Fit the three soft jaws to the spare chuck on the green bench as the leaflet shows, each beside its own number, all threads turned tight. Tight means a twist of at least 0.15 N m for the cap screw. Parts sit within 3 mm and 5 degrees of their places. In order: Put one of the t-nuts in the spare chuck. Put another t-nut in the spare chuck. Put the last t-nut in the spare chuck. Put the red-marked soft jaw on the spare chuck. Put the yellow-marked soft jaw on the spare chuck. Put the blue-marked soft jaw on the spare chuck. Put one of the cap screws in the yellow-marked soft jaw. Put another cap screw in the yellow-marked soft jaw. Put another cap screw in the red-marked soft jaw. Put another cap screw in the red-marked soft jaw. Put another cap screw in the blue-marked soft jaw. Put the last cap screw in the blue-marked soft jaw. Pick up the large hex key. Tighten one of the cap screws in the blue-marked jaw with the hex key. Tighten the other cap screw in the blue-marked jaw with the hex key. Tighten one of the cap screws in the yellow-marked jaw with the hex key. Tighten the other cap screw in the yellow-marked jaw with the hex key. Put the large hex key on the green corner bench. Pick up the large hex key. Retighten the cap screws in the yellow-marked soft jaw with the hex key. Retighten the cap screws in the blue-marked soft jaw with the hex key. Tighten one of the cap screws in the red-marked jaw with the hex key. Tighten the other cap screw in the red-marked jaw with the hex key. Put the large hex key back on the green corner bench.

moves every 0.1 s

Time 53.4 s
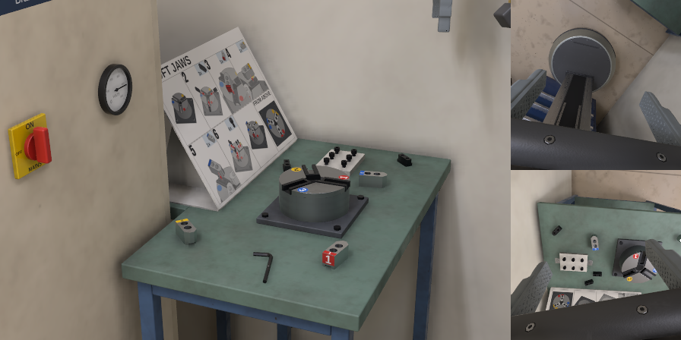C523 R586588624500600500488500401110e649506622 L602594509500600500511500599110e582514450

hold
B504500501
B513500505
B526500510
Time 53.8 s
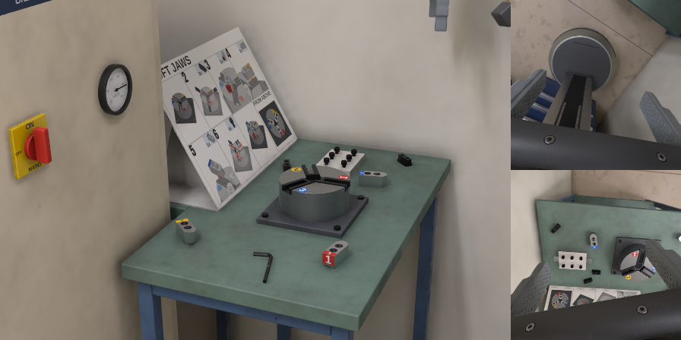C523 R583587624499600500489500401110e646506622 L599594509499600500511500599110e580514450

B538501515
B549501519
B558501522
R497500499 B563501523
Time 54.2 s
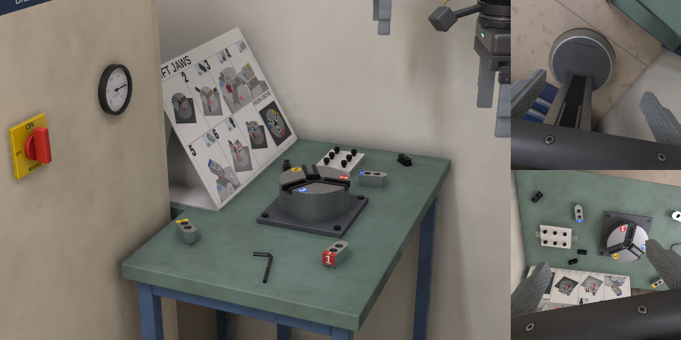C523 R553588620500600500495500400110e621506622 L576594506500600500505500600110e563514447

L500500499 B567502526
B567502526
B563501523
B558501521
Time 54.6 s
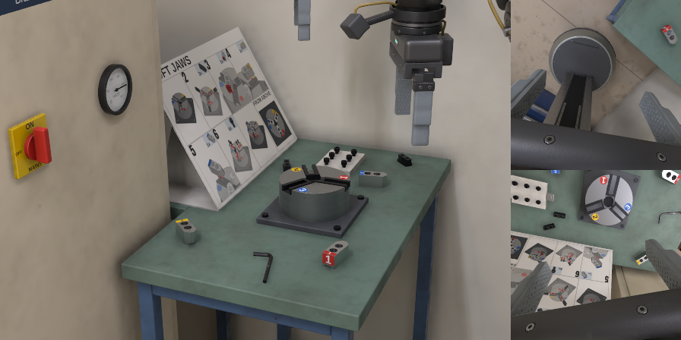C523 R517588612500600500502500400110e584506620 L548595500500600500498500600110e539514441

B550501520
B539501516
R504499500 L503499500 B526500509
B513500504
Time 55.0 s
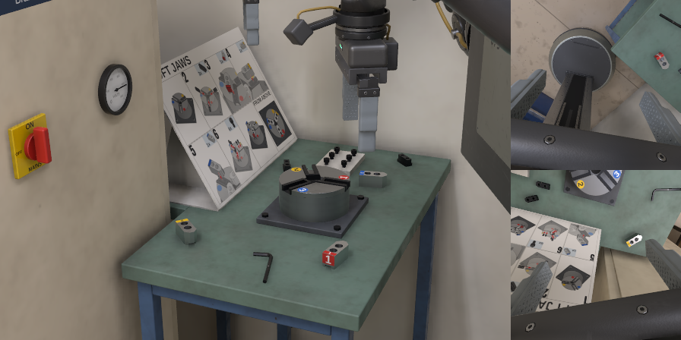C523 R497588607501600500506500400110e561506617 L532595497501600500494500600110e525514436

hold
hold
hold
hold
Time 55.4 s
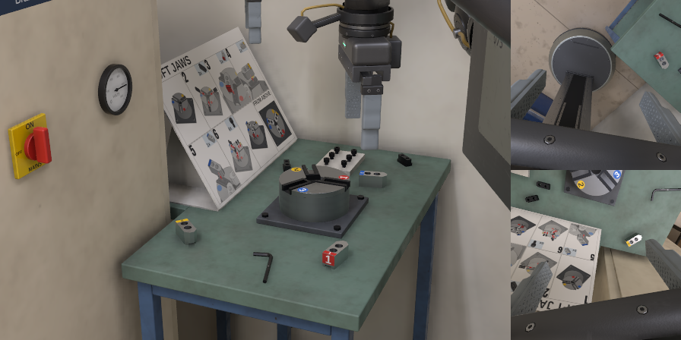C523 R498588608500600500506500400110e560506617 L534594497500600500494500600110e524514436

hold
hold
hold
hold
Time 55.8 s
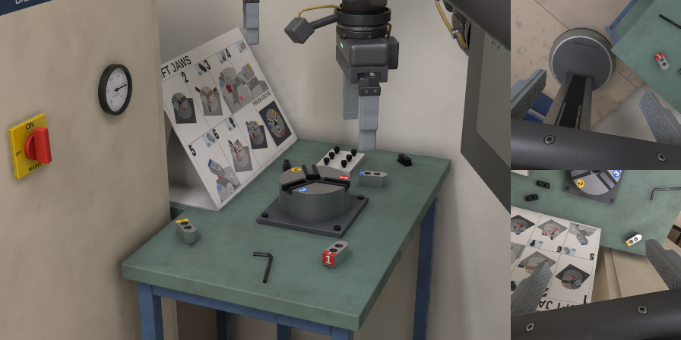C523 R498588607500600500506500400110e560506617 L533594497500600500494500600110e524514436

hold
hold
hold
R501500501
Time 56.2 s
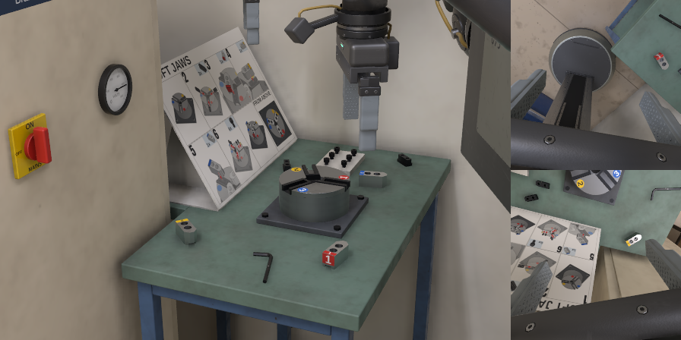C523 R497588607500600500506500400110e560506617 L533594497500600500494500600110e524514436

R503500503500501500500
R505500506499502501500
R507500508498502502500
R510501511498503502500
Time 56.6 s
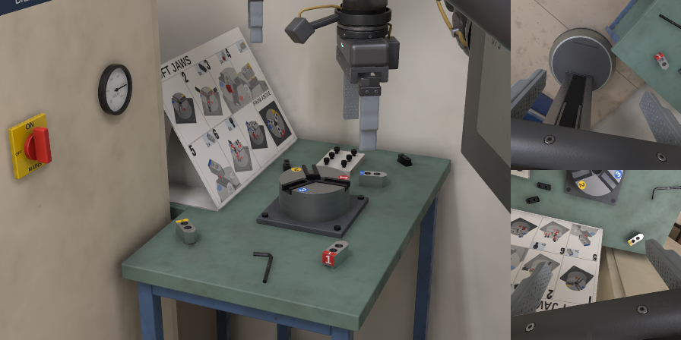C523 R500588610498600498504498400110e563507619 L533594497500600500494500600110e524514436

R512502513498504502500e517504510
R514504514497505502500e520505511
R516506514496505502500e522509514
R518508514495505502500e524514517
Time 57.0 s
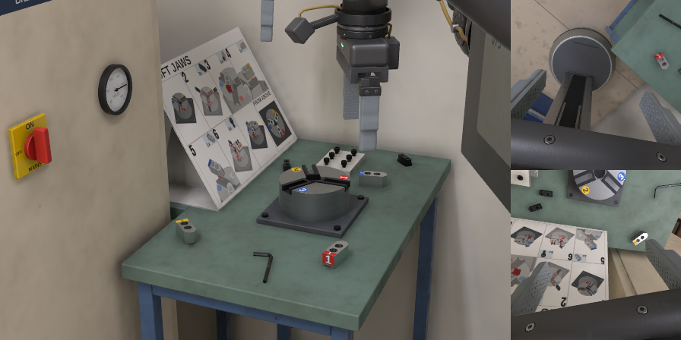C523 R505590616495600493497493400110e570510625 L533594497500600500494500600110e524514436

R519511514495505502500e526517518
R519514512494504503500e527520519
R519517509493504503500e527523520
R518520505492504503500e525527520
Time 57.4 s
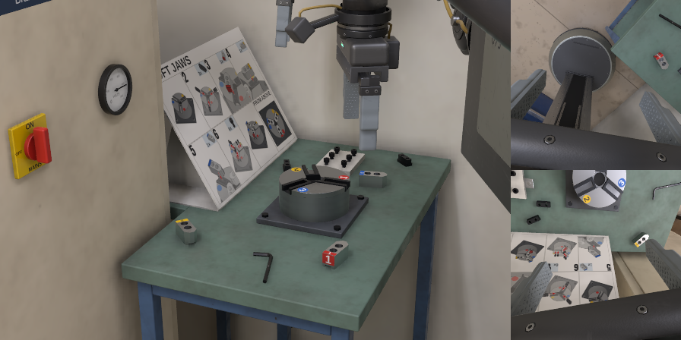C523 R513596621491598484491483402110e581518633 L533594497500600500494500600110e524514436

R517524501491503502500e523532520
R514527496490502502500e521536520
R511529490489500503500e517539519
R508530484489499503500e513542518
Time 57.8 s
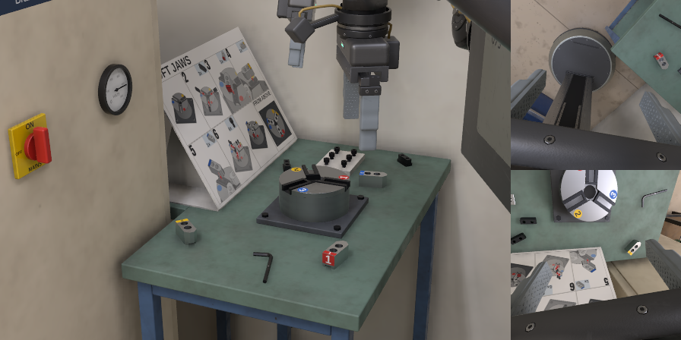C523 R518607619487594470490469406110e590533642 L533594497500600500494500600110e524514436

R504530478489497503500e507544516
R500530470489495502500e499545514
R496528464489493502500e495546513
R493525459489491503500e488547510
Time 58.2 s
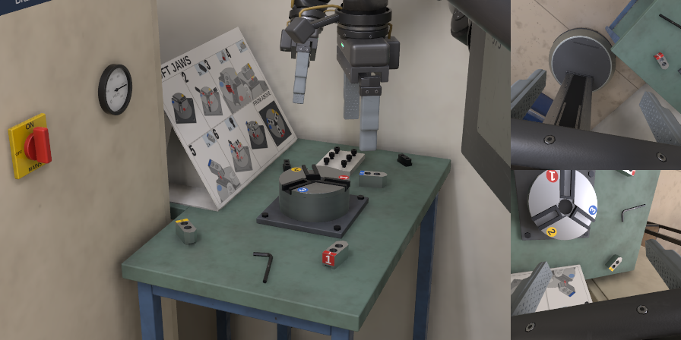C523 R519620607487588454498454411110e590551648 L533594497500600500494500600110e524514436

R491521454490489504500e482545507
R490518451491488504500e476540504
R489514447492486504500
R488509445494484504500
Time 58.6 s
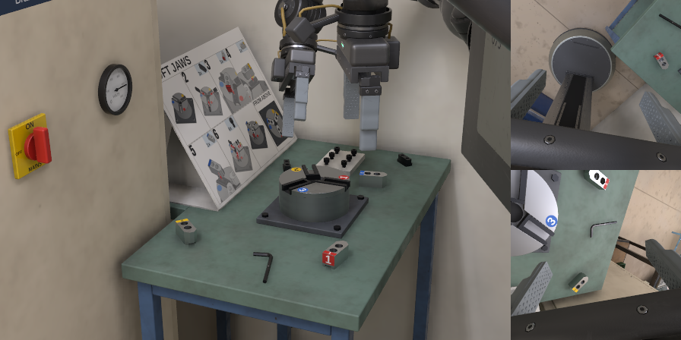C523 R515626586493581442517443419110e581568649 L533594497500600500494500600110e524514436

R490506445495483504500e457524495 Le500500500
R491502446497482504500e456516491
R493498448499481505500e452507489
R497497452501481505500e454502486
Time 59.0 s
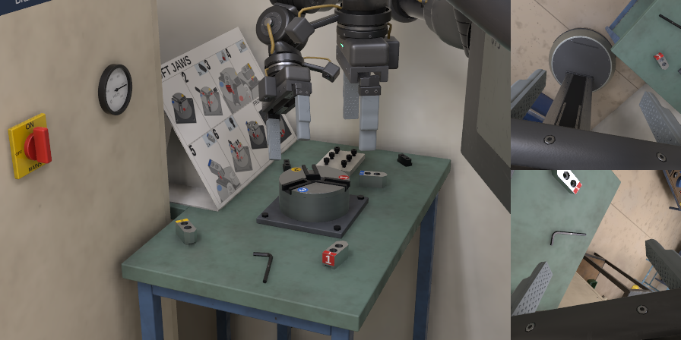C523 R513627564504579439540443429110e562576645 L533594497500600500494500600110e524514436

R499495455502481505500e452495485
R500494460504482505500e454489482
R501494466506482506500e457481480
R503494473508483506500e461475478
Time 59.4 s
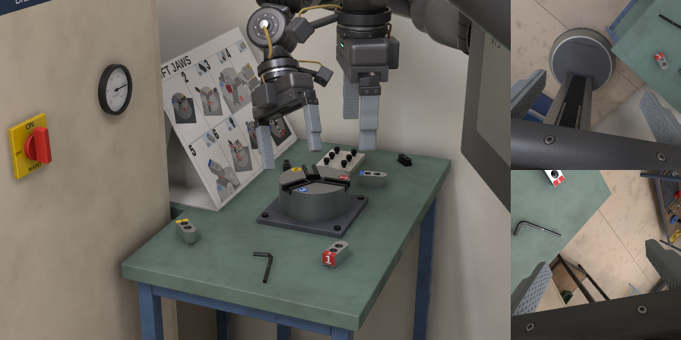C523 R514625548513583446562451439110e543571637 L533594497500600500494500600110e524514436

R504494479510484506500e464471478
R503494485510485506500e469469476
R503495490511486506500e474464477
R502495495512488506500e478463476
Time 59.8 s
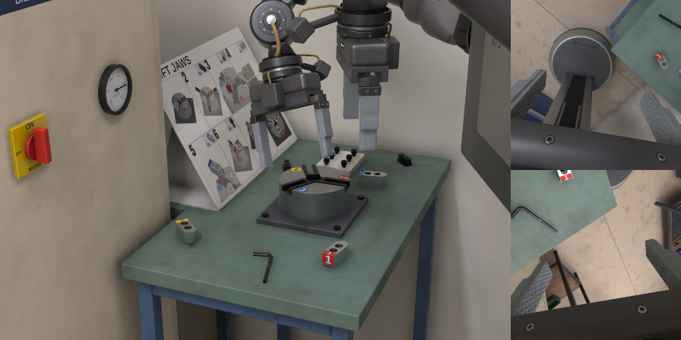C523 R515623543514592462578466447110e531558627 L533594497500600500494500600110e524514436

R501495499512489506500e483462477
R500494502512491506500e487464478
R500494505512492506500e491464478
R500494507512493505500e493466479
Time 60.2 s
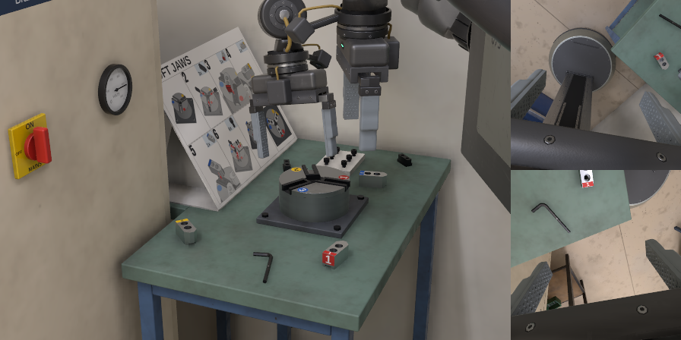C523 R515621544509597480587482454110e525543618 L533594497500600500494500600110e524514436

R499493509511494505500e497469481
R498493510510495504500e499472483
R498494509508496504500e501475485
R498494508507497503500e501478487
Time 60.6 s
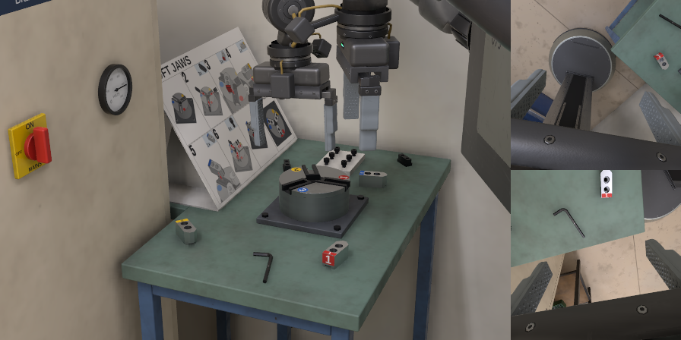C523 R514618548503600493591494458110e525532611 L533594497500600500494500600110e524514436

R498495508506498503500e502483490
R499496507505499502500e502487491
R499497505504499502500e501490493
R500498502503499501500
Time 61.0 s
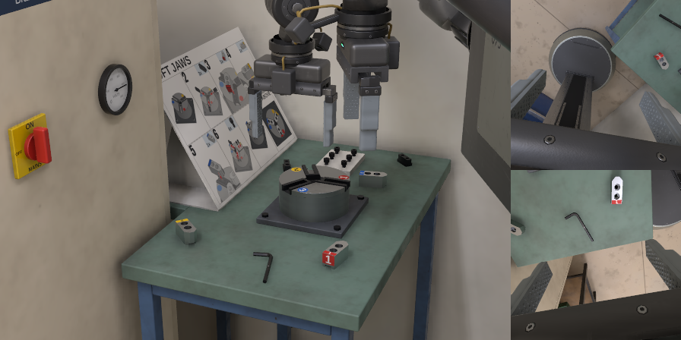C523 R514617550500600499591500460110e526526607 L533594497500600500494500600110e524514436

R500499501
hold
hold
hold
B500500498
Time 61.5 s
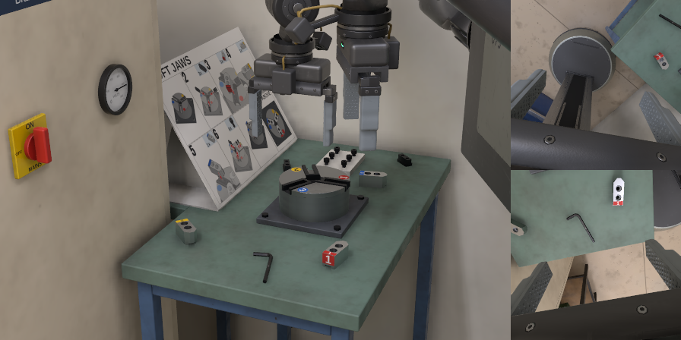C523 R514617550500600500592500460110e526525606 L533594497500600500494500600110e524514436

B500500489
B500500473
R501500501 B500500457
L501500503 B500500445
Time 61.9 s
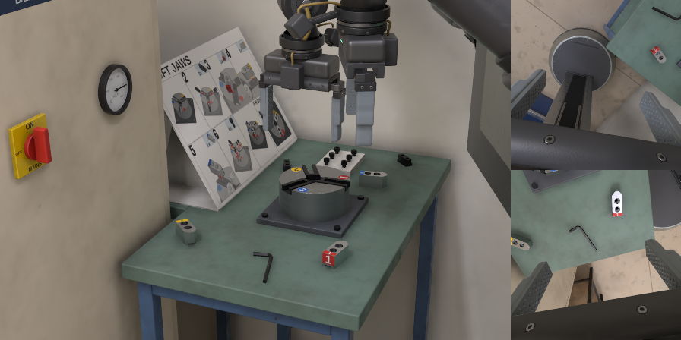C523 R519617558500600500588500452110e533525612 L534594503500600500502500600110e520514442

B500500434
R501500501 B500500427
B500500425
R501499500 B500500426
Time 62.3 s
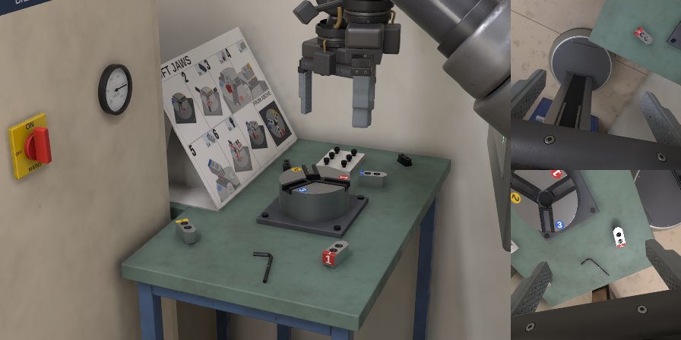C523 R535617577500600500576500435110e559525626 L538594520500600500523500597110e513514461

B500500431
B500500440
R499500499 B500500452
B500500466
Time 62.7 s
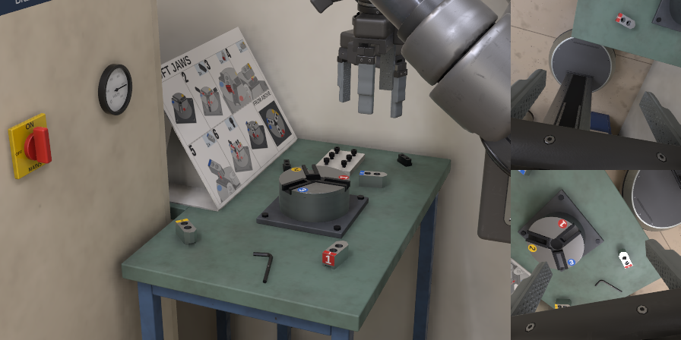C523 R550617588500600500564500423110e584525633 L544594532500600500539500592110e509514480

B500500482
hold
R498500498 L499500498
R499500499
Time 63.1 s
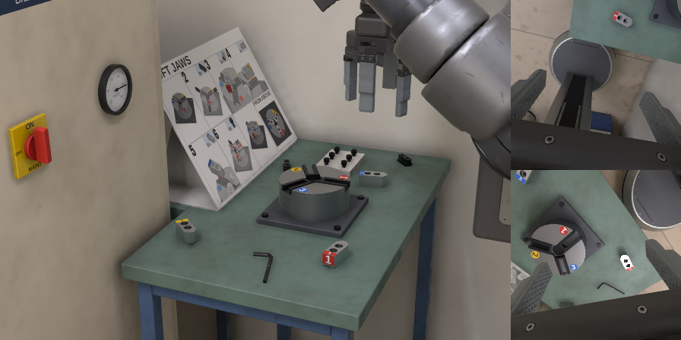C523 R552617589500600500563500422110e589525634 L545594532500600500540500591110e508514483

hold
hold
R495504513500497500460
R488510526500494500460
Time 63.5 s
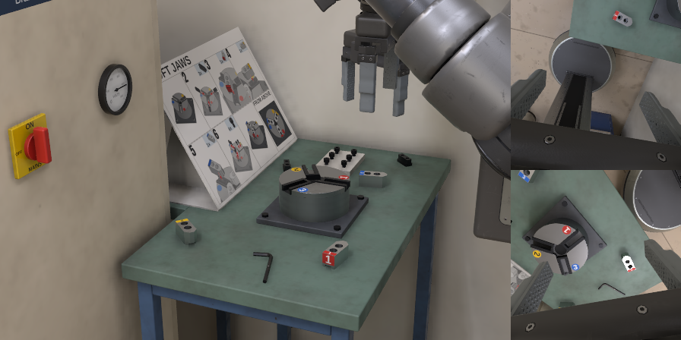C523 R550618592500600500565500424100e589526634 L545594532500600500540500591110e508514483

R482521538500491500460
R478531545500489500460
R478538548500489500460e498528512
R478540548500489501466
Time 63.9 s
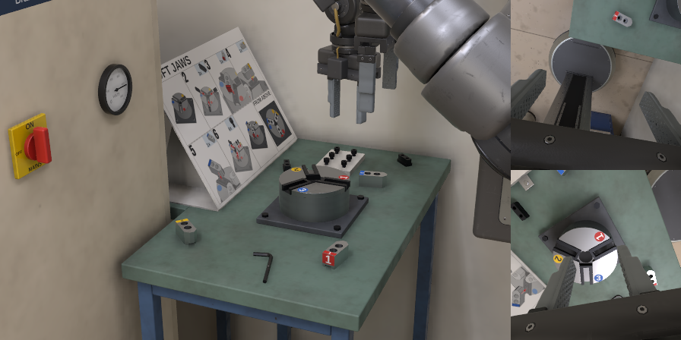C523 R541631610501600499576499434043e589537639 L545595533500600500540500591110e508514483

R478541547501488501500
R478542546501488501500
R478543546501489501500e489535506
R479544545501490501500e488540505
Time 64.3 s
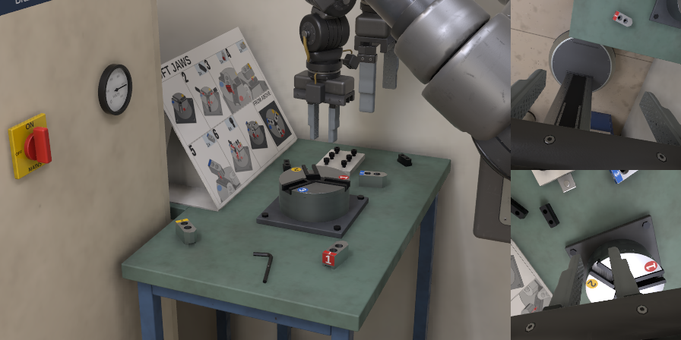C523 R531648628501600499585499447030e585549642 L545594532500600500540500592110e508514483

R480545544501490501500e486539502
R481545541501490501500
R485539532501492501500
R489531521501494501500
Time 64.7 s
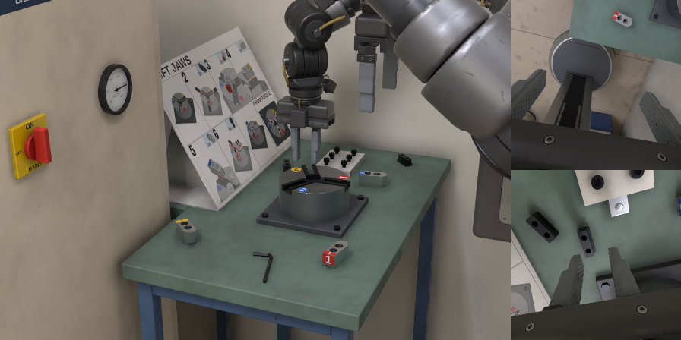C523 R524665643501600499591499458030e578563641 L545594533500600500540500591110e508514483

R494518510
hold
R499500500
hold
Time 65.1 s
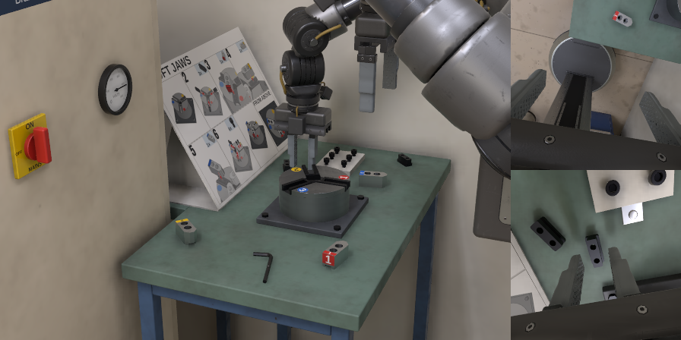C523 R523668645500600500592500460030e576567640 L545594532500600500540500591110e508514483

hold
R499506500
R499511501
R500510500
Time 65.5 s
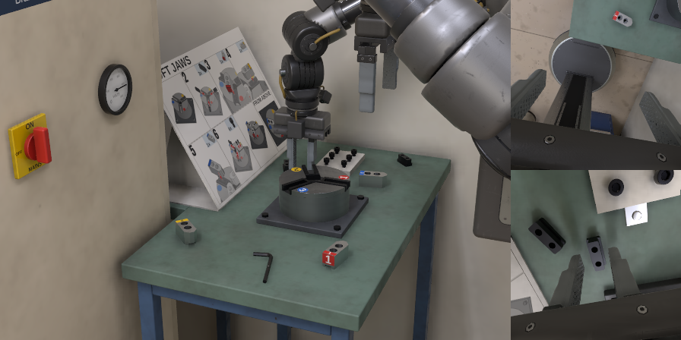C523 R523671645500600500592500460030e575568640 L545594532500600500540500591110e508514483

hold
hold
R500499500
R500499500499500500470
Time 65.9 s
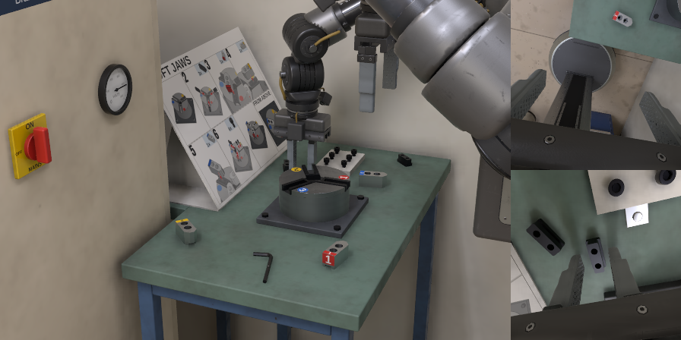C523 R523671645500600500592500460030e575569640 L545594532500600500540500591110e508514483

hold
hold
hold
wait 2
R500498499
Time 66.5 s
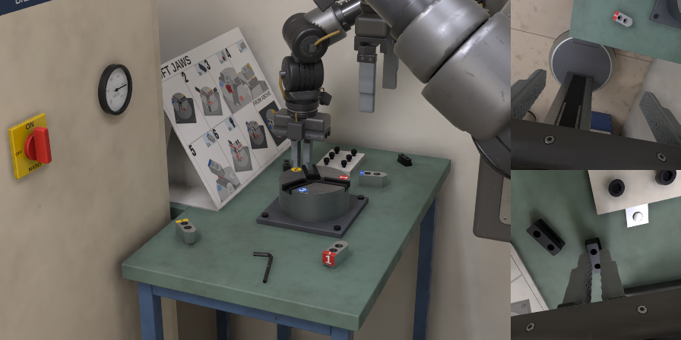C523 R523671645500600499592500460011e575569640 L545594532500600500540500591110e508514483

R500487492501494500500
R501475483501487500500
R501464470500477500500
R502463461499470500500
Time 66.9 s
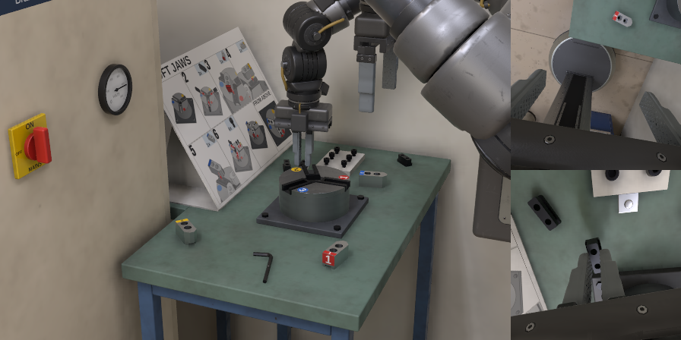C523 R523662638499600500597500477011e577562641 L545594533500600500540500591110e508514483

R501474462500471500500
R501489470500477500500
R500498483499487500500
R500500494499495500500
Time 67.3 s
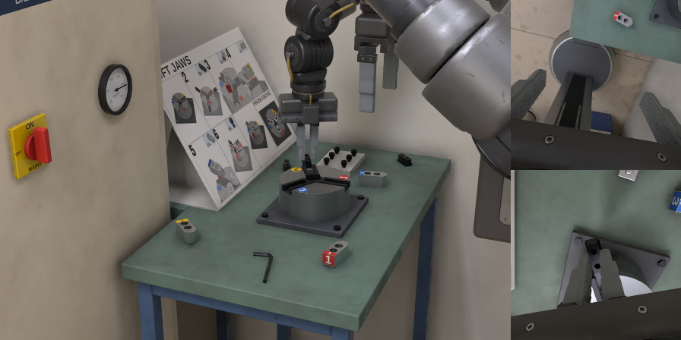C523 R524656626499600500600501509011e577557640 L545594532500600500540500591110e508514483

R500500499
hold
R500499499
R500498496
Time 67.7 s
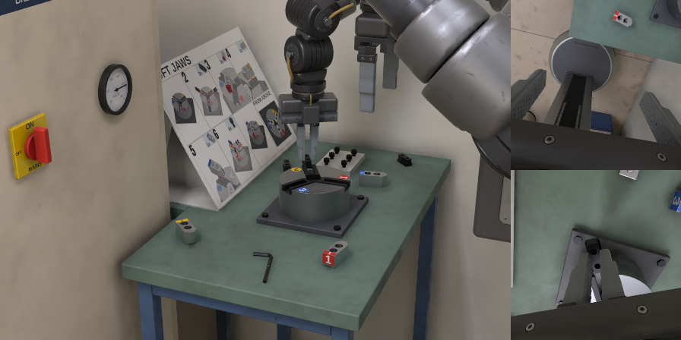C523 R524656626499600499600501510011e577557640 L545594532500600500540500591110e508514483

R499498493
R499499494
R500500497500500499500
R500501498
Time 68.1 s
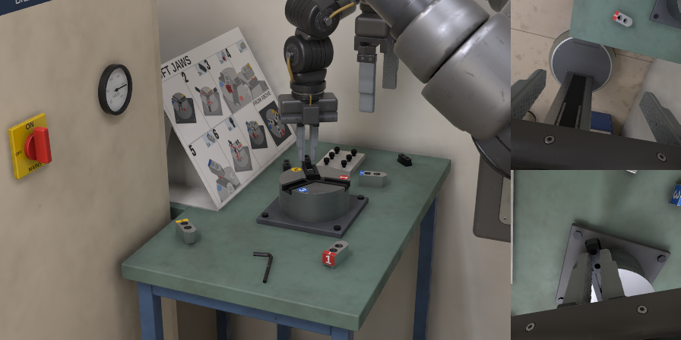C523 R524655624500600500600500510011e576556639 L545594533500600500540500591110e508514483

hold
R500501497
hold
R500499497
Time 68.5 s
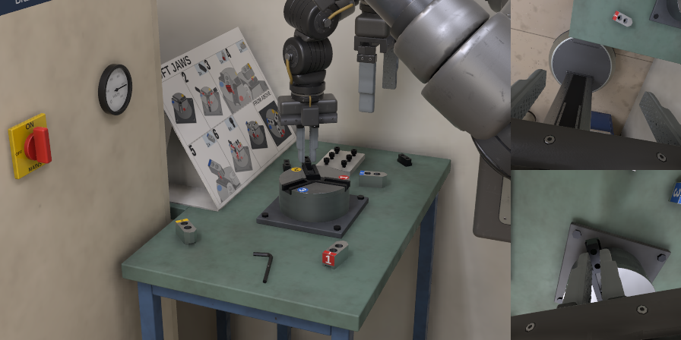C523 R524656623500600500600500510011e575557639 L545594532500600500540500591110e508514483

R501499496
hold
hold
hold
R500499491
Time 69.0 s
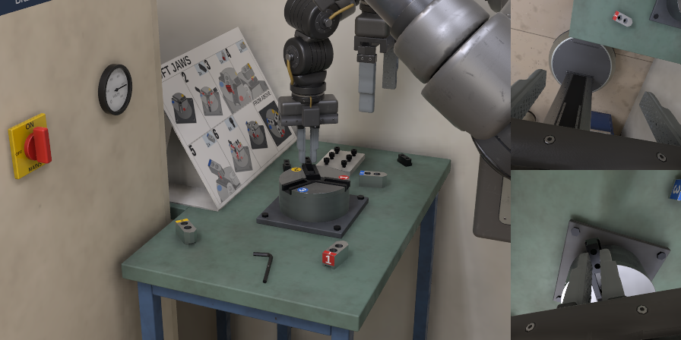C523 R524656623500600499600500510011e575557639 L545594533500600500540500591110e508514483

R501499483
R501499478
R501499478
R501499482
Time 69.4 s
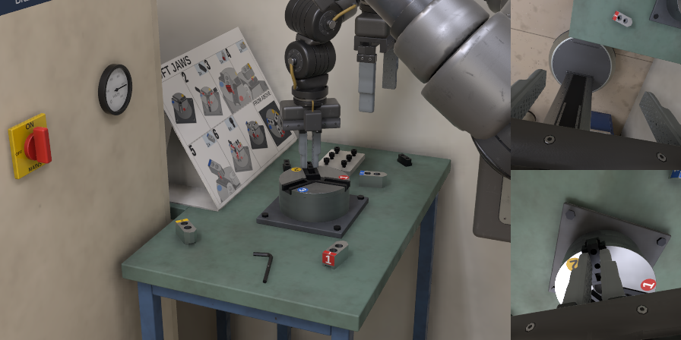C523 R525656615500600499600500510011e574557638 L545594533500600500540500591110e508514483

R501499488
hold
hold
hold
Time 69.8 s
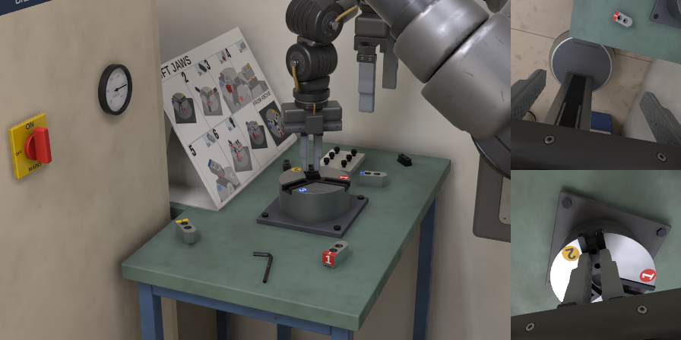C523 R525656612500600500600500510011e573557637 L545594533500600500540500591110e508514483

hold
R500499498500500500519
hold
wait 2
R500499500
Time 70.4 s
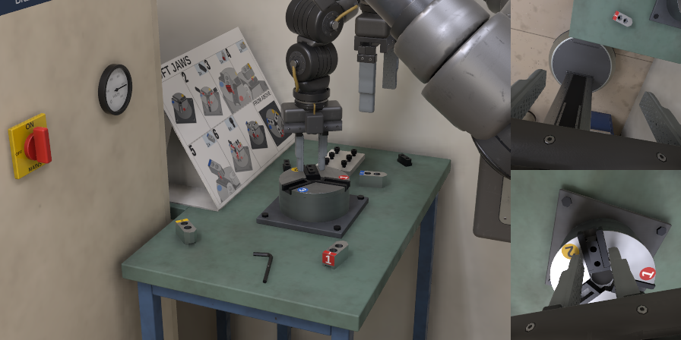C523 R525655612500600500600500510030e572557637 L545594532500600500540500591110e508514483

hold
R500492505
R499478511
R495475526500501500500
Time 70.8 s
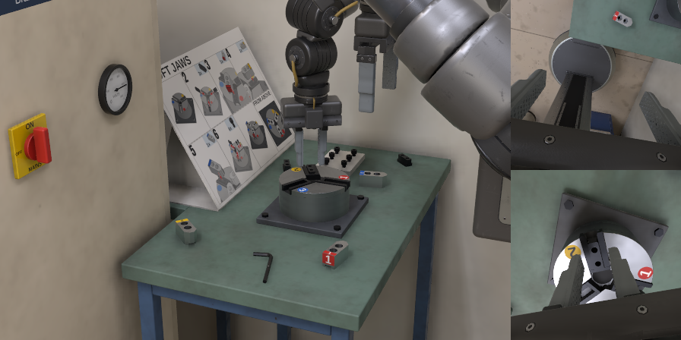C523 R525652614500600500600500510030e574554638 L544595533500600500540500591110e508514483

R492486545500502500500e509492503
R490504560500503500500e505503503
R489518565500503500500e499519503
R489529561500503500500e490530500
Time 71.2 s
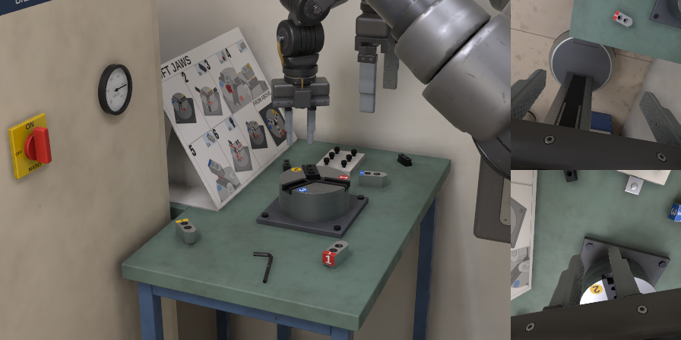C523 R520651635500600499600500506030e576556639 L545594532500600500540500591110e508514483

R490535558
R492536548501502500500e481536494
R494534535
R496525520
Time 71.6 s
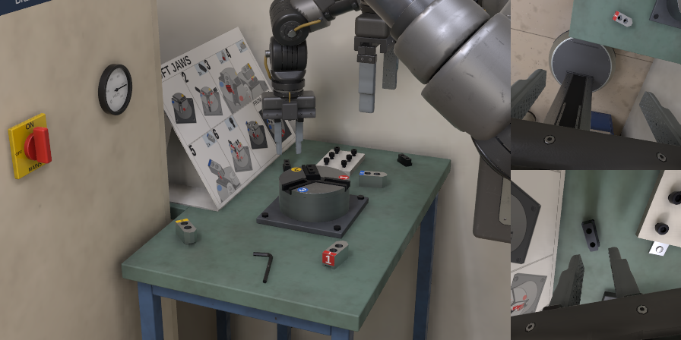C523 R516665655500600498600500503030e568570636 L545595532500600500540500591110e508514483

R498512509
hold
hold
hold
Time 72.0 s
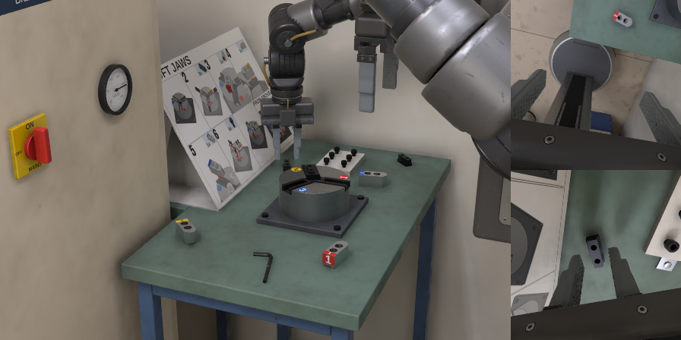C523 R515668658500600499600500503030e567572635 L545594532500600500540500591110e508514483

hold
R500507499
R500512499501501501500
R500509499
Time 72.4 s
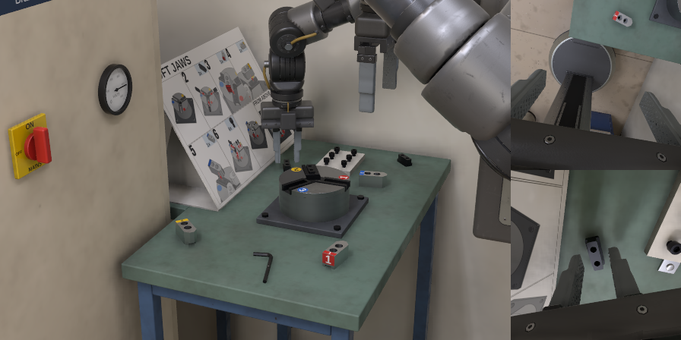C523 R515670657500600500600500503030e567574635 L545594532500600500540500591110e508514483

R500503500
hold
hold
R500499500500500500470
hold
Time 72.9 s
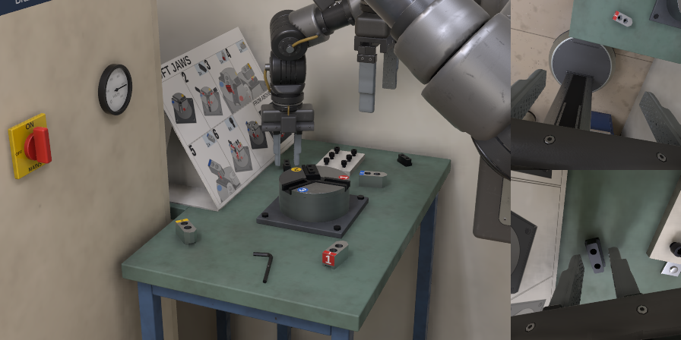C523 R515671657499600500600501503030e567574635 L545594532500600500540500591110e508514483

R500500500
hold
hold
hold
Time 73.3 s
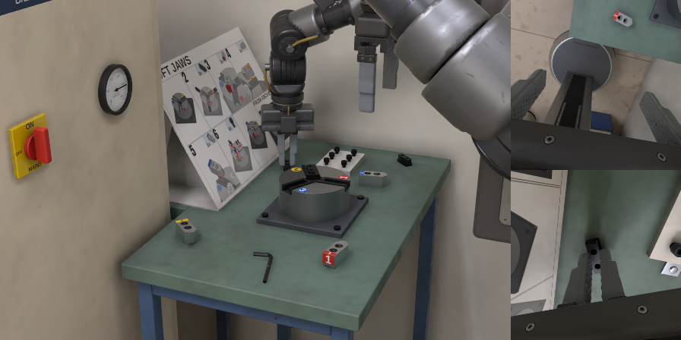C523 R515671657499600500600501503011e567574635 L545594532500600500540500591110e508514483

R500492499
R500478498
R499461495500502500500
R499448489500504499500
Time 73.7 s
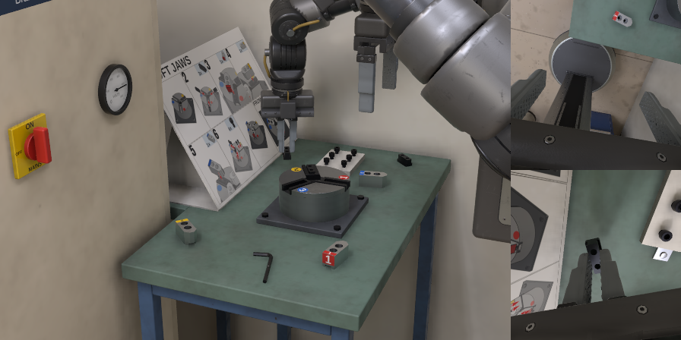C523 R515661656499600500600501501011e569569636 L545595533500600500540500591110e508514483

R498442482500507499500
R497443475500510499500
R495447468499514500500e506463497
R494452461499516500500e501460492
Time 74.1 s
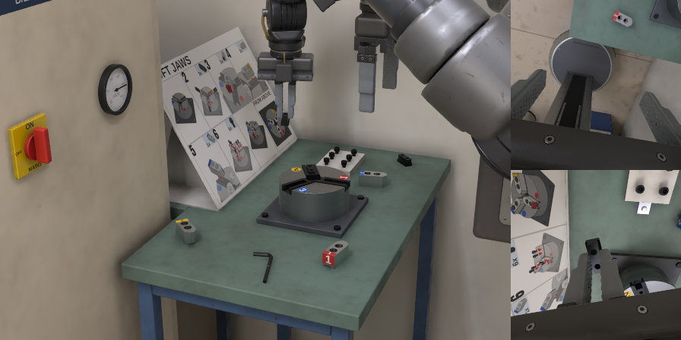C523 R514638645499600500599501485011e573554637 L545594533500600500540500591110e508514483

R493458454499519499500e498461488
R493465448500521499500e495466486
R491473443499523499500e491473485
R491483440499524500500e487479483
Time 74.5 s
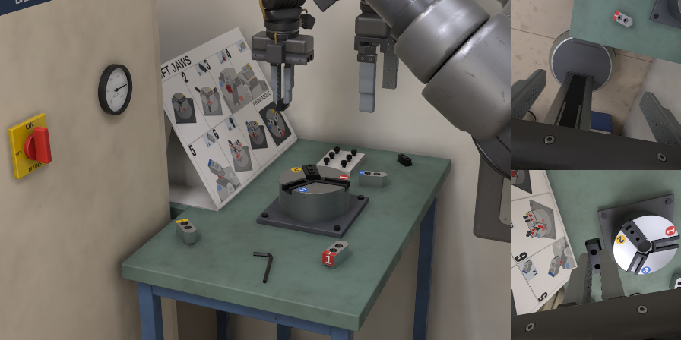C523 R512625624500600500590501456011e571540632 L545594532500600500540500592110e508514483

R490496439499525500500e482491484
R491509440499525499500e478502485
R491522444499523499500
R492536451499520500500
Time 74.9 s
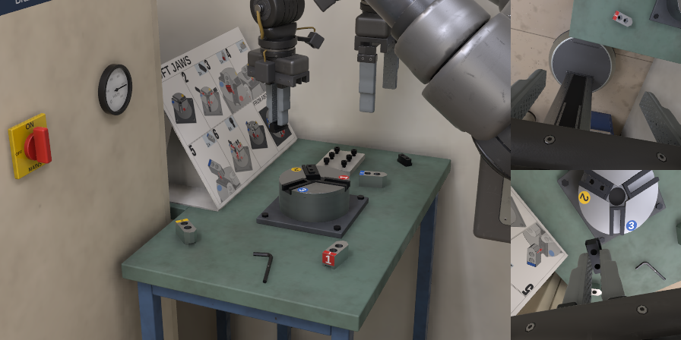C523 R509630600500600500570500429011e563540625 L545594532500600500540500591110e508514483

R494546461499516500500
R496555472500512500500
R498552483500507501500
R499544491
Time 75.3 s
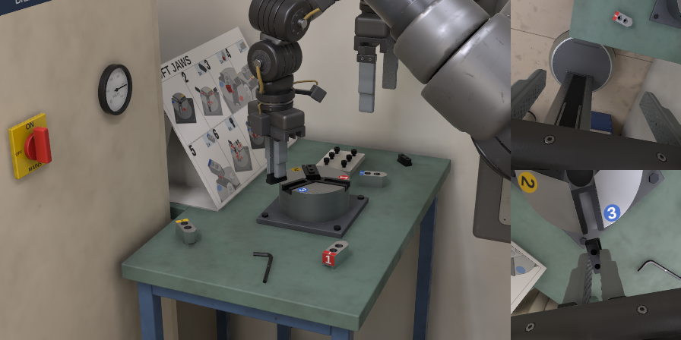C523 R508651590500600500559500419011e554555621 L544594532500600500540500591110e508514483

R500527497500501501500
R500512500
R500502500500500500500
R500500500
hold
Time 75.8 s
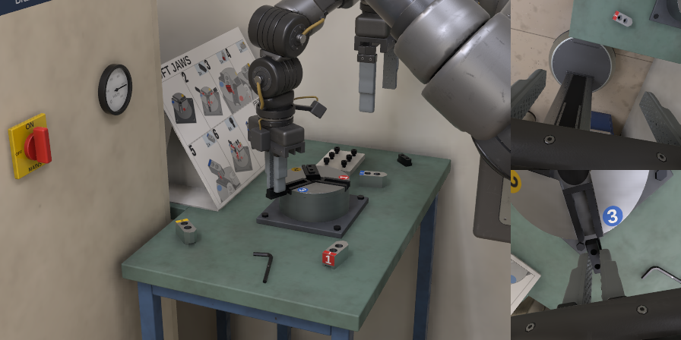C523 R508656589500600500559500419011e553560621 L545594532500600500540500591110e508514483

R501499501
R503498501e502495501
R503498501500501500500
R502499501
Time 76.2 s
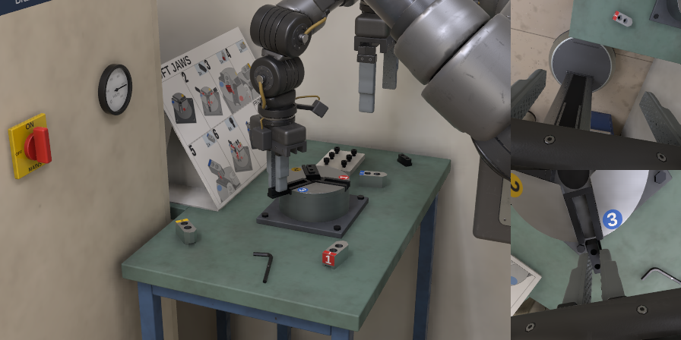C523 R509655590500600500558500419011e553559621 L545594532500600500540500591110e508514483

R501500501
R501501501
hold
R502501501
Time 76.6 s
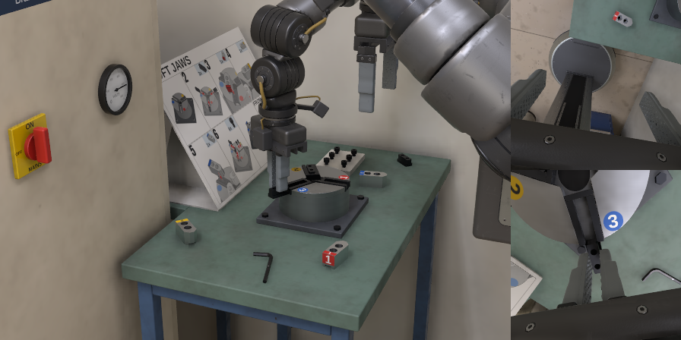C523 R509656590500600500558500418011e553559622 L544594532500600500540500592110e508514483

R502500501
R503499501
R503499502
hold
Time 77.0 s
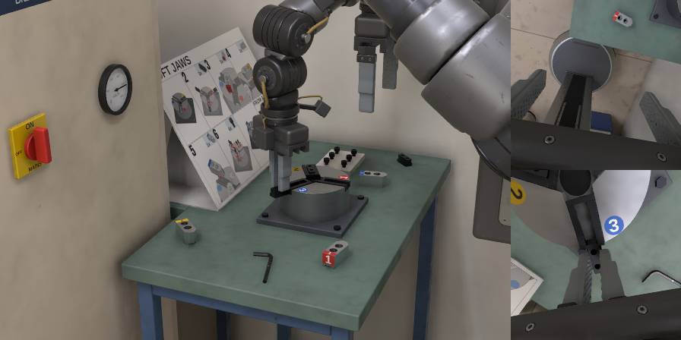C523 R510656591500600500558500418011e554559622 L544594532500600500540500591110e508514483

hold
hold
R507499504
R514499508
R518500511
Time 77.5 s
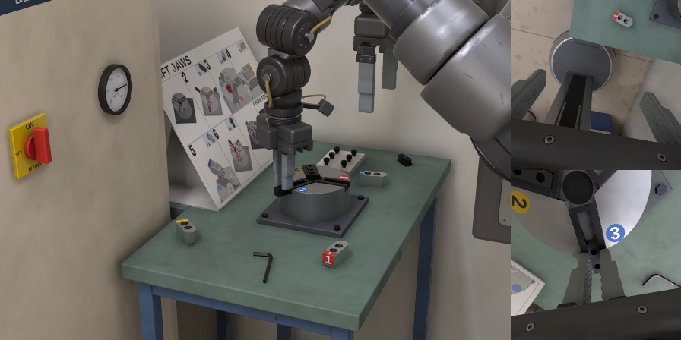C523 R512656592500600500558500418011e556559625 L544594532500600500540500591110e508514483

R518500511
R514500509
R510500506
hold
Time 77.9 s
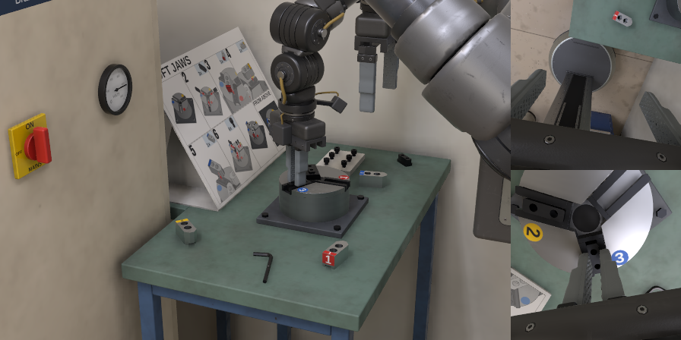C523 R518656597500600500558500418011e561559629 L545594533500600500540500591110e508514483

hold
hold
R501500500500500500519
hold
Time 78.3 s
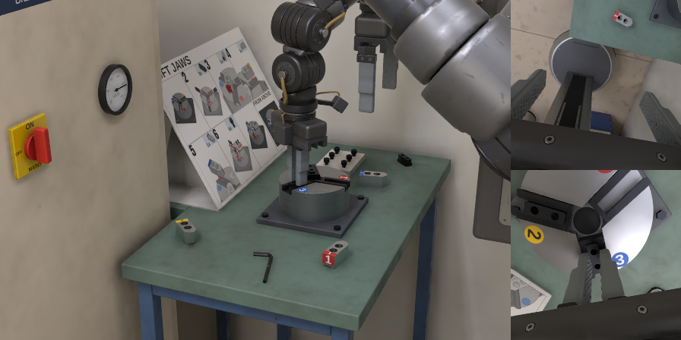C523 R518656597500600500558500419012e562559630 L545594532500600500540500592110e508514483

hold
hold
R500498500
R497488499
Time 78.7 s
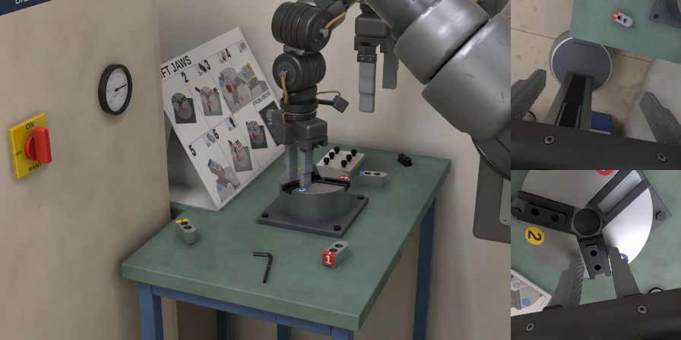C523 R519655597500600500558500418030e562559630 L545594533500600500540500591110e508514483

R493477498
R482467494e491478488
R471463490e484476481
R461468486e476480473
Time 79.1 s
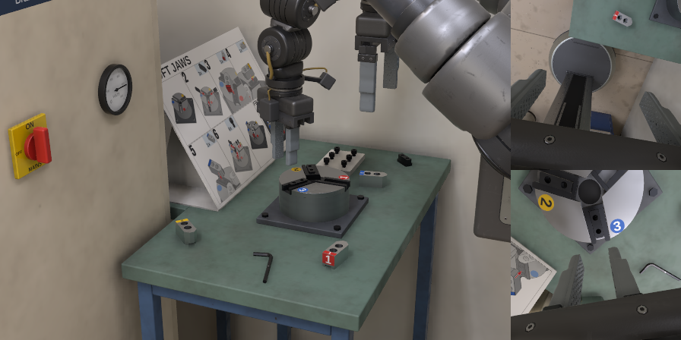C523 R510642594500600500558500418030e559551625 L545594533500600500540500591110e508514483

R457478485e472487469
R464492488
R475502492
R489505496
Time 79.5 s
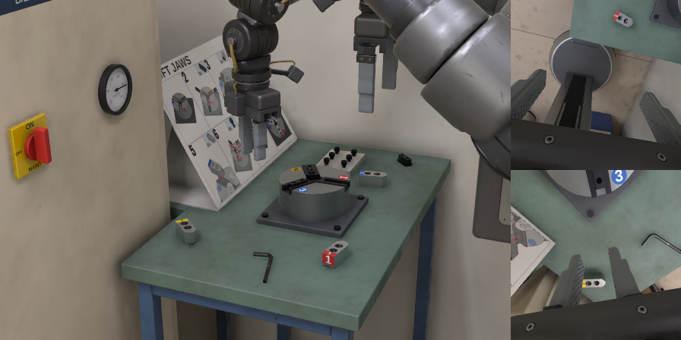C523 R497639589500600500558500419030e550549614 L544594532500600500540500592110e508514483

R497503499
R500500501
hold
B500500499
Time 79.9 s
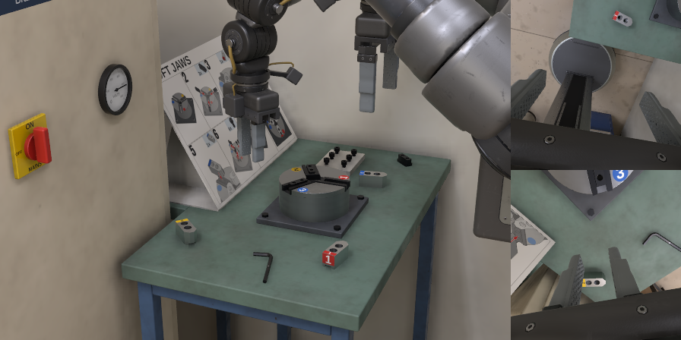C523 R497639589500600500558500419030e549549613 L545594532500600500540500591110e508514483

B500500492
R500500500 B500500479
R501500501 B500500463
R502500502 L502500502 B500500450
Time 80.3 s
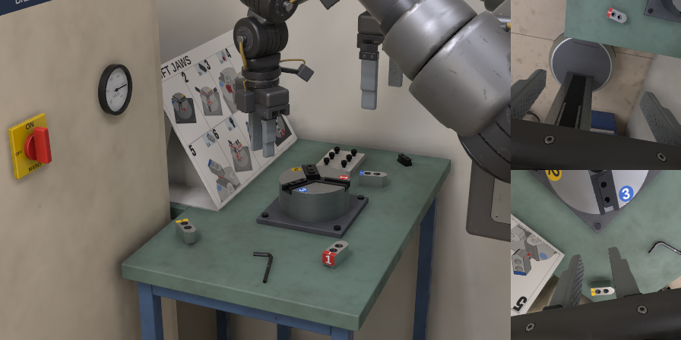C523 R504639596500600500552500415030e555549617 L547594537500600500547500588110e508514488

B500500438
R502500501 B500500430
B500500425
B500500424
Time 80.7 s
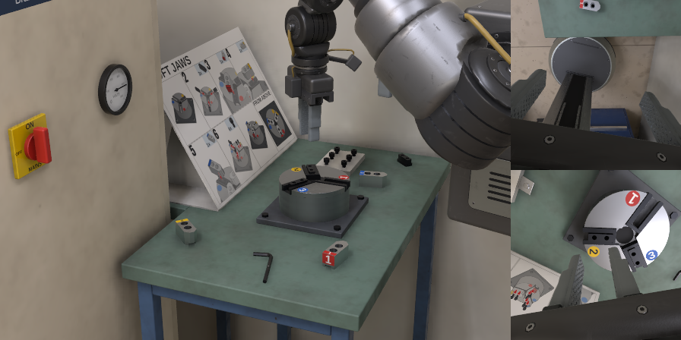C523 R528640617500600500534500406030e581549626 L558595550500600500564500577110e510514509

B500500426
B500500430
B500500438
B500500448
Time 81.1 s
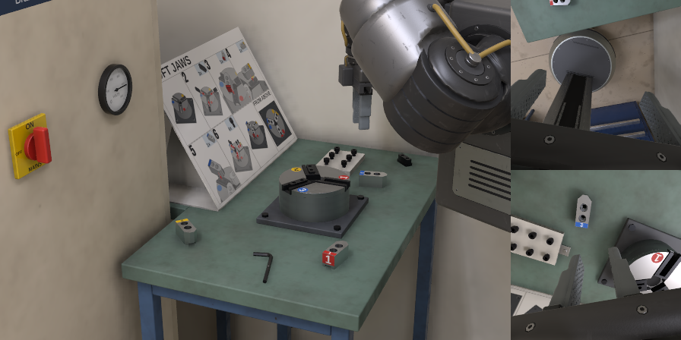C523 R554640631500600500515500401030e609549629 L571595559500600500577500563110e515514529

B500500462
B500500476
R498500499
R497500499 L498500499
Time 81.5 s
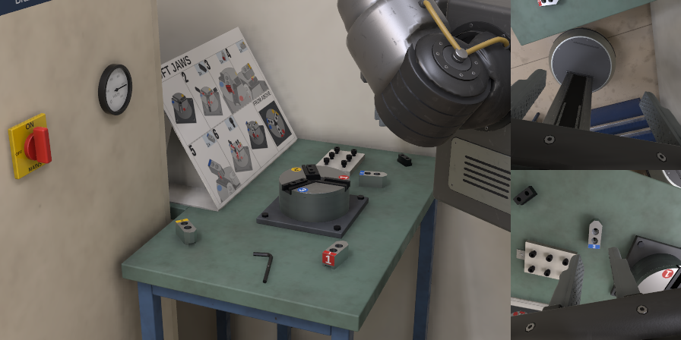C523 R562640634500600500509500400030e620549629 L575594561500600500581500559110e519514536

hold
hold
hold
R507500509500511500500
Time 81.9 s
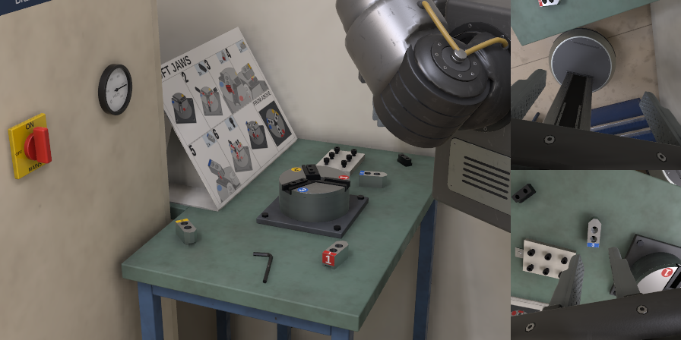C523 R562640634500600500508500400030e619549629 L575595561500600500581500559110e518514536

R513502518500523500500
R520513529500536500500
R524526535500544500500
R526534538500547500500
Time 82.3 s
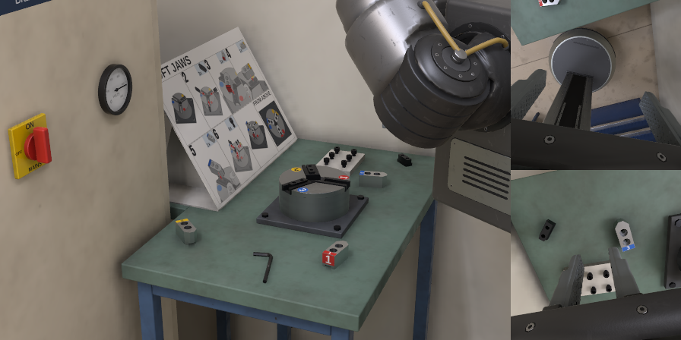C523 R569646646500600500456500410030e625556632 L575594561500600500581500559110e518514536

R526537538500546500500e515531508
R525540536500544500500e511532506
R522540532500541500500e506531504
R516535523501530500500
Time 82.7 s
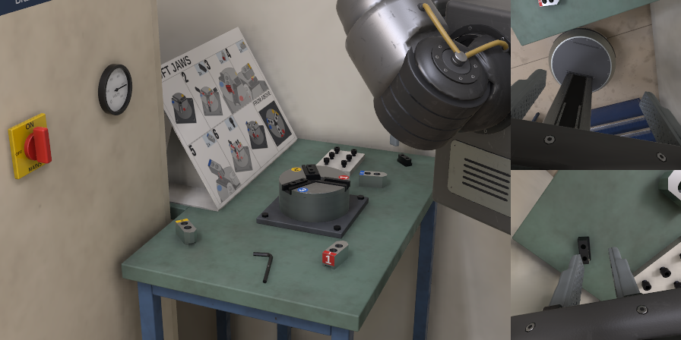C523 R579663661500600499412500452030e628569635 L575595561500600500581500559110e518514536

R510527515501518500500
R505514507501508500500
R501505502
hold
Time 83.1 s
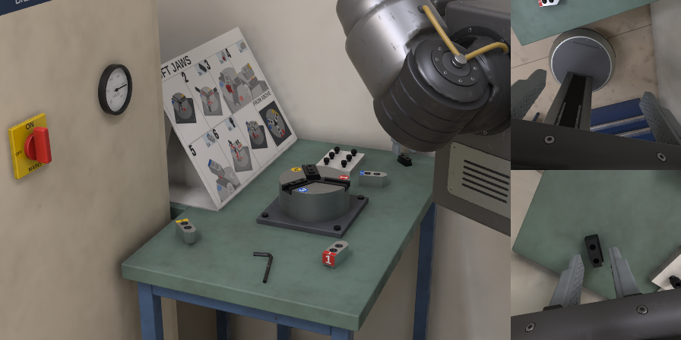C523 R580668664500600500408500462030e628575635 L575594561500600500581500559110e518514536

hold
R501506499500500501500
R501511499
R502509499
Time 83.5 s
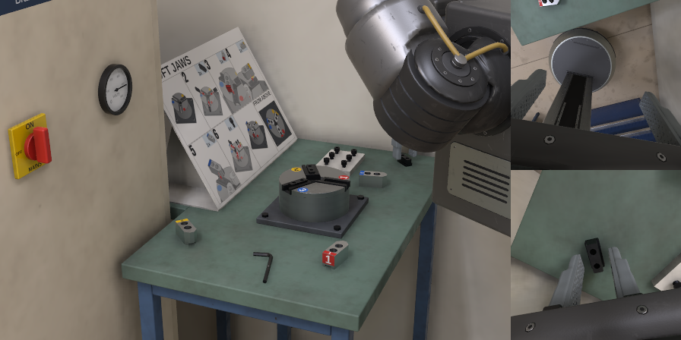C523 R581671663499600500408499462030e629576635 L575595561500600500581500559110e518514536

R500503500
hold
hold
R500499500500500500470
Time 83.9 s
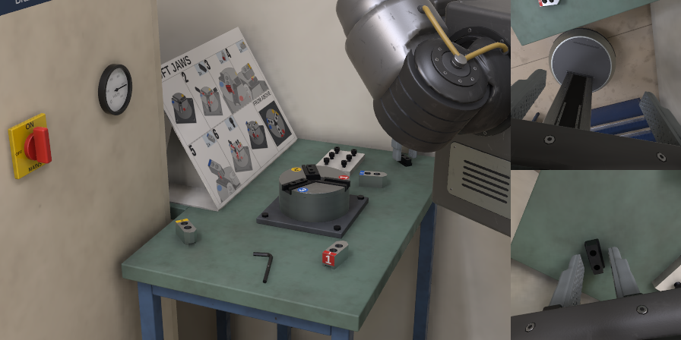C523 R581671663499600500408499462030e629577635 L575594561500600500581500559110e518514536

hold
hold
hold
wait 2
R499498499
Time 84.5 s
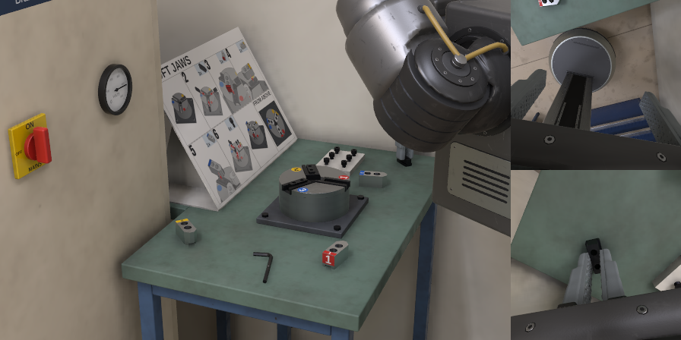C523 R581671664499600500408499462011e629577635 L575595561500600500581500559110e518514536

R497486494500498500500
R494472488500496500500
R488461477500493500500
R482456466500490500500e500469499
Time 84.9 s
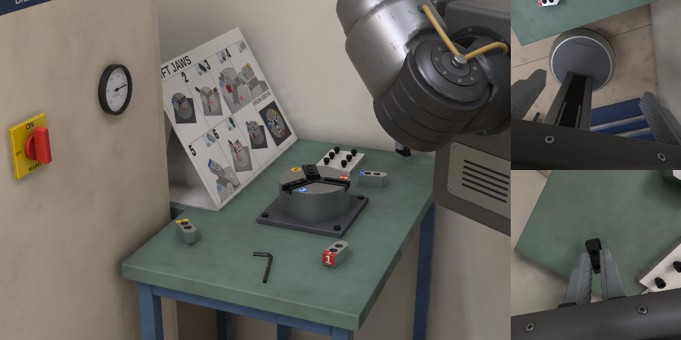C523 R578662659499600500410499457011e631571635 L575595561500600500581500559110e518514536

R479456458500487499500e494461496
R477459454499486499500e487462493
R476464452499485499500e484466491
R474466451499484500500e480466488
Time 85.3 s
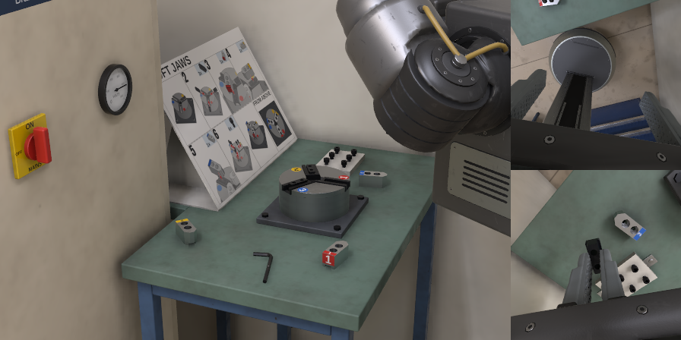C523 R570645640499600501420500440011e627556633 L575595561500600500581500559110e518514536

R474471449499484500500e478471487
R473475447499483500500e475477486
R472481444500483499500
R470488444500482500500
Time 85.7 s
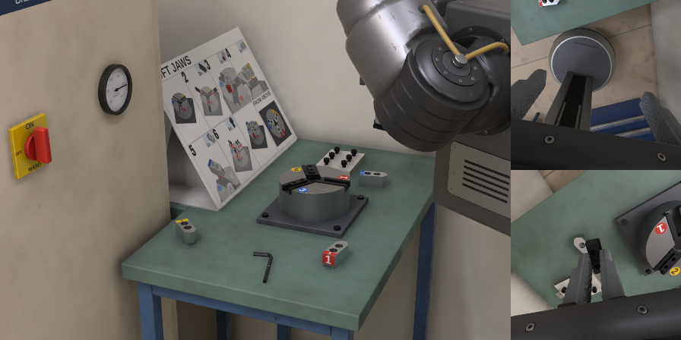C523 R560634618500600500436500423011e617546627 L575594561500600500581500559110e518514536

R471502446500483500500
R473516449499484500500
R479535458499487500500e464522486
R485547471500491500500e471529490
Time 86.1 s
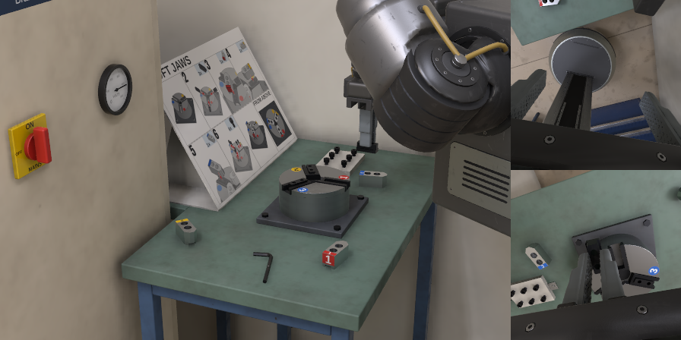C523 R550640597500600500455500411011e603549620 L575594561500600500581500559110e518514536

R492547484500495500500e481530495
R497537493
R499520499500499501500
hold
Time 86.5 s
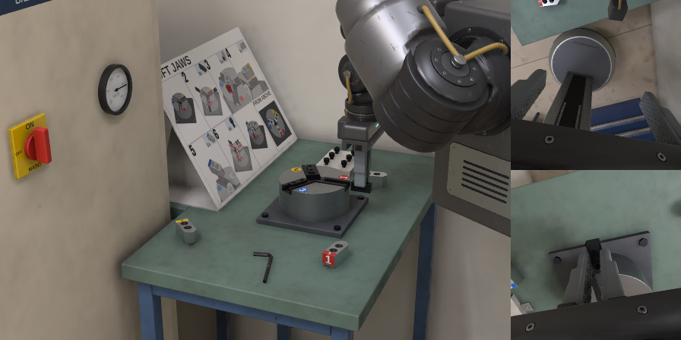C523 R548656593500600500459500409011e597560618 L574595561500600500581500559110e518514536

hold
hold
R497498501
R494498503500501500500
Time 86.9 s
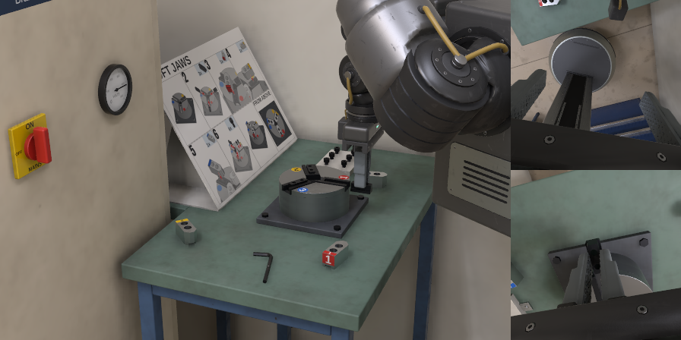C523 R547655593500600500460500409011e597560618 L575594561500600500581500559110e518514536

R495499503
R497500501
R499501500500500500500
R498501500
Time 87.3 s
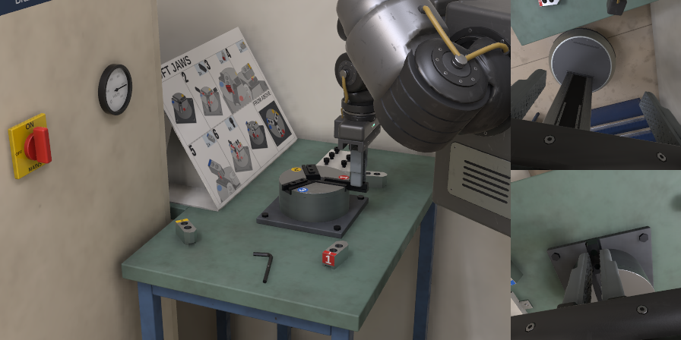C523 R546655594500600500459500409011e596560617 L575594561500600500581500559110e518514536

R498501501
R498501501
R497500501
R497499501
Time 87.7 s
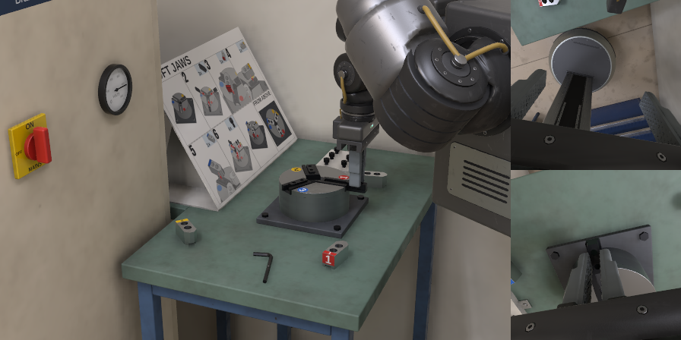C523 R545656594500600500459500409011e596560617 L575595561500600500581500559110e518514536

R497499501
hold
hold
hold
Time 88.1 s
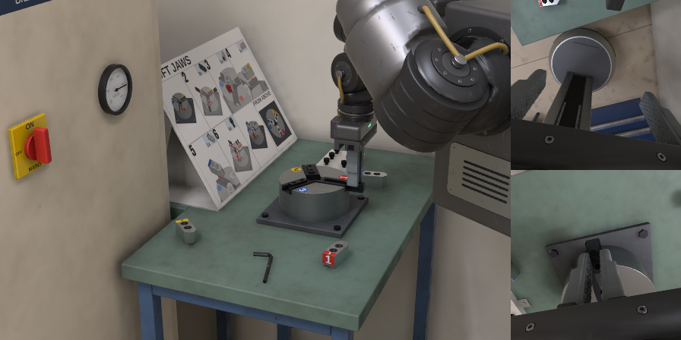C523 R545656595500600500459500409011e595560616 L575595561500600500581500559110e518514536

R493499503
R486499507
R481499509
R480499510
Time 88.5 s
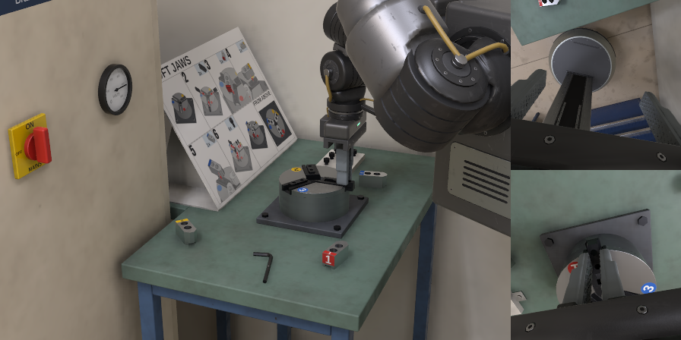C523 R539656597500600500459500409011e592561614 L575594561500600500581500559110e518514536

R485499508
R490499505
R495499502
hold
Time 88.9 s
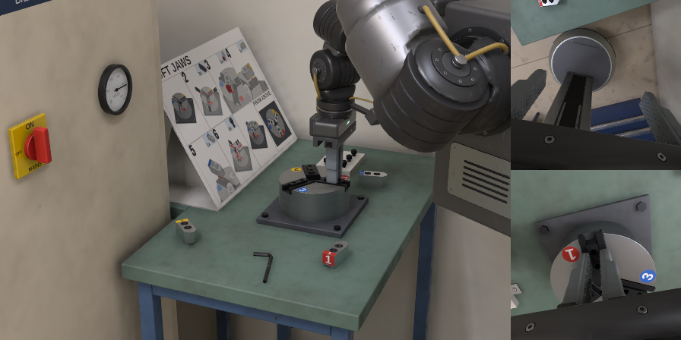C523 R535656599500600500459500409011e590561612 L575594561500600500581500559110e518514536

hold
hold
R499499501500500500533 L499500500500500500460
L500500500500500500460
L500500500500500500460
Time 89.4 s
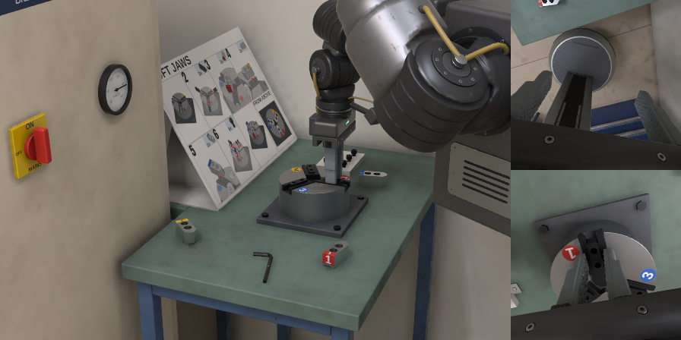C523 R535655599500600500459500409027e590561612 L575594561500600500581500559090e518514536

L500500500500500500460
L500500500500500500461
hold
hold
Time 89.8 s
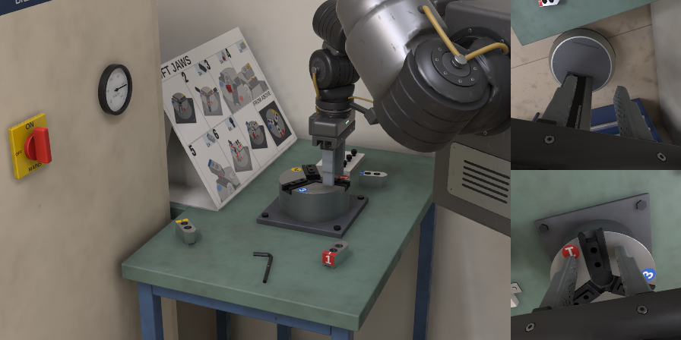C523 R535655599500600500459500409044e589561612 L575595561500600500581500559044e518514536

hold
R501498500 L498501499500498500500
R504488503 L490509499500487500500e493498495
R509476508500499500500 L480520498500474500500e484504497
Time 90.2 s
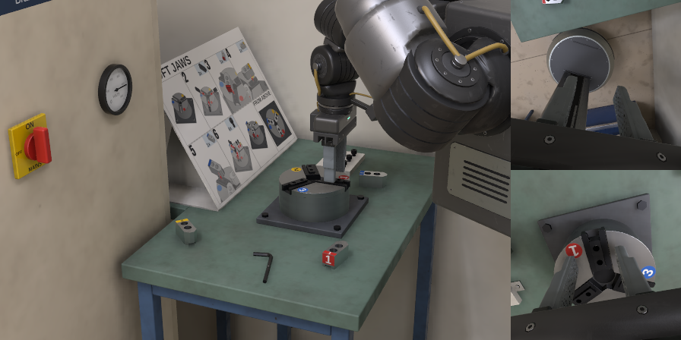C523 R536652600500600500459500409044e590560612 L572597561500600500573500568044e517514535

R520468517500497500500 L471536497500462500500e474519504
R529466526500496500500 L466548496500456500500
R536470533500495500500e541473520 L464555497500454500500
R540474536500494500500e543476519 L465556497500454500500
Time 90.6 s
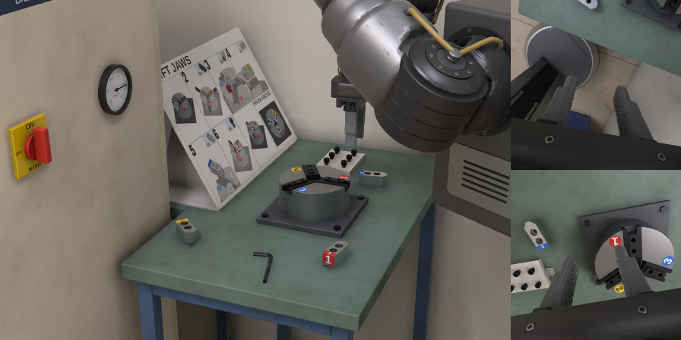C523 R548639611499600500465500406044e603549620 L558617559500600500520500598044e505526537

R542479537499494500500e545481518 L467556496500455500500
R543482537499494500500e544485516 L467556495500456501500
R543488537500494499500e542489513 L468556496501458501500
R542492537500494499500e540493511 L467558497501458500500
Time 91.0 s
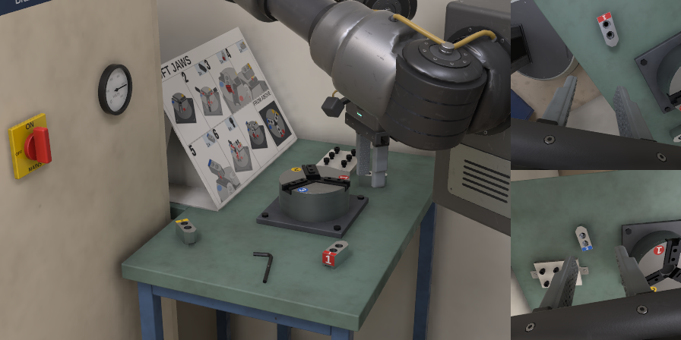C523 R565633627500600500473500404044e621543627 L545640556500600500459500591044e493545539

R534501530500496499500e531499509 L469558497501459500500
R523506521500497500500 L470557497500461500500
R511506510 L477548497500470501500
R504502503 L484537498501480501500
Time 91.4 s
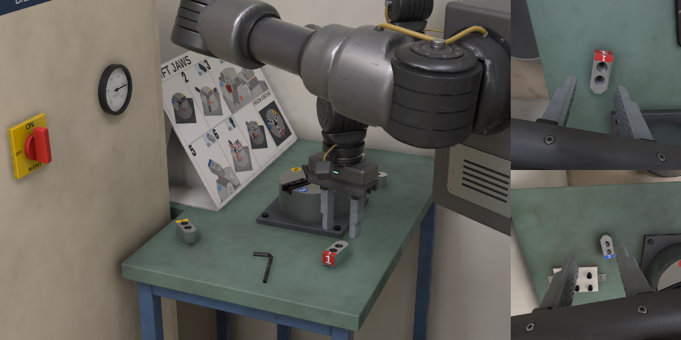C523 R573634635499600499477499403044e631543631 L534662555500600499421500561044e484565536

L492520499501490501500
hold
R500500500
hold
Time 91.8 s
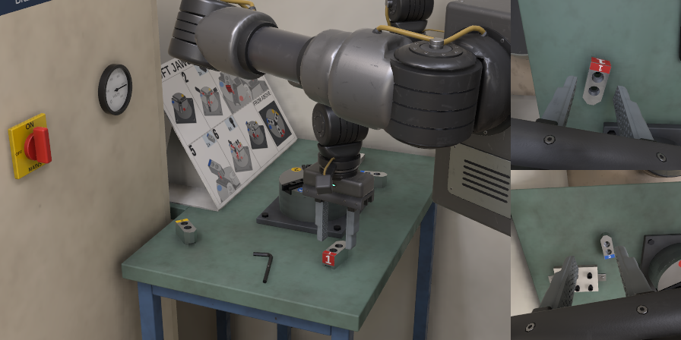C523 R573634635500600499477499403044e631543631 L533666554499600500418499557044e483569535

hold
hold
L500505500
L501510500500500499500
L501512501
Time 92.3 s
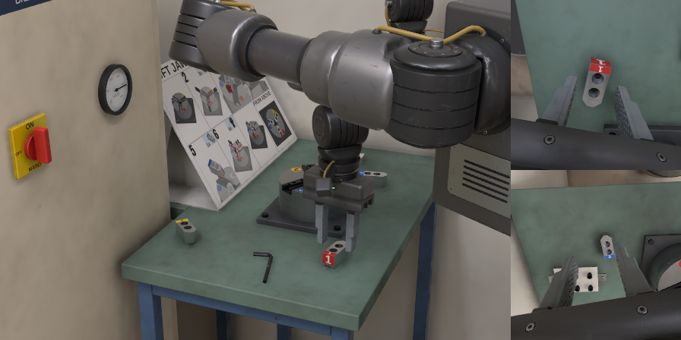C523 R573634635500600499477499403044e630543631 L533668555500600500418500557044e483571535

L500510501
L501506501
L501502500
hold
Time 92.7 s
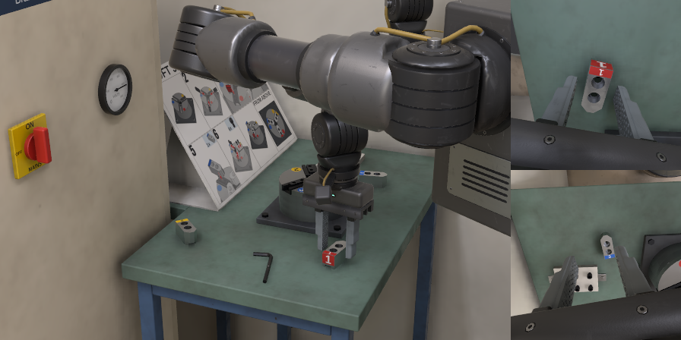C523 R573634635500600499477499403044e630543631 L533670555500600500418500557044e483574535

hold
L500500500500501500460
L500500500500501500460
L500500500500500500460
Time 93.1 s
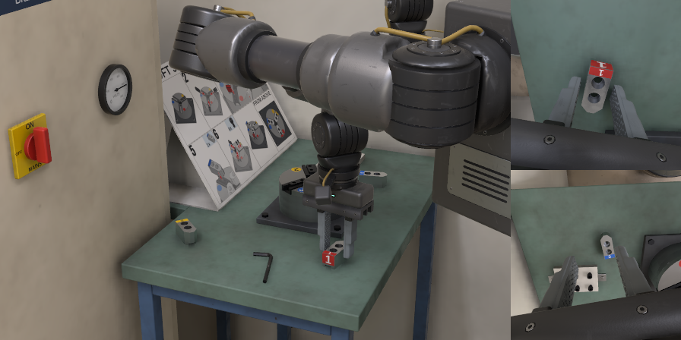C523 R573634635500600499477499403044e630543631 L533670555500600500418500557028e483574535

L500500500500500500464
hold
hold
L500498501500499500500
L501487506500493500500
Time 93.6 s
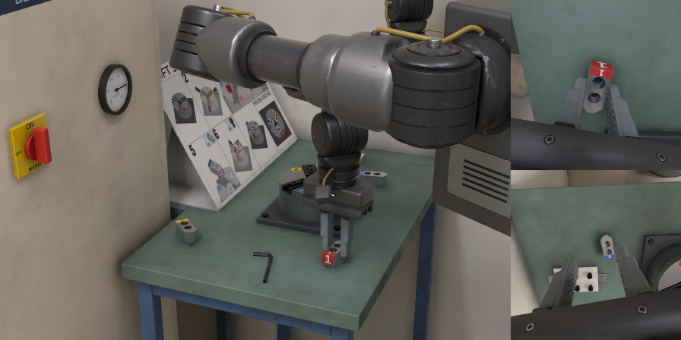C523 R573635635500600499477499403044e630543631 L533670555500600500417500556024e483574535

L502475513500484500500
L503465526500470500500e509471506
L503461537500457500500e516464509
L504463544500450500500e520464511
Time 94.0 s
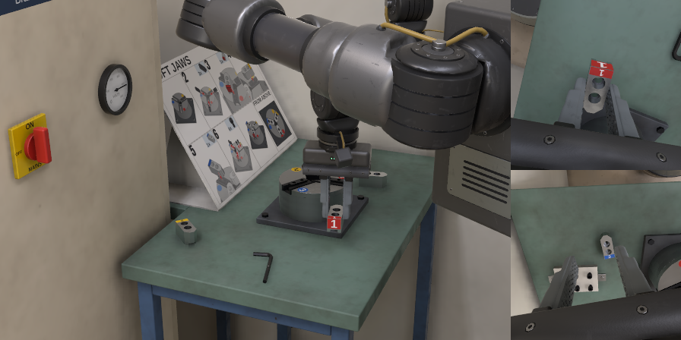C523 R573635635500600500477499403044e630543631 L533656567500600500401500512024e486563537

L505467547500447500500e521475512
L505473547500446500500e526477514
L504478546500446501500e527484515
L504486546500447501500e528493516
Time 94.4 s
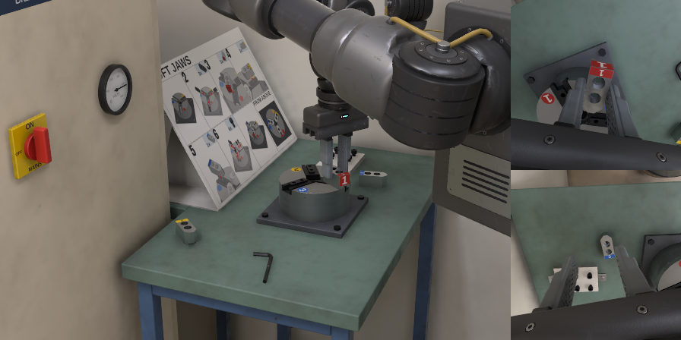C523 R573634635500600500477499403044e630543631 L535646586500600499420500440024e496553543

L504494544500449501500e530499517
L503506534501461501500e526505515
L502514521501476500500
L500513508501489500500
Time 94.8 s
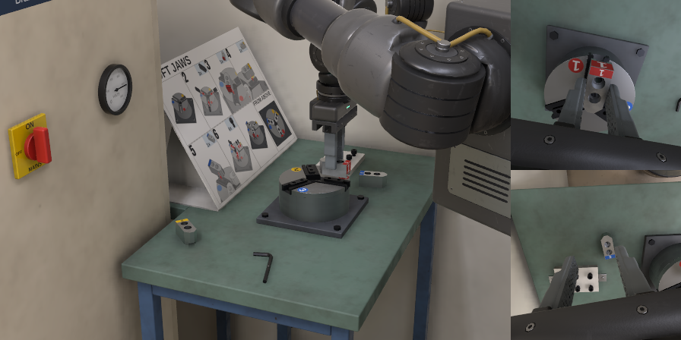C523 R573635636500600499477499403044e630543631 L535649599500600499458500409024e505556550

L499505502
hold
hold
hold
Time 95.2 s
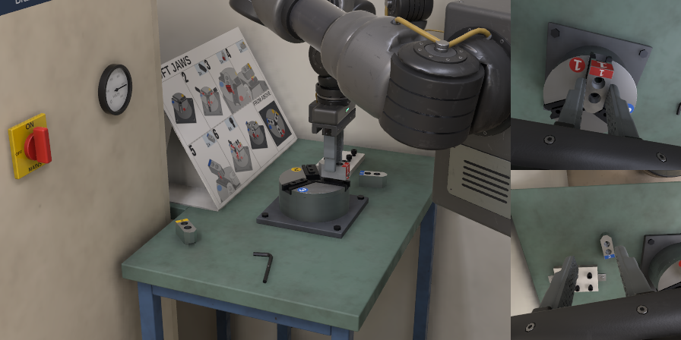C523 R573634635500600499477499403044e630543631 L535649599500600500459500409024e506557550

hold
L500502500
L501504499
L501505499
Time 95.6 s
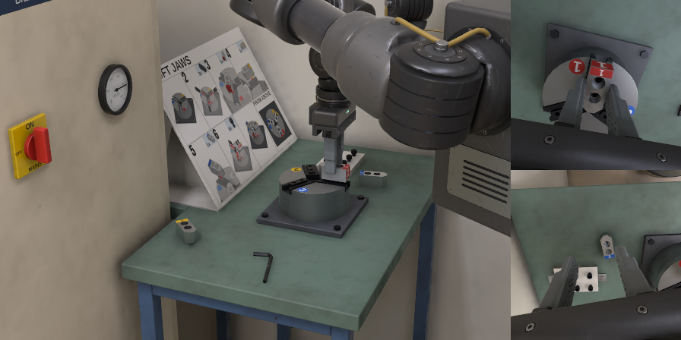C523 R573634635500600499477499403044e630543631 L535651599500600500459500409024e506558550

L500504500
L500503500
hold
L500500499
hold
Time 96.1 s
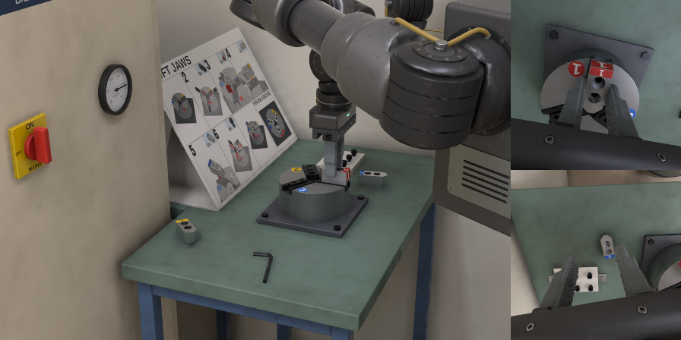C523 R573634635500600499477499403044e630543631 L535652599500600500459500409024e506559550

L500500500
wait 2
L499500500
L499499500
hold
L499499500
hold
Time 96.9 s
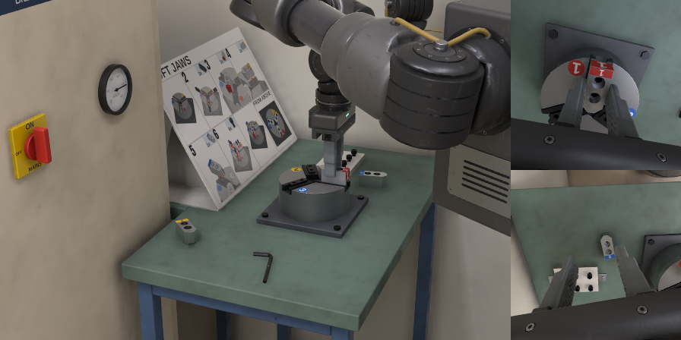C523 R573635635500600499477499403044e630543631 L535652599500600500459500409024e506559550

hold
L500500500500500500520
hold
hold
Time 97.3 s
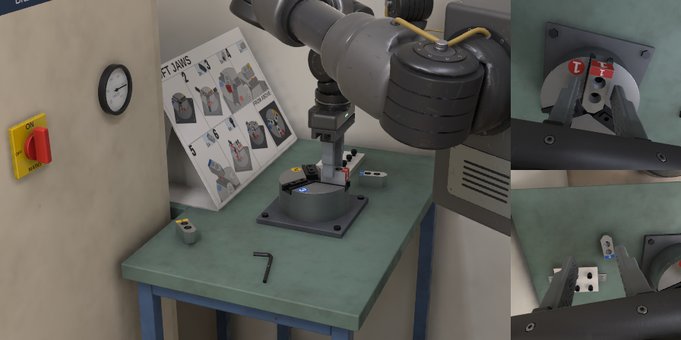C523 R573634635500600499477499403044e630543631 L535652599500600500459500409043e506559550

hold
L500497499
L499483499500498500500
L496466499500495500500
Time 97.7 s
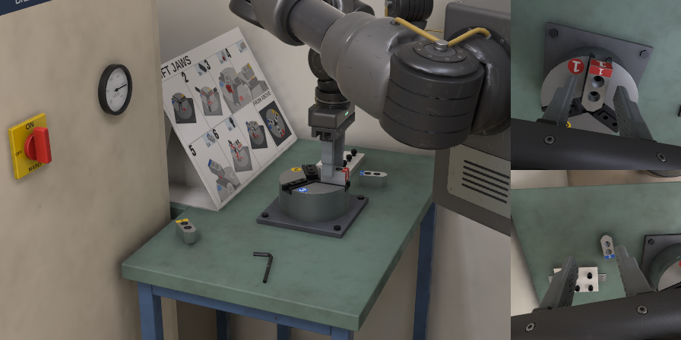C523 R573635635500600499477499403044e630543631 L535650599500600500459500409044e505557550

L487450497500487500500e494461488
L477444494500477500500e491451481
L463449490500463500500e481458475
L451461487499451500500e475468472
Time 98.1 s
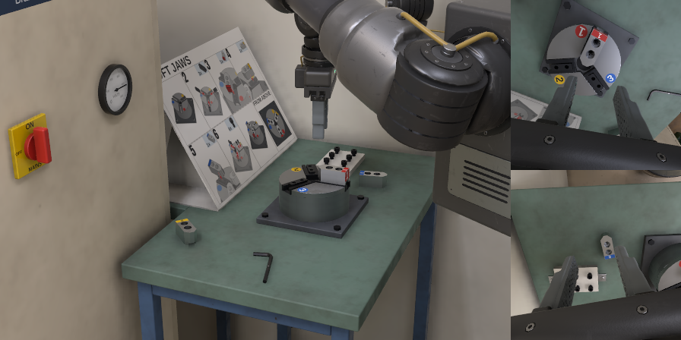C523 R573634635500600499477499403044e630543631 L526629596500600501490501401044e501541543

L443478485499444500500e470484473
L440493485499441500500e469494474
L441507484500440500500e468506477
L441516485500440500500e467516479
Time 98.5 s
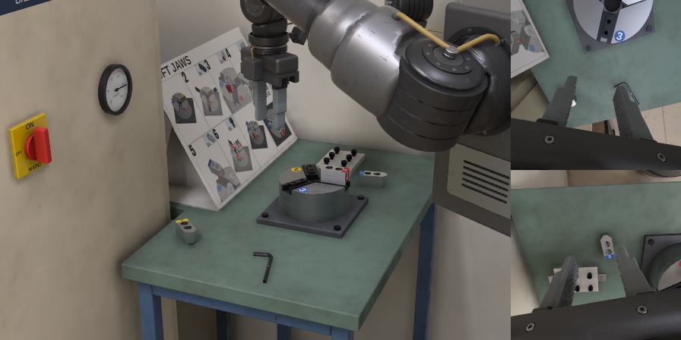C523 R573635635500600499477499403044e630543631 L502624589500600500566500425044e489537531

L443526485500441500500e467527482
L444534485500443500500e470531484
L448543486500448500500
L454549488500454501500
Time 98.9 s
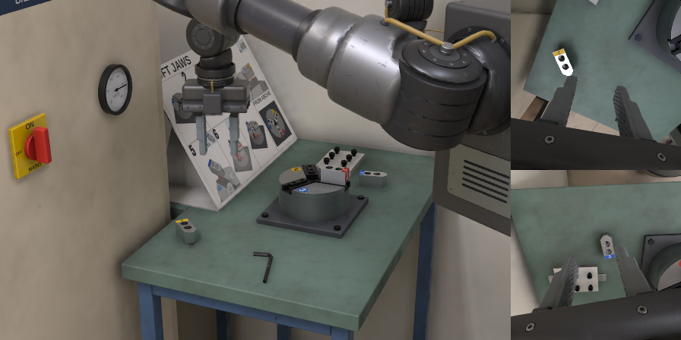C523 R573634635500600500477499403044e630543631 L480638582501600500600499496044e476550524

L464555490500463501500
L472558492500471500500
L483552495500482500500
L492539499500491501500
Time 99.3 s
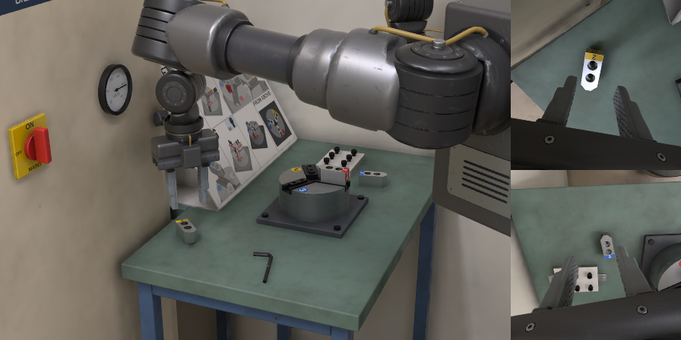C523 R573634635500600500477499403044e630543631 L468660578501600499592499538044e472567522

L498522500500497501500
hold
hold
hold
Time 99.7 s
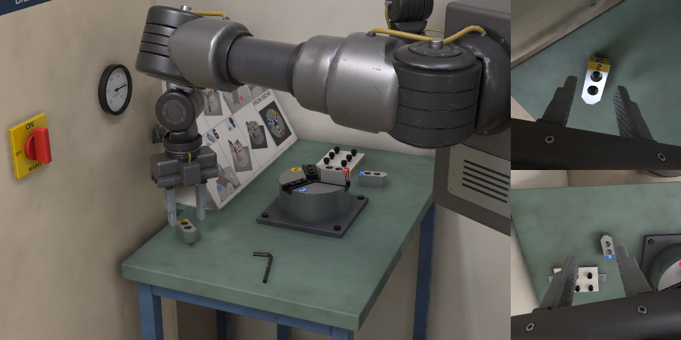C523 R573634635500600499477499403044e630543631 L467666578500600499591500541044e472571523

hold
hold
L500505500
L500509500501500500500
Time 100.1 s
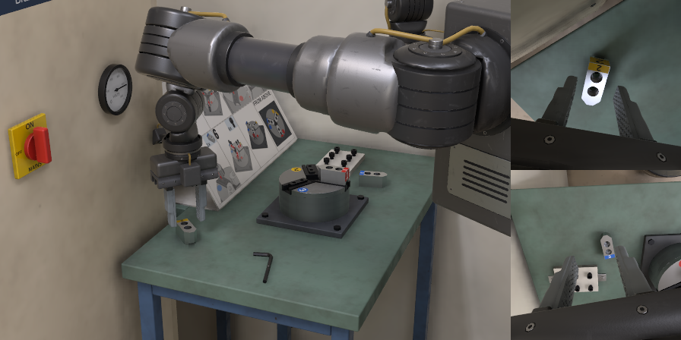C523 R573634635500600499477499403044e630543631 L467667578500600499591500541044e472572523

L499512499
L499511499501499500500
hold
hold
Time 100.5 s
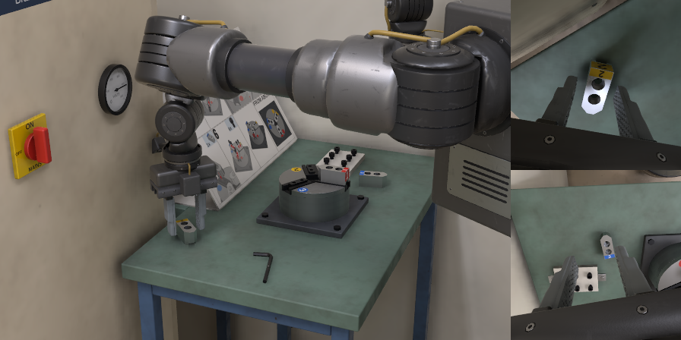C523 R573635635500600499477499403044e630543631 L467670578500600501591500542044e472574522

hold
hold
L500500499500500500460
L500500499500500500460
L500500500500500500460
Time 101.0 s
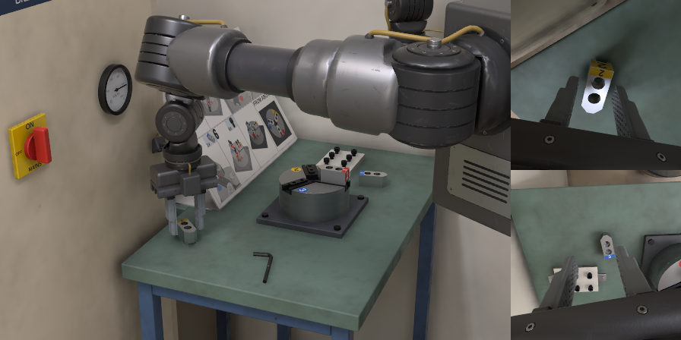C523 R573634635500600499477499403044e630543631 L467670578500600501591500542033e472574522

L500500500500500500467
hold
hold
L501498500
L503485502
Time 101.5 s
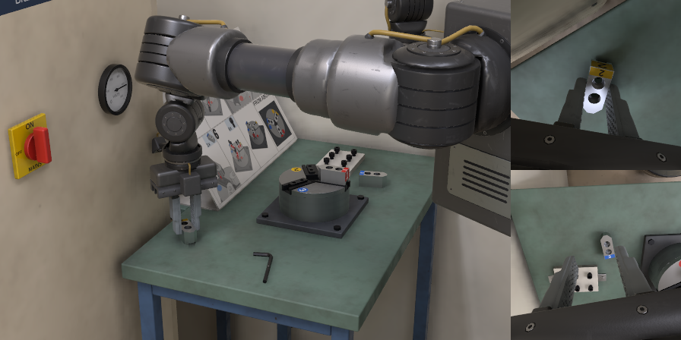C523 R573635635500600499477499403044e630543631 L467670578500600501591500542024e472574522

L508469505500501500500
L520456511500504500500
L534454516499506500500
L545459524499507500500e523467522
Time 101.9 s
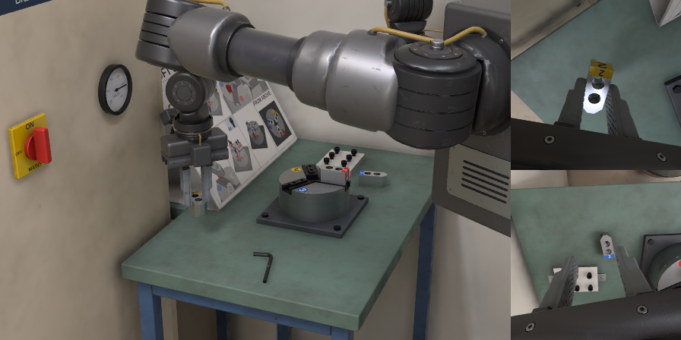C523 R573634635500600500477499403044e630543631 L474655582500600501593500538024e474565524

L551468527500507500500e530471528
L554477529500508500500e534480530
L555483529500509500500e537489531
L557489530500509500500e542494532
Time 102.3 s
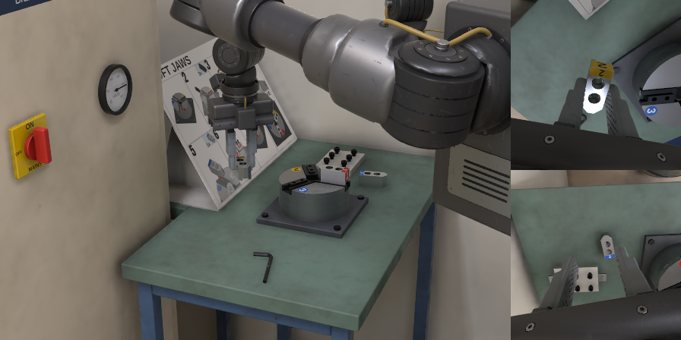C523 R573634635500600499477499403044e630543631 L495645594500600500596500527024e487556537

L558494531500509500500
L558499531500509500500
L555505529500508500500
L544513523500507500500
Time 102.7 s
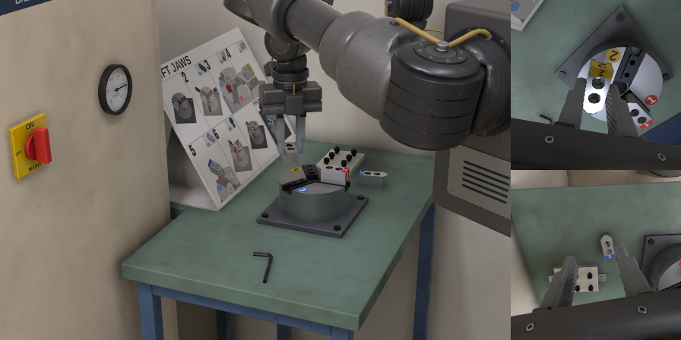C523 R573634635500600499477499403044e630543631 L518645608500600499599500515024e506558551

L528517514501505500500
L513512507
L503505502
hold
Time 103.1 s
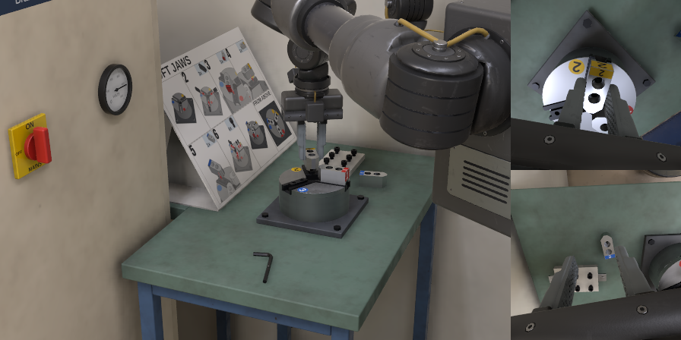C523 R573635635500600499477499403044e630543631 L525650613500600500599500510024e514562555

hold
L500499499
L500500498
L500501498
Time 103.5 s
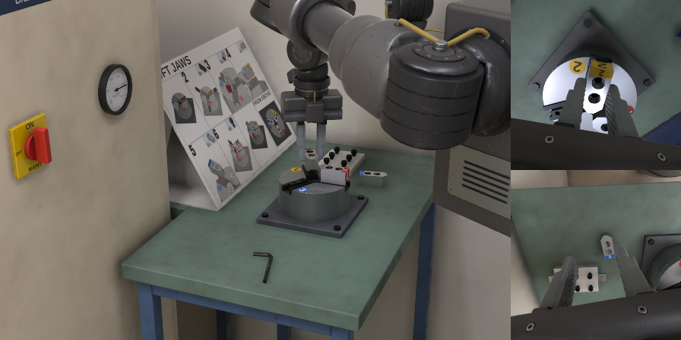C523 R573635635500600499477499403044e630543631 L525650612500600500599500510024e513562554

L500503499
L500503500
L500503500
L500503500
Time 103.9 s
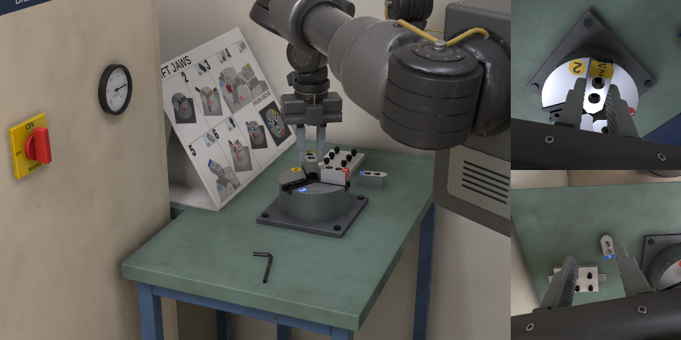C523 R573635635500600499477499403044e630543631 L525651612500600500599500510024e513563554

L500502499
L500501499
hold
hold
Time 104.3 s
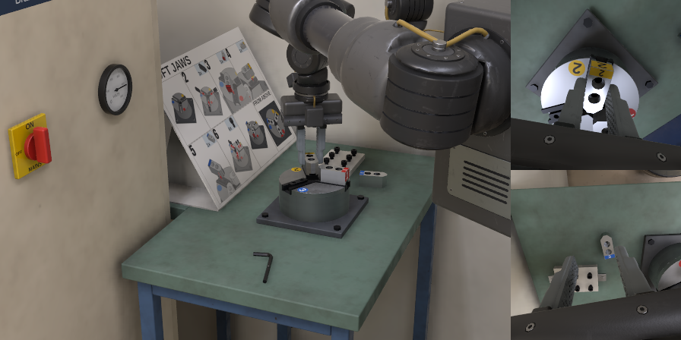C523 R573634635500600499477499403044e630543631 L525652612500600500599500510024e513564554

L500501500499500500512
hold
hold
hold
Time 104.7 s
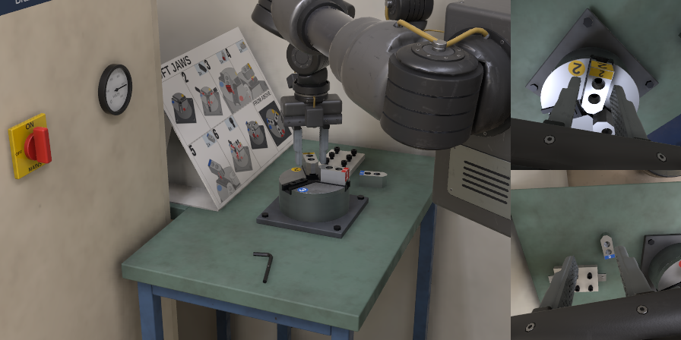C523 R573635635500600499477499403044e630543631 L525652612500600499599500510036e514564555

R496503500 L500491499
R490510499 L500475497e496479496
R483523499 L498459491e490462490
R479538499 L496449480e481453483
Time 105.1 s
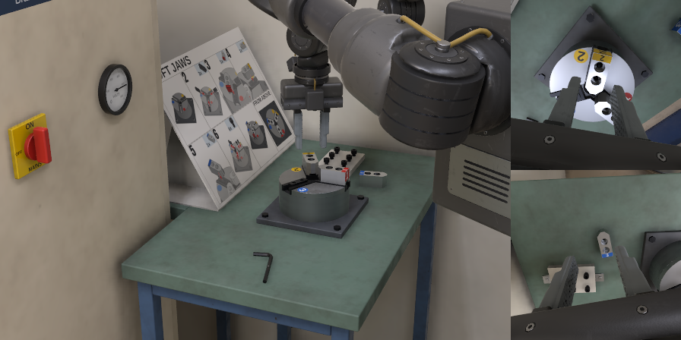C523 R568641635500600499477499403044e626546630 L525641610500600500599500510036e512556553

R478549499 L493450466500500500500e470451474
R478553499501500500500 L490460453e461456466
R482548499 L488477442e455470462
R489538499 L488491436e453484461
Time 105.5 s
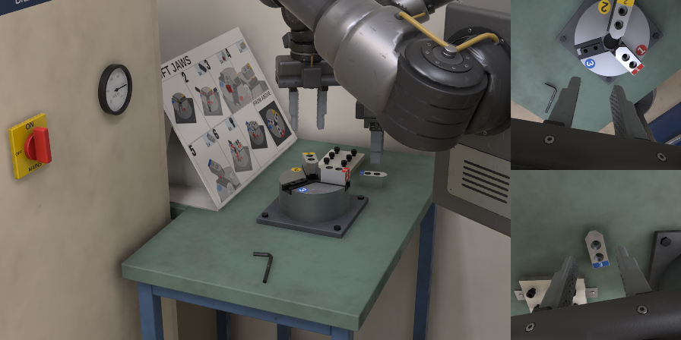C523 R560661635500600500477500403044e614561629 L522627590499600501599501510036e497539539

R494523500 L488504435
R498511500 L488512435
L488519437
L488524438
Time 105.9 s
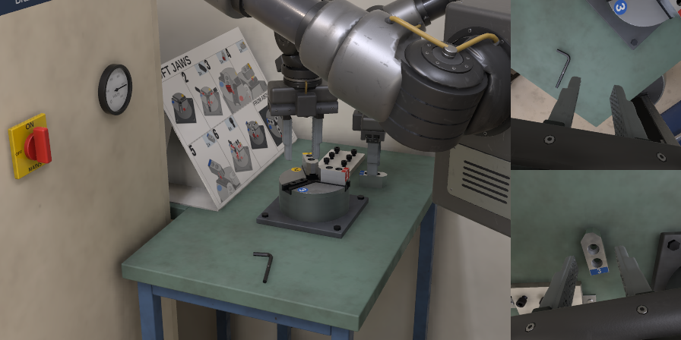C523 R559666634500600500477500403044e612566628 L518632563499600501599501510036e481540524

L488529439e470516472
L488532442
L490532450
L494530464
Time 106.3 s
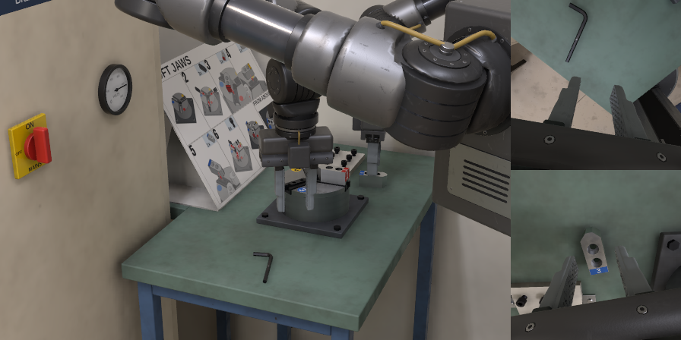C523 R559666634500600500477500403044e612565628 L514645541500600500599500510036e469548513

L497522478
L499510491
L500502498
hold
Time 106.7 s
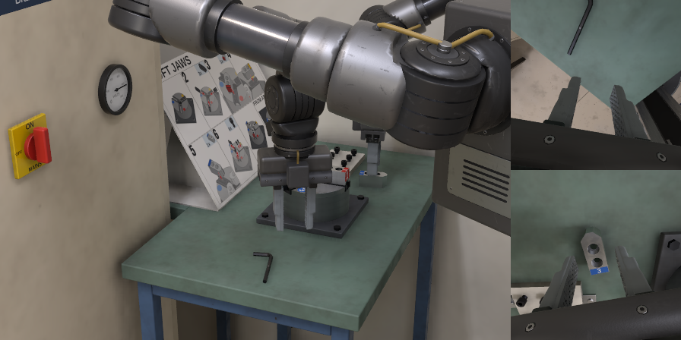C523 R559666634500600500477500403044e612565628 L514649537500600500599500510036e467553511

hold
R500505500
R500510501
R501512501
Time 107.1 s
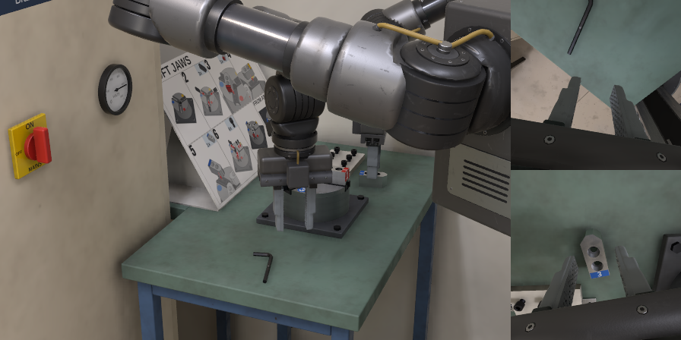C523 R559668635500600500477500403044e612567628 L514649537500600500599500510036e467553511

R501510501
R501506500
R500502500
hold
hold
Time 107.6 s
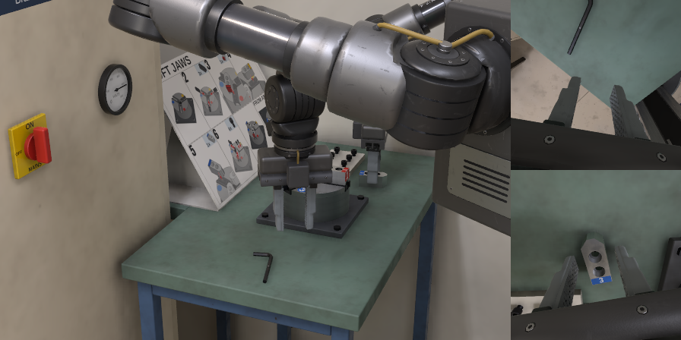C523 R560670635500600500477500403044e612569628 L514649537500600500599500510036e467553511

R500500499500500500460
R500500499500500500460
R500500500500500500460
R500500500500500500472
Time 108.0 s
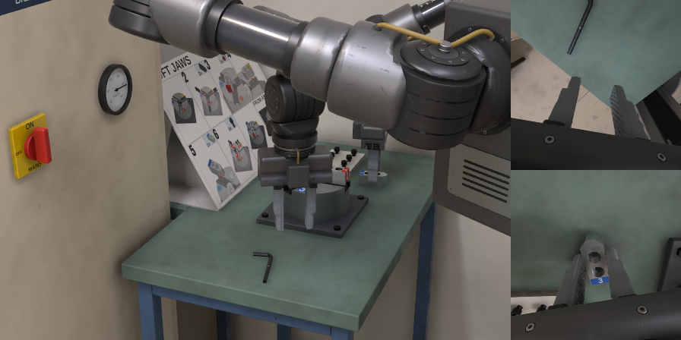C523 R560670635500600500477500403024e612569628 L514649537500600500599500510036e467553511

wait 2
R499491500
R499476499500499500500
R496458497500498500500
R494445493500496500500e500460495
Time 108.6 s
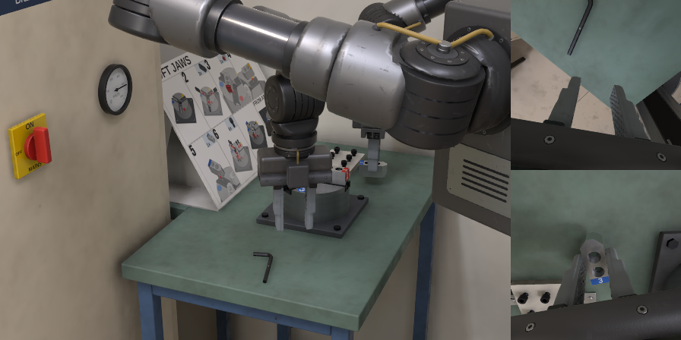C523 R559662634500600500478500402024e613563628 L514649538500600500599500510036e467553511

R488438489500493500500
R483438485500490500500
R478442481500487499500
R473446477500484499500
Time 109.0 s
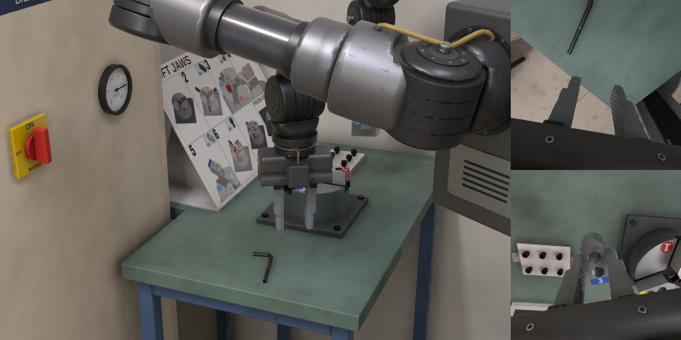C523 R553637628500600500491500400024e611546623 L514649537500600500599500510036e467553511

R467452472500481500500e473466472
R461459467500478500500
R457472463500475500500
R453487460500473500500
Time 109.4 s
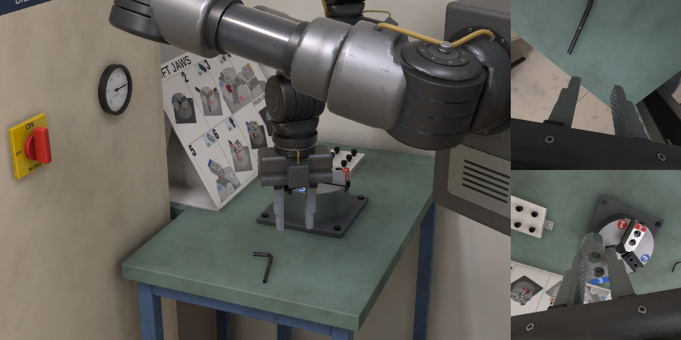C523 R538621615500600500522500402024e598535610 L514649537500600500599500510036e467553511

R455507462500474500500
R460527466500477500500
R469544474500482501500e468528480
R478555482500487501500e475536488
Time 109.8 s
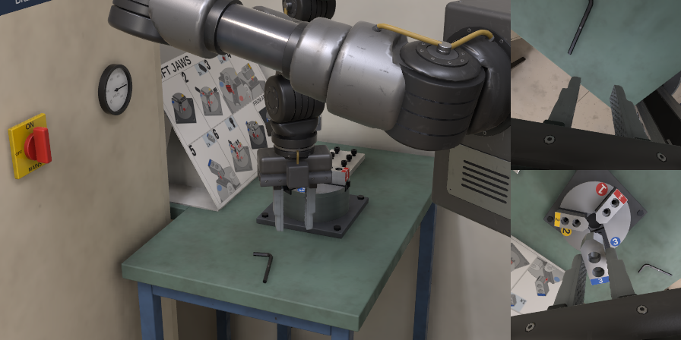C523 R522630600501600500552500415024e582542597 L514649537500600500599500510036e467553511

R488554490500493501500e483536495
R495546496500497501500e490534501
R499529499500499501500e496525504
R501513500e499515504
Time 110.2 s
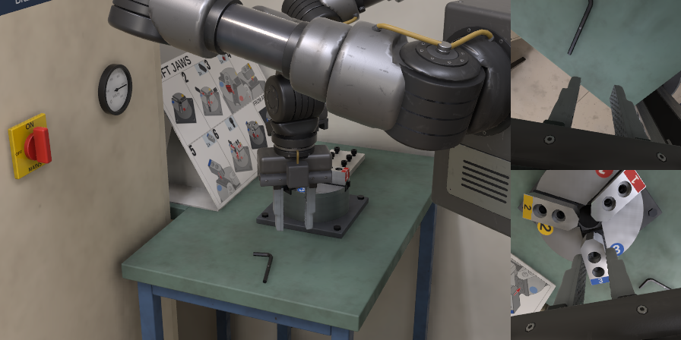C523 R519649597500600500558500419024e577555596 L514649537500600500599500510036e467553511

Re500506502
hold
hold
R501502500
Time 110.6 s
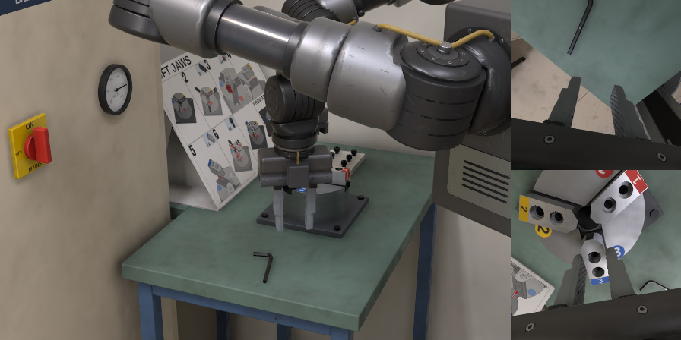C523 R519649597500600500558500419024e577557596 L514649537500600500599500510036e467553511

R501504501
R501505501
R500504500
R500503499
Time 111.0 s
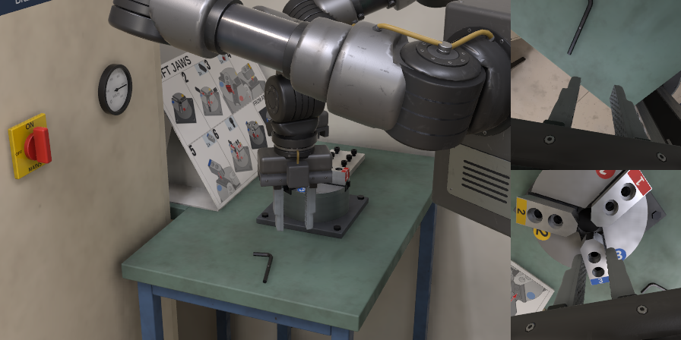C523 R519651597500600500558500419024e577558597 L514649537500600500599500510036e467553511

R500502500
hold
hold
R501501500500500500520
hold
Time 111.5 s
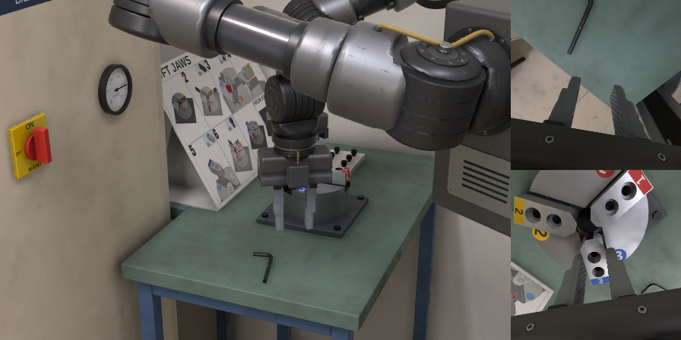C523 R519652597500600500558500419024e577558597 L514649537500600500599500510036e467553511

hold
hold
hold
hold
R500497500
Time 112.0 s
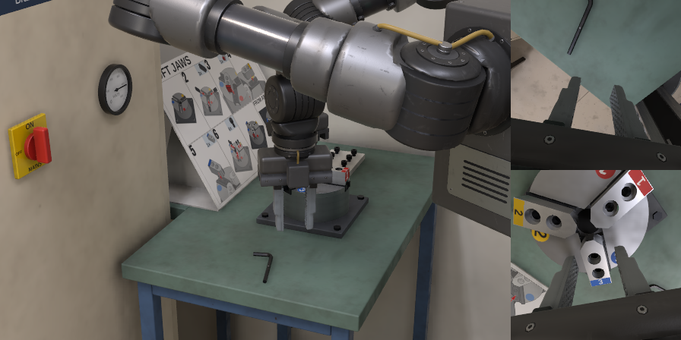C523 R519652597500600500558500419044e577559597 L514649537500600500599500510036e467553511

R501482500
R502465502
R505447504
R509439507e514455499
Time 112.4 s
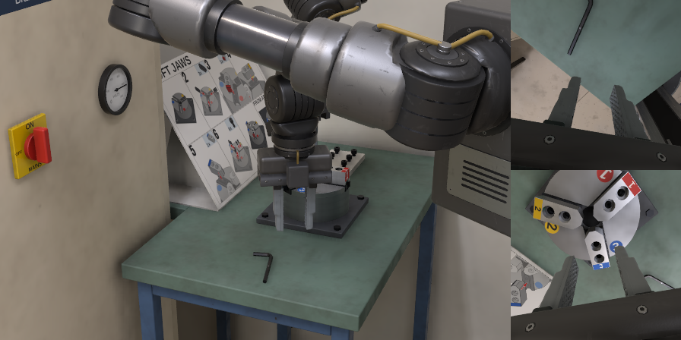C523 R520640598500600500558500419044e580550598 L514649537500600500599500510036e467553511

R515436512
R523439519
R533452527
R542468535
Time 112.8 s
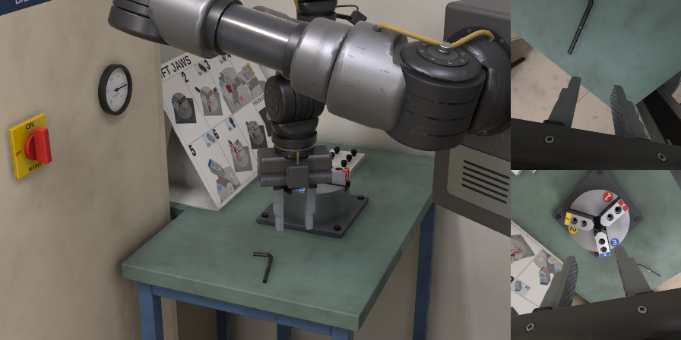C523 R528616606499600500558501419044e590532601 L514649537500600500599500510036e467553511

R545496538
R542523536
R533547528e523523529
R522557519 L499500500
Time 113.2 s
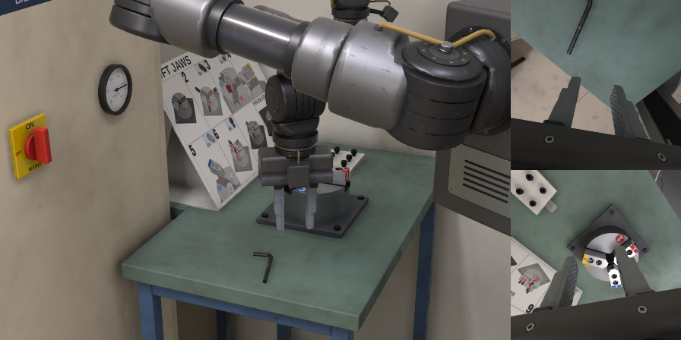C523 R544622621499600500558500419044e604534614 L514649537500600500599500510036e467553511

R512553509
R504540503
R502523500
hold
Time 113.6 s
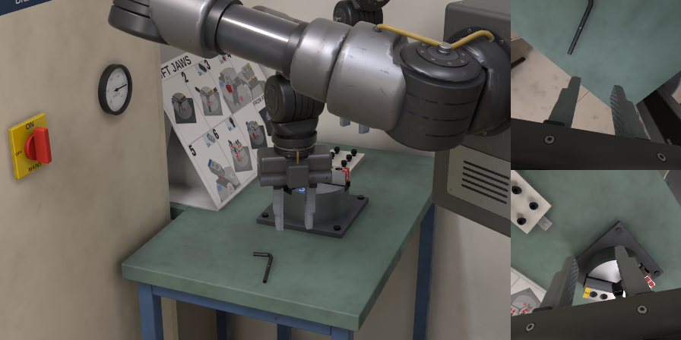C523 R547640623500600500558500419044e605545620 L514649537500600500599500510036e467553511

R500500500
hold
hold
B500500509
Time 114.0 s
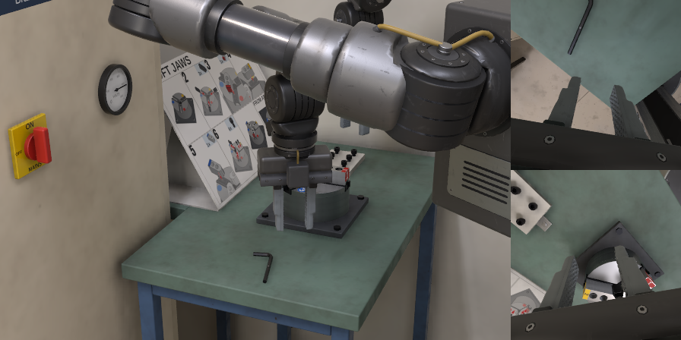C523 R547640623500600500558500419044e605545620 L514649537500600500599500510036e467553511

B500500525
R499499499 B500500543
R497499498 L498500498 B500500558
L498500497 B500500566
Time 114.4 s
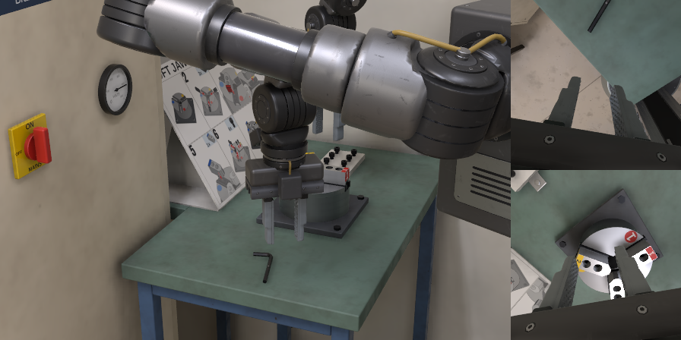C523 R530640613500600500569500427044e591545618 L509649524500600500597500523036e466553495

L499500498500499500500 B500500570
R500500499 B500500566
R501500500 B500500558
B500500544
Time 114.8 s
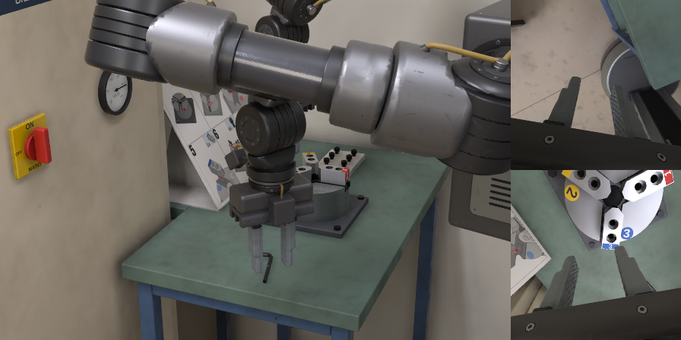C523 R509640596500600500581500441044e567545611 L504649504500600500591500541036e468553467

L501500501 B500500527
R502500502
L501499503500501500500
hold
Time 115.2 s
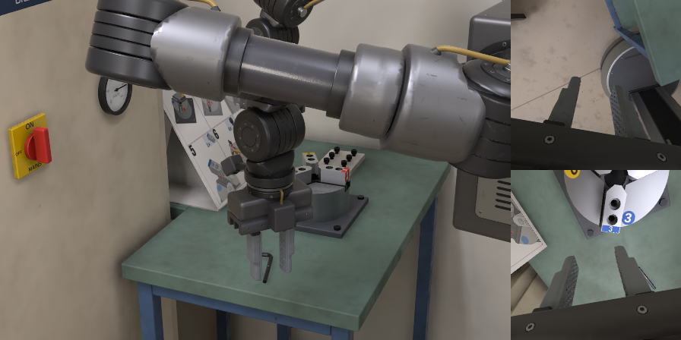C523 R507640594500600500582500443044e562545609 L504649502500600500590500543036e469553460

hold
hold
R508497510500496500480
R517496523500492500500
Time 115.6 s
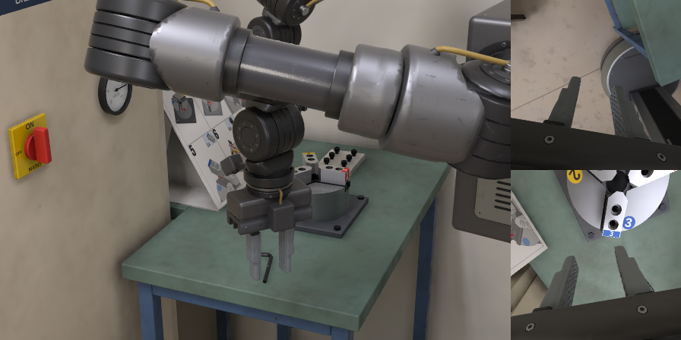C523 R508639596500600500584500446040e563545611 L504649501500600500590500543036e469553460

R527501538500488500500
R534509545500484500500
R537514549500483500500
R536516548500483500500e535512532
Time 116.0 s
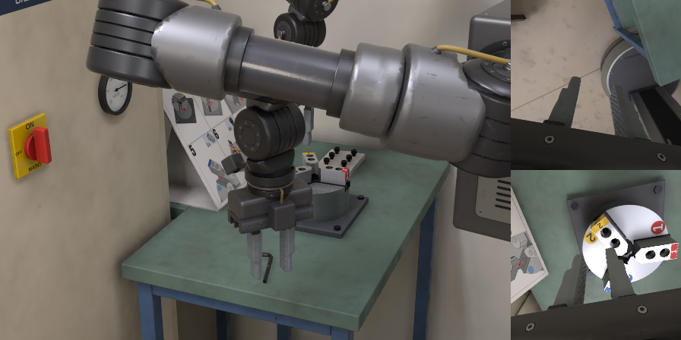C523 R521643615499600500594501466024e575545623 L504649502500600500590500543036e469553460

R535518547500483500500e536520532
R535521547500483500500e534525529
R535523547500483500500e532522524
R535525547500483500500e531524521
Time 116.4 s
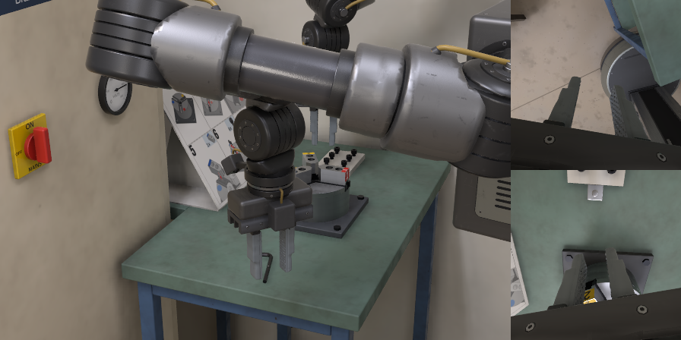C523 R535652635500600499599500490024e588553636 L504649502500600500590500543036e469553460

R532526545501484500500e529525518
R530529541501485500500e524525514
R523528531501489500500e518524510
R516526521500493500500e510521506
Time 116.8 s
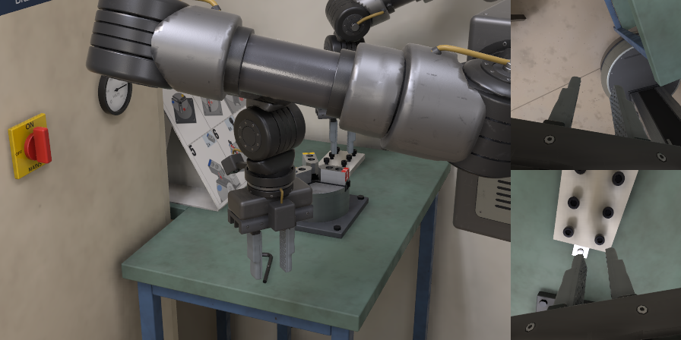C523 R545663651500600500600500508024e598564642 L504649502500600500590500543036e469553460

R507515509500497500500e505512503
R502505503
hold
hold
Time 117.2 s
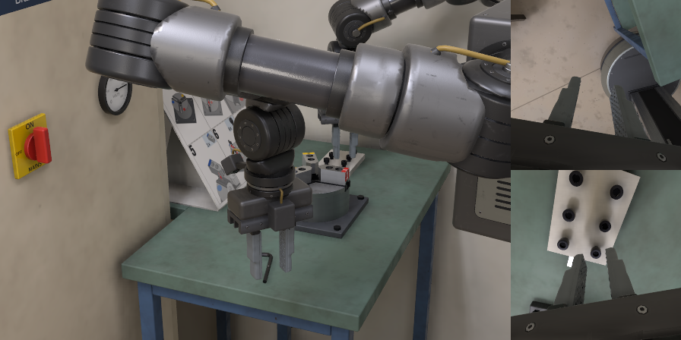C523 R546666653500600500600500510024e599567643 L504649502500600500590500543036e469553460

hold
hold
R500506500
R500511500500499500500
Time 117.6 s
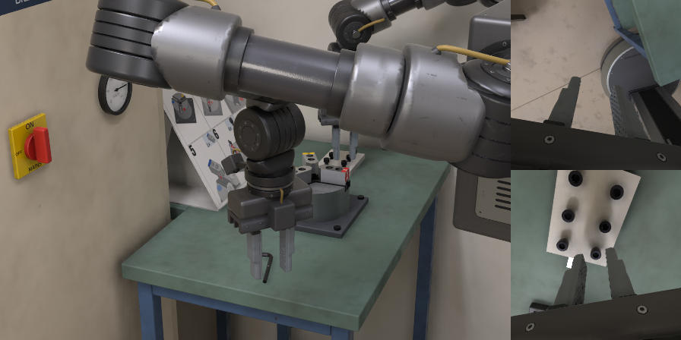C523 R546667653500600500600500510024e599567643 L504649502500600500590500543036e469553460

R500509500
hold
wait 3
R500500500500500500484
hold
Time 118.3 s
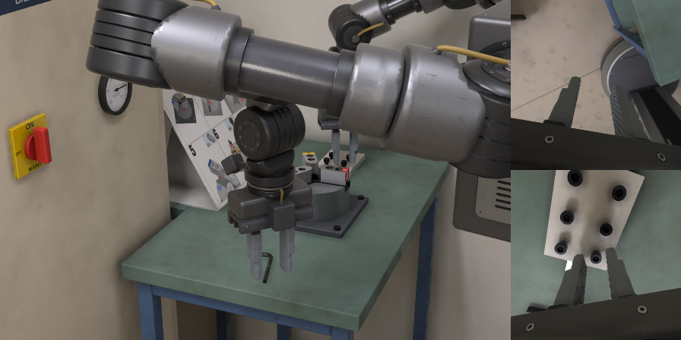C523 R546669653500600500599500511024e599569643 L504649502500600500590500543036e469553460

hold
hold
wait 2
R500499500500500500497
R500493500500500500497
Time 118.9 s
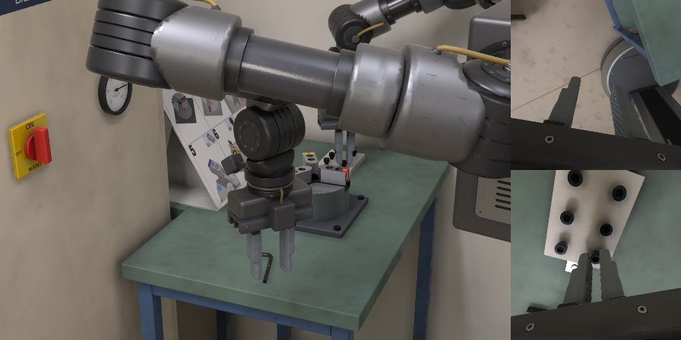C523 R546669653500600500599500511011e599569643 L504649502500600500590500543036e469553460

R500486500500500500497
R500477500500500500497
R499471498500500500497
R495470491500500500497
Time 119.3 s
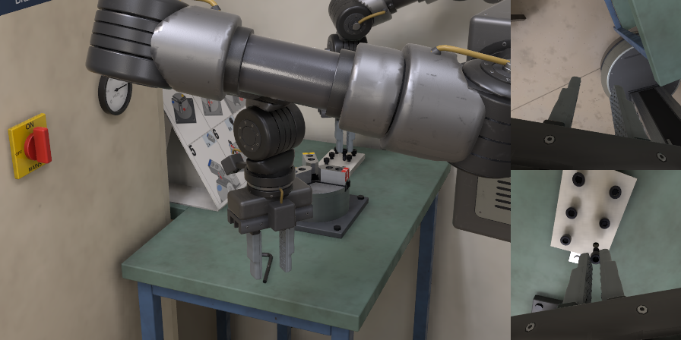C523 R546660653500600500599501511011e600564643 L504649502500600500590500543036e469553460

R491472481500500500497
R483472468500500499497
R476471457500500499497e482480490
R473474450500500500504e476481487
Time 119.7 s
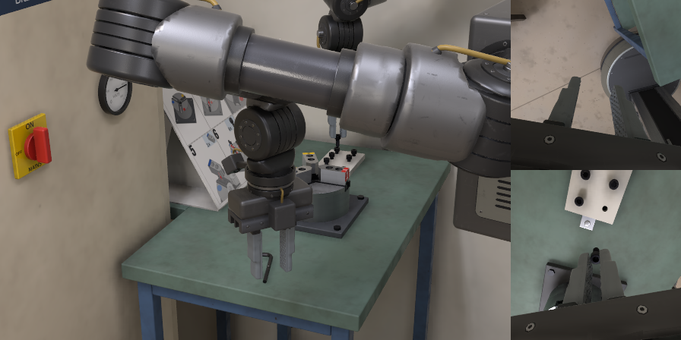C523 R540649640500600500599500511011e597556640 L504649502500600500590500543036e469553460

R472477448
R472481446
R472485449e467487479
R478495458e470487479
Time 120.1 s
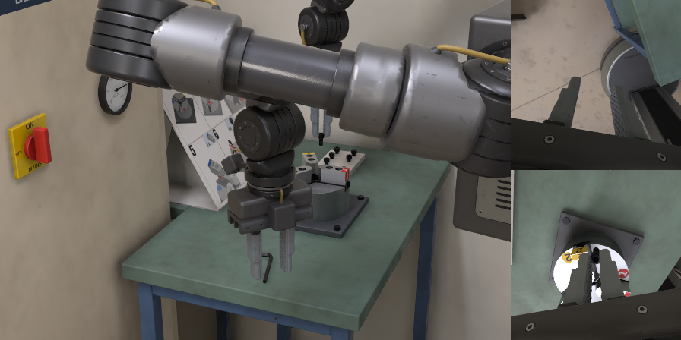C523 R529641619499600500599500510011e585551633 L504649502500600500590500543036e469553461

R484503469e477494484
R492506484
R497505495
R500502501
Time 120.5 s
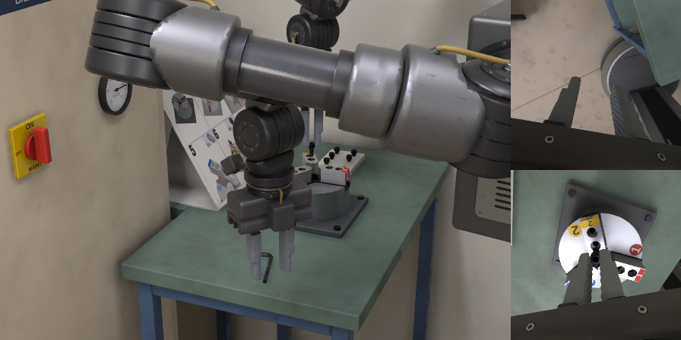C523 R525642610500600500599500510011e579549628 L504649502500600500590500543036e469553461

hold
hold
hold
hold
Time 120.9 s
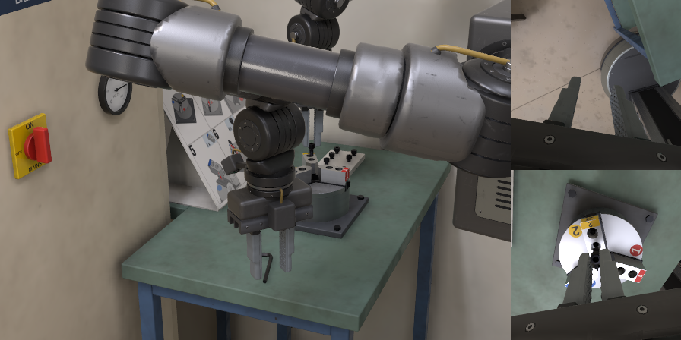C523 R525642610500600500599500511011e579549628 L504649502500600500590500543036e469553461

R500504501
R500508501500501499500
R500511500
R500510499500500500500
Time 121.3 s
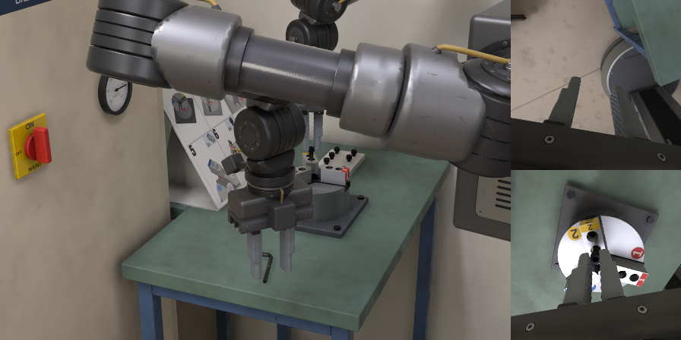C523 R525645610501600500600499510011e578551628 L504649502500600500590500543036e469553460

R500509499
R501508500
R501508500
R500507500
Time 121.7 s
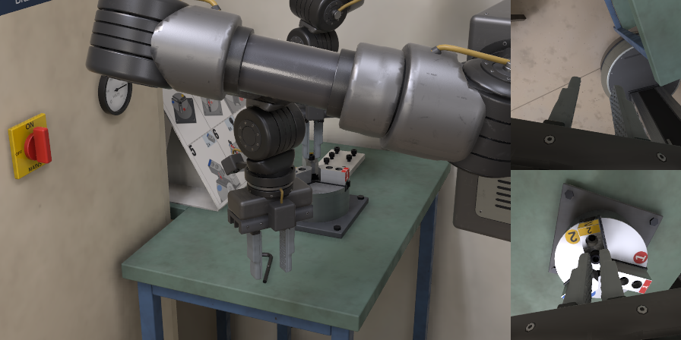C523 R525648610500600500599500510011e578554629 L504649502500600500590500543036e469553460

hold
R500501500
hold
hold
R500500500500500500513
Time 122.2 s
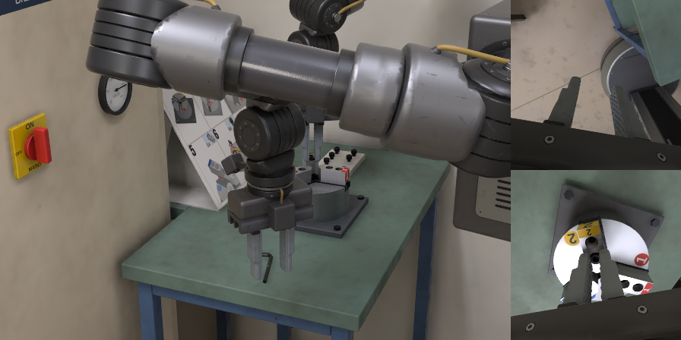C523 R525649610500600500599500510011e578555629 L504649502500600500590500543036e469553460

hold
hold
hold
hold
hold
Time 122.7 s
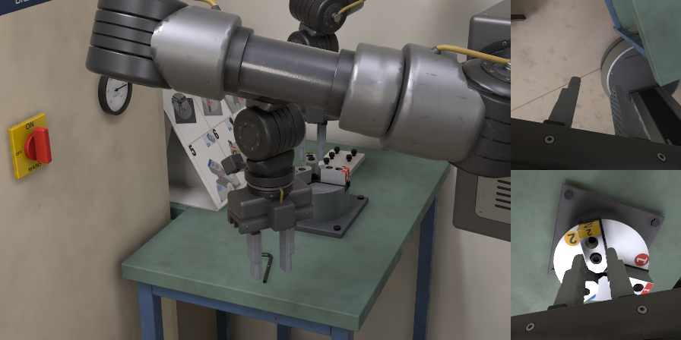C523 R525649610500600500599500510024e578555629 L504649502500600500590500543036e469553460

R500492500
R500477501
R502461507
R506450515
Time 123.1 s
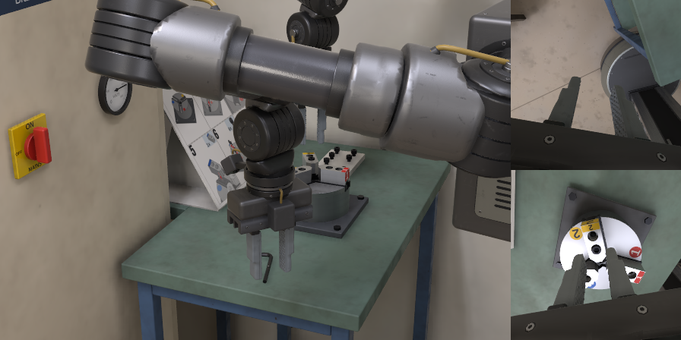C523 R526639612500600500599500510024e580549629 L504649502500600500590500543036e469553460

R509457529e519471502
R513481543
R516507553
R516527553
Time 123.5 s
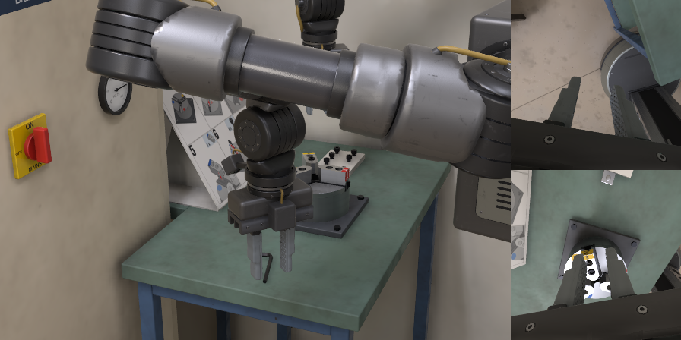C523 R530633630500600500599500510024e588543632 L504649501500600500590500543036e469553460

R515539549
R513544544
R512548541
R511550538
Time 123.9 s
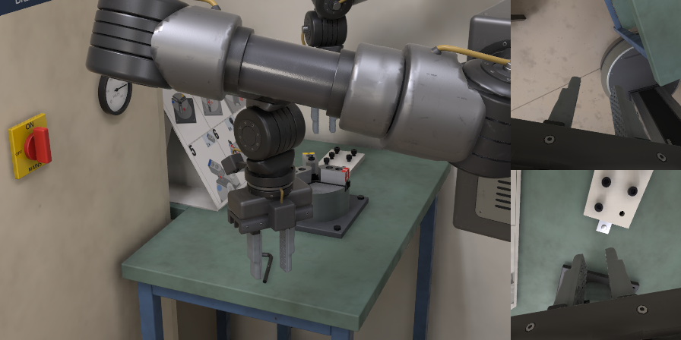C523 R535651648500600499599500510024e590555637 L504649502500600500590500543036e469553460

R510548531e499537505
R507540522
R504527513
R501512505
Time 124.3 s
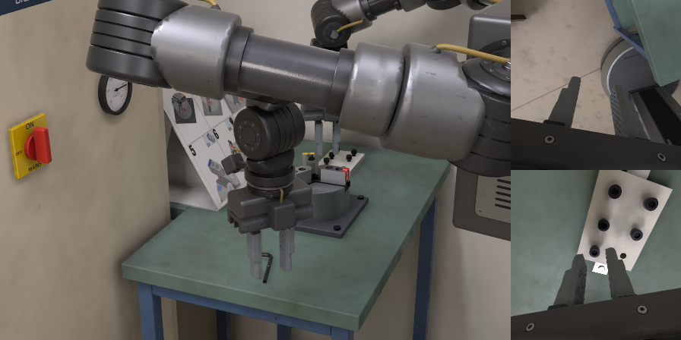C523 R537666657500600499599500510024e589568638 L504649502500600500590500543036e469553461

hold
hold
hold
hold
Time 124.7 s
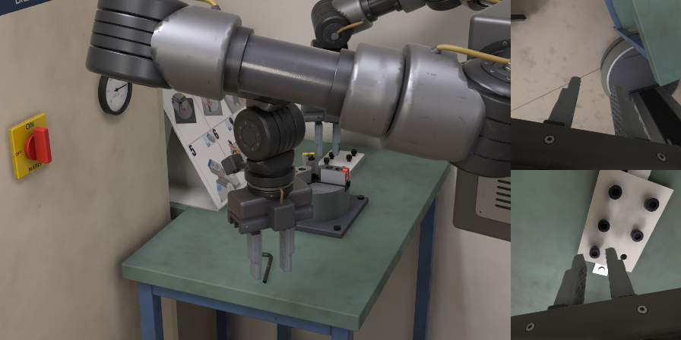C523 R537666657500600500599500510024e589568638 L504649502500600500590500543036e469553461

R499506500
R499511500
R499509500
R500503500
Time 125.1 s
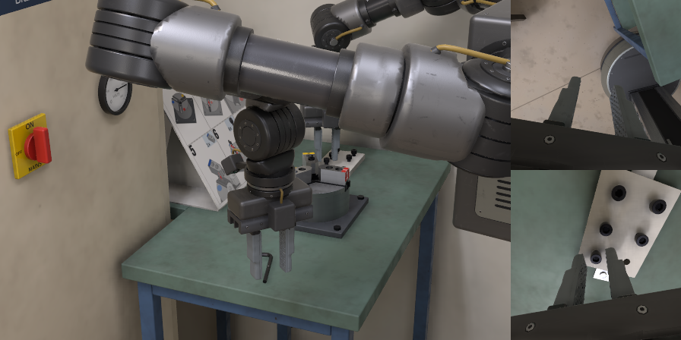C523 R537669657500600500599500510024e588570638 L504649502500600500590500543036e469553461

R500500500
hold
R500500500500500500484
hold
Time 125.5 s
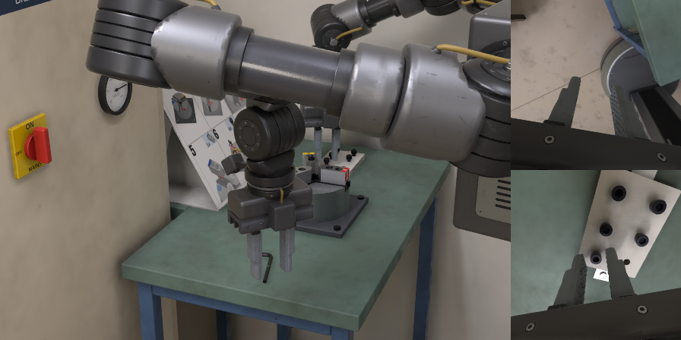C523 R537669657500600500599500510017e588570638 L504649502500600500590500543036e469553461

hold
hold
R500498500
R500493500500501500497
R500486500500501500504
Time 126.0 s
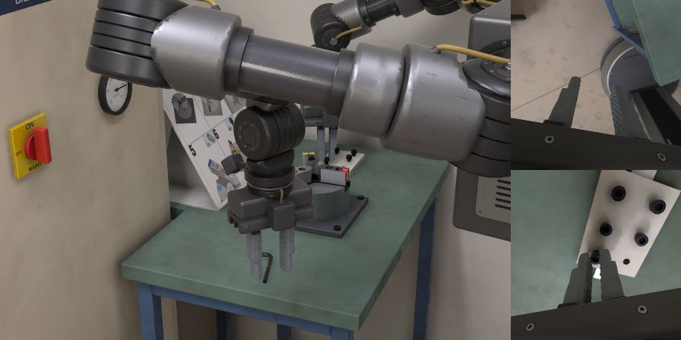C523 R537668657500600500600500510011e589570638 L504649502500600500590500543036e469553461

R500477500500500500500
R500471498
R498470492
R495473482
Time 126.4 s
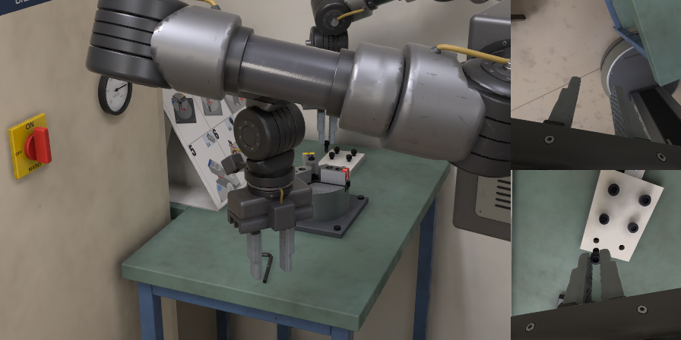C523 R537657656500600500600500510011e591563638 L504649502500600500590500543036e469553461

R489473469
R485472457
R483473450e491481492
R482475447e487480489
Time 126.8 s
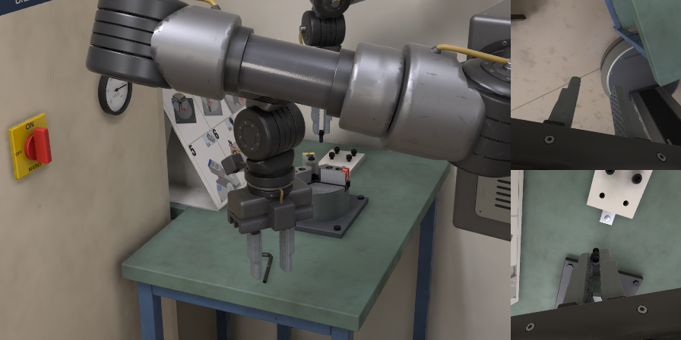C523 R532646640500600500600500510011e589555637 L504649502500600500590500543036e469553461

R482480446
R483485447
R486494457
R490503470
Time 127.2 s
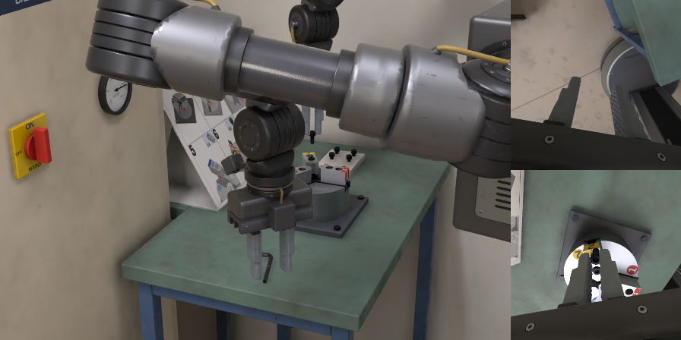C523 R526640619500600500600500510011e582551631 L504649502500600500590500543036e469553460

R495507484
R498505495
hold
hold
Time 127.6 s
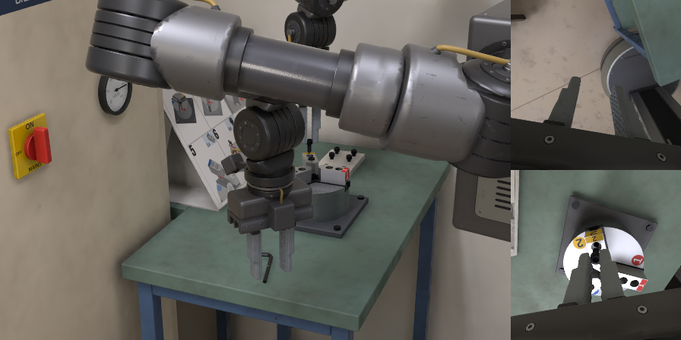C523 R525642615500600500600500510011e580552630 L504649502500600500590500543036e469553460

hold
R500504500
R500509501
R501511501
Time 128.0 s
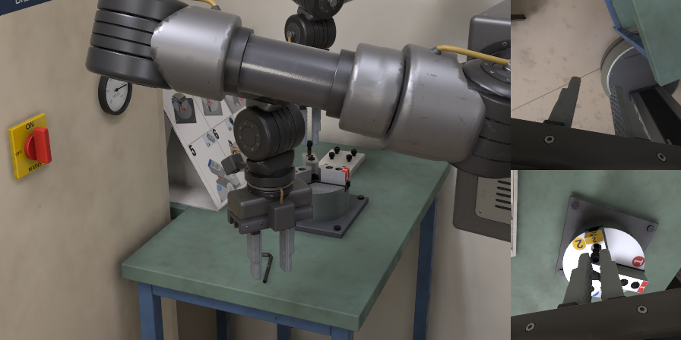C523 R525644615500600500600500510011e580554630 L504649502500600500590500543036e469553460

R501510500
R500509500
R500508499
R500508500
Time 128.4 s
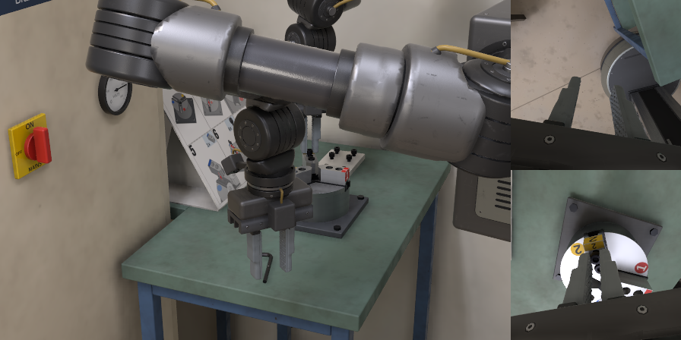C523 R525648615500600500600500510011e579556630 L504649502500600500590500543036e469553460

R500507500
R500504500500500501500
hold
hold
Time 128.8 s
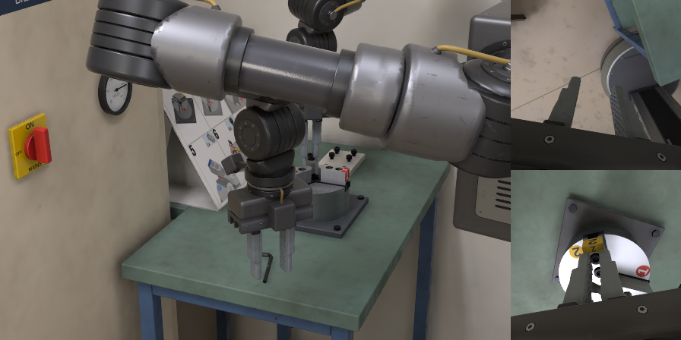C523 R525649615499600500600501510011e580557631 L504649502500600500590500543036e469553460

hold
hold
R500500500500500500513
hold
hold
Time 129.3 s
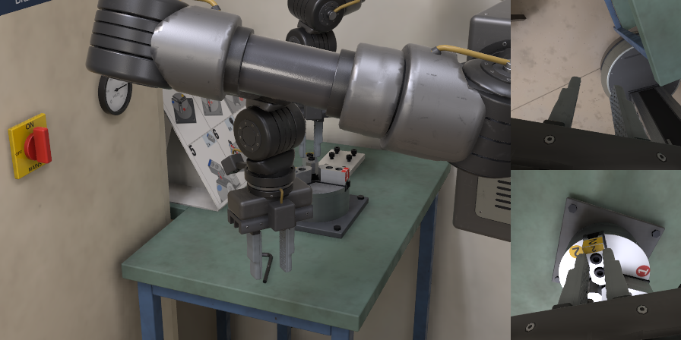C523 R525649615500600500600500510023e579557631 L504649502500600500590500543036e469553460

hold
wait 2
R500491501
R501476501500499500500
R503458505500496500500e510464497
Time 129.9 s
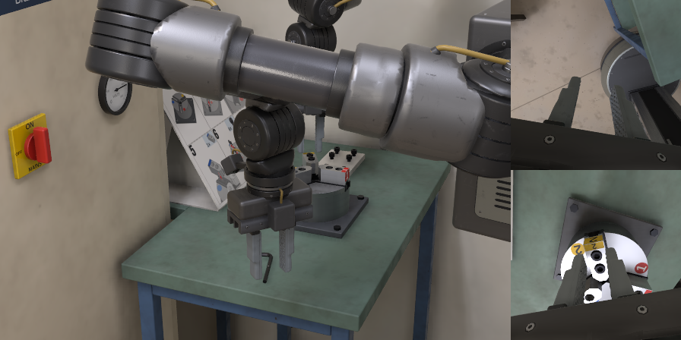C523 R525645615500600500599501510024e580555631 L504649502500600500590500543036e469553460

R508446512500492500500e515453495
R514444523500485500500e523455498
R522455535500477500500e528467503
R528475546500470500500
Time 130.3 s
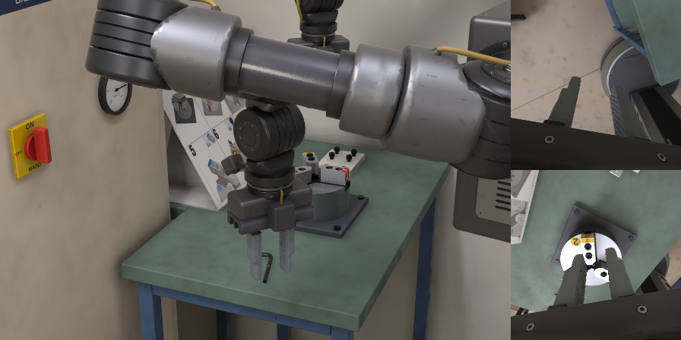C523 R530624624499600500595501531024e589538631 L504649501500600500590500543036e469553460

R532497553500466500500
R532519552500465499500
R528533547501467499500
R524544541501471500500e515531517
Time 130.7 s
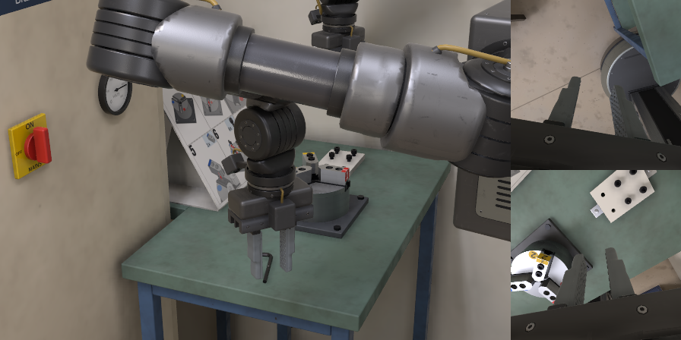C523 R542629645500600500570500571024e599539637 L504649502500600500590500543036e469553460

R521551536500475500500e513542518
R518557530500480500500e510548516
R514561523501484500500e504546511
R509557515501489501500e501544507
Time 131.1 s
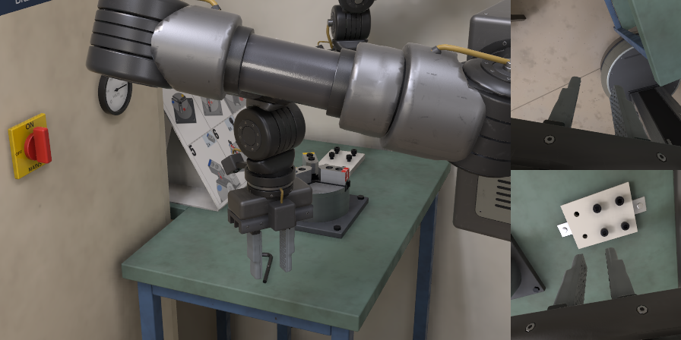C523 R549652659500600499546501589024e603557643 L504649502500600500590500543036e469553460

R504548508e499536504
R501531502500498501500e498525501
R500514500
hold
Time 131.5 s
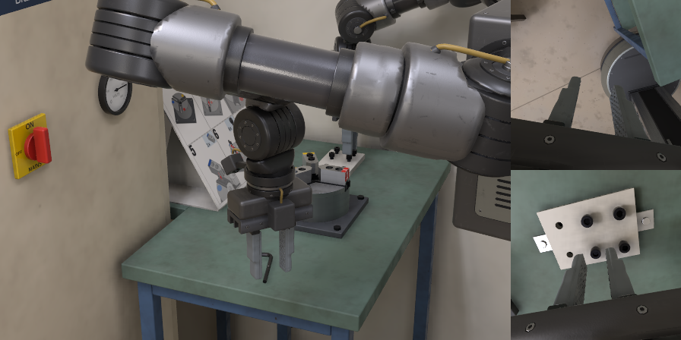C523 R550666661500600499541501591024e602568644 L504649502500600500590500543036e469553461

R500500500501500500500
R500500499
hold
R500502500
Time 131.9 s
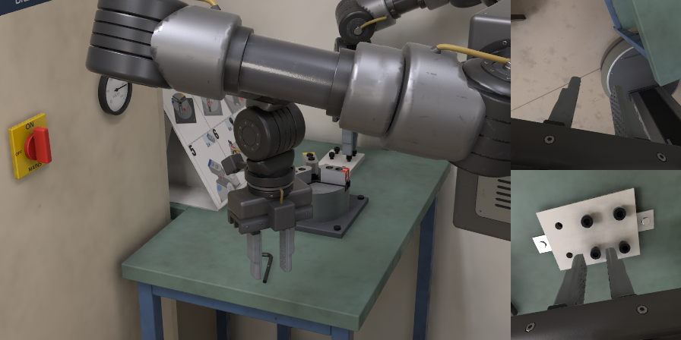C523 R550666661500600500541500591024e602568644 L504649502500600500590500543036e469553461

R500508500
R500510499
hold
hold
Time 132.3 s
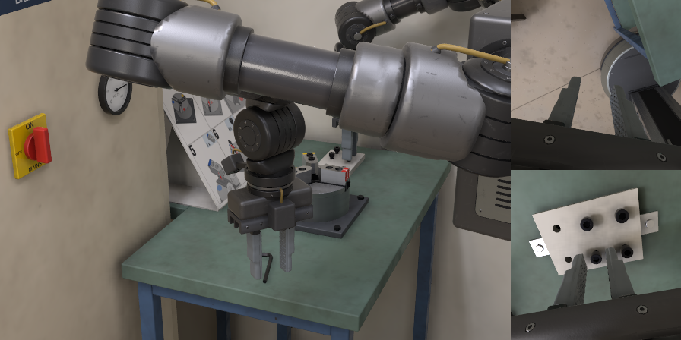C523 R550669661500600500541500591024e601570644 L504649502500600500590500543036e469553461

R500499500
hold
R500500500500500500484
R500500500
hold
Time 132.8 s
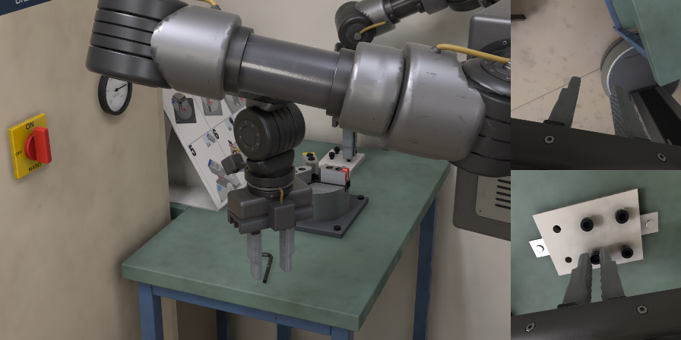C523 R550669661500600500541500591011e601570644 L504649502500600500590500543036e469553461

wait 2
R500500500500500500497
R500496500500500500497
R500490500500500500497
R500481500500500500497
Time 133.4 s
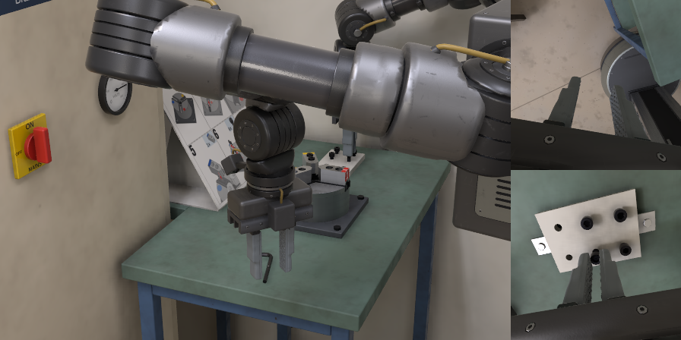C523 R550666661500600500541500591011e602569644 L504649502500600500590500543036e469553461

R500474499500500500497
R498471494500500500504
R495472483
R490474469
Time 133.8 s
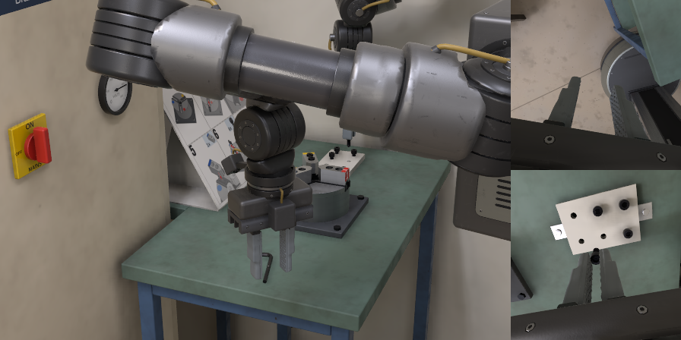C523 R548655656499600500541500591011e604562644 L504649502500600500590500543036e469553461

R486475455
R483477445
R481479442e482483491
R481481440e475476486
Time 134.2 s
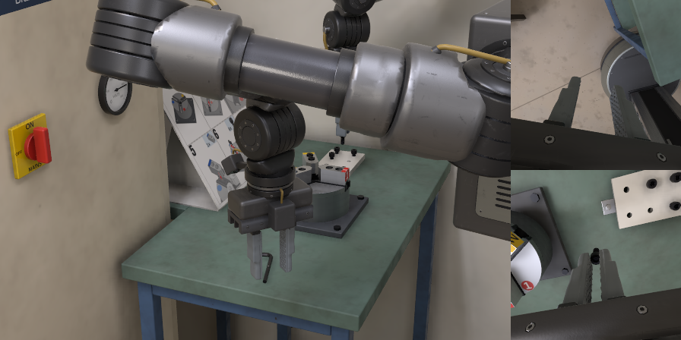C523 R542646634499600501541500591011e600556642 L504649502500600500590500543036e469553461

R481483440e472478484
R481485439
R480488439
R483494445
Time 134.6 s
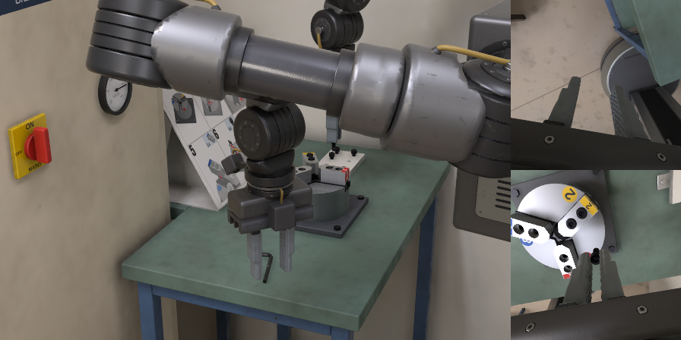C523 R535640609499600500541500591011e589549635 L504649502500600500590500543036e469553460

R487502458
R492506474
R496506488
hold
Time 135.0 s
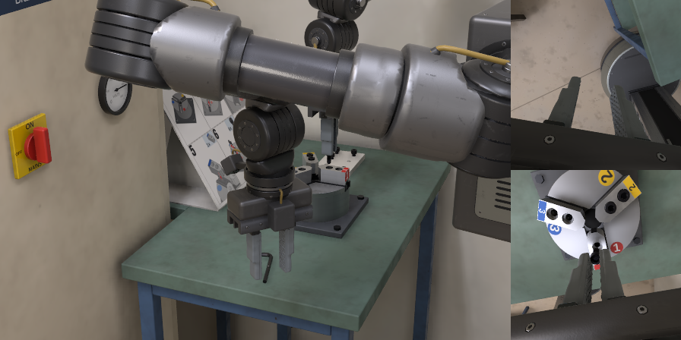C523 R533642599500600500541500591011e581550630 L504649502500600500590500543036e469553461

hold
R501500501
hold
hold
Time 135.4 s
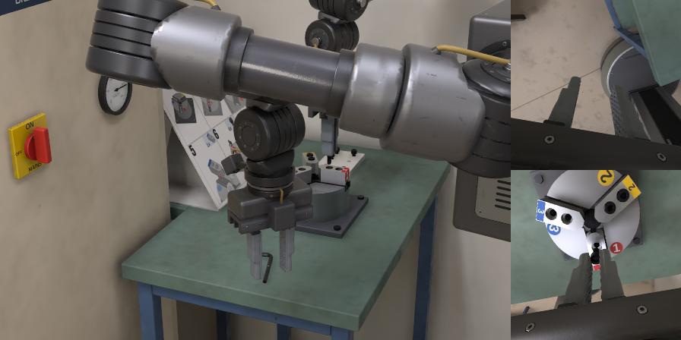C523 R533642599500600500541500591011e581551630 L504649502500600500590500543036e469553460

R500505500
R501509501500500499500
R501511501
R500510500500500500500
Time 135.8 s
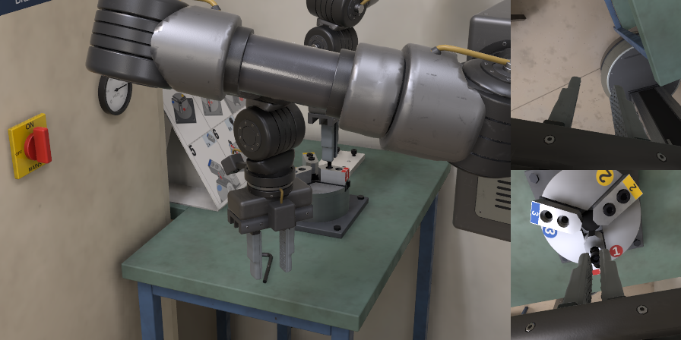C523 R533645600501600500541500591011e580553630 L504649502500600500590500543036e469553460

R500509500
R500508500
R500507500
R500507499
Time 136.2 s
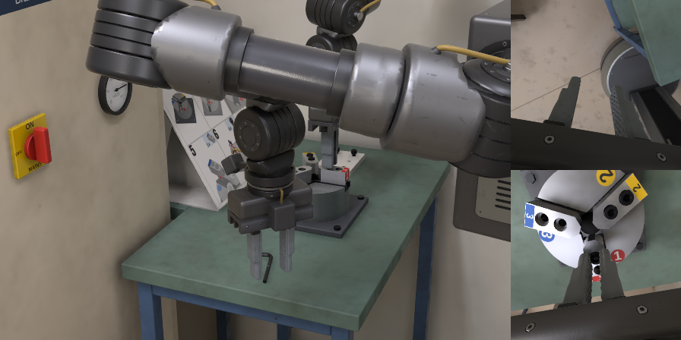C523 R533649600500600500541500591011e580555630 L504649502500600500590500543036e469553460

hold
R500502500
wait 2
R500501500500500500513
hold
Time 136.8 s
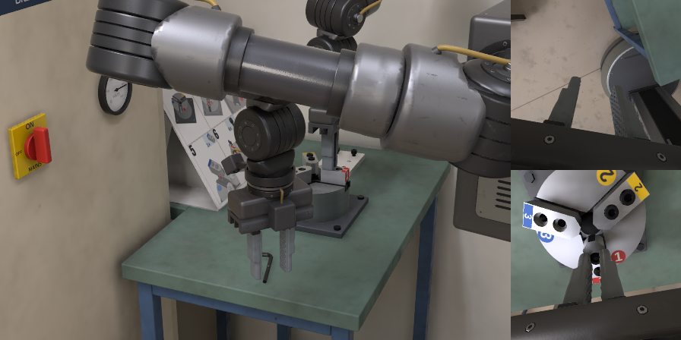C523 R533649600500600500541500591011e580556630 L504649502500600500590500543036e469553460

hold
R500500500
hold
hold
R500491501e502489499
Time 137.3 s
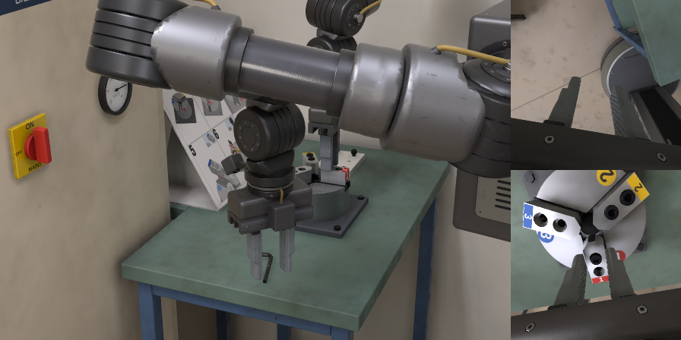C523 R533649600500600500541500591024e580556630 L504649502500600500590500543036e469553460

R500475502
R501457508
R503445515e518455496
R505442528e525453497
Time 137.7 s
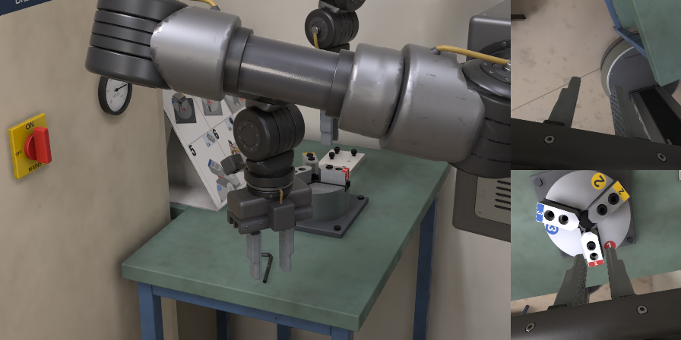C523 R533635603500600500541500591024e584544630 L504649502500600500590500543036e469553460

R507448541e528459498
R509464553e526471500
R509481561e521485503
R510498565e515500507
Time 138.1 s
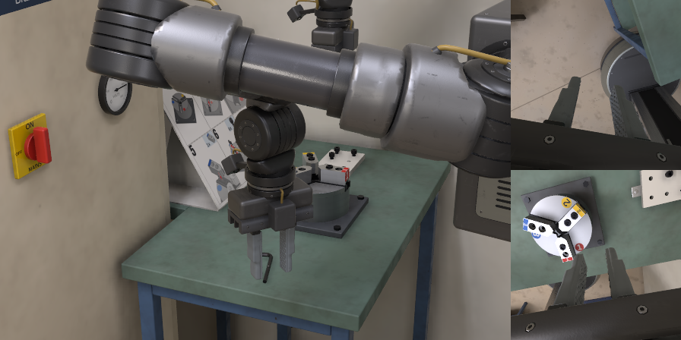C523 R536618623500600500541500591024e595531630 L504649502500600500590500543036e469553460

R510513565e509516512
R509526562
R509538556
R508548549e495538512
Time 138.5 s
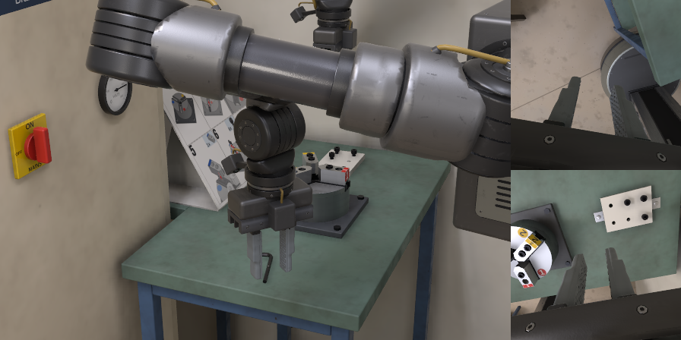C523 R539627648500600499541501591024e596539635 L504649502500600500590500543036e469553460

R507555541e493546512
R505561533e493549510
R504565524e491553507
R502561515e492548504
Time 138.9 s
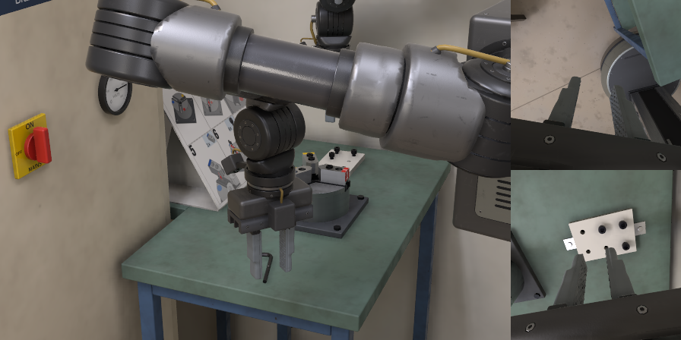C523 R540651663500600499541501591024e593559639 L504649502500600500590500543036e469553460

R501552507
R500534502
R500516500
hold
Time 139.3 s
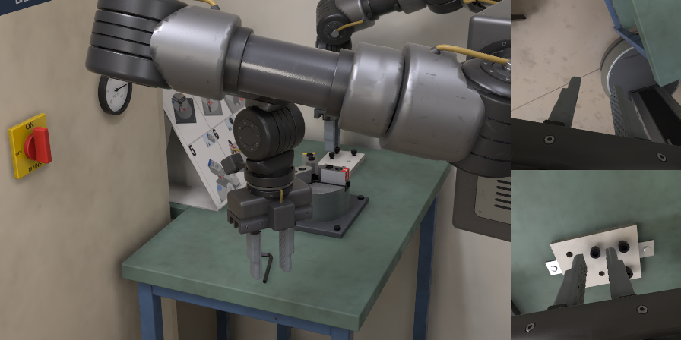C523 R541666665501600500541500591024e590570639 L504649502500600500590500543036e469553460

hold
hold
R500506499
R500511499
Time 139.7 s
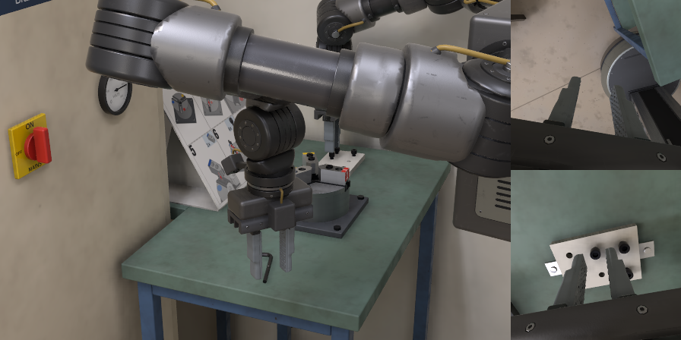C523 R541666665500600500541500591024e590570639 L504649502500600500590500543036e469553460

R500510499
hold
hold
hold
hold
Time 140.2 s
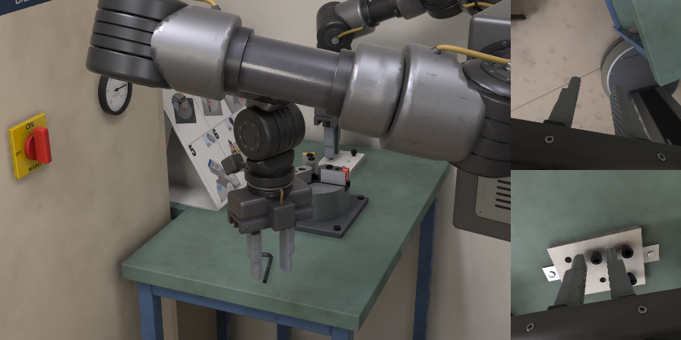C523 R541669665500600500541500591024e590572638 L504649502500600500590500543036e469553460

R500499500500500501500
R500499501
hold
hold
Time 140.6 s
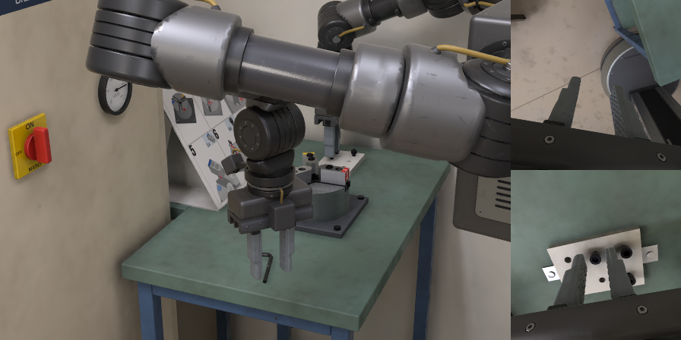C523 R541669665499600500541500591024e590572639 L504649502500600500590500543036e469553460

hold
R500500499500500500484
hold
hold
hold
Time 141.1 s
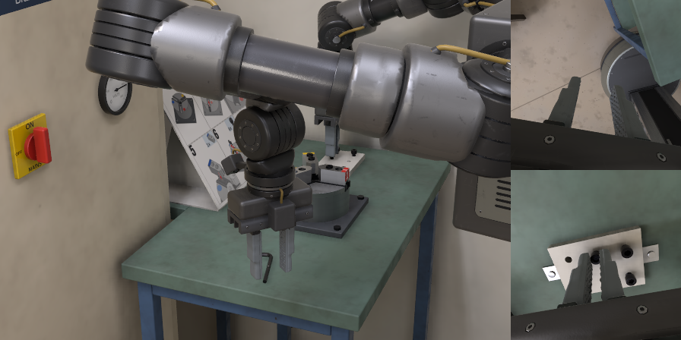C523 R541669665499600500541500591011e590572639 L504649502500600500590500543036e469553460

R500496500
R500489500500500500497
R500481500500500500497
R500474500500500500497
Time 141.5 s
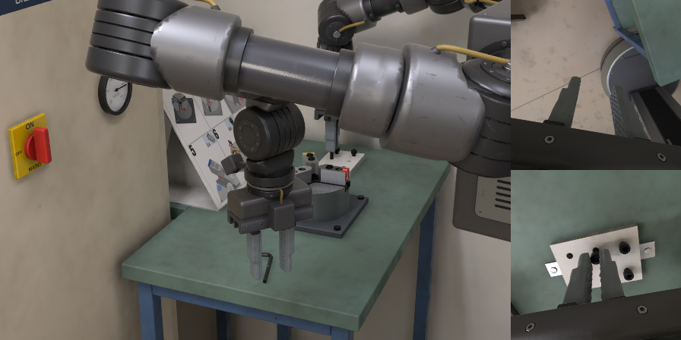C523 R541665665499600500541500591011e591569639 L504649502500600500590500543036e469553460

R500471495500500500504
R499472486
R498474472
R497473459
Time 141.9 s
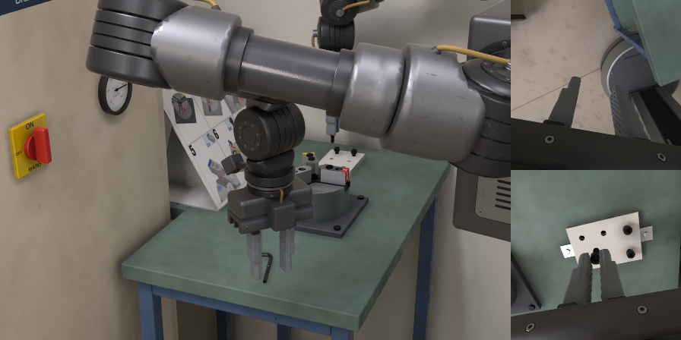C523 R540654659499600500541500591011e595561640 L504649502500600500590500543036e469553460

R495473449
R495475445
R495478444
R495479443e494479493
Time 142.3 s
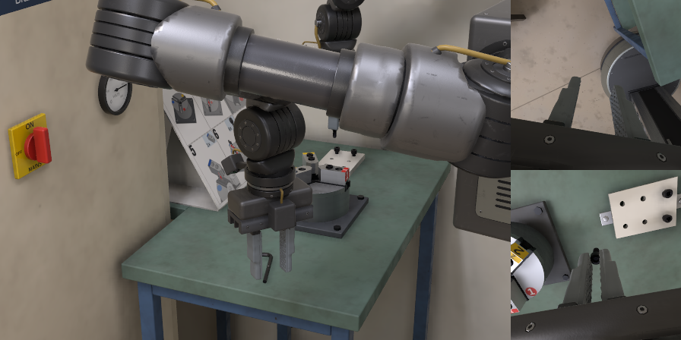C523 R539643638499600501541500591011e598554640 L504649502500600500590500543036e469553460

R495482442e488475489
R496484441499500499500e483479487
R495489439
R495495439
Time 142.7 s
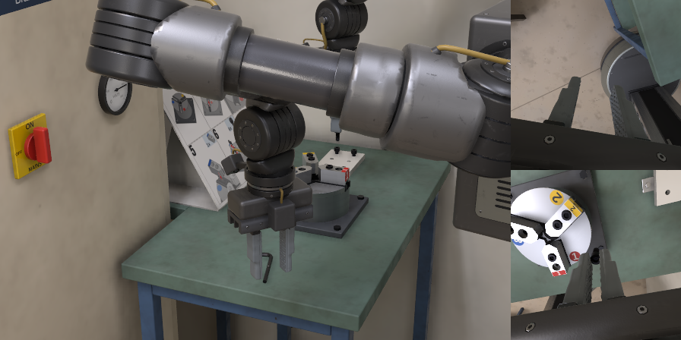C523 R538636614499600501541500591011e592546635 L504649502500600500590500543036e469553460

R496505450
R497514465
R498516481
R499512492
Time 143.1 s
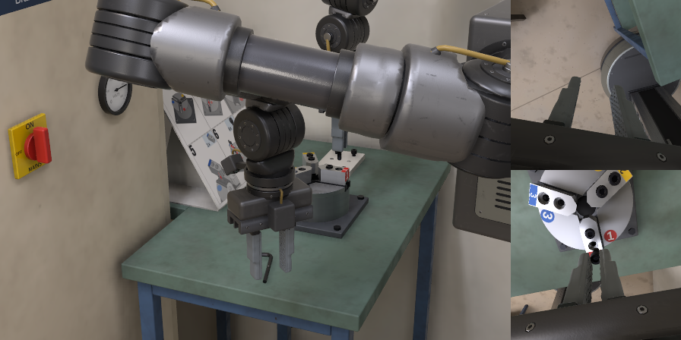C523 R538640598500600500541500591011e584549631 L504649502500600500590500543036e469553461

R500505499
hold
hold
hold
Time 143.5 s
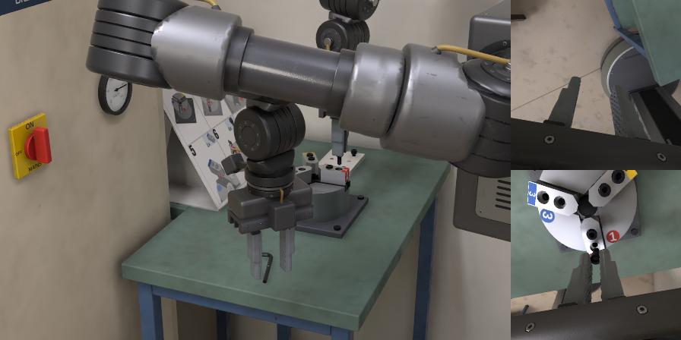C523 R538642598500600500541500591011e583550631 L504649502500600500590500543036e469553461

R500505499
R500509499
R500511499
R499510500
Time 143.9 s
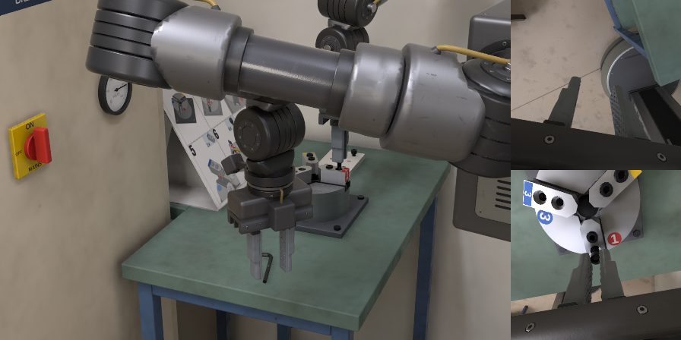C523 R538645598500600500541500591011e582552631 L504649502500600500590500543036e469553460

R499509500
R500508500
R501508500
R500507500
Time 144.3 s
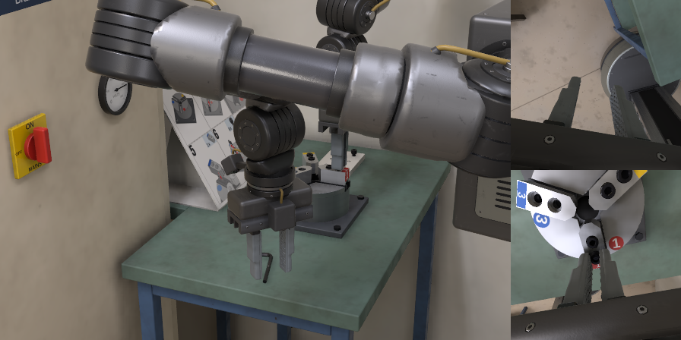C523 R538649598500600500541500591011e582555632 L504649502500600500590500543036e469553460

R500504500
hold
hold
R500500500500500500513
hold
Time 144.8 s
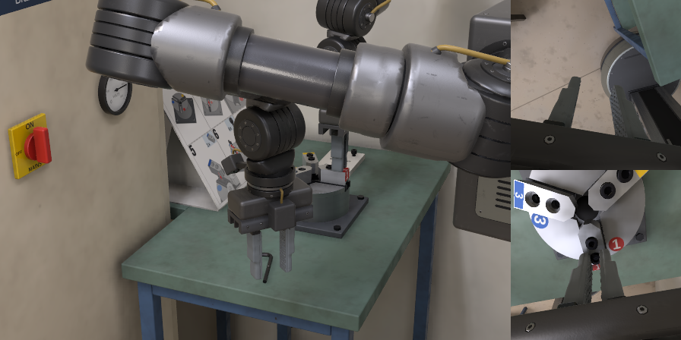C523 R538649598500600500541500591012e581555632 L504649502500600500590500543036e469553460

hold
hold
R501491501
R501475503500499500500e506478498
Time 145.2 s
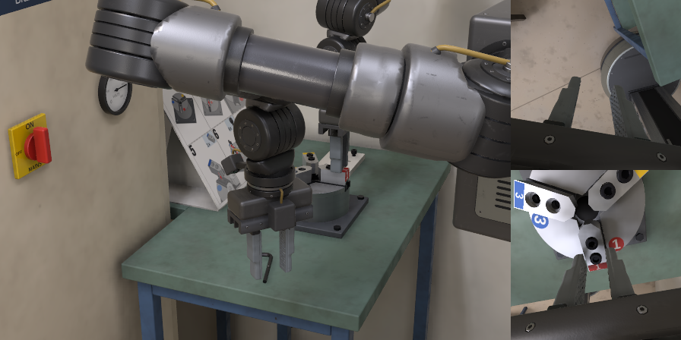C523 R538648598500600500541500591024e582555632 L504649502500600500590500543036e469553460

R502459511500495500500e515467500
R506451522500490500500e524461501
R511459538500484500500e532464504
R515477553500478500500e534477508
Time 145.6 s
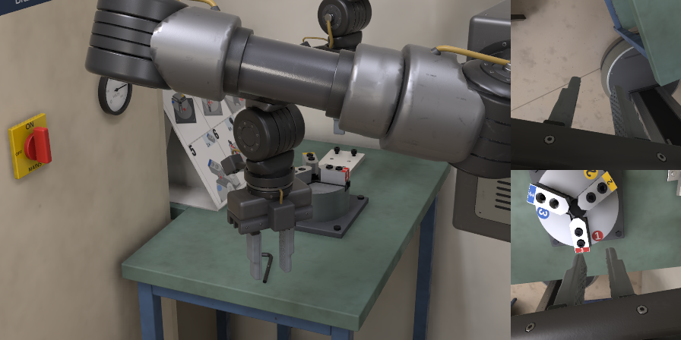C523 R539631606500600500529500596024e591540633 L504649501500600500590500543036e469553460

R517498562500474500500
R516515563500474500500
R516525561500474500500
R515531557501475500500
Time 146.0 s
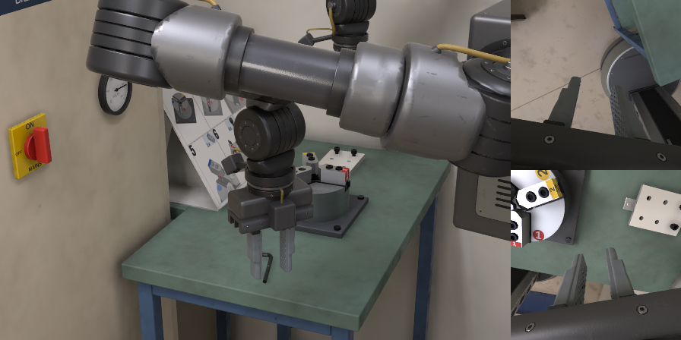C523 R545635632500600499492501600024e602542639 L504649502500600500590500543036e469553460

R515535554501476500500e509527511
R514538553501477500500e508537512
R514542552501478500500e505543511
R513546551501478500500e499540507
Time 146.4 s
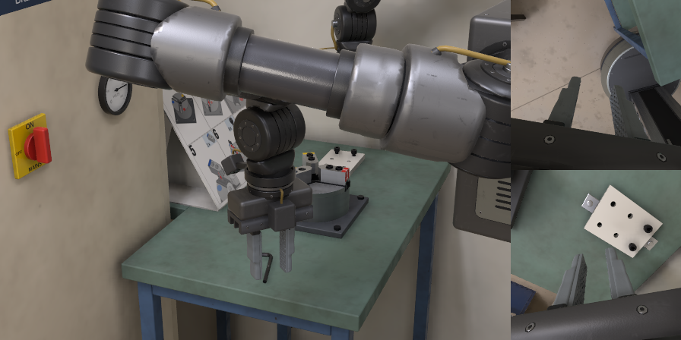C523 R550650654500600499460501592024e605556643 L504649502500600500590500543036e469553460

R511543542501482500500e496537504
R508537530501486500500e495532502
R505526517501492501500e497521500
R501513507501496501500
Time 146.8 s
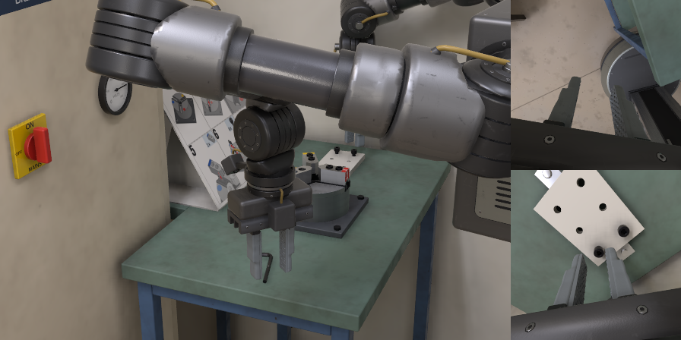C523 R553665668500600499442501582024e603568644 L504649502500600500590500543036e469553460

hold
hold
hold
hold
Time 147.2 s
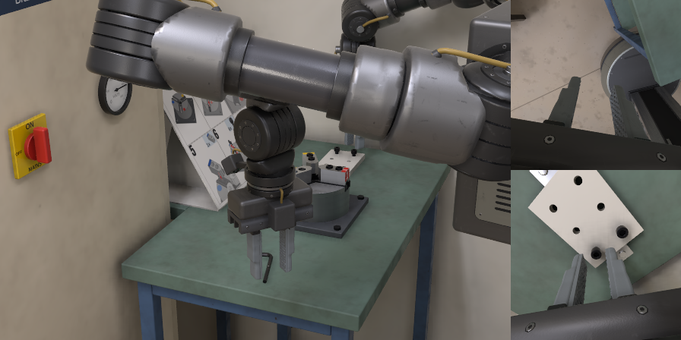C523 R553666669500600500441500581024e603568644 L504649502500600500590500543036e469553460

hold
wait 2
R500506500
R500511500499501499500
R500509500
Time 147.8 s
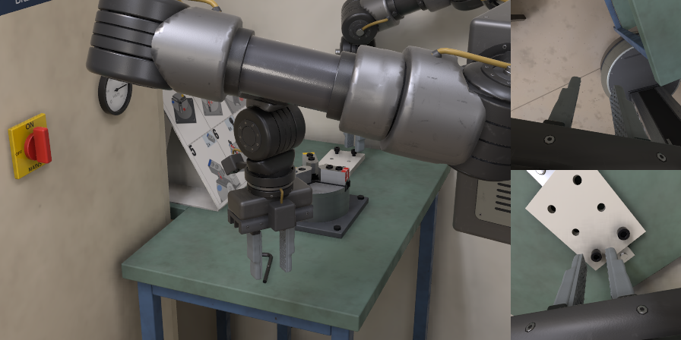C523 R553668669500600500442500581024e602570644 L504649502500600500590500543036e469553460

R499504500500500500500
hold
hold
hold
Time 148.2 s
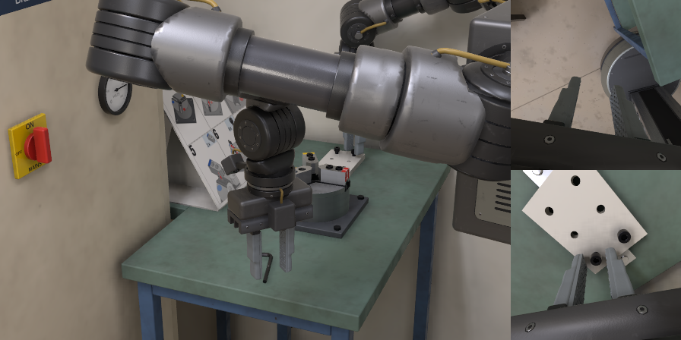C523 R553669669500600500442500581024e602571644 L504649502500600500590500543036e469553460

hold
R500500500500500500484
hold
hold
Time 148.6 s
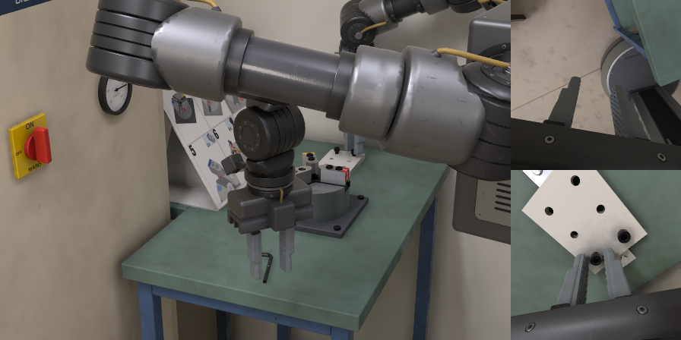C523 R553669669500600500442500581013e602571644 L504649502500600500590500543036e469553460

hold
hold
hold
R500496500500500500497
R500489500500500500497
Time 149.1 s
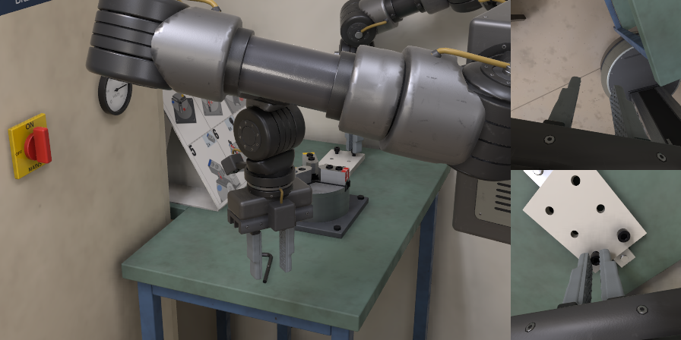C523 R553668669500600500442500581011e602570644 L504649502500600500590500543036e469553460

R500481500500500500497
R500474499500500500504
R497471493
R492472483
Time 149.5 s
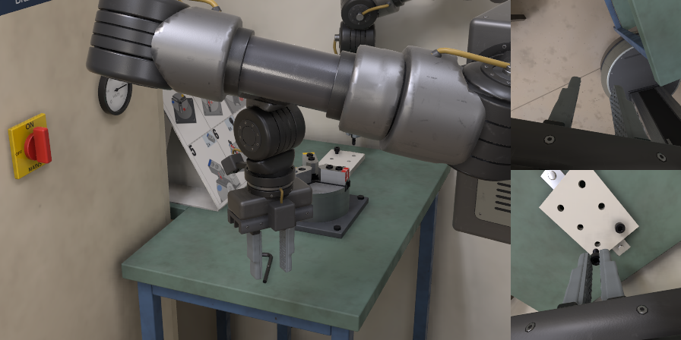C523 R552658667500600500442500581011e604565644 L504649502500600500590500543036e469553460

R484475470
R477475456
R472476447
R471479444
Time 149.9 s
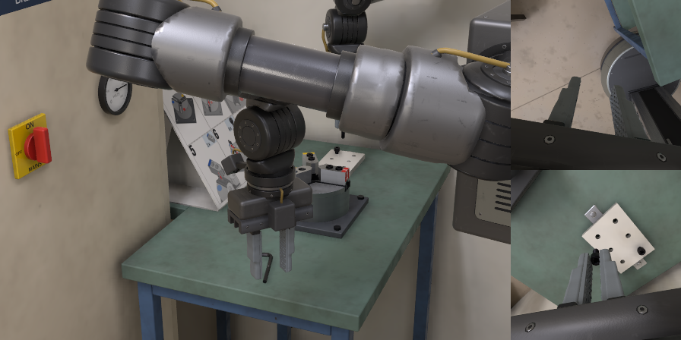C523 R543648648500600500442500581011e601558642 L504649502500600500590500543036e469553460

R471481444
R470483444e472483485
R470485443e467478480
R470486442
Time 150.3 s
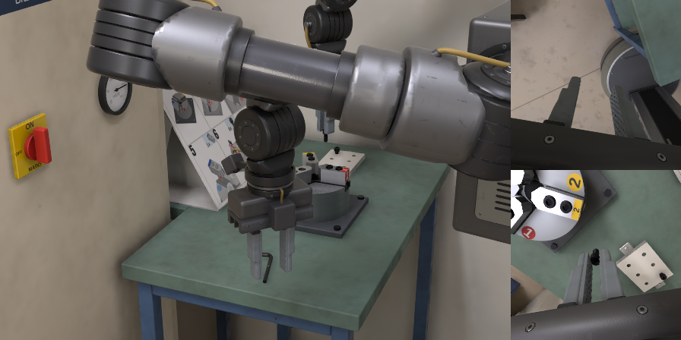C523 R532641625500600500442500581011e590551636 L504649502500600500590500543036e469553460

R470489441
R470492442
R473499449
R480508462
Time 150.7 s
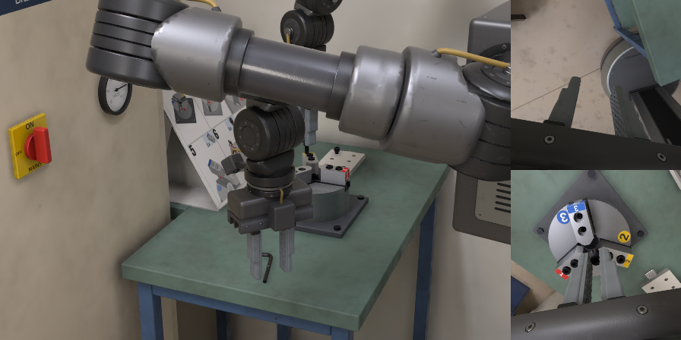C523 R522639602500600500442500581011e576549626 L504649502500600500590500543036e469553460

R488511477
R495508490
R499504498
hold
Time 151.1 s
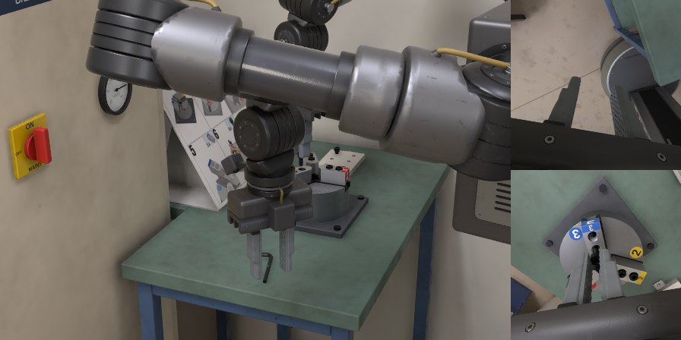C523 R520642598500600500442500581011e571552622 L504649502500600500590500543036e469553460

hold
hold
hold
hold
R501499501
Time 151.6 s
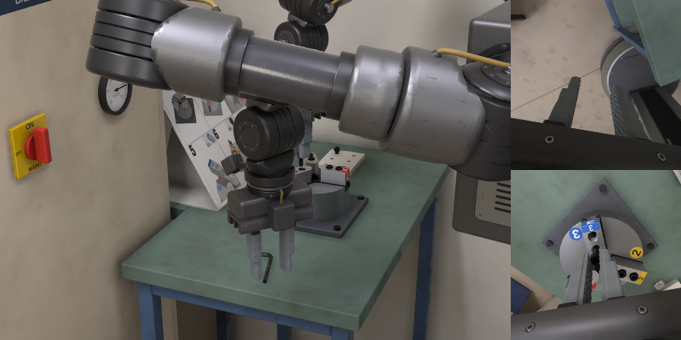C523 R520642598500600500442500581011e571552622 L504649502500600500590500543036e469553460

hold
R501499500
hold
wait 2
R500505501
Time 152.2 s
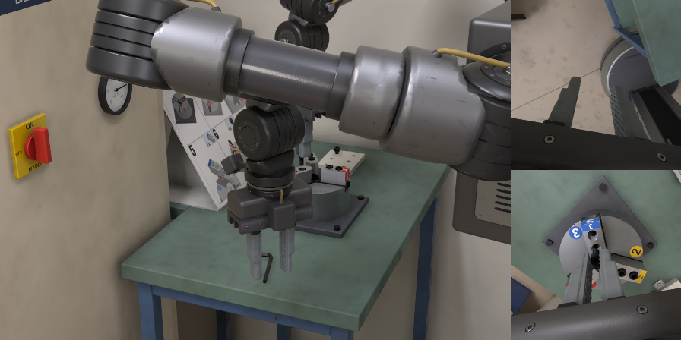C523 R520642598500600500442500581011e572552623 L504649502500600500590500543036e469553460

R501509501
R501511501
R500510500
R500509500
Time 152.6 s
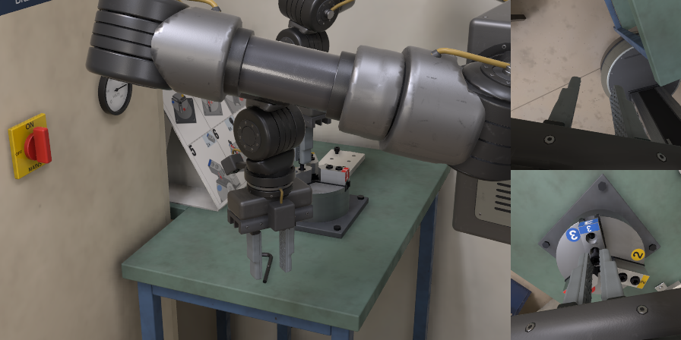C523 R520646598500600500442500581011e571554623 L504649502500600500590500543036e469553460

R500508499
R500507500
R500507500
hold
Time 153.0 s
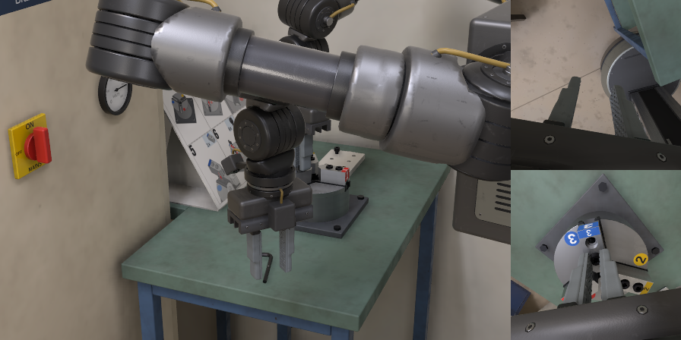C523 R520649598500600500442500581011e571557623 L504649502500600500590500543036e469553460

hold
R500500500
hold
R500500500500500500513
hold
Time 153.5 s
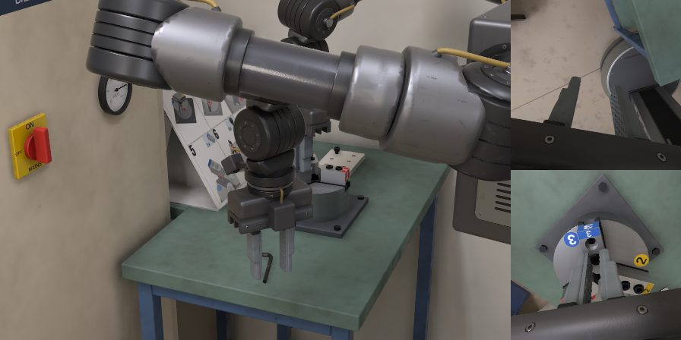C523 R520649598500600500442500581011e571557623 L504649502500600500590500543036e469553460

hold
hold
R501497500
R501484502
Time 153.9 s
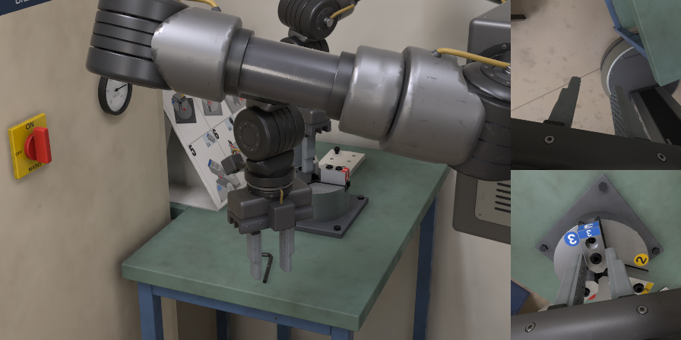C523 R520649598500600500442500581024e571557623 L504649502500600500590500543036e469553460

R502468504e507472498
R504452511e514458498
R508444520e521457500
R513447533e527460503
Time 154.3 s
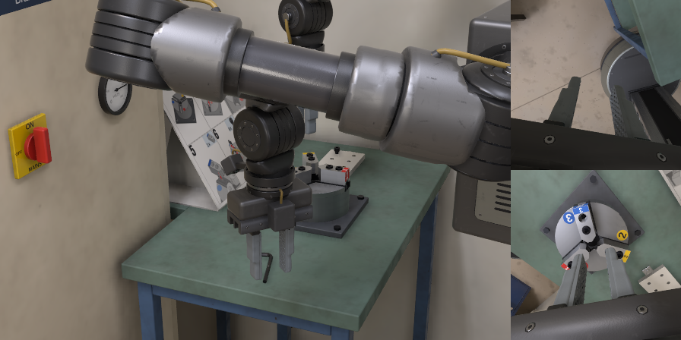C523 R522629604500600500442500581024e576543623 L504649501500600500590500543036e469553460

R517456544e530465504
R519469554e529476507
R521482558
R523496561
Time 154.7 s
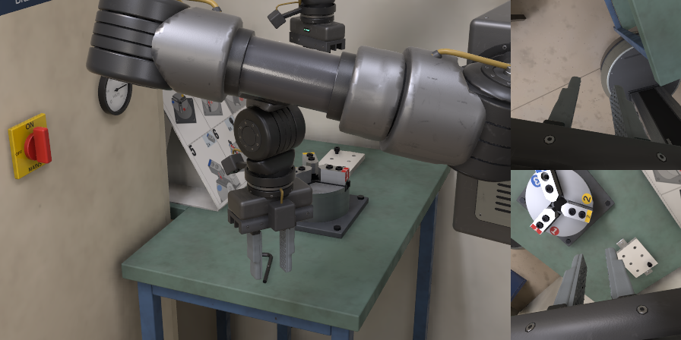C523 R529618627500600499442500581024e588532627 L504649502500600500590500543036e469553460

R523506561
R522517560
R521525557
R520534553
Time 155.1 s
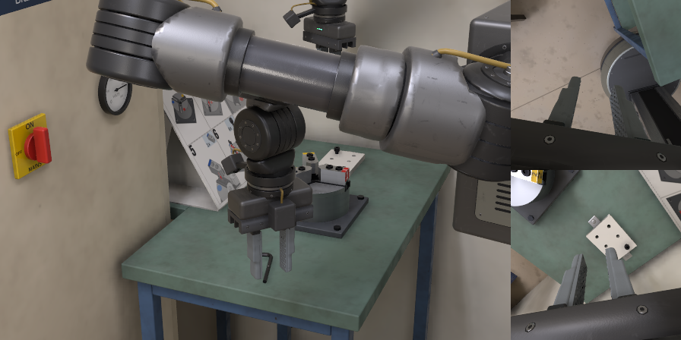C523 R537625651500600499442501581024e594538633 L504649502500600500590500543036e469553460

R518540549e503533514
R515548543501499500500e499542514
R513554537e497547512
R510560528e496550509
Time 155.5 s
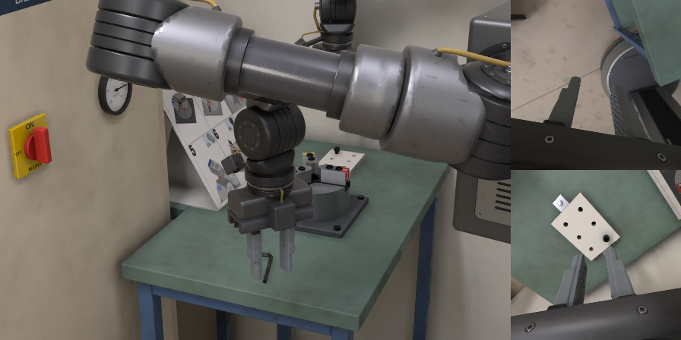C523 R543645669500600499441501581024e594553638 L504649502500600500590500543036e469553460

R507561520e492549504
R504554512e492543501
R501541505e494532501
R500524500e498522501
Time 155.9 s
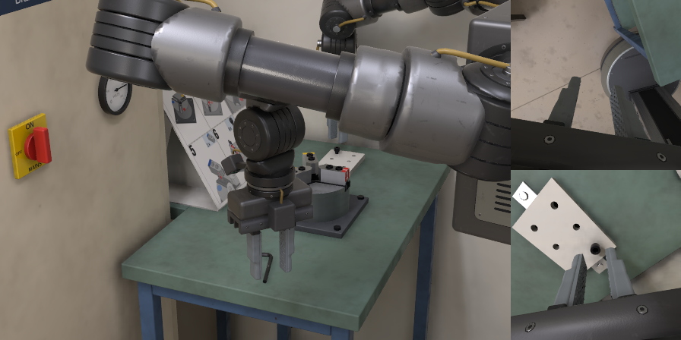C523 R544665673500600499441501581024e591571639 L504649502500600500590500543036e469553460

R499508499e500508500
hold
hold
hold
hold
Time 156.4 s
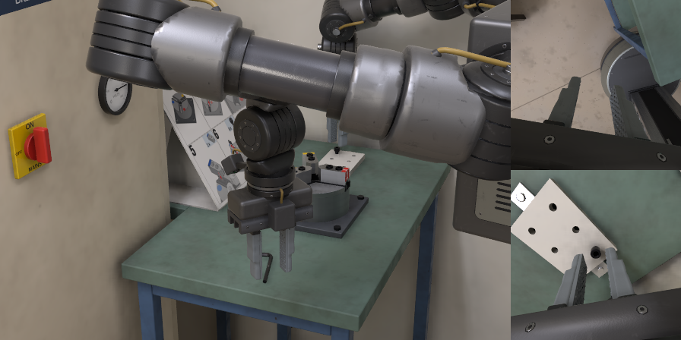C523 R544666673500600500441500581024e591573639 L504649502500600500590500543036e469553460

hold
R499500500
hold
hold
hold
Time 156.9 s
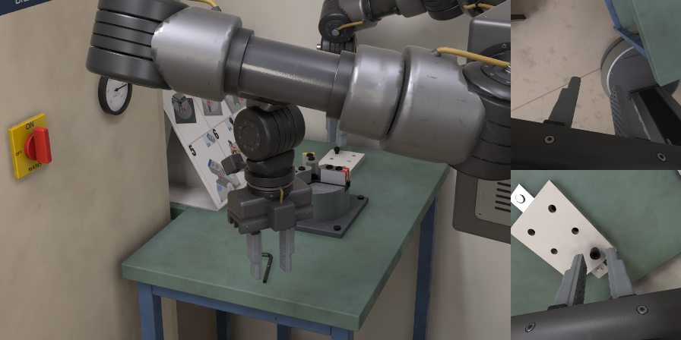C523 R544666673500600500441500581024e590573639 L504649502500600500590500543036e469553460

R500506499
R501510499500501500500
R501509499
hold
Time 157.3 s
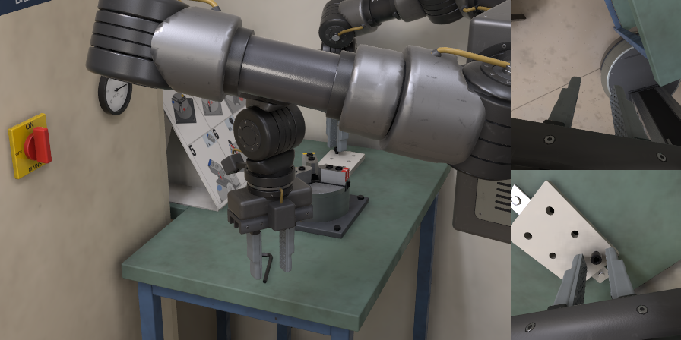C523 R544669673500600500442500581024e590575639 L504649502500600500590500543036e469553460

hold
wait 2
R500500500500500500484
hold
hold
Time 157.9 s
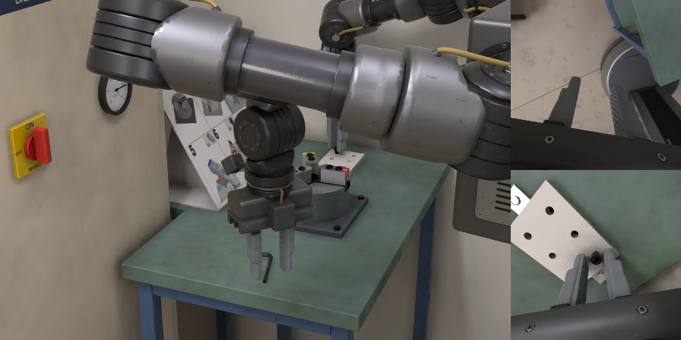C523 R544669673500600500442500581013e590575639 L504649502500600500590500543036e469553460

hold
R500499500
R500493500
R500485500500500500497
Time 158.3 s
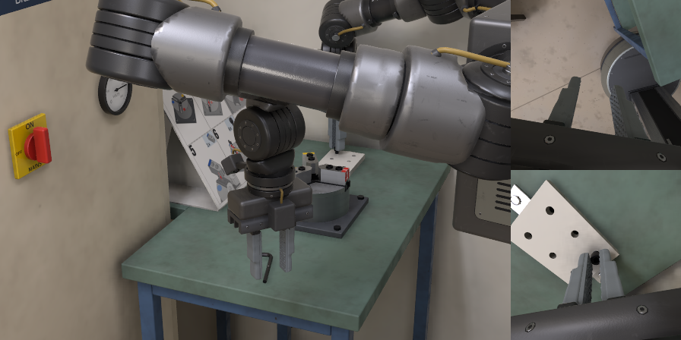C523 R544668673500600500442500581011e590574639 L504649502500600500590500543036e469553460

R500477500500500500497
R499471499500500500497
R497468493500500500497
R494469484500500500497
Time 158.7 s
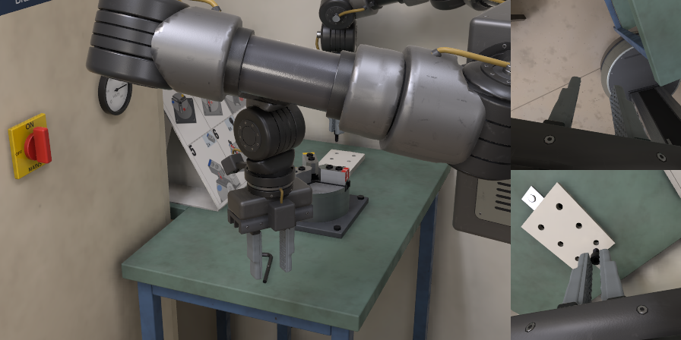C523 R543657672500600500442500581011e592567640 L504649502500600500590500543036e469553460

R488469470500500500497
R482469457500500500504
R479472448
R478476445e491476492
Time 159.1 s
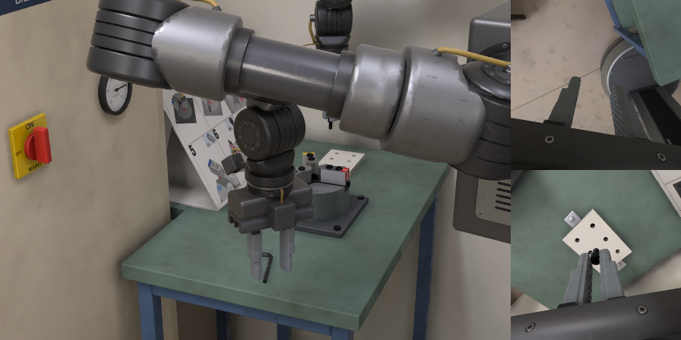C523 R538645656499600501442499581011e594558640 L504649502500600500590500543036e469553460

R477480444e485478489
R477483444e480477485 L500500500
R477486442e478482484
R477488442
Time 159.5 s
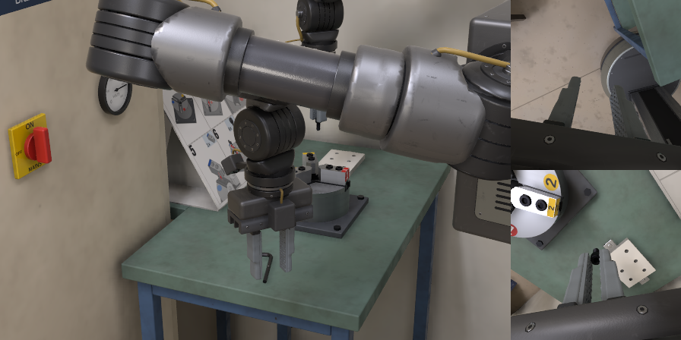C523 R529638633500600501442499581011e588549634 L504649502500600500590500543036e469553460

R477491442e473490481
R476494442e470487476
R476500442e468491474
R478507445
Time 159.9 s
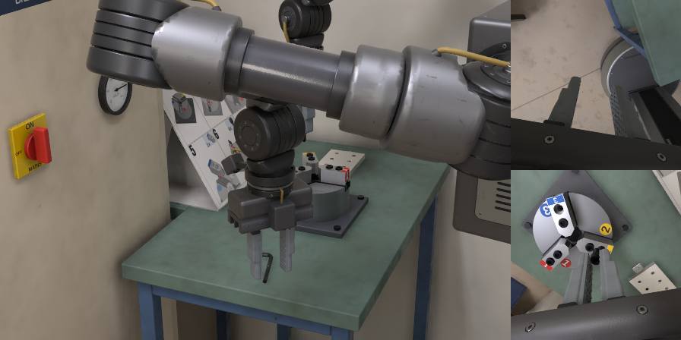C523 R521635608500600501442499581011e576545624 L504649502500600500590500543036e469553460

R483514458
R490518474
R496515488
R499508497
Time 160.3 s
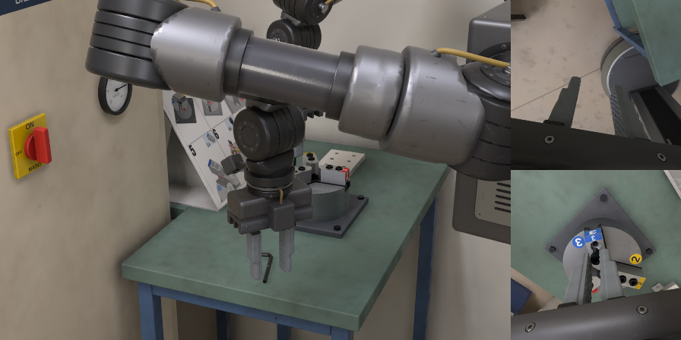C523 R516641595500600500442500581011e568549618 L504649502500600500590500543036e469553460

R500502500
hold
hold
R500505500
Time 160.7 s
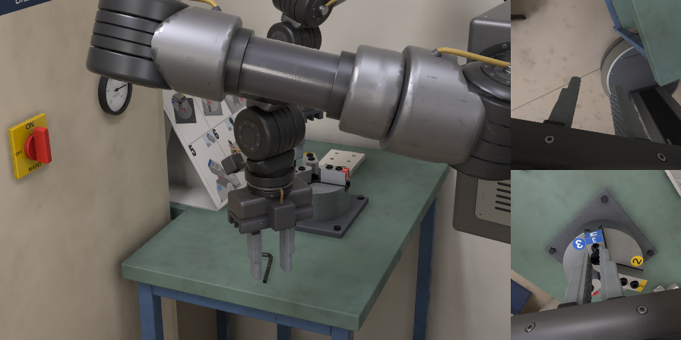C523 R516642595500600500442500581011e568549618 L504649502500600500590500543036e469553460

R501509501
R501511501
R500509500
R500509499
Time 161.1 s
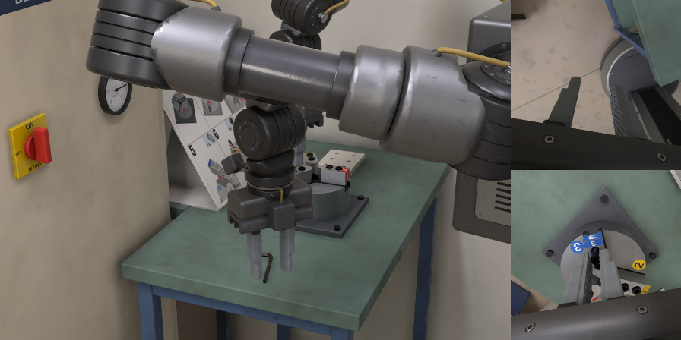C523 R516646595500600500442500581011e568552619 L504649502500600500590500543036e469553460

R500508500
R500508500
R500507500
hold
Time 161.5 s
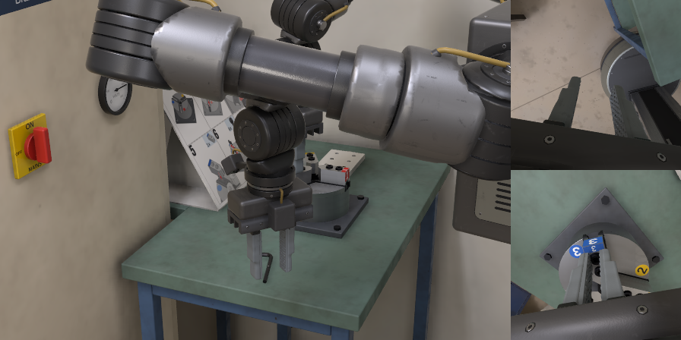C523 R516649595500600500442500581011e567554619 L504649502500600500590500543036e469553460

R500501500
hold
hold
R500500500500499500521 L500500500500500500490
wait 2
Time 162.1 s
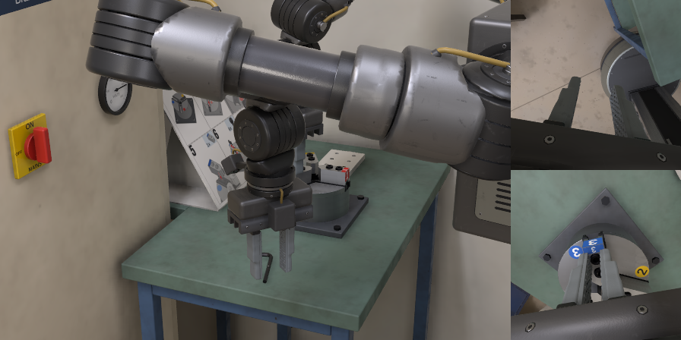C523 R516649595500600500441500581019e567554619 L504649502500600500590500543036e469553460

hold
hold
hold
hold
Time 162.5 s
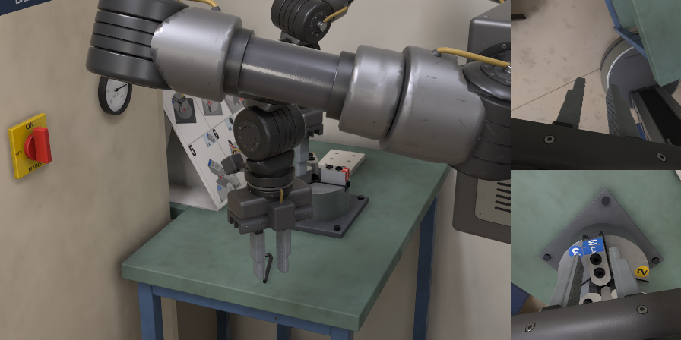C523 R516649595500600500441500581032e567554619 L504649502500600500590500543026e469553460

hold
R501493501500501500500 L500499506500503500500
R502481502500502500500 L501497518500507500500
R505468508500508500500 L501501533500513500500
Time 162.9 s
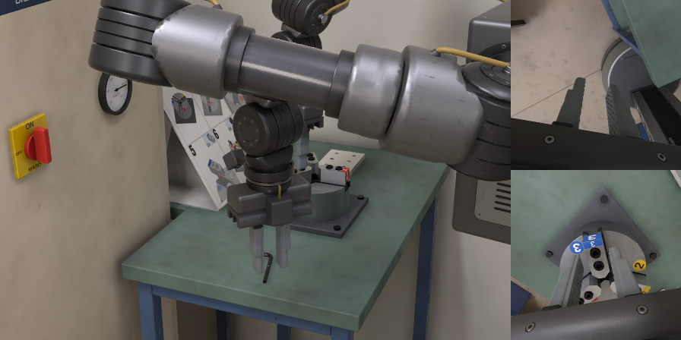C523 R517644596500600500443499582032e568552619 L504649506500600500593500537026e470553463

R510460517500516500500 L501511546500518500500
R517462528500527500500e526473512 L501520553500522500500
R522474538499536499500e531478516 L501525554500522500500
R522490537499535499500 L501529552501522500500
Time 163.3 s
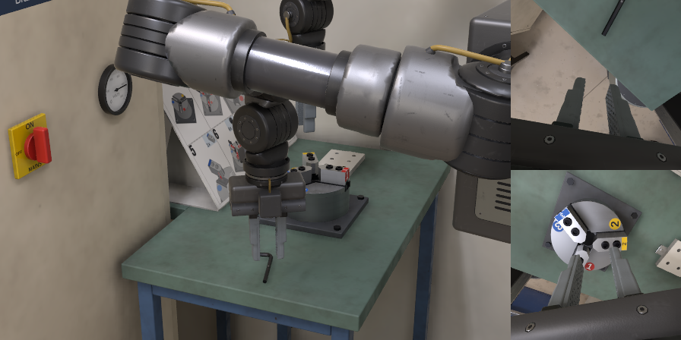C523 R523631609500600500481500598032e578543624 L503657527501600499600500508026e473558480

R516506526500525500500 L500533550501521501500
R508513513500514500500 L500533542501517501500e518521537
R502509505 L499529529501512501500
R500502500 L499519516501507500500
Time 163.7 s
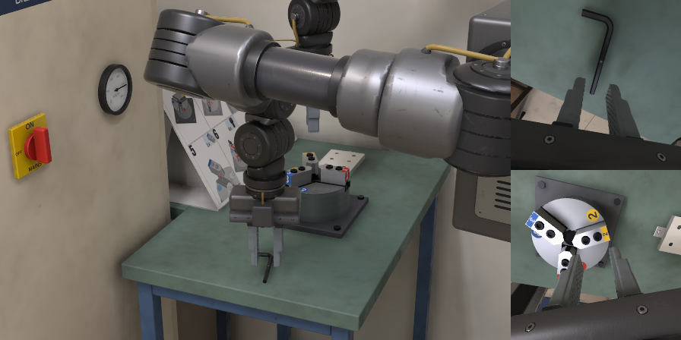C523 R526635614500600499499501600032e582545629 L502670543500600499599500486026e479567495

L500510505
hold
hold
hold
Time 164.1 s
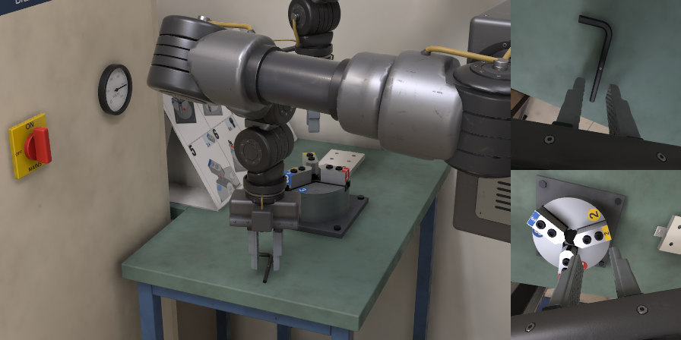C523 R526635614500600500498500600032e582545629 L502671543500600500599500485026e480569497

hold
L500507500
L501513500
L501511500
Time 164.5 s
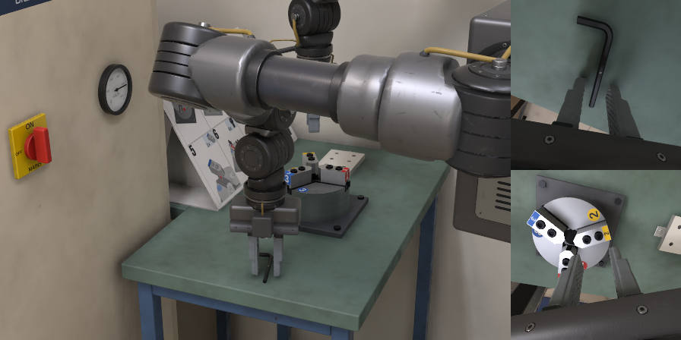C523 R526635614500600500498500600032e582545629 L503674543500600500599500485026e480571497

L500504500
hold
hold
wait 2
L500500500500499501474
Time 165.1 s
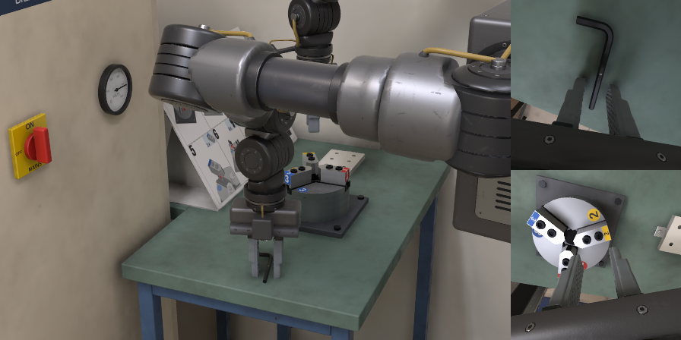C523 R526635614500600500498500600032e582545629 L503674543500600500599500485026e480572497

hold
L500500500500500500500
L500500500
hold
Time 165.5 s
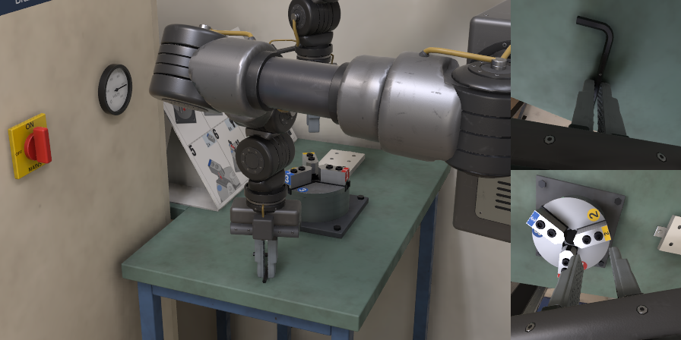C523 R526635614500600500498500600032e582545629 L503674543500600500599500485006e480572497

hold
L502492504503497498500
L506479511507490495500
L513465522512480488500
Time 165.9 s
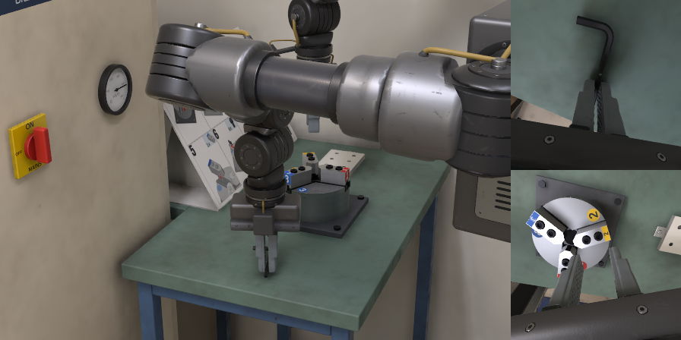C523 R526635614500600499498501600032e582545629 L504671546502600505600498491006e479571495

L519456533517471480500
L524451542519465473500e481506464
L526449547519462467500e483516466
R498495497497504502500 L527451549517464463500e488527472
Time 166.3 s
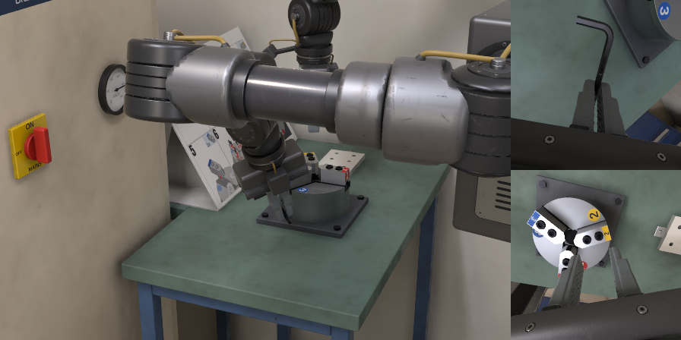C523 R526635614500600500498500600032e582545629 L512652562525590536587463532006e472572482

R494488492492510505500 L528454551515466459500e493539478
R487484483484519509500 L527462547512472461500
R480487473475528512500 L523475539508481469500
R475495466469531512500 L516487527505489481500
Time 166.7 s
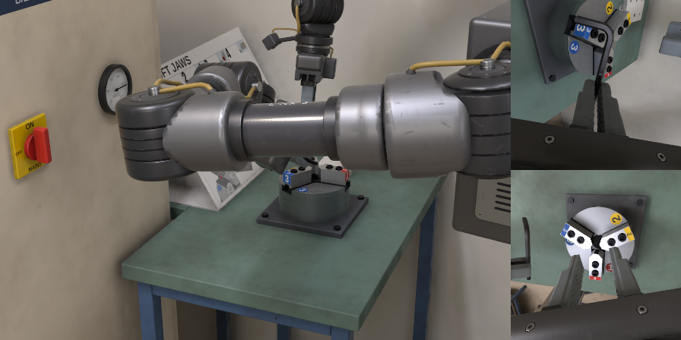C523 R521629606487597480522523595032e589549635 L521636581544562565541422547006e472587477

R471506462467530510500 L508496513502495491500
R473515465473523507500 L502499504
R480519474484513503500
R488515483493505501500
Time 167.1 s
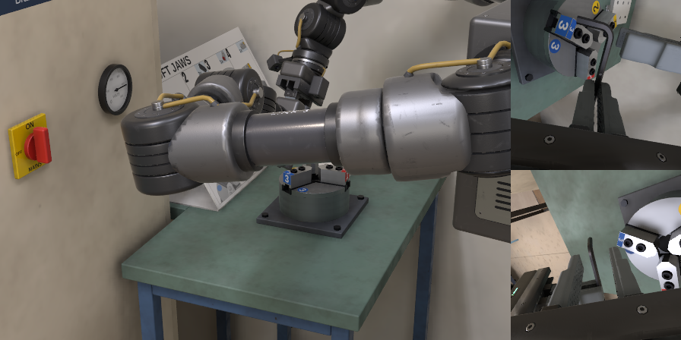C523 R512634593469583454546555569032e594566640 L523635584546557568532418548006e473591477

R495508492
hold
R501500500500500501500
L501500500
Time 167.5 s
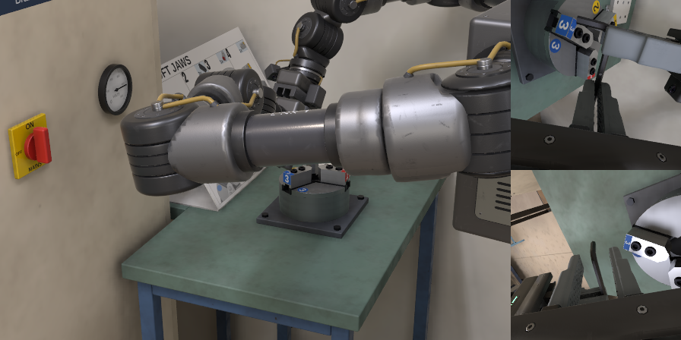C523 R511636591468582453546557568032e593568640 L523635584546557568532418547006e473591477

hold
R500500499500500500468
R500500500
hold
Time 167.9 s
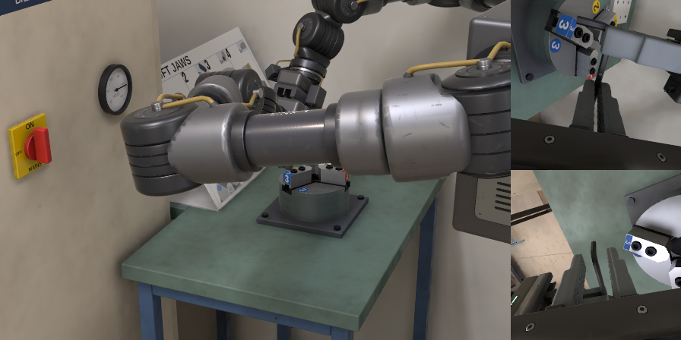C523 R511636591468582453546557568019e593569640 L523635584546557568532418547006e473591478

hold
hold
hold
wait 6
L500500500500500500520
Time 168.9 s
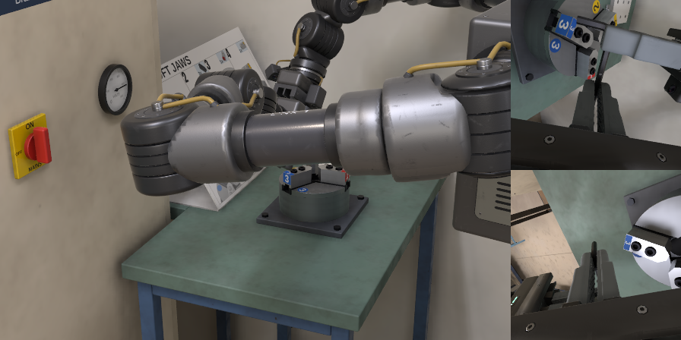C523 R511636591468582453546557568005e593569640 L523635584546557568532418547006e473591478

R501500500
hold
hold
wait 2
L498497496
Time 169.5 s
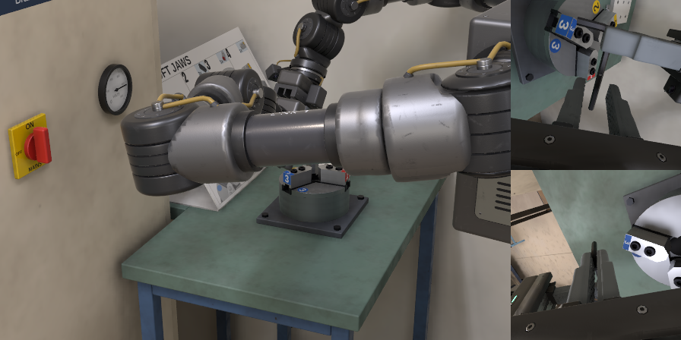C523 R511636591468582453546557568005e593569640 L523635584546557568532418547026e473591478

L494492491
L489486485
L485482480
R503498501504499498500 L480484476498500502500e490480477
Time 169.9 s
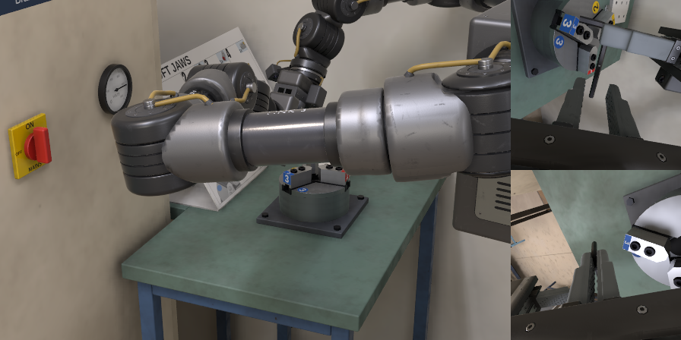C523 R511636591468582453546557568005e593569640 L520630579546557568532418547026e470588471

R510496505512496493500 L475491473494500505500e491475479
R517496508522493487500 L468500468489501508500e493471481
R524498511531490481500 L458509460484500512500e493465485
R523501511532489480500 L450514455480500515500
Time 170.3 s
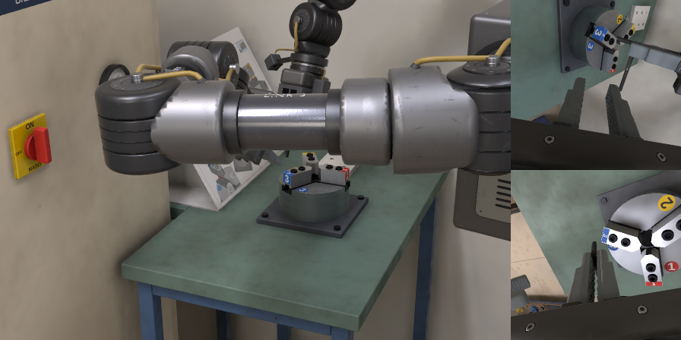C523 R517635595484596475546529584005e584556634 L507630565539571559540430558026e467576463

R518506509525492484500e462470466 L448517454478500516500
R511508507516495490500e474480475 L447518455476500517500
R506507505e487488486 L448520456476500518500
L449522457476500518500
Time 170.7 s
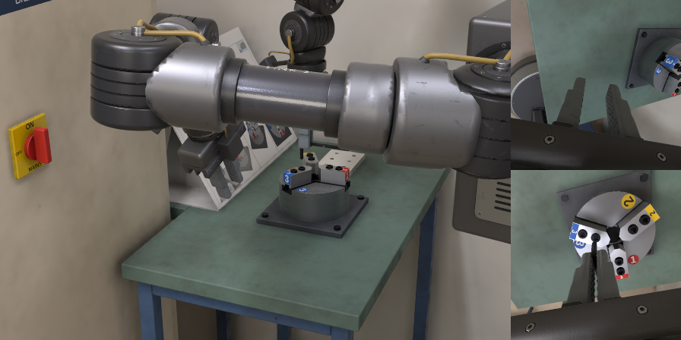C523 R522638597500600500541500591005e574547623 L486637545521592532552462576026e468563463

R501501500 L449524456476500518500
L455525461479500515500
L466524471485500511500e506493518
L479519482491500508500e505491513
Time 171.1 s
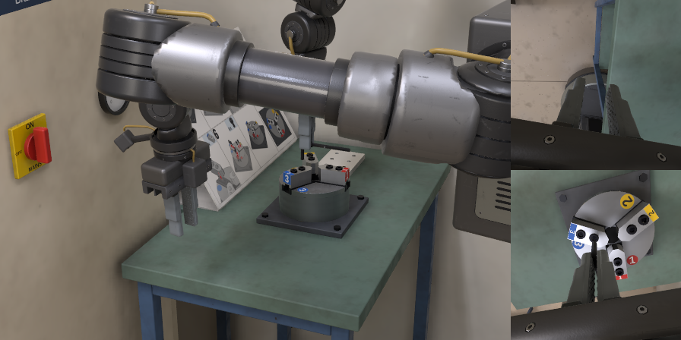C523 R522638597499600500541500591005e574547623 L469647529503600504556495583026e469559468

hold
R501500500 L499502498
L500500500499500500500
hold
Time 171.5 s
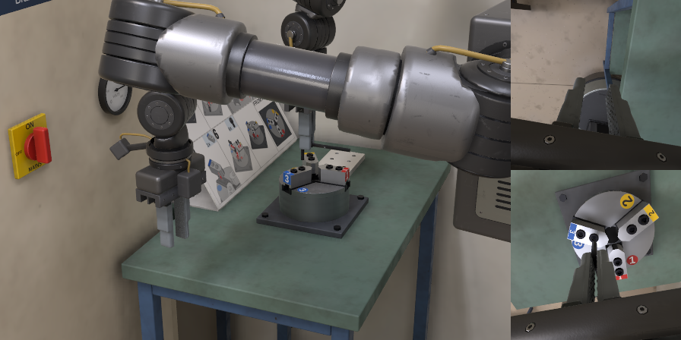C523 R522638597499600500541500591005e574547623 L467649527499600500556500583026e470558470

hold
hold
R499505500500500499500
R499511501
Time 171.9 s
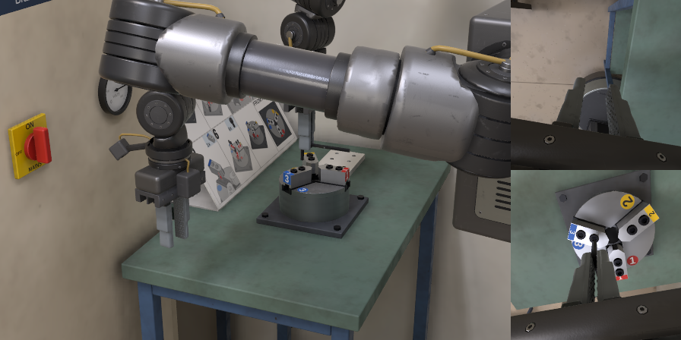C523 R522639597500600500541500591005e573547623 L467649527500600500556500583026e470558471

R500512500
R500508500
R501505499
R500504500
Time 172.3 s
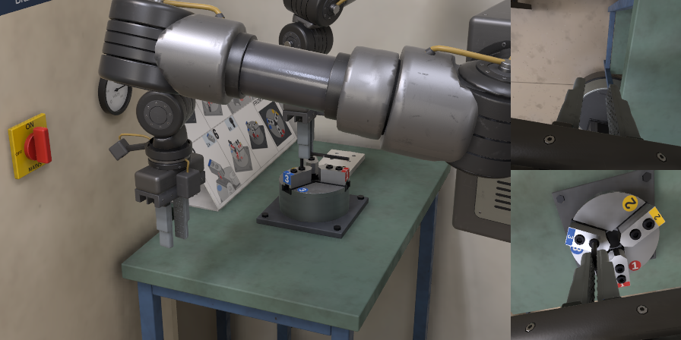C523 R522643597500600500541500591005e572550623 L467649527500600500556500583026e470558471

R500502500
hold
hold
R500500500500500500511
hold
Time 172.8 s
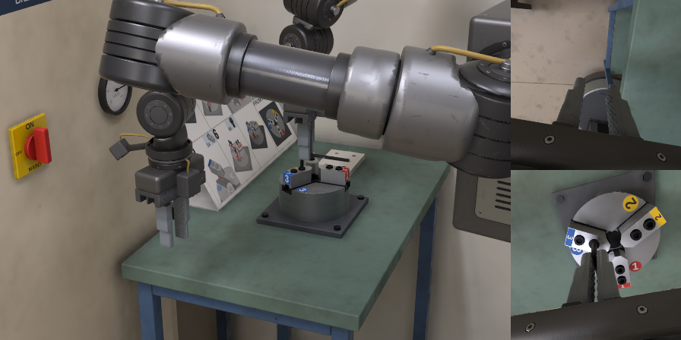C523 R522643597500600500541500591005e572550623 L467649527500600500556500583026e470558471

hold
hold
R501497499
R503491498
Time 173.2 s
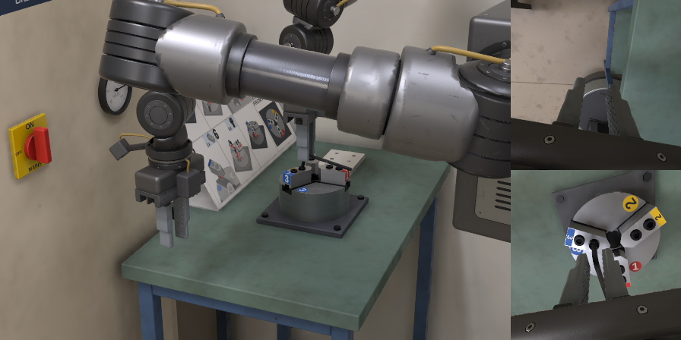C523 R522643597500600500541500591016e572550623 L467649527500600500556500583026e470558471

R507486497
R514485495
R519492502
R520504517
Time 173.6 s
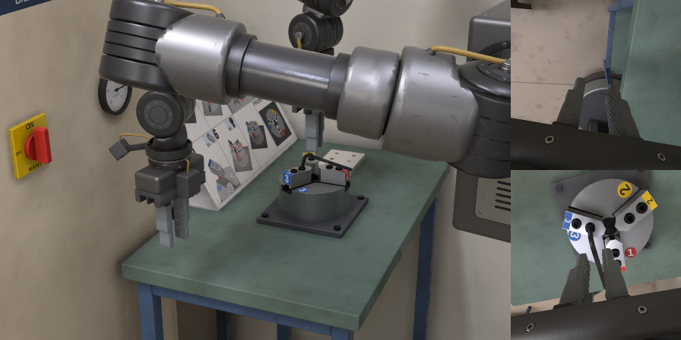C523 R527638597500600500541500591016e576547625 L467649527500600500556500583026e470558471

R516514519
R509518505
R502514488
R498508478500499500500
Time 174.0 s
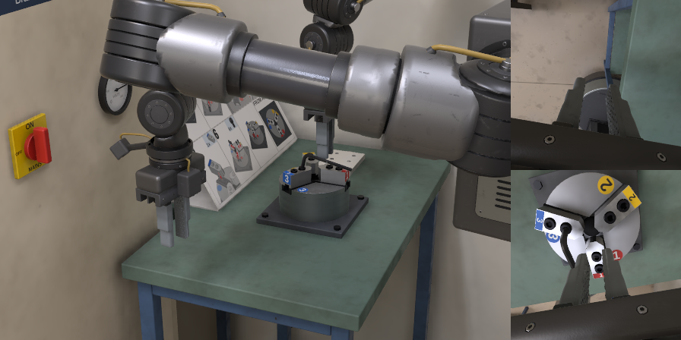C523 R531644600500600500541500591016e579551628 L467649527500600500556500583026e470558471

R486503473500498500500e480500485
R469501472500497500500e468499474
R458500481500497500500
R457500495500497500500
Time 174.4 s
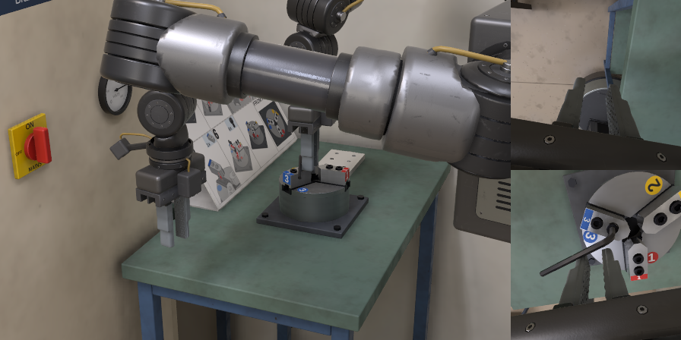C523 R521645589500600500537500593016e568551619 L467649527500600500556500583026e470558471

R465500514500498500500
R476500533500497501500
R495500543500497501500
R518500544500497501500
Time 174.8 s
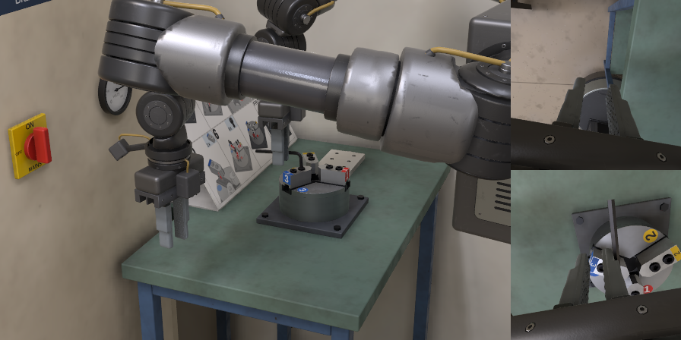C523 R510645599501600500534500594016e565553616 L467649527500600500556500583026e470558471

R535500532500497500500
R542500514500497500500
R539500492501497500500e527493519
R532499472501497500500e515493509
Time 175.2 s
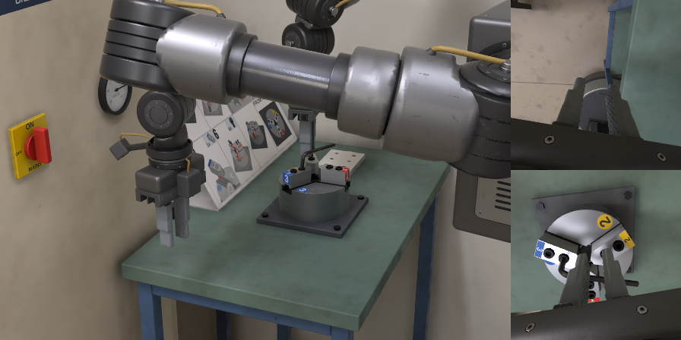C523 R525645607500600500530500595016e577551627 L467649527500600500556500583026e470558471

R516500459500497500500e497497497
R495500454e479499484
R475500462499498499500
R461500478500497499500
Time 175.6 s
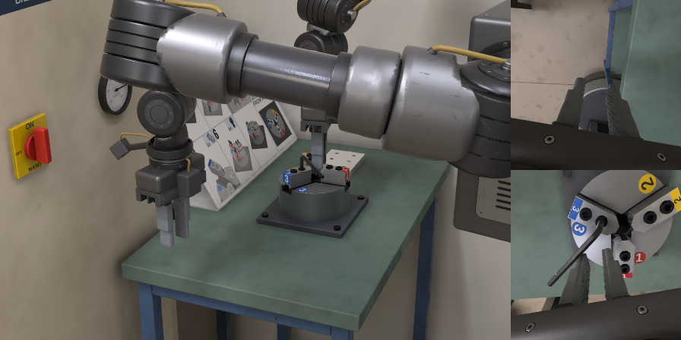C523 R526645591500600500526500596016e571550622 L467649527500600500556500583026e470558471

R458501499500497500500
R461501520500497500500
R476500536500497501500
R495500544500497501500
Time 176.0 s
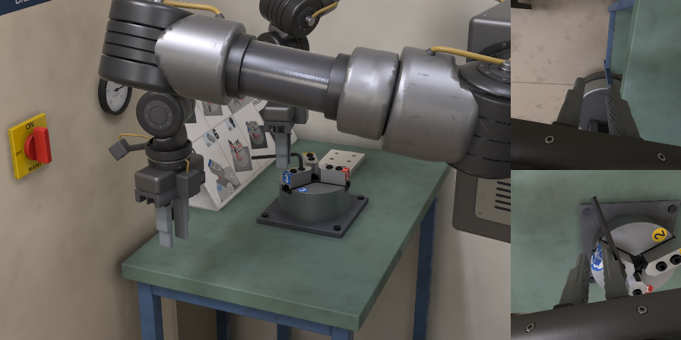C523 R511646595501600500522500598016e564552614 L467649527500600500556500583026e470558471

R516500541500497501500
R534500530500497500500
R543500510500497500500e533493526
R543499491500497500500e529491520
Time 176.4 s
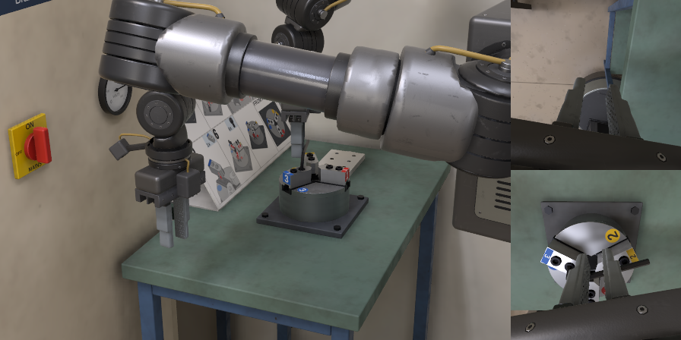C523 R521646608500600500518500598017e574551625 L467649527500600500556500583026e470558471

R533499472500497500500
R516499459500497500500
R493500457500497499500
R471501464500497499500
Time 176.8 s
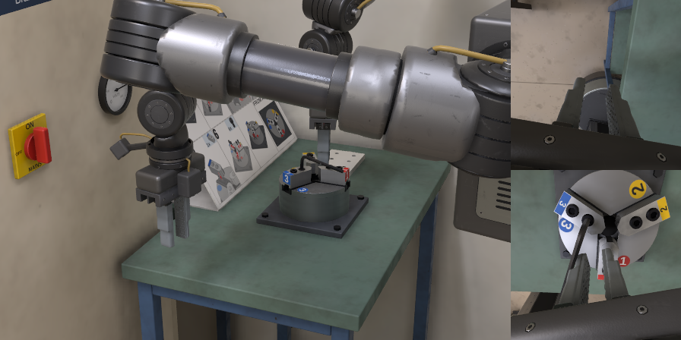C523 R529646594500600500514500599016e575549624 L467649527500600500556500583026e470558471

R459501479500497500500
R457500497500497500500
R465500518
R477500536500498500500
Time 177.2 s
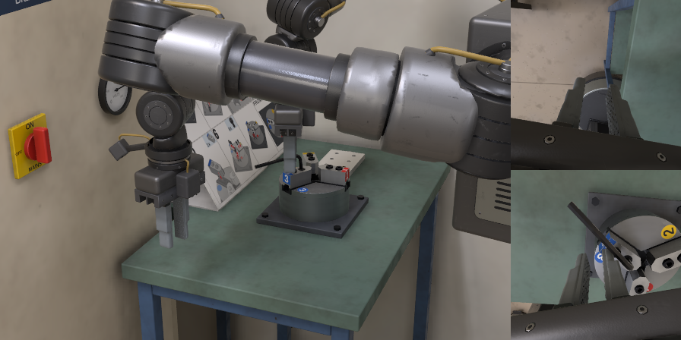C523 R513646591501600500510500599016e564551614 L467649527500600500556500583026e470558471

R497500544500497501500
R521500542500497501500e525494523
R538500530500497501500
R543499513500497500500
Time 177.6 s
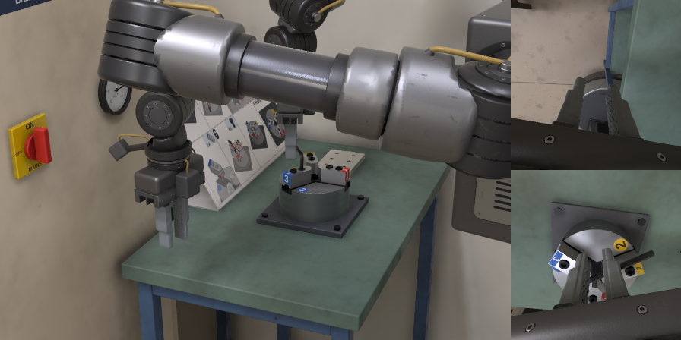C523 R518646607500600500506500600016e572550622 L467649527500600500556500583026e470558471

R537500491500497500500
R529500471500497500500
R512500458500497500500
R489500454500497499500
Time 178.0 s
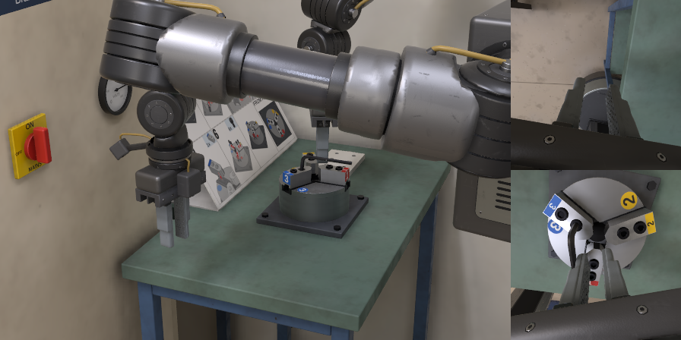C523 R530646599499600500502500600016e577548626 L467649527500600500556500583026e470558471

R471500463500497499500
R462500478500497499500
R461500500500497500500e477501478
R465501521499497500500e485502485
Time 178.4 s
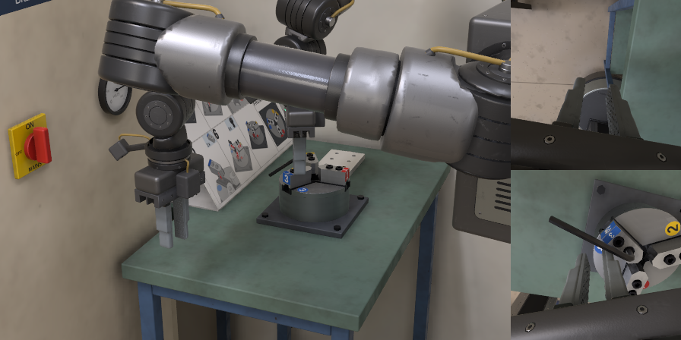C523 R517646589501600500497500600016e565549615 L467649527500600500556500583026e470558471

R478500537499497501500
R499500546500497501500
R519500543
R534500530500498500500
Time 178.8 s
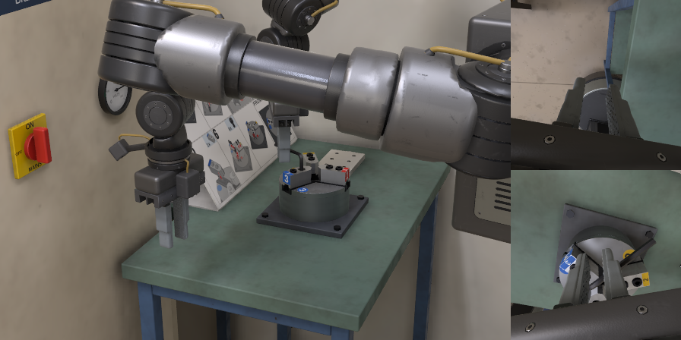C523 R513646605500600500494500600016e568550618 L467649527500600500556500583026e470558471

R538500512500497500500
R534499498
R525499489501498500500
R516500487
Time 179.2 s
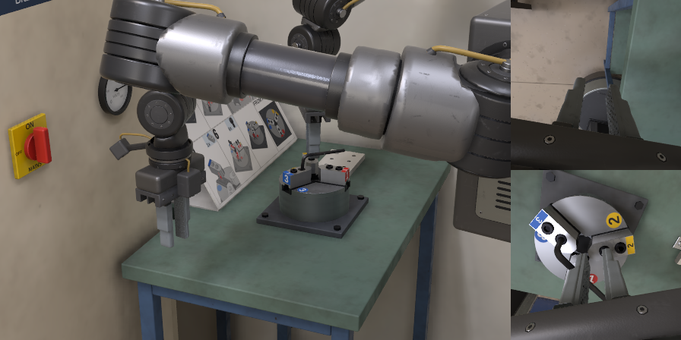C523 R527646607500600500490500600016e578548626 L467649527500600500556500583026e470558471

R508494491
R503483496
R494478493499500502500
R481484483499500506500e495489492
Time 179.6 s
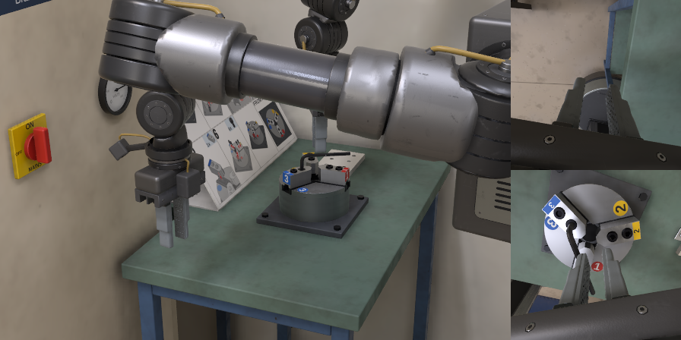C523 R528641604499600500490500599016e579544626 L467649527500600500556500583026e470558471

R478497480499500506500
R486507488500500504500
R496513497
R501513501
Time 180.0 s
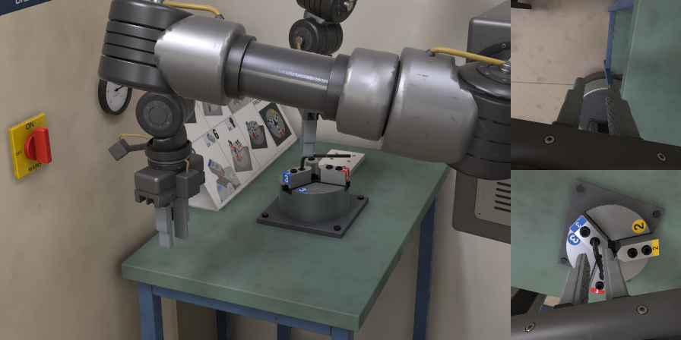C523 R522642598493600500490500599016e576545624 L467649527500600500556500583026e470558471

R501509501
R500504500
hold
hold
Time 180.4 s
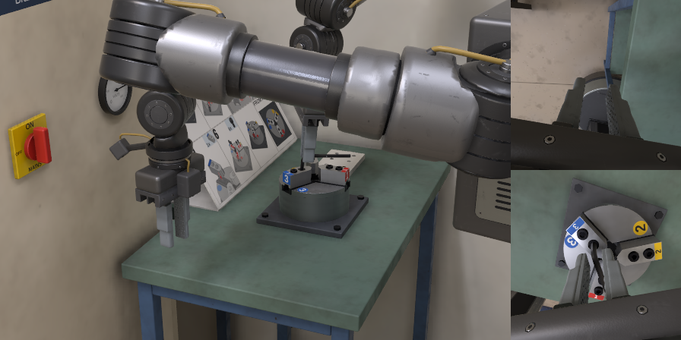C523 R522645599493600499490500599016e576547624 L467649527500600500556500583026e470558471

hold
R501500500
hold
R500500500500500500484
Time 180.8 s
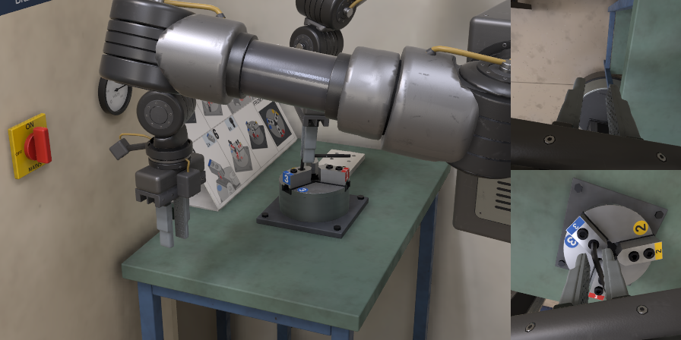C523 R523645599493600499490500599016e576547625 L467649527500600500556500583026e470558471

hold
hold
hold
hold
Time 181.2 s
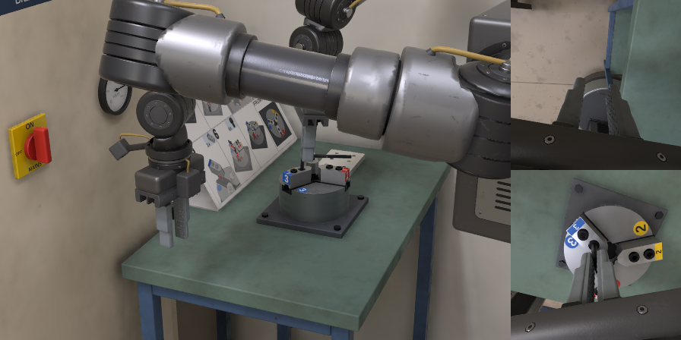C523 R522645598493600499490500599005e576547625 L467649527500600500556500583026e470558471

R500500499500514499500
R500500497499535497500
R499500496499550495500
R498500496498555495500
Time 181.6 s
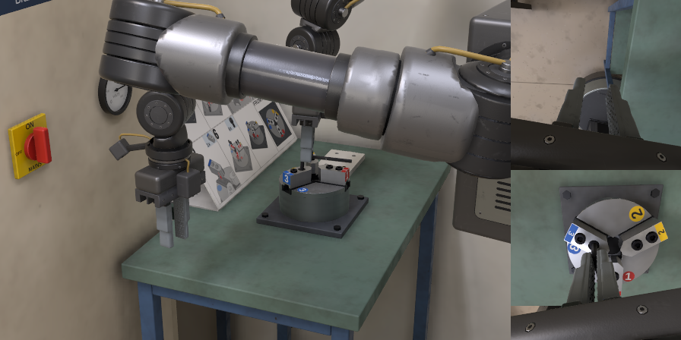C523 R522645598497600501530500595005e573549623 L467649527500600500556500583026e470558471

R497500497498556497500e493509497
R497500497498556499500
R497500498500556500500
R497500498500555500500e498502499
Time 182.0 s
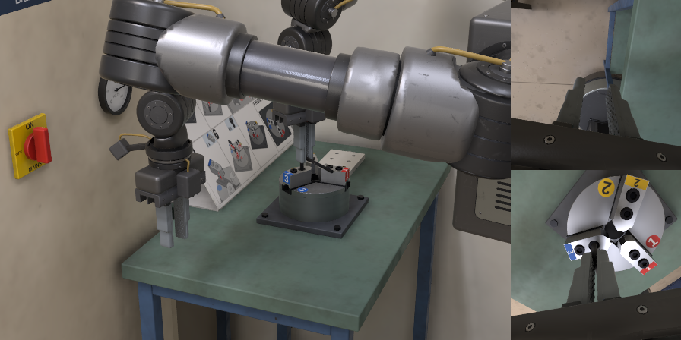C523 R521645597500600500589500545005e571553623 L467649527500600500556500583026e470558471

R498500499500542500500
R499500499500521500500
hold
hold
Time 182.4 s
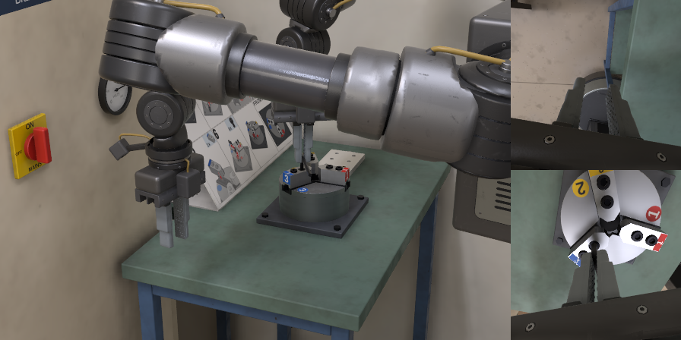C523 R520645596500600500600500509005e571553622 L467649527500600500556500583026e470558471

R500500500500503500500
R499500500500520500500e499500499
R498500500500539500500e498499498
R497500501500549500500e497498497
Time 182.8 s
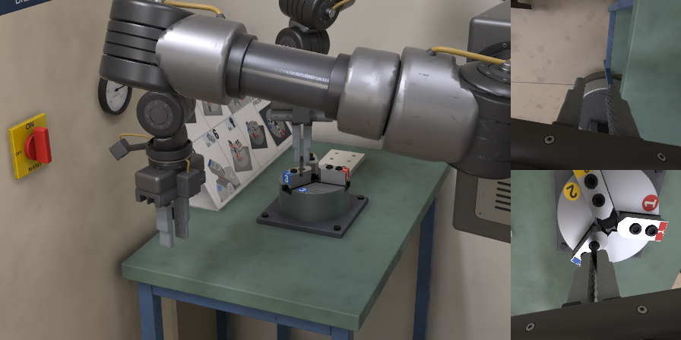C523 R520645596500600499598500483005e571553622 L467649527500600500556500583026e470558471

R497500501500551499500
R498500502500551499500e498500498
R498500502501552500500e499500499
R499500503501551500500
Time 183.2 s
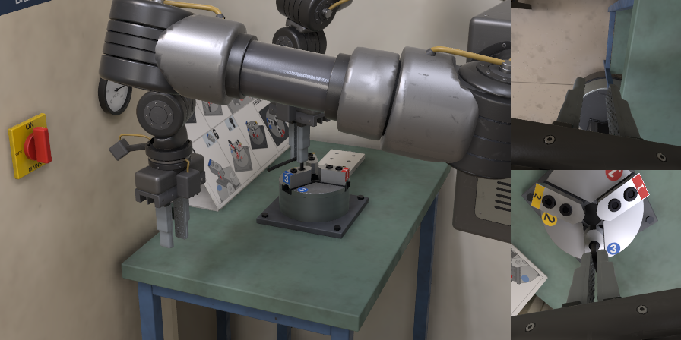C523 R519645597500600500563500422006e570553621 L467649527500600500556500583026e470558471

R499500503500548500500e500499500
R499500502499532500500
R500500501499514500500
hold
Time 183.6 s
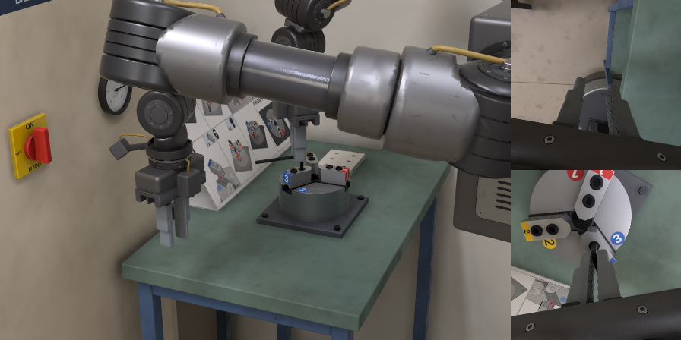C523 R518644598500600500523500403006e570553621 L467649527500600500556500583026e470558471

hold
R500500500500502500500
hold
hold
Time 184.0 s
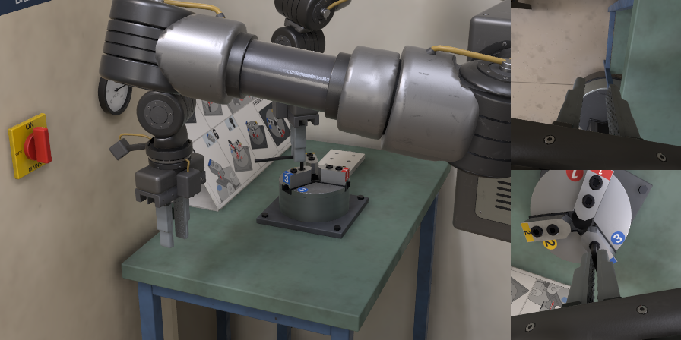C523 R518644598501600500522500402006e570553621 L467649527500600500556500583026e470558471

hold
hold
hold
R500500499499492501500e501495499
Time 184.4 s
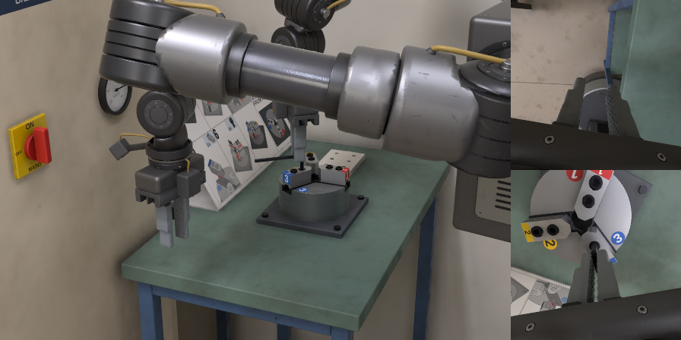C523 R518644598501600500522500402006e570553621 L467649527500600500556500583026e470558471

R500499499499484501500
R500494499500486500500
R500487499500493500500
R500482499500488500500
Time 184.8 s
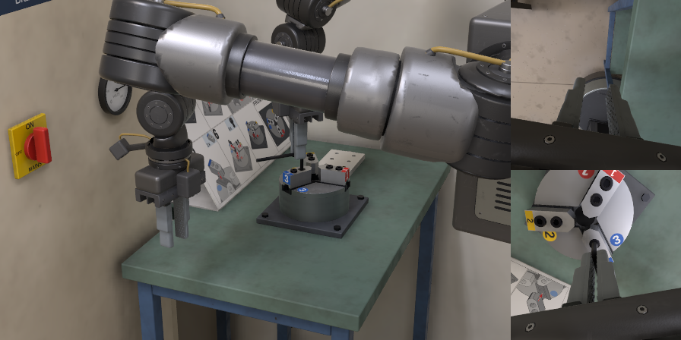C523 R518642597500600500538500407005e570549621 L467649527500600500556500583026e470558471

R500480499500477500500
R500484499500463500500
R500489498500452500500
R500495497500447500500e499485493
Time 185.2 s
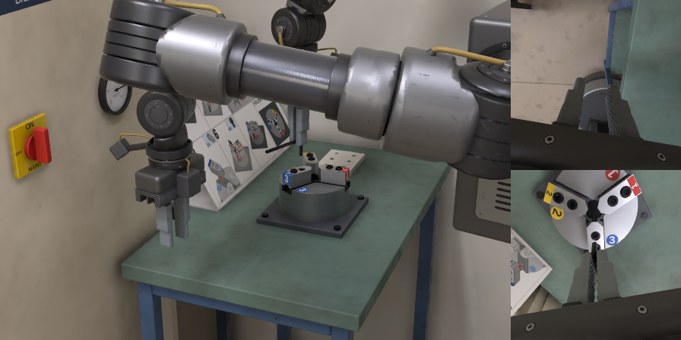C523 R518636597500600500577500436005e571543619 L467649527500600500556500583026e470558471

R500498497500446500500e498486492
R500500497500446500500
R500501498500446501500
R499502498500446501500e498490492
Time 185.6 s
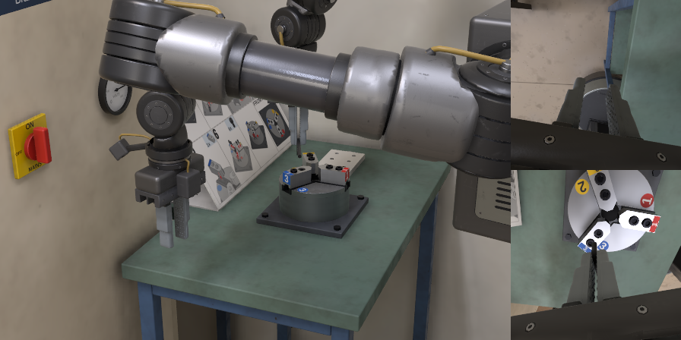C523 R518636596500600500600500506005e571539616 L467649527500600500556500583026e470558471

R500503498500445500500
R500503497500445500500e497498496
R500504498500447500500
R500505499500457500500
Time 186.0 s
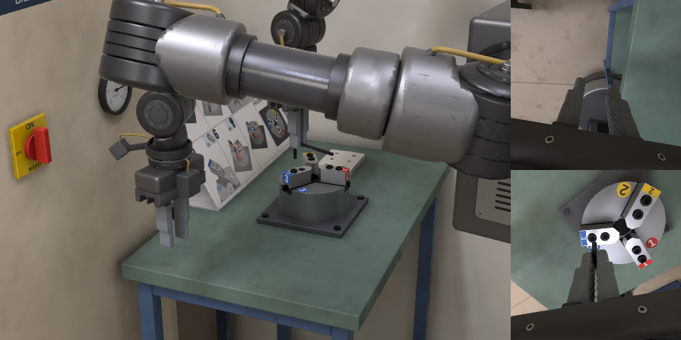C523 R518637595500600500566500575005e570537614 L467649527500600500556500583026e470558471

R500505499500468500500e499507503
R500503499500482500500
R500501499
hold
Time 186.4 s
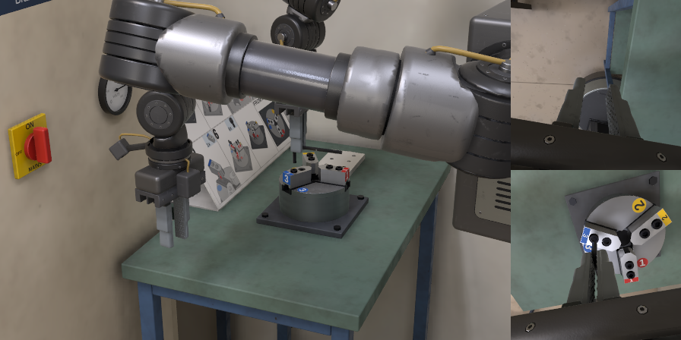C523 R518639595500600500541500591005e569539614 L467649527500600500556500583026e470558471

hold
R500505500499501500500
R500510500499502500500
R500511500
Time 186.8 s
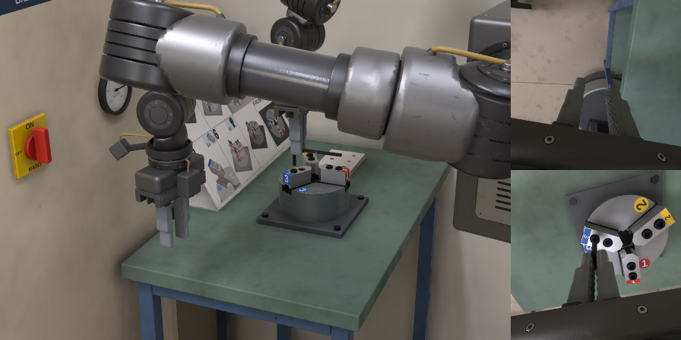C523 R518640594500600499542500591005e569540615 L467649527500600500556500583026e470558471

R499508500
R500505500
R500504499
hold
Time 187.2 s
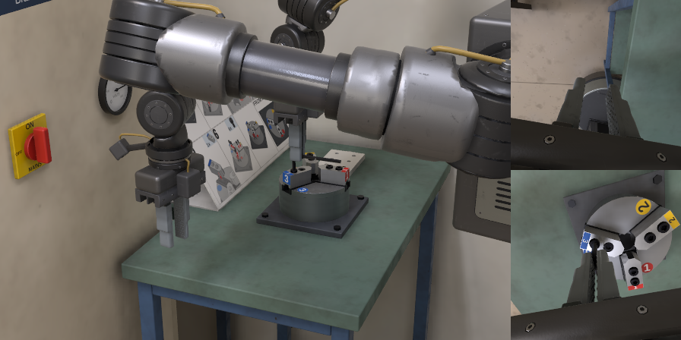C523 R518643595500600500543500590005e568542615 L467649527500600500556500583026e470558471

hold
hold
R501501499500500500511
hold
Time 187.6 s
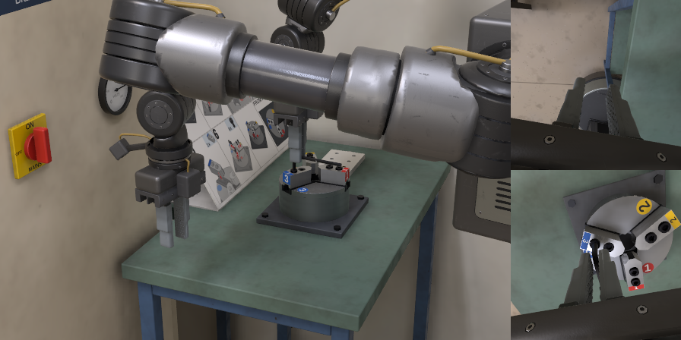C523 R518643594500600500543500590015e568542615 L467649527500600500556500583026e470558471

R500500500
hold
R501496500
R503491499
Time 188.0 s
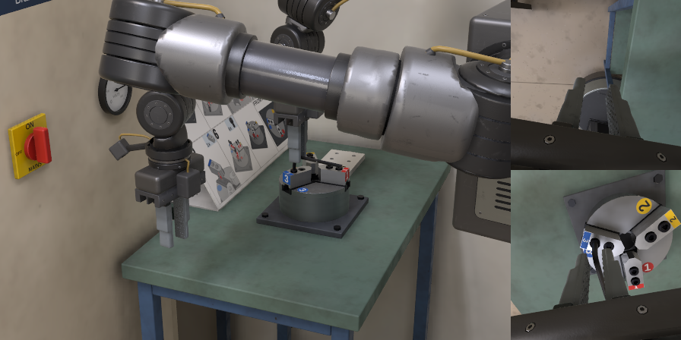C523 R518642594500600500543500590016e568542615 L467649527500600500556500583026e470558471

R508486497
R514485494
R519492501
R520505516
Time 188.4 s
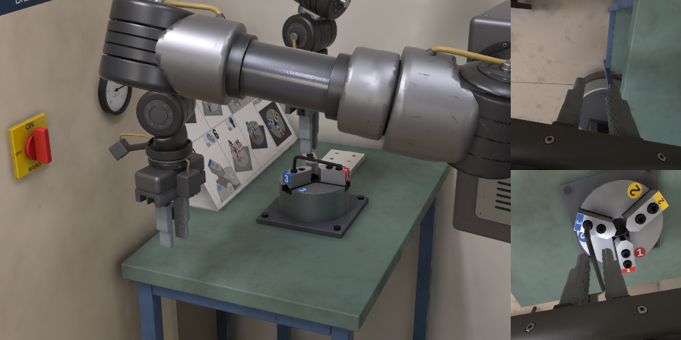C523 R524638594500600500543500590016e572538617 L467649527500600500556500583026e470558471

R516514519
R509518505
R502515488
R498508477
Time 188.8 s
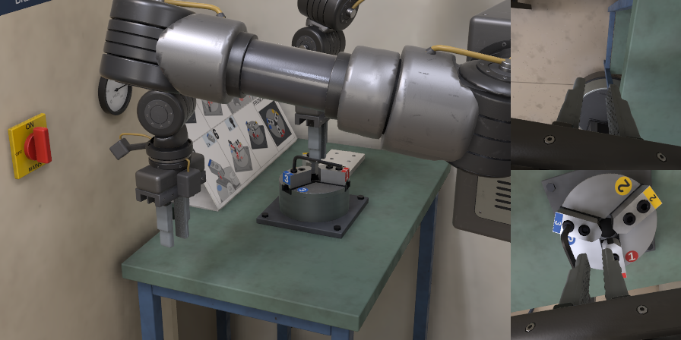C523 R527645595500600499543500590016e574542621 L467649527500600500556500583026e470558471

R486502473500499501500
R468500473500497500500e471502473
R457500481500497500500e468502468
R456500495500497500500
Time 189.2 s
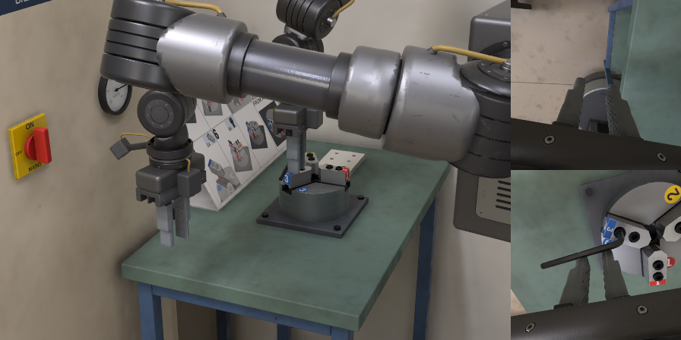C523 R515645586500600500540500592016e564543611 L467649527500600500556500583026e470558471

R466501516500497500500
R476500535500497501500
R496500544500497501500e508511515
R519500543
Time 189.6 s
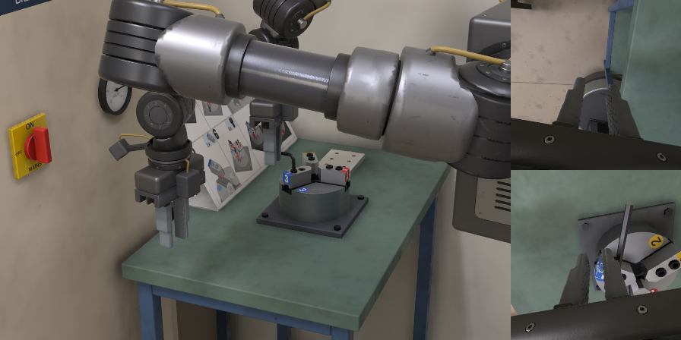C523 R507645599500600499536501593016e561547609 L467649527500600500556500583026e470558471

R536501531500498500500
R543500513500497500500
R539499490501496500500
R532499471501497500500
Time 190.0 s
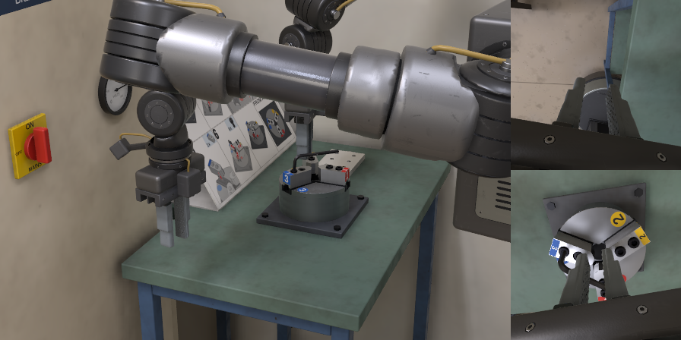C523 R523645602500600500532500595016e573545622 L467649527500600500556500583026e470558471

R515500459500497500500
R494500455500497500500e480498481
R474500463500497499500e470500472
R460500478500497499500e469504470
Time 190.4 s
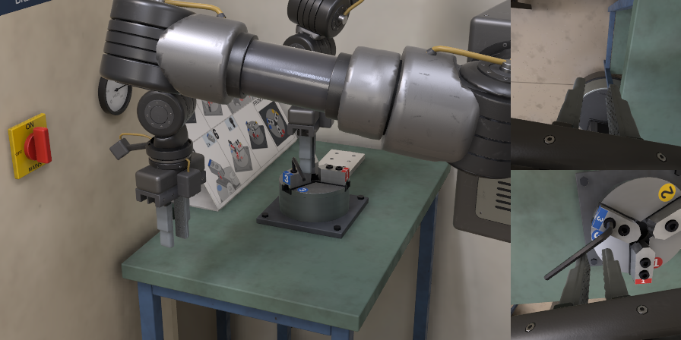C523 R520645586500600500528500596016e567544616 L467649527500600500556500583026e470558471

R457500500499497500500e476507477
R462501521499497500500e484507484
R477500537
R496500544500497501500
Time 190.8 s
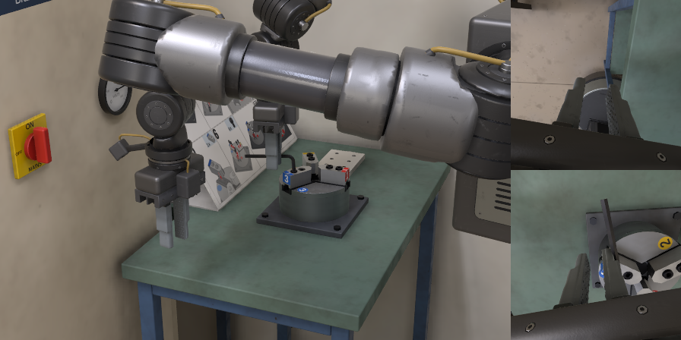C523 R507645595501600499525501597016e560547608 L467649527500600500556500583026e470558471

R517500540500497501500e522504527
R535500529500497501500e532502535
R543501510500497500500
R542500490501497500500
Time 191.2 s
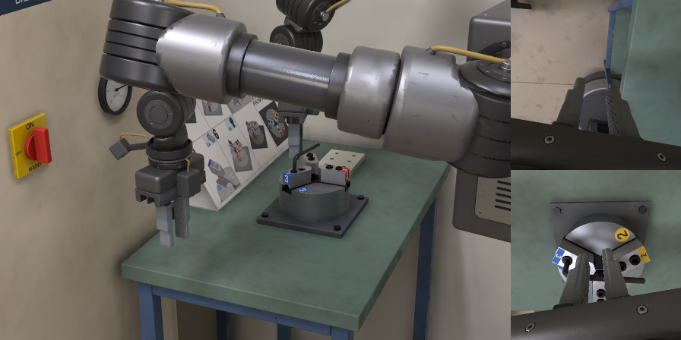C523 R520646605500600499520501598016e571547620 L467649527500600500556500583026e470558471

R532500471501497500500
R515499457500497500500
R492499457500497499500
R471500464500497499500
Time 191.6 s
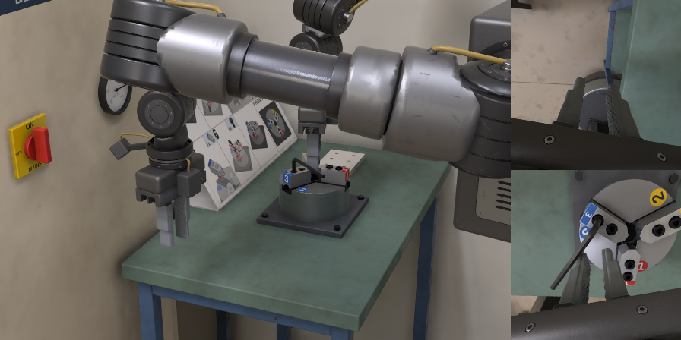C523 R524645589500600500516500599016e571546620 L467649527500600500556500583026e470558471

R458501481499497500500
R456501499499497500500
R465500519e484503483
R478500536500498500500
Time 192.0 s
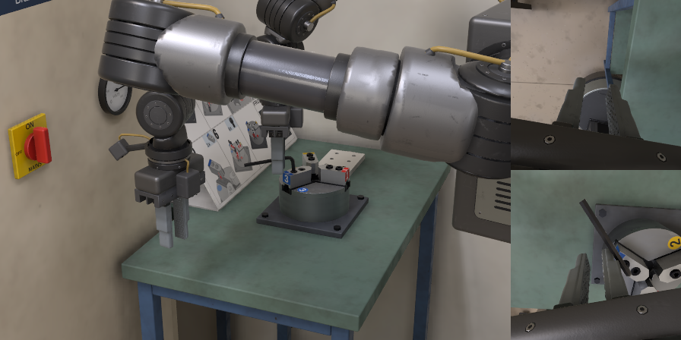C523 R508646590501600499513501599016e561548609 L467649527500600500556500583026e470558471

R498499544500497501500
R523500541500496501500
R538500529
R542500512501497500500
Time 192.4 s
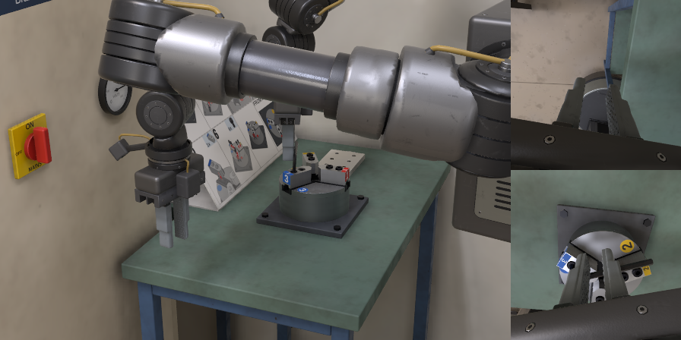C523 R516646605500600499509501600016e568547618 L467649527500600500556500583026e470558471

R537500490501497500500
R530500470500497500500
R511500458500497500500
R488500454500497499500e475498477
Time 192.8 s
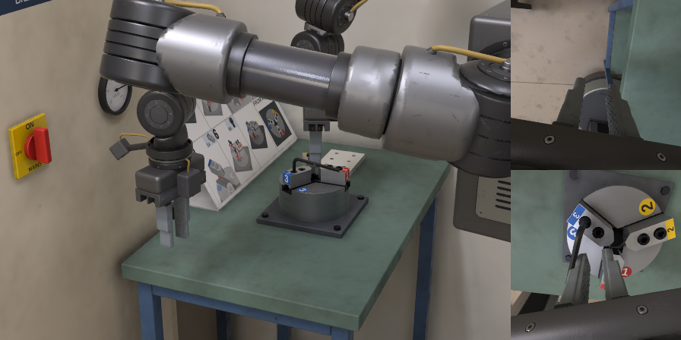C523 R526646593499600500504500600016e573545622 L467649527500600500556500583026e470558471

R469500463499497499500e467501469
R461500478499497499500
R461500501500497500500
R465500522500497501500
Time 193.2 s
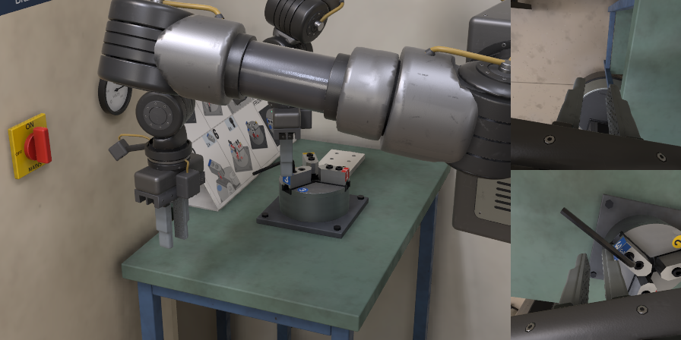C523 R511646587500600500500500600016e562546610 L467649527500600500556500583026e470558471

R480501538500497501500
R500501546500497500500
R520500542500498500500e523503527
R534500529500498501500e532500533
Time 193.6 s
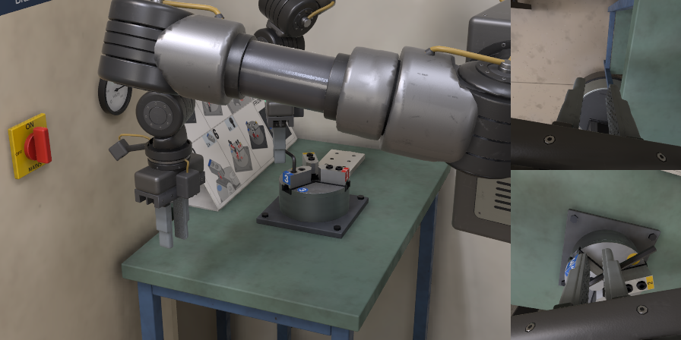C523 R511646603500600499496501600016e564548614 L467649527500600500556500583026e470558471

R538500512500497501500e531498529
R534499497e523495519
R525499488500498500500
R516500486
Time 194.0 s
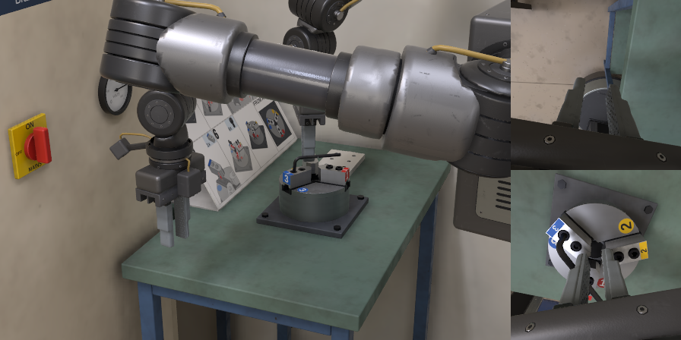C523 R524646603499600499493501600016e574547623 L467649527500600500556500583026e470557471

R508494490
R503483496500500499500
R494478494500500501500
R481484484500500505500
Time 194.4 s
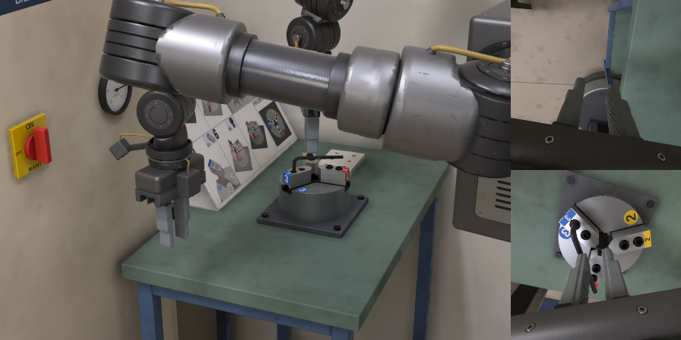C523 R524640600498600499493500600016e576543623 L467649527500600500556500583026e470558471

R477496480500500507500
R485508488
R496513497
R500513501
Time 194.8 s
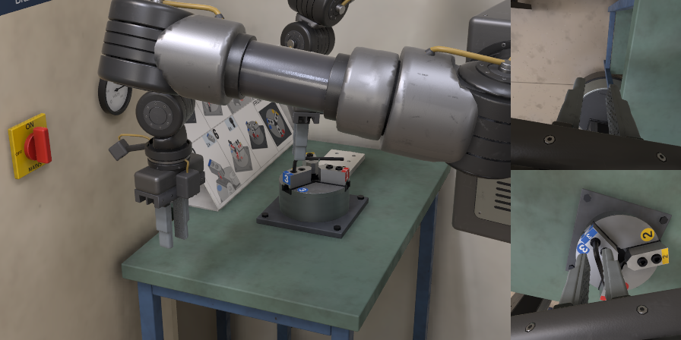C523 R519643595493600499493500600016e573545621 L467649527500600500556500583026e470558471

R501509500
R501504500
hold
R500500500
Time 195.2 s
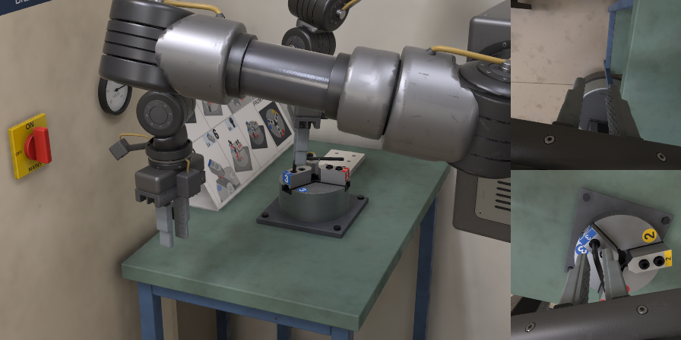C523 R519645595493600499493500600016e572547622 L467649527500600500556500583026e470558471

hold
hold
hold
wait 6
R500500500500500500484
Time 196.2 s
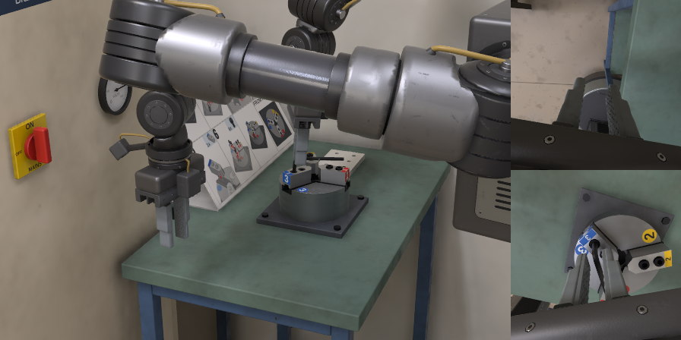C523 R519645595493600499493500600016e572547621 L467649527500600500556500583026e470558471

hold
hold
hold
R500500499500502500500
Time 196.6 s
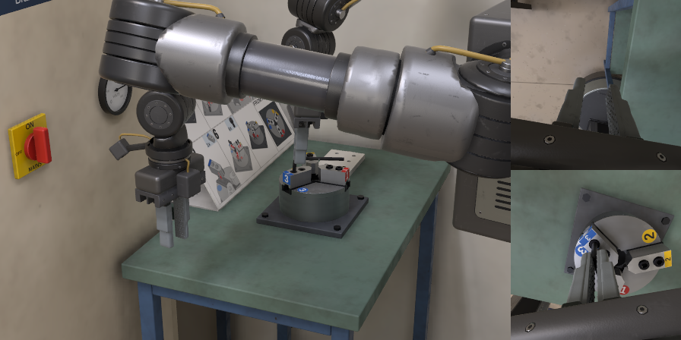C523 R519645596493600499493500600005e572547621 L467649527500600500556500583026e470558471

R500500498500520498500
R499500497499541496500e491505494
R498500497498553495500
R497500497498556496500
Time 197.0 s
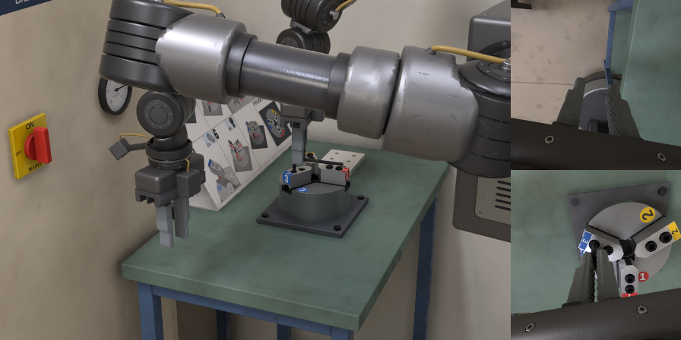C523 R518644595498600500540500592005e569549620 L467649527500600500556500583026e470557471

R497500497499556498500
R497500498499557500500
R497500498499557500500e499508501
R497500499499556500500e497500497
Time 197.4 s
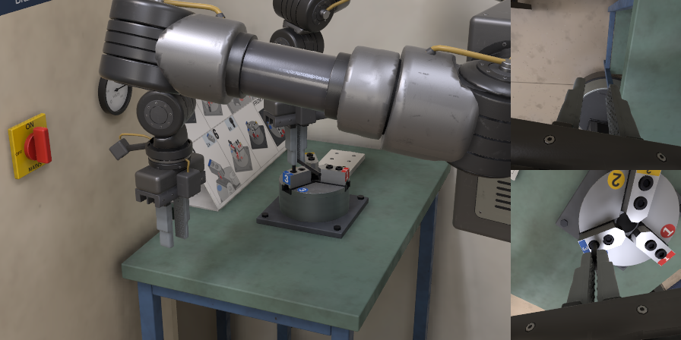C523 R517644594500600500593500536005e568553620 L467649527500600500556500583026e470558471

R496500499500556500500
R496500500500554500500e497499497
R497500500500538500500e497496496
R499500500500517500500
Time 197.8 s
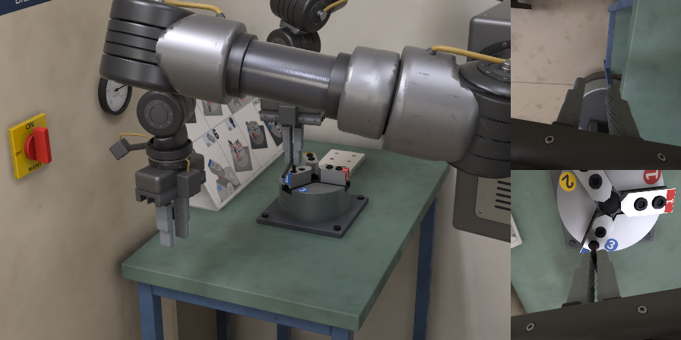C523 R516644594500600500595500468005e567552618 L467649527500600500556500583026e470558471

hold
hold
hold
hold
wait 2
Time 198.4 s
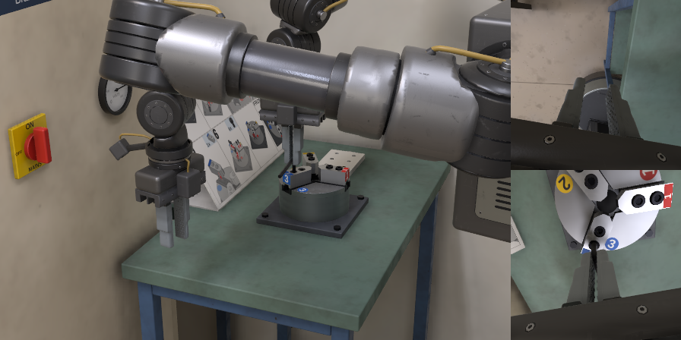C523 R516644594500600500594500465005e567552618 L467649527500600500556500583026e470558471

R499500500500519500500
R498500501500538500500e499504500
R498500502499547500500e499500499
R498500502499545500500
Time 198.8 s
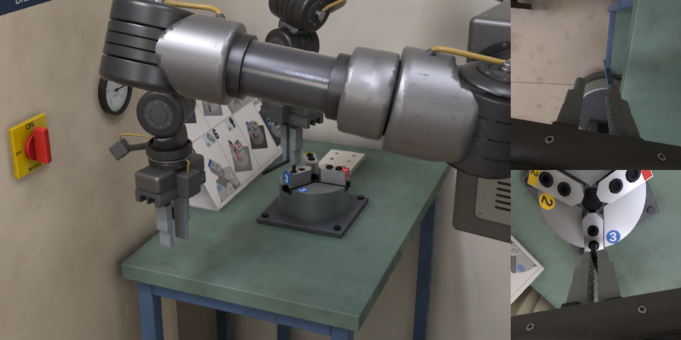C523 R515644594500600500567500425007e567553618 L467649527500600500556500583026e470558471

R499500502500530500500
R499501501
hold
hold
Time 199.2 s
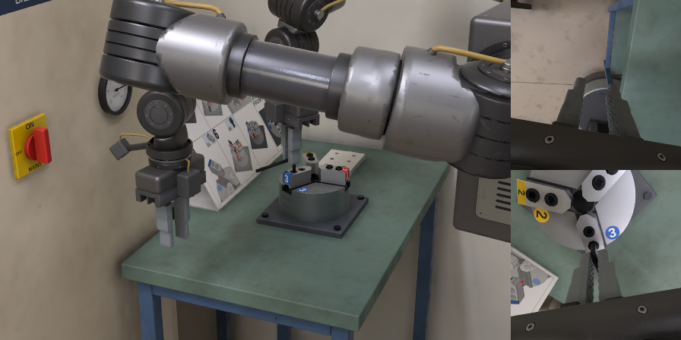C523 R515644594500600500553500415007e567554618 L467649527500600500556500583026e470558471

R499501501499502500500
hold
hold
hold
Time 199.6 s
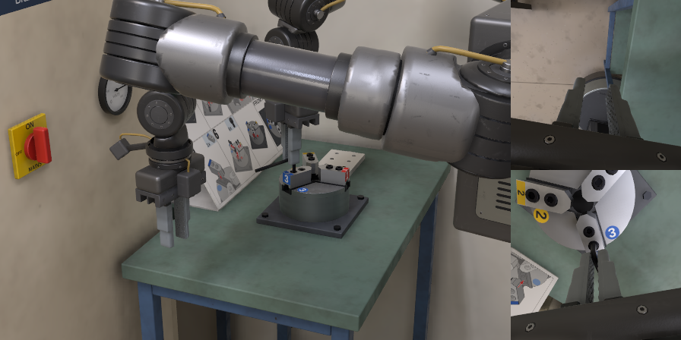C523 R515644594500600500552500415007e567554619 L467649527500600500556500583026e470558471

hold
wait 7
R499501500
hold
hold
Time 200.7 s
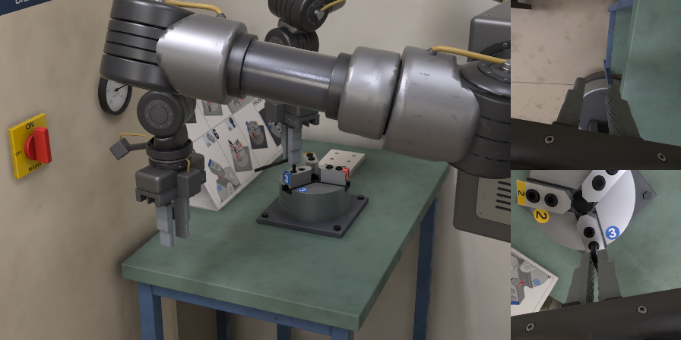C523 R515644594500600500552500415007e567554619 L467649527500600500556500583026e470558471

hold
hold
hold
hold
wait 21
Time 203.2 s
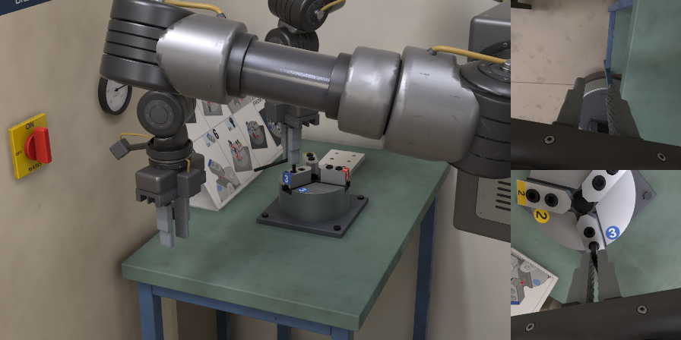C523 R515644594500600500552500415006e567554619 L467649527500600500556500583026e470558471

hold
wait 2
R500500499500486500500
R500499498500473500500e499490496
R501494498500478499500
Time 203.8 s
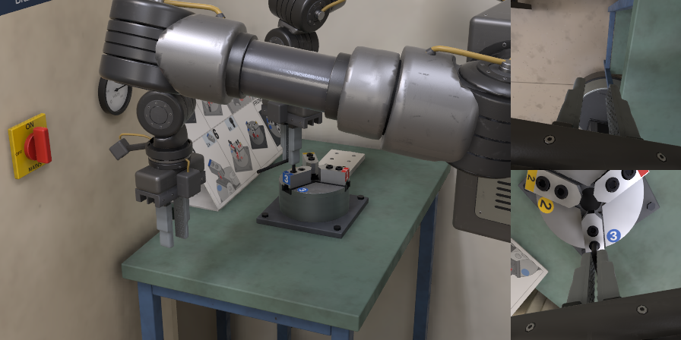C523 R515644594500600500570500429005e567552618 L467649527500600500556500583026e470558471

R501488499500489500500
R503486502500486500500
R506488507500476500500
R509491511500463500500
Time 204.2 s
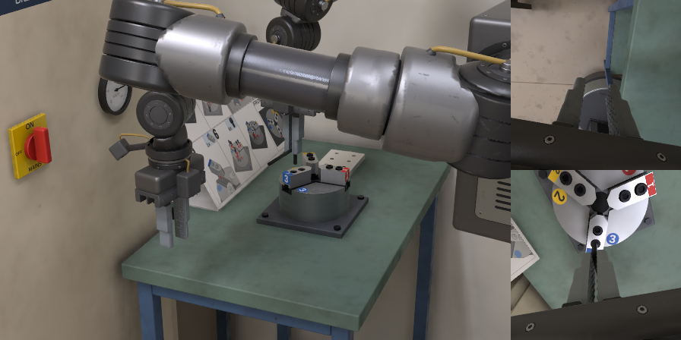C523 R516639596500600500587500450005e568547618 L467649527500600500556500583026e470558471

R511492514500453500500
R513494514500448500500
R513495514500448500500e513484504
R513497514500448500500e512485503
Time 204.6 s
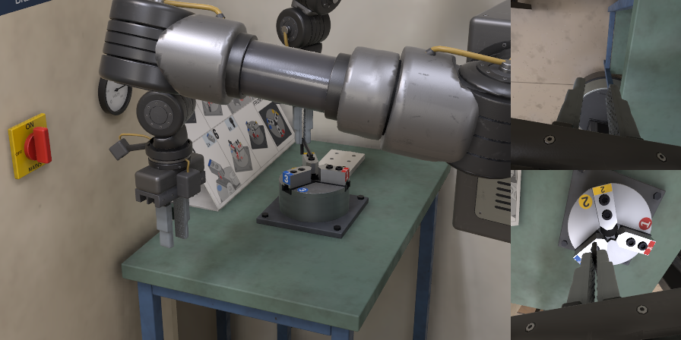C523 R521637602500600500598500520005e574542621 L467649527500600500556500583026e470558471

R512497514500448500500e511487503
R513499514500448500500e512494507
R513501514500449500500e512499509
R510504512500458500500e509502508
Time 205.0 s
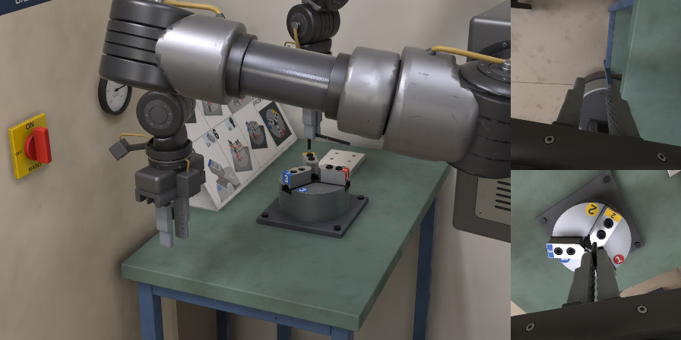C523 R526637608500600500560500580005e578539623 L467649527500600500556500583026e470558471

R507506508500470500500e506504506
R504504504500483500500e503505504
R501502501
hold
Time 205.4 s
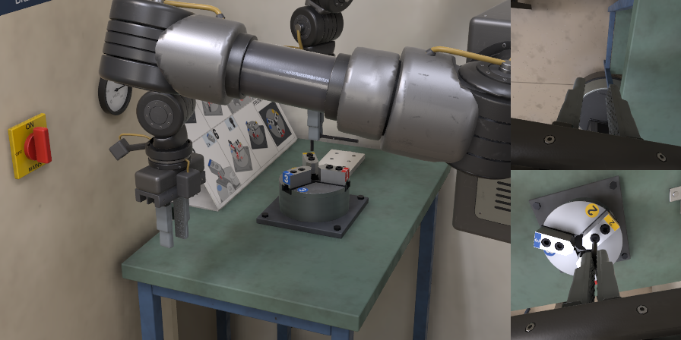C523 R527638609500600500542500591005e580540625 L467649527500600500556500583026e470558471

hold
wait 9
R500505500
R500510500
R500511500
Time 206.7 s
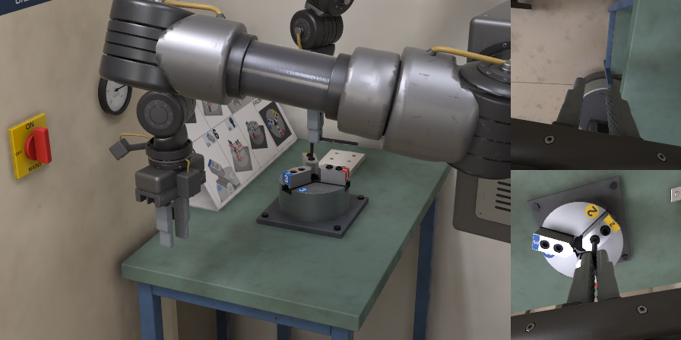C523 R527640609500600500542500591005e579542625 L467649527500600500556500583026e470558471

R500507500
R500505500
R500504500
hold
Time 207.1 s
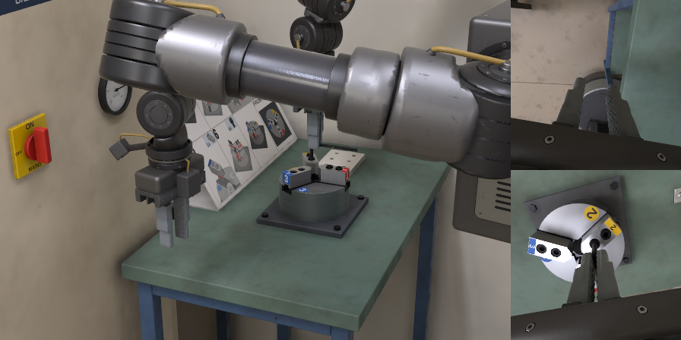C523 R527643609500600500542500591005e579543626 L467649527500600500556500583026e470558471

hold
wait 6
R500500500500500500511
hold
hold
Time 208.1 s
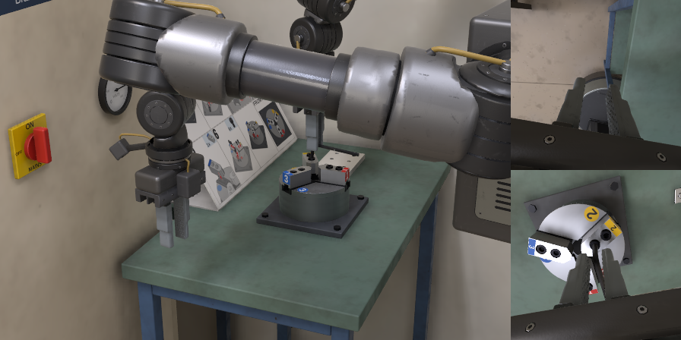C523 R527643610500600500542500591016e579543626 L467649527500600500556500583026e470558471

hold
R502497499
R503491498
R507486497
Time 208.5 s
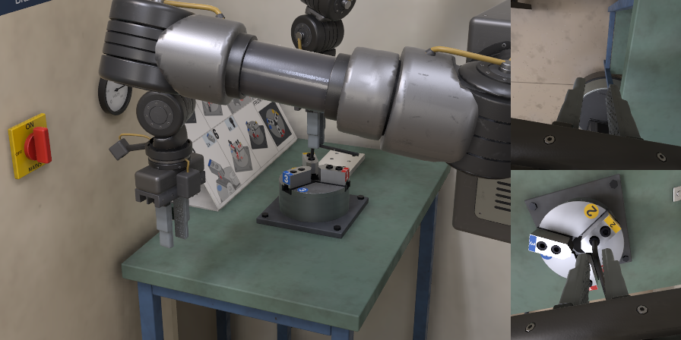C523 R528641609500600500542500591016e580542626 L467649527500600500556500583026e470558471

R514485495
R519492501
R521504516
R516514519e515515515
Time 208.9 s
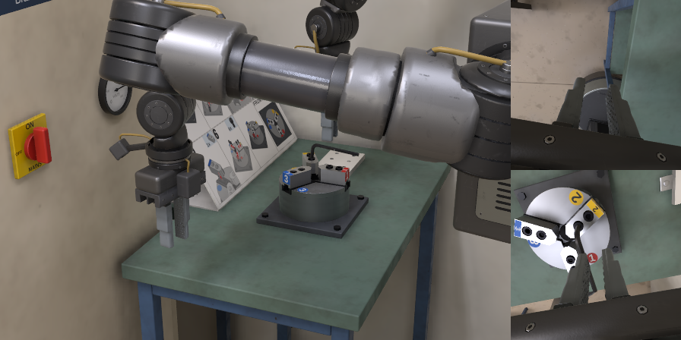C523 R535640612500600500542500591016e586540629 L467649527500600500556500583026e470558471

R509519506e506520511
R502515489e496515503
R498508477500499500500
R486502472500498500500
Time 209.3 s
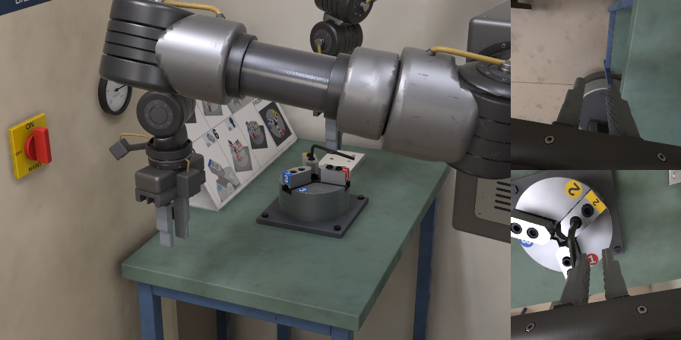C523 R536645608500600499541501591016e586546632 L467649527500600500556500583026e470558471

R469501472500497500500
R458501481500497500500
R456501495500497500500
R465500516500498500500
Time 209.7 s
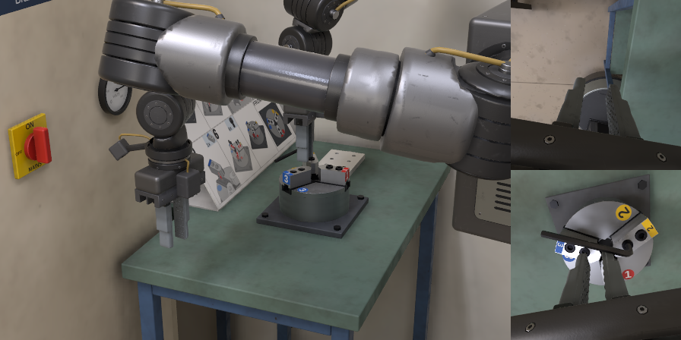C523 R520645602500600500538500593016e573548622 L467649527500600500556500583026e470558471

R477500534500497500500
R496500543500497501500
R518500543500497501500e522496517
R534500531501497501500e533492523
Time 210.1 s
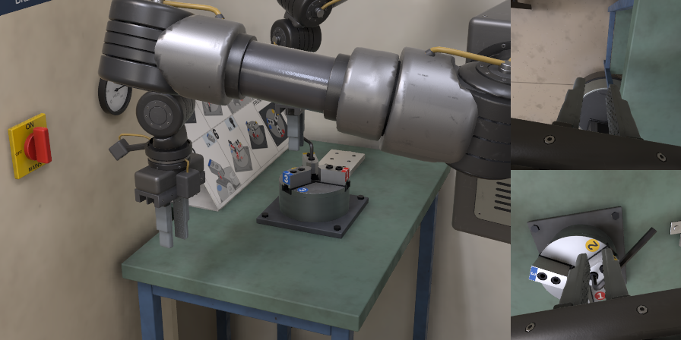C523 R520645618500600499534500594016e574549624 L467649527500600500556500583026e470558471

R542499513501497501500e536492523
R540500491500497500500e531493518
R533499472
R516500460500497499500
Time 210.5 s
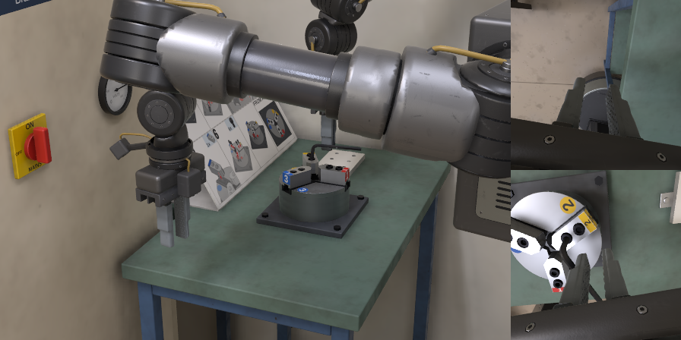C523 R535645613500600500530500595016e586546632 L467649527500600500556500583026e470558471

R494500455500497499500
R474500462500497500500
R461500478500497500500
R458500499499497500500
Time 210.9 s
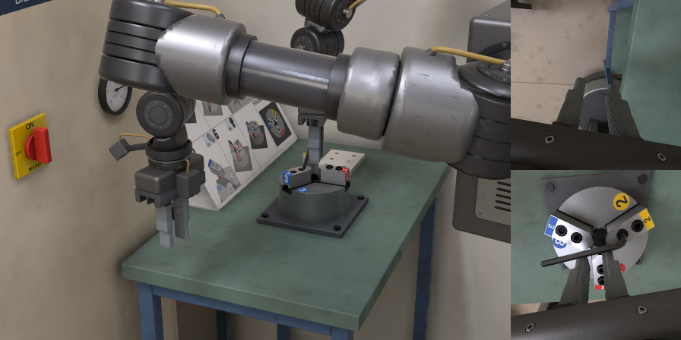C523 R525645600500600500526500597016e576546624 L467649527500600500556500583026e470558471

R462500520499497500500
R476500536500497500500e490502492
R494501545500497500500e504502504
R516500540500497501500e521505519
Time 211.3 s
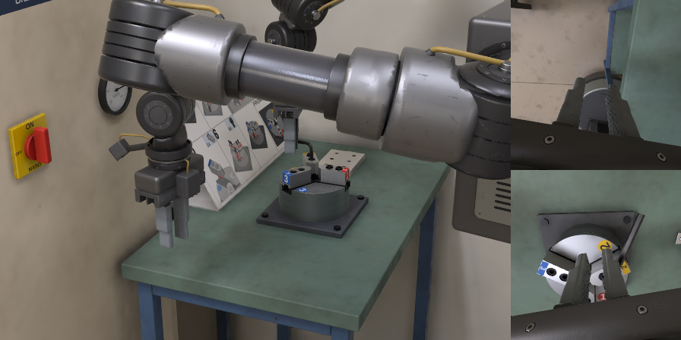C523 R516646615501600499522501598016e571548621 L467649527500600500556500583026e470558471

R535500529501498501500e535503528
R544500510501497501500
R543499491500497500500
R532500472500497499500
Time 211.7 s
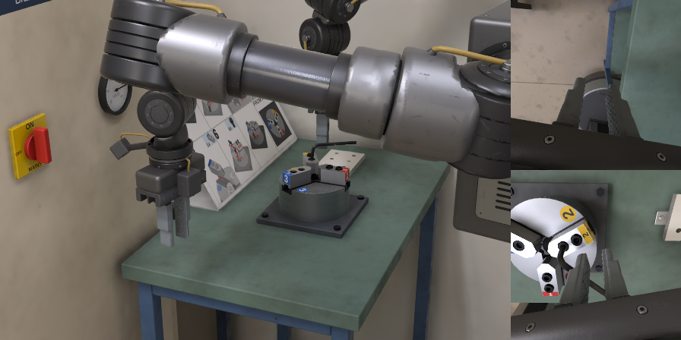C523 R533646617500600500518500598016e585548632 L467649527500600500556500583026e470558471

R514500459500497500500
R492500457500497500500
R471500464500497499500
R458500480500497499500
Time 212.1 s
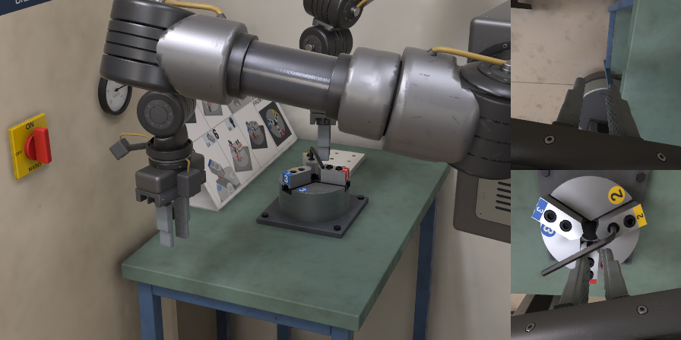C523 R528646602500600500513500599016e579548628 L467649527500600500556500583026e470558471

R456500498500497500500
R465500518e481502485
R478500535499498500500
R498500543500497501500
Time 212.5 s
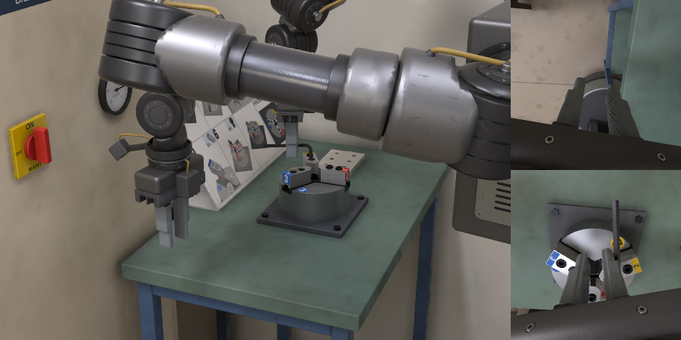C523 R515646610501600499510500599016e570549620 L467649527500600500556500583026e470558471

R522501542500497501500
R538500530500497501500
R542500512500497500500
R538500491501497500500
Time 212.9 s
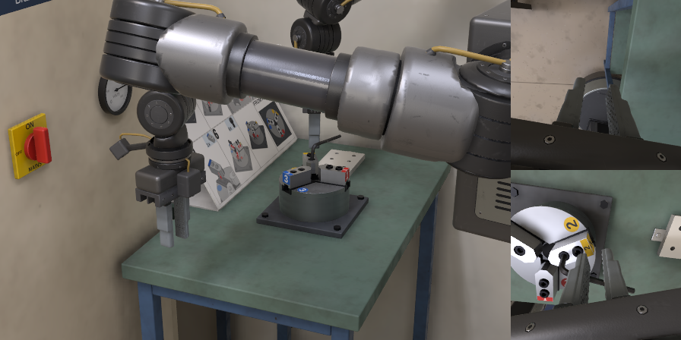C523 R530646620500600500506500600016e582548630 L467649527500600500556500583026e470558471

R530500470501497500500
R511499458500497500500e496495496
R488500455500497499500e475495483
R470500464500497499500
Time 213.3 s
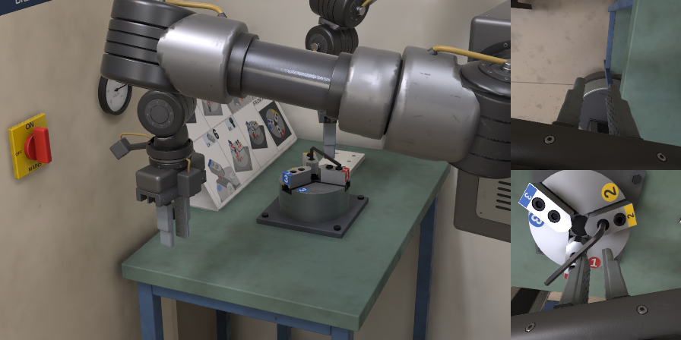C523 R532646604500600500501500600016e582546629 L467649527500600500556500583026e470558471

R461500478499497499500
R462500500499497500500
R465500521
R479501538500497501500
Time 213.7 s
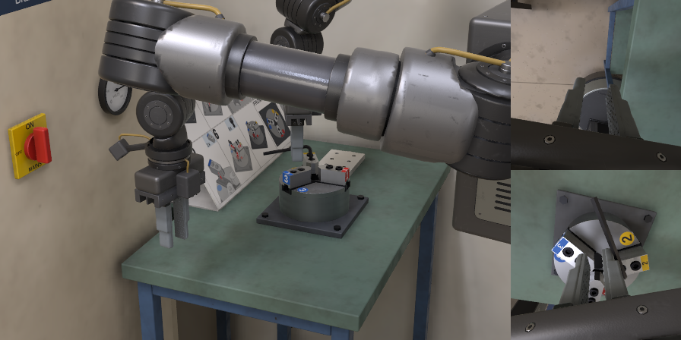C523 R517646605500600500498500600016e571548620 L467649527500600500556500583026e470558471

R500500546500497500500
R520500541500497500500e524504521
R534500528500497501500e534503527
R538500512
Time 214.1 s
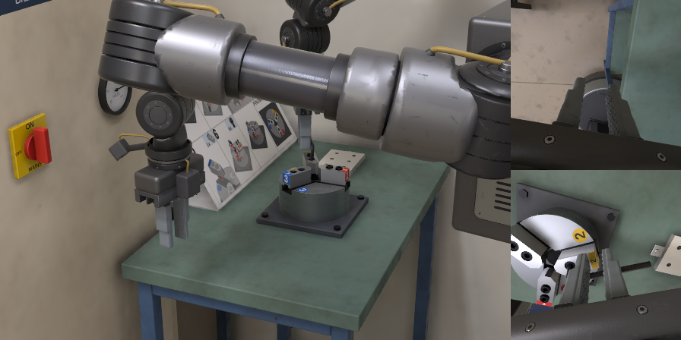C523 R525646620500600499493501600016e578550627 L467649527500600500556500583026e470558471

R535499498501498500500
R525499489
R515500487500499499500
R507494490500499500500
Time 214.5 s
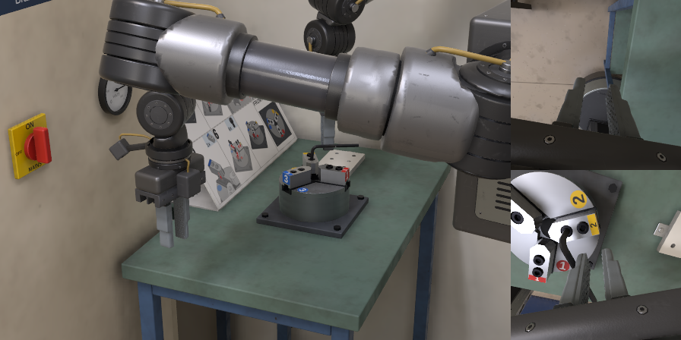C523 R534646617500600500492500600016e586549633 L467649527500600500556500583026e470558471

R503483496
R495478493500500502500
R482484483499500505500
R478496480499500506500
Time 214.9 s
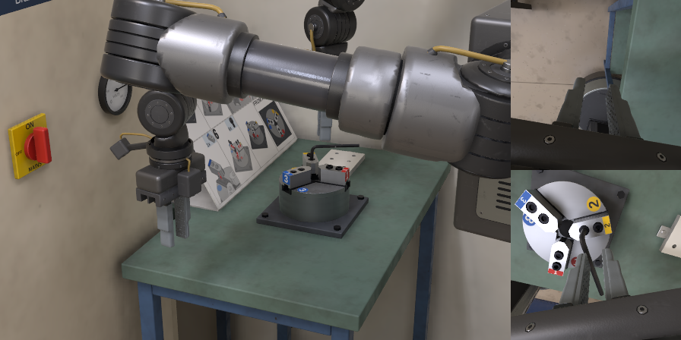C523 R530639612495600499491500600016e587545632 L467649527500600500556500583026e470558471

R486508489
R495513498
R500513501
R501509500
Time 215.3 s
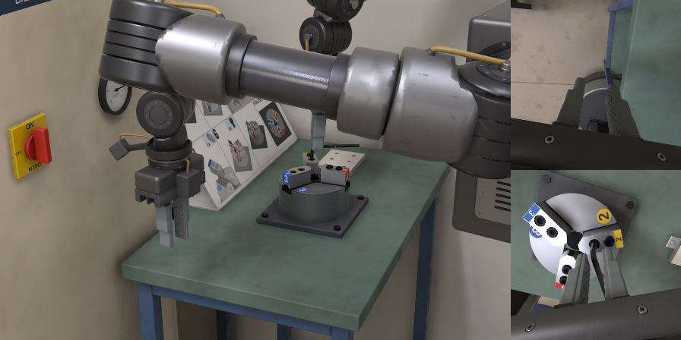C523 R528644611493600499491500600016e584548631 L467649527500600500556500583026e470558471

hold
L500500499
hold
hold
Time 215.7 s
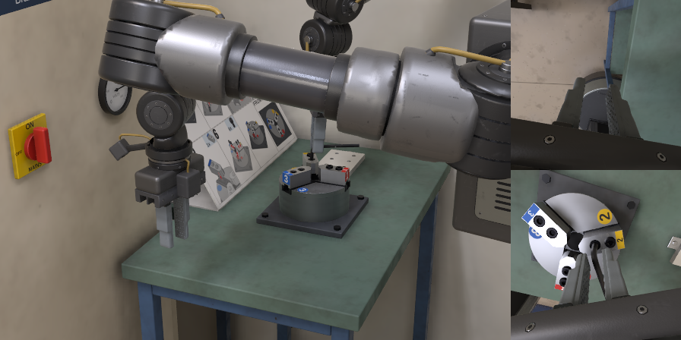C523 R528645610493600499491500600016e584549632 L467649527500600500556500583026e470558471

hold
hold
hold
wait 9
R500500500500500500484
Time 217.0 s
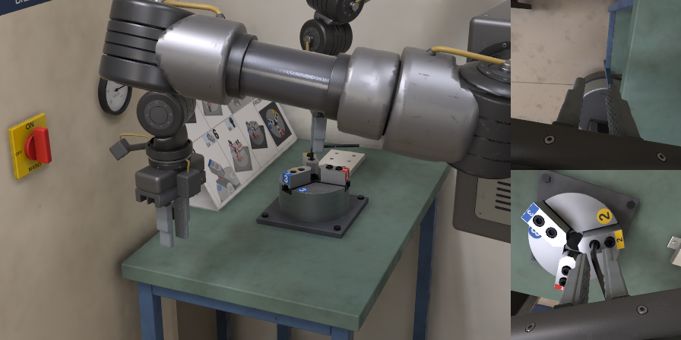C523 R528645610493600499491500600016e584549632 L467649527500600500556500583026e470558471

hold
hold
hold
R500500499500512499500
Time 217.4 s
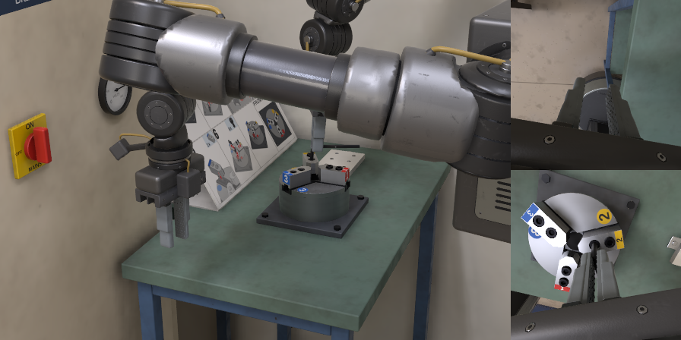C523 R528645610493600499492500600005e584549632 L467649527500600500556500583026e470558471

R499500498500533497500e493500496
R498500497499549496500
R498500497499555496500
R497500497498556497500
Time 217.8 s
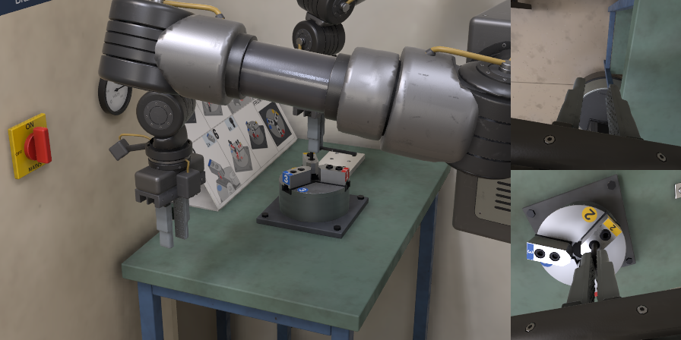C523 R527645609499600501556500583005e580551630 L467649527500600500556500583026e470558471

R497500498499556499500
R497500498500556500500e497508500
R497500499500556500500e496499497
R497500500500544500500
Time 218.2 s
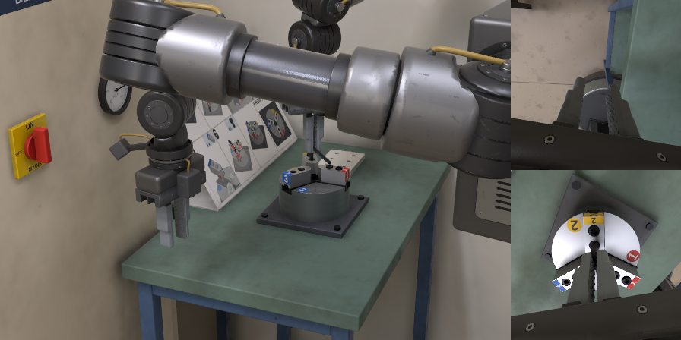C523 R526644608500600500598500519005e579553629 L467649527500600500556500583026e470558471

R499500500500524500500
hold
hold
hold
hold
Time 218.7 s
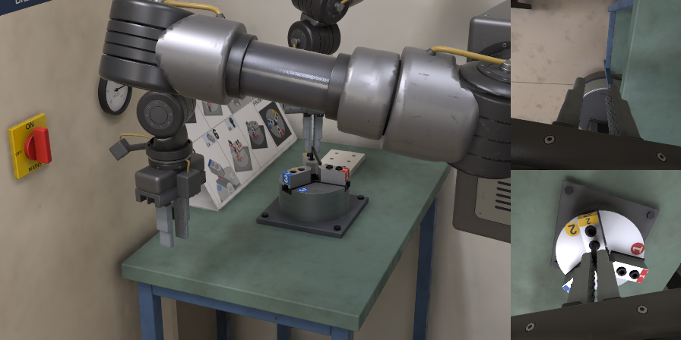C523 R526644608500600500600500508005e579553629 L467649527500600500556500583026e470558471

hold
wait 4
R499500500500518500500
R498500501500535500500e498502499
R498500501500543500500e497496497
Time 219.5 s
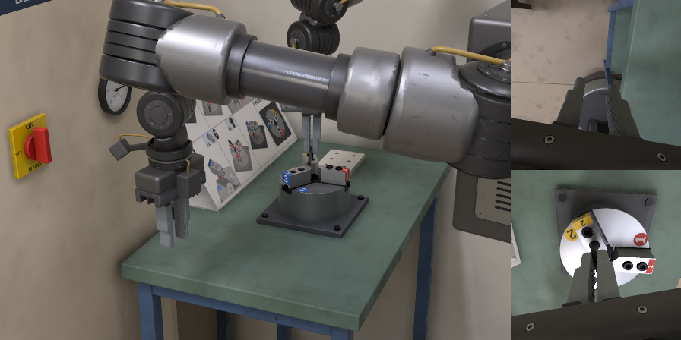C523 R525644608499600500598501479005e579554629 L467649527500600500556500583026e470558471

R498500501500544500500
R498500502500544500500
R498500502499541500500e499500499
R499500502499527500500
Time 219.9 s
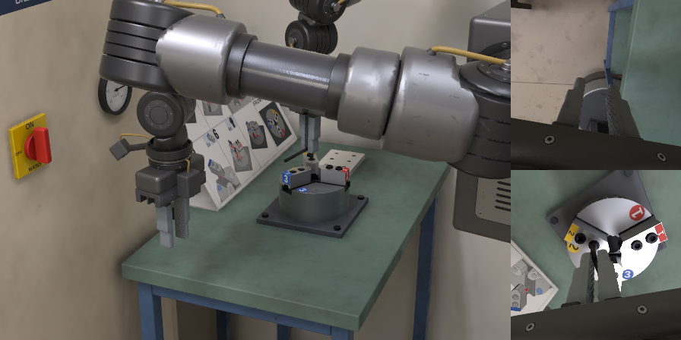C523 R524644609499600500571500430007e578554629 L467649527500600500556500583026e470558471

R499500501500512499500
R500500501
hold
hold
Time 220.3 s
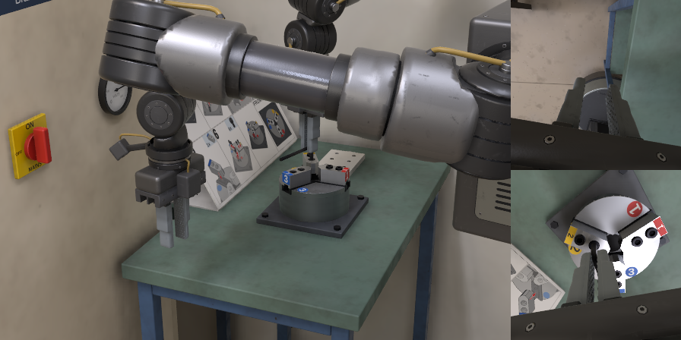C523 R524644609500600500568500426006e578553628 L467649527500600500556500583026e470558471

hold
R500501500500501500500
hold
hold
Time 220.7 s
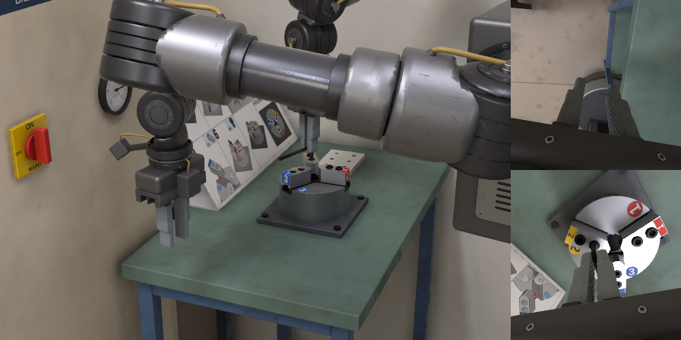C523 R524644609500600500568500426006e578553628 L467649527500600500556500583026e470558471

hold
hold
hold
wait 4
R500500500500490500500
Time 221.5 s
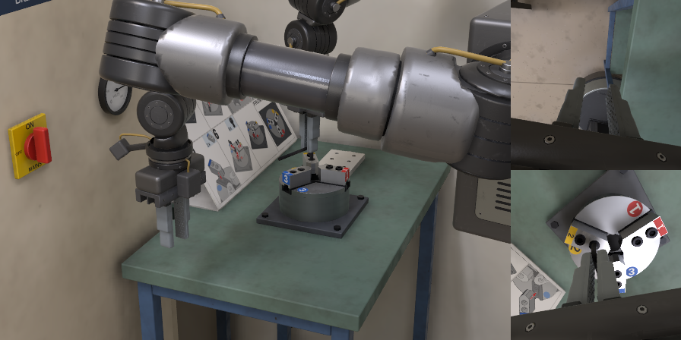C523 R524644609500600500568500426005e578553628 L467649527500600500556500583026e470558471

R501499499500481500500
R501494499500484500500
R501486500500493500500
R500473500500497500500
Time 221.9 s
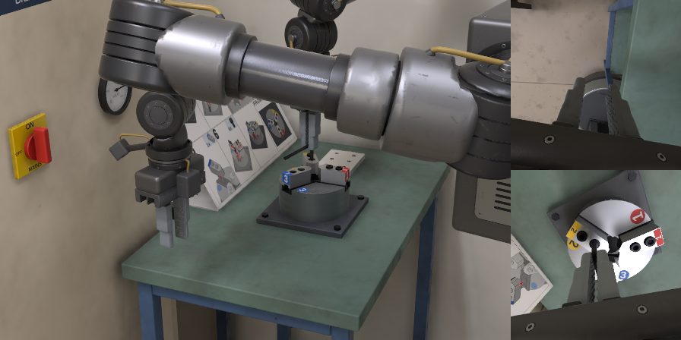C523 R525642609500600500580500440005e579551628 L467649527500600500556500583026e470558471

R500461500500495500500e506467493
R501448501500483500500e508453487
R502443503500469500500e511452486
R502457504500455500500e510465488
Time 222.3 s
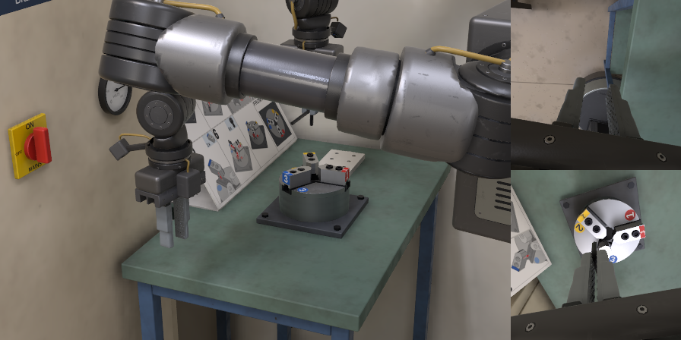C523 R525623610499600500592500461005e582535625 L467649527500600500556500583026e470558471

R503481506500445500500e506481493
R503503507500440500500e502496499
R503516508500439500500
R503530507501439500500
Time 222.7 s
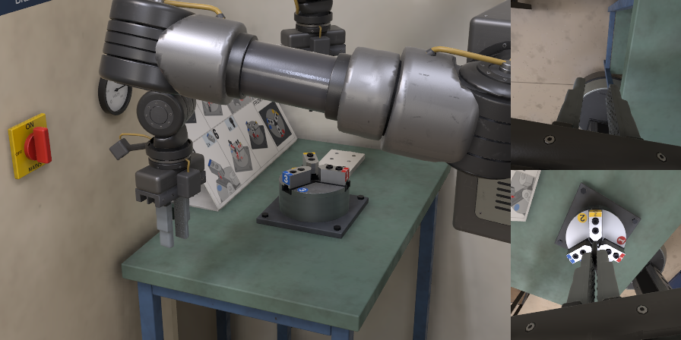C523 R526621612500600500591500541005e584531623 L467649527500600500556500583026e470558471

R503538506501442500500
R502541504500453500500e494523508
R501536503500469501500e496529511
R501523502500484501500e499521509
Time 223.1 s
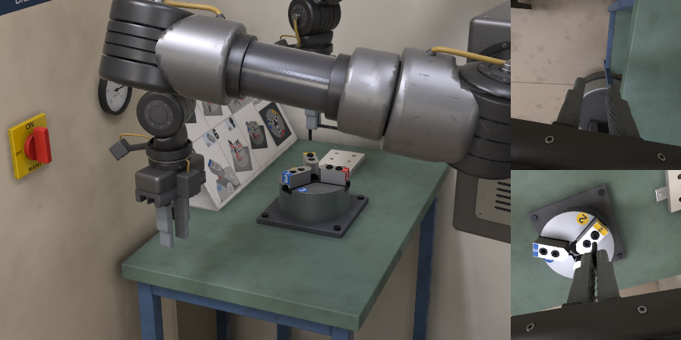C523 R527636614500600500547500588005e581540626 L467649527500600500556500583026e470558471

R501508501e500508504
R500500499500499500500
hold
hold
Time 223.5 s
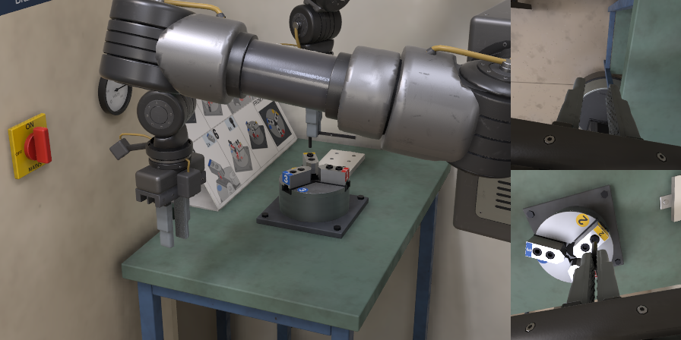C523 R527638614500600500542500591005e581542627 L467649527500600500556500583026e470558471

hold
hold
R501499500
hold
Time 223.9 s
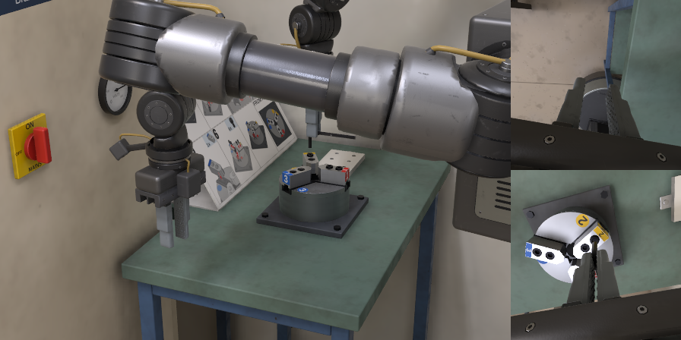C523 R527639614500600500542500591005e581542627 L467649527500600500556500583026e470558471

hold
hold
hold
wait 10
R500505500
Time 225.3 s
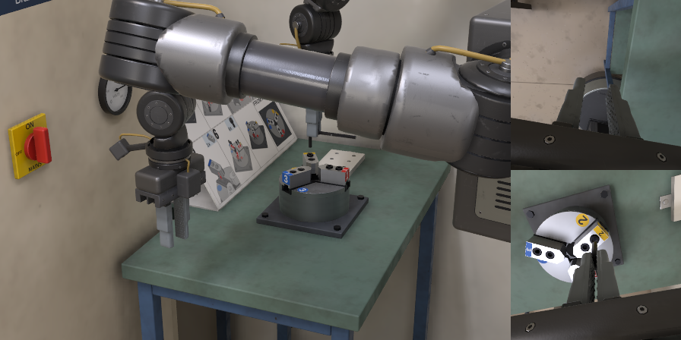C523 R527638614500600500542500591005e581542627 L467649527500600500556500583026e470558471

R500510499
R500511499
R500508499
R500506500
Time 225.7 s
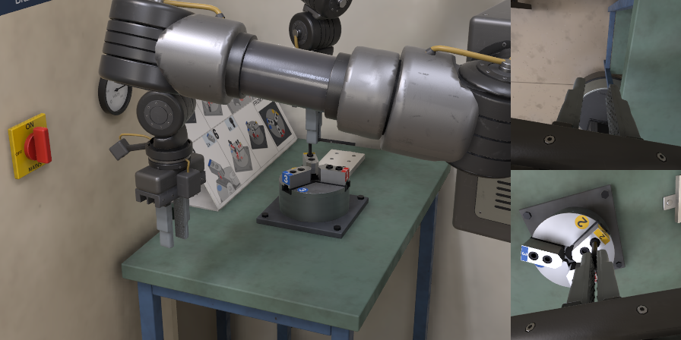C523 R527642614500600500542500591005e580544627 L467649527500600500556500583026e470558471

R500504500
hold
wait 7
R500501500500500500511
hold
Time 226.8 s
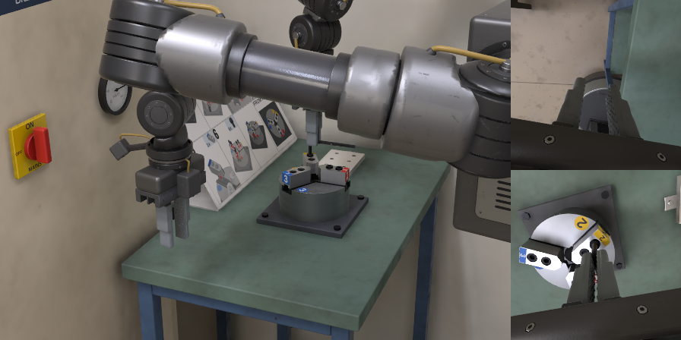C523 R527643614500600500542500591005e580545628 L467649527500600500556500583026e470558471

hold
hold
hold
R502496499
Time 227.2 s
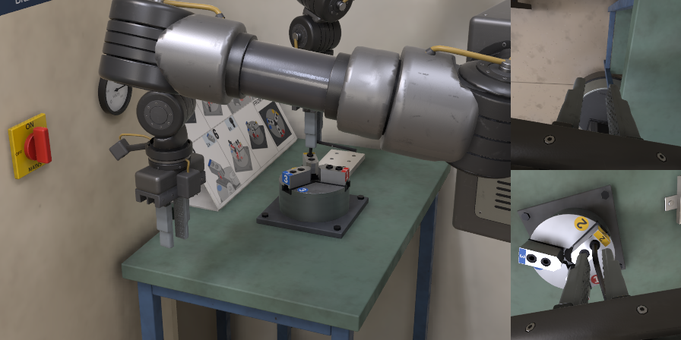C523 R527643614500600500542500591016e580545628 L467649527500600500556500583026e470558471

R504490498
R508485496
R515485494
R519494503
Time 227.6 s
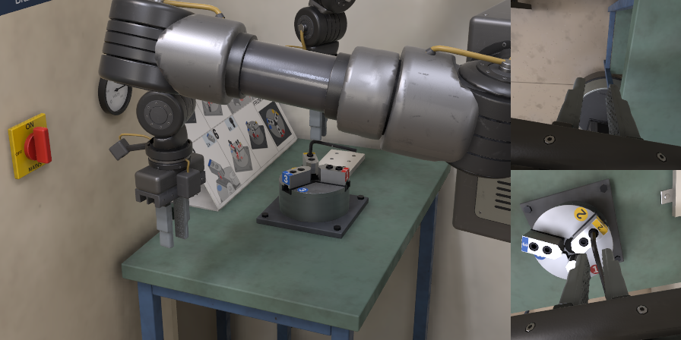C523 R530639613500600500542500591016e584542629 L467649527500600500556500583026e470558471

R520506518
R516515518
R508518503
R501514487
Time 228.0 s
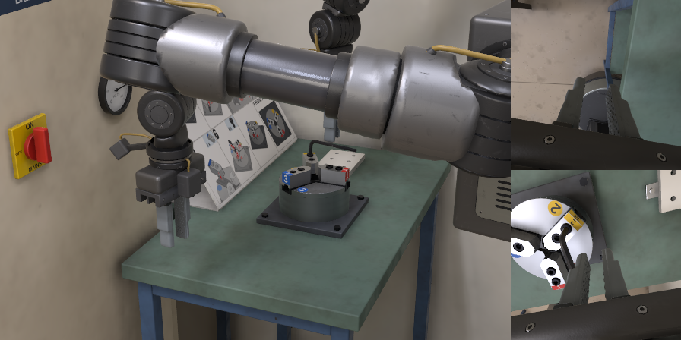C523 R536643618500600500542500591016e589544633 L467649527500600500556500583026e470558471

R497508477500499500500
R485502473500498500500
R467501472500498500500e466499478
R457501482500497500500
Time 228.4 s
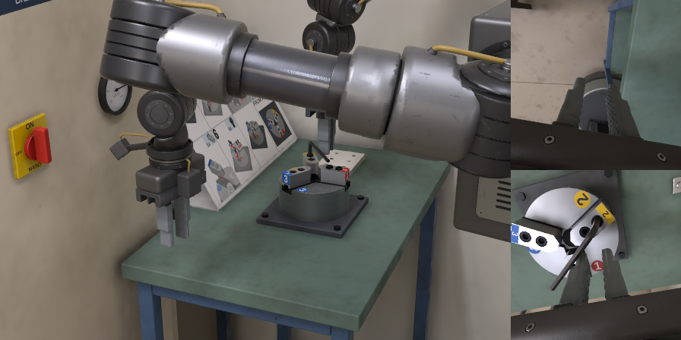C523 R530645608500600500541500591016e580546628 L467649527499600500556500583026e470558471

R457500498500497500500
R467500518500497500500
R478500536500497500500
R498500543500497501500e507509509
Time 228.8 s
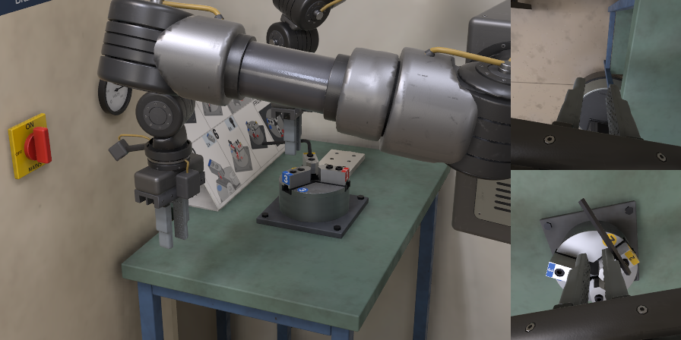C523 R516645612501600500536500593016e571548621 L467649527500600500556500583026e470558471

R520500542500497501500e524507522
R537500529e536500527
R543500512500497500500
R539500489500497500500
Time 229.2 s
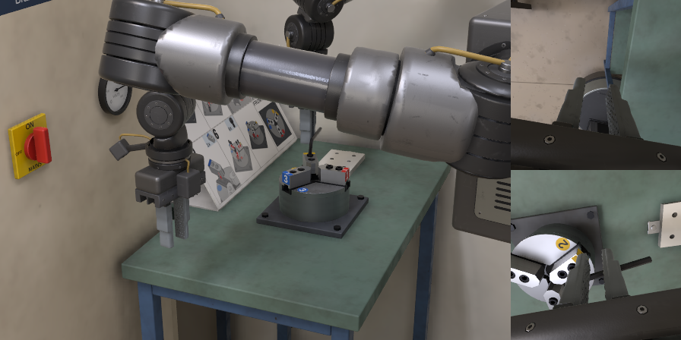C523 R527645625500600499533501594016e582549630 L467649527500600500556500583026e470558471

R531500470500497500500
R512499459500497500500
R492500455500497499500
R472500464500497499500
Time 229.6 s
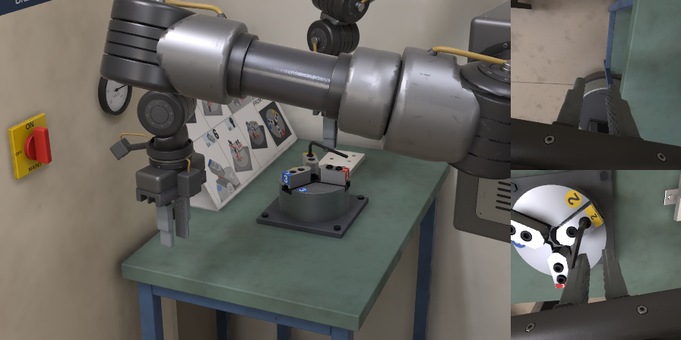C523 R534645611499600500529500596016e584548631 L467649527500600500556500583026e470558471

R460500479500497500500
R458500502500497500500
R463501522500497500500e477503483
R478501538
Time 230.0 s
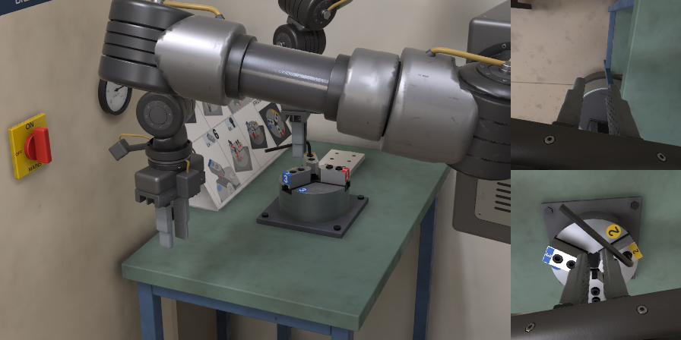C523 R518646609500600500525500597016e572549622 L467649527500600500556500583026e470558471

R497500544500497501500
R519500540500497500500
R537499528500497500500e536502527
R544500508500497501500
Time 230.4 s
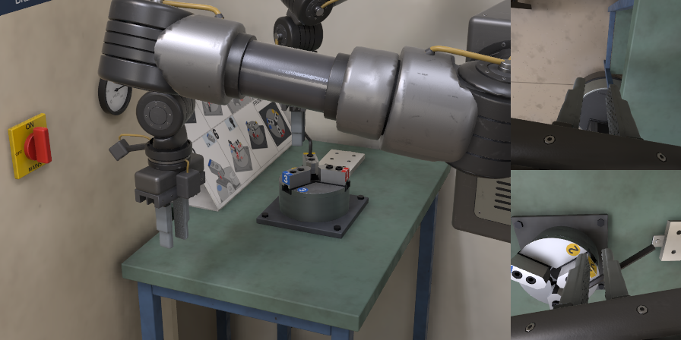C523 R522646624500600500521500598016e578550628 L467649527500600500556500583026e470558471

R543500489500497501500
R529499470500497500500
R513500458500497499500
R490500457500497499500
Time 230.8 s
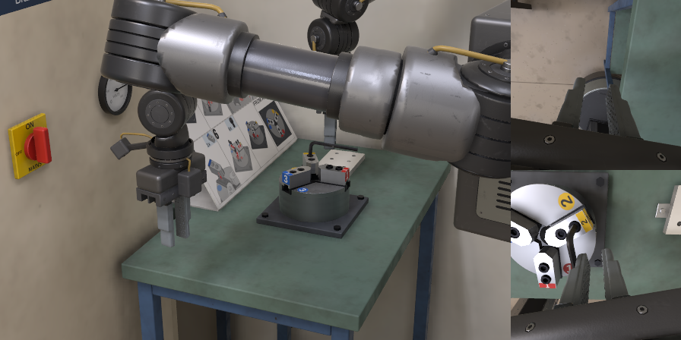C523 R535646615499600500517500599016e587549633 L467649527500600500556500583026e470558471

R469500465500498499500
R457500482500497500500
R457501500500497500500
R467500521500497500500
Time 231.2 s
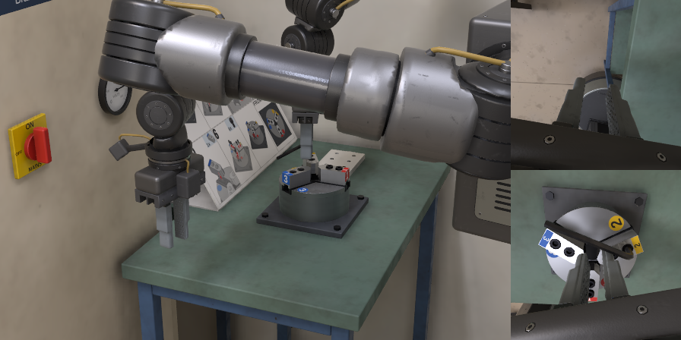C523 R521646606500600500513500599016e574550624 L467649527500600500556500583026e470558471

R479500537500497500500
R500500544500497501500e508499506
R524501541500497501500e526495519
R540500527500498501500
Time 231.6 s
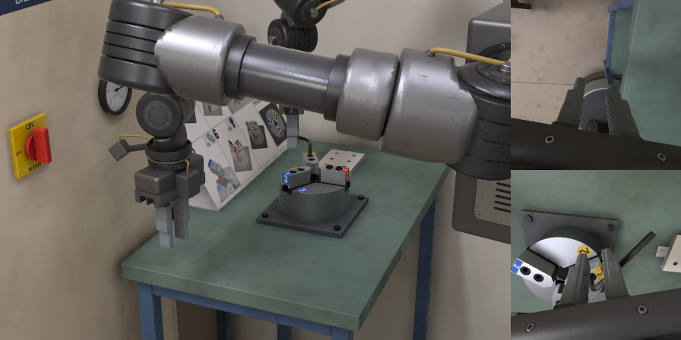C523 R519646621500600500508500600016e575551625 L467649527500600500556500583026e470558471

R543500510500497500500
R537499488500497500500
R528499469500497500500
R509500457500497500500
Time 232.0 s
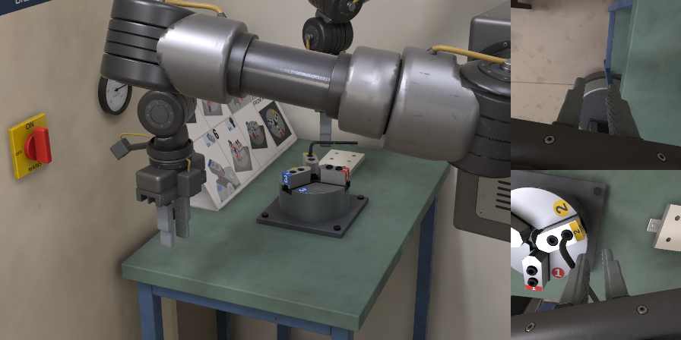C523 R534646619499600500504500600016e587549633 L467649527500600500556500583026e470558471

R485500455500497500500
R468500465500497499500
R461500481e464500475
R462501502500498500500
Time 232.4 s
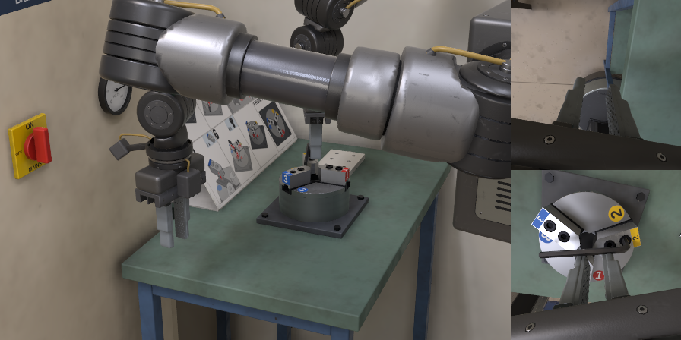C523 R525646605500600500501500600016e576549625 L467649527500600500556500583026e470558471

R466500523500497500500
R481500539499497500500
R502500547500497501500
R522501541500497501500
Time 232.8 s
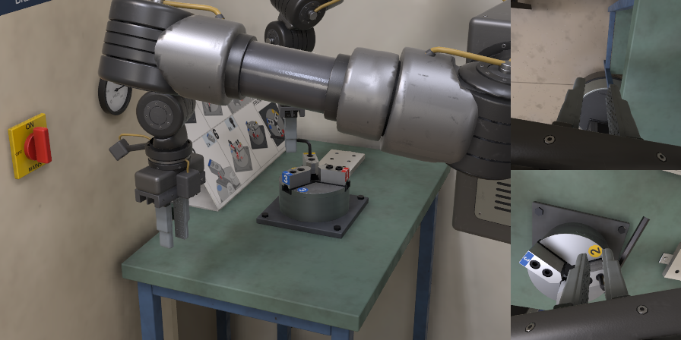C523 R516646618500600499497501600016e573550623 L467649527500600500556500583026e470558471

R535500527500497501500
R538500509500497500500e534500523
R533499496501498500500e528502518
R524500488
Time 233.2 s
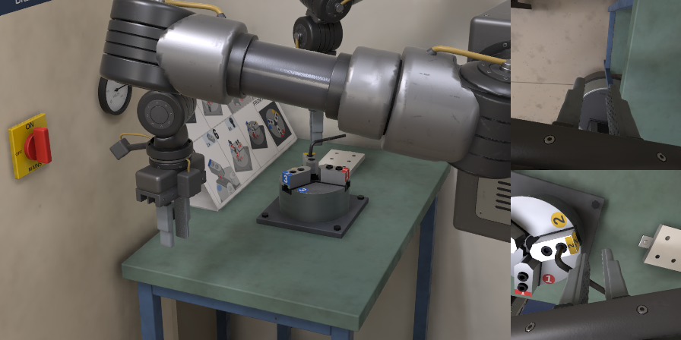C523 R530646624499600500493500600016e585550633 L467649527500600500556500583026e470558471

R514499487500499500500
R507493491
R503482497
R493479493500500502500
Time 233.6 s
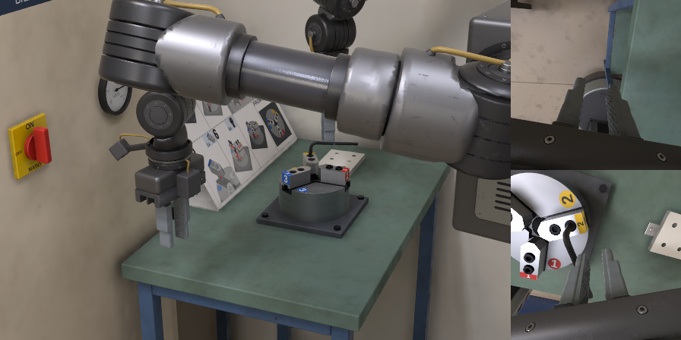C523 R534643621499600500492500600016e589548634 L467649527500600500556500583026e470558471

R479485482500500506500
R478497480500500506500
R487508489
R496514498
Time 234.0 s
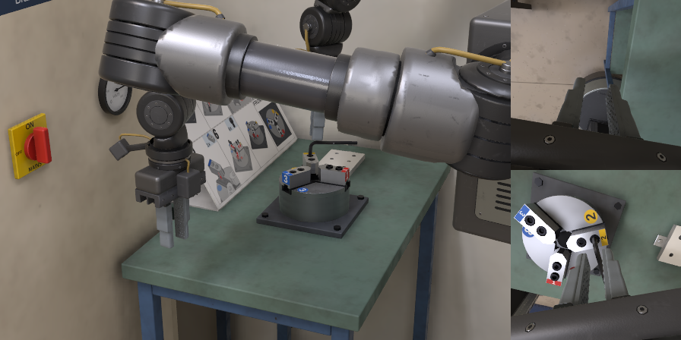C523 R528641615493600500492500600016e586548633 L467649527500600500556500583026e470558471

R500513501
R501508501
hold
hold
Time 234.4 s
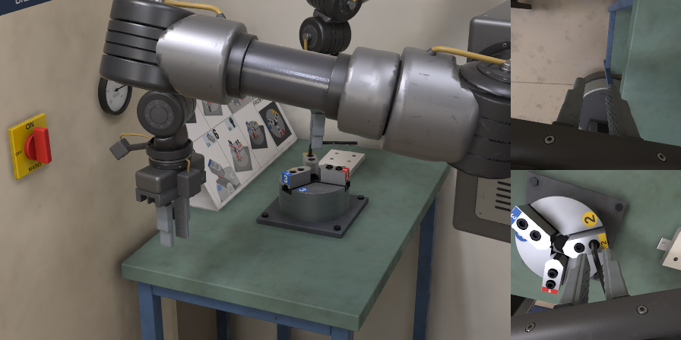C523 R528645615493600500492500600016e586550633 L467649527500600500556500583026e470558471

R500500499
hold
hold
hold
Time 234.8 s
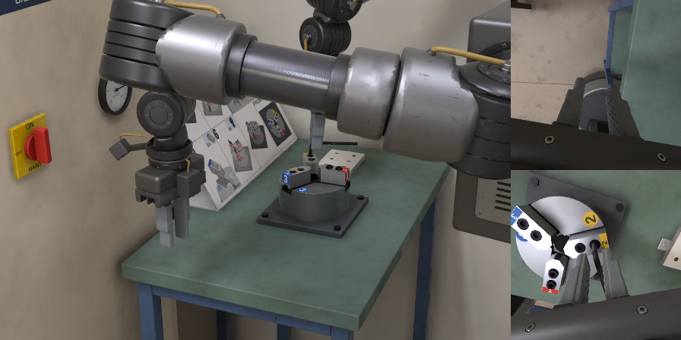C523 R528645615493600500492500600016e586550633 L467649527500600500556500583026e470558471

hold
hold
hold
hold
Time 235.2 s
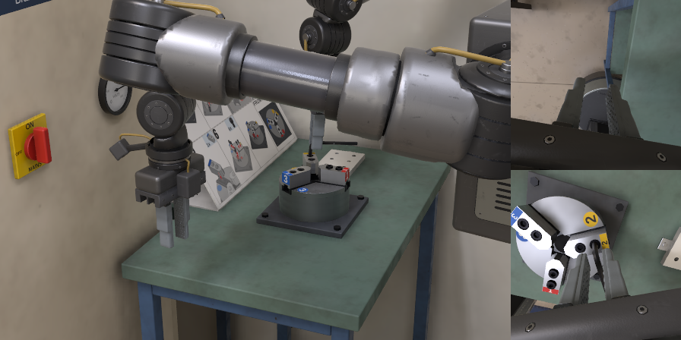C523 R528645615493600500492500600016e586550633 L467649527500600500556500583026e470558471

hold
hold
hold
hold
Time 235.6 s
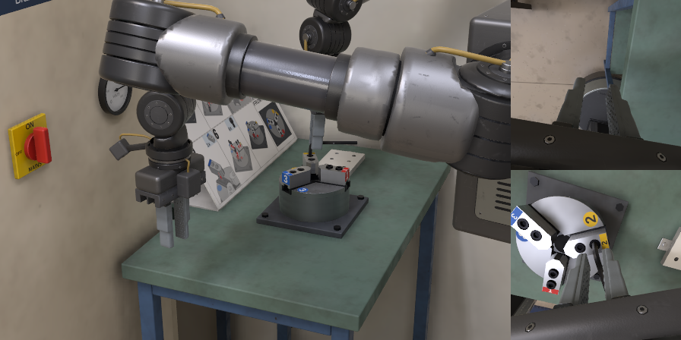C523 R528645615493600500492500600016e586550633 L467649527500600500556500583026e470558471

hold
R500500500500500500484
hold
hold
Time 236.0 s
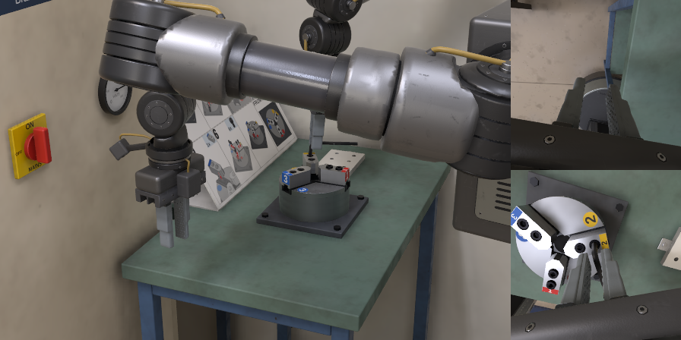C523 R528645615493600500492500600007e586550633 L467649527500600500556500583026e470558471

hold
hold
R500500499499516499500
R499500497499537497500
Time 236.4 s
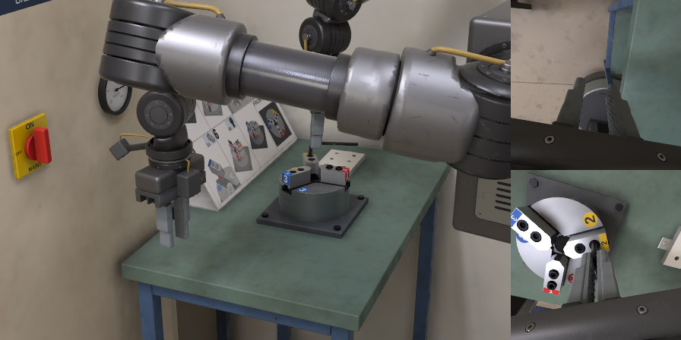C523 R528645615493600500499500600005e585551633 L467649527500600500556500583026e470558471

R498499497498552495500e489505495
R497499497498555495500
R497500497498556497500
R497500498499556499500e496502498
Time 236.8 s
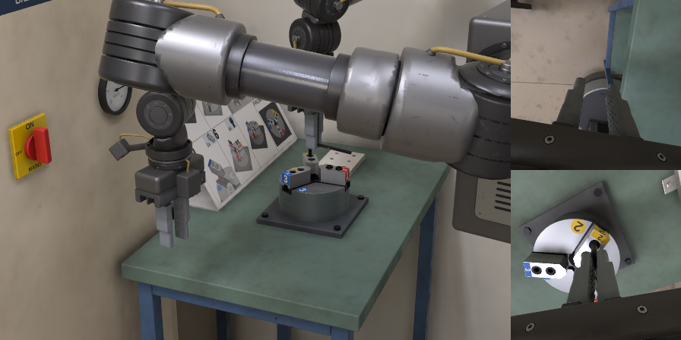C523 R527645614500600500568500573005e581554631 L467649527500600500556500583026e470558471

R496500498500557500500
R496500499500556500500e498501499
R496500500500557500500e497500498
R496500501500556500500e497500498
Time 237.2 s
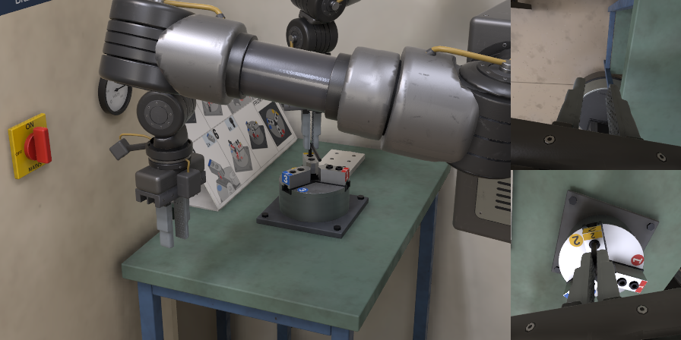C523 R525645613500600499600500502005e580554630 L467649527500600500556500583026e470558471

R497500501501541500500e497500498
R499500501501520500500
hold
hold
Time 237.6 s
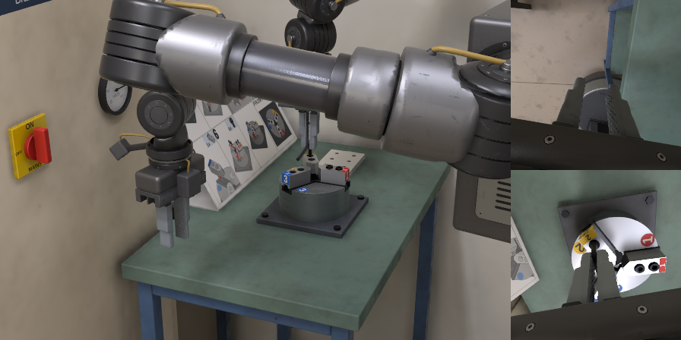C523 R524644613500600500594500466005e579554630 L467649527500600500556500583026e470558471

hold
hold
hold
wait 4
R499501501500519500500e499498499
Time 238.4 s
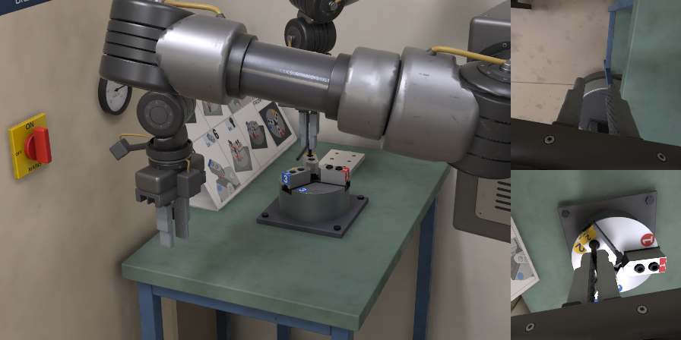C523 R524644613500600500593500464005e579554630 L467649527500600500556500583026e470558471

R498501501500537500500
R497501502500545500500e498502499
R497501502499543500500
R498501502499529499500e499500499
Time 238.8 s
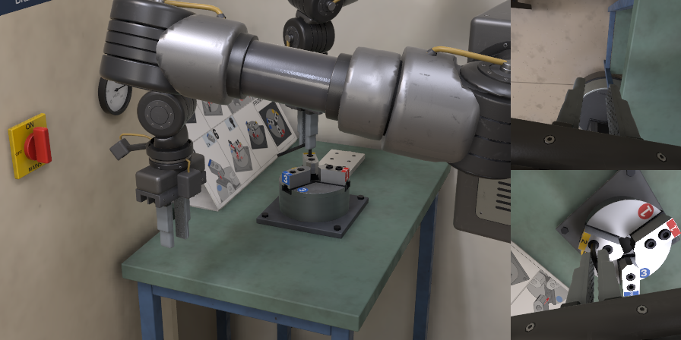C523 R524644614500600500559500419007e579554629 L467649527500600500556500583026e470558471

hold
R499501501500504500500
hold
hold
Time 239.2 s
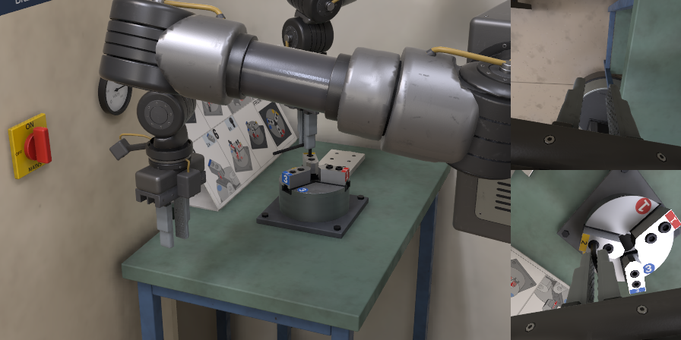C523 R524644614500600500555500416006e579554629 L467649527500600500556500583026e470558471

hold
hold
hold
hold
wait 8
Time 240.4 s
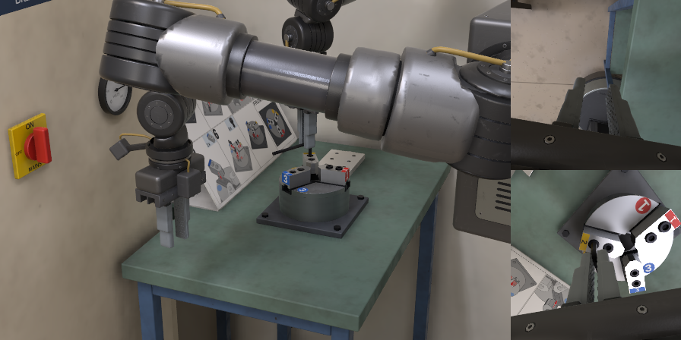C523 R523644614500600500555500416006e578554629 L467649527500600500556500583026e470558471

hold
hold
hold
hold
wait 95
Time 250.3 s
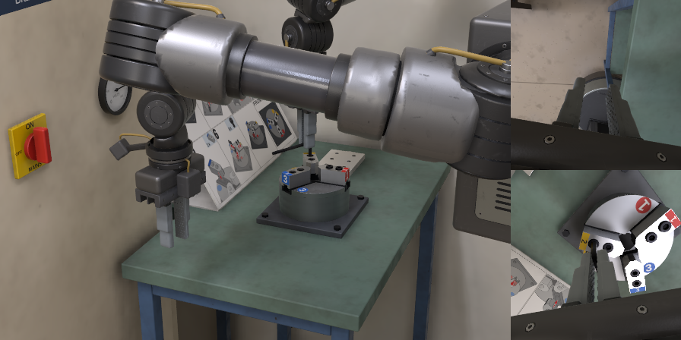C523 R523644614500600500555500416006e578554629 L467649527500600500556500583026e470558471

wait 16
R500502500
hold
hold
hold
hold
hold
hold
hold
hold
hold
R501502500500490500500
R501500499500482500500
R501495499499485500500
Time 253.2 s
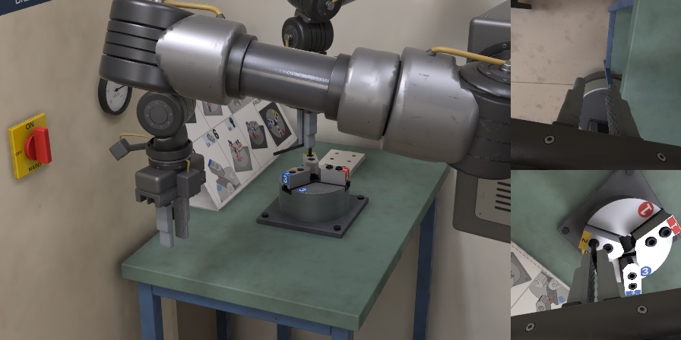C523 R523644614500600500564500423005e579553629 L467649527500600500556500583026e470558471

R500489498
R498483494500502500500
R495482486501508500500e495487493
R489487472500516500500e486485485
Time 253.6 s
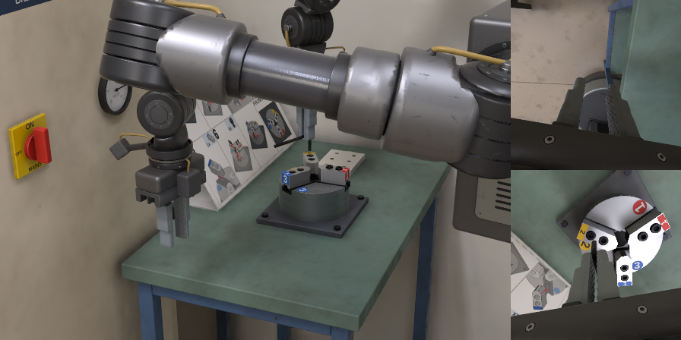C523 R523638611500600500564500423005e578549628 L467649527500600500556500583026e470558471

R484495462500523500500e479491481
R486503465500521500500
R491508476500514500500
R497507489499507500500
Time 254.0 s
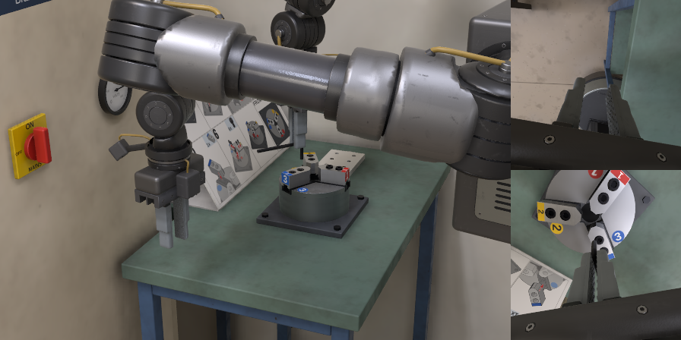C523 R518639598500600500542500409005e571549621 L467649527500600500556500583026e470558471

hold
hold
R500500500
hold
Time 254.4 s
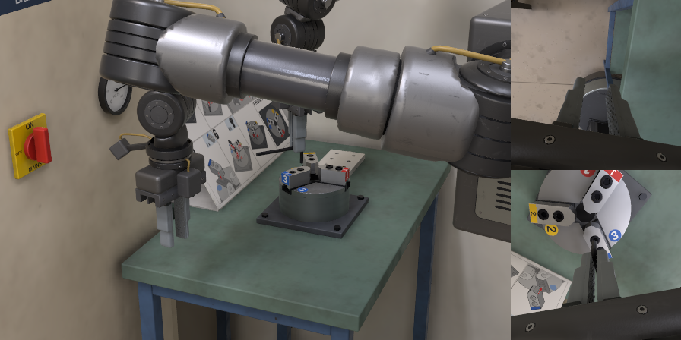C523 R518639597500600499540499408005e571549621 L467649527500600500556500583026e470558471

hold
hold
hold
hold
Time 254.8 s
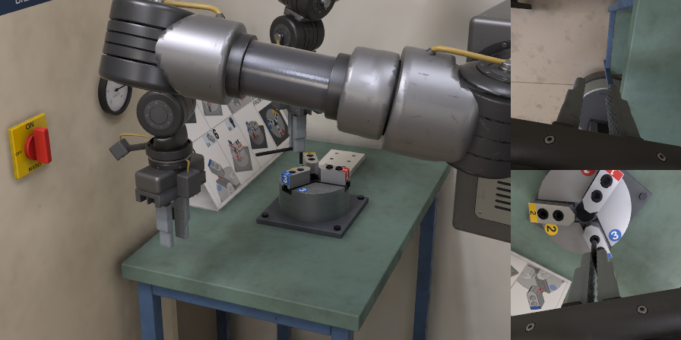C523 R518640597500600499540499408005e570549621 L467649527500600500556500583026e470558471

hold
hold
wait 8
R499502498500492500500
R499505497501485500500
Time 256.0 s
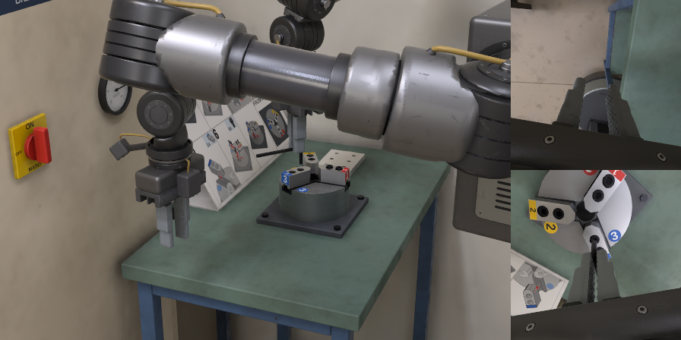C523 R518640597500600499546499411005e570549621 L467649527500600500556500583026e470558471

R499507498501488500500
R500507499500495501500
R500507500
R500506500500500500500
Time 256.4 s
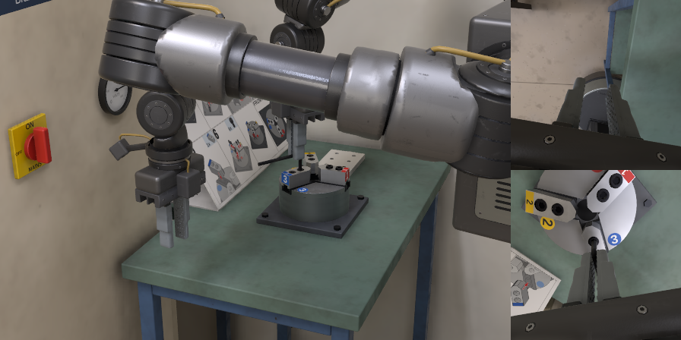C523 R517643596499600500553500415005e570551621 L467649527500600500556500583026e470558471

R500505500
R500506500
hold
hold
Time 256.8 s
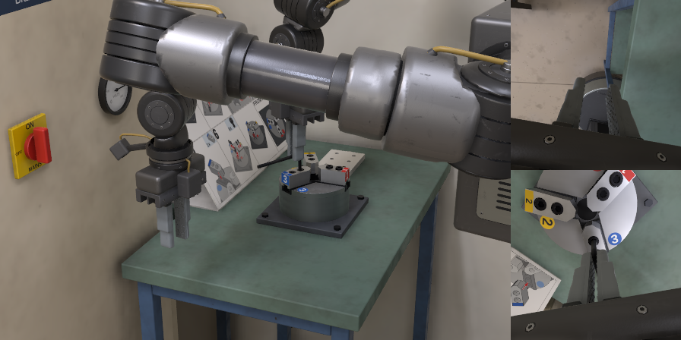C523 R517643596499600500553501415005e569551620 L467649527500600500556500583026e470558471

hold
hold
R502505501
hold
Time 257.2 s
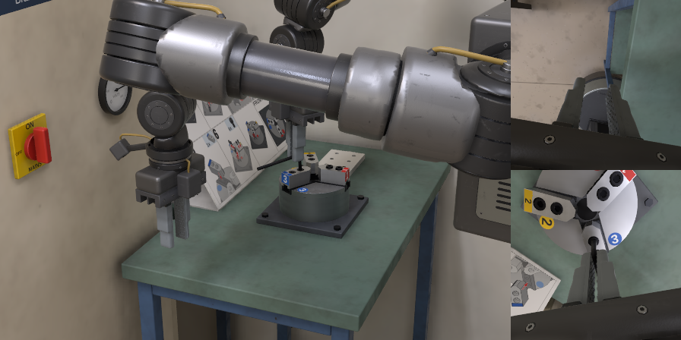C523 R517644596499600500553500415005e569552620 L467649527500600500556500583026e470558471

hold
hold
hold
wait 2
R502496501
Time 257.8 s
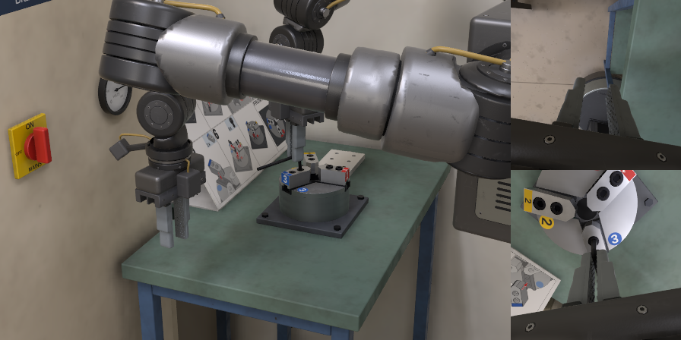C523 R517644596499600500553500415005e569552620 L467649527500600500556500583026e470558471

R502490501
R501490500
R500494500
hold
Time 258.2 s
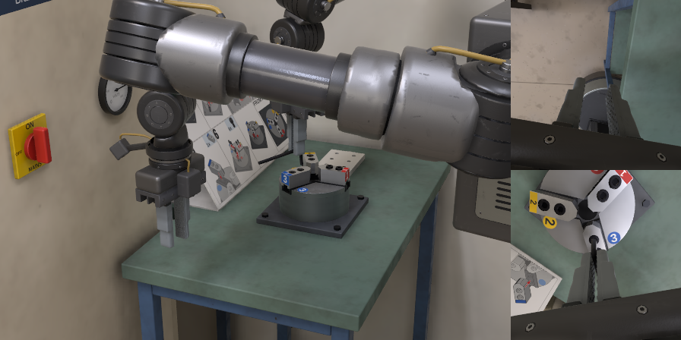C523 R518640596500600500553500415005e570550620 L467649527500600500556500583026e470558471

hold
hold
hold
hold
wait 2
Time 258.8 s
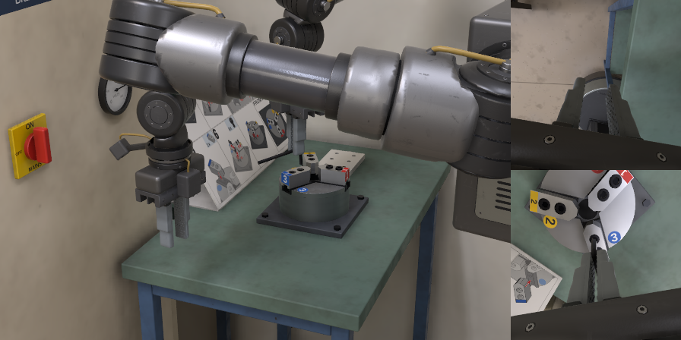C523 R517641596500600500553500415005e570550620 L467649527500600500556500583026e470558471

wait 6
R500501499
R499502498500501500500
R499505498
R499506499
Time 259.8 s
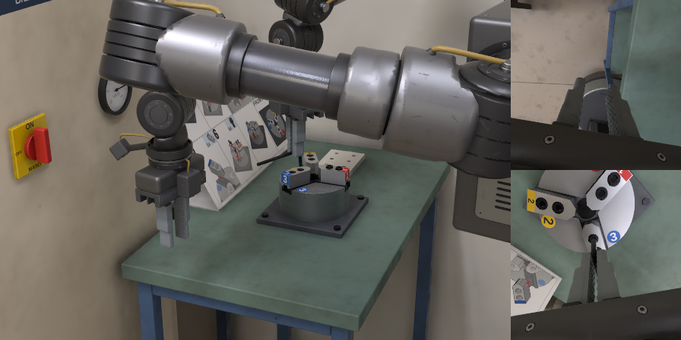C523 R517642596500600500552500415005e569551620 L467649527500600500556500583026e470558471

R500507500
R500506500
R500506500
R500505500
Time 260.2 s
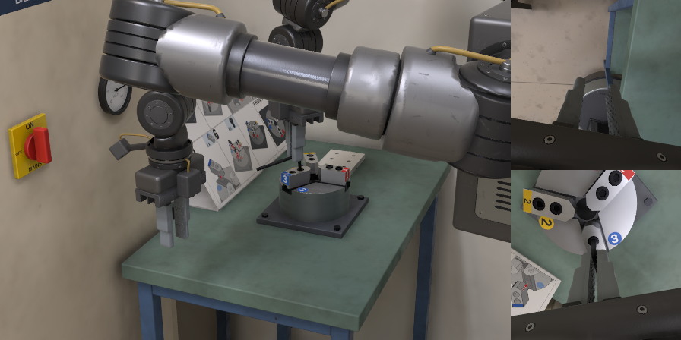C523 R517644596500600500552500415005e569552620 L467649527500600500556500583026e470558471

R500505500
hold
hold
hold
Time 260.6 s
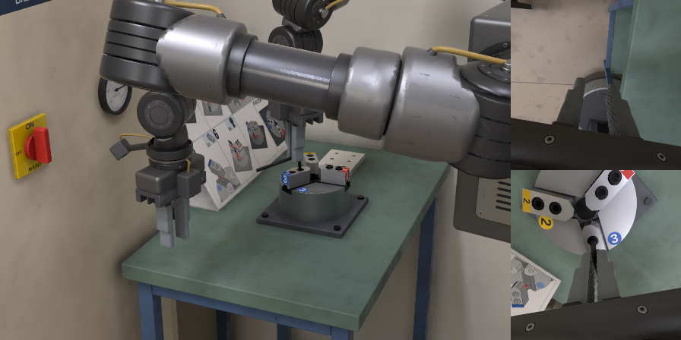C523 R517644596500600500552500414005e568552620 L467649527500600500556500583026e470558471

hold
hold
hold
R501496501
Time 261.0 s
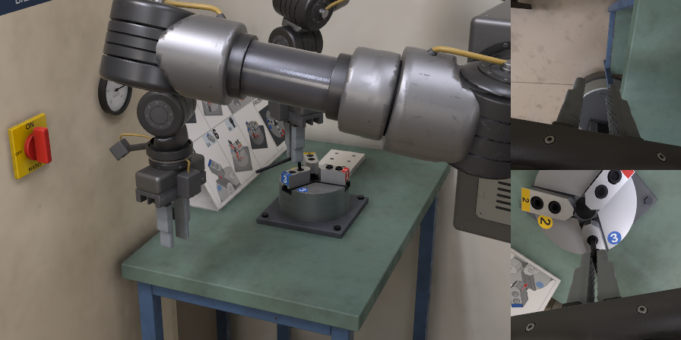C523 R517644596499600500552500415006e569552620 L467649527500600500556500583026e470558471

R502488501
R501487501500500500500
hold
hold
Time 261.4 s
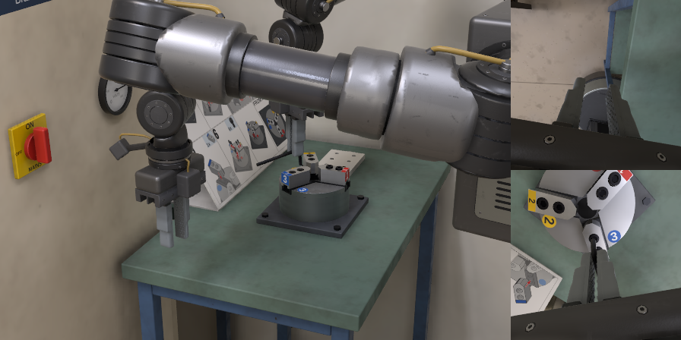C523 R517641596500600500552500415005e569550620 L467649527500600500556500583026e470558471

hold
hold
hold
hold
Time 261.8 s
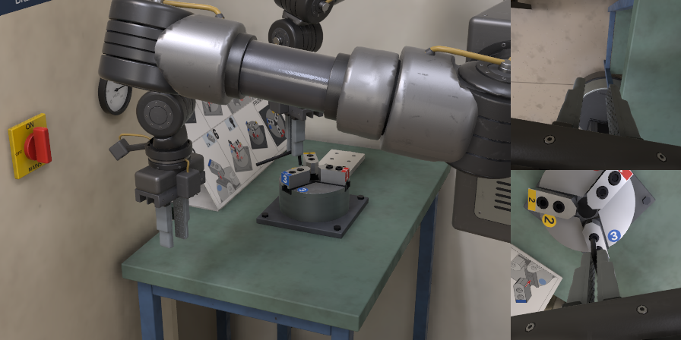C523 R517641596500600500552500415005e569550620 L467649527500600500556500583026e470558471

hold
hold
hold
hold
hold
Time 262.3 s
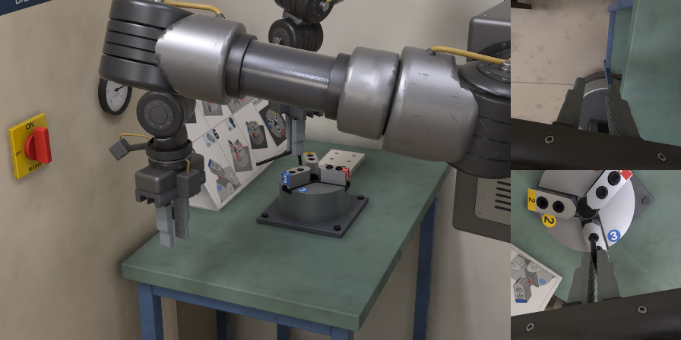C523 R517641596500600500552500415005e569550620 L467649527500600500556500583026e470558471

hold
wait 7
R500504499500499500500
R500507499
R500508499500499500500
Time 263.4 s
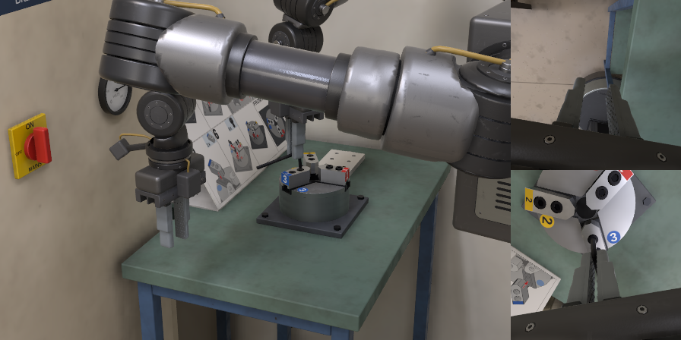C523 R517643596500600500553500415005e569551620 L467649527500600500556500583026e470558471

R500507499
R500506500
R500505500
hold
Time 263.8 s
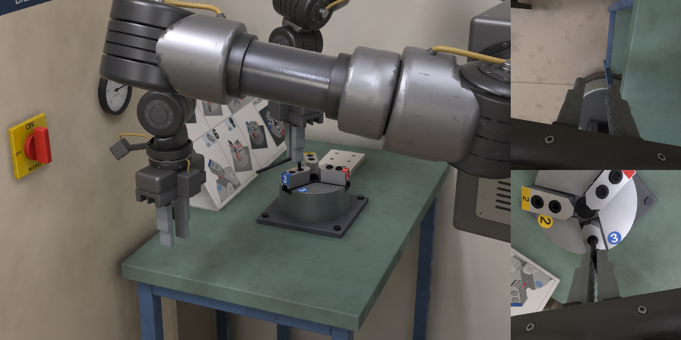C523 R517644596499600500553501415006e569553620 L467649527500600500556500583026e470558471

hold
hold
hold
hold
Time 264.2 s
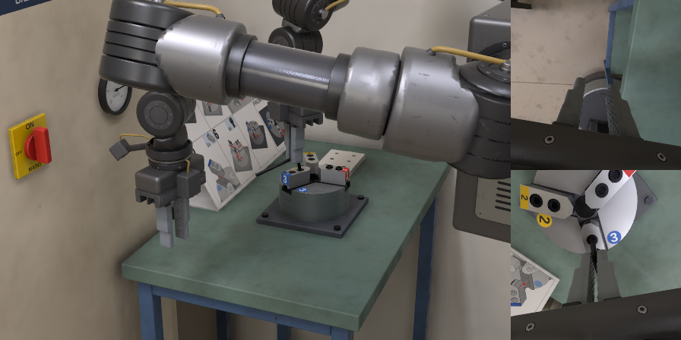C523 R516644595499600500553501415006e568553620 L467649527500600500556500583026e470558471

hold
hold
hold
hold
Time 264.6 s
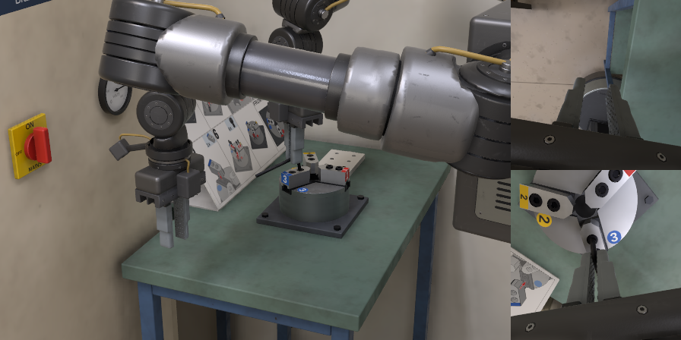C523 R516644595499600500553501415006e569553620 L467649527500600500556500583026e470558471

hold
hold
hold
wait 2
R504501499500479499500
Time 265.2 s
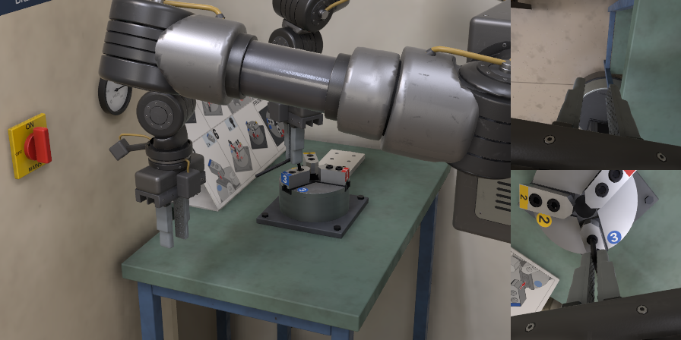C523 R516644595499600500553501415006e569553620 L467649527500600500556500583026e470558471

R505501498500457499500
R507501498500446499500
R507501498501445499500e500487496
R507501499501444500500e500485495
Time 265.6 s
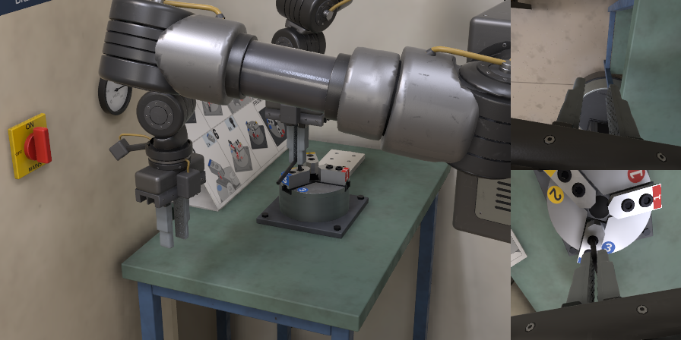C523 R518644594499600499594500465006e569550619 L467649527500600500556500583026e470558471

R507501500501445500500
R506501502500446500500
R506501503500446499500
R505500504500446499500e501489496
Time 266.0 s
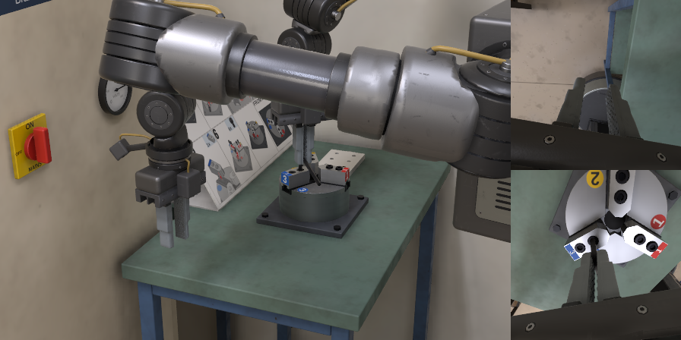C523 R521645594500600499591501540005e570545619 L467649527500600500556500583026e470558471

R504500504501446500500
R504500505501446501500e503496501
R503501506500447501500
R502500506500447500500e503502504
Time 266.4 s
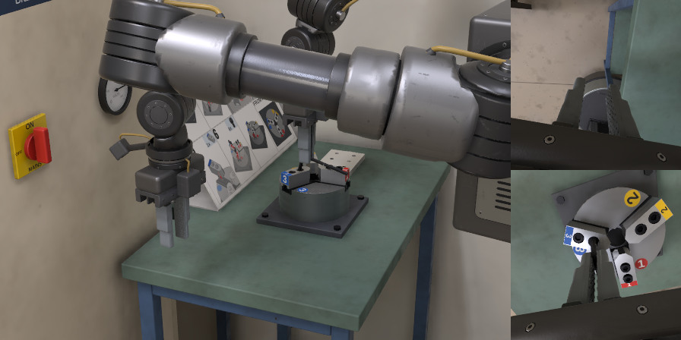C523 R522644596499600500538500592005e571542618 L467649527500600500556500583026e470557471

R501500505500450500500e501501501
R500500503500468500500
R499500502500487500500
R499500500
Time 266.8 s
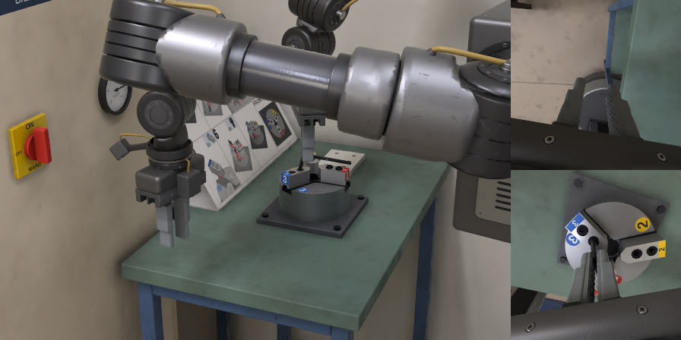C523 R523645598500600499491501600005e572542619 L467649527500600500556500583026e470558471

hold
hold
R500500500500500500500
hold
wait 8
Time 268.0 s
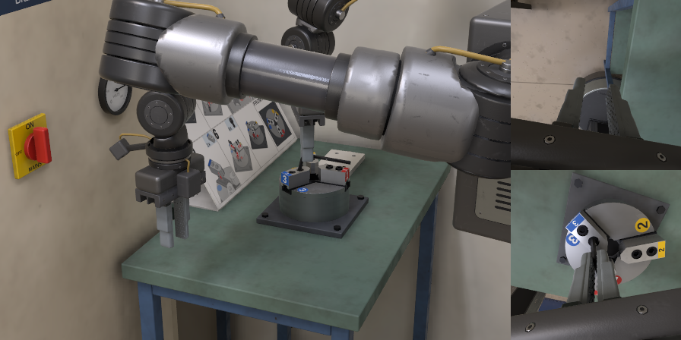C523 R522644598500600500491500600005e571542619 L467649527500600500556500583026e470558471

R500500500500502500500
R500499500500504500500
R500494500500504500500
R500489499500504500500
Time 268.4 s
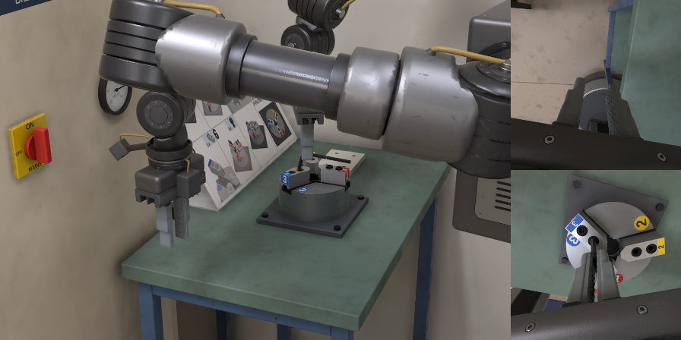C523 R522643598500600500496500600005e572542619 L467649527500600500556500583026e470558471

R498487498500514500500
R496490496500528500500
R493493493500542500500
R491496492500552499500
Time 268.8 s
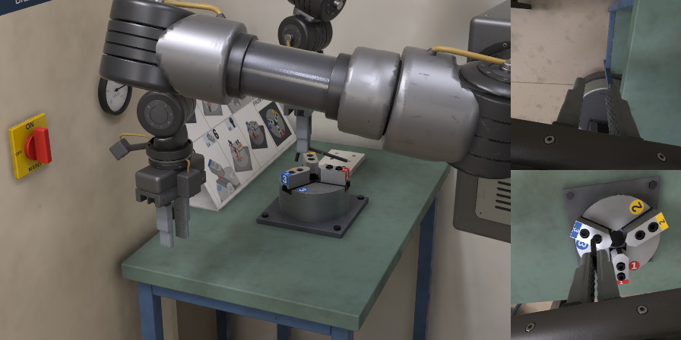C523 R520639596499600500539500592005e572542619 L467649527500600500556500583026e470558471

R490498491500556499500
R491500491500556500500e491510496
R493502493500547500500
R494503495500535500500
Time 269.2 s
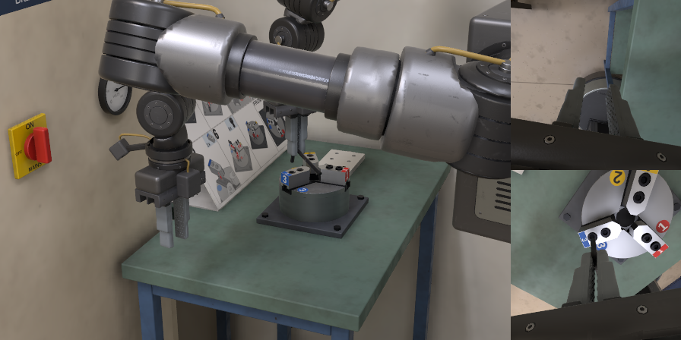C523 R517639592500600500591500543005e569546617 L467649527500600500556500583026e470558471

R497502497500520500500
R499501499
hold
R500499500500500500500
hold
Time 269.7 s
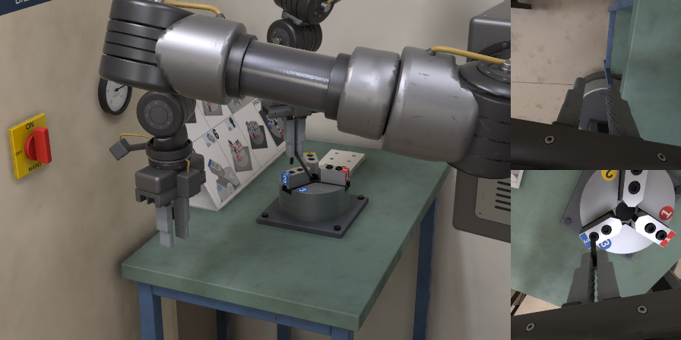C523 R516640592500600500595500532005e568548617 L467649527500600500556500583026e470558471

hold
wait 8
R500506499500503500500
R500511499500505500500
R500512499
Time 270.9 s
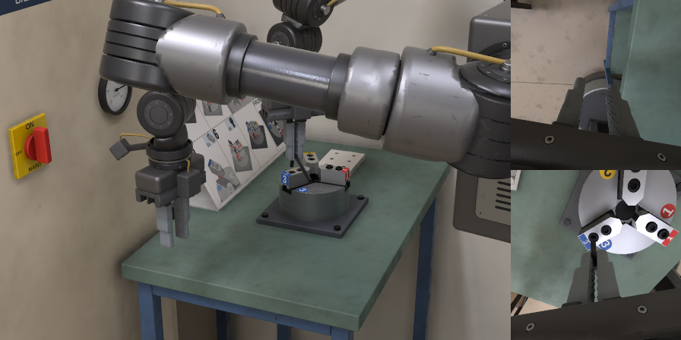C523 R516642592500600500596500528005e567549617 L467649527500600500556500583026e470558471

R500508500
R501505500
R501504500
hold
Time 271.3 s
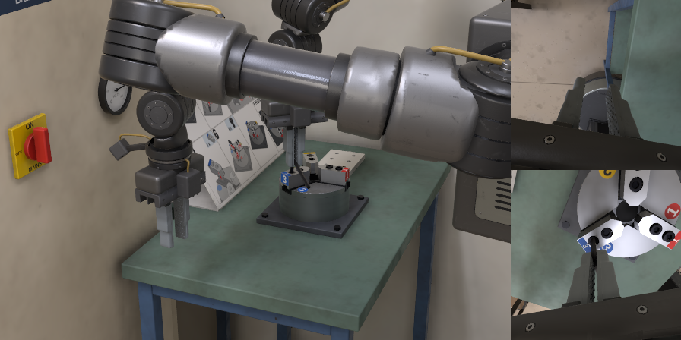C523 R516644592500600500596500528005e567551617 L467649527500600500556500583026e470558471

hold
hold
hold
hold
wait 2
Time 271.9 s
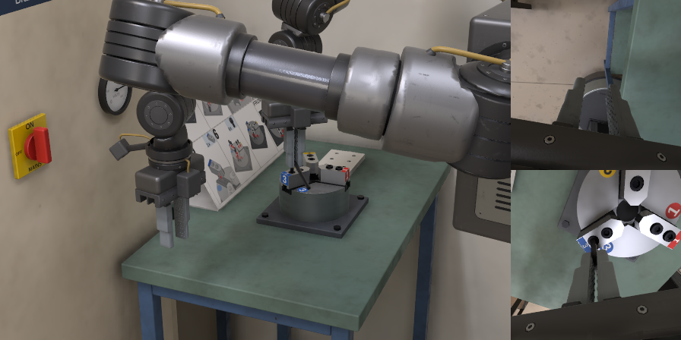C523 R516645591500600500596500528005e567551618 L467649527500600500556500583026e470558471

hold
hold
R502500502500479500500
R504500503500458500500
R505500504501446500500
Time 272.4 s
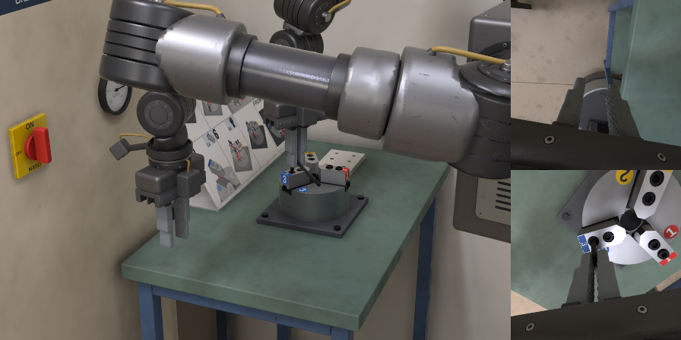C523 R517645592500600499581501559007e567550618 L467649527500600500556500583026e470558471

R504500505501444500500
R504500505501443500500e501487496
R503500505500444500500e501486495
R502500506500445500500e500486494
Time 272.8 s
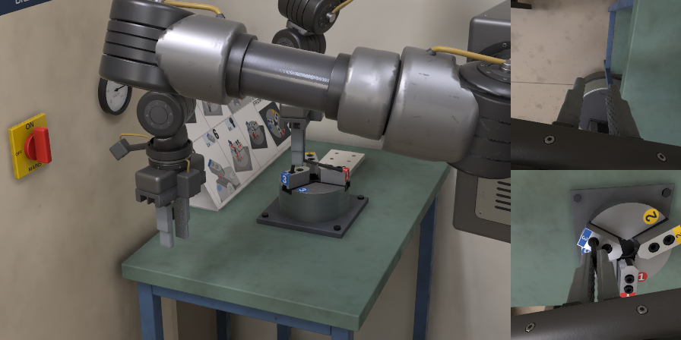C523 R518645594500600499516501599005e568545617 L467649527500600500556500583026e470558471

R501500506500446500500e500489495
R499500506501445500500e500497499
R498500505501445500500e499502500
R497500505500446500500e499504501
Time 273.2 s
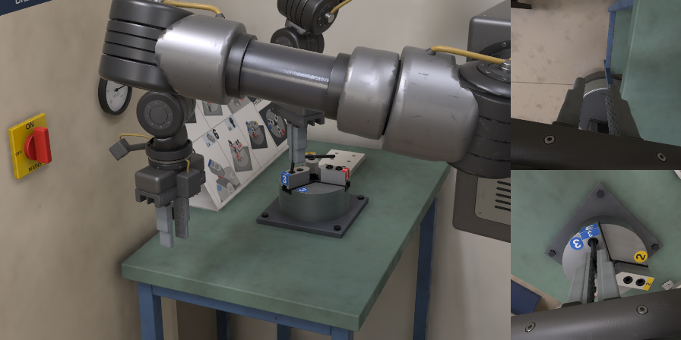C523 R518645597500600500442500582005e568543616 L467649527500600500556500583026e470558471

R496500504500447500500e499500499
R496500503500446501500e498502499
R495500502500445501500e497500497
R495500501500446500500e497502498
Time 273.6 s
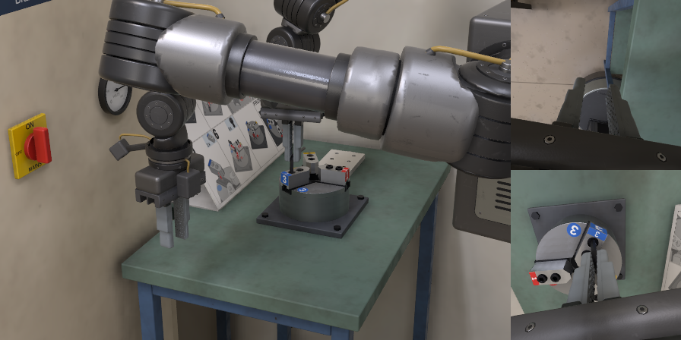C523 R516645598500600499402500518005e567544615 L467649527500600500556500583026e470558471

R495500500500449500500
R497500500500468500500
R499500500500487500500
hold
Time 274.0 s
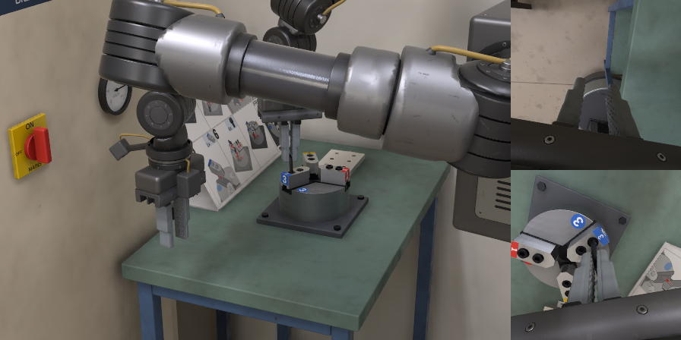C523 R514645598500600500402500480005e566543614 L467649527500600500556500583026e470558471

R500500500
hold
hold
hold
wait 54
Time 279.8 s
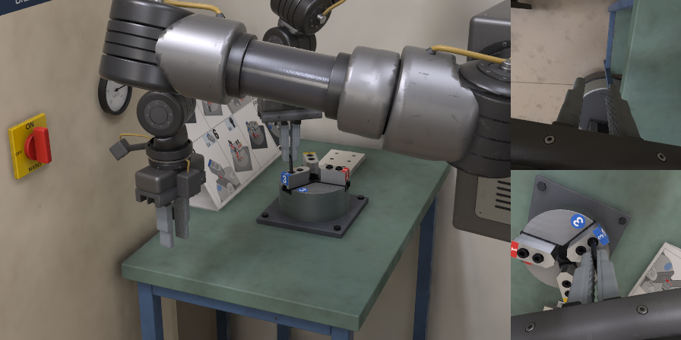C523 R514645598500600500402500480005e566543614 L467649527500600500556500583026e470558471

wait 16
R500500500500500500511
hold
hold
hold
hold
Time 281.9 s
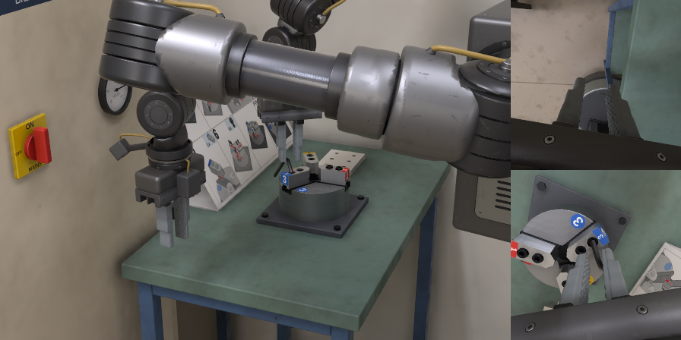C523 R514645598500600500402500480016e566543614 L467649527500600500556500583026e470558471

hold
hold
R501500499497500500500
R501500497494500499500
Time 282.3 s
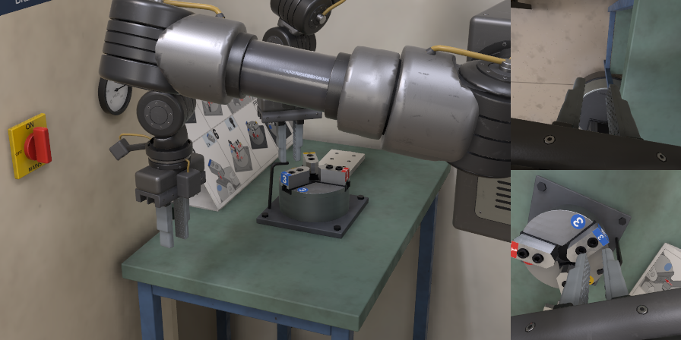C523 R514645598500600498402500480016e566543614 L467649527500600500556500583026e470558471

R501500498494500499500
hold
hold
hold
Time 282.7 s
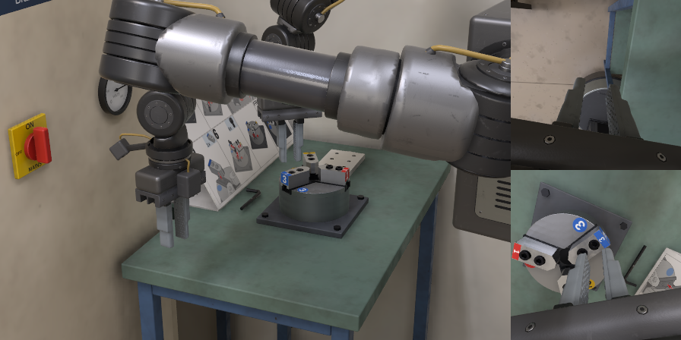C523 R515645597501600493402500480016e567544616 L467649527500600500556500583026e470558471

hold
hold
R500500500
hold
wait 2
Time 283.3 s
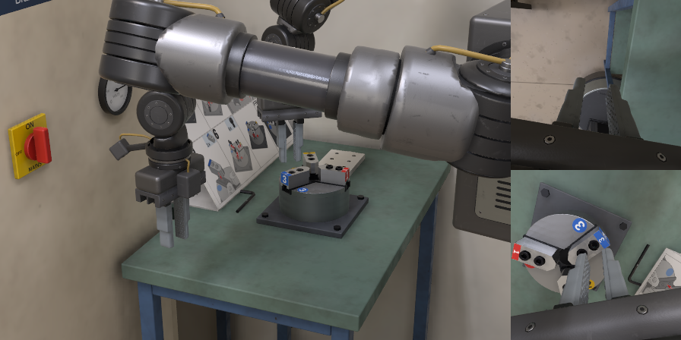C523 R515645597501600493402500480016e567544615 L467649527500600500556500583026e470558471

hold
hold
R500499500500500500484
hold
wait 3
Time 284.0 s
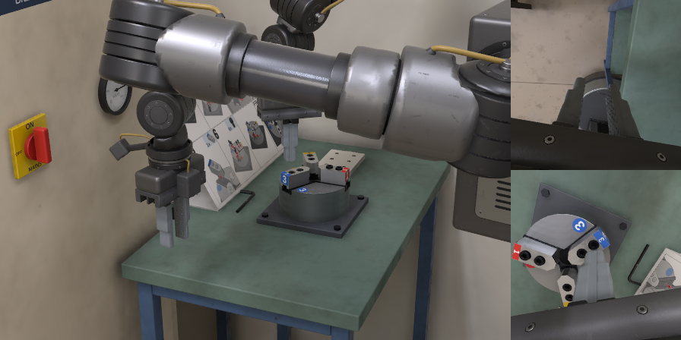C523 R515644597501600493402500480000e567544615 L467649527500600500556500583026e470558471

hold
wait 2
R500500500501500500500
R500500499503500501500
R500500499504500501500
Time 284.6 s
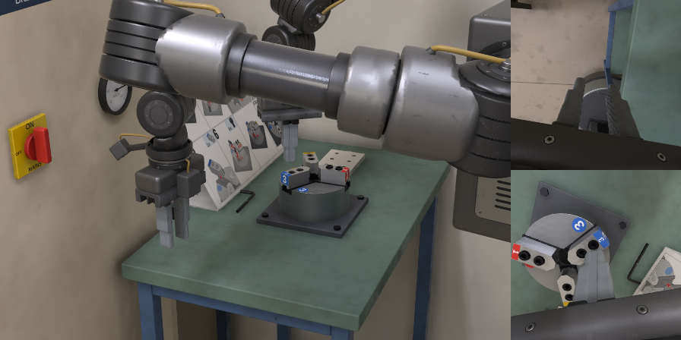C523 R515645597501600496402500480000e567544615 L467649527500600500556500583026e470558471

R501499498505500501500
R501499499504500501500
hold
hold
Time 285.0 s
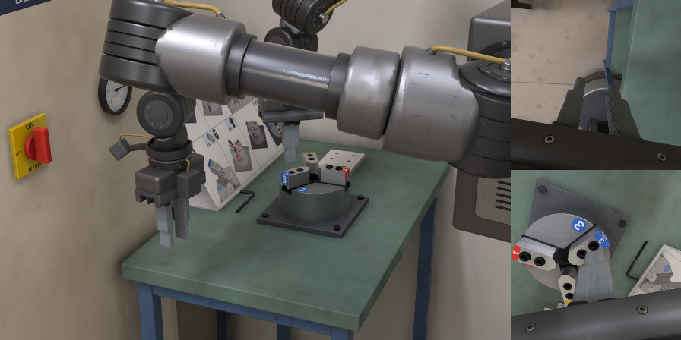C523 R515644596499600500402499480000e566543614 L467649527500600500556500583026e470558471

hold
R500500500
hold
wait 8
R500498500
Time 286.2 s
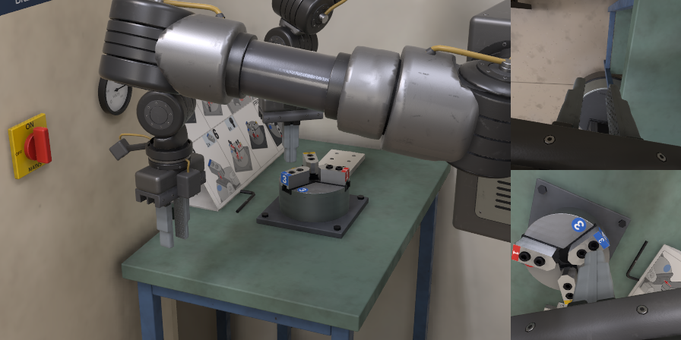C523 R515644596499600500402499480000e566543614 L467649527500600500556500583026e470558471

R500493500
R501488500500502500500
R502488503500514500500
R504490505500530500500
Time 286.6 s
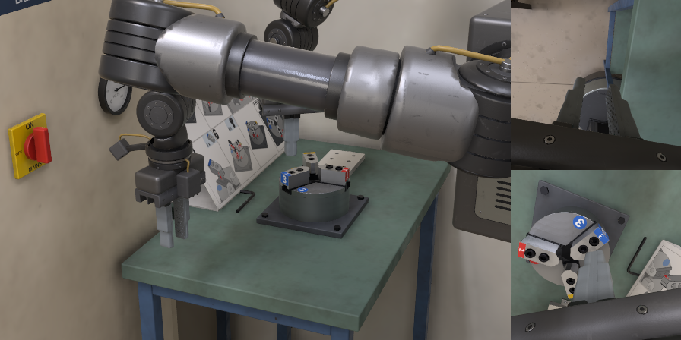C523 R515641597499600500401499488000e568541614 L467649527500600500556500583026e470558471

R506492508500545499500
R508494510500554499500
R508496512500559500500
R508497511500560500500
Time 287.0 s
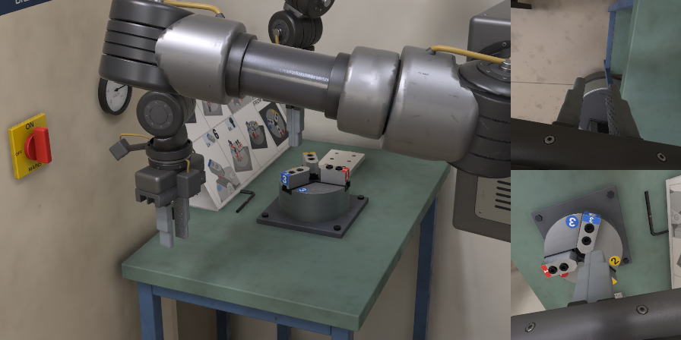C523 R518638601500600500417500556000e571543619 L467649527500600500556500583026e470558471

R508498511500561500500
R508498511500560500500
R508499511500560500500e509508510
R508499511500560500500e509499506
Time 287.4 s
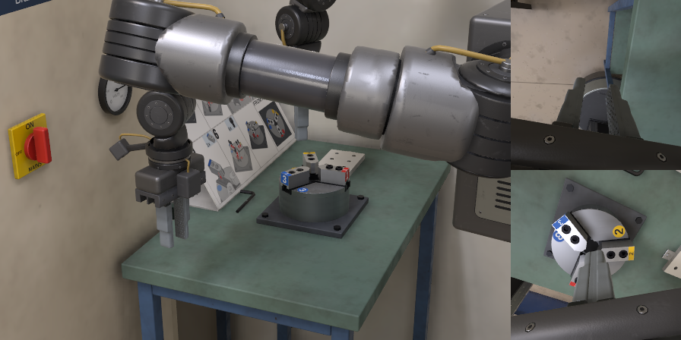C523 R520637606500600500488500599000e575547625 L467649527500600500556500583026e470558471

R508500511500561500500e509499506
R508500511500561500500e509501507
R508501511500560500500e508500506
R508503511500559500500e508504507
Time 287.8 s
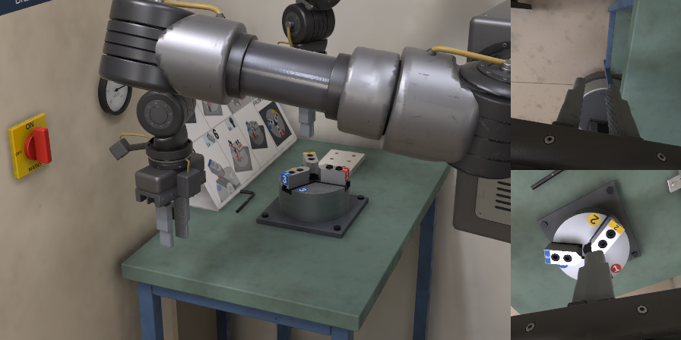C523 R524637610499600500568500573000e579547627 L467649527500600500556500583026e470558471

R507505509500550500500e507508507
R505506507500538500500e505506505
R503504504500521500500e502502502
Re500499500
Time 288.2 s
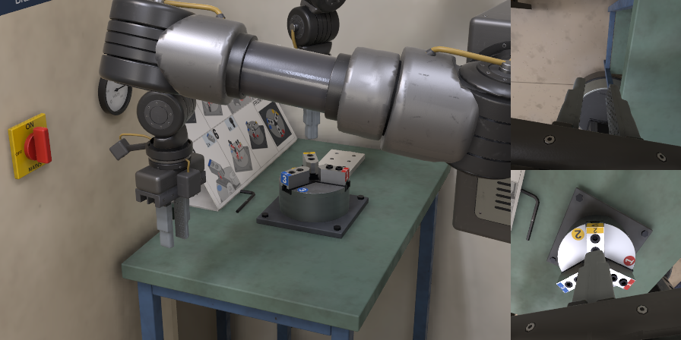C523 R526639614499600500596501527000e581549630 L467649527500600500556500583026e470558471

hold
hold
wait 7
R500500500
hold
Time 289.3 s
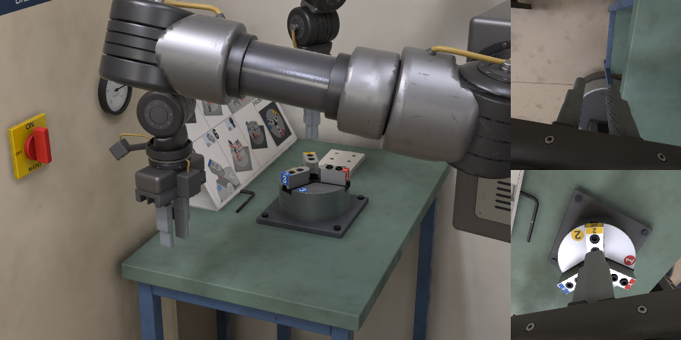C523 R526639614500600500597500526000e581549630 L467649527500600500556500583026e470558471

R500500500500495500500
R501501499500483500500
R502502498500473500500
R502503497500468500500
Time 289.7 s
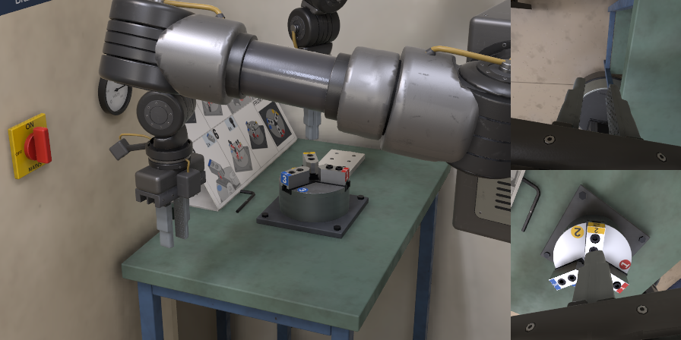C523 R526640613500600500589500546000e581549629 L467649527500600500556500583026e470558471

R502503498500472500500
R501502499500484500500
R500501500
R500504500500499500500
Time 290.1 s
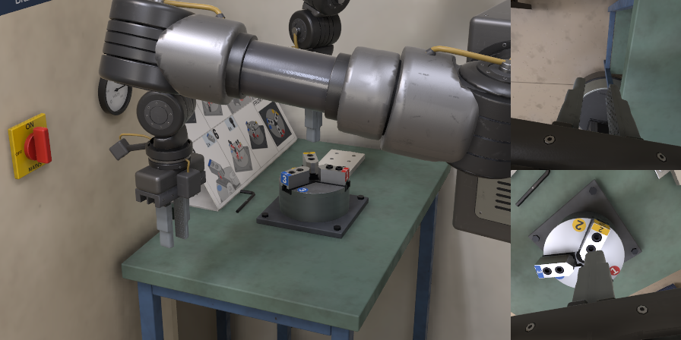C523 R526641613500600500574500567000e581548629 L467649527500600500556500583026e470558471

R500506500
R500507500
R500506500
R500505499
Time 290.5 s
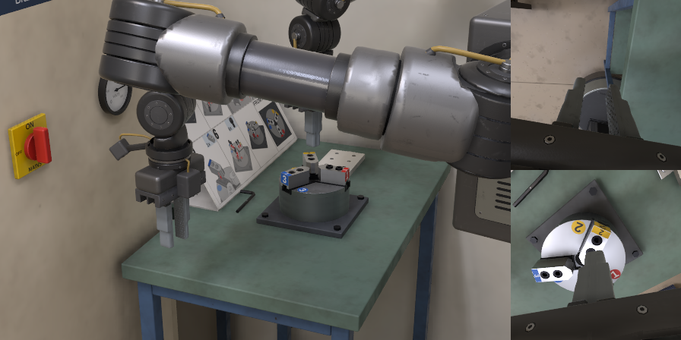C523 R526643613500600500574500567000e580550629 L467649527500600500556500583026e470558471

R500504499
hold
hold
hold
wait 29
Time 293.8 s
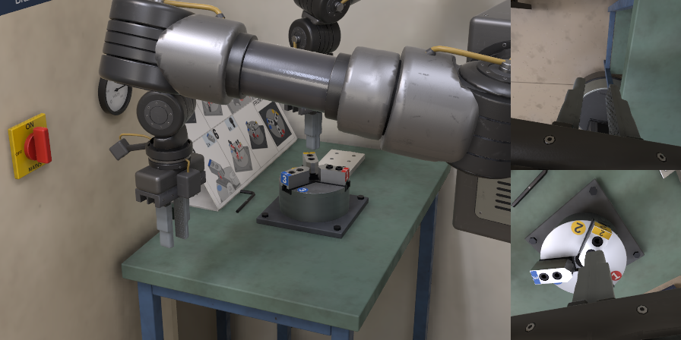C523 R526645613500600500574500567000e580551629 L467649527500600500556500583026e470558471

hold
hold
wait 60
R491494500500510500526
R479491500500521500500
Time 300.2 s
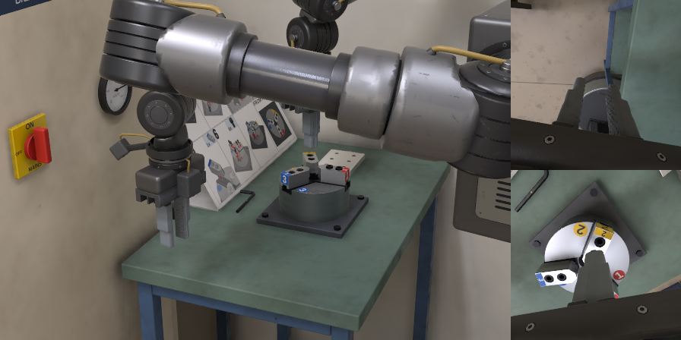C523 R524643613499600500580501560000e580551629 L467649527500600500556500583026e470558471

R462500498500534500500
R452517497500544499500e459522472
R449530497500547499500
R450537498500546500500
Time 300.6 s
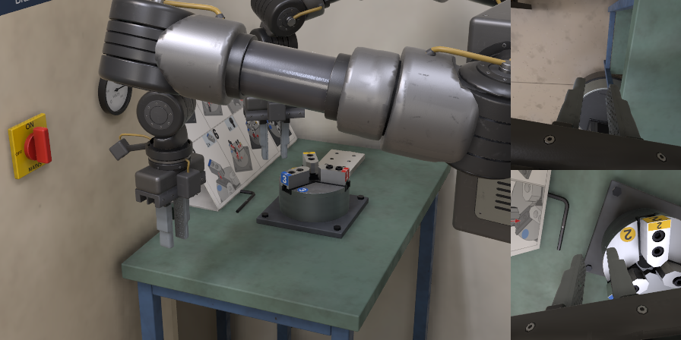C523 R505651611501600499600499505026e565558618 L467649527500600500556500583026e470558471

R457543498501541501500
R465545499501534501500
R476541499501523501500
R486532500501512501500e483530471
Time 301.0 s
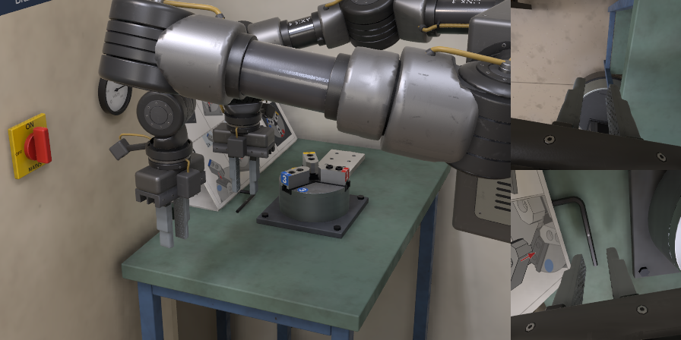C523 R492667610500600499593500463026e551577599 L467649527500600500556500583026e470558471

R494518501501505501500e493516486
R498507501e498506496
Re500500501
hold
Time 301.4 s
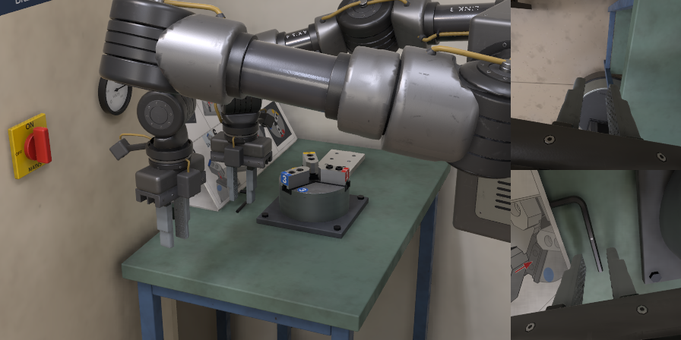C523 R492671610500600500592500461026e549581595 L467649527500600500556500583026e470558471

hold
hold
hold
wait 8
R501507499
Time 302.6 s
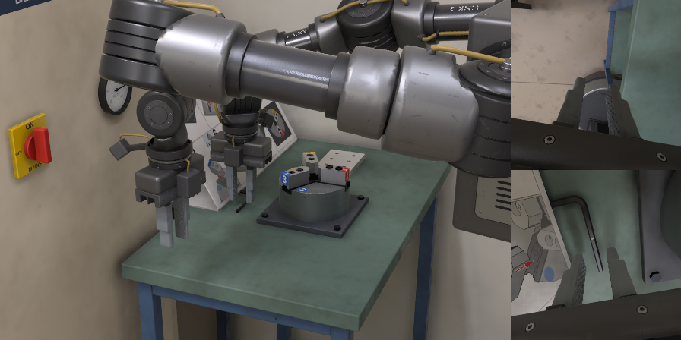C523 R491671610499600500592500461026e549581596 L467649527500600500556500583026e470558471

R501514499500500499500
R501512499
hold
hold
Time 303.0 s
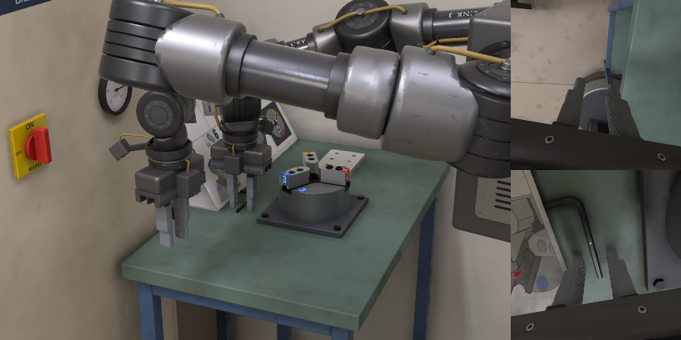C523 R492674610500600500592500461026e548584593 L467649527500600500556500583026e470558471

hold
hold
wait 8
R500500500
hold
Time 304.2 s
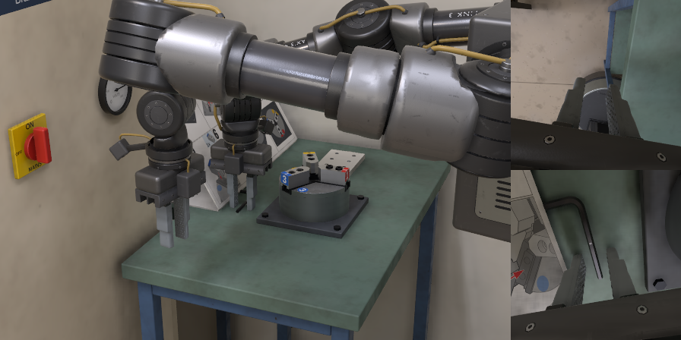C523 R492674610500600500592500461026e548585593 L467649527500600500556500583026e470558471

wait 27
R500500500500500500474
hold
hold
hold
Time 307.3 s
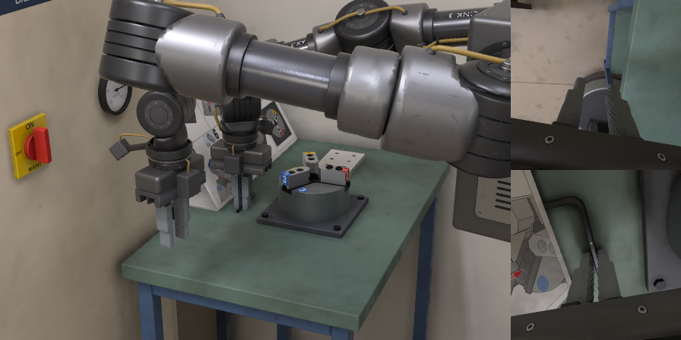C523 R492674610500600500592500461006e548585593 L467649527500600500556500583026e470558471

hold
R501495500
R502489499
R503483491
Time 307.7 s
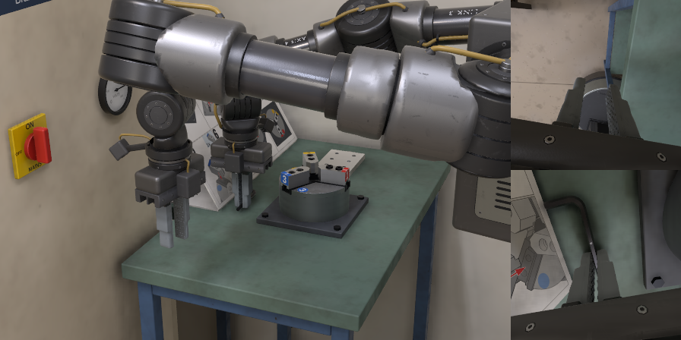C523 R492673609500600500592500461006e549583595 L467649527500600500556500583026e470558471

R502481479
R501482463
R501486447
R502492438e498489495
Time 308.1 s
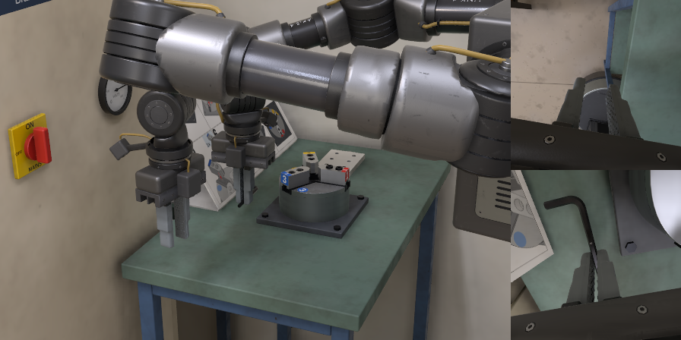C523 R493666596500600500592500461006e551576599 L467649527500600500556500583026e470558471

R501497435e493491488
R502503435e488496479
R502509436e487504474
R501514447e489510475
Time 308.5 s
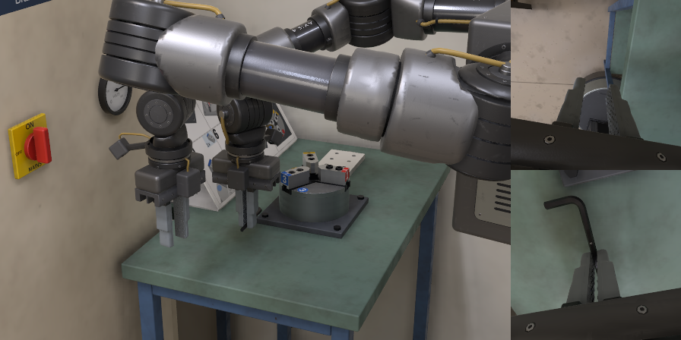C523 R495666569500600500592500461006e547574591 L467649527500600500556500583026e470557470

R502522463e493517480
R499516481499500501500
R500513493
R501507499
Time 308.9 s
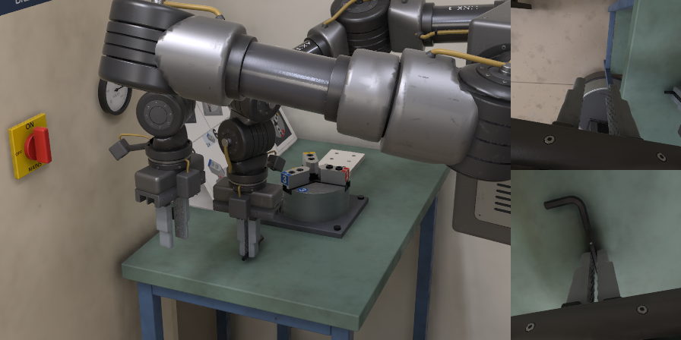C523 R495673559500600499592500461006e545580585 L467649527500600500556500583026e470558471

hold
R500500500
hold
R500500500
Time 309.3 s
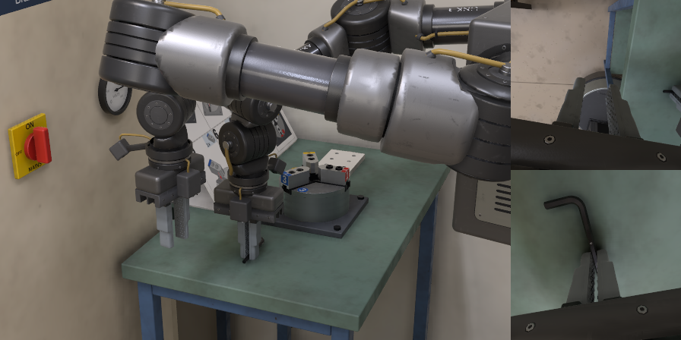C523 R495674559500600499592500461006e545580586 L467649527500600500556500583026e470558471

hold
R500500500
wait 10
R500500500500500500526
hold
hold
hold
hold
hold
hold
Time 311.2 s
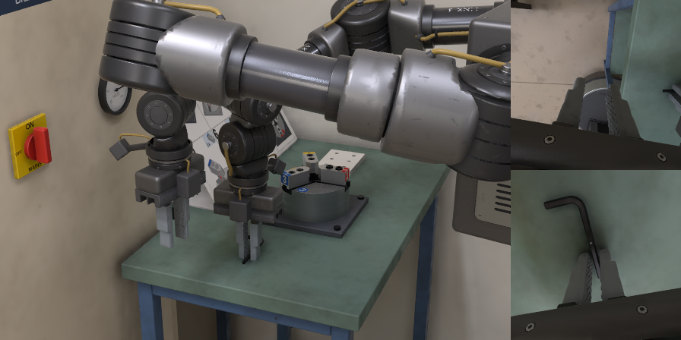C523 R495674559500600499592500461018e545580585 L467649527500600500556500583026e470558471

hold
hold
hold
R502497501
R507487506500498500500
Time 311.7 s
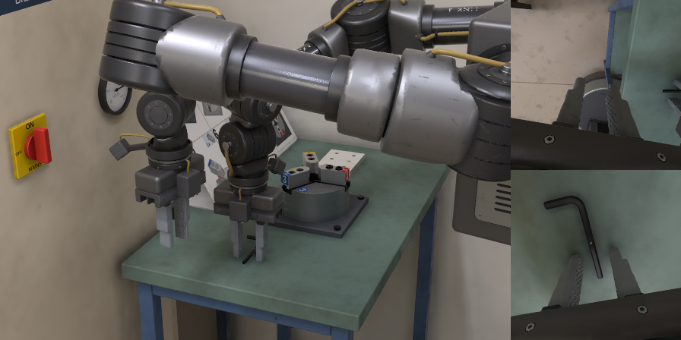C523 R496674559500600499592500461032e545580586 L467649527500600500556500583026e470558471

R514476514500497500500 L502499502500503500500
R523468524500496500500e516469536 L510497510500512500500
R531464531500495500500e523461542 L519498520500524500500
R536463535500494500500e528462543 L530507530500538501500
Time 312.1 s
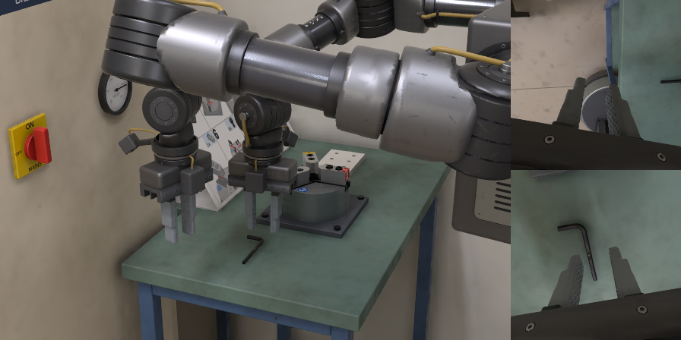C523 R503662568499600500594501466032e551569599 L470649531500600500569500572026e471556475

R538464537500493499500e532468542 L537517537500547500500
R537466537500493499500e535471539 L539524539500550500500
R537467537500493499500e538472537 L537527539500550500500
R538469536500493499500e540465531 L536530537500548500500
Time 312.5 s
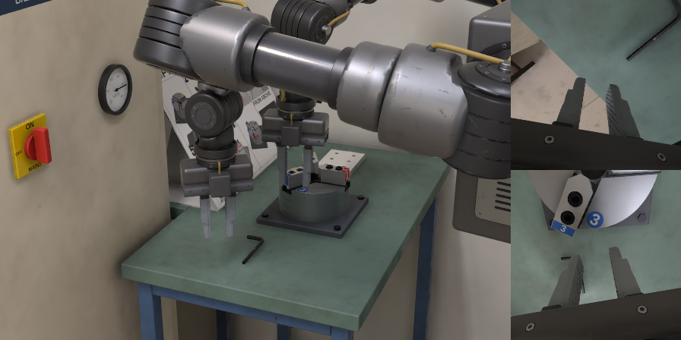C523 R518648583499600500597501476032e564556616 L485658547500600500599500511026e479560493

R539469537500493499500e542464527 L533531534500544500500
R540470538500493499500e546469527 L526531525500534500500
R538474537499493499500e546479526 L516524516501521500500
R531485530499494499500e538488520 L507514507501509500500
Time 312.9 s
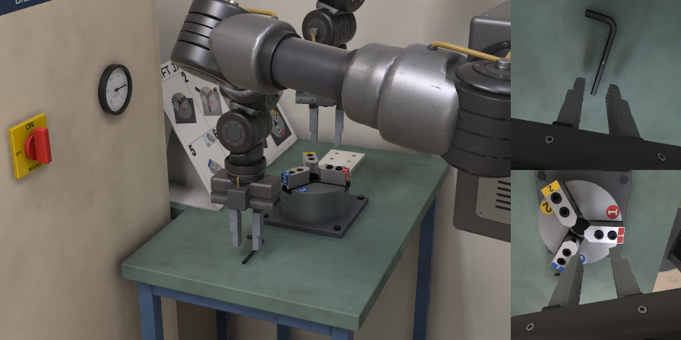C523 R533636599499600500599501486032e582544628 L495670559500600499593500463026e488567507

R522494521500496499500
R511499510
hold
R501500501 L500500500500500500500
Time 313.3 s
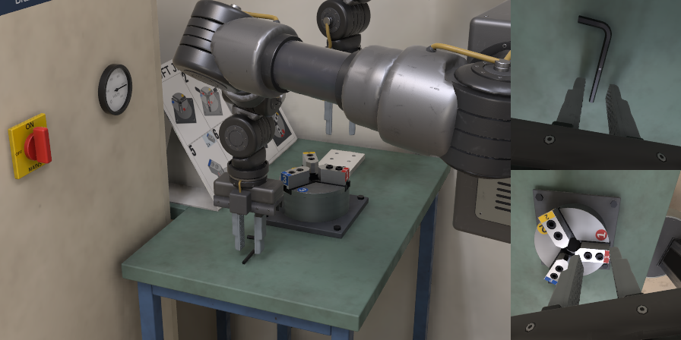C523 R539634605500600500599500489032e589543632 L495671559500600500592500461026e488567508

R501500500500500500500 L500500500
hold
R500500500
hold
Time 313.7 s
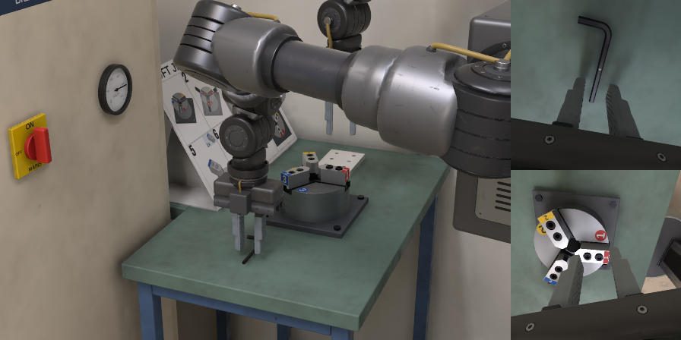C523 R539634605500600500599500489032e589543632 L495671559500600500592500461026e488567508

hold
hold
hold
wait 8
L500507499
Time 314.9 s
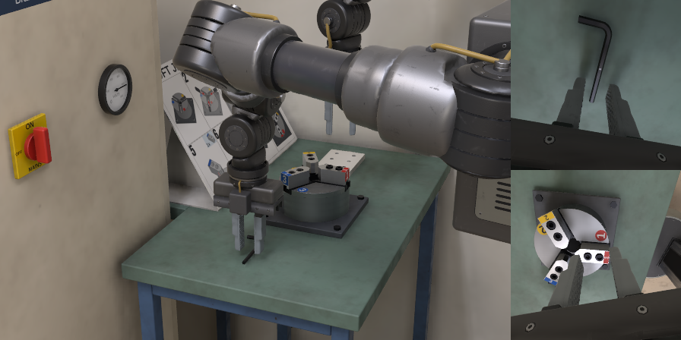C523 R539635605500600500599500489032e589543632 L495671559500600500592500461026e488567508

L500513499
L500511500
hold
hold
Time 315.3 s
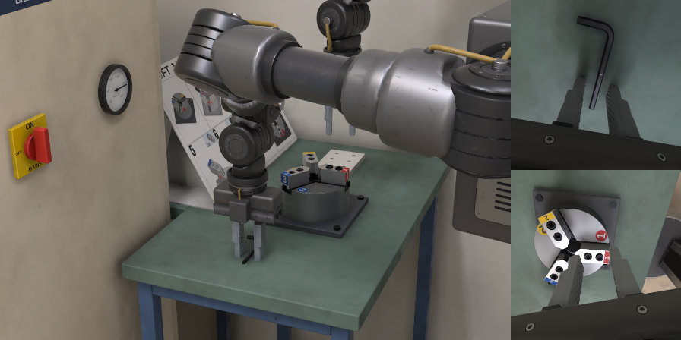C523 R539635605500600500599500489032e589543632 L495674559500600500592500461026e488570508

L500500499
hold
hold
hold
L500500499
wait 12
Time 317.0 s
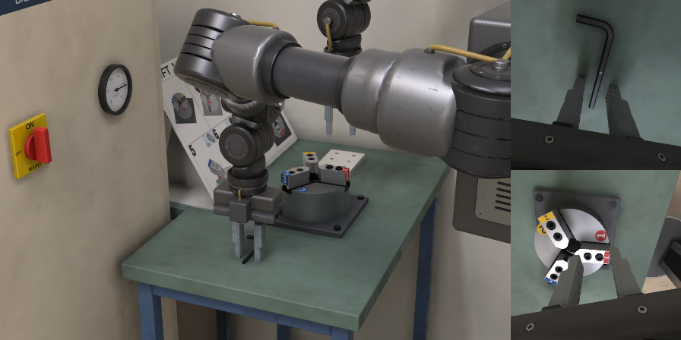C523 R539635605500600500599500489032e589543632 L495674559500600500592500461026e488570508

L500500500500500500474
hold
hold
hold
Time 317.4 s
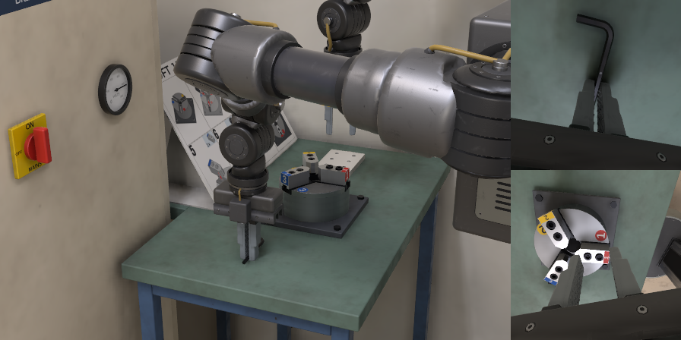C523 R539635605500600500599500489032e589543632 L495674559500600500592500461006e488570508

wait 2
L502494501500498498500
L505483505501496494500
L510469511501491485500
L517457517501485475500
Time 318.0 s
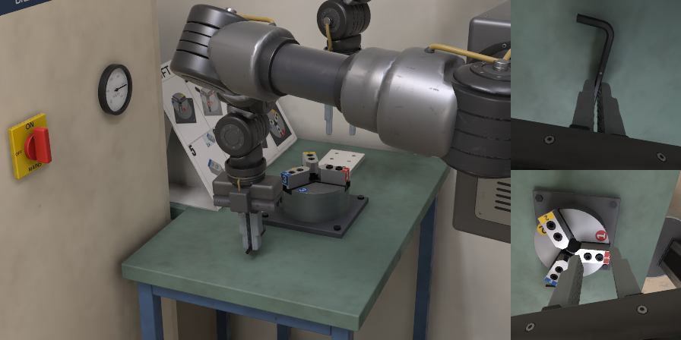C523 R539635605500600500599500489032e589543632 L497668561509600501594492467006e486568506

L523450522500481468500
L527449525498480464500
L530449527495480461500
R500500500 L532450528492481460500
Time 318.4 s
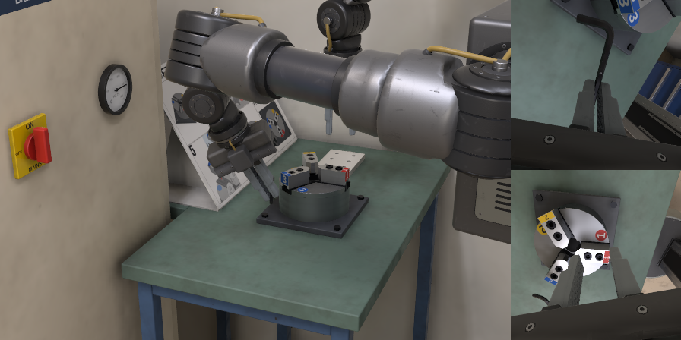C523 R539635605500600500599500489032e589543632 L507648571553584509585447493006e485569504

R494495497499497506500 L532459526492485465500e513513516
R483485491498491518500 L529474520494489474500e510515512
R466484484499485531500 L521487511496494484500e507513507
R450493477500481541500 L511495504498497492500e502508503
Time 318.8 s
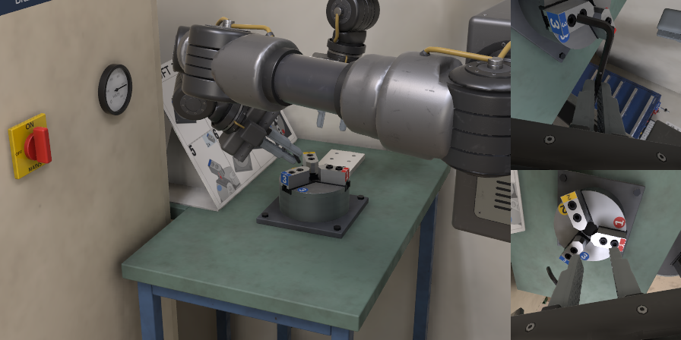C523 R532630602477597496597523501032e596543636 L518635580579559515559420510006e489574510

R448507478501484538500 Le500504501
R458517486501491525500
R474518493501496512500
R488511496
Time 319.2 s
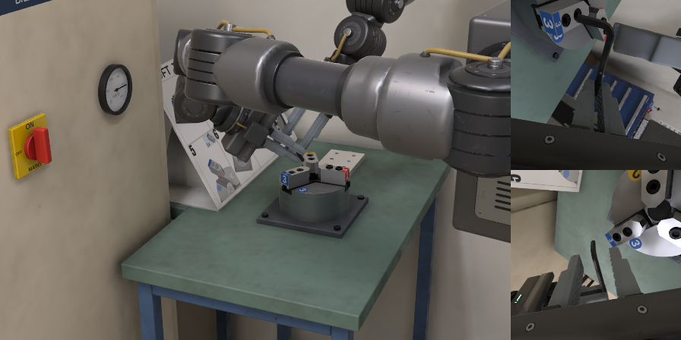C523 R515635595445583490581556515032e597557641 L518635580580557515556418511006e489575510

hold
hold
hold
hold
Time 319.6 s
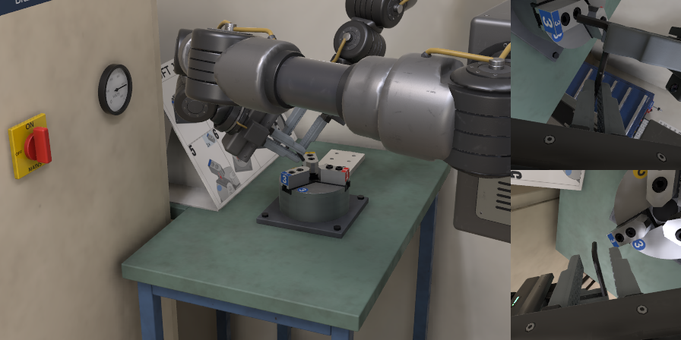C523 R515636594443582490580558515032e597558641 L519635580580558515557418511006e490575510

R499500500
R499500500 L500500501
hold
hold
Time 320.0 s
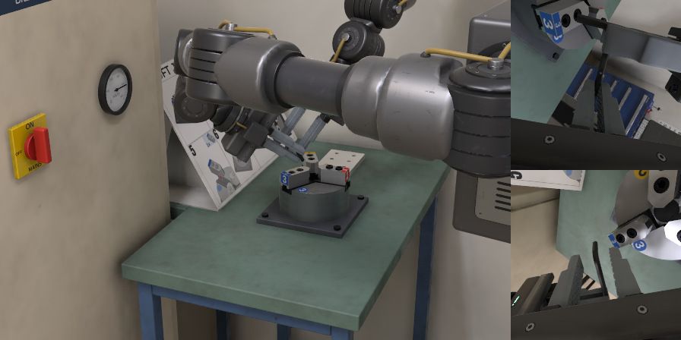C523 R514636594443582490580557515032e597559641 L519635580580558515557418511006e490575510

hold
hold
hold
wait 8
R500500500500500500468
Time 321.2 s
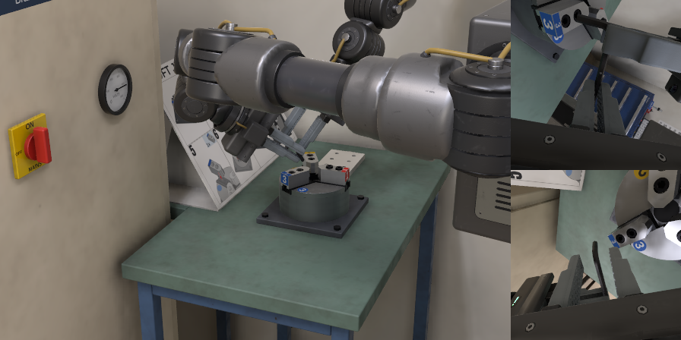C523 R514636594443582490580557515032e597559641 L519635580580558515557418511006e490575510

hold
hold
hold
hold
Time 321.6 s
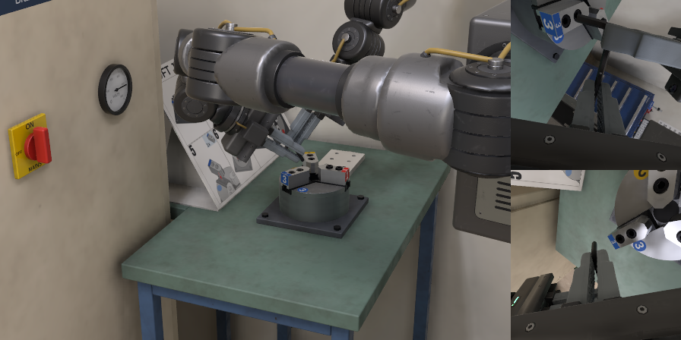C523 R514636594444582490580557515006e597559641 L519635580580558515557418511006e490575510

hold
hold
hold
hold
hold
R500499499
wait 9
L500500500500500500520
hold
hold
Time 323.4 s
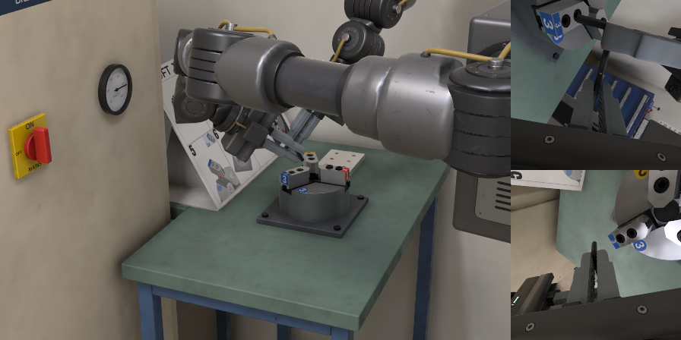C523 R514636594443582490580557515005e597558641 L518635580580558515557418511015e490575510

hold
hold
L496497499
L489492498
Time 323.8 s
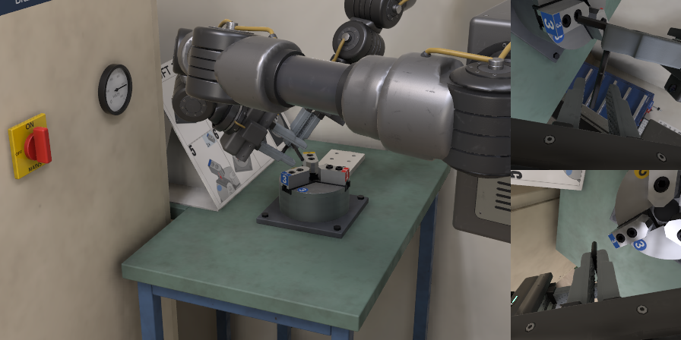C523 R514636594443582490580558515005e597559641 L517635580580558516557418511026e490575510

L481486497
L475482496
R505498506498504494500 L471484489499500506500
R512495516496510485500 L468490479498500515500
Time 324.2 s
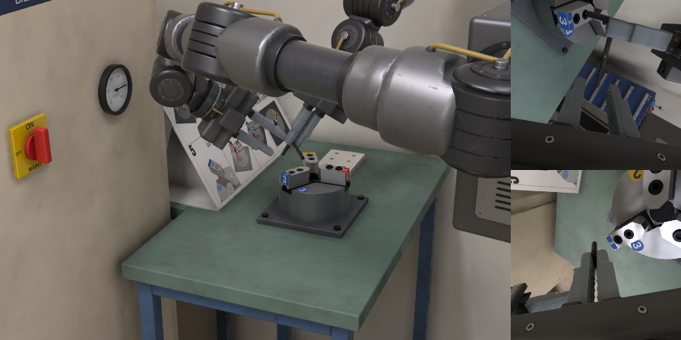C523 R515636596448585490584553511005e597558640 L507629577577562515561422512026e490568510

R519496529495518473500 L462497464496500527500
R522500538496526463500 L455501451495501536500e473460456
R521505537497528463500 L448504443494501542500e475457451
R516509529500524470500 L446507441493500545500
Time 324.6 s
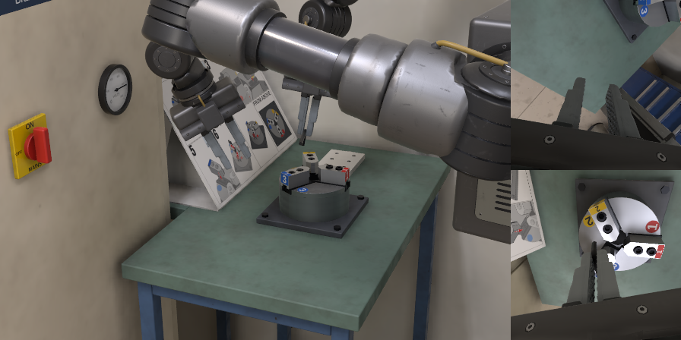C523 R523636610488599497597511479005e587549633 L489630556537593507591462517026e480553493

R510511518501515482500 L453510450494500540500
R506509509501507492500 L466514463495500531500
L480513478497500518500
L492507491498500508500
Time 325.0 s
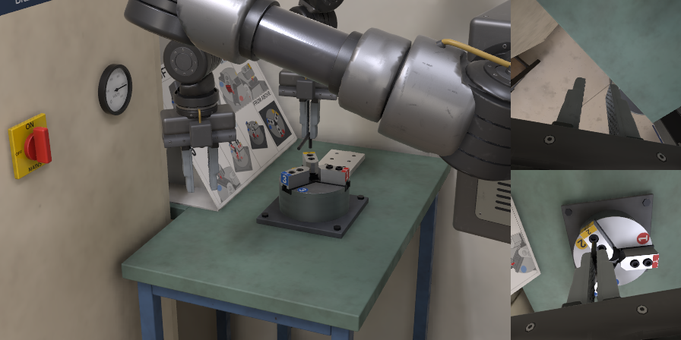C523 R525639614499600499595500469005e581549629 L477634542500600501598500519026e477546483

hold
R499500499
hold
hold
hold
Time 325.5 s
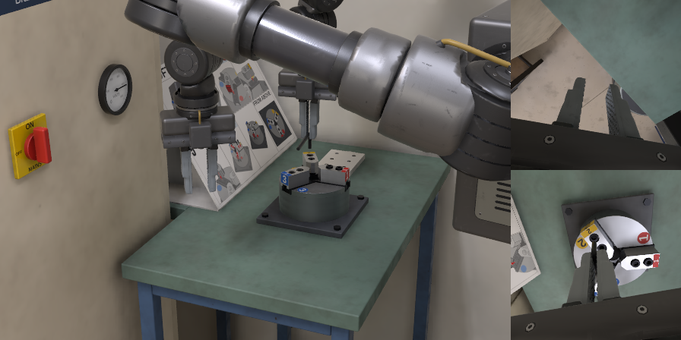C523 R524639614499600499595500470005e580549629 L477634542499600500598501519026e477546483

L501500499
hold
L501500499
L501500500
hold
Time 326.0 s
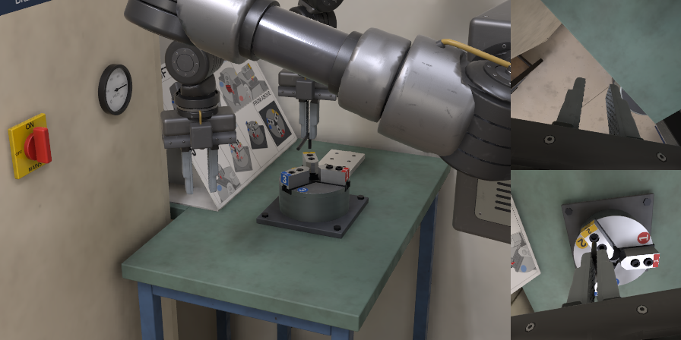C523 R524639614499600499595500470005e580549629 L477634541500600500598500519026e477546483

hold
hold
hold
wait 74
R500501501500513500500
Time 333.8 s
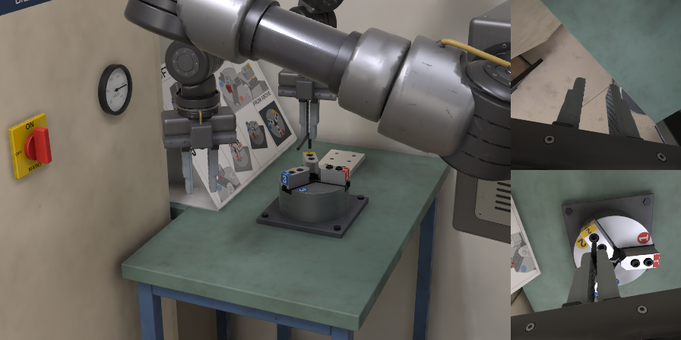C523 R524639614499600499595500469005e580549629 L477634542500600500598500519026e477546483

R499503502500525499500e497503499
R498504503500532499500
R498503502500530500500e498501499
R500502501500519500500
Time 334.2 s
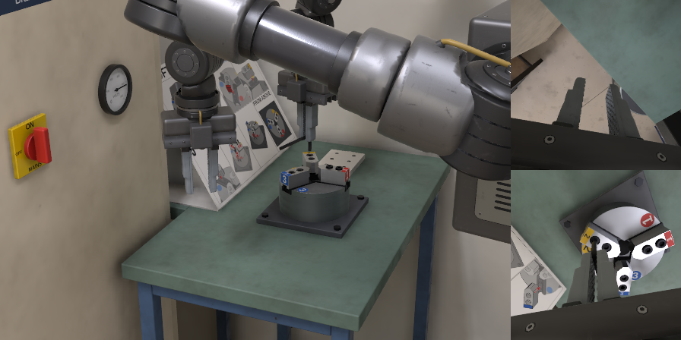C523 R524641615500600500574500432005e580551629 L477635542500600500598500519026e477546483

hold
R500503500500501500500
R500506500e498500499
R500507500
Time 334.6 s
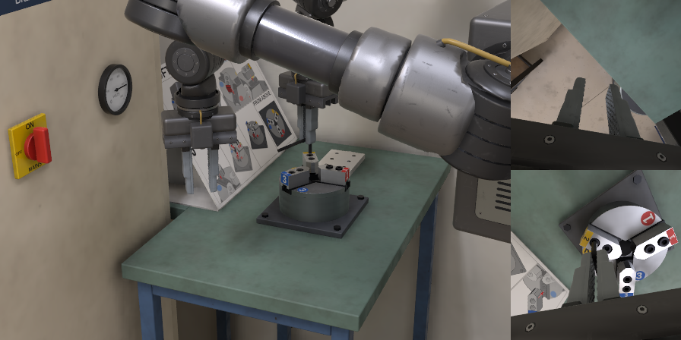C523 R524643615500600500572500430005e579551629 L477634542500600500598500519026e477546483

R500506500
R500506500
R500504500
hold
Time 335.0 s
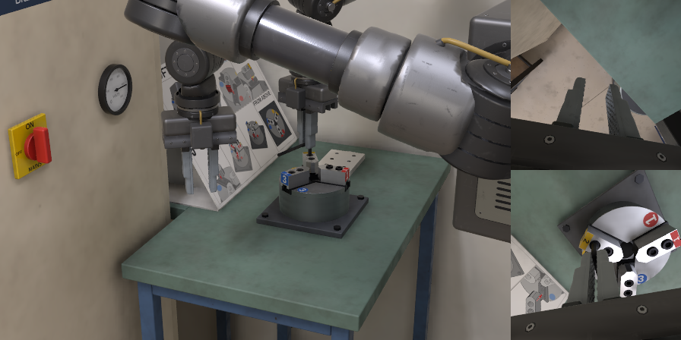C523 R524645615500600500572500431005e579552629 L477634542500600500598500519026e477546483

hold
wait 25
R501500499500477500500
R503500498500455500500
R504499498500443500500e500487496
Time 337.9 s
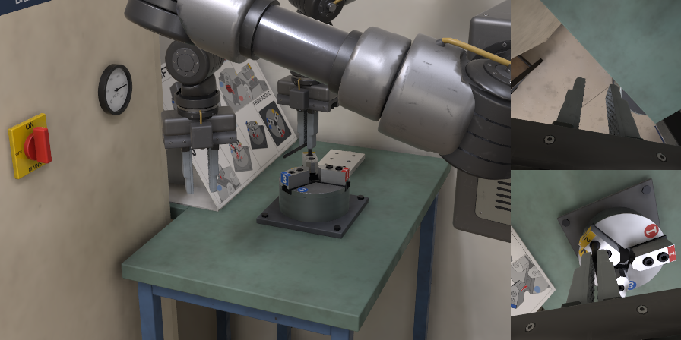C523 R524645615500600499589500454006e579551628 L477634541500600500598500519026e477546483

R504500498500445500500e501486496
R503500499500464500500
R501500499500484501500
hold
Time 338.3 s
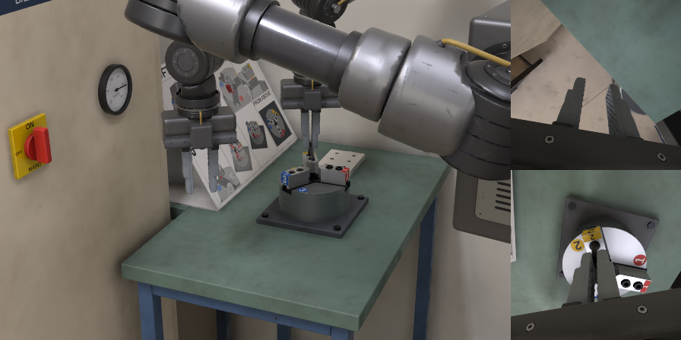C523 R525644614500600500600500505005e579547627 L477634541500600500598500519026e477546483

hold
R500500499500500500500
hold
hold
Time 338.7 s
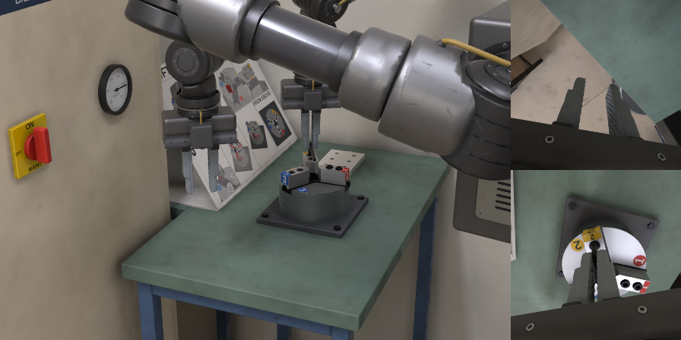C523 R525645614500600500600500505005e579547627 L477634541500600500598500519026e477546483

hold
hold
hold
hold
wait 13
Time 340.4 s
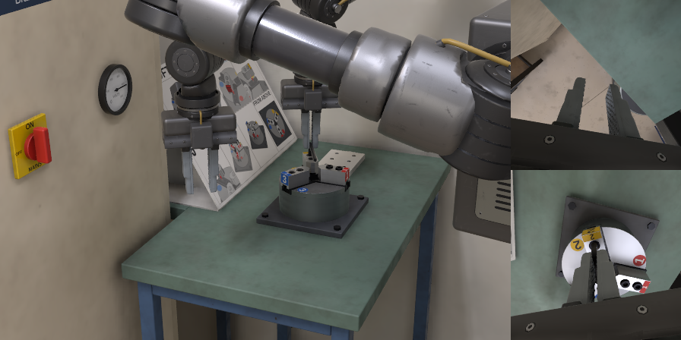C523 R525645614500600500600500505005e579547627 L477635542500600500598500519026e477546483

R500500500
hold
hold
hold
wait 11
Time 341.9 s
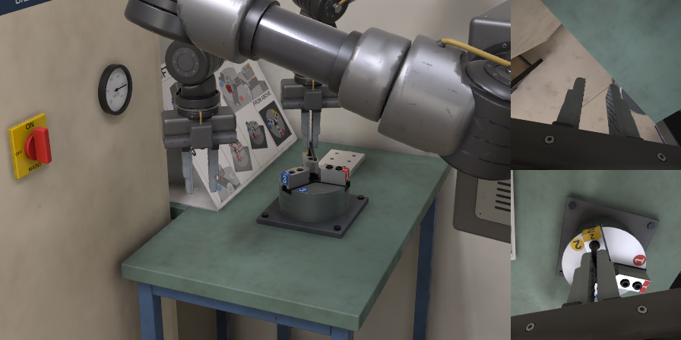C523 R525644614500600500600500505005e579547627 L477634541500600500598500519026e477546483

hold
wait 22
R501500500500483500500
R502500501500466500500
R503500501500457500500e502499501
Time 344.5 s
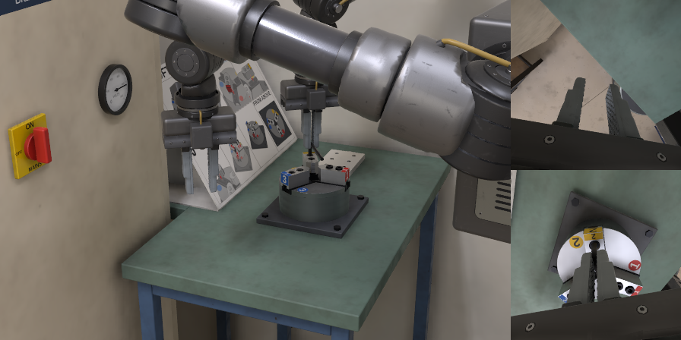C523 R526644614500600499596500527005e579546627 L477634541500600500598500519026e477546483

R503500501500459500500
R502500501500474500500
R501500500500489500500
hold
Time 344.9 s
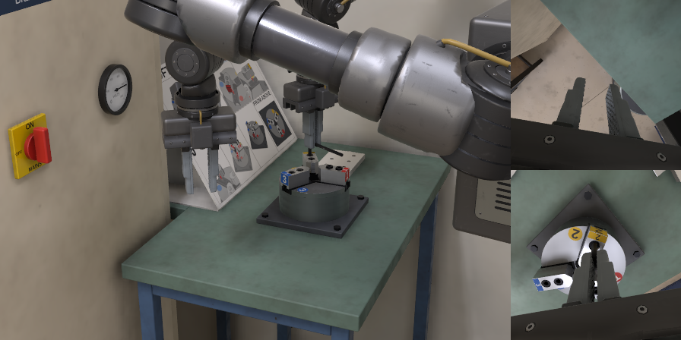C523 R526644615500600499579500562005e580546627 L477634541500600500598500519026e477546483

hold
hold
hold
R500500500
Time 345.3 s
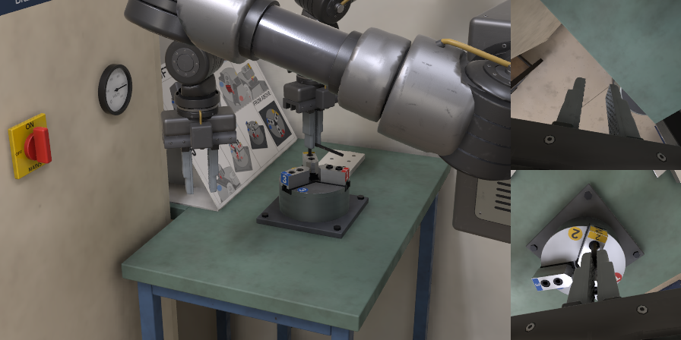C523 R526644615500600500579500562005e580546627 L477634542500600500598500519026e477546483

hold
hold
hold
hold
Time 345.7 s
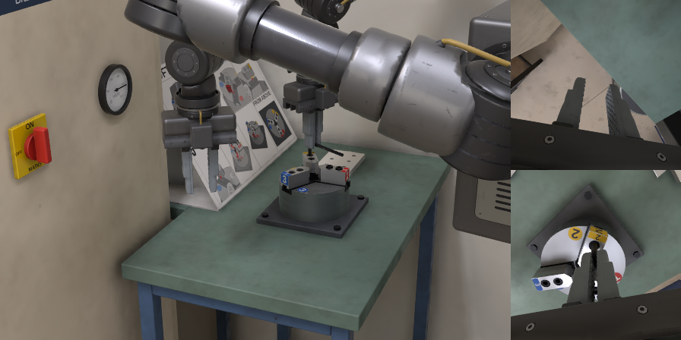C523 R526644615500600499579500562005e580546627 L477634542500600500598500519026e477546483

hold
hold
hold
hold
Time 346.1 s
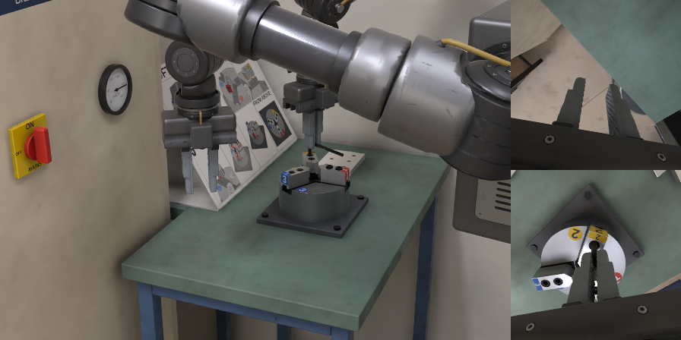C523 R526644614500600499579500562005e580546627 L477634541500600500598500519026e477546483

hold
hold
hold
hold
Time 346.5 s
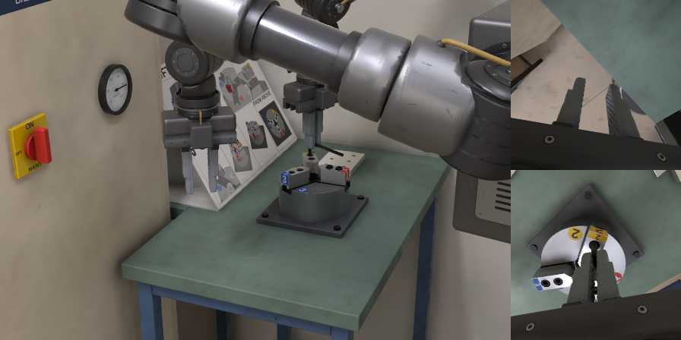C523 R526644614500600499579500562005e580546627 L477634541500600500598500519026e477546483

hold
hold
hold
hold
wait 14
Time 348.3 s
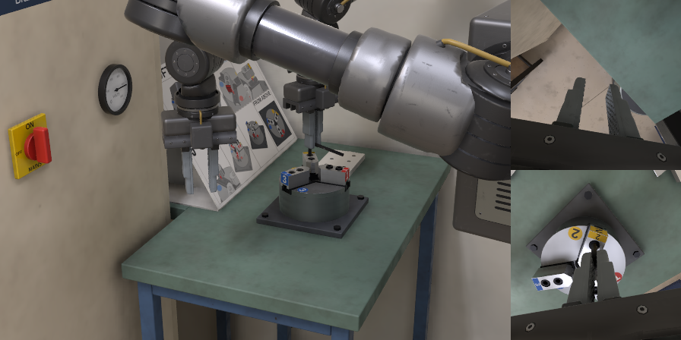C523 R526644614500600499579500562005e580546627 L477634541500600500598500519026e477546483

hold
hold
hold
hold
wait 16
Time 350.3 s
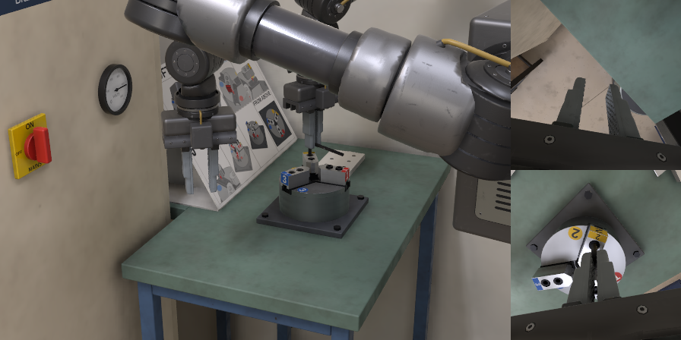C523 R526644614500600499579500562005e580546627 L477634541500600500598500519026e477546483

hold
hold
hold
hold
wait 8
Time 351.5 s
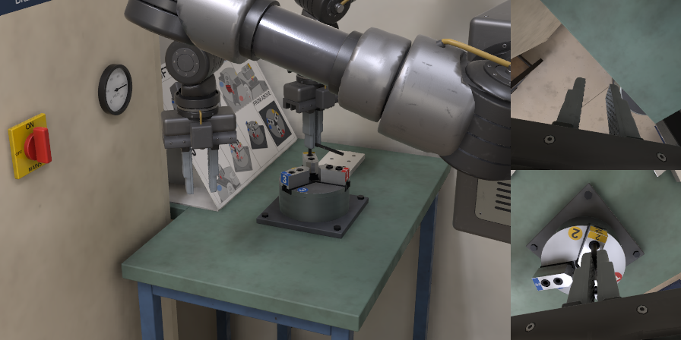C523 R526644614500600499579500562005e580546627 L477634541500600500598500519026e477546483

hold
hold
hold
hold
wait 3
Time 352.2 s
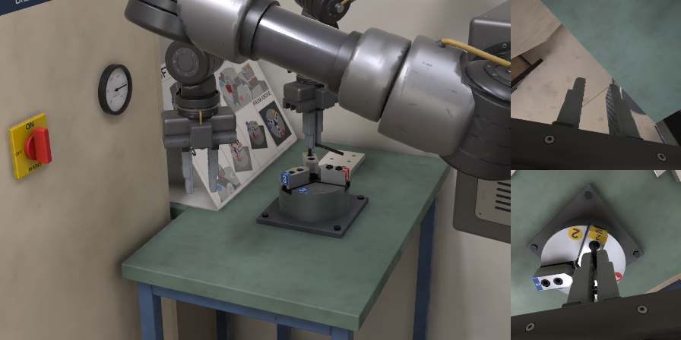C523 R526644614500600499579500562005e580546627 L477634541500600500598500519026e477546483

hold
hold
hold
hold
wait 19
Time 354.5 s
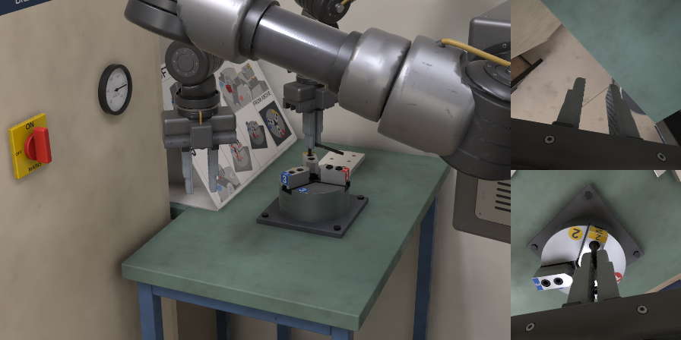C523 R526644614500600499579500562005e580546627 L477634541500600500598500519026e477546483

hold
hold
hold
hold
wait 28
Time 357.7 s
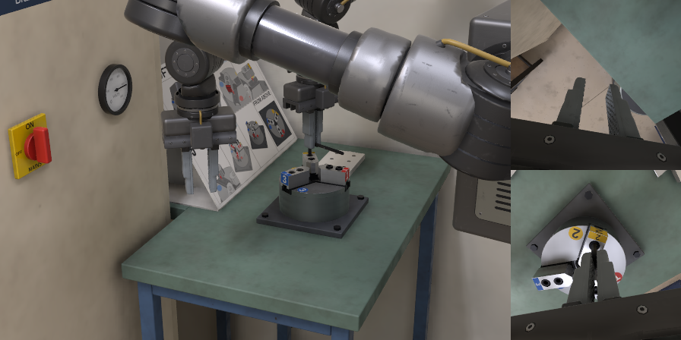C523 R526644614500600499579500562005e580546627 L477634541500600500598500519026e477546483

R501500502501478500500e502501502
R502500503501455500500
R503500504500444500500e502502502
R502500504500443500500e504502503
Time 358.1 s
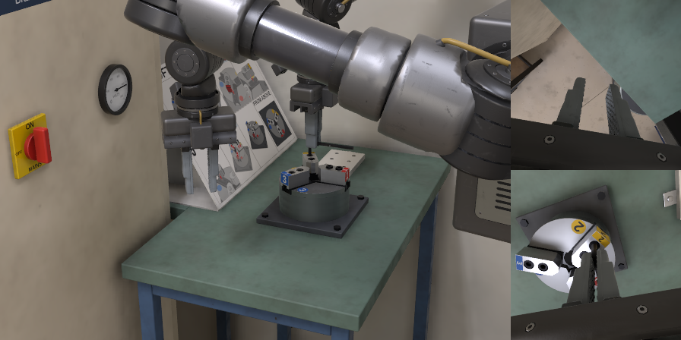C523 R527644615500600500540500592005e580546628 L477634541500600500598500519026e477546483

R501500504500442500500e502500501
R501500504500445500500e501501501
R501500503500465500500
hold
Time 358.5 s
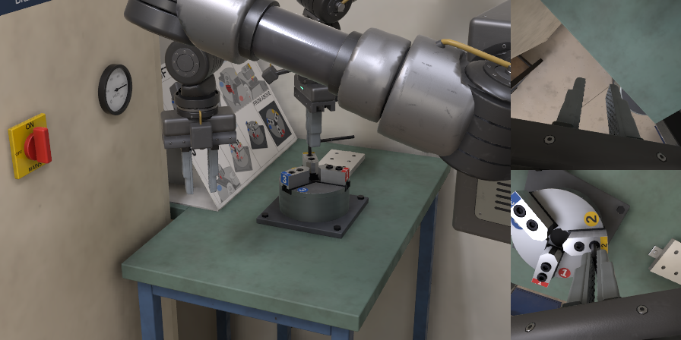C523 R527644616500600499471501596005e581547629 L477634541500600500598500519026e477546483

hold
hold
hold
hold
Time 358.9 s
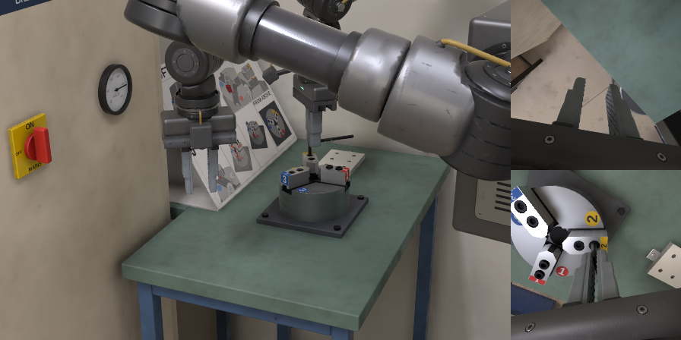C523 R527644616500600499469501595005e581547629 L477634541500600500598500519026e477546483

hold
hold
hold
hold
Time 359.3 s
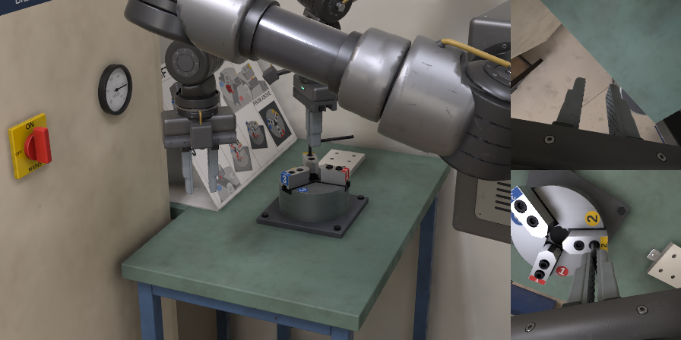C523 R527644616500600499469501595005e581547629 L477634541500600500598500519026e477546483

hold
R500500501501500500500
hold
hold
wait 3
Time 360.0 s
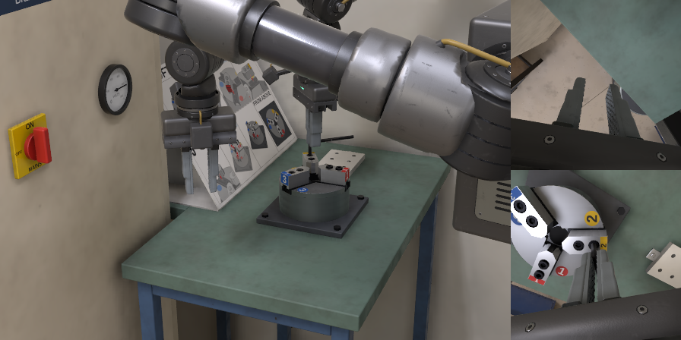C523 R527644616500600500469500595005e581547629 L477634541500600500598500519026e477546483

hold
hold
hold
hold
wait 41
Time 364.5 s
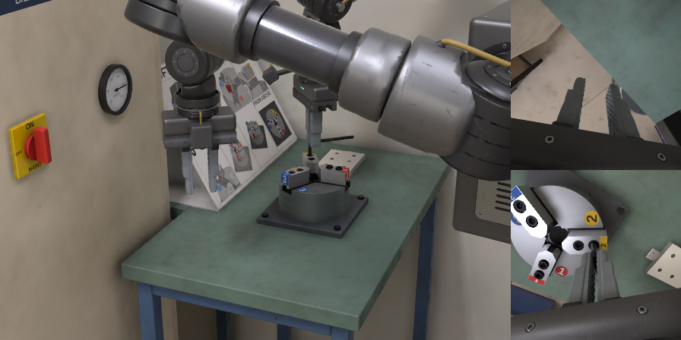C523 R527644617500600500469500595005e581547629 L477634541500600500598500519026e477546483

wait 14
R500498500500501500500
R500493500
R500489500500502500500
R500489498501511500500
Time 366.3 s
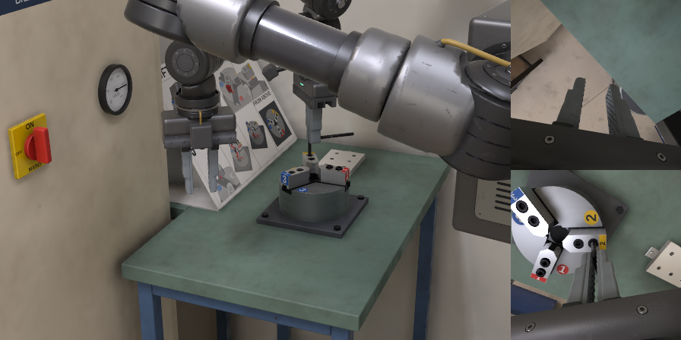C523 R527642617500600500471500596005e581545628 L477634542500600500598500519026e477546483

R500491495500522500500
R500493493500535500500
R500496492500544499500
R499498491500549499500
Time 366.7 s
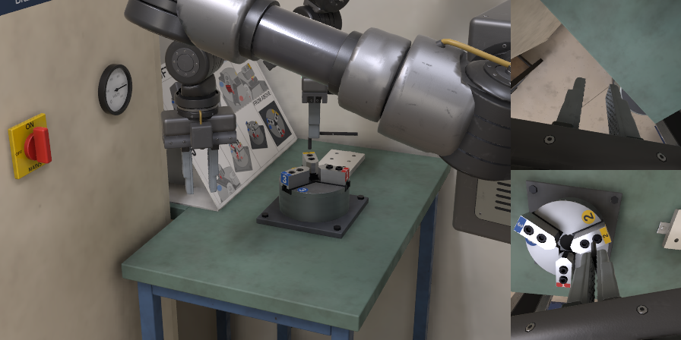C523 R527639614500600500516500599005e582546629 L477634542500600500598500519026e477546483

R498498490500550500500
R499499490500550500500e498506501
R500500490500548500500e498504500
R500502492500540500500e496499497
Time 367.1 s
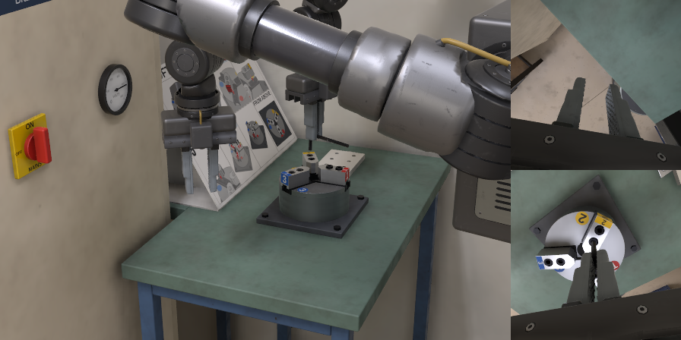C523 R527639610500600500576500565005e581549629 L477634542500600500598500519026e477546483

R499502494500528500500e497497497
R499501497500515500500e498497498
hold
R501500500500501500500
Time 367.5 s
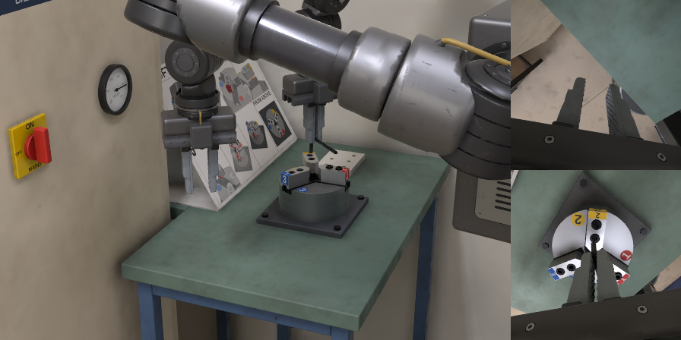C523 R526640609500600500590500543005e580548628 L477634541500600500598500519026e477546483

hold
hold
R500502500
R501505501500501500500
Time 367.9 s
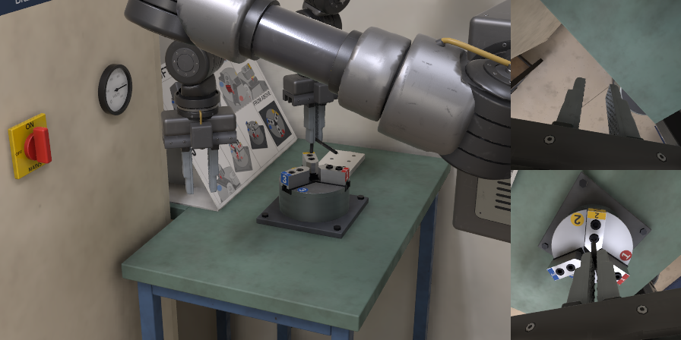C523 R526640609500600500590500543005e580548628 L477634542500600500598500519026e477546483

R501507501
R501507500
R500507500
R500506499
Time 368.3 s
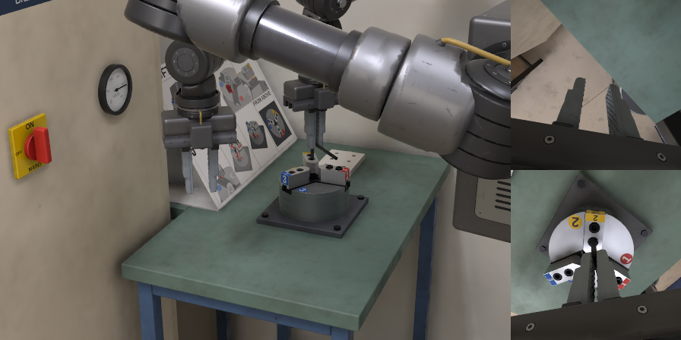C523 R527643609500600500591500542005e580550629 L477634542500600500598500519026e477546483

R500505500
R501505499
R501503499499500500500
hold
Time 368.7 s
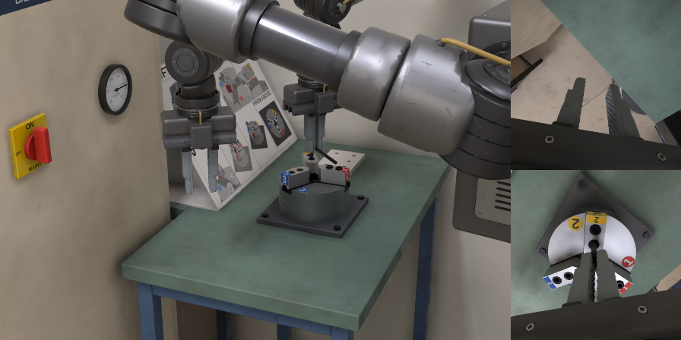C523 R527644609499600500591500542005e580551629 L477634541500600500598500519026e477546483

hold
hold
hold
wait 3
R502500501500481500500
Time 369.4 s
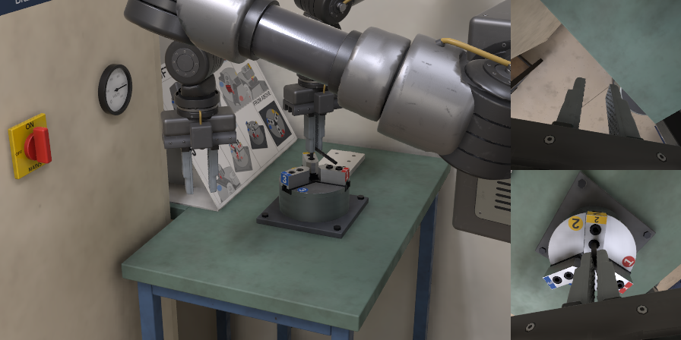C523 R527644609499600500591501542005e580551629 L477635542500600500598500519026e477546483

R503500502500461500500
R503500502500452500500
R504500503500450499500
R503500504500449500500e500488496
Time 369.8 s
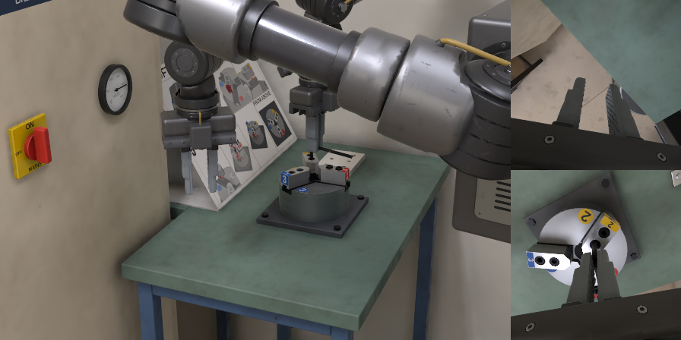C523 R527644610500600499552501585006e580549629 L477635541500600500598500519026e477546483

R503500504500449500500
R502500504501449500500
R501500504500453500500
R501500503500470500500
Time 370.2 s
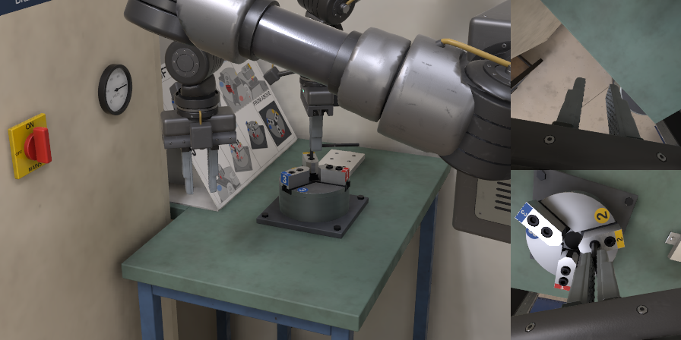C523 R527644611500600499485501599005e580545627 L477635541500600500598500519026e477546483

hold
hold
hold
R500500502500480500500e499504501
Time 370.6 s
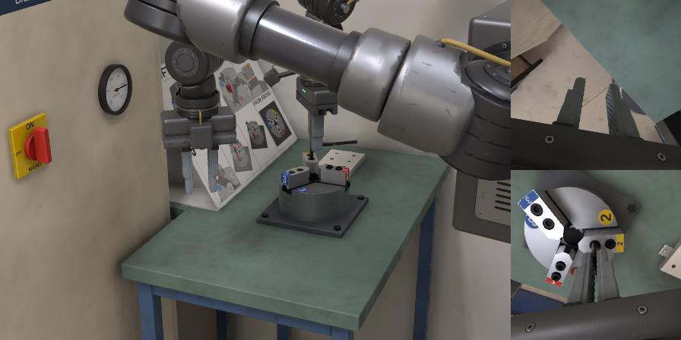C523 R527644611500600499475501597005e580545627 L477634541500600500598500519026e477546483

R499500503501461500500
R498500503501452500500e498500499
R498500503500451500500e499502500
R497500502500450500500
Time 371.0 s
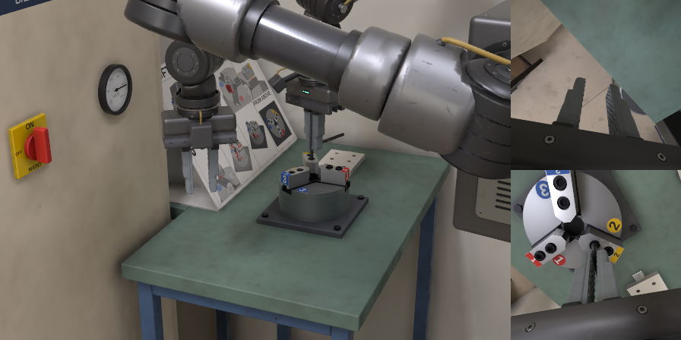C523 R527644612500600500425500566005e579545627 L477634541500600500598500519026e477546483

R497500501500453500500e499503500
R498500501500470500500
hold
R500500500500498501500
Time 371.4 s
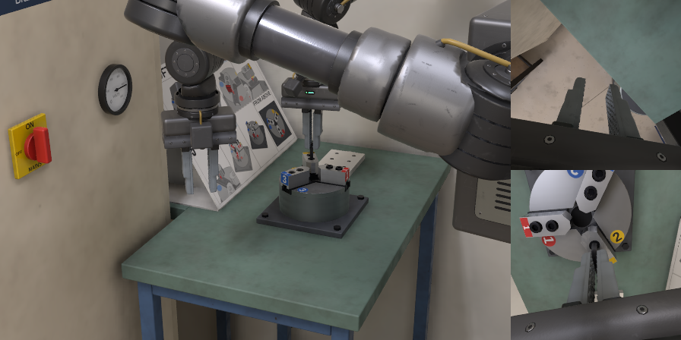C523 R526644613500600499404501527005e579546627 L477634542500600500598500519026e477546483

hold
hold
hold
R500498500500501500500
R500494500
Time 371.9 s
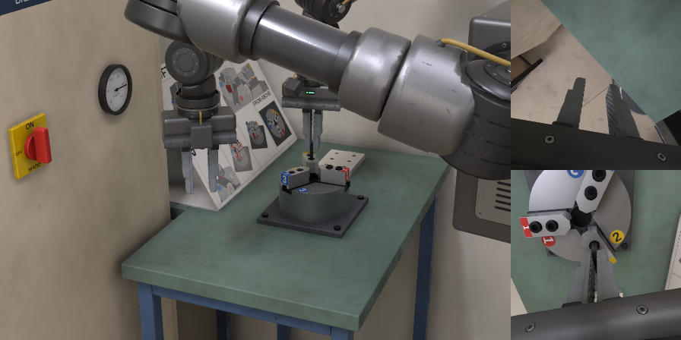C523 R526644613500600500404500527005e579546627 L477634542500600500598500519026e477546483

R500488502
R499486514500499500500
R499491527
R499498529
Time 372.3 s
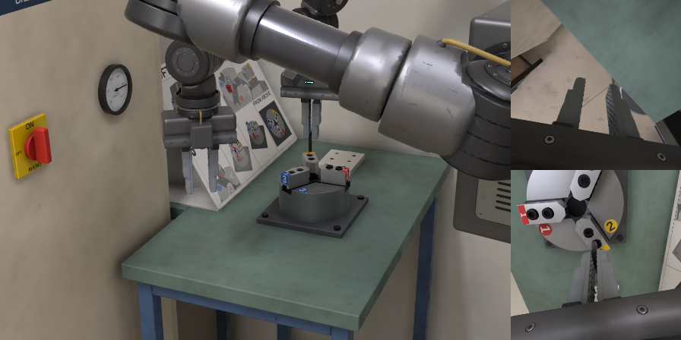C523 R525640618500600500404500527005e581544628 L477634541500600500598500519026e477546483

R499504523
R499517512
R500526503
R500522497
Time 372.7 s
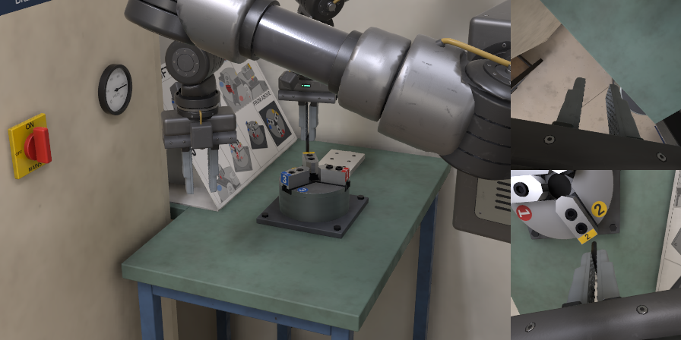C523 R525646624500600499404500526005e580548629 L477634542500600500598500519026e477546483

R500510495
R500501494
R501499494
hold
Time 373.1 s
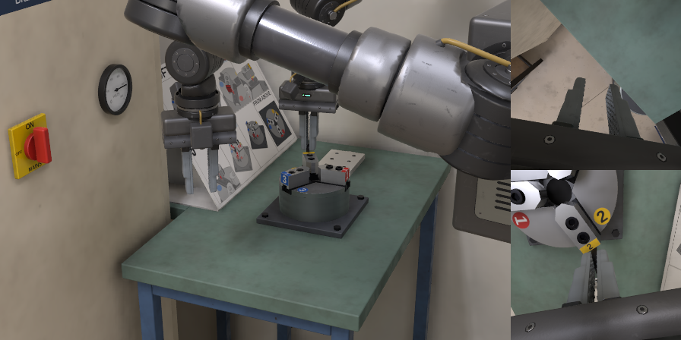C523 R525649622500600500404500527005e580550629 L477634542500600500598500519026e477546483

hold
R500499499
R500495501
R500482502
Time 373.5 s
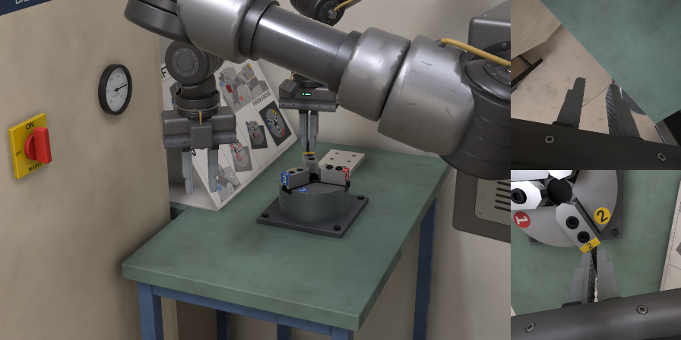C523 R525647623500600500404500527005e580550629 L477634542500600500598500519026e477546483

R500471502
R501477501
hold
R500499500
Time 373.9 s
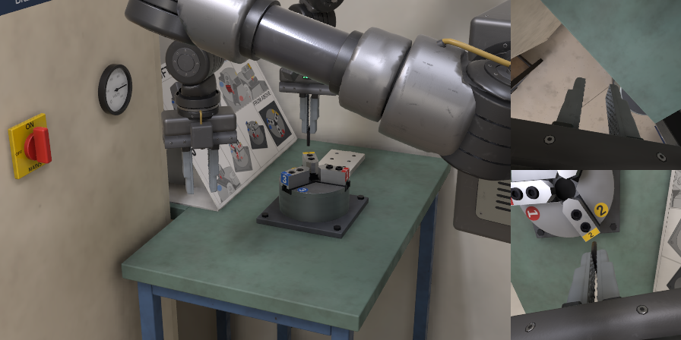C523 R525640623500600500404500527005e582545628 L477634541500600500598500519026e477546483

hold
hold
hold
R500506503494500500500
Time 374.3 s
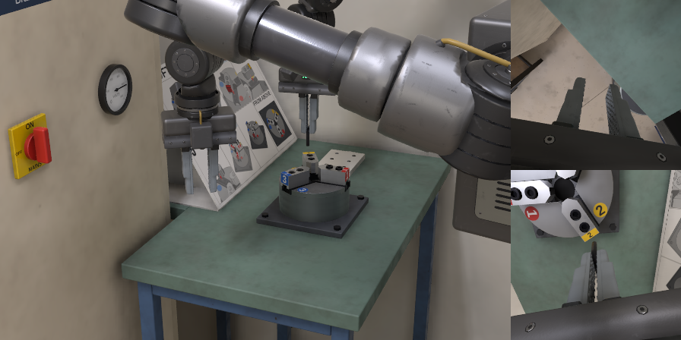C523 R525640623500600499404500526005e581544628 L477634541500600500598500519026e477546483

R500513505488500499500
R500520506487500499500
R500521503490500500500
R500514499
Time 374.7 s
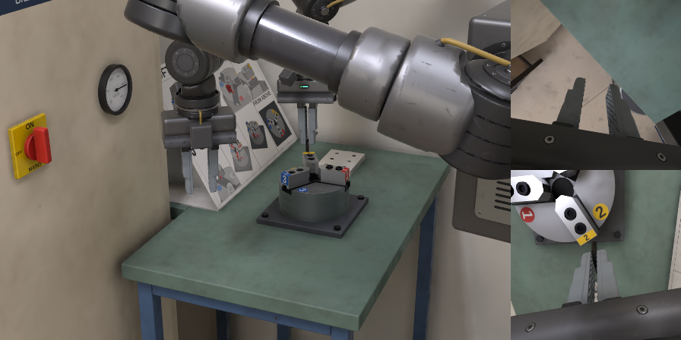C523 R525648625502599483404506526005e581552630 L477635542500600500598500519026e477546483

R500505496
R500500495
R501500496
R501500497
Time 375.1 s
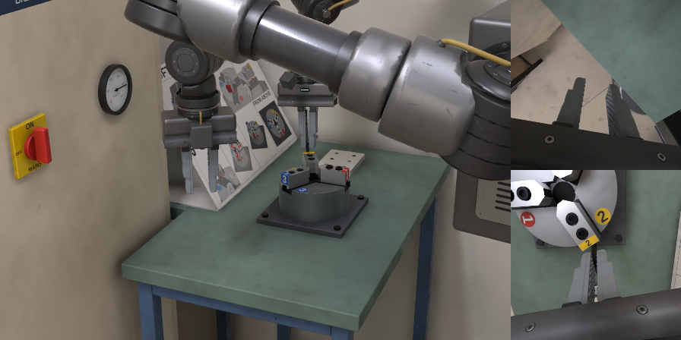C523 R525648624501599484404505526005e581553631 L477634541500600500598500519026e477546483

hold
R500499497
hold
hold
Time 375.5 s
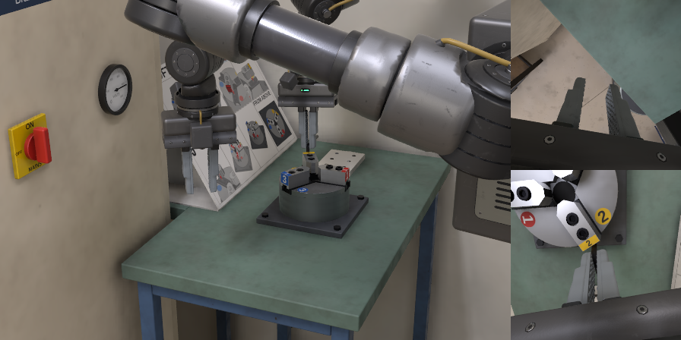C523 R525649623501599484404505526005e581553631 L477635542500600500598500519026e477546483

R500499501
R500496503501500500500
R500483503507500500500
R500472500511502500500
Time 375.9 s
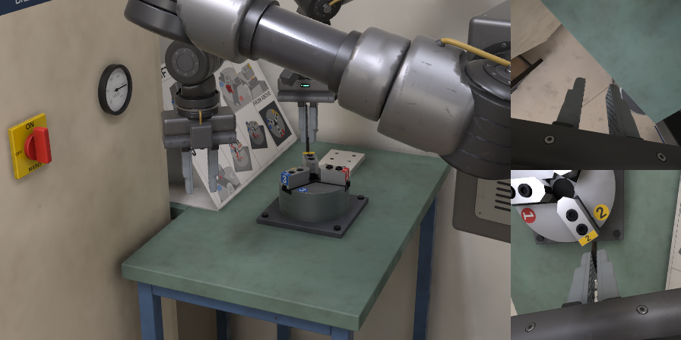C523 R525644624501599489404503527005e582551630 L477635542500600500598500519026e477546483

R500475497509513499500
R501486494505526498500
R501495493502540498500
R501497493501550498500
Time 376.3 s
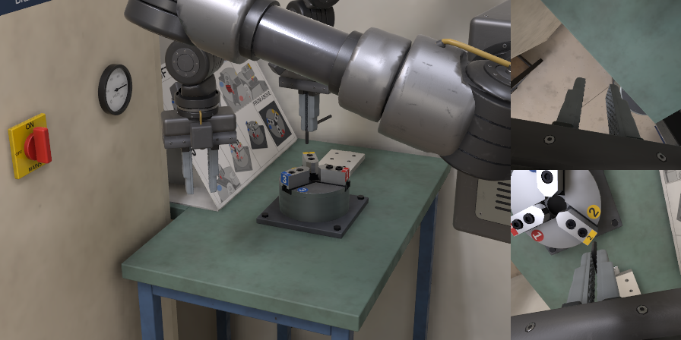C523 R525639622500600496424503564005e582547630 L477634541500600500598500519026e477546483

R502498492501555498500
R502498491501556498500
R502499490502556499500e499502500
R501500490502556499500e498497498
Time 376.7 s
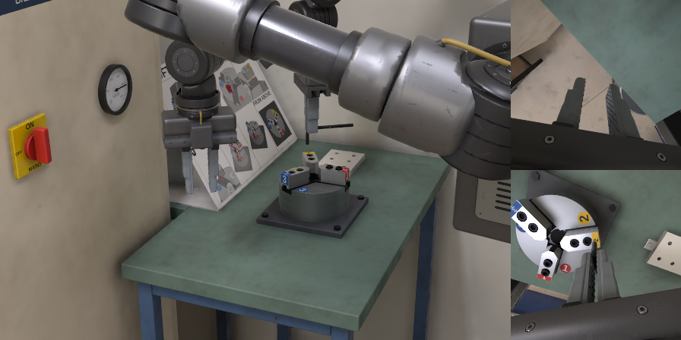C523 R526638618500600498493502600005e583550631 L477634542500600500598500519026e477546483

R501501490501556499500e498498498
R501502491501554499500e498498498
R501503492501545500500e498500499
R501503494501534500500
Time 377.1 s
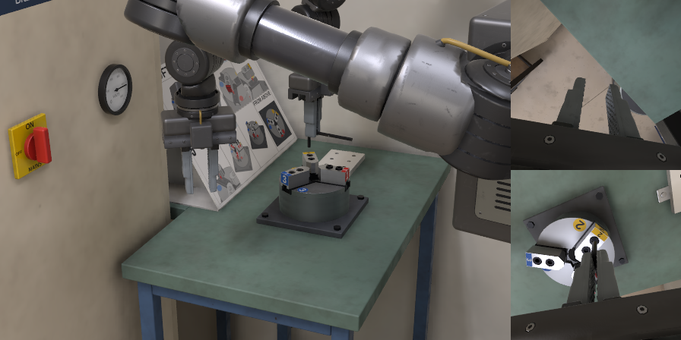C523 R526639615500600500558500581005e582549630 L477634542500600500598500519026e477546483

R501502497500519500500
hold
R500500500
hold
hold
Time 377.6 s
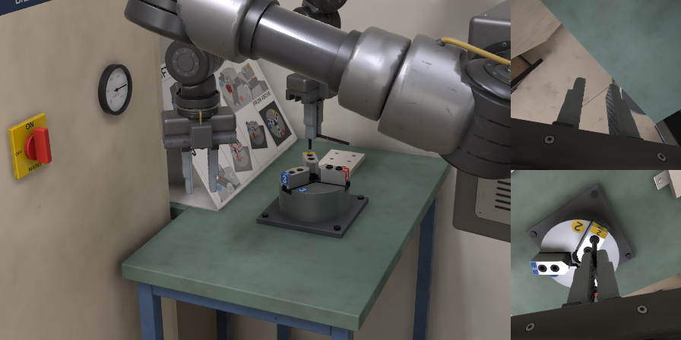C523 R526640614500600500567500574005e582550630 L477634542500600500598500519026e477546483

hold
R501502499500502500500
R501504499500504500500
R500506499
R499507500
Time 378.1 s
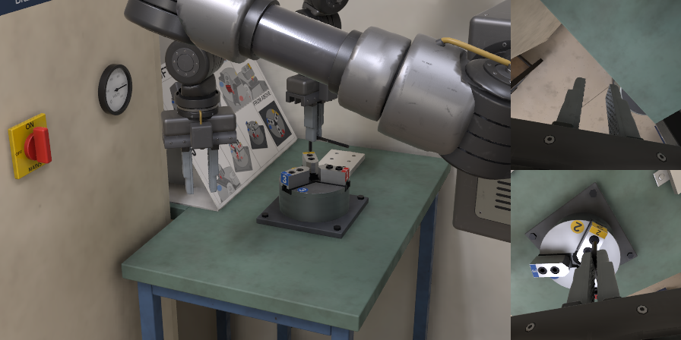C523 R527641614500600500569500572005e582551631 L477634542500600500598500519026e477546483

R500507500
R501506499
R501505499
R500505499
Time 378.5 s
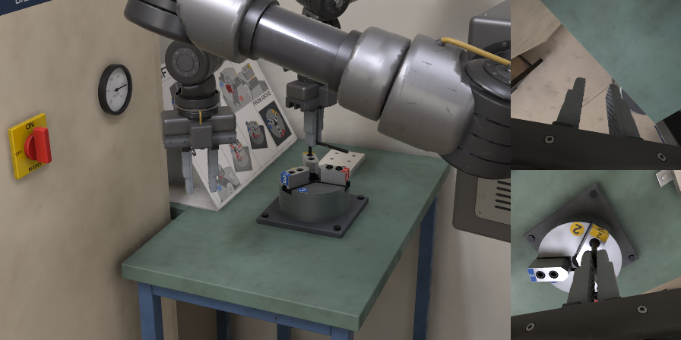C523 R526643614499600500569500572005e581552631 L477634542500600500598500519026e477546483

hold
hold
hold
R502500500500481500500
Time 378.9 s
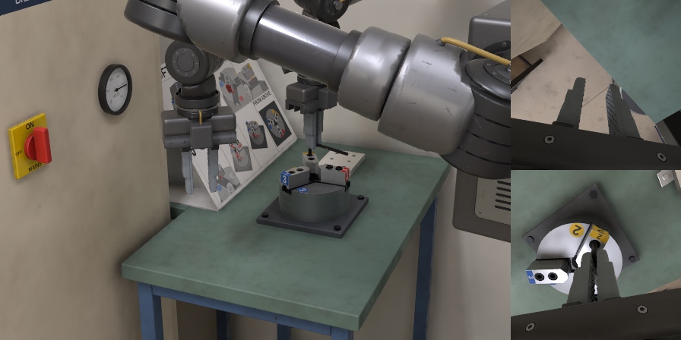C523 R526644614500600500569500572005e581553631 L477634542500600500598500519026e477546483

R502500501500462500500
R502500502500452499500
R502500502500451499500e499489496
R502500503500451499500
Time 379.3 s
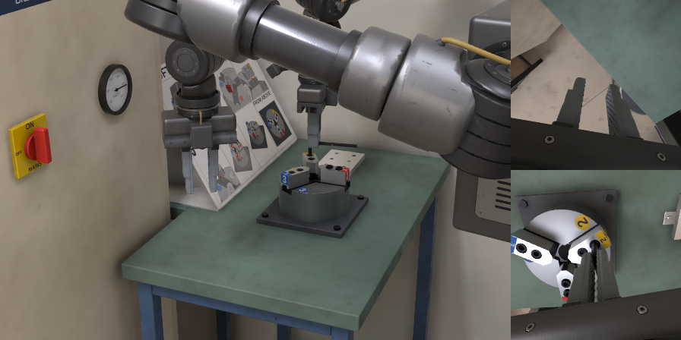C523 R527644615500600500517500599005e581550630 L477634542500600500598500519026e477546483

R501500503500451499500
R500500503500451499500
R500500502500451500500
R499500502500451500500e499496498
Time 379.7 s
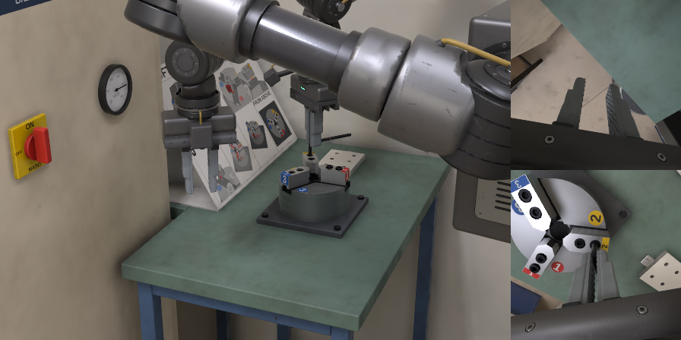C523 R527644617500600500449500586005e581547629 L477634542500600500598500519026e477546483

R499500502500454500500
R500500501500471499500
R501500500500488499500
hold
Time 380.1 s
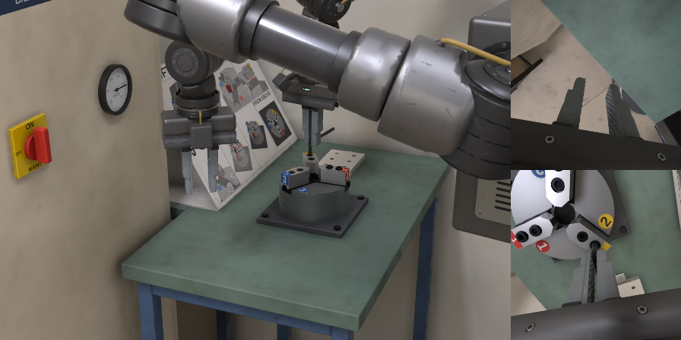C523 R526644617500600500417500556005e580545628 L477635541500600500598500519026e477546483

hold
R501500499500503500500
R501498499500505500500
R501493499
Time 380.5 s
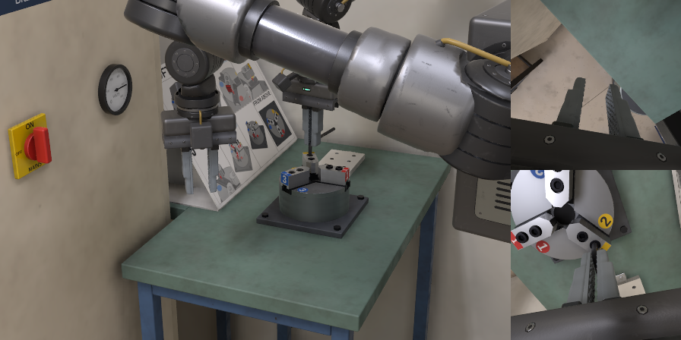C523 R526644617499600500419499558005e580546628 L477635542500600500598500519026e477546483

R501488499499505499500
R501488497500515500500
R500491496500529500500
R500494494500543500500
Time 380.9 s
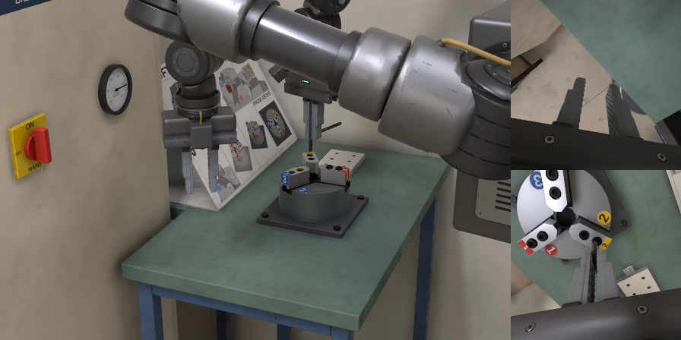C523 R527640616500600500433500574005e581544628 L477634541500600500598500519026e477546483

R500496492500553500500
R500497491500557500500
R500498491500558500500
R500499491500558500500e498507501
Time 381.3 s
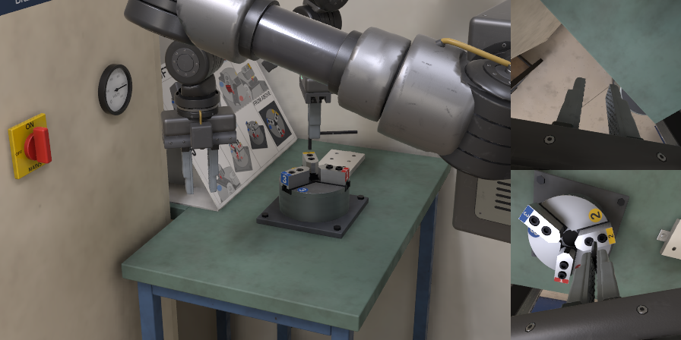C523 R527639613500600500505500600005e582548630 L477634542500600500598500519026e477546483

R500500492500556500500e497499498
R500502493500547500500e497500498
R500502494500535500500e497504499
R500502496500520500500e498505500
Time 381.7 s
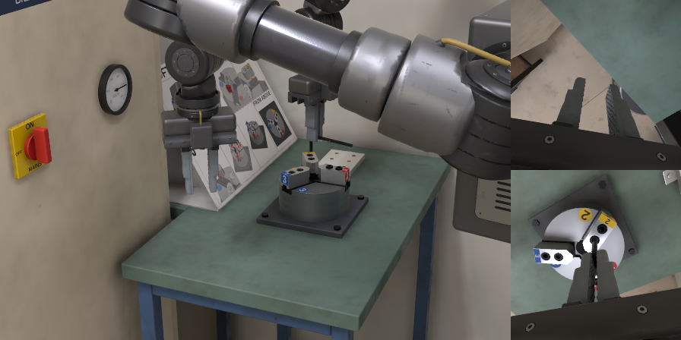C523 R527639610500600500566500575005e581549629 L477635541500600500598500519026e477546483

R500500499e500500500
hold
R500500500500500500500
R500501500500501500500
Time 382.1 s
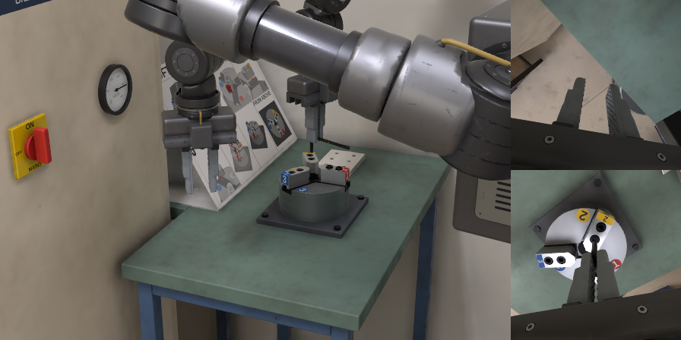C523 R527640610500600500571500570005e581549629 L477634542500600500598500519026e477546483

R500505500500506500500
R500510500500511500500
R500510499500509500500
R501508498
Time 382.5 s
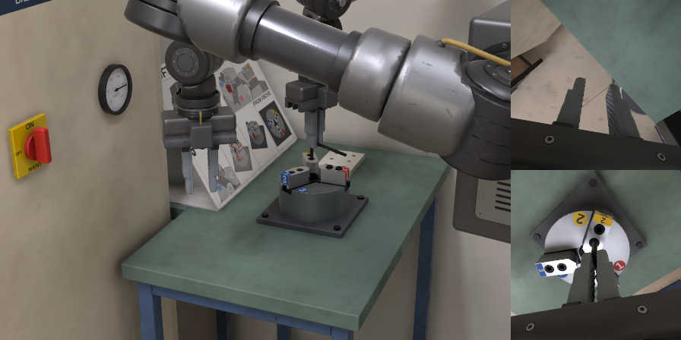C523 R527643609500600500578500562005e580552630 L477634542500600500598500519026e477546483

R501505498
R501504499
R501503500499500499500
hold
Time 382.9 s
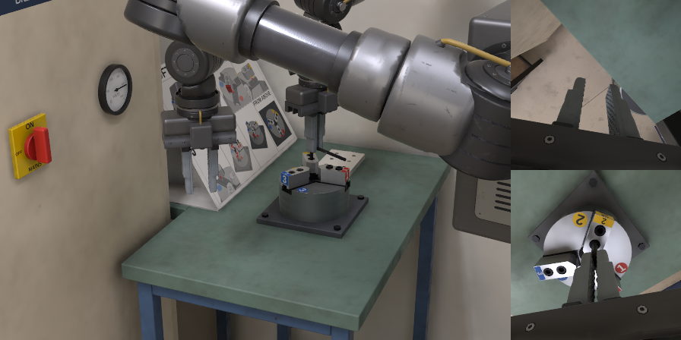C523 R527644609500600500578500562005e580553630 L477634542500600500598500519026e477546483

hold
hold
R502500500500481500500
R503500501500461500500
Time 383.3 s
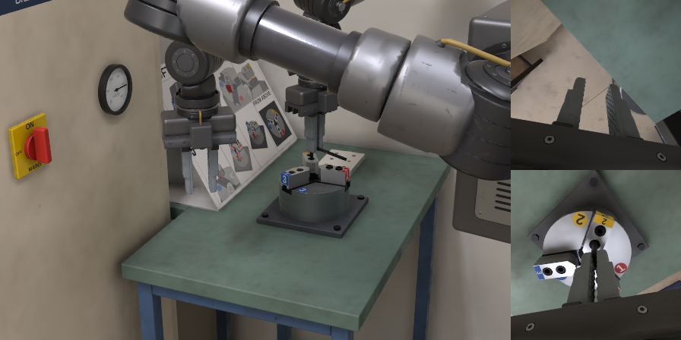C523 R527644609500600500573500568005e580553630 L477635541500600500598500519026e477546483

R503500502500451500500
R503500502500451499500
R502500502500451499500e499489496
R501500503500451499500
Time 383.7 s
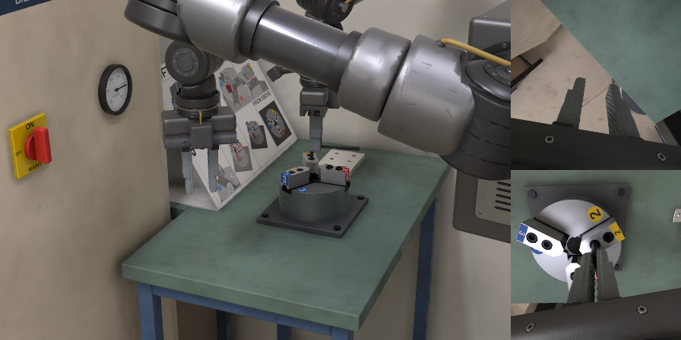C523 R528644611500600500513500599005e580549629 L477635542500600500598500519026e477546483

R501500503500450500500
R500500503500451500500
R500500503500451500500
R499500502500454499500
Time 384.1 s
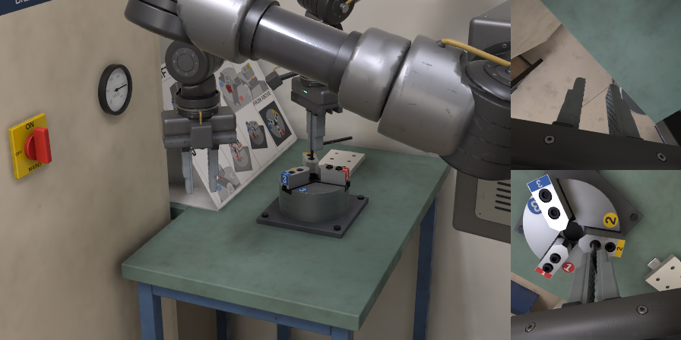C523 R527644612500600500446500584005e580546628 L477634542500600500598500519026e477546483

R500500501500470500500
R500500500
R501500500500498500500
hold
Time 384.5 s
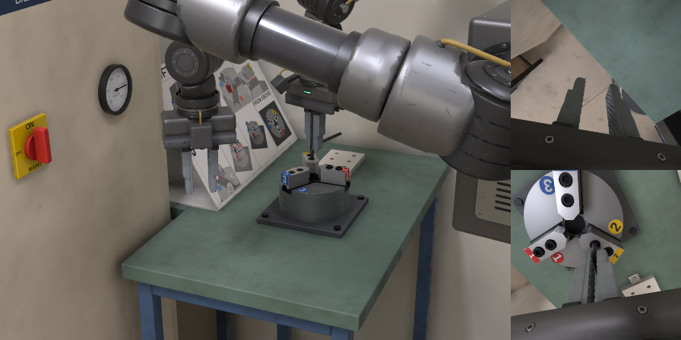C523 R527644612499600500425499566005e580545627 L477634542500600500598500519026e477546483

hold
R501500499500504499500
R501498499500507499500
R501493499
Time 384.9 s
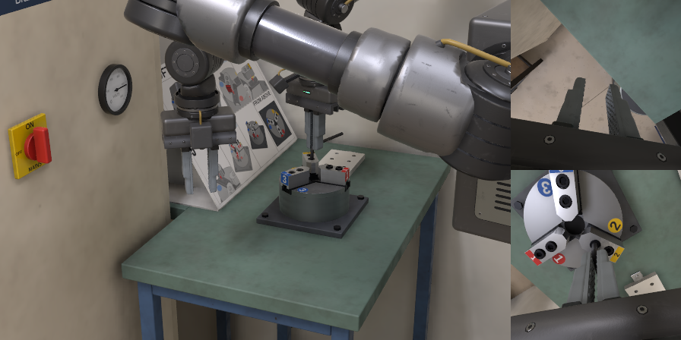C523 R527644612500600500429500571005e580545627 L477635542500600500598500519026e477546483

R501488502499501500500
R499489516497497500500
R498493530494494500500
R498498531493495500500e508510509
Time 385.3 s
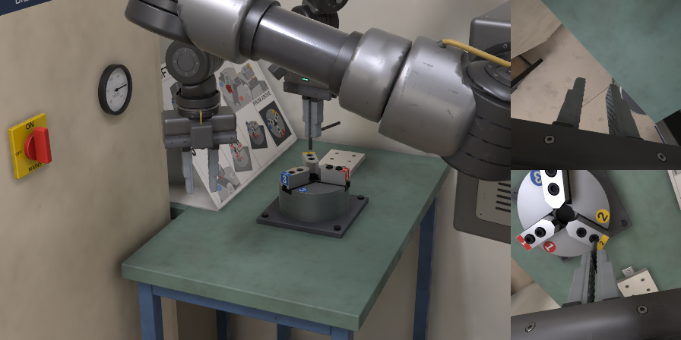C523 R527640620501600495426504567005e582544628 L477634541500600500598500519026e477546483

R499504523493498500500e505516509
R499516512492500500500e501523508
R500525504492500500500
R500520498494500500500
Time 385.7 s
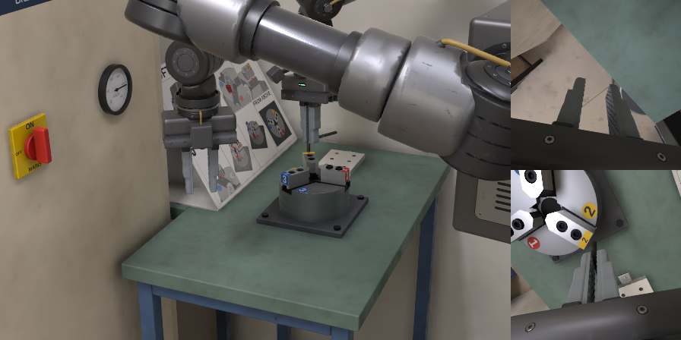C523 R526647624502599483425512565005e583552632 L477634541500600500598500519026e477546483

R500508497
R499501496
hold
R500500497
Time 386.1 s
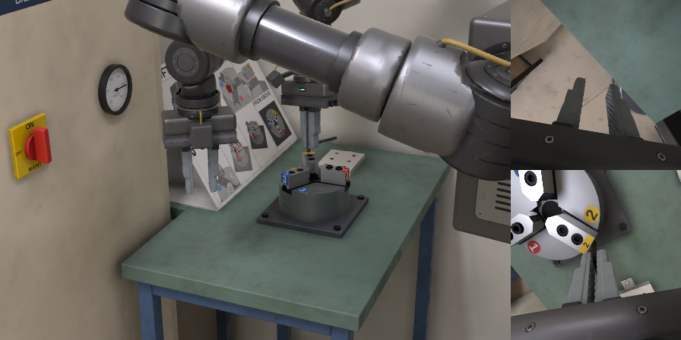C523 R526648623501598482425513565005e582554632 L477634541500600500598500519026e477546483

R501500498
R501500498
R500499498
R500499498
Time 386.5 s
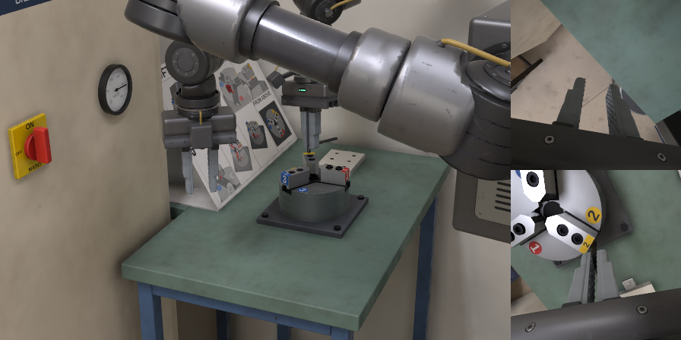C523 R526648622501598482425513565005e583554632 L477634542500600500598500519026e477546483

hold
hold
R500499501501500500500
R500496502503500500500
R500484502507500500500
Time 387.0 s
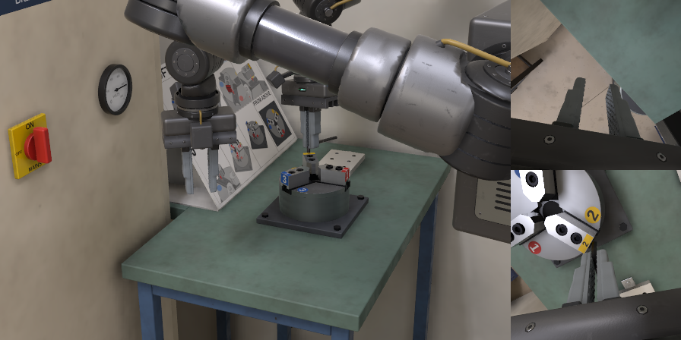C523 R526648623501599484425511566005e583553632 L477634542500600500598500519026e477546483

R500472499511498501500
R500474493509485502500
R499484487505469502500
R498494483503454501500
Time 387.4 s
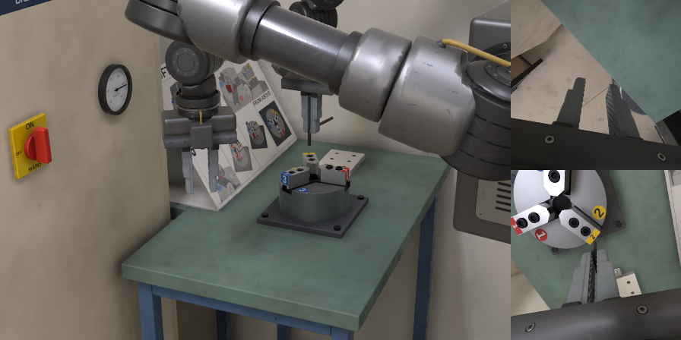C523 R526639620500600496413502549005e583545629 L477634541500600500598500519026e477546483

R497498480503446501500
R498502481503450501500
R499503484502461501500
R500503491500479500500
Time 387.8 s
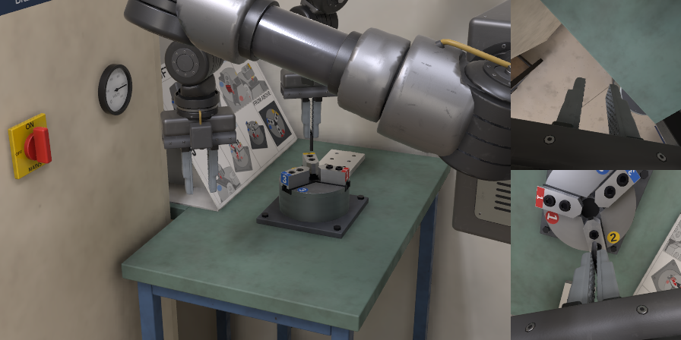C523 R525639613500600500401500484005e579540625 L477634541500600500598500519026e477546483

R500501498500493500500
R500501500500499500500
R500500500
R500500499
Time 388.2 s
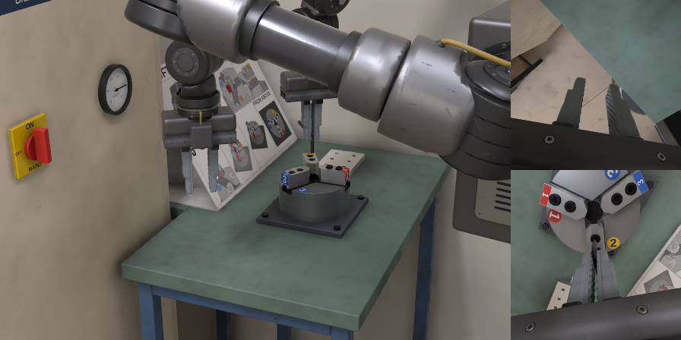C523 R525640612500600500403500477005e579540624 L477635542500600500598500519026e477546483

R500504499
R500510499
R500511500
R500509502
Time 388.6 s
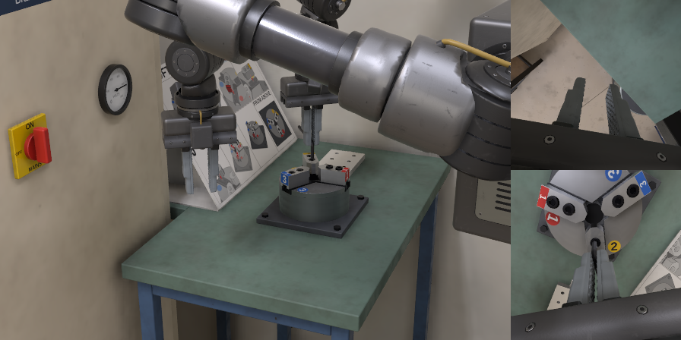C523 R525643612500600500403500477005e578542625 L477634542500600500598500519026e477546483

R499505501
R500504500
hold
hold
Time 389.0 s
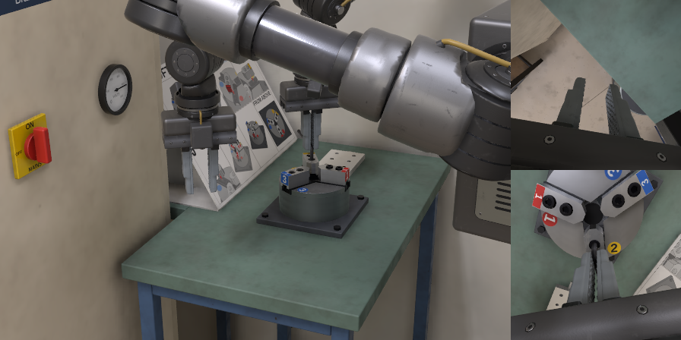C523 R525644612500600500403500477005e578543625 L477634541500600500598500519026e477546483

hold
R502500500500522500500
R503500499500544500500
R504500499500556500500
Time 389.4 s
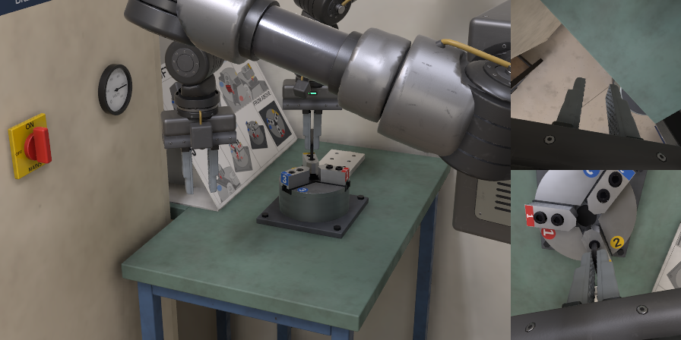C523 R526644612500600500401500516005e579545626 L477634542500600500598500519026e477546483

R504500498500556500500
R503500497500557500500
R503500497500557500500
R502500496500557500500e502508504
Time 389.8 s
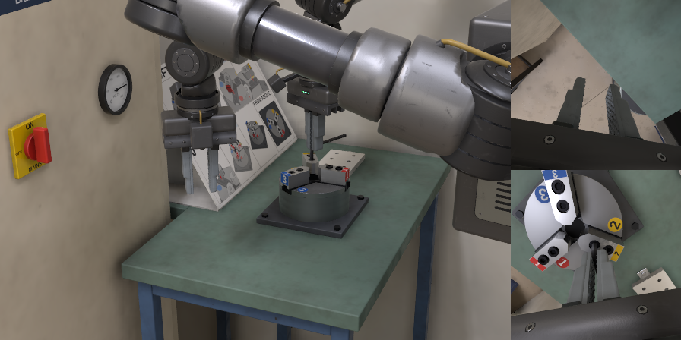C523 R527644611500600500444500583005e580550629 L477634541500600500598500519026e477546483

R502500496500557500500e501508503
R501500496500556500500e500508502
R500500496500557500500e501509503
R499500496500557500500e498501499
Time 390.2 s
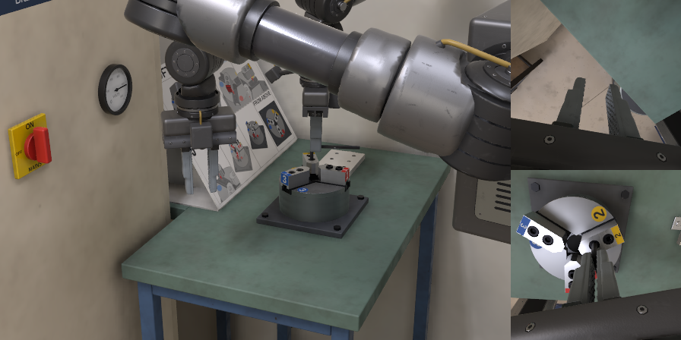C523 R527644610500600500521500598005e581553630 L477634542500600500598500519026e477546483

R498500496499556500500e497500498
R498500496500557500500e498501499
R497500497500557500500e497499498
R497500498500558500500
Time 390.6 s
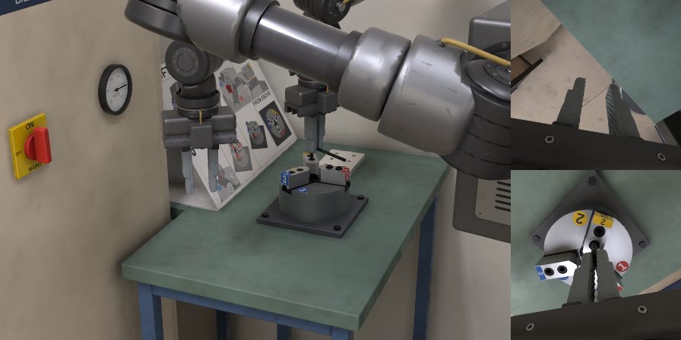C523 R527644609500600500585500553005e579553629 L477634542500600500598500519026e477546483

R496500498500557500500e497500498
R496501499500558500500e496500497
R496501500500557500500e498502499
R496501501500558500500e498502499
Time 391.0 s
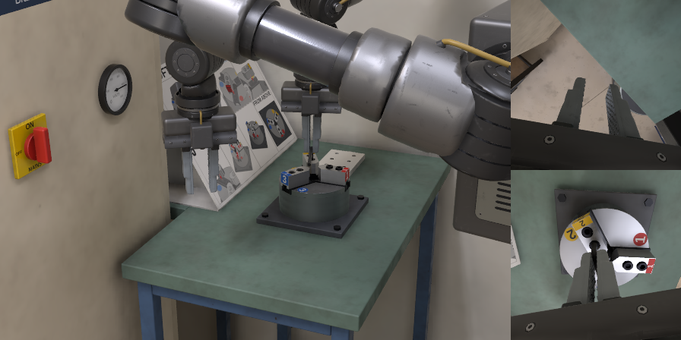C523 R525644608500600500597500475005e578553629 L477634541500600500598500519026e477546483

R496501502499559500500e498501499
R497501502500558500500e499503500
R497501503500555500500e499499499
R498501502500536500500
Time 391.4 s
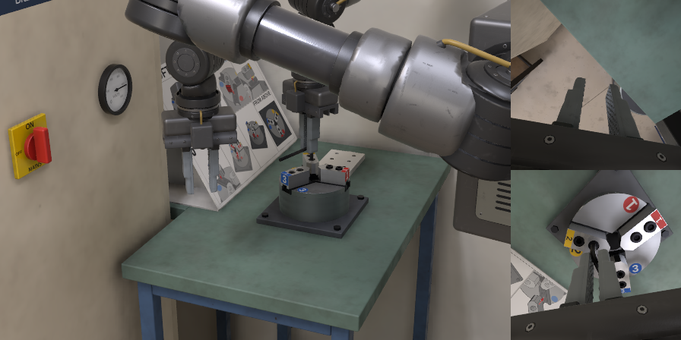C523 R524644609500600500554500416008e578553628 L477634541500600500598500519026e477546483

hold
R499501501500504500500
hold
R499501501
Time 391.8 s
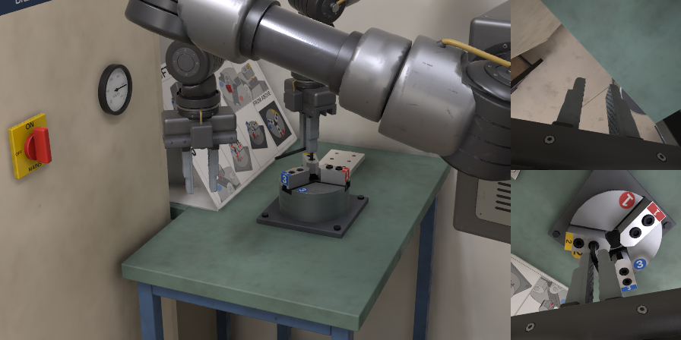C523 R524644609500600500549500413008e578553628 L477634541500600500598500519026e477546483

hold
hold
hold
hold
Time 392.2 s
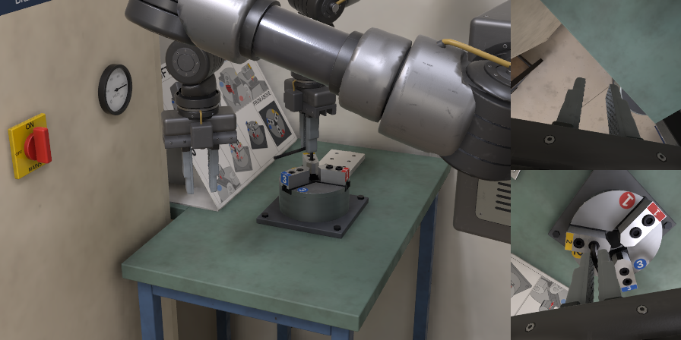C523 R524644609500600500549500413007e578553628 L477634541500600500598500519026e477546483

hold
hold
hold
hold
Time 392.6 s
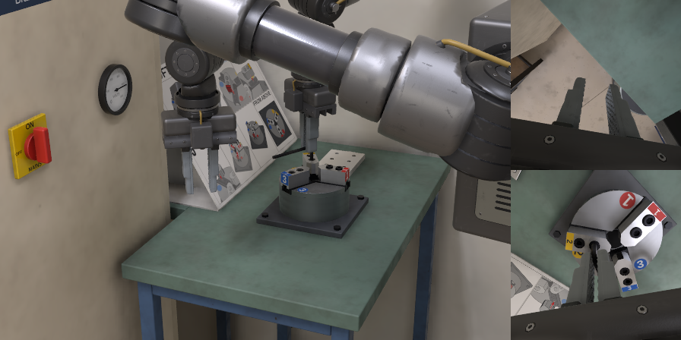C523 R524644609500600501549501413006e578553628 L477634541500600500598500519026e477546483

hold
hold
hold
hold
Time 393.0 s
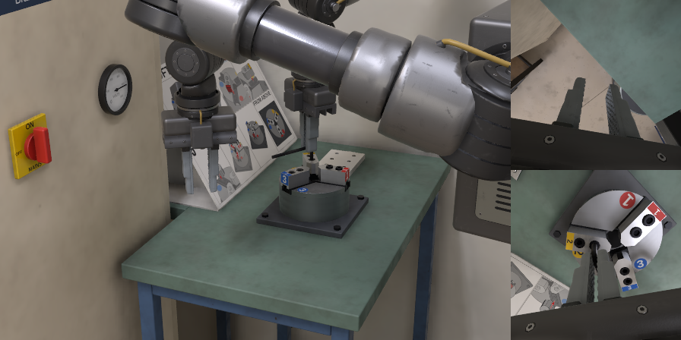C523 R524644609500600501549501413006e578553628 L477634541500600500598500519026e477546483

hold
hold
hold
hold
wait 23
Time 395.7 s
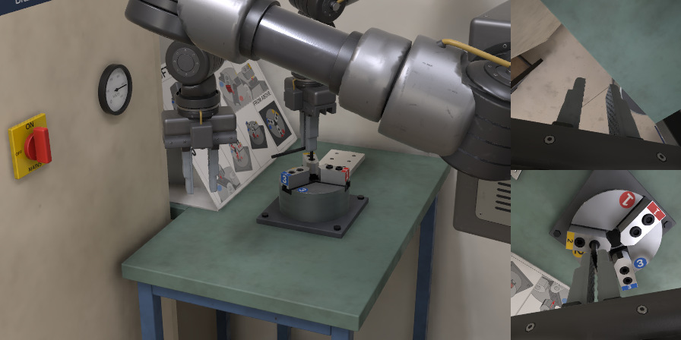C523 R524644609500600501549501413006e578553628 L477634541500600500598500519026e477546483

hold
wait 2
R500503499499483500500
R502502497499469500500e499492497
R502500497500474499500
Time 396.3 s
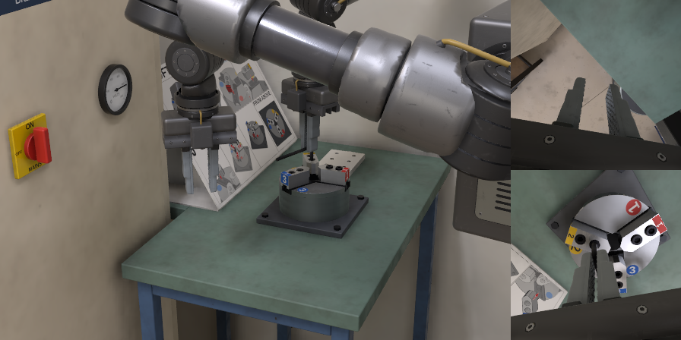C523 R524644609499600500569500428005e578551628 L477634542500600500598500519026e477546483

R501498498
R501494498
R501490498499496500500
R501488499499485501500
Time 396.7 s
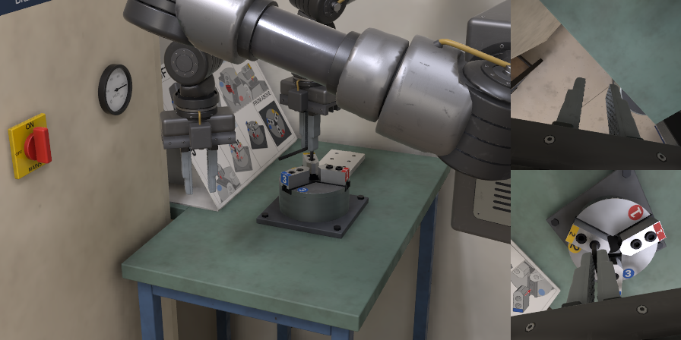C523 R525643609501600500574500433006e578550627 L477635542500600500598500519026e477546483

R501486500500472501500
R501487502500458501500
R503494504500449500500
R501500505500457499500
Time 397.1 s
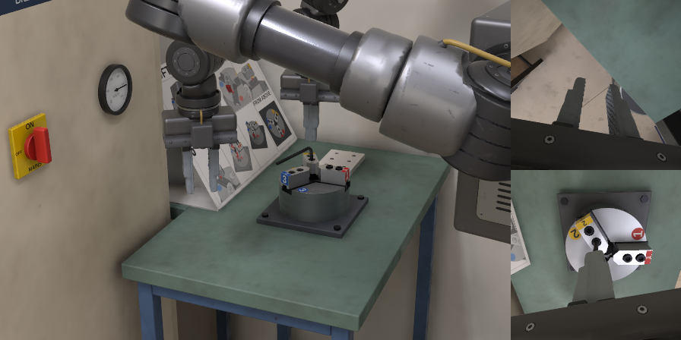C523 R525639610500600500599500487000e579545627 L477634541499600500598500519026e477546483

R500501503500478500500
R500500500500494500500
hold
hold
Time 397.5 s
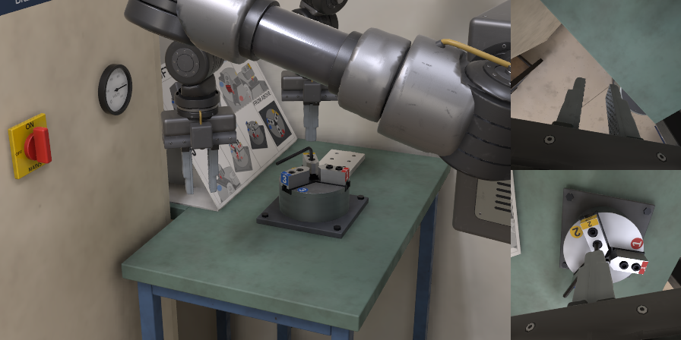C523 R525639610500600500600500498000e579545626 L477634541500600500598500519026e477546483

R500500500
hold
R500500500
hold
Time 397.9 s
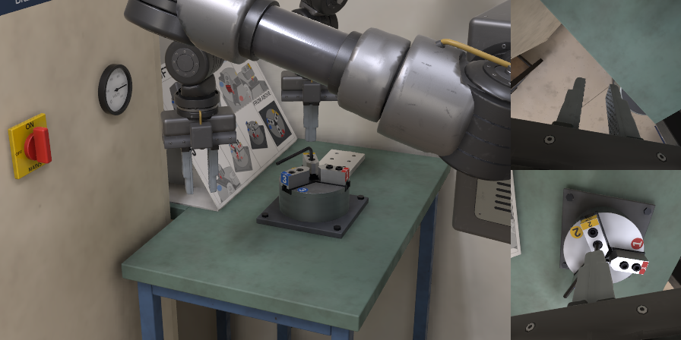C523 R525640610500600500600500498000e579545626 L477635542500600500598500519026e477546483

hold
hold
hold
hold
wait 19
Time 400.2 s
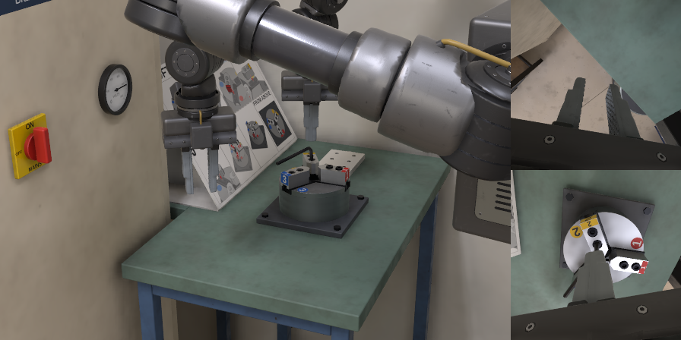C523 R525639610500600500600500497000e579545626 L477634542500600500598500519026e477546483

hold
hold
hold
hold
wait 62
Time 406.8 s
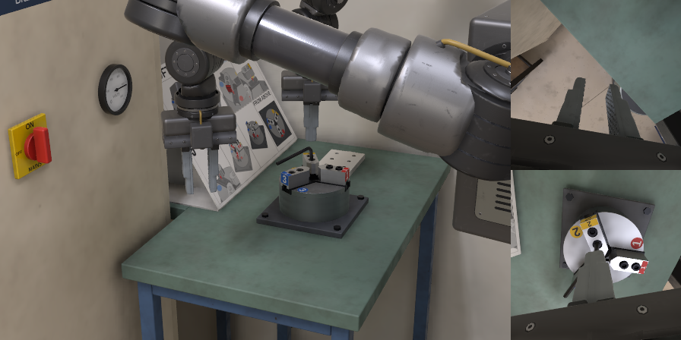C523 R525639610500600500600500497000e579545626 L477634542500600500598500519026e477546483

hold
hold
hold
hold
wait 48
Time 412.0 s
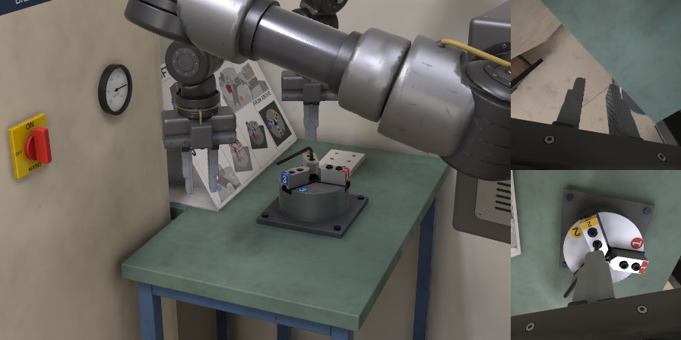C523 R525639610500600500600500497000e579545626 L477634542500600500598500519026e477546483

R500500500500500500518
hold
hold
hold
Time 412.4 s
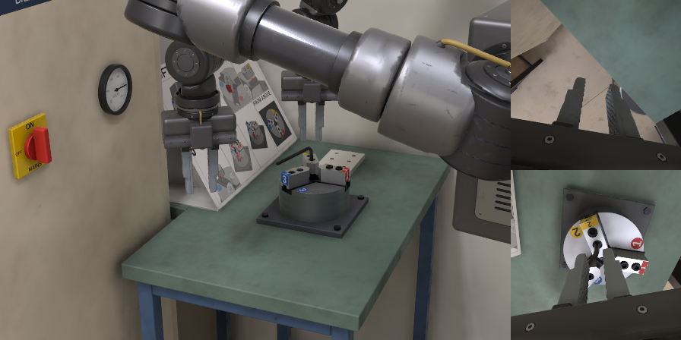C523 R525639610500600500600500497018e579545626 L477634542500600500598500519026e477546483

hold
hold
R499500499501512499500
R498499497503533498500
R497500496504549497500
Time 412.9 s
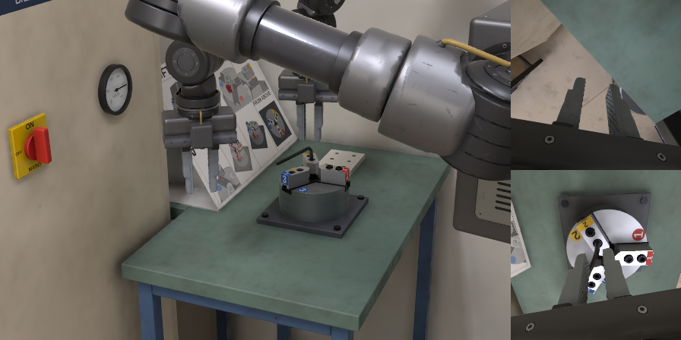C523 R525639610502600502595499468018e578546626 L477634542500600500598500519026e477546483

R497501495505554498500e486507492
R497504496505543498500e487501490
R499508498503523499500e491498492
R500511499
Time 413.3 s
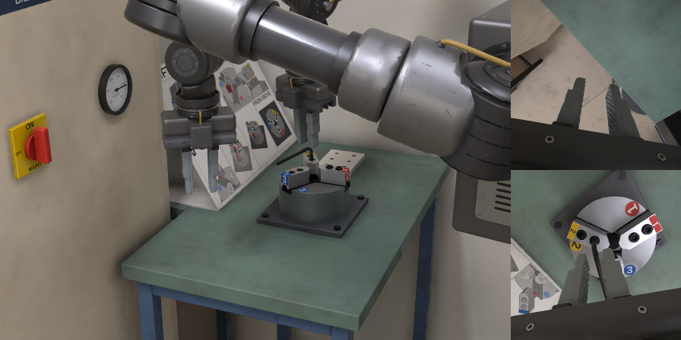C523 R524642608506600505568500427018e573547622 L477634541500600500598500519026e477546483

R501510500
R501508501
R500506501
hold
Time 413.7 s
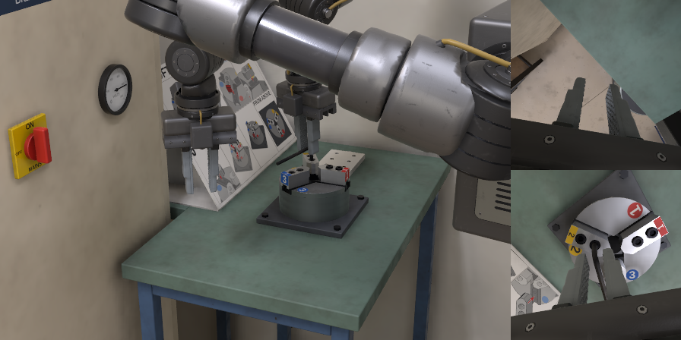C523 R524645609506600505569500427018e572549622 L477634542500600500598500519026e477546483

R500501499
hold
hold
hold
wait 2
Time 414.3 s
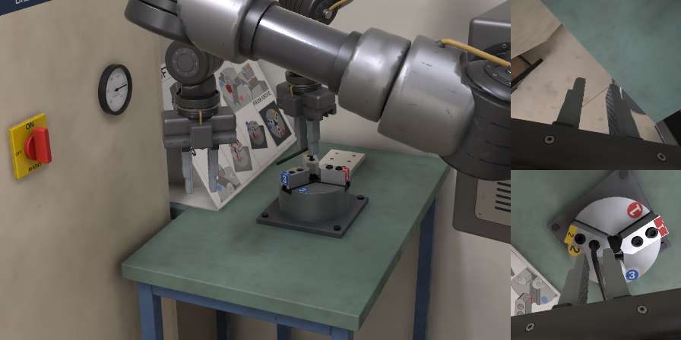C523 R524645608506600505569500427018e572549622 L477634541500600500598500519026e477546483

hold
hold
hold
hold
R500500500
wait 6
R500500500500500500482
hold
hold
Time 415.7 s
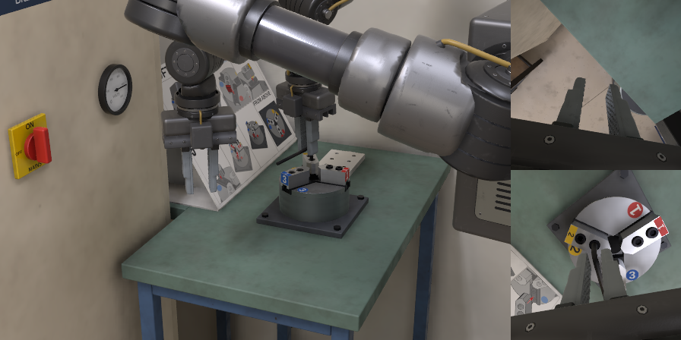C523 R524645608506600505569500427007e572549622 L477634542500600500598500519026e477546483

hold
hold
R501499500498500502500
R501499500497500504500
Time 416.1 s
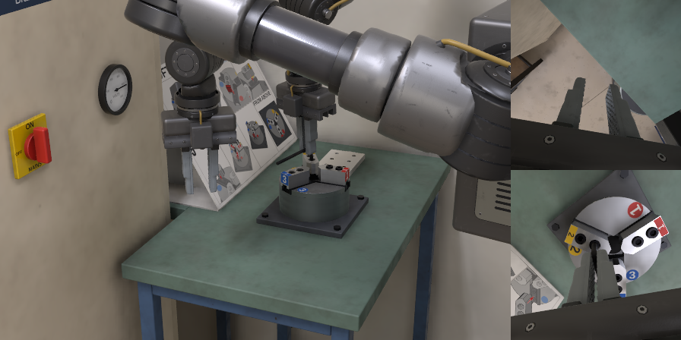C523 R524645609505600504569500427005e573549623 L477634541500600500598500519026e477546483

R501499500496499505500
R501499500497498504500
R500499500498499502500
hold
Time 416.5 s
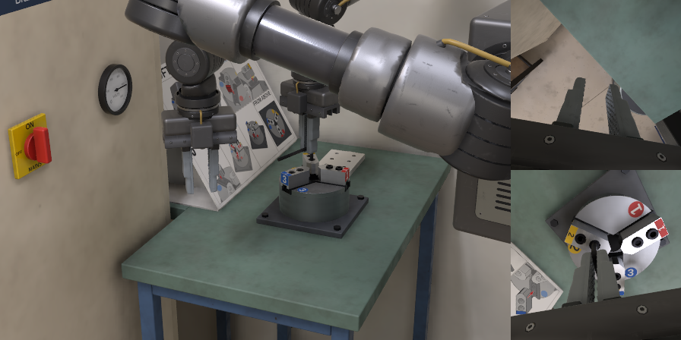C523 R524645609499600500570500428005e577550627 L477634542500600500598500519026e477546483

R500500500
hold
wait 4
R500499500
R500497500
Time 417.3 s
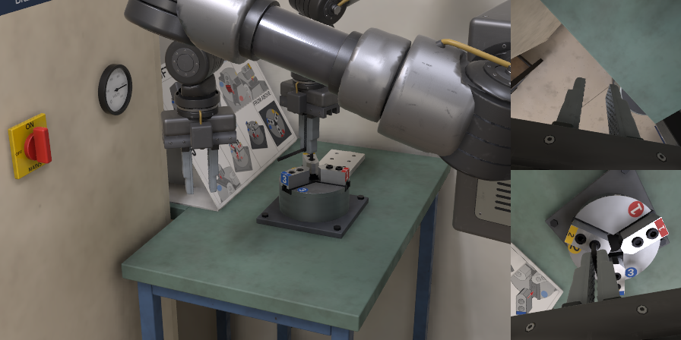C523 R524645609500600500570500428005e577550627 L477634541500600500598500519026e477546483

R500496500
R500495500
R500493500
R500492500
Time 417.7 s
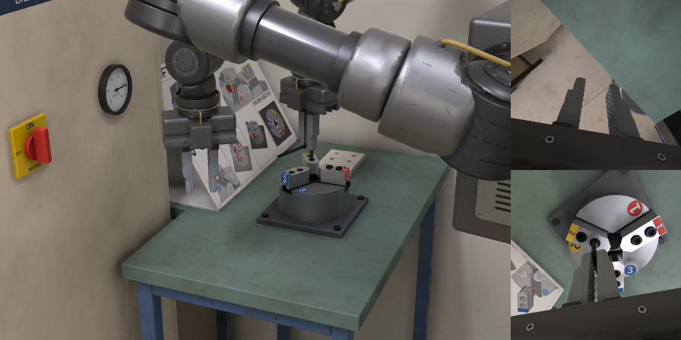C523 R524643609500600500570500428005e578549627 L477634542500600500598500519026e477546483

R500494500
hold
hold
hold
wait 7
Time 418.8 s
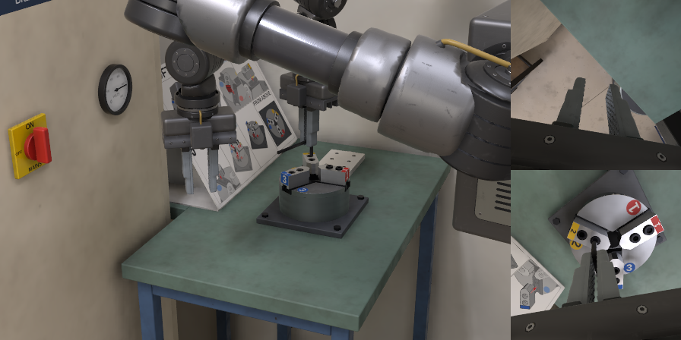C523 R524641609500600500570500428005e578548627 L477634542500600500598500519026e477546483

R501499500500498500500
R501497501500486500500
R501496502500472500500e501490497
R501495503500458500500e501487496
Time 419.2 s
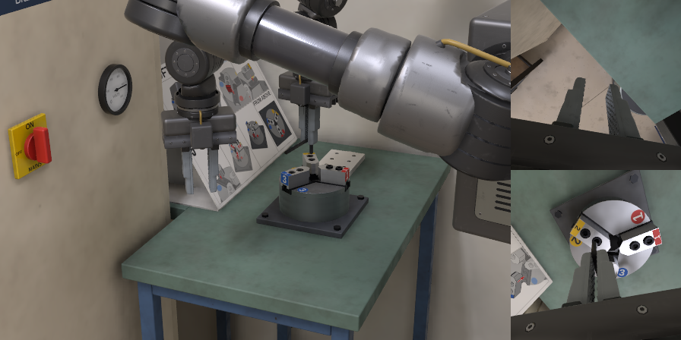C523 R524640609500600500586500449005e578546626 L477635542500600500598500519026e477546483

R501496504500450500500e501487496
R502497504500445500500e501488496
R502498505500444500500e503493499
R502498505500443501500e503497501
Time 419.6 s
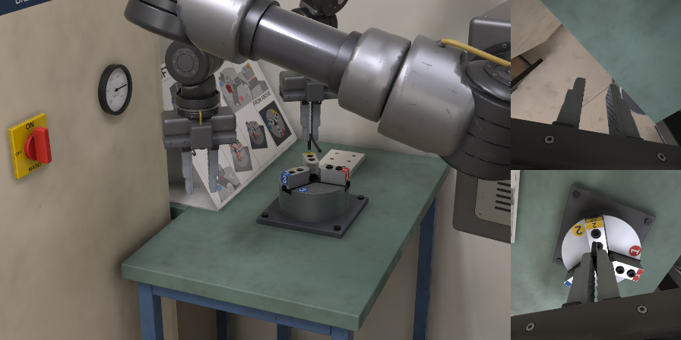C523 R525639611500600500597500524005e579542625 L477635541500600500598500519026e477546483

R502498505500443501500e503502503
R502499504501443500500e503500502
R502499504501443500500e502502502
R501499504500443500500e503500502
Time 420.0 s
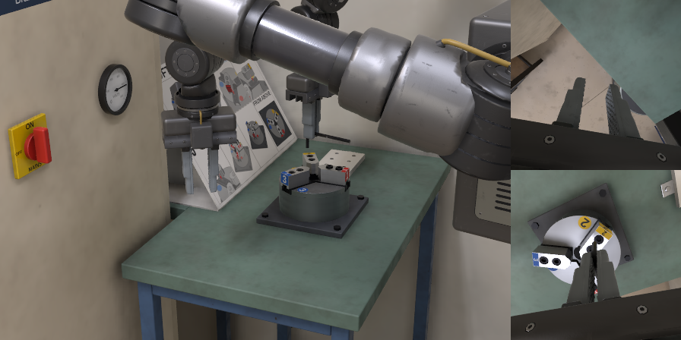C523 R525639613500600500549500587005e580542626 L477634542500600500598500519026e477546483

R501500505500444500500e503502503
R502500505500443500500e502501502
R502500504500443500500e502499501
R502500504500443500500e503500502
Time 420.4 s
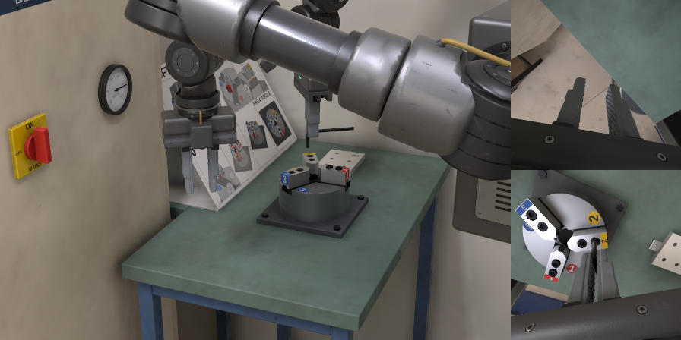C523 R526639615500600500471500596005e581542627 L477634542500600500598500519026e477546483

R501500504500445500500e502500501
R501502503500454500500e502504503
R501502503500465500500
R501502502500480500500
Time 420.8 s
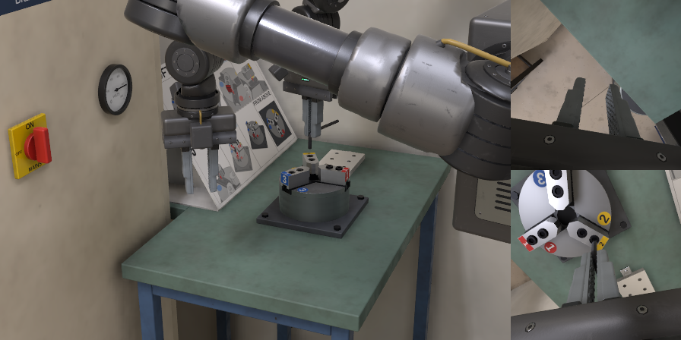C523 R526640617500600500422500563005e581543627 L477634542500600500598500519026e477546483

hold
hold
hold
hold
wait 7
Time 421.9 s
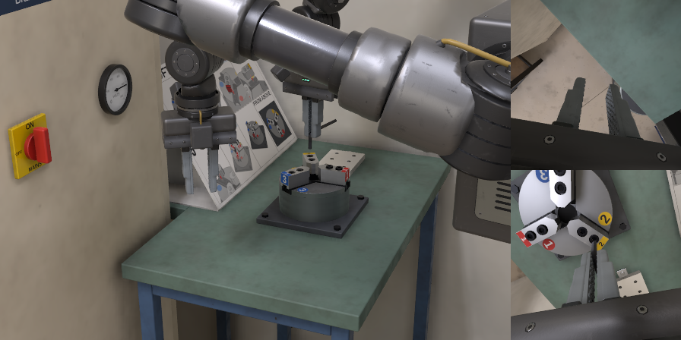C523 R526640617500600500420500561005e581543627 L477634542500600500598500519026e477546483

R501505499500501500500
R501510499500502500500
R500511499
R500508500
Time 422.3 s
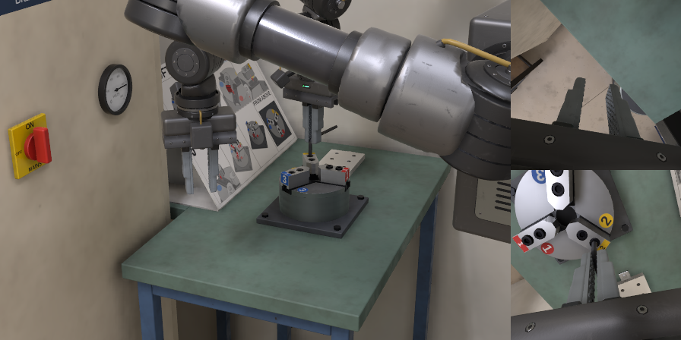C523 R526643616500600500421500562005e581545628 L477634542500600500598500519026e477546483

R500506500
R500504500
hold
hold
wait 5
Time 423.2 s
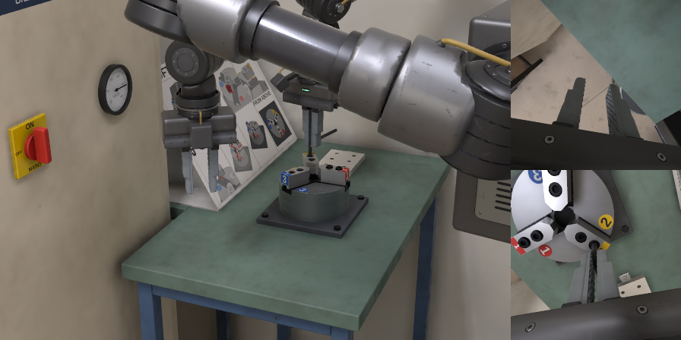C523 R526645617500600500421500562005e580546628 L477634542500600500598500519026e477546483

R501500498500523500500
R502499497500546500500
R502500496500556500500
R501500495499557500500
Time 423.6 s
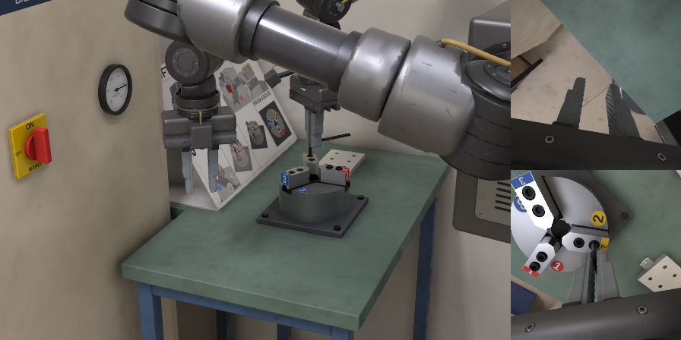C523 R527645616500600500462500592005e581549629 L477634542500600500598500519026e477546483

R500500495499557500500
R499500495499557500500e500508502
R498500496500557500500
R498500496500556500500
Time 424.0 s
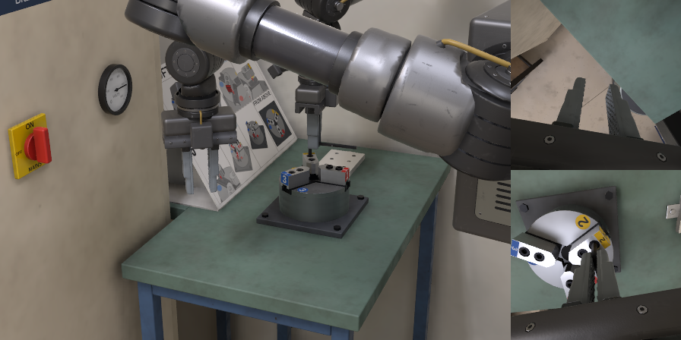C523 R527645614500600500541500591005e581553631 L477635542500600500598500519026e477546483

R497500497500557500500e498501499
R497500497499557500500
R496500498500557500500e497498498
R496500499500557500500e497499498
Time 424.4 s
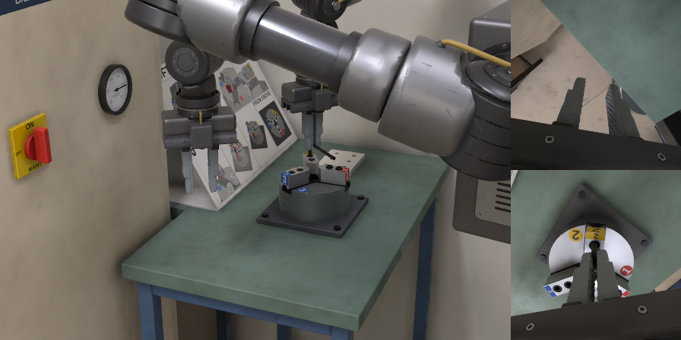C523 R526645613500600500594500533005e580554630 L477634542500600500598500519026e477546483

R496500500500557500500e497500498
R496500500500557500500e498498498
R496500501500558500500e498501499
R497500502500558500500e498501499
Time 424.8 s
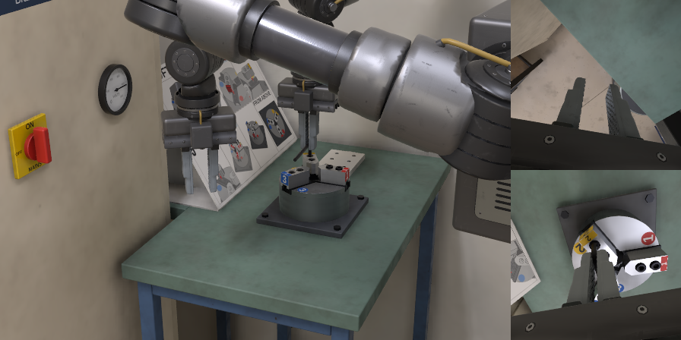C523 R524645613500600500589500454005e579554629 L477634542500600500598500519026e477546483

R497500503500557500500e500501500
R498500503500553500500
R499500502500535500500
R500500501500515500500
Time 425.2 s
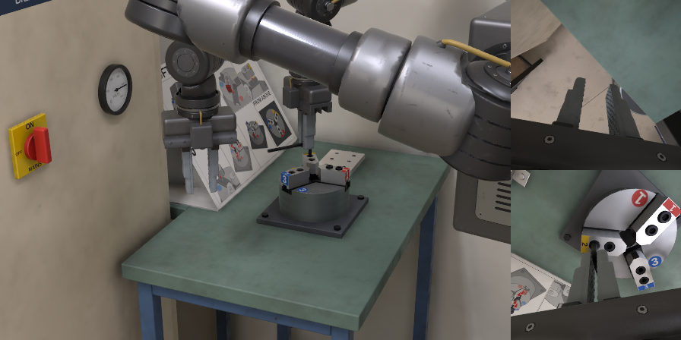C523 R523645614500600500540500408005e579555629 L477634541500600500598500519026e477546483

R500500500
hold
hold
hold
hold
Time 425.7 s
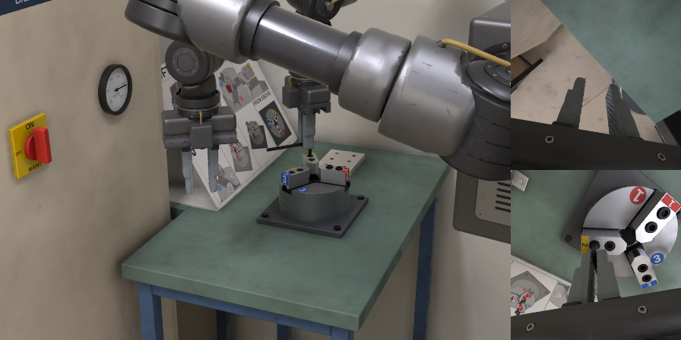C523 R523645614500600500537500407005e579555629 L477634542500600500598500519026e477546483

hold
hold
hold
hold
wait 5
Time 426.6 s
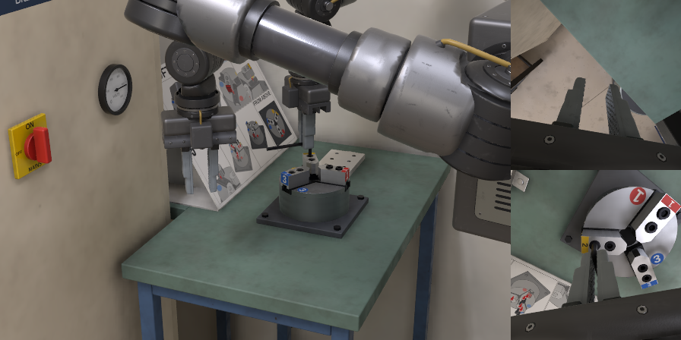C523 R523644614500600500537500407005e579555629 L477634542500600500598500519026e477546483

hold
hold
hold
hold
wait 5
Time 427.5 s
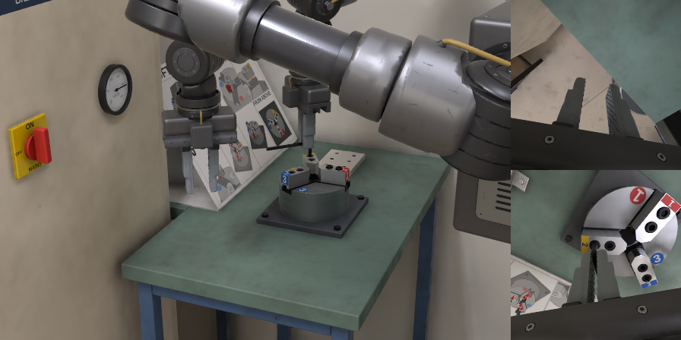C523 R523644614500600500537500407005e579555629 L477634541500600500598500519026e477546483

hold
hold
hold
hold
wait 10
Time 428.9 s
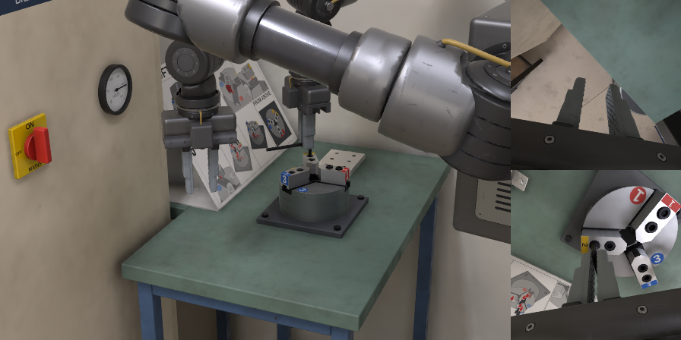C523 R523645614500600500537500407005e579555630 L477634541500600500598500519026e477546483

hold
hold
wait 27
R500500501500518500500e498493497
R500500502500536500500
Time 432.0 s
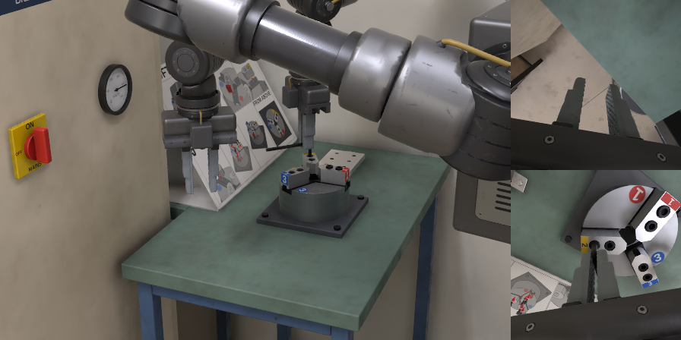C523 R523645614499600500529500404005e579554629 L477634542500600500598500519026e477546483

R500500503500545499500
R500500503499546500500e500499500
R501500503499547500500
R501500503500544500500
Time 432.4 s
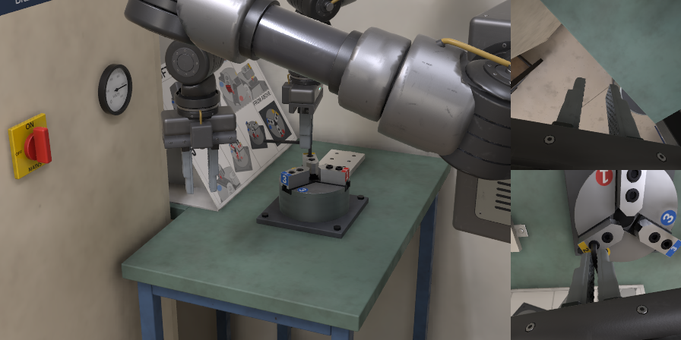C523 R523645615500600500469500405007e579554629 L477634541500600500598500519026e477546483

R501500502500530500500
hold
hold
hold
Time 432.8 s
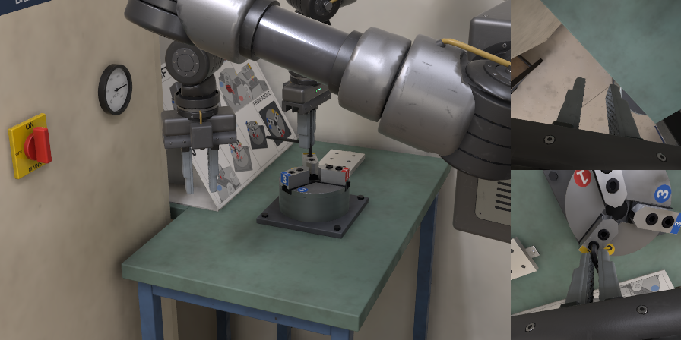C523 R523645616500600500446500416007e579556630 L477634541500600500598500519026e477546483

hold
hold
hold
hold
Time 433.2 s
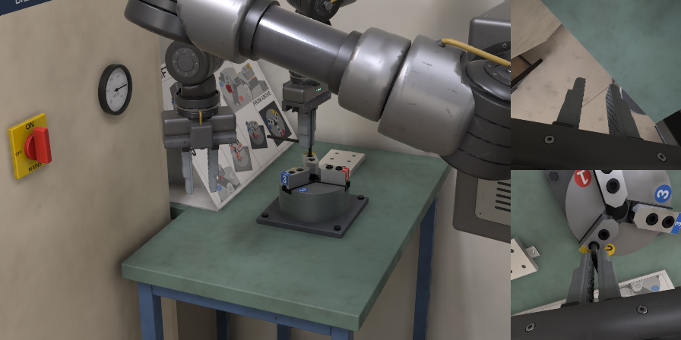C523 R523645616500600500446500416007e579556630 L477634541500600500598500519026e477546483

hold
hold
hold
hold
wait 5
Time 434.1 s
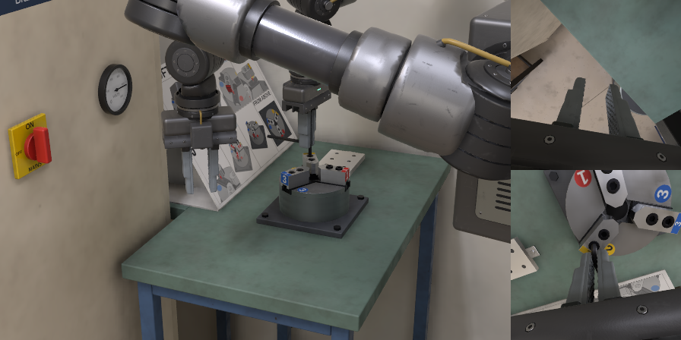C523 R523645616500600500446500416006e579556630 L477634541500600500598500519026e477546483

hold
hold
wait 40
R500501501499502500500
hold
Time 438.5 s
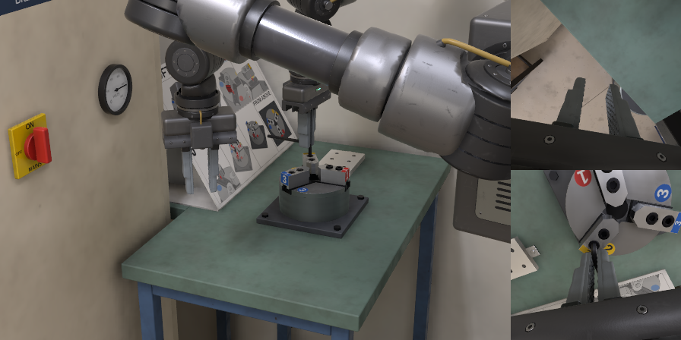C523 R523645616500600500446500416006e579556630 L477634541500600500598500519026e477546483

hold
hold
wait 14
R499500499500479501500e500492498
R499500497500457501500
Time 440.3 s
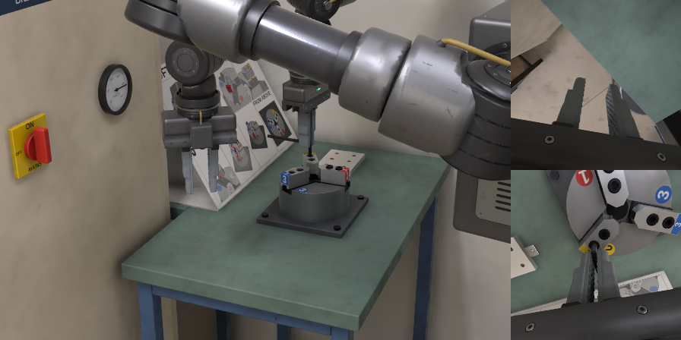C523 R523645616500600500455500411006e579555630 L477634541500600500598500519026e477546483

R499500496500445500500
R499500496500443500500
R500500495500441500500e496488494
R500501496500444500500e497487494
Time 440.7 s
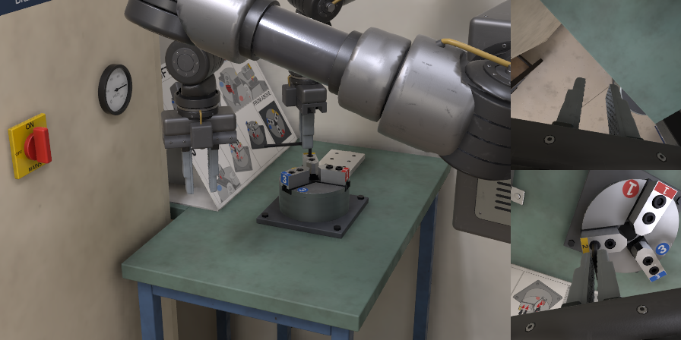C523 R523645615500600499531499405006e578551628 L477634542500600500598500519026e477546483

R501501497500464500500e498491496
R500501498500488500500
R499501500500515500500
R499501501500535501500
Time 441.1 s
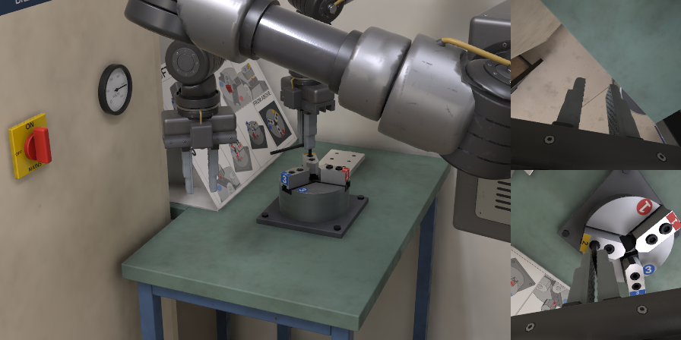C523 R523645614500600500551500414005e577549627 L477634542500600500598500519026e477546483

R499501502500545501500
R499501502500544500500
R499501502499530500500e500504501
R499501501499513500500
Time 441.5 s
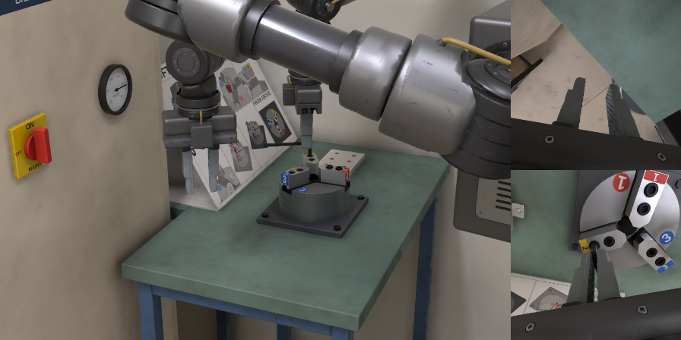C523 R523645615500600500501500400006e578552628 L477634541500600500598500519026e477546483

hold
hold
hold
hold
hold
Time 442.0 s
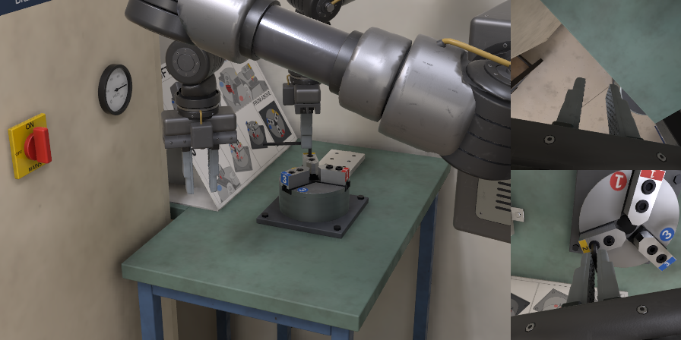C523 R523645615500600500498500400005e578552628 L477634541500600500598500519026e477546483

hold
hold
hold
hold
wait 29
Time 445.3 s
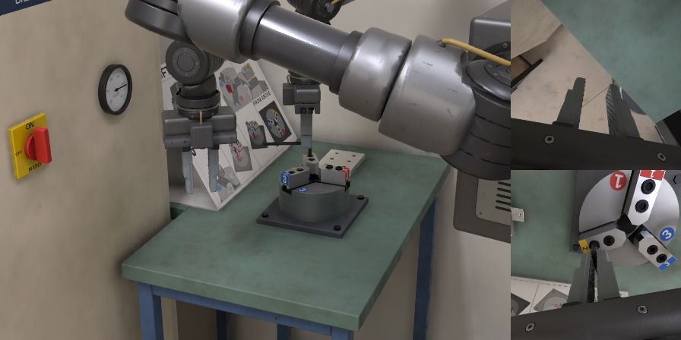C523 R523645615500600500498500400005e578552628 L477634541500600500598500519026e477546483

R500501501500510501500
R500501501500517501500
R500501501500514500500
hold
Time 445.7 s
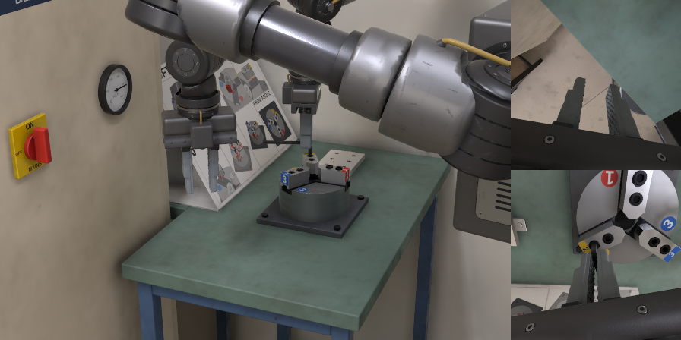C523 R523645615500600500483500401006e578553629 L477634541500600500598500519026e477546483

R500501500499503500500
hold
hold
hold
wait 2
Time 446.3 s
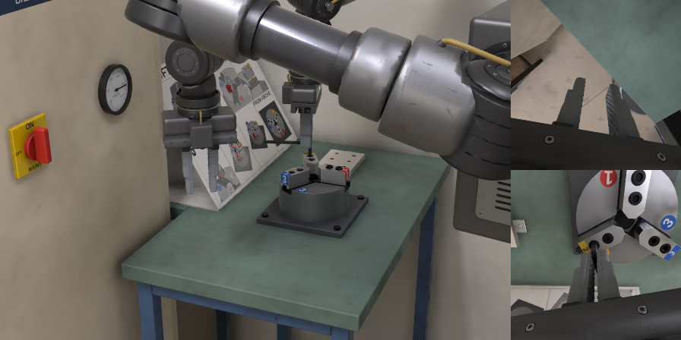C523 R523645615500600500483500402006e579553629 L477634541500600500598500519026e477546483

R500500500500493500500
R500500499500486500500
R500500499500488500500
hold
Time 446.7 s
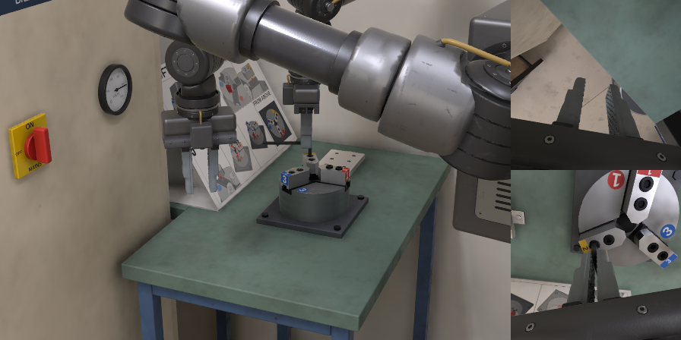C523 R523645615500600500496500400005e578552629 L477634541500600500598500519026e477546483

hold
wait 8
R500499500
R500498500
R500496500
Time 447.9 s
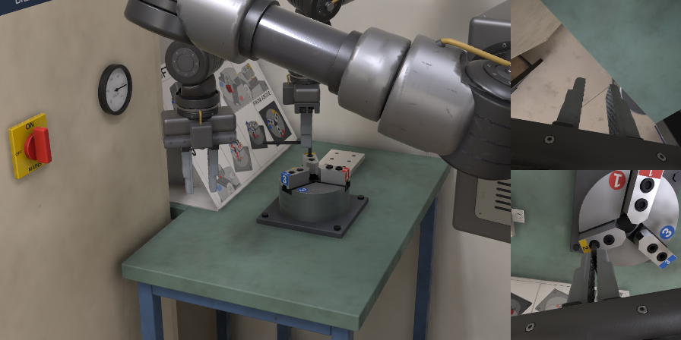C523 R523644615500600500496500400005e578552628 L477634542500600500598500519026e477546483

R501494499
R501492499
R500491499
R497489492500498500500
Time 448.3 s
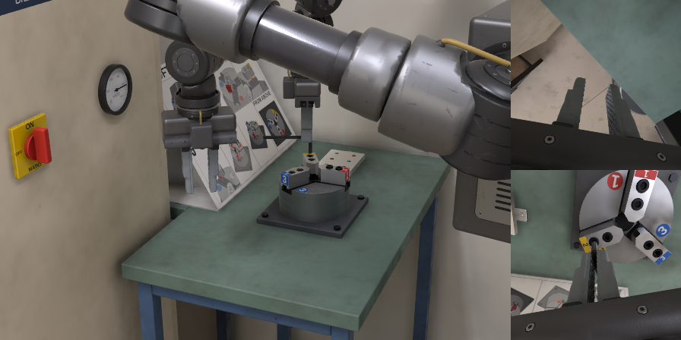C523 R523641615500600500496500400005e579550628 L477634542500600500598500519026e477546483

R493488483500496500500
R488490469500493500500
R485495461500492500500e478494481
R487502466500493500500
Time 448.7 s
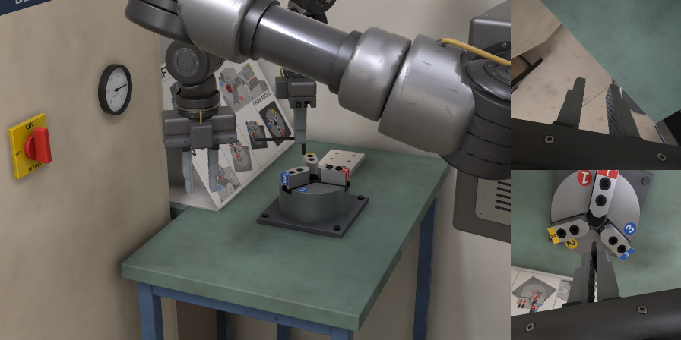C523 R519638602500600500506500400005e574548623 L477634541500600500598500519026e477546483

R491506477500495500500
R496506489
R499503496
hold
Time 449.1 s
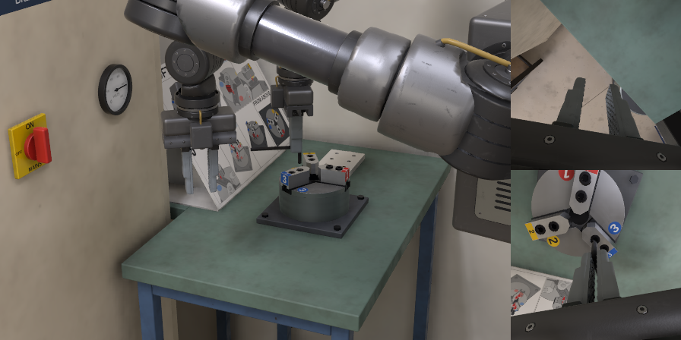C523 R517640597500600500509500400005e570549620 L477634542500600500598500519026e477546483

hold
R500499500
hold
hold
hold
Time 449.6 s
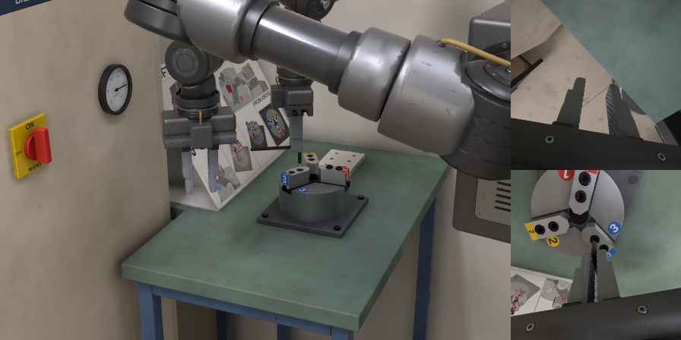C523 R517640597500600500509500400005e570549620 L477634542500600500598500519026e477546483

hold
hold
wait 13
R500502500500509500500
R500505500500517500500
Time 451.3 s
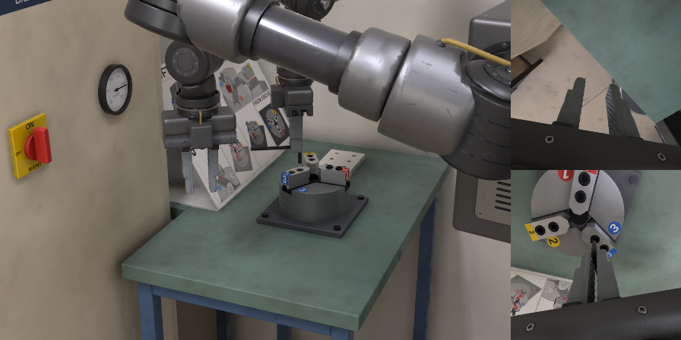C523 R517640597500600500505500400005e570549620 L477634541500600500598500519026e477546483

R500507500500514500500
R500508501
R500507500
R500506500
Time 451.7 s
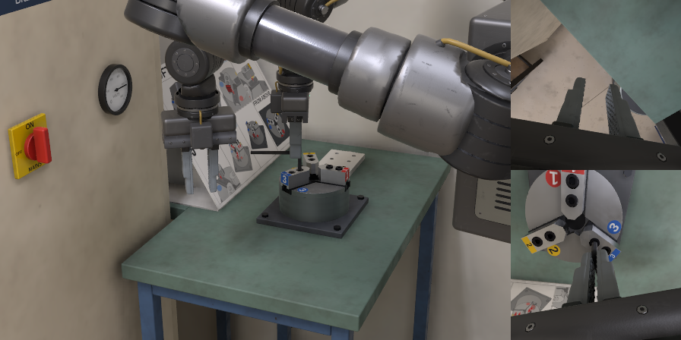C523 R517643598500600500492500400005e569552621 L477634542500600500598500519026e477546483

R500505500
R500504500
R500503500
hold
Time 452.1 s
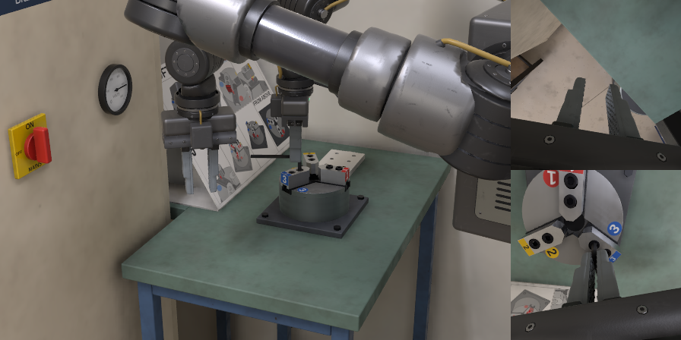C523 R517645598500600500493500400005e569553621 L477634541500600500598500519026e477546483

hold
hold
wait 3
R500500499500481500500
R500500497500461500500e499490496
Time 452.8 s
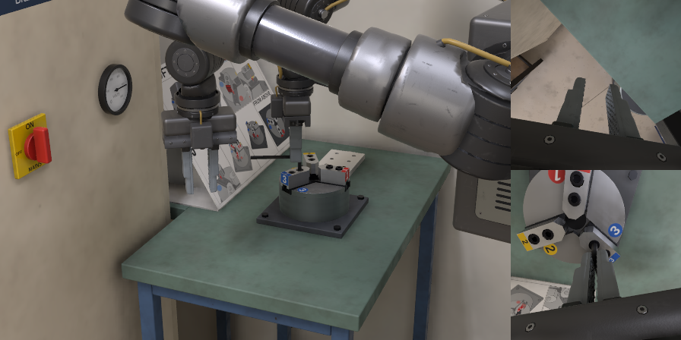C523 R517645597500600500509500400005e569553621 L477634541500600500598500519026e477546483

R501500496500451500500
R501500496500450500500
R502500497500451500500e499489495
R502500497500450500500
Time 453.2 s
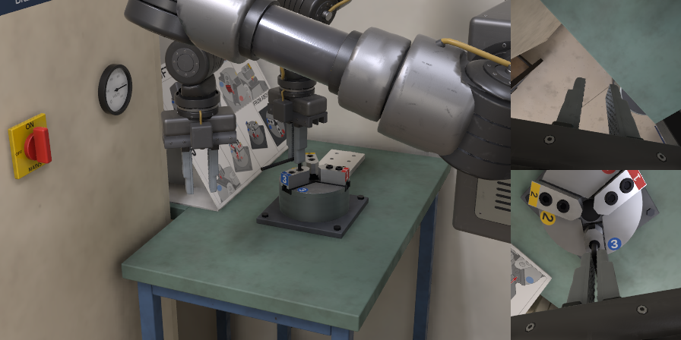C523 R518644596500600500571500430005e569548619 L477635542500600500598500519026e477546483

R503500497500450500500
R503500498500454500500
R502500499500470500500
hold
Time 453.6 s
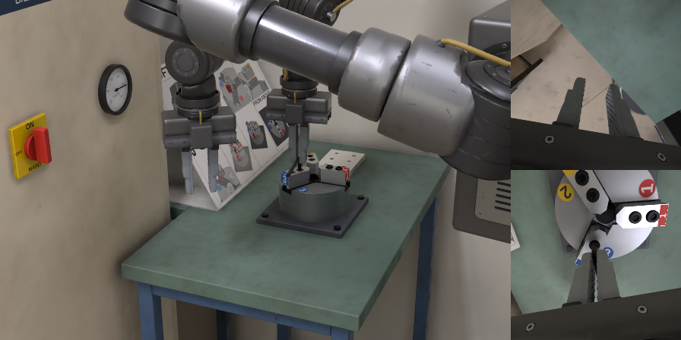C523 R519644596500600500597500475005e569545617 L477634542500600500598500519026e477546483

hold
hold
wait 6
R500500499500503500500e499498498
R500498500500506500500
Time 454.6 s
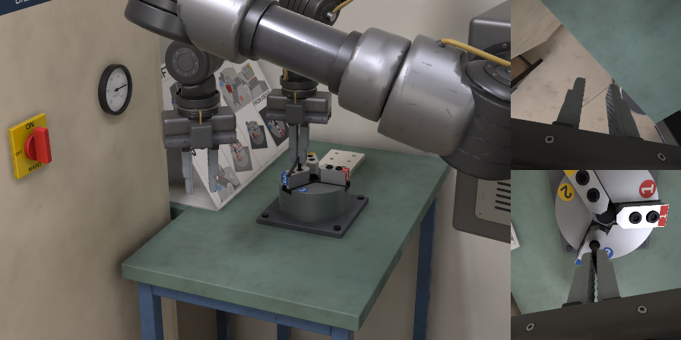C523 R519644596500600500596500474005e569545617 L477634542500600500598500519026e477546483

R500493500
R499488499500500500500
R497484497500487500500
R495485495500473500500
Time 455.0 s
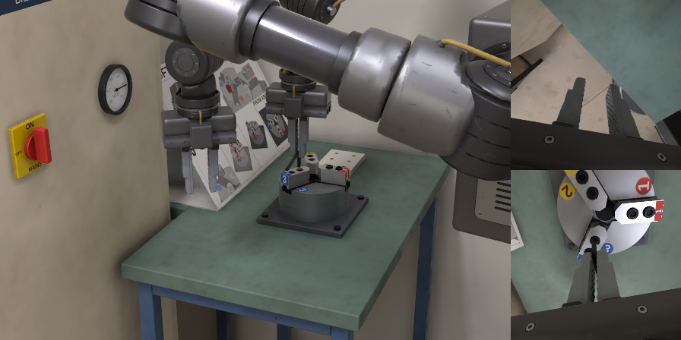C523 R518641595500600500597500476005e569542616 L477634542500600500598500519026e477546483

R493493494500465500500
R493502494500466500500e492494489
R495505497500478500500
hold
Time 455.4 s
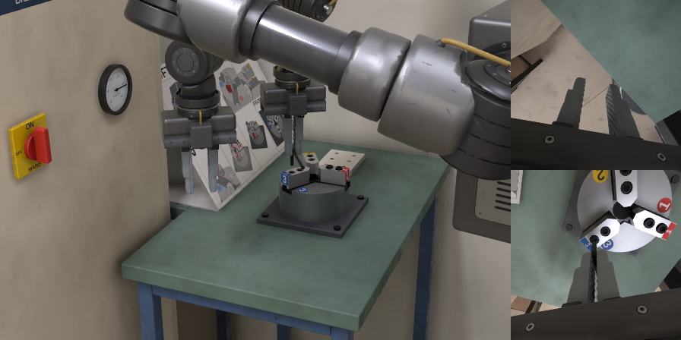C523 R515640593500600500598500519005e567539612 L477634541500600500598500519026e477546483

hold
hold
hold
hold
hold
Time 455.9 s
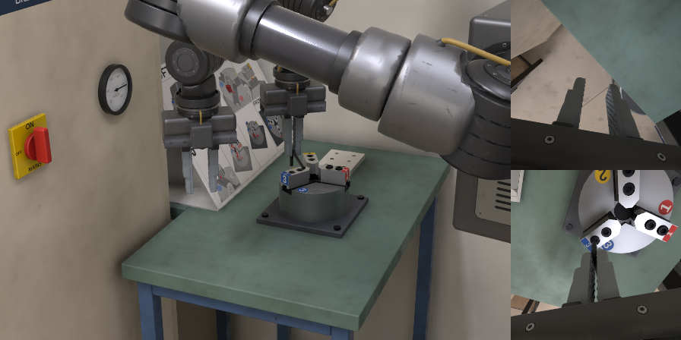C523 R515640593500600500598500520005e567539612 L477634541500600500598500519026e477546483

hold
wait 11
R501505499
R501510498
R501511499500501500500
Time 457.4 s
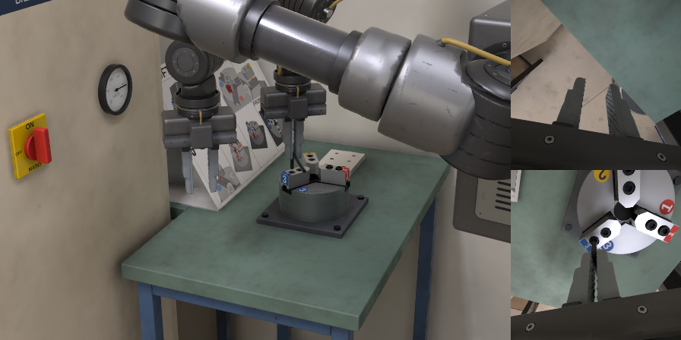C523 R516642593500600500598500520005e566540612 L477634541500600500598500519026e477546483

R500507500
R500505500
R500505500
hold
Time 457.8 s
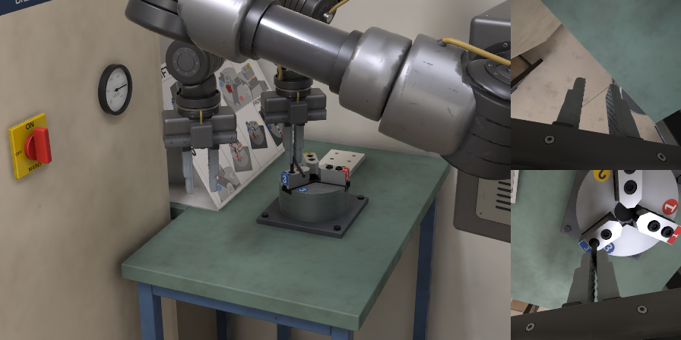C523 R516643593499600500598500519005e566542612 L477634541499600500598501519026e477546483

R500505500
hold
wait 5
R500497500
R500489500
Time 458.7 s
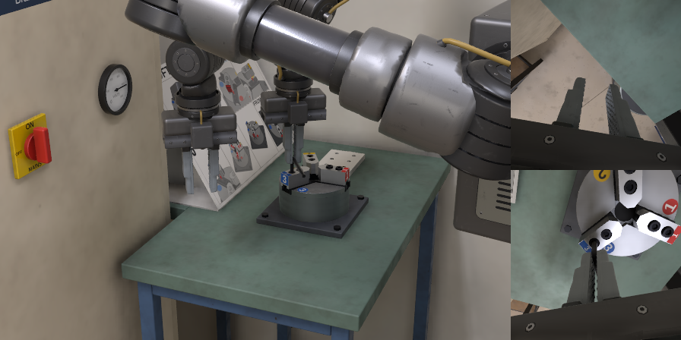C523 R516643592500600500598500519005e566542612 L477634541500600500598500519026e477546483

R500489500
hold
hold
R500499500
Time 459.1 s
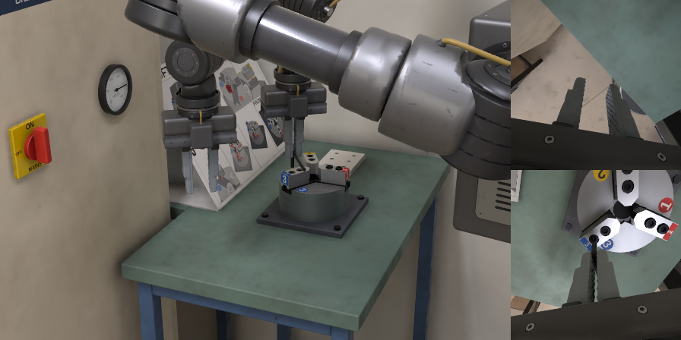C523 R516640592500600500598500519005e567540612 L477634541500600500598500519026e477546483

hold
hold
hold
hold
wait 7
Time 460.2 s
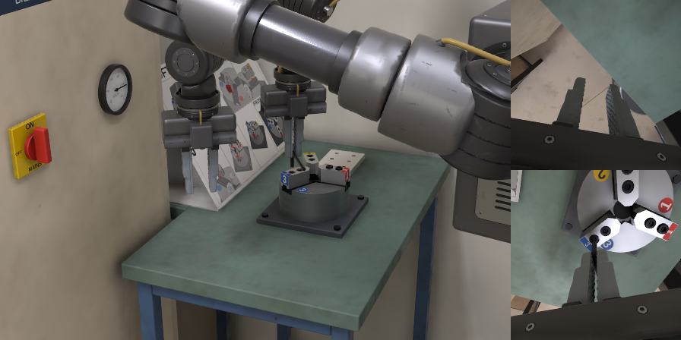C523 R516640592500600500598500519005e567540612 L477634541500600500598500519026e477546483

R500504500500501500500
R499508501500502500500
R499509501
R500507500
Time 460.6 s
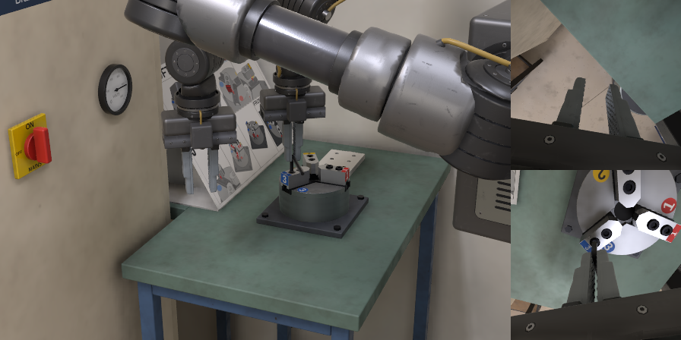C523 R515643593500600500599500517005e566542613 L477634542500600500598500519026e477546483

R501506499
R501504499
R500502500
R500501500
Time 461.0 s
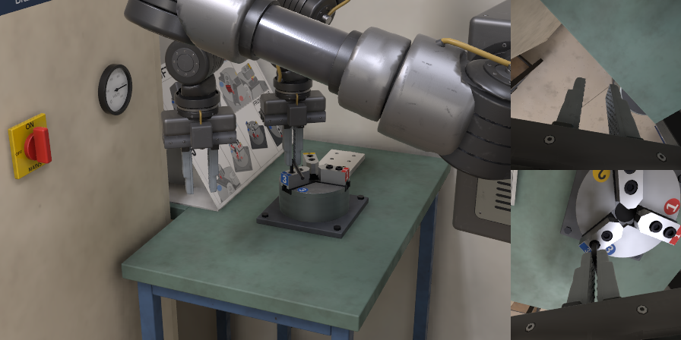C523 R516644593500600500599500517005e566543613 L477634542500600500598500519026e477546483

hold
hold
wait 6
R501500500500481500500
R503500500500461500500e502500502
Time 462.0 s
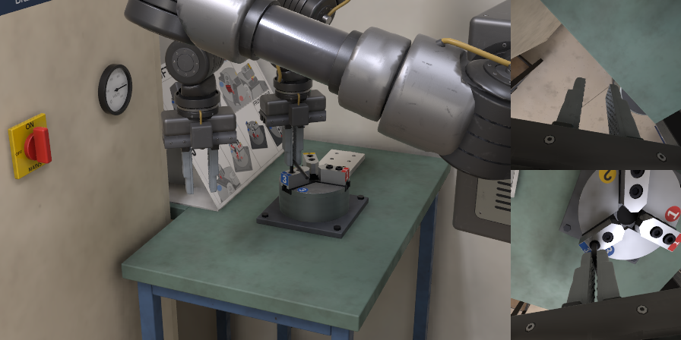C523 R516644593500600500594500534005e566542613 L477634542500600500598500519026e477546483

R503500501500451500500e503502504
R503500502500451500500e503503505
R503500502499451500500
R502500502500451500500e503500503
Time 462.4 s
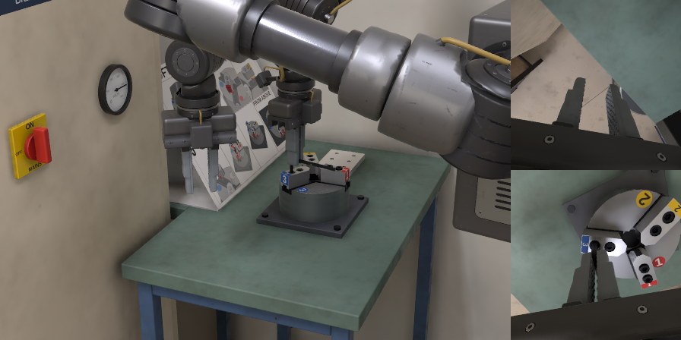C523 R517644594500600499550501586005e567543614 L477634542500600500598500519026e477546483

R502500503500451500500
R501500503500454500500e501500501
R501500502500470500500
hold
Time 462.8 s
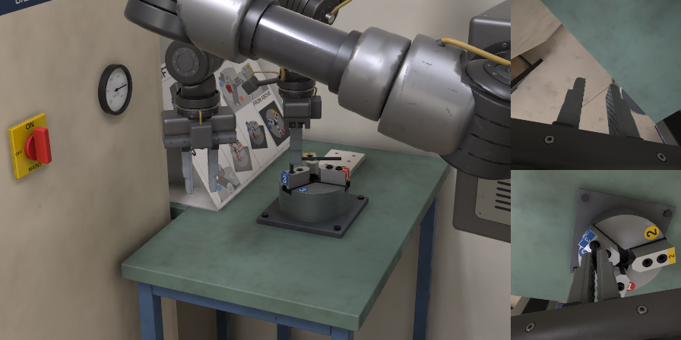C523 R517644595499600500500500600005e567542615 L477634542500600500598500519026e477546483

hold
hold
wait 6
R500499499500503500500
R500498499500506500500
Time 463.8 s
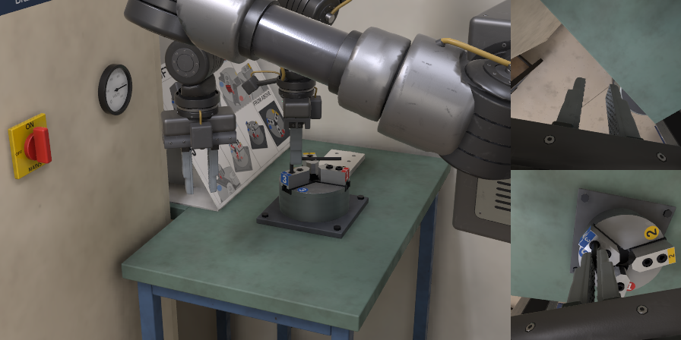C523 R517644595500600500503500600005e567542615 L477635542500600500598500519026e477546483

R500493499500505500500
R500489499500501499500
R495489496501497497500
R490492493503494495500
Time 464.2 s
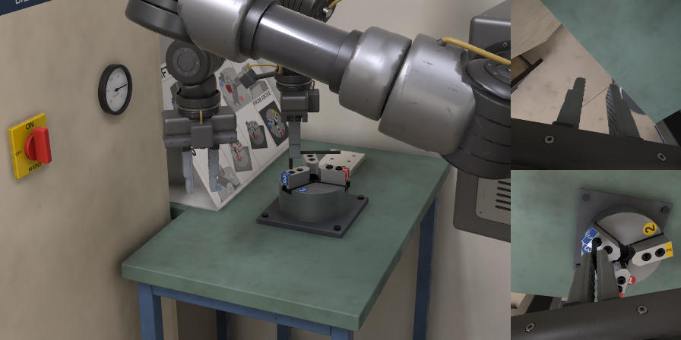C523 R516641594502600501503499600005e567541613 L477634542499600500598501519026e477546483

R486497491504495494500
R486502491504498494500
R491514494505500493500
R496524498505500493500e478526482
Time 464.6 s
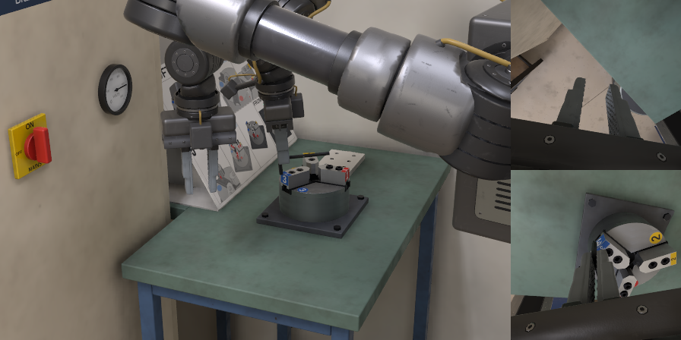C523 R512644590511599508500492600005e558542601 L477634541500600500598500519026e477546483

R501521500504500495500e487524493
R503509502e496512500
R503502502e502501503
R503500502e503498503
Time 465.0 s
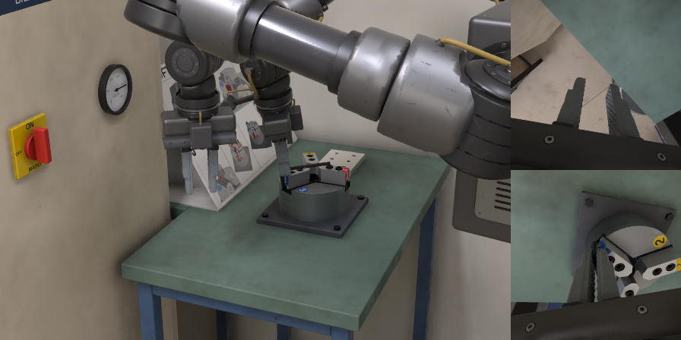C523 R512648591514598510499490599005e554549600 L477635542500600500598500519026e477546483

R503499502
R503499502
R504500502
R504500502
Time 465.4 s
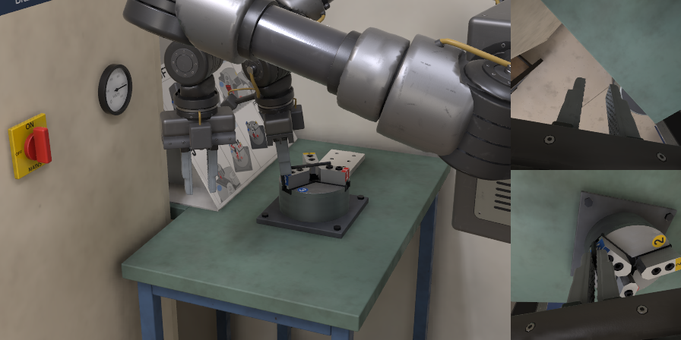C523 R513648591513599510499490600005e555548601 L477635541500600500598500519026e477546483

R504500502
hold
hold
hold
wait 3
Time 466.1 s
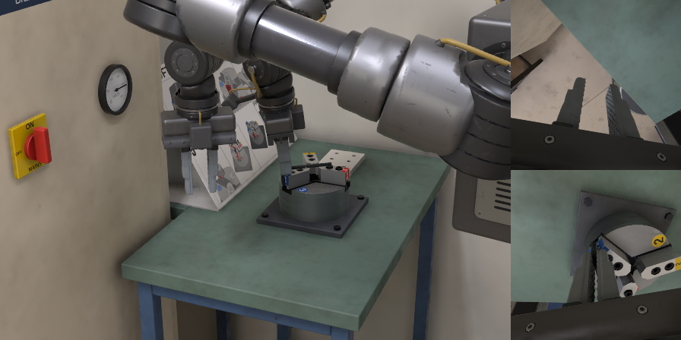C523 R513648591513599510499490600005e556548601 L477635541500600500598500519026e477546483

hold
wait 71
R499499499500500500500
R496497497499500501500
R496485497496500505500
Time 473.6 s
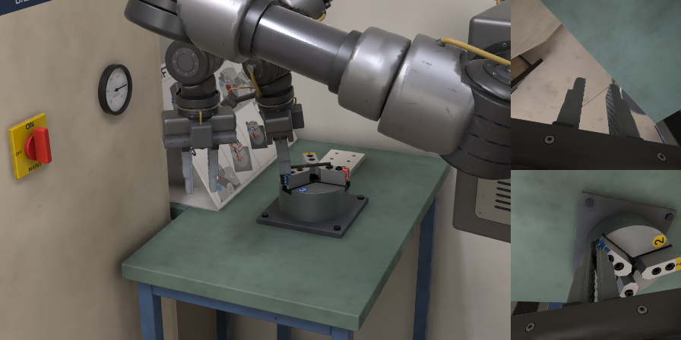C523 R512647591512599509500491600005e555548601 L477634542500600500598500518026e477546483

R500474499494502509500
R506475504496513509500
R511485506498527506500
R515494508499542503500
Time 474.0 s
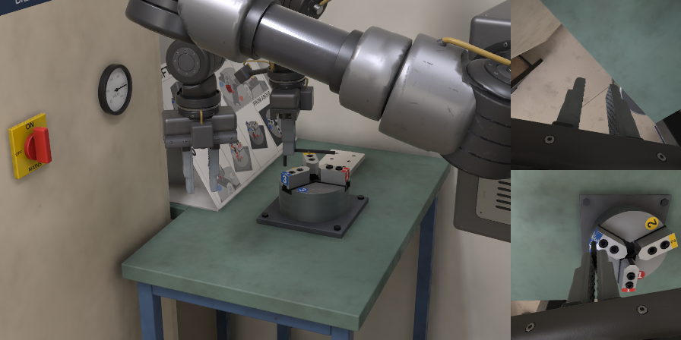C523 R515638592502600502526498597005e564543611 L477634542499600500598500518026e477546483

R517498509499550502500
R515502509499545502500
R512504507499534502500e514507516
R507504504500519501500
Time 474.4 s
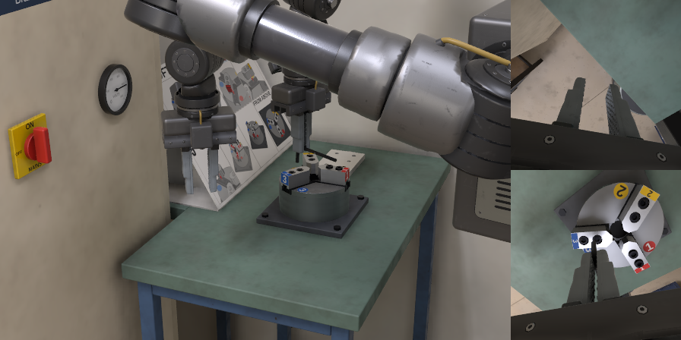C523 R520639596500600500574500567005e571547620 L477634542500600500598500519026e477546483

R503502501500507500500
hold
hold
hold
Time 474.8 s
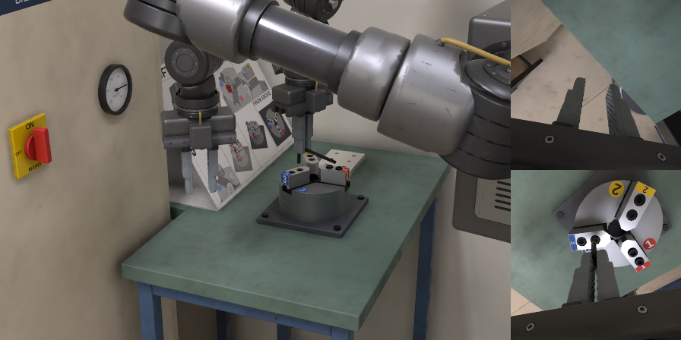C523 R520640596500600500576500565005e572547621 L477635541500600500598500519026e477546483

hold
hold
hold
hold
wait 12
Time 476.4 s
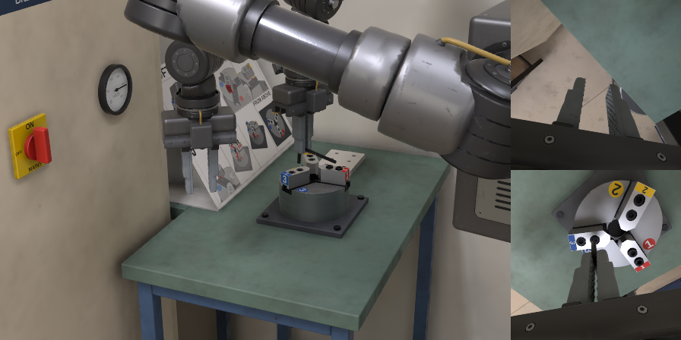C523 R520640596500600500576500565005e572547621 L477634542500600500598500519026e477546483

R502502500500477500500
R504504501500457500500
R504503501500465500500
R502501500500487501500
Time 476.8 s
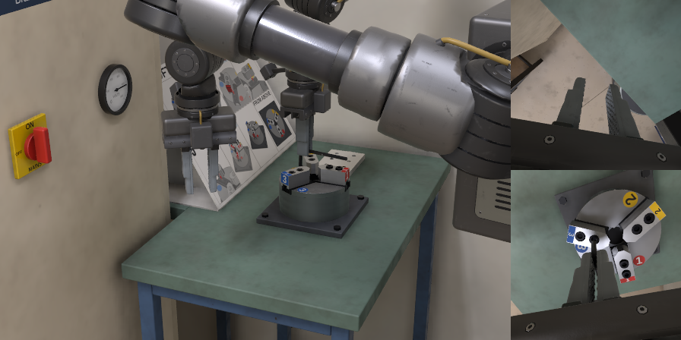C523 R521641596500600500544500590005e572546621 L477634541500600500598500519026e477546483

R500502500
R500505500500500500500
R500507500
R500507499
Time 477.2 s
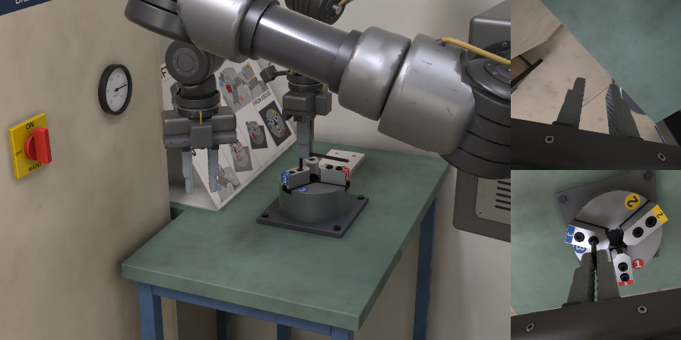C523 R522643597500600500543500591005e572547621 L477634542500600500598500519026e477546483

R500506499
R500505500
hold
hold
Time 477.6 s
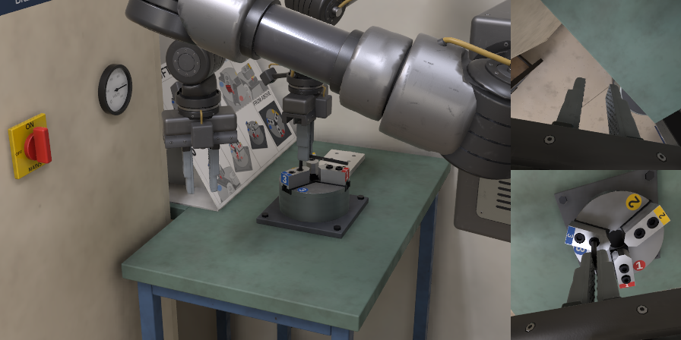C523 R521643596499600500543500590005e571548621 L477634541499600500598501519026e477546483

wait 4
R500504500
R500497500
R500490500
R500489500
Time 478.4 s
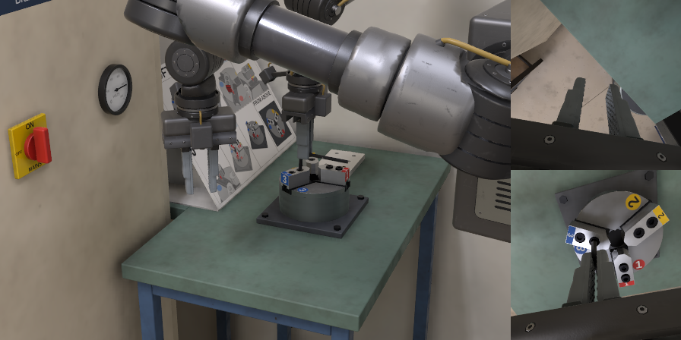C523 R521642596500600500543500590005e572547621 L477635542500600500598500519026e477546483

hold
hold
hold
hold
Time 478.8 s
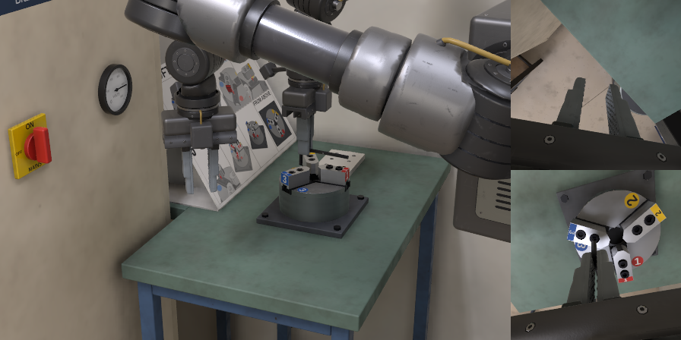C523 R521640596500600500543500590005e572546621 L477634541500600500598500519026e477546483

hold
hold
hold
hold
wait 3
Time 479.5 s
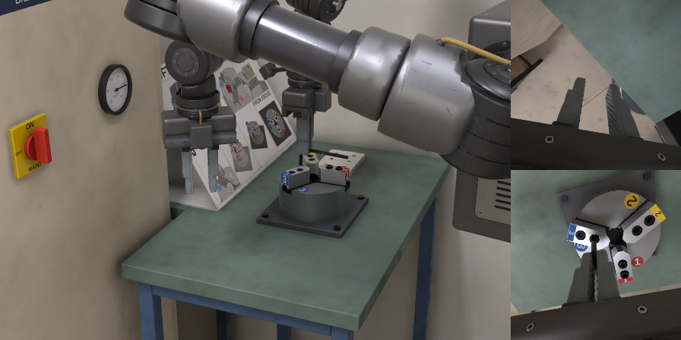C523 R521640596500600500543500590005e572546621 L477634542500600500598500519026e477546483

hold
hold
R498500499500524500500e499502500
R497501498500545500500
R498501498500537500500
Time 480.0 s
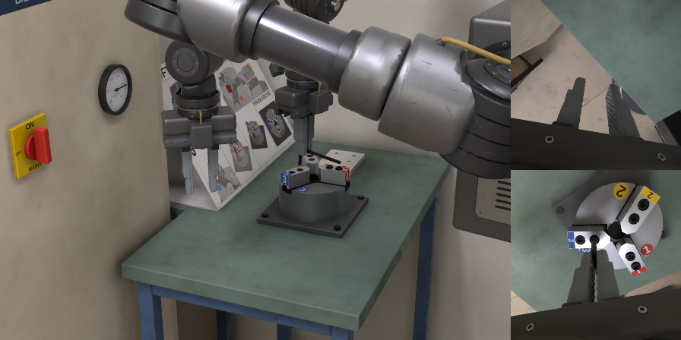C523 R521641596500600500573500568005e572547621 L477634541500600500598500519026e477546483

R499501499500515500500
R500503500
R500506500500500500500
R500507500
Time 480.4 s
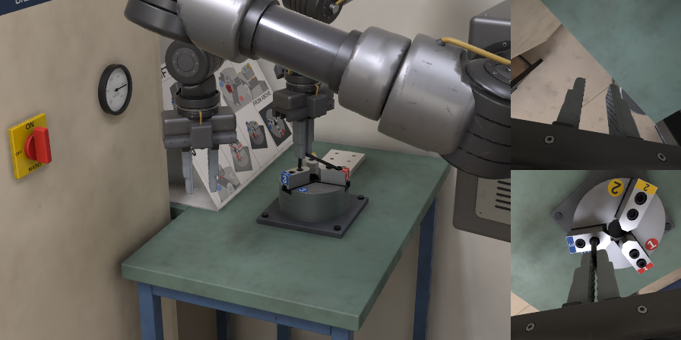C523 R521642596500600500577500564005e571549621 L477634541500600500598500519026e477546483

R500507500
R500506500
R500504500
R500502500
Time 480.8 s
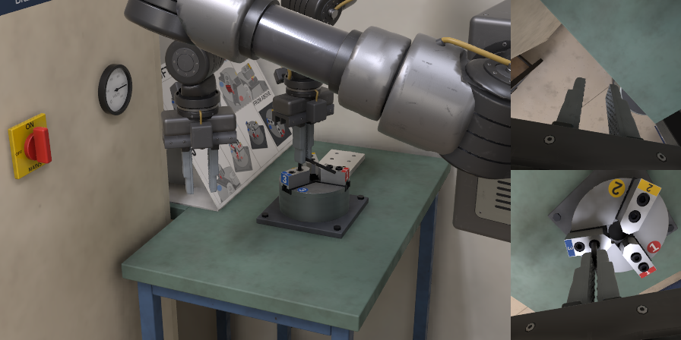C523 R521644596500600500577500564005e571550621 L477634542500600500598500519026e477546483

hold
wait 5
R501500501500481500500
R502500502500462500500e501490497
R502500503500452500500
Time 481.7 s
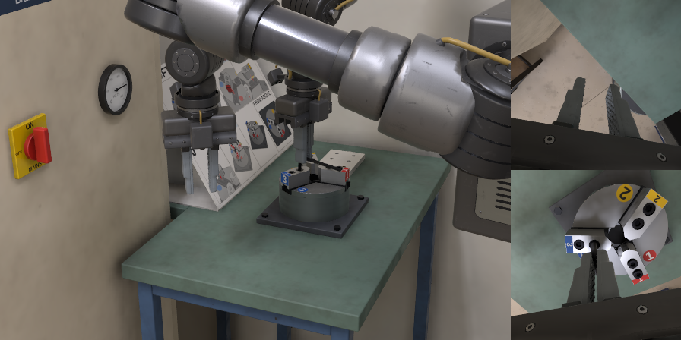C523 R521645596500600500559500581005e571549621 L477634541500600500598500519026e477546483

R502500503500451500500
R501500503500451500500
R501500504501451500500
R500500504501450500500
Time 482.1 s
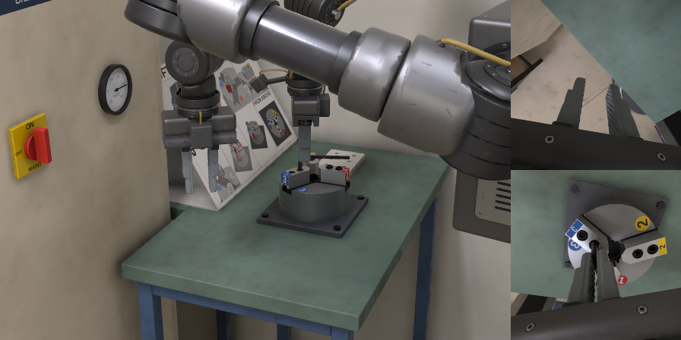C523 R521645598500600500493500600005e571545620 L477634542500600500598500519026e477546483

R499500503500451500500
R498500503500452500500e500497499
R498500503500452500500
R498500503500451500500e500502501
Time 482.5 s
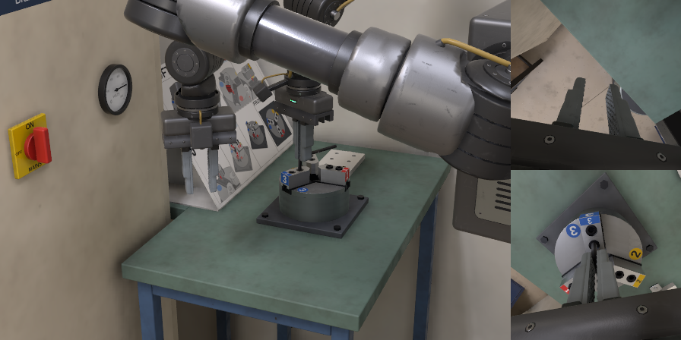C523 R521644599500600500431500572005e571543619 L477634542500600500598500519026e477546483

R497500502500454500500
R498500501500471500500
R499500500500488500500
hold
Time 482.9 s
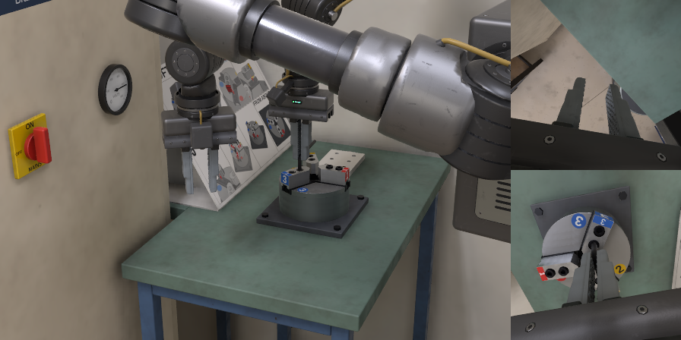C523 R520644600500600500407500536005e570543618 L477634541500600500598500519026e477546483

hold
hold
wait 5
R501499500500503500500
R501498500500506500500
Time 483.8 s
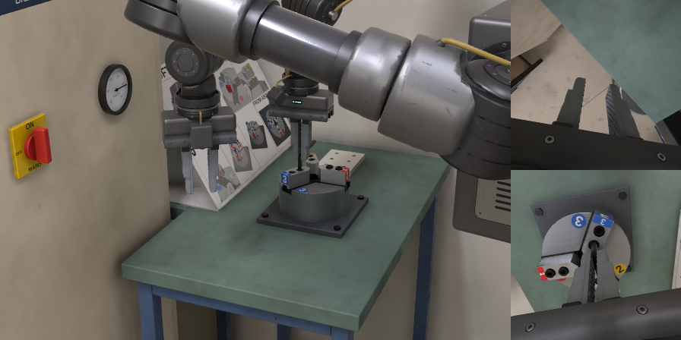C523 R520644600500600500407500537005e570543618 L477634542500600500598500519026e477546483

R500493500
R498489498
R487489491501497498500
R476493484503494495500
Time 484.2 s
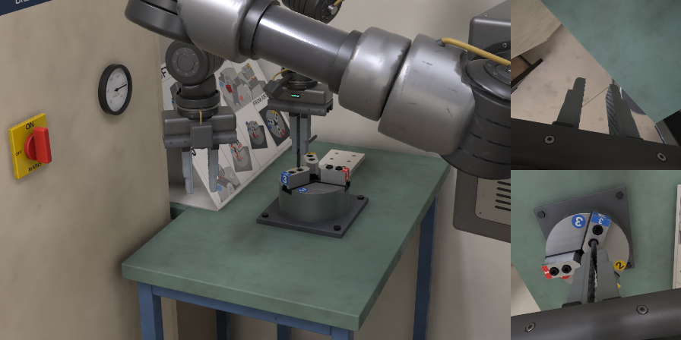C523 R518641598501600500408501540005e569541616 L477634542499600500598501519026e477546483

R475497483504495494500
R481502487505498494500
R490514494505500493500
R497524498505500493500e477524479
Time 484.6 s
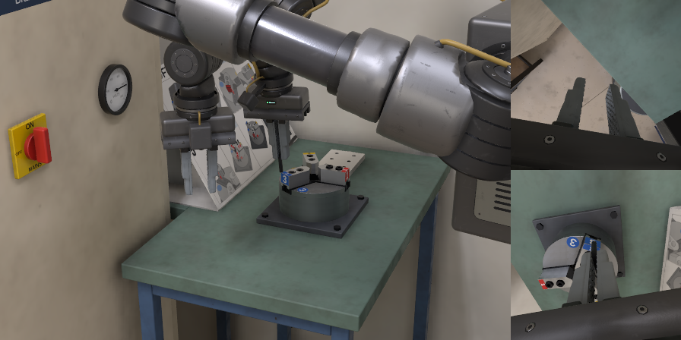C523 R510642592510599507407507536005e557544602 L477635541500600500598500519026e477546483

R501521501503500495500e487522491
R503510502e497512501
R504501503e502503505
R504499502
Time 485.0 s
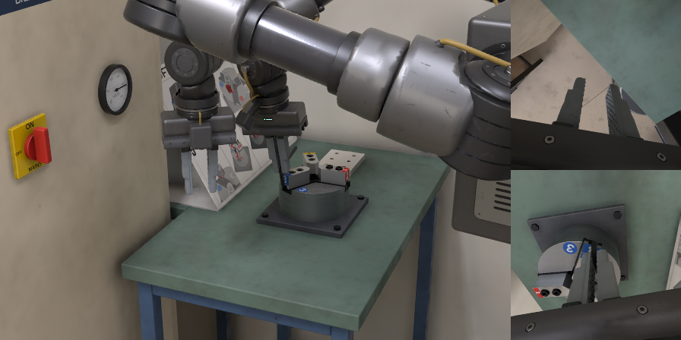C523 R511648593514598510407510536005e555550600 L477635542500600500598500519026e477546483

R502499501
hold
hold
hold
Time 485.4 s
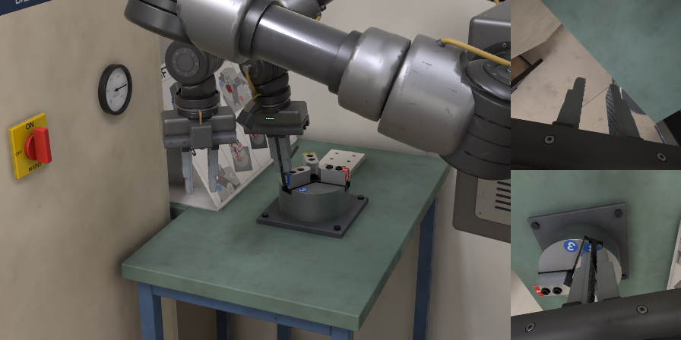C523 R512648594514599510407510536005e555550601 L477635541500600500598500519026e477546483

R501500500
hold
hold
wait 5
R502500501
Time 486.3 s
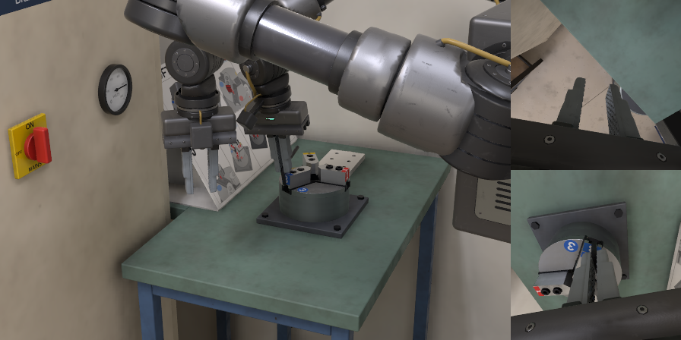C523 R512648594514599510407510536005e555550601 L477634541500600500598500519026e477546483

hold
R502499502
hold
hold
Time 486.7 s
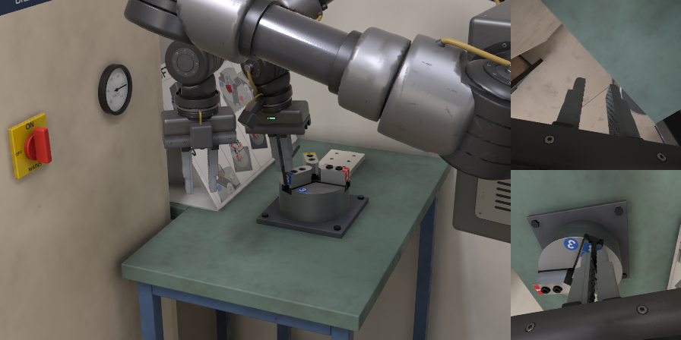C523 R512648594514599510407510536005e555550602 L477634542500600500598500519026e477546483

hold
hold
R501500500
hold
R502500500
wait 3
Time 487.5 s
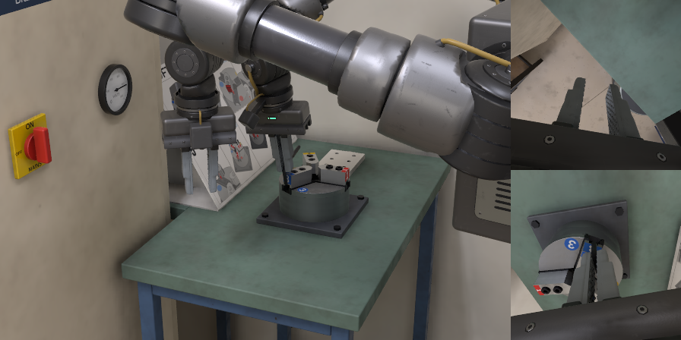C523 R512648594514599509407510536005e556549602 L477634541500600500598500519026e477546483

hold
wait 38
R499499500500500500500
R498496499499500502500
R499484499496500506500
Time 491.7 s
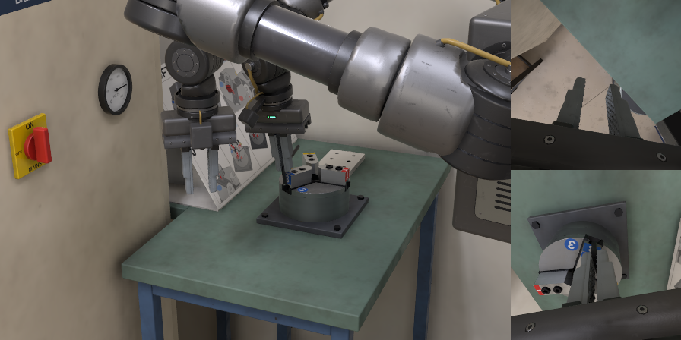C523 R512647594512599508407508536005e556549602 L477635542500600500598500519026e477546483

R502473501494500510500
R511474508495502509500
R520484512496505506500
R523496514497506503500
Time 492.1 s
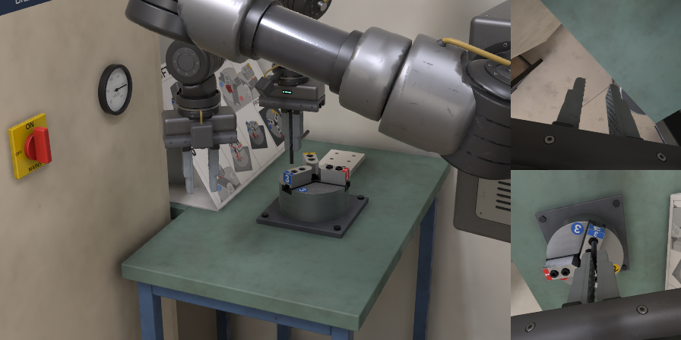C523 R517638597501600501408501540005e567543615 L477634542500600500598500519026e477546483

R520503513498506502500
R513505508
hold
hold
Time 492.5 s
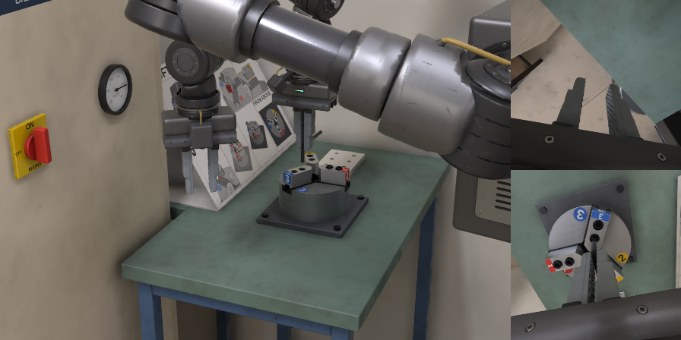C523 R521640600500600500410500543005e573543621 L477634542500600500598500519026e477546483

R500499499
hold
hold
hold
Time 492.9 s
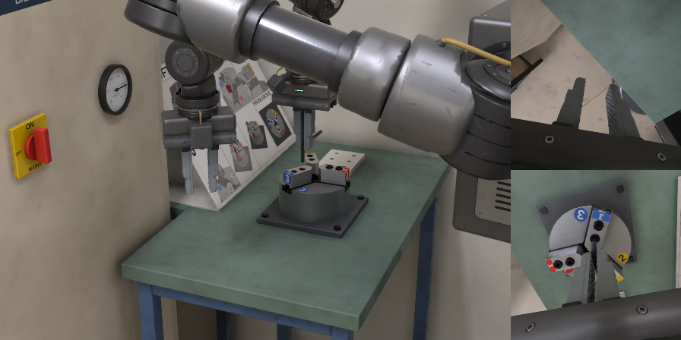C523 R521639600500600500410500543005e573543621 L477634542500600500598500519026e477546483

hold
hold
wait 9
R500505500500501501500
R500511500500502501500
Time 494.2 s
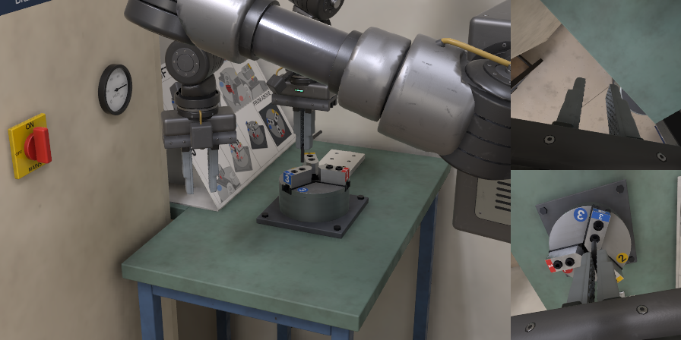C523 R521640600500600500410500544005e573544621 L477634541500600500598500519026e477546483

R500512500
R500508501
R500505500
R500504500
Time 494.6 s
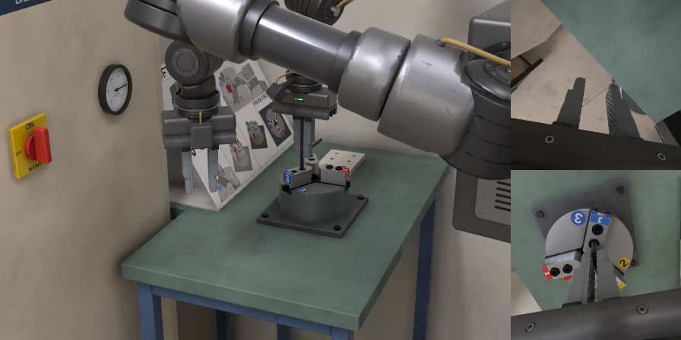C523 R521644600499600499411500545005e573546622 L477634541500600500598500519026e477546483

hold
hold
hold
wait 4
R502500499500523500500
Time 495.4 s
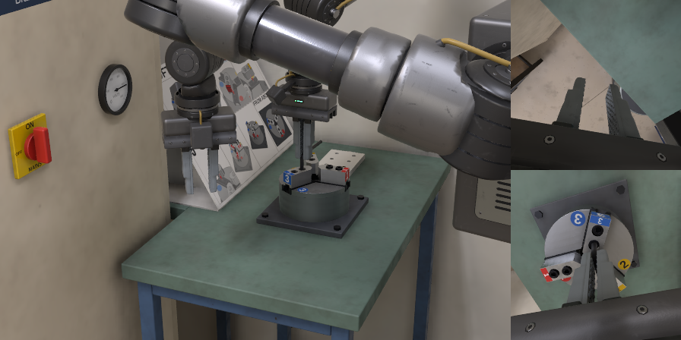C523 R521645600499600500411500545005e572547622 L477634541500600500598500519026e477546483

R503500498500545500500
R503500497500556500500
R502500496500557500500
R501500496500558500500
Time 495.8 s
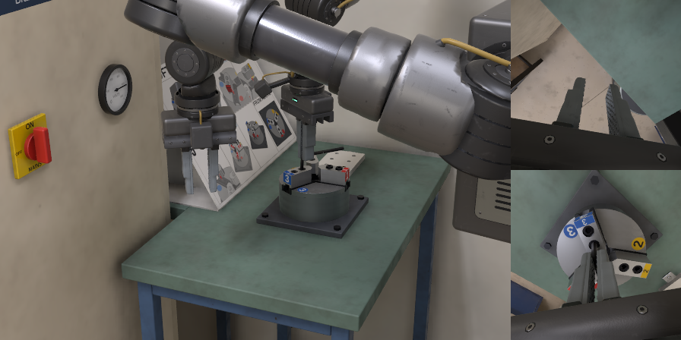C523 R522644599499600500462500592005e573551624 L477634542500600500598500519026e477546483

R501500496500558500500e500507502
R500500496500558500500e498499498
R499500496500558500500e497498497
R498500496500557500500e497502498
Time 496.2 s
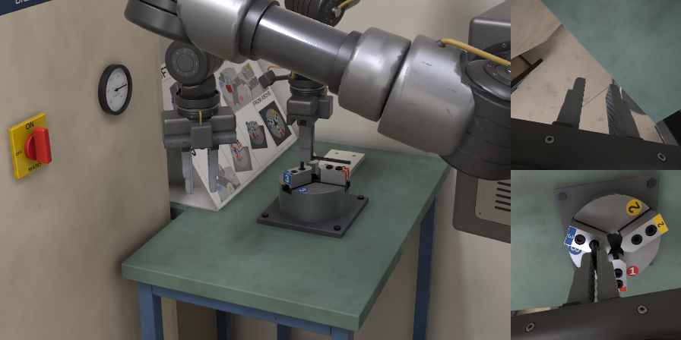C523 R522644597499600500542500591005e573552624 L477634541500600500598500519026e477546483

R497500497499557500500e496501497
R496500498499557500500
R496500498500558500500e496501497
R496500499501559500500e497498497
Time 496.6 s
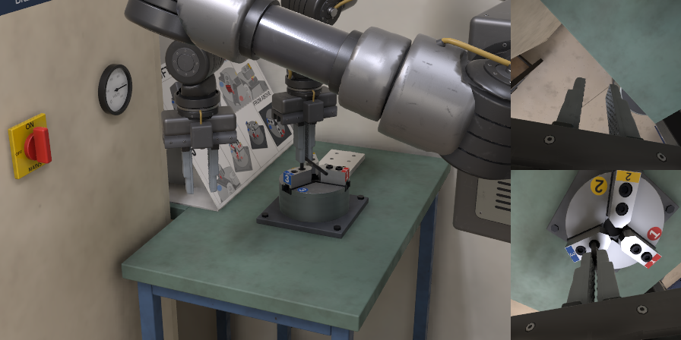C523 R521644596500600500595500532005e571553623 L477634542500600500598500519026e477546483

R496500500500557500500e497502498
R496501501500558500500e498500498
R496501501500555500500e497499497
R497501501500536500500
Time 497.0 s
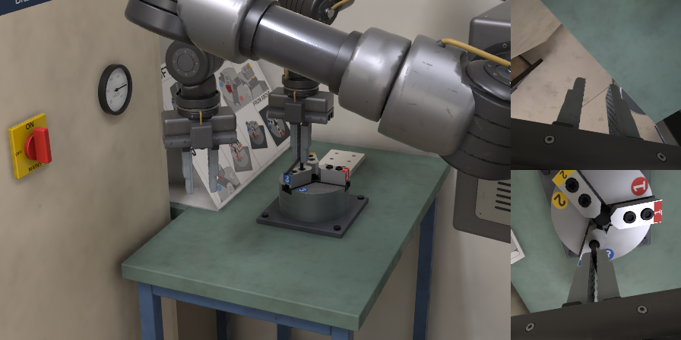C523 R519644596500600499589500455005e570553622 L477634541500600500598500519026e477546483

hold
hold
R499501500501501500500
hold
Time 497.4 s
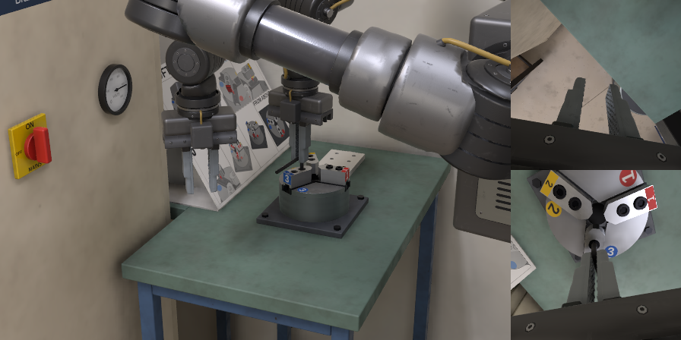C523 R519644597499600500583500444005e570553622 L477634541500600500598500519026e477546483

hold
hold
hold
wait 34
R498501501500519500500e500500500
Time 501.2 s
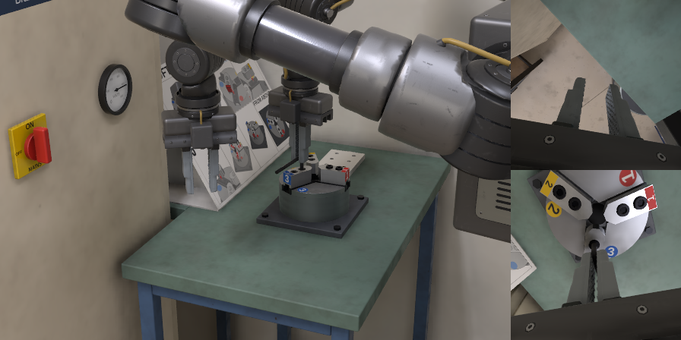C523 R519644597499600500582501442005e570553622 L477634541500600500598500519026e477546483

R498501502500537500500e500497499
R497501503500547500500
R498501503500544500500
R498501503499530500500
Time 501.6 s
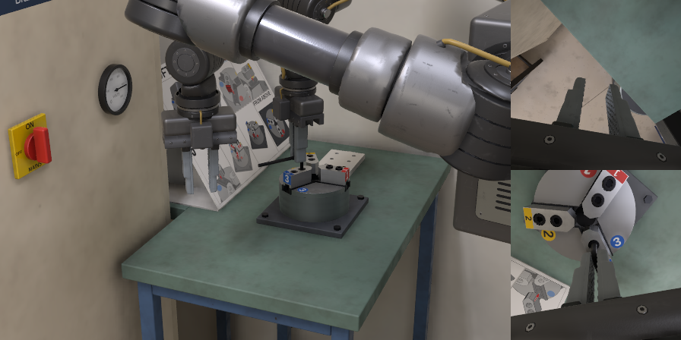C523 R518644597500600501535501406006e570554622 L477634541500600500598500519026e477546483

hold
hold
hold
hold
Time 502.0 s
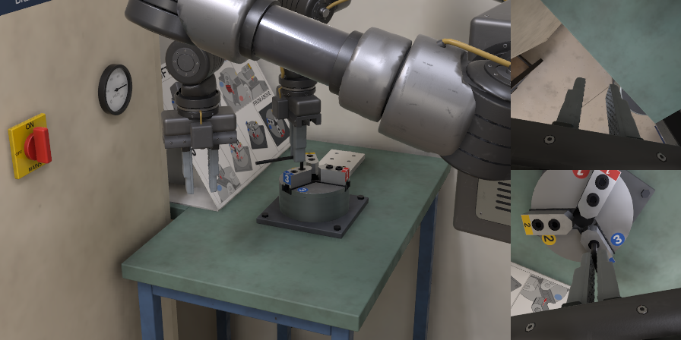C523 R518644598500600500531500405005e570555622 L477634541500600500598500519026e477546483

hold
hold
hold
R499501502500512501500e500493498
R499501502500524501500
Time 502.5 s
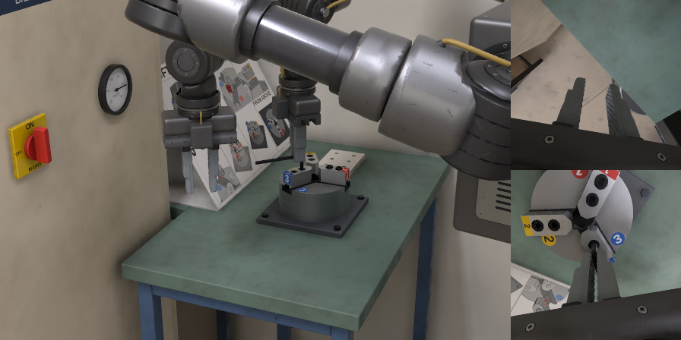C523 R518644598500600500526500403006e570554622 L477634541500600500598500519026e477546483

R499501503500529500500e500499500
R499501503500528500500
R499501503500519500500
hold
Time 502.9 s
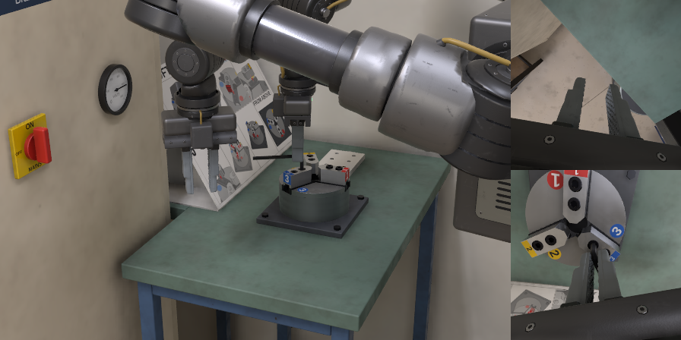C523 R518644598500600500492500400007e570554622 L477634541500600500598500519026e477546483

R499501502500503500500
hold
hold
hold
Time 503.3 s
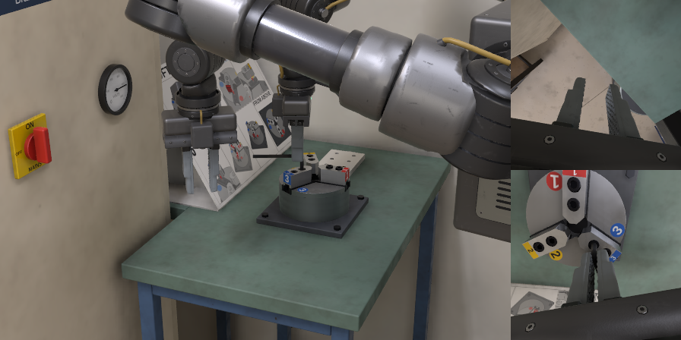C523 R518645598500600501490501400006e570554621 L477634541499600500598500519026e477546483

hold
hold
hold
R499500500499489501500
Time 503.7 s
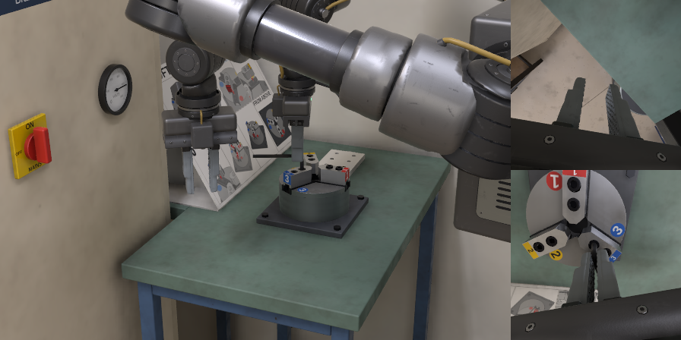C523 R518645598500600501490501400006e570554622 L477634541499600500598501519026e477546483

R499500499499478501500
R500500499499481501500
hold
hold
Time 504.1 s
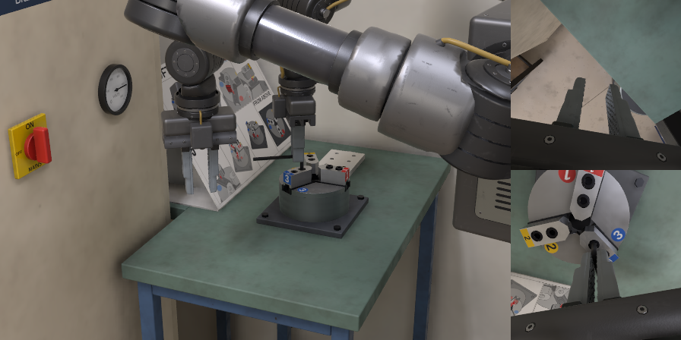C523 R518645598500600500512500401005e570553622 L477634541500600500598500519026e477546483

hold
R499500501500500500500
hold
hold
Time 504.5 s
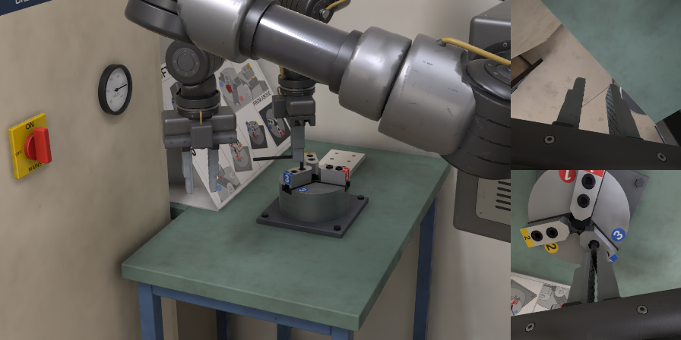C523 R518645598500600500512500401005e570553621 L477634541500600500598500519026e477546483

hold
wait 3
R500499500
R500497500
R500495500
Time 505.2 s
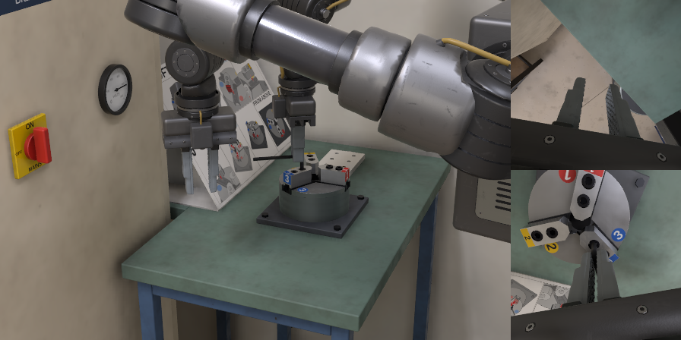C523 R518645598500600500512500401005e570553622 L477635541500600500598500519026e477546483

R500493500
R500491500
R500490500501497500500
R500492499500485500500e501489497
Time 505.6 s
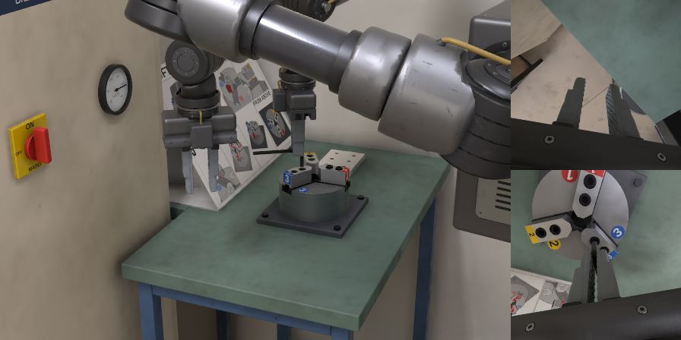C523 R518641598499600500513500401005e571551622 L477634541500600500598500519026e477546483

R500494500500470500500e501489497
R500496500500455500500e500488496
R500498500500445500500e499487494
R500498499500440500500
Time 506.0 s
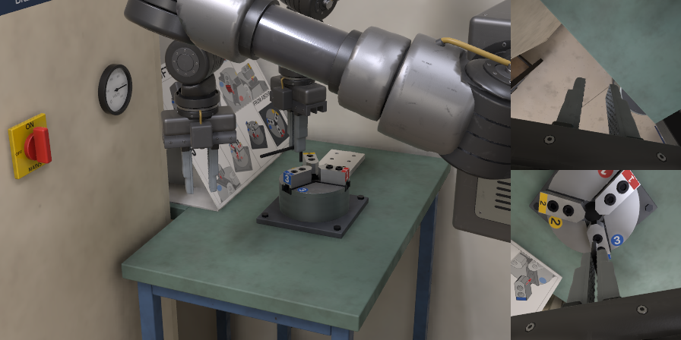C523 R518640598500600500565500424005e571546620 L477634542500600500598500519026e477546483

R500499499500440500500
R500499499500440500500
R500500500501439501500e498486492
R500499500501439501500
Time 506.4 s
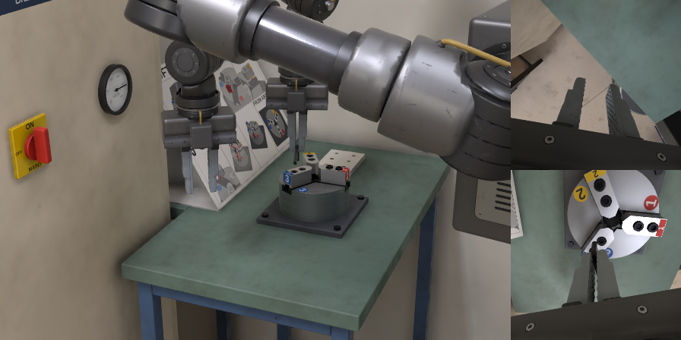C523 R518639598500600500600500501005e570541617 L477634542500600500598500519026e477546483

R500499499500440500500e499494496
R500499499500439500500
R500500500500439500500e500501501
R500500500500440500500
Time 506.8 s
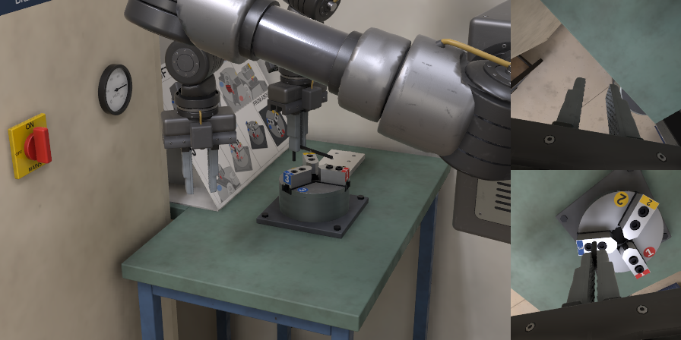C523 R518639598500600500564500577005e570539616 L477634541500600500598500519026e477546483

R500501500500440500500e500502501
R500500500500439500500
R499500499500439500500e500503501
R499500499500439500500
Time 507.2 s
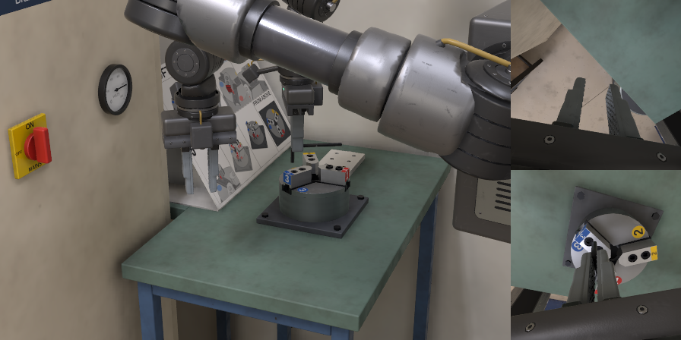C523 R518639598500600500483500599005e570539615 L477634541500600500598500519026e477546483

R500501500500441500500e500503502
R500500500500450500500
R500501500500462500500
R500500500500479500500
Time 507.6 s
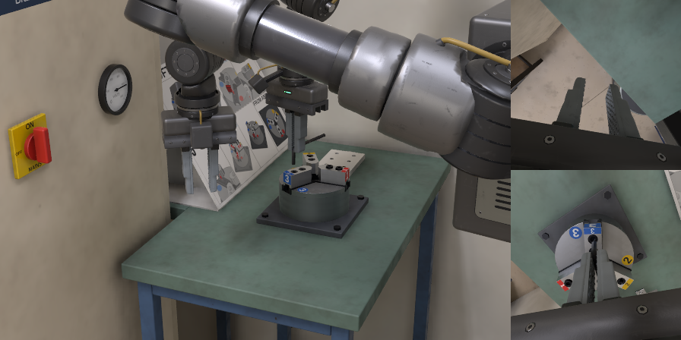C523 R518640598500600500423500564005e569539615 L477634542500600500598500519026e477546483

R500500499500491500500
hold
R501500500
hold
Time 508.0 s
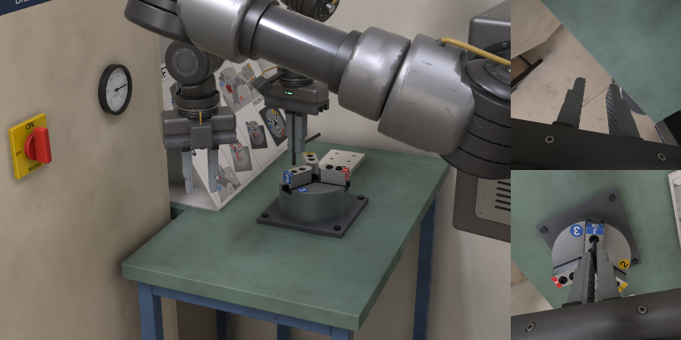C523 R518640597500600500418500558005e569539615 L477634541500600500598500519026e477546483

hold
hold
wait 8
R500505500
R500510499e499512505
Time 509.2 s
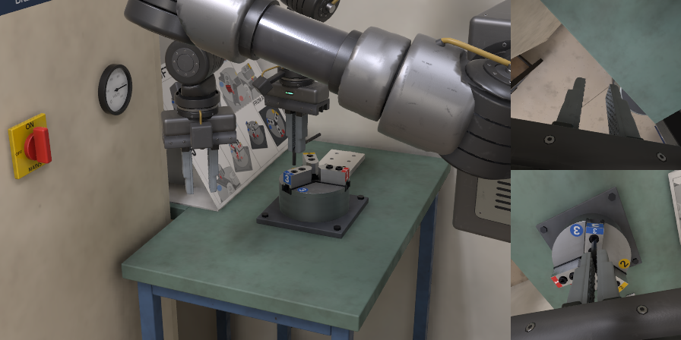C523 R518640597500600500419500558005e569539615 L477634541500600500598500519026e477546483

R500511499e499515506
R500508500e500511505
R500505500e500507503
R500504500
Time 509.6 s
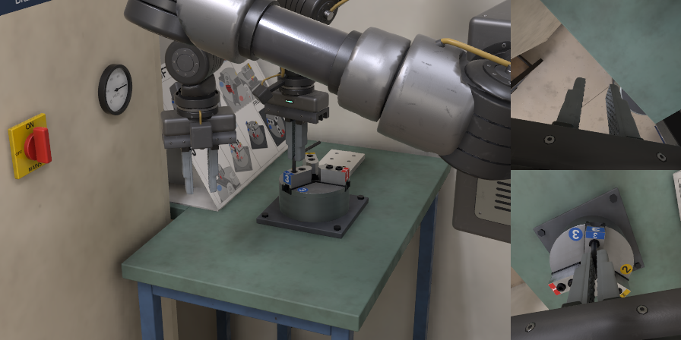C523 R518644597500600499419500558005e569544617 L477634542500600500598500519026e477546483

hold
hold
hold
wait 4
R501500499500520501500
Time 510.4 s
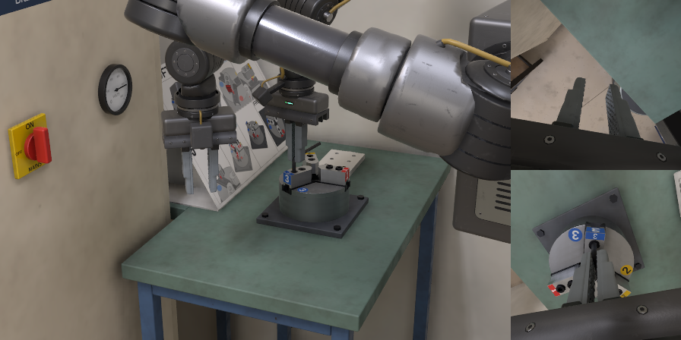C523 R518644597500600500420500560005e568545617 L477634541500600500598500519026e477546483

R502500498500541500500
R502500497500551500500
R502500496500552500500
R501500496500552500500
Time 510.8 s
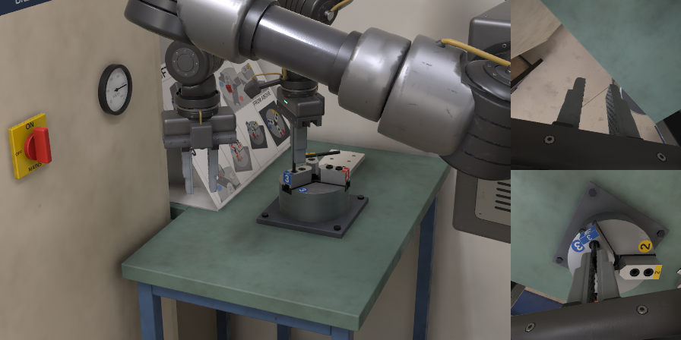C523 R518645596499600500478500598005e569549619 L477634541500600500598500519026e477546483

R500500496500552500500e500508503
R499500496499552500500e499508502
R499500496500552500500e499509502
R498500497500552500500e499510502
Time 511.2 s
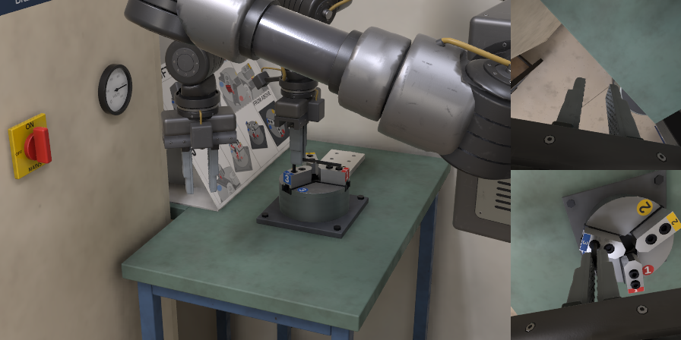C523 R518645594500600500550500587005e569552620 L477634542500600500598500519026e477546483

R497500497500552500500e497503498
R497500498499552500500e498500498
R496500498500552501500e498500498
R496500499500552501500e497499497
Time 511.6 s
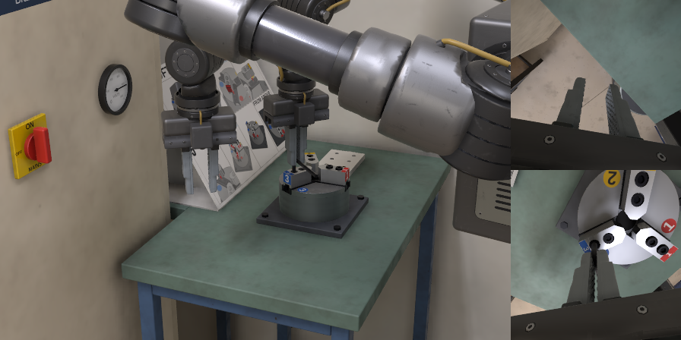C523 R517645593499600500596500530005e568554620 L477634541500600500598500519026e477546483

R496500500500552500500e496502497
R496500500500552500500e497499497
R496501501500548500500e498500498
R498500501500531501500e499500499
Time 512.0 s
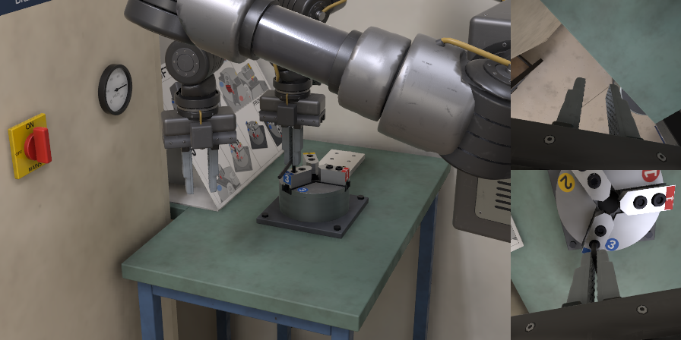C523 R515645594500600500592500462005e567553618 L477634541500600500598500519026e477546483

hold
R500500500500502500500
hold
R500500500500500500500
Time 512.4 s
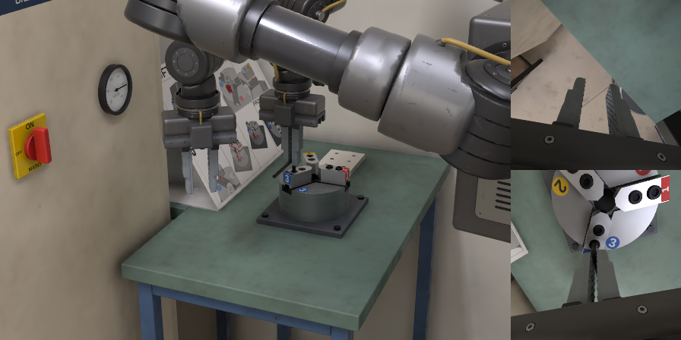C523 R515645594500600500590500457005e567553618 L477634541500600500598500519026e477546483

hold
hold
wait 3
R498500501500521500500e500501500
R497500502500542500500e499500499
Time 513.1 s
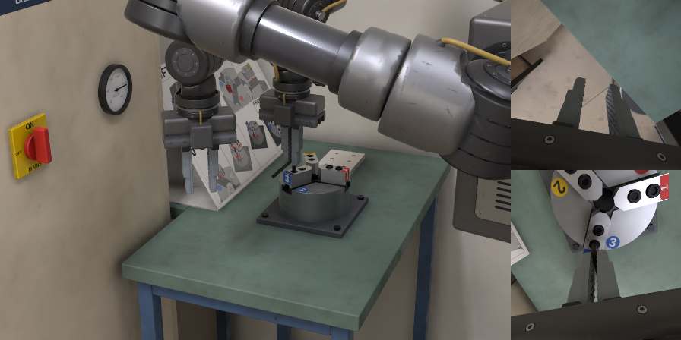C523 R515645594500600500586500449005e567554618 L477634541500600500598500519026e477546483

R497500503500553501500e500500500
R498501503500554501500e500499500
R498501504500553500500e501501501
R499501504499550500500e501504502
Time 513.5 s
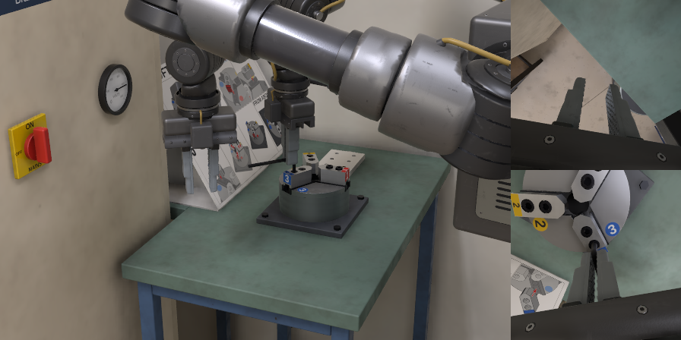C523 R514645595500600500528500404005e566553618 L477634541500600500598500519026e477546483

R499501503499534500500e501507503
hold
hold
R500501501500501501500
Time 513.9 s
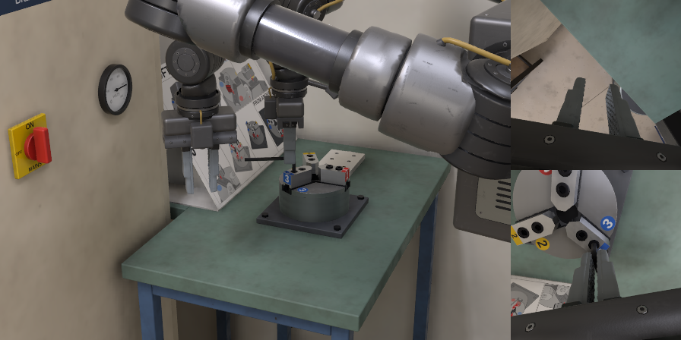C523 R514645595500600500500500400005e567555619 L477634541500600500598500519026e477546483

hold
hold
hold
hold
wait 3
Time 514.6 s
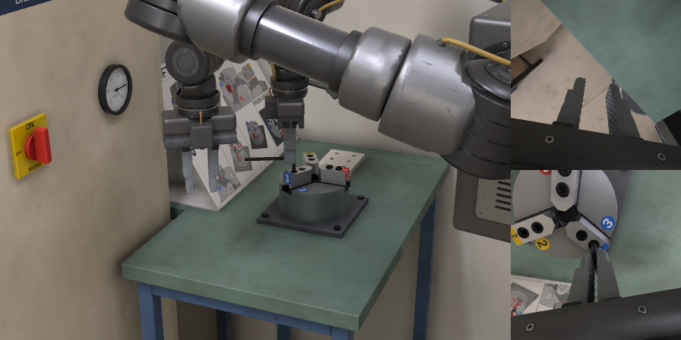C523 R514645595499600500499500400005e567555619 L477634541500600500598500519026e477546483

R500501501500513500500e499494497
R500501502500523500500
R500501502500519500500
R500501501500509500500
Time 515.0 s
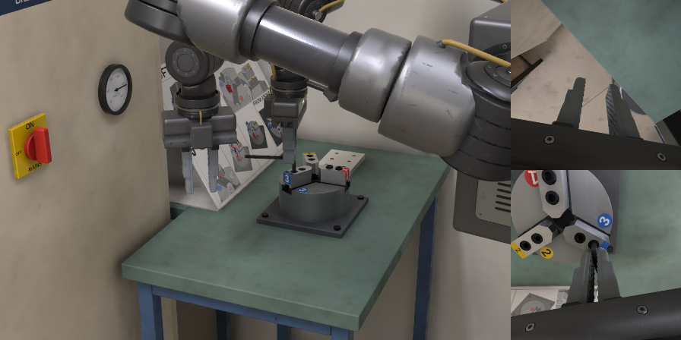C523 R514644596500600500479500402006e567554619 L477634541500600500598500519026e477546483

hold
hold
hold
hold
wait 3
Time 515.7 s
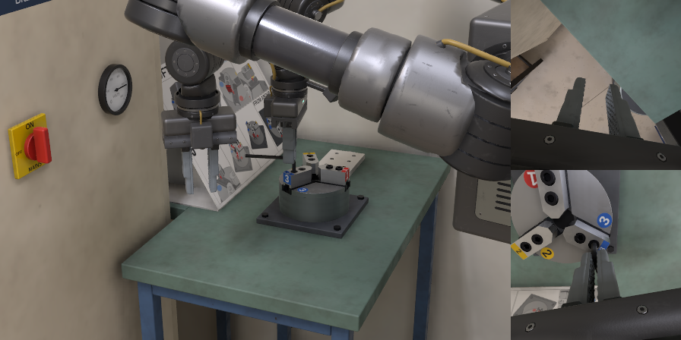C523 R514644596500600500478500403006e567554619 L477634541500600500598500519026e477546483

hold
hold
R500501500499492500500
R500501499500484500500
R500501499500487500500
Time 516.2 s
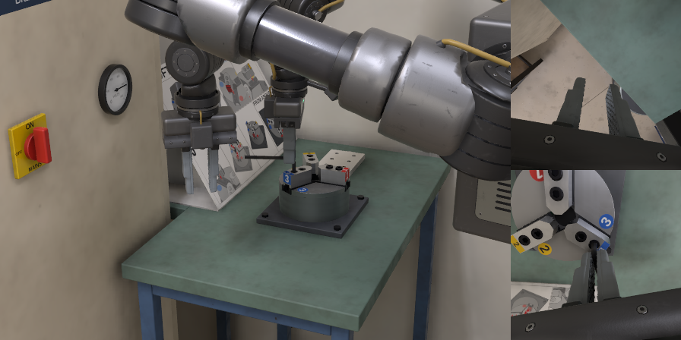C523 R514645596500600500491500400005e567554619 L477634541500600500598500519026e477546483

R500501500500494500500e499496498
hold
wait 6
R500499500
R500498500
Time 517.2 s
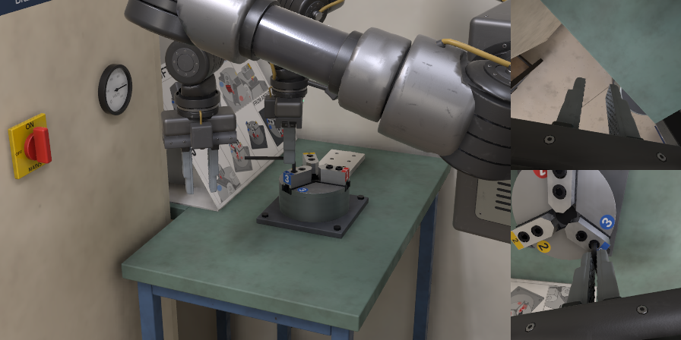C523 R514645596500600500493500400005e567552618 L477634541500600500598500519026e477546483

R500496500
R500494500
R500492500
R500490500500498500500
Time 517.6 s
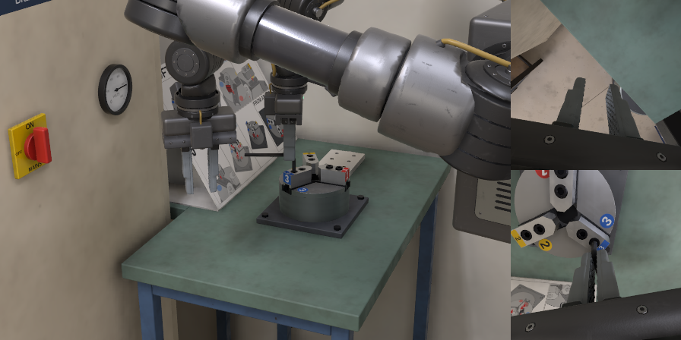C523 R514643596500600500493500400005e567551618 L477634542500600500598500519026e477546483

R503490500500486500500
R506491501500471500500
R509493502500457500500
R510494502500447500500e507483500
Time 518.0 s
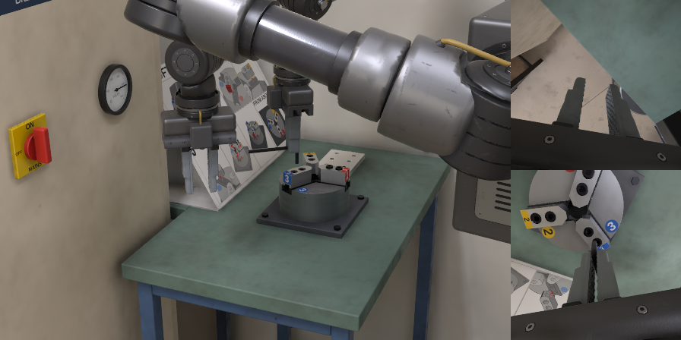C523 R516639596500600500530500405005e569547619 L477634541500600500598500519026e477546483

R511495502501443500500e507481499
R511496502501442500500e507483499
R511497502500442500500e508486500
R511497502500441500500e508486500
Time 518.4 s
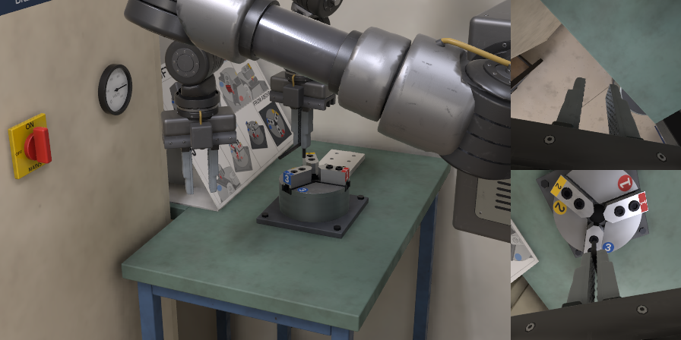C523 R521637597500600500590500457005e572540619 L477635541500600500598500519026e477546483

R511497502500441500500e507486499
R512498502500442500500e507490501
R512499502500441500500e509496505
R511499503500441500500e508497505
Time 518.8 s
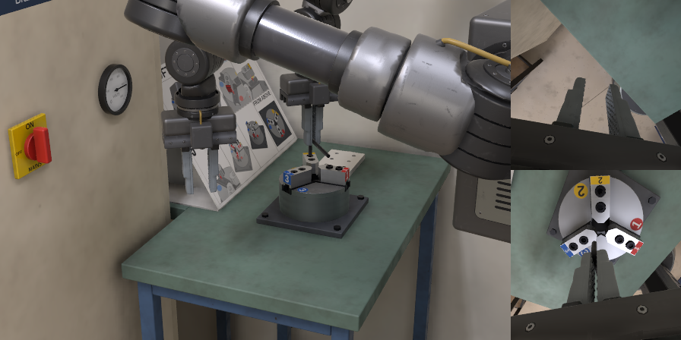C523 R525637598500600500592500539005e576536620 L477634541500600500598500519026e477546483

R511500503500442500500e508501507
R511500502500442500500e508499506
R511500502500441500500e509501507
R511500502500440500500e509501507
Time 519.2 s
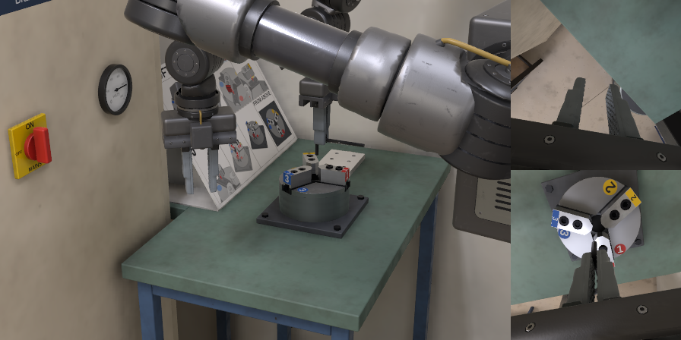C523 R530637600500600500533500594005e579536622 L477635542500600500598500519026e477546483

R511502502500442500500
R511503502500443500500e508502507
R509504502500452500500e506505507
R507506501500464500500
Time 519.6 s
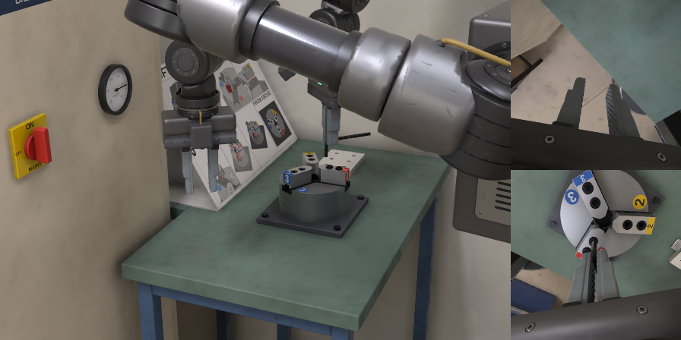C523 R534638601500600500457500590005e582537625 L477634541500600500598500519026e477546483

R504504500500480500500
R502501500500492500500
hold
hold
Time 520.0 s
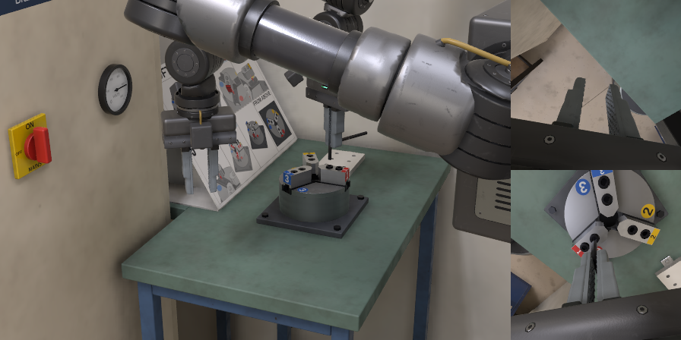C523 R535639601500600500441500581005e582537626 L477634541500600500598500519026e477546483

hold
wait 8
R500505499
R500510499501500500500
R500511500
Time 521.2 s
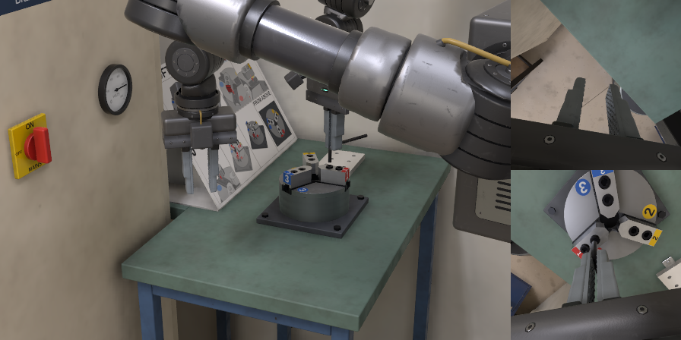C523 R535641601500600500442500581005e581539626 L477634541500600500598500519026e477546483

R500508500
R500506500
R500504500
R500502500
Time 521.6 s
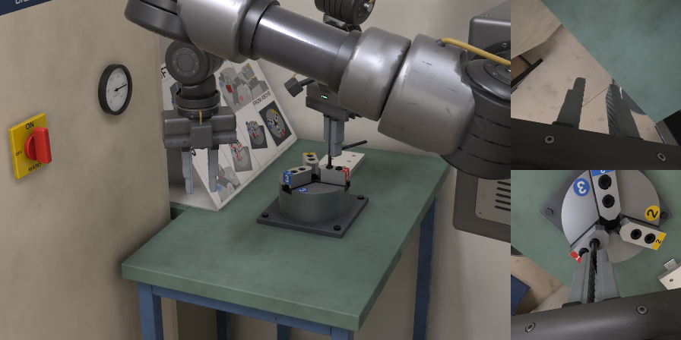C523 R535643601500600501442499581005e581540626 L477634542500600500598500519026e477546483

hold
hold
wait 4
R500502500500500500511
hold
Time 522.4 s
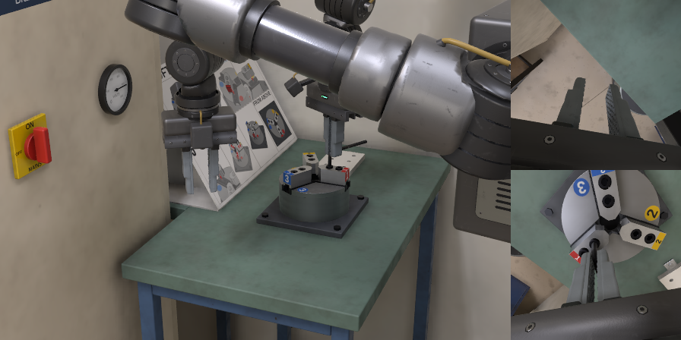C523 R535644601500600501442499581013e581540626 L477634541500600500598500519026e477546483

hold
hold
R501498500
R502493501
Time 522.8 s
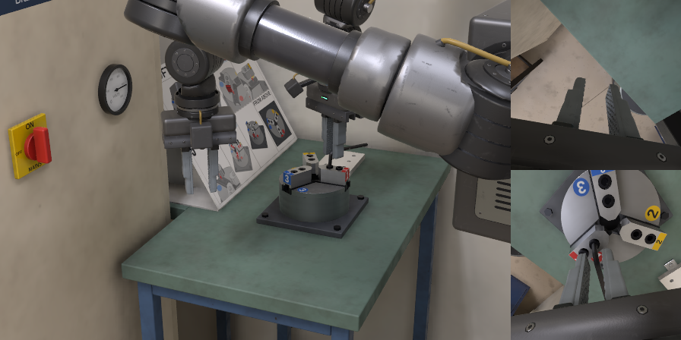C523 R535644601500600501442499581016e581541626 L477634541500600500598500519026e477546483

R504488503
R509486507
R512487512
R503497521e512507510
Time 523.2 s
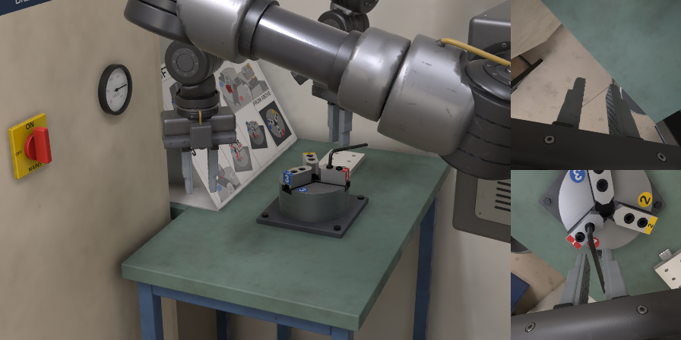C523 R538638605499600501441499581016e585537628 L477634541500600500598500519026e477546483

R491508526e502518509
R494517517
R504517503
R515512490
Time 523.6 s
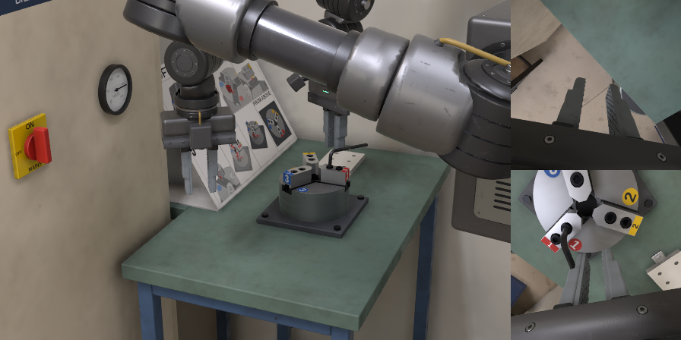C523 R537645610500600500442500581016e586544631 L477635542500600500598500519026e477546483

R519505482500499500500
R513502467500498500500
R503501454500497500500
R488500455500497500500
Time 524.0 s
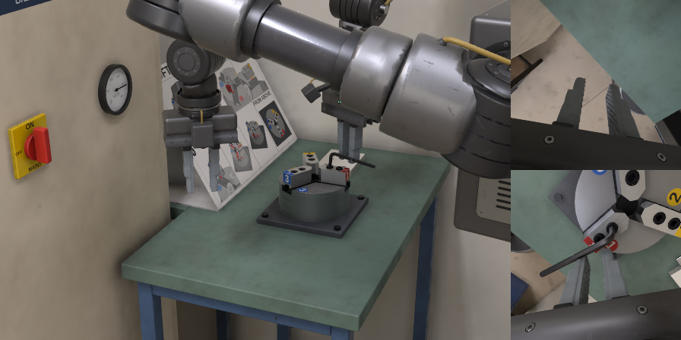C523 R542645596499600501439499579016e584544630 L477634542499600500598501519026e477546483

R475500467500497500500
R463500486499497500500e472500479
R459500505499497500500
R467500528500497500500
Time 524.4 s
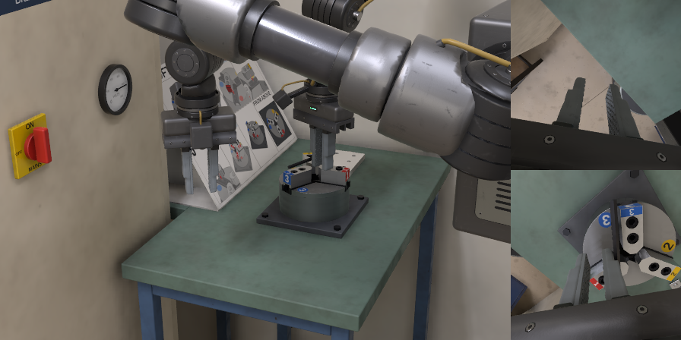C523 R527645592500600500436500577016e573544621 L477634541500600500598500519026e477546483

R480500542500497500500
R501500545500497500500
R518500538500497501500
R535500523500497501500
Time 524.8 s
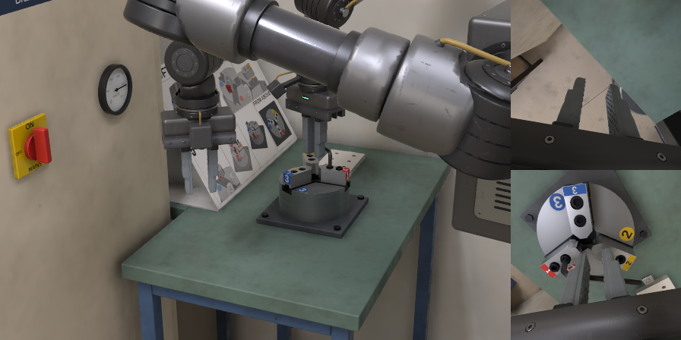C523 R528646608500600500433500574016e577545625 L477635542500600500598500519026e477546483

R543500505
R541500482501497500500e522492511
R529499465501497500500
R508500457500497499500
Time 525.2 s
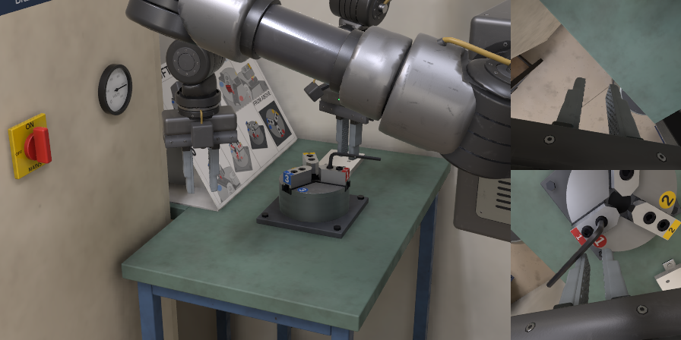C523 R543646601499600501430499571016e586543631 L477634542500600500598500519026e477546483

R489500457500497499500
R470501469500497499500
R459500484499497500500
R458500507499497500500
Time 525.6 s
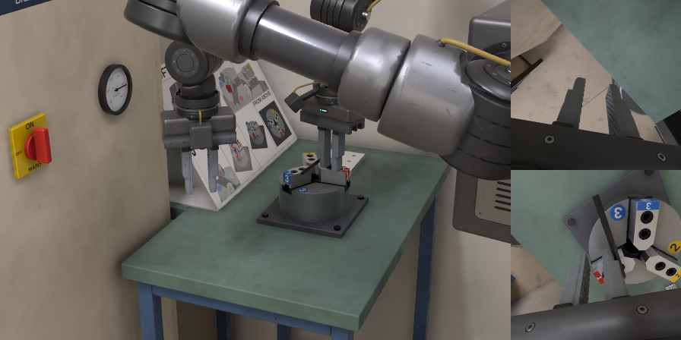C523 R531646590500600500427500568016e574544622 L477635541500600500598500519026e477546483

R465500525e489503492
R482500540500497500500e503501503
R502500545500497501500e517500514
R523500539500497501500e530502524
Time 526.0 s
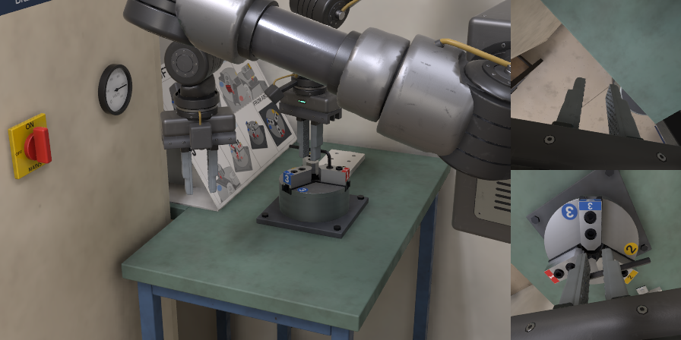C523 R525646605500600500424500565016e574545623 L477635541500600500598500519026e477546483

R536500525500497501500e536504527
R543500503501497500500e532503522
R540500483501497500500e523499514
R525500464500497500500e502498500
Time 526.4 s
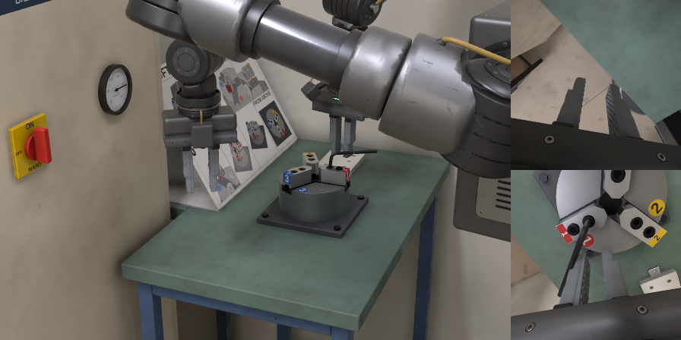C523 R541646606499600501421499562016e586546632 L477634542500600500598500519026e477546483

R507500453500497500500e483497489
R487500457500497499500
R473500468500497499500
R461500487
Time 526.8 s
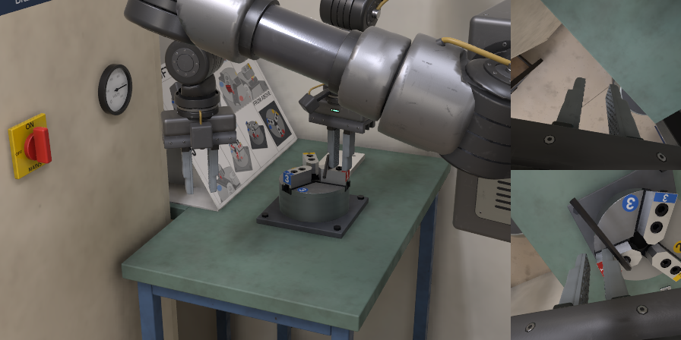C523 R536646590500600501419499558016e577545625 L477634541500600500598500519026e477546483

R458500507499498500500
R467500530499497500500
R484500545500497500500
R504500546500497501500
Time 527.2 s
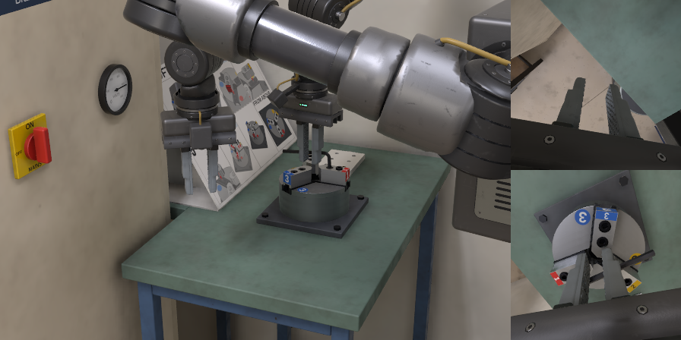C523 R524646602500600500417500556016e573547622 L477635541500600500598500519026e477546483

R519500536500497501500
R534500520500497500500e529494518
R542500502501497500500
R539500478501497500500
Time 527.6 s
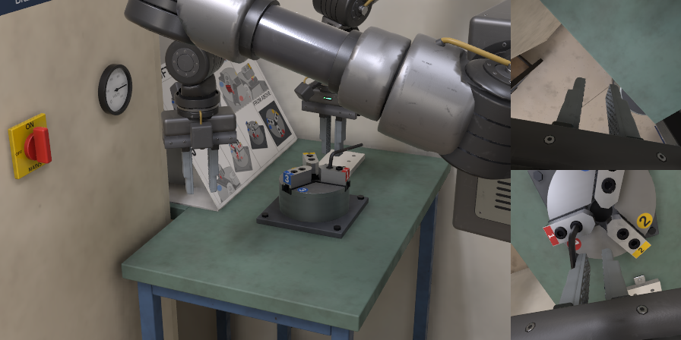C523 R538646609500600500415499552016e584545630 L477635542500600500598500519026e477546483

R527500459500497500500
R508500455500497500500
R490500460500497499500
R471500473500497499500
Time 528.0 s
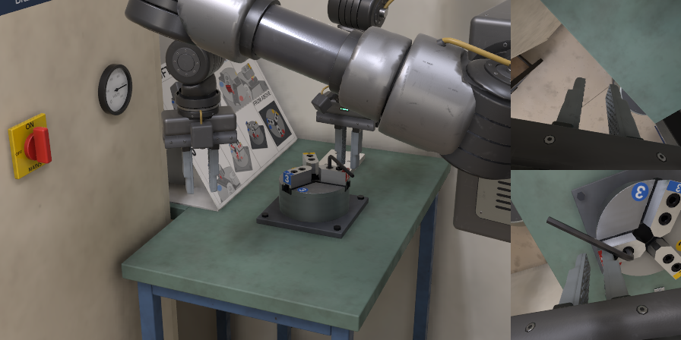C523 R540646592500600501412499548016e580545628 L477634541500600500598500519026e477546483

R459500487500497500500e469499476
R458500511499497500500
R466500531499497500500
R483500542
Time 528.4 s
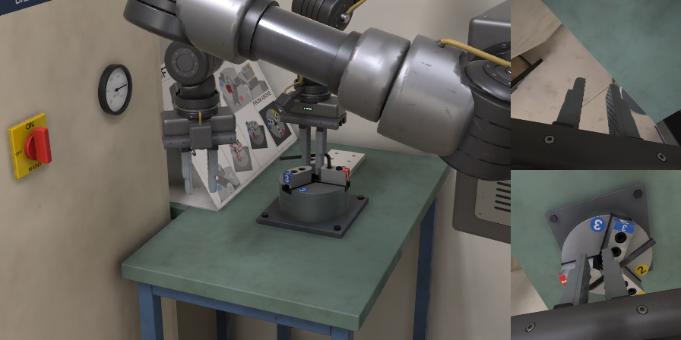C523 R524646597500600500410500545016e572545621 L477634541500600500598500519026e477546483

R500500543500498501500
R515500534501497501500
R522500522
R521500511
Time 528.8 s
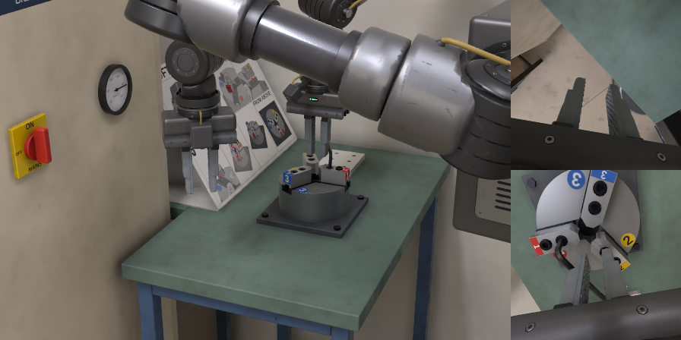C523 R529646610499600500409499542016e579546627 L477634542500600500598500519026e477546483

R516498504500499500500
R509488502
R504479498
R503480483497500501500
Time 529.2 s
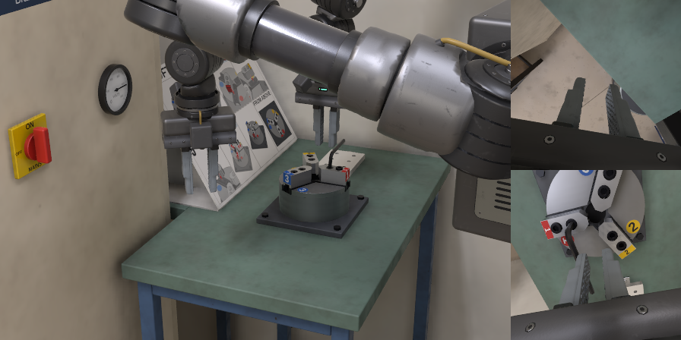C523 R532641610499600500409499541016e584542629 L477635542500600500598500519026e477546483

R506490469494500503500
R505502476495500502500
R502511490497500501500
R500514499
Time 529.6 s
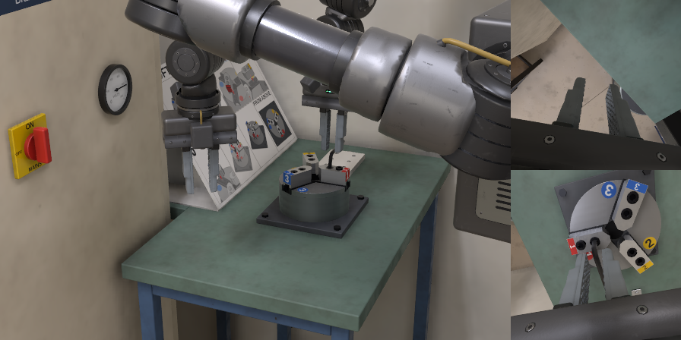C523 R534642602497600494409500541016e585543630 L477634541500600500598500519026e477546483

R499512500
R500507500
R500502499
hold
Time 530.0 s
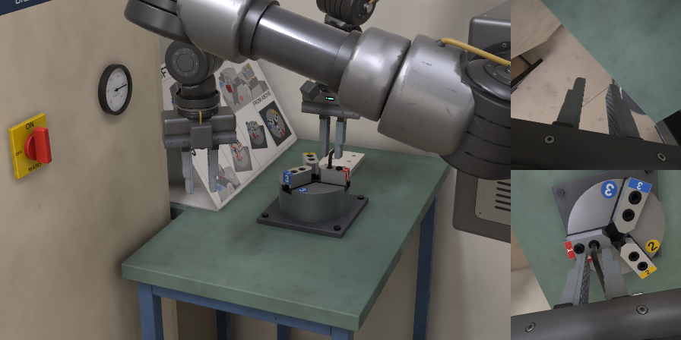C523 R534645602497600494409500541016e585545631 L477634541500600500598500519026e477546483

hold
hold
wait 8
R500500500500500500484
hold
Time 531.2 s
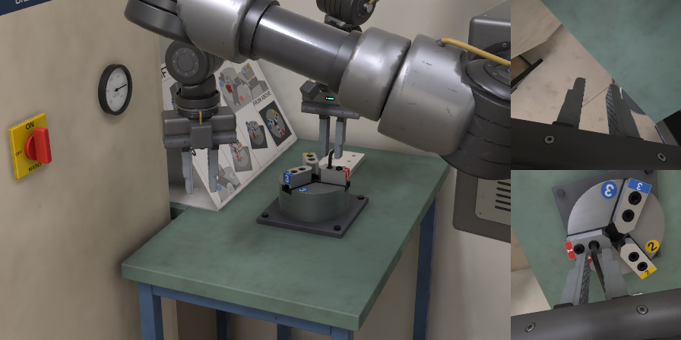C523 R534645602497600494409500541011e585545631 L477634541500600500598500519026e477546483

hold
hold
R500500500501504500500
R501500499502523499500e498497498
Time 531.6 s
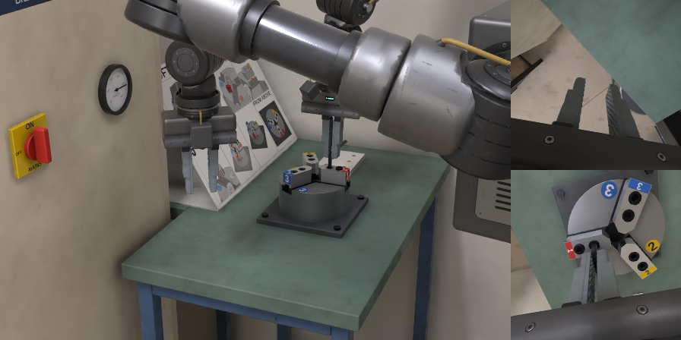C523 R534645602497600494410500543005e584545631 L477634541500600500598500519026e477546483

R502500497503544497500
R502500497503555496500
R501500496502557496500
R501500496501558498500
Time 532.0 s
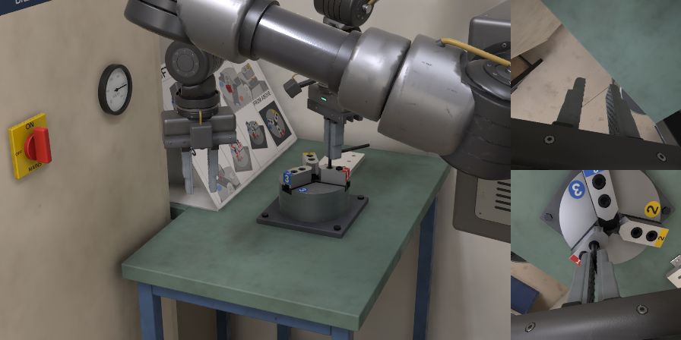C523 R535645600500600500458500591005e582546629 L477634541500600500598500519026e477546483

R500500496501558500500e498506501
R500500497500559501500e500506502
R499500497500558501500
R498500497500558500500
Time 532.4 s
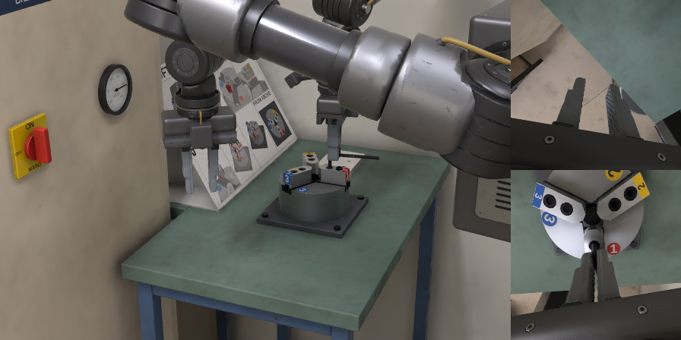C523 R535645599500600500537500593005e581549630 L477634541500600500598500519026e477546483

R497500497500559500500
R497500498500559500500e498506500
R497500499501554501500
R498500499501536500500
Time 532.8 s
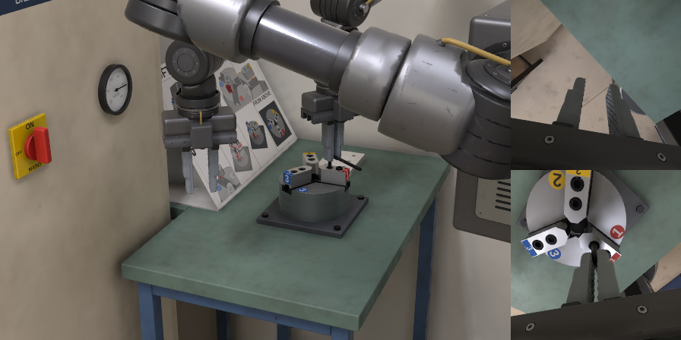C523 R534645598499600500592501538006e581552630 L477634541500600500598500519026e477546483

hold
R499501500
R499501500500502500500
hold
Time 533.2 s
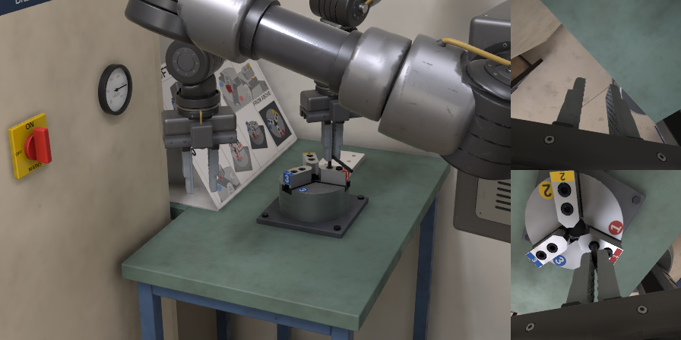C523 R534644598500600501596500526006e580553630 L477634541499600500598500519026e477546483

hold
R500501500
hold
hold
hold
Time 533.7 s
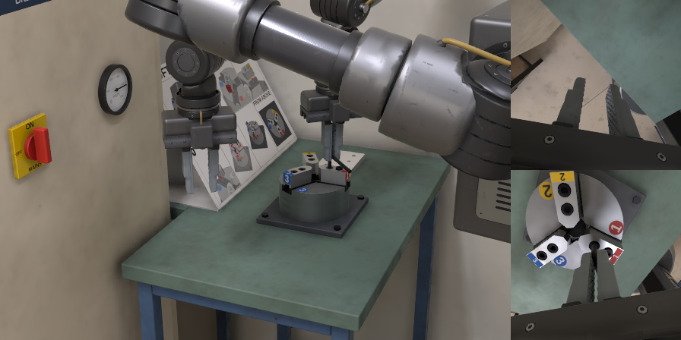C523 R534644598499600501597501526006e580553630 L477634541499600500598500519026e477546483

hold
hold
R499501500499516499500e498492497
R498501500499532500500
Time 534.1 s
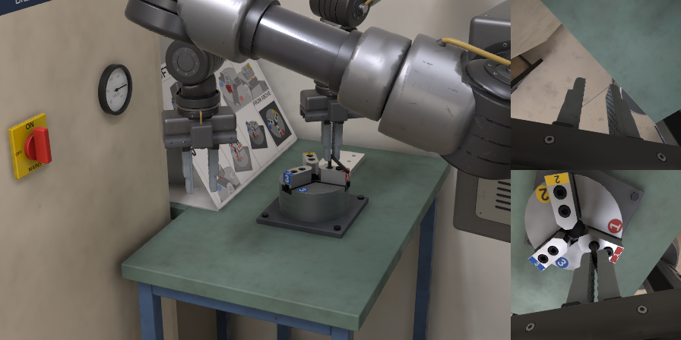C523 R534644598500600500599500513006e580552630 L477634541500600500598500519026e477546483

R497501500500540500500
R497501500500538500500e498503499
R497501500500525499500
hold
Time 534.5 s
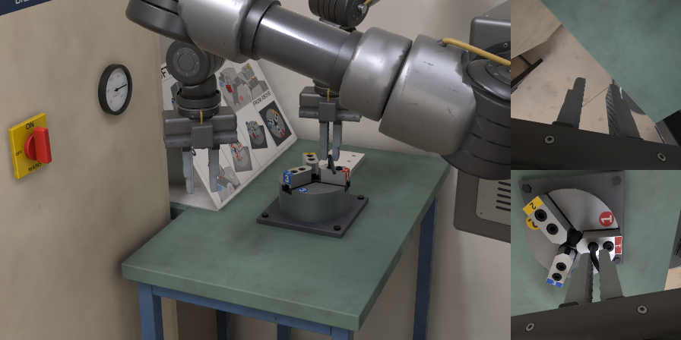C523 R533644598500600501596500472009e580552629 L477634542499600500598501519026e477546483

R498501500
hold
hold
hold
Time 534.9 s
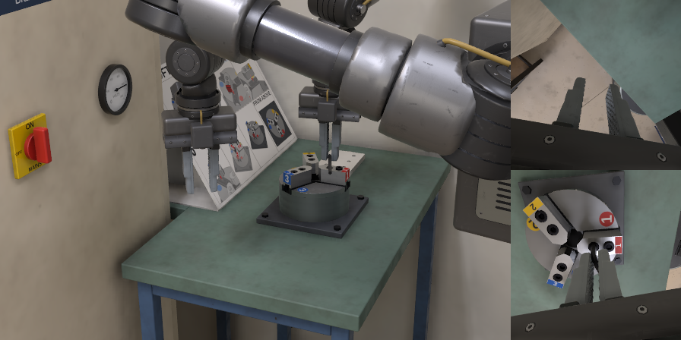C523 R533644598500600501596500472008e579552629 L477634542499600500598501519026e477546483

hold
hold
hold
hold
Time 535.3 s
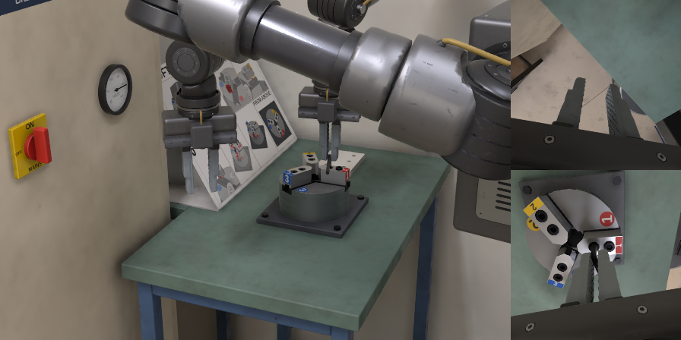C523 R533645598500600501596500472007e579552629 L477634541500600500598500519026e477546483

R500500499499483500500
R501500499499466500500
R501500499500472500500
R501500499500489500500
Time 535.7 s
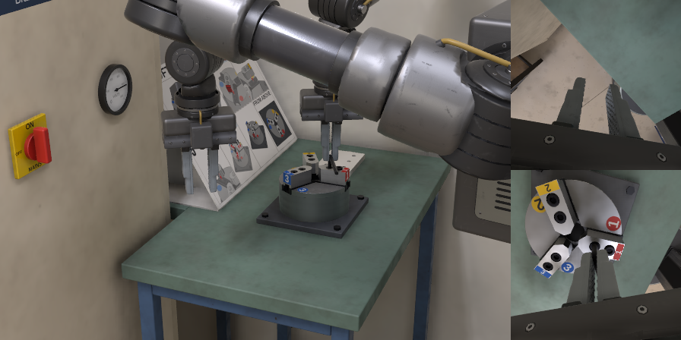C523 R533645598500600501600500504005e580551629 L477634542500600500598500519026e477546483

hold
hold
hold
hold
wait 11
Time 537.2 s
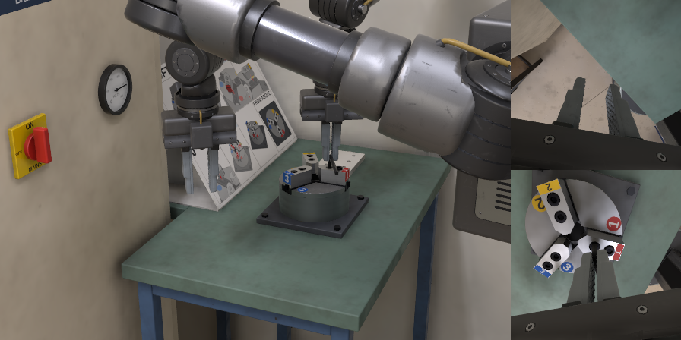C523 R533645598500600501600500505005e580551629 L477634542500600500598500519026e477546483

hold
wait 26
R500499500
R500498500
R500497500
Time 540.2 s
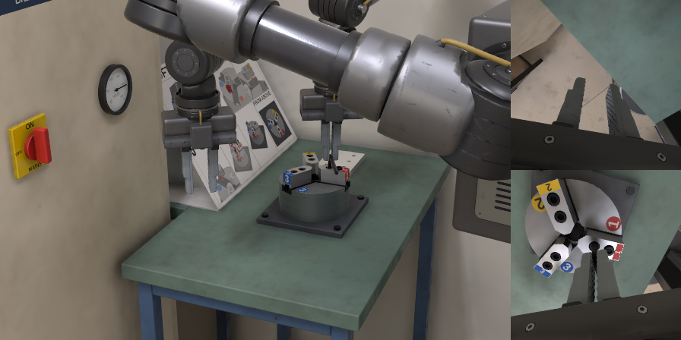C523 R533644598500600500600500505005e580551629 L477635542500600500598500519026e477546483

hold
hold
hold
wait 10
R500498500
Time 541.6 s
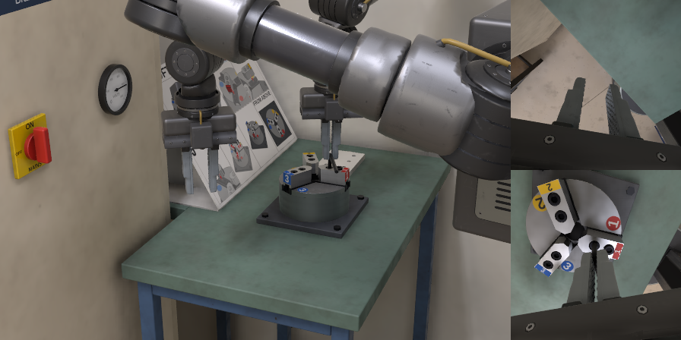C523 R533644598500600500600500505005e580550629 L477634542500600500598500519026e477546483

R500495500
R500492500
R500491500500498500500
R501491500500486500500
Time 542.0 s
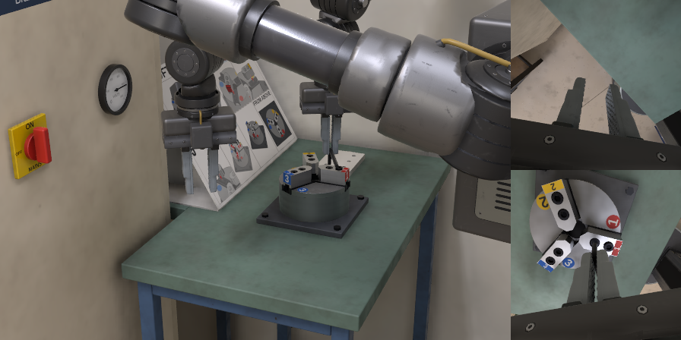C523 R533641598500600500600500508005e580549629 L477634541500600500598500519026e477546483

R503492500500471500500
R505495500500457500500e503488498
R505496500500447500500
R505496500500443500500
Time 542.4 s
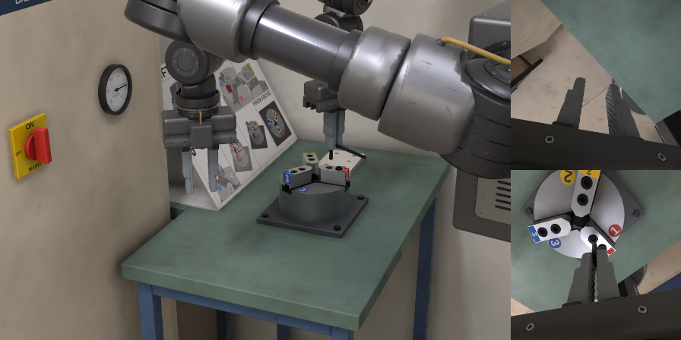C523 R535639598500600500576500565005e582544628 L477634542500600500598500519026e477546483

R505498500500442500500
R505498500500441500500e503490498
R505499500500442500500e503489497
R505499500500442500500
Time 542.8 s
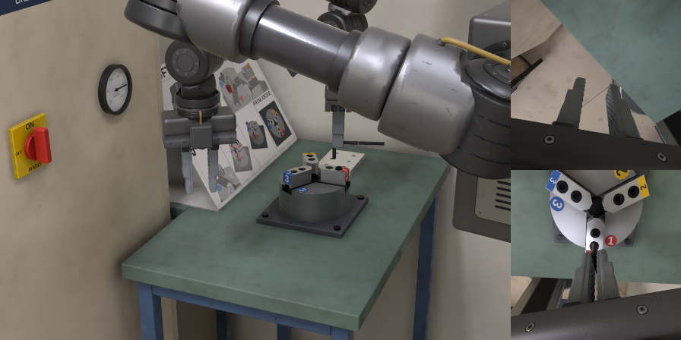C523 R537638599499600500503500600005e583541628 L477635542500600500598500519026e477546483

R506499500500444499500
R505500500500452499500
R503501500500464500500
R502501500500480500500
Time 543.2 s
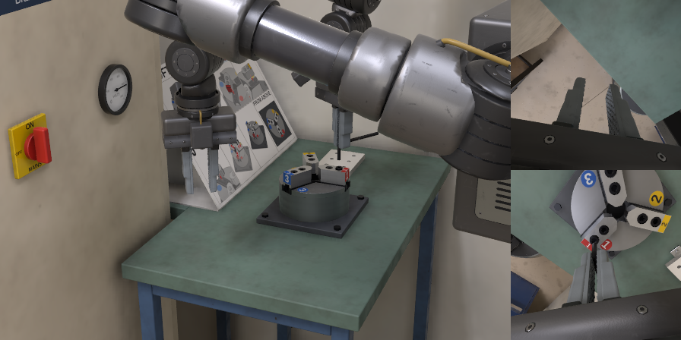C523 R539638599500600500444500583005e584539628 L477634542500600500598500519026e477546483

R501501500500493500500
hold
R500500500
R500499500500500500500
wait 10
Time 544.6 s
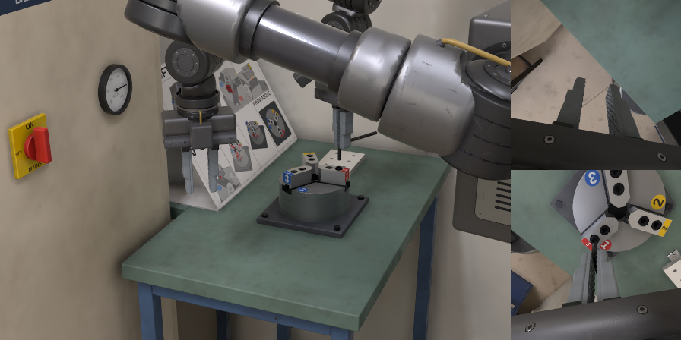C523 R539639599500600500442500582005e584539628 L477634542500600500598500519026e477546483

R500506500500498500500
R500511500500497500500
R500511500
R500508500
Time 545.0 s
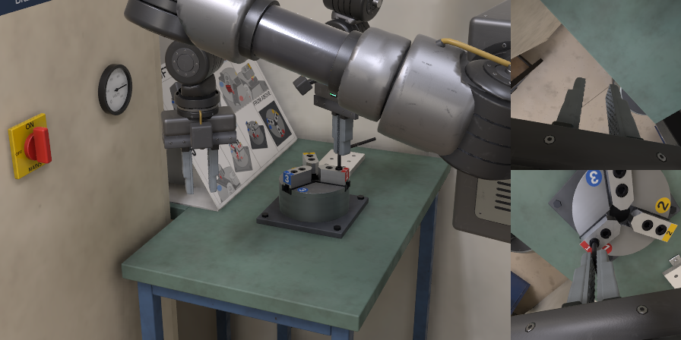C523 R539642599500600500440500580005e583541628 L477634542500600500598500519026e477546483

R500505500
R500504500
R500502500
hold
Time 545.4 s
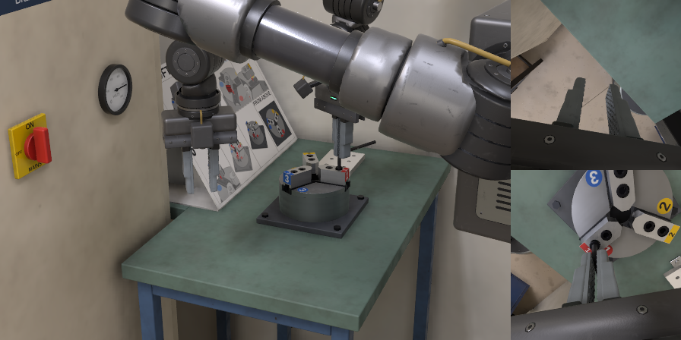C523 R539643599499600501440499580005e583542628 L477634541499600500598501519026e477546483

hold
hold
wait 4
R500501500499499499511
hold
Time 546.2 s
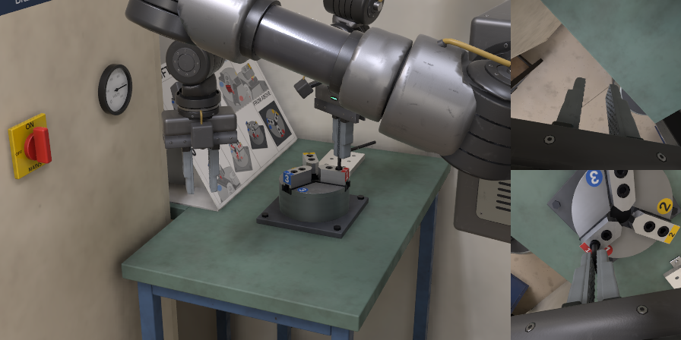C523 R539643598499600500440499580009e583542628 L477634541499600500598501519026e477546483

hold
hold
hold
R502494500
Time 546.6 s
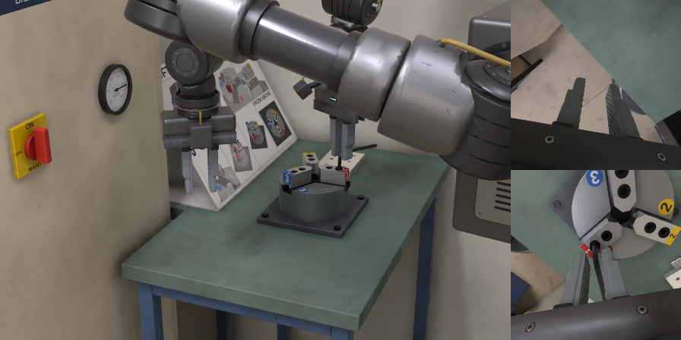C523 R539644599500600500439500580016e582543628 L477634541500600500598500519026e477546483

R503488502
R508485507
R512487512
R505496520
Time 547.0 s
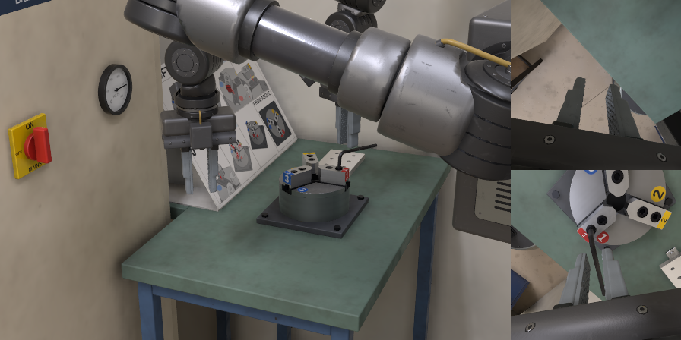C523 R542638602500600500439500579016e587539630 L477634541500600500598500519026e477546483

R493507527
R494515519
R503518506
R514513493
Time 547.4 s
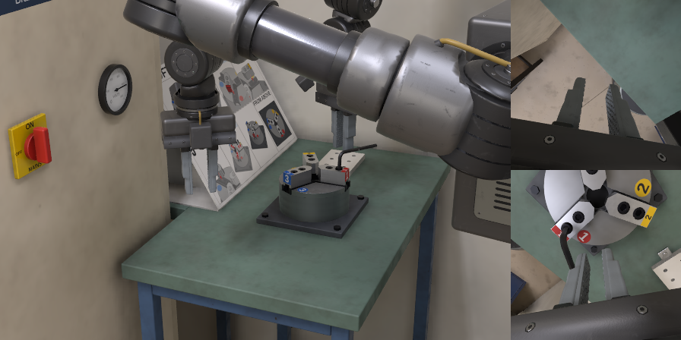C523 R541644608500600500439501580016e588543632 L477635542500600500598500519026e477546483

R519507485
R515502471500498501500
R507501456500497500500e480496487
R492500454500497500500e469495480
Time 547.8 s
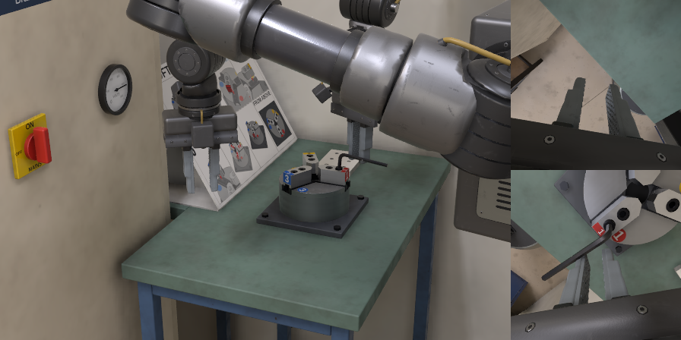C523 R547645595500600500437500578016e586544631 L477634542499600500598501519026e477546483

R479499463500497500500e466497476
R466500481500497500500
R458501499499497500500
R463500522499497500500
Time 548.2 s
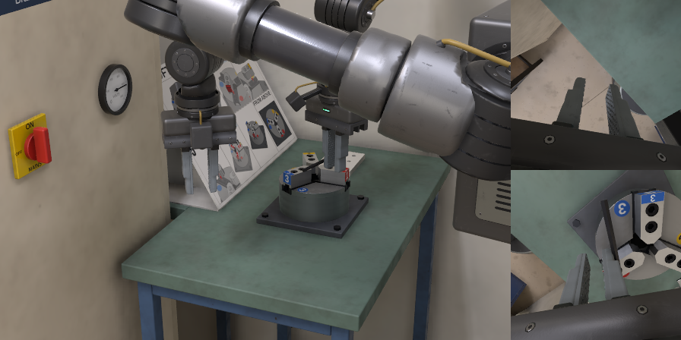C523 R532645589500600500434500575016e574544622 L477634541500600500598500519026e477546483

R476500540500497500500
R496500546
R514500542500498500500
R531500527500497501500
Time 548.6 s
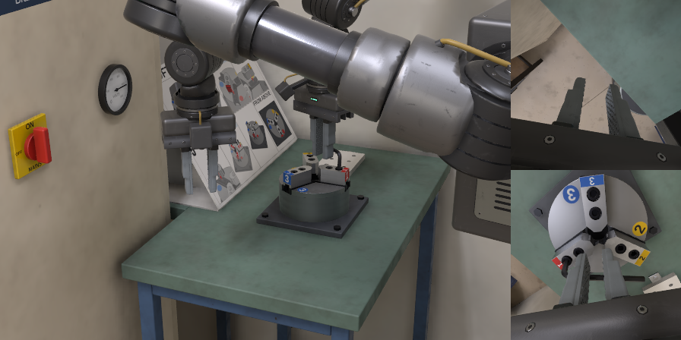C523 R532645606500600500432500573016e579545626 L477635542500600500598500519026e477546483

R542500510500497501500
R542500488500497500500e523494511
R534500468500497500500e507492501
R514500457501497499500e486495491
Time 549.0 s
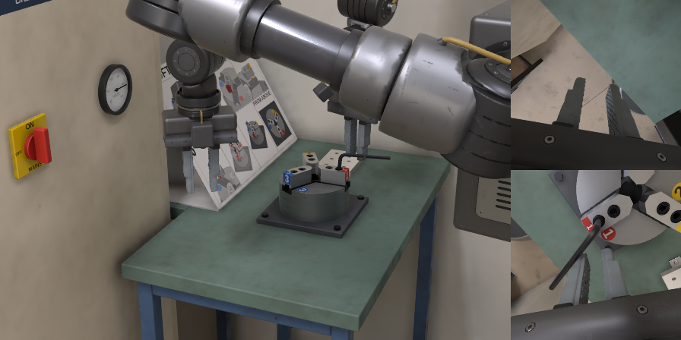C523 R547646600499600500428499570016e588543632 L477634542500600500598501519026e477546483

R494499456500497499500e472498482
R474500466500497499500
R461500481500497500500
R457500502500497500500
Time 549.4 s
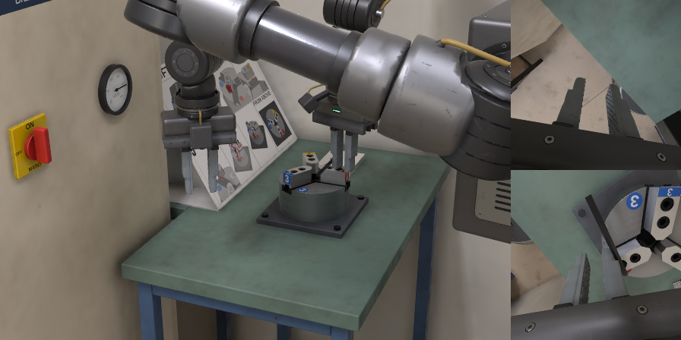C523 R536645588500600500425500567016e576542623 L477634541500600500598500519026e477546483

R462500521499497500500
R478501537499497500500
R497501545500497501500
R518500541500497501500
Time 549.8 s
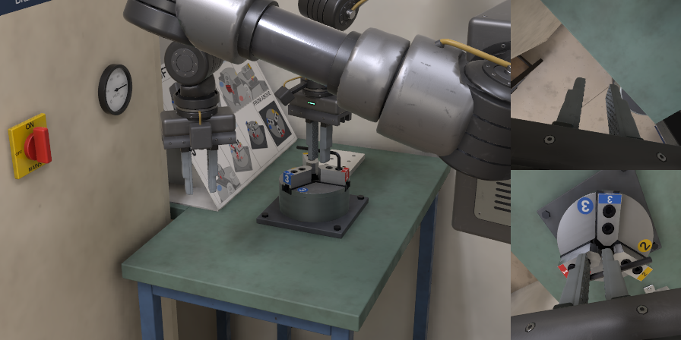C523 R529646602500600500423500563016e576544624 L477635542500600500598500519026e477546483

R533500528500497501500e535504525
R542500508501497500500e534504523
R543500488501497500500e526501515
R530499469e506497502
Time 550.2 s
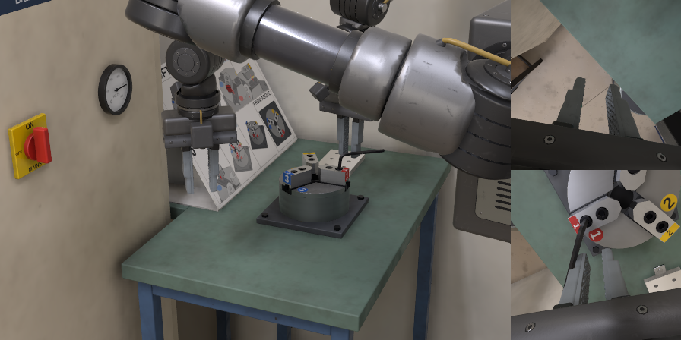C523 R545646605499600500420499560016e589545633 L477634542500600500598500519026e477546483

R512500455500498500500e485496490
R491500454500497499500
R476501463500497499500
R463500482499497500500
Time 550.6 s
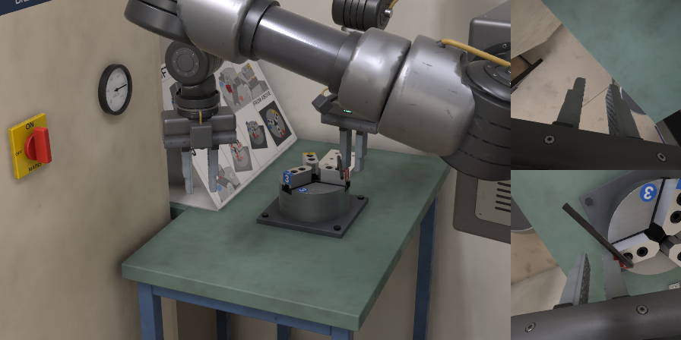C523 R541646588500600501418500557016e579544626 L477634541500600500598500519026e477546483

R457500502499497500500
R465500525500497500500
R480501543500497500500
R499500547500497501500
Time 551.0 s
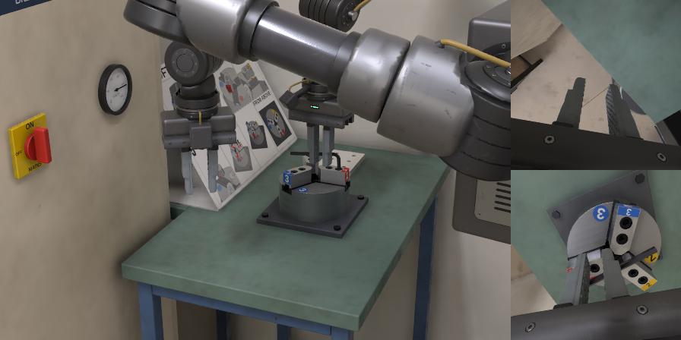C523 R528646599501600500416500554016e575546623 L477635541500600500598500519026e477546483

R514500540500497501500
R531500524500497500500e529495518
R543500508500497500500e532493517
R541500484501497500500
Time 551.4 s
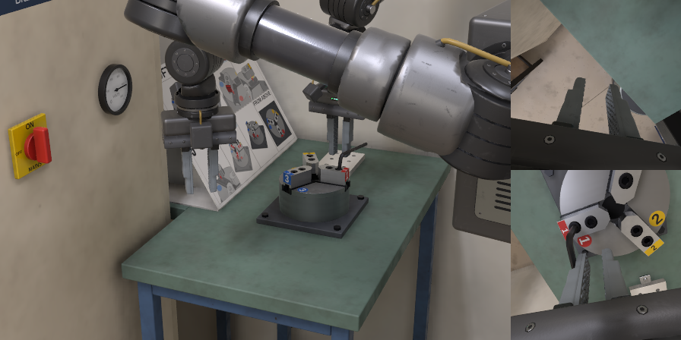C523 R541646607500600500413500550016e586545631 L477635542500600500598500519026e477546483

R531500463501497500500
R512500455500497500500
R495500458500497500500
R475500469500497499500
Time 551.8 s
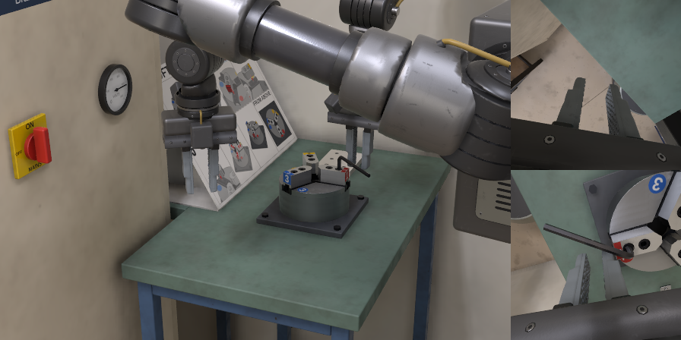C523 R545646591499600501411499546016e583544629 L477634541500600500598500519026e477546483

R461500482499497499500
R456500505499498500500
R462500527500498500500e490502493
R479501541500497500500e503501503
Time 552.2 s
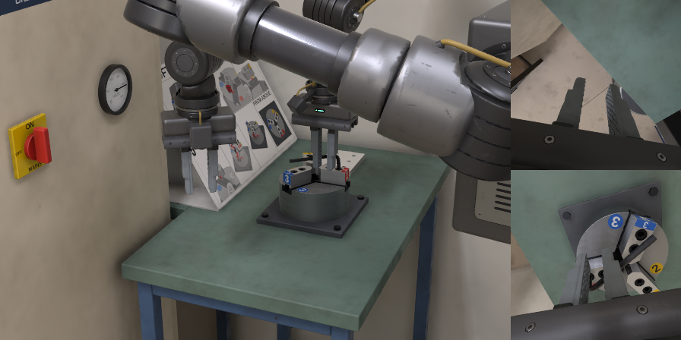C523 R529646594501600500410500543016e574545622 L477634541500600500598500519026e477546483

R496500543500497501500e514499511
R512500535500497501500
R521500525
R521500513
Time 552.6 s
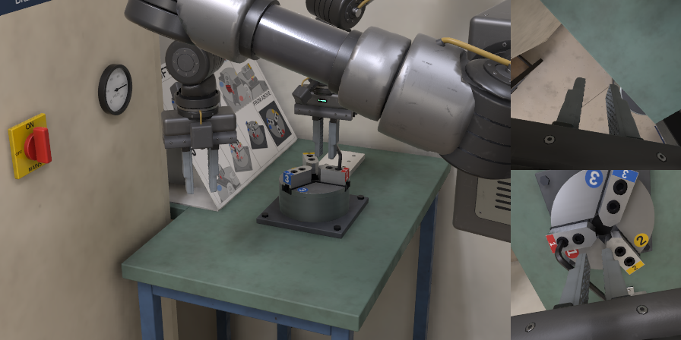C523 R533646607500600500408500540016e581545628 L477634542500600500598500519026e477546483

R517499506500499500500
R510490502
R504480500
R503479486498500501500
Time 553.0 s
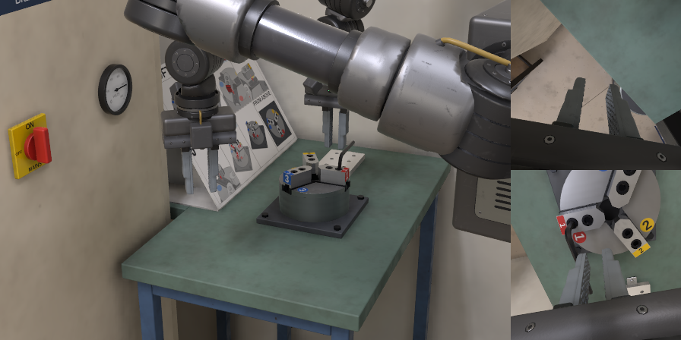C523 R537641608499600499408500539016e586542630 L477635542500600500598500519026e477546483

R505488471495500503500
R505500473495500502500
R503510487497500501500
R501514498
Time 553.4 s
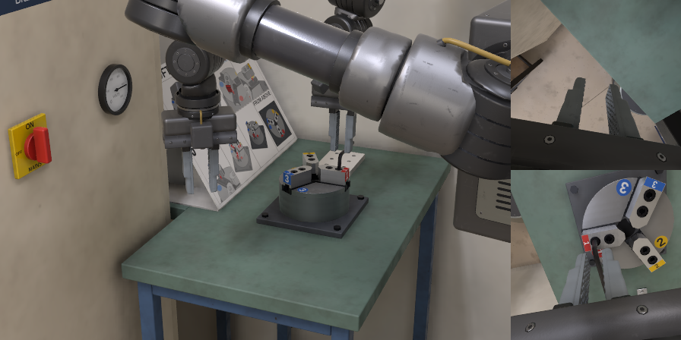C523 R539642600497600494408500539016e587542631 L477634541500600500598500519026e477546483

R500513501
R499507500
hold
hold
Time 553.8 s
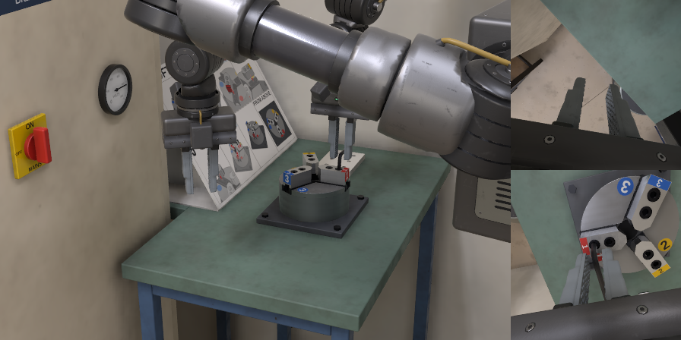C523 R538645600497600494408500539016e586545632 L477634541500600500598500519026e477546483

hold
hold
hold
hold
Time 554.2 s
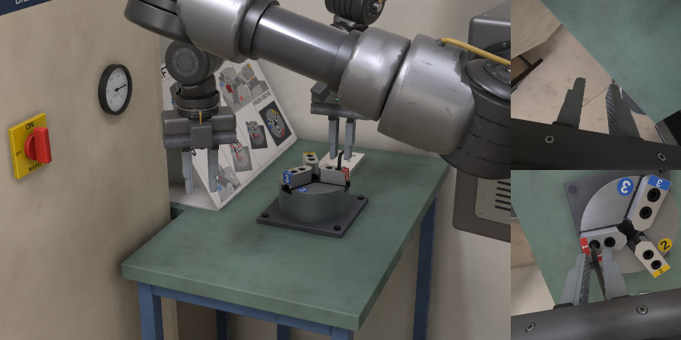C523 R538645600497600494408500539016e586545632 L477634542500600500598500519026e477546483

hold
hold
hold
hold
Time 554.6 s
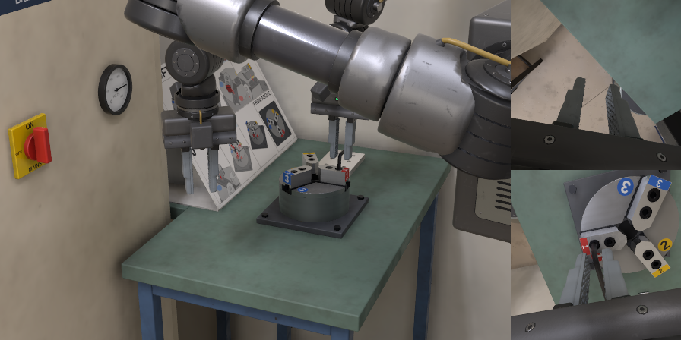C523 R538645600497600494408500539016e586545632 L477634542500600500598500519026e477546483

hold
hold
hold
hold
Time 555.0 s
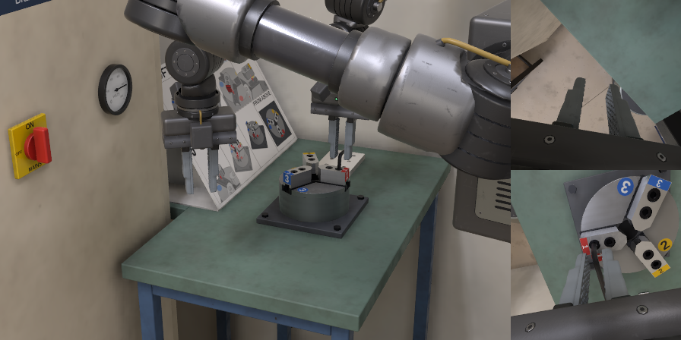C523 R538645600497600494408500539016e586545632 L477634541500600500598500519026e477546483

R501500500500500500484
hold
hold
hold
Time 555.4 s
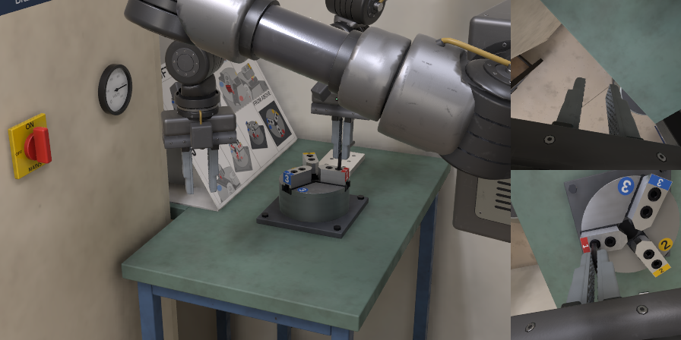C523 R539645600497600494408500539006e587545632 L477634542500600500598500519026e477546483

hold
hold
R500500500500505500500
R501500498502525499500e497499498
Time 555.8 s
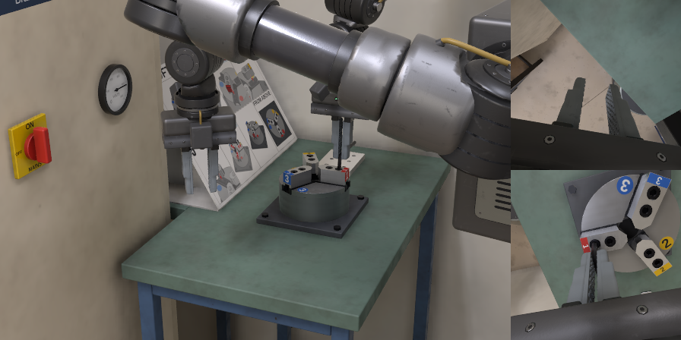C523 R539645600498600493410501544005e587545632 L477634542500600500598500519026e477546483

R502500497503545498500
R501500496504555497500
R501500496503557496500
R500500496501558498500e494503497
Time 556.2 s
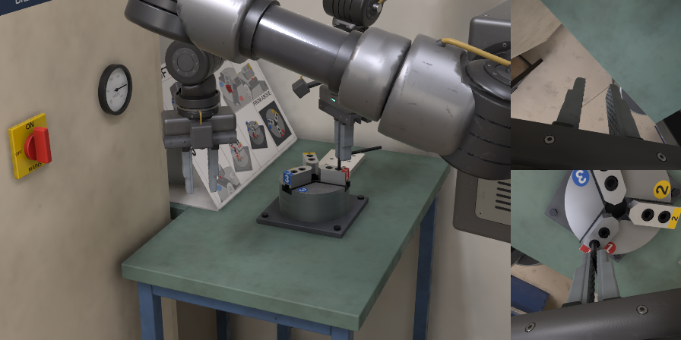C523 R540645598501600500467500594005e583546630 L477634541500600500598500519026e477546483

R500500496500558500500
R499500496500558501500
R499500497501558501500
R498500497501558501500
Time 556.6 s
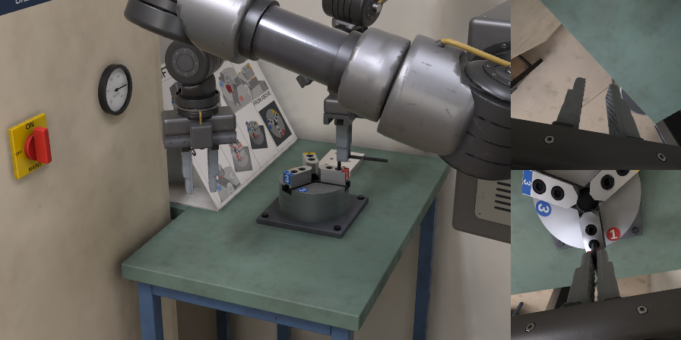C523 R539644597500600500546500589005e583548630 L477635542500600500598500519026e477546483

R498501498501553500500e497505500
R498501499500533500500
R499501500499514500500
hold
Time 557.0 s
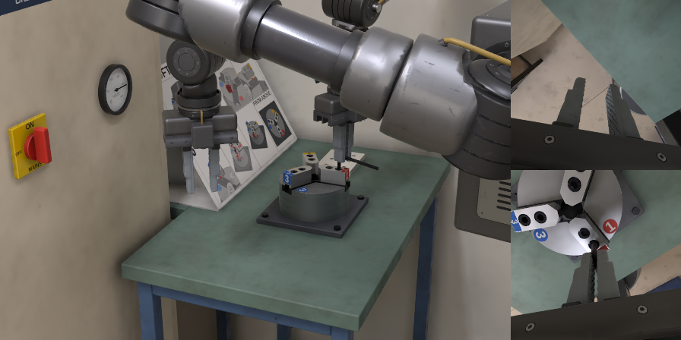C523 R539644596499600500577500564006e582550630 L477634541499600500598501519026e477546483

hold
hold
hold
hold
R499499501
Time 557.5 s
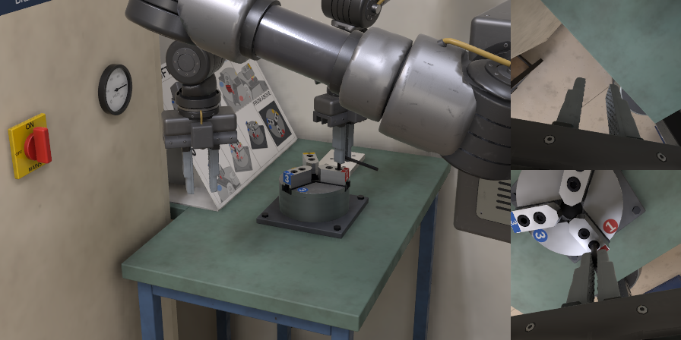C523 R539645596500600499577501564006e582550631 L477634541499600500598501519026e477546483

hold
hold
hold
hold
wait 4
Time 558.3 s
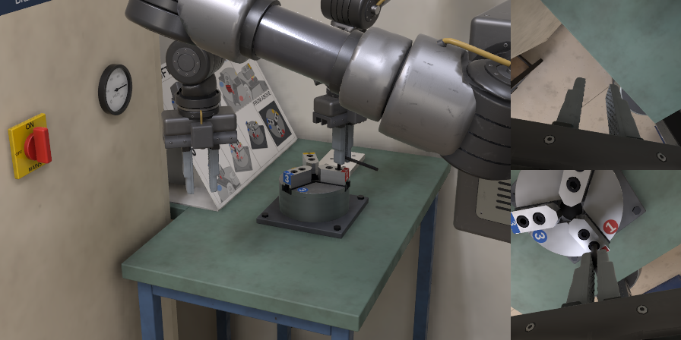C523 R539645596500600499577500564006e582550631 L477634541499600500598501519026e477546483

hold
hold
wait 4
R499497500501514500500
R498497500501528500500
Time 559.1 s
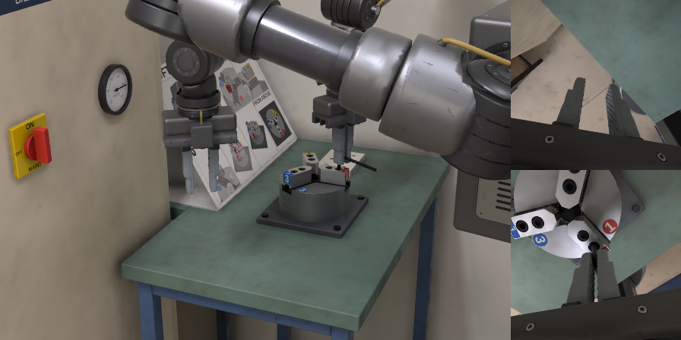C523 R539646596499600500584500555006e582551631 L477634541499600500598501519026e477546483

R497498500500536500500
R497498500500534500500
R498498500500523500500
hold
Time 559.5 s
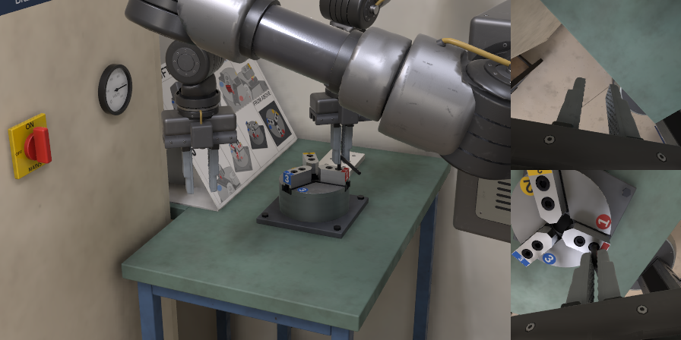C523 R538645596499600500598501521006e582552631 L477634542500600500598500519026e477546483

hold
hold
hold
hold
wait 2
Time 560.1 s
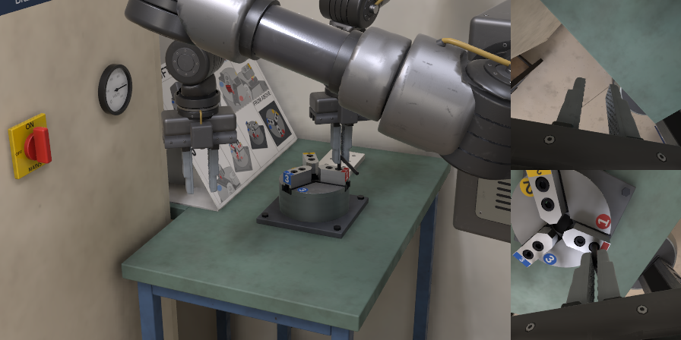C523 R538645596499600500598501520006e582552631 L477634541500600500598500519026e477546483

hold
hold
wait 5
R500500500500492499500
R500500500500485499500e499494498
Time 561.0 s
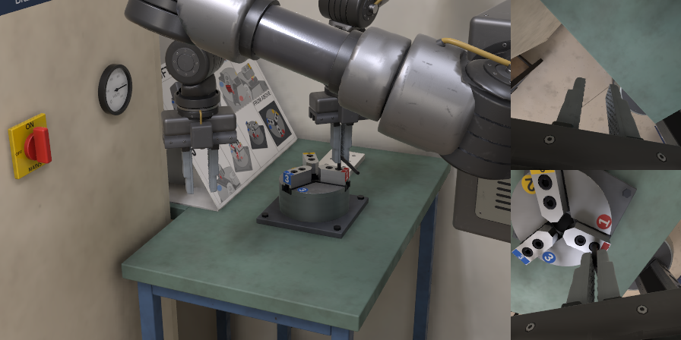C523 R538645596500600499596500527006e582552631 L477634542500600500598500519026e477546483

R501500500500487500500
hold
R500500500
hold
hold
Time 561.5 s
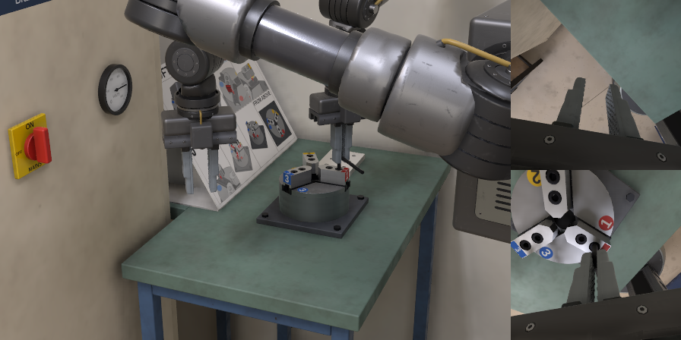C523 R538645596500600499594500535005e582551631 L477634541500600500598500519026e477546483

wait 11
R500499500 L500500500500500500508
R499498501
R499496501
R499494501
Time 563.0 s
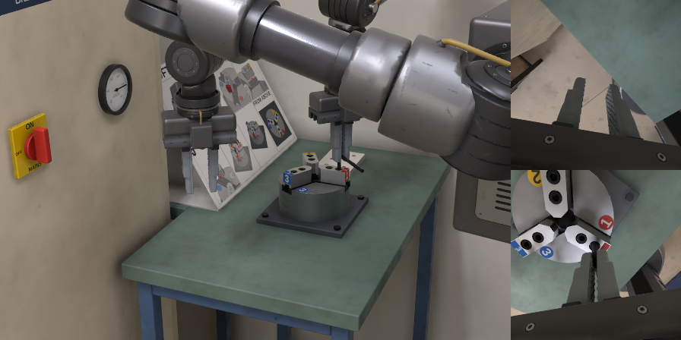C523 R538644596500600499594500535005e582550631 L477634541500600500598500519026e477546483

R500491501
R499490500500500501500 L502499502500500499500
R489487499499502508500 L510492511501500492500
R476486499497505518500 L520485522503500483500
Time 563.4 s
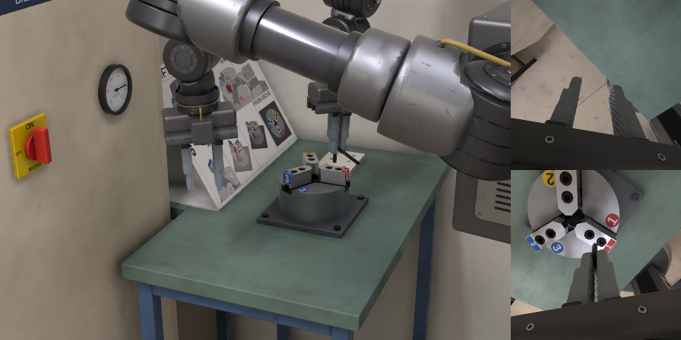C523 R535639596493600498594508533005e584548631 L479632544507600501598493519034e478546484

R460487499493509531500 L534485537504500472500
R449490499491511538500 L545491548505500463500
R454495500491509533500 L550497552505500461500
R466500500494506524500 L551501551506500462500
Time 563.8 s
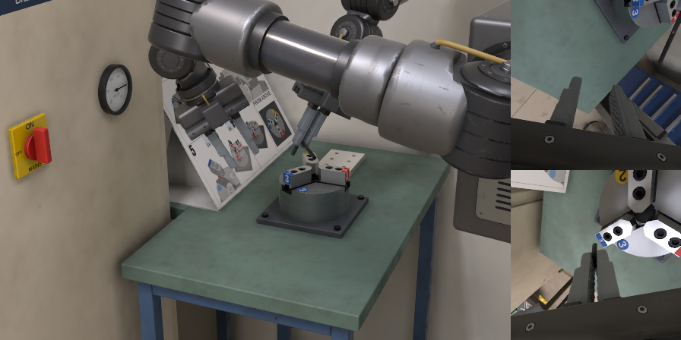C523 R517636595450586490584551518005e595558640 L497629564553584509583446516034e481555496

R481502499497503513500 L553506546506500466500e522540538
L552511538505500471500
L545514526503500480500
L535515517502500489500
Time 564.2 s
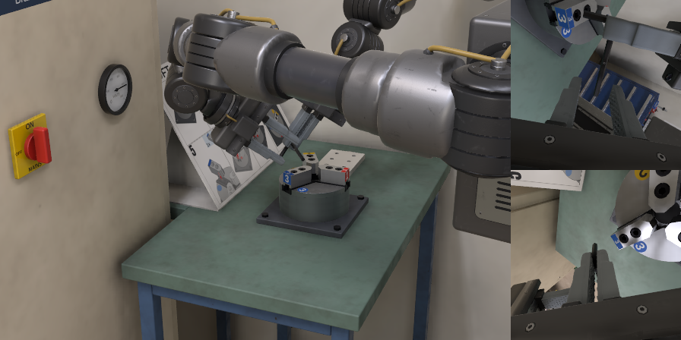C523 R514637595444582489580557515005e597563641 L516633579579560514559420511034e490571510

L519510508501499495500
L507505502
hold
hold
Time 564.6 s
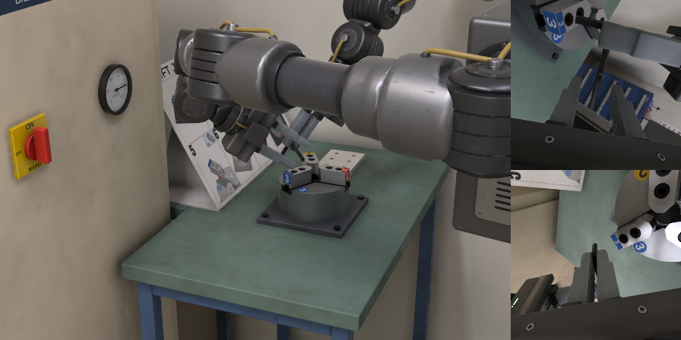C523 R514637595444582489581557515005e597563642 L519635580581557515556418511034e490575511

hold
hold
hold
hold
R501499499
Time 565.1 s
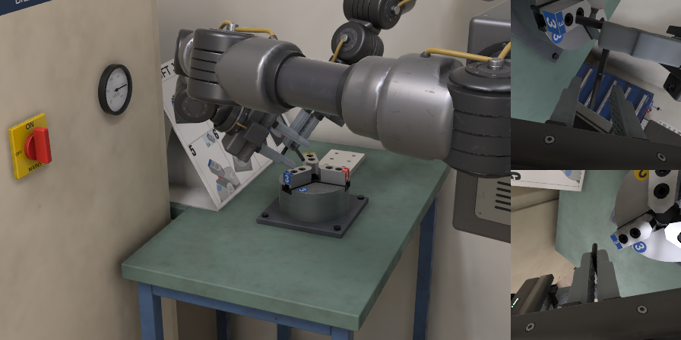C523 R514637595444582489581557515005e597563642 L519635580581557515556418511034e490575511

hold
hold
R500500500
hold
hold
R500500500
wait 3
L501499500500500500466
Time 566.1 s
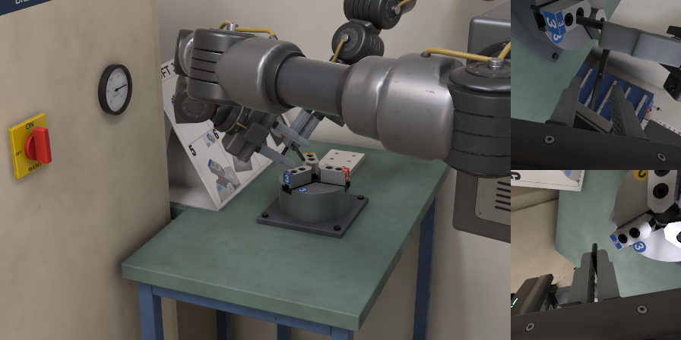C523 R514637595444582489581557515005e598563642 L519635580580557515556418511034e490575511

hold
L501500500
hold
hold
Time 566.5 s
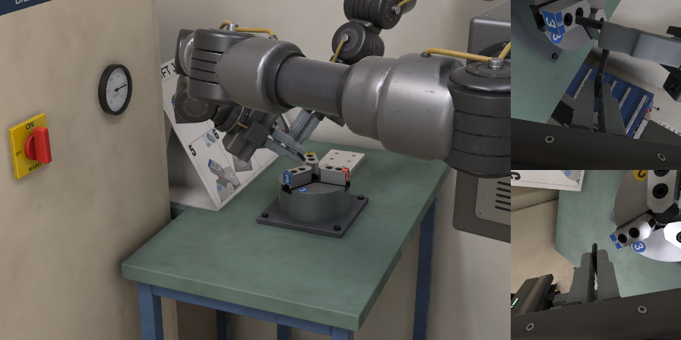C523 R514637595444582490581557515005e597563642 L519635581580557515556418511006e490575511

hold
R500500499499500500500
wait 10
R500500500500500500539
hold
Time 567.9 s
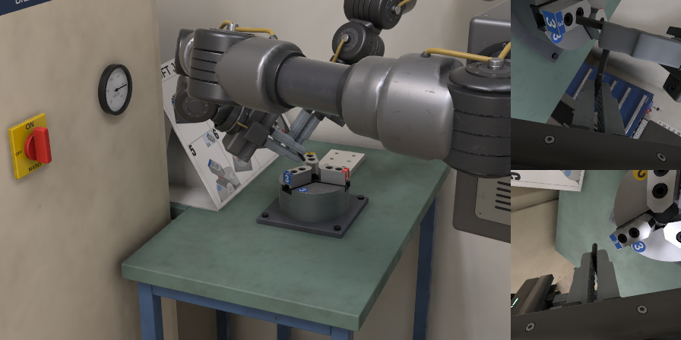C523 R514637595444582490581557515009e598563642 L519635581580557515556418511006e490575511

hold
hold
hold
hold
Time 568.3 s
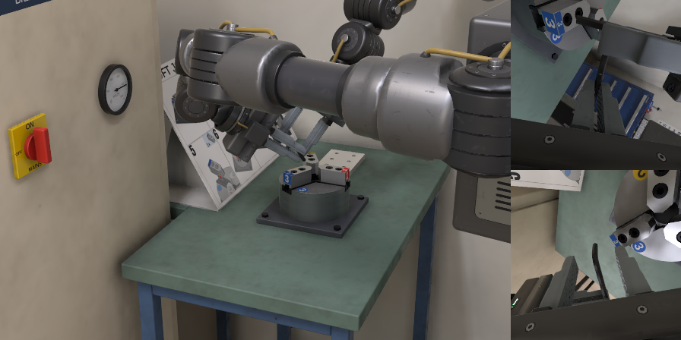C523 R514637595444582489581557515044e598563642 L519635581581557515556418511006e490575511

R501497500
R506491501
R511484501e511486502
R515478502e515481502
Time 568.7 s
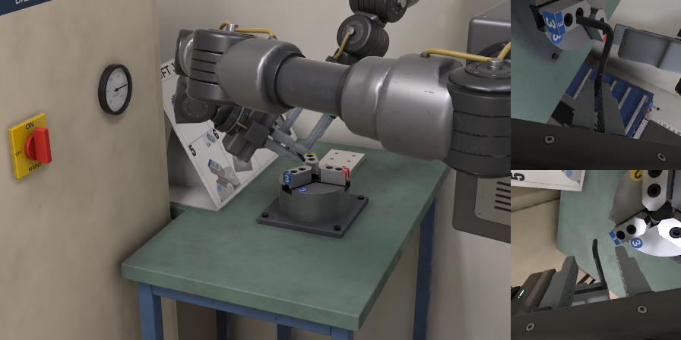C523 R517632595444582489580557515044e600560642 L519636581581557515556418511006e490575511

R519475498500500499500 L498501497500501503500
R524478489500500495500 L489505487501502510500
R529484475501500490500 L480514474502504519500
R534492458502500484500 L475527461503507528500
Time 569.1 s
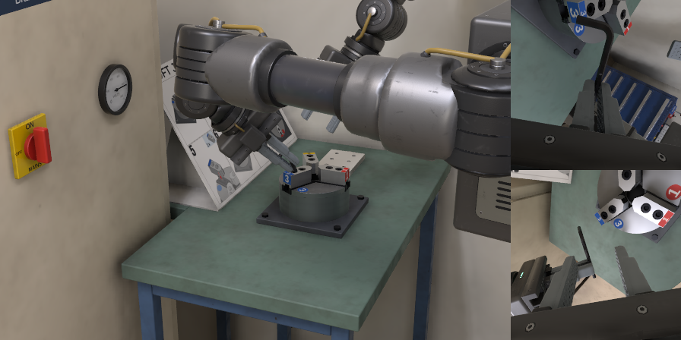C523 R528625590451587490585550515044e602550641 L514640574569571513571430507006e486573505

R538499446503499480500e454460468 L476538453503510534500e474488465
R540505442504500478500e444461459 L477543451502512537500
R541510441504500477500e439467451 L480545452500512537500
R540514442503500477500e439479445 L482547456499511534500
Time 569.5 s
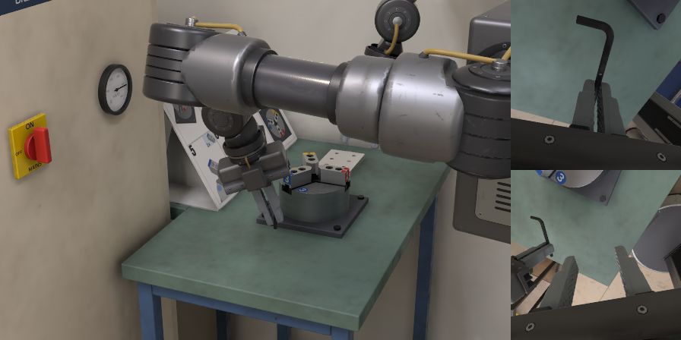C523 R545627567478598496596522518044e582536625 L506658553527596505596474493006e478569494

R536517446503500479500 L485546462498511530500
R527519457502500483500 L489539473498508522500
R519519469501499488500 L494530484498505513500
R510512485 L497519494499502506500
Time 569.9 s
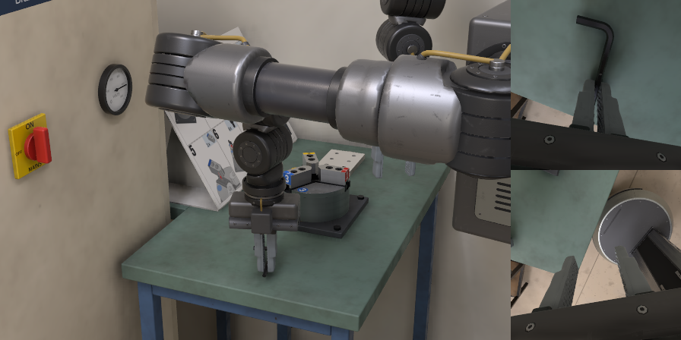C523 R556634551499600500598501519044e564535606 L503673543501600500599499484006e479573495

R504505496500500498500 L500509499
L501503500
L501502500
hold
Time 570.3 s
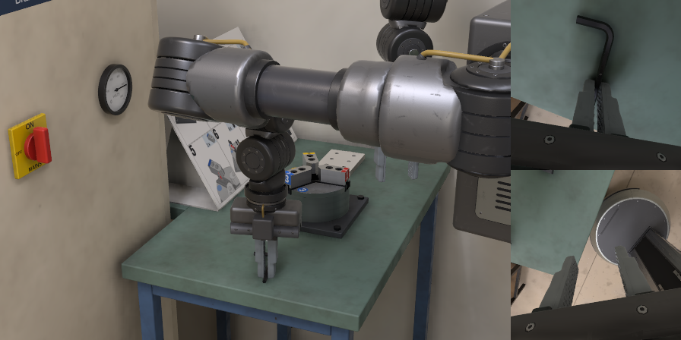C523 R556634551500600500598500518044e563536605 L503674543499600500599501484006e479575496

hold
hold
hold
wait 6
L500500500500500500538
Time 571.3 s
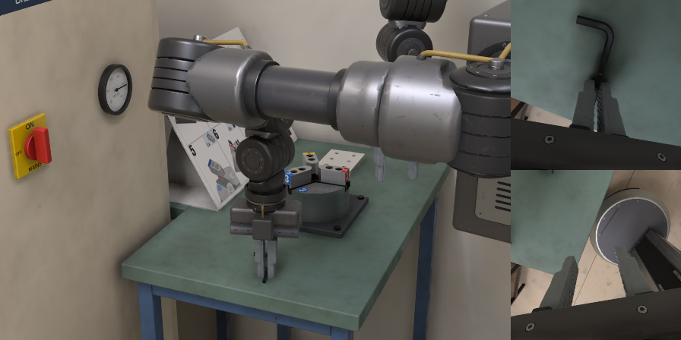C523 R556635551500600499598500518044e563536605 L503674543500600500599500484006e479575496

hold
hold
hold
hold
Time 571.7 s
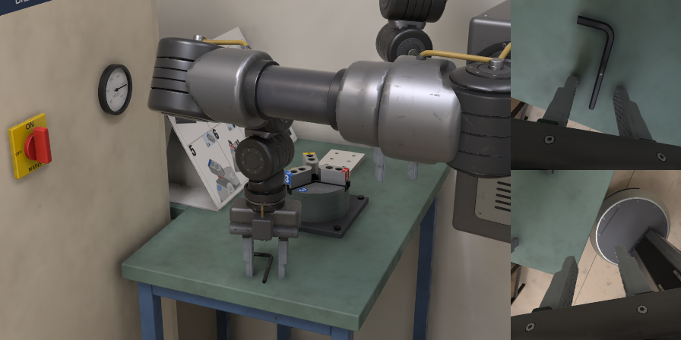C523 R556635551500600499598500518044e563536605 L502674543500600500599500484044e479575496

hold
hold
L500495500
L500486500
L500474500
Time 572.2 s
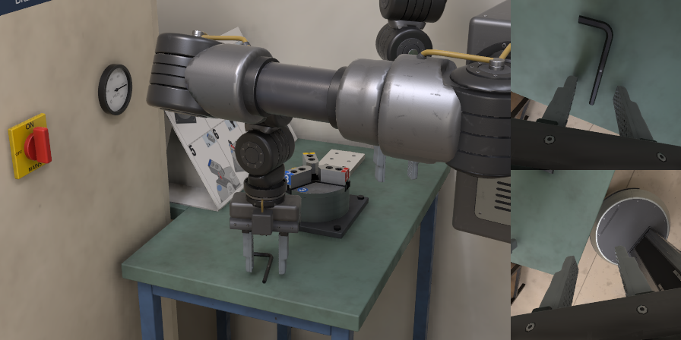C523 R556635551500600499598500518044e563536605 L502671543499600500599500484044e479574496

L500463500
L500454500
L501450500e501458494
L501454500e505455496
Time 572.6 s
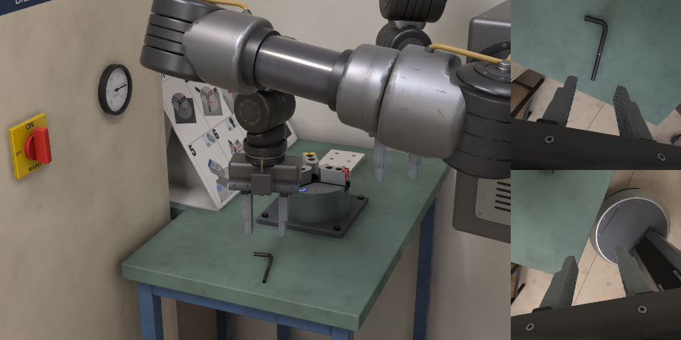C523 R556635551500600499598500518044e563536605 L502652543499600500599501484044e479561493

R500499500 L500464500e506462497
L500479500
L500491500
hold
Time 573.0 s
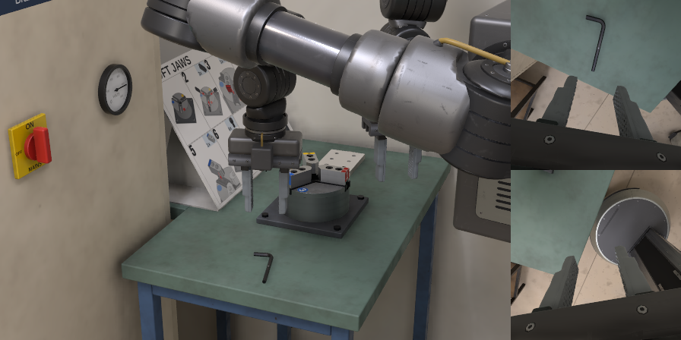C523 R556634551500600499598500518044e563536605 L503644543500600500599500484044e480550492

hold
hold
hold
hold
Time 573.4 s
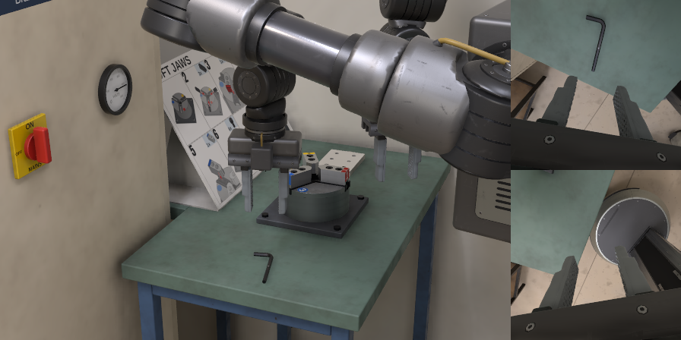C523 R556634551500600499598500518044e563536605 L503644543500600500599500484044e480550492

hold
hold
hold
hold
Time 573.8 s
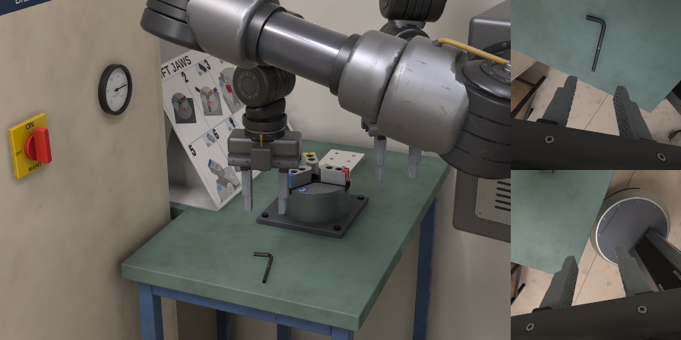C523 R556634551500600499598500518044e563536605 L503644543500600500599500484044e480551492

hold
hold
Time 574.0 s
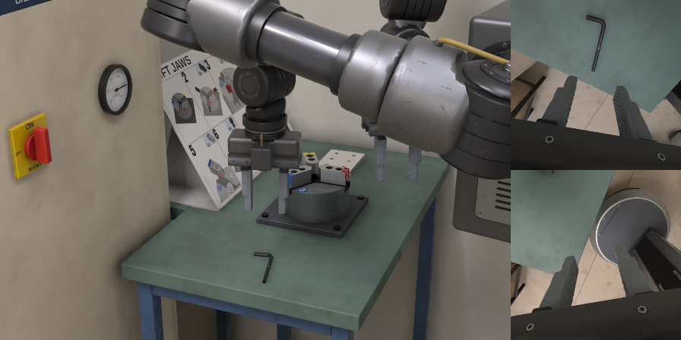C523 R556634551500600499598500518044e563536605 L503644543500600500599500484044e480551492

hold
hold
hold
hold
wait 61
done
